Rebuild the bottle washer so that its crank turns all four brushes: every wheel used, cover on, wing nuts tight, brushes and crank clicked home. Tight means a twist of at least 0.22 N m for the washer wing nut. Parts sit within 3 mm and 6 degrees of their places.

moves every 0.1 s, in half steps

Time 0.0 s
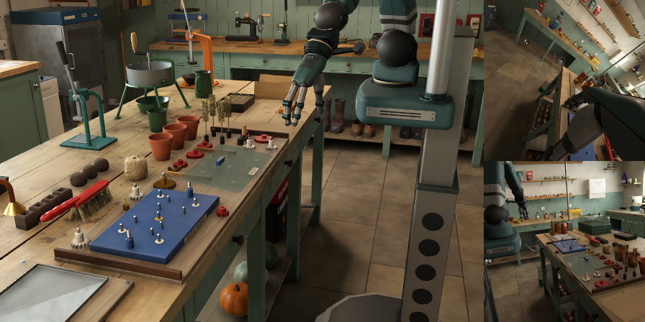C522 R537580528501600500435500424096t515488623i521606624m504606625e598476608

hold
R500498500
Re503506505
Re507512507
Re509518511
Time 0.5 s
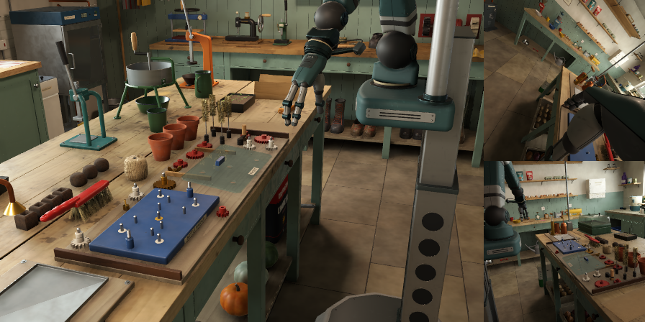C522 R537580528501600500435500424096t515488623i521606624m504606625e599478609

Re510522513
R500498500e511528514
Re512532516
Re512534516
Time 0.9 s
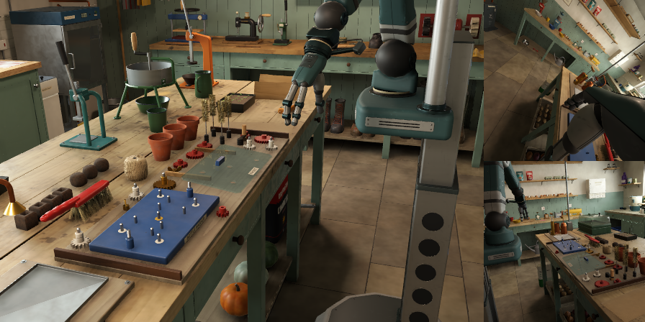C522 R537580528501600500435500424096t515488623i521606624m504606625e601484612

Re512536516
Re512536516
Re511536514
Re510534513
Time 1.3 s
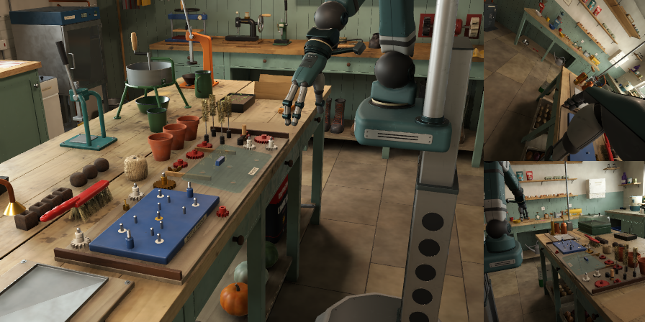C522 R537580528500600499435500424096t515488623i521606624m504606625e604492615

Re508532509
R500500500e507528507
R500502500e504522507
Re502516503
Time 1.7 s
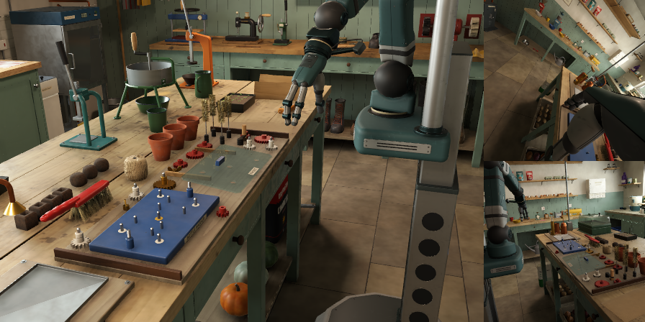C522 R537580528501600500435500424096t515488623i521606624m504606625e605498617

hold
hold
hold
hold
hold
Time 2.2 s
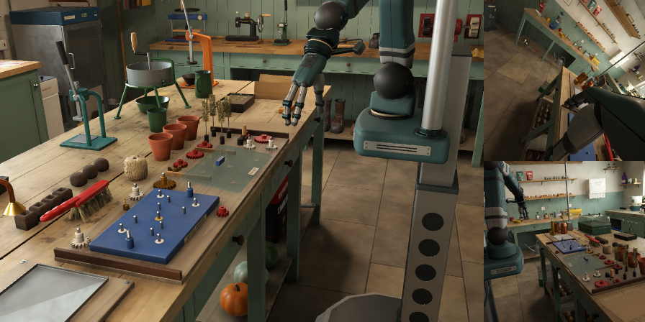C522 R537580528501600500435500424096t515488623i521606624m504606625e606499617

Ri501500500
Rm501500500
Ri502500500m502500500
Rm502500500
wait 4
R495504515500502500500t500509501i500488501m500491500
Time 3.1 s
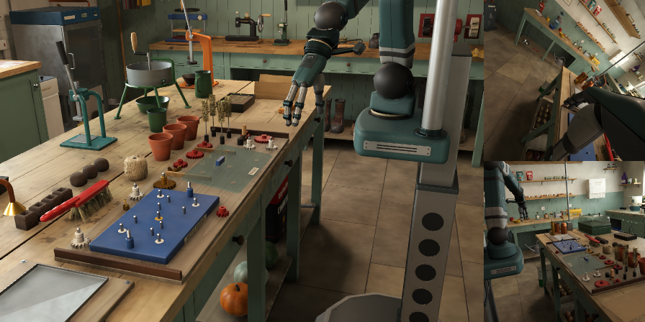C522 R537580528501600500435500424096t515488623i523605624m506606625e606499617

R491512534500506500500t500511501i500485501m500488500
R483522560500512500500t500514501i501487500m500488500
R477528580500516500500t500512500i501489500m500488500
R473532592500520500500t500512500i500488500m500488500
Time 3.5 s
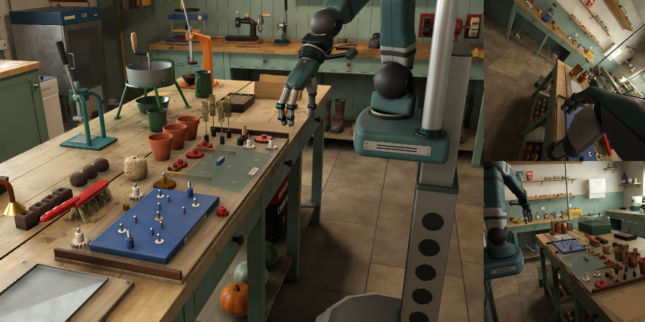C522 R533585542500600499428500431068t515505624i524586625m506590625e608498621

R472534598500522500500t500512500i500488500m500488500
R470536599500524500500t500511500i500488500m500488500
R468536600502524499500t500510500i500488500m500488500
R469536602503524501500t500509500i500495500m500488500
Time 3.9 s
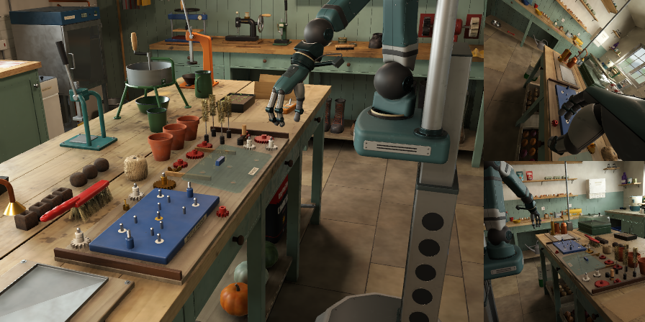C522 R527593563501600499417500445040t515518625i524571626m506574625e612498626

R468536603501524502500t500509500i500495500m500495500
R470536603501526502500t500503500m500495500
R473536604502528499500t500504500
R476536605502528499500t500503499i500497499m500497499
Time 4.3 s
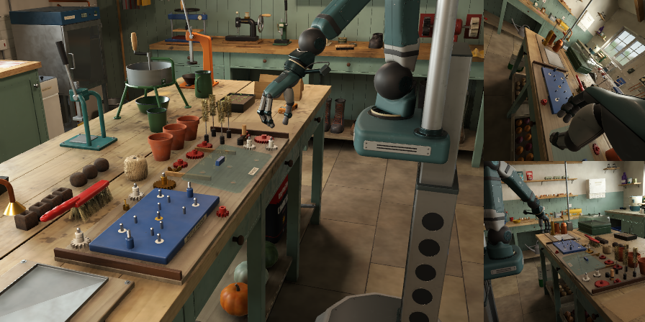C522 R522601584501600499407500462029t515524625i524568626m506568625e614498627

R479536605503528501500t501512497i499494498m500494498
R482536608501528502500t500501500i500501500m501500500
R485536608501530502500m500502501
R488536609502530499500m500503501
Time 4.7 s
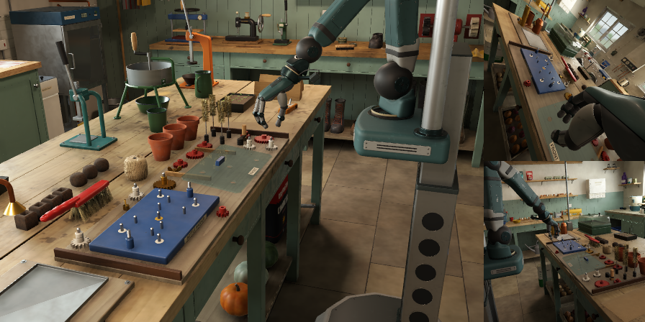C522 R520609605500600499401500483025t515527624i524567625m506567625e613498627

R490536608502530499500
R492536609503530501500
R496536611503530501500
R501538610503530501500
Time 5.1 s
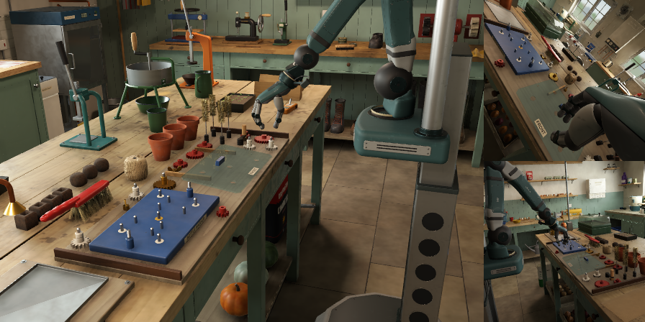C522 R519617627500600499400500505027t515526624i524568625m506568625e607498627

R502536609503530501500
R507536609502530499500
R510536610502530499500
R510538610503530501500
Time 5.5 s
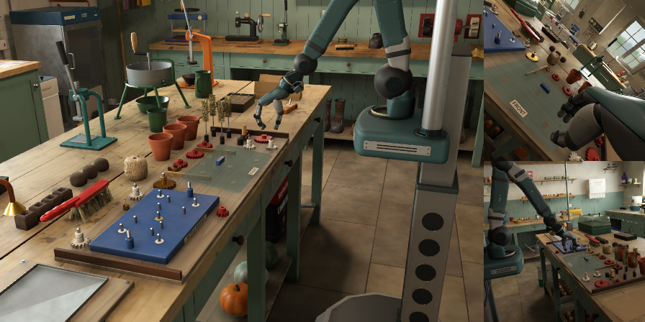C522 R520624649500600499404500527027t515526624i524568625m506568625e599499631

R511538609503528501500
R511538609503528501500
R510538607502528499500
R511542604502526499500
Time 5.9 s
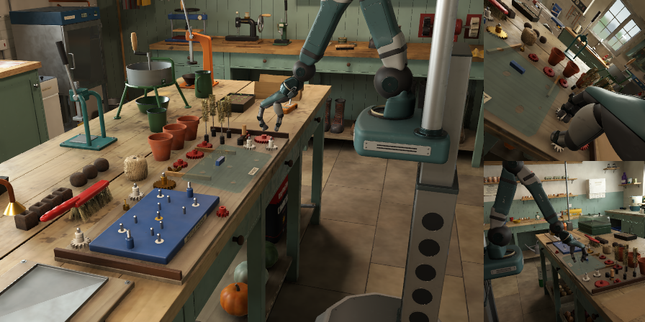C522 R523633670500600499412501547027t515526624i524568625m506568625e589502640

R512542594503522501500
R509536570503516501500
R506526543502510499500
R505514523
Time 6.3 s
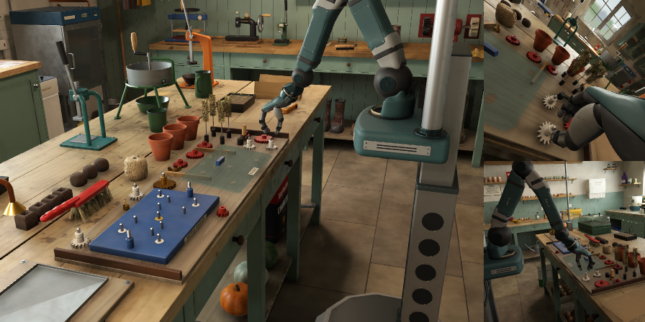C522 R524640683501600499417501555027t515526624i524568625m506568625e582507649

hold
R502500503501500502500
hold
R500500500
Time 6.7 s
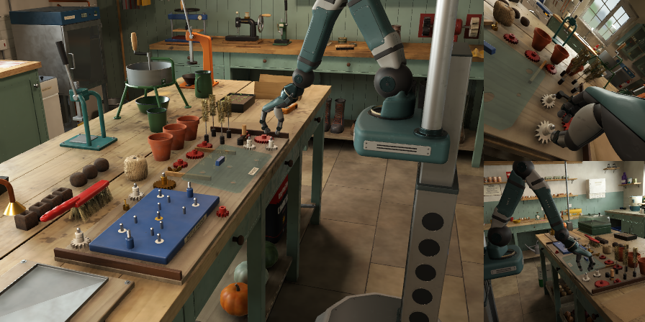C522 R524640683500600500417500556027t515526624i524568625m506568625e581507650

R498502501
R496512500
R494526499
R496542498
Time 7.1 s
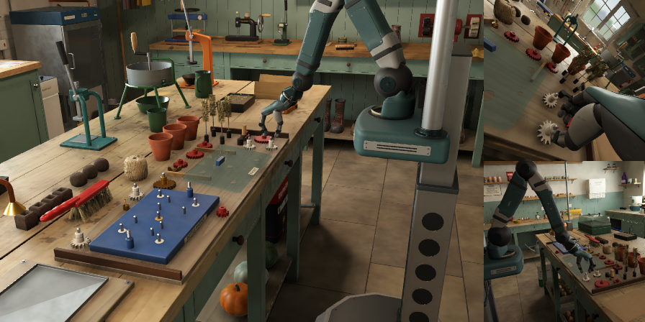C522 R524644683500600500417500556027t515526624i524568625m506568625e579509651

R497550499
R500536500
R500516500
R500504500
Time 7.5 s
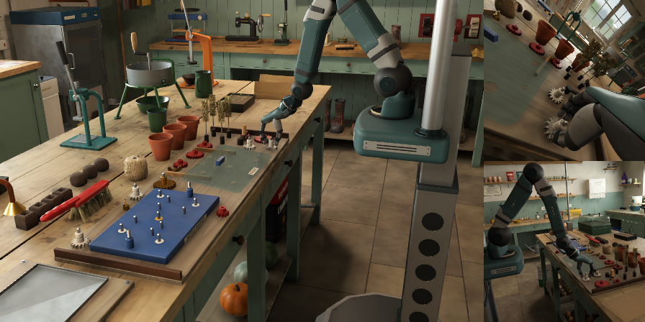C522 R523650683500600500417500555027t515526624i524568625m506568625e572514655

hold
hold
Rt500506500i500495500m500495500
hold
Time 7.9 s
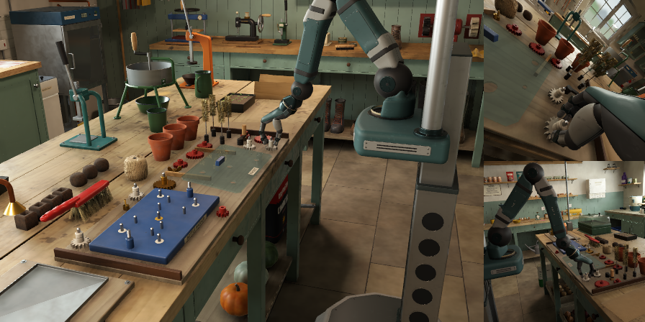C522 R523650683500600500417500555022t515529624i524566625m506565625e572514655

Ri500495500m500495500
Rt500504500i500495500m500495500
Rt500504500i500495500m500495500
Rt500499500i500495500m500499500
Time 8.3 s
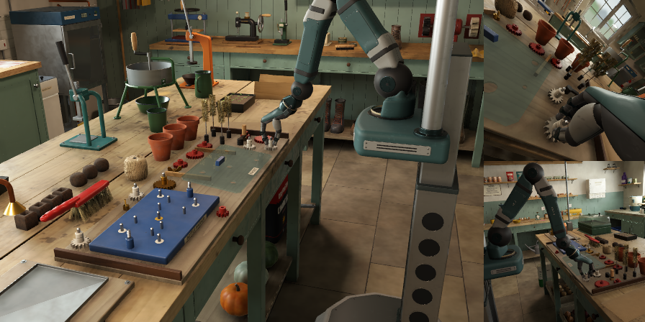C522 R523650683500600500417500555013t515532625i524560625m506561626e572514655

Ri500495500
Ri500494500
Rt500506499i499499499m500497499
Rt501511497i499498498m500495498
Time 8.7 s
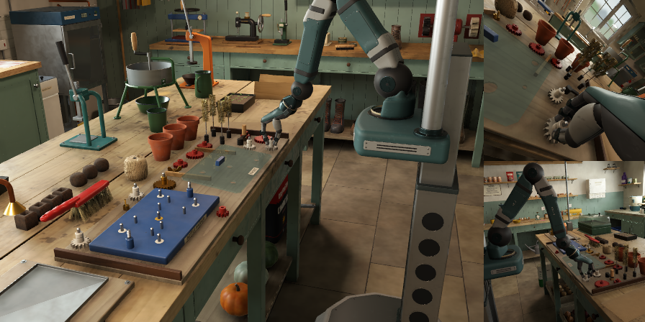C522 R523650683500600500417500555012t515531625i524557626m506560625e572514655

Rt501509498i499500499m500496499
Rt501509498i499497499
Rt501509498i499496499m500495498
hold
Rt501509497
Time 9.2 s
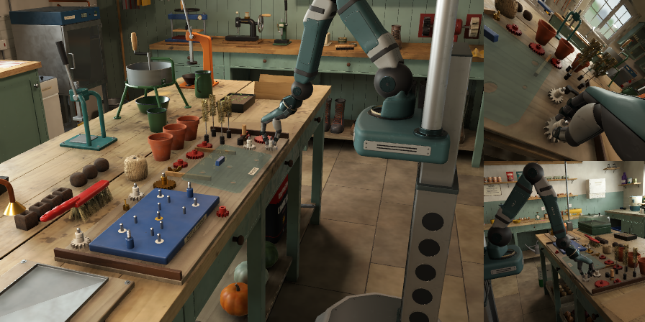C522 R523650683500600500417500555011t515533625i524558625m507560626e572514655

R500498500
R499484498
R499468494500498500500
R489450474500492500500
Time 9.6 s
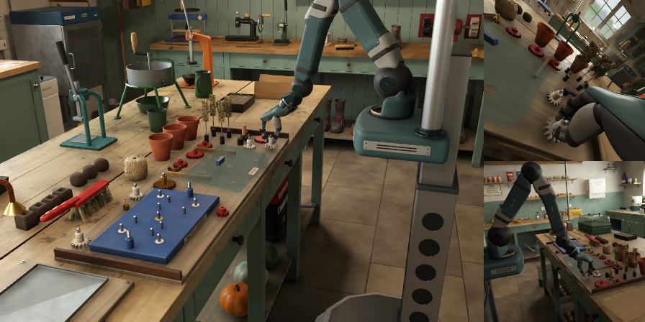C522 R523647683500600500416500555011t515533624i524558625m507560626e575512653

R478442450500486500500
R469448428500478500500
R460460414500474500500
R455470405499472498500t501511497i499495498m499493497
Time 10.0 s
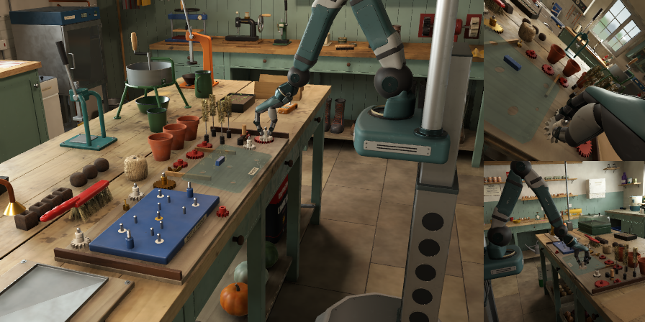C522 R517636669500600501409500542011t515533624i524558625m507560626e582505643

R455478401499472498500t501512497i499494498
R454484397498472501500t501513496
R453490395498472501500m500493497
R453494395498472501500
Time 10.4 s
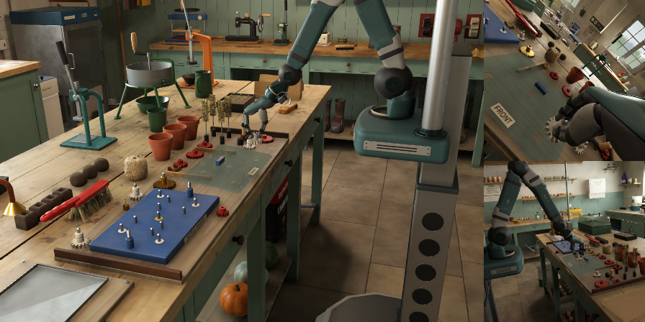C522 R507632648500600501402500522010t515533624i524557625m506560625e581505635

R453496395498474501500
R453498395498474501500
R455500394498474501500
R455502394498476501500
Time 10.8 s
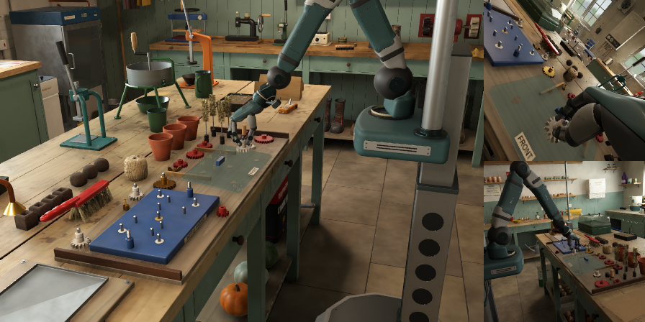C522 R497631627500600501400500502010t515534624i524557625m506560625e576506629

R455502394498478501500
R455504394499478498500
R456504396500478500500
R456504396498480501500
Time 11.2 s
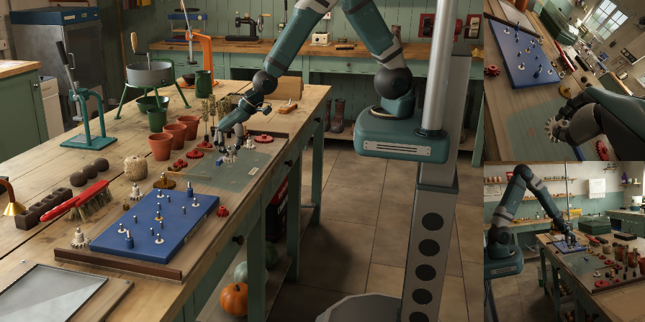C522 R487632606500600501401501485010t515534624i524557625m506560625e570510621

R456504396498482501500
R456504396498482501500
R457506397498484501500
R458506399498484501500
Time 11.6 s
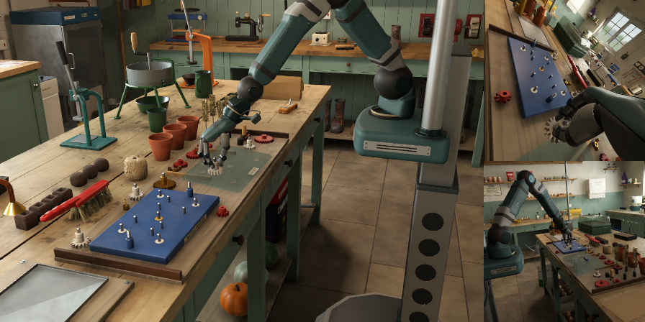C522 R477633584500600500404501472010t515534624i524557625m506560625e562517613

R458506399498484501500
R457510402498486501500
R461512411498488501500
R472512433498492501500
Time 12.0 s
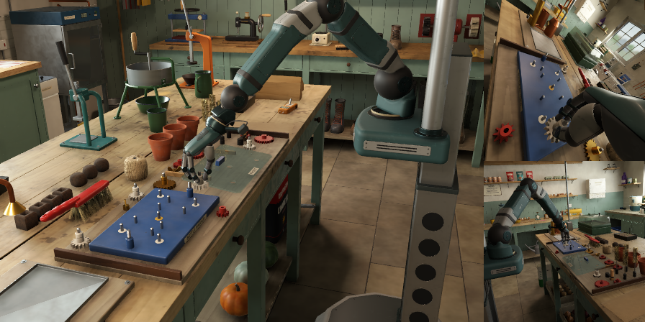C522 R467635564500600500407500462010t515534624i524557625m506560625e556526604

R483512458498494501500
R493508481t500510497i499496498
Rt499508498i499497499m500494498
hold
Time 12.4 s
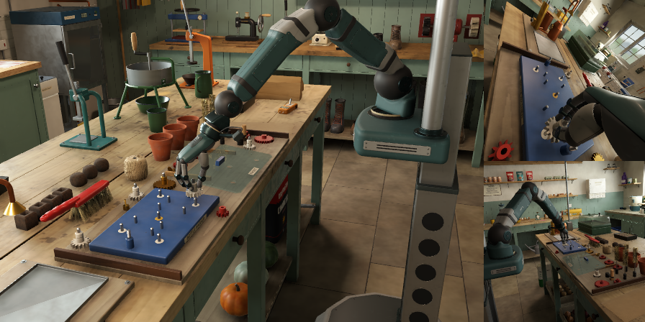C522 R465637558500600500408500460011t515533624i524557625m506560625e553529601

hold
R503508501498502504500t500509498
R506516501494502506500
R506516501
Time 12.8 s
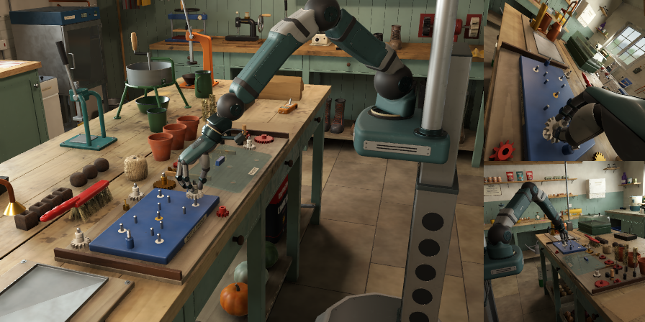C522 R466638558498600498408497461011t515533625i524557625m507560626e553529601

R502510499
R500516500
R500522500500500500500
R501524502
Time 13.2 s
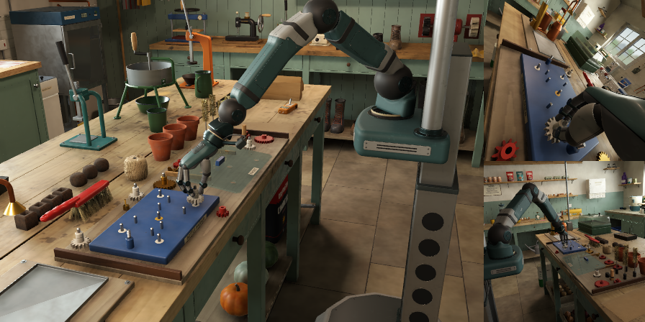C522 R466642558497600498408497461011t515533625i524557625m507560626e552531600

R500520500
R500512500
hold
hold
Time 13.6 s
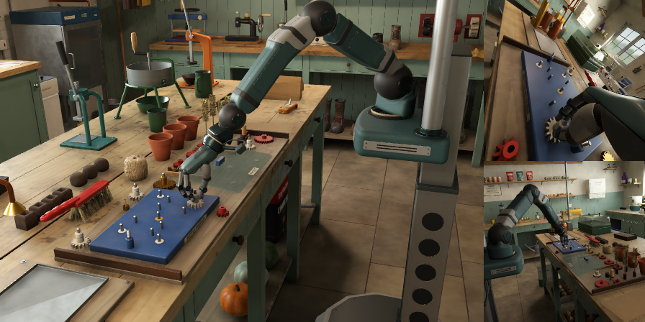C522 R466645558497600498408496461011t515533625i524557625m506561626e551533600

Rt501507498i500498499m499495498
Rt500502499i500499499m500498499
Rt500499500i500501500m500501500
Rt500497500i500503500m500503500
Rt500495500i500505500m500505500
Rt500495499i500508500m500506499
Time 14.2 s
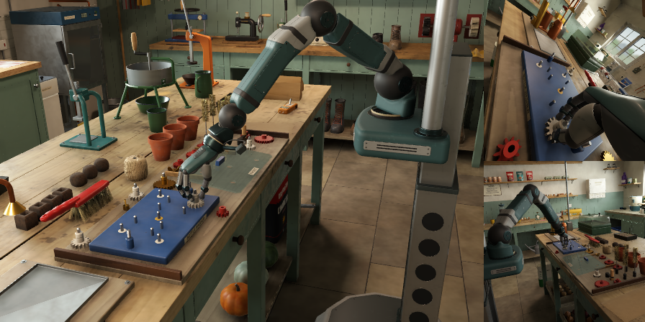C522 R466645558497600498408496461019t514529625i524561625m506565626e551533600

Rt501497500m500503500
Rt501500500i500503501
Rm500499500
hold
R500496500t500498500i500502500m500501500
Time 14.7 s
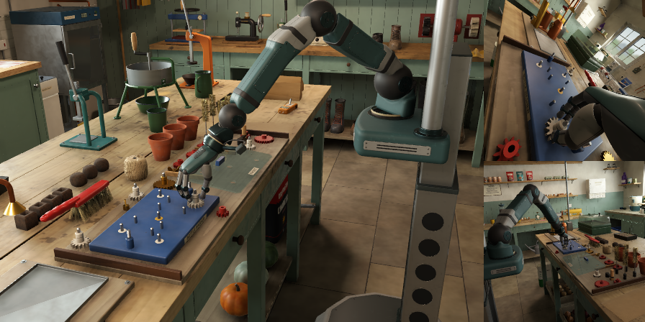C522 R466645558497600498408496461023t515528624i524566626m506566625e551533600

R500484500
R502468503
R507450515500502500500
R513440528500504500500
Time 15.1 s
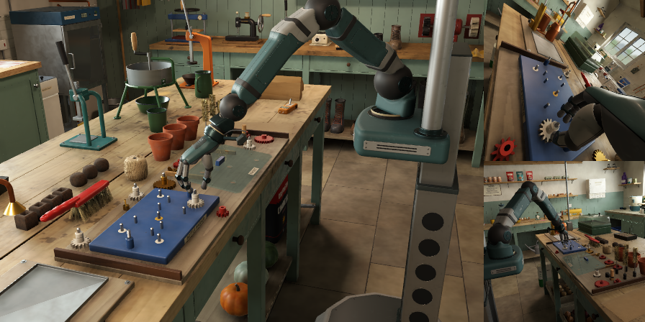C522 R467637560497600498408496462027t515526624i524568626m506567626e554529601

R525452548500506500500
R536472569502508499500
R541490585502510499500
R546502592502514499500
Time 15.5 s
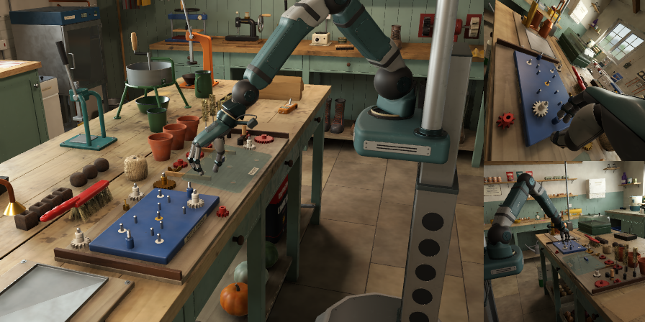C522 R475632575497600498405496468027t515526624i524568626m506568626e561519608

R547506593501514497500
R546506596501514497500
R546508596502516499500
R546508596502516499500
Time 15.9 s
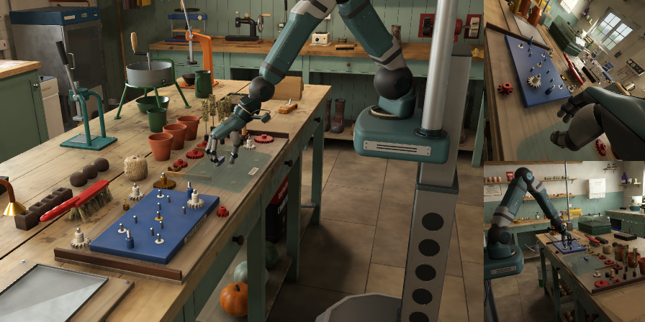C522 R486633595497600499402497479027t515526624i524568626m506568626e567513616

R547506598501518497500
R547506598501520497500
R547508598501520497500
R547508598502520499500
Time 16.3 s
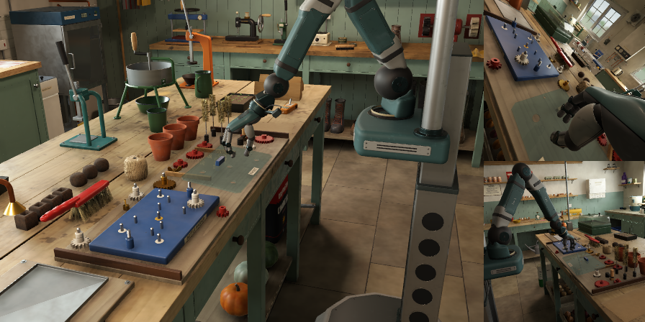C522 R497635615498600499400498494027t515526624i524568626m506568626e572509624

R545506599502522499500
R545508599501522497500
R545512595501522497500
R540516586502522499500
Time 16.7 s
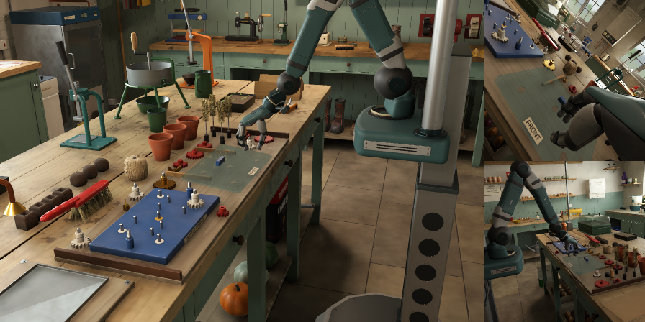C522 R507637635499600499401499511027t515526624i524568626m506567626e577506631

R529518565502516499500
R516520537502508499500
R506514517502504499500
R503506508
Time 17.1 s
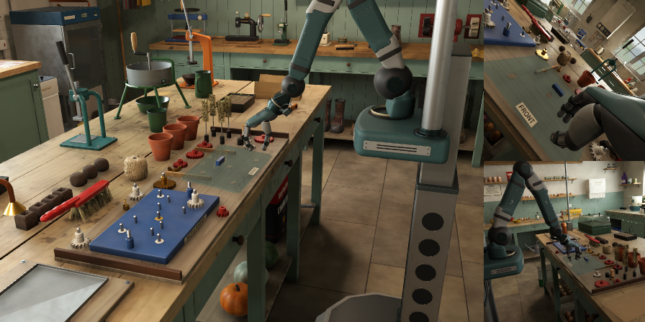C522 R510640641500600500401500517027t515526624i524568626m506568626e575507634

hold
hold
hold
hold
B502500505
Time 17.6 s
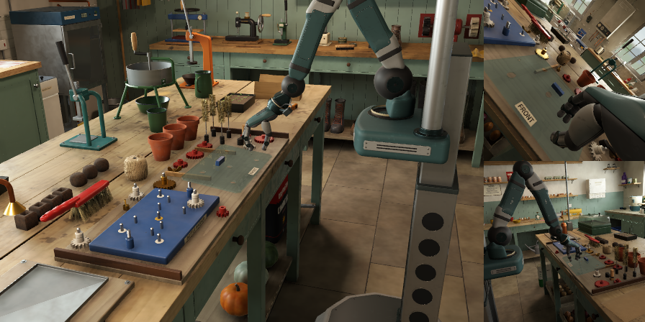C522 R510640642500600500401500517027t515526624i524568626m506568626e575507634

B509500518
B519501537
R496502498 B526501551
B529501556
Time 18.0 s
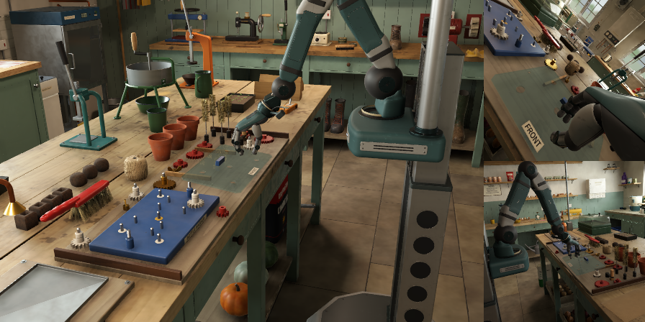C522 R500640630500600500400500505027t515526624i524568626m506568626e567507631

B528501554
R500498500500500500500 B523501546
B515501530
R503498501
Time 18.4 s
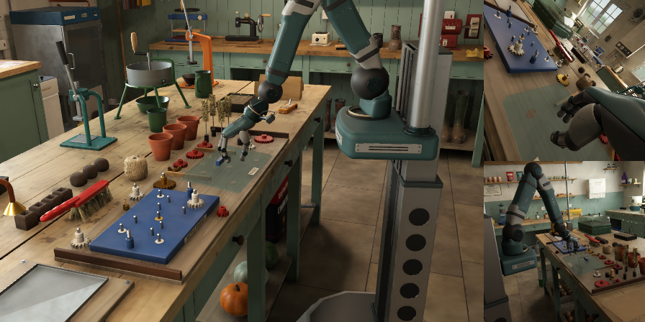C522 R491640617500600500400500493027t515526624i524568626m506568626e557507625

R504498502
hold
hold
hold
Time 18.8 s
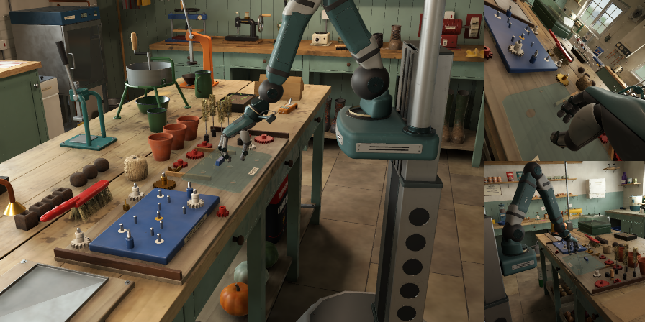C522 R492640617500600500400500494027t515526624i524568626m506568626e557507625

hold
R503494512500504500500
R508488528500508500500
R516488556500514500500
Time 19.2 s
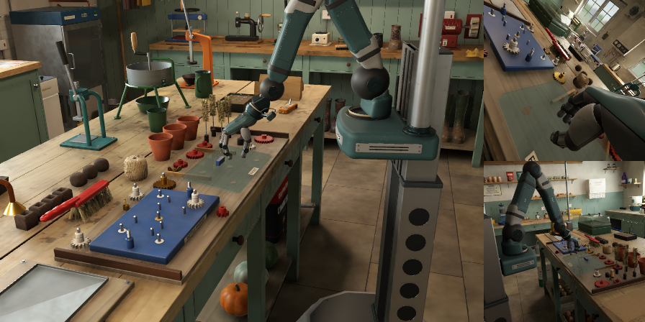C522 R493638622500600500400500498027t515526624i524568626m506568626e559506626

R522490581500522500500
R524492596500526500500
R529496602500528500500
R528498605500530500500
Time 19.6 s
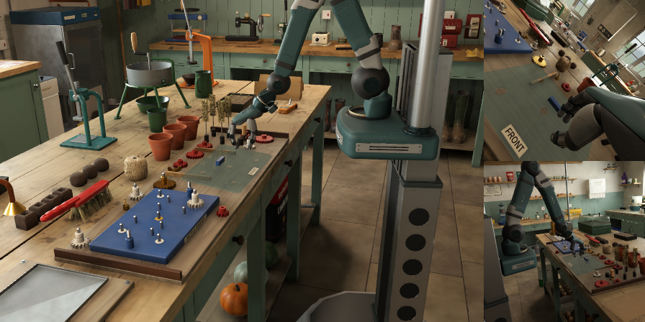C522 R499637641500600500402500518027t515526624i524568626m506568626e564504633

R528498605502530499500
R526498606502530499500
R529500607502530499500
R529502607502530499500
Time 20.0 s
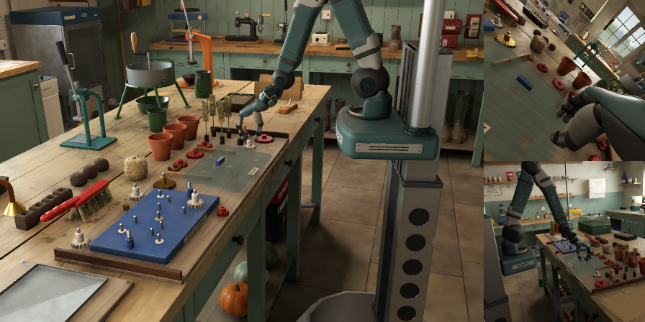C522 R505637663500600499408500540027t515526624i524568626m506568626e566504640

R530502609502530499500
R530504609503530501500
R529506607503528501500
R530508609502528499500
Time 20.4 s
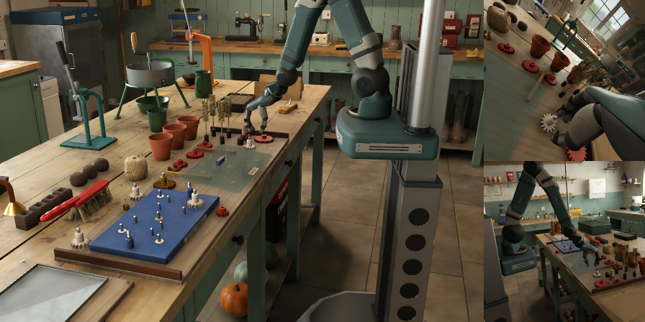C522 R511638685500600500419500559027t515526624i524568626m506568626e567505648

R531512606502526499500
R530518601502524499500
R527524592500522500500
R520526565500514500500
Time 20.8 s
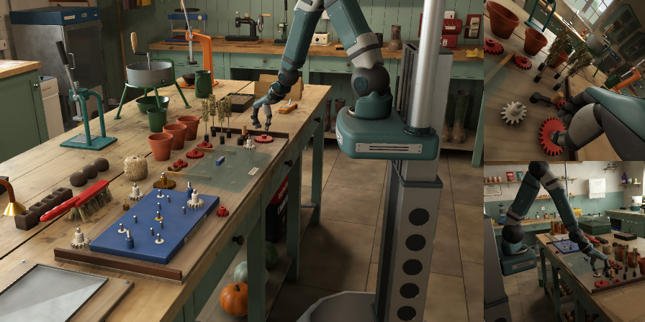C522 R516642704500600499430501572027t515526624i524568626m506568626e566509658

R513526536502508499500
R508516516
hold
hold
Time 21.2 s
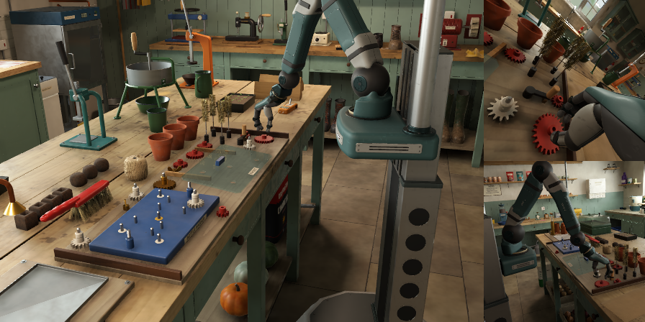C522 R518645707500600500432500573027t515526624i524568626m506568626e564512662

hold
R500512500
R501524502501500502500
R501532502
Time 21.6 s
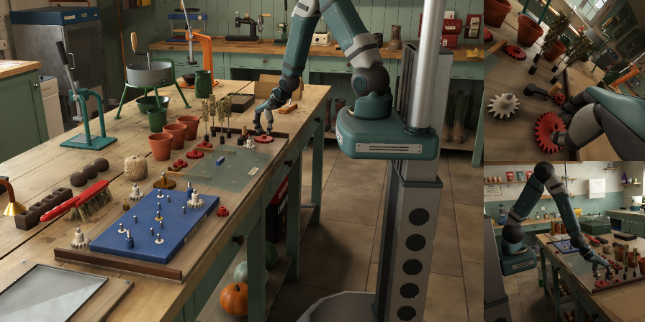C522 R518648707500600500432500573027t515526624i524568626m506568626e563513664

R500530500
R500518500
R500506500500500500500
hold
Rt500506500i500493500m500494500
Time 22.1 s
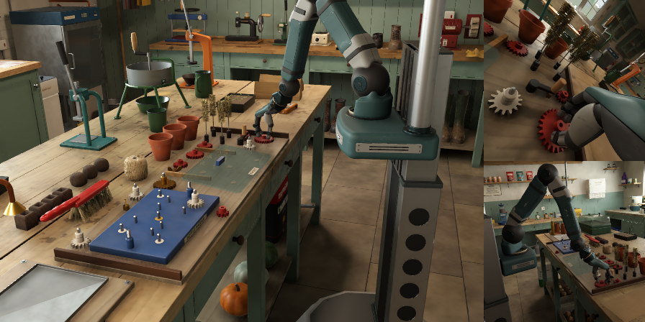C522 R518652707500600500432500573027t515526624i524568626m506568626e560516667

hold
Ri500493500m500494500
Rt500504500i500493500m500494500
Rt500505500i500493500m500494500
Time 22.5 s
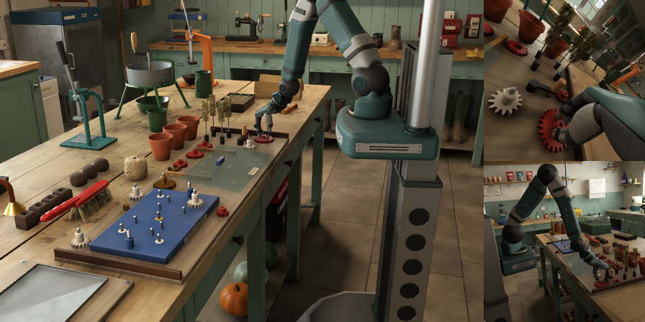C522 R518652707500600500432500573014t515531625i524560626m506560626e560516667

Rt500500499m500494500
Rt501505498i499497498m500498498
Rt501511497i498496498m500496497
Rt502516495i498495497m499496496
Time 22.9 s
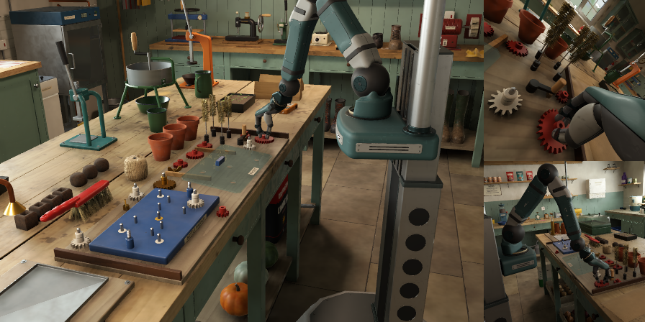C522 R518652707500600500432500573011t515531624i524557626m507558625e560516667

Rt501514496
Ri499493497
Rm500494498
hold
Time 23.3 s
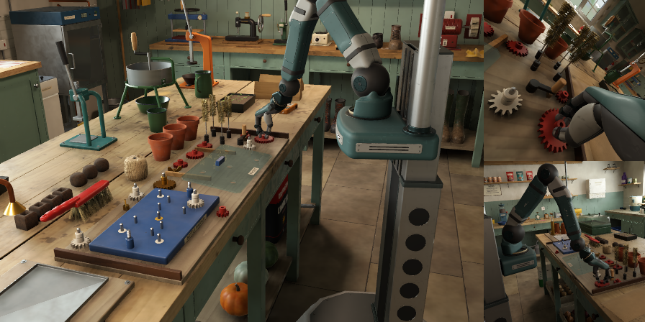C522 R518652707500600500432500573010t515533624i524557625m506558625e560516667

R500498500
R499484498
R499464494
R492442476500494500500
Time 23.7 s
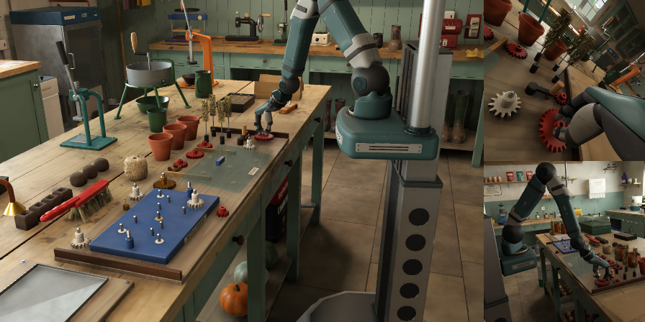C522 R518648707500600500432500573009t515533624i524557625m506558625e563514664

R486426455500488500500
R478430431500484500500
R471442416500478500500
R465456406499474498500
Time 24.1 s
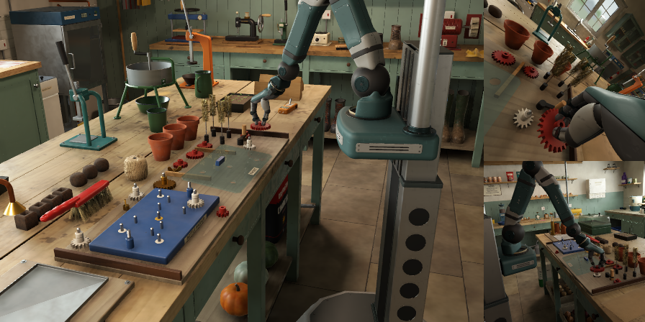C522 R513634694500600501423499564009t515533624i524557625m506558625e571505650

R462464398499472498500
R460472395498472501500
R461480392498472501500
R461484392498470501500
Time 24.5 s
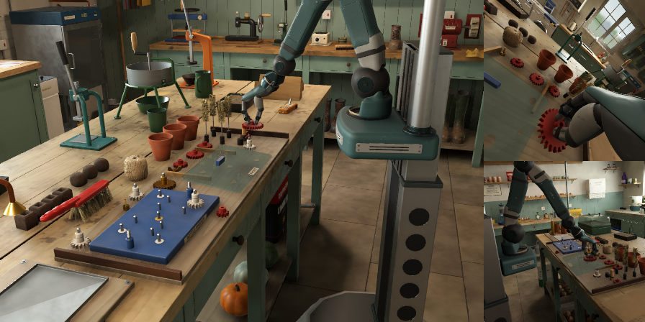C522 R505627672500600501412499547009t515533624i524557625m506558625e576501639

R460486391500468500500
R460490391500468500500
R459492389498470501500
R460494388497470499500
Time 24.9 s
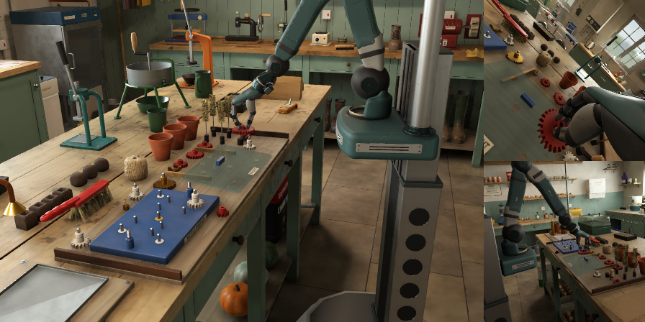C522 R497625650499600501403499525009t515533624i524557625m506558625e576500633

R461496385497470499500
R460498388498470501500
R460500388498470501500
R462500387498472501500
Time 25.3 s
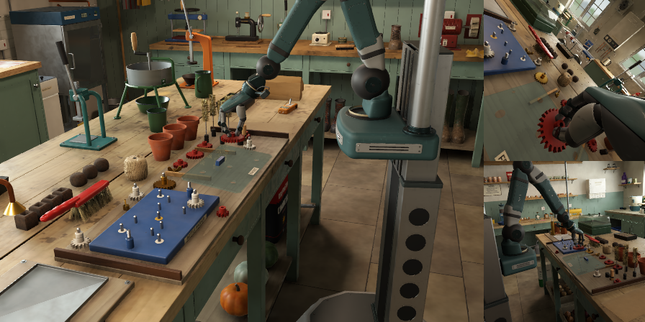C522 R489624628500600501400500503009t515533624i524557625m506558625e571501629

R462500387498474501500
R462502387498474501500
R462504387498476501500t500512496i498494498
R463504389498476501500
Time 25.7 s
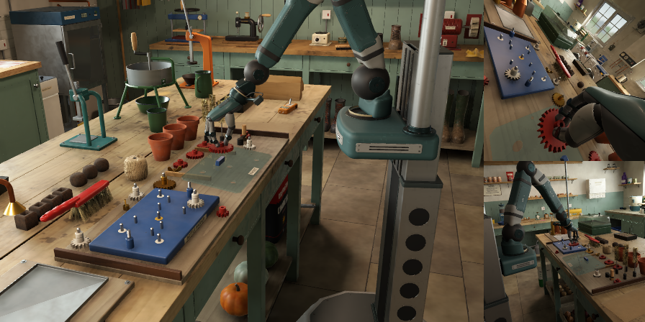C522 R480624605499600500401500483010t515533624i524557625m506558625e564504623

R463504389500478500500
R464506390500480500500
R463508389498480501500
R466510389498482501500
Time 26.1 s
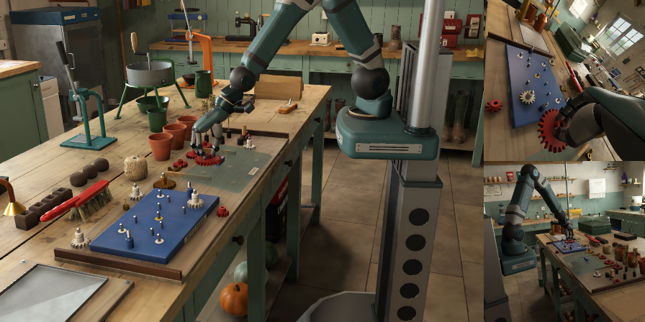C522 R472625582500600501405500468010t515533624i524558625m506558625e556509614

R464512390498484501500
R465514392498484501500
R464518393498484501500
R467528398500486500500
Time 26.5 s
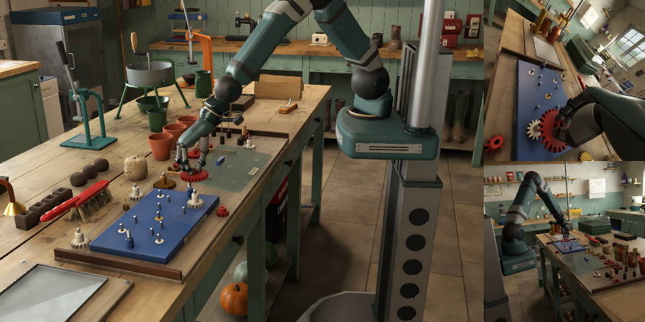C522 R464628560500600500410500456010t515533624i524558625m506558625e548517604

R470536408500488500500
R480538437498492501500
R490532466
R497518488
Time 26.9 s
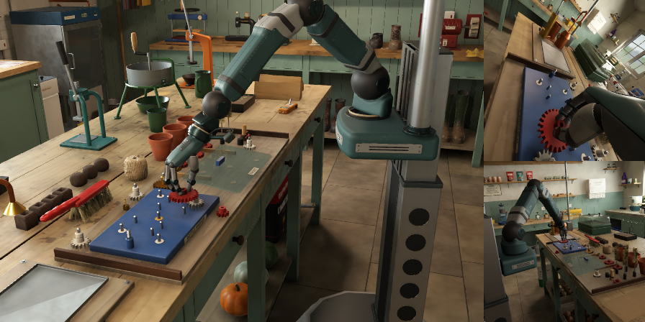C522 R459635546500600500413500451010t515533624i524558625m506558625e541526597

R500506496
hold
hold
R500510500499498503500
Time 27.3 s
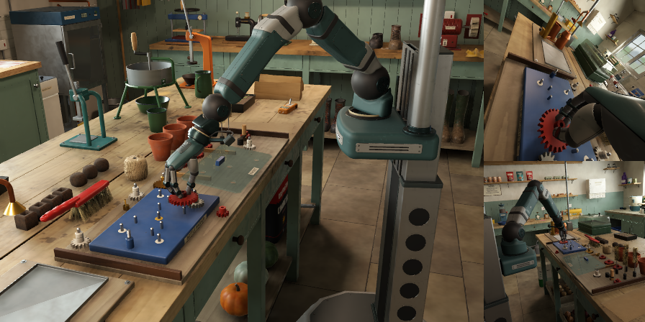C522 R459636545500600500413500451010t515533624i524558625m506558625e541526596

R502520499
R502524499498500501500t499512496
R500524500498502501500
R499524503
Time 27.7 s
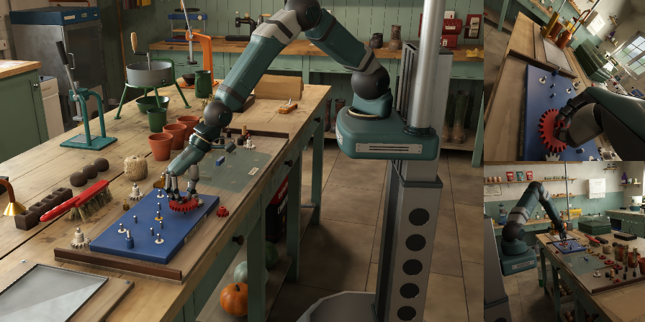C522 R459641545498600499413498451010t514533624i524557625m506558625e539529595

R499526503
R500522500
R502520499501498502500
hold
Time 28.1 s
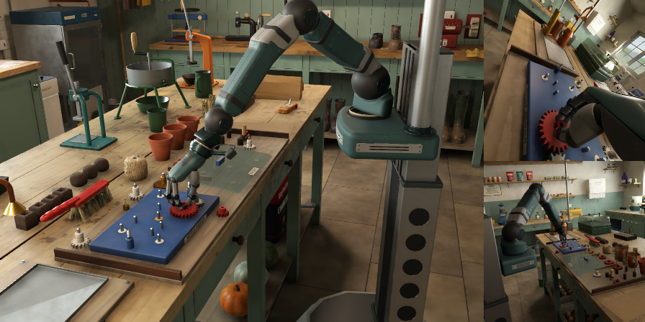C522 R459645545497600499413497450009t514534623i524558625m506558625e538531594

hold
hold
R498506501499502498500
R499498503498504497500
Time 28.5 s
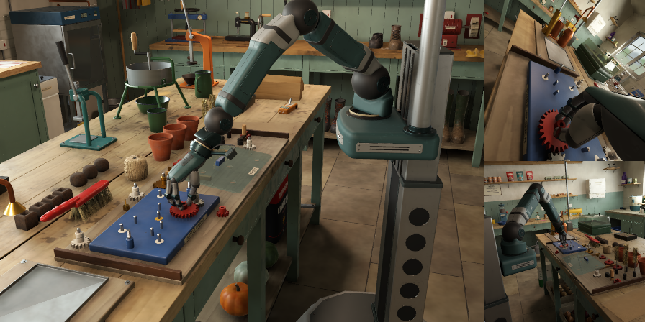C522 R459645545498600499413498450009t514534623i524558626m506559625e538531594

R499498503493510497500t501511497i499493498
R499500503493512497500
R502502499505492504500
R504502495516472511500
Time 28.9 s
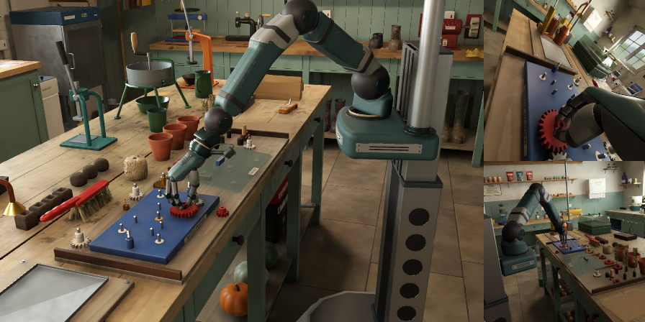C522 R459645545499600498412498452009t514533624i524557626m506559625e538531594

R502502496509484506500
R498504501496506498500
R498508504492512495500
R498508501
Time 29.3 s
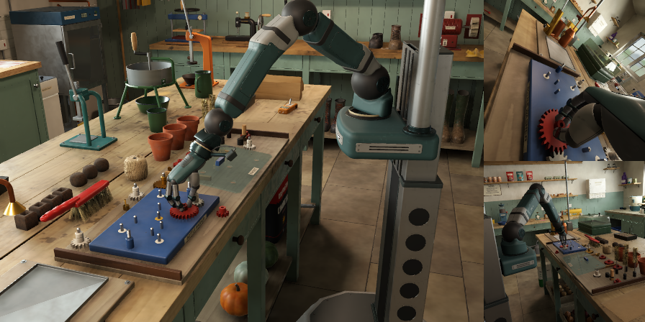C522 R459646545498600500414498450009t514533624i524557626m506559625e537532594

R500504500
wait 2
Rt501506499i499497499m500497499
Rt500501500i500499500m500499500
Rt500498500i500502500m500502500
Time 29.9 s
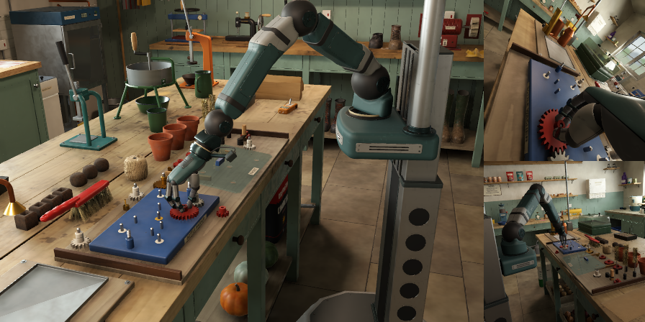C522 R459646545498600499413498450011t514532624i524557626m506559626e537532594

Rt500496500i500504500m500504500
Rt500494500i500509500m500507500
Rt501494500i500509500m500506500
Rt501494501i500505500
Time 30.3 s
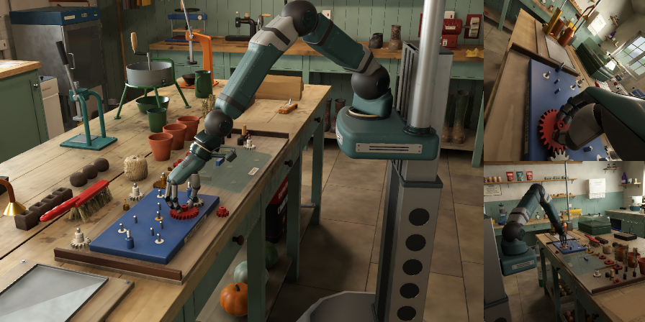C522 R459646545498600499413498450022t514528624i524565626m506565626e537532594

Rt501495501m500501500
hold
Rt501496500i499499500
R500494500t501495500i499501500m500502500
R500482500t501495500
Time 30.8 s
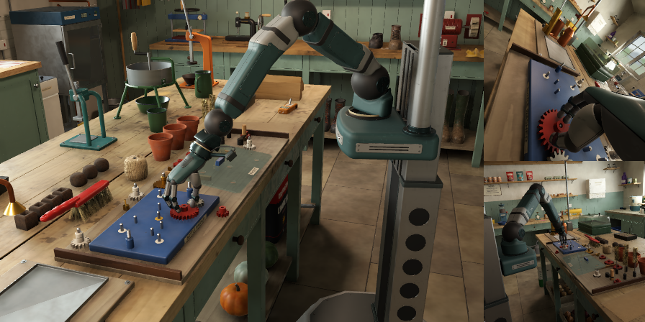C522 R459645545498600499413498450030t516522624i524567626m506567626e538532594

R496464509500502500500t500501500
R491452527500504500500t500504500
R481452549500508500500
R470464573502514499500t499503500
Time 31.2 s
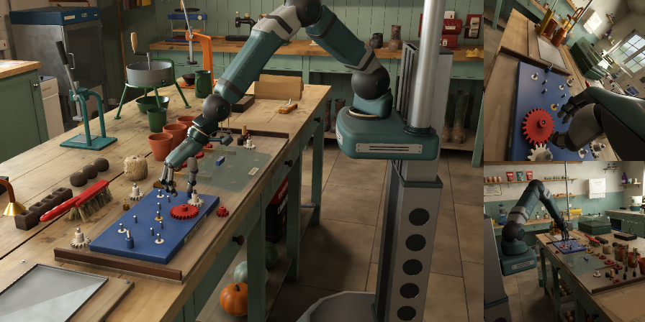C522 R456636553498600500411498454028t516525624i523567626m506568626e540526598

R464478586501518497500
R460490591499518498500
R461498595500518500500
R461504595500518500500
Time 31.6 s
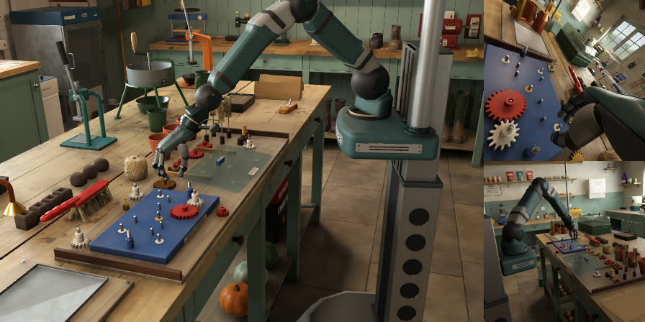C522 R448634572499600500406499467027t515526624i523567626m506568626e539524607

R461508595502518499500
R462510597502518499500
R462512594500518500500
R464514589500518500500
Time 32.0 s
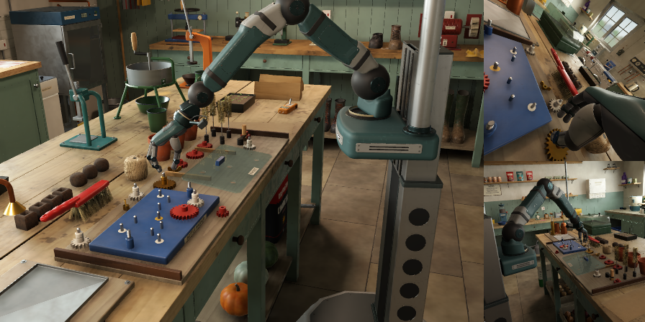C522 R440637593499600500402499480027t515526624i523567626m506568626e534526614

R470516573500514500500
R481518549500508500500
R491514527
hold
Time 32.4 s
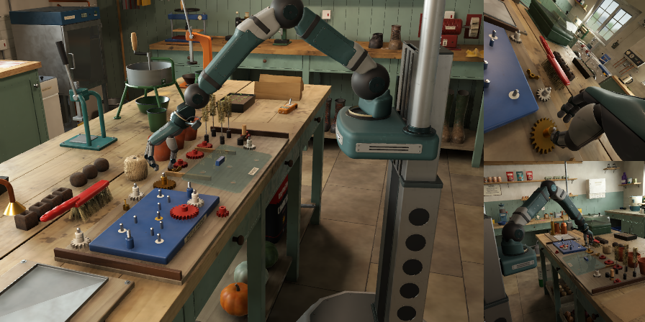C522 R437640601500600500401500486027t515526624i523567626m506568626e531529618

R499500503500500500500
hold
hold
R499512503
R499528503
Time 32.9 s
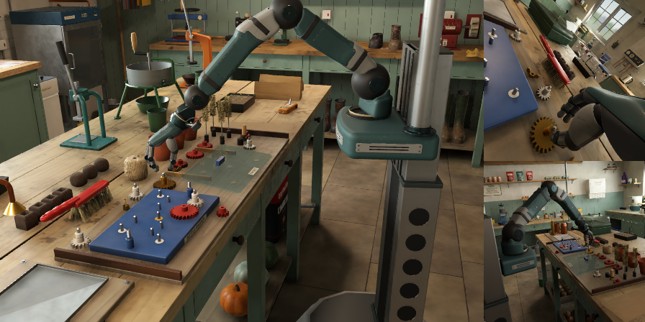C522 R437642602500600500401500486027t515526624i523567626m506568626e531530619

R499542503
R500550500
R500536500
R500516500
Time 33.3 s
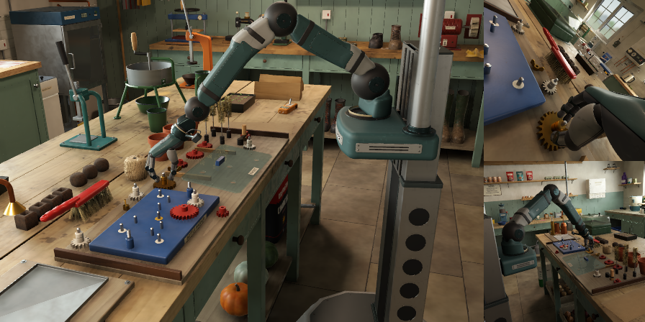C522 R437650602500600500401500486027t515526624i523567626m506568626e527535618

R501504502
hold
hold
Rt500505500i500494500m500494500
hold
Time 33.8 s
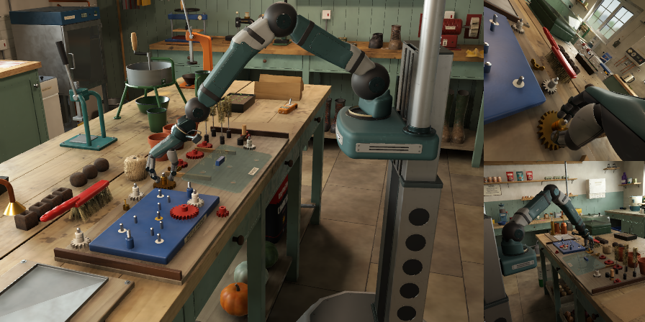C522 R437650602500600500401500486022t515528624i523565626m506565626e527535618

Rt500505500i500494500m500494500
Rt500504500i500494500m500494500
Rt500504500i500494500m500494500
Rt500499500i500499500m500494500
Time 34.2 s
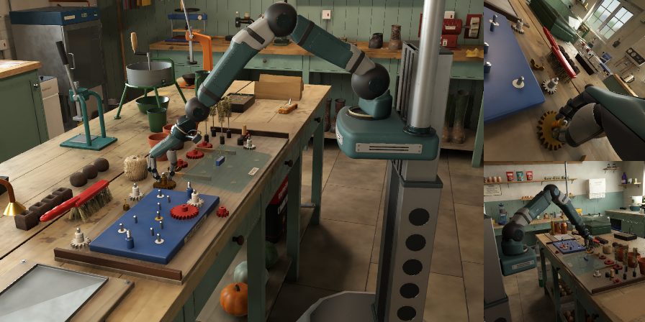C522 R437650602500600500401500486013t515531625i524560627m506559626e527535618

Rt500503499i500496499m500498499
Rt501509498i499494498m500497498
Rt501512497i499494498
Rt501511497m500497498
Rt501511497i499493498m500495498
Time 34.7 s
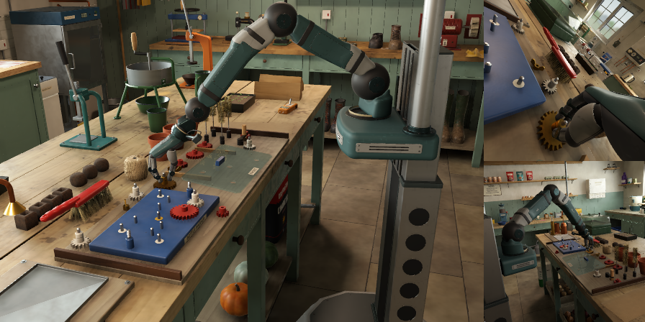C522 R437650602500600500401500486011t515532624i524559626m506558626e527535618

hold
hold
R499484498t501512497
R500468493
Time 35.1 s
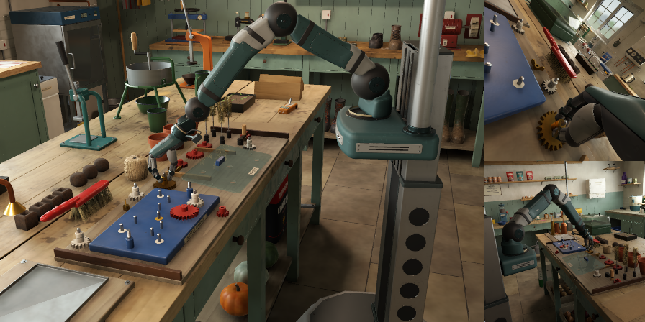C522 R437649602500600500401500486011t515532625i525558626m506558626e527535618

R503448475500496500500t502513496i498493497m500494497
R507436451500490500500t502514496i498492497
R510442425500486500500m499493497
R509456409500484500500
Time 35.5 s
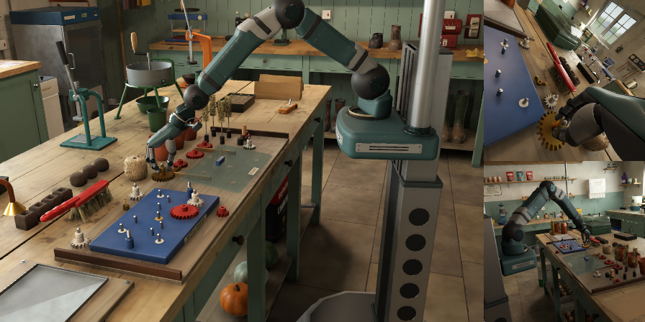C522 R438638592500600500402500480011t515532625i524558626m506558626e532529615

R508468400500484500500
R511476397500482500500
R512482395500482500500
R514486394500484500500
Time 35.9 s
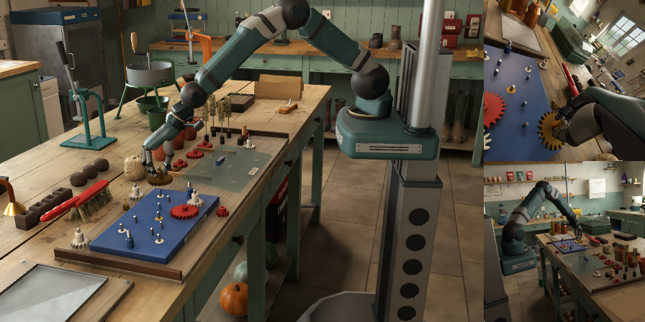C522 R440633570500600501406500467010t515533625i524558626m506558626e534529606

R514490394498484501500
R512494395498484501500
R511502401500484500500
R510512411500486500500
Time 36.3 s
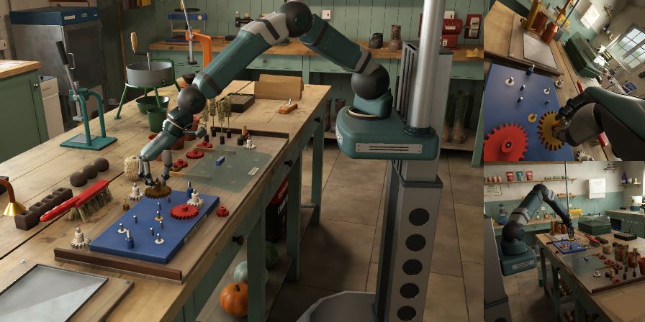C522 R442632548500600501410500455010t515533625i524558626m506558626e534534597

R509520440498492501500
R507522470498496501500
R503512489
hold
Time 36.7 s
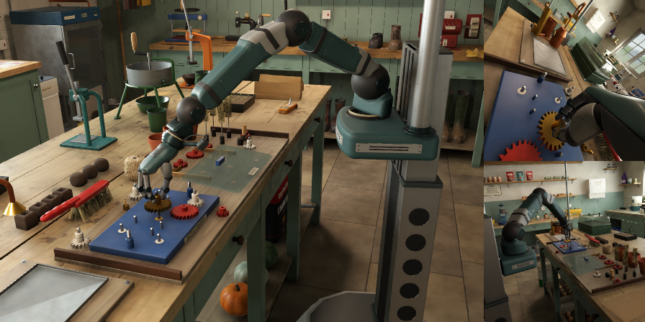C522 R443637539500600500412500452010t515533625i524558626m506558626e533538593

hold
hold
hold
hold
R501506502498500501500
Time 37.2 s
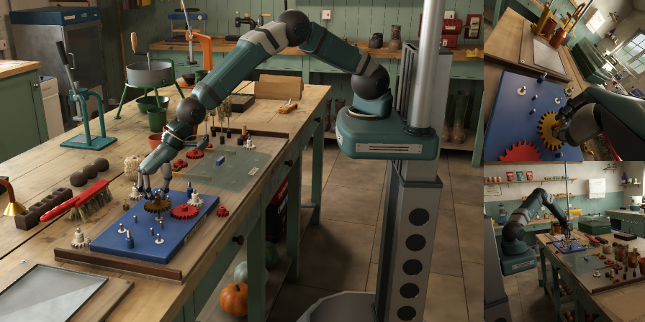C522 R443637539499600500412499452010t515533625i524558626m506558626e533538593

R501512502497502502500
R501512502
R501510502
R500514500
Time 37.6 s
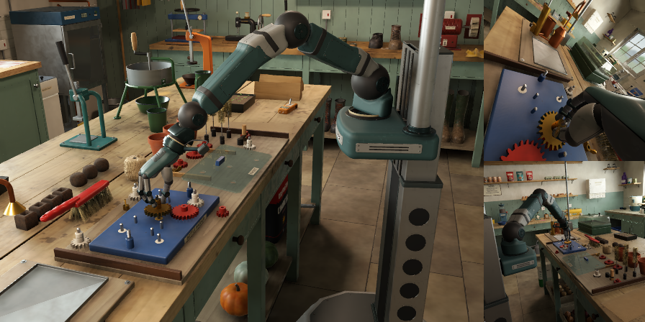C522 R443640539498600499412498453010t515533625i524558626m506558626e532539593

R500520500
R501522502
R501518502
hold
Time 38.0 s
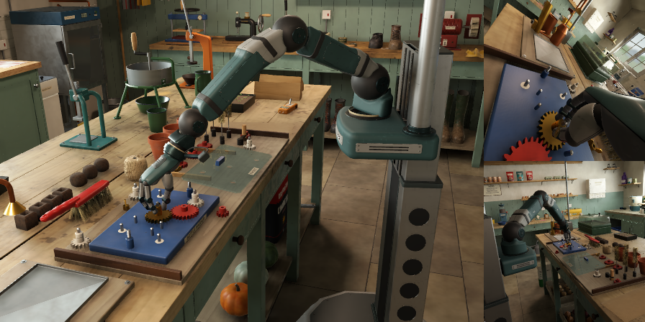C522 R443644539499600499412498453010t515533625i524558626m506558626e531542592

R500502500
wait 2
Rt501511497i498494498m500496498
Rt500504499i499498499m500498499
Rt500499500i500501500m500501500
Rt500497500i500503500m500503500
Rt500495500i500505500m500505500
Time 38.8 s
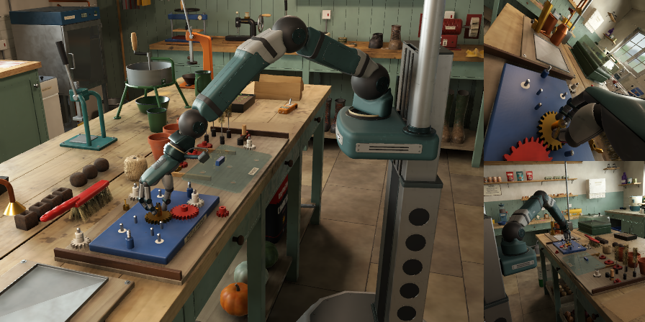C522 R443644539498600499412498453014t515531625i524560626m506560626e531542592

Rt500494499i500508499m500508499
Rt500498500i500505500m500505500
hold
Rm501500500
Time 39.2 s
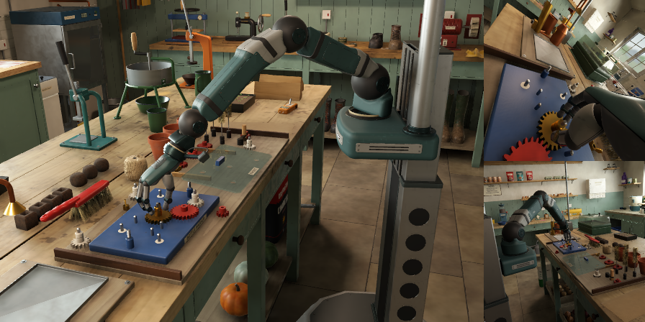C522 R443644539498600499412498453024t515527625i524567626m506566625e531542592

Rt500501500i500499500
R500498500t500499500i500501500m500502500
R501484502m500502500
R502466503
R508444516500502500500
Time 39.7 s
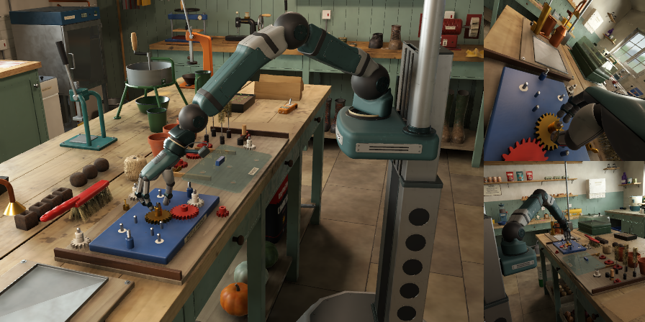C522 R443639540498600499412498453026t515526625i524568626m506568625e532540592

R515430531
R528438556502504499500
R538456575502506499500
R542472589503508501500
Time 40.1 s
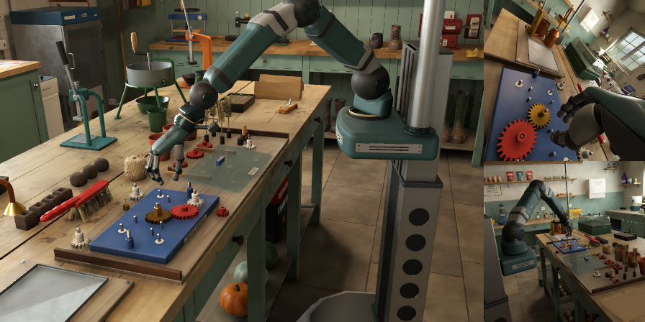C522 R450628553498600499410498456027t515526625i524568626m506568625e539526599

R543480596503508501500
R544482600503510501500
R544482600502512499500
R542484601503512498500
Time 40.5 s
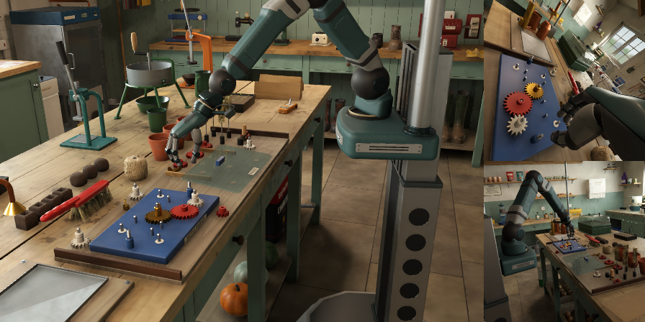C522 R460624574497600501407498464027t515526625i524568626m506568625e548515609

R540484602503512498500
R539484603503514501500
R537482604503516501500
R535482605503516498500
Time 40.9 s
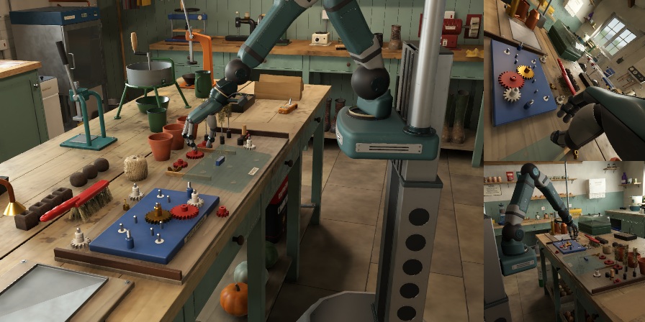C522 R469620595497600503404498474027t515526625i524568626m506568625e558507618

R535484605503518498500
R534484606503518501500
R534482606503520501500
R533482609503520498500
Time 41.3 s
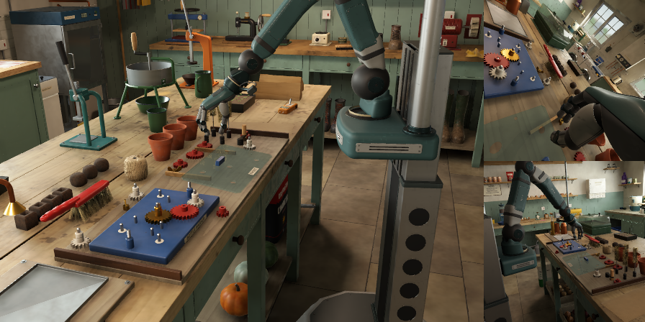C522 R477616617497600504401498488027t515526625i524568626m506568625e568503625

R528484610503522498500
R528484610503522498500
R530482611504524500500
R528482612503524501500
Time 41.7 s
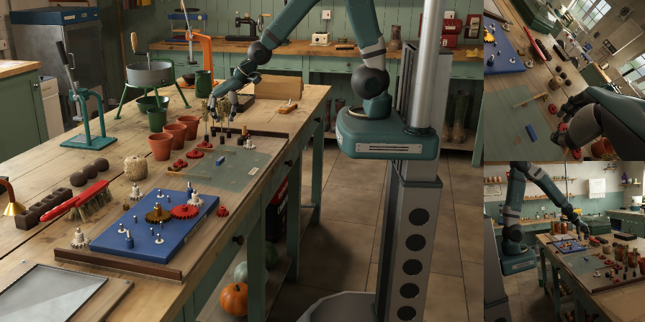C522 R484612640499600506400499505027t515526625i524568626m506568625e577500630

R525482612503524498500
R523482613503524498500
R523482613504524500500
R524482614504524500500
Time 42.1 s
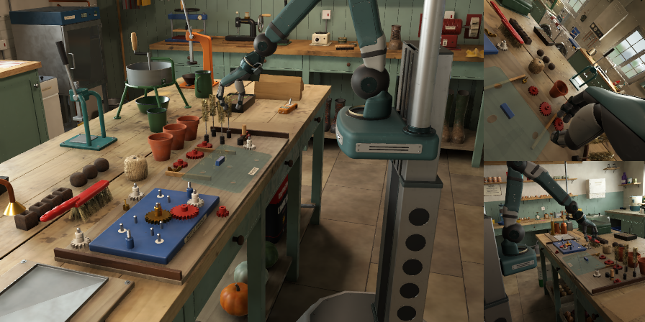C522 R490609662501600508403499522027t515526625i524568626m506568625e581499633

R523482616502526499500
R520482615502524499500
R520484615503522498500
R520484615503522498500
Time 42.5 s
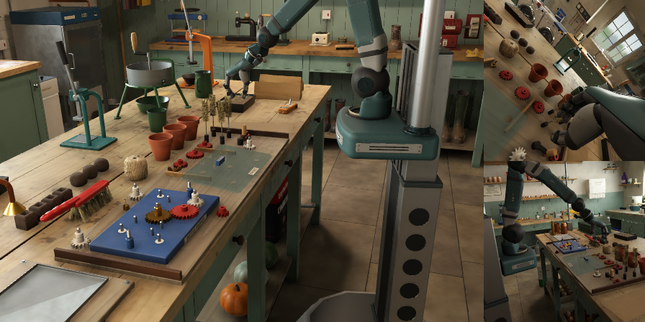C522 R494605685504600509408500539027t515526625i524568626m506568625e581499636

R520482615503522498500
R517484610503520498500
R516488601502518499500
R514510586503514501500
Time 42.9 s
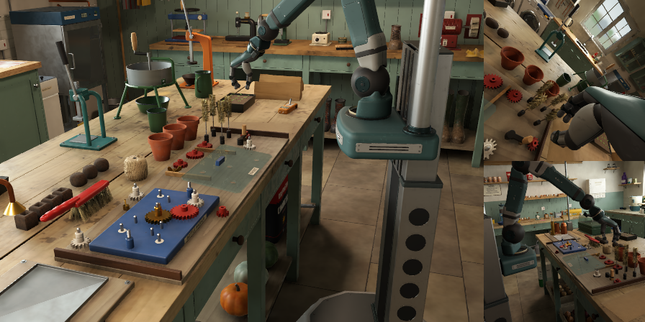C522 R498602706506599509415500552027t515526625i524568626m506568625e579501642

R511536566503510501500
R509568551502506499500
R506592539502504499500
R505604527502504499500
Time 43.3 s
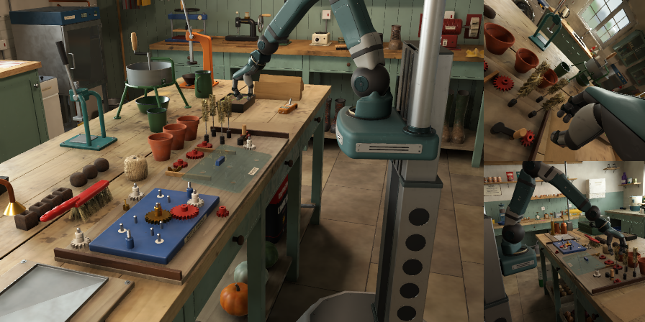C522 R499619716507599510417500556027t515526625i524568626m506568625e570505652

R504606518
R504604510
R500598504
R501574502
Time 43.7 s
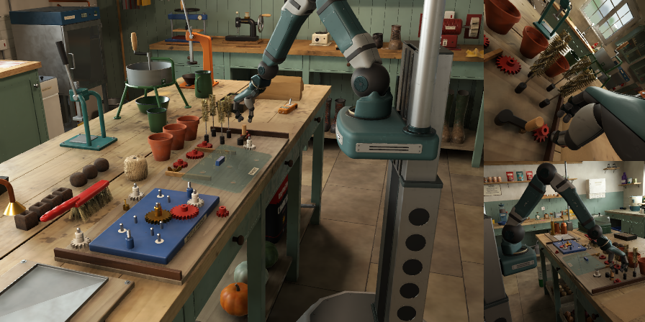C522 R500641718508599510417501556027t515526625i524568626m506568625e559515663

R500546500
R500520500
R500506500
hold
hold
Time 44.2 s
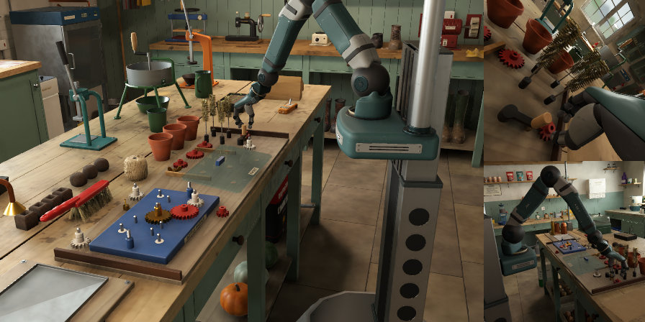C522 R500645718507599510417500556027t515526625i524568626m506568625e556518666

R501512497
R501524497
R500532500
R500530500
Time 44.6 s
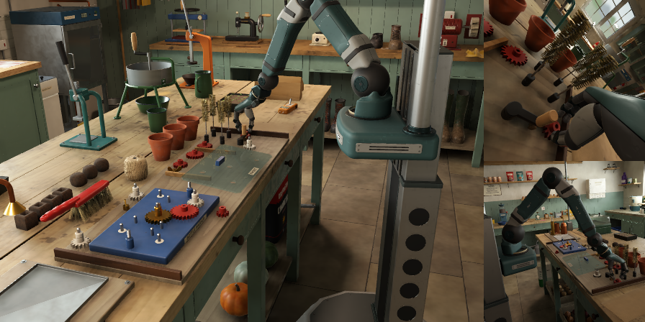C522 R500649718507599510417500556027t515526625i524568626m506568625e554521668

R500518500
hold
R500500500
Rt500506500i499493500m500495500
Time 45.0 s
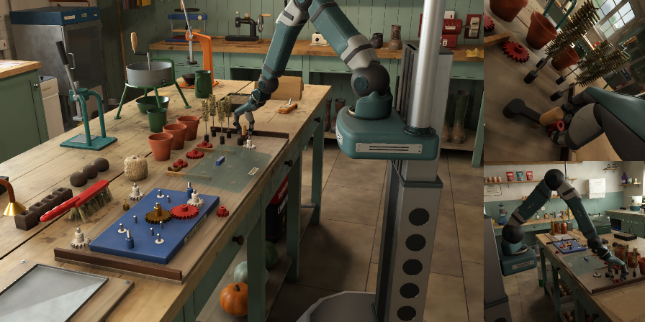C522 R500652718507599510417500556026t515526625i524568626m506568625e553522669

hold
Rt500506500i500493500m500495500
Rt500501500i500498499m500495500
Rm500495500
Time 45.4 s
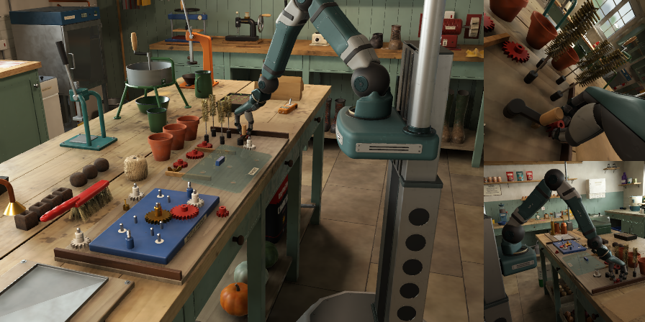C522 R500652718507599510417500556014t515531625i524561626m506561626e553522669

Rm500495500
Rt500504499i500498500m500499499
Rt501509497i500496499m500499498
Rt501509498
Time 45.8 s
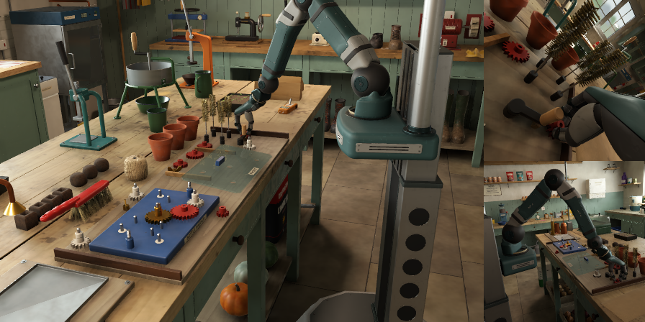C522 R500652718507599510417500556012t515533624i524559625m506560625e553522669

Rm500497499
Ri499496499m500496499
Rt500508498m500495499
hold
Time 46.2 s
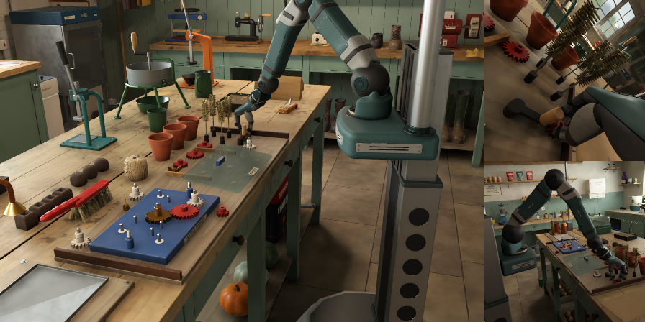C522 R500652718507599510417500556011t515534624i524559625m507560625e553522669

R500498500i499495499m499495498
R500482500
R499462498
R501430497
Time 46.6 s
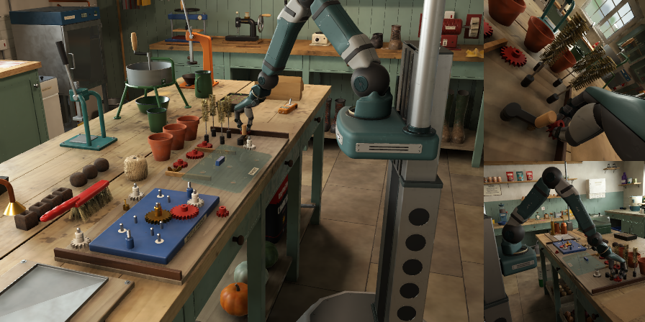C522 R500646718507599510417500556010t515533624i524558625m506559625e555520667

R502404496
R502392492
R501390487500498500500t501510497
R499390479500496500500t501512496i499495498m500495498
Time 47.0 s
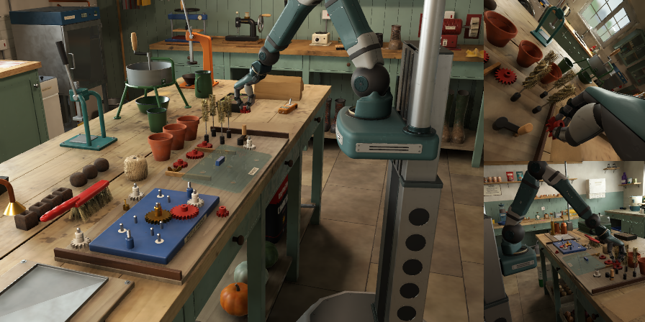C522 R500622716507599511417500555010t515534624i524558625m506559625e566508656

R500398469500496500500t501513496i499494498m500494498
R500422455500494500500
R499452442499490498500m500494497
R497482424499486498500t500512496
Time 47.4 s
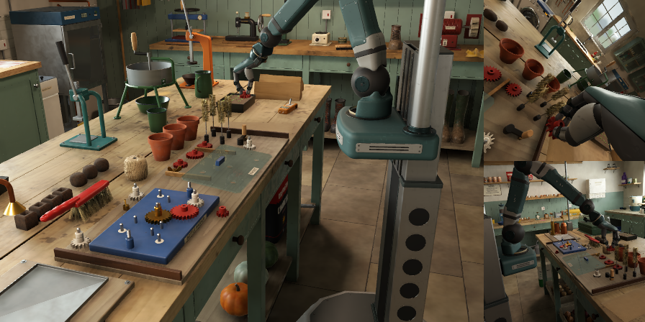C522 R500607705506599511413500550010t515534624i524558625m506559625e577502645

R497504408500482500500
R495514394500480500500t500510497m500495498
R493516387500476500500t501512497m500494498
R489516384499474498500
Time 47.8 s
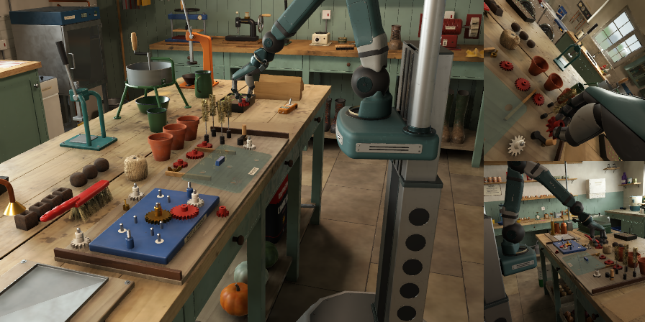C522 R499610683504599512406500535010t515534624i524558625m506560625e582499637

R487516385497474499500t501512496
R482516384498472501500
R479516383498470501500
R476516383500470500500
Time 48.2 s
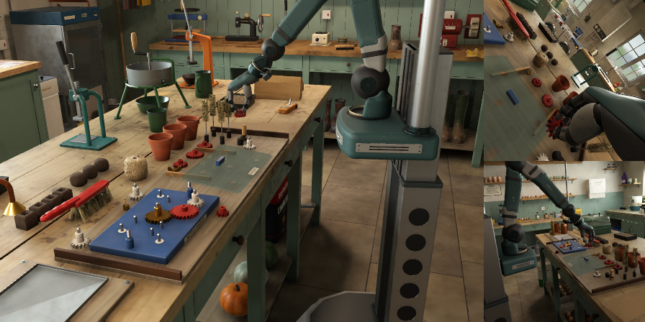C522 R495613659502599513401500514010t515534624i524558625m506560625e583499633

R476516383497470499500
R472516383497470499500
R467516384498470501500
R466516385498470501500
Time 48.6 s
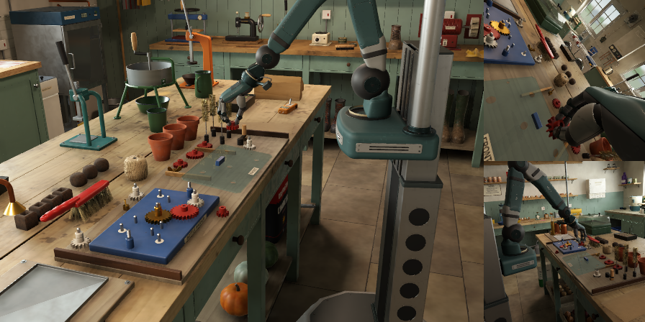C522 R489617635499599513400500492010t515534624i524558625m506560625e579500630

R463516384498470501500
R458516384498472501500
R457516386498474501500
R456516388498476501500
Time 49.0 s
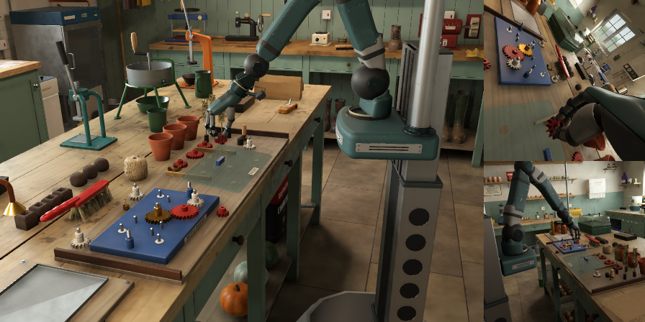C522 R480620612496599512404500472010t515534624i524558625m506560625e569502625

R454516389500478500500
R451516391500478500500
R446516392498480501500
R443516394498482501500
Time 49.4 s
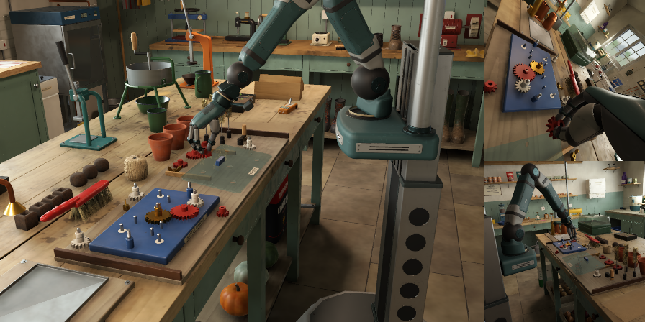C522 R469623590495599512410501457010t515534624i524558625m506560625e558508618

R442516397498484501500
R440516401498486501500
R438518402498488501500
R435518404498488501500
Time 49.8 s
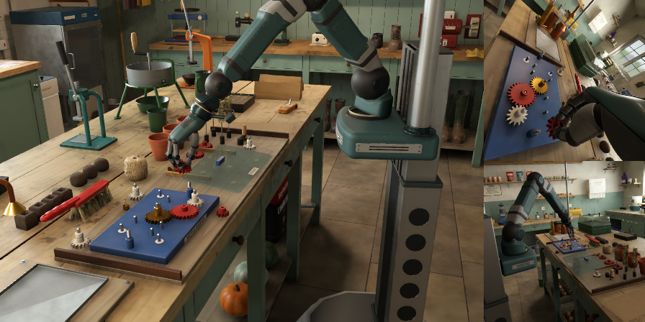C522 R455627570494599511414501448010t515534624i524558625m506560625e546517608

R433518405498488501500
R440528415498490501500
R448538429498492501500
R465542456
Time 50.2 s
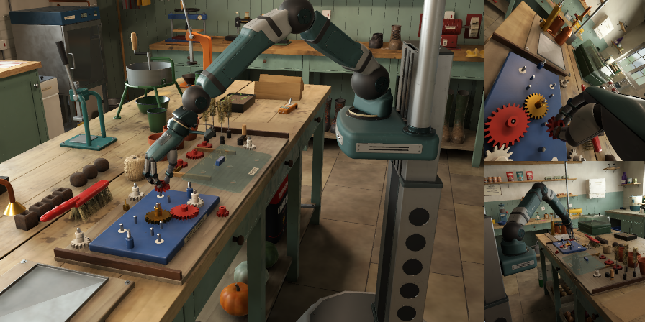C522 R443633553494599511418501443010t515534624i524558625m506560625e536530599

R483538480t501511497i498493497
R493522493t501509498i498494498m500495498
Rt501507498i499495498
Rm500496498
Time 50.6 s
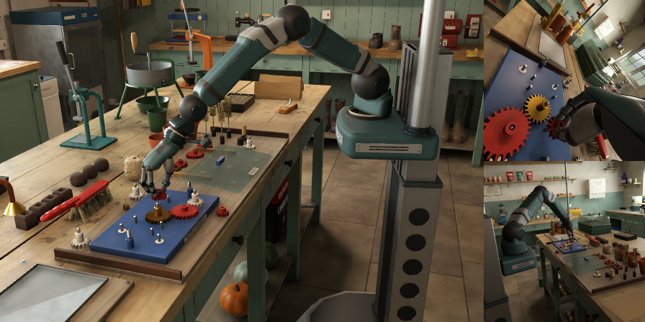C522 R442637552493599510418500443010t515533624i524558625m506559625e533535597

hold
R501502502
R501506502497504502500
R500510500494506501500
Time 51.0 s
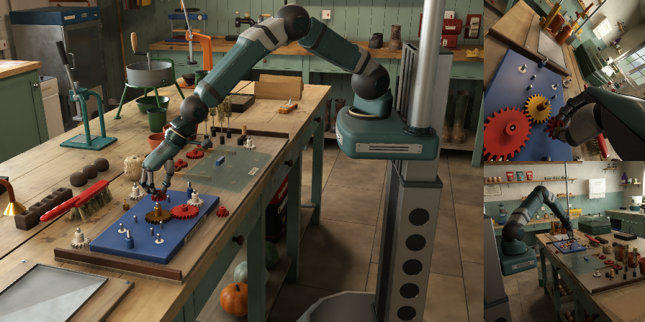C522 R442638552492599509417499444010t515533624i524558625m506559625e533535597

R498512501494506499500
R498510501496506498500
R498508501494508499500
R499508503494508499500
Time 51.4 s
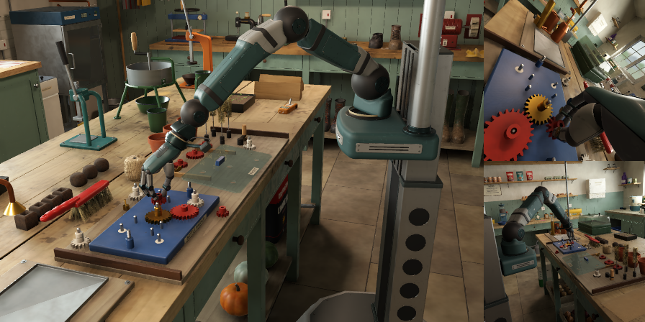C522 R442641552494600505414498449010t515533624i524558625m506559625e532536597

R499516503496508498500
R501522502
R502524499503496501500
R501520497507490503500
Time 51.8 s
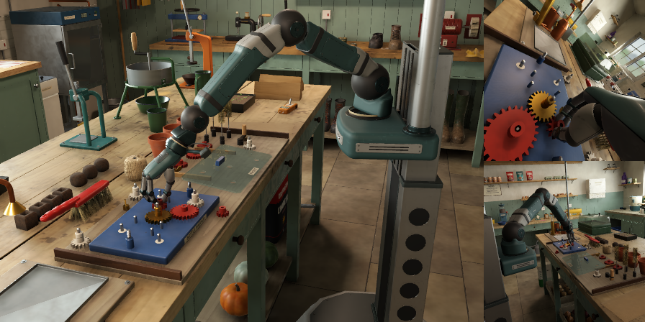C522 R442645552495600505414498449010t515533624i524558625m506559625e531539597

R502512499
R502506499501498502500
hold
hold
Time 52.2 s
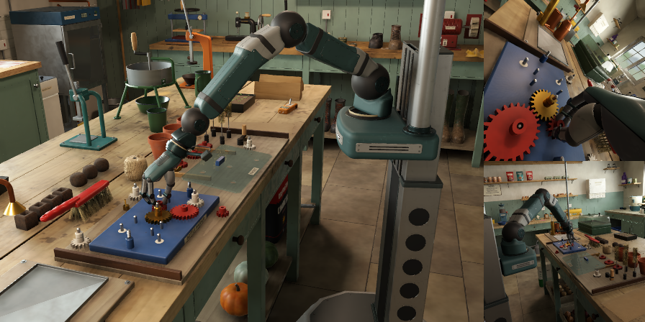C522 R442646552493600506415498447010t516533624i524558625m506559625e530539596

Rt499507498i499497499m500498499
Rt500502500i500499500m500499500
Rt500499500i500501500m500501500
Rt500497500i500503500m500503500
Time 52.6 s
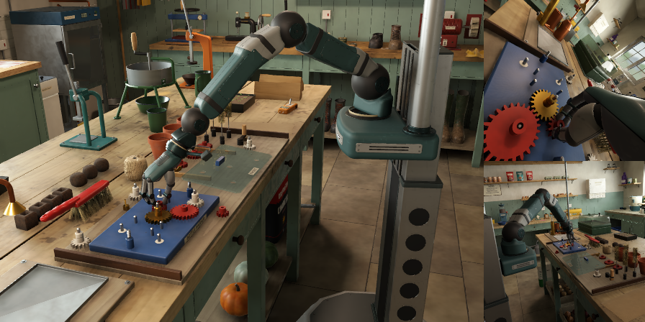C522 R442646552493600506415498447013t516532625i524559625m506560625e530539596

Rt500495500i500505500m500505500
hold
hold
Ri500502500
R500496500m500501500
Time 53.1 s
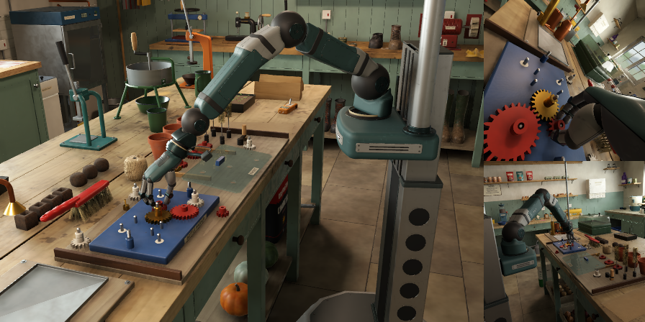C522 R442646551493600506415498447022t516528625i524564625m506565625e530539596

R500484500
R500470500i500501500m500501500
R501462502t499500500
R500464500
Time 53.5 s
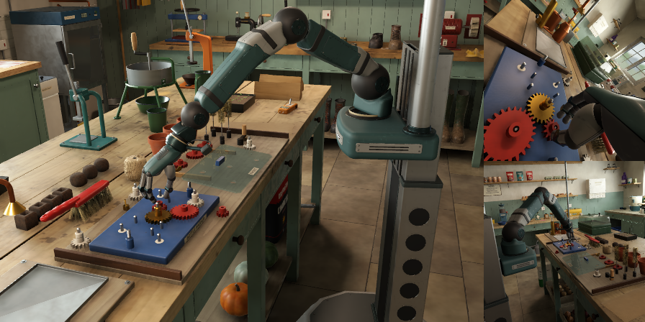C522 R442641551493600506415498447023t516527625i524565625m507566625e532536597

R500478500
hold
hold
hold
Rt500499500i499502501
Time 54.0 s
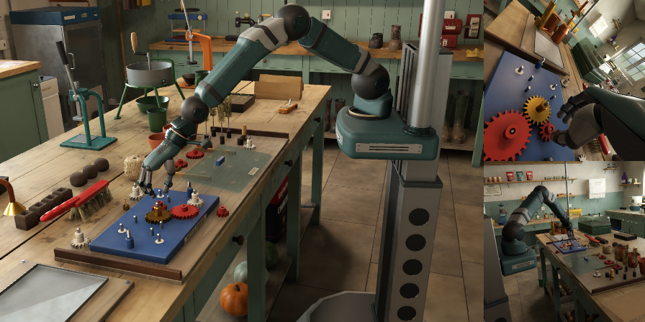C522 R442638551493600506415498447023t515527625i524566625m507566625e533535597

Rt500491502i499512503m499492494
Rt500477502i497526502m499479476
Rt501467499i495533498m499478459
Rt501470497i495527496m501489464
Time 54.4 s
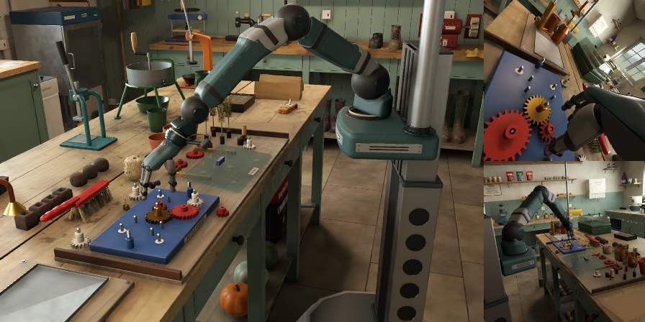C522 R442638551493600506415498447053t515501626i520596627m506543592e533535597

Rt500481496i494515496m501499476
Rm501500489
Rm500500494
hold
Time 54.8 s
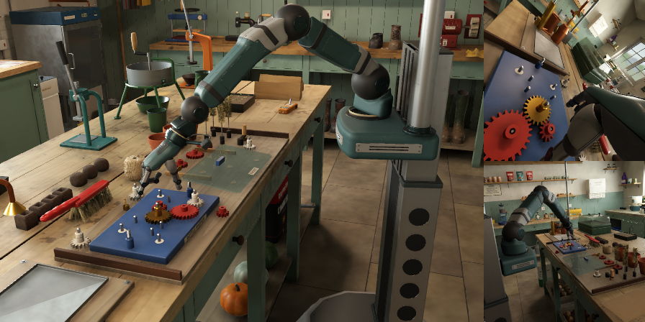C522 R442638551493600506415498447072t515488623i515606624m506543575e533535597

R492502505503498501500t500516502i500488502
R478504509504496500500t500517502
R455508519509494499500t500515501i500487501
R428510528514490500500t500510500i500489500
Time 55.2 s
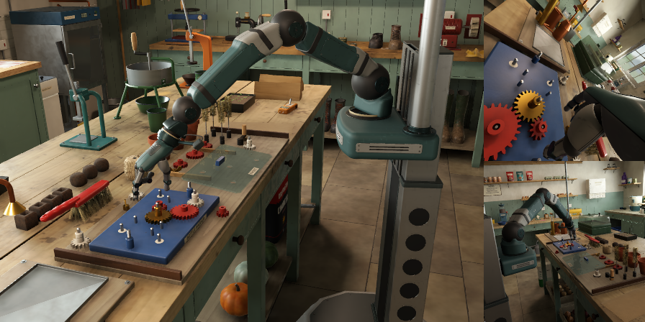C522 R435639555493599512417501444047t515505625i515591626m506544574e530539598

R414516535519486500500t500510500i500489500
R408522538519486500500t500512500i500490500
R424524533514488500500t500510500i500489500
R451524524510492501500t500509500i500489500
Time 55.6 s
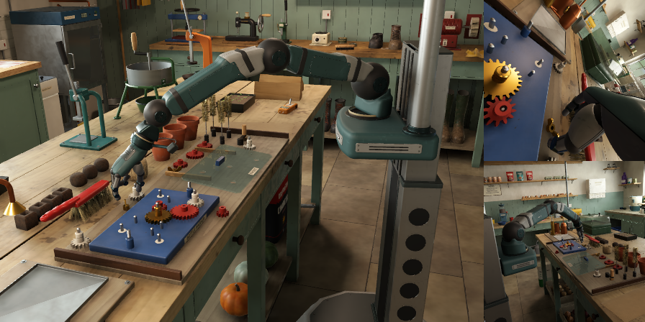C522 R418644562493597524423510437028t515518625i515577626m506544574e520558600

R476518510t500508500i500488500
R492508505501498502500t500508500i500494500
Rt500504500i499495500
Rt500502499i500496499
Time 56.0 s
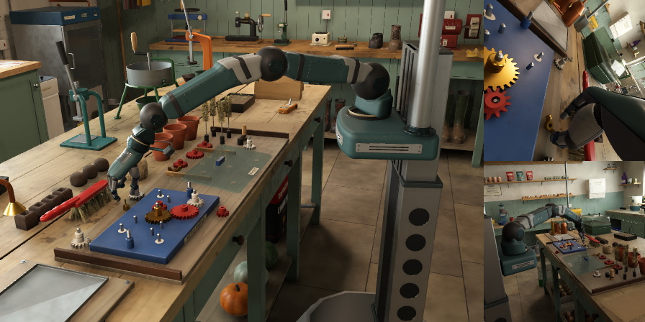C522 R416646564492597525424510436016t515525625i515569626m506544574e518563600

Rt501506498i501491498m500500498
Rt500501500i500499500m501500500
R500502500m500500501
R499512498m500500501
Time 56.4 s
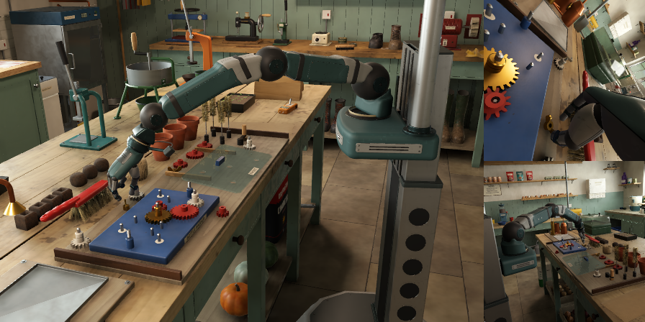C522 R416646563492597525424510436013t515527625i515566626m506543574e518563600

R499524498
R500534500
R501536502
R501526502
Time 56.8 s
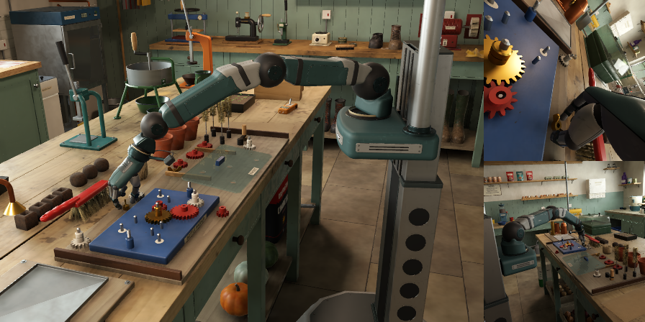C522 R416653563492597525424510436014t515526625i515567626m506543574e518568600

R500512500
R500504500
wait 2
Rt500507500i500495500
hold
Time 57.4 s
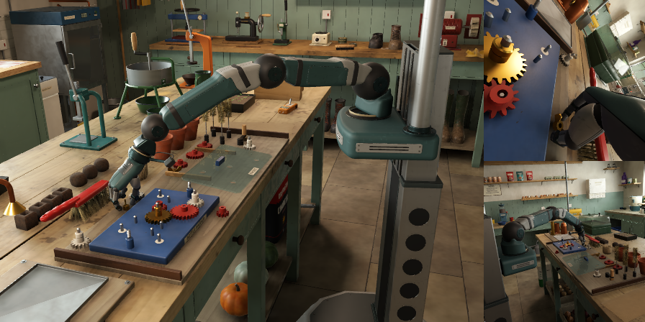C522 R415654563491597525424509436012t515528625i515566626m506543574e518568599

Rt500507500i500494500
Rt500506500i501493500
Rt500506499i501492499
Rt500502499i501495499
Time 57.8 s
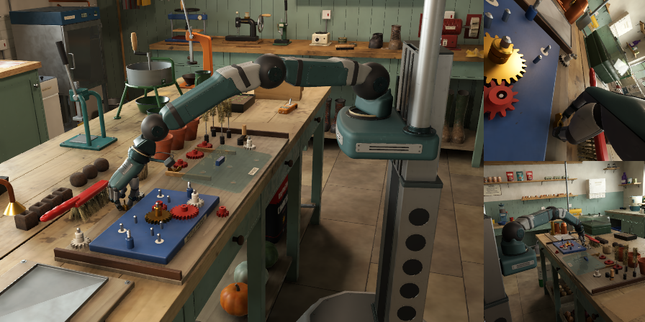C522 R415654563491597524424509436004t515534625i515563627m506543574e518568599

Rt501506498i502491497m500500499
Rt501511496i502486495m500500497
Rt501515495i502484494
Ri502485495m500500497
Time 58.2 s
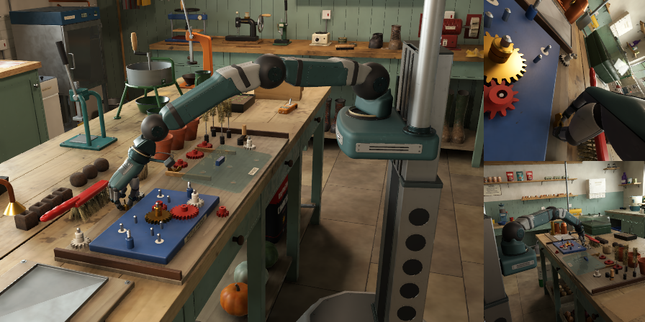C522 R415654563491597524424509436003t515534624i515561626m506544572e517569599

Rm500500497
Rm500500497
Rm500500497
R499500503
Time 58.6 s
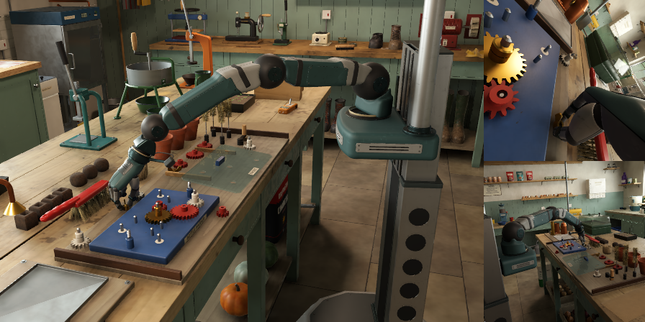C522 R415654563491597525424509436003t515535624i515561626m506544568e518569599

R500488504m500500497
R502468511500502500500t501512496i502487496m500500497
R505444530500504500500t501508498i501491498m500500497
R510430553500506500500t501507498i501493498m500501498
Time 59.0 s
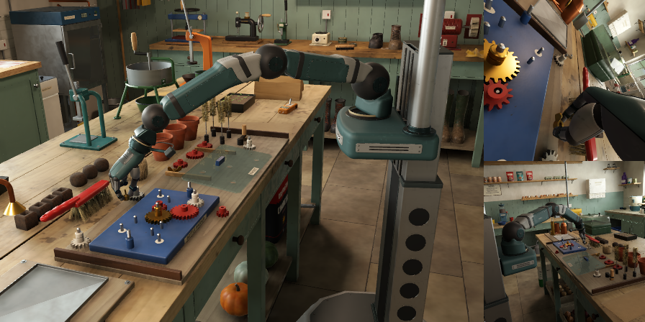C522 R416646568492597525422509438003t515534624i515561626m507544565e518562601

R512430572500510500500i501491497
R513440584500512500500
R513460584500512500500t501509497i501490497
R510484581502512499500t501508498i501492498
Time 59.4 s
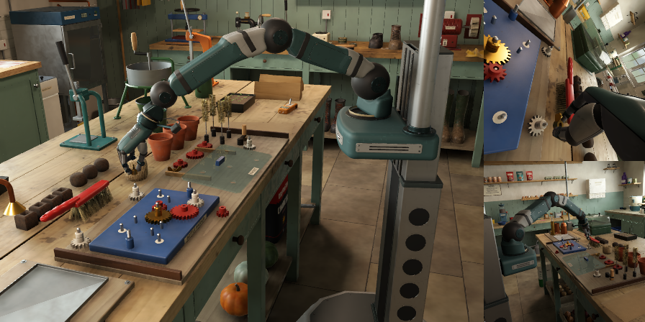C522 R419635585493597525417509445004t515534624i515561626m507545564e523545609

R509520567502510499500i501493498
R507554552502508499500t501507498
R504576533m500500501
R502580518
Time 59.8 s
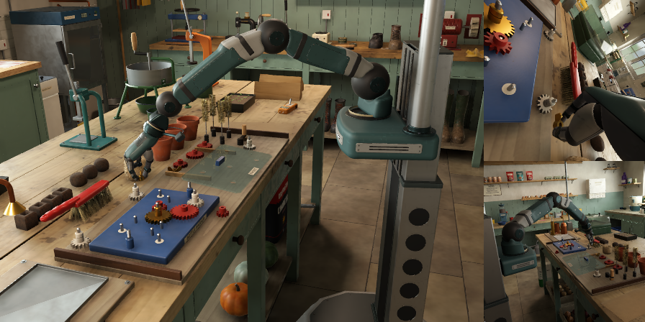C522 R421647594495597526415510448004t515534624i515561626m507545565e521546613

R500560507
R499534503
R501514502
R500504500
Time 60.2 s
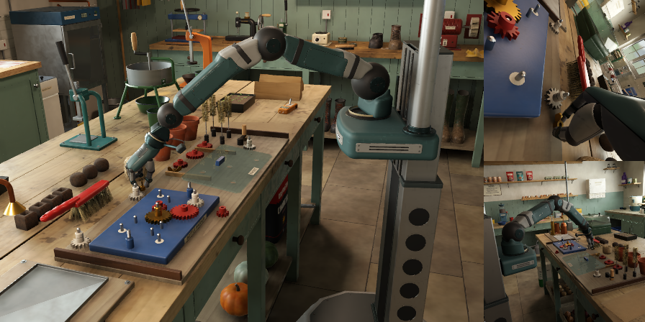C522 R421654595495596526415510448004t515534624i515561626m507545565e519551613

hold
R500500500
Rt501505499i501494499
Rt500502500i500498500
Rt500499500i500501500
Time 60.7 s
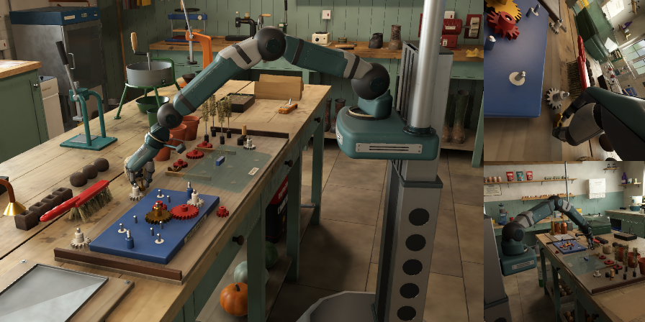C522 R421654595495596526415510448005t515533625i515561626m507545565e519551613

Rt500497500i500503500
Rt500495499i500505499
Rt500493499i500508499m500500502
Rt500495500m500497505
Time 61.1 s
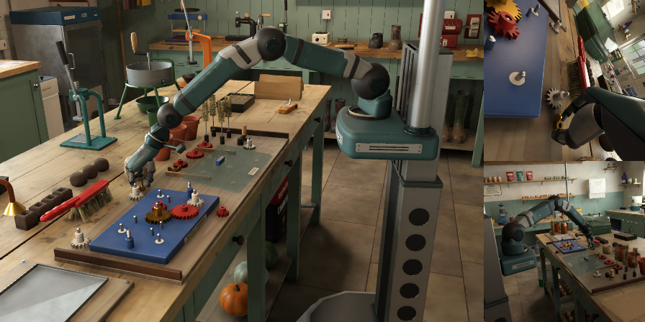C522 R421654595495596526415510448012t515528624i515566625m507545565e519551613

Ri500502500m500498505
Rm500500506
Rm500500502
R500498500m500500502
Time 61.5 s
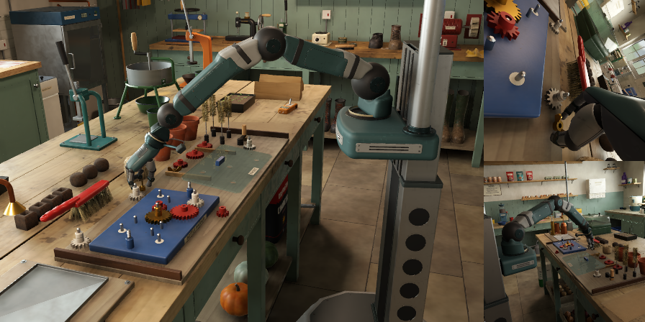C522 R421654595495596526415510448016t515525625i515569625m507543572e519551613

R500488500i500499500m500500502
R500474500
R500450500
R500428500
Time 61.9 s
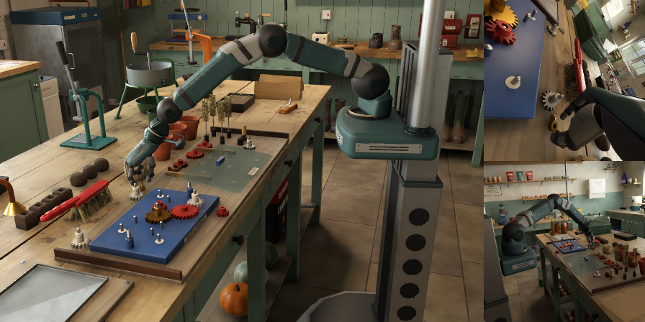C522 R421648595495596526415510448015t515525625i515568625m507543574e520548613

R501418502
R501422502
R500442500
R500464500
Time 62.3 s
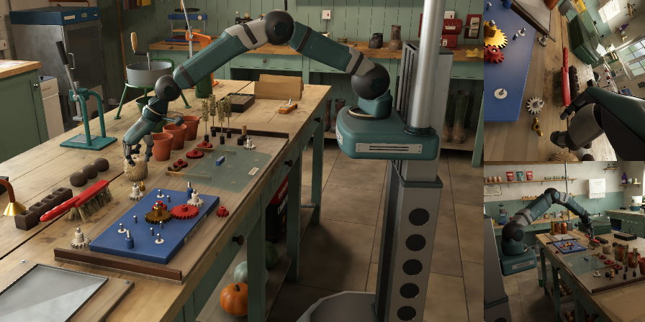C522 R421632595495596526415509448015t515525625i516568625m507543574e524540614

R500482500
hold
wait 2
Rt500499500i500502500m499500501
Rt500491502i501511502m499501512
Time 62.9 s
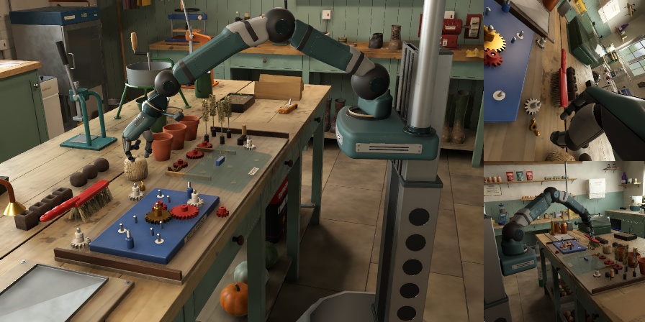C522 R421630595495596526415510448015t515525625i516568625m506543574e525539614

Rt500478502i503523502m498512533
Rt500469499i506530499m498542546
Rt500472497i506526497m500554538
Ri505515497m502549517
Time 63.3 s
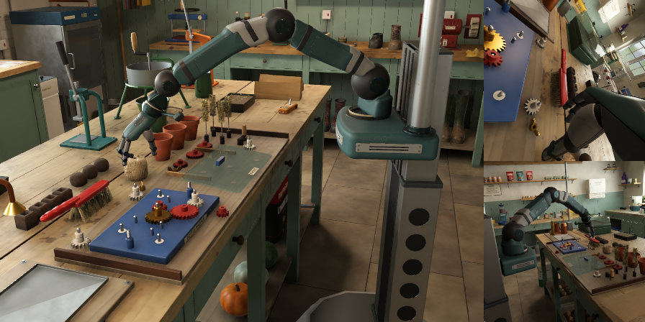C522 R421630595495596526415510448078t515496625i521600626m504578623e525539614

Rt500492498m502527503
Rm501512499
hold
hold
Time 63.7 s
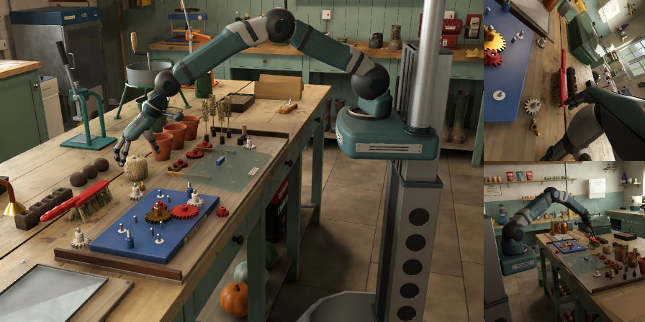C522 R421630595495596526415510448096t515488623i523606624m506606626e525539614

R506498513496508500500t500511501i500486501m500489500
R513494528491516501500m500488500
R519488545488524500500t500514501i500488500m500489500
R523486556486530500500t500512500i501490500m500489500
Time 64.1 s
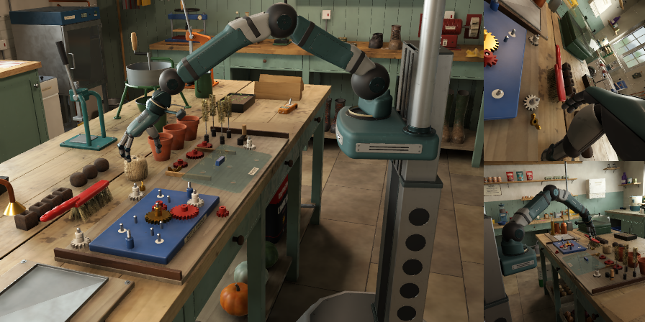C522 R423629600497598521410507458078t515500624i523591625m506595626e527535617

R525486560484532501500t500512500i501488500m500488500
R525486560484534501500t500511500i500489500m500488500
R525486560484534501500t500511500i500489500m500488500
R525486560484532501500t500510500i500488500m500488500
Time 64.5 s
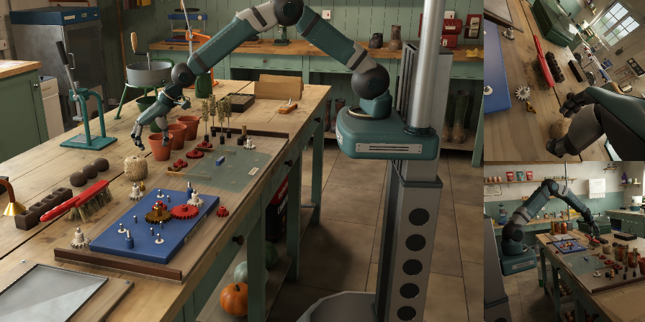C522 R429626613500600509402502481050t515514625i524578626m506580626e532527623

R525488560484532501500t500509500i500495500m500488500
R527490561484532501500t500509500i500494500m500494500
R527492561483532503500t500503500m500496500
R525496560483532503500i500499500
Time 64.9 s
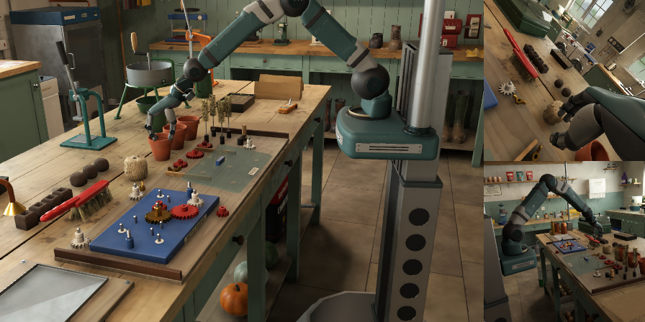C522 R435623625499600496400499506030t515524625i524569626m506570626e538521628

R525504560483532503500t500504499i500497499m500496499
R525514560485532502500t500502500i500499500m500499500
R525528560483532503500
R524544558483532503500
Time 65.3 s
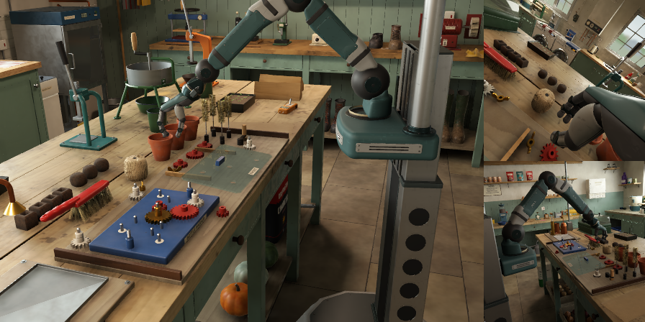C522 R441626636494599484405499531027t515526624i524568626m506567626e540519633

R521568548488526503500
R515584535492518503500
R510572520496510500500
R505548508
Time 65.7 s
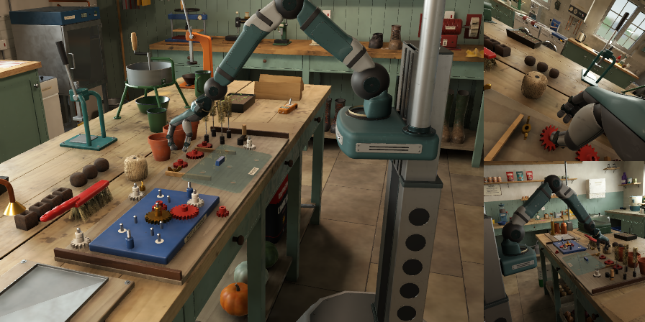C522 R444642644489597478410500544027t515525625i524568626m506568626e535525637

R502522503
hold
hold
hold
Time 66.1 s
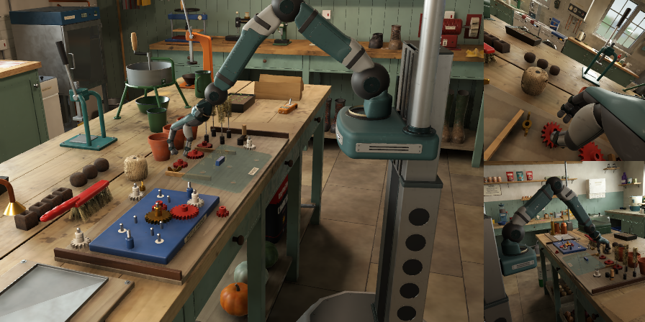C522 R444645644489597478410500544027t515525625i524568626m506568626e533527637

R498512501
R498526501
R500532500
R501532502
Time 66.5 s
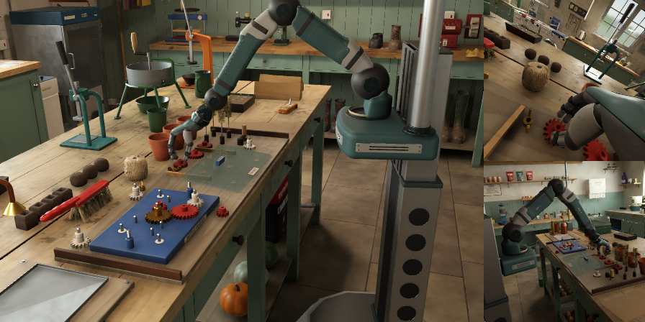C522 R444650644489597478410500544027t515525625i524568626m506568626e531530638

R501518502
R500506500
hold
Rt500506500i500494500m500494500
hold
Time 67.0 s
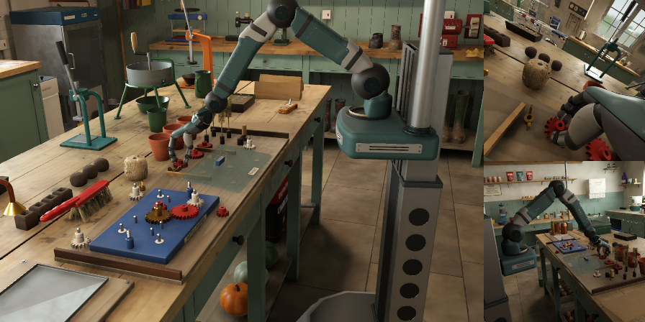C522 R444652644489597478410500544025t515527625i524566626m506566626e530531638

Rt500506500i500494500m500494500
Rt500500499i500494500m500500499
Ri500494500
Ri500493499
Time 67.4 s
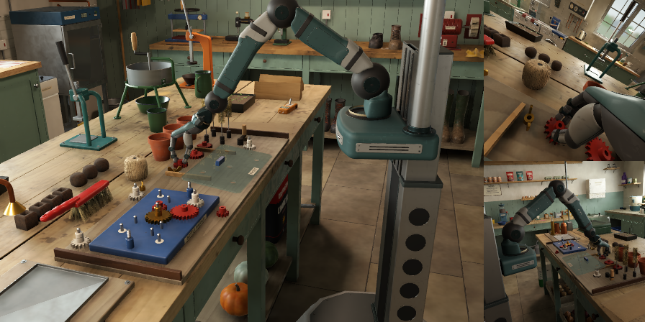C522 R444652644489597479410500544017t515529624i524558626m506564625e530531638

Ri500493499
Rt500502500i499498499
Rt501507499i499499499m500498499
Ri499499499
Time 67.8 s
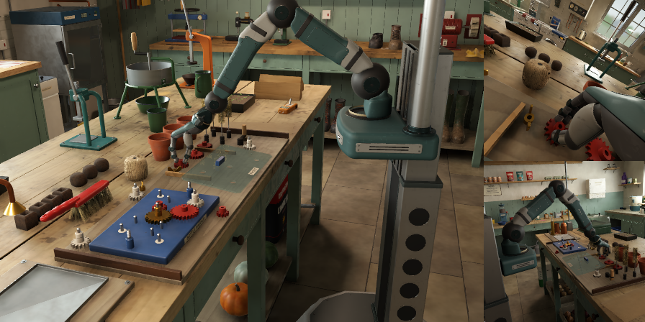C522 R444652644489597478410500544016t515529624i524556625m506564625e530531638

Ri499497499m500497499
Rt501506499i499495499
Rt501508498m500497499
hold
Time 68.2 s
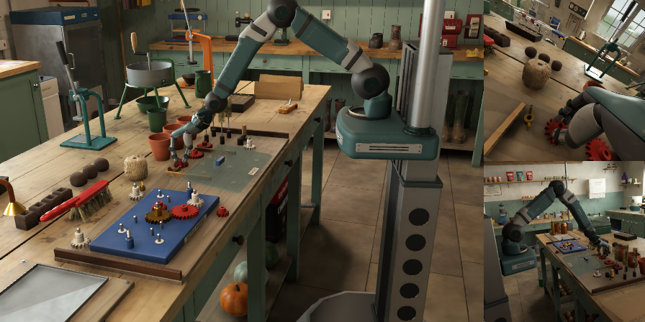C522 R444652644489597478410500544012t515531624i524555626m506561624e530531638

Rt501508498i499494498m500497500
Rt501505499i499495498m500498500
R500492500t501507499i499494498m500497500
R502478499t501507498
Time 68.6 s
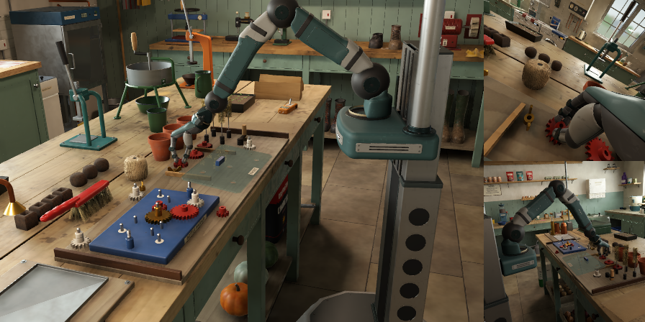C522 R444651644489597478410500544011t515532624i524555625m506560624e530531638

R502456485500498500500t501509498i498494498m500497499
R502436461500494500500
R501432438500488500500
R503440418500484500500
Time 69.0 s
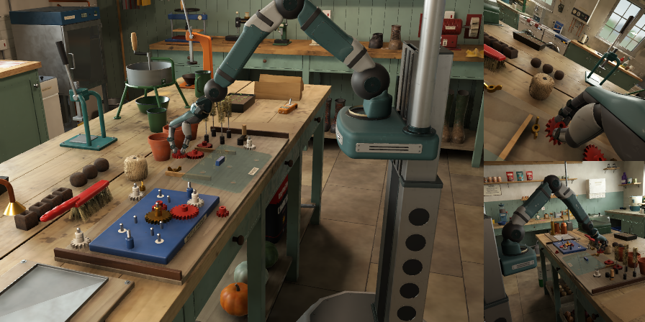C522 R444639637490597478408500540010t514532624i524555626m506560625e536523634

R503454404500482500500
R502462397500480500500
R502470395500480500500
R503474392500480500500t502511497i499493498m500496498
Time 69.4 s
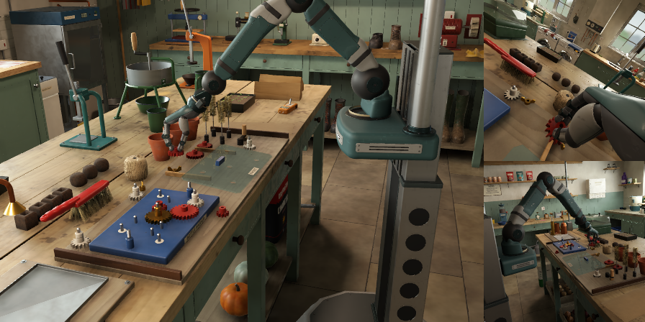C522 R445630616493597477404499526010t514532624i524555626m506560625e540519626

R503478392499480498500t503512496i499492497m500495498
R502482390499482498500t503513496
R504484389498482501500
R504486389498480501500
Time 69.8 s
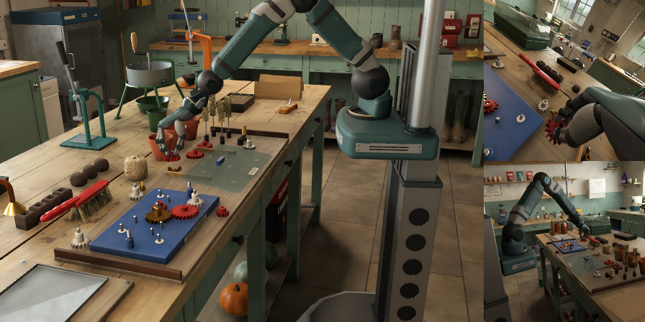C522 R445626592497597476401500512009t515533624i525554625m506560624e542519617

R504488389500480500500
R505492391500482500500
R505494391500482500500
R504494389500482500500
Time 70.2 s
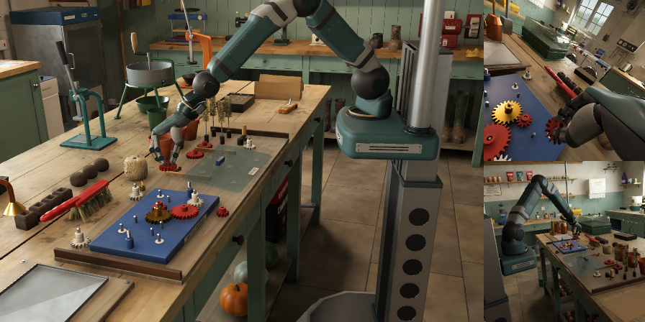C522 R446624569501597476400500497009t515533624i525554625m506560624e541521609

R504498389498482501500
R505502391498484501500
R505510391500484500500
R506518393500484500500
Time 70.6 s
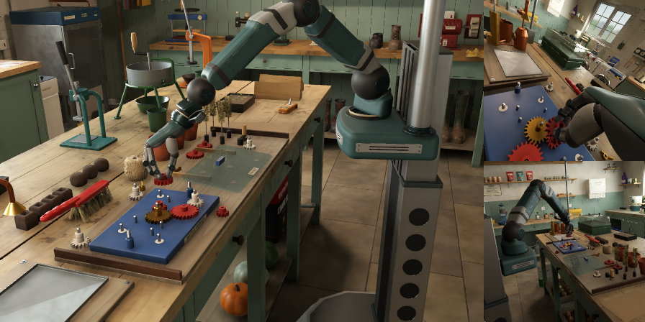C522 R446625545504597477401500484009t515533624i525554625m506560624e539527599

R505532402498486501500
R505546417498488501500
R503552441
R503546470498496501500
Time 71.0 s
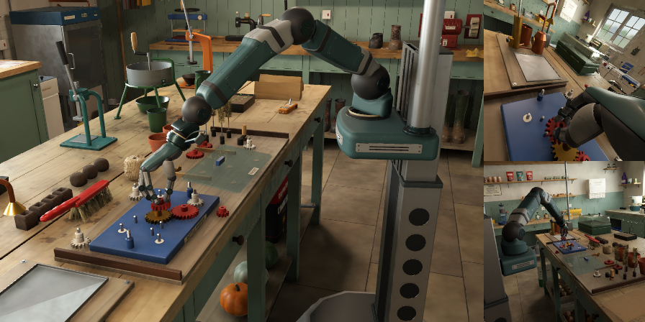C522 R447634528506597477403500476009t515533624i525554625m506560624e535538590

R503528489t503510497i498493498
R501510497t503508498i498494498m500496498
hold
hold
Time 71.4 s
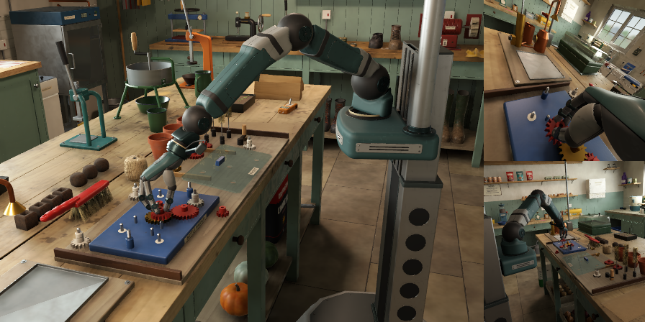C522 R447638526506597477403500475010t516532624i525554626m507559624e534540589

hold
hold
R501508497503498501500
R500516496504494502500
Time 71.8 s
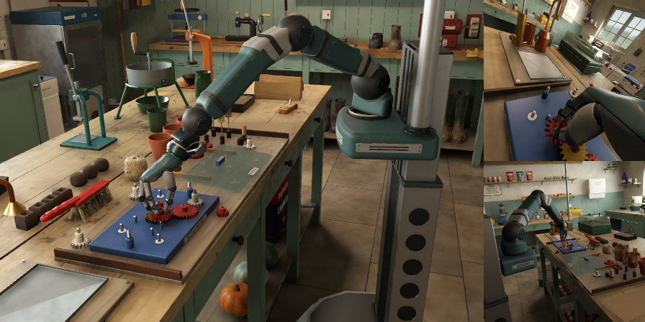C522 R447639526506597478404500474010t516532624i525554626m507559624e534541588

R501516497504494502500
R502512499504494502500
R502516499504494502500
R500522500
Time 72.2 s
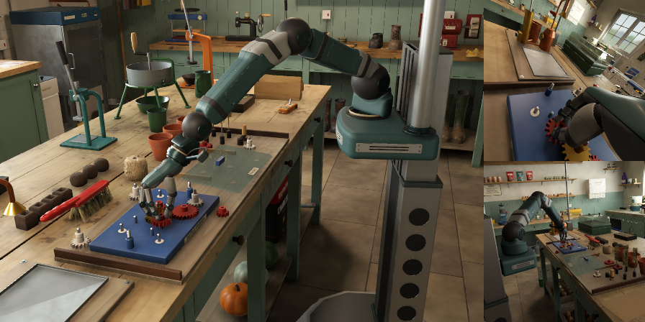C522 R447643525505598481405499470010t516532624i525554626m507559624e533543587

R498524501499504498500
R499520503496506498500
R499512503496504498500
hold
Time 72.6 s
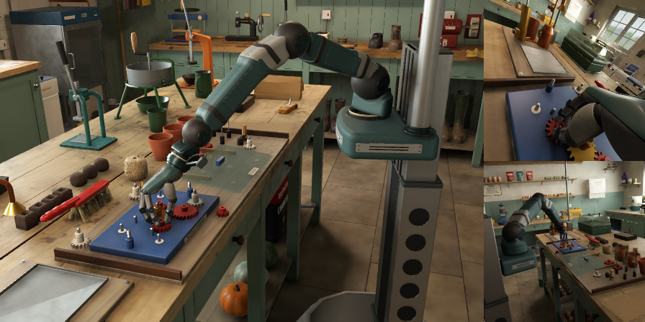C522 R447646526506598479404500472010t516532624i525554626m507559624e532545587

hold
R501498502500500500500
Rt501507498i499496499m499498499
R500500500t500502500i500499500m500499500
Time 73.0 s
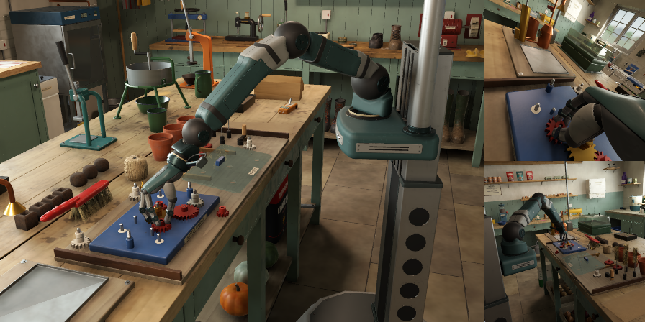C522 R447646526506598479404500472010t515532624i525555626m506560624e532545587

Rt500499500i500501500m500501500
Rt500497500i500503500m501503500
Rt501495500i500505500m500505500
Rt500495500i500513500m500507501
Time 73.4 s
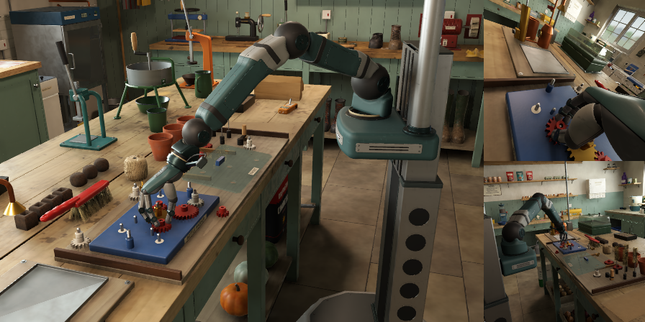C522 R447646526506598479404500472018t516528624i525559626m507564624e532545587

Rt500499500i499509499m500503501
Ri499505499
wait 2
R501498502t500498500i500502500m499502500
R501488502
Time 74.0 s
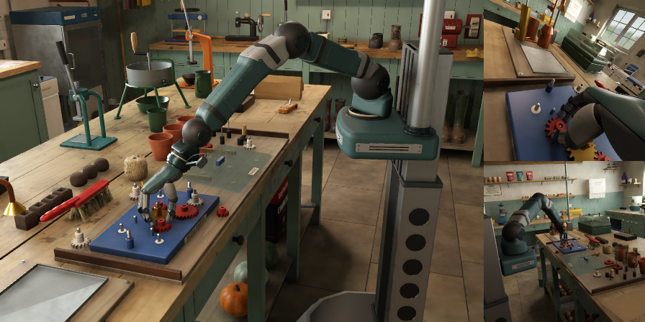C522 R447646526506598479404500473024t516527624i524566625m507566625e532545587

R504476502m500502500
R516470511504496502500
R533470522508490505500
R551476536513482506500
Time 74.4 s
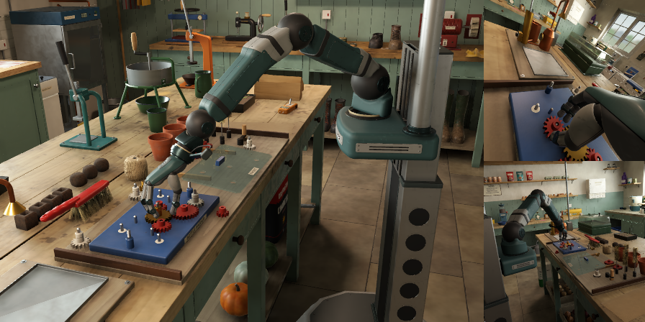C522 R450640528505598481405498469027t515526624i524568625m507568625e535539589

R569486549517476508500
R574496555518474510500
R576504554517474508500
R576510554519474507500
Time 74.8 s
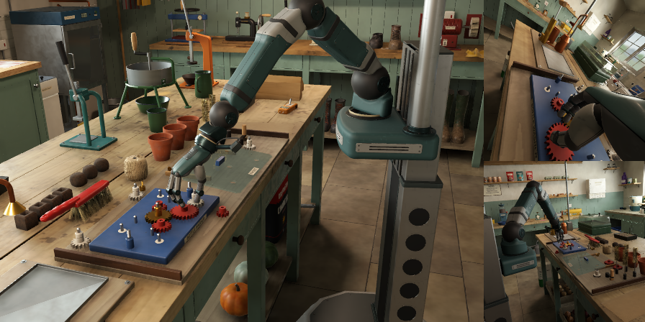C522 R466639540499600494412497452027t515526624i524568625m507568625e543526594

R576514554519474507500
R572516551517476508500
R564520545516478507500
R543520532512484504500
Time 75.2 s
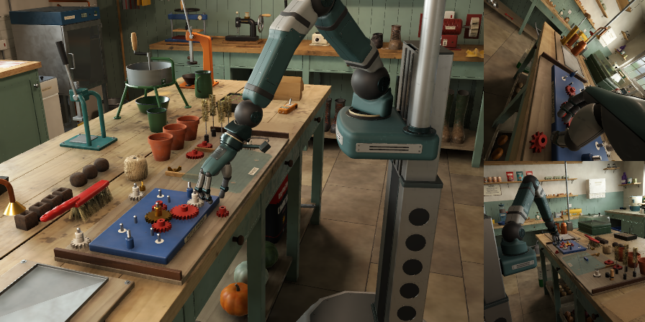C522 R481642551493600507423499436027t515526624i524568625m507568625e549519597

R525518517506492501500
R511512507
hold
hold
hold
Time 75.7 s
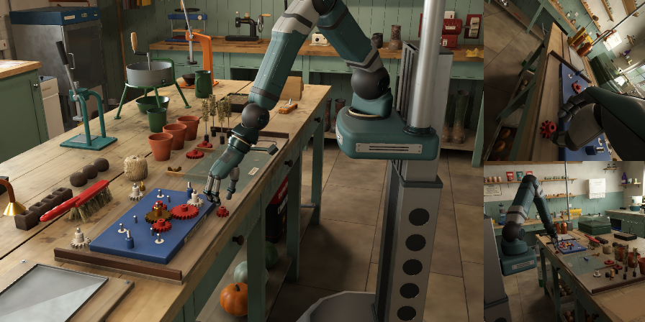C522 R485645554492599509425500434027t515526624i524568625m507568625e549519597

R500512500
R501526502
R500532500
R500530500
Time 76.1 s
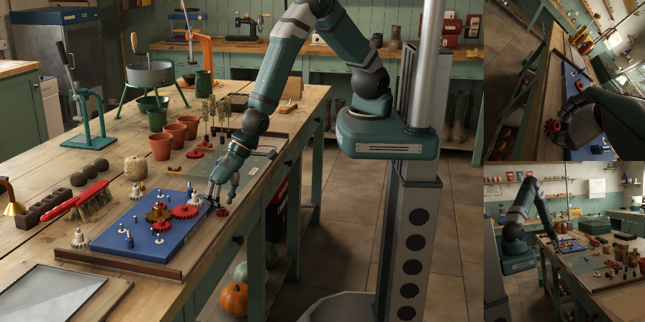C522 R485650554492599509425500434027t515526624i524568625m507568625e547522596

R500518500
hold
hold
Rt500505500i500495500m500495500
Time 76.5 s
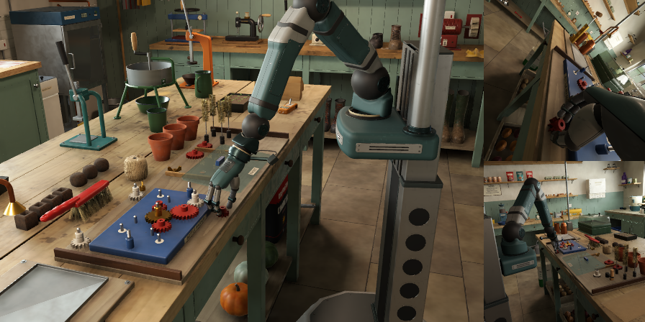C522 R485652554492599509425500434027t515526624i524568625m507568625e545523595

hold
Rt500505500i500495500m500495500
Rt500504500i500495500m500495500
Rt500504500i500495500m500495500
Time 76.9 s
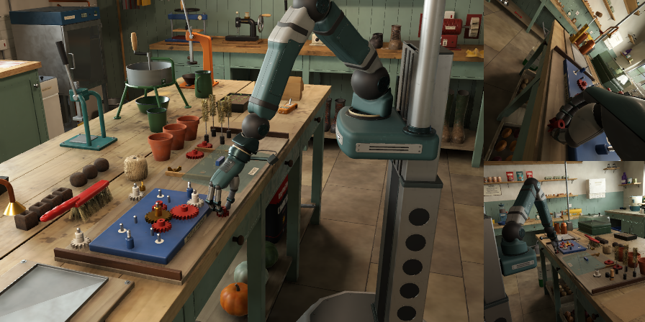C522 R485652554492599509425500434014t516532624i524561625m507561625e545523595

Rt500504500i500495500m500495500
Rt500499500m500500499
Rt500505498i499498499m500498499
Rt501511496i499497498m499496498
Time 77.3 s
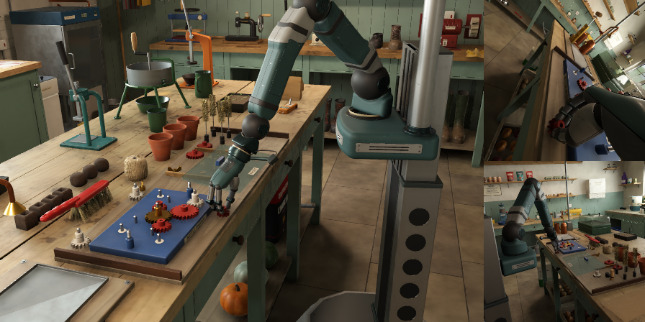C522 R485652554492599509425500434012t515532624i524559626m507560625e545523595

Rt501513496i499496498m499495498
Rt501509498m500496499
Rt501508498m500496498
hold
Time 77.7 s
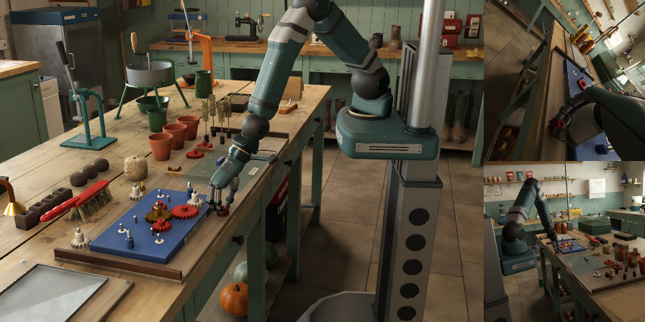C522 R485652554492599509425500434011t515534624i524560625m506560625e545523595

hold
R500488504t502509497
R501472513500502500500i498494498
R503460543500506500500m500495498
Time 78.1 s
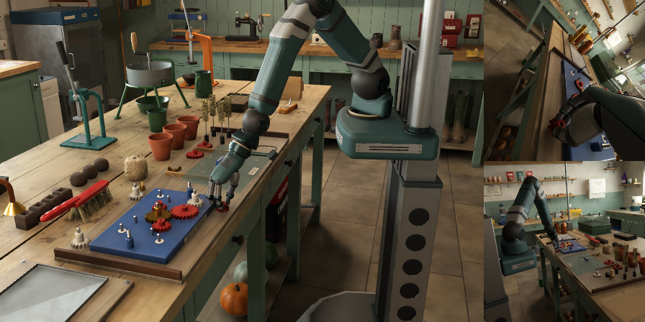C522 R485648556492599509424500435010t516534624i524559625m506560625e547521596

R506458574500512500500
R507460595500518500500
R506468605500520500500t500511497
R507474609502522499500i499494498m500495498
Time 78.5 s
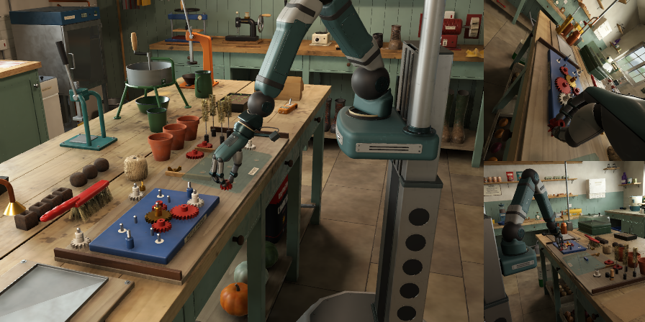C522 R487640576493599510416499445010t516534624i523559625m506559625e553513607

R506476612502522499500
R506478612502524499500
R506480614500526500500
R506482614500526500500
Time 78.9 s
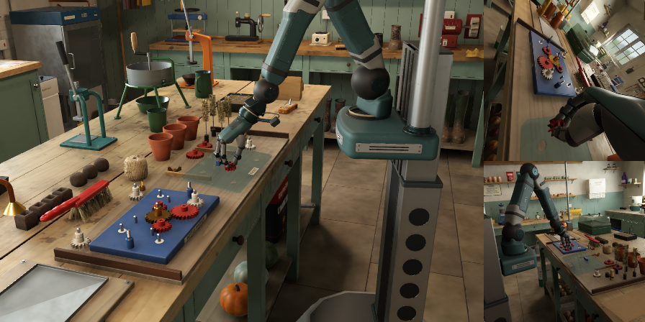C522 R489635599495599511408499462010t516534624i524559625m507559625e559507618

R507484616502528499500
R505484617502528499500
R505486617502528499500
R507488616502528499500
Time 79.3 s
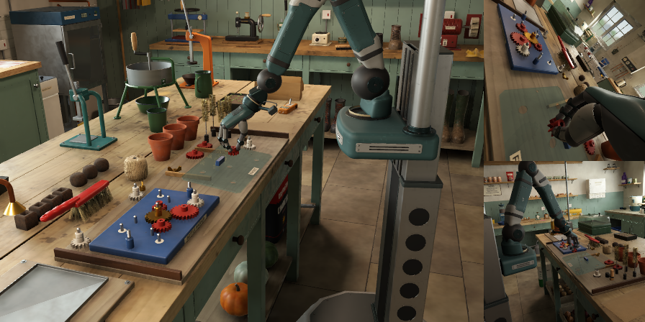C522 R491632623498599512402500482010t516534624i524559625m507559625e564504626

R507492609501528502500
R505500584501522502500
R503508554502512499500
R501508528502506499500
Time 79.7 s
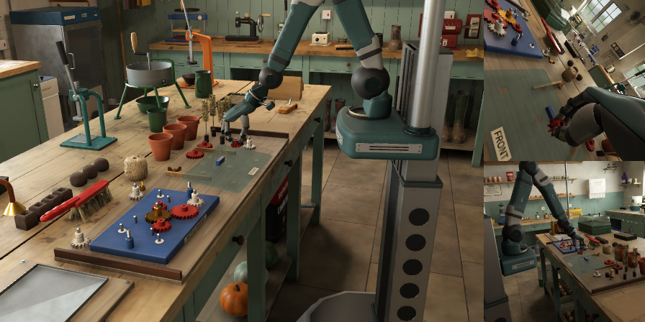C522 R492632638499599512400500496010t516534624i524559625m507559625e566504631

hold
hold
hold
R499500503
hold
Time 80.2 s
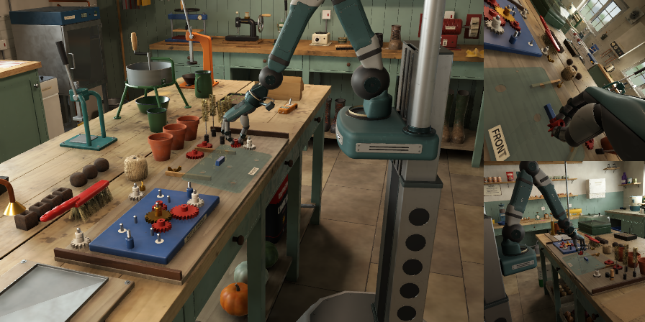C522 R492633638499599512400500496010t516534624i524559625m507559625e565504632

Rt499511497
R499500503
hold
hold
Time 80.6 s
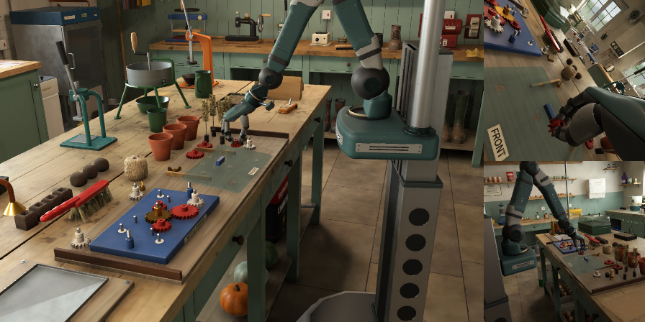C522 R492633639499599512400500496010t515534624i523559625m507559625e565504632

hold
B500500501
B500500505
B500500511
B500500518
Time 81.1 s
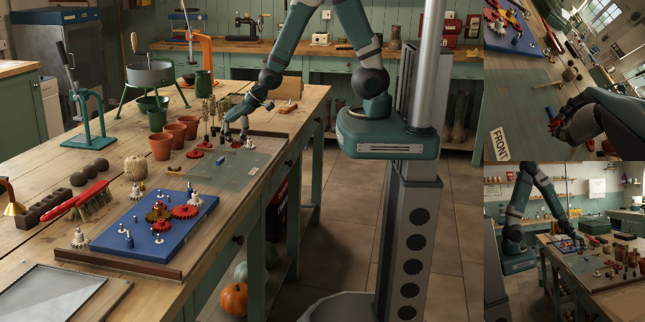C522 R492633636499599512400500494010t515534624i523559625m507559625e565504631

B500500524
R499498498 B500500529
B500500534
B500500539
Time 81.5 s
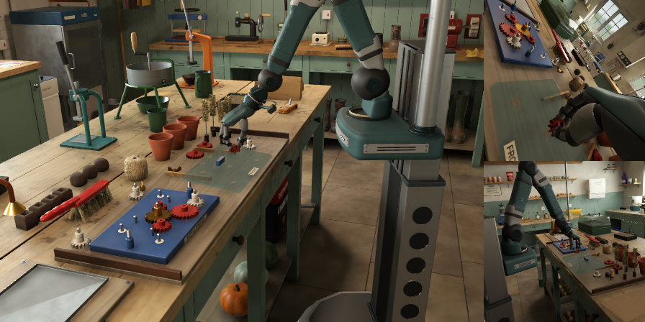C522 R491632625498599512401500485010t515534624i523559625m507559625e565504627

R502500499 B500500545
B499500550
B499500555
B500500559
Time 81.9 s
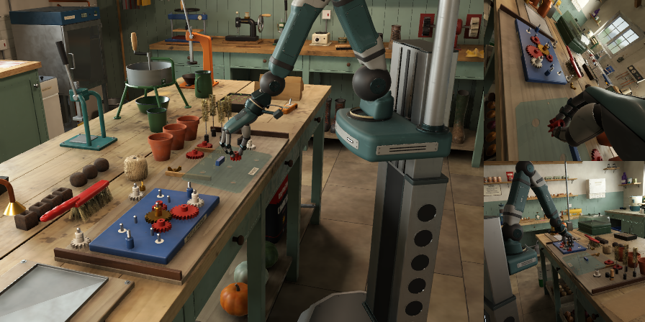C522 R493632606496599512405500469010t515534624i523559625m507559625e565504620

B500500563
B499500566
B499500570
R502500499 B499500573
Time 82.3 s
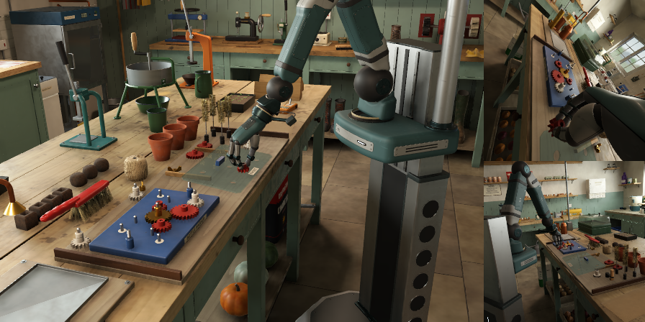C522 R500632582494599510413500450010t515534624i523559625m507559625e567504611

B499500576
B500500579
B500500581
B499500582
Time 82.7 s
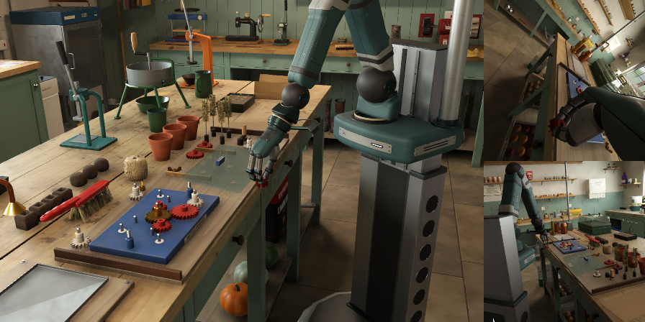C522 R514633556492599509428500431010t515534624i523559625m507559625e572504601

B499500583
B499500584
B499500584
B499501585
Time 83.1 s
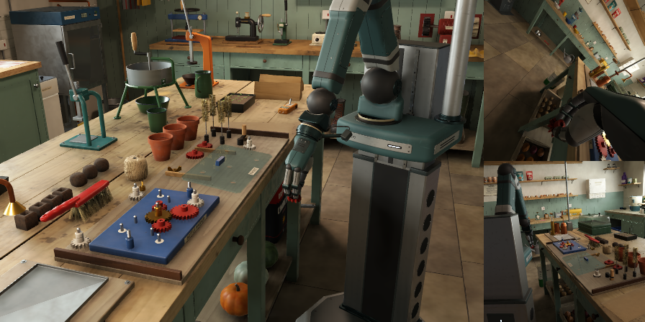C522 R535633534490599506448500415010t515534624i523559625m507559625e580504592

B499501586
B499501585
B500501583
B500501581
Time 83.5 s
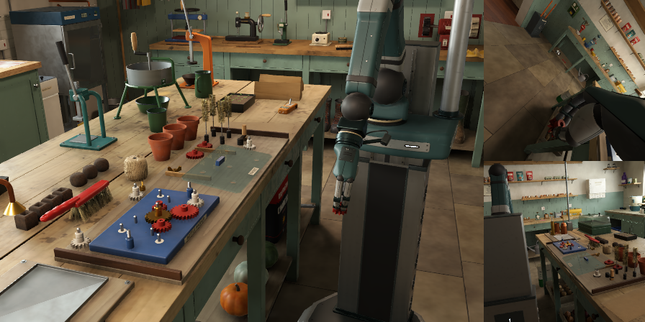C522 R561633517488599503471500404010t515534624i523559625m507559625e590504585

B499501579
B499501576
B499501575
B499501571
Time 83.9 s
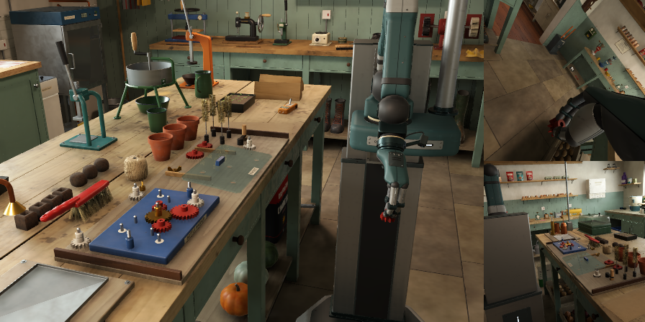C522 R587633508488599501494500400010t515534624i523559625m507559625e600504581

B499501567
B499501564
B499501560
B499501555
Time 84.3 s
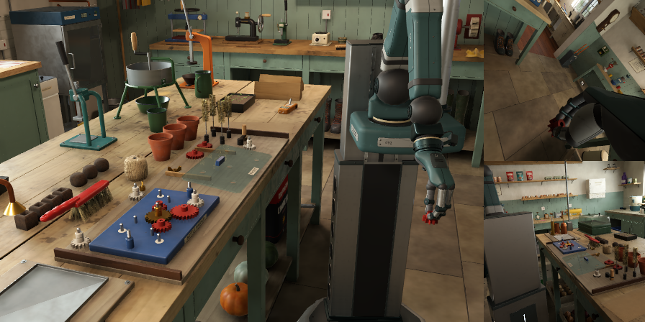C522 R610633506488599498513500401010t515534624i523559625m507559625e609504579

B499501550
B499501545
B500501540
B500501535
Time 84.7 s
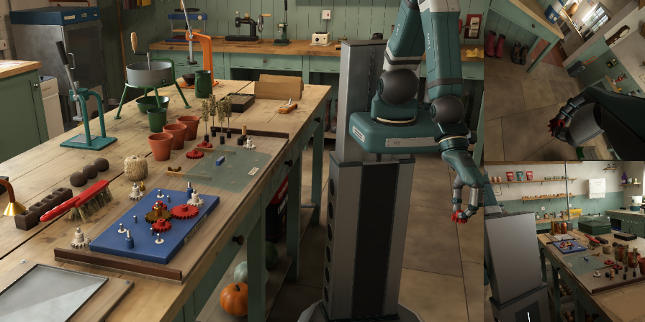C522 R626632507488599497526500404010t515534624i523559625m507559625e616504579

R499500498 B499501529
B499501524
B499501519
R500500500 B500501513
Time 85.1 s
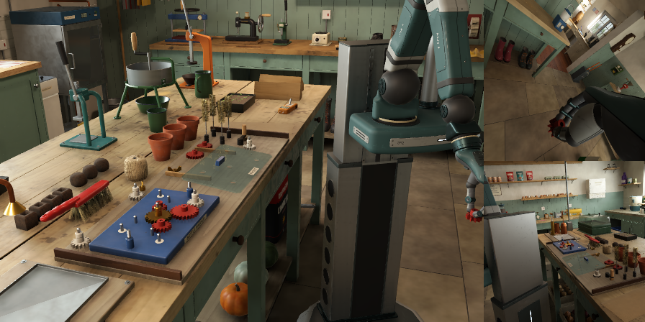C522 R634633508488599496533500405010t515534624i523559625m507559625e619504580

R497500499 B500501506
B500501499
B502501491
B506501482
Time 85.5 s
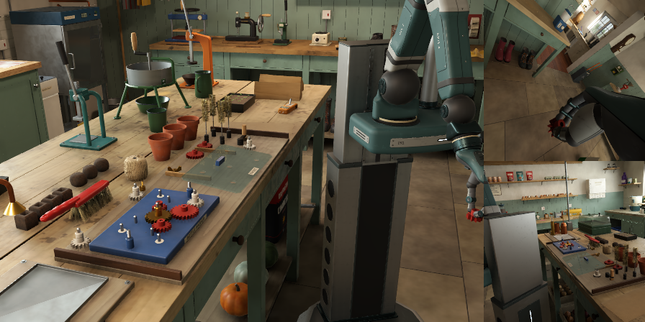C522 R634632508488599496532500405010t515534624i523559625m507559625e620504580

B509501470
B512501459
B515500450
B518500442
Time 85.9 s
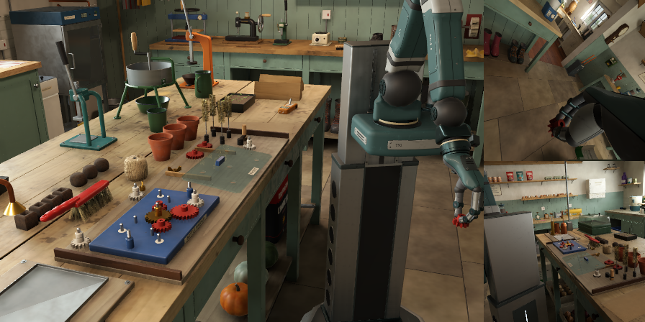C522 R621632500488599497522500402010t515534624i523559625m507559625e616504574

R499500498 B520500433
B523499426
R497500499t501511496i500495498m499495498 B525499419
B526498414
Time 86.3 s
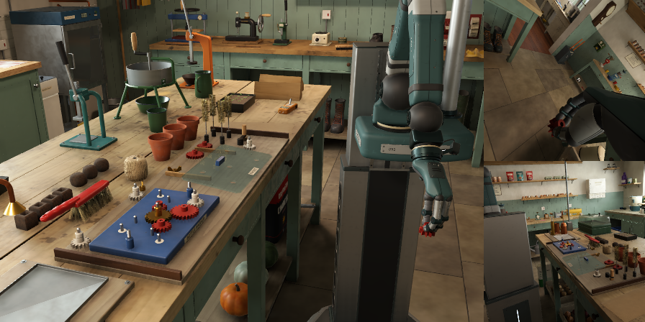C522 R598633491488599500502500400010t515534624i524559625m506559625e607504565

B526498409
B527498408
B528497408
B528497408
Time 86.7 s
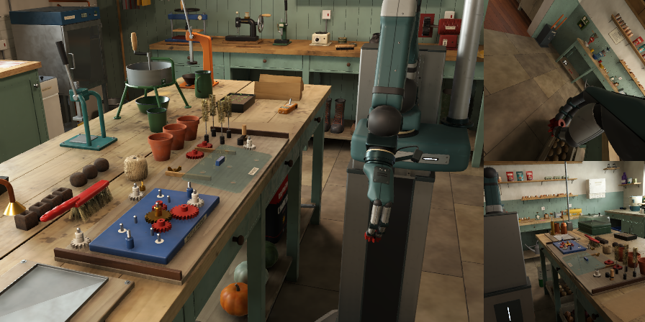C522 R566633487488599503477500403009t515535624i525559625m506559625e594504557

R498500501 B528497410
B527497413
B526497417
R500500500500500500500 B525497423
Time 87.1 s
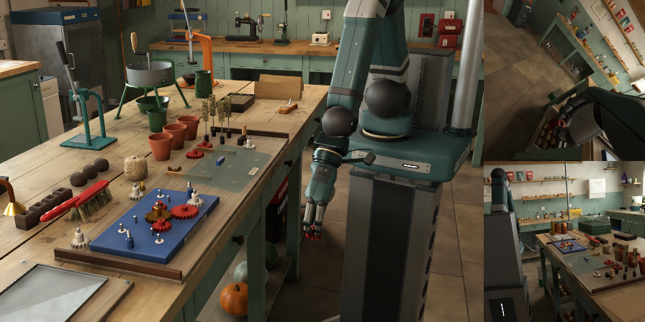C522 R535633491489599506455500411009t515535624i525559625m506559625e579504551

B523497430
B520498438
B518498446
R501498502 B516498454
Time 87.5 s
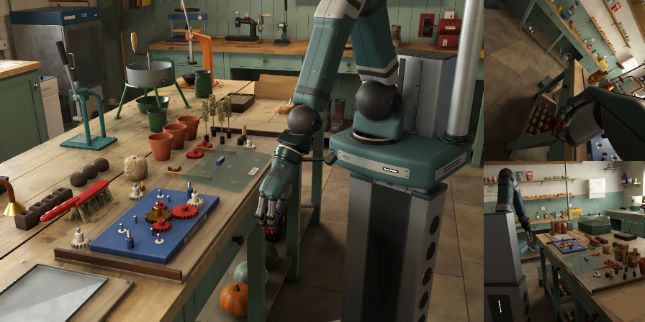C522 R513633498490599507439500420009t515535624i525559625m506559625e566504550

B513498463
B509498473
R503500501 B506499483
B503499492
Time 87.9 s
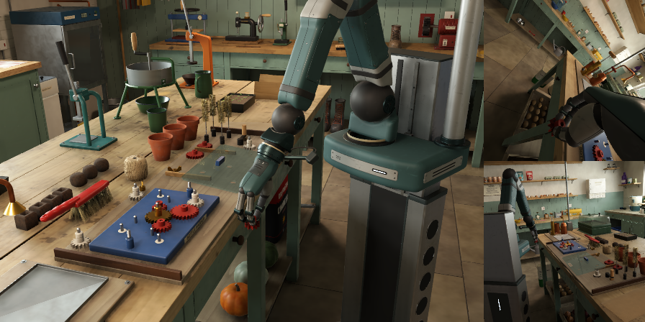C522 R504633502491599508434500425009t515535624i525559625m506559625e560504550

R502500499
hold
hold
hold
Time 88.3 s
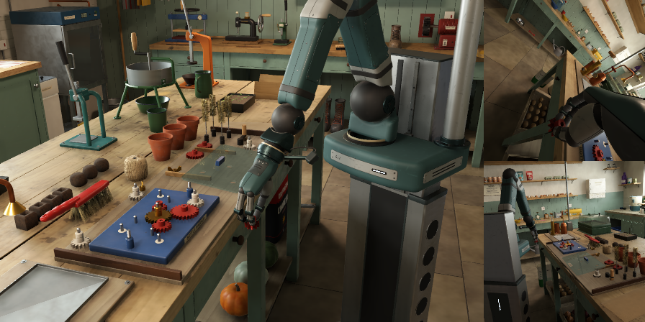C522 R504633502491599508434500425009t515535624i525559625m506559625e560504550

R497500499 B500500500
R486500504500504500500
R468500509500508500500
R437502513500512500500
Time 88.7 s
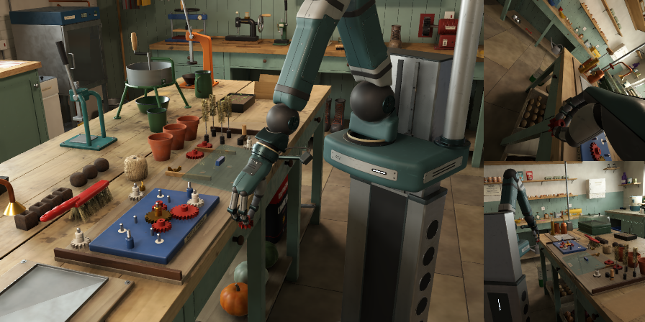C522 R499633503491599508431500428009t515535624i525559625m506559625e558504550

R414504521500516500500
R402504524500518500500
R398502526500518500500
R395502528500518500500
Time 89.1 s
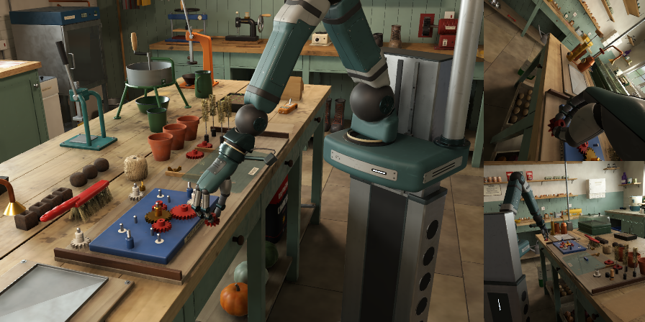C522 R478633508493599510421501438009t515535624i525559625m506559625e549508549

R395502528501516502500
R394504526499516503500
R397506527499514503500
R399508528501512502500
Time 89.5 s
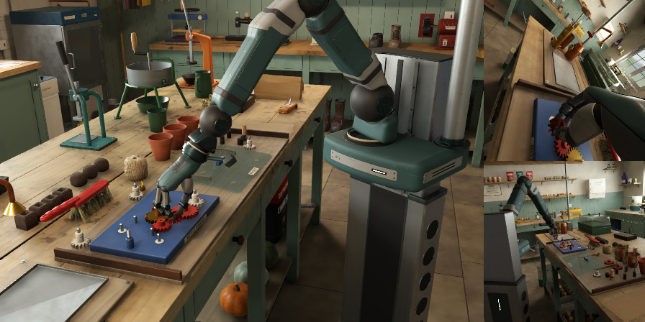C522 R456635514494599510415500447009t515535624i525559625m506559625e537515550

R407512525500512500500
R432516516498508501500
R460516511499504503500
R483508506
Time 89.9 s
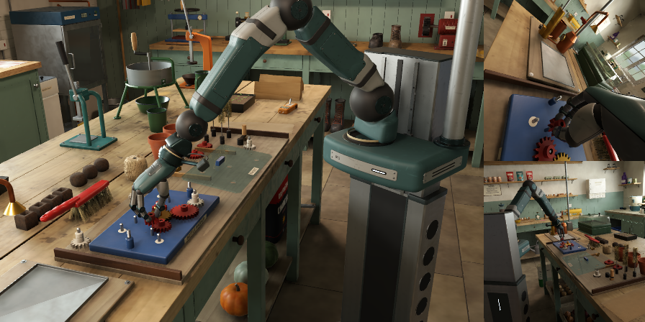C522 R443638517494599510412500452009t515535624i525559625m506559625e528522550

hold
hold
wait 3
R502500499
hold
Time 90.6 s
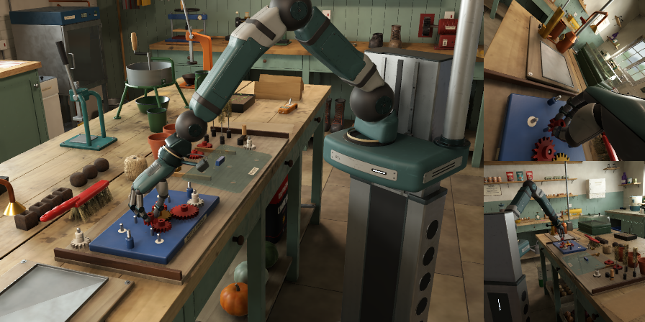C522 R443638517494599510412500452009t515535624i525559625m506559625e528522550

R503500501
hold
R500500500
hold
R500502500498502501500
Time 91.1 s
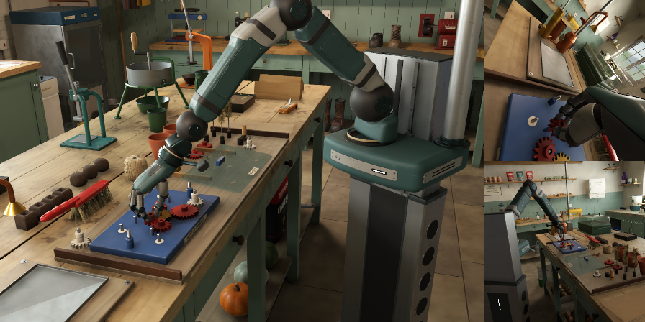C522 R443638517494599510412499452009t515535624i525559625m506559625e528522550

R501508502494506501500i498494499m500494498
R501512502492508503500
R501512502493506504500
R501512502495504503500
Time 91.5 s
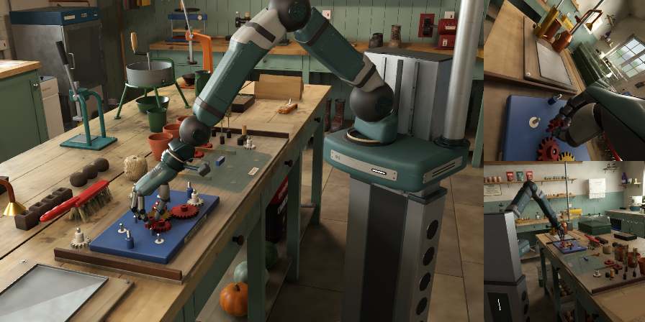C522 R443640517492599506410495456009t515534624i524558625m506559625e527523550

R500510500t500508498i499495498m501495498
R498512501t500506498i499496498m501496498
R500518500
R500524500t500508498i499497499
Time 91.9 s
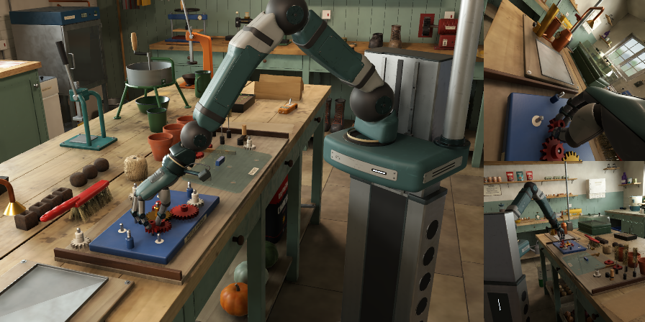C522 R443644517491599505410495457010t515533624i524558625m507559625e526525549

R500524500
R500516500
hold
hold
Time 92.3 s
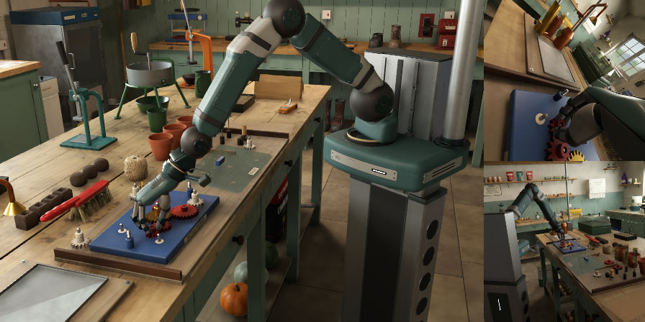C522 R443646517491599505410495457010t515534624i524559625m507560625e524527549

Rt500506498i499497499m500497499
Rt500502500i500499500m500499500
Rt500499500i500501500m500501500
Rt500497500i500503500m500503500
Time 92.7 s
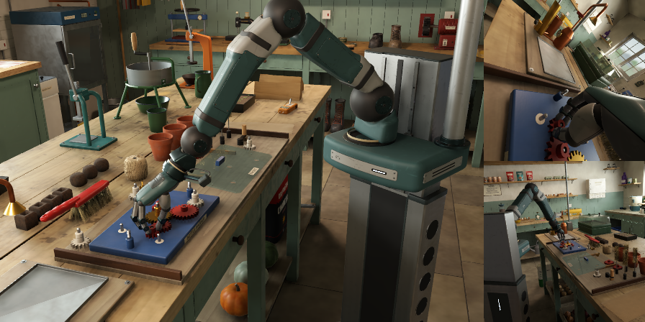C522 R443646517491599505410495457013t515532624i524560625m507561625e524527549

Rt500495500i500505500m500505500
hold
Rt500498500
Rt500499500
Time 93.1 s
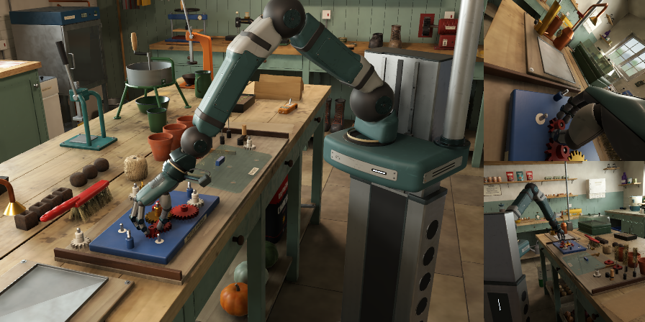C522 R443647517491599505410495457021t515529624i524564625m507565625e524527549

R501498502t500497500i500503500m500502500
R501484502i500503500
R500468507500502500500i500503500m500502500
R502454525499506498500
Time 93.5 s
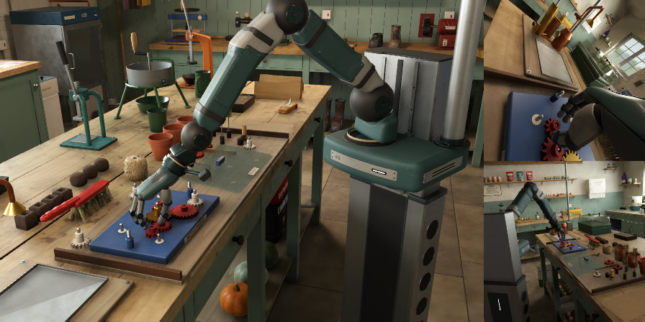C522 R443642519492600505409495458026t515526624i524567625m507567626e526525550

R503444550499510498500
R504452578499514498500
R504466597499518498500
R505480606499522498500
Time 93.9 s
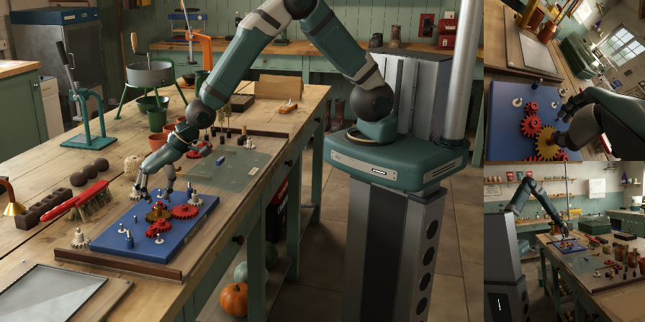C522 R445633536493600505405495469026t515526624i524568625m507568626e532517557

R505488610499522498500
R506492612499524498500
R506496612499524498500
R505502613499524498500
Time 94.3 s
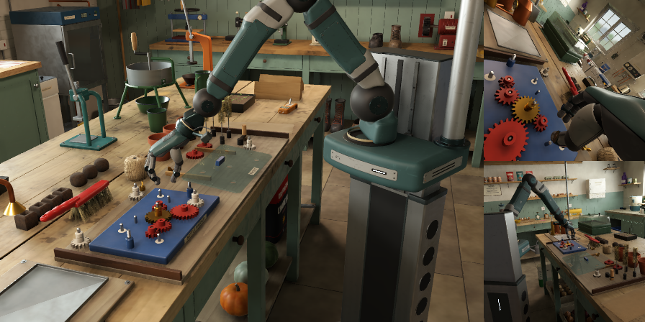C522 R446631559495600505401496487026t515526624i524568625m507568626e535514566

R505504613499524498500
R506506612499524498500
R506506612499524498500
R507508613499524498500
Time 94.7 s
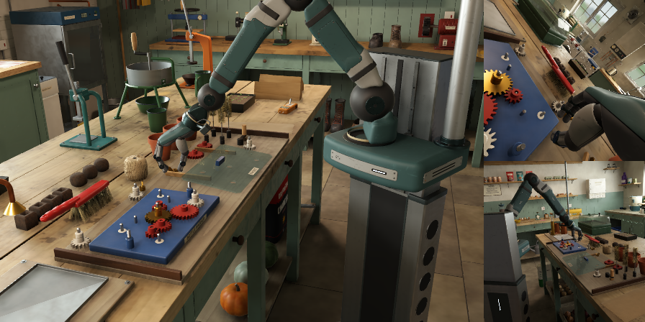C522 R448633582497600504400497506026t515526624i524568625m507568626e535514575

R507510613499524498500
R507512613500524500500
R507512613500524500500
R507512613499524498500
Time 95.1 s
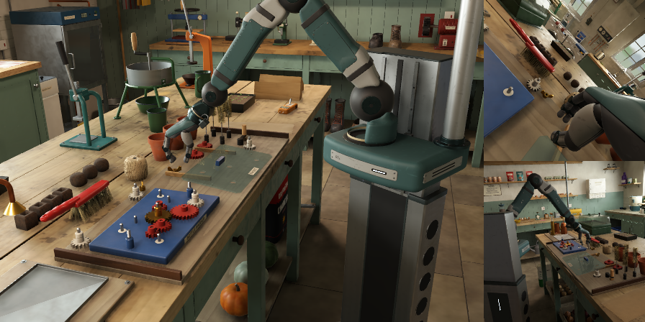C522 R450635606499600503403498524026t515526624i524568625m507568626e534515584

R507512613499524498500
R509512612498524501500
R508512611498522501500
R508512611500522500500
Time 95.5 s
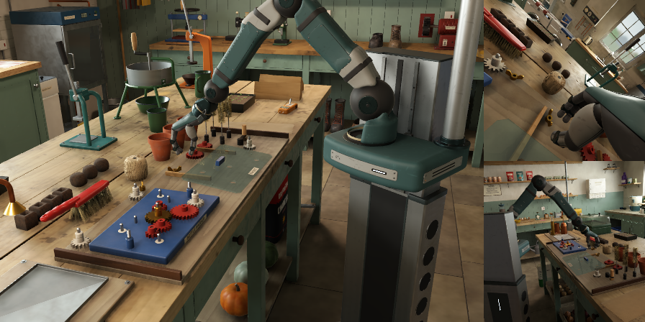C522 R451638630500600502409499541026t515526624i524568625m507568626e533519594

R511514611500522500500
R511514611500520500500
R508514611500520500500
R508516606497520499500
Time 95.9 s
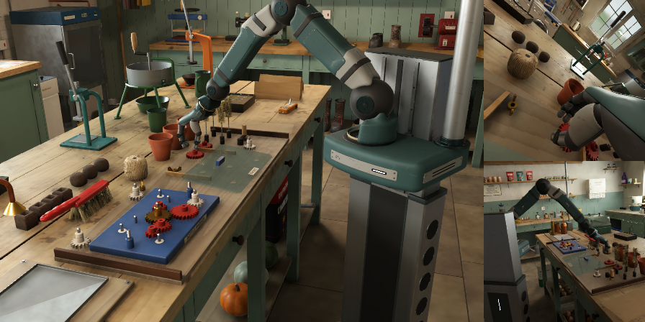C522 R453641653500600501416500555026t515526624i524568625m507568626e531525604

R508518599498518501500
R509518575500512500500
R507516545500506500500
R504508521
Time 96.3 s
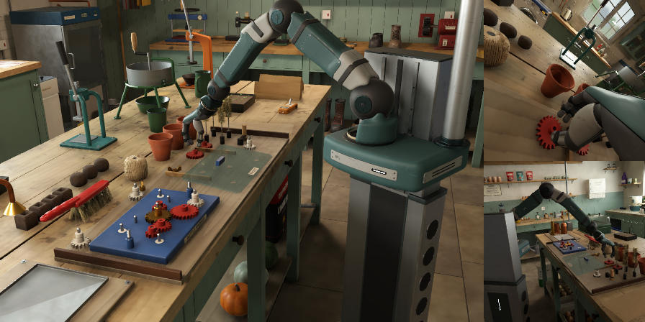C522 R454645667501600499421501561026t515526624i524568625m507568626e530532612

R501502506
R501500502
hold
R500502500
R500512500
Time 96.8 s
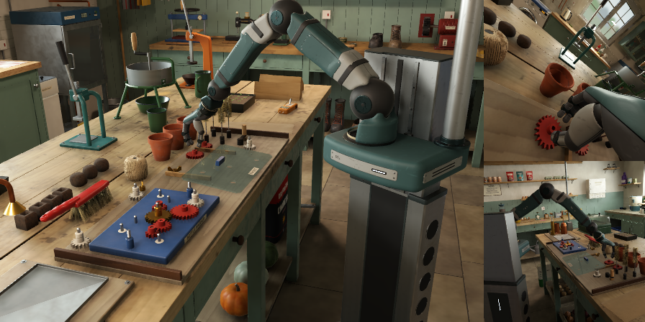C522 R454645667500600500421500561026t515526624i524568625m507568626e530532613

R500524500
R500532500500500500500
R500530500
R500518500
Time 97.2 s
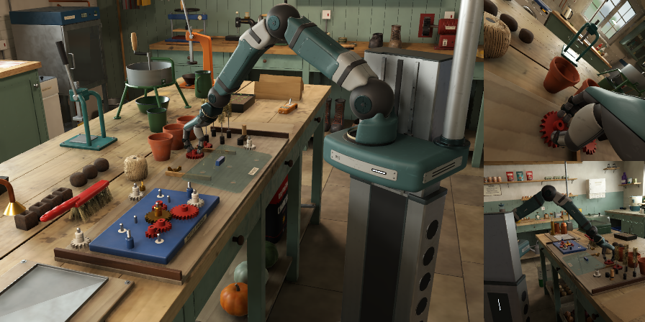C522 R454652667500600500421500561026t515526624i524568625m507568626e528536614

R500506500
hold
Rt500505500i500495500m500495500
hold
Ri500495500m500495500
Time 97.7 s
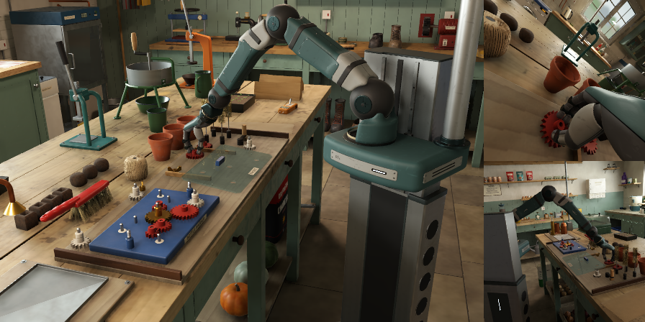C522 R454652667500600500421500561020t515530624i524564625m507564625e528536614

Rt500504500i500495500m500494500
Ri500495500m500495500
Rt500504500i500494500m500494500
Rt500498500i500494500m500499500
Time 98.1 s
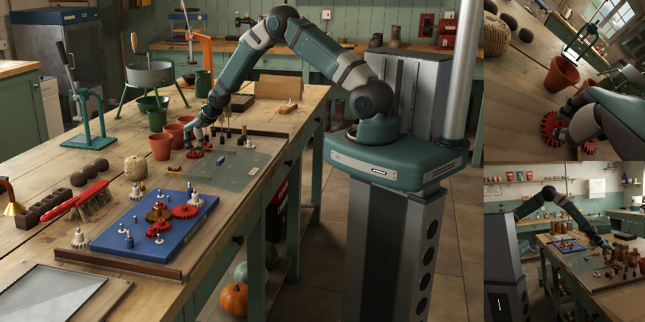C522 R454652667500600500421500561013t515532625i524559626m507559626e528536614

Rt500504499i499498499m499498499
Rt501510497i499498498m499496498
Rt502515496i499496498m499494497
Rt501513496
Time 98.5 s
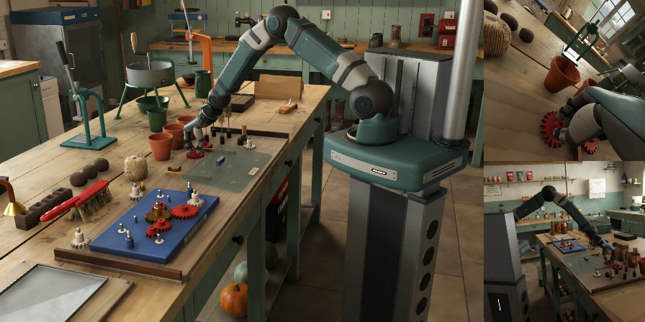C522 R454652667500600500421500561010t515533624i524558625m506558625e528536614

Ri499495498
Ri498494498
hold
hold
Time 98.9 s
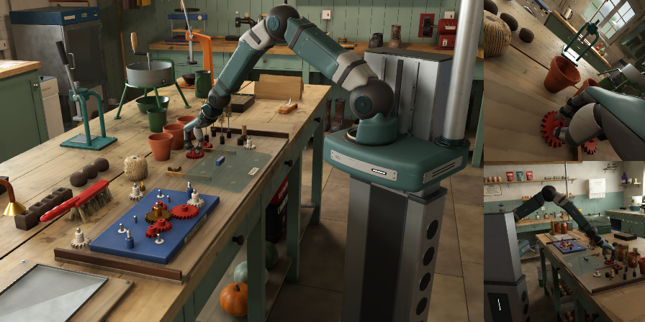C522 R454652667500600500421500561010t515534624i524559625m506558625e528536614

R500488496
R500474488500498500500
R497464462500494500500
R497462431500490500500
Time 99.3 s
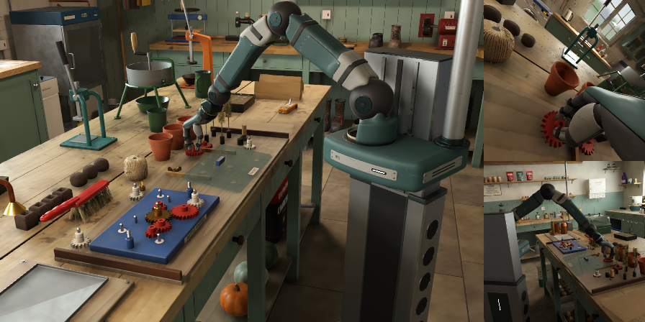C522 R454647663500600500420500560010t515534624i524559625m506558625e529532611

R493466410500486500500
R493472398500484500500
R491476395500482500500
R491480392499482498500
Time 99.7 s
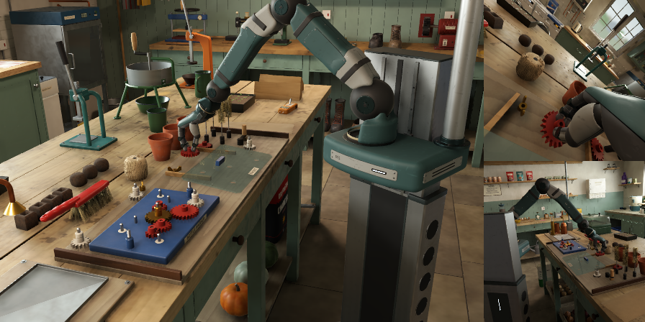C522 R453641643500600501413499550010t515534624i524559625m506558625e531524601

R491484392499482498500
R491484392500480500500
R492484389500480500500
R492486389499480498500
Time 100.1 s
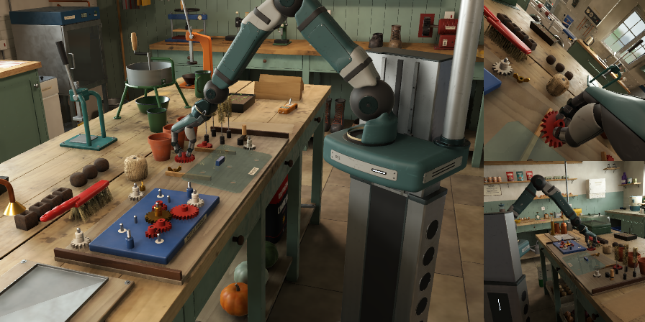C522 R451637620500600501407500536010t515534624i524559625m506558625e533518591

R490488390499480498500
R490490390500480500500
R491490388498478501500
R493490387500478500500
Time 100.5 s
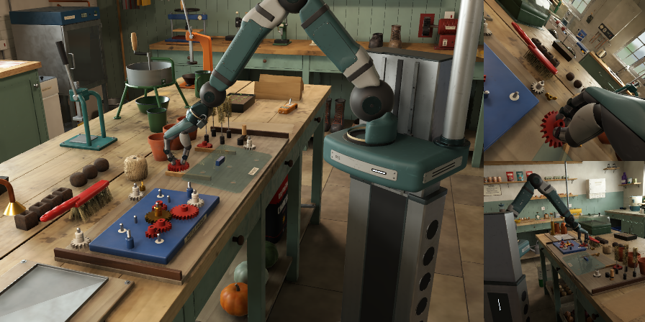C522 R449635596500600500402500521010t515534624i524559625m506558625e534515581

R492494389499478498500
R492498389499478498500
R491504392498478501500
R492510401498480501500
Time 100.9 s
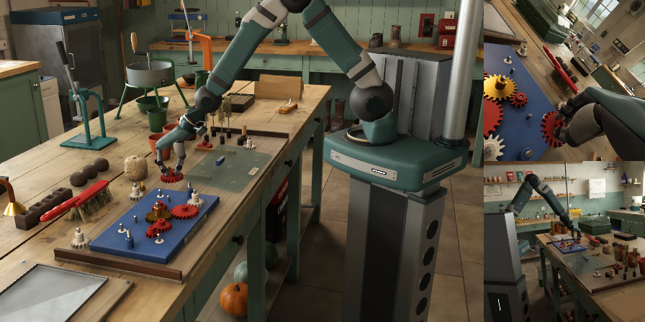C522 R447635573500600501400500504010t515534624i524559625m506558625e533515573

R496516429498486501500t499511497
R498520459
R500514481
R500504493500498500500
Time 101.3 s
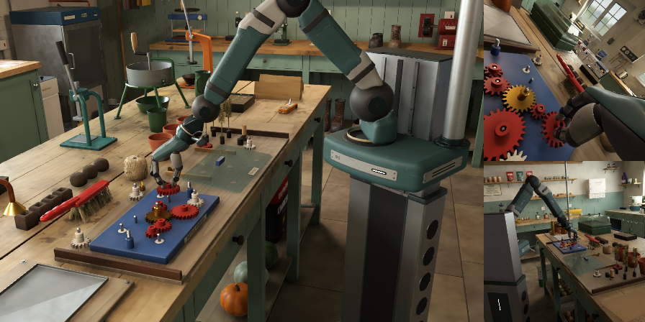C522 R446638563500600500400500498010t513533624i523558625m506558625e531517569

hold
hold
R499508498
R499516498
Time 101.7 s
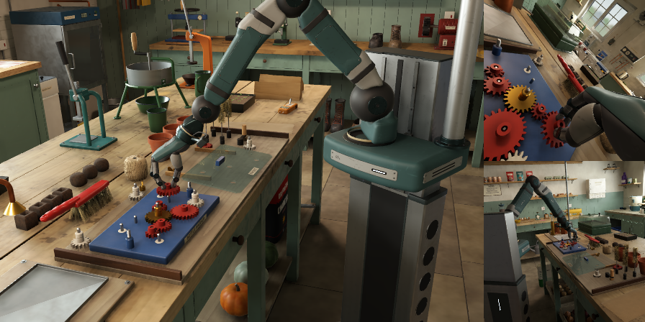C522 R446639563500600500400500497010t513533624i523558625m506558625e530517569

R499516498
R500512500t502511497i499494498
R501514502
R501522502
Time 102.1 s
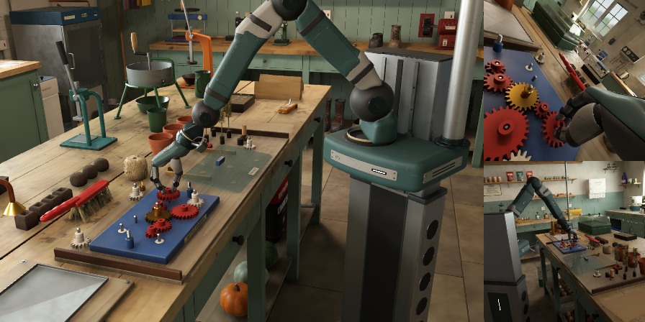C522 R446642563500600500400500497010t514533624i524558625m506558625e528519569

R500524500
R500520500
R502512499
hold
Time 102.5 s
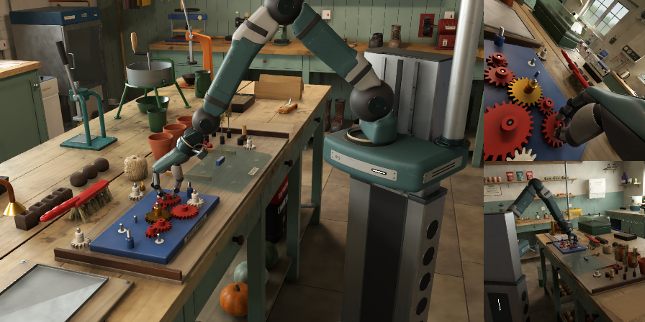C522 R446646563500600500400500497010t514534624i524558625m506558625e525521569

hold
Rt501509497i499495498m500496498
Rt500503499i500498499m500499499
Rt500499500i500501500m500501500
Rt500497500i500503500m500503500
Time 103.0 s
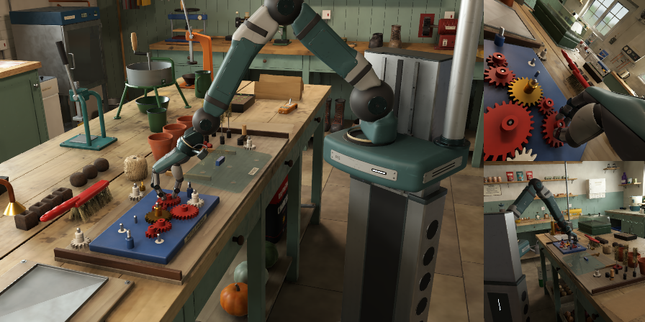C522 R446646563500600500400500497012t514533624i524559625m506559625e525521569

Rt500495500i500505500m500505500
Rt501494500i500507500m500507500
Rt501497500i500505500
Ri500502500m501502500
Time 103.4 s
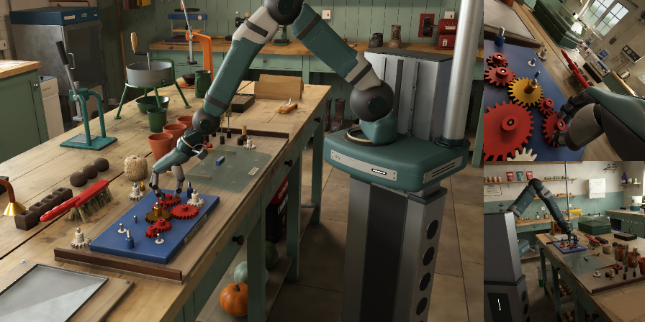C522 R446646563500600500400500497024t514527624i524566625m506566625e525521569

hold
hold
R500498500t501499500i500502500m500502500
R500484500
R501468506500502500500
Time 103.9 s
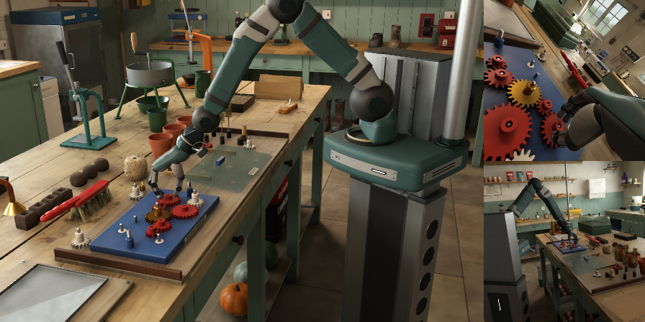C522 R446644563500600500400500497026t515527624i524568625m507568625e526521569

R509452522500506500500
R519442542500510500500
R530448566500514500500
R539462584500518500500
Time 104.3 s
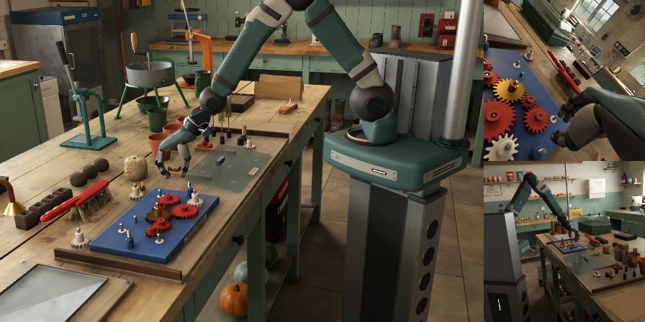C522 R452633574499600500400499506026t515527624i524568625m507568625e535513572

R542476594500520500500
R543484598502522499500
R544492600501522497500
R545496602502524499500
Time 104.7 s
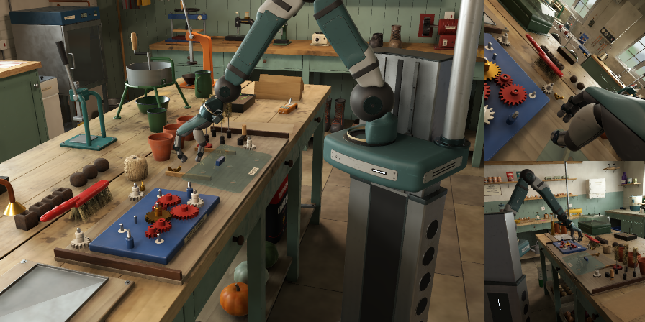C522 R461630594500600500403500522026t515527624i524568625m507568625e543509579

R543498603500524500500
R545500602500524500500
R545504602502524499500
R546506603502524499500
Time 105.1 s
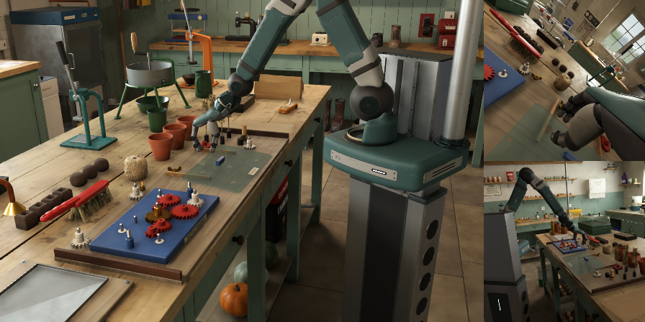C522 R471630615500600500408500540026t515527624i524568625m507568625e547507585

R546508603502524499500
R546508603500526500500
R545508602500526500500
R546508603502524499500
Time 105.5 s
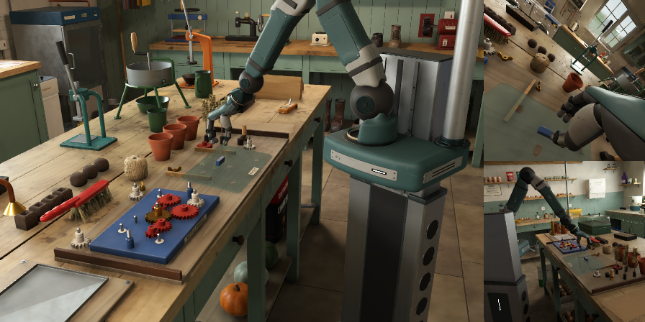C522 R480632636500600499418500557026t515527624i524568625m507568625e550508593

R546510603502524499500
R547510601502524499500
R547510601502522499500
R547512601502522499500
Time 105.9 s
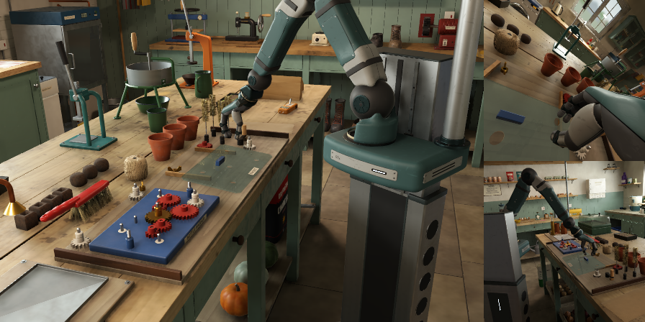C522 R490634657500600500429500570026t515527624i524568625m507568625e551511601

R548512602500522500500
R547512601500522500500
R546514596502520499500
R544516588502516499500
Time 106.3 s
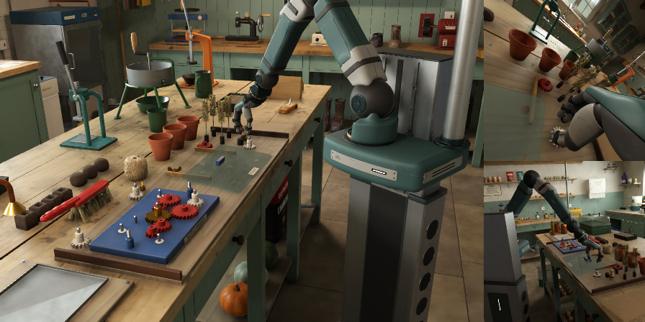C522 R500637678500600499441501580026t515527624i524568625m507568625e553515611

R532516567502512499500
R521514541501508502500
R512510519
hold
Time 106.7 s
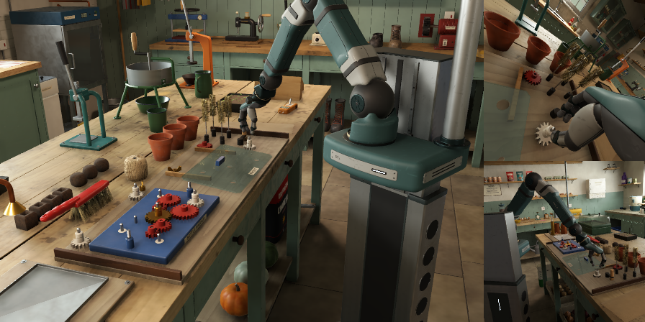C522 R503640685500600500445500583026t515527624i524568625m507568625e553519617

hold
R500500500500500500500
R500502500
R500512500
R500526500
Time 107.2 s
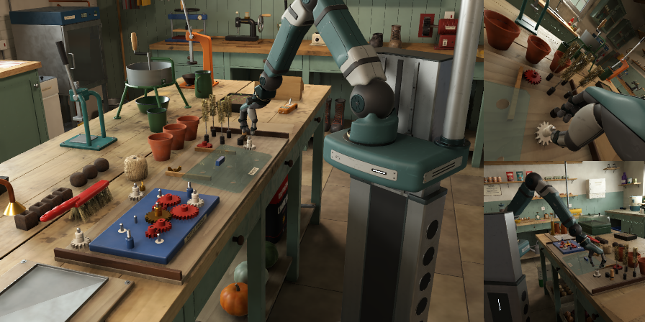C522 R503641685500600500445500583026t515527624i524568625m507568625e553519618

R500540500
R500548500
R500536500
R500518500
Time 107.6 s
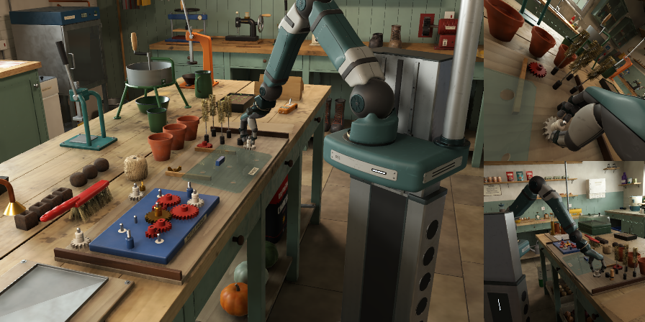C522 R503650685500600500445500583026t515527624i524568625m507568625e550524622

hold
hold
Rt500504500i500495500m500495500
hold
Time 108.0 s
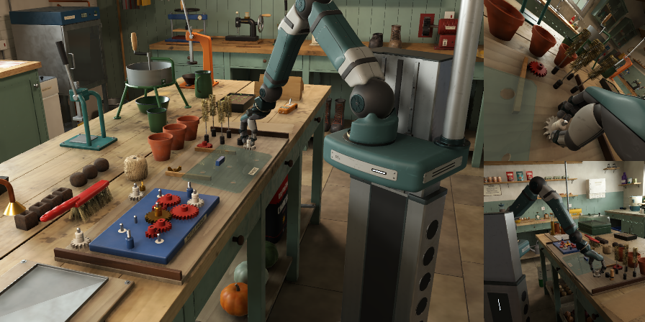C522 R503650685500600500445500583022t515528624i524565625m507566625e550525622

Rt500504500i500495500m500495500
Rt500503500i500495500m500495500
Rt500503500i500495500m500495500
Rt500503500i500495500m500495500
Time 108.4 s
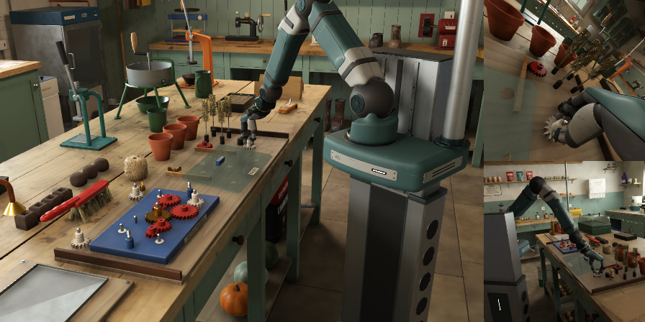C522 R503650685500600500445500583014t516531624i524560626m507560626e550525622

Rt500499500i500498500m500499500
Rt500505499i499498499m500498499
Rt501510497i499497498m500496497
Rt501514496i499495498m499494497
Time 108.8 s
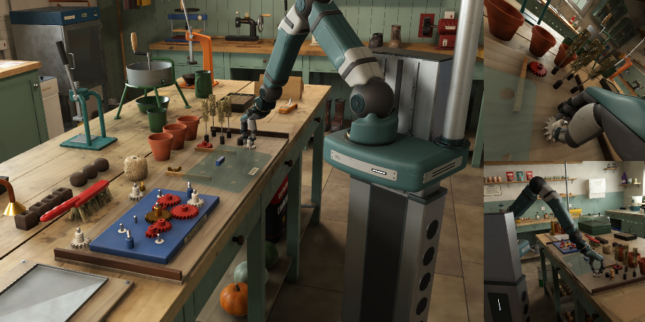C522 R503650685500600500445500583012t516532624i524559625m507559625e550525622

hold
Ri499494499
Rm500494498
Ri499494498
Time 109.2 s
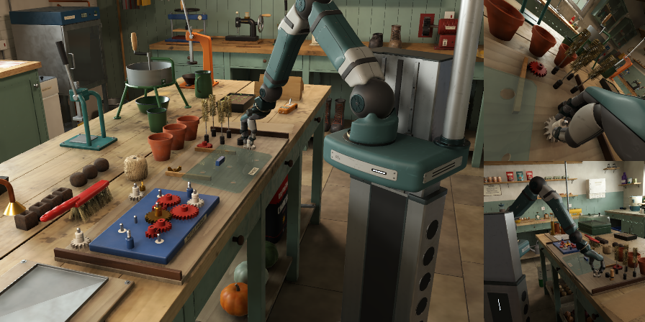C522 R503650685500600500445500583011t516533624i524558626m506559625e550525622

hold
R500498500
R500482500
R498464497500498500500
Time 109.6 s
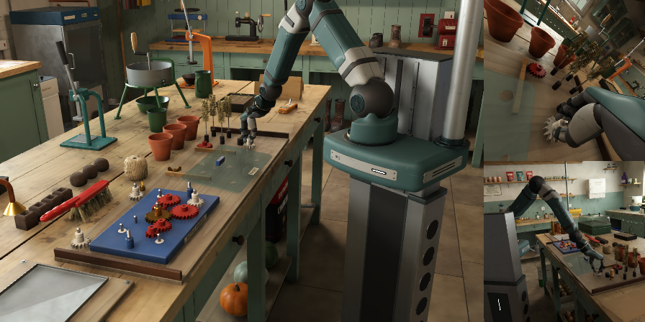C522 R503648685500600500445500583011t516533624i524558625m506559625e550524621

R491446482500496500500
R481438462500492500500
R466450439500486500500
R454472418500482500500
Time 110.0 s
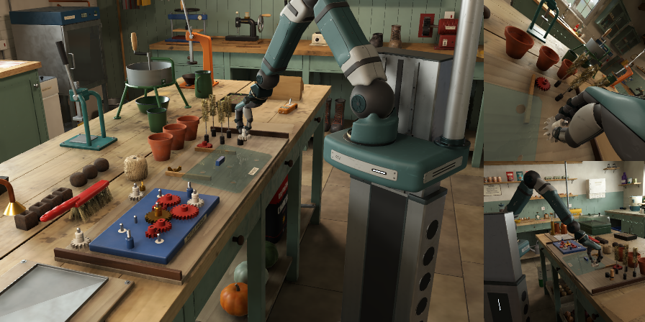C522 R498637676500600500438500579011t516533624i524558625m506559625e553516613

R446488406500480500500
R443496401499478498500
R442498400499476498500
R441496398498476501500
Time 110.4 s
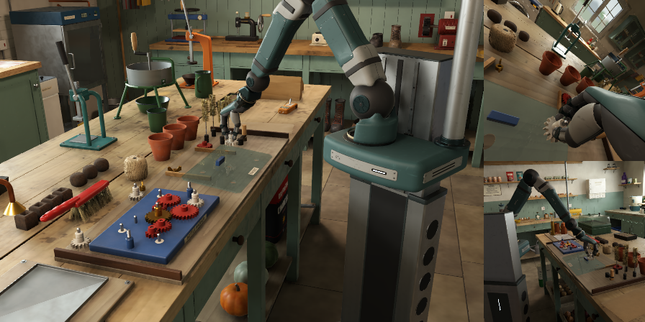C522 R486635655500600500426500567011t516533624i524558625m506559625e549513604

R440496396498476501500
R441498398498476501500
R441498398500474500500
R440496396500474500500
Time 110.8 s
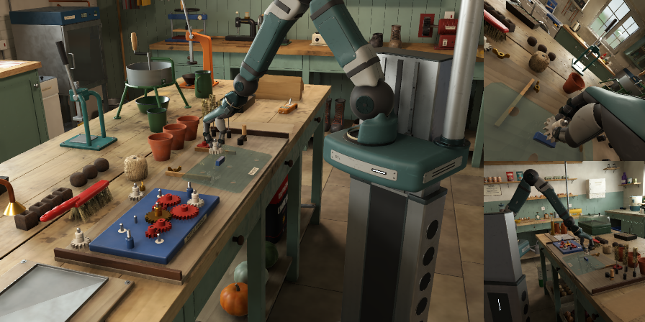C522 R474635634501600500414500551011t516533624i524558625m506559625e545511595

R441496395498476501500
R441496395498476501500
R442498397500476500500
R442496397500476500500
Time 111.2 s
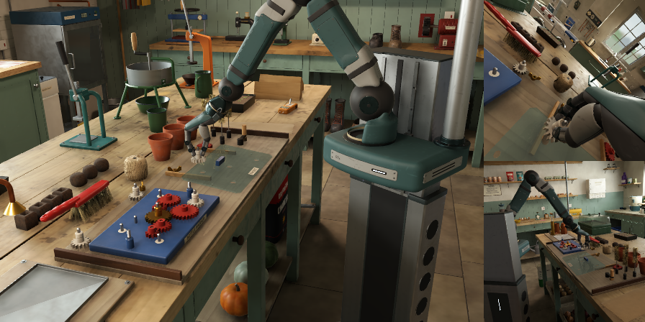C522 R461634612500600500406500535011t515533624i524558625m506559625e541512588

R441496395500476500500
R442496397498476501500
R442498397498478501500
R442498397498478501500
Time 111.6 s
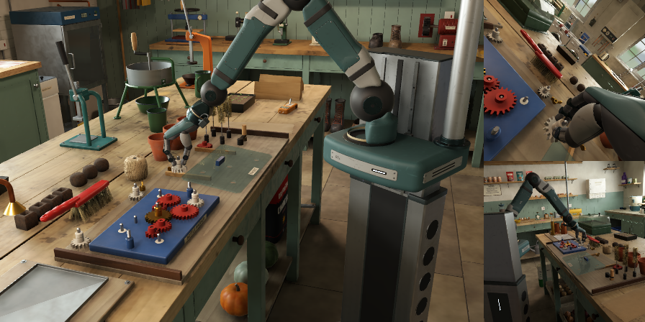C522 R449633591500600500402500518011t515533624i524558625m506559625e535514580

R445500397500478500500
R451504406500482500500
R465512432498488501500
R480518461498494501500
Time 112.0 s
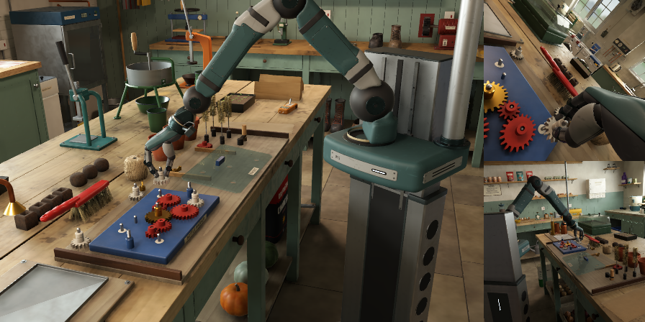C522 R439635575501600500400501506011t515533624i524558625m506559625e529518574

R491512482
R499504494500498500500
hold
hold
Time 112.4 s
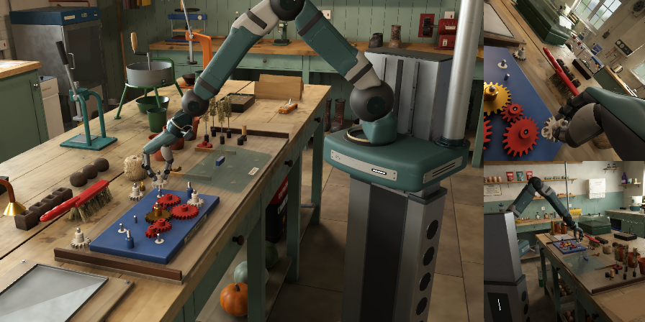C522 R439636573501600500400501505011t515533624i524558625m506559625e528519573

R499508498499500503500
R499518498500498504500
R500516500
R500512500
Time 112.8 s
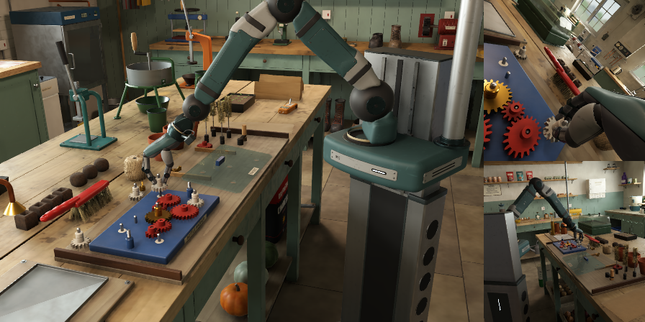C522 R439639573499600501400499504011t515533624i524558625m506559625e526520573

R501516502
R500522500
R500524500
R500520500
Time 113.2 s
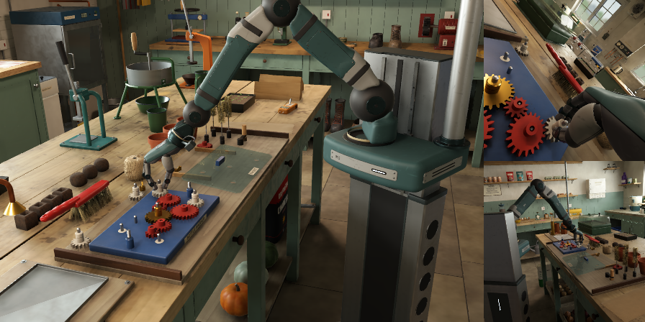C522 R439644573499600500400499504011t516533624i524558625m506559625e524523573

R501512502
R500502500500500500500
hold
R500500500
Rt501509498i499496499m500495498
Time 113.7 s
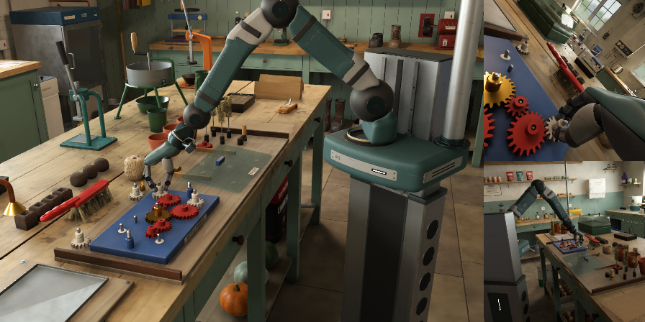C522 R439645573499600500400499504011t516533624i524558625m506559625e523524573

Rt500503499i500499499m500498499
Rt500499500i500501500m500501500
Rt500497500i500503500m500503500
Rt500496500i500504500m500505500
Ri500504500
Rt500499500i500504500m500504500
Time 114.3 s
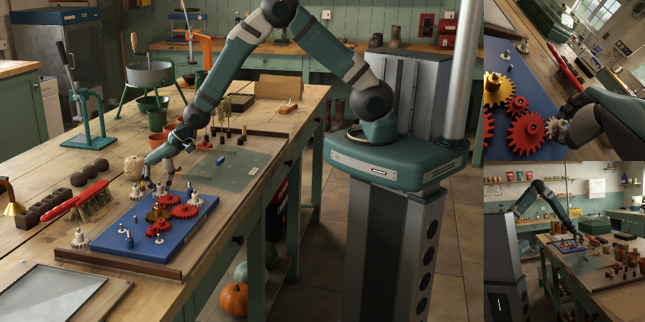C522 R439645573499600500400499504020t515529624i525562625m506564625e523524573

Rm500502500
R500496500t500498500i499504500m500503500
R500482500
R501466506500502500500
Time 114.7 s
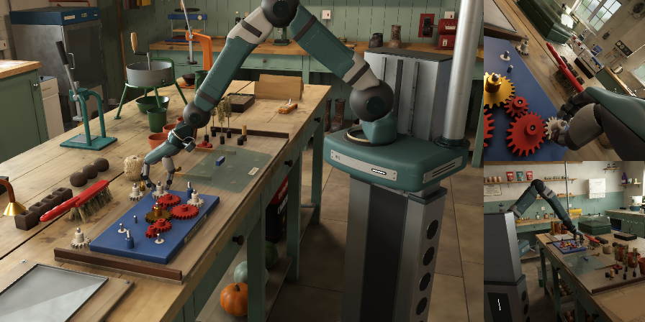C522 R439643573499600500400499504025t515527624i524567625m506567625e524523573

R507450526500506500500i500501500
R510442550500510500500t500499500
R514452579500516500500
R518468600499520498500
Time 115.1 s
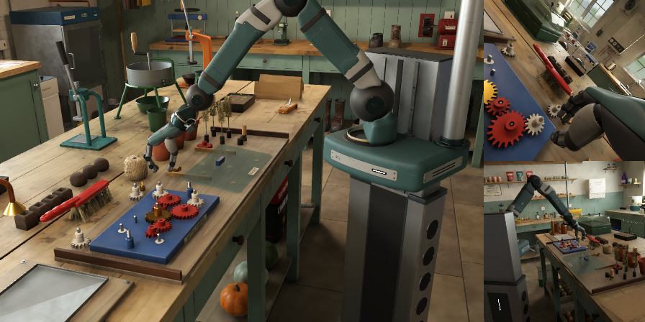C522 R441632583498600500401498512026t515526624i524567625m506568625e531517577

R519484609501522497500
R521494612500522500500
R522502614500522500500
R522506614502522499500
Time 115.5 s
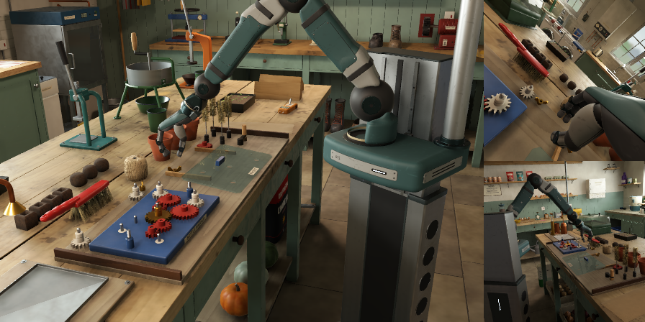C522 R445630607499600500404499528027t515526624i524568625m506568625e534515585

R520510615502522499500
R520512615500522500500
R522514614500522500500
R522516614502520499500
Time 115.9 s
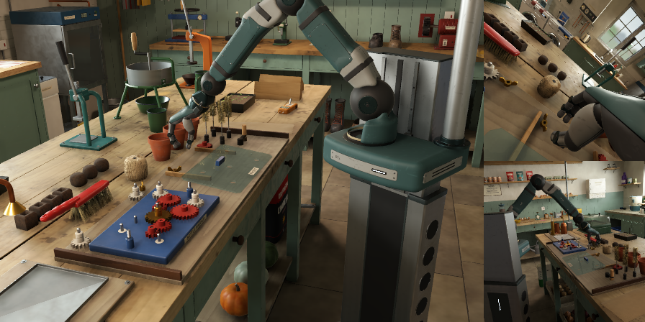C522 R450633631500600500410500544027t515526624i524568625m506568625e534518594

R522516614502520499500
R523516613500520500500
R522518611501520502500
R522518611501518502500
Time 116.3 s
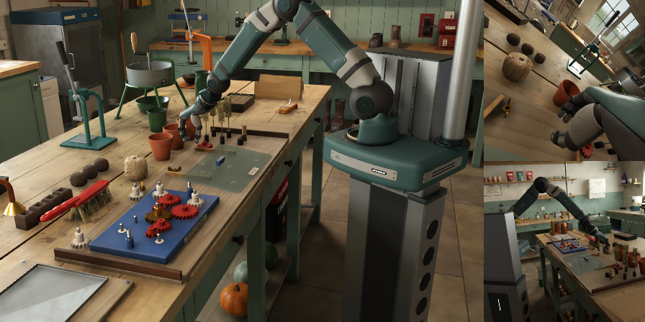C522 R454637655500600500418500557027t515526624i524568625m506568625e534524605

R522518611502518499500
R522520611500516500500
R521522609500516500500
R520524600501514502500
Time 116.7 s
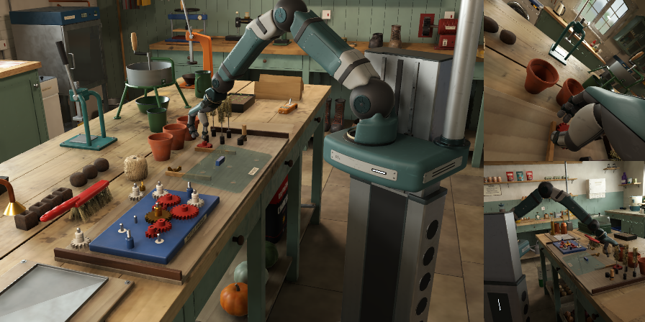C522 R459641678500600499426501567027t515526624i524568625m506568625e533532616

R516522575501510502500
R510518546500506500500
R507510522
hold
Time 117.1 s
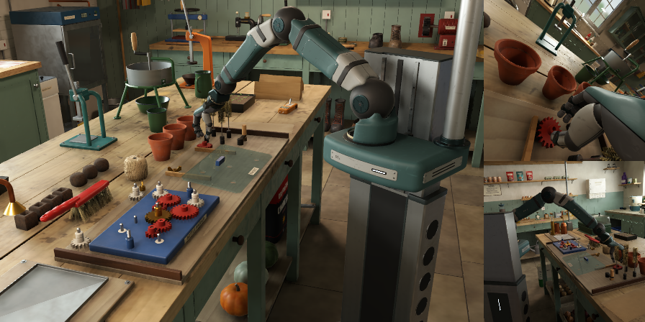C522 R461645689501600499430501571027t515526624i524568625m506568625e533539622

R503500501501500502500
hold
hold
R498512501
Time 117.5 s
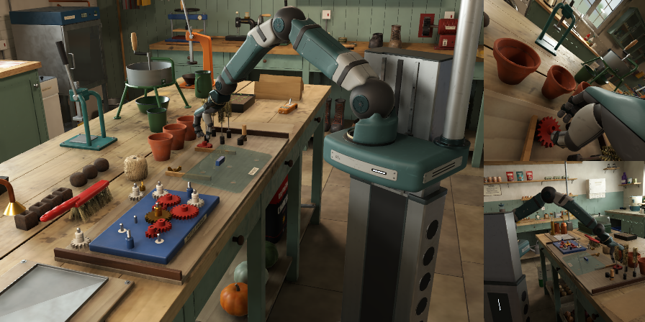C522 R461645690500600500430500571027t515526624i524568625m506568625e533538622

R498524501
R500532500
R500530500
R500518500
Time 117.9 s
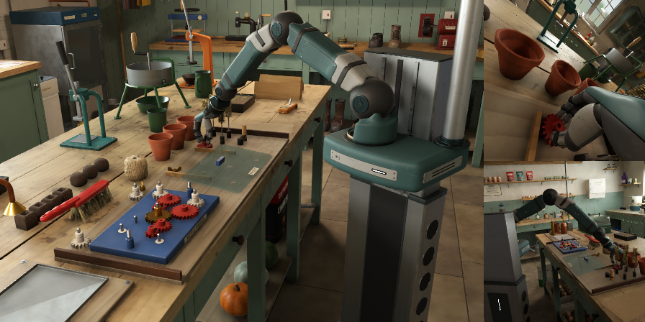C522 R461651690500600500430500571027t515526624i524568625m506568625e532542624

hold
hold
Rt500504500i500496500m500495500
hold
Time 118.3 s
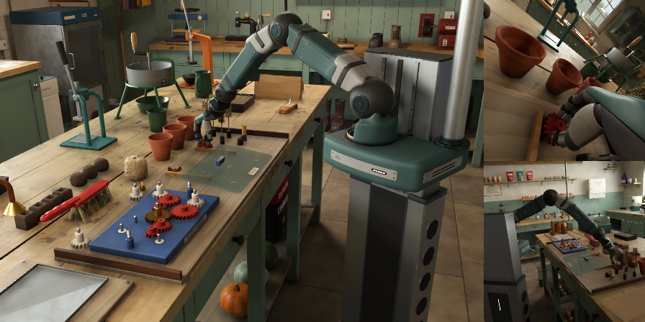C522 R461652690500600500430500571023t515528624i524566625m506565625e532543624

Rt500504500i500496500m500495500
Rt500504500i500496500m500495500
Ri500496500m500495500
Rt500503500i500495500m500495500
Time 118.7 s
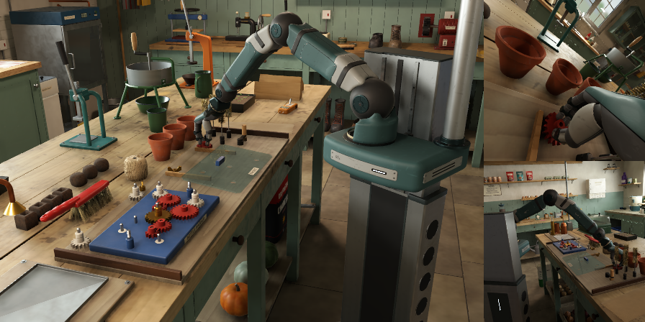C522 R461652690500600500430500571014t515531624i524561625m506560626e532543624

Rt500499500i500495500m500499500
Ri500497500
Rt500506498i499499499m500497498
Rt501512497i499498498m500494497
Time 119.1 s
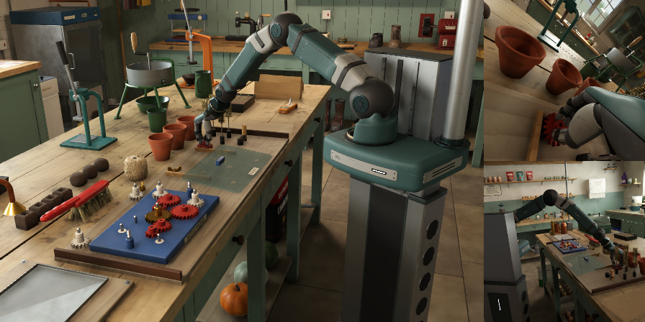C522 R461652690500600500430500571013t515531624i524559625m507559625e532543624

Ri499498499m500495498
Rt501509498i500497499
Ri499496499
Rm499495498
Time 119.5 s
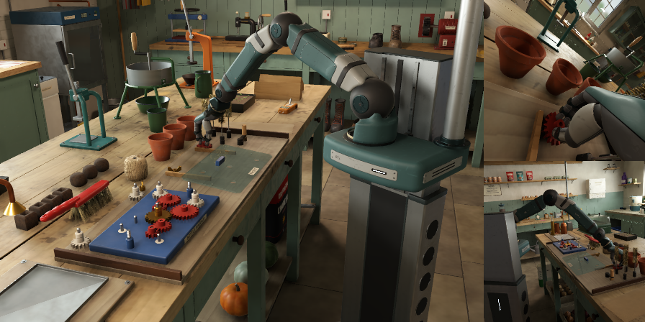C522 R461652690500600500430500571012t516532624i524560625m507558625e532543624

Rt500509498i499495499
R500498500
R499484498t500510497m500495498
R499466494i499495498
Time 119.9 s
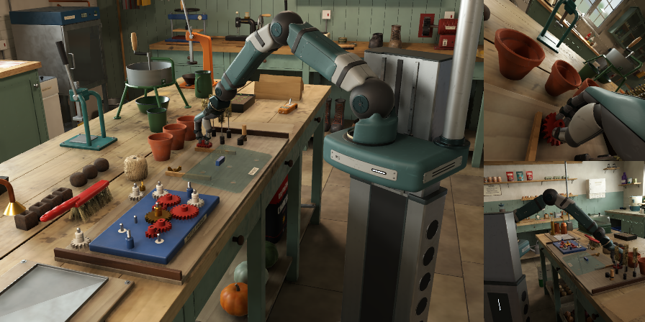C522 R461650690500600500430500571011t516533624i524559626m506558625e532542623

R497442476500496500500
R494426457500492500500t500510497
R488430432500490500500
R484444414500488500500t500511496i499494498m500494497
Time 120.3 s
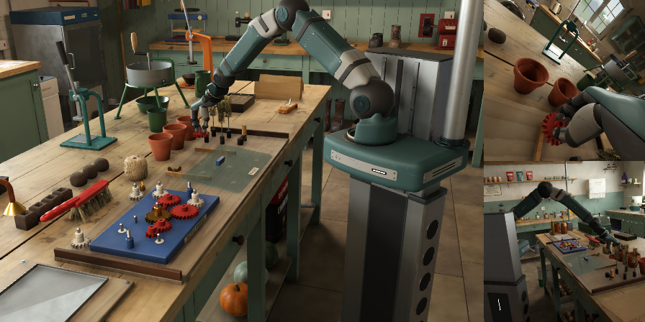C522 R459635678500600500426499567011t515533624i524559625m506558625e535531616

R480458404499486498500t500512496
R479468398499484498500
R478476393500482500500m499494498
R477482392500482500500
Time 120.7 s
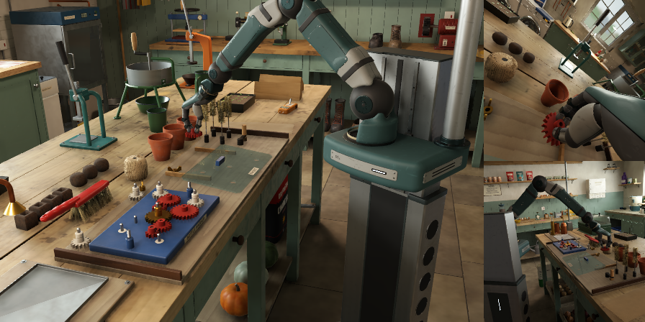C522 R455629656500600501418499557011t515533624i524559625m506558625e537521605

R477488392499482498500
R477492392499482498500
R479494391500480500500
R478496389500480500500
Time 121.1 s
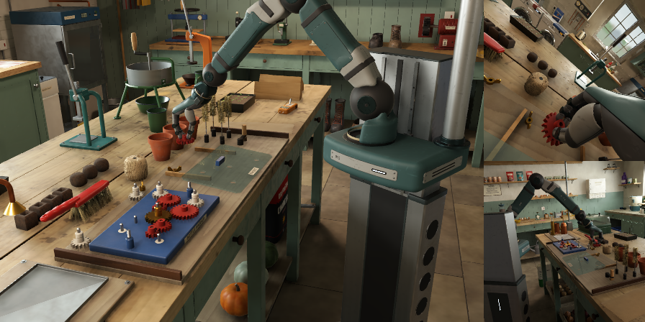C522 R450627633500600501410499544011t515533624i524559625m506558625e537517595

R478500389497480499500
R476500390497480499500
R479502391500480500500
R478504389500478500500
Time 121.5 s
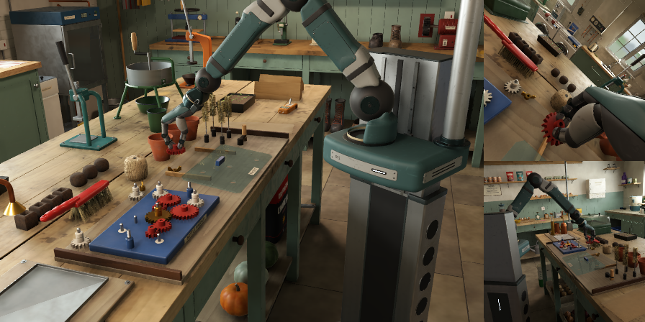C522 R445627610500600500404500530011t515533624i524559625m506558625e536515587

R478504389500478500500
R478504389498480501500
R479504391498480501500
R480506390500478500500
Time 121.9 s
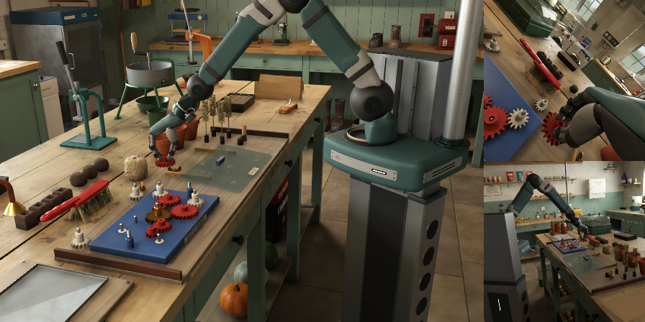C522 R440628587500600500401500514011t515533624i524559625m506558625e533515579

R479508388500478500500
R479508388498480501500
R478508389498480501500
R479508391500480500500
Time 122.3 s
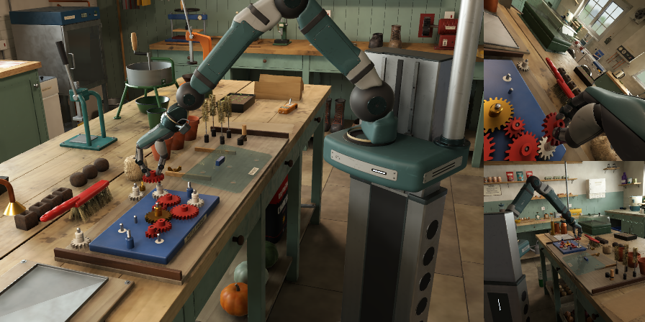C522 R435630564500600500400500498011t515533624i524559625m506558625e530518570

R480512390499480498500
R481514391500482500500
R482518396498482501500
R483522402498484501500
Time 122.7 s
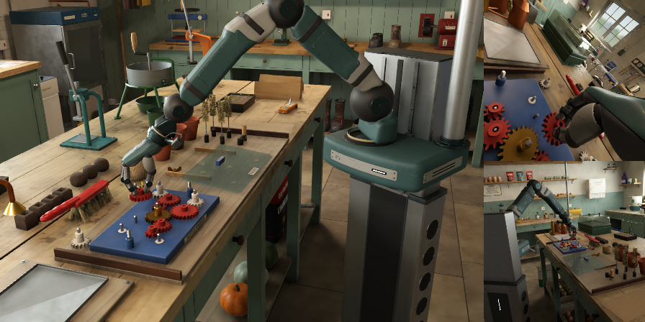C522 R431634541500600500401500484011t515533624i524559625m506558625e525522562

R488524428498488501500
R493522459
R498514482500498500500
R500504493500498500500
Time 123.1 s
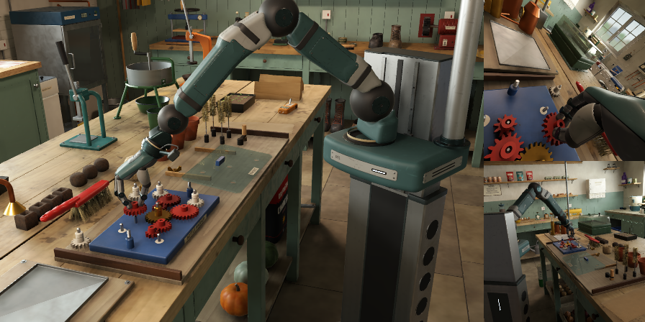C522 R429638534500600500402500480011t515533624i524559625m506558625e521527557

hold
hold
R500508500499500503500
R498518501497502507500
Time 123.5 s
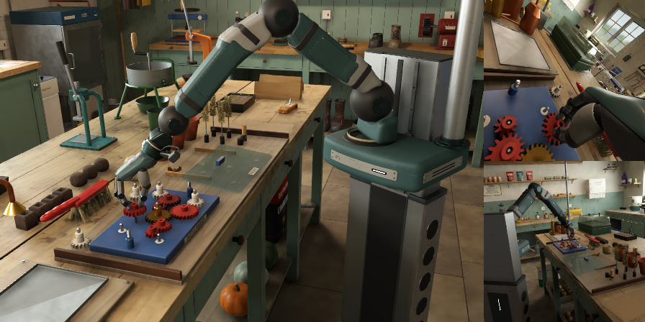C522 R429639533499600499402499479011t515533624i524559625m506558625e521527557

R499516503493508504500
R499512506490514499500
R499516503492512498500
R500522500
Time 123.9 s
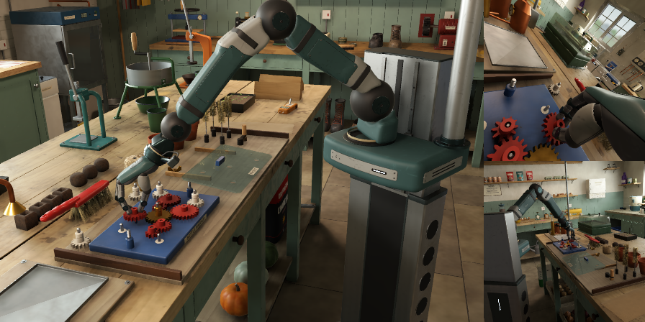C522 R429643534498600494401497487011t515533624i524559625m506558625e520529557

R501524497504494500500
R501520497511484503500
R501512497508488502500t499511497
R500504500503496501500
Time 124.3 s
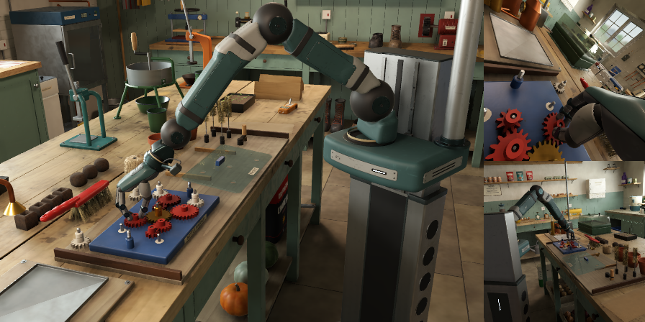C522 R429646533497600499402497480010t516533624i524559625m506557625e518531556

R500500500
hold
Rt499508497i499495498m500496498
Rt500503499i500498499m500499499
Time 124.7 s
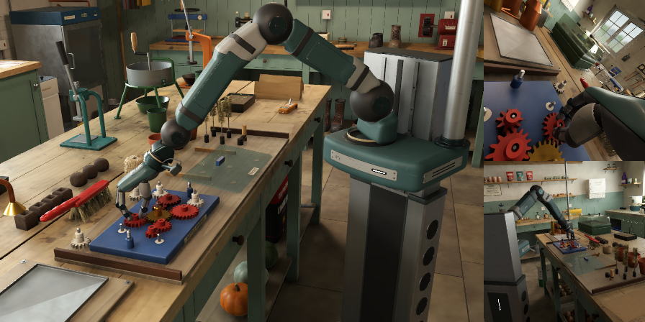C522 R429646533497600499402497480011t516532624i524559625m506557625e518531556

Rt500499500i500501500m500501500
Rt500497500i500503500m500503500
Rt500496500i500505500m500505500
hold
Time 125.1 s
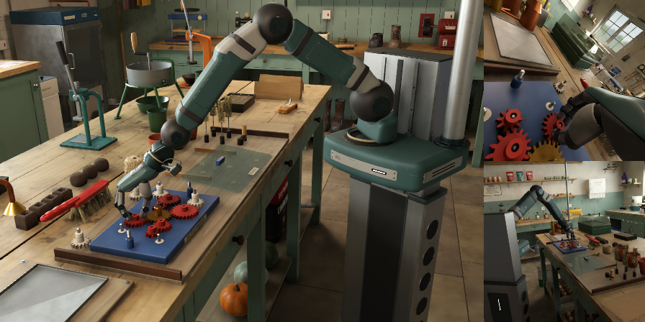C522 R429646533497600499402497480018t516529624i524563625m506561625e518531556

Rt500499500m500505500
Rt499500500
R500498500t499498500i500503500m500505500
R500490500
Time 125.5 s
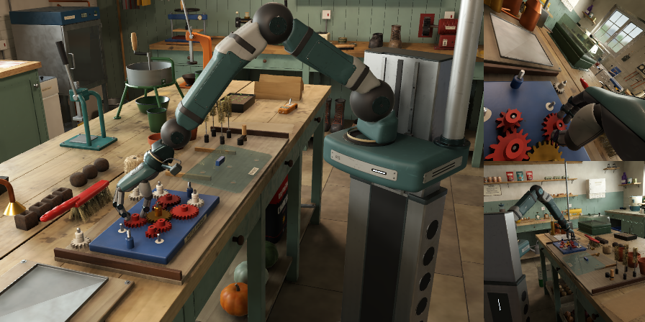C522 R429646533497600499402497480024t515528624i524566625m506567625e518531556

R500482504
R495478522500504500500
R490476544502508499500
R485478566501512497500
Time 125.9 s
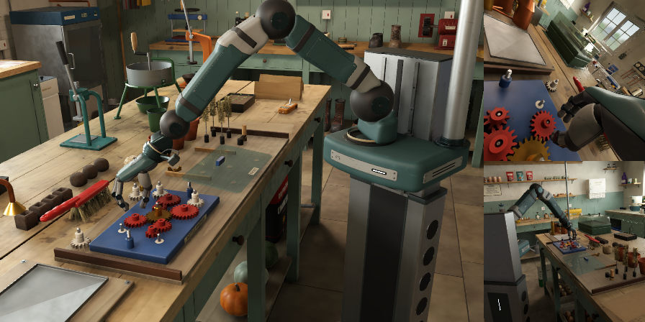C522 R428641540498600499401498484026t515526624i524568625m506568625e520529559

R480482585501516497500
R480486595500516500500
R479488598500516500500
R479490598502518499500
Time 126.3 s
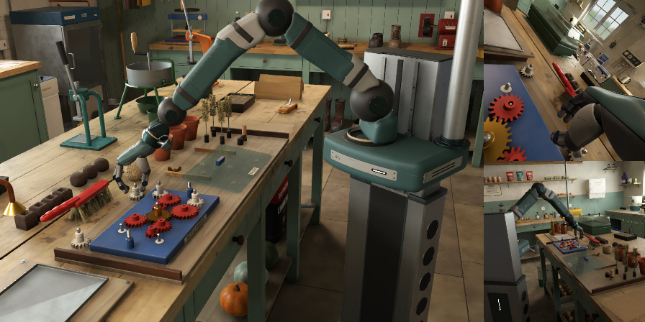C522 R423638560498600500400498496026t515526624i524568625m506568625e519528567

R479494598501518497500
R480498595501516497500
R480502585502514499500
R487508562500510500500
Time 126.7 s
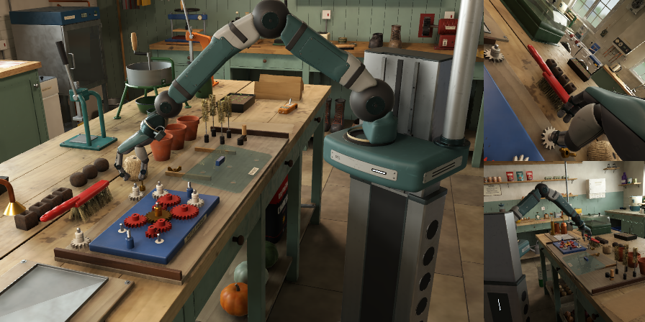C522 R419638579500600500400500508026t515526624i524568625m506568625e518530575

R493512538500506500500
R499510517
hold
hold
hold
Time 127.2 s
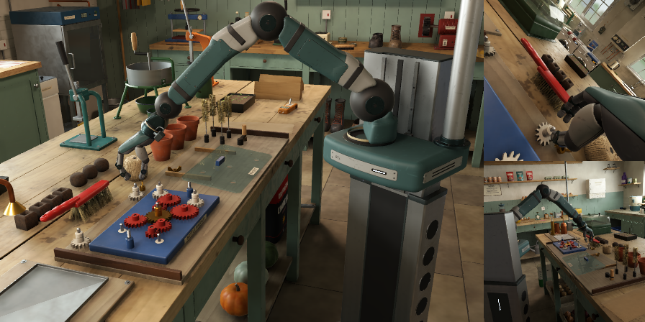C522 R419640582500600500400500510026t515526624i524568625m506568625e516532577

R498512501
R501524502
R501530502
R500530500
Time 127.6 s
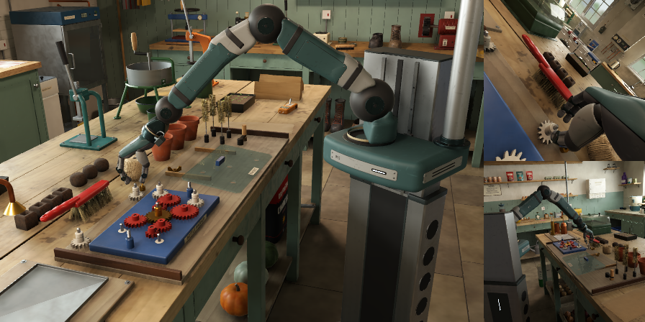C522 R419644582500600500400500510026t515526624i524568625m506568625e515534577

R500528500
R500528500
R500520500
R500510500
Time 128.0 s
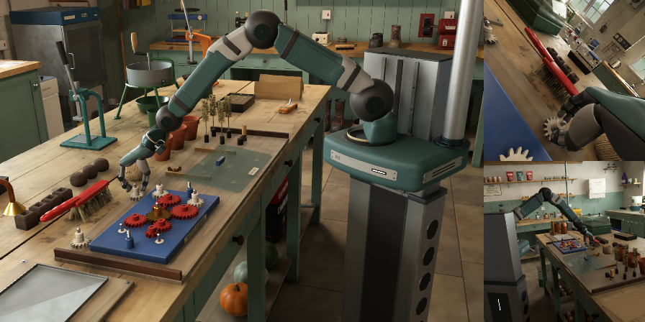C522 R419649582500600500400500510026t515526624i524568625m506568625e513537577

hold
hold
R500500500t500504500i500496500m500496500
hold
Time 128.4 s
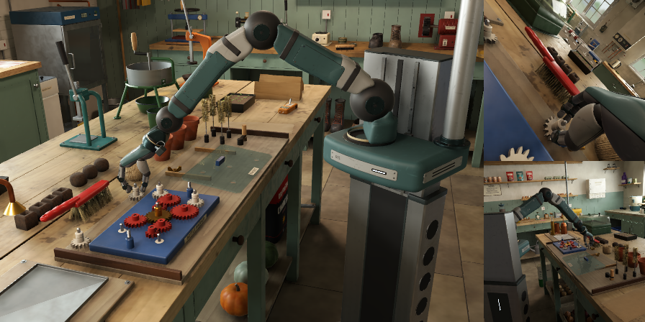C522 R419650582500600500400500510023t515528624i524566625m506566625e513537577

Ri500496500m500496500
Rt500503500i500496500m500495500
Rt500503500i500496500
Ri500496500m500495500
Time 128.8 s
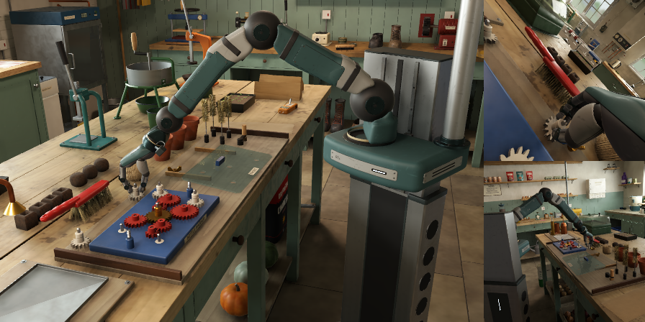C522 R419650582500600500400500510014t515532624i524561625m506561625e513538577

Rt500503500i500496500m500495500
Rt500499500i499500500m501500500
Rt500505499i499499500m500499499
Rt501510497i499497499m500497498
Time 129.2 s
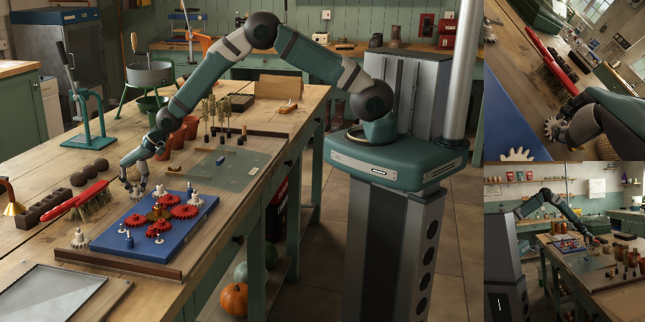C522 R419650582500600500400500510013t515532624i523560626m506560625e513537577

Rt501513496i499495498m500495497
Ri499494498
Ri499493498m500494498
hold
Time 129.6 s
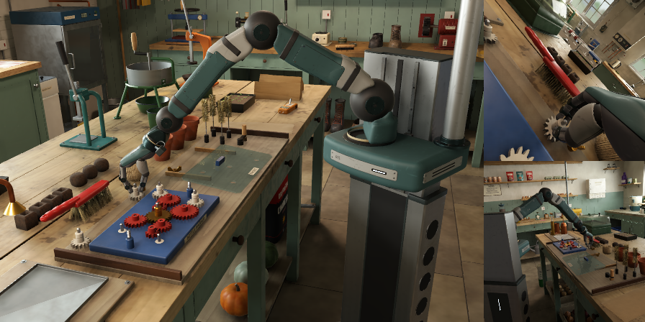C522 R419650582500600500400500510011t516533624i524560625m507560625e513537577

Rt500511497
R500498500
R501484497
R502466492500498500500
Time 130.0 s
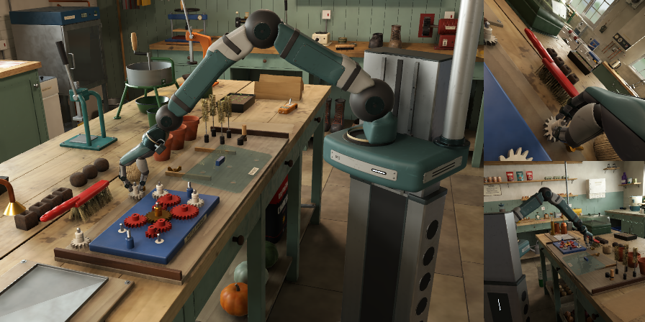C522 R419648582500600500400500509011t515533624i524559625m507559625e513537577

R504450469500494500500
R503442441500490500500
R506450416500486500500
R508464400500482500500
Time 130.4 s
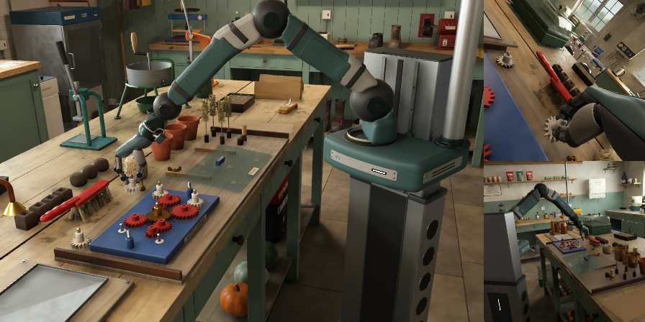C522 R420637568500600500400500501011t515533624i524559625m507559625e518530572

R508476391500482500500
R507486387499482498500
R508492384499480498500
R509496386500480500500
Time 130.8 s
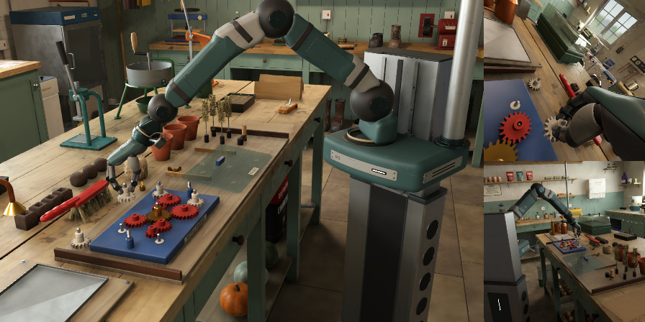C522 R421634544500600500401500486011t515533624i524559625m507559625e519528563

R510498388500482500500
R508502396500484500500
R505508421500488500500
R504512450500492500500
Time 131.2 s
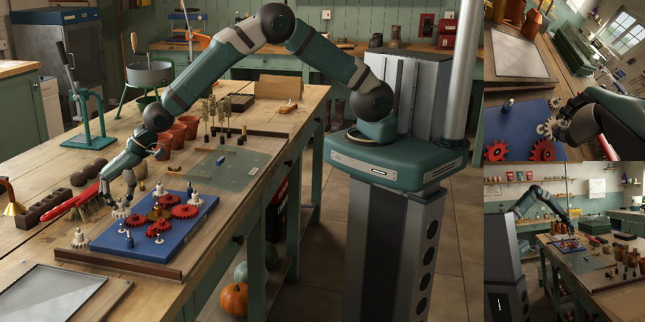C522 R422635525501600500403501475011t515533624i524559625m507559625e519531554

R502510477
hold
R501500497498500501500
hold
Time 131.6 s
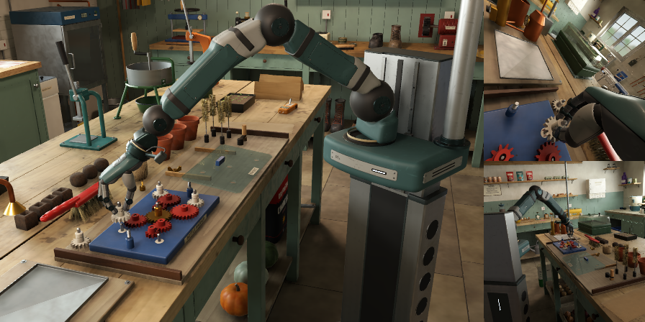C522 R423636523500600500403500474011t515533624i524559625m507559625e519532553

hold
R500508500499500503500
R500518500498500504500
R500516500
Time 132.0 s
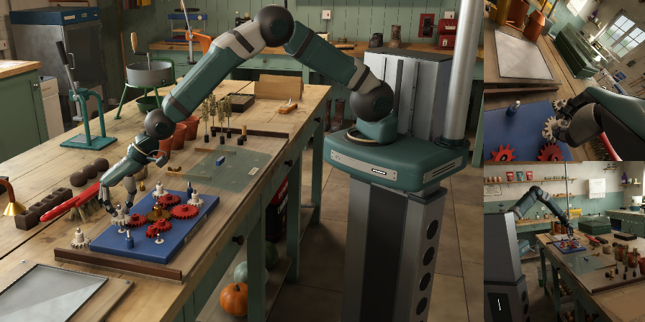C522 R423638523498600499403498475011t515533624i524559625m507559625e518532553

R500512500498502501500
R501516502
R501522502
R500524500
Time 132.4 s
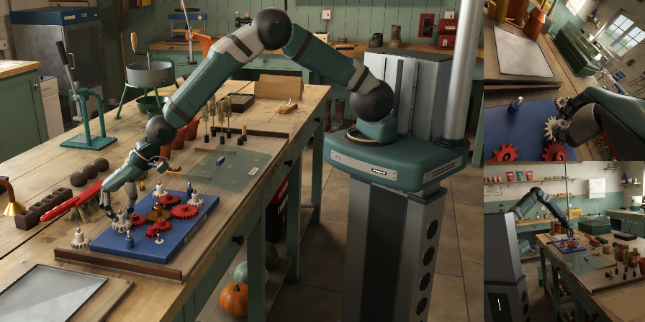C522 R423642523498600499403498475011t515533624i524559625m507559625e517534552

R499520498502498499500
R500512500
hold
hold
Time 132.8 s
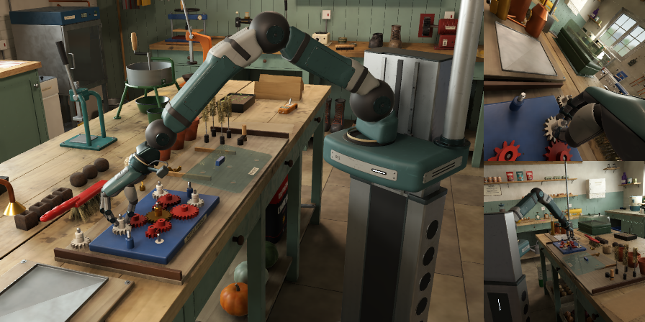C522 R423644523499600499403499475011t515533624i524559625m507559625e516536552

hold
Rt501506499i500497499m499497499
Rt501500500i500499500m500499500
Rt500498500i500502500m500502500
Rt500496500i500504500m501504500
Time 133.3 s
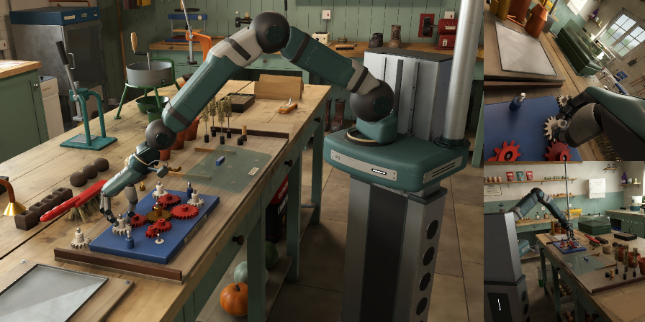C522 R423644523499600499403498475014t516531624i524560626m506560626e516536552

Rt500496500i500504500m500505500
Rt500498500
Ri500503500m500503500
hold
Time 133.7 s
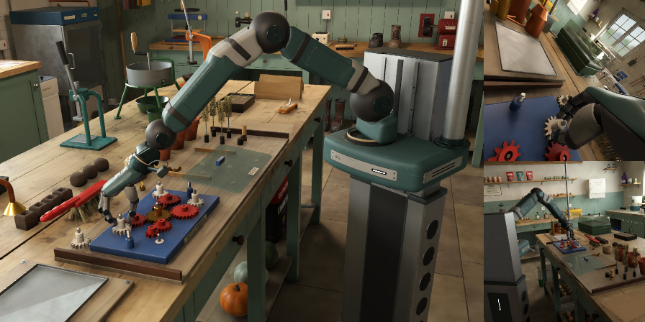C522 R423644523499600499403498475022t516528624i524565626m507565626e516536552

R500492500t500498500i500504500m500503500
R500480500
R497462499i500502500
R492440498
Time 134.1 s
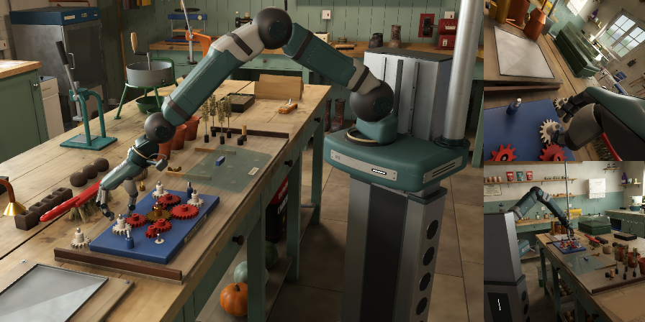C522 R422638523498600499403498475026t515527624i524568626m507568626e517533552

R480436494t500499500
R470452490
R453482485
R436512481
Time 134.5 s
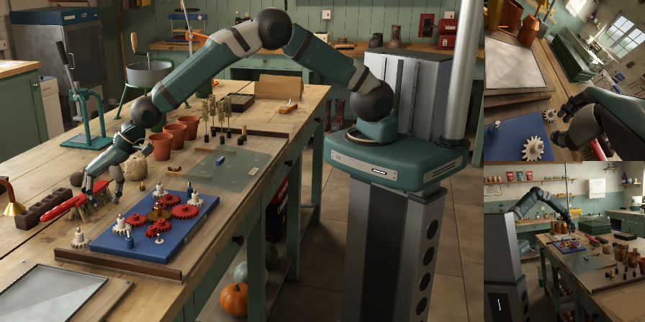C522 R414630521499600499403499475027t515526624i524568626m507568626e517534552

R430534478502500499500
R430542478
R440538483500500500500
R459528488
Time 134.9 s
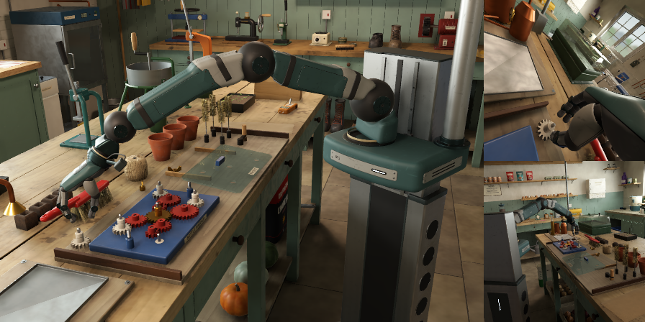C522 R400638517500600500403500474027t515526624i524568626m507568626e507553550

R477516493
hold
hold
hold
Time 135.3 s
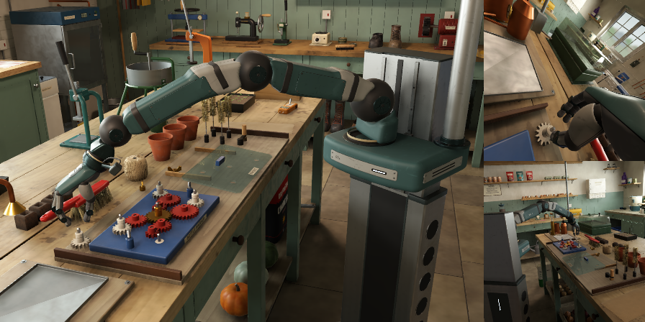C522 R398640516500600500403500474027t515526624i524568626m507568626e506558549

R498512501
R498526501
R498532501
R500530500
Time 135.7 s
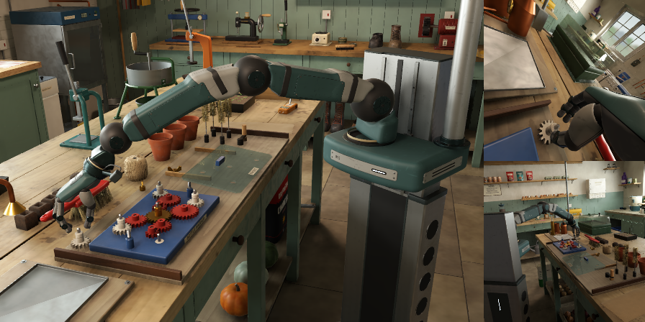C522 R398645516500600500403500474027t515526624i524568626m507568626e505561549

R500528500
R500528500
R500520500
R500510500
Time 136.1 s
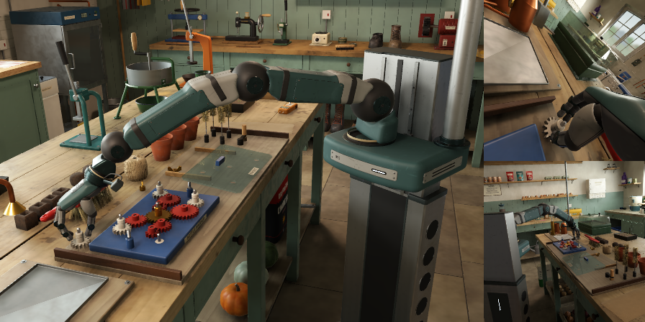C522 R398650516500600500403500474027t515526624i524568626m507568626e504564549

hold
hold
Rt500504500i500494500m500494500
hold
Rt500504500i500494500m500494500
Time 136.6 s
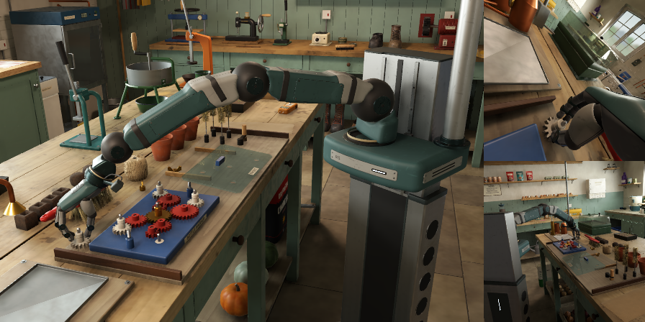C522 R398650516500600500403500474020t515529624i524564626m507564626e504565549

Rt500504500i500494499m500494499
Ri500494500m500494500
Rt500501500i500495500m500494500
Rt500503499i499499499m500499499
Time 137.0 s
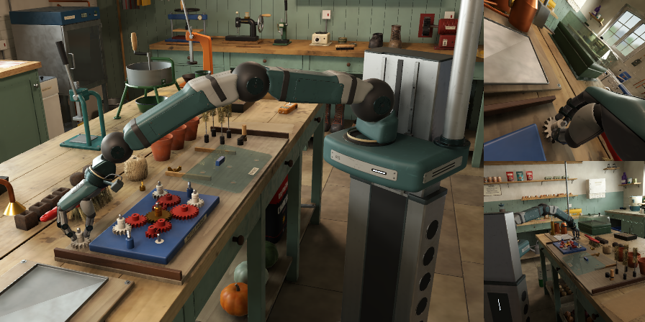C522 R398650516500600500403499474013t515530625i524558626m507558626e504565549

Rt500509498i499498499m499498498
Rt501514496i499497498m499496497
Rt501514496i499495498
Ri499493498m500493497
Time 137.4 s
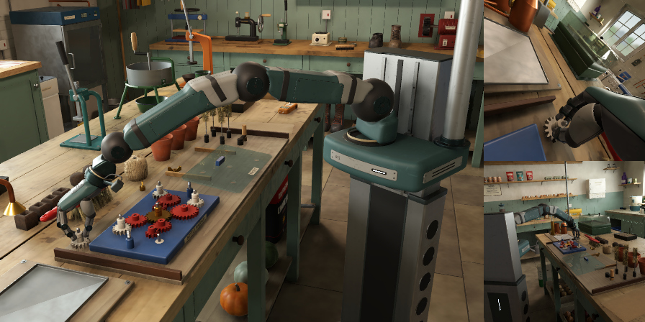C522 R398650516500600500403500474011t515533624i524559625m506559625e504565549

hold
hold
R502484499
R509464499
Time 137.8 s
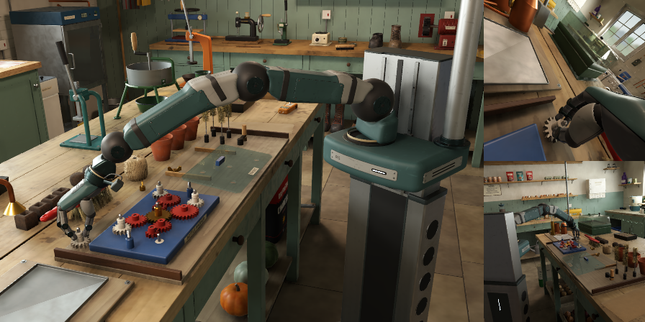C522 R398649516500600500403500474011t515532624i524558625m507559625e504564549

R529442498500498500500
R553430495500496500500
R577434492500496500500
R592446489502494499500
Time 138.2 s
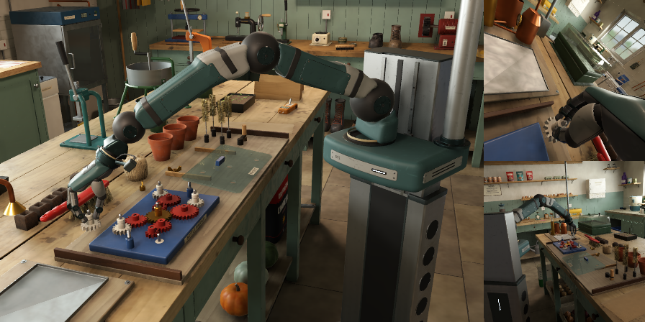C522 R408636515499600500404499472011t515532624i524558625m507559625e512544549

R601458488501492497500
R607470487501494497500
R609480486499492498500
R607490487500492500500
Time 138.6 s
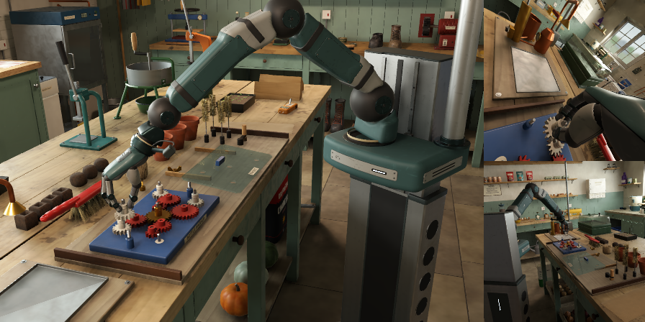C522 R431628512499600500406499467011t515532624i524558625m507559625e525525549

R594510488501492497500
R575528488501494497500
R544538491
R518536496500498500500
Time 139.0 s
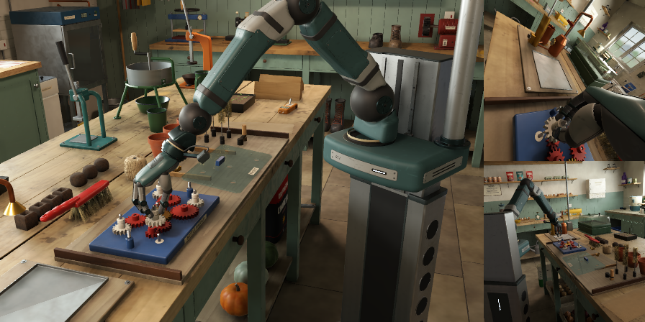C522 R447633510499600499407499463011t515532624i524558625m507559625e532519549

R506522499
R502508499
R502500499501500497500
hold
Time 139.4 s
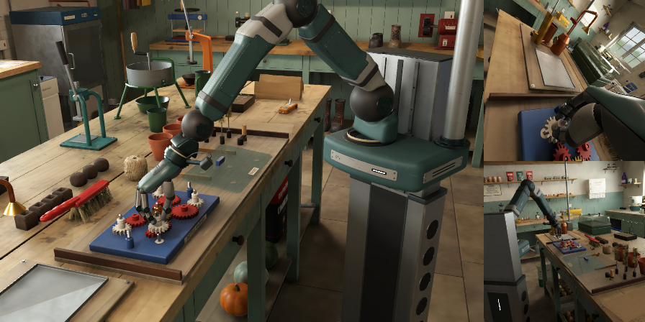C522 R448636510500600500407500462011t515532624i524558625m507559625e531520548

R500500500500500500500
hold
hold
R500510500498502501500
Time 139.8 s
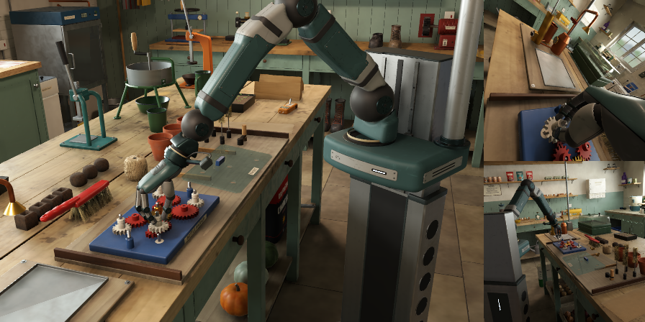C522 R448636510500600500407500462011t515532624i524558625m507559625e531520548

R500518500497504502500
R498518501
R498512501
R500514500
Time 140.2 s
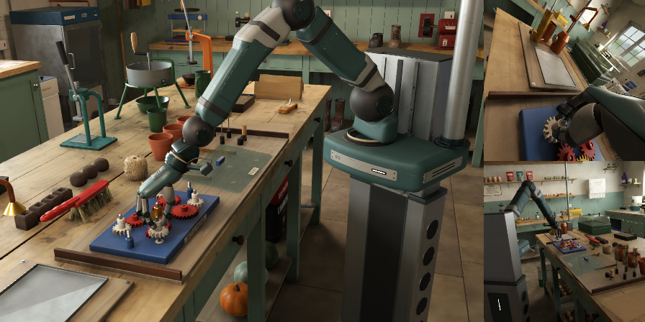C522 R448639510499600498407498464011t515532624i524558625m507559625e529522548

R502522499
R500524500
R500520500
R500510500
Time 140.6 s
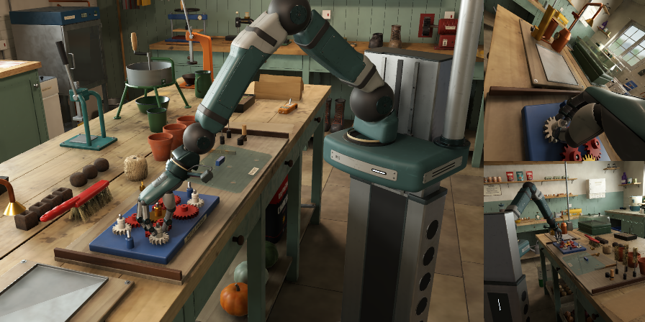C522 R448644510499600498407498464011t515532624i524558625m507559625e527525547

R500504500
R500500500
hold
Rt501509497i499495498m500495498
Rt500503499i499498499m500498499
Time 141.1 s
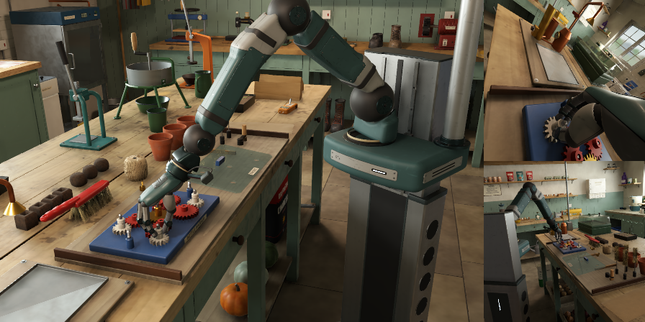C522 R448645510499600498407498464011t515532624i524558625m507559625e527525547

Rt500499500i500501500m500501500
Rt500497500i500504500m500503500
Rt500496500i500505500m500505500
hold
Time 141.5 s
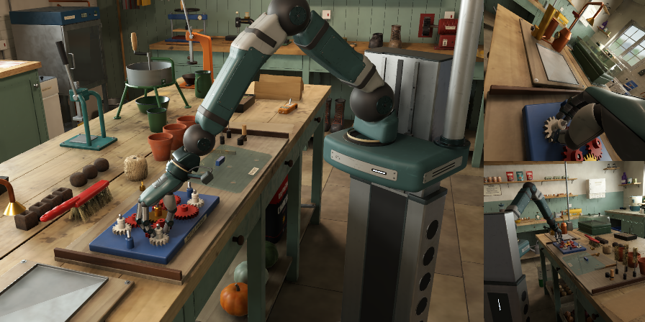C522 R448645510499600498407498464019t515528624i524562625m507563625e527525547

Rt500499500i500504500m500504500
Ri500503500
R500498500t500499500i500504500m500503500
R500484500
R502468503
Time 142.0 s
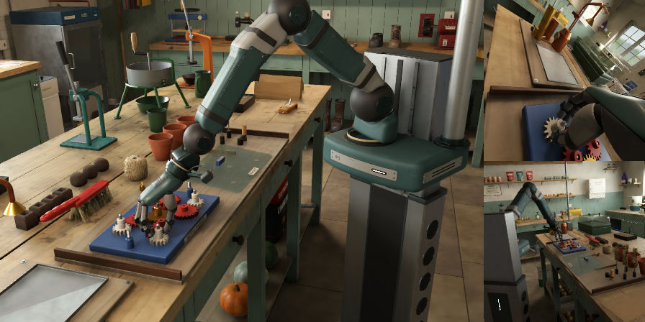C522 R448643510499600498407498464025t515527624i524567625m507567625e527524547

R504450514500502500500
R506438529501504502500
R512452554501506502500
R517472577502508503500
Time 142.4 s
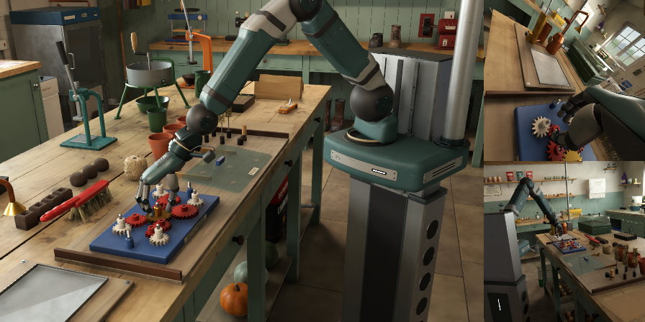C522 R450632517498600498406497466026t515527624i524568625m507567625e534517552

R522490592504510502500
R523502601504514502500
R523506604504514502500
R523506604504514502500
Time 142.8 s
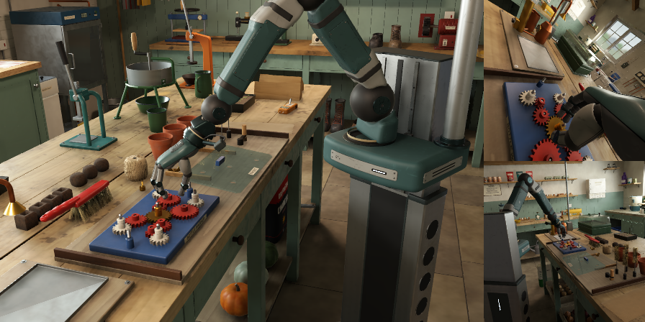C522 R455631537495600501403496475026t515527624i524568625m507567625e539512560

R524506606504516502500
R522506607504516502500
R522504607506516501500
R522504607506518501500
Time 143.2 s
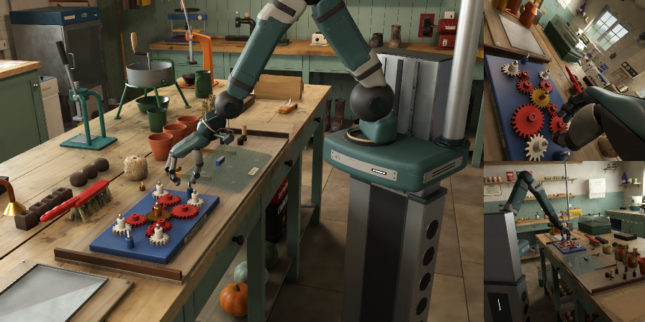C522 R460633560494600505401494487026t515527624i524568625m507567625e542509568

R525506607506518501500
R525506607507518503500
R525506607507520503500
R523506608506520501500
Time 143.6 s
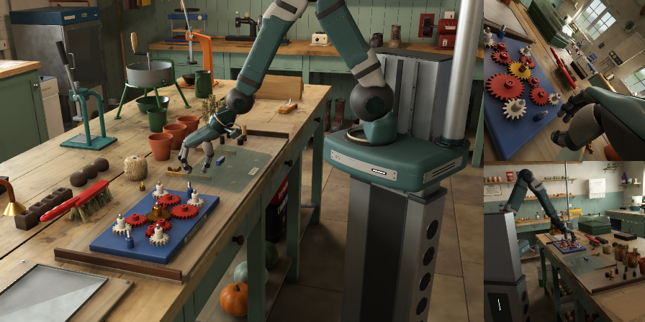C522 R466634582493599509400493501026t515527624i524568625m507567625e544508575

R523506608506520501500
R525506607506520501500
R525506607507520500500
R525506607506520499500
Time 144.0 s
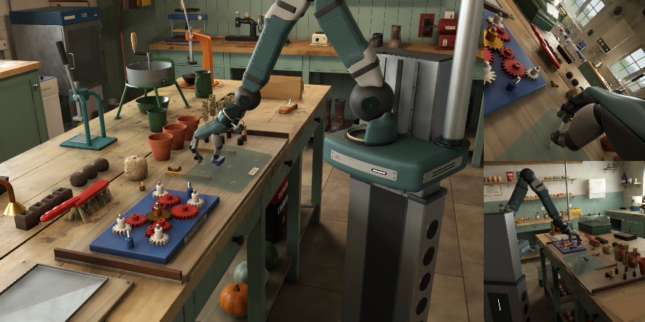C522 R471635604494599514402492516026t515527624i524568625m507567625e545508583

R525506607506520499500
R525506607507520500500
R523508604507518500500
R522512595504516500500
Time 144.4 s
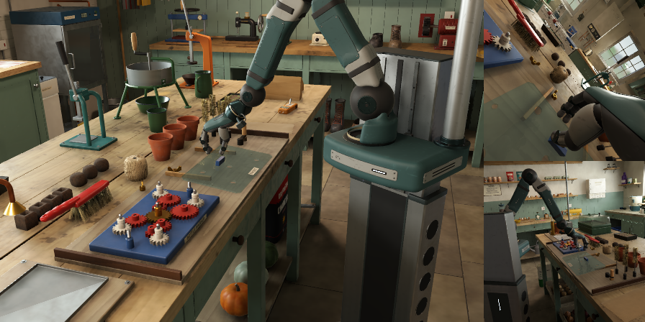C522 R476637626496598518405491529026t515527624i524568625m507567625e545510591

R516518568504512500500
R510520539503506501500
R506514517
hold
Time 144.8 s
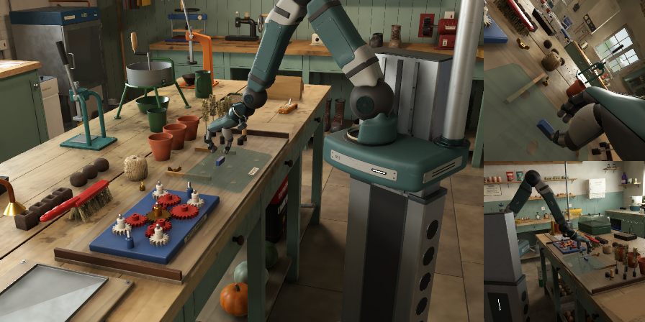C522 R479640636498598520407491535026t515527624i524568625m507567625e543513597

hold
hold
R498512501
R498526501502498499500
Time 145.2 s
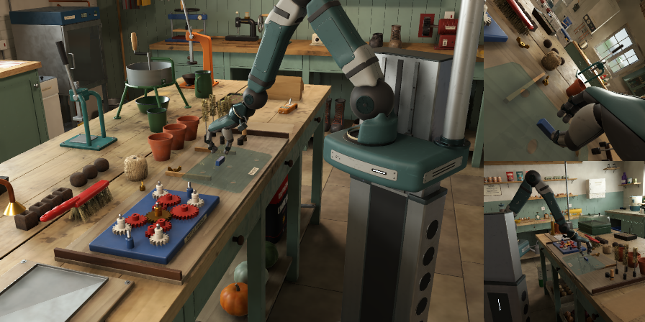C522 R479641636497598520407490535026t515527624i524568625m507567625e543514597

R498536501
R500536500
R502526499
R500514500
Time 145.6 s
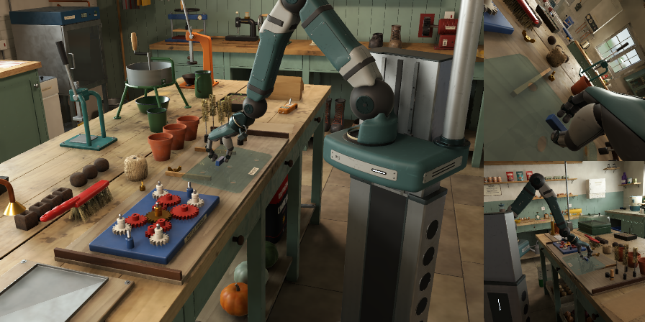C522 R479648636498598521406491534026t515527624i524568625m507567625e538518600

hold
hold
Rt500505500i500495500m500495500
hold
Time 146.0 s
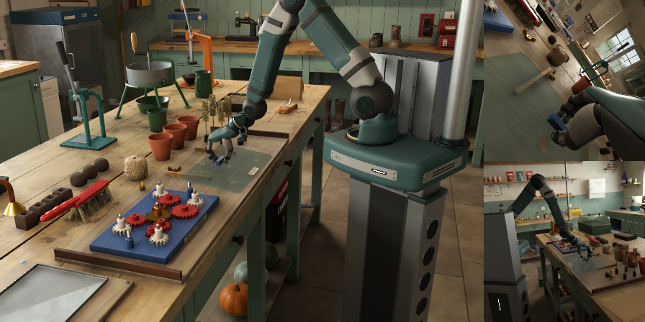C522 R479649636498598521406491534021t515529624i524565625m507565625e537518600

Ri500495500m500495500
Rt500504500i500495500m500495500
Ri500495500m500495500
Rt500503500i499495500m500495500
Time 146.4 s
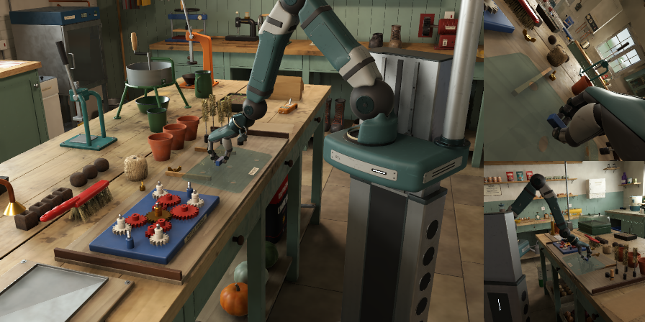C522 R479649636498598521406491534012t515533624i524560626m507559626e537518600

Rt500499500i499494500m500499500
Rt501507498i499497499m499497498
Rt501516495i499495497m499493496
Rt502522492i498492496m499491495
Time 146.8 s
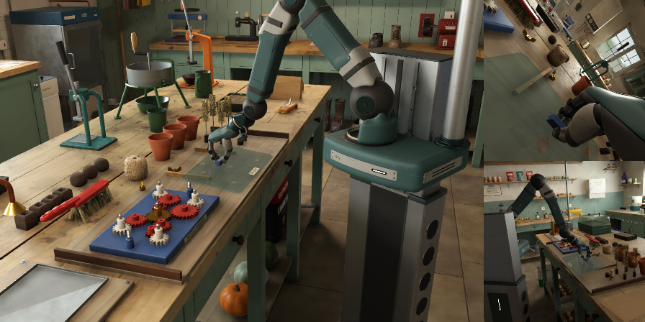C522 R479649636498598521406491534009t515533624i524558625m506558625e537518600

hold
Ri498491497m499491496
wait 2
R500490500
R502482499
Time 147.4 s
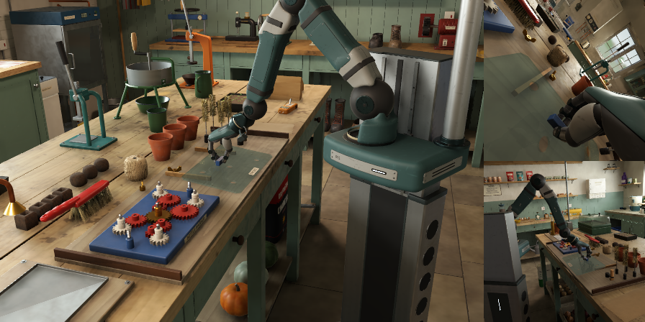C522 R479648636498598521406491534009t515534624i523558625m505558625e538518600

R502468499
R500458500
R500444500
R501440502
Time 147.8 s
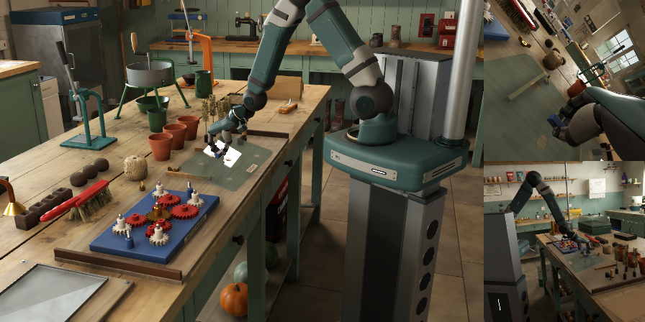C522 R479640636497598521406490534009t516534624i523558625m505557624e543513596

R501450502
R502468499
R500484500t500521492m500493497
R500494500
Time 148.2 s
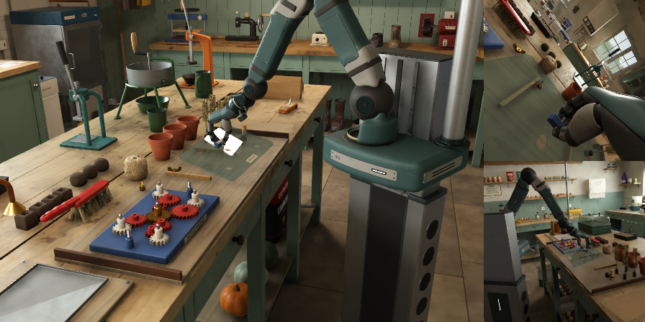C522 R479633636497598521406490534009t516534624i523558625m505557624e548509593

hold
hold
R510494515499504498500
R520490532497508495500
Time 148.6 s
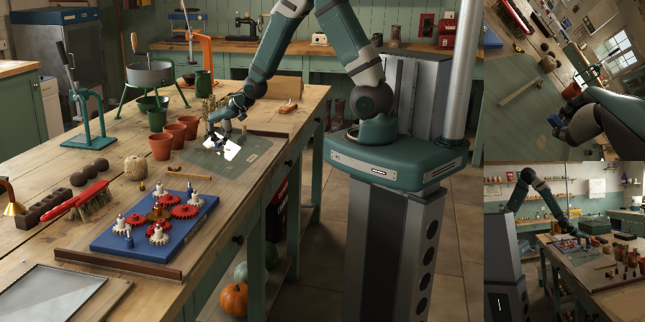C522 R479632637498598521407491535009t516534624i523558625m506557624e549509593

R535486556495514492500t499521492
R549482578494520490500
R556480590493524488500
R559478595492524486500
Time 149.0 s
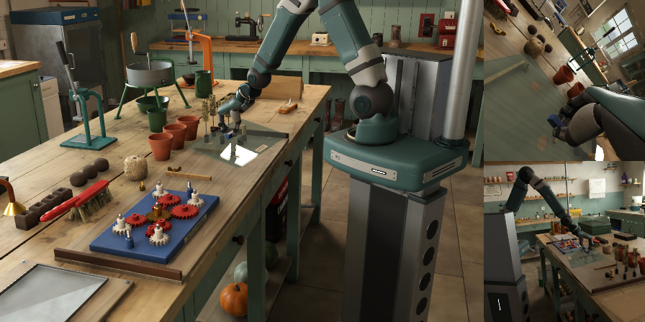C522 R489629652507599516412499548009t515534624i523558625m506557625e554508597

R562478596492522486500
R563482597491522489500
R563486597491522489500
R558490589491520489500
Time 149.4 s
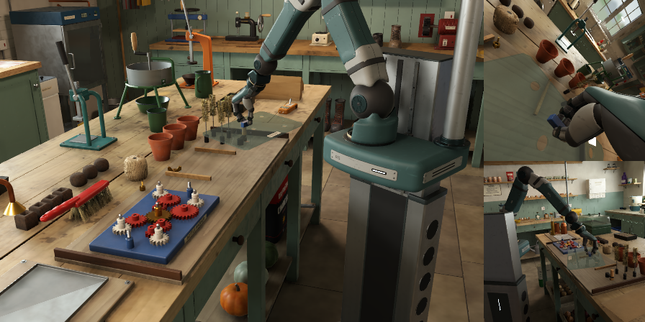C522 R502626672517598506422510562009t515533624i523558625m506557625e558509604

R544498567493514493500
R528506541497508495500
R515506521499504498500
Rt499521492m500493498
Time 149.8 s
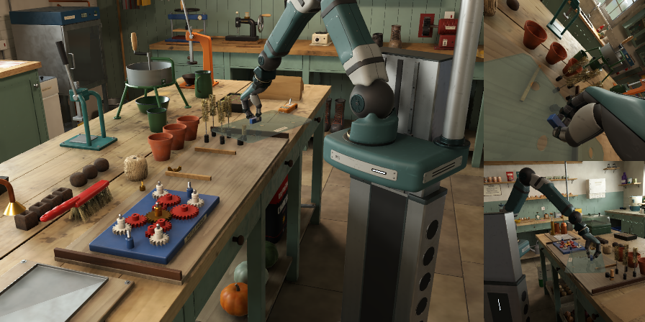C522 R509627681521598501427514567009t515534624i523558625m506557625e558512609

hold
hold
hold
B500500501
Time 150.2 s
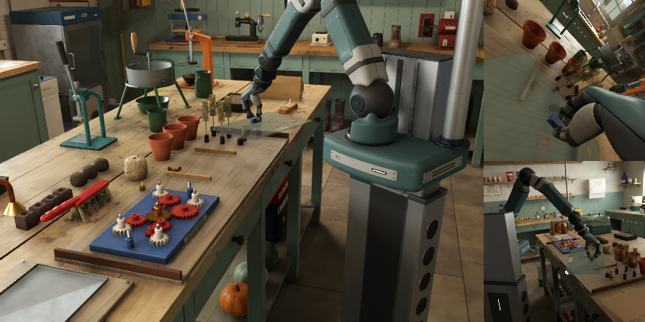C522 R509627681520598502427514567009t514534624i523558625m506558625e558512609

B500500507
B500500519
B500500534
R499496498 B500500547
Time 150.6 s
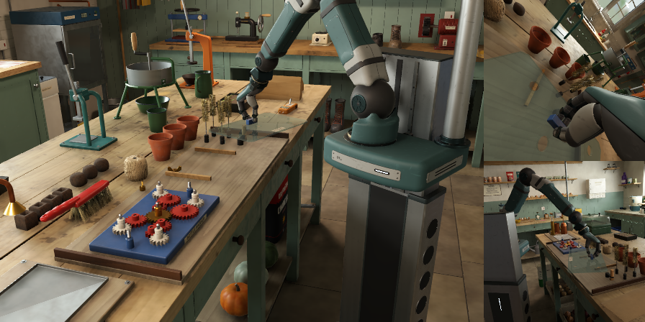C522 R504627677520598503423514563009t514534624i523558625m506558625e557512607

B500500557
B500500564
R502498499499500498500 B500500570
B500500573
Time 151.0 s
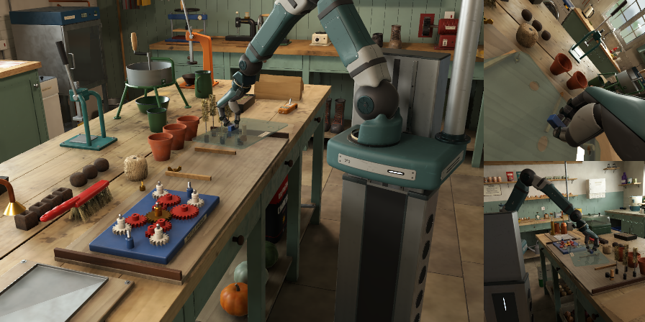C522 R487627657520598506413514547009t514534624i523558625m506558625e552512599

R499498498 B500500574
B500500571
B500500565
B500500557
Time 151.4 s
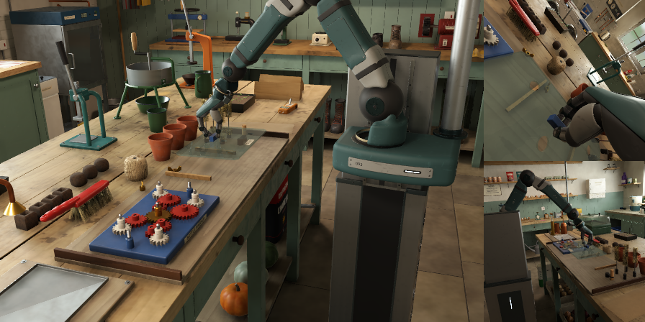C522 R473627632518598510405515527009t514534624i523558625m506557625e549512589

B500500547
R501498502 B500500536
B500500523
R501496502
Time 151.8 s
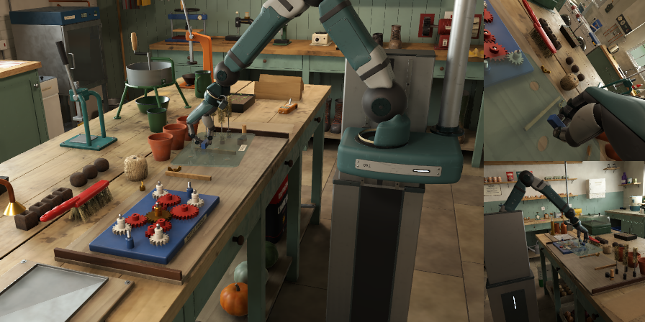C522 R468627617517598512402515516009t514534624i523558625m506557625e548512584

R501496502 B505500501
B514500499
B525500499
B535500499
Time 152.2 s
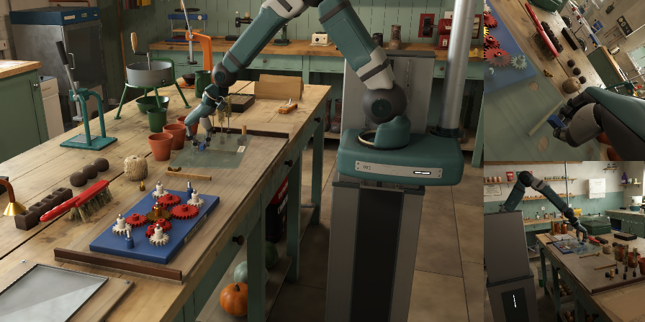C522 R466627612517598512402515516009t514534624i523558625m506558625e547512579

B544500498
B551500498
B557500499
B561500499
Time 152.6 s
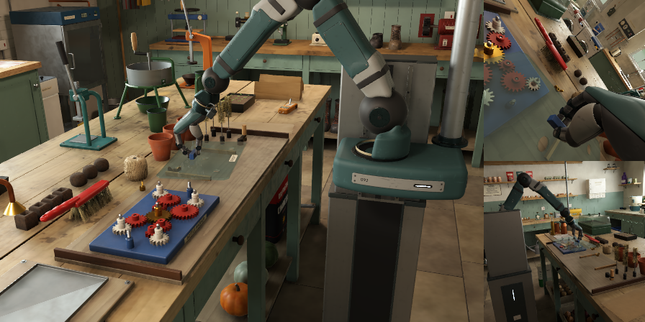C522 R460627591517598512402515516009t514534624i523558625m506558625e540512558

B565500498
B568500498
B568500499
B566500499
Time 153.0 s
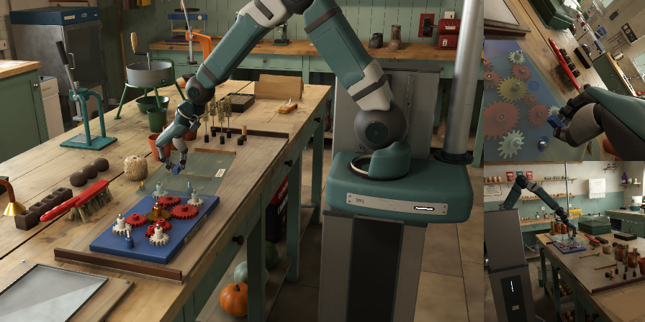C522 R452627564517598512402515517009t514534624i523558625m506558625e532512530

B562500498
B558500498
B552500499
B546500499
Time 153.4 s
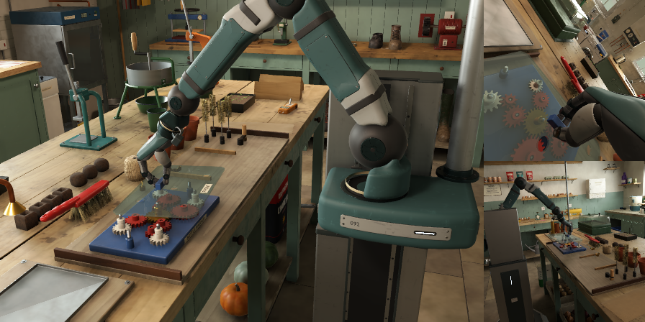C522 R444627540517598512403515517009t514534624i523558625m506558625e525512506

B537500499
B527500499
B517500500
B508500500
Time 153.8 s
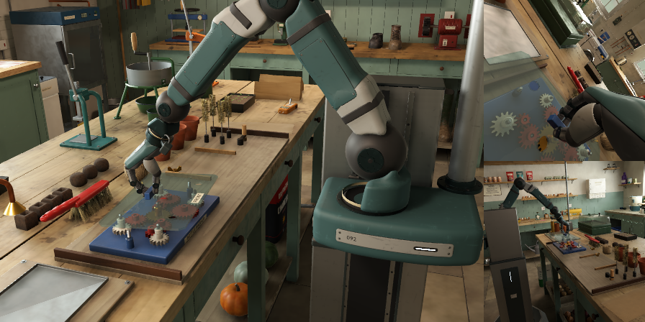C522 R441627528517598512403515517009t514534624i523558625m506558625e521512494

hold
hold
hold
hold
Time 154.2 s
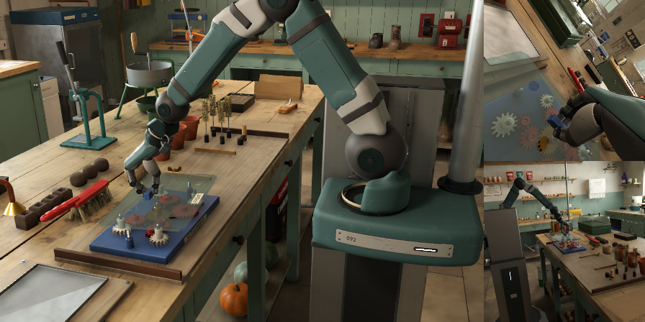C522 R441627528517598512403515517009t514534624i523558625m506558625e521512493

B501500499
B508500490
B521500474
B534499456
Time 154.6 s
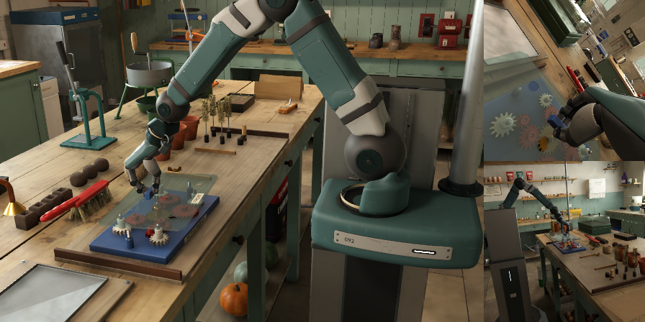C522 R441627529517598511403515520009t514534624i523558625m506558625e520512491

R500498496i499492497m500492496 B541498447
B540498449
B531499462
B516500480
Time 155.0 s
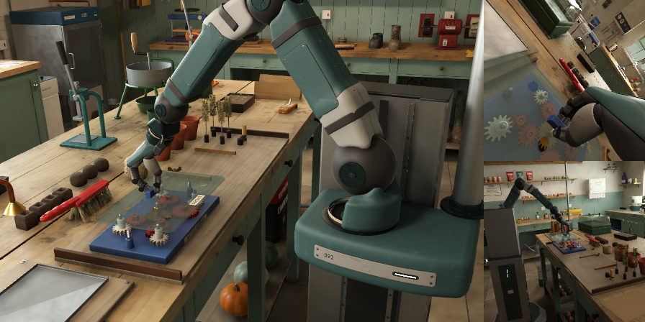C522 R442627531519598509407515534009t514534624i523557625m506558625e515512483

R502496503 B504500489
R502496503 B499500482
R502496503 B499500464
R500498500 B500500448
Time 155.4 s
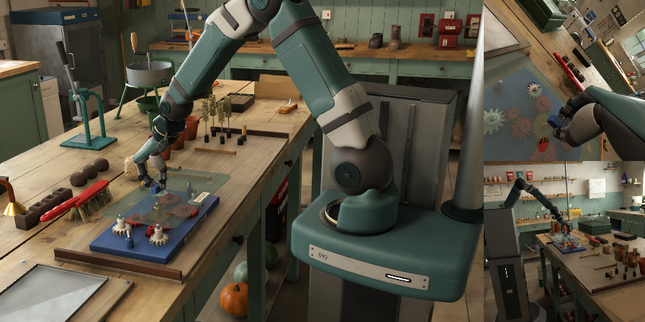C522 R446627538519598508410515540009t514534624i523557625m506558625e515512485

B500500439
B500500436
B500500437
B500500445
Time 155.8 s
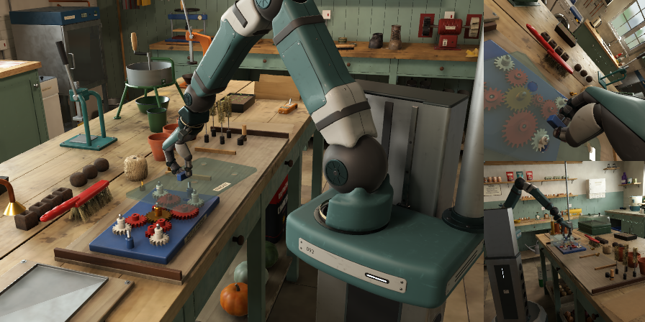C522 R461627558520598504419515557009t514534624i523557625m506558625e519512493

B500500458
B500500474
hold
R501496497
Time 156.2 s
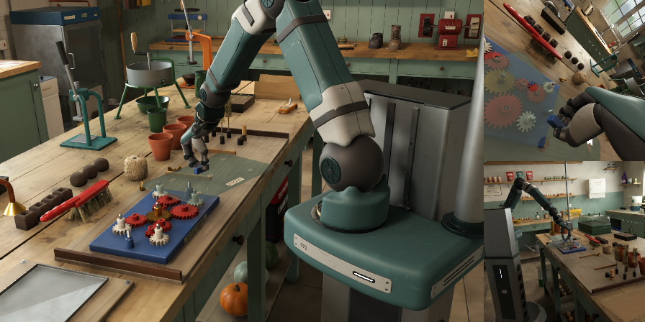C522 R469627567521598502424515564009t514534624i523557625m506558625e521512497

hold
R501498502
hold
hold
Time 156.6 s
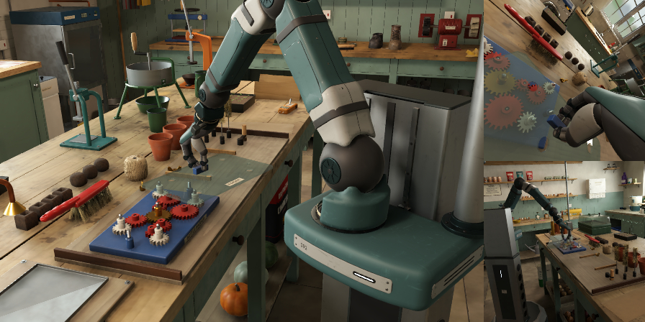C522 R469627566521598502424515563009t514534624i523557625m506558625e521512497

hold
R486496490500496500500
R470496479500492500500
R448498462502484499500
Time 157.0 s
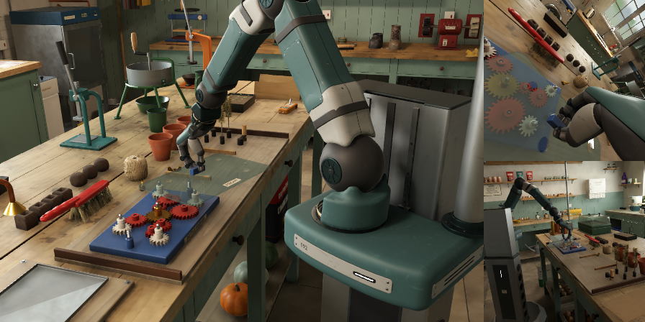C522 R465627564520598503422514561009t514534624i523557625m506558625e520512496

R427498447502478499500
R416496437502476499500
R412498435502476499500
R412502435502476499500
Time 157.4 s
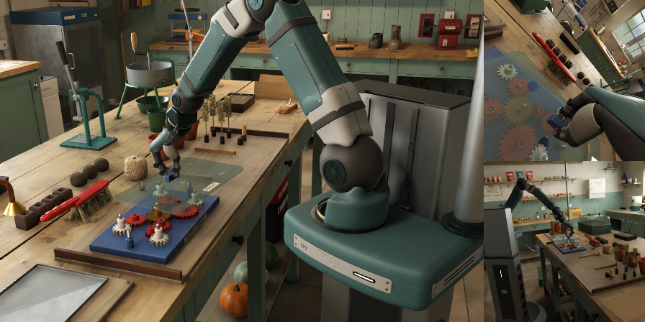C522 R448627553520598508413514547009t514534624i523557625m506558625e513513492

R418506440502478499500
R441510454500484500500
R466514472500492500500t501521492i499493498
R484508486501496502500
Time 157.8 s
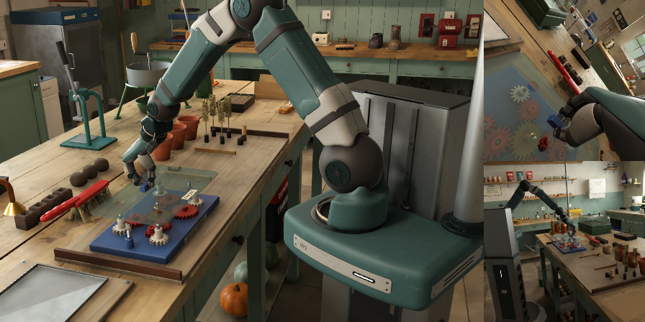C522 R435629543519598511408514536009t514534624i523557625m507558625e507516490

hold
hold
R500496500
R500498500
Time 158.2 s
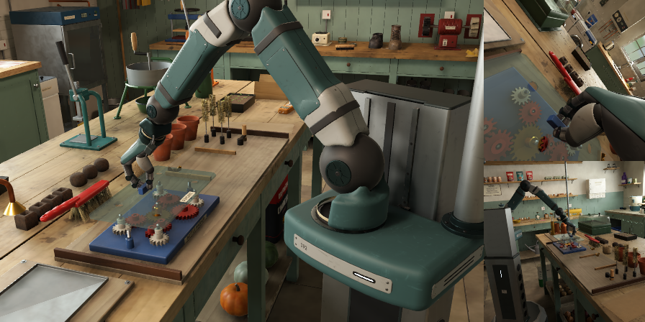C522 R434630543518598512407513535009t514534624i524557625m507558625e507516490

R500508500499500498500
R500518500
R500520500499498498500
R501520502
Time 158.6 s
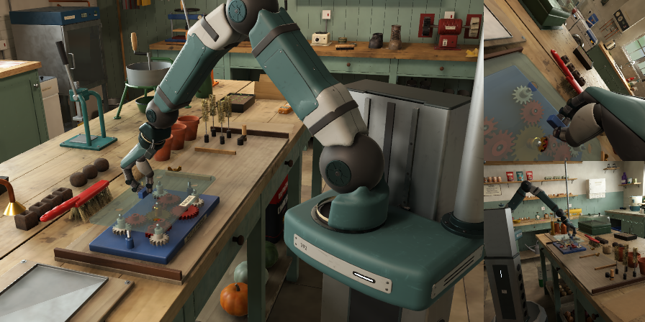C522 R434633543518598512407513535009t514534624i524557625m507558625e505518491

R501518502
R501516502500500500500
R502516499
R502516499
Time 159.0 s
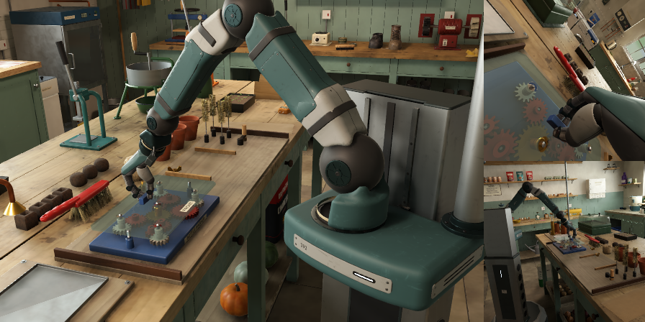C522 R434638543518598512407513535009t514534624i524557625m507558625e503520493

R500512500
R501510502
hold
hold
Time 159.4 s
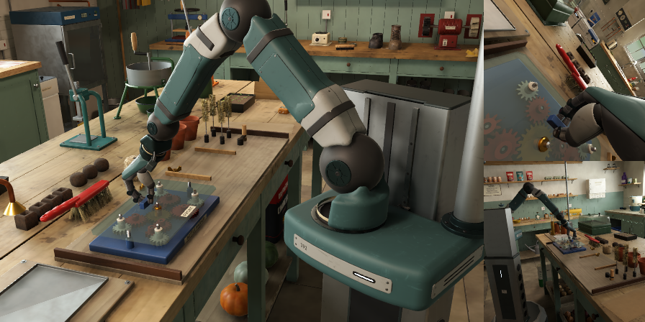C522 R434640543518598512407513535009t514534624i524557625m507558625e502521494

hold
R502500499t501516494i499495498m499494498
Rt500506498i500498499m500498499
Rt500499500i500501500m500501500
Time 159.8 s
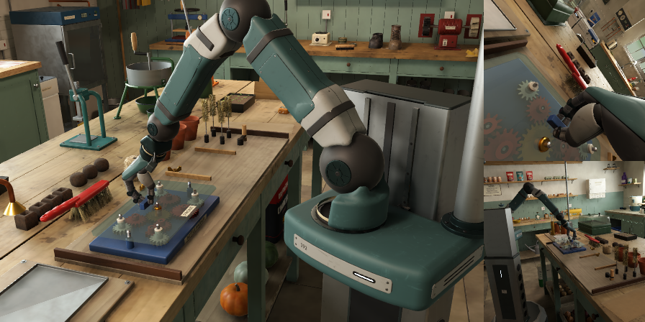C522 R434641543518598512407513535010t514533624i524558625m506558625e502521494

Rt500497500i500503500m500503500
R501498502t500495500i500505500m500505500
Rt500495500i500507500m500507500
R500500500t501498500i500505500m500505500
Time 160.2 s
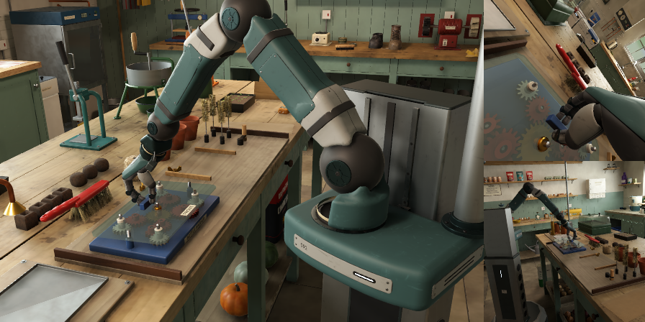C522 R434640543519598512407514535020t514528624i524563625m506563625e502521494

Rm500502500
hold
hold
R500498500
R500484500
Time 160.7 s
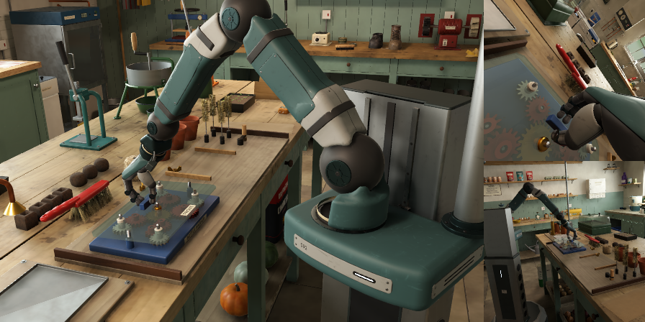C522 R434640543519598512407514535022t515528624i524566625m506565625e502521494

R500468500
R502462499
R502464499
R500478500
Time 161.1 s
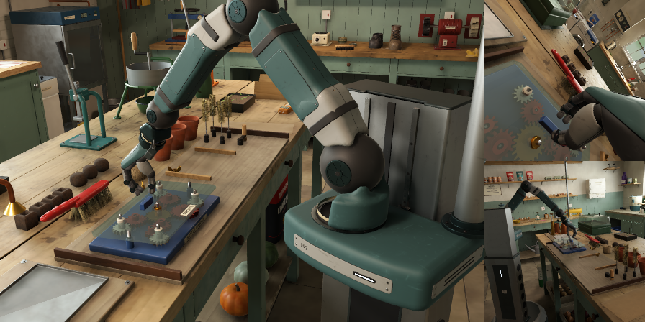C522 R434632543519598512407513535022t515528624i524566625m506565625e505518491

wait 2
R500500500
hold
Rt500496501i500506502m500496498
Rt500484503i498519503m499485486
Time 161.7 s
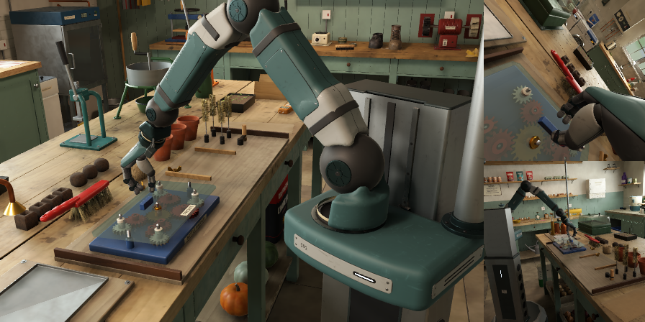C522 R434632543519598512407514535025t515526625i524569627m506563624e505517491

Rt500470501i497531500m499477467
Rt500466498i494532497m500483460
Rt501475496i494521496m501493469
Ri495510497
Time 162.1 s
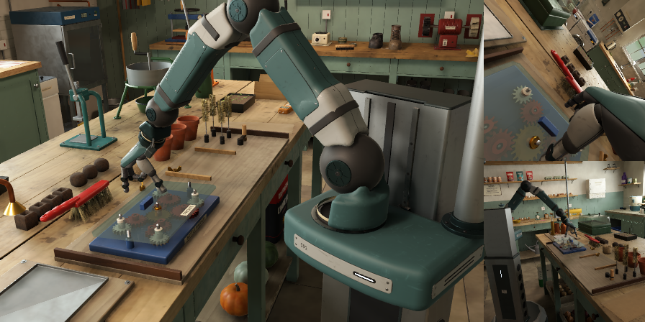C522 R434632543519598512407514535068t515491624i517605624m506542580e505517491

Rm500500494
Rm500501496
Rm500501496
hold
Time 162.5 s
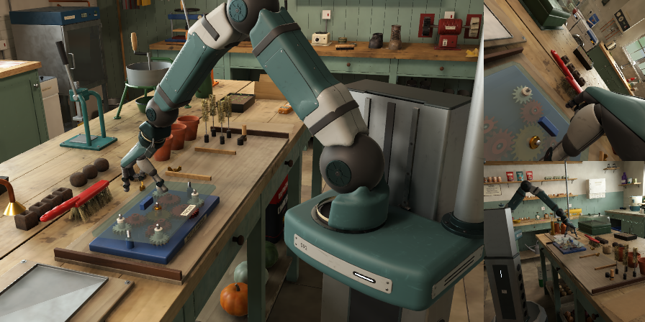C522 R434632543519598512407514535070t516488623i516604624m506543575e505517491

Rt499510502i499493501
R501498490498506504500t499517502i499487501
R502496477495512508500
R505494464491520513500t500511500i500494499
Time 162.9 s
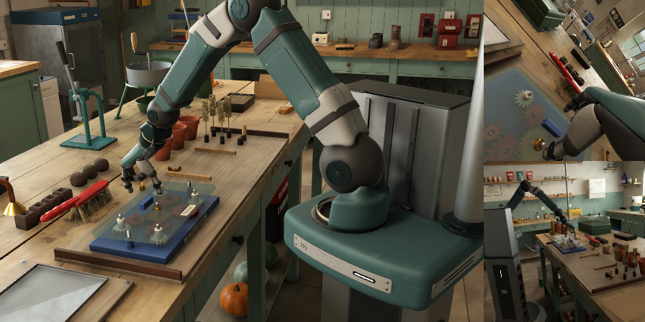C522 R435632539515598508409511540048t515504625i515590626m506543574e506516490

R508494453487526517500t500509499i500493499
R509494447487526520500t500510500i500490500
R507494446487526520500t500511500i500489500
R505494445484526520500t500511500i500489500
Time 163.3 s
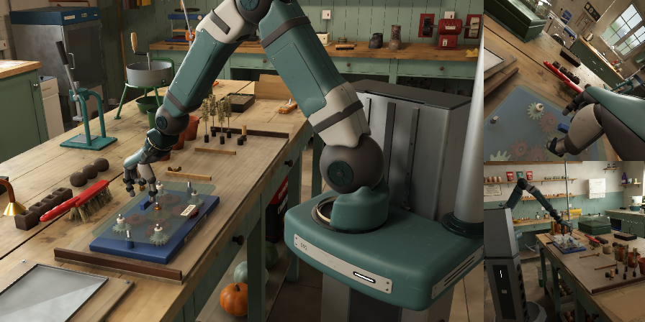C522 R436630528501600497418503557031t515515625i515579626m506543574e510512485

R507498446483526518500t500509500i500488500
R508500445483524518500t500508500i500494500
R507504446483522518500t500502500i500494500
R505510459487516513500i500498500
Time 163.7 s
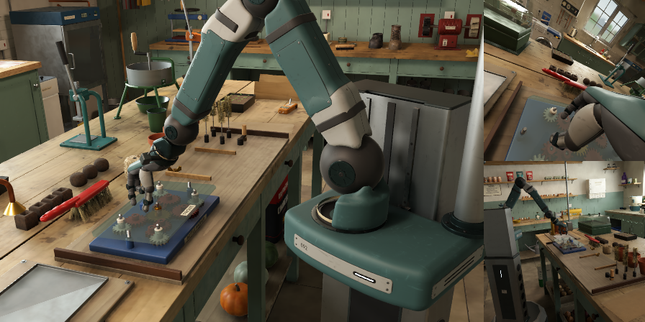C522 R437631516486598486429500570018t515523625i515570626m506543574e512509480

R503514475491512508500t501504499i501492499
R501510487496506505500t500501500i500498500
R499504494t500502500
hold
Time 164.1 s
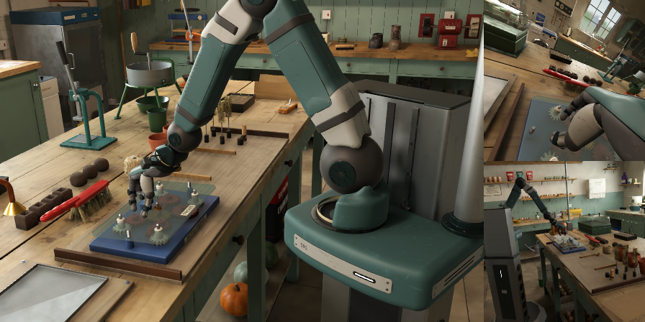C522 R437632513482597484432500573015t515525624i515567626m506543574e512509480

Ri500501500
hold
hold
B498500502
B493500509
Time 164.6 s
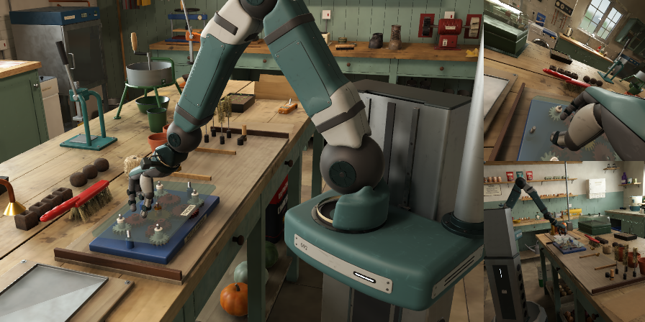C522 R437632513482597483431500573015t515525624i516568626m506543574e512509480

B485500519
B476499529
R503500501500500500500 B468499538
B462498545
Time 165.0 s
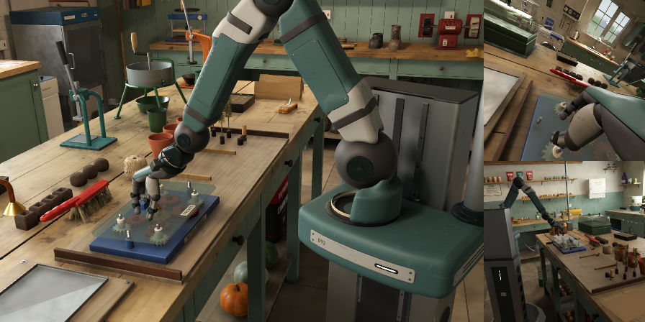C522 R441632509484597482425500566015t515525624i516568626m506543574e518509483

R500500500 B455498553
B449497559
B444497565
B441496571
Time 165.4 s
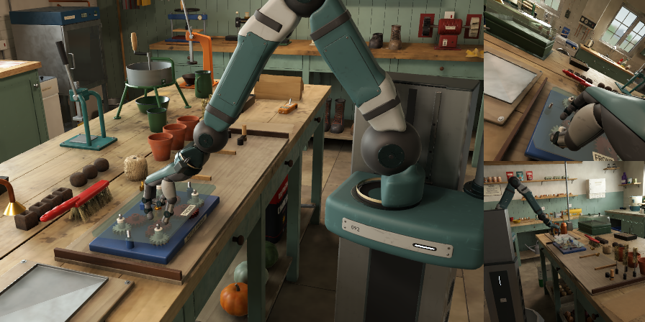C522 R451632503488597479414500550015t515525624i516568626m506543574e531509491

R499500498 B437496575
B434495577
B433495579
B433495579
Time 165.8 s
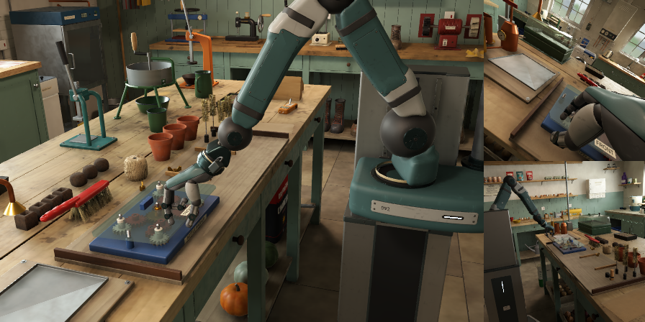C522 R465632498493597477404500528015t515525624i516568626m506543574e545509505

B433495578
B435495577
B437495574
B440495570
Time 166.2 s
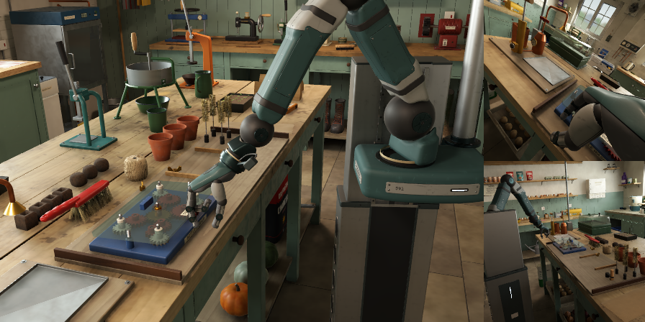C522 R479632496499597476400500504015t515525624i516568626m506543574e555509522

B445496563
B451497556
B456497550
B463497544
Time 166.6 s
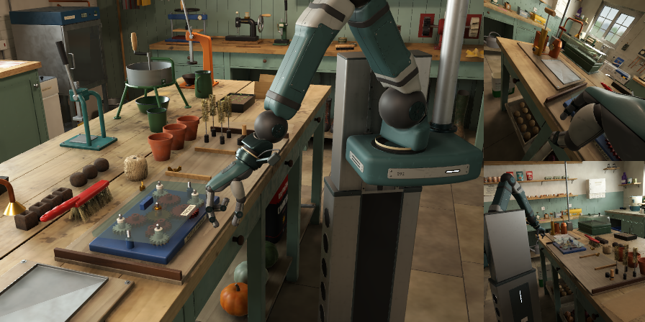C522 R490632498503597476401500487015t515525624i516568626m506543574e561509537

R500500500 B470498534
B478498524
R499500498 B485499515
R498500501 B494499506
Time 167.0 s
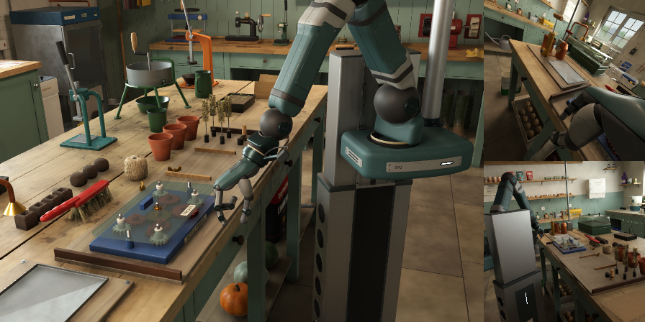C522 R494632500505597476402500481015t515525624i516568626m506543574e562509544

B499499499
B501499494
B500499487
B500499479
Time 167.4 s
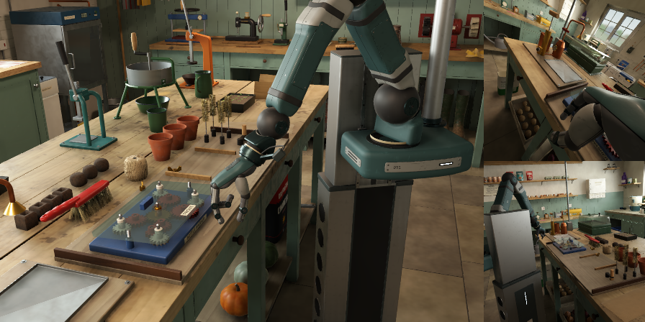C522 R491632503504597476401500484015t515525624i516568626m506543574e561509546

B500499472
B500499465
R500500500 B500499458
B500499451
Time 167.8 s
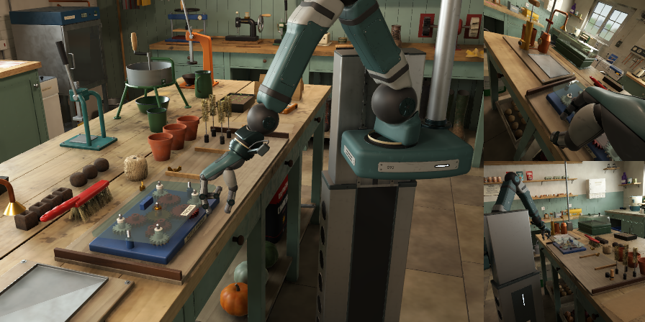C522 R483632516501597476400500495015t515525624i516568626m506543574e558509549

B500499446
R500500500 B500499442
B499499437
B499499431
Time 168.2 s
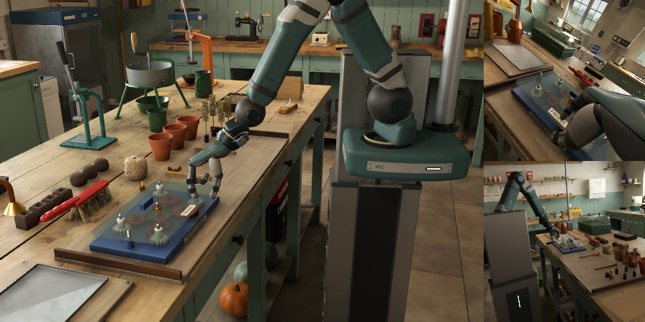C522 R473632537497597476401500514015t515525624i516568626m506543574e553509557

R499500503 B499499426
B500499424
B499499422
B499499420
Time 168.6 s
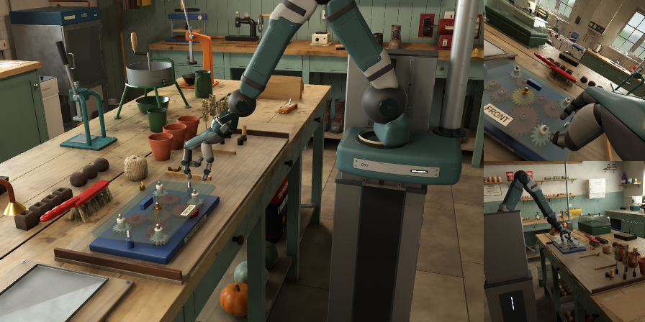C522 R466632568491597478407500537015t515525624i516568626m506543574e549509567

B499499418
B499499416
B499499416
B499499416
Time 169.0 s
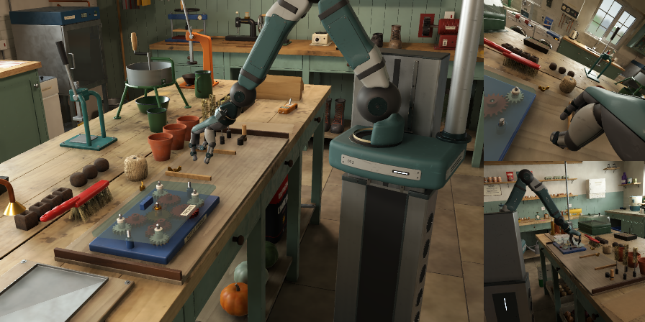C522 R467632601486597481419500559015t515525624i516568626m506543574e547509580

B499498417
B499498419
B499498421
B499498424
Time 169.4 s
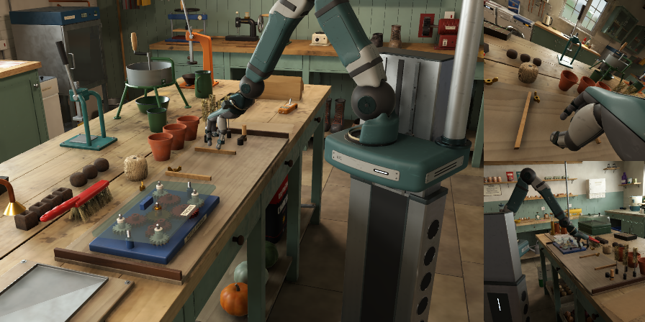C522 R476632632481597485436500577015t515525624i516568626m506543574e548509592

B499498427
B499498430
B499498434
R500500500 B499498439
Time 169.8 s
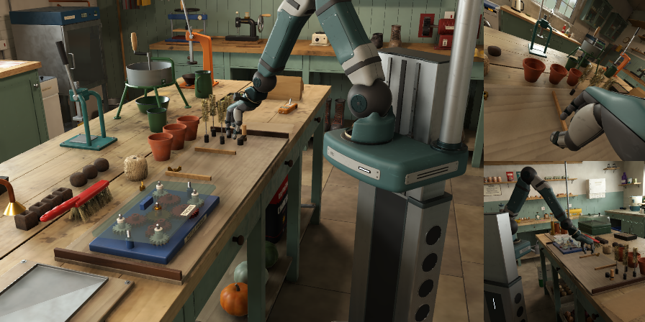C522 R490632656479597489454500589015t515525624i516568626m506543574e552509602

B499498444
B499498449
B500498455
R500500500 B500498462
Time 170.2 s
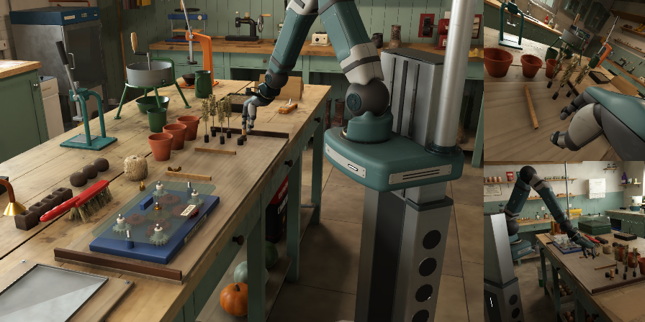C522 R502632671477597492468500595015t515525624i516568626m506543574e556509609

B499498470
B499498476
B499498481
R499500498 B499498489
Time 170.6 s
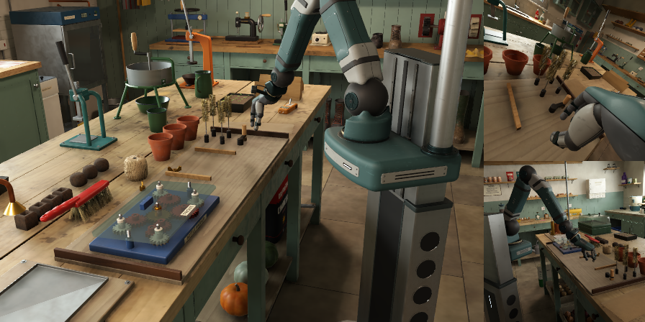C522 R508632677477597494474500597015t515525624i516568626m506543574e558509612

hold
hold
hold
R487502491500496500500t500502500i500499500 B500500500
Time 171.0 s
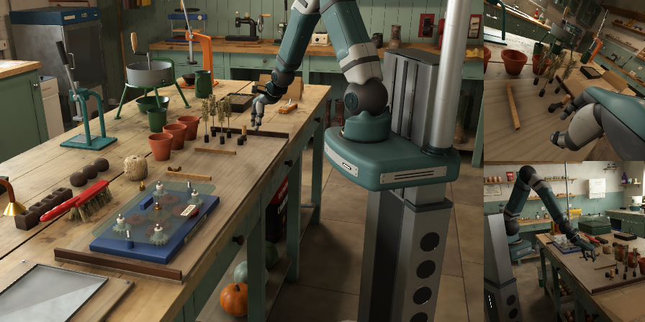C522 R508632677477597494474500597015t515525624i516568626m506543574e558509612

R474504481500492500500
R450508465500486500500
R433510453500482500500
R422510443500478500500
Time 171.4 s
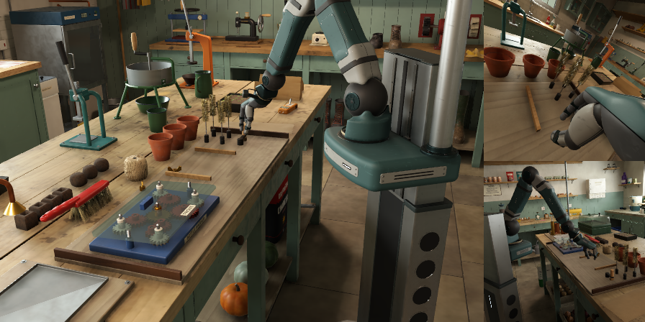C522 R497634669478597491463500593013t515527624i516567626m506543574e554510611

R415510440500478500500
R414512438500478500500
R415512440500478500500
R414512438501478502500
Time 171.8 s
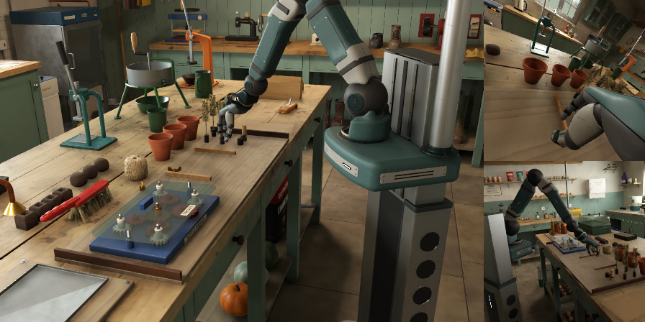C522 R479637657480597488448500585013t515527624i516567626m506543574e546513609

R415514435499480503500
R414514434498480501500
R412512435500480500500
R413514436500480500500
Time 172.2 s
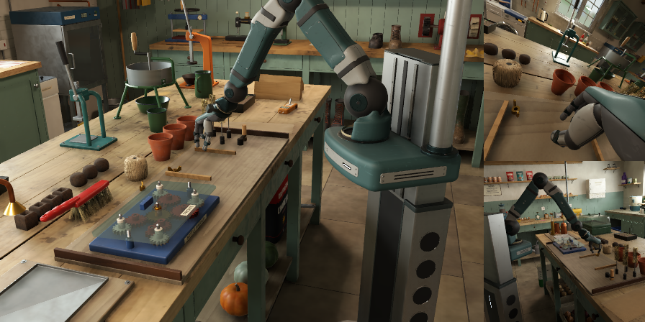C522 R460640643482597484435500576013t515527624i516567626m506543574e536517605

R416516437500482500500
R420518439501482502500
R427520444501484502500
R447520460498490501500
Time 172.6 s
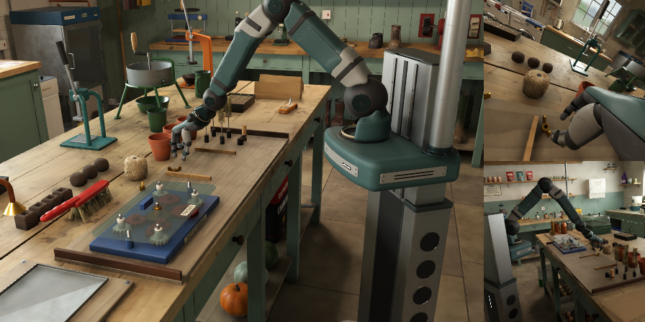C522 R444644632484597482426500567013t515527624i516567626m506543574e526524602

R468516475498494501500
R487510487
R497502495
hold
hold
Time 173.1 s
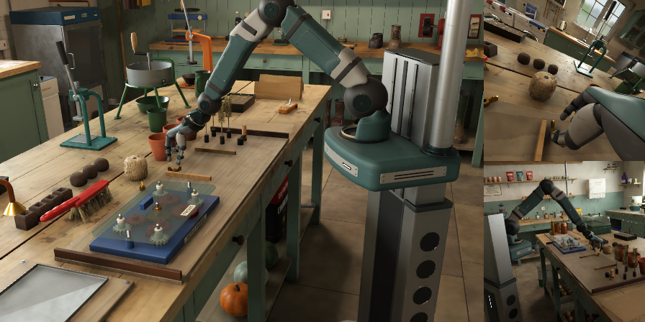C522 R441646629484597482425500566013t515527624i516567626m506543574e523526601

R501514502
R501526502500500500500
R498534501
R498536501
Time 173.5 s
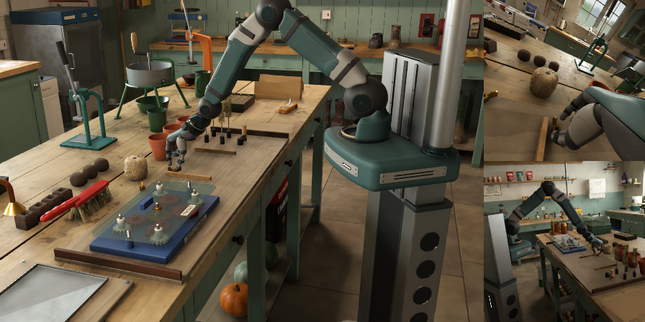C522 R441651630484597482425500566013t515527624i516567626m506543574e521529602

R500528500
R500512500
hold
Rt500505500i500494500
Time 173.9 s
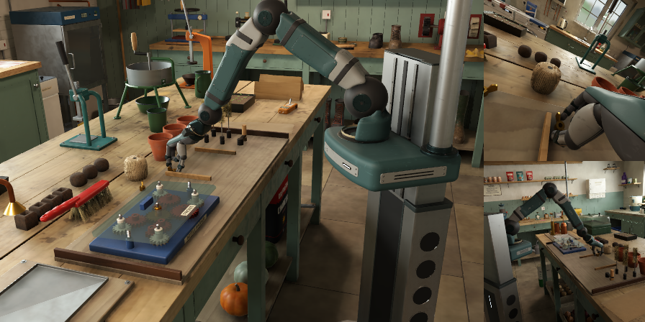C522 R441654629484597482425500566013t515527624i516567626m506543574e519532603

R501502502
Rt500505500i500494500
R500502500t499506500i500493500
Rt499506500i500493500
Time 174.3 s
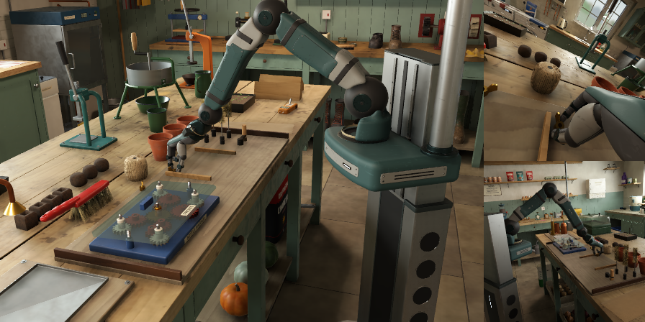C522 R441654629484597482425500566007t516530625i516561626m506543574e519531603

Rt499503499i500497499
Rt500508497i501494497
Rt501513496i502489496m500500497
Rt501517495i502486495
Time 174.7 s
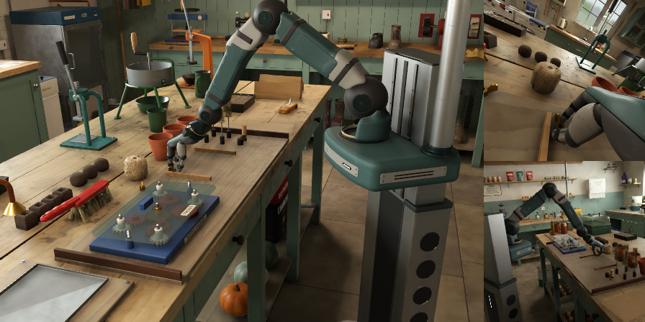C522 R441654629484597482425500566006t515530625i516558625m506543573e519531603

Ri502487496m500500497
Rm500500497
Rm500500497
Rm500500497
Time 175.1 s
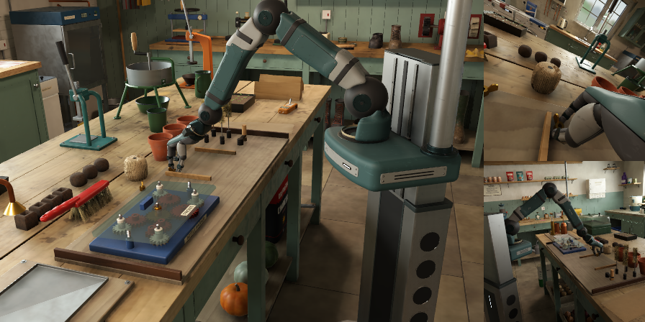C522 R441654629484597482425500566005t515530625i516557626m506543569e519531603

R498500501
R500488500m500500497
R502472496t502513496i502490496m500500497
R508452479500496500500t503509498i501493498m500500497
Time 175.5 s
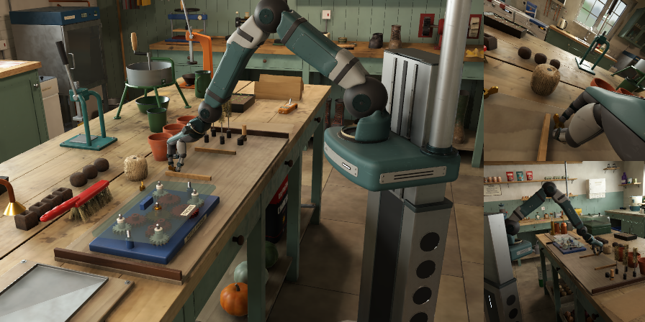C522 R441652629484597482425500566004t514531625i516558626m506544566e521529602

R514440458500492500500t503508498i501494498m500501498
R522444437500490500500
R527454419500488500500t502507498
R529464411500484500500t501509498i501492497
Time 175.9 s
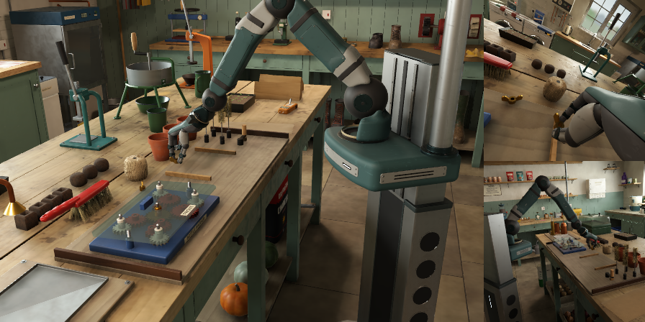C522 R446640616485597481420500560005t515531625i516559626m506545564e528519595

R529472406499484498500t501510498i501490497
R529478404499484498500t502511497i502489496m500500499
R529482404499482498500t502513496i502488496
R531486403500480500500t502514496i502487496
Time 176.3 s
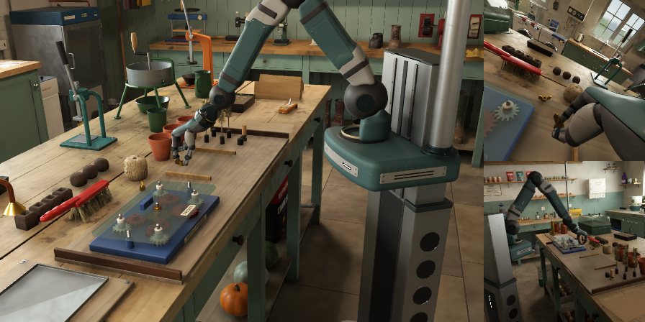C522 R452635597488597479413500550005t515532625i516559626m506545564e535512586

R531488403500480500500i502486495
R529490404499480498500
R526494413499482498500
R519504436499486498500
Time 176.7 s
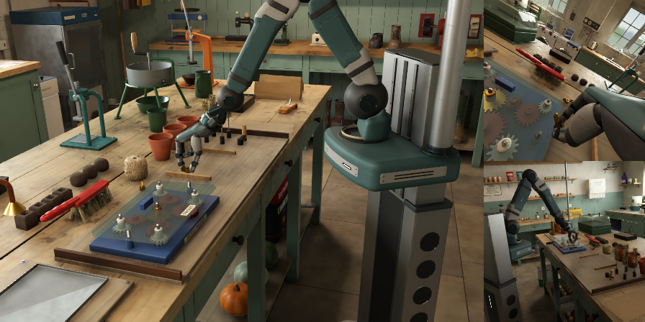C522 R459633577492597478407500536005t515532625i516558626m506545563e540509579

R511508460498492501500
R504506481t502512496i502489496
R502502492t502508498i501493498
Rt502507498i501494498
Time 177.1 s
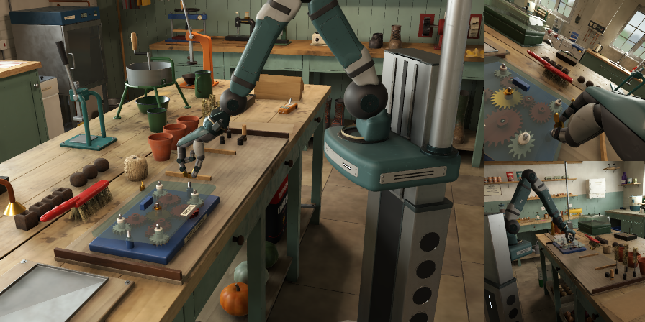C522 R461634572492597477406500533005t515532625i516559626m506545563e539509577

R499500498m500500501
hold
hold
R498510501503496501500
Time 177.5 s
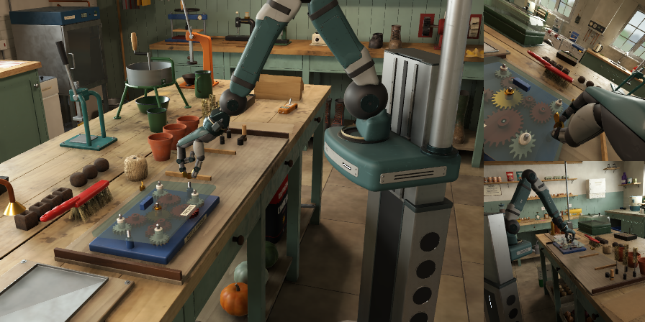C522 R460634572492597477406500533005t516532625i516559626m506545564e539509577

R496518500505494504500
R496516500
R500510500
R500510500
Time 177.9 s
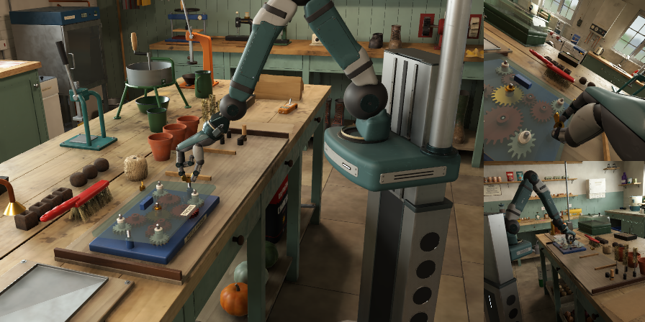C522 R460637572491597479405498530005t516532625i516559626m506545564e536511577

R500514500
R500514500
R500512500
hold
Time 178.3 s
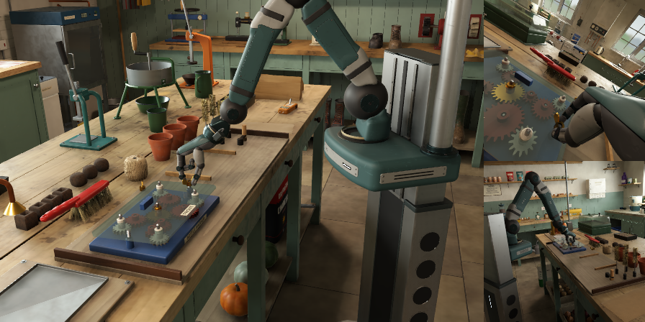C522 R460640572491597479405498530005t516531625i516559626m506545564e534512577

hold
Rt501509498i501492498
Rt501507498i501493498m500500501
Rt501505499i501495499
Rt500502500i500498500m500500501
Rt500499500i500501500m500500499
Rt500497500i499503500m500500499
Rt500495499i499505499
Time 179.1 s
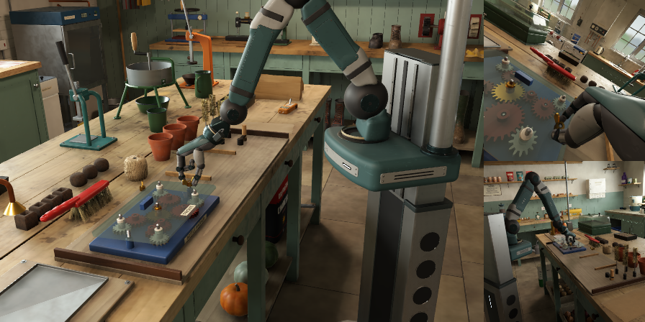C522 R460640572491597479405498530009t515529625i515561626m506545564e534512577

Rt500493499i499509499m500498503
Rt500497500i500506500m500498504
Rm500500507
Rt500501500m500501506
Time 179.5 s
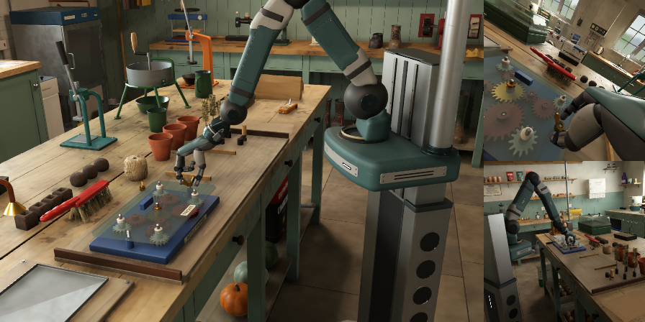C522 R460640572491597479405498530016t515525624i515568626m507543570e534512577

Rt500501500
R500498500
R500484500m500500502
R498468501
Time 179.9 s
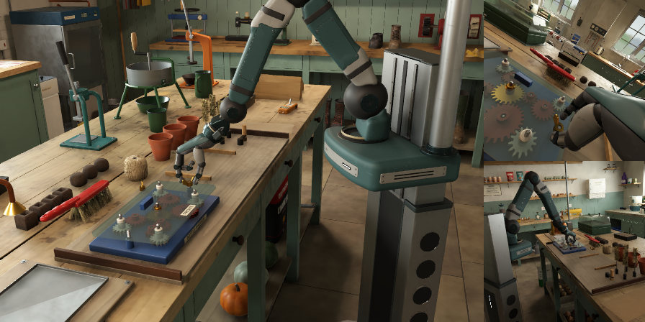C522 R460638572491597479405498530015t515525624i515568626m507544573e535511577

R490454506503498501500
R476450515504498500500
R453464527508496497500
R430482539511494495500
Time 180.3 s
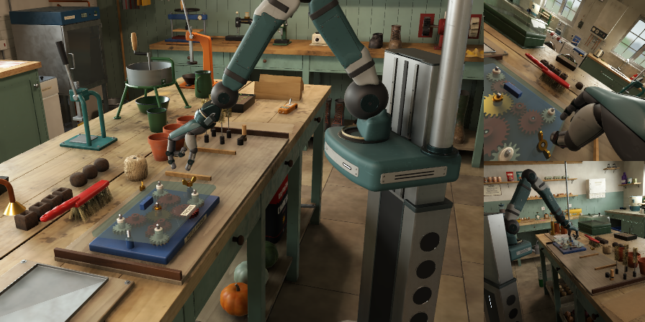C522 R452629576492598483404497528015t515525624i515568626m507544574e539509578

R415506549514492496500
R411522551514490496500
R411532551514490496500
R414538551514490496500
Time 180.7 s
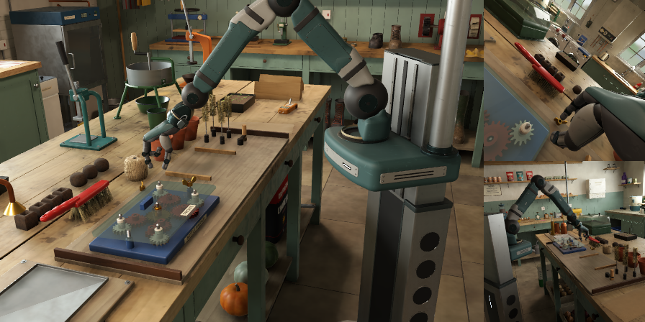C522 R433634587498600493402499521015t515525624i515568626m507544574e527518582

R420548550512490497500
R432554542511490498500
R456548528508494497500
R478536514504496500500
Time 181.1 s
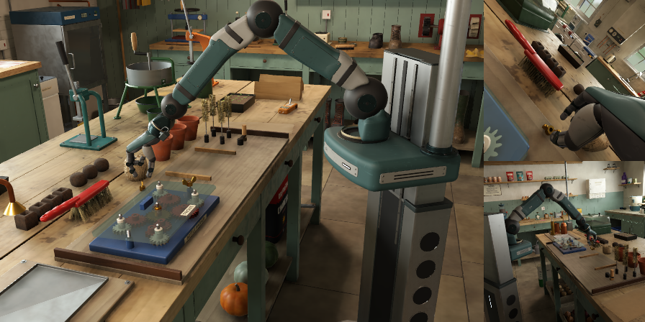C522 R421645595501600499401501515015t515525624i515568626m507544574e515531585

R494520506
hold
hold
R500500500
R500502500
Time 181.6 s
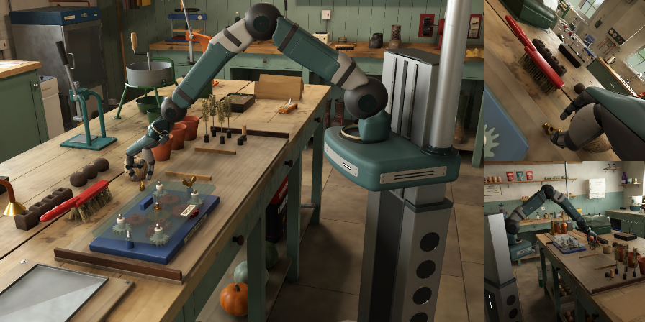C522 R421646596500600500401500514015t515525624i515568626m507544574e513533586

R500512500
R500524500
R498534501
R498536501
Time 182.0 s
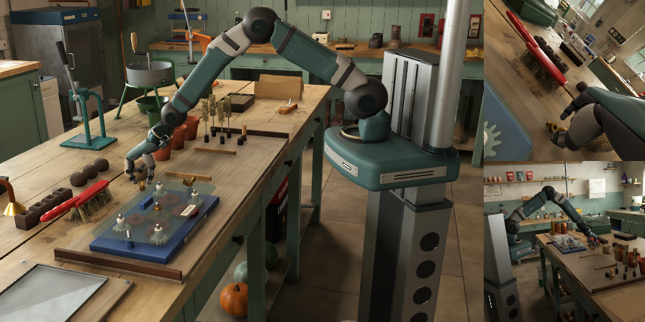C522 R421651596500600500401500514015t515525624i515568626m507544574e511536586

R500526500
R502514499
hold
hold
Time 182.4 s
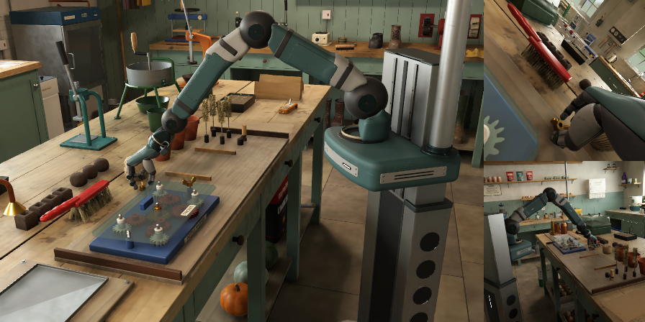C522 R421654596500600500401500514015t515526624i515568626m507544574e510538586

Rt500505500i500494500
hold
Rt500505500i500493500
Rt500505500i501493500
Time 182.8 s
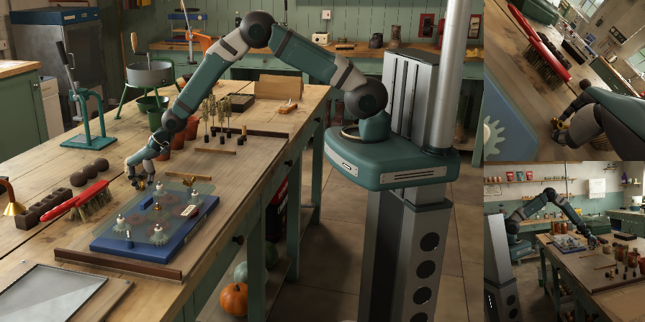C522 R421654596500600500401500514009t515529625i515563626m507544574e510538586

Rt500505500i500498499
Rt500506500
Rt500506500
Rt500507499
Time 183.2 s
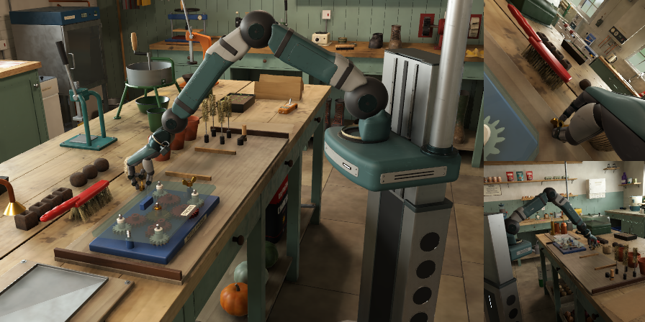C522 R421654596500600500401500514005t515533625i515562625m507544574e510538586

Rt500504499i500498500
Rt501508497i501493498m500500499
Rt501513496i502488497m500500497
Rt501514495i502486495
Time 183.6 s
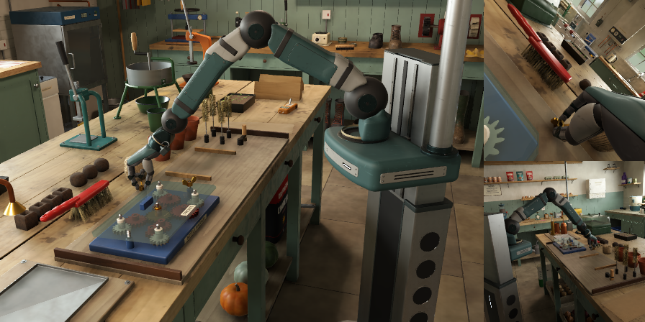C522 R421654596500600500401500514003t515535625i515561625m507544572e510538586

Rm500500497
Rm500500497
Ri502487496m500500497
hold
Rm500500497
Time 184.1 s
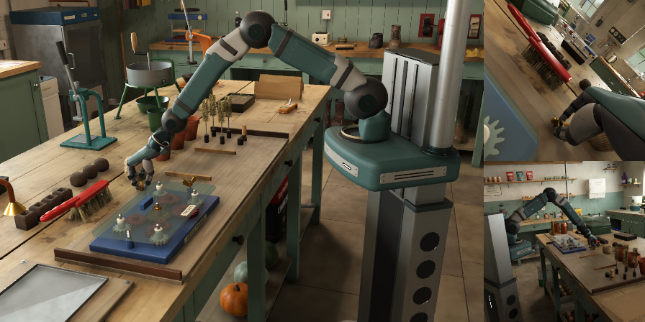C522 R421654596500600500401500514003t515535624i515561625m507544569e510538586

R500492500
R499476498
R502454485500498500500i502486495m500500497
R506434461500494500500
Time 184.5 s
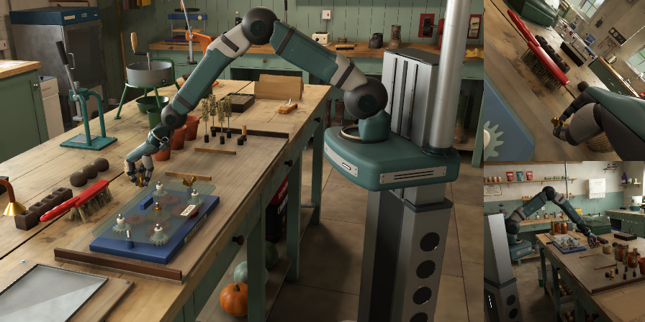C522 R421649594500600500401500514003t515535624i515561625m507544566e512535586

R509428435500490500500
R512440414500484500500i502487496m500501498
R514458402500482500500
R514470394500482500500
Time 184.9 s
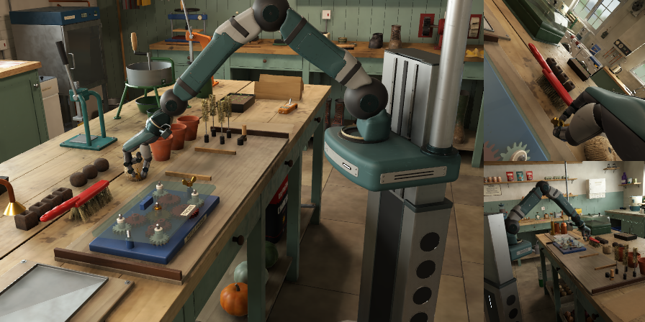C522 R423636577500600500400500503003t515535624i515561625m507545563e518526578

R516478391499480498500
R515484389499480498500
R516490386500480500500
R516492386500480500500
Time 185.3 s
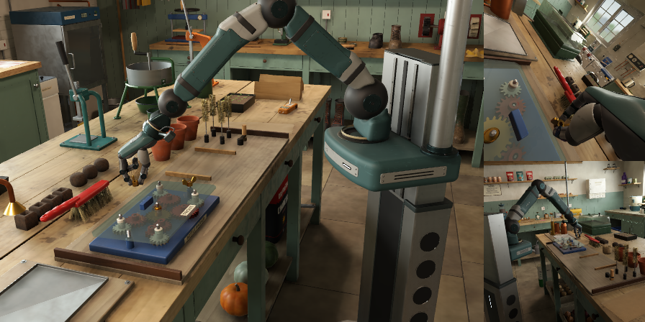C522 R426633554500600500401500488003t515535624i515561625m507545563e521523569

R516494386500480500500
R516496386500480500500
R518498385500480500500
R518498385500480500500
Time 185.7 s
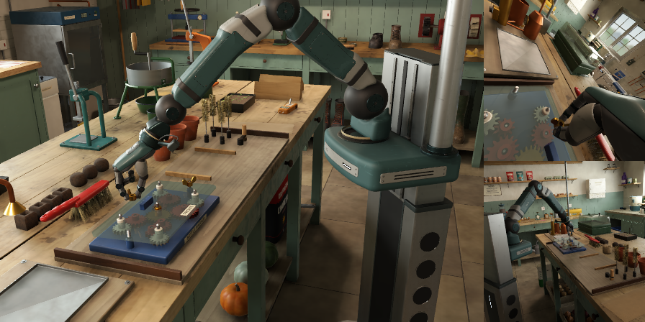C522 R429632530500600501404500473003t515535624i515561625m507545563e522524559

R517500388500482500500
R516504391498482501500
R514506406498486501500
R510510437500490500500
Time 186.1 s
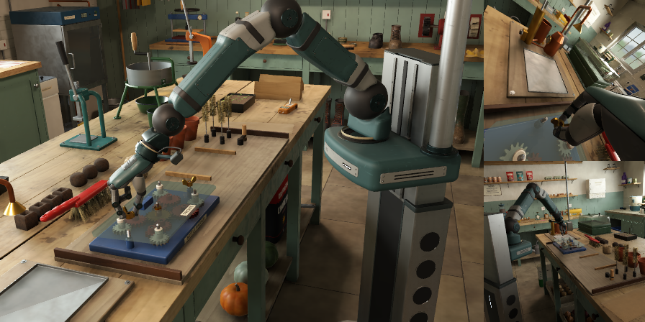C522 R432633507500600500408500460003t515535624i515561625m507545563e522527550

R507510465500494500500
hold
R502502496
hold
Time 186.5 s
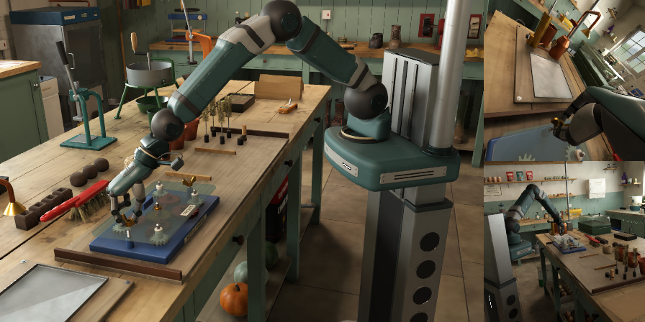C522 R433634503500600500409500458003t515535624i515561625m507545563e522529548

hold
R498500501498500504500
R498500504497500507500
R498500504t502513496i502486495
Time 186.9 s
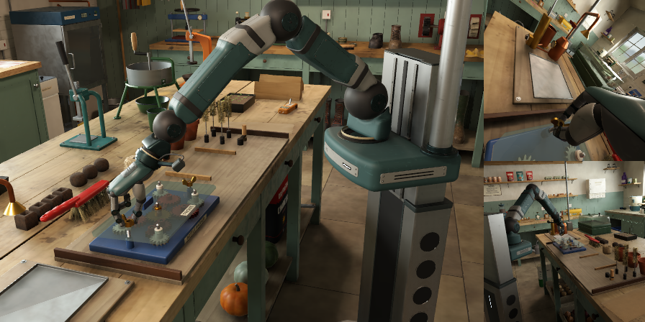C522 R433634503497600499409497458003t515535624i515561625m507545563e522528548

hold
hold
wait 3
R498500501
hold
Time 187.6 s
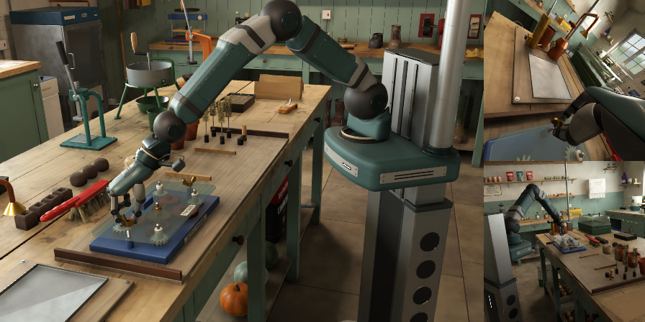C522 R432634503497600499409497458003t515535624i515561625m507545563e522528548

hold
hold
R498510501502498499500
R498518501
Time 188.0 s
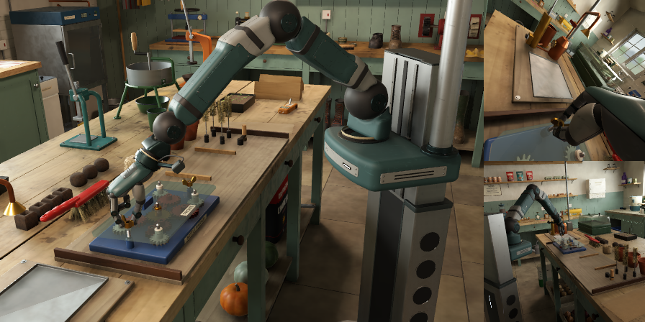C522 R432636504498600500410498457003t515535624i515561625m507545563e521529548

R498516501
R500508500
R501510502
R500514500
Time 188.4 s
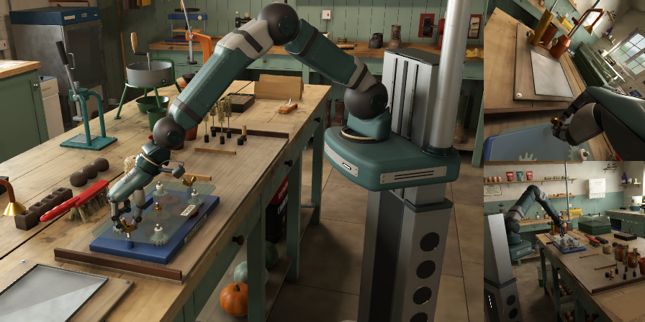C522 R432638504497600500410498457003t515535624i515561625m507545563e520531548

R500514500
R500510500
hold
R498502501
hold
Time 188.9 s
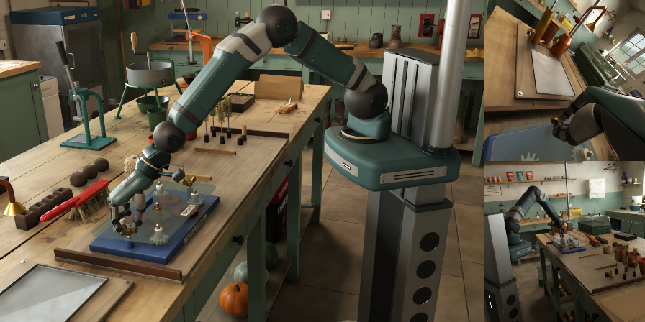C522 R432640503497600500410498457005t515533624i515561625m507545563e519532547

hold
Rt501510497i501490497
Rt500503499i500497499
Rt500499500i500501500
Rt500497500i500503500
Rt500495500i500505500
Rt500492500i500507500m500499505
Rt500494500i500504500m500499506
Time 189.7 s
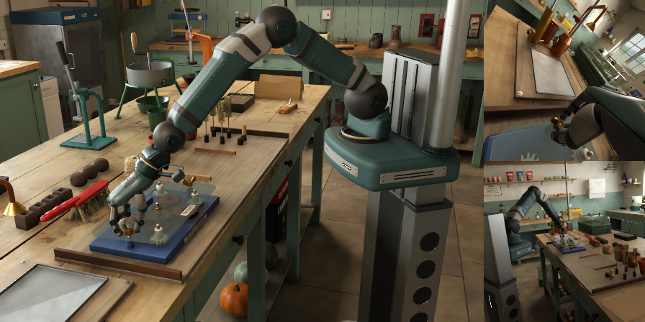C522 R432640504497600500410498457014t515527625i515567625m507544565e519532547

Rt500497500m499500506
Rm499500506
Rm500500502
R500498500m500500502
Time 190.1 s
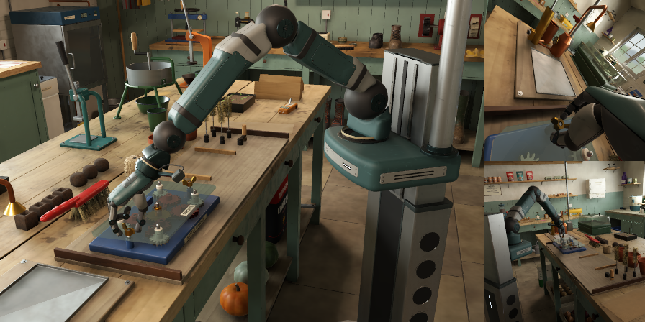C522 R432640504497600500410498457016t515525624i516568625m506544571e519532547

R500490500m500500502
R500480500
R501468502m500500502
R501458502m500500502
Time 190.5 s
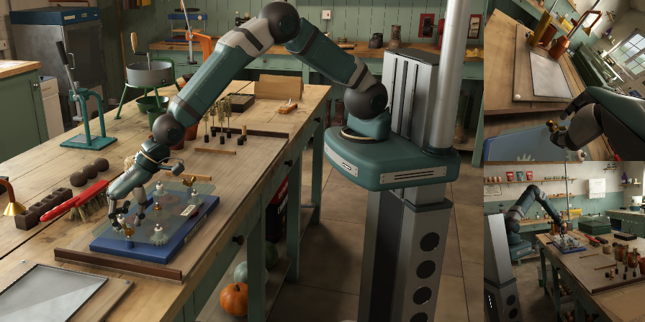C522 R432635504497600500410498457016t515525624i516568625m506544573e521530548

R500462500
R500474500
R500488500
hold
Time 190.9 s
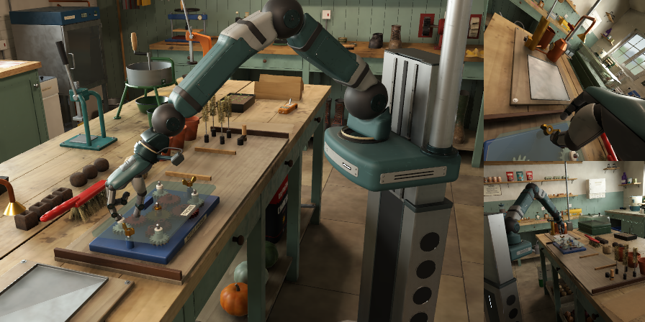C522 R432630504497600500410498457015t515525624i516568625m506544574e523527549

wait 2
Rt504502500i499504501m500500501
Rt527514498i500521501m499502517
Rt546533485i501550491m497527545
Rt546551469i508560479m496579544
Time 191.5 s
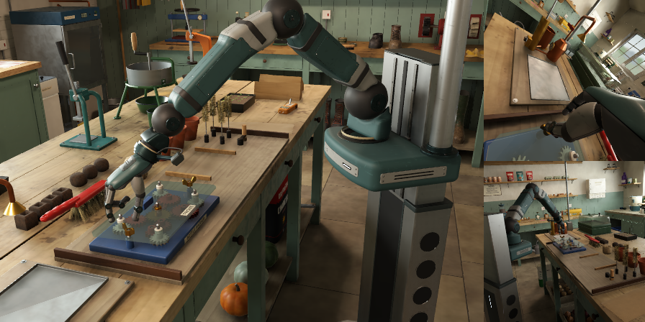C522 R432630504497600500410498457016t542538622i515592626m505547596e523527549

Rt521559457i508545477m497599514
Rt496549462i509524483m501581481
Rt486529478
Rt490509495i502500501m502511490
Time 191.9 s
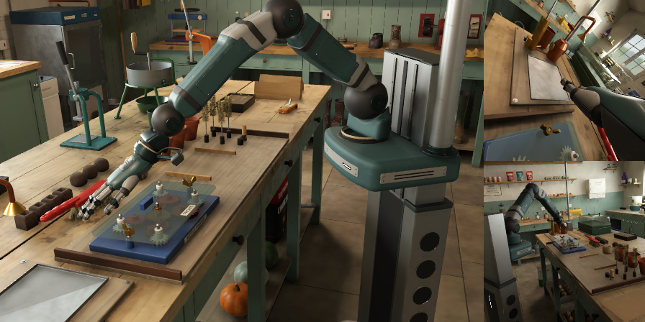C522 R432630504497600500410498457029t562600575i525638602m504650606e523527549

Rt496494506i495479516m500481513
Rt494479512i491446526m499432520
Rt485466511i492423519m501401488
Rt473457502i498433506m502421458
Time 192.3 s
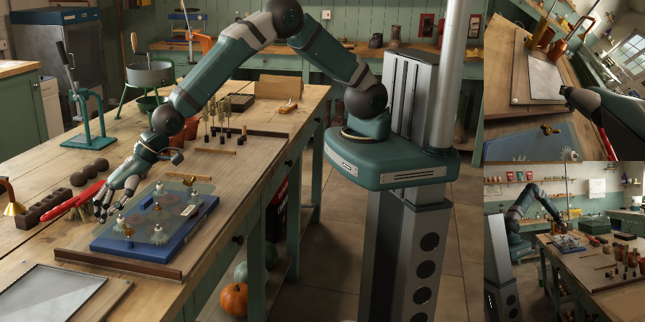C522 R432630504497600500410498457000t551584587i516589628m503582622e523527549

Rt471461494i501460497m503462453
Rt479475493i501485497
Rt490491496i500497499m501498491
Rt497498498i500497499m500499497
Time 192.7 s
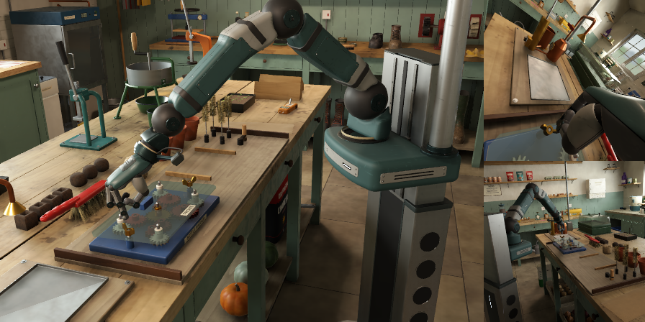C522 R432630504497600500410498457000t523546582i517550625m506544575e523527549

R506502501497502502500t498498499i500498499
R515506505493506507500
R522510510487508510500t499499499
R525512510484508512500t499500499
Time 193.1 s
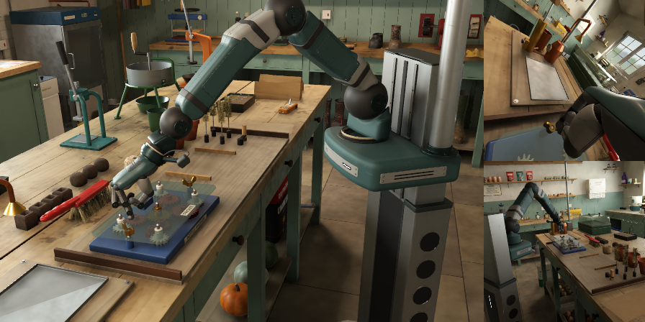C522 R435632504493600495409491461000t522543581i518546624m506544574e525525550

R519508507487506510500i500502501
R509504504i500502501
hold
hold
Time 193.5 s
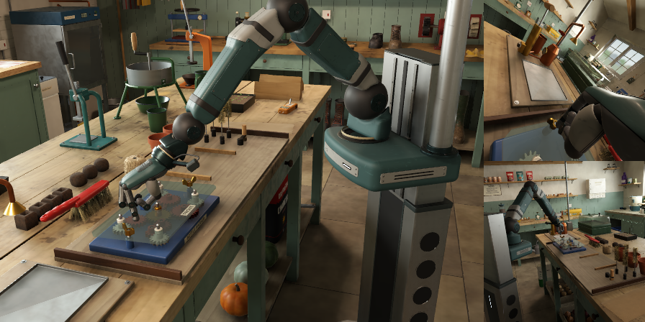C522 R437633505488599490408485464000t521544580i518547624m506544574e526524550

R500514500
R500528500
R500530500
R501524497
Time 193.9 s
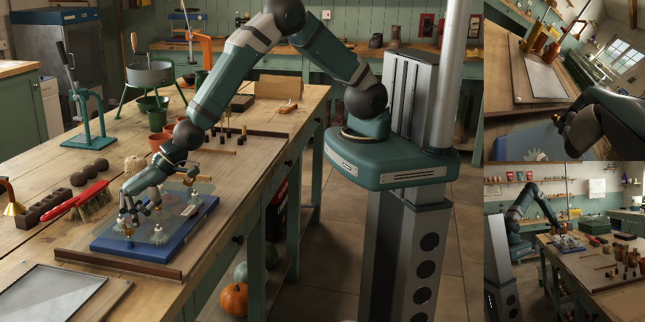C522 R437637505488599490408485464000t521544580i518548624m506544574e524526549

R499512484500498500500
R498504471500496500500
R487500468
R474500474500498500500
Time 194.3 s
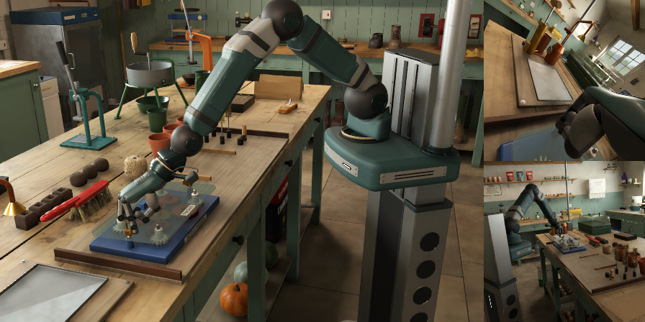C522 R436639500488599490409485462000t521544580i518546624m506544574e522529547

R465502489500500500500i499502501
R462500503500504500500i499503501
R467500518498506501500i499504501
R475500528498506501500
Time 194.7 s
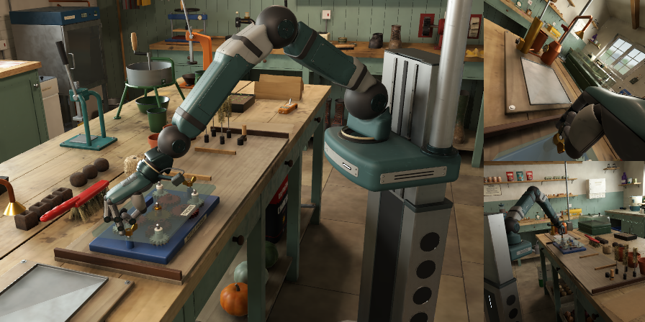C522 R428639500488599490408485464000t521544580i518546624m506544574e519532547

R489500535500506500500i499504501
R501500539500506500500
R517500534
R527500528i499505502
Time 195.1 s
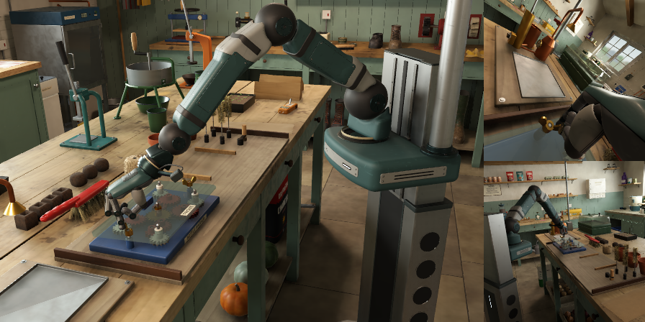C522 R428639507487599490407485467000t521544580i517547624m506544574e519530550

R536502515i499505502
R538500500500496500500
R534500483502494499500i499500500
R527500471502494499500i500496499
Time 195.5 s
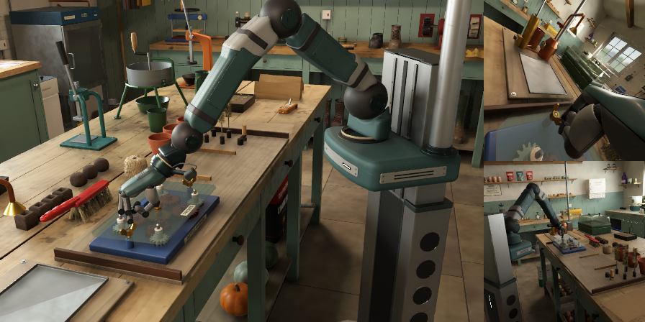C522 R436639508487599490407485466000t521544580i516555626m506544574e523527550

R513502464500494500500i501495499
R501502460500494500500i501495499
R486500462
R472498470500498500500i500499500
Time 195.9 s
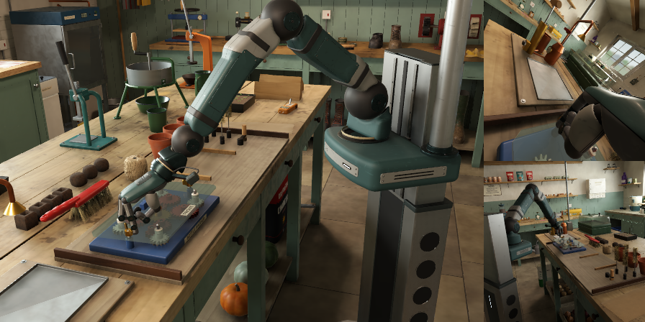C522 R436639501488599490409485462000t521544580i517547624m506544574e522529547

R463500486
R462500500500502500500
R467502516500506500500
R475500528498506501500
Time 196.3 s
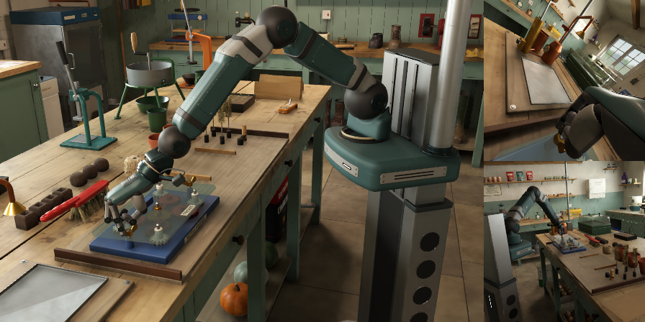C522 R429639500488599490408485463000t521544580i518545624m506544574e519532547

R486500537500506500500i499504501
R499500540500506500500
R515500535i499503501
R527500528500502500500i499504501
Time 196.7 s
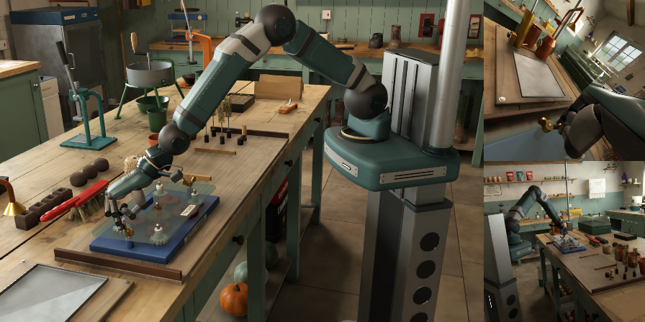C522 R428639507487599490407485467000t521544580i517551625m506544574e519531550

R535500514500500500500i499503501
R538500500500498500500i500499500
R535502485500494500500i500496499
R527502471500494500500
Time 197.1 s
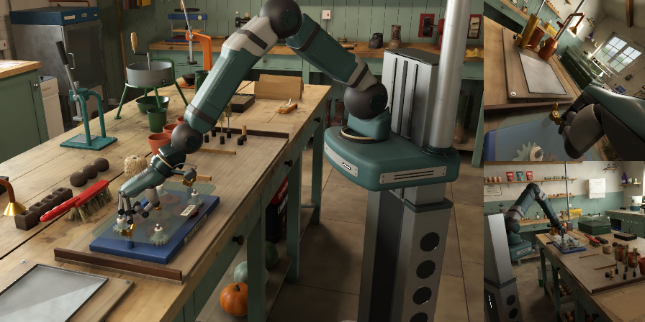C522 R436639508487599490407484466000t521544580i516555627m506544574e522527550

R514502463502494499500i501495499
R501500460502494499500i501494498
R485500465500496500500i501494498
R474500474i501495498
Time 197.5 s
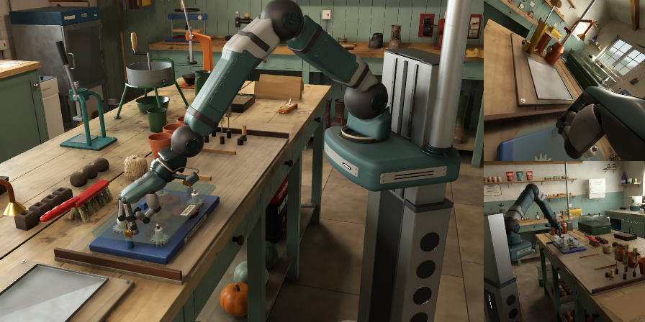C522 R436639501488599490409485462000t521544580i518546624m506544574e522529547

R480500487i500499500
hold
Ri499503501
hold
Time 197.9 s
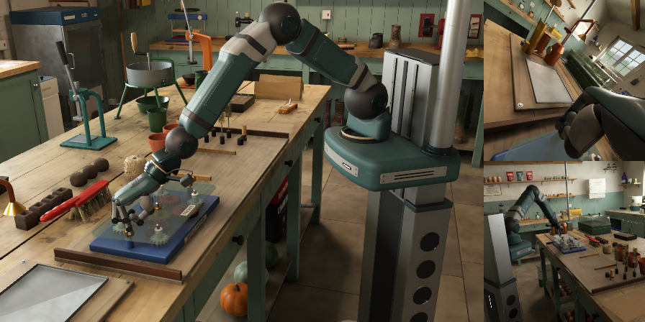C522 R434639499488599490409485462000t521544580i518544623m506544574e521530546

R496500500
R483500499
R469500503500502500500
R466502514500504500500i499503501
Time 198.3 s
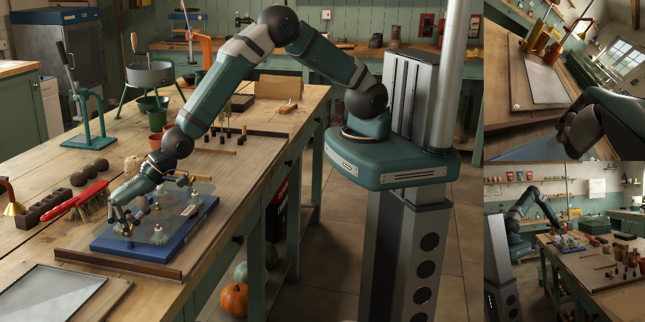C522 R430640499488599490408485463000t521543581i518543623m506544574e520532546

R474500526500506500500i499504501
R487500536500506500500i499504502
R501500539500506500500i499505502
R515502535500504500500i499506502
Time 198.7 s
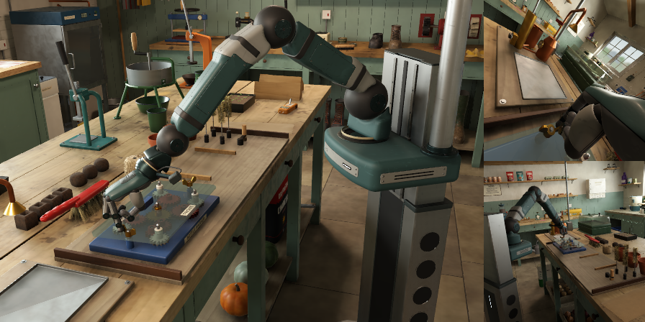C522 R427640506488599490407485467000t521544580i517547624m506544574e519532549

R528500525i499504501
R535500514
R539500502500498500500
R534500486500496500500
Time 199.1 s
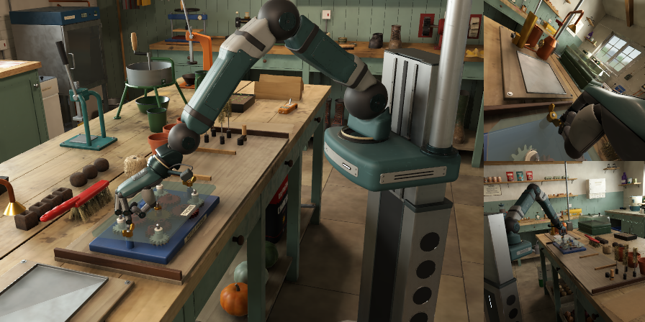C522 R434640509487599490407485467000t521544580i517552626m506544574e522528550

R528502473502494499500i500499500
R515500464502492499500i500499500
R502500461500494500500i500498499
R484500463i500498499
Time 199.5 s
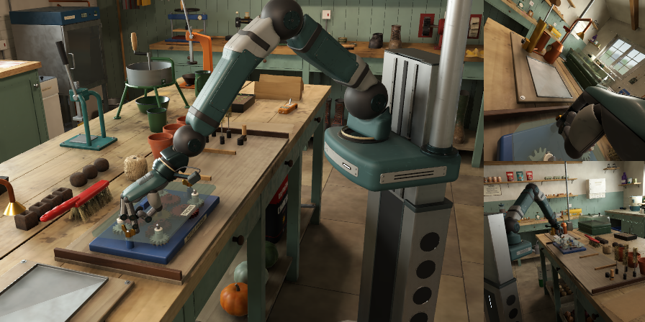C522 R437640503488599490409485463000t521544580i517548625m506544574e523528548

R472500470500498500500
R464500485500500500500i499502501
R462500500500502500500i499502501
R467500516500504500500
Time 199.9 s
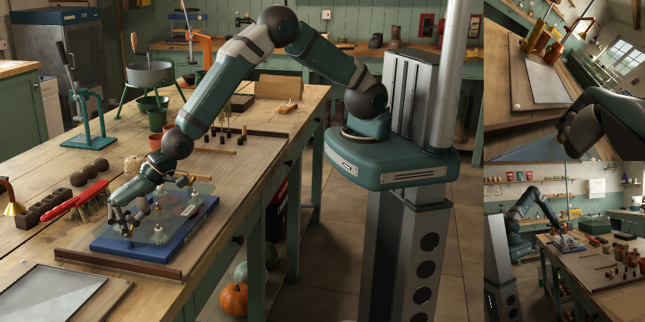C522 R430640499488599490408486462000t521543580i518544623m506544574e520532546

R474500526498506501500i499505502
R486500535498506501500
R498500542500506500500i499505502
R514500538500504500500i499504501
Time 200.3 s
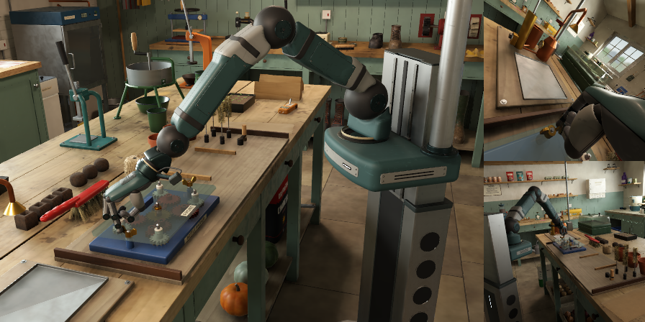C522 R427640505488599490407485467000t521544580i517549625m506544574e518532549

R528502530500502500500
R536500515
R538500500500498500500
R534500483500494500500
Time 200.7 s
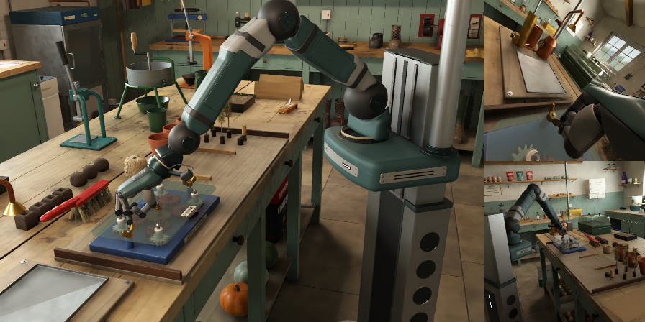C522 R434640509487599490407484467000t521544580i517550625m506544574e521528550

R528502473502494499500
R514500465502494499500i500499500
R500500462500494500500
R485500465500496500500
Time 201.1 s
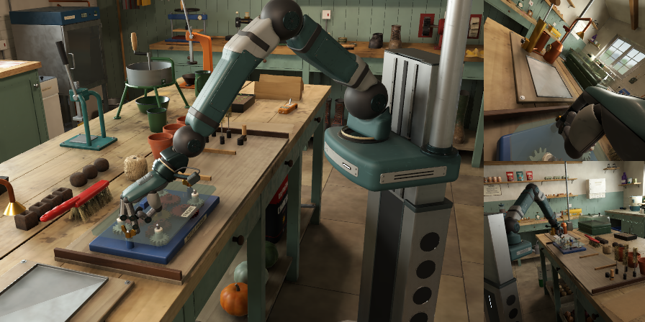C522 R437640503488599490408485463000t521544580i517548624m506544574e522528548

R472500475i500501500
R465500489500502500500
R463500502i499506502
R472500508i498508503
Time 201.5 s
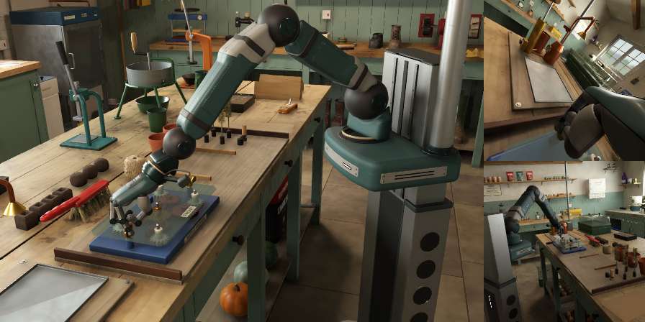C522 R432640499489599490408486462000t521544580i519538620m506544574e520532547

R479500508498502501500i497512505
R485500510498502501500i497515507
R486502508
Ri496518507
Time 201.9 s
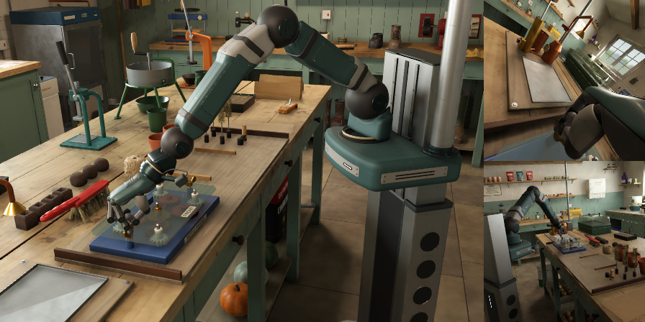C522 R431640500488599490408485463000t521543581i519536620m506544574e520532547

Ri496519507
R489502505i496522507
R498502504i496523508
R508502502i495525508
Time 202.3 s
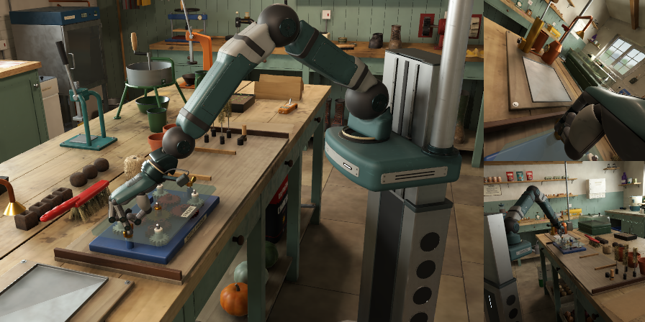C522 R432640501488599490408485463000t521543581i519540622m506544574e520531547

R513502499500498500500i496525507
R517498497i496523506
R513482494500498500500i496521504
R500464493
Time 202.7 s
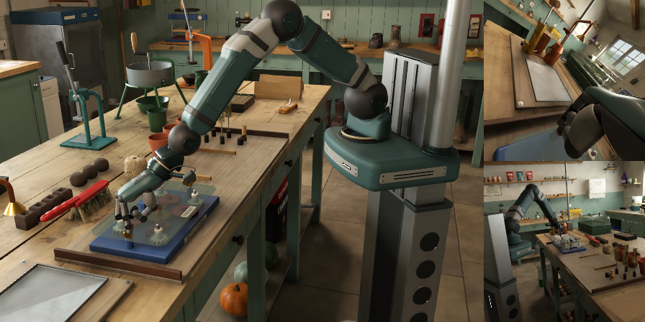C522 R435637500488599490409485462000t521544580i516556627m506544574e522528547

R486462497
R478476502500502500500i499506501
R473496505i501494499
R473508505500502500500i501492498
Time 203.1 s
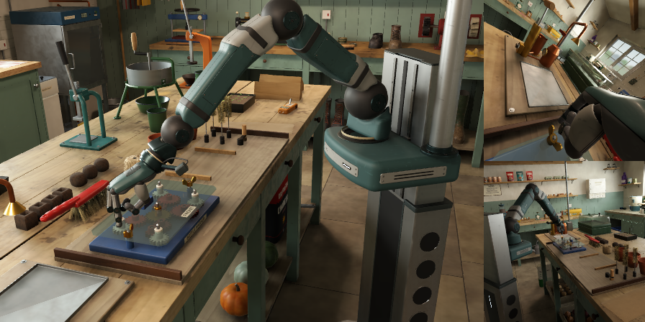C522 R431633500488599490408485463000t521544580i516558627m506544574e523528548

R480508503i501491498
Ri501493498
hold
Ri501496499
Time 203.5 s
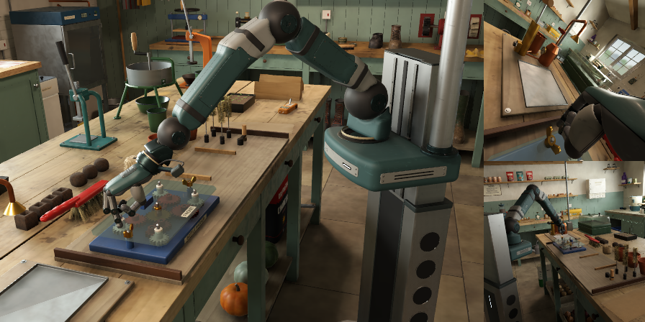C522 R429634501488599490408485463000t521544580i517549625m506544574e521529548

R501498502
R503492501
R507486500
R518492498
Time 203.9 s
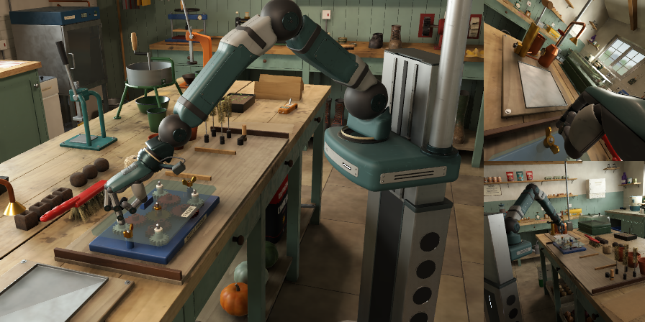C522 R430632501488599490408485463000t521544580i518548625m506544574e522528548

R528502499500498500500
R528508499
R522510498500498500500
hold
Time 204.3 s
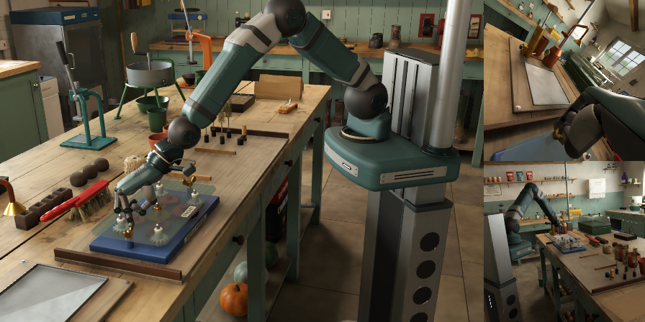C522 R435634500488599490409485462000t521544580i518548625m506544574e524526548

R503502501
hold
hold
R500514500
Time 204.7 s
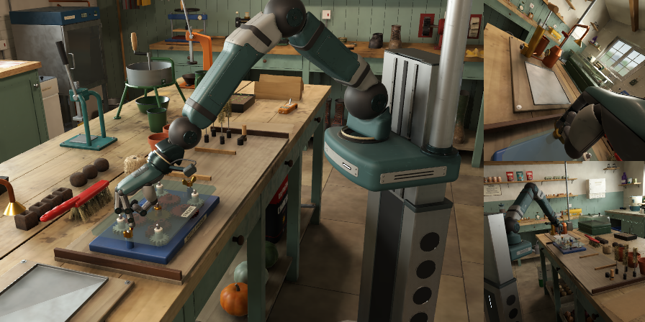C522 R436634500488599490409485462000t521544580i518548625m506544574e524526548

R500526500
R500528500
R500522500
R500514500
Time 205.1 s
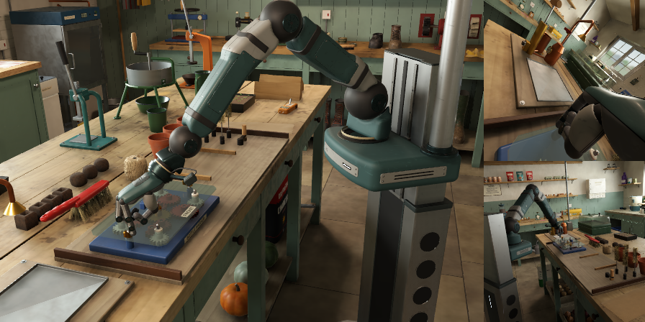C522 R436640500488599490409485462000t521544580i518548625m506544574e522529547

hold
hold
hold
R492498495
R483500492
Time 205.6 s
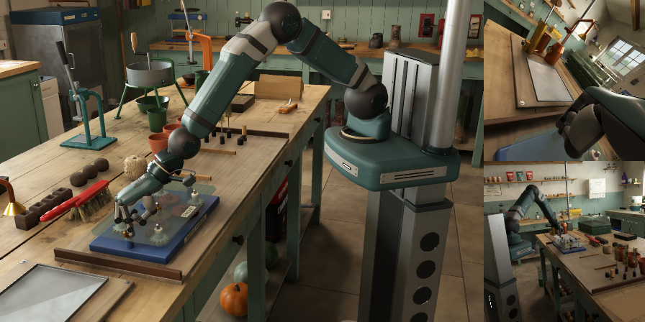C522 R434640500488599490409485462000t521544580i518548625m506544574e522530547

R473500498500502500500
R470500509500504500500
R476498510
R480498513i498508503
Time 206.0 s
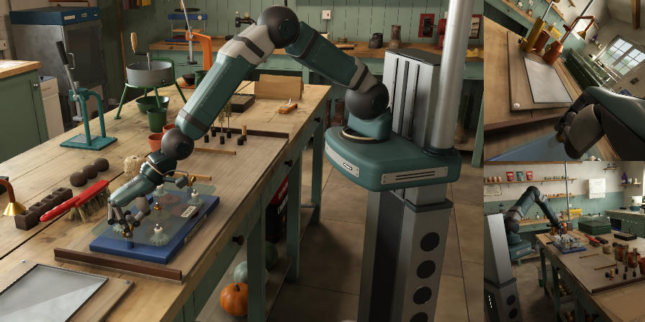C522 R431640499488599490408485463000t521543581i519539621m506544574e520532546

R482498513i498510504
Ri497512504
Ri497514505
Ri497516506
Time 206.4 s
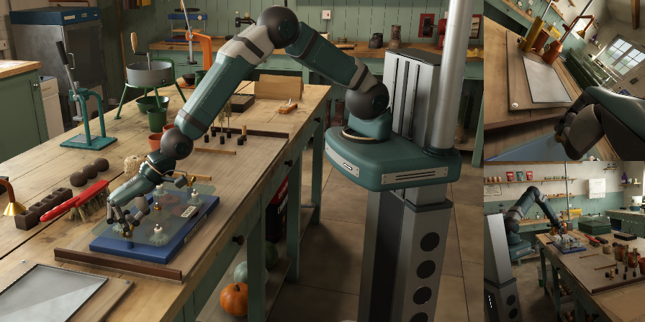C522 R431640500488599490408485463000t521542581i519538621m506544574e519532547

R490498511i496518506
R498498508i496519506
R509498506i496520506
R514494503500498500500i496520506
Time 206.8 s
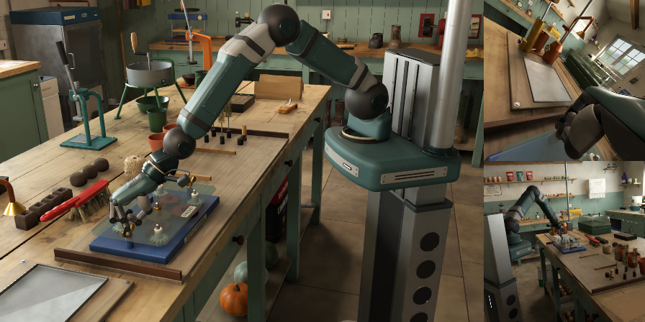C522 R433640500488599490408485463000t521543581i518545624m506544574e520531547

R516488499500498500500i496518505
R511472498
R504460502
R509464525500504500500i497510502
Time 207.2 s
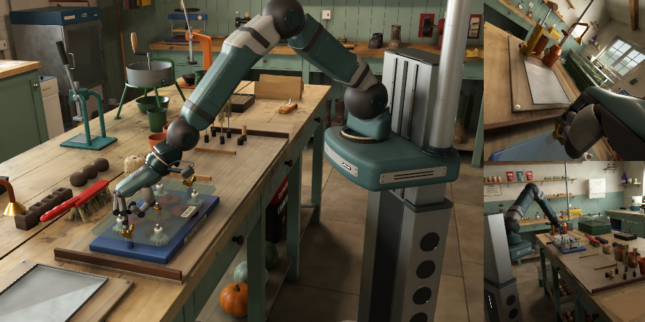C522 R435634501488599490408485463000t521544580i515559627m506544574e523527548

R521476553500506500500i500496499
R534484580500510500500i501493498
R538488599500514500500i501492498
R540492605500516500500i501495499
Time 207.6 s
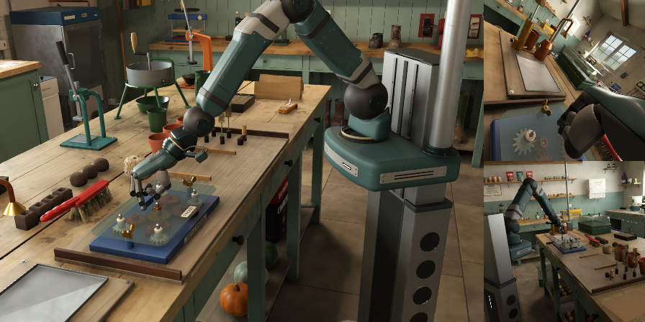C522 R442631519487599490406485471000t521544580i516553626m506544574e529519555

R538494610500518500500
R538496610502518499500i501496499
R540498609502518499500i501496499
R540500609502520499500i500497499
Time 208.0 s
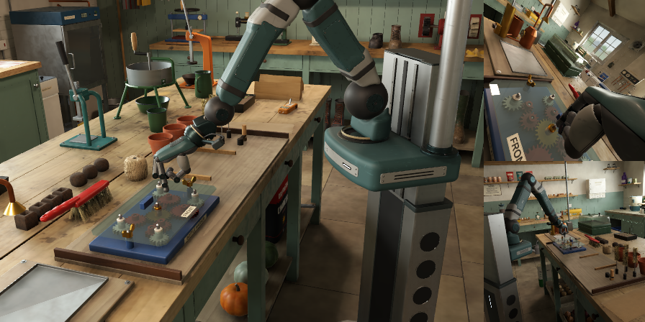C522 R451630542485599492403484484000t521544580i517549625m506544574e536512564

R539500608501522497500
R539504608501522497500
R536508603502520499500
R525512578501516502500
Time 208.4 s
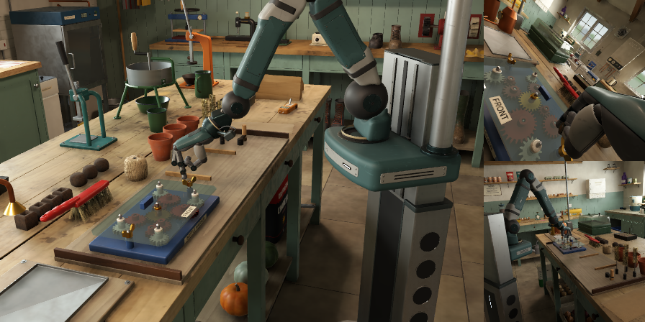C522 R460631563485599494401485499000t521544580i517548625m506544574e541508572

R515514550500510500500
R506510525
R502504511502502499500
hold
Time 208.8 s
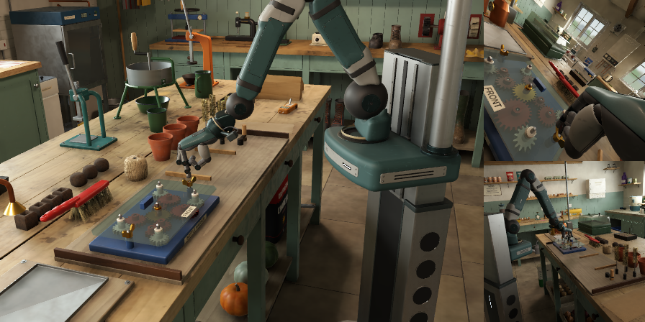C522 R461633567485599495401485502000t521544580i517548625m506544574e540508574

hold
R498514501
R498526501
R498528501
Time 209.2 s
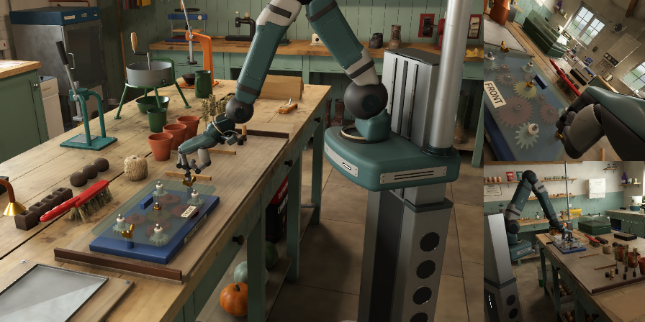C522 R461636567485599495401485502000t521544580i517548625m506544574e538510574

R498522501
R485512502
R473504505
R472502515500504500500
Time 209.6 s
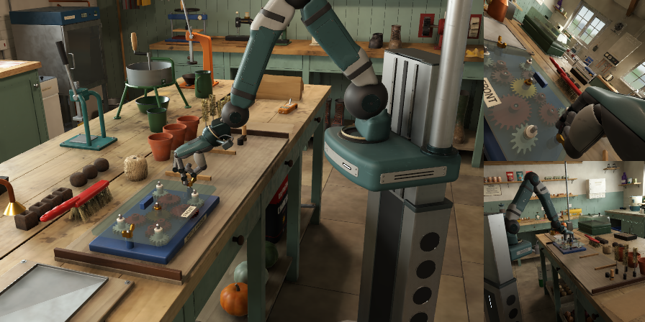C522 R457639568485599496401485503000t521544580i518545624m506544574e534512574

R478500528500506500500
R492500536500508500500i499503501
R506500539500508500500i499504501
R521500534500508500500
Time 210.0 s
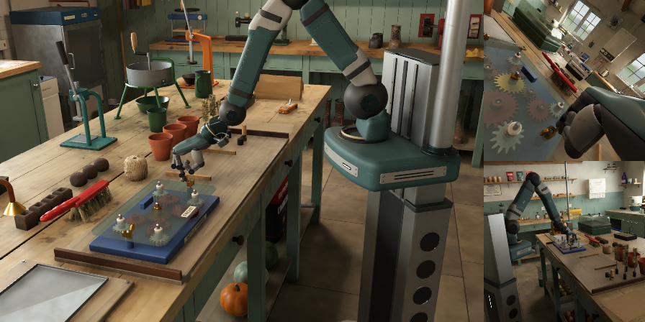C522 R457639575485599496401485509000t521544580i517547624m506544574e533513577

R532500525500506500500
R536500508i499504501
R537500496500498500500
R533500482500496500500
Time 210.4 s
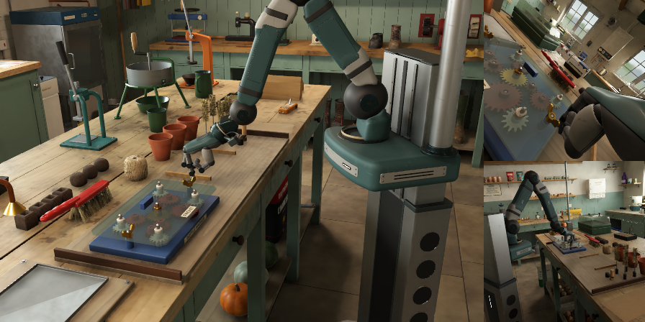C522 R464639576485599496402485510000t521544580i517550625m506544574e536511578

R524502471500492500500
R507500462500490500500
R493500462500490500500
R480500468500492500500
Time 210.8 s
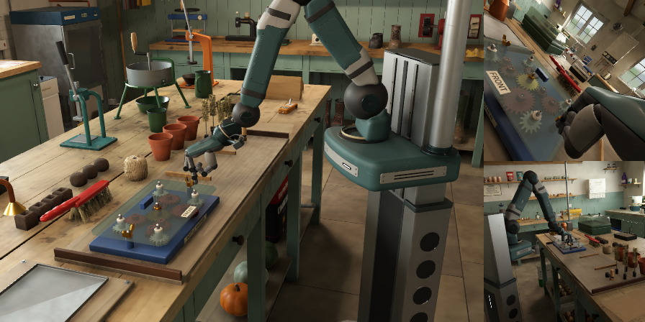C522 R465639569485599496401485503000t521544580i517547624m506544574e536510575

R471500476
R463500490
R462500503
R467500518500504500500i499505502
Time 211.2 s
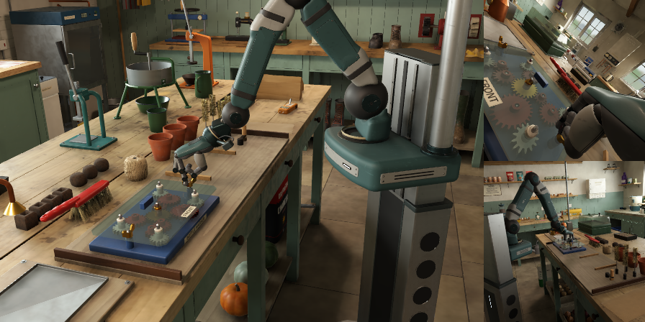C522 R457639568485599496401485503000t521544580i518546624m506544574e534512574

R479500530500508500500
R492500536500508500500i499505502
R506500539500508500500
R520500535500508500500
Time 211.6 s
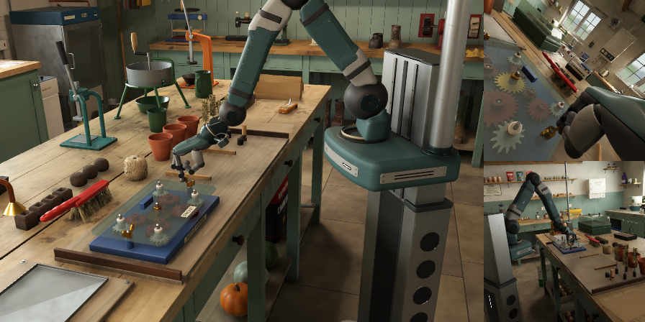C522 R457639575485599496401485509000t521544580i517550625m506544574e533513577

R530500526500506500500
R537500510i500501500
R539502494500498500500
R533500482500496500500i500499500
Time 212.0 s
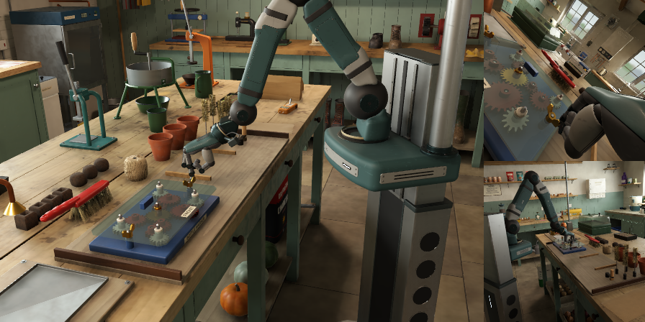C522 R464639576485599496402485510000t521544580i517550625m506544574e536511578

R524500471500494500500
R508500464500490500500i500499500
R494500461500490500500
R480500468500492500500i501497499
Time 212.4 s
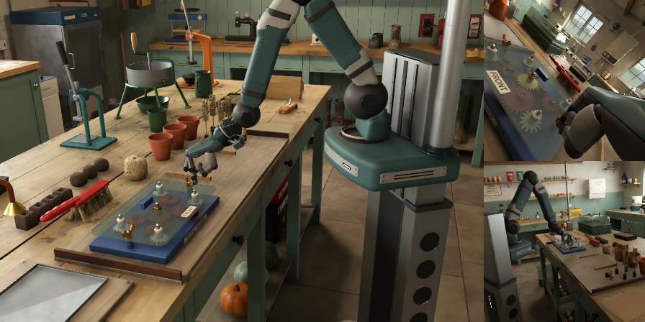C522 R465639569485599496401485503000t521544580i517548625m506544574e536511575

R470500474i500498499
R462500488
R462502503i500501500
R471500518500504500500
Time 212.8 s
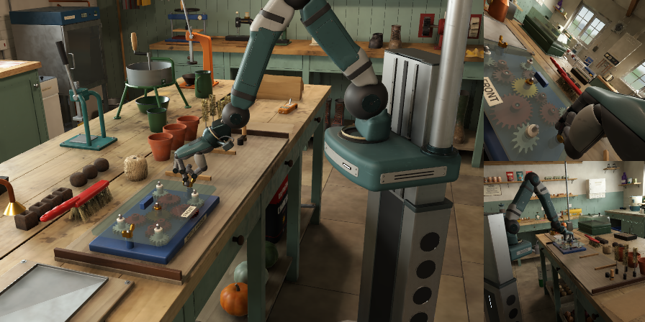C522 R457639568485599496401485503000t521543581i518543623m506544574e533513574

R482500528500506500500
R489500521i499504501
R496500509500502500500
R500500504i499505502
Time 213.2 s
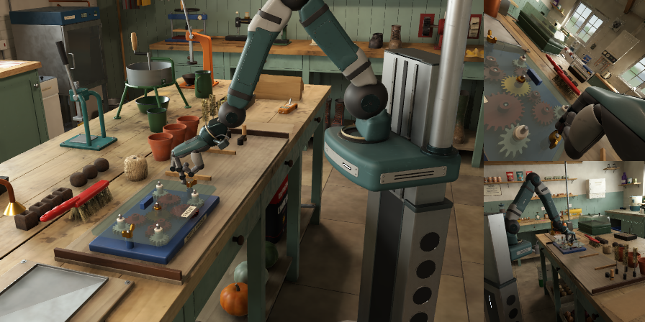C522 R456639571485599496401485505000t521543581i518544623m506544574e532513576

Ri499505502
R500500504i499506502
R501500516500504500500i499507502
R505500530500508500500
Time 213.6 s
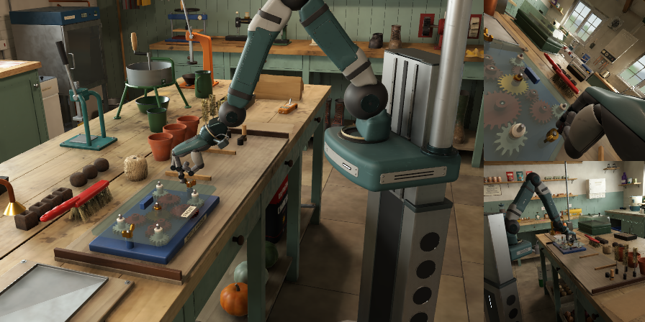C522 R456639574485599496401485507000t521544580i517548625m506544574e532513576

R516500530i499506501
R529500524500506500500
R537500510
R538502497500500500500
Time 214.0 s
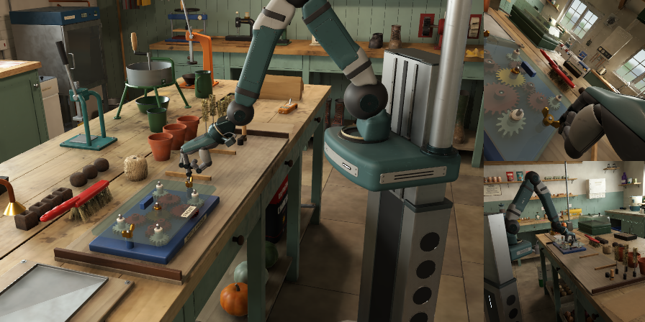C522 R462639577484599496402485511000t521544580i517551625m506544574e535512578

R532502483500496500500i500502500
R524500471500492500500i500501500
R510500463500490500500
R497500462500490500500i500500499
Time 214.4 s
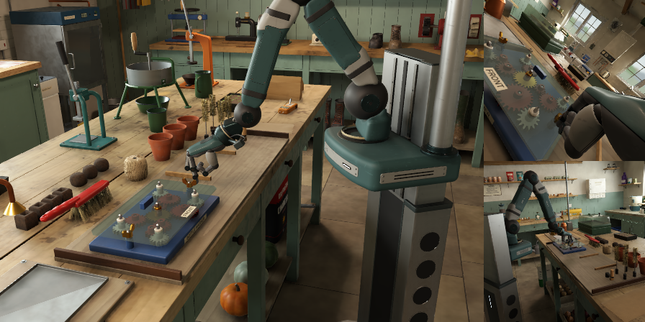C522 R466639571484599496401485505000t521544580i517549625m506544574e536511576

R480500468500492500500i499502500
R470502474500494500500i499504501
R462500488500498500500
R462500503500502500500
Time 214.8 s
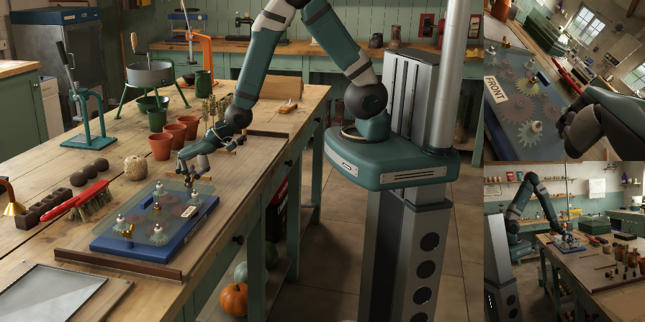C522 R459640567485599495401485502000t521544580i518546624m506544574e534512574

R468500517500504500500
R476500529500506500500i499507501
R490500537500508500500i499508502
R506500539500510500500
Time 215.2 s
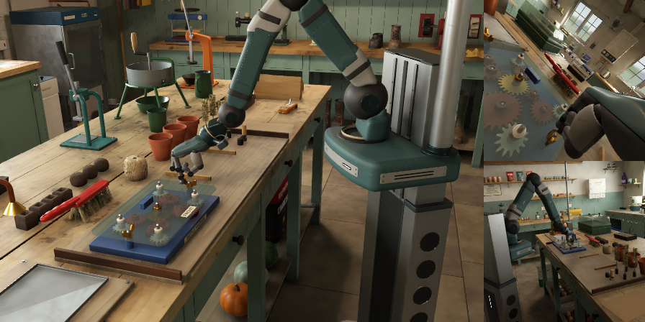C522 R456640573485599496401485507000t521544580i517548625m506544574e532514576

R520500535500508500500i498509502
R530500526500506500500
R537500510
R538500497500500500500
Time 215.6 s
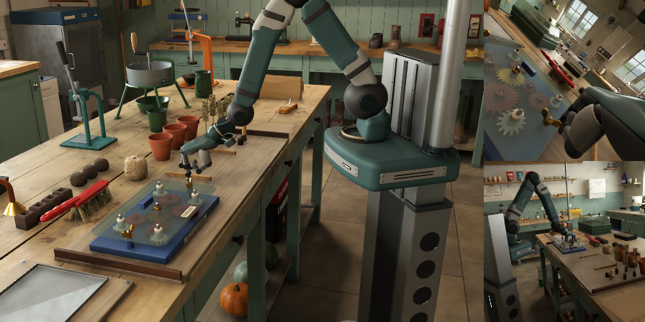C522 R462640577485599496402485511000t521544580i516553626m506544574e534512578

R533502482500496500500i500502500
R524500471500492500500
R510500463500490500500i500500499
R496502463500490500500i500500499
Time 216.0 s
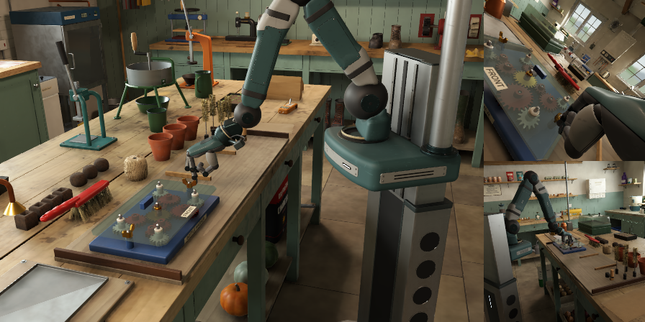C522 R466640571484599496401485505000t521544580i517551625m506544574e536511576

R480500468500492500500
R470500474500494500500
R464500487500498500500
R462500503500502500500i499507501
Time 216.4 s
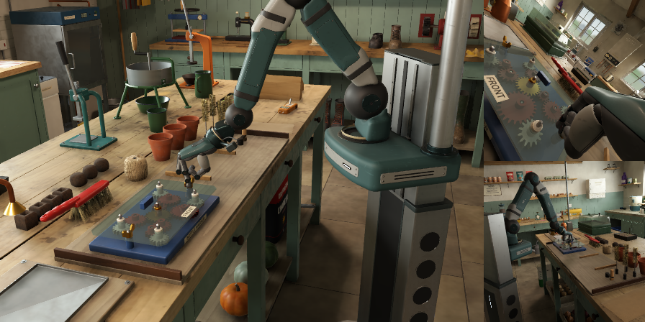C522 R459640567485599496401485502000t521544580i517547624m506544574e534512574

R469500519500506500500
R480500529500508500500
R497500533500508500500i498508502
R509500532500508500500i498509502
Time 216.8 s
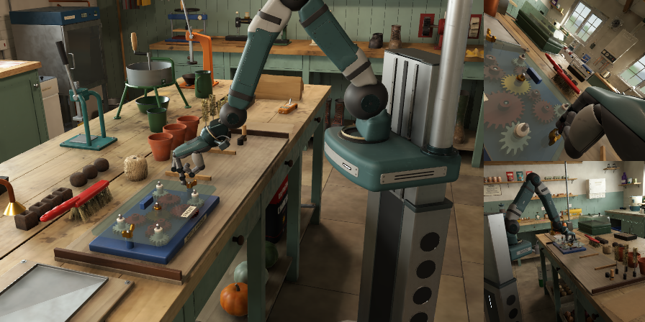C522 R457640572485599496401485507000t521544580i517548625m506544574e532514576

R511500529i498510502
R508500524
R506500520500502500500
R506500520
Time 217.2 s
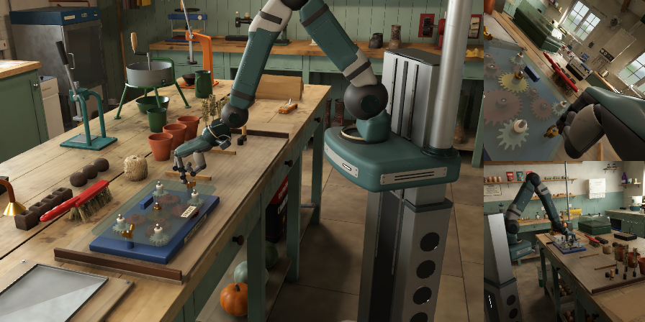C522 R457640573484599496402485508000t521544580i517550625m506544574e532513577

R504500518500502500500
hold
R504500514
R500500507500500500500
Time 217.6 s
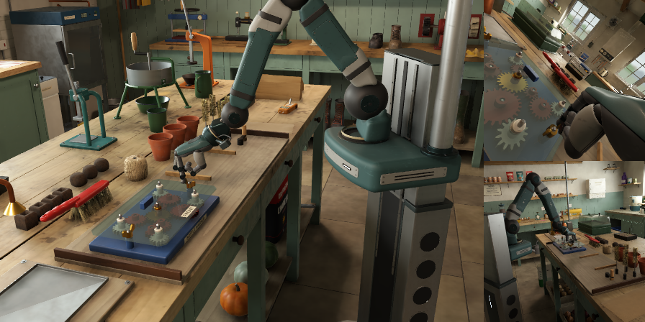C522 R457640574484599496402485509000t521544580i517552626m506544574e532513577

R496500498500498500500i497504500
R494494490500496500500
R493486485500496500500
R497474488i499501500
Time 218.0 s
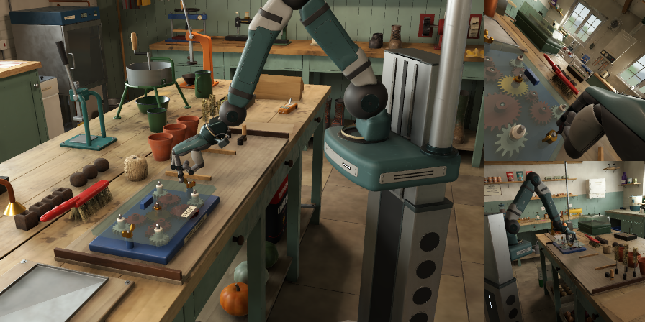C522 R456638572484599496401485506000t521544580i517551626m506544574e533513576

R497464488500498500500i500498499
R491470470499494498500i500497499
R479480447500488500500
R467486424500484500500
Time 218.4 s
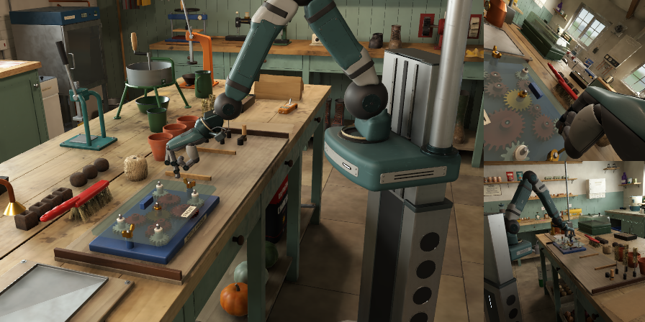C522 R452632564485599495401485500000t521544580i517546624m506544574e537510574

R463490410500482500500
R462494401500480500500
R461498400500480500500
R460498398500482500500
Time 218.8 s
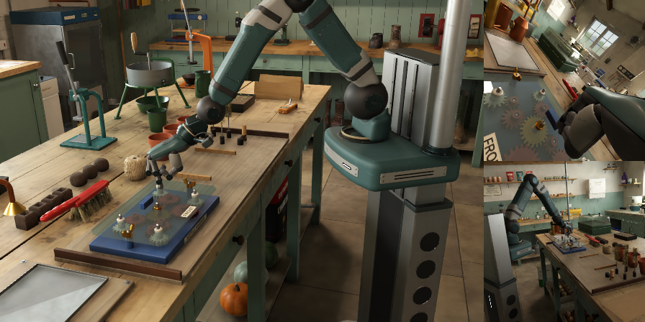C522 R443631543486599493402485485000t521544580i517546624m506544574e533514567

R461498397498482501500
R461500397498484501500
R462504398498484501500
R462506401500486500500
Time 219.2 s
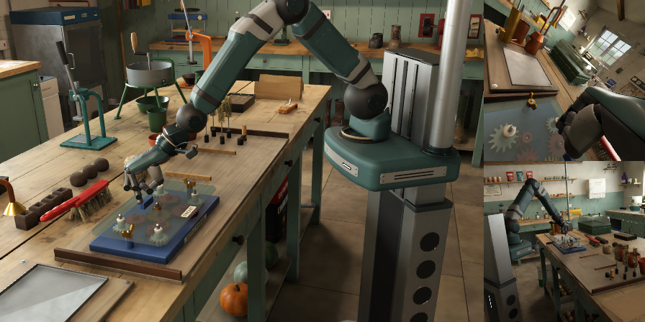C522 R434631521487599491405485473000t521544580i517546624m506544574e527520558

R466510408500486500500
R476512432498490501500
R486514459
R494508480498498501500
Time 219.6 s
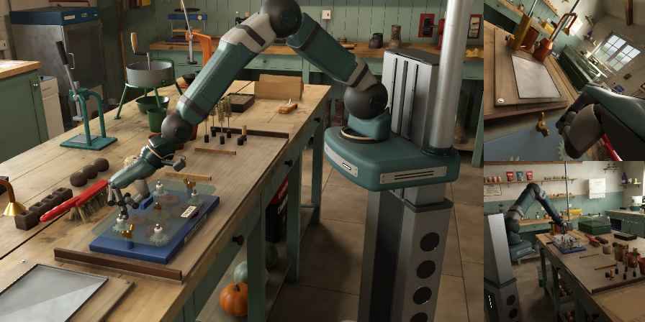C522 R429634509488599490406485468000t521544580i517546624m506544574e522527552

hold
R500500500
hold
R501502502
R500514500
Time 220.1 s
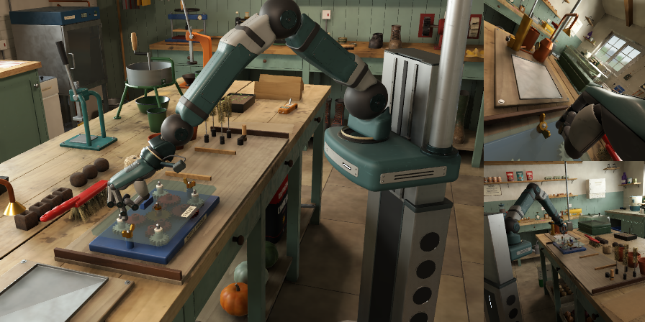C522 R429634508488599490407485468000t521544580i517546624m506544574e522527551

R499524498
R499526498
R500524500
hold
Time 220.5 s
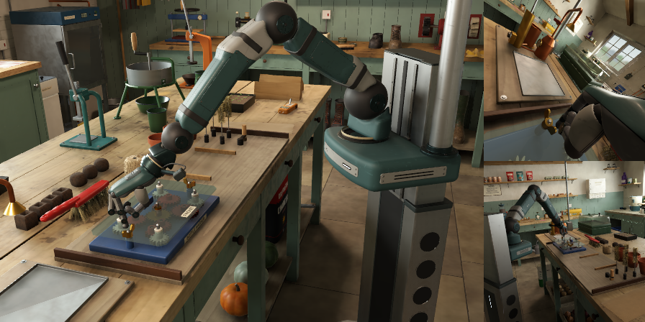C522 R429640508488599490407485468000t521544580i517546624m506544574e520530550

R500504500
hold
hold
R509500504
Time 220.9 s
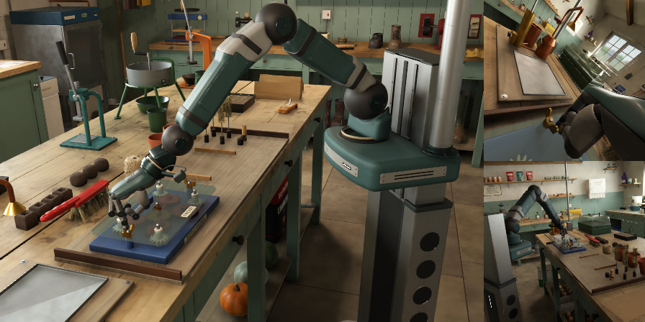C522 R429640508488599490407485468000t521544580i517546624m506544574e519531550

R519500507
R523498500500498500500
R522498491500496500500
R517500489
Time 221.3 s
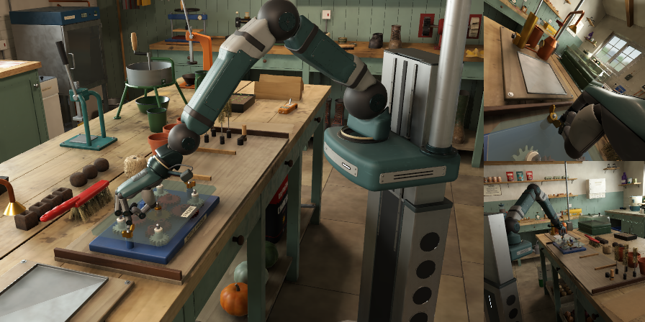C522 R433640508487599490407485467000t521544580i516552626m506544574e521528550

R514500489
hold
R509502492i501494498
R510502489
Ri501493498
Ri501492498
R513502487503496501500i502491497
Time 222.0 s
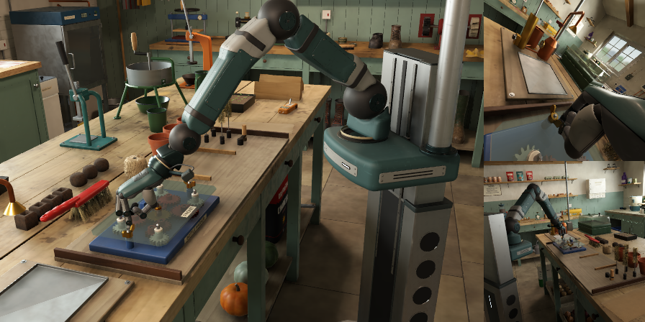C522 R434640508488599489407485467000t521544580i516554626m506544574e521528550

R516502488i502490497
Ri503485495
hold
Ri503482494
Ri503481494
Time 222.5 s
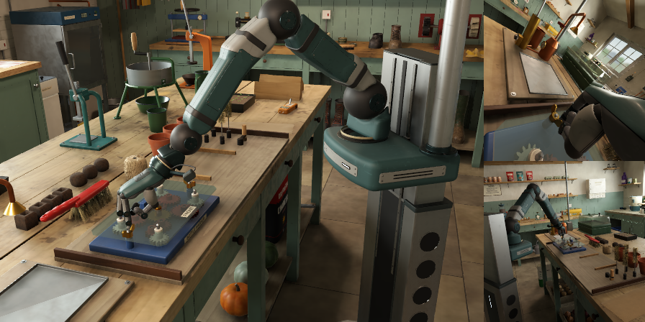C522 R434640508487599490407484466000t521544580i516556627m506544574e522528550

R512502485i503480493
R517502485i504479493
R523502483i503482494
R523502483502496499500i503482493
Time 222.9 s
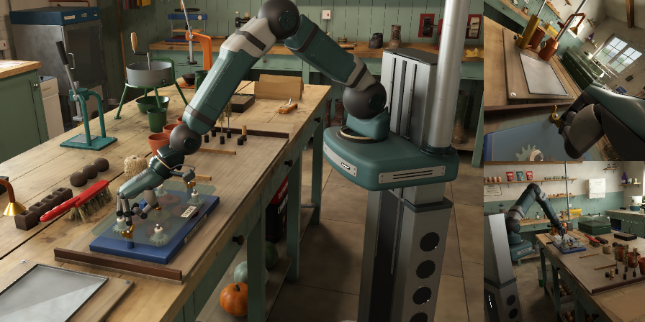C522 R434640508487599490407484466000t521544580i516555627m506544574e522528550

Ri504478491
Ri505476491
Ri504478492
R517502485i504477491
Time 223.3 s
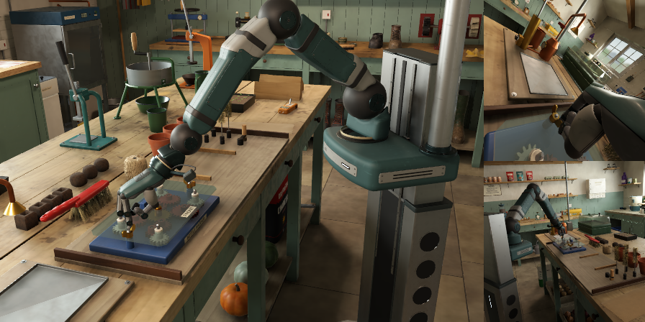C522 R434640508487599490408484465000t521544580i516556627m506544574e522528550

R507502489500500500500
R499502494i504475490
R491502496502500499500i504475489
R486498500501502497500i504475488
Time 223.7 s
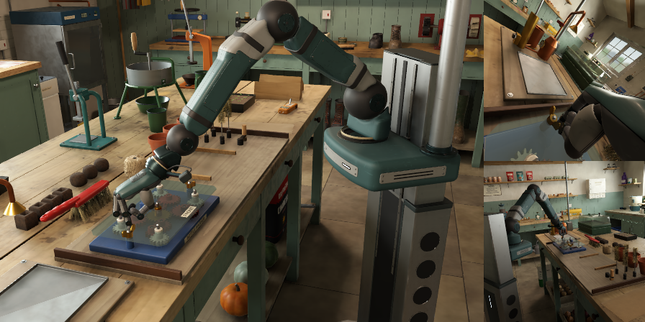C522 R431640508487599490407485466000t521544580i518545624m506544574e521529550

R488486503
R495470503500502500500i503482490
R500460504i502487493
R502464503i502490494
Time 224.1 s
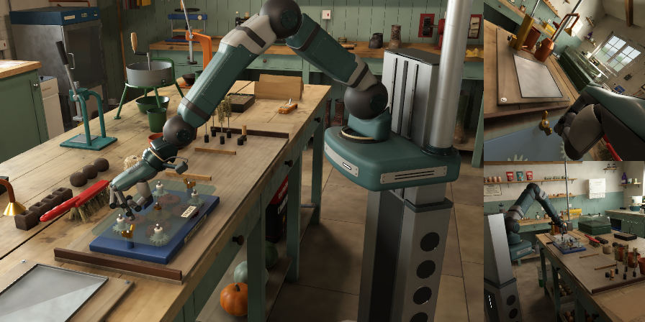C522 R431634509487599490407485467000t521542581i519536620m506544574e522527551

R498480501i499505502
Ri498509504
Ri498512505
R501500497i499507503
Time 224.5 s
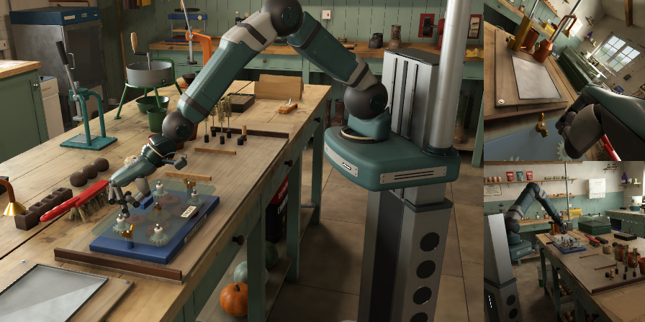C522 R430633509488599490407485468000t521543580i518545624m506544574e523526552

hold
hold
R501500497i499502501
R502500496500498500500
Ri500501500
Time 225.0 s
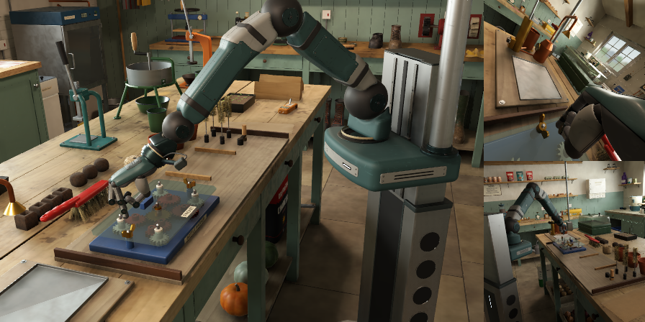C522 R430633508488599490407485467000t521544580i517547624m506544574e523526551

R500500500500500500500
hold
Ri500502501
Rt500501502i499505502m500500501
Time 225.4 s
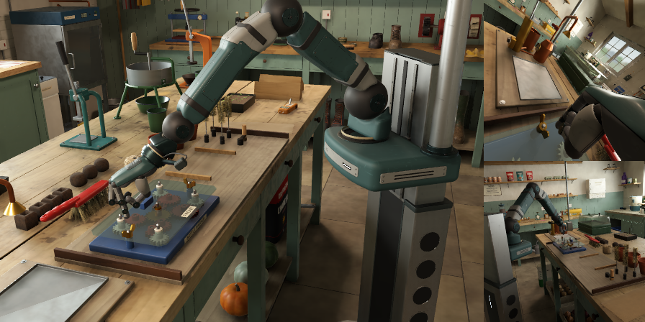C522 R430633508488599490407485467000t521544580i518546624m506544574e523526551

Rt499499517i499517504m500501511
Rt497481538i501539505m499510532
Rt495458540i505550500m499539546
Rt496448524i506543497m501559537
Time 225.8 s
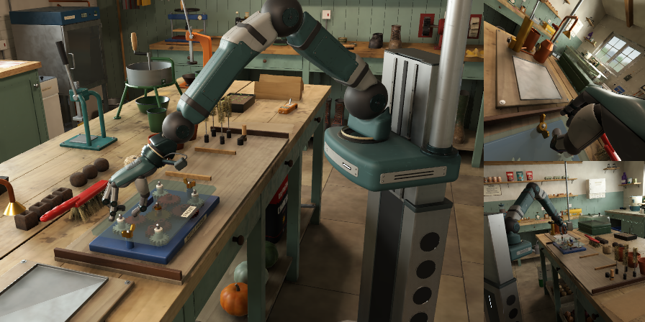C522 R430633508488599490407485467044t517517622i520587629m505566617e523526551

Rt497461506m502551517
Rt499482499i503512497
Rt500494499i501505498m500510499
Rt500497499
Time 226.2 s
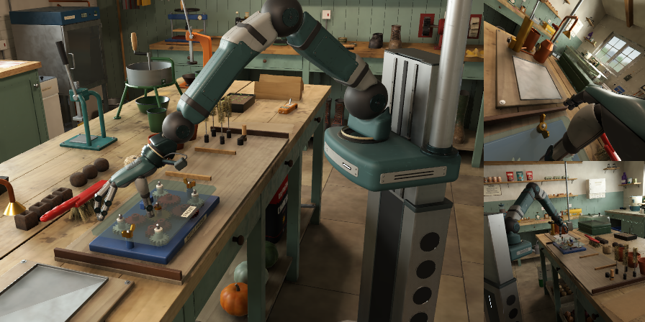C522 R430633508488599490407485467096t515489623i523603625m506606625e523526551

hold
hold
R503496517500502500500t500516501i501491500m500487500
R509494537500506500500t500517502i501491500
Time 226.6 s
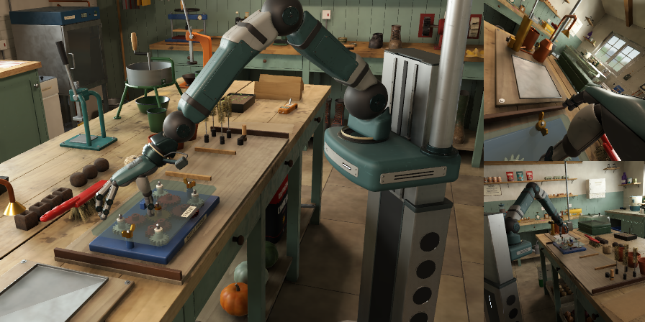C522 R431632511487599491406485468087t515496624i524596627m506599625e523526552

R515488566500510500500t500515501i500491499m500488500
R520484589502512499500t500512500i500492499m500488500
R523482601502516496500t500511500i500489500m500488501
R524484606502516496500t500512500i500488500m500488500
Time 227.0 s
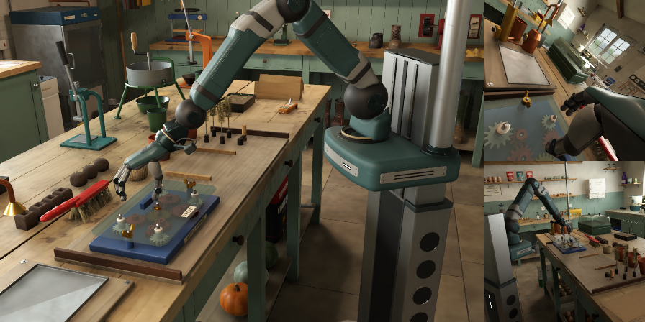C522 R436629530488599492403486478057t515512625i524584626m506584626e528519559

R525484607502518499500t500510500i500488500m500488500
R524482610501518497500t500503500i500499500m500498500
R524482610502518496500t501518497i499492499m500491498
R524482610502518496500t500503499i500497499m500497499
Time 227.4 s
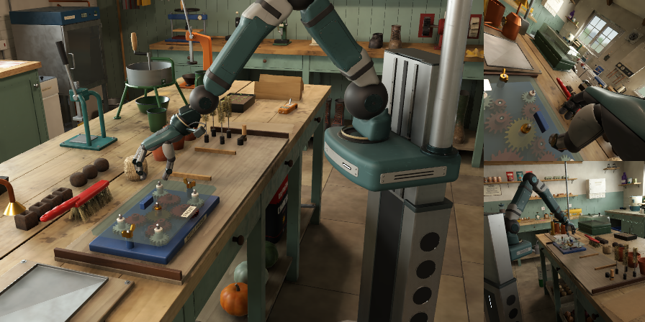C522 R442625552488599495401488491034t516525624i523575625m506574625e534512568

R523484608502520496500t501519495i499487498m500488497
R522484611501522497500t499493501i501500501m500500501
R522482611501522497500
R524482610502522496500t499489502
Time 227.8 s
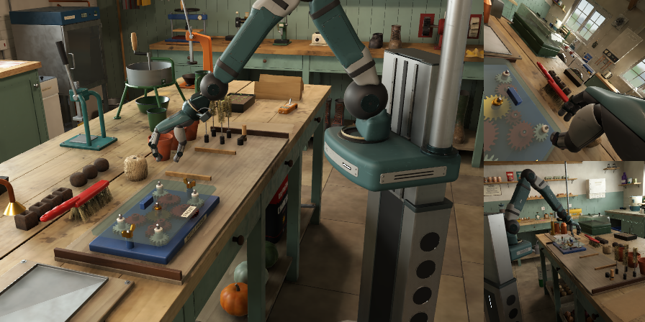C522 R447621575490599497401490507035t515523624i524573626m506572625e541508576

R524482610502522496500
R525484612502522496500
R525484612502522499500
R525482612502522499500
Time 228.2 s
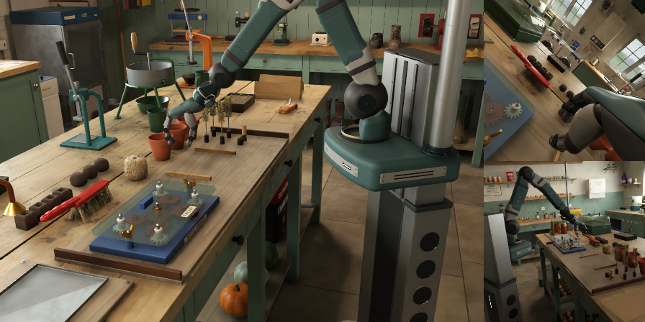C522 R453618599491600499403491524037t515521624i524573626m506573625e546506582

R525482612501522497500
R525482612501524497500
R525484612501524497500
R525484612501522497500
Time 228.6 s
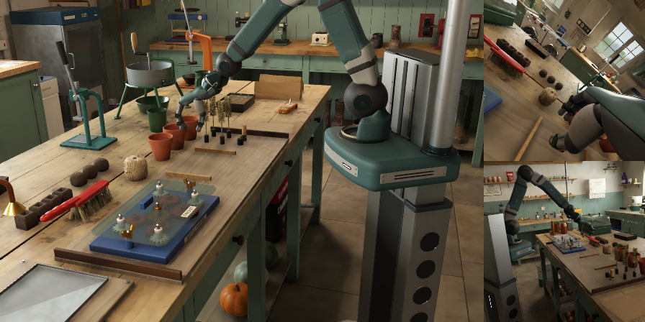C522 R458614622493600500409494541037t515521624i524573626m506573625e550504588

R525484612501522497500
R526486613501522497500
R526486613501520497500
R528486612500520496500
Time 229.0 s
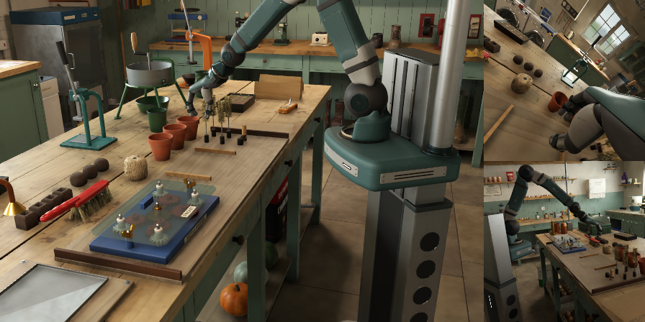C522 R464611645496600501416496555037t515521624i524573626m506573625e551505594

R527486611501520497500
R528486612501520497500
R528486612501520497500
R527488611501518497500
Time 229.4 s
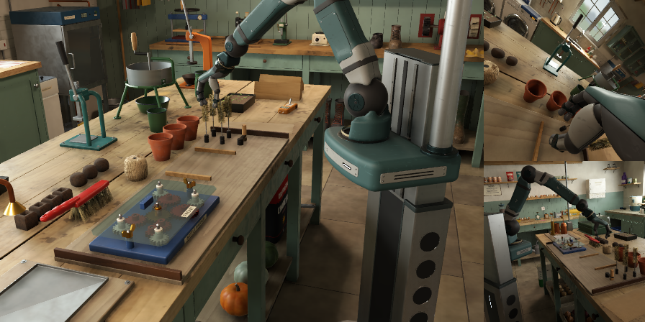C522 R470608668498600501426498567038t515521624i524573626m506573625e551508602

R528492610501518497500
R528494610499518498500
R527498608499516498500
R525502600501514497500
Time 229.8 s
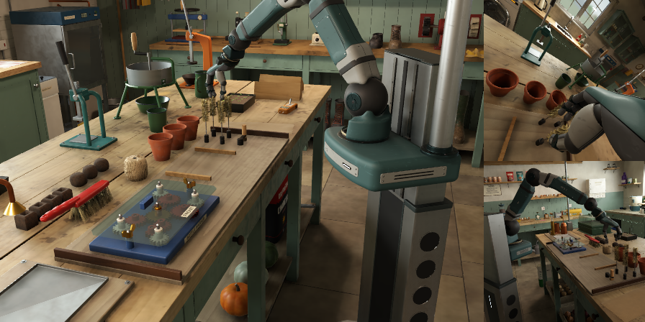C522 R475607692500600500435500576038t515521624i524573626m506573625e549513612

R520510573502510499500
R515514543
R507510519
R503502505500502500500
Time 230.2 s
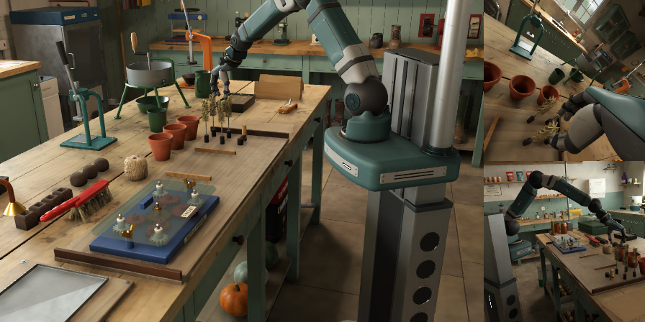C522 R478609700500600500437500578038t515521624i524573626m506573625e548517618

hold
hold
R500500500
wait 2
R501500502
hold
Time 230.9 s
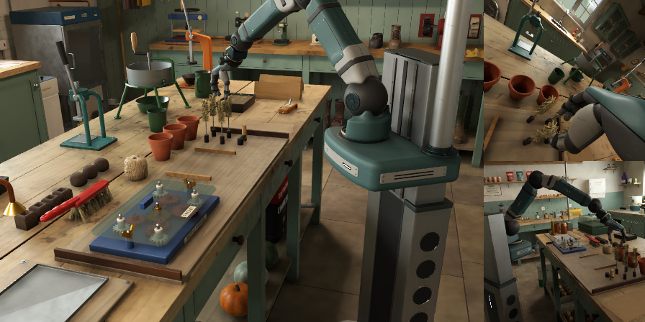C522 R478609700500600500438500578038t515521624i524573626m506573625e548517618

hold
hold
R498512501
R495526503
R497542502
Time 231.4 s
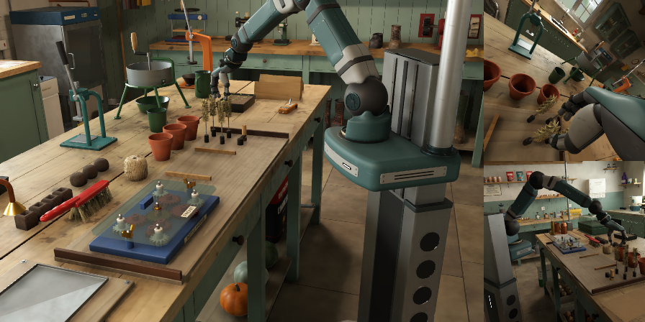C522 R477612700500600500438500578038t515521624i524573626m506573625e547518619

R498550501
R499536498
R500516500
hold
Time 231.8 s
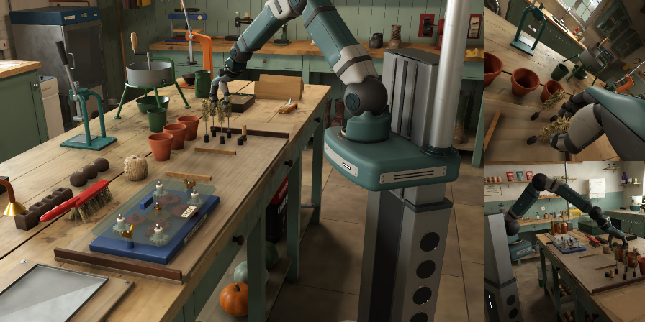C522 R477619700500600500438500578038t515521624i524573626m506573625e545521621

hold
Rt500505500i500494500m500495500
hold
Rt500505500i500493499m500495500
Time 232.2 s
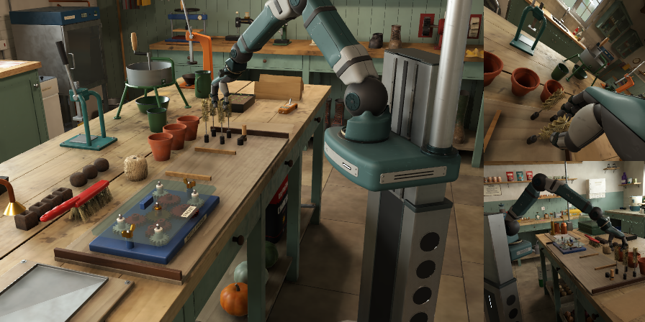C522 R477620700500600500438500578029t515524624i524568626m506569625e545521622

Rt500504500i500493499m500495500
Rt500504500i500494500m500495500
Rm500495500
Rt500504500i500495500m500495500
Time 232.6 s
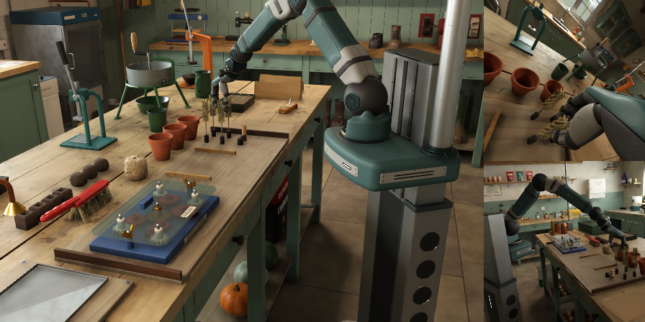C522 R477620700500600500438500578020t515528624i524562626m506563625e545521622

Rt500499500i499500500m500495500
Rm500495500
Rt501507499i499496499m500498499
Rt501513497i499493498m500498498
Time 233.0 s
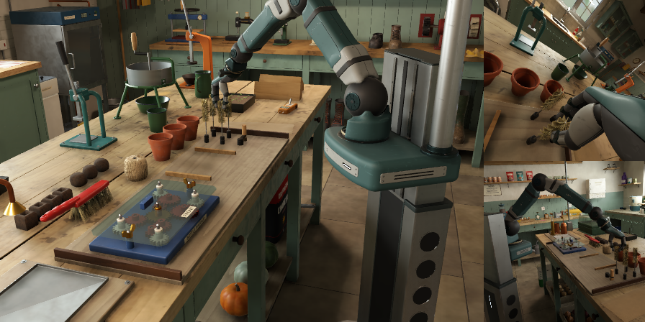C522 R477620700500600500438500578018t515527625i524561626m506560626e545521621

Rt501510498i500495499m500499499
Rt501510498m500497499
Rt501511497i499494498m500496498
Ri499493498m500495498
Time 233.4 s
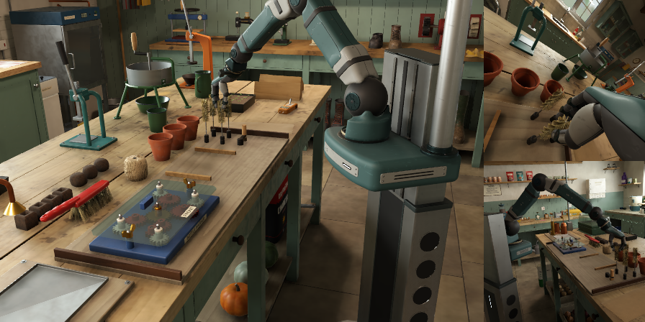C522 R477620700500600500438500578017t515529624i524561626m506561625e545521621

Rt501511497
Rt501512497
R499498498
R499486498
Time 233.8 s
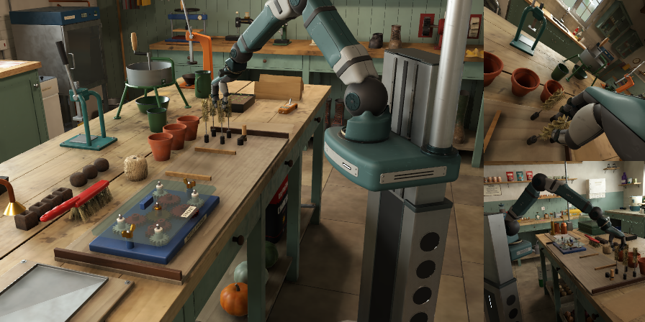C522 R477619700500600500438500578017t515529624i524561626m506561625e545521621

R500472500
R501462497
R500460488500498500500
R493464459500494500500
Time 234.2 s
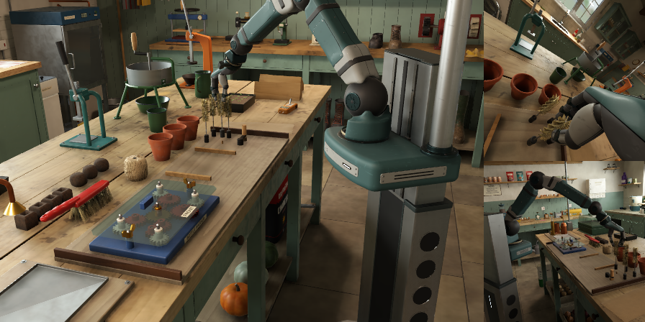C522 R477611698500600500437500578017t515529624i525561626m506561625e547518619

R489468429500490500500
R487472407500486500500
R486478398500484500500t502512497i498492498
R484482392500484500500t503514496i498492497m500494497
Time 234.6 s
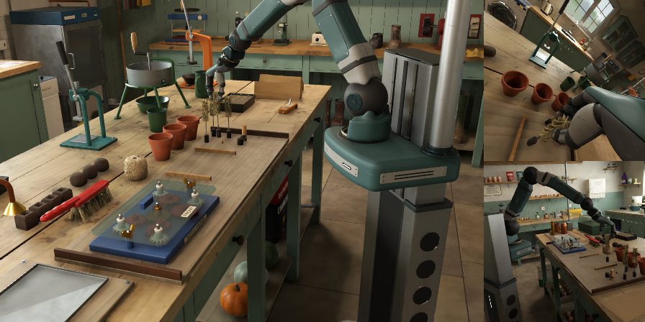C522 R474606678500600501429499570017t515529624i524561626m506561625e551510608

R483484390499482498500t503516496i498491497m500493497
R482484389499482498500
R480486390497482499500m499494497
R479488388497480499500
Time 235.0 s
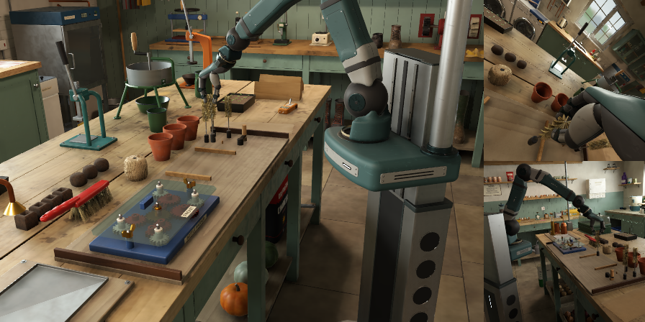C522 R471603655500600500420500560016t515529624i524561626m506560625e555504596

R481488387500478500500
R481488387500478500500
R481490387497478499500
R481490387497478499500
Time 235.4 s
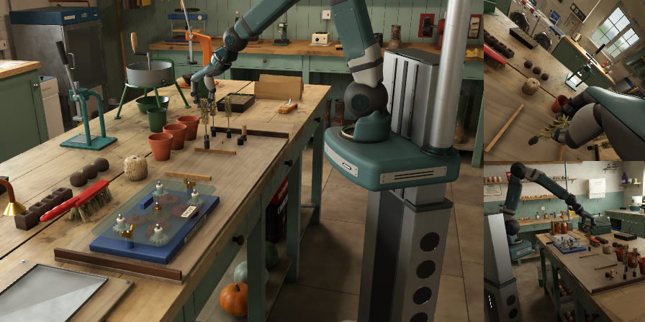C522 R467600631500600500411500546016t515529624i524561626m506560625e560501588

R481490387498476501500
R480490385500476500500
R480492385499474498500
R480492385497474499500
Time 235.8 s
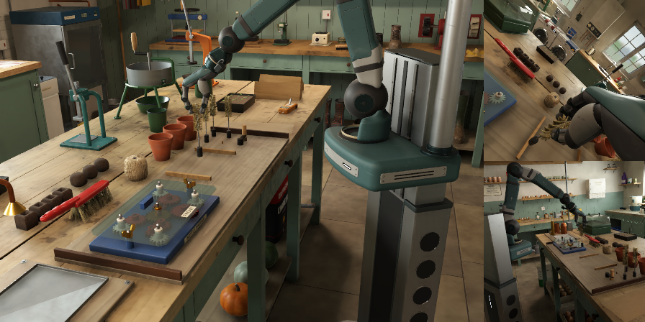C522 R463598608500600501404500528016t515529624i524561626m506560625e564500582

R482492384498476501500
R482492384498474501500
R481492382500474500500
R481492382497474499500
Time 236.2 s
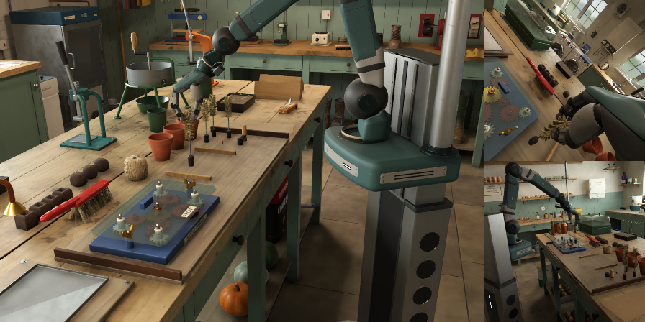C522 R459597584500600501400500509016t515529624i524561626m506560625e564499578

R482492384497474499500
R483492383498474501500
R483494383498476501500
R482496381497476499500m500495498
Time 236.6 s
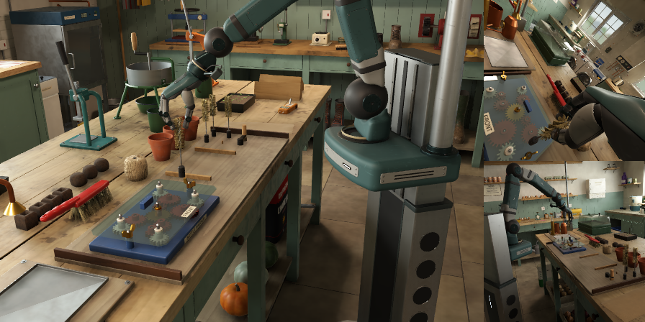C522 R456595561500600500400500491016t515529624i524561626m506560625e562500575

R481496382499476498500
R483496383500476500500
R483498383498478501500
R486500384498480501500
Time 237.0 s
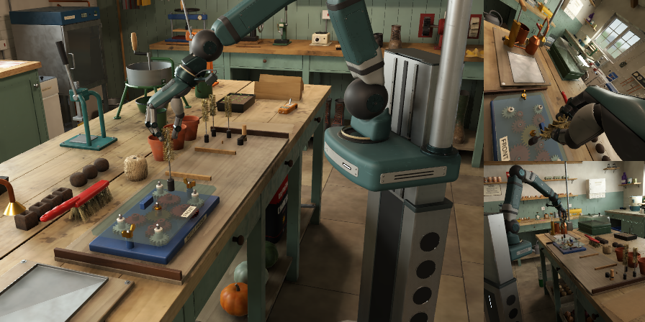C522 R452595537500600500404500473016t515529624i524561626m506560625e556502569

R484502385498480501500
R484506387500480500500
R486510395500482500500
R492516423498488501500
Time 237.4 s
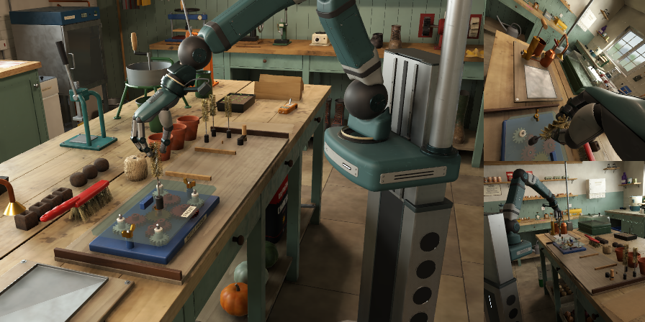C522 R448596515500600501408501460016t515529624i524561626m506560625e548506562

R496518453498494501500
R500512477
hold
hold
hold
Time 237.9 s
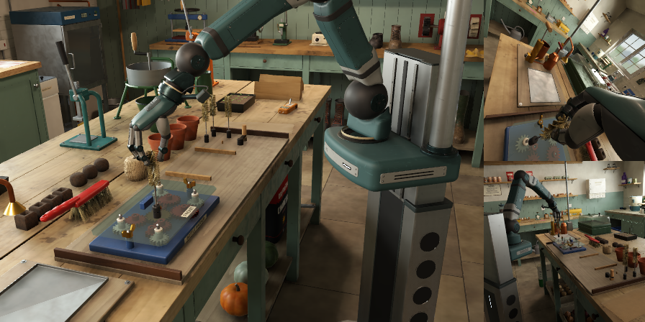C522 R448598511500600500409500459016t515529624i524561626m506560625e545508559

R499504498497504499500
R497510499494508499500
R498514501494508499500
R500512500496506498500t501516495i498490496
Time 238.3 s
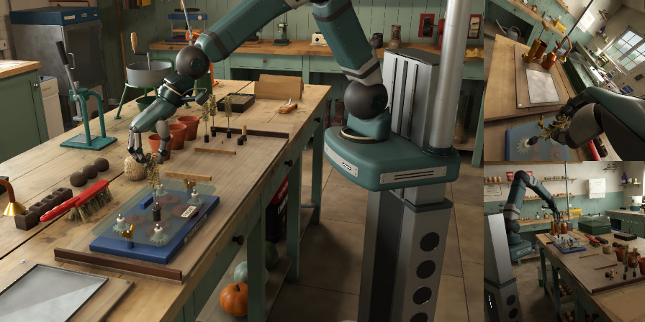C522 R448600510501600497407500462016t515529624i524561626m506560625e544508559

R500512500
R500510500
R500512500
R500514500
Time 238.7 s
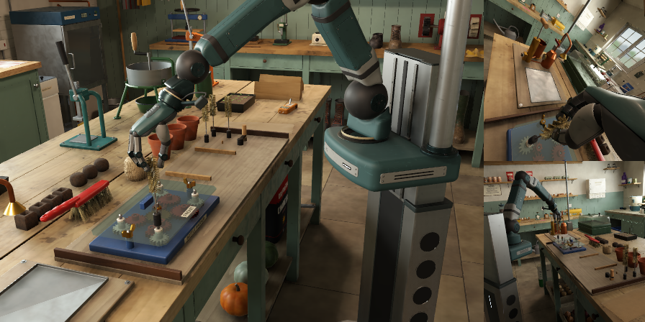C522 R448602510502600496407500464016t514530624i524561625m506561625e543509558

R501516502
R501518502
R500518500
R500518500
hold
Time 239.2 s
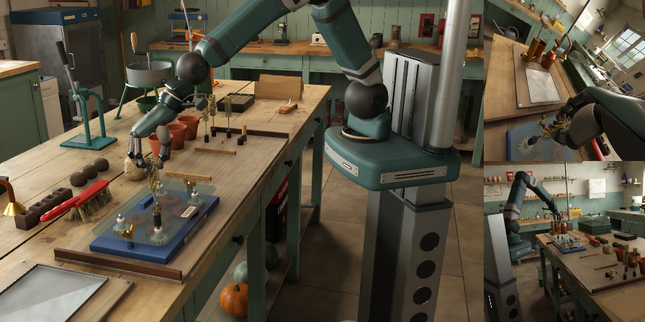C522 R448603510501600496407499464016t514530624i524560625m506560624e543509558

hold
R501504502
R501490502t503516495m500496499
R500478500
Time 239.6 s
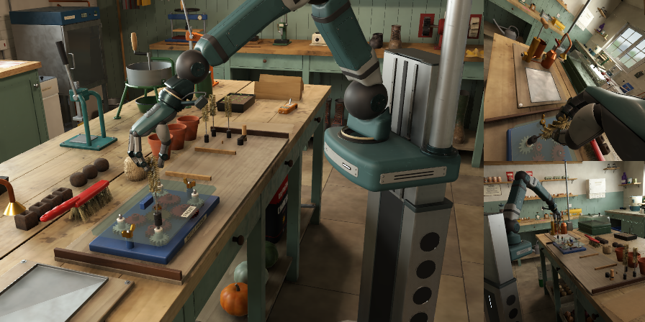C522 R448602510502600496407500464016t514530624i524561625m506561625e544509559

R500470500
R501480502
hold
hold
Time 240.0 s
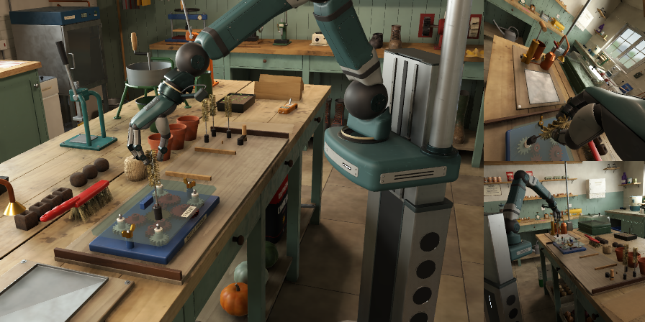C522 R448598510502600496407500464016t515530624i524561625m506561625e545508559

hold
R500510500504494502500
R499520498505490504500
R499520498504494502500
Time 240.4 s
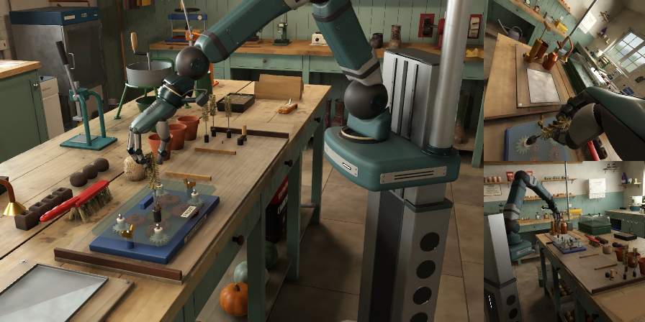C522 R448601510500600499408499460016t515530624i524561625m506561625e544508559

R500516500
R500514500
R500516500
R500514500
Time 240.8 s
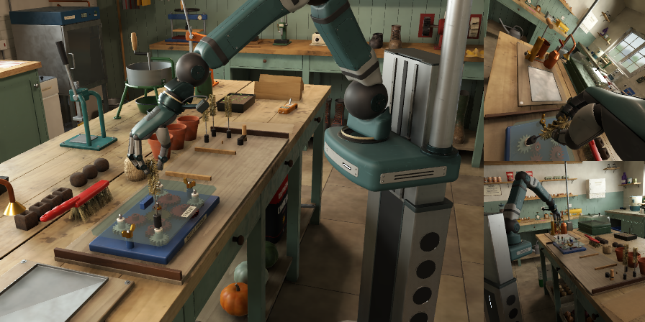C522 R447604510500600499409500460016t515530624i524561625m506561625e543509558

R500510500
R500506500
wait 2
R500502500t505526490i497484494m500489495
R500506500t507540480i496477490m499482491
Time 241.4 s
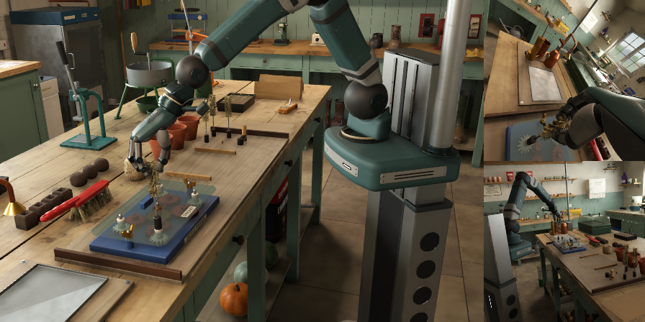C522 R447605510500600499409500460016t515530624i524561625m506561625e542509558

R500516500t507543477i495475489m499481490
R501526502i494475488m498480490
R501536502i492475488
R502544499t506542477i492478490m494478488
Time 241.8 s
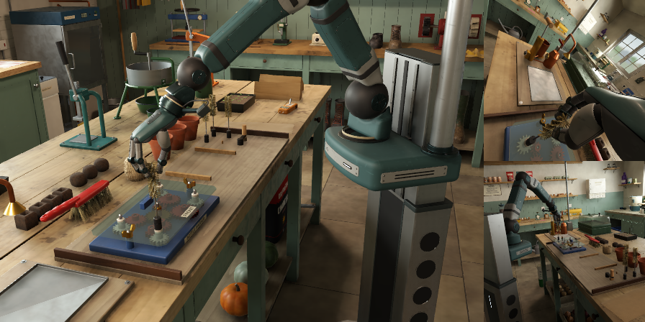C522 R447606511498600498409498460015t515531624i527560625m511561625e542510558

R503544498
R502542499
R502528499
R502512499
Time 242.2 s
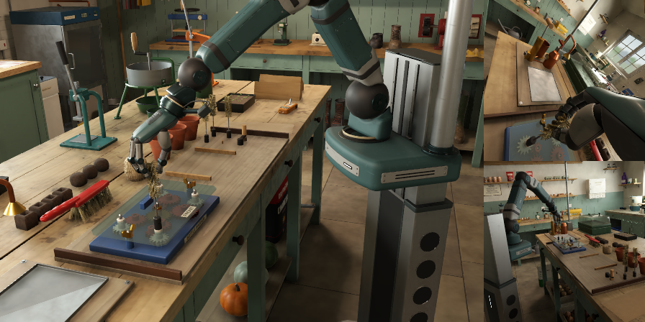C522 R447606510498600498409498460014t514531623i526560625m509562625e542510558

R500502500
R500494500
R502492499
Rt507537483i494480492m496480490
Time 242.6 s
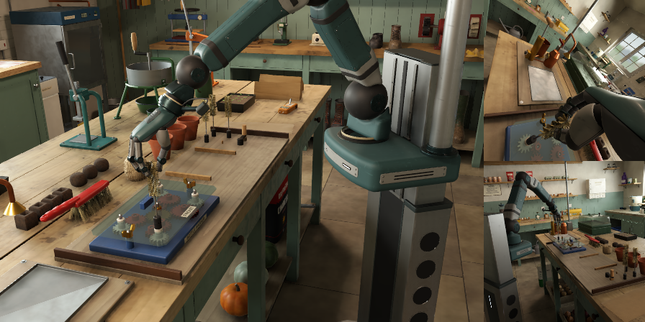C522 R447605510500600499409499460014t512532623i526560625m510562625e543509558

Rt507530487i495484494m496483492
Rt507531487
hold
hold
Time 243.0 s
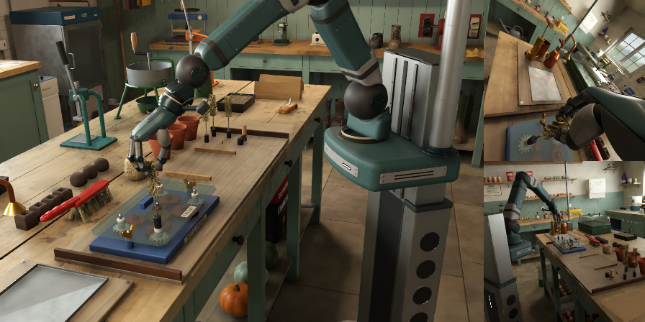C522 R448605510500600499409499460015t512531623i524560625m507561625e543509558

hold
R500504500
R500506500t505524491i497487495m499488494
Rt502509498i499496499m500496499
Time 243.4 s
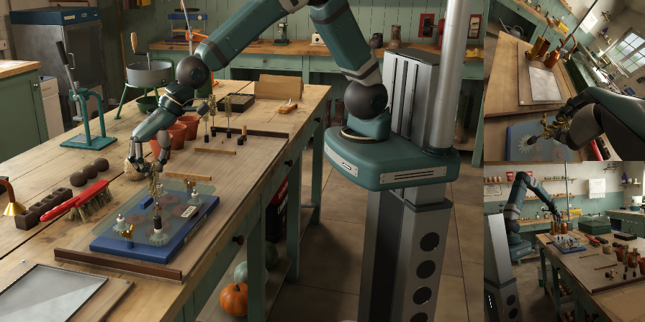C522 R448605510500600499409499460015t512531623i524560625m507561625e542509558

Rt500499500i500501500m500501500
Rt500497500i500503500m500503500
R498502501t500496500i500505500m500505500
Rt502493500i500510500m500509500
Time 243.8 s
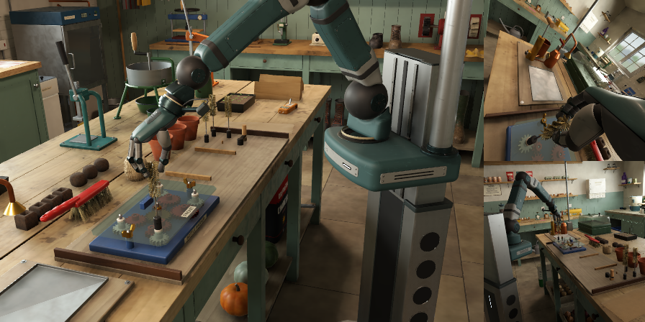C522 R448606510500600499409500460022t512527624i525563626m507564625e542509558

Rt502495500i499509500
Ri499505500m499504500
Rt501500501i499500500
Ri500499500m500499500
Rm500499500
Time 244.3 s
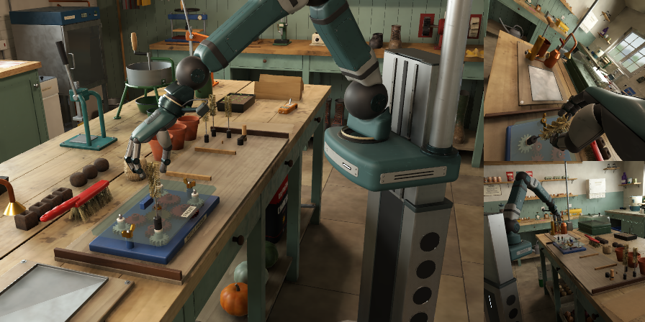C522 R447606510500600499409500460033t514523625i524570626m506571625e542509558

Rt501501500
hold
R500496500t501497500i500503500m500503500
R500482500t500497500
R502466503
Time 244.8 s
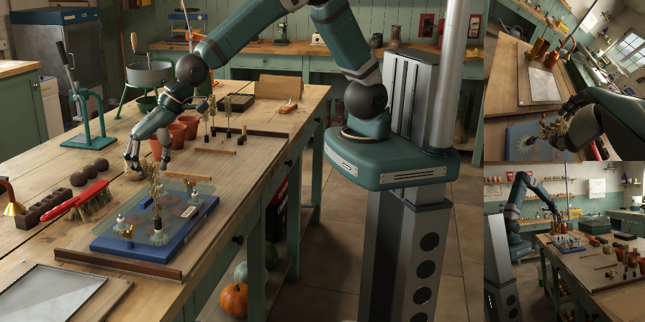C522 R447603510500600499409500460037t515521625i524573626m506573625e543509558

R503452517500502500500
R502444534500506500500
R505450565500510500500
R508460592500516500500
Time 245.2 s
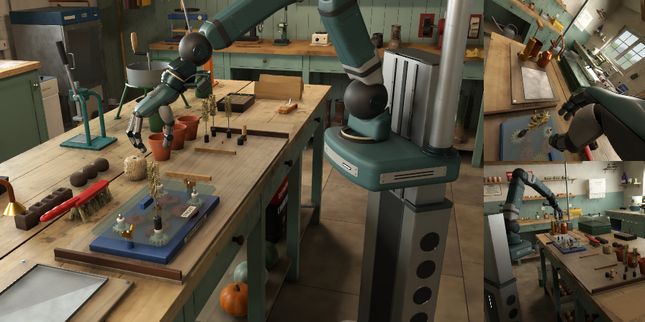C522 R449592520500600499406499465038t515520625i524573626m506573625e549505563

R509472608500520500500
R509482612502520499500
R507490613502522499500
R507494616502522499500
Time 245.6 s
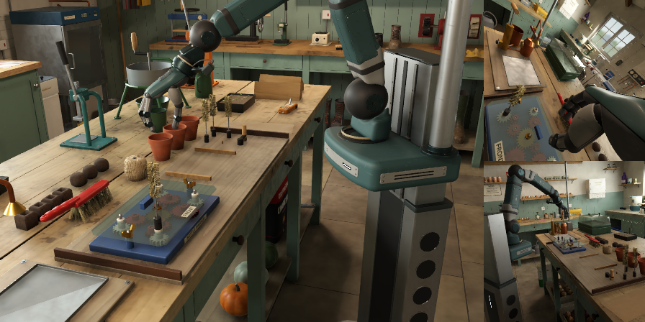C522 R451589544500600499402499481038t515520625i524573626m506573625e557501570

R508498618502524499500
R509500620500524500500
R508502618500524500500
R509504620502524499500
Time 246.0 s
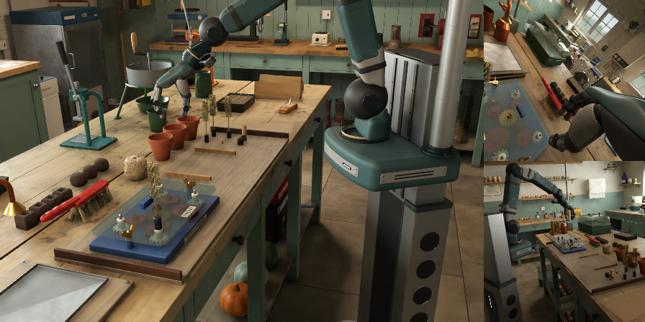C522 R453589568500600499400500499038t515520625i524573626m506573625e562500575

R509504620502524499500
R507506621502526499500
R507508621500526500500
R509508620503526501500
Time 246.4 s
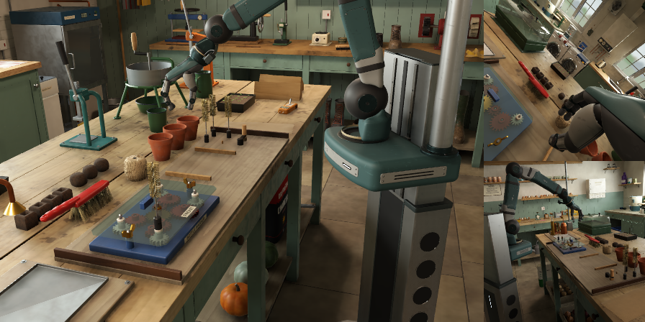C522 R455590593499600499402500518038t515520625i524573626m506573625e564500578

R512510620502524499500
R512510620502524499500
R509510620502524499500
R509510620501524502500
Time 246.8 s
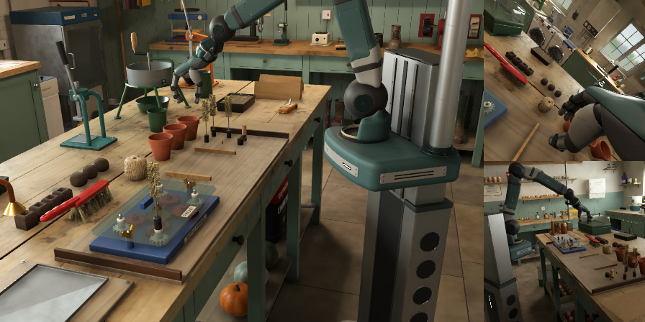C522 R458592617500600499406500535038t515520625i524573626m506573625e561500583

R512512620501524502500
R512512620502522499500
R510512618502522499500
R510512618501522502500
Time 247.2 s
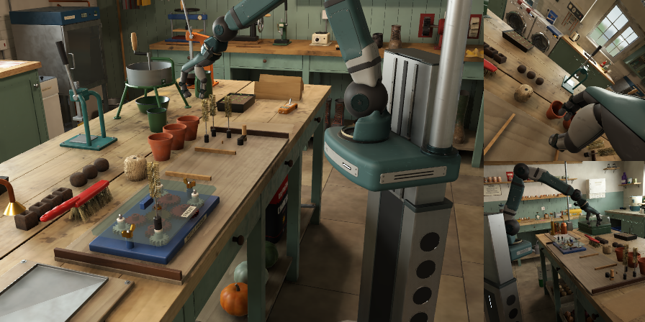C522 R460594641500600499414500551038t515520625i524573626m506573625e556503590

R510512618503520501500
R510514618502520499500
R510514618500518500500
R512514617502518499500
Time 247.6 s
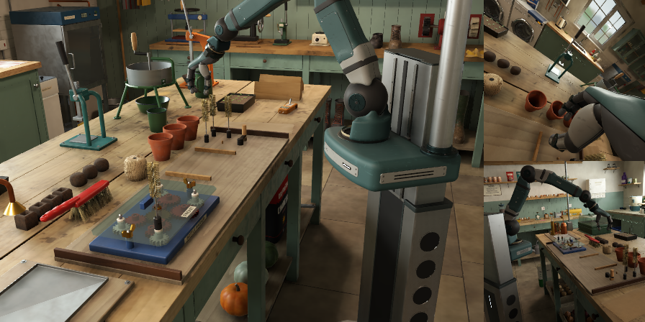C522 R462597666500600499422501563038t515520625i524573626m506573625e551507600

R512514617503518501500
R511516616501516502500
R511516616502516499500
R513518615502514499500
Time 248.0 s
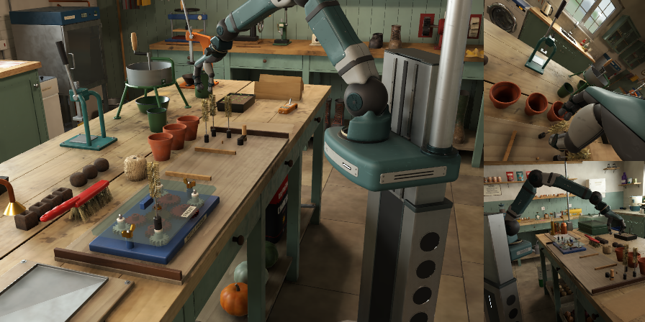C522 R465600691500600499431501572038t515520625i524573626m506573625e545515612

R513520615503514501500
R512520613501514502500
R511524609501512502500
R509528601503510501500
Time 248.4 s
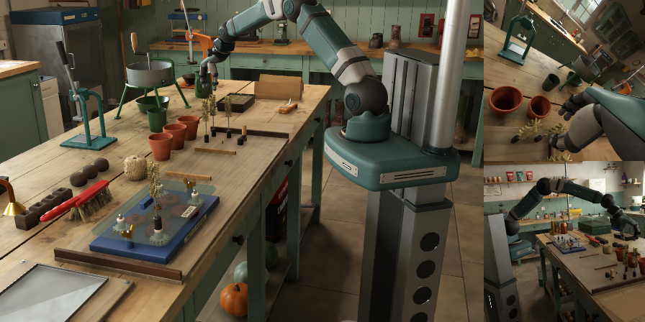C522 R467605714500600499438501578038t515520625i524573626m506573625e541527626

R508528573501508502500
R506524543
R503514520
hold
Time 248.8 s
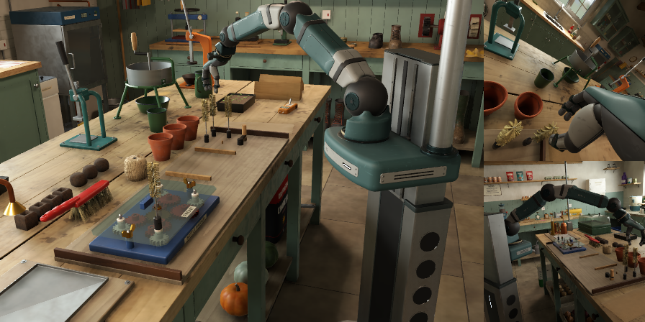C522 R468609723500600500440500580038t515520625i524573626m506573625e539536633

R500500500500500500500
hold
hold
R500512500
R498526501
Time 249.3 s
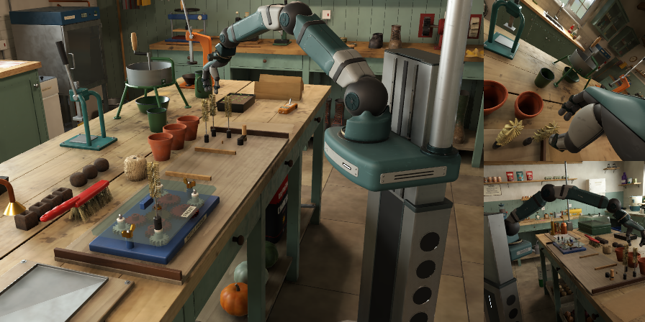C522 R468611723500600500440500580038t515520625i524573626m506573625e539536633

R498542501
R500550500
R500538500
R500516500
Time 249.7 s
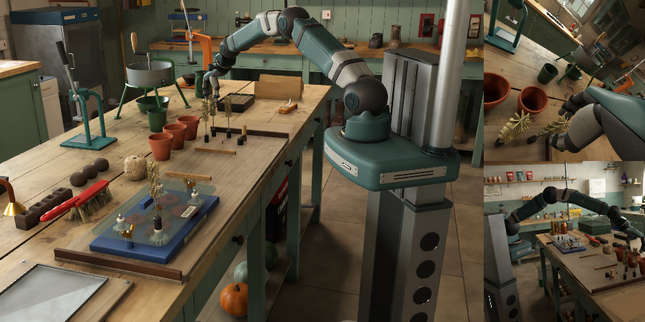C522 R468619723500600500440500580038t515520625i524573626m506573625e538539635

hold
hold
Rt500507500i500494500m500495500
hold
Rt500506500i500494500m500495500
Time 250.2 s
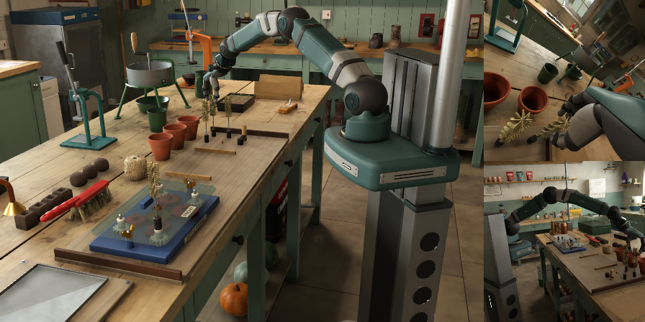C522 R468619723500600500440500580029t515525625i524569626m506570625e538539635

Rt500505500i500494500m500495500
Rt500505500i500494500m500495500
Rt500505500i500494500m500495500
Rt500500499i500498500m500495500
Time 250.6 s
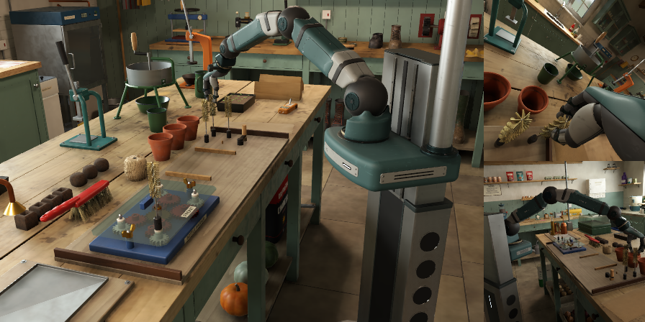C522 R468619723500600500440500580019t515529625i524563626m506564626e538539635

Rt500503499i500498499m500499499
Rt501509497i499496498m500498498
Rt501515496i499493498m500496498
Rt501513497i499494499
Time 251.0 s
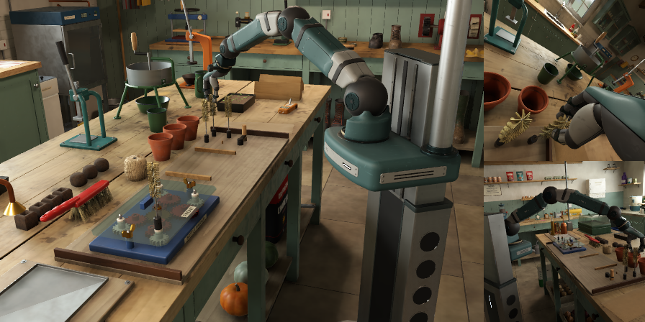C522 R468619723500600500440500580017t515531624i524562625m506564625e538539635

Ri499493498
Rm500494498
hold
Rt502513496
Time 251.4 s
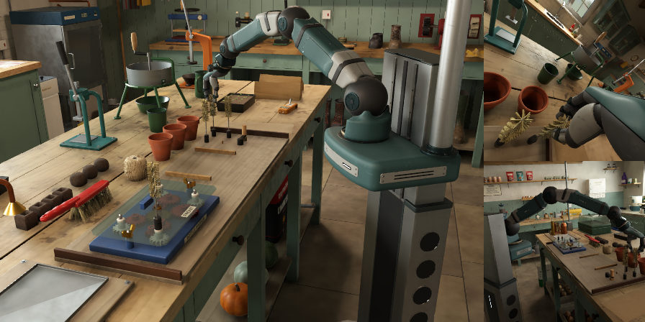C522 R468619723500600500440500580017t515531624i524562625m507563625e538539635

R500498500
R500486500
R500470500t502514496i498493498m499494498
R501456497i498492498
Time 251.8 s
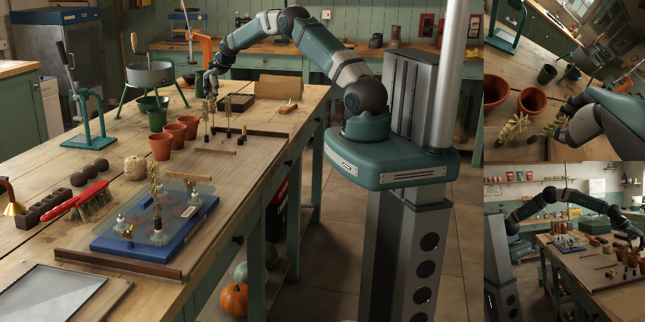C522 R468616723500600500440500580016t515531624i524562625m507563625e538538634

R501442497
R499420498
R499400498
R499392491500498500500t502515495m500494497
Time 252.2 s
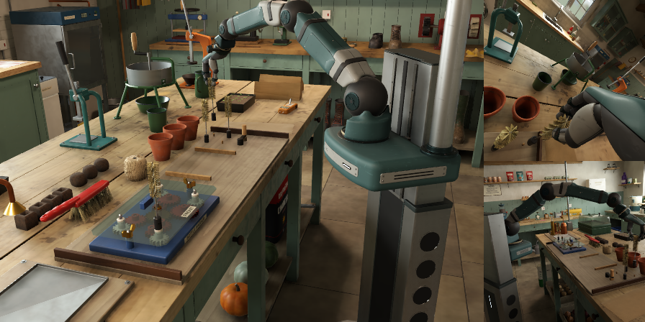C522 R468600723500600500440500580016t515531624i524562626m506563625e540533632

R499390487i499491497
R496392479500498500500m500493497
R494398471500496500500
R491422459500494500500
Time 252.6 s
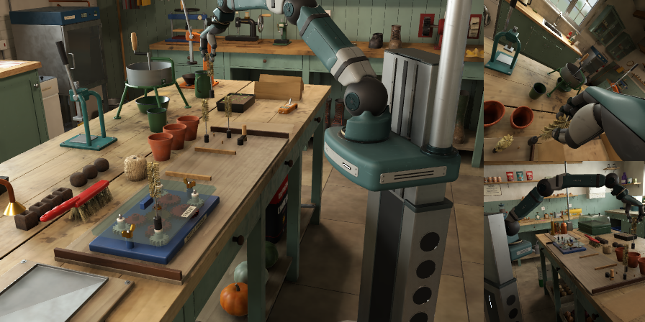C522 R467576718500600500439500579016t515531624i525562626m506563625e542528627

R487450445500494500500
R482482426500490500500
R480502411499488498500
R480512400499486498500
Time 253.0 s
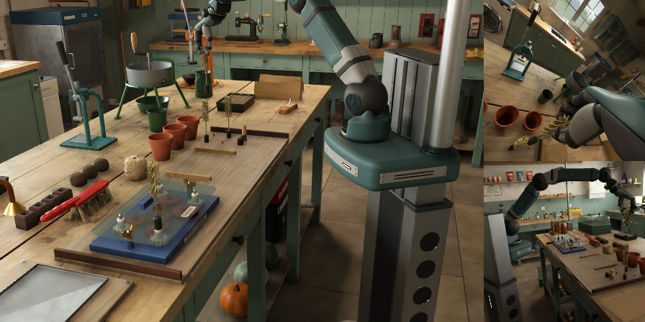C522 R463571703500600500433500574016t515531624i525562626m506563625e544519618

R476514394500486500500
R474514391500484500500
R474514391500484500500
R475514388497484499500
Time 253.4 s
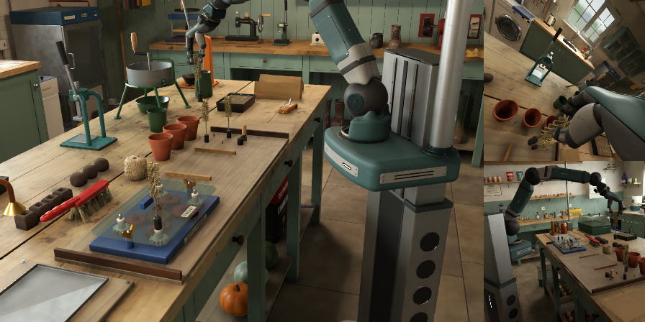C522 R458574680500600501425499566016t515531624i525562626m506563625e548510605

R475514388497482499500
R474514391500482500500
R474514391500482500500
R475514388499480498500
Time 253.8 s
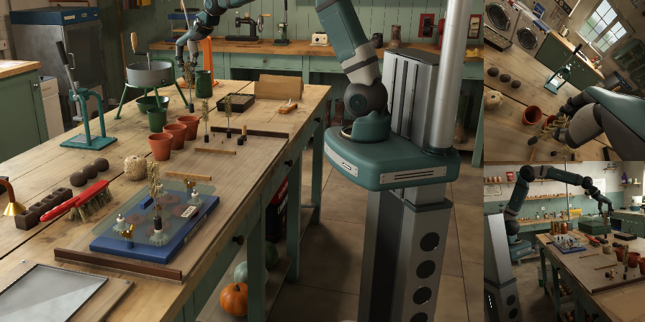C522 R453577657500600501417499555016t515531624i525562626m506563625e551506596

R475514388499480498500
R473514389500480500500
R473514389498480501500
R475514388497480499500
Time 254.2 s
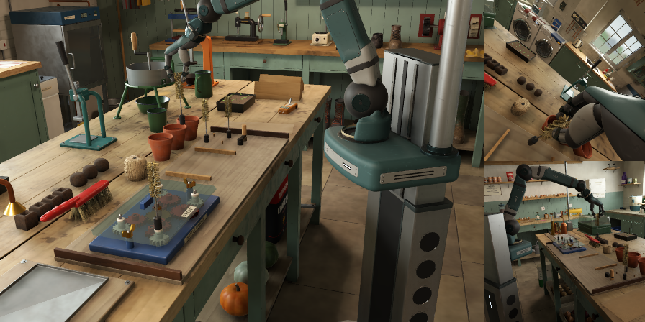C522 R448580633500600500409500541016t515531624i525562626m506563625e553504589

R475514388499478498500
R475514388500478500500
R474514387498478501500
R475514388498478501500
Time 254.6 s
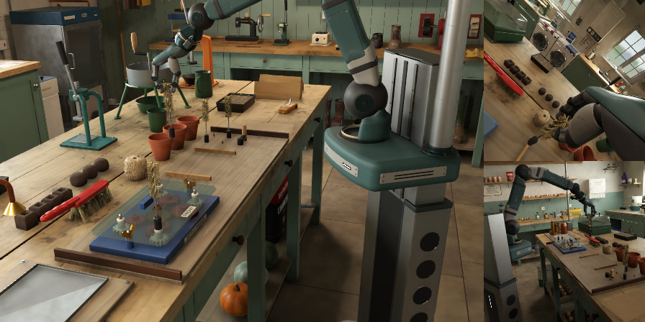C522 R442583610500600500403500526016t515531624i525562626m506563625e552503584

R475514388500478500500
R475514388500478500500
R476514386498478501500
R476514386498480501500
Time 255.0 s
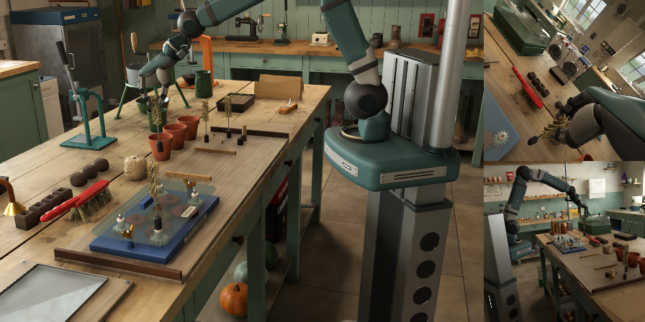C522 R437586587500600501400500509016t515531624i525562626m506563625e549504579

R477514387499480498500
R477514387499480498500
R477514387498480501500
R478514389498480501500
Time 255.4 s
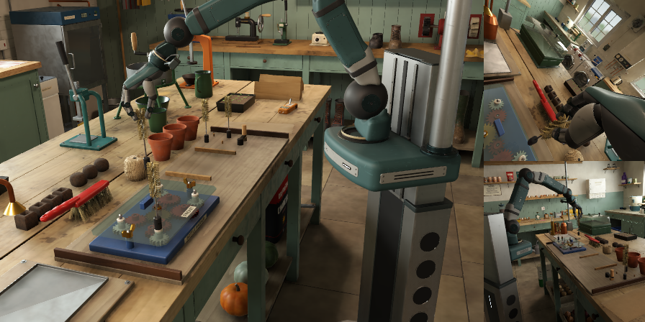C522 R431589563501600500400501494016t515531624i525562626m506563625e543507573

R478514389500480500500
R478514389500480500500
R478514389498482501500
R480516392498484501500
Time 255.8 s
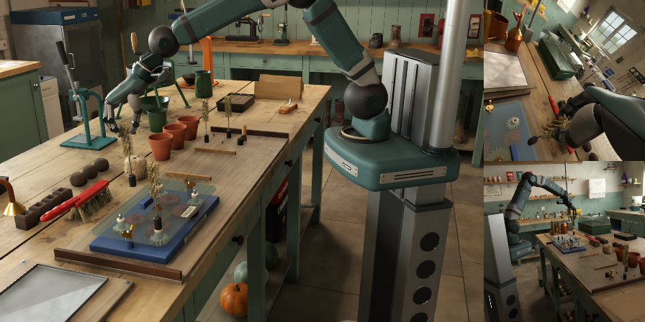C522 R426593540501600500402501479016t515531624i525562626m506563625e535512566

R480520400498484501500
R485524427498488501500
R492524458
R499514484498498501500
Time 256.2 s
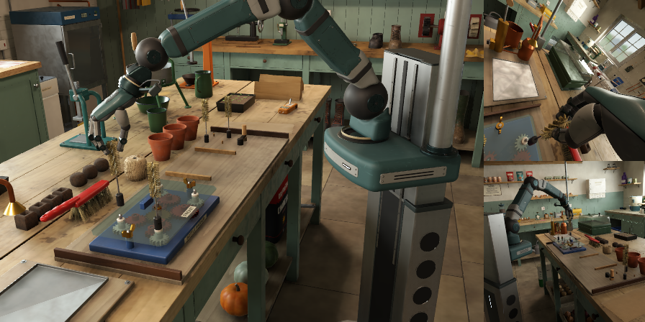C522 R422598524501600500404501471016t515531624i525562626m506563625e529518560

hold
R502500499i498491497m500494498
hold
R500502500
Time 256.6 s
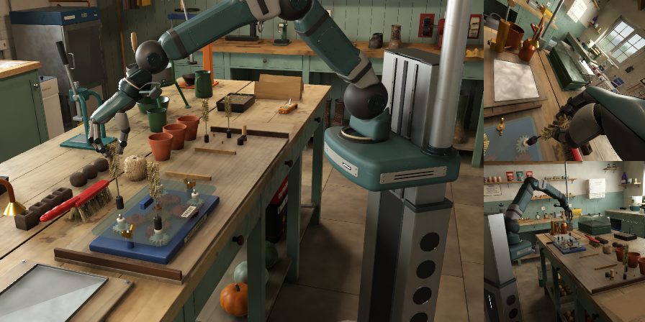C522 R422598523500600500404500471016t515531624i524562626m506563625e529518560

R500510500497504502500
R503518501494506501500
R501516502
R500512500
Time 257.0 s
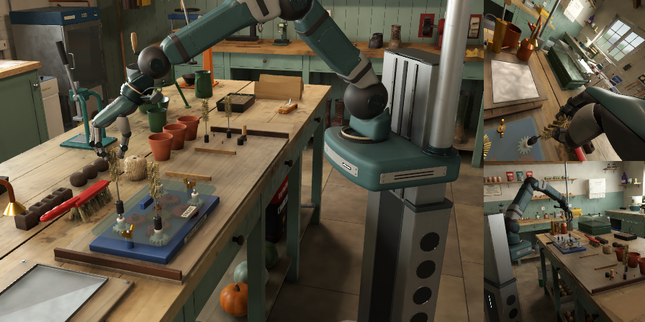C522 R423601523499600498404499474016t515531624i524562626m506563625e529518560

R500514500
R500514500
R500514500
R500512500
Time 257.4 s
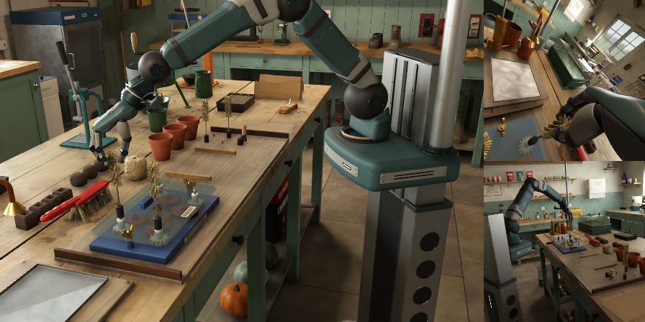C522 R423604523500600498404499474016t515531624i524562626m506563625e528519559

hold
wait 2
R500502500t504526490i497485494m499488495
R500506500t506540480i496478490m499481491
R501518502t507543477i495476489m499480490
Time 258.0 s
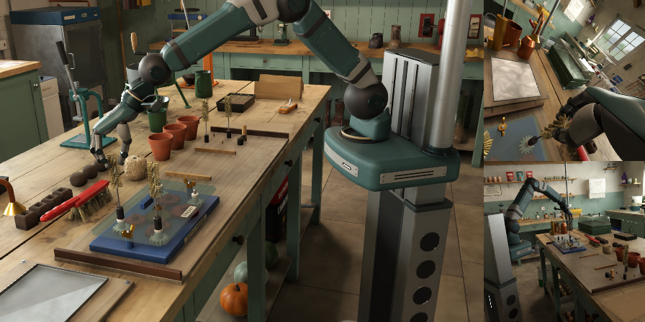C522 R422605523499600497404499474015t515532624i525561625m506562625e528519559

R501532502
R500544500m497479490
R500552500t507542477i489483493
R499550498i490485493m499478489
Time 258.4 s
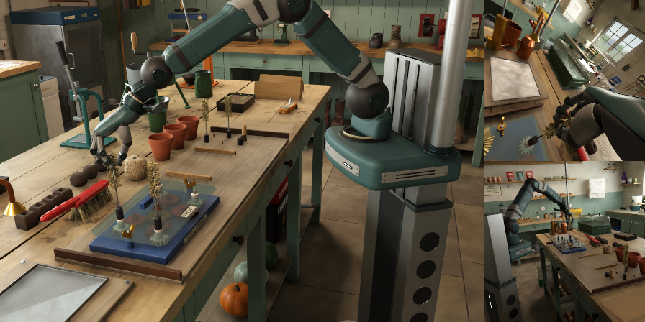C522 R423607523498600497404497474004t511540621i529554623m499564625e527520559

R499542498t510534481
R498526501
R497508499i492480492
R497496495
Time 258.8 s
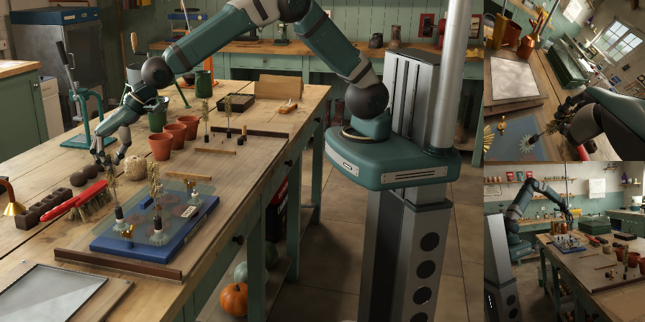C522 R423606524498600497404497474005t511545620i529560625m502570627e527519560

R500486496
R500486496499500498500i491480491m503471486
hold
Rt510532481i491480491m503469486
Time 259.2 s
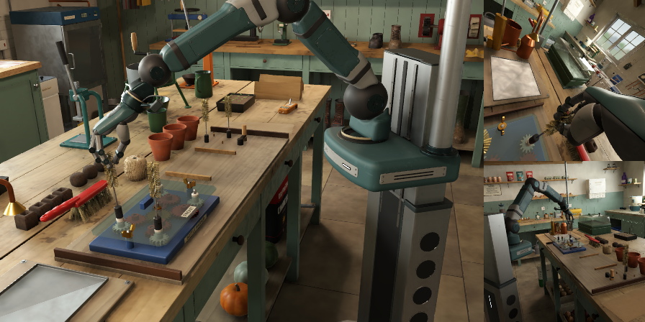C522 R422605523500600497403499474003t511544620i529558625m499567626e528519559

Rt510533480m506473487
Rt508529483i490483492m505474488
Rt507522489i489485494m501474489
Rt507521490i490486495m501473488
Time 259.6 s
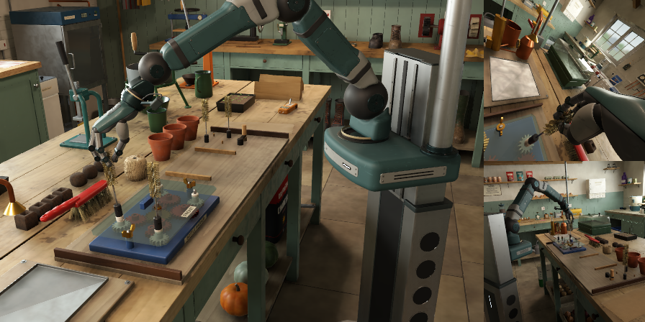C522 R422604524499600498403498474004t510545620i528558625m500570627e528519560

Rt509522489i492484494
Rt511527485i493482492m506472487
Rt511528484
Rt512529483i494481491
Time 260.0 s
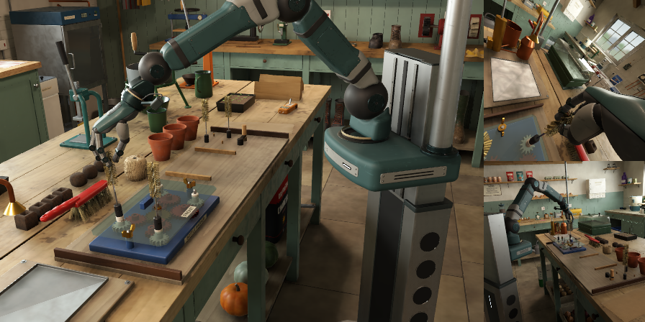C522 R422604523499600497403499474004t509543621i526558625m497567627e528519559

Ri494480491
R501506502t512530482
R500516500t510531481i492480491
R500516500t507526485i492485493m507476488
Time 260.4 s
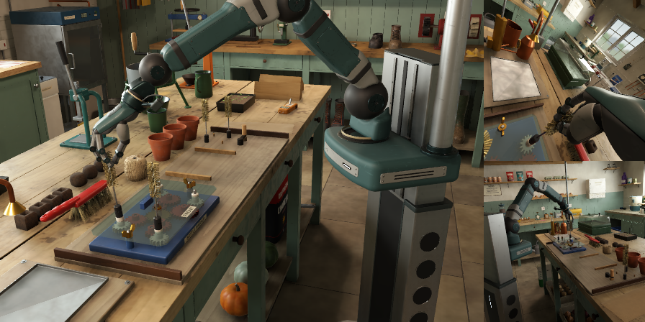C522 R422605523499600497403498474000t513545620i527555624m497566627e528519559

Rt504508496i496495497m507484493
Rt505486503i499509500m508495496
Rt504478504i499514501m509502498
R500512496t503475504i498516502m510500498
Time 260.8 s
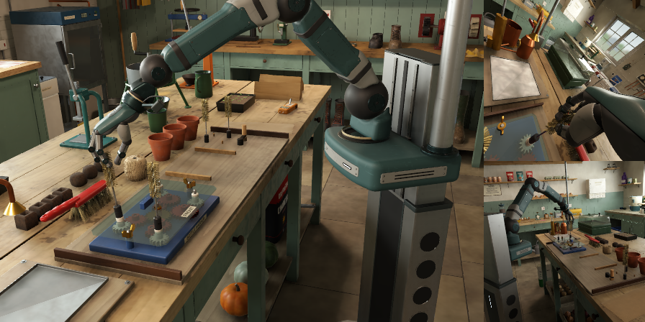C522 R423606524499600497404498474017t515536622i527561624m499575627e528519560

Rt500486502i497514502
Rt500496501i495512502m509491497
Ri493511502m509488497
Ri492511502m509485496
Ri491511502m509483496
Ri490511502m509481495
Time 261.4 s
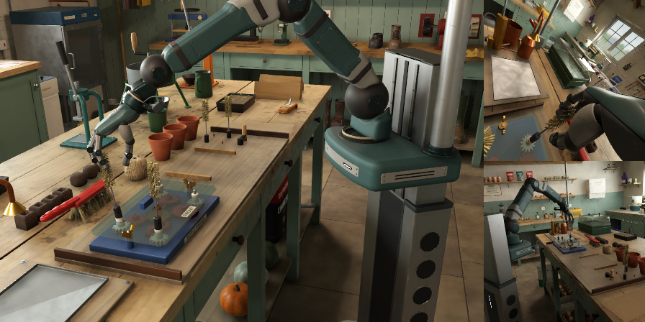C522 R423606524499600498404498474036t515523625i529568625m501580627e527519559

R496510498i489511502m509479495
Ri488512502m509477494
R495500496t500497500i487516501m508479494
R495484496i486517501m508478493
R497460502i485517500m508477492
R498426508498504501500i484516499m508475491
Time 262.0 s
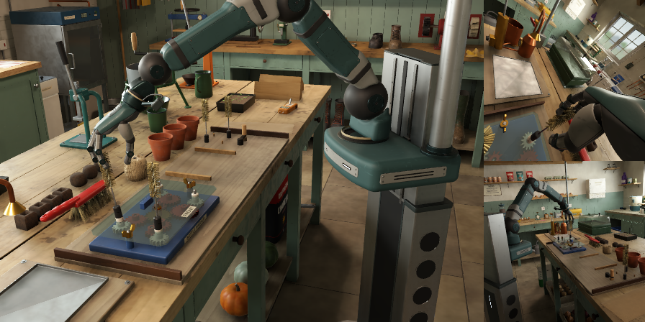C522 R423603524500600498404500474041t515521625i529578626m502576626e528518560

R508420528497506502500i483508498m507479491
R515448554498510501500i499494500m502505502
R517476579500512500500i505492500m500513506
R519496602500516500500i506491500m499514506
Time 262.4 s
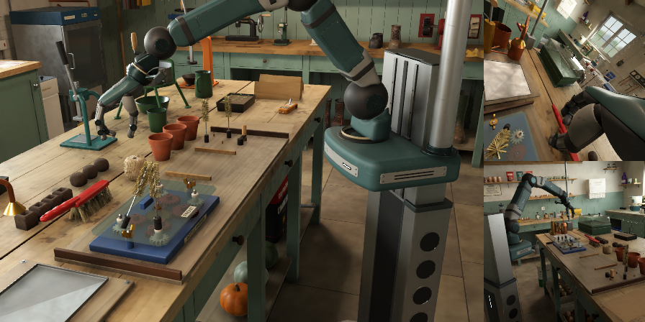C522 R425591535499600497402499480037t515520625i521581626m508563622e535512565

R521506609500518500500
R523508613502518499500m497505501
R522510614502518499500
R522510614502520499500m499501500
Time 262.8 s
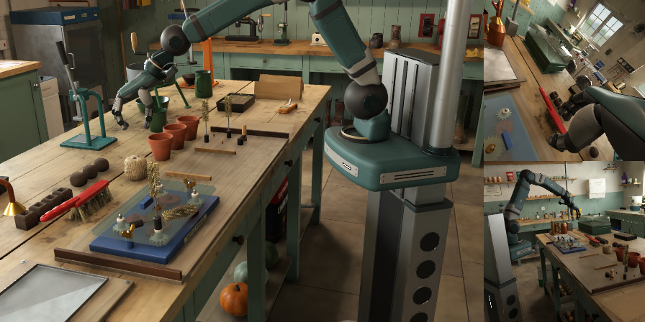C522 R430593559499600498400499494038t515520625i525574625m505573625e541508572

R522510614502520499500
R523510616502520499500m501500500
R523510616502522499500i499500500m501500500
R523510616500522500500
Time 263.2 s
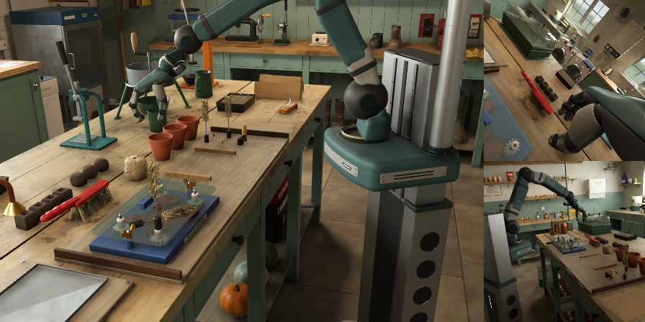C522 R436595583499600498400499510038t515520625i524574625m506573625e545506579

R523510616502522499500
R523510616502522499500
R523510616502522499500
R523510616502522499500
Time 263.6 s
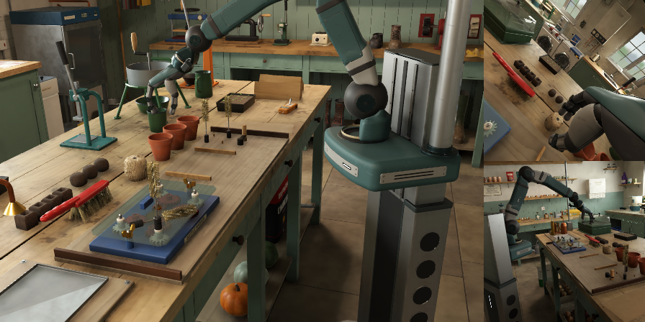C522 R441597607499600498404499526038t515520625i524574625m506573625e547505584

R523510616502520499500
R523508616502520499500
R524508614500522500500
R524510614500522500500
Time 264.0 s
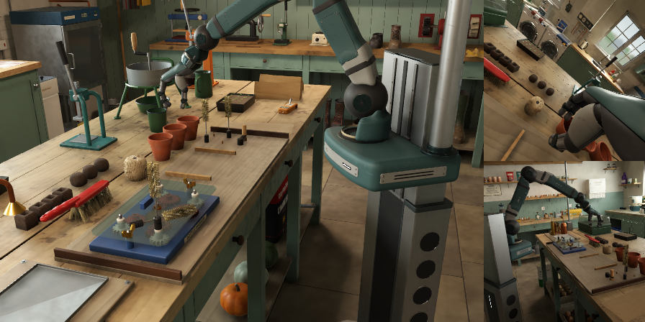C522 R446599631499600499409500542038t515520625i524574625m506573625e546507591

R524510614502520499500
R524510614503518501500
R524510614503520501500
R526510616500520500500
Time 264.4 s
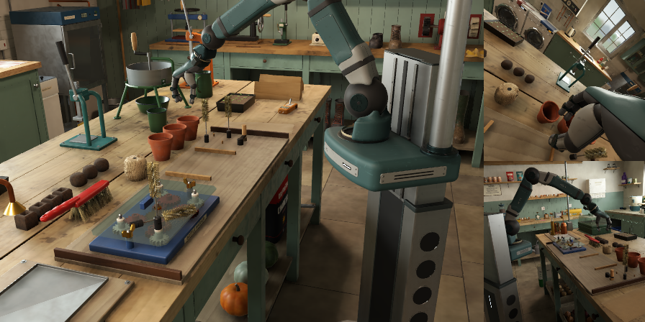C522 R451601655499600499416500555038t515520625i524574625m506573625e544510600

R524510614502518499500
R526510613502518499500
R526510613502518499500
R525508612502516499500
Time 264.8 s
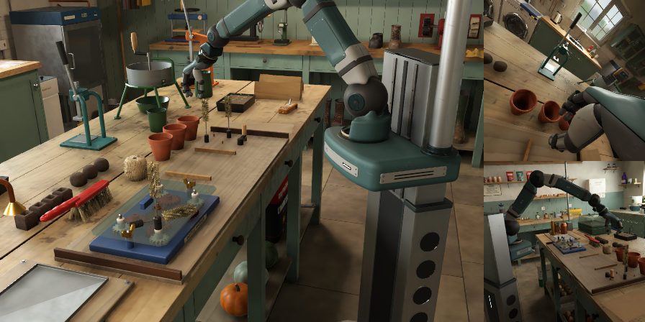C522 R456603679500600499425500566038t515520625i524574625m506573625e542516610

R524512610503516501500
R523514608503516501500
R520518589502512499500
R514524557502506499500
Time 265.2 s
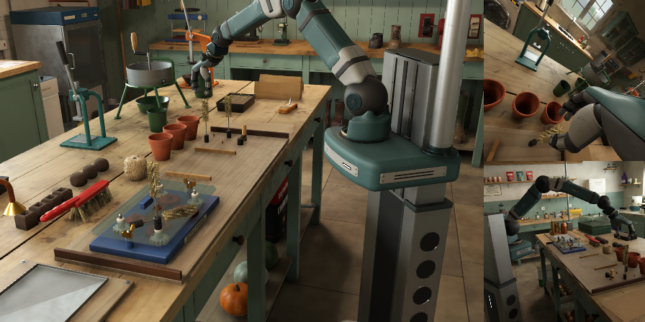C522 R461606701500600499432501574038t515520625i524574625m506573625e540524621

R508520528501504502500
R505508511501502502500
hold
hold
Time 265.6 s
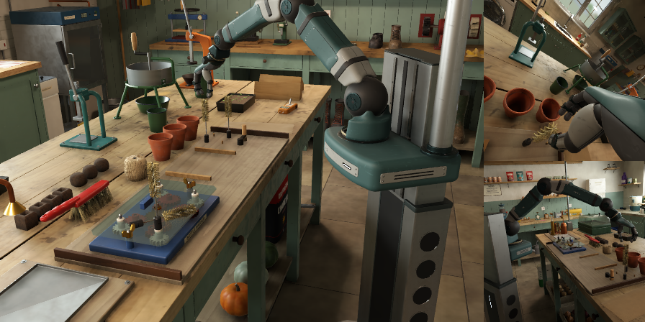C522 R462609705500600500434500575038t515520625i524574625m506573625e539527624

hold
R500512500
R501526502
R501542502
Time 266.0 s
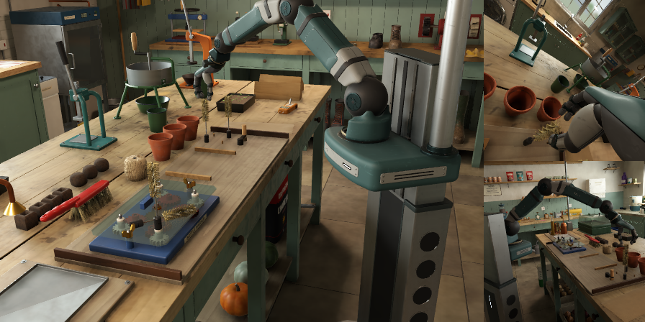C522 R462613705500600500434500575038t515520625i524574625m506573625e539527624

R500550500
R500536500
R500516500
hold
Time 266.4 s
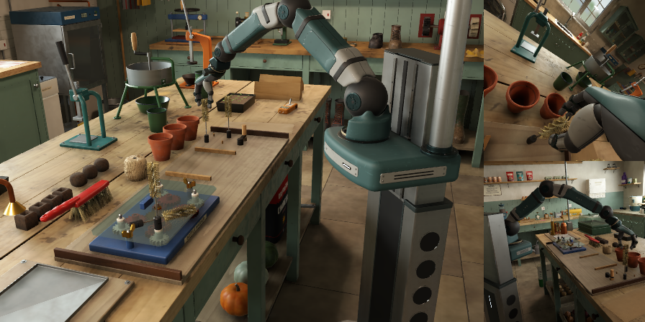C522 R462620705500600500434500575038t515520625i524574625m506573625e537530626

hold
Rt500506500i500495500m500495500
hold
Rt500506500i500495500m500495500
Rt500505500i500495500m500495500
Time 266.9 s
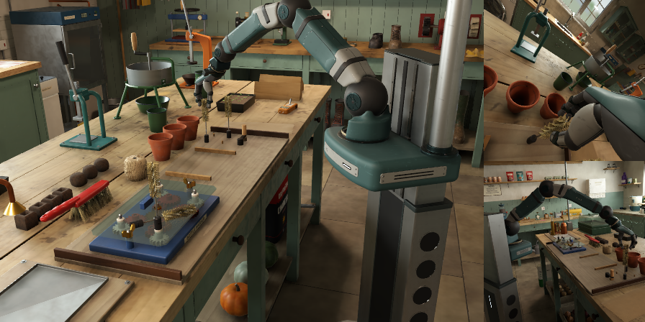C522 R462619705500600500434500575028t515526625i524569625m506569625e537530626

Rt500505500i500495500m500495500
Rt500505500i500495500m500495500
Rt500505500i500495500m500495500
Rt500500499i500499500m500498500
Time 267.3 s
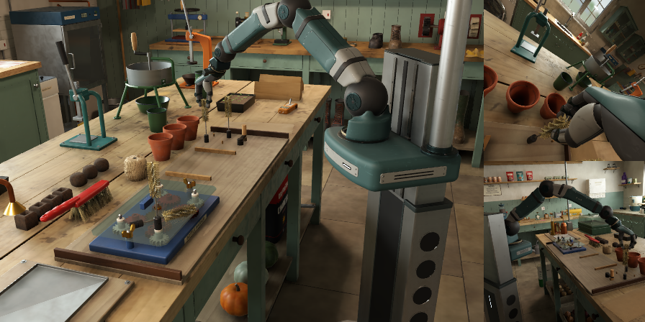C522 R462619705500600500434500575019t515529625i524564626m506563626e537530626

Rt500507498i500497499m500498499
Rt501513496i499495498m500496498
Rt501518495i499492498m500494497
Rt501516495
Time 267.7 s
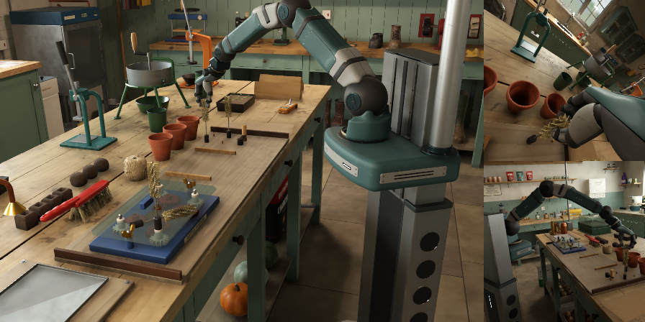C522 R462619705500600500434500575017t515531624i524563625m506563625e537530626

Ri499492497m500493497
Rt502515495
hold
hold
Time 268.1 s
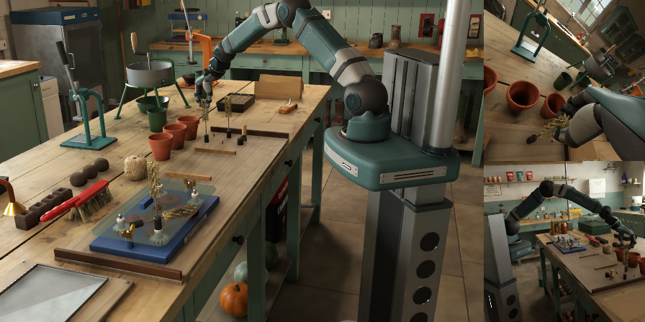C522 R462619705500600500434500575016t515532624i524563625m507563625e537530626

R500486500
R500470500
R500464496
R498466489
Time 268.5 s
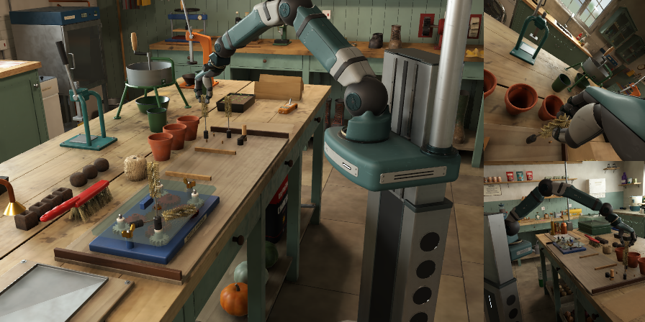C522 R462614705500600500434500575016t515532624i524563625m507563625e538528625

R494472464500496500500
R489476434500490500500
R486480410500488500500
R484480395499486498500
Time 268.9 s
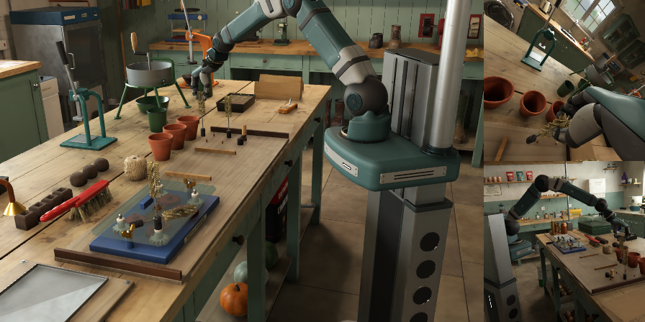C522 R460609692500600500429499571016t515532624i524563625m507563625e540521617

R481482391499484498500
R480484390500484500500
R479486388500482500500
R479486388499482498500
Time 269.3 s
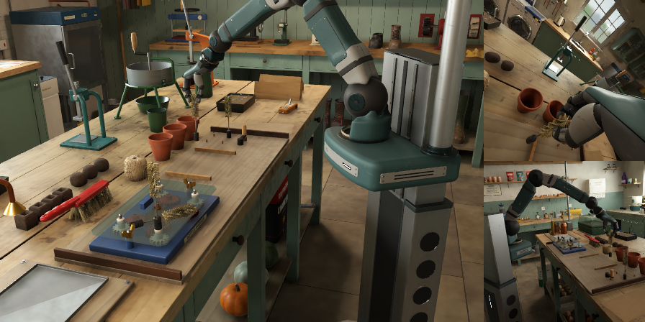C522 R456606669500600501421499561016t515532624i524563625m507563625e543513606

R479486388499482498500
R479486388500482500500
R479486388500480500500t503515496i498492498m499492497
R480488385499480498500
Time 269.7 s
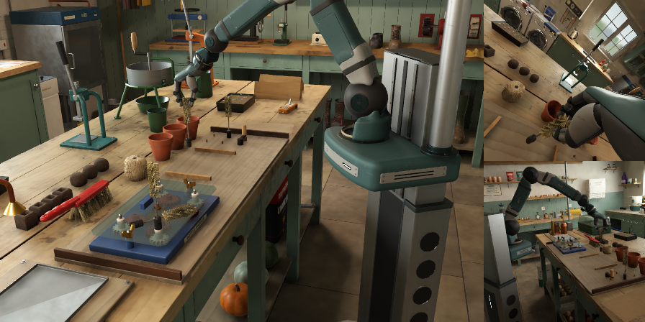C522 R452603645500600501413499549016t516532624i524563625m507563625e546508596

R480488385497480499500
R479488388498480501500
R479488388500478500500
R480490385499478498500
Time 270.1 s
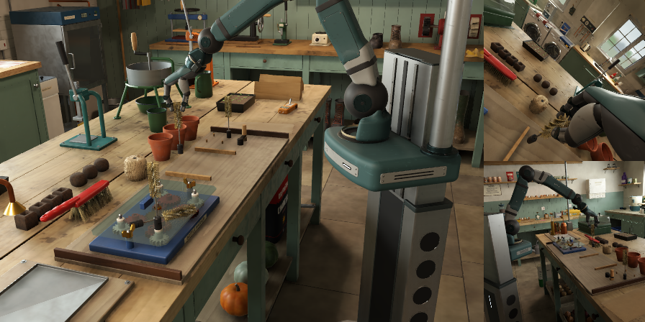C522 R448600621500600501406499534016t517532624i524563625m506562625e549505588

R480490385499478498500
R480490385500478500500
R480490385498478501500
R480490385498478501500
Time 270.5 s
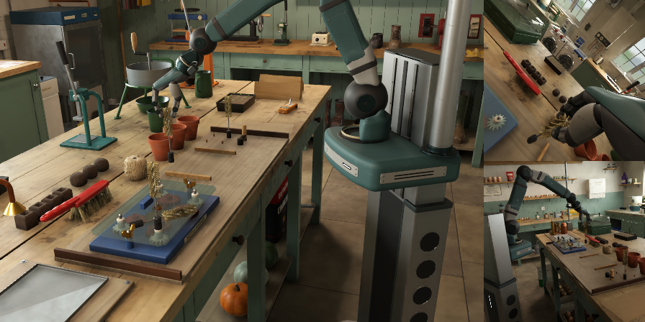C522 R443598597500600500402500518016t517532624i524563625m506562625e549504582

R481494387500478500500
R484498395500478500500
R487504419500484500500
R491508449498490501500
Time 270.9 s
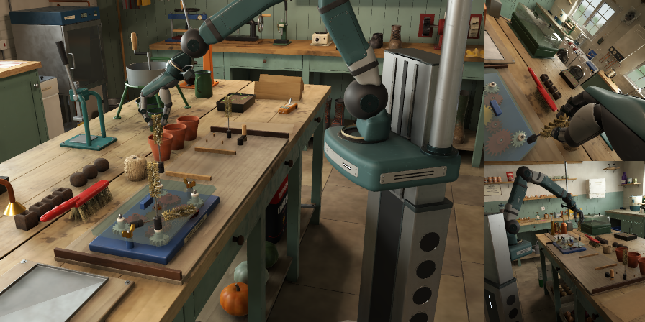C522 R440598577500600501400500502016t517532624i524563625m506562625e547505577

R495504473t500515495m500493497
hold
hold
hold
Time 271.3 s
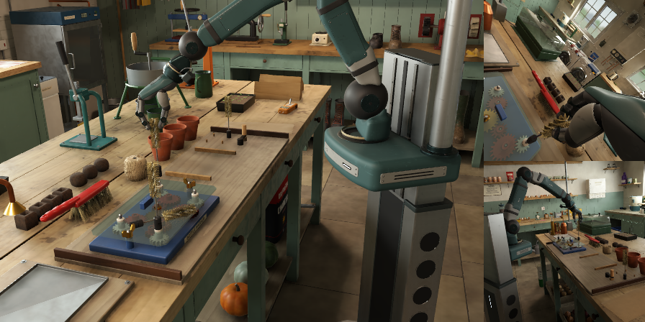C522 R439598573499600500400499501016t516532624i524563625m506562625e546505576

R500510500499502498500
R501520502497504499500
R499520503
R499514503
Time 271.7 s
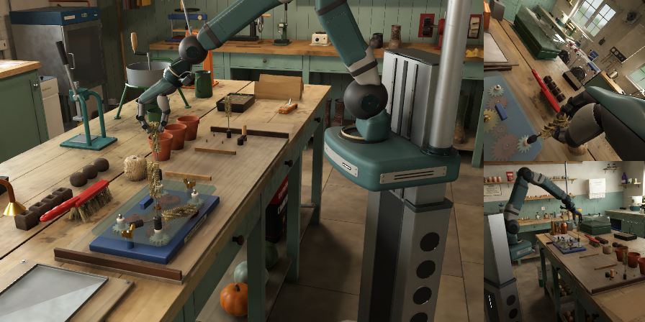C522 R439601573500600499400500502016t516532624i524563625m506562625e545506576

R500514500
R500514500
R500514500
R500512500
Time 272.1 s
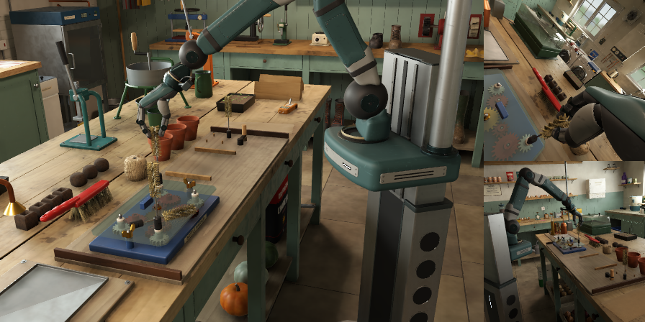C522 R439604573500600499400500502016t516532624i524563625m506562625e544506576

hold
hold
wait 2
R500502500t502526490i498486495m500488495
R500504500t505539480i497479491m499481490
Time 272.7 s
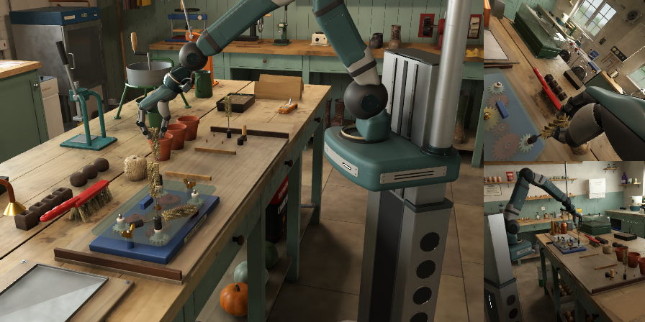C522 R439605573500600499400500502016t516532624i524563625m506562625e543507576

R500514500t506543477i496477490m499479489
R500524500t506543476i495477490
R503534501t506542477
R503540501t506542476
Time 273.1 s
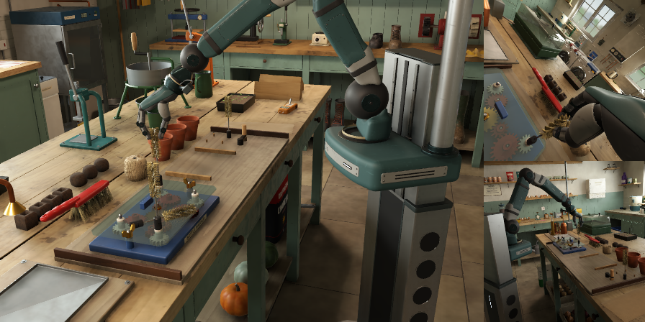C522 R438606573498600499400498502015t515533624i520563625m505562624e542507576

R502540499
R502538499
R502524499
R502510499
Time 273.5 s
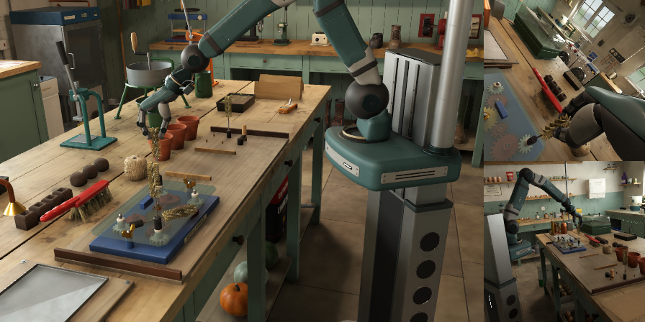C522 R439606573498600499400498502015t514533624i519564625m504562624e543507576

R500500500
R502494499
R502492499
hold
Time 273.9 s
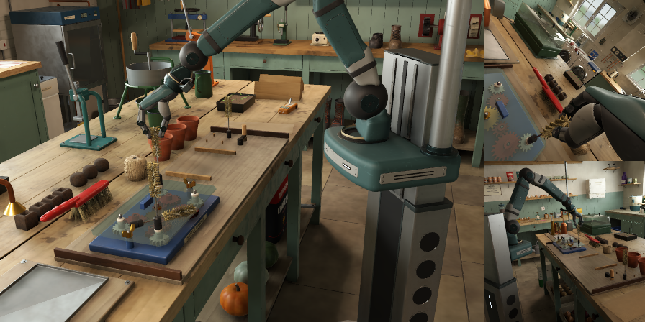C522 R439605574500600499400500502015t516532624i518564625m504562625e544507576

hold
R499500498499500498500
hold
hold
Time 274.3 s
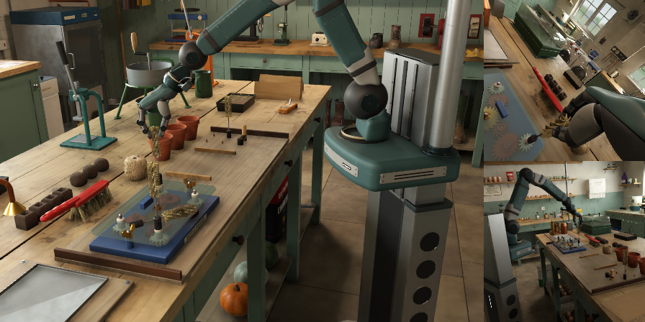C522 R439605574500600499400500502015t517532624i518564625m504561625e543507576

hold
hold
R501500497
R501500494t503543476
hold
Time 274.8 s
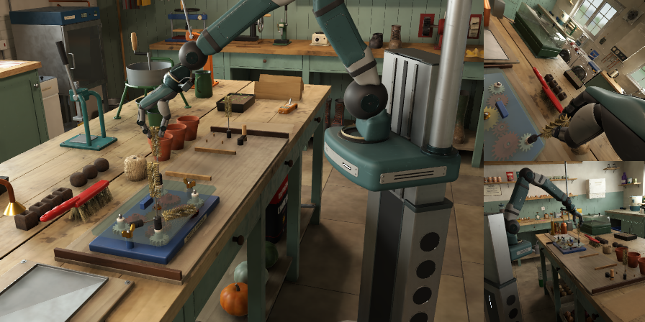C522 R439605573500600499400500502015t517532624i518564625m504561625e543507576

R501500497
hold
hold
R501504497
R501508497t501534484i502479492m501484492
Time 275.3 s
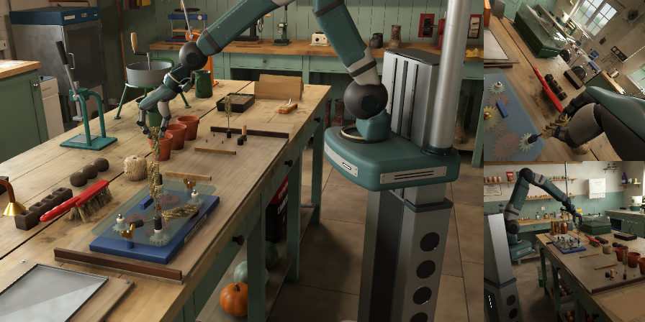C522 R439605574500600499400500502015t517532624i518564625m504561625e543507576

Rt500512497i501493499m501495498
Rt500499500i499501500m500501500
Rt500497500i497503500m499503500
Rt500496500i498505500m499505500
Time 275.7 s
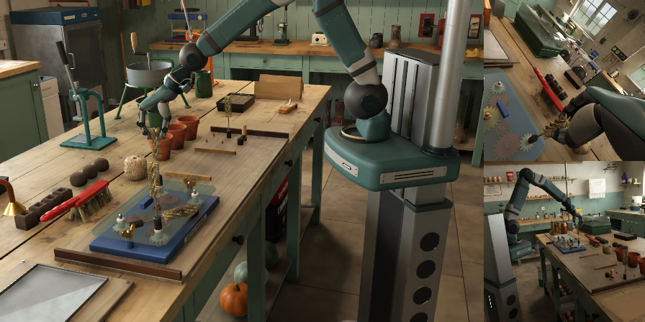C522 R439605573500600499400500502021t516529624i518566625m504564625e543507576

Rt499492500i501508500m501509500
Ri504508500m502508500
Rt499496500i504502500m502503500
Ri503498500
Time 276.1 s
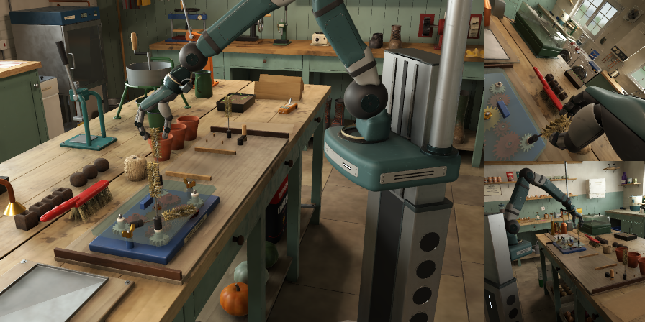C522 R439606573500600499400500502034t515523624i522573626m506571625e543507576

Ri502497500
hold
Ri501499500
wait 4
R499500503
hold
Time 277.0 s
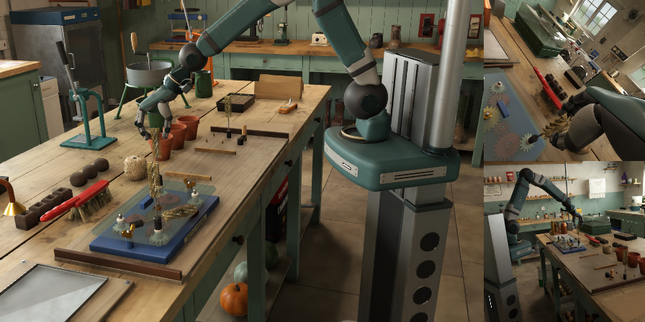C522 R439606573500600499400500502033t515523624i524570625m506570625e543507576

hold
hold
R500482500t500498500i500503500m501503500
R501464502
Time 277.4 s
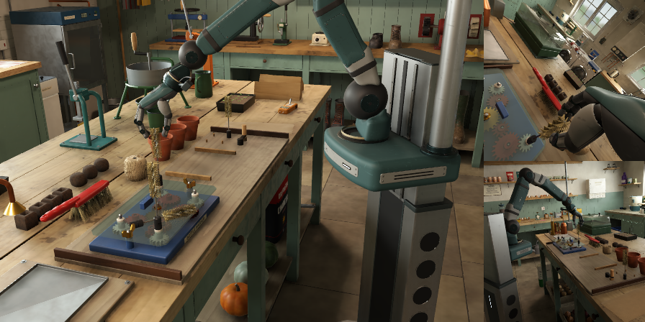C522 R439603573500600499400500502035t515522624i524572626m506572625e544507576

R506448513500502500500t500498500
R509440530500506500500
R516446559500512500500
R525460586500518500500
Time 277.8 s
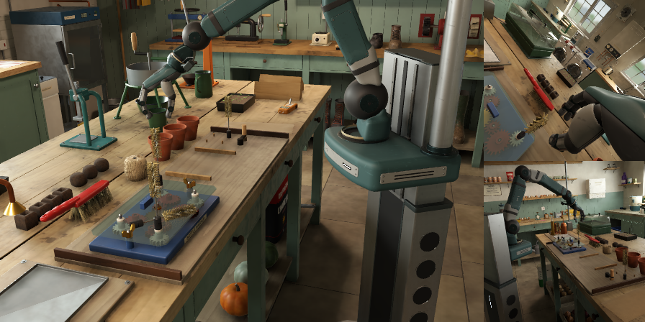C522 R442592583500600499400500509038t515521624i524573626m507573625e550504578

R530476604500522500500
R530488609500522500500
R531498610502522499500
R532502612502522499500
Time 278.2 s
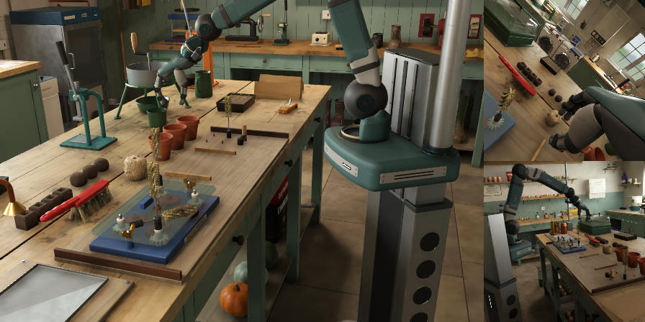C522 R448589605500600499403500526038t515521624i524573626m507573625e556502582

R533506614502524499500
R533510614502524499500
R533512614502522499500
R533514614502522499500
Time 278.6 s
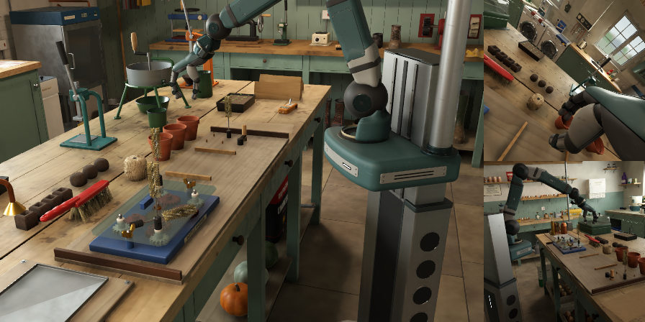C522 R456591628500600499409500542038t515521624i524573626m507573625e557502586

R532514612500522500500
R532516612501522502500
R534518611501522502500
R535518613502522499500
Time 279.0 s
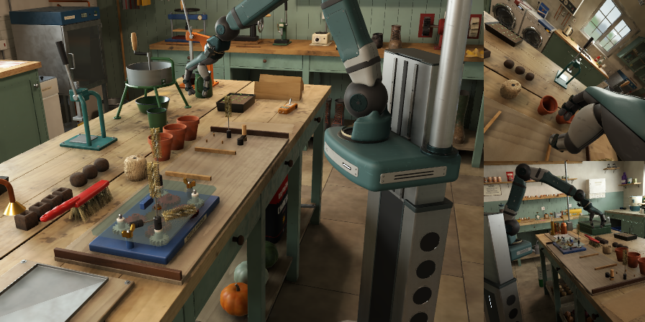C522 R463595652499600499418500557038t515521624i524573625m507573625e555504593

R534518611502520499500
R532518612502520499500
R534518611502520499500
R536520610502518499500
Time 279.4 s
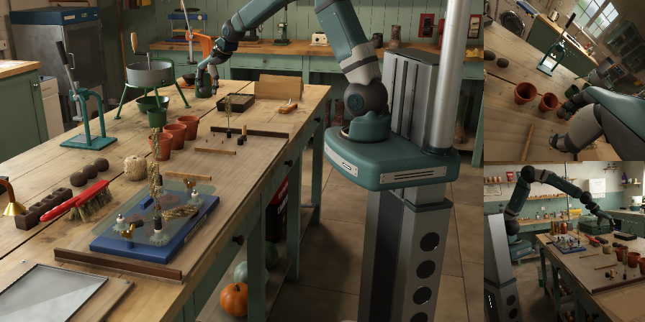C522 R470599675500600499427501569038t515521624i524573625m507573625e552508603

R536520610503518501500
R533520609501518502500
R533520609500516500500
R534522606502516499500
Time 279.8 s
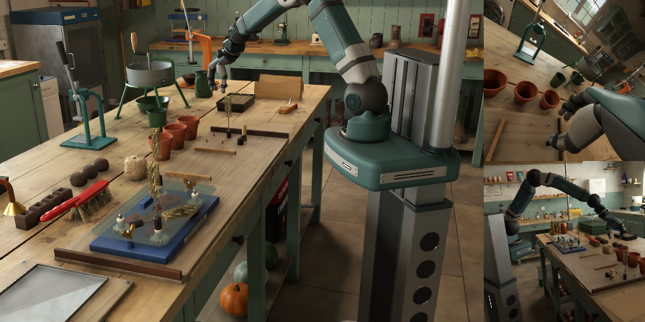C522 R477603698500600499437501578038t515521624i524573626m507573625e549514614

R533524605503514501500
R530524597503514501500
R524522572500510500500
R516518544500506500500
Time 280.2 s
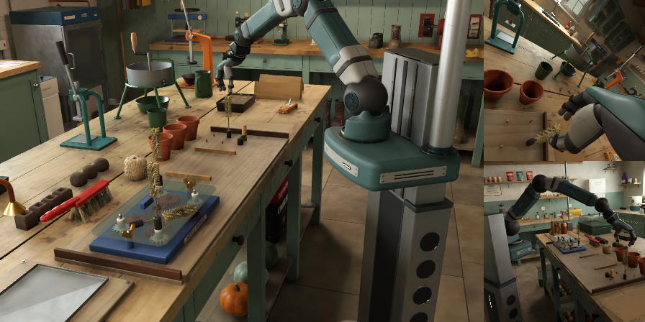C522 R482608716500600499444501583038t515521624i524573626m507573625e547523626

R508510521
hold
hold
hold
R502512499
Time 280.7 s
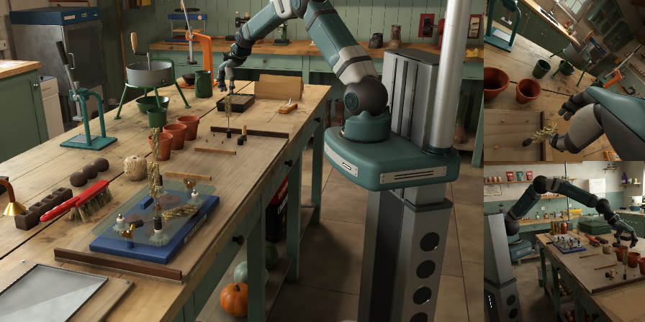C522 R483609718500600500445500583038t515521624i524573626m507573625e547524627

R503526501
R501532502
R500530500
R499528498
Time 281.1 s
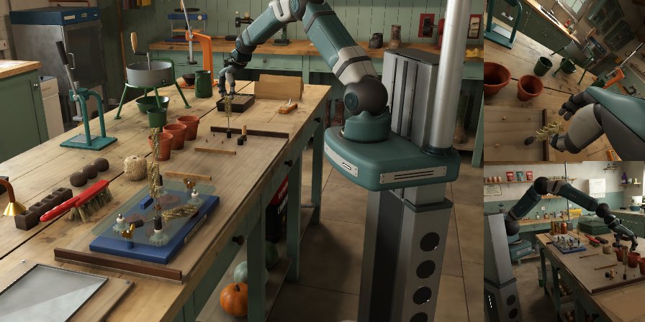C522 R483615718500600500445500583038t515521624i524573626m507573625e546526629

R500526500
R500520500
R500512500
hold
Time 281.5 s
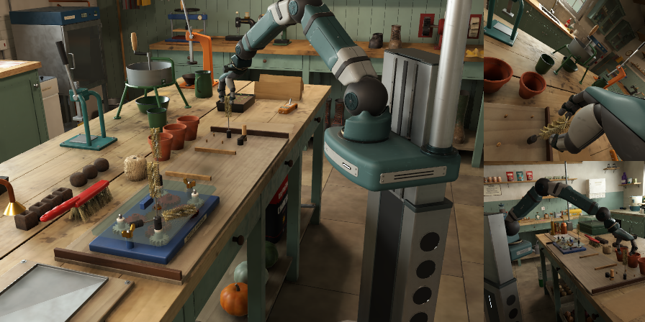C522 R483620718500600500445500583038t515521624i524573626m507573625e546528630

hold
Rt500505500i500495500m500496500
hold
Rt500505500i500494500m500496500
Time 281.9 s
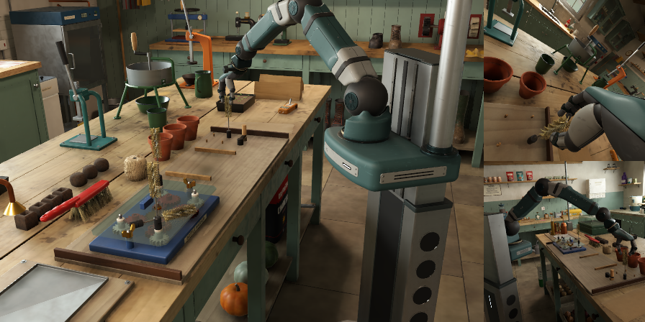C522 R483620718500600500445500583030t515525624i524569626m507570625e546528630

Rt500504500i500494500m500496500
Rt500504500i500494500m500496500
Rt500504500i500494500m500496500
Rt500504500i500494500m500496500
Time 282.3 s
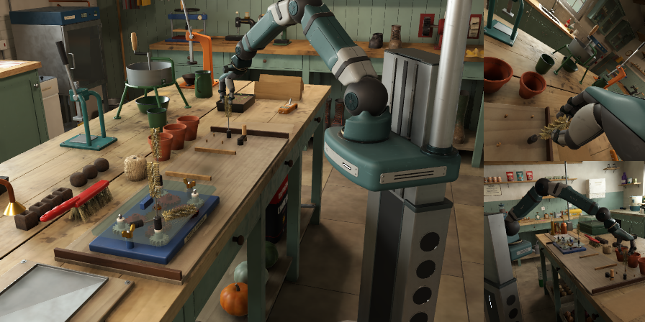C522 R483620718500600500445500583021t515528624i524563626m507565625e546528630

Rt500499500i500499499m500496500
Ri500500499m500496500
Rm500495500
Rt500505499i499498500m499500500
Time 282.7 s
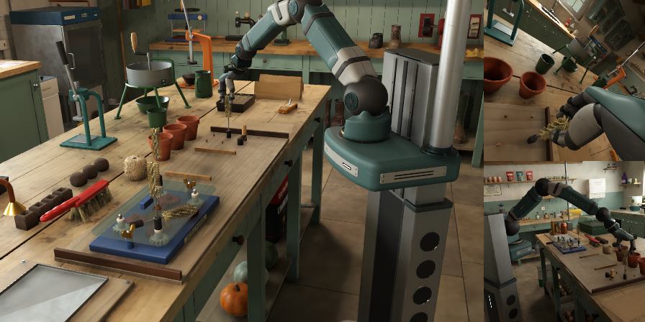C522 R483620718500600500445500583020t515526625i524562625m507561625e546528630

Rt501511498i499495499m499499499
Rt501514497i499494499m499497498
Rt501511497
Rt500511497i499493498m500495498
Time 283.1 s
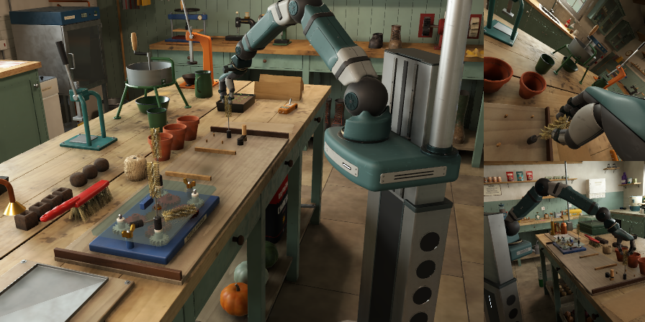C522 R483620718500600500445500583017t515530624i524561626m506562625e546528630

hold
hold
R502484499
R502470499
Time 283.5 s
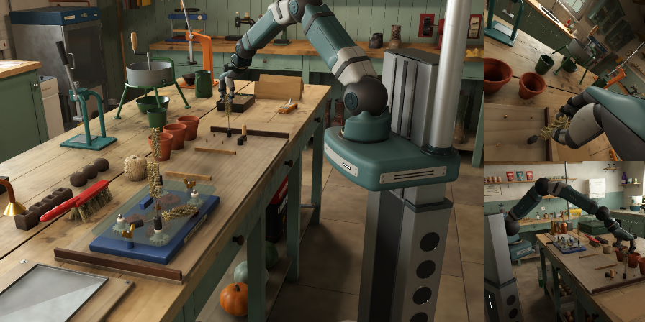C522 R483618718500600500445500583017t515530624i524561625m506562625e546527630

R501466497
R498470489
R496472463500496500500
R493476432500492500500
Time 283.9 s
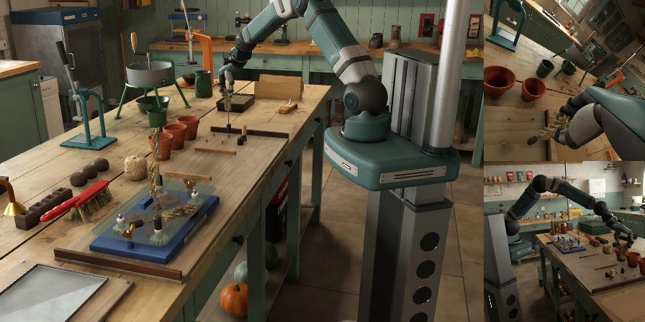C522 R483611712500600500443500582017t514530624i524561625m506562625e547523626

R491480407500488500500
R491484395500488500500
R488484390500486500500t501511497
R487486388499484498500t502513497i498492498m500494498
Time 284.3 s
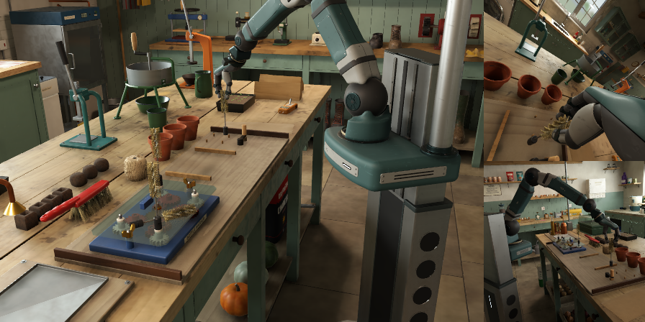C522 R480608690500600501435499576017t515530624i524561625m506562625e551512613

R485486386499484498500t502514496i498491497m500493497
R485488386497484499500t502515496
R485488386497484499500
R485488386500482500500
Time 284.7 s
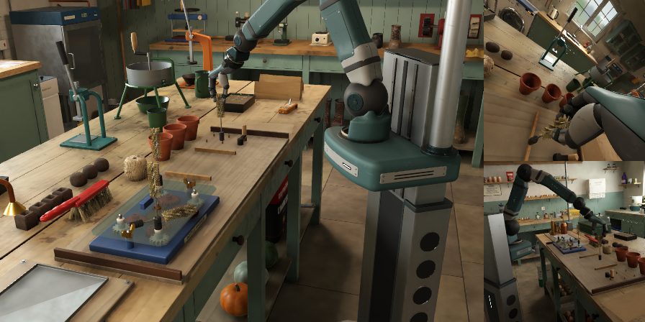C522 R478605666500600500426500567016t515530624i524561625m506562625e556505600

R486488384500480500500
R486488384499480498500
R484490385497478499500
R484490385497478499500
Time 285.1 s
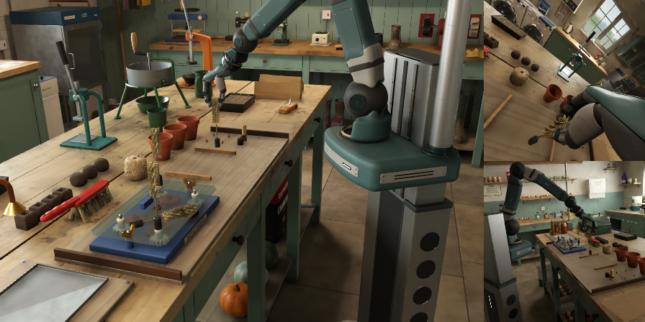C522 R475603641500600501416500554016t515530624i524561625m506562625e562501589

R483490383499476498500
R485488382499474498500
R485490382498474501500
R485490382498474501500
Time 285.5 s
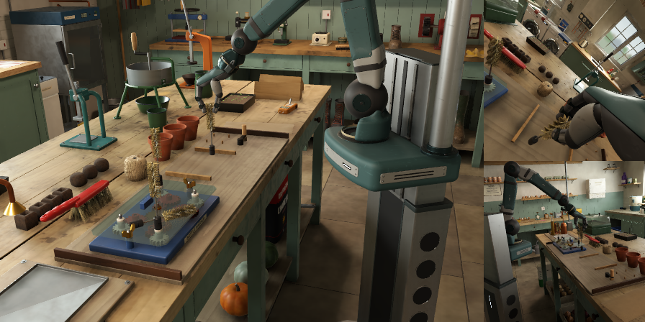C522 R473601617500600501407500538016t515530624i524561625m506562625e568499582

R484490380497474499500
R484490380497472499500
R484492380499472498500
R484492380497472499500
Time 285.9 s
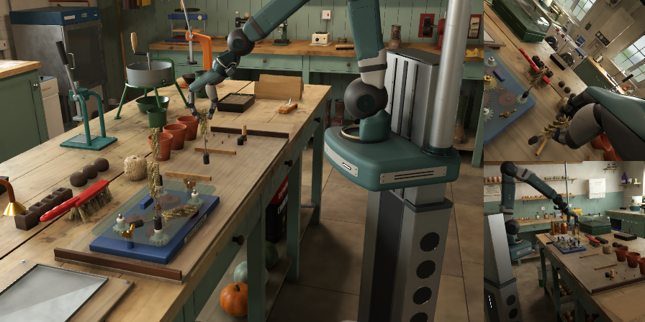C522 R470599593501600501402501518016t515530624i524561625m506562625e571498578

R486492379498472501500
R486494379498470501500
R487496381500472500500
R488500387499474498500
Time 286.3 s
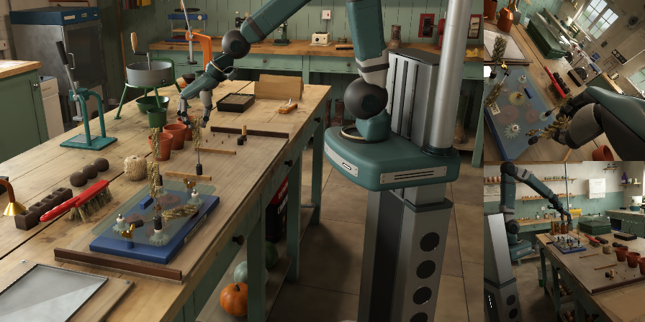C522 R467598569501600501400501496016t515530624i524561625m506562625e571498576

R490504412497480499500
R493506440498488501500
R497504469498494501500t501513496i499492497m500495498
Rt501510497i499494498m500496499
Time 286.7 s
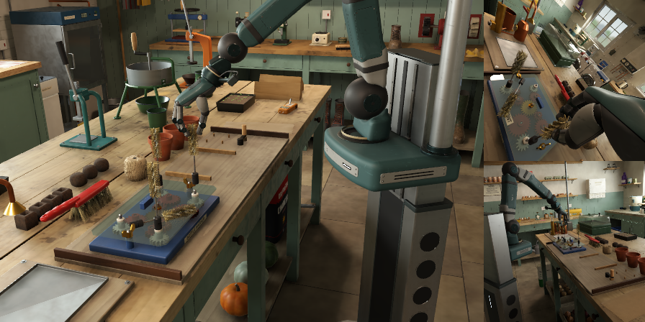C522 R466599559500600500401500488017t515529624i524560625m506562625e568499574

hold
hold
R499500498
hold
R499504498
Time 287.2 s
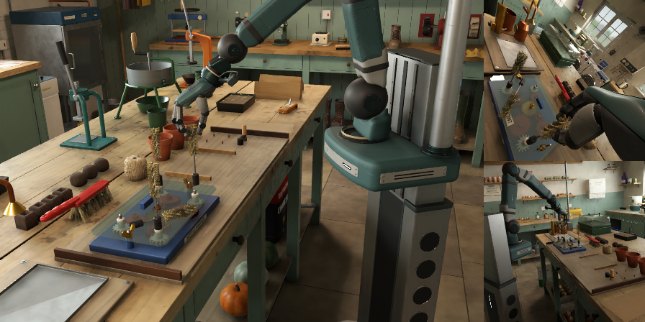C522 R466599559500600500401500488017t515529624i524561625m506562625e568499574

R496514498
R496520498
R497516499
R500512500
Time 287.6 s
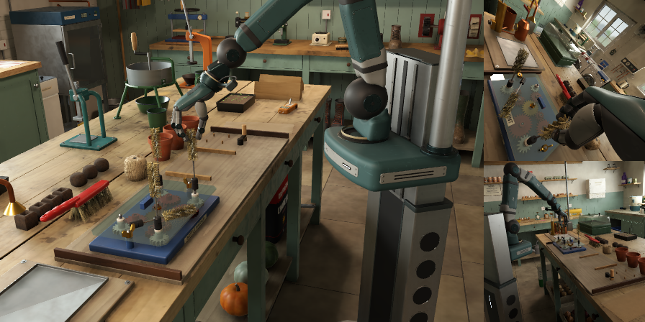C522 R465602558500600500401500488017t515529624i524561625m506562625e565499574

R502514499501500502500
R500514500
R500512500
R500508500500500500500
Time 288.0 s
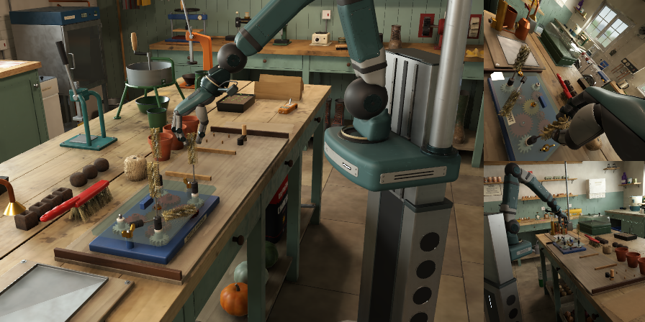C522 R465605558500600500401500488017t515529624i524561625m506562625e564499574

R500504500
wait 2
R500502500t502519494i498489496m500492496
R500504500t503529489i497484494m499487494
R500510500t503532487i497483493m499486493
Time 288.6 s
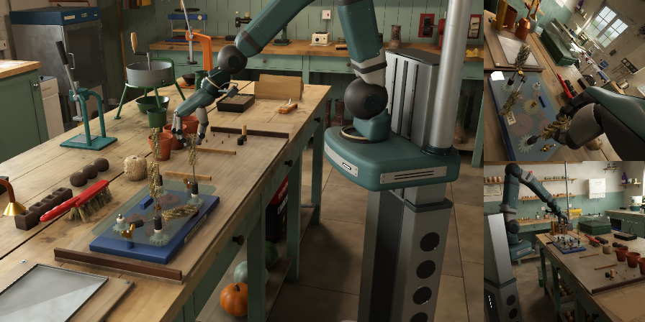C522 R465605558499600500401499488015t514530624i523560625m506561625e563500574

R500518500t504536484i497481492m499484492
R500526500t506539481i497479491m499482491
R502530499t507543477i496478490m499480490
R503530501
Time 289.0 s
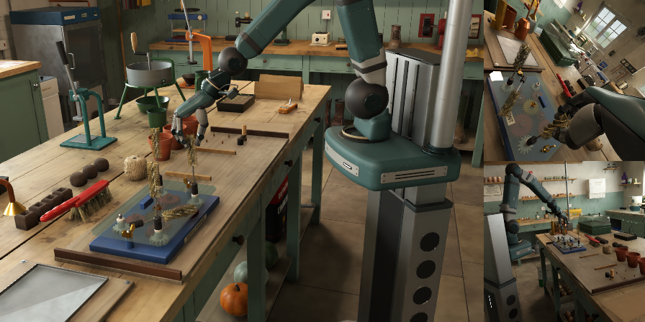C522 R465606558498600500401498488014t516531623i528558625m509562624e562500573

R502526499i492481491
R502516496
R501506494
R499498498i498477490
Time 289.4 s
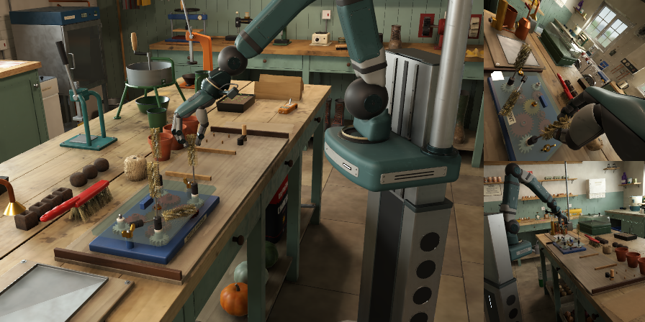C522 R465606558499600500401499488015t512531623i521561625m509563625e563500574

R500492500
R500492500
R500494500t507537482i500481492m496481491
Rt506531487i501484494m496484493
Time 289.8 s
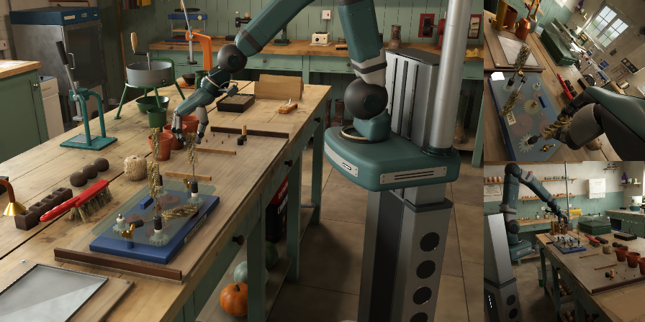C522 R465605558500600500401500488016t514531624i521561625m507563625e564500574

hold
Rt504531487
R500504500
R500508500t502524492i498488496m500488495
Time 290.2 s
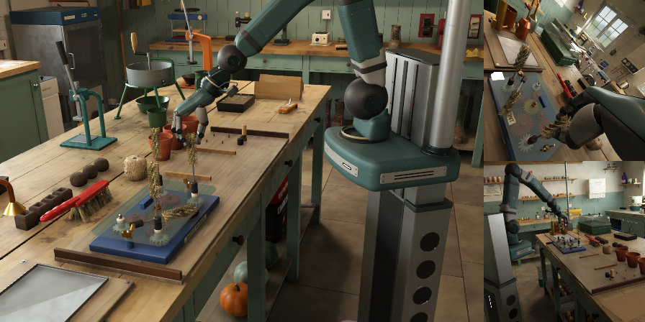C522 R465605558500600500401500488015t514531624i524560625m505562625e563500574

Rt501508498i499496499m500496499
R500502500t500499500i500501500m500501500
Rt500497500i500503500m500503500
Rt500496500i500505500m500505500
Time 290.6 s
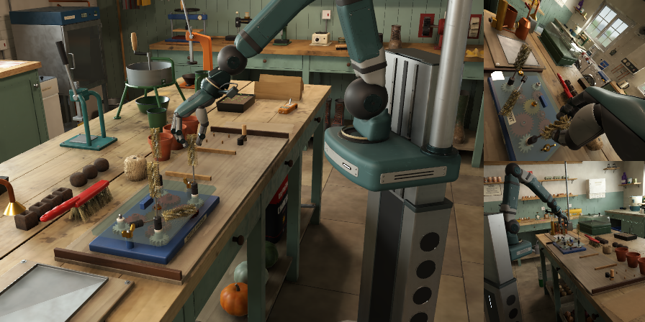C522 R465606558500600500401500488021t514528624i524563626m505565625e563500574

Rt501493500i500509500m500509500
Ri500507500m501506500
Rt501497500m501502500
Ri500501500
hold
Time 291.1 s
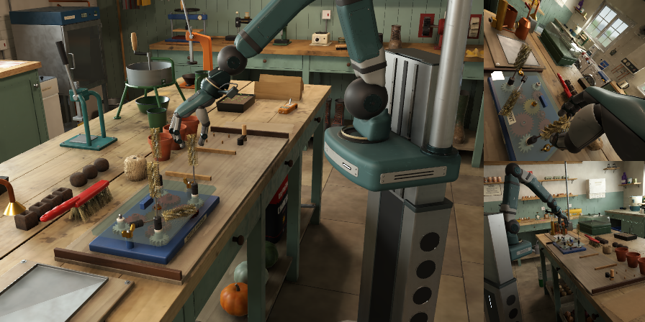C522 R465606558500600500401500488033t515523624i524571626m506571626e563500574

hold
R500484500t500496501i500504500m500504500
R501466502
R504452514498506501500t500497500
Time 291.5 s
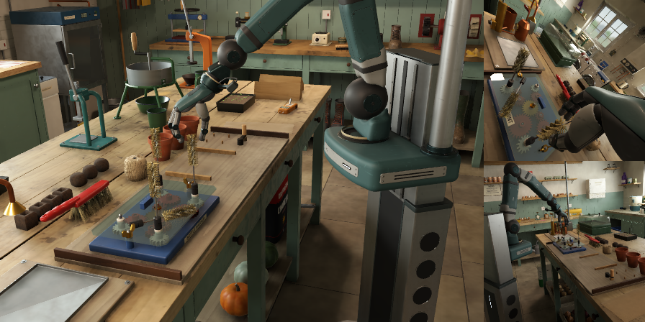C522 R465601558499600500401499489039t515520625i524574626m506574626e565499574

R509446530494514501500
R515452550490524504500
R519464564489530505500
R521474572489532505500
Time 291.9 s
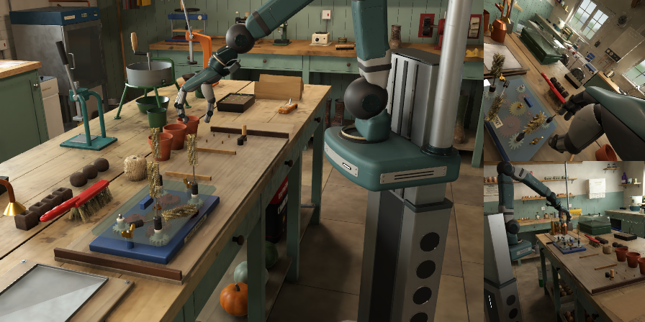C522 R469591569496600493400496508040t515519624i524574626m506575626e576498576

R522482573489534505500
R521488574487534506500
R521490574488534507500
R522492573488534507500
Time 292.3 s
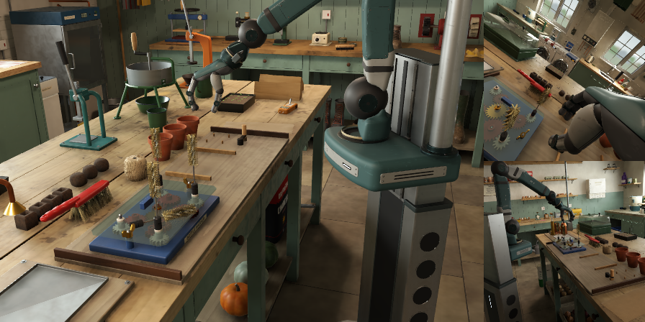C522 R473589584488598485406493534040t515519624i524574626m506575626e584498576

R522494573488534507500
R522496573490534506500
R522498573490534506500
R522498573489534509500
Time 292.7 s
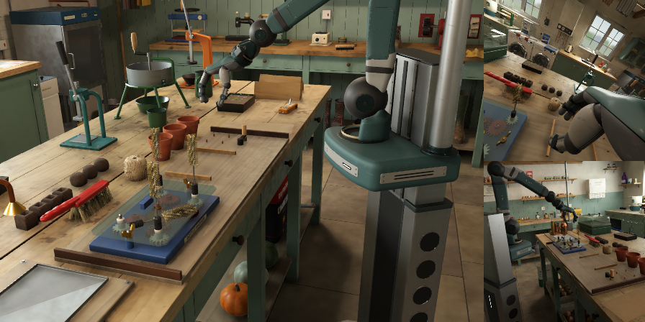C522 R478588598478596481418492557040t515519624i524574626m506575626e589498574

R522498573489534509500
R524500572489534509500
R524500572490534511500
R524500572490534511500
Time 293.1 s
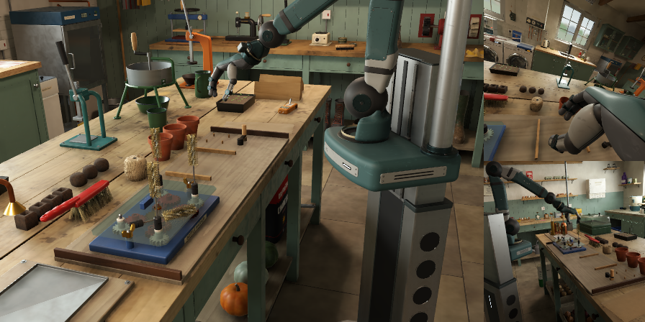C522 R482587613465592480436492577040t515519624i524574626m506575626e590498572

R524500572490532511500
R525502574491534513500
R525502574491534513500
R525502574491532513500
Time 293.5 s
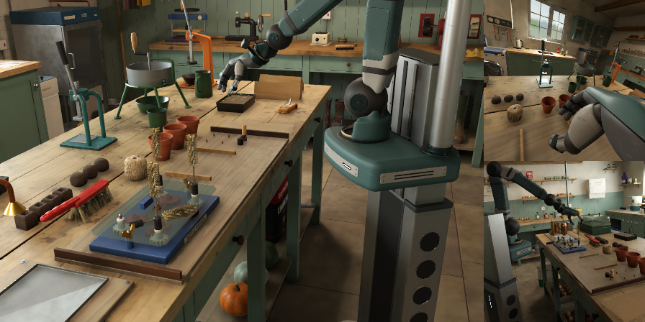C522 R487587628452586484458494591040t515519624i524574626m506575626e589498571

R526502576491532513500
R529504576491534513500
R529506576492534514500
R526508576493532516500
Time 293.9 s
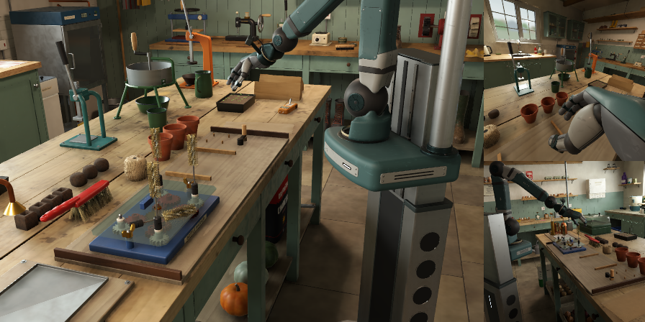C522 R492588644440579491482497598040t515519624i524574626m506575626e585498573

R525510574493530516500
R521512560494524513500
R517514542496516509500
R509510522
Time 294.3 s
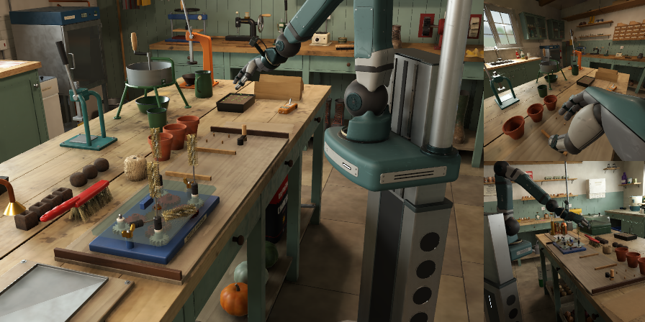C522 R495590655432574499498500600041t515519624i524574626m506575626e580498577

R505502508500502500500
hold
hold
hold
B500500503
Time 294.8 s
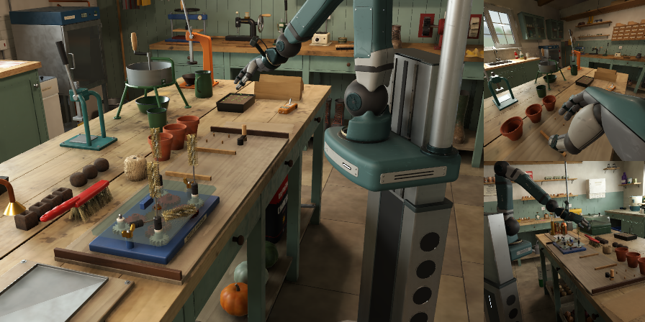C522 R495590656433574499498500600041t515519624i524574626m506575626e580498577

B500500509
B500500518
B500500525
B500500531
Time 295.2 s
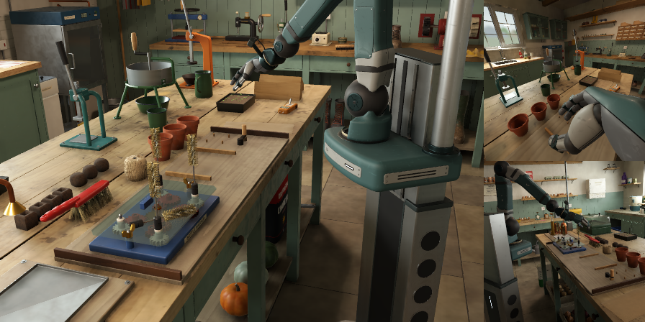C522 R492590651433574496494500600041t515519624i524574626m506575626e580498577

R499500498 B500500537
B500500544
B500500550
B500500555
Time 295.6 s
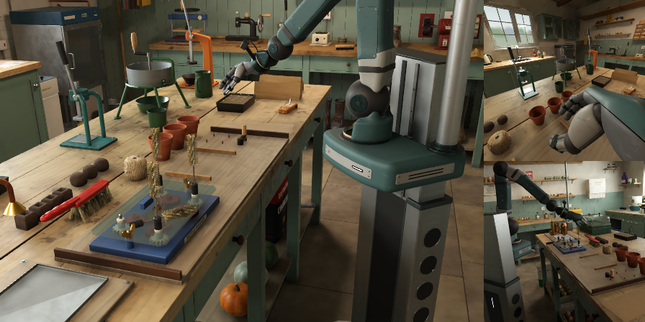C522 R483590636434574487481500598041t515519624i524574626m506575626e581498575

B500500560
B500500565
B500500570
R499500498 B500500573
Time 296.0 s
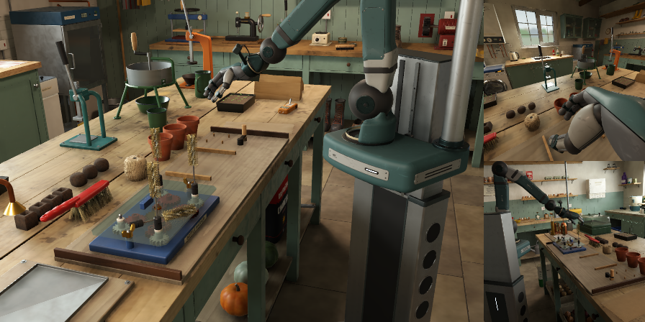C522 R475590613438574474462500592041t515519624i524574626m506575626e582498572

B500500576
B500500579
B500500580
B500500582
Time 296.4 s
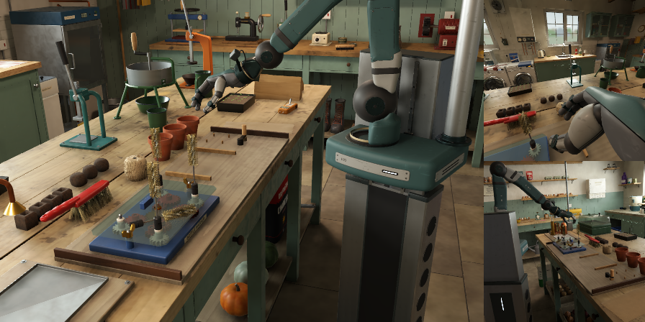C522 R470590583446574460441500581041t515519624i524574626m506575626e584498569

B500500583
B500500584
B500500583
B500500583
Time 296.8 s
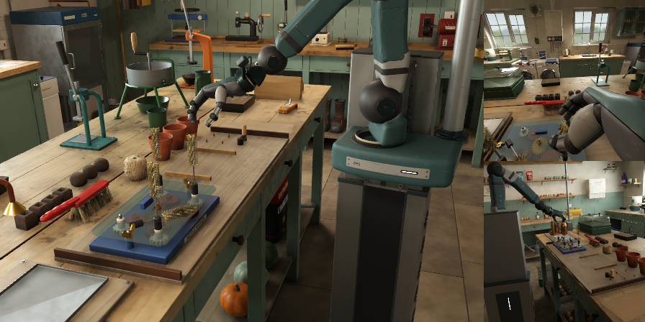C522 R473590551457574448422500563041t515519624i524574626m506575626e587498566

B500500582
B500500579
B500500575
B500500572
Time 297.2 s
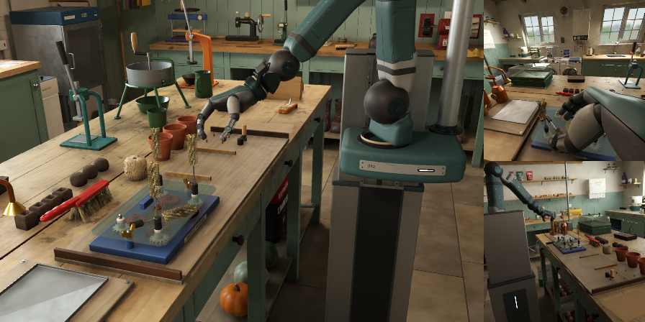C522 R484590523471574439410500543041t515519624i524574626m506575626e591498564

B500500569
B500500565
R500500500 B500500559
B500500554
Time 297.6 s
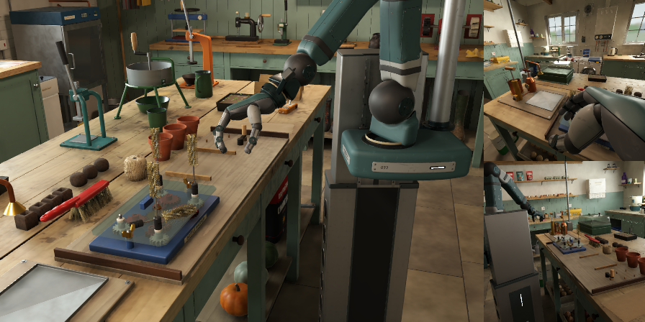C522 R497590501484574435403500524041t515519624i524574626m506575626e594498564

B500500549
R500500500 B500500543
B500500537
B500500530
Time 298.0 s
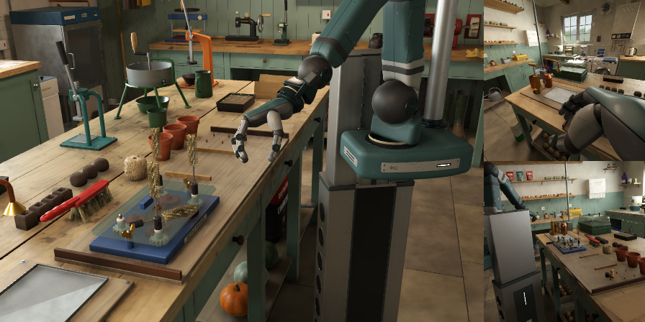C522 R508590489493574433401500511041t515519624i524574626m506575626e596498563

R500500500 B500500523
B500500516
R498500501 B500500509
B502500501
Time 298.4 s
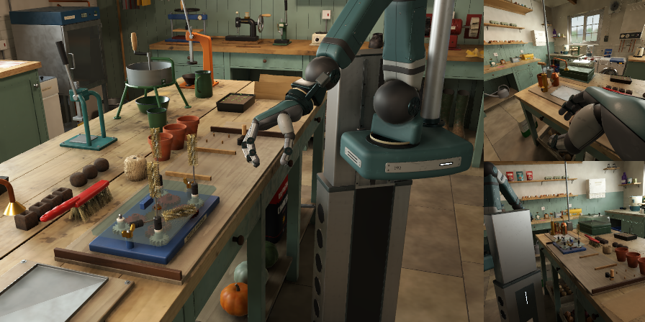C522 R513590484496574433400500505041t515519624i524574626m506575626e597498563

B510500491
B522499478
R500502496 B534499464
B545498455
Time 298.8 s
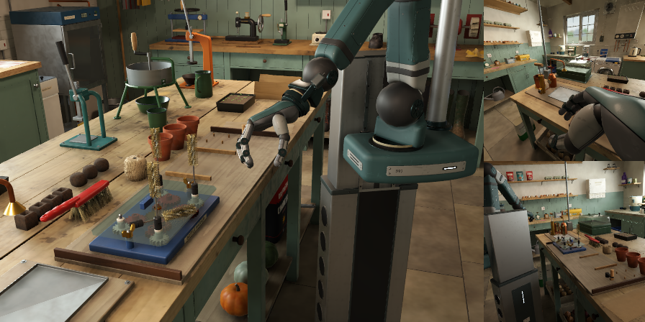C522 R509590482492574433401500512041t515519624i524574626m506575626e597498555

B553497447
B559497440
R499500498500500500500 B563496438
B564496437
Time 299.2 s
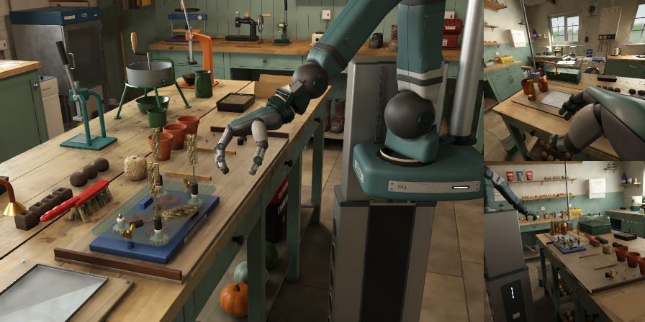C522 R495590473480574436404500529041t515519624i524574626m506575626e596498530

B561496440
B555497445
B548497453
R499500503 B538498463
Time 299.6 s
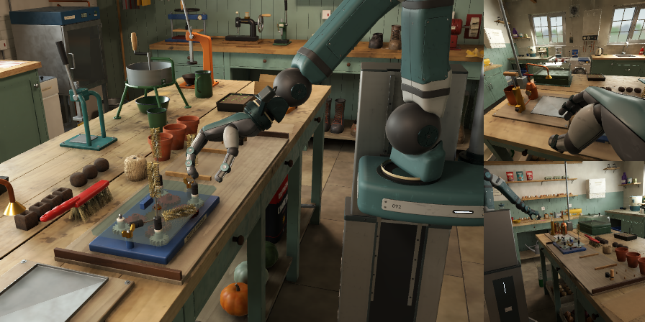C522 R481590467470574440411500545041t515519624i524574626m506575626e590498506

B527499474
B514499487
R502498503
hold
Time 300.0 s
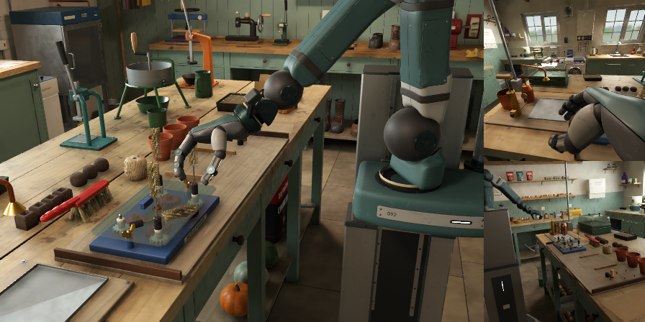C522 R476590466467574441413500549041t515519624i524574626m506575626e587498499

hold
hold
hold
hold
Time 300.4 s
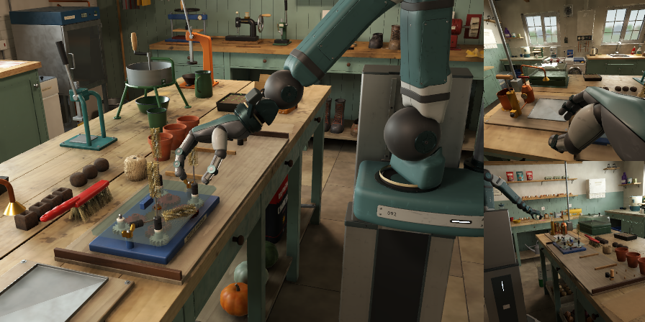C522 R476590466467574441413500549041t515519624i524574626m506575626e587498499

R500500500
hold
hold
hold
R496508512500504500500 B500500500
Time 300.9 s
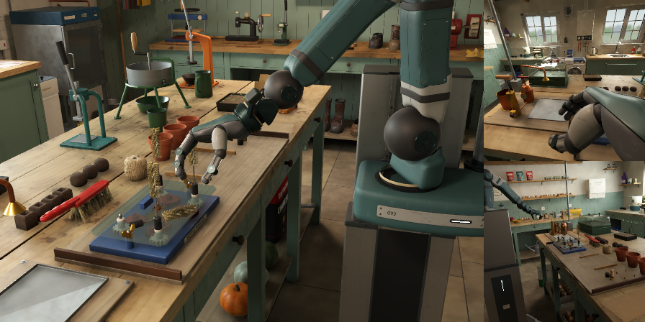C522 R476590466467574441413500549041t515519624i524574626m506575626e587498499

R494518528500508500500
R486532549500512500500
R481542568500518500500
R477550580500520500500
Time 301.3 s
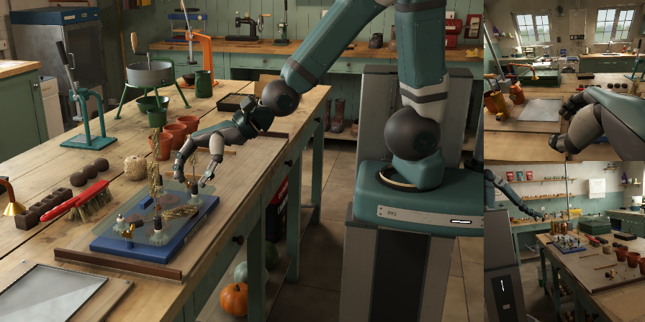C522 R474597476462574444418500557041t515519624i524574626m506575626e581498499

R476554586501522502500
R475554589501522502500
R475554589500522500500
R476554590500522500500
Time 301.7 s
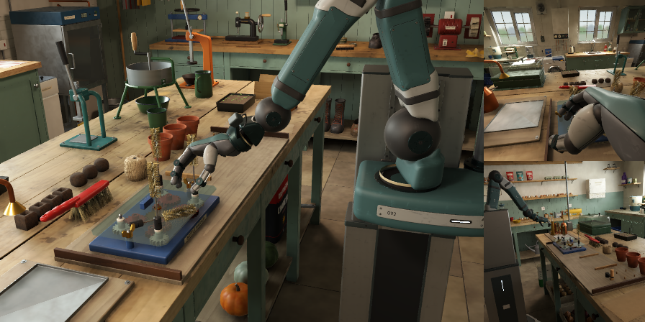C522 R468608494453573451428500569041t515519624i524574626m506575626e567500500

R476554590500520500500
R476554590500520500500
R476552590501520502500
R479550587501518502500
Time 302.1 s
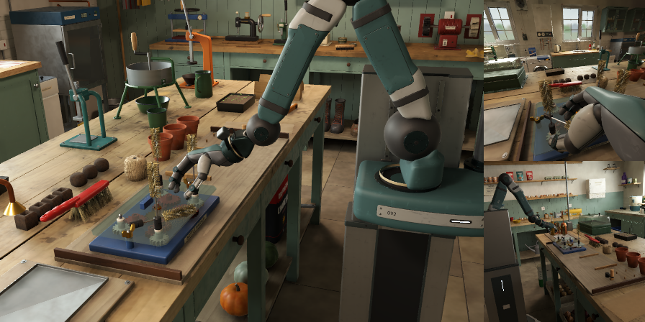C522 R463620513446573458439500579041t515519624i524574626m506575626e552506506

R480548581500516500500
R484536562500512500500
R490522541500508500500
R497510521
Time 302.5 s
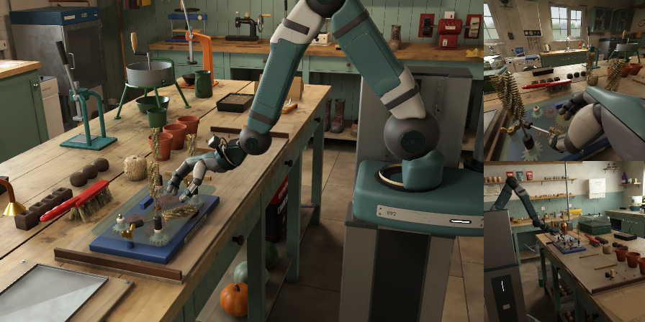C522 R459628526443573463446500584041t515519624i524574626m506575626e543512512

hold
R502500503
hold
hold
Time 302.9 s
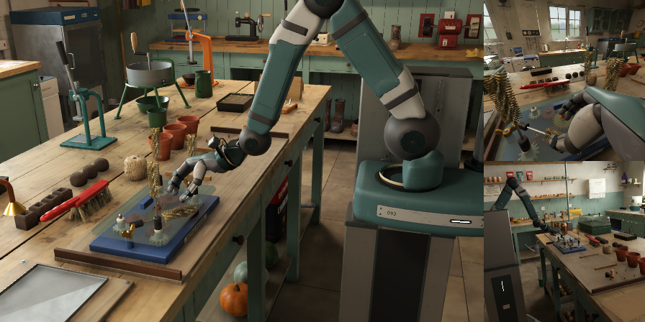C522 R459628527442573464447500585041t515519624i524574626m506575626e543512513

hold
R500516500
R498532501
R497538499
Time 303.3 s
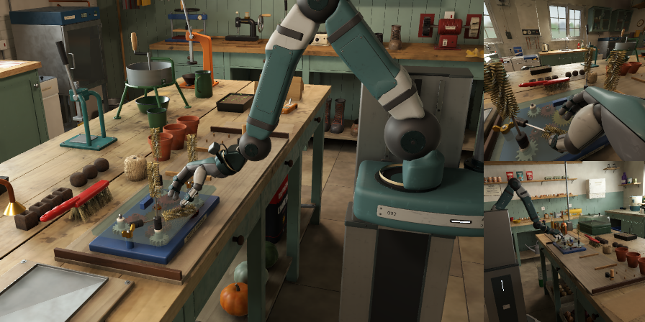C522 R459633527442573464447500585041t515519624i524574626m506575626e540514514

R500536500
R500530500
R500522500
R500514500
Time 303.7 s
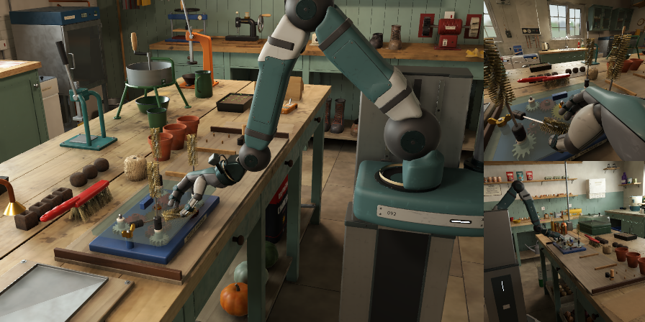C522 R459639527442573464447500585041t515519624i524574626m506575626e535519515

R501508502
hold
hold
R500500500t500506500i500494500m500494500
hold
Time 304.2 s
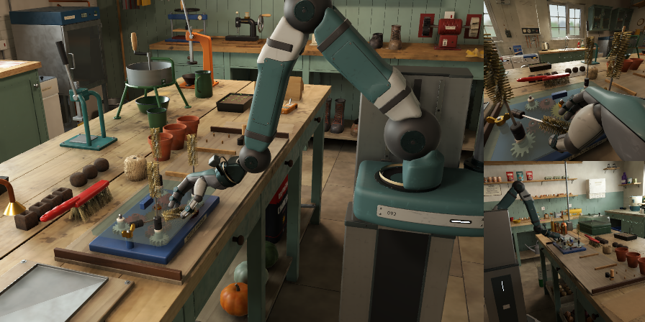C522 R459640527442573464447500585038t515520624i524573626m506573626e534520515

Ri500494500m500494500
Rt500504500i500494500m500494500
Rt500504500i500494500m500494500
Rt500504500i500494500m500494500
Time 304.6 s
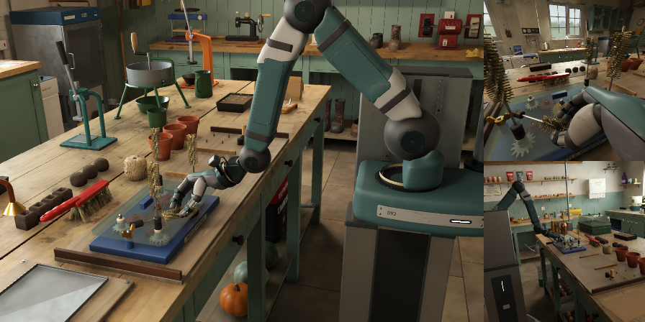C522 R459640527442573464447500585024t515526624i524565626m506565626e534520515

Rt500504500i500494500m500494500
Rt500499500i500494500m500499500
Ri500494500m500500499
Rt500506499i500497499m500496498
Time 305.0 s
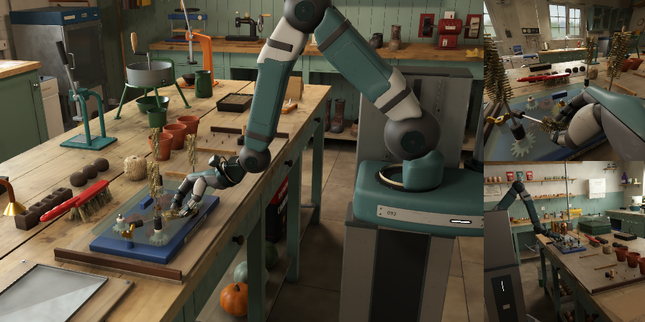C522 R459639527442573464447500585020t515526625i524559626m506563626e534520515

Rt501517496i499495498m500491497
Rt502521494i498494497m500491497
Ri498493497
Ri498492497m499490496
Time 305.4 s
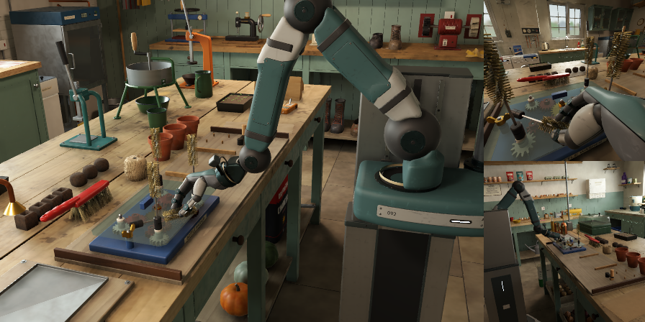C522 R459640527442573464447500585016t516529624i524559626m507562626e534520515

Ri499491497m499489496
Rt501519495
Rt501519494m500489495
R500498500t501520494
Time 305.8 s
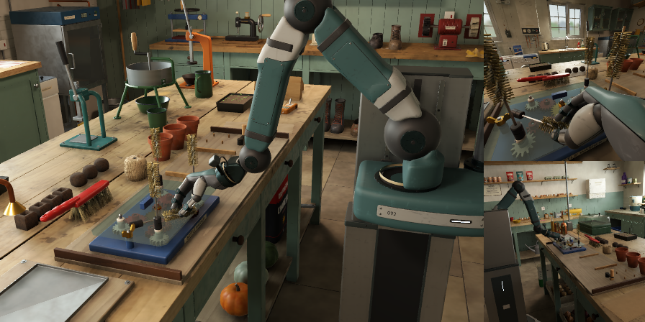C522 R459639527442573464447500585016t516529624i524558625m506561626e534520515

R500486500i498492497m500488495
R500472500t501521493
R500456500503498501500t501522493
R497444499504496500500m499487494
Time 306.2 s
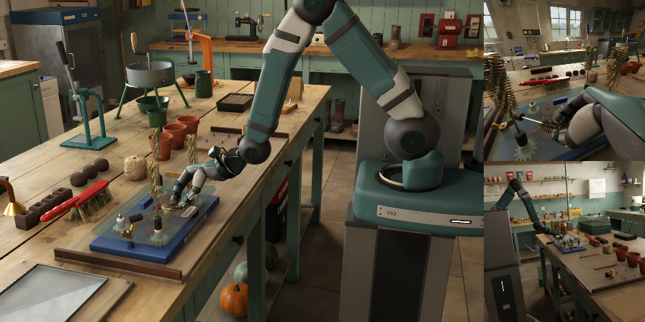C522 R459632527443574464446499584015t516529624i524557625m507561626e538516514

R489438497512490497500
R482438495520482494500t502522493
R478448495526478493500
R478462495527478495500
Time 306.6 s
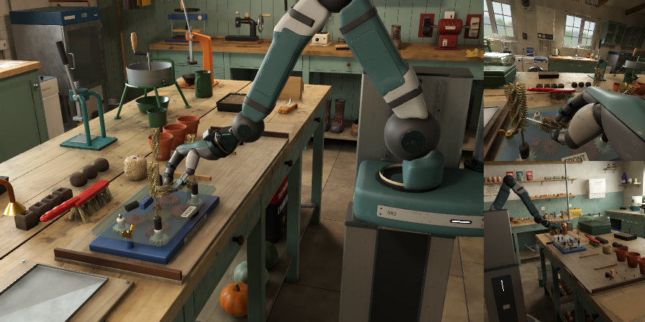C522 R455620527450581469435489575015t516529624i524557625m507561626e548509511

R478472495527478495500
R477478493527476495500
R477480493527476495500
R477484493527476495500
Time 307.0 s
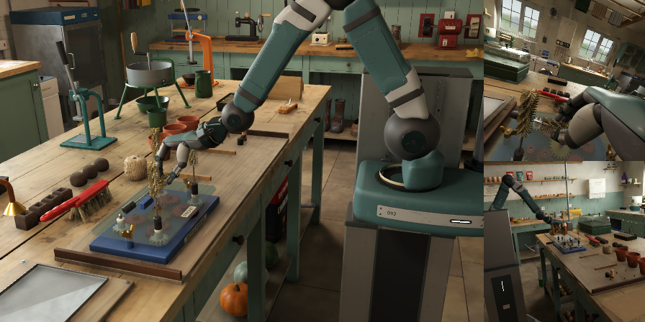C522 R451616526459589479423478559015t516529624i524557625m507561626e550508510

R477486493527476495500
R477488493527478495500
R480488494527478495500
R480488494527476495500
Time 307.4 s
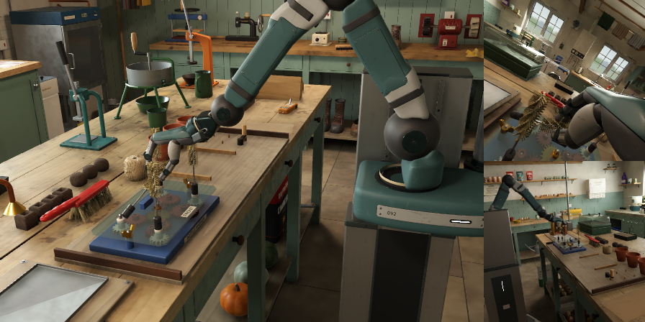C522 R446613525466594492413471539015t516529624i524557625m507561626e549508509

R477486493528476496500
R479488492528478496500
R479488492527478495500
R479488492527478495500
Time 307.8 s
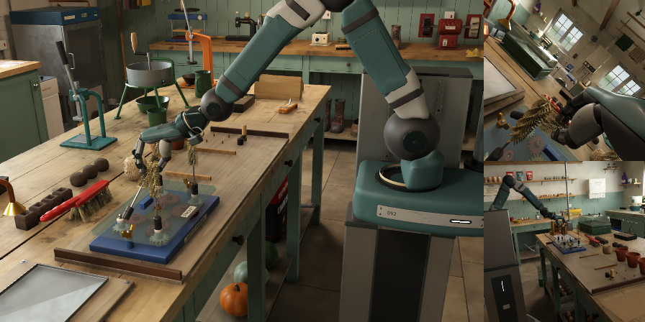C522 R442611525469595507406469517015t516529624i524557625m507561626e548509508

R479488492528478496500
R480488494528478496500
R480488494528478496500
R479488492528478496500i498494498m498486493
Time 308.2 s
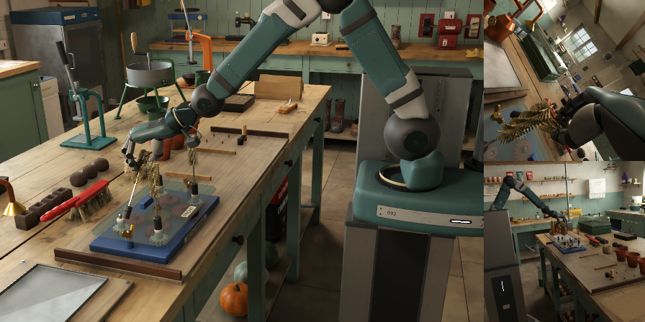C522 R437608524470593522405471493015t516529624i524557625m507561626e546509507

R481490493528478496500
R481490493528478496500
R479488492528478496500
R479490492528478496500
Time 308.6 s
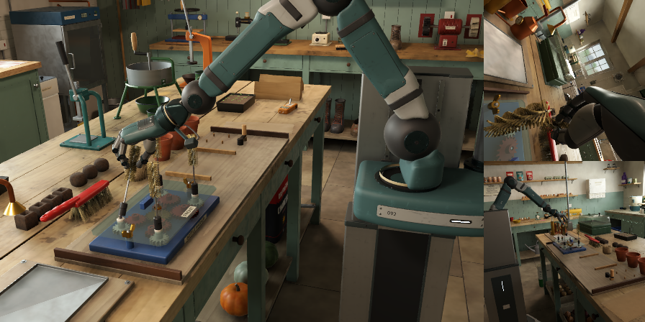C522 R432606523468587536407477471015t517529625i523558625m505561625e545510506

R480490494528478499500
R482492495528478499500
R481492493529478498500
R481494493528478496500t500522493
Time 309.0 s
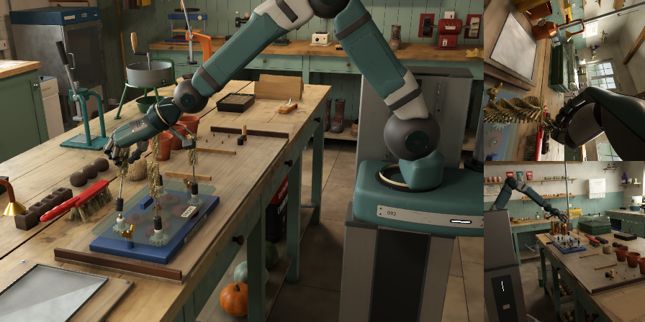C522 R428604522462579548413488452015t517529625i523558625m505561625e543511505

R480494494529478498500
R482498495528478499500
R485504495522482498500
R489510497518488498500
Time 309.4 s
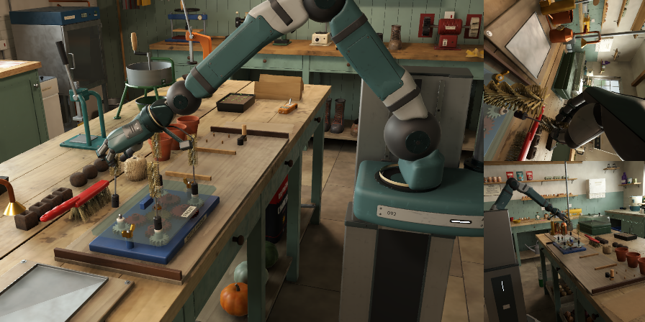C522 R424604522456569557421500439015t517529625i523558625m505561625e540513505

R494508499509494499500t499521493
R499502498503498501500
hold
hold
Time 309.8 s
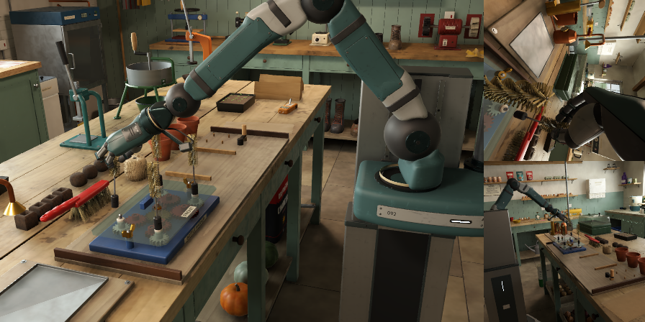C522 R424604522454568558422501437015t516529625i523558625m505561625e539514505

R499504498497500492500t499522492i499493497
R496510498495502484500t499523492i499492497m500486493
R496512498495502484500
R498510497498500489500t499524492m500485493
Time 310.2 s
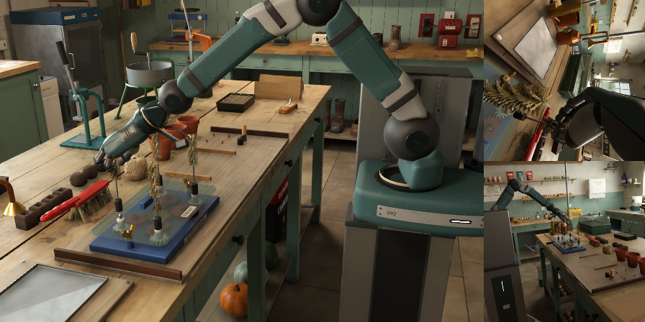C522 R423607521462573556422507438014t516529624i524557625m505561625e538515505

R499510498499500494500i499493498
R500512500
R500514500
R500514500
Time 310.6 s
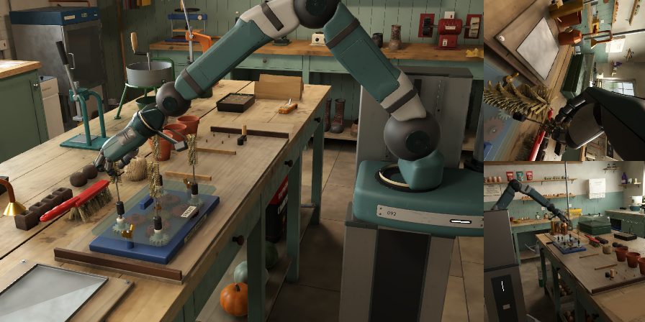C522 R423609521463574556422508438014t514529624i524556625m505561626e536516505

R502516499
R502518499
R500518500
hold
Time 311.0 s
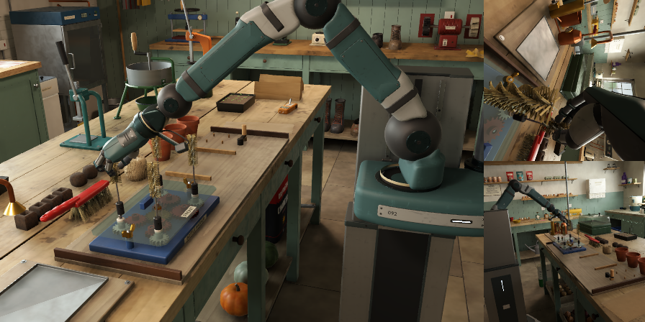C522 R423609521462574556422507438014t513529624i524555625m505561625e536516505

Rt503524491i499496498m501484492
hold
R502514499
R502502499
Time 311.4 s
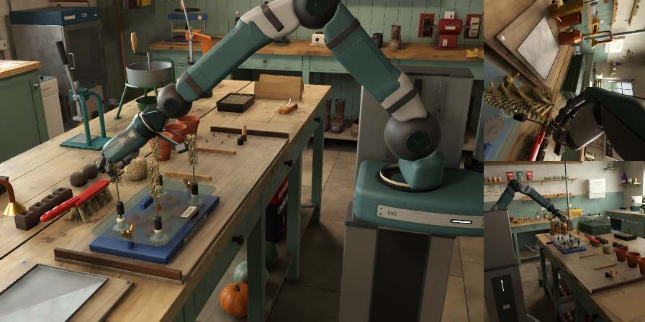C522 R423609521462574556422508438014t512529624i524554624m508561625e536516505

R500488500t505524492i499498500
R498476501
R500470500t502518495i500499500m498488495
R502480499t501517495
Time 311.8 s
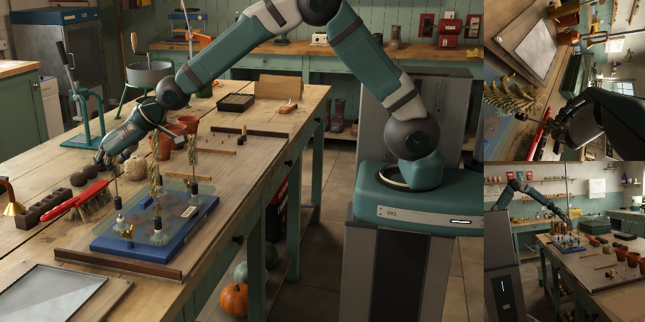C522 R423605521463574556422508438014t516530624i524556625m507561625e538515505

hold
Ri499497499m498487494
hold
R500500500
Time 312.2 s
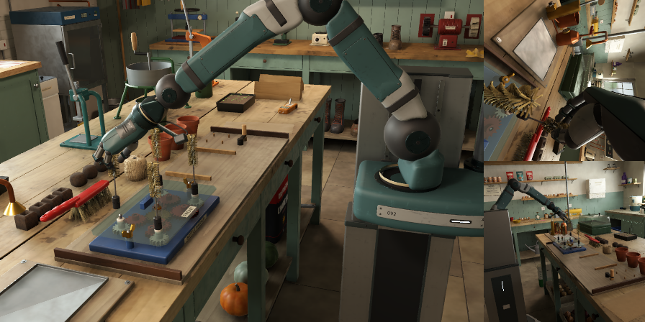C522 R423604521463574556422508438014t516530624i524557625m506561626e538515505

R500510500499500498500
R500518500497502495500
R500518500
R500516500
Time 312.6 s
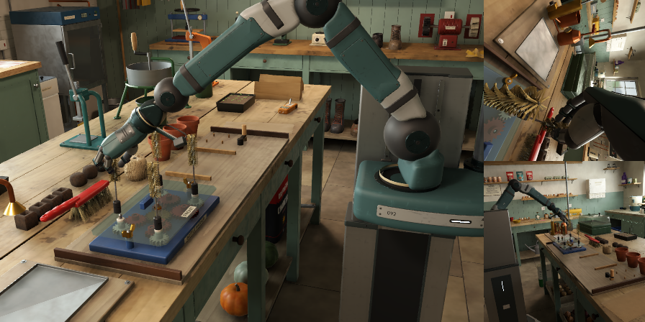C522 R423608521465576555422509439014t516530624i524557625m505561625e537516505

R500516500
R500516500t499516495
R500516500t499517495m500487494
R502518499t500520494i499496498m500485493
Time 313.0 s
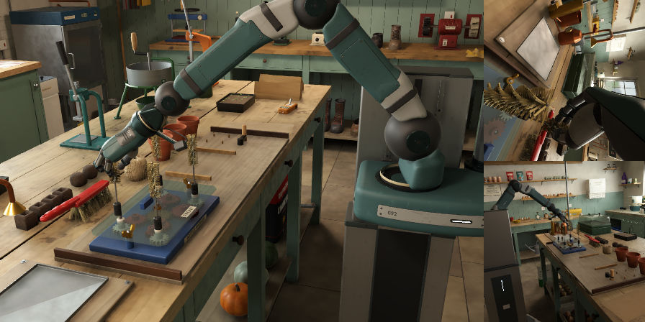C522 R423609521465575555422508439014t514530624i524556625m505561625e536517505

Rt501522492i499495498m500484492
R500516500t503523492
hold
Rt504523492
R501512497
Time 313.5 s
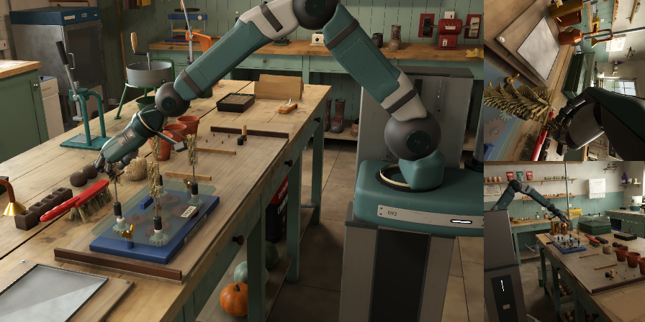C522 R423609521464575555422508439013t513530624i523555624m505561625e535517505

R501502497
R500488500
R500476500
R499468498t501520494i499497499m500485493
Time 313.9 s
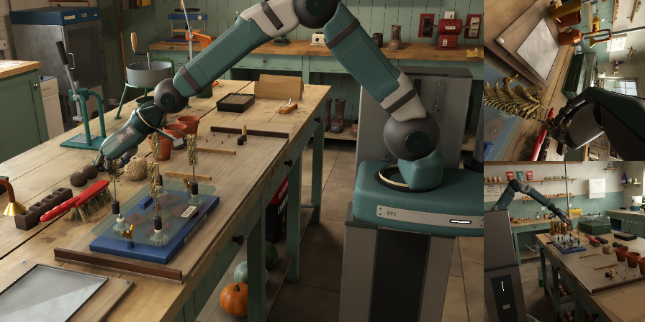C522 R423607521465576555422509439013t516531624i524556625m506561625e537516505

R502480499t500516496i500499500m500487494
R500494500
Rt500516495
Ri499498499
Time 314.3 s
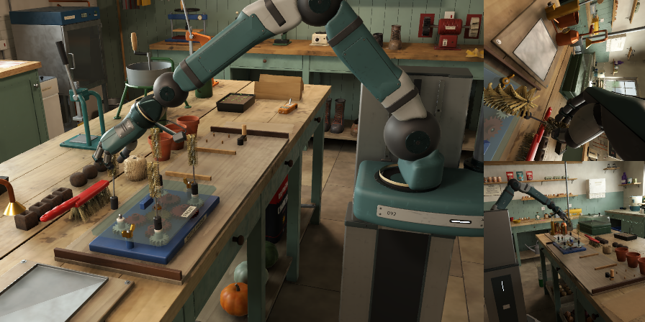C522 R423604521465576555422509438014t516530625i524557625m507561625e538515505

hold
hold
R502506499503496493500
R502510499505494490500
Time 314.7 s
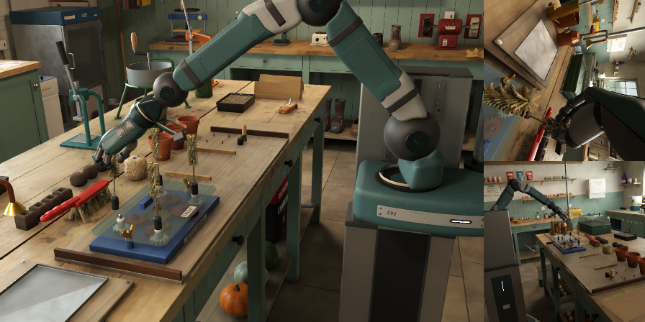C522 R423605521466576556423511438014t516530624i524557625m507561625e537515505

R502512499505494492500
R502512499503496493500
R502512499
R500514500
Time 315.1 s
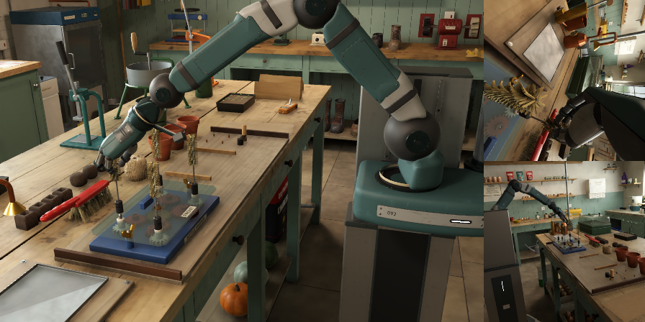C522 R424607521468576556425516436014t516530624i524557625m507561625e536516505

R500514500
R500514500
R500514500
R500512500
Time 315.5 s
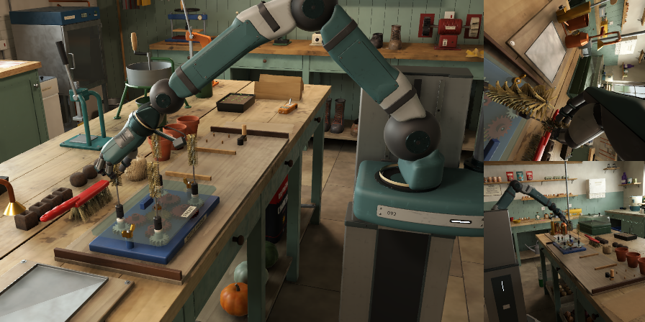C522 R424611521468576556425516436014t516530624i524557625m507561625e535517505

hold
R502502499
hold
R500500500
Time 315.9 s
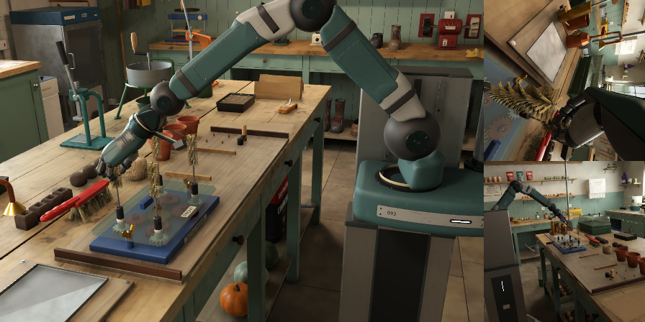C522 R424611521468576556425516436014t516530624i524557625m507561625e534518505

hold
Rt499512496m499490495
Rt500504499i500499500m500496499
Rt500499500i500501500m500501500
Rt500497500i500504500m500503500
Rt500496500i500506500m500505500
Rt500485499i500519500m500517499
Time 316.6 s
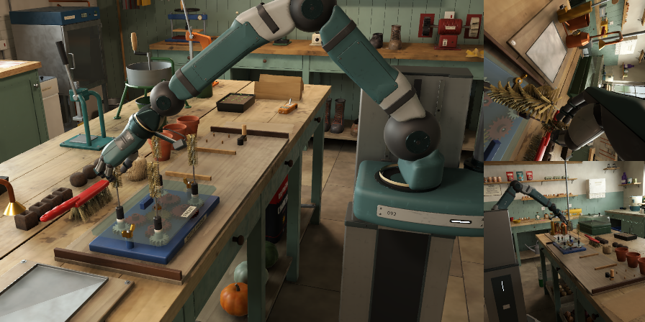C522 R424611521468576556425516436023t516526625i524562625m506565625e534518505

Rt500489500m500514500
Ri500512500m500509500
Rt499499500
hold
hold
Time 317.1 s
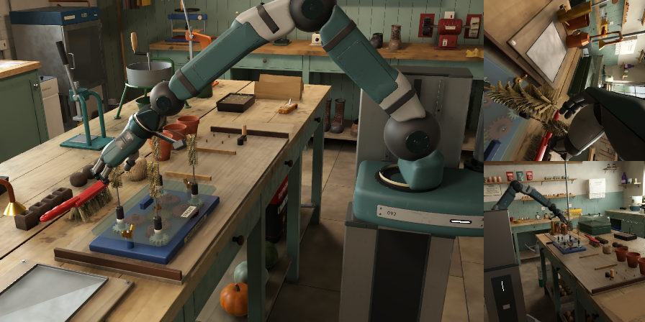C522 R424612521468576556425516436046t515516624i524577625m507577625e534518505

hold
R500498500
R500484500
R500470500t500504500i500497500m500496500
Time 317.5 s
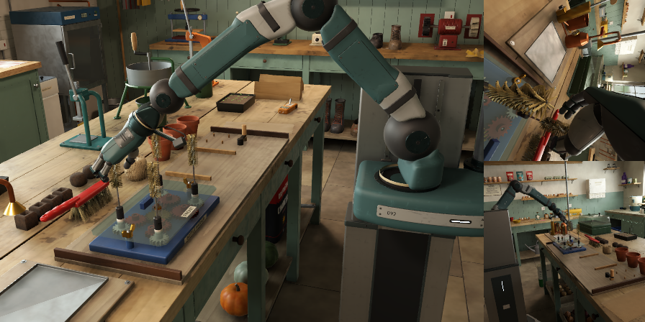C522 R424609521468576556425516436045t515516624i524577625m507577625e535517505

R501464502494506499500t500507499i500498500m500497499
R499464503487514499500t500503500i500497500m500497500
R495468503483520499500t501507499i500497500m500497499
R496474505477524498500t500499500i500501500m500501500
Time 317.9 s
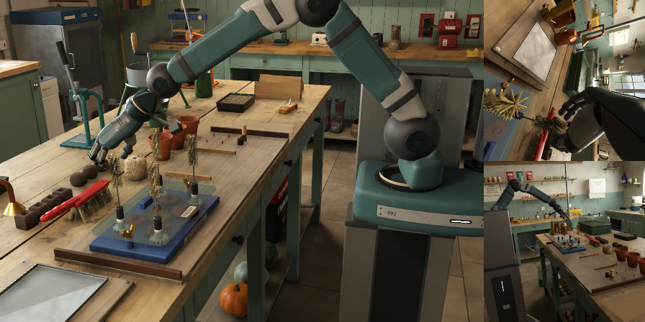C522 R423602521475582551418511443035t515523624i524573625m506573625e537515505

R496478505475528497500t501507499i500497499m500496499
R496482505476528499500t500497501i500500501m500500501
R497484507476528499500i500500501
R497484507477528498500
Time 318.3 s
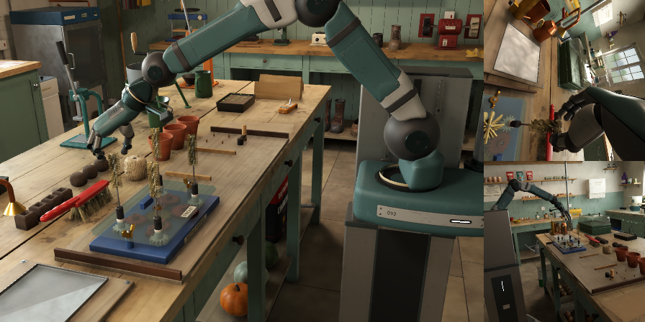C522 R423598522486591539408503461036t515522624i524573626m507573625e537516506

R497484507477528498500
R496486505476530499500
R496488505476530499500
R497488507477528498500
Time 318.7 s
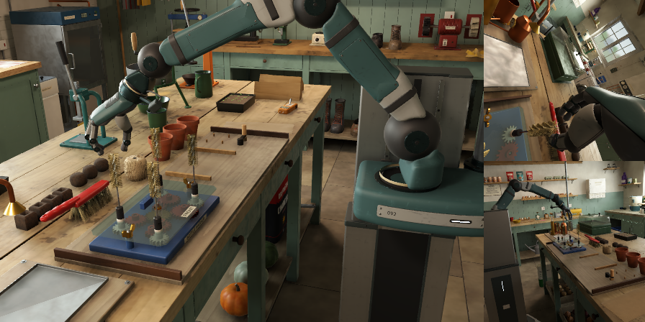C522 R423596522495597524402499482037t515521625i524573626m507573625e536516507

R497488507478528499500
R497488507478530499500
R500492507477530498500
R500496507480528498500
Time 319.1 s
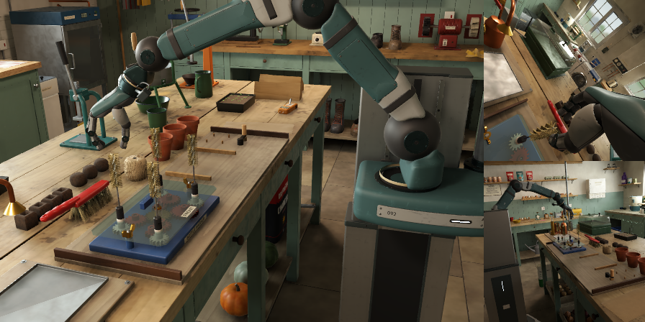C522 R422594523499600508400499505037t515521625i524573626m507573625e536517508

R499502506483524499500
R499508503487518499500
R498508501493510500500
hold
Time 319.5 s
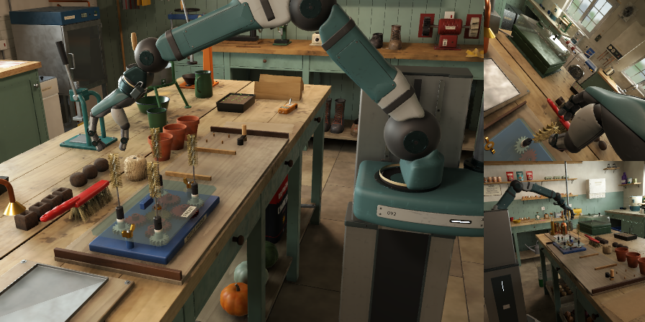C522 R422595523500600500401500516037t515521625i524573626m507573625e535518509

hold
R503498501
hold
R500502500
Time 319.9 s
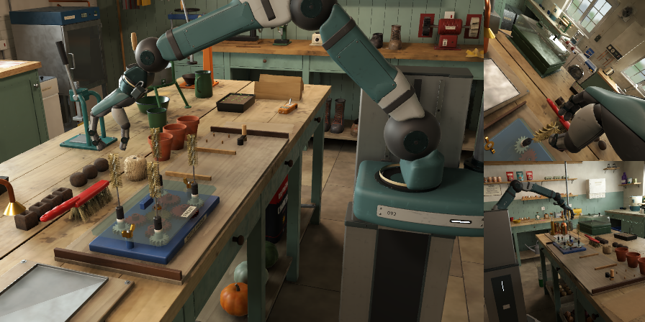C522 R422595523500600500401500516037t515521625i524573626m507573625e535517509

R500514500
R500526500
R500540500
R500548500
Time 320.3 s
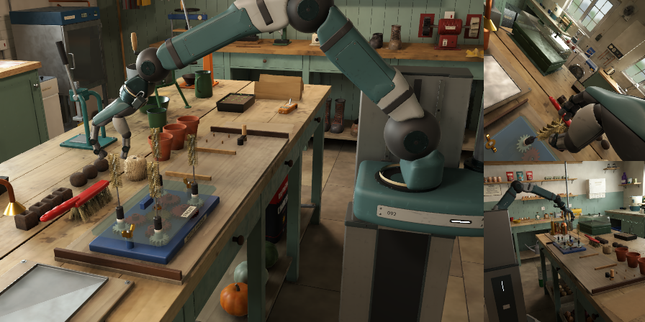C522 R422602523500600500401500516037t515521625i524573626m507573625e534519509

R500534500
R500516500
hold
R503500501
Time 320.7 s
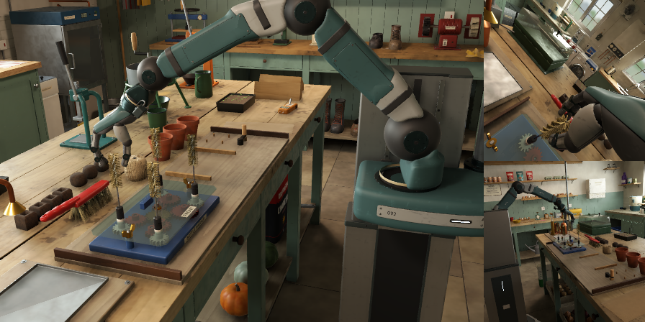C522 R422605523500600500401500516037t515521625i524573626m507573625e532520509

Rt500506500i500493500m500495500
R500500500
Ri500493500m500494500
Rt500505500i500493500m500494500
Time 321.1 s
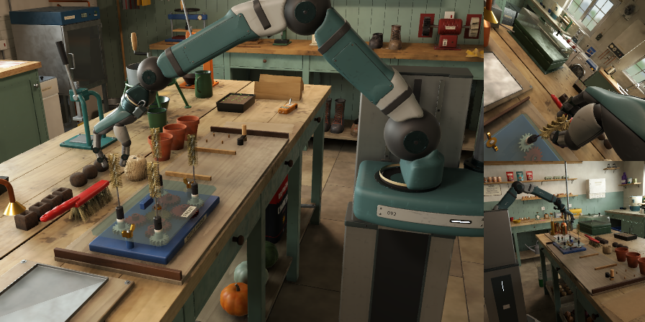C522 R422605523500600500401500516025t515526625i524566626m506567626e532520509

Rt500505500i500493500m500494500
Rt500505500i500493500m500494500
Rt500500499i500498499m500494500
Rt500505499i499496499m500498499
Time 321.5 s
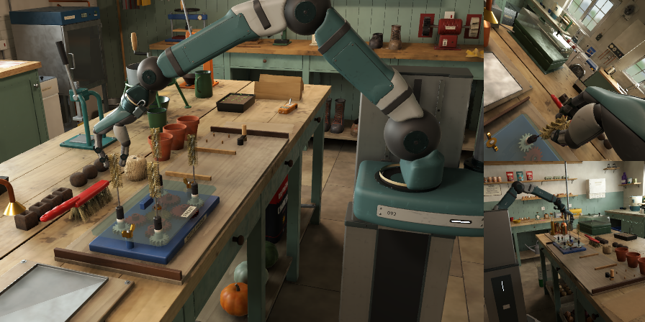C522 R422605523500600500401500516020t515527625i524561626m507561626e532520509

Rt501512497i499494498m500497498
Rt501517495i499492497m500496497
Rt501513497i499493498
Rt502512497
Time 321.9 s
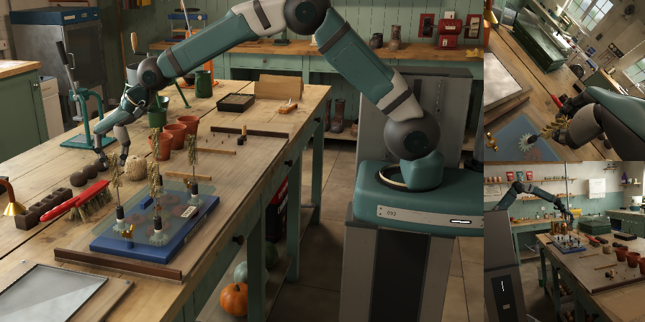C522 R422605523500600500401500516017t514529624i524561626m507562625e532520509

Rm499495498
hold
hold
R500500500t503520494i498489496m500492497
R500504500t504530488i497483493m499487494
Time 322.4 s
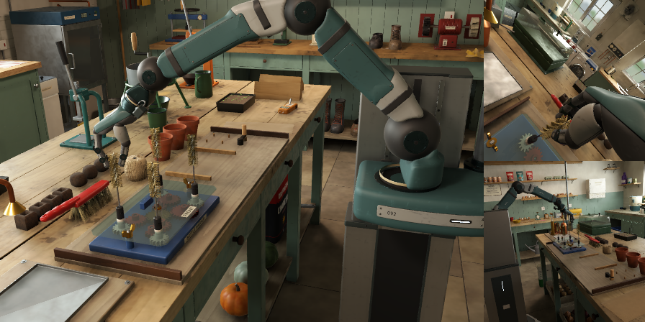C522 R422605523500600500401500516017t515530624i524561626m506562625e532520509

R500516500t505533486i496482493m499485493
R500530500t505533486i496481493m499485493
R502542499t507537483i495479491m500483492
R502550499t506540480i495477490m500481490
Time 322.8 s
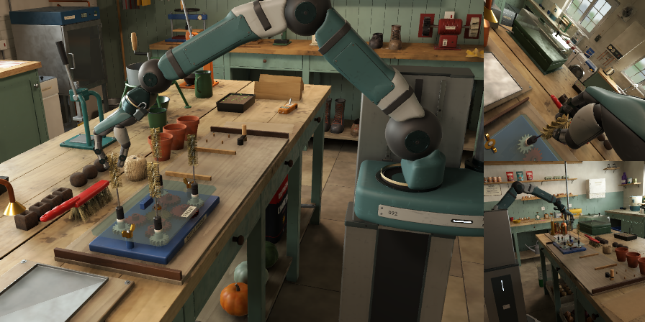C522 R422606523498600500401498516014t514531624i524560626m505561625e532520509

R502550499t507543476i495475488m500479489
R502546499
R500530500t508542477
R500510500i494475489
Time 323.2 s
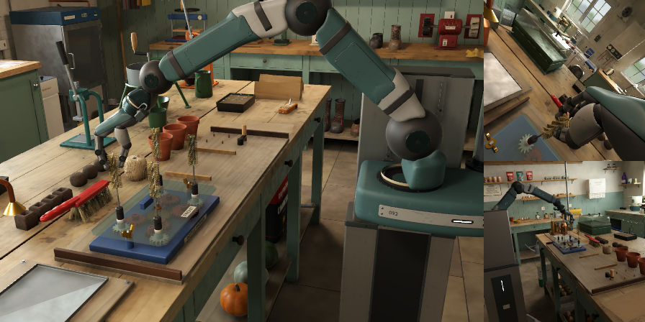C522 R422606523498600500401498516012t514533623i526561626m502559624e532520509

R500498500
R500490500
R501488502
hold
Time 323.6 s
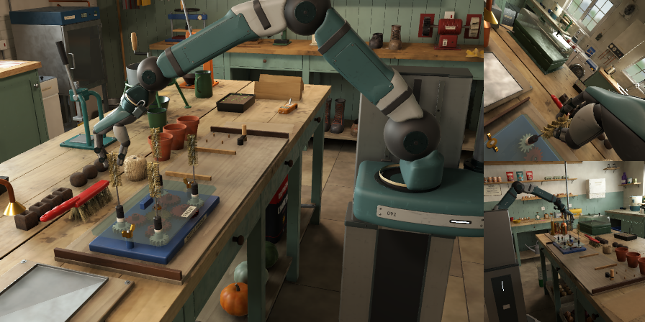C522 R422605523500600500401500516013t514533623i523562626m501559624e533520509

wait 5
R502500503
hold
Rt506541478i496473488m504482490
R500500504
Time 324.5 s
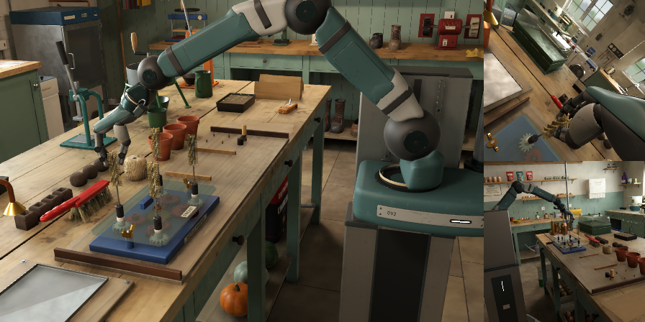C522 R423605523500600500401500516013t514533623i524562626m501559624e533519509

hold
Rt505535483i495479491m503484491
Rt504530487i495482493m503486493
hold
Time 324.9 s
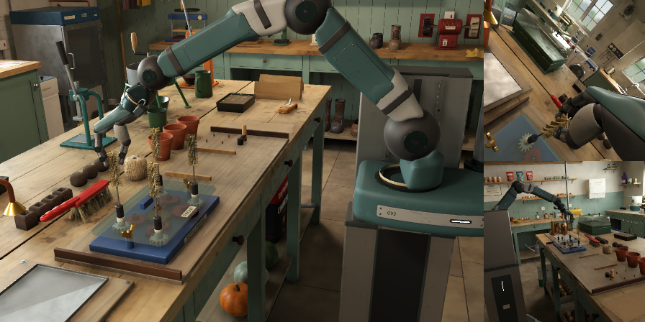C522 R423605524500600500401500516013t513533623i525561626m505561625e533520509

R501506502m500484492
R500510500t503519493i498489496m500490495
Rt501503499i500498499m500498499
Rt500498500i500502500m501502500
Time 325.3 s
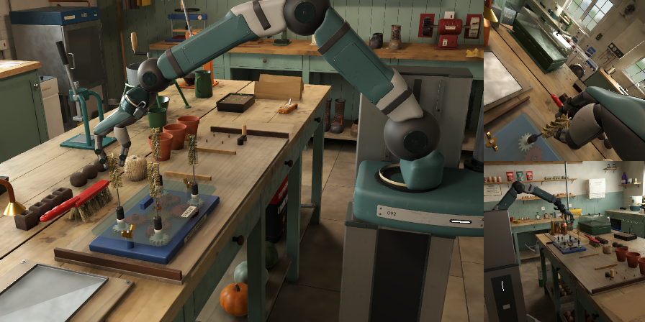C522 R422606524500600500401500516015t513532623i526561626m505561625e532520509

Rt500497500i499504500m500504500
Rt500493500i500509500m500508500
Rt502491500i499510499m501510500
Rt502494501i499506500m501505500
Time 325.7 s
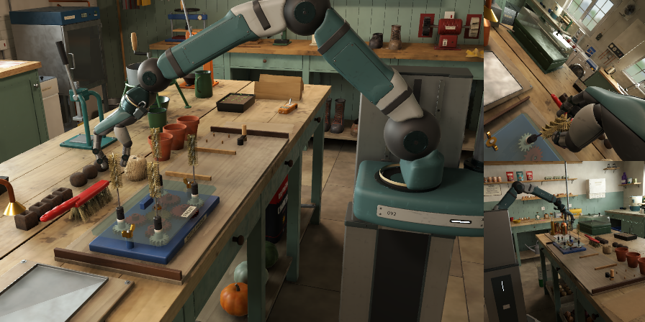C522 R422606524500600500401500516030t513525624i525570626m505570625e532520509

Rt502498501i498501500m501501500
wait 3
Ri500499500
hold
R501500497
hold
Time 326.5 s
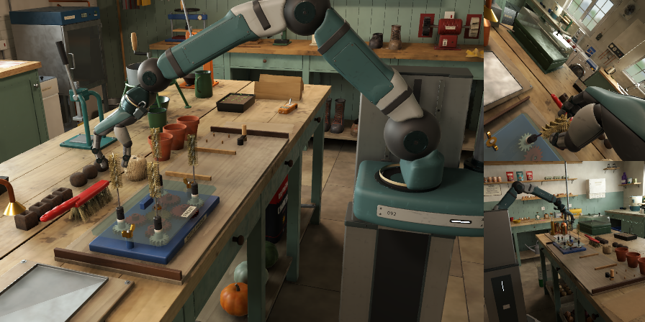C522 R423606524500600500401500516033t515523625i524570626m506571625e532520509

hold
hold
R500486500t500501500m500499500
R500470500
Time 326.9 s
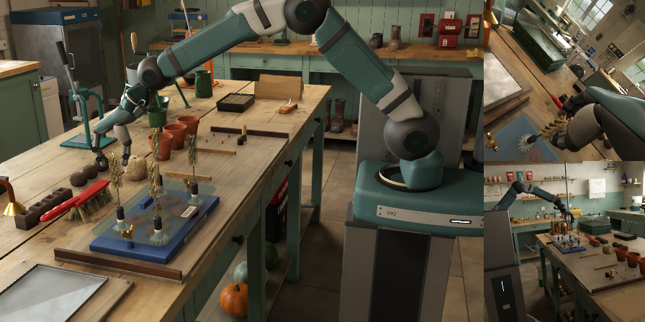C522 R422604523500600500401500516032t515523625i524570626m506570625e533520509

R502458499501498502500
R502452499503494501500
R508458497510486501500
R511466495517478501500
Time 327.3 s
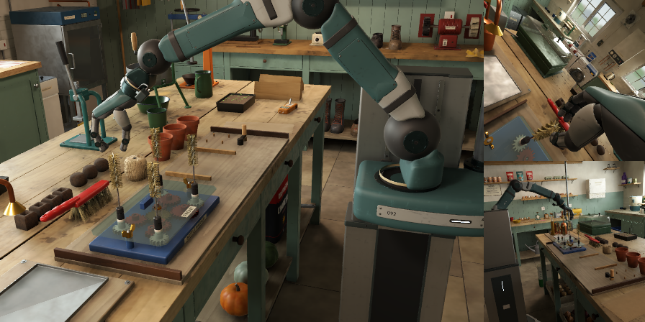C522 R424595523499600506400498509031t515524625i524570626m506570625e536517508

R514474496520474502500
R514478496522472501500
R513482494522472501500
R513484494520474502500
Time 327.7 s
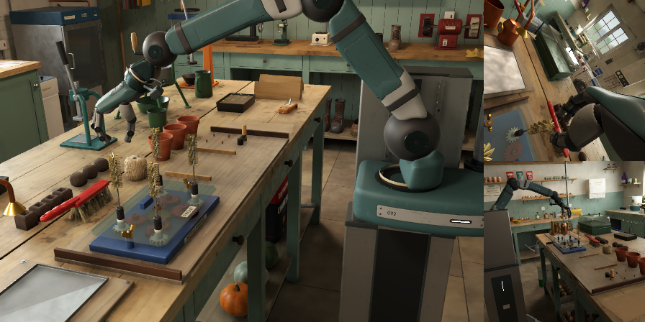C522 R426590523495598521401498487031t515524625i524570626m506570625e540513507

R516486495521474503500
R516492495520474502500
R510502496517480501500
R506510499512486500500
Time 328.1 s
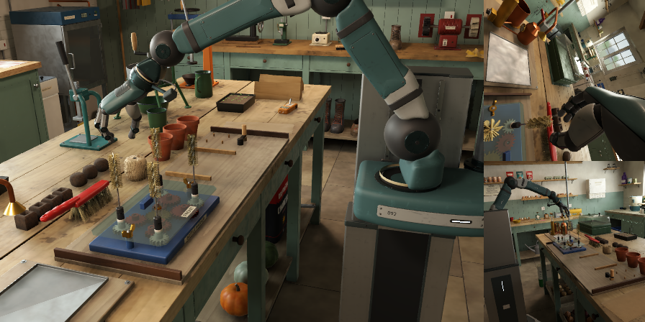C522 R429589522489594533404499471031t515524625i524570626m506570625e544511506

hold
R502504499
hold
R500500500500500500500
hold
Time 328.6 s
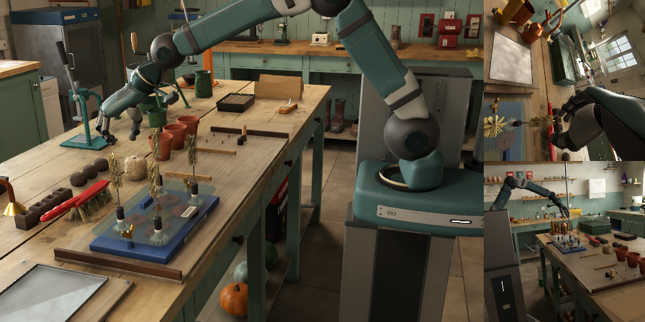C522 R429590522489593534405500469031t515524625i524570626m506570625e544511506

B494500500
B483500500
B470500500
B460500500
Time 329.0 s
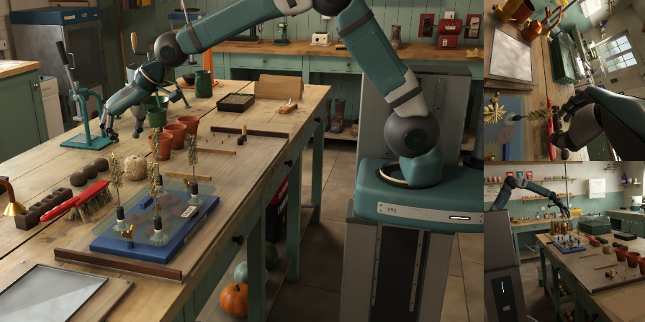C522 R431590529489593534405500469031t515524625i524570626m506570625e546511512

B451500499
B444500499
B439500499
B436500500
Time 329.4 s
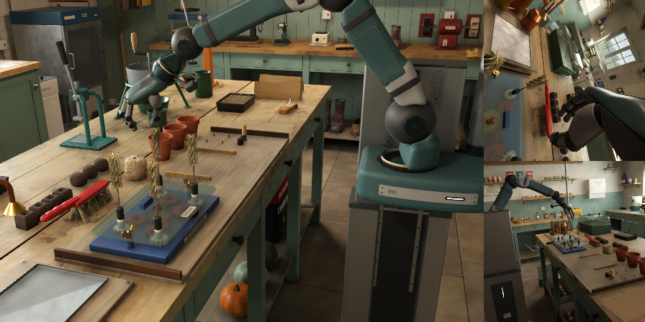C522 R437590552489593534405500469031t515524625i524570626m506570625e552511535

B436500500
B438500500
B442500499
B449500499
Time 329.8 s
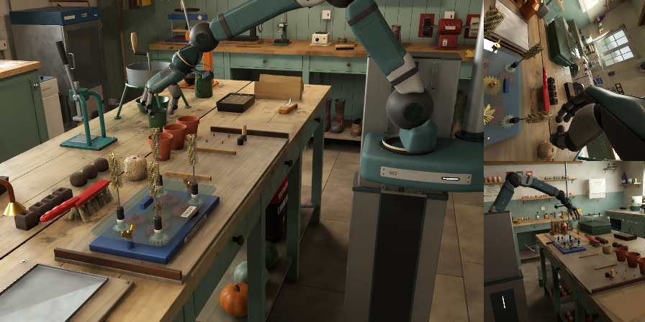C522 R445590579489593534405500469031t515524625i524570626m506570625e560511562

B458500499
B468500500
B479500500
B491500500
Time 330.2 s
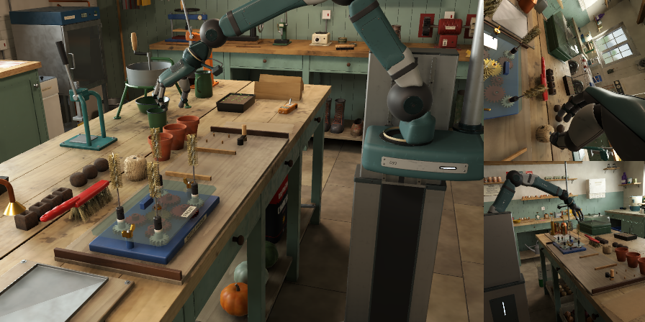C522 R449590593489593534405500470031t515524625i524570626m506570625e564511576

B498500494
B501500482
B501500466
R500500504 B500500453
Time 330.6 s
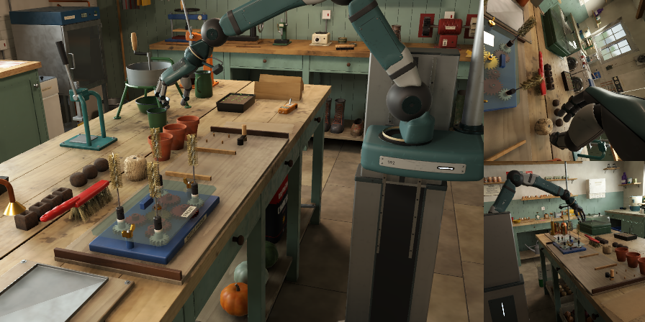C522 R450590602491593535403500475031t515524625i524570626m506570625e564511579

R499500503 B500500443
B500500435
B500500430
R501500502 B500500427
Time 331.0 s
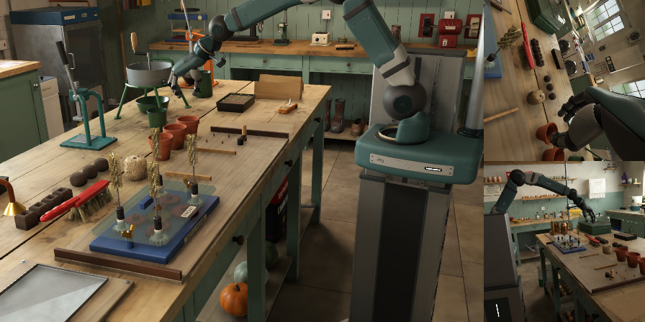C522 R456590633498593536400500494031t515524625i524570626m506570625e564511588

B500500428
B500500431
B500500437
B500500446
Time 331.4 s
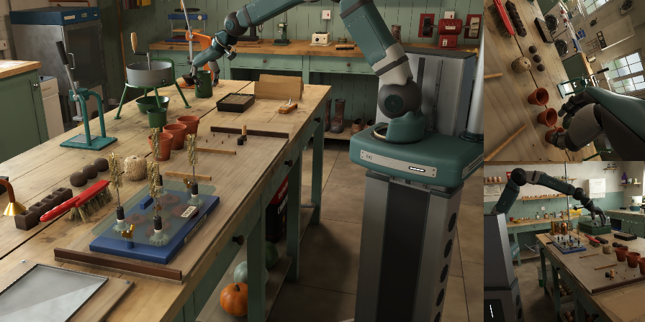C522 R470590665506593536401500515031t515524625i524570626m506570625e566511599

R499500498 B500500457
B500500470
B500500484
R501500497
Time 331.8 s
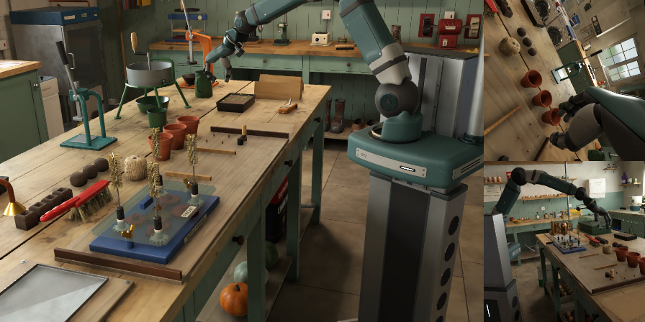C522 R478590679509593535403500524031t515524625i524570626m506570625e567511603

hold
hold
hold
hold
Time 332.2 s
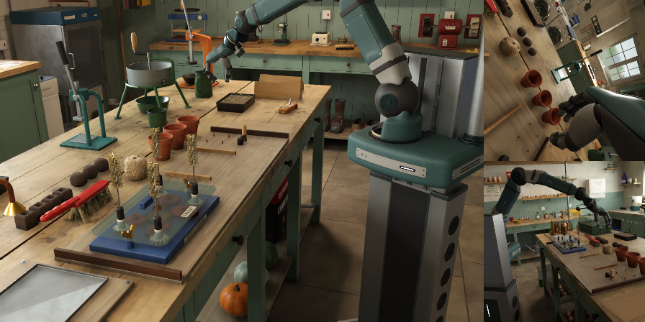C522 R478590678509593535403500524031t515524625i524570626m506570625e567511603

R505514504500502500500
R510530513
R519556523500504500500
R526576531500508500500
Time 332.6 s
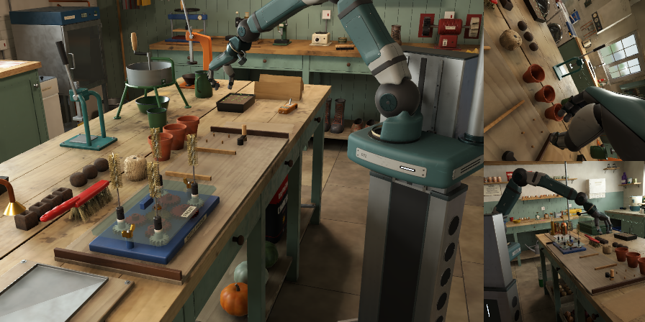C522 R482599682510593534404500527031t515524625i524570626m506570625e566512605

R529586536500508500500
R532592536500508500500
R533594538500510500500
R533592538500508500500
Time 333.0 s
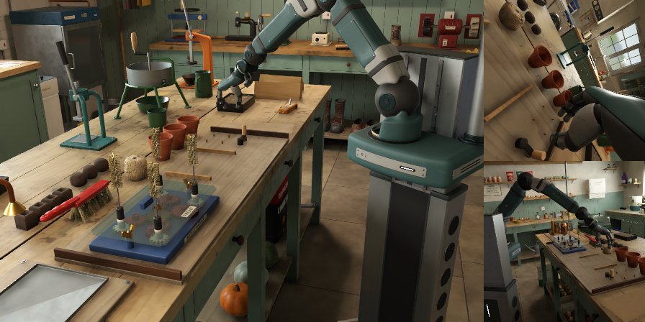C522 R489619690512594533406500534031t515524625i524570626m506570625e563518613

R532590536501508502500
R530584533501508502500
R523562526500506500500
R513538518
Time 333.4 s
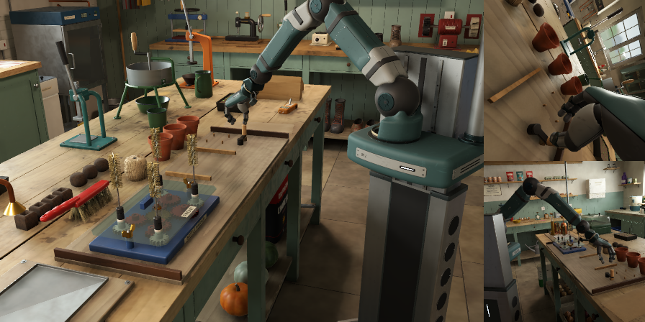C522 R494635696514593533408500538031t515524625i524570626m506570625e560526621

R507518507
hold
hold
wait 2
R500512500
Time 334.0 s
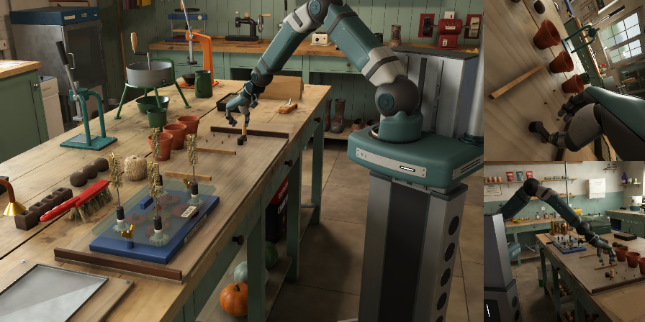C522 R495636696514593533408500538031t515524625i524570626m506570625e559527622

R501526502
R501540502
R500550500
R500554500501500502500
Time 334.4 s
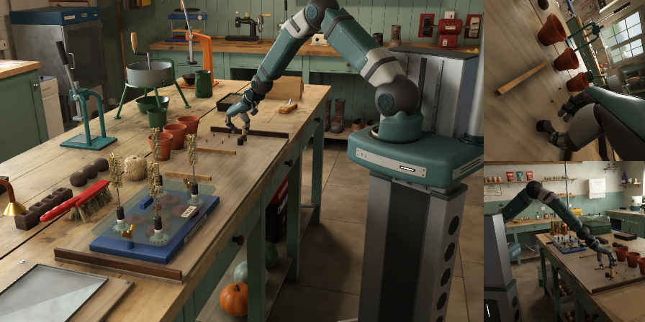C522 R495644697514593533408500538031t515524625i524570626m506570625e557531625

R500552500
R500534500
R500516500
hold
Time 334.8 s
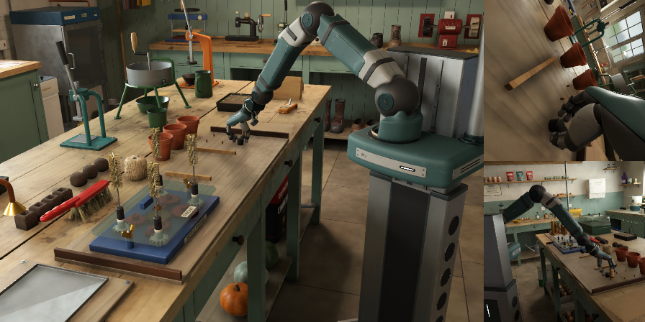C522 R495652697514593533408500539031t515524625i524570626m506570625e555536628

hold
Rt500505500i500494500m500495500
hold
Rt500505500i500493500m500495500
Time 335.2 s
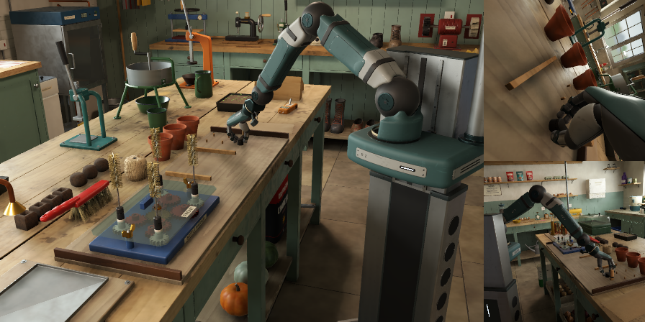C522 R495652697514593533408500539022t515528625i524565626m506565625e555536628

Rt500505500i500493500m500495500
Rt500505500i500493500m501495500
Rt500500499i500499499m500495500
Rt500505498i500496498m500499499
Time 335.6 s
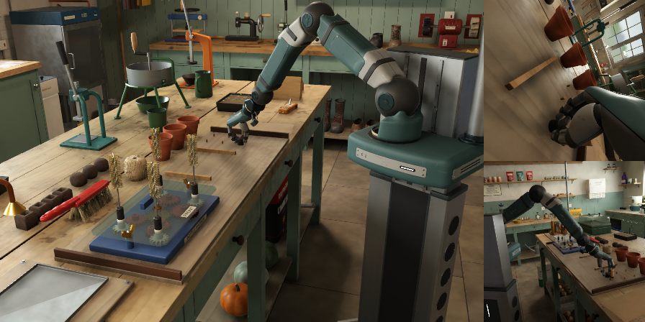C522 R495652697514593533408500539019t515528625i524562626m506561626e555536628

Rt501513497i499493498m500496498
Rt502519495i498490498m500494497
Ri498490497
Rm499493497
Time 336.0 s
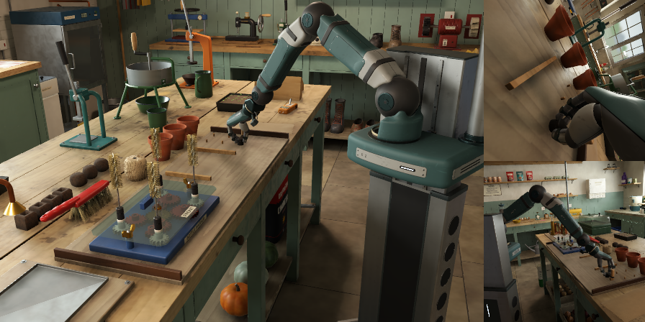C522 R495652697514593533408500539016t515530624i524561626m506561625e555536628

Rt502518495m499492497
Ri498490497
Rt503519494
hold
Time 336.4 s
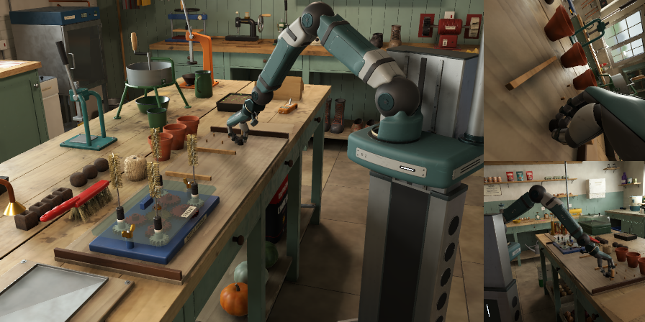C522 R495652697514593533408500539016t515530625i524561626m506561625e555536628

R500498500i498489496m500492496
R500486500
R501472497
R500466488
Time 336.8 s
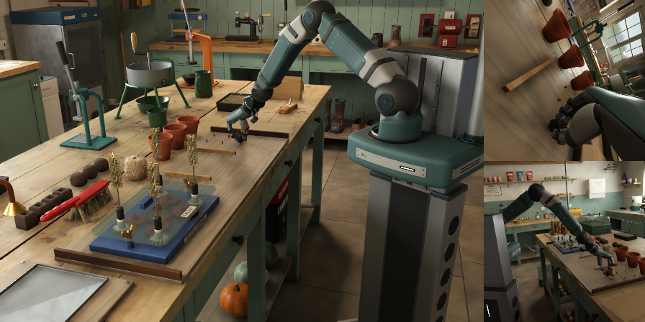C522 R495649696513593533408499538015t515530625i525560626m506561625e555534627

R498464478500498500500
R493460450499492498500
R491458421499488498500
R490458405500486500500
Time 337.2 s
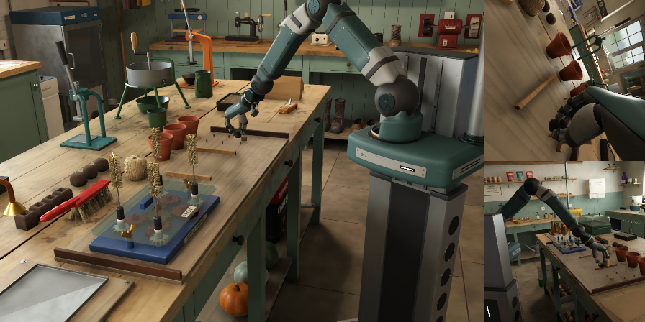C522 R493640683512593534405500532015t515530625i525560626m506561625e557526619

R488458399500486500500
R487460397500484500500
R486462395500482500500
R485464394499482498500
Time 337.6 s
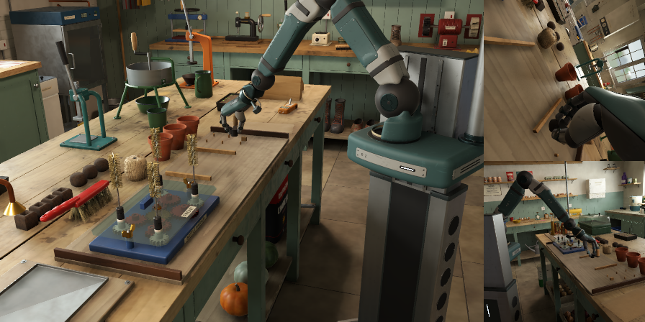C522 R490631661507593536402499520015t515530625i525560626m506561625e561516607

R485464394499482498500
R484464395500480500500
R481464394500480500500
R478464393499478498500
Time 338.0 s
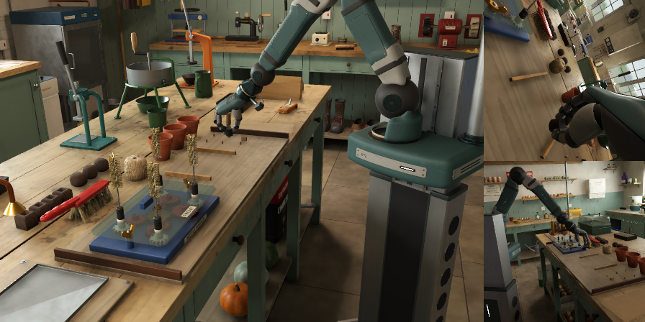C522 R486623639501593536400500505015t515530625i525560626m506561625e566509595

R475462393499478498500
R474462394498478501500
R472464395498478501500
R469464394500476500500
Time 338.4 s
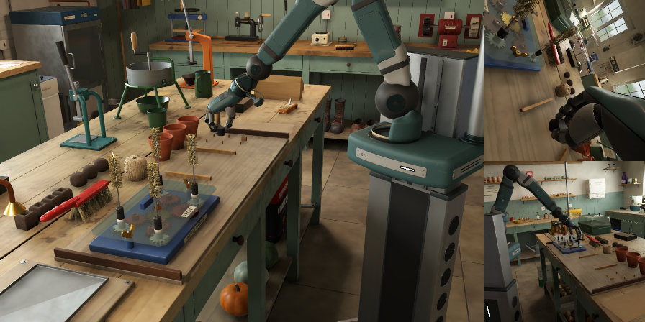C522 R480616617495593536401500488015t515530625i525560626m506561625e571504586

R466462396500476500500
R463462396500476500500
R461464397497478499500
R457462397497478499500
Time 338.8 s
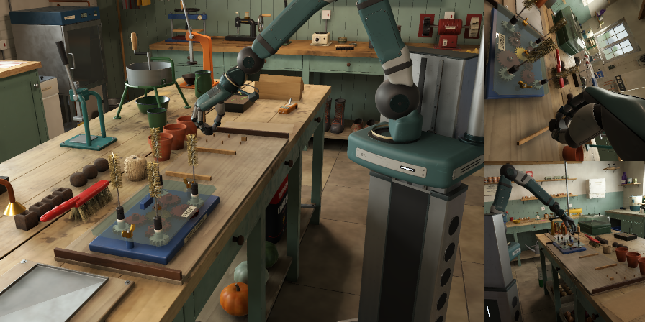C522 R472608595490593535404500471015t515530625i525560626m506561625e573503579

R455462398500478500500
R453462399500478500500t504520494i497488496
R452464400498480501500
R452468400498482501500
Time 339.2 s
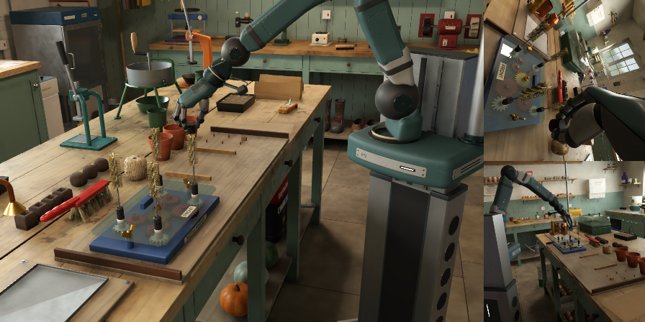C522 R462600575484593532410500456015t516530625i524561626m506561625e571504575

R452476400498482501500
R449488400500482500500
R449504400500482500500
R453528407499484503500
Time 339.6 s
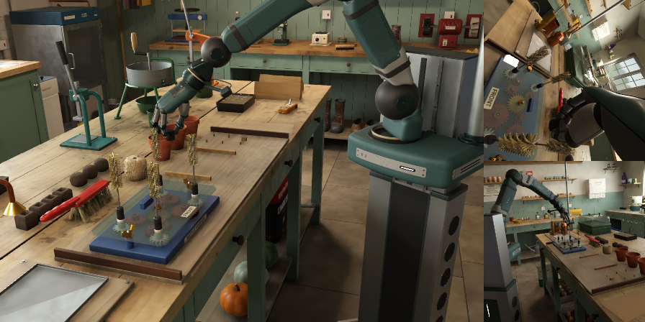C522 R450599554480593530417501444015t516530625i524561626m506561625e562508569

R459552415499486503500
R468576433498490501500
R476592451500492500500
R485600469
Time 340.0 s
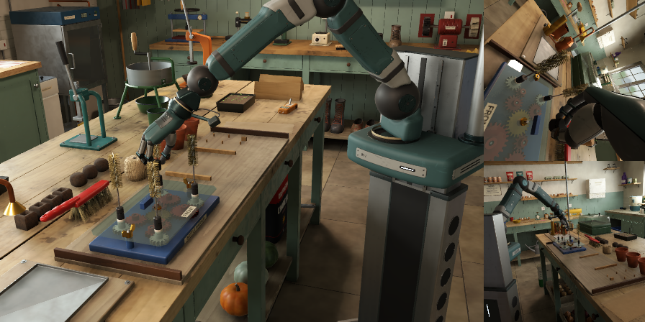C522 R443616541478593529421501438015t516530625i524561626m506561625e550517563

R491600482499498503500
R496576490t502520493m500493497
R500550496
R502522499
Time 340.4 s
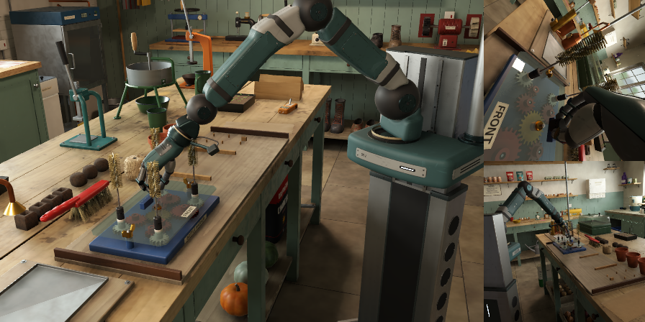C522 R442631539477593528422500438015t516531625i524561626m506561625e542524561

R503506501500500500500
hold
hold
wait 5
R500510500
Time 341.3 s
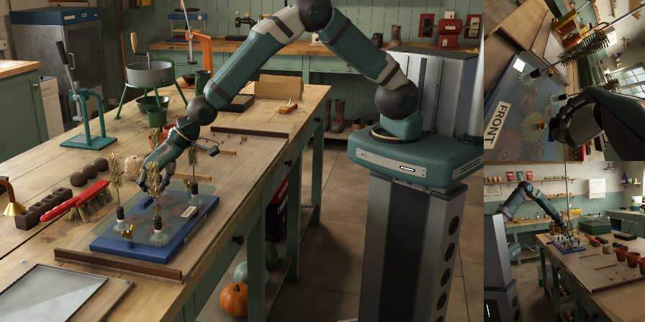C522 R443631539477593528422500438015t516531625i524561626m506561625e542525560

R502520499
R502520499
R502514499
R502512499
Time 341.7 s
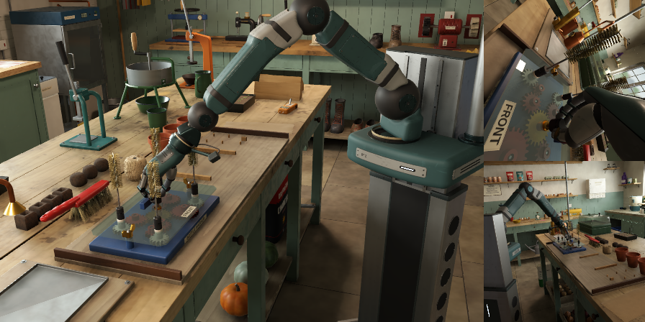C522 R443635539477593528422500438015t516531625i524561626m506561625e540526560

R500514500
R500512500
R500510500
hold
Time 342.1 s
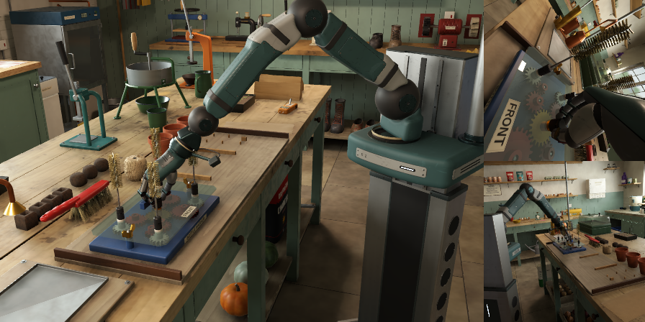C522 R443638539478593528422500438015t516531625i524561626m506561625e539528560

hold
hold
Rt501510497i499494498m500496498
Rt500499500i500499500m500499500
Rt500498500i500502500m500502500
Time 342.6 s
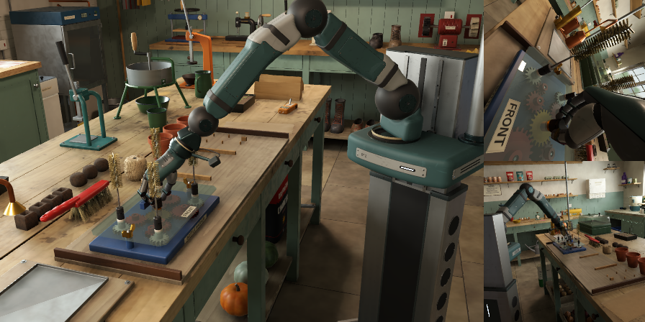C522 R443638539477593528422500438018t515528625i524561626m506561625e539528560

Rt500497500i500504500m500504500
Rt500495500i500508500m500507500
Rt500496500i499507499
Rt500499500i499503499m500503500
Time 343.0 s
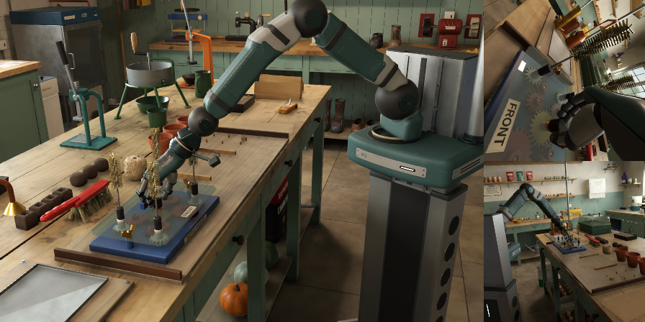C522 R443638539477593528422500438029t515524625i524569626m506568625e539528560

hold
R500496500i500499500
R500486500t500501500
R500480500
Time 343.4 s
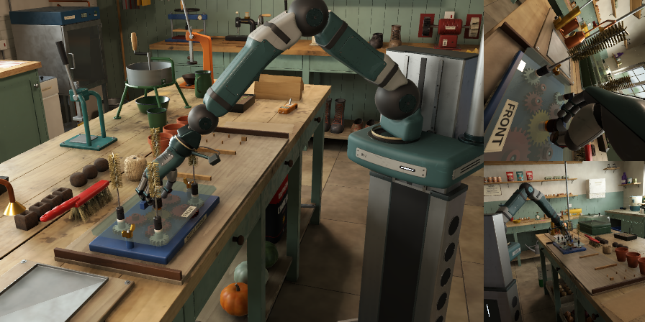C522 R443636539477593528422500438028t515525625i524568625m506568625e539527560

R500478500
R500482500496504498500t500506500i500495500m500495500
R499492503492512495500
R498498504487518494500t500506500i500495500m500495500
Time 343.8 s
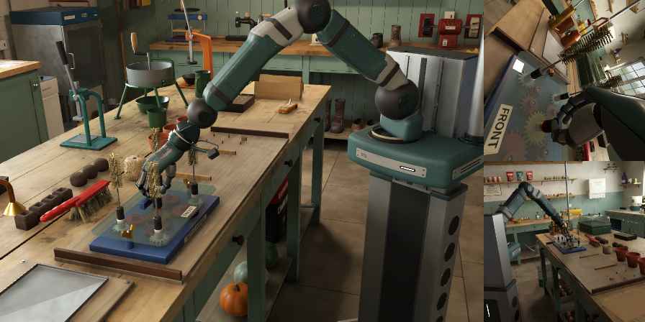C522 R443633539481595525418499443019t515530625i524564625m506564625e541526560

R497500502483522492500t500505500i500495500m500495500
R499500503483524492500t500505500i500495500m500495500
R499502503486520492500t500505500i500495500m500495500
R499500503490514495500t500505500i500495500m500495500
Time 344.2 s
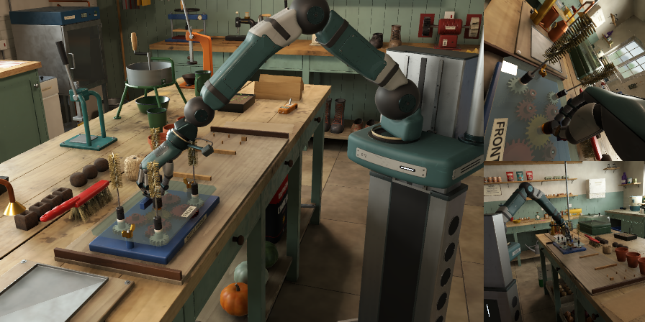C522 R443633539490598516410498456007t516536625i524558626m506558625e540526561

Rt500506500i500495500m500495500
R500500500t500506500i500494500m500495500
Ri500495500m500495500
R500508500t500511496i499495498m500495498
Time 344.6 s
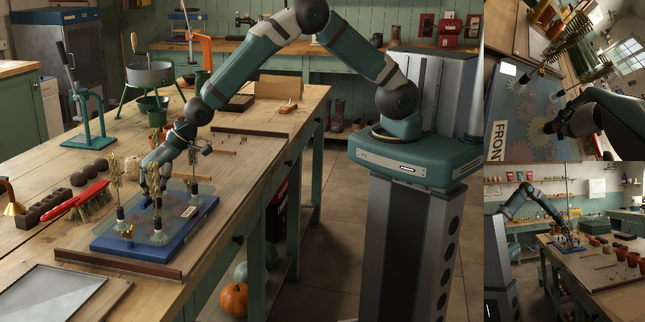C522 R443633539490598515409498458000t516542625i524552626m506552626e540526561

R503520501t502526488i497488494m499489493
R507530503t503531485i496486493m499487492
R510542505t502521491i497490496m499491495
R513552506t502511495i499494498m501496498
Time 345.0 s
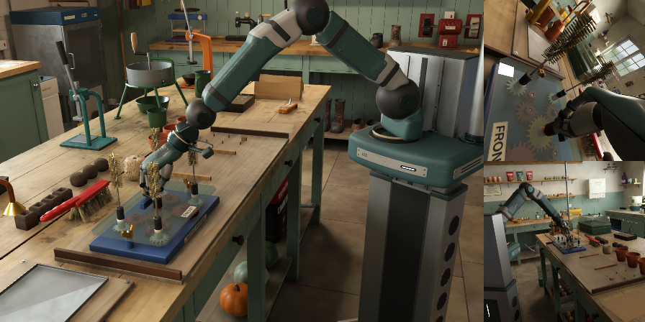C522 R443634539488598514409495458000t514549623i523551625m504549623e539527561

R514562508t501500499i501498500m502501501
R516566507t500498500i501500501m500502502
R493506497500500500500t500499499m500502501
Rt500499499i502503501m500503501
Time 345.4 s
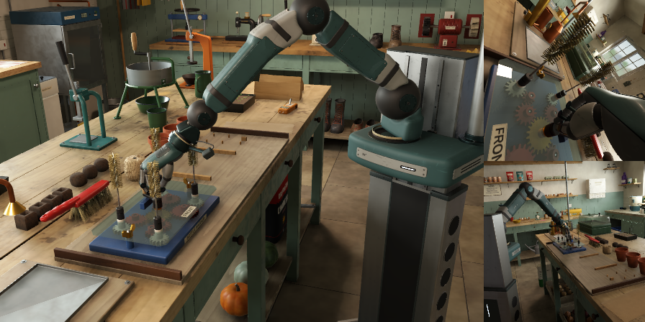C522 R442634538486598513409492459000t515545623i524552626m505550624e540527561

Rt499496500i501504500m500504501
Rt499493501i501504500m500505501
hold
R501502502t499488502i500505500m500506500
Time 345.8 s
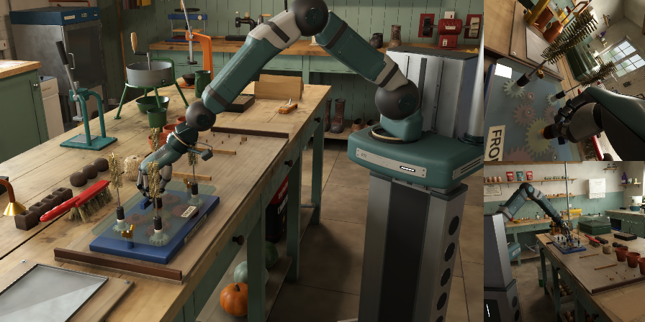C522 R442635538486598513409493458000t515544622i525556626m505555625e539527561

R502492503t499474502i500515500m500516500
R502478503t500459501i501521500m501526500
R515454505t501464499i500524500m501524500
R531432509t500485500i499516500
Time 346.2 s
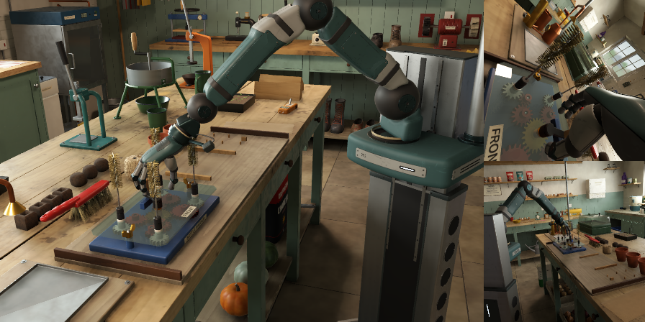C522 R444628539486598514409493458061t515504623i526580626m506581625e542524561

R546416509t499500500
R557408512t500505501i499503500
R561406514t501504501
R562408516t501502500
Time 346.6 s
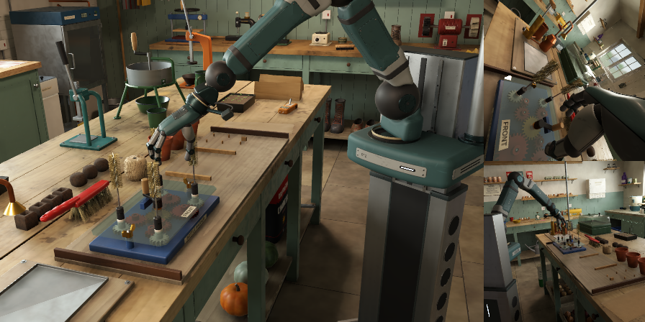C522 R456608541486598513409493458062t515508625i524585626m506585625e558511565

R563408515i499500499
R563408515
R562412516
R560420517
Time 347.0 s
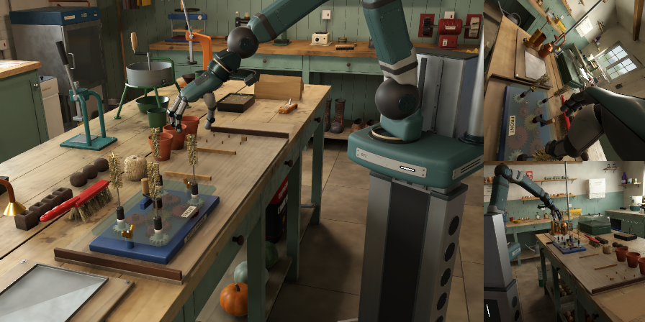C522 R470588544486598514409492458060t515509624i524584625m506585625e578501569

R548444512
R530472507
R514492503
R503498501
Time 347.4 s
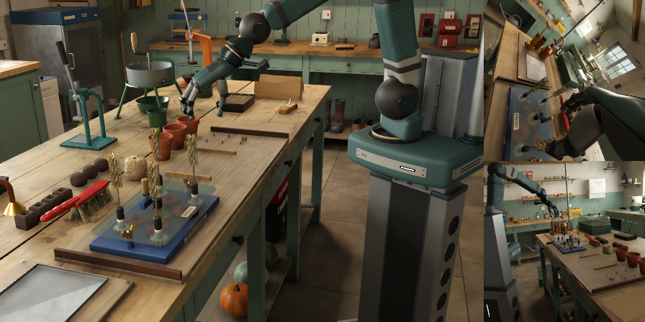C522 R476583546486598514409493458060t515509624i524584625m506585625e588499571

hold
hold
hold
hold
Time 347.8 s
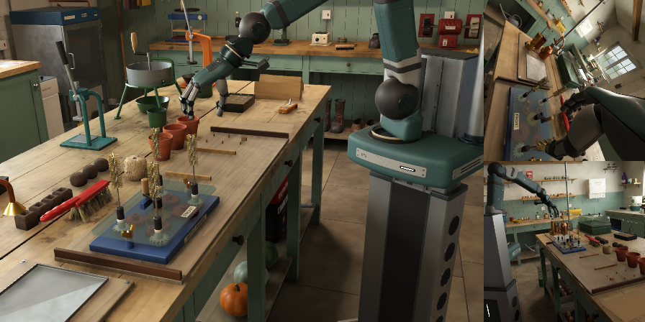C522 R476583546486598514409493458060t515509624i524584625m506585625e588499571

hold
hold
hold
hold
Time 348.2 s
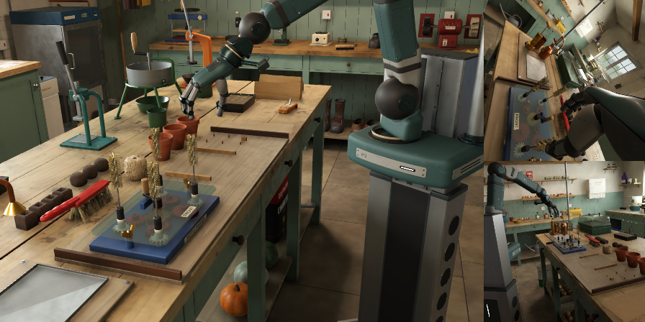C522 R476583546486598514409493458060t515509624i524584625m506585625e588499571

done
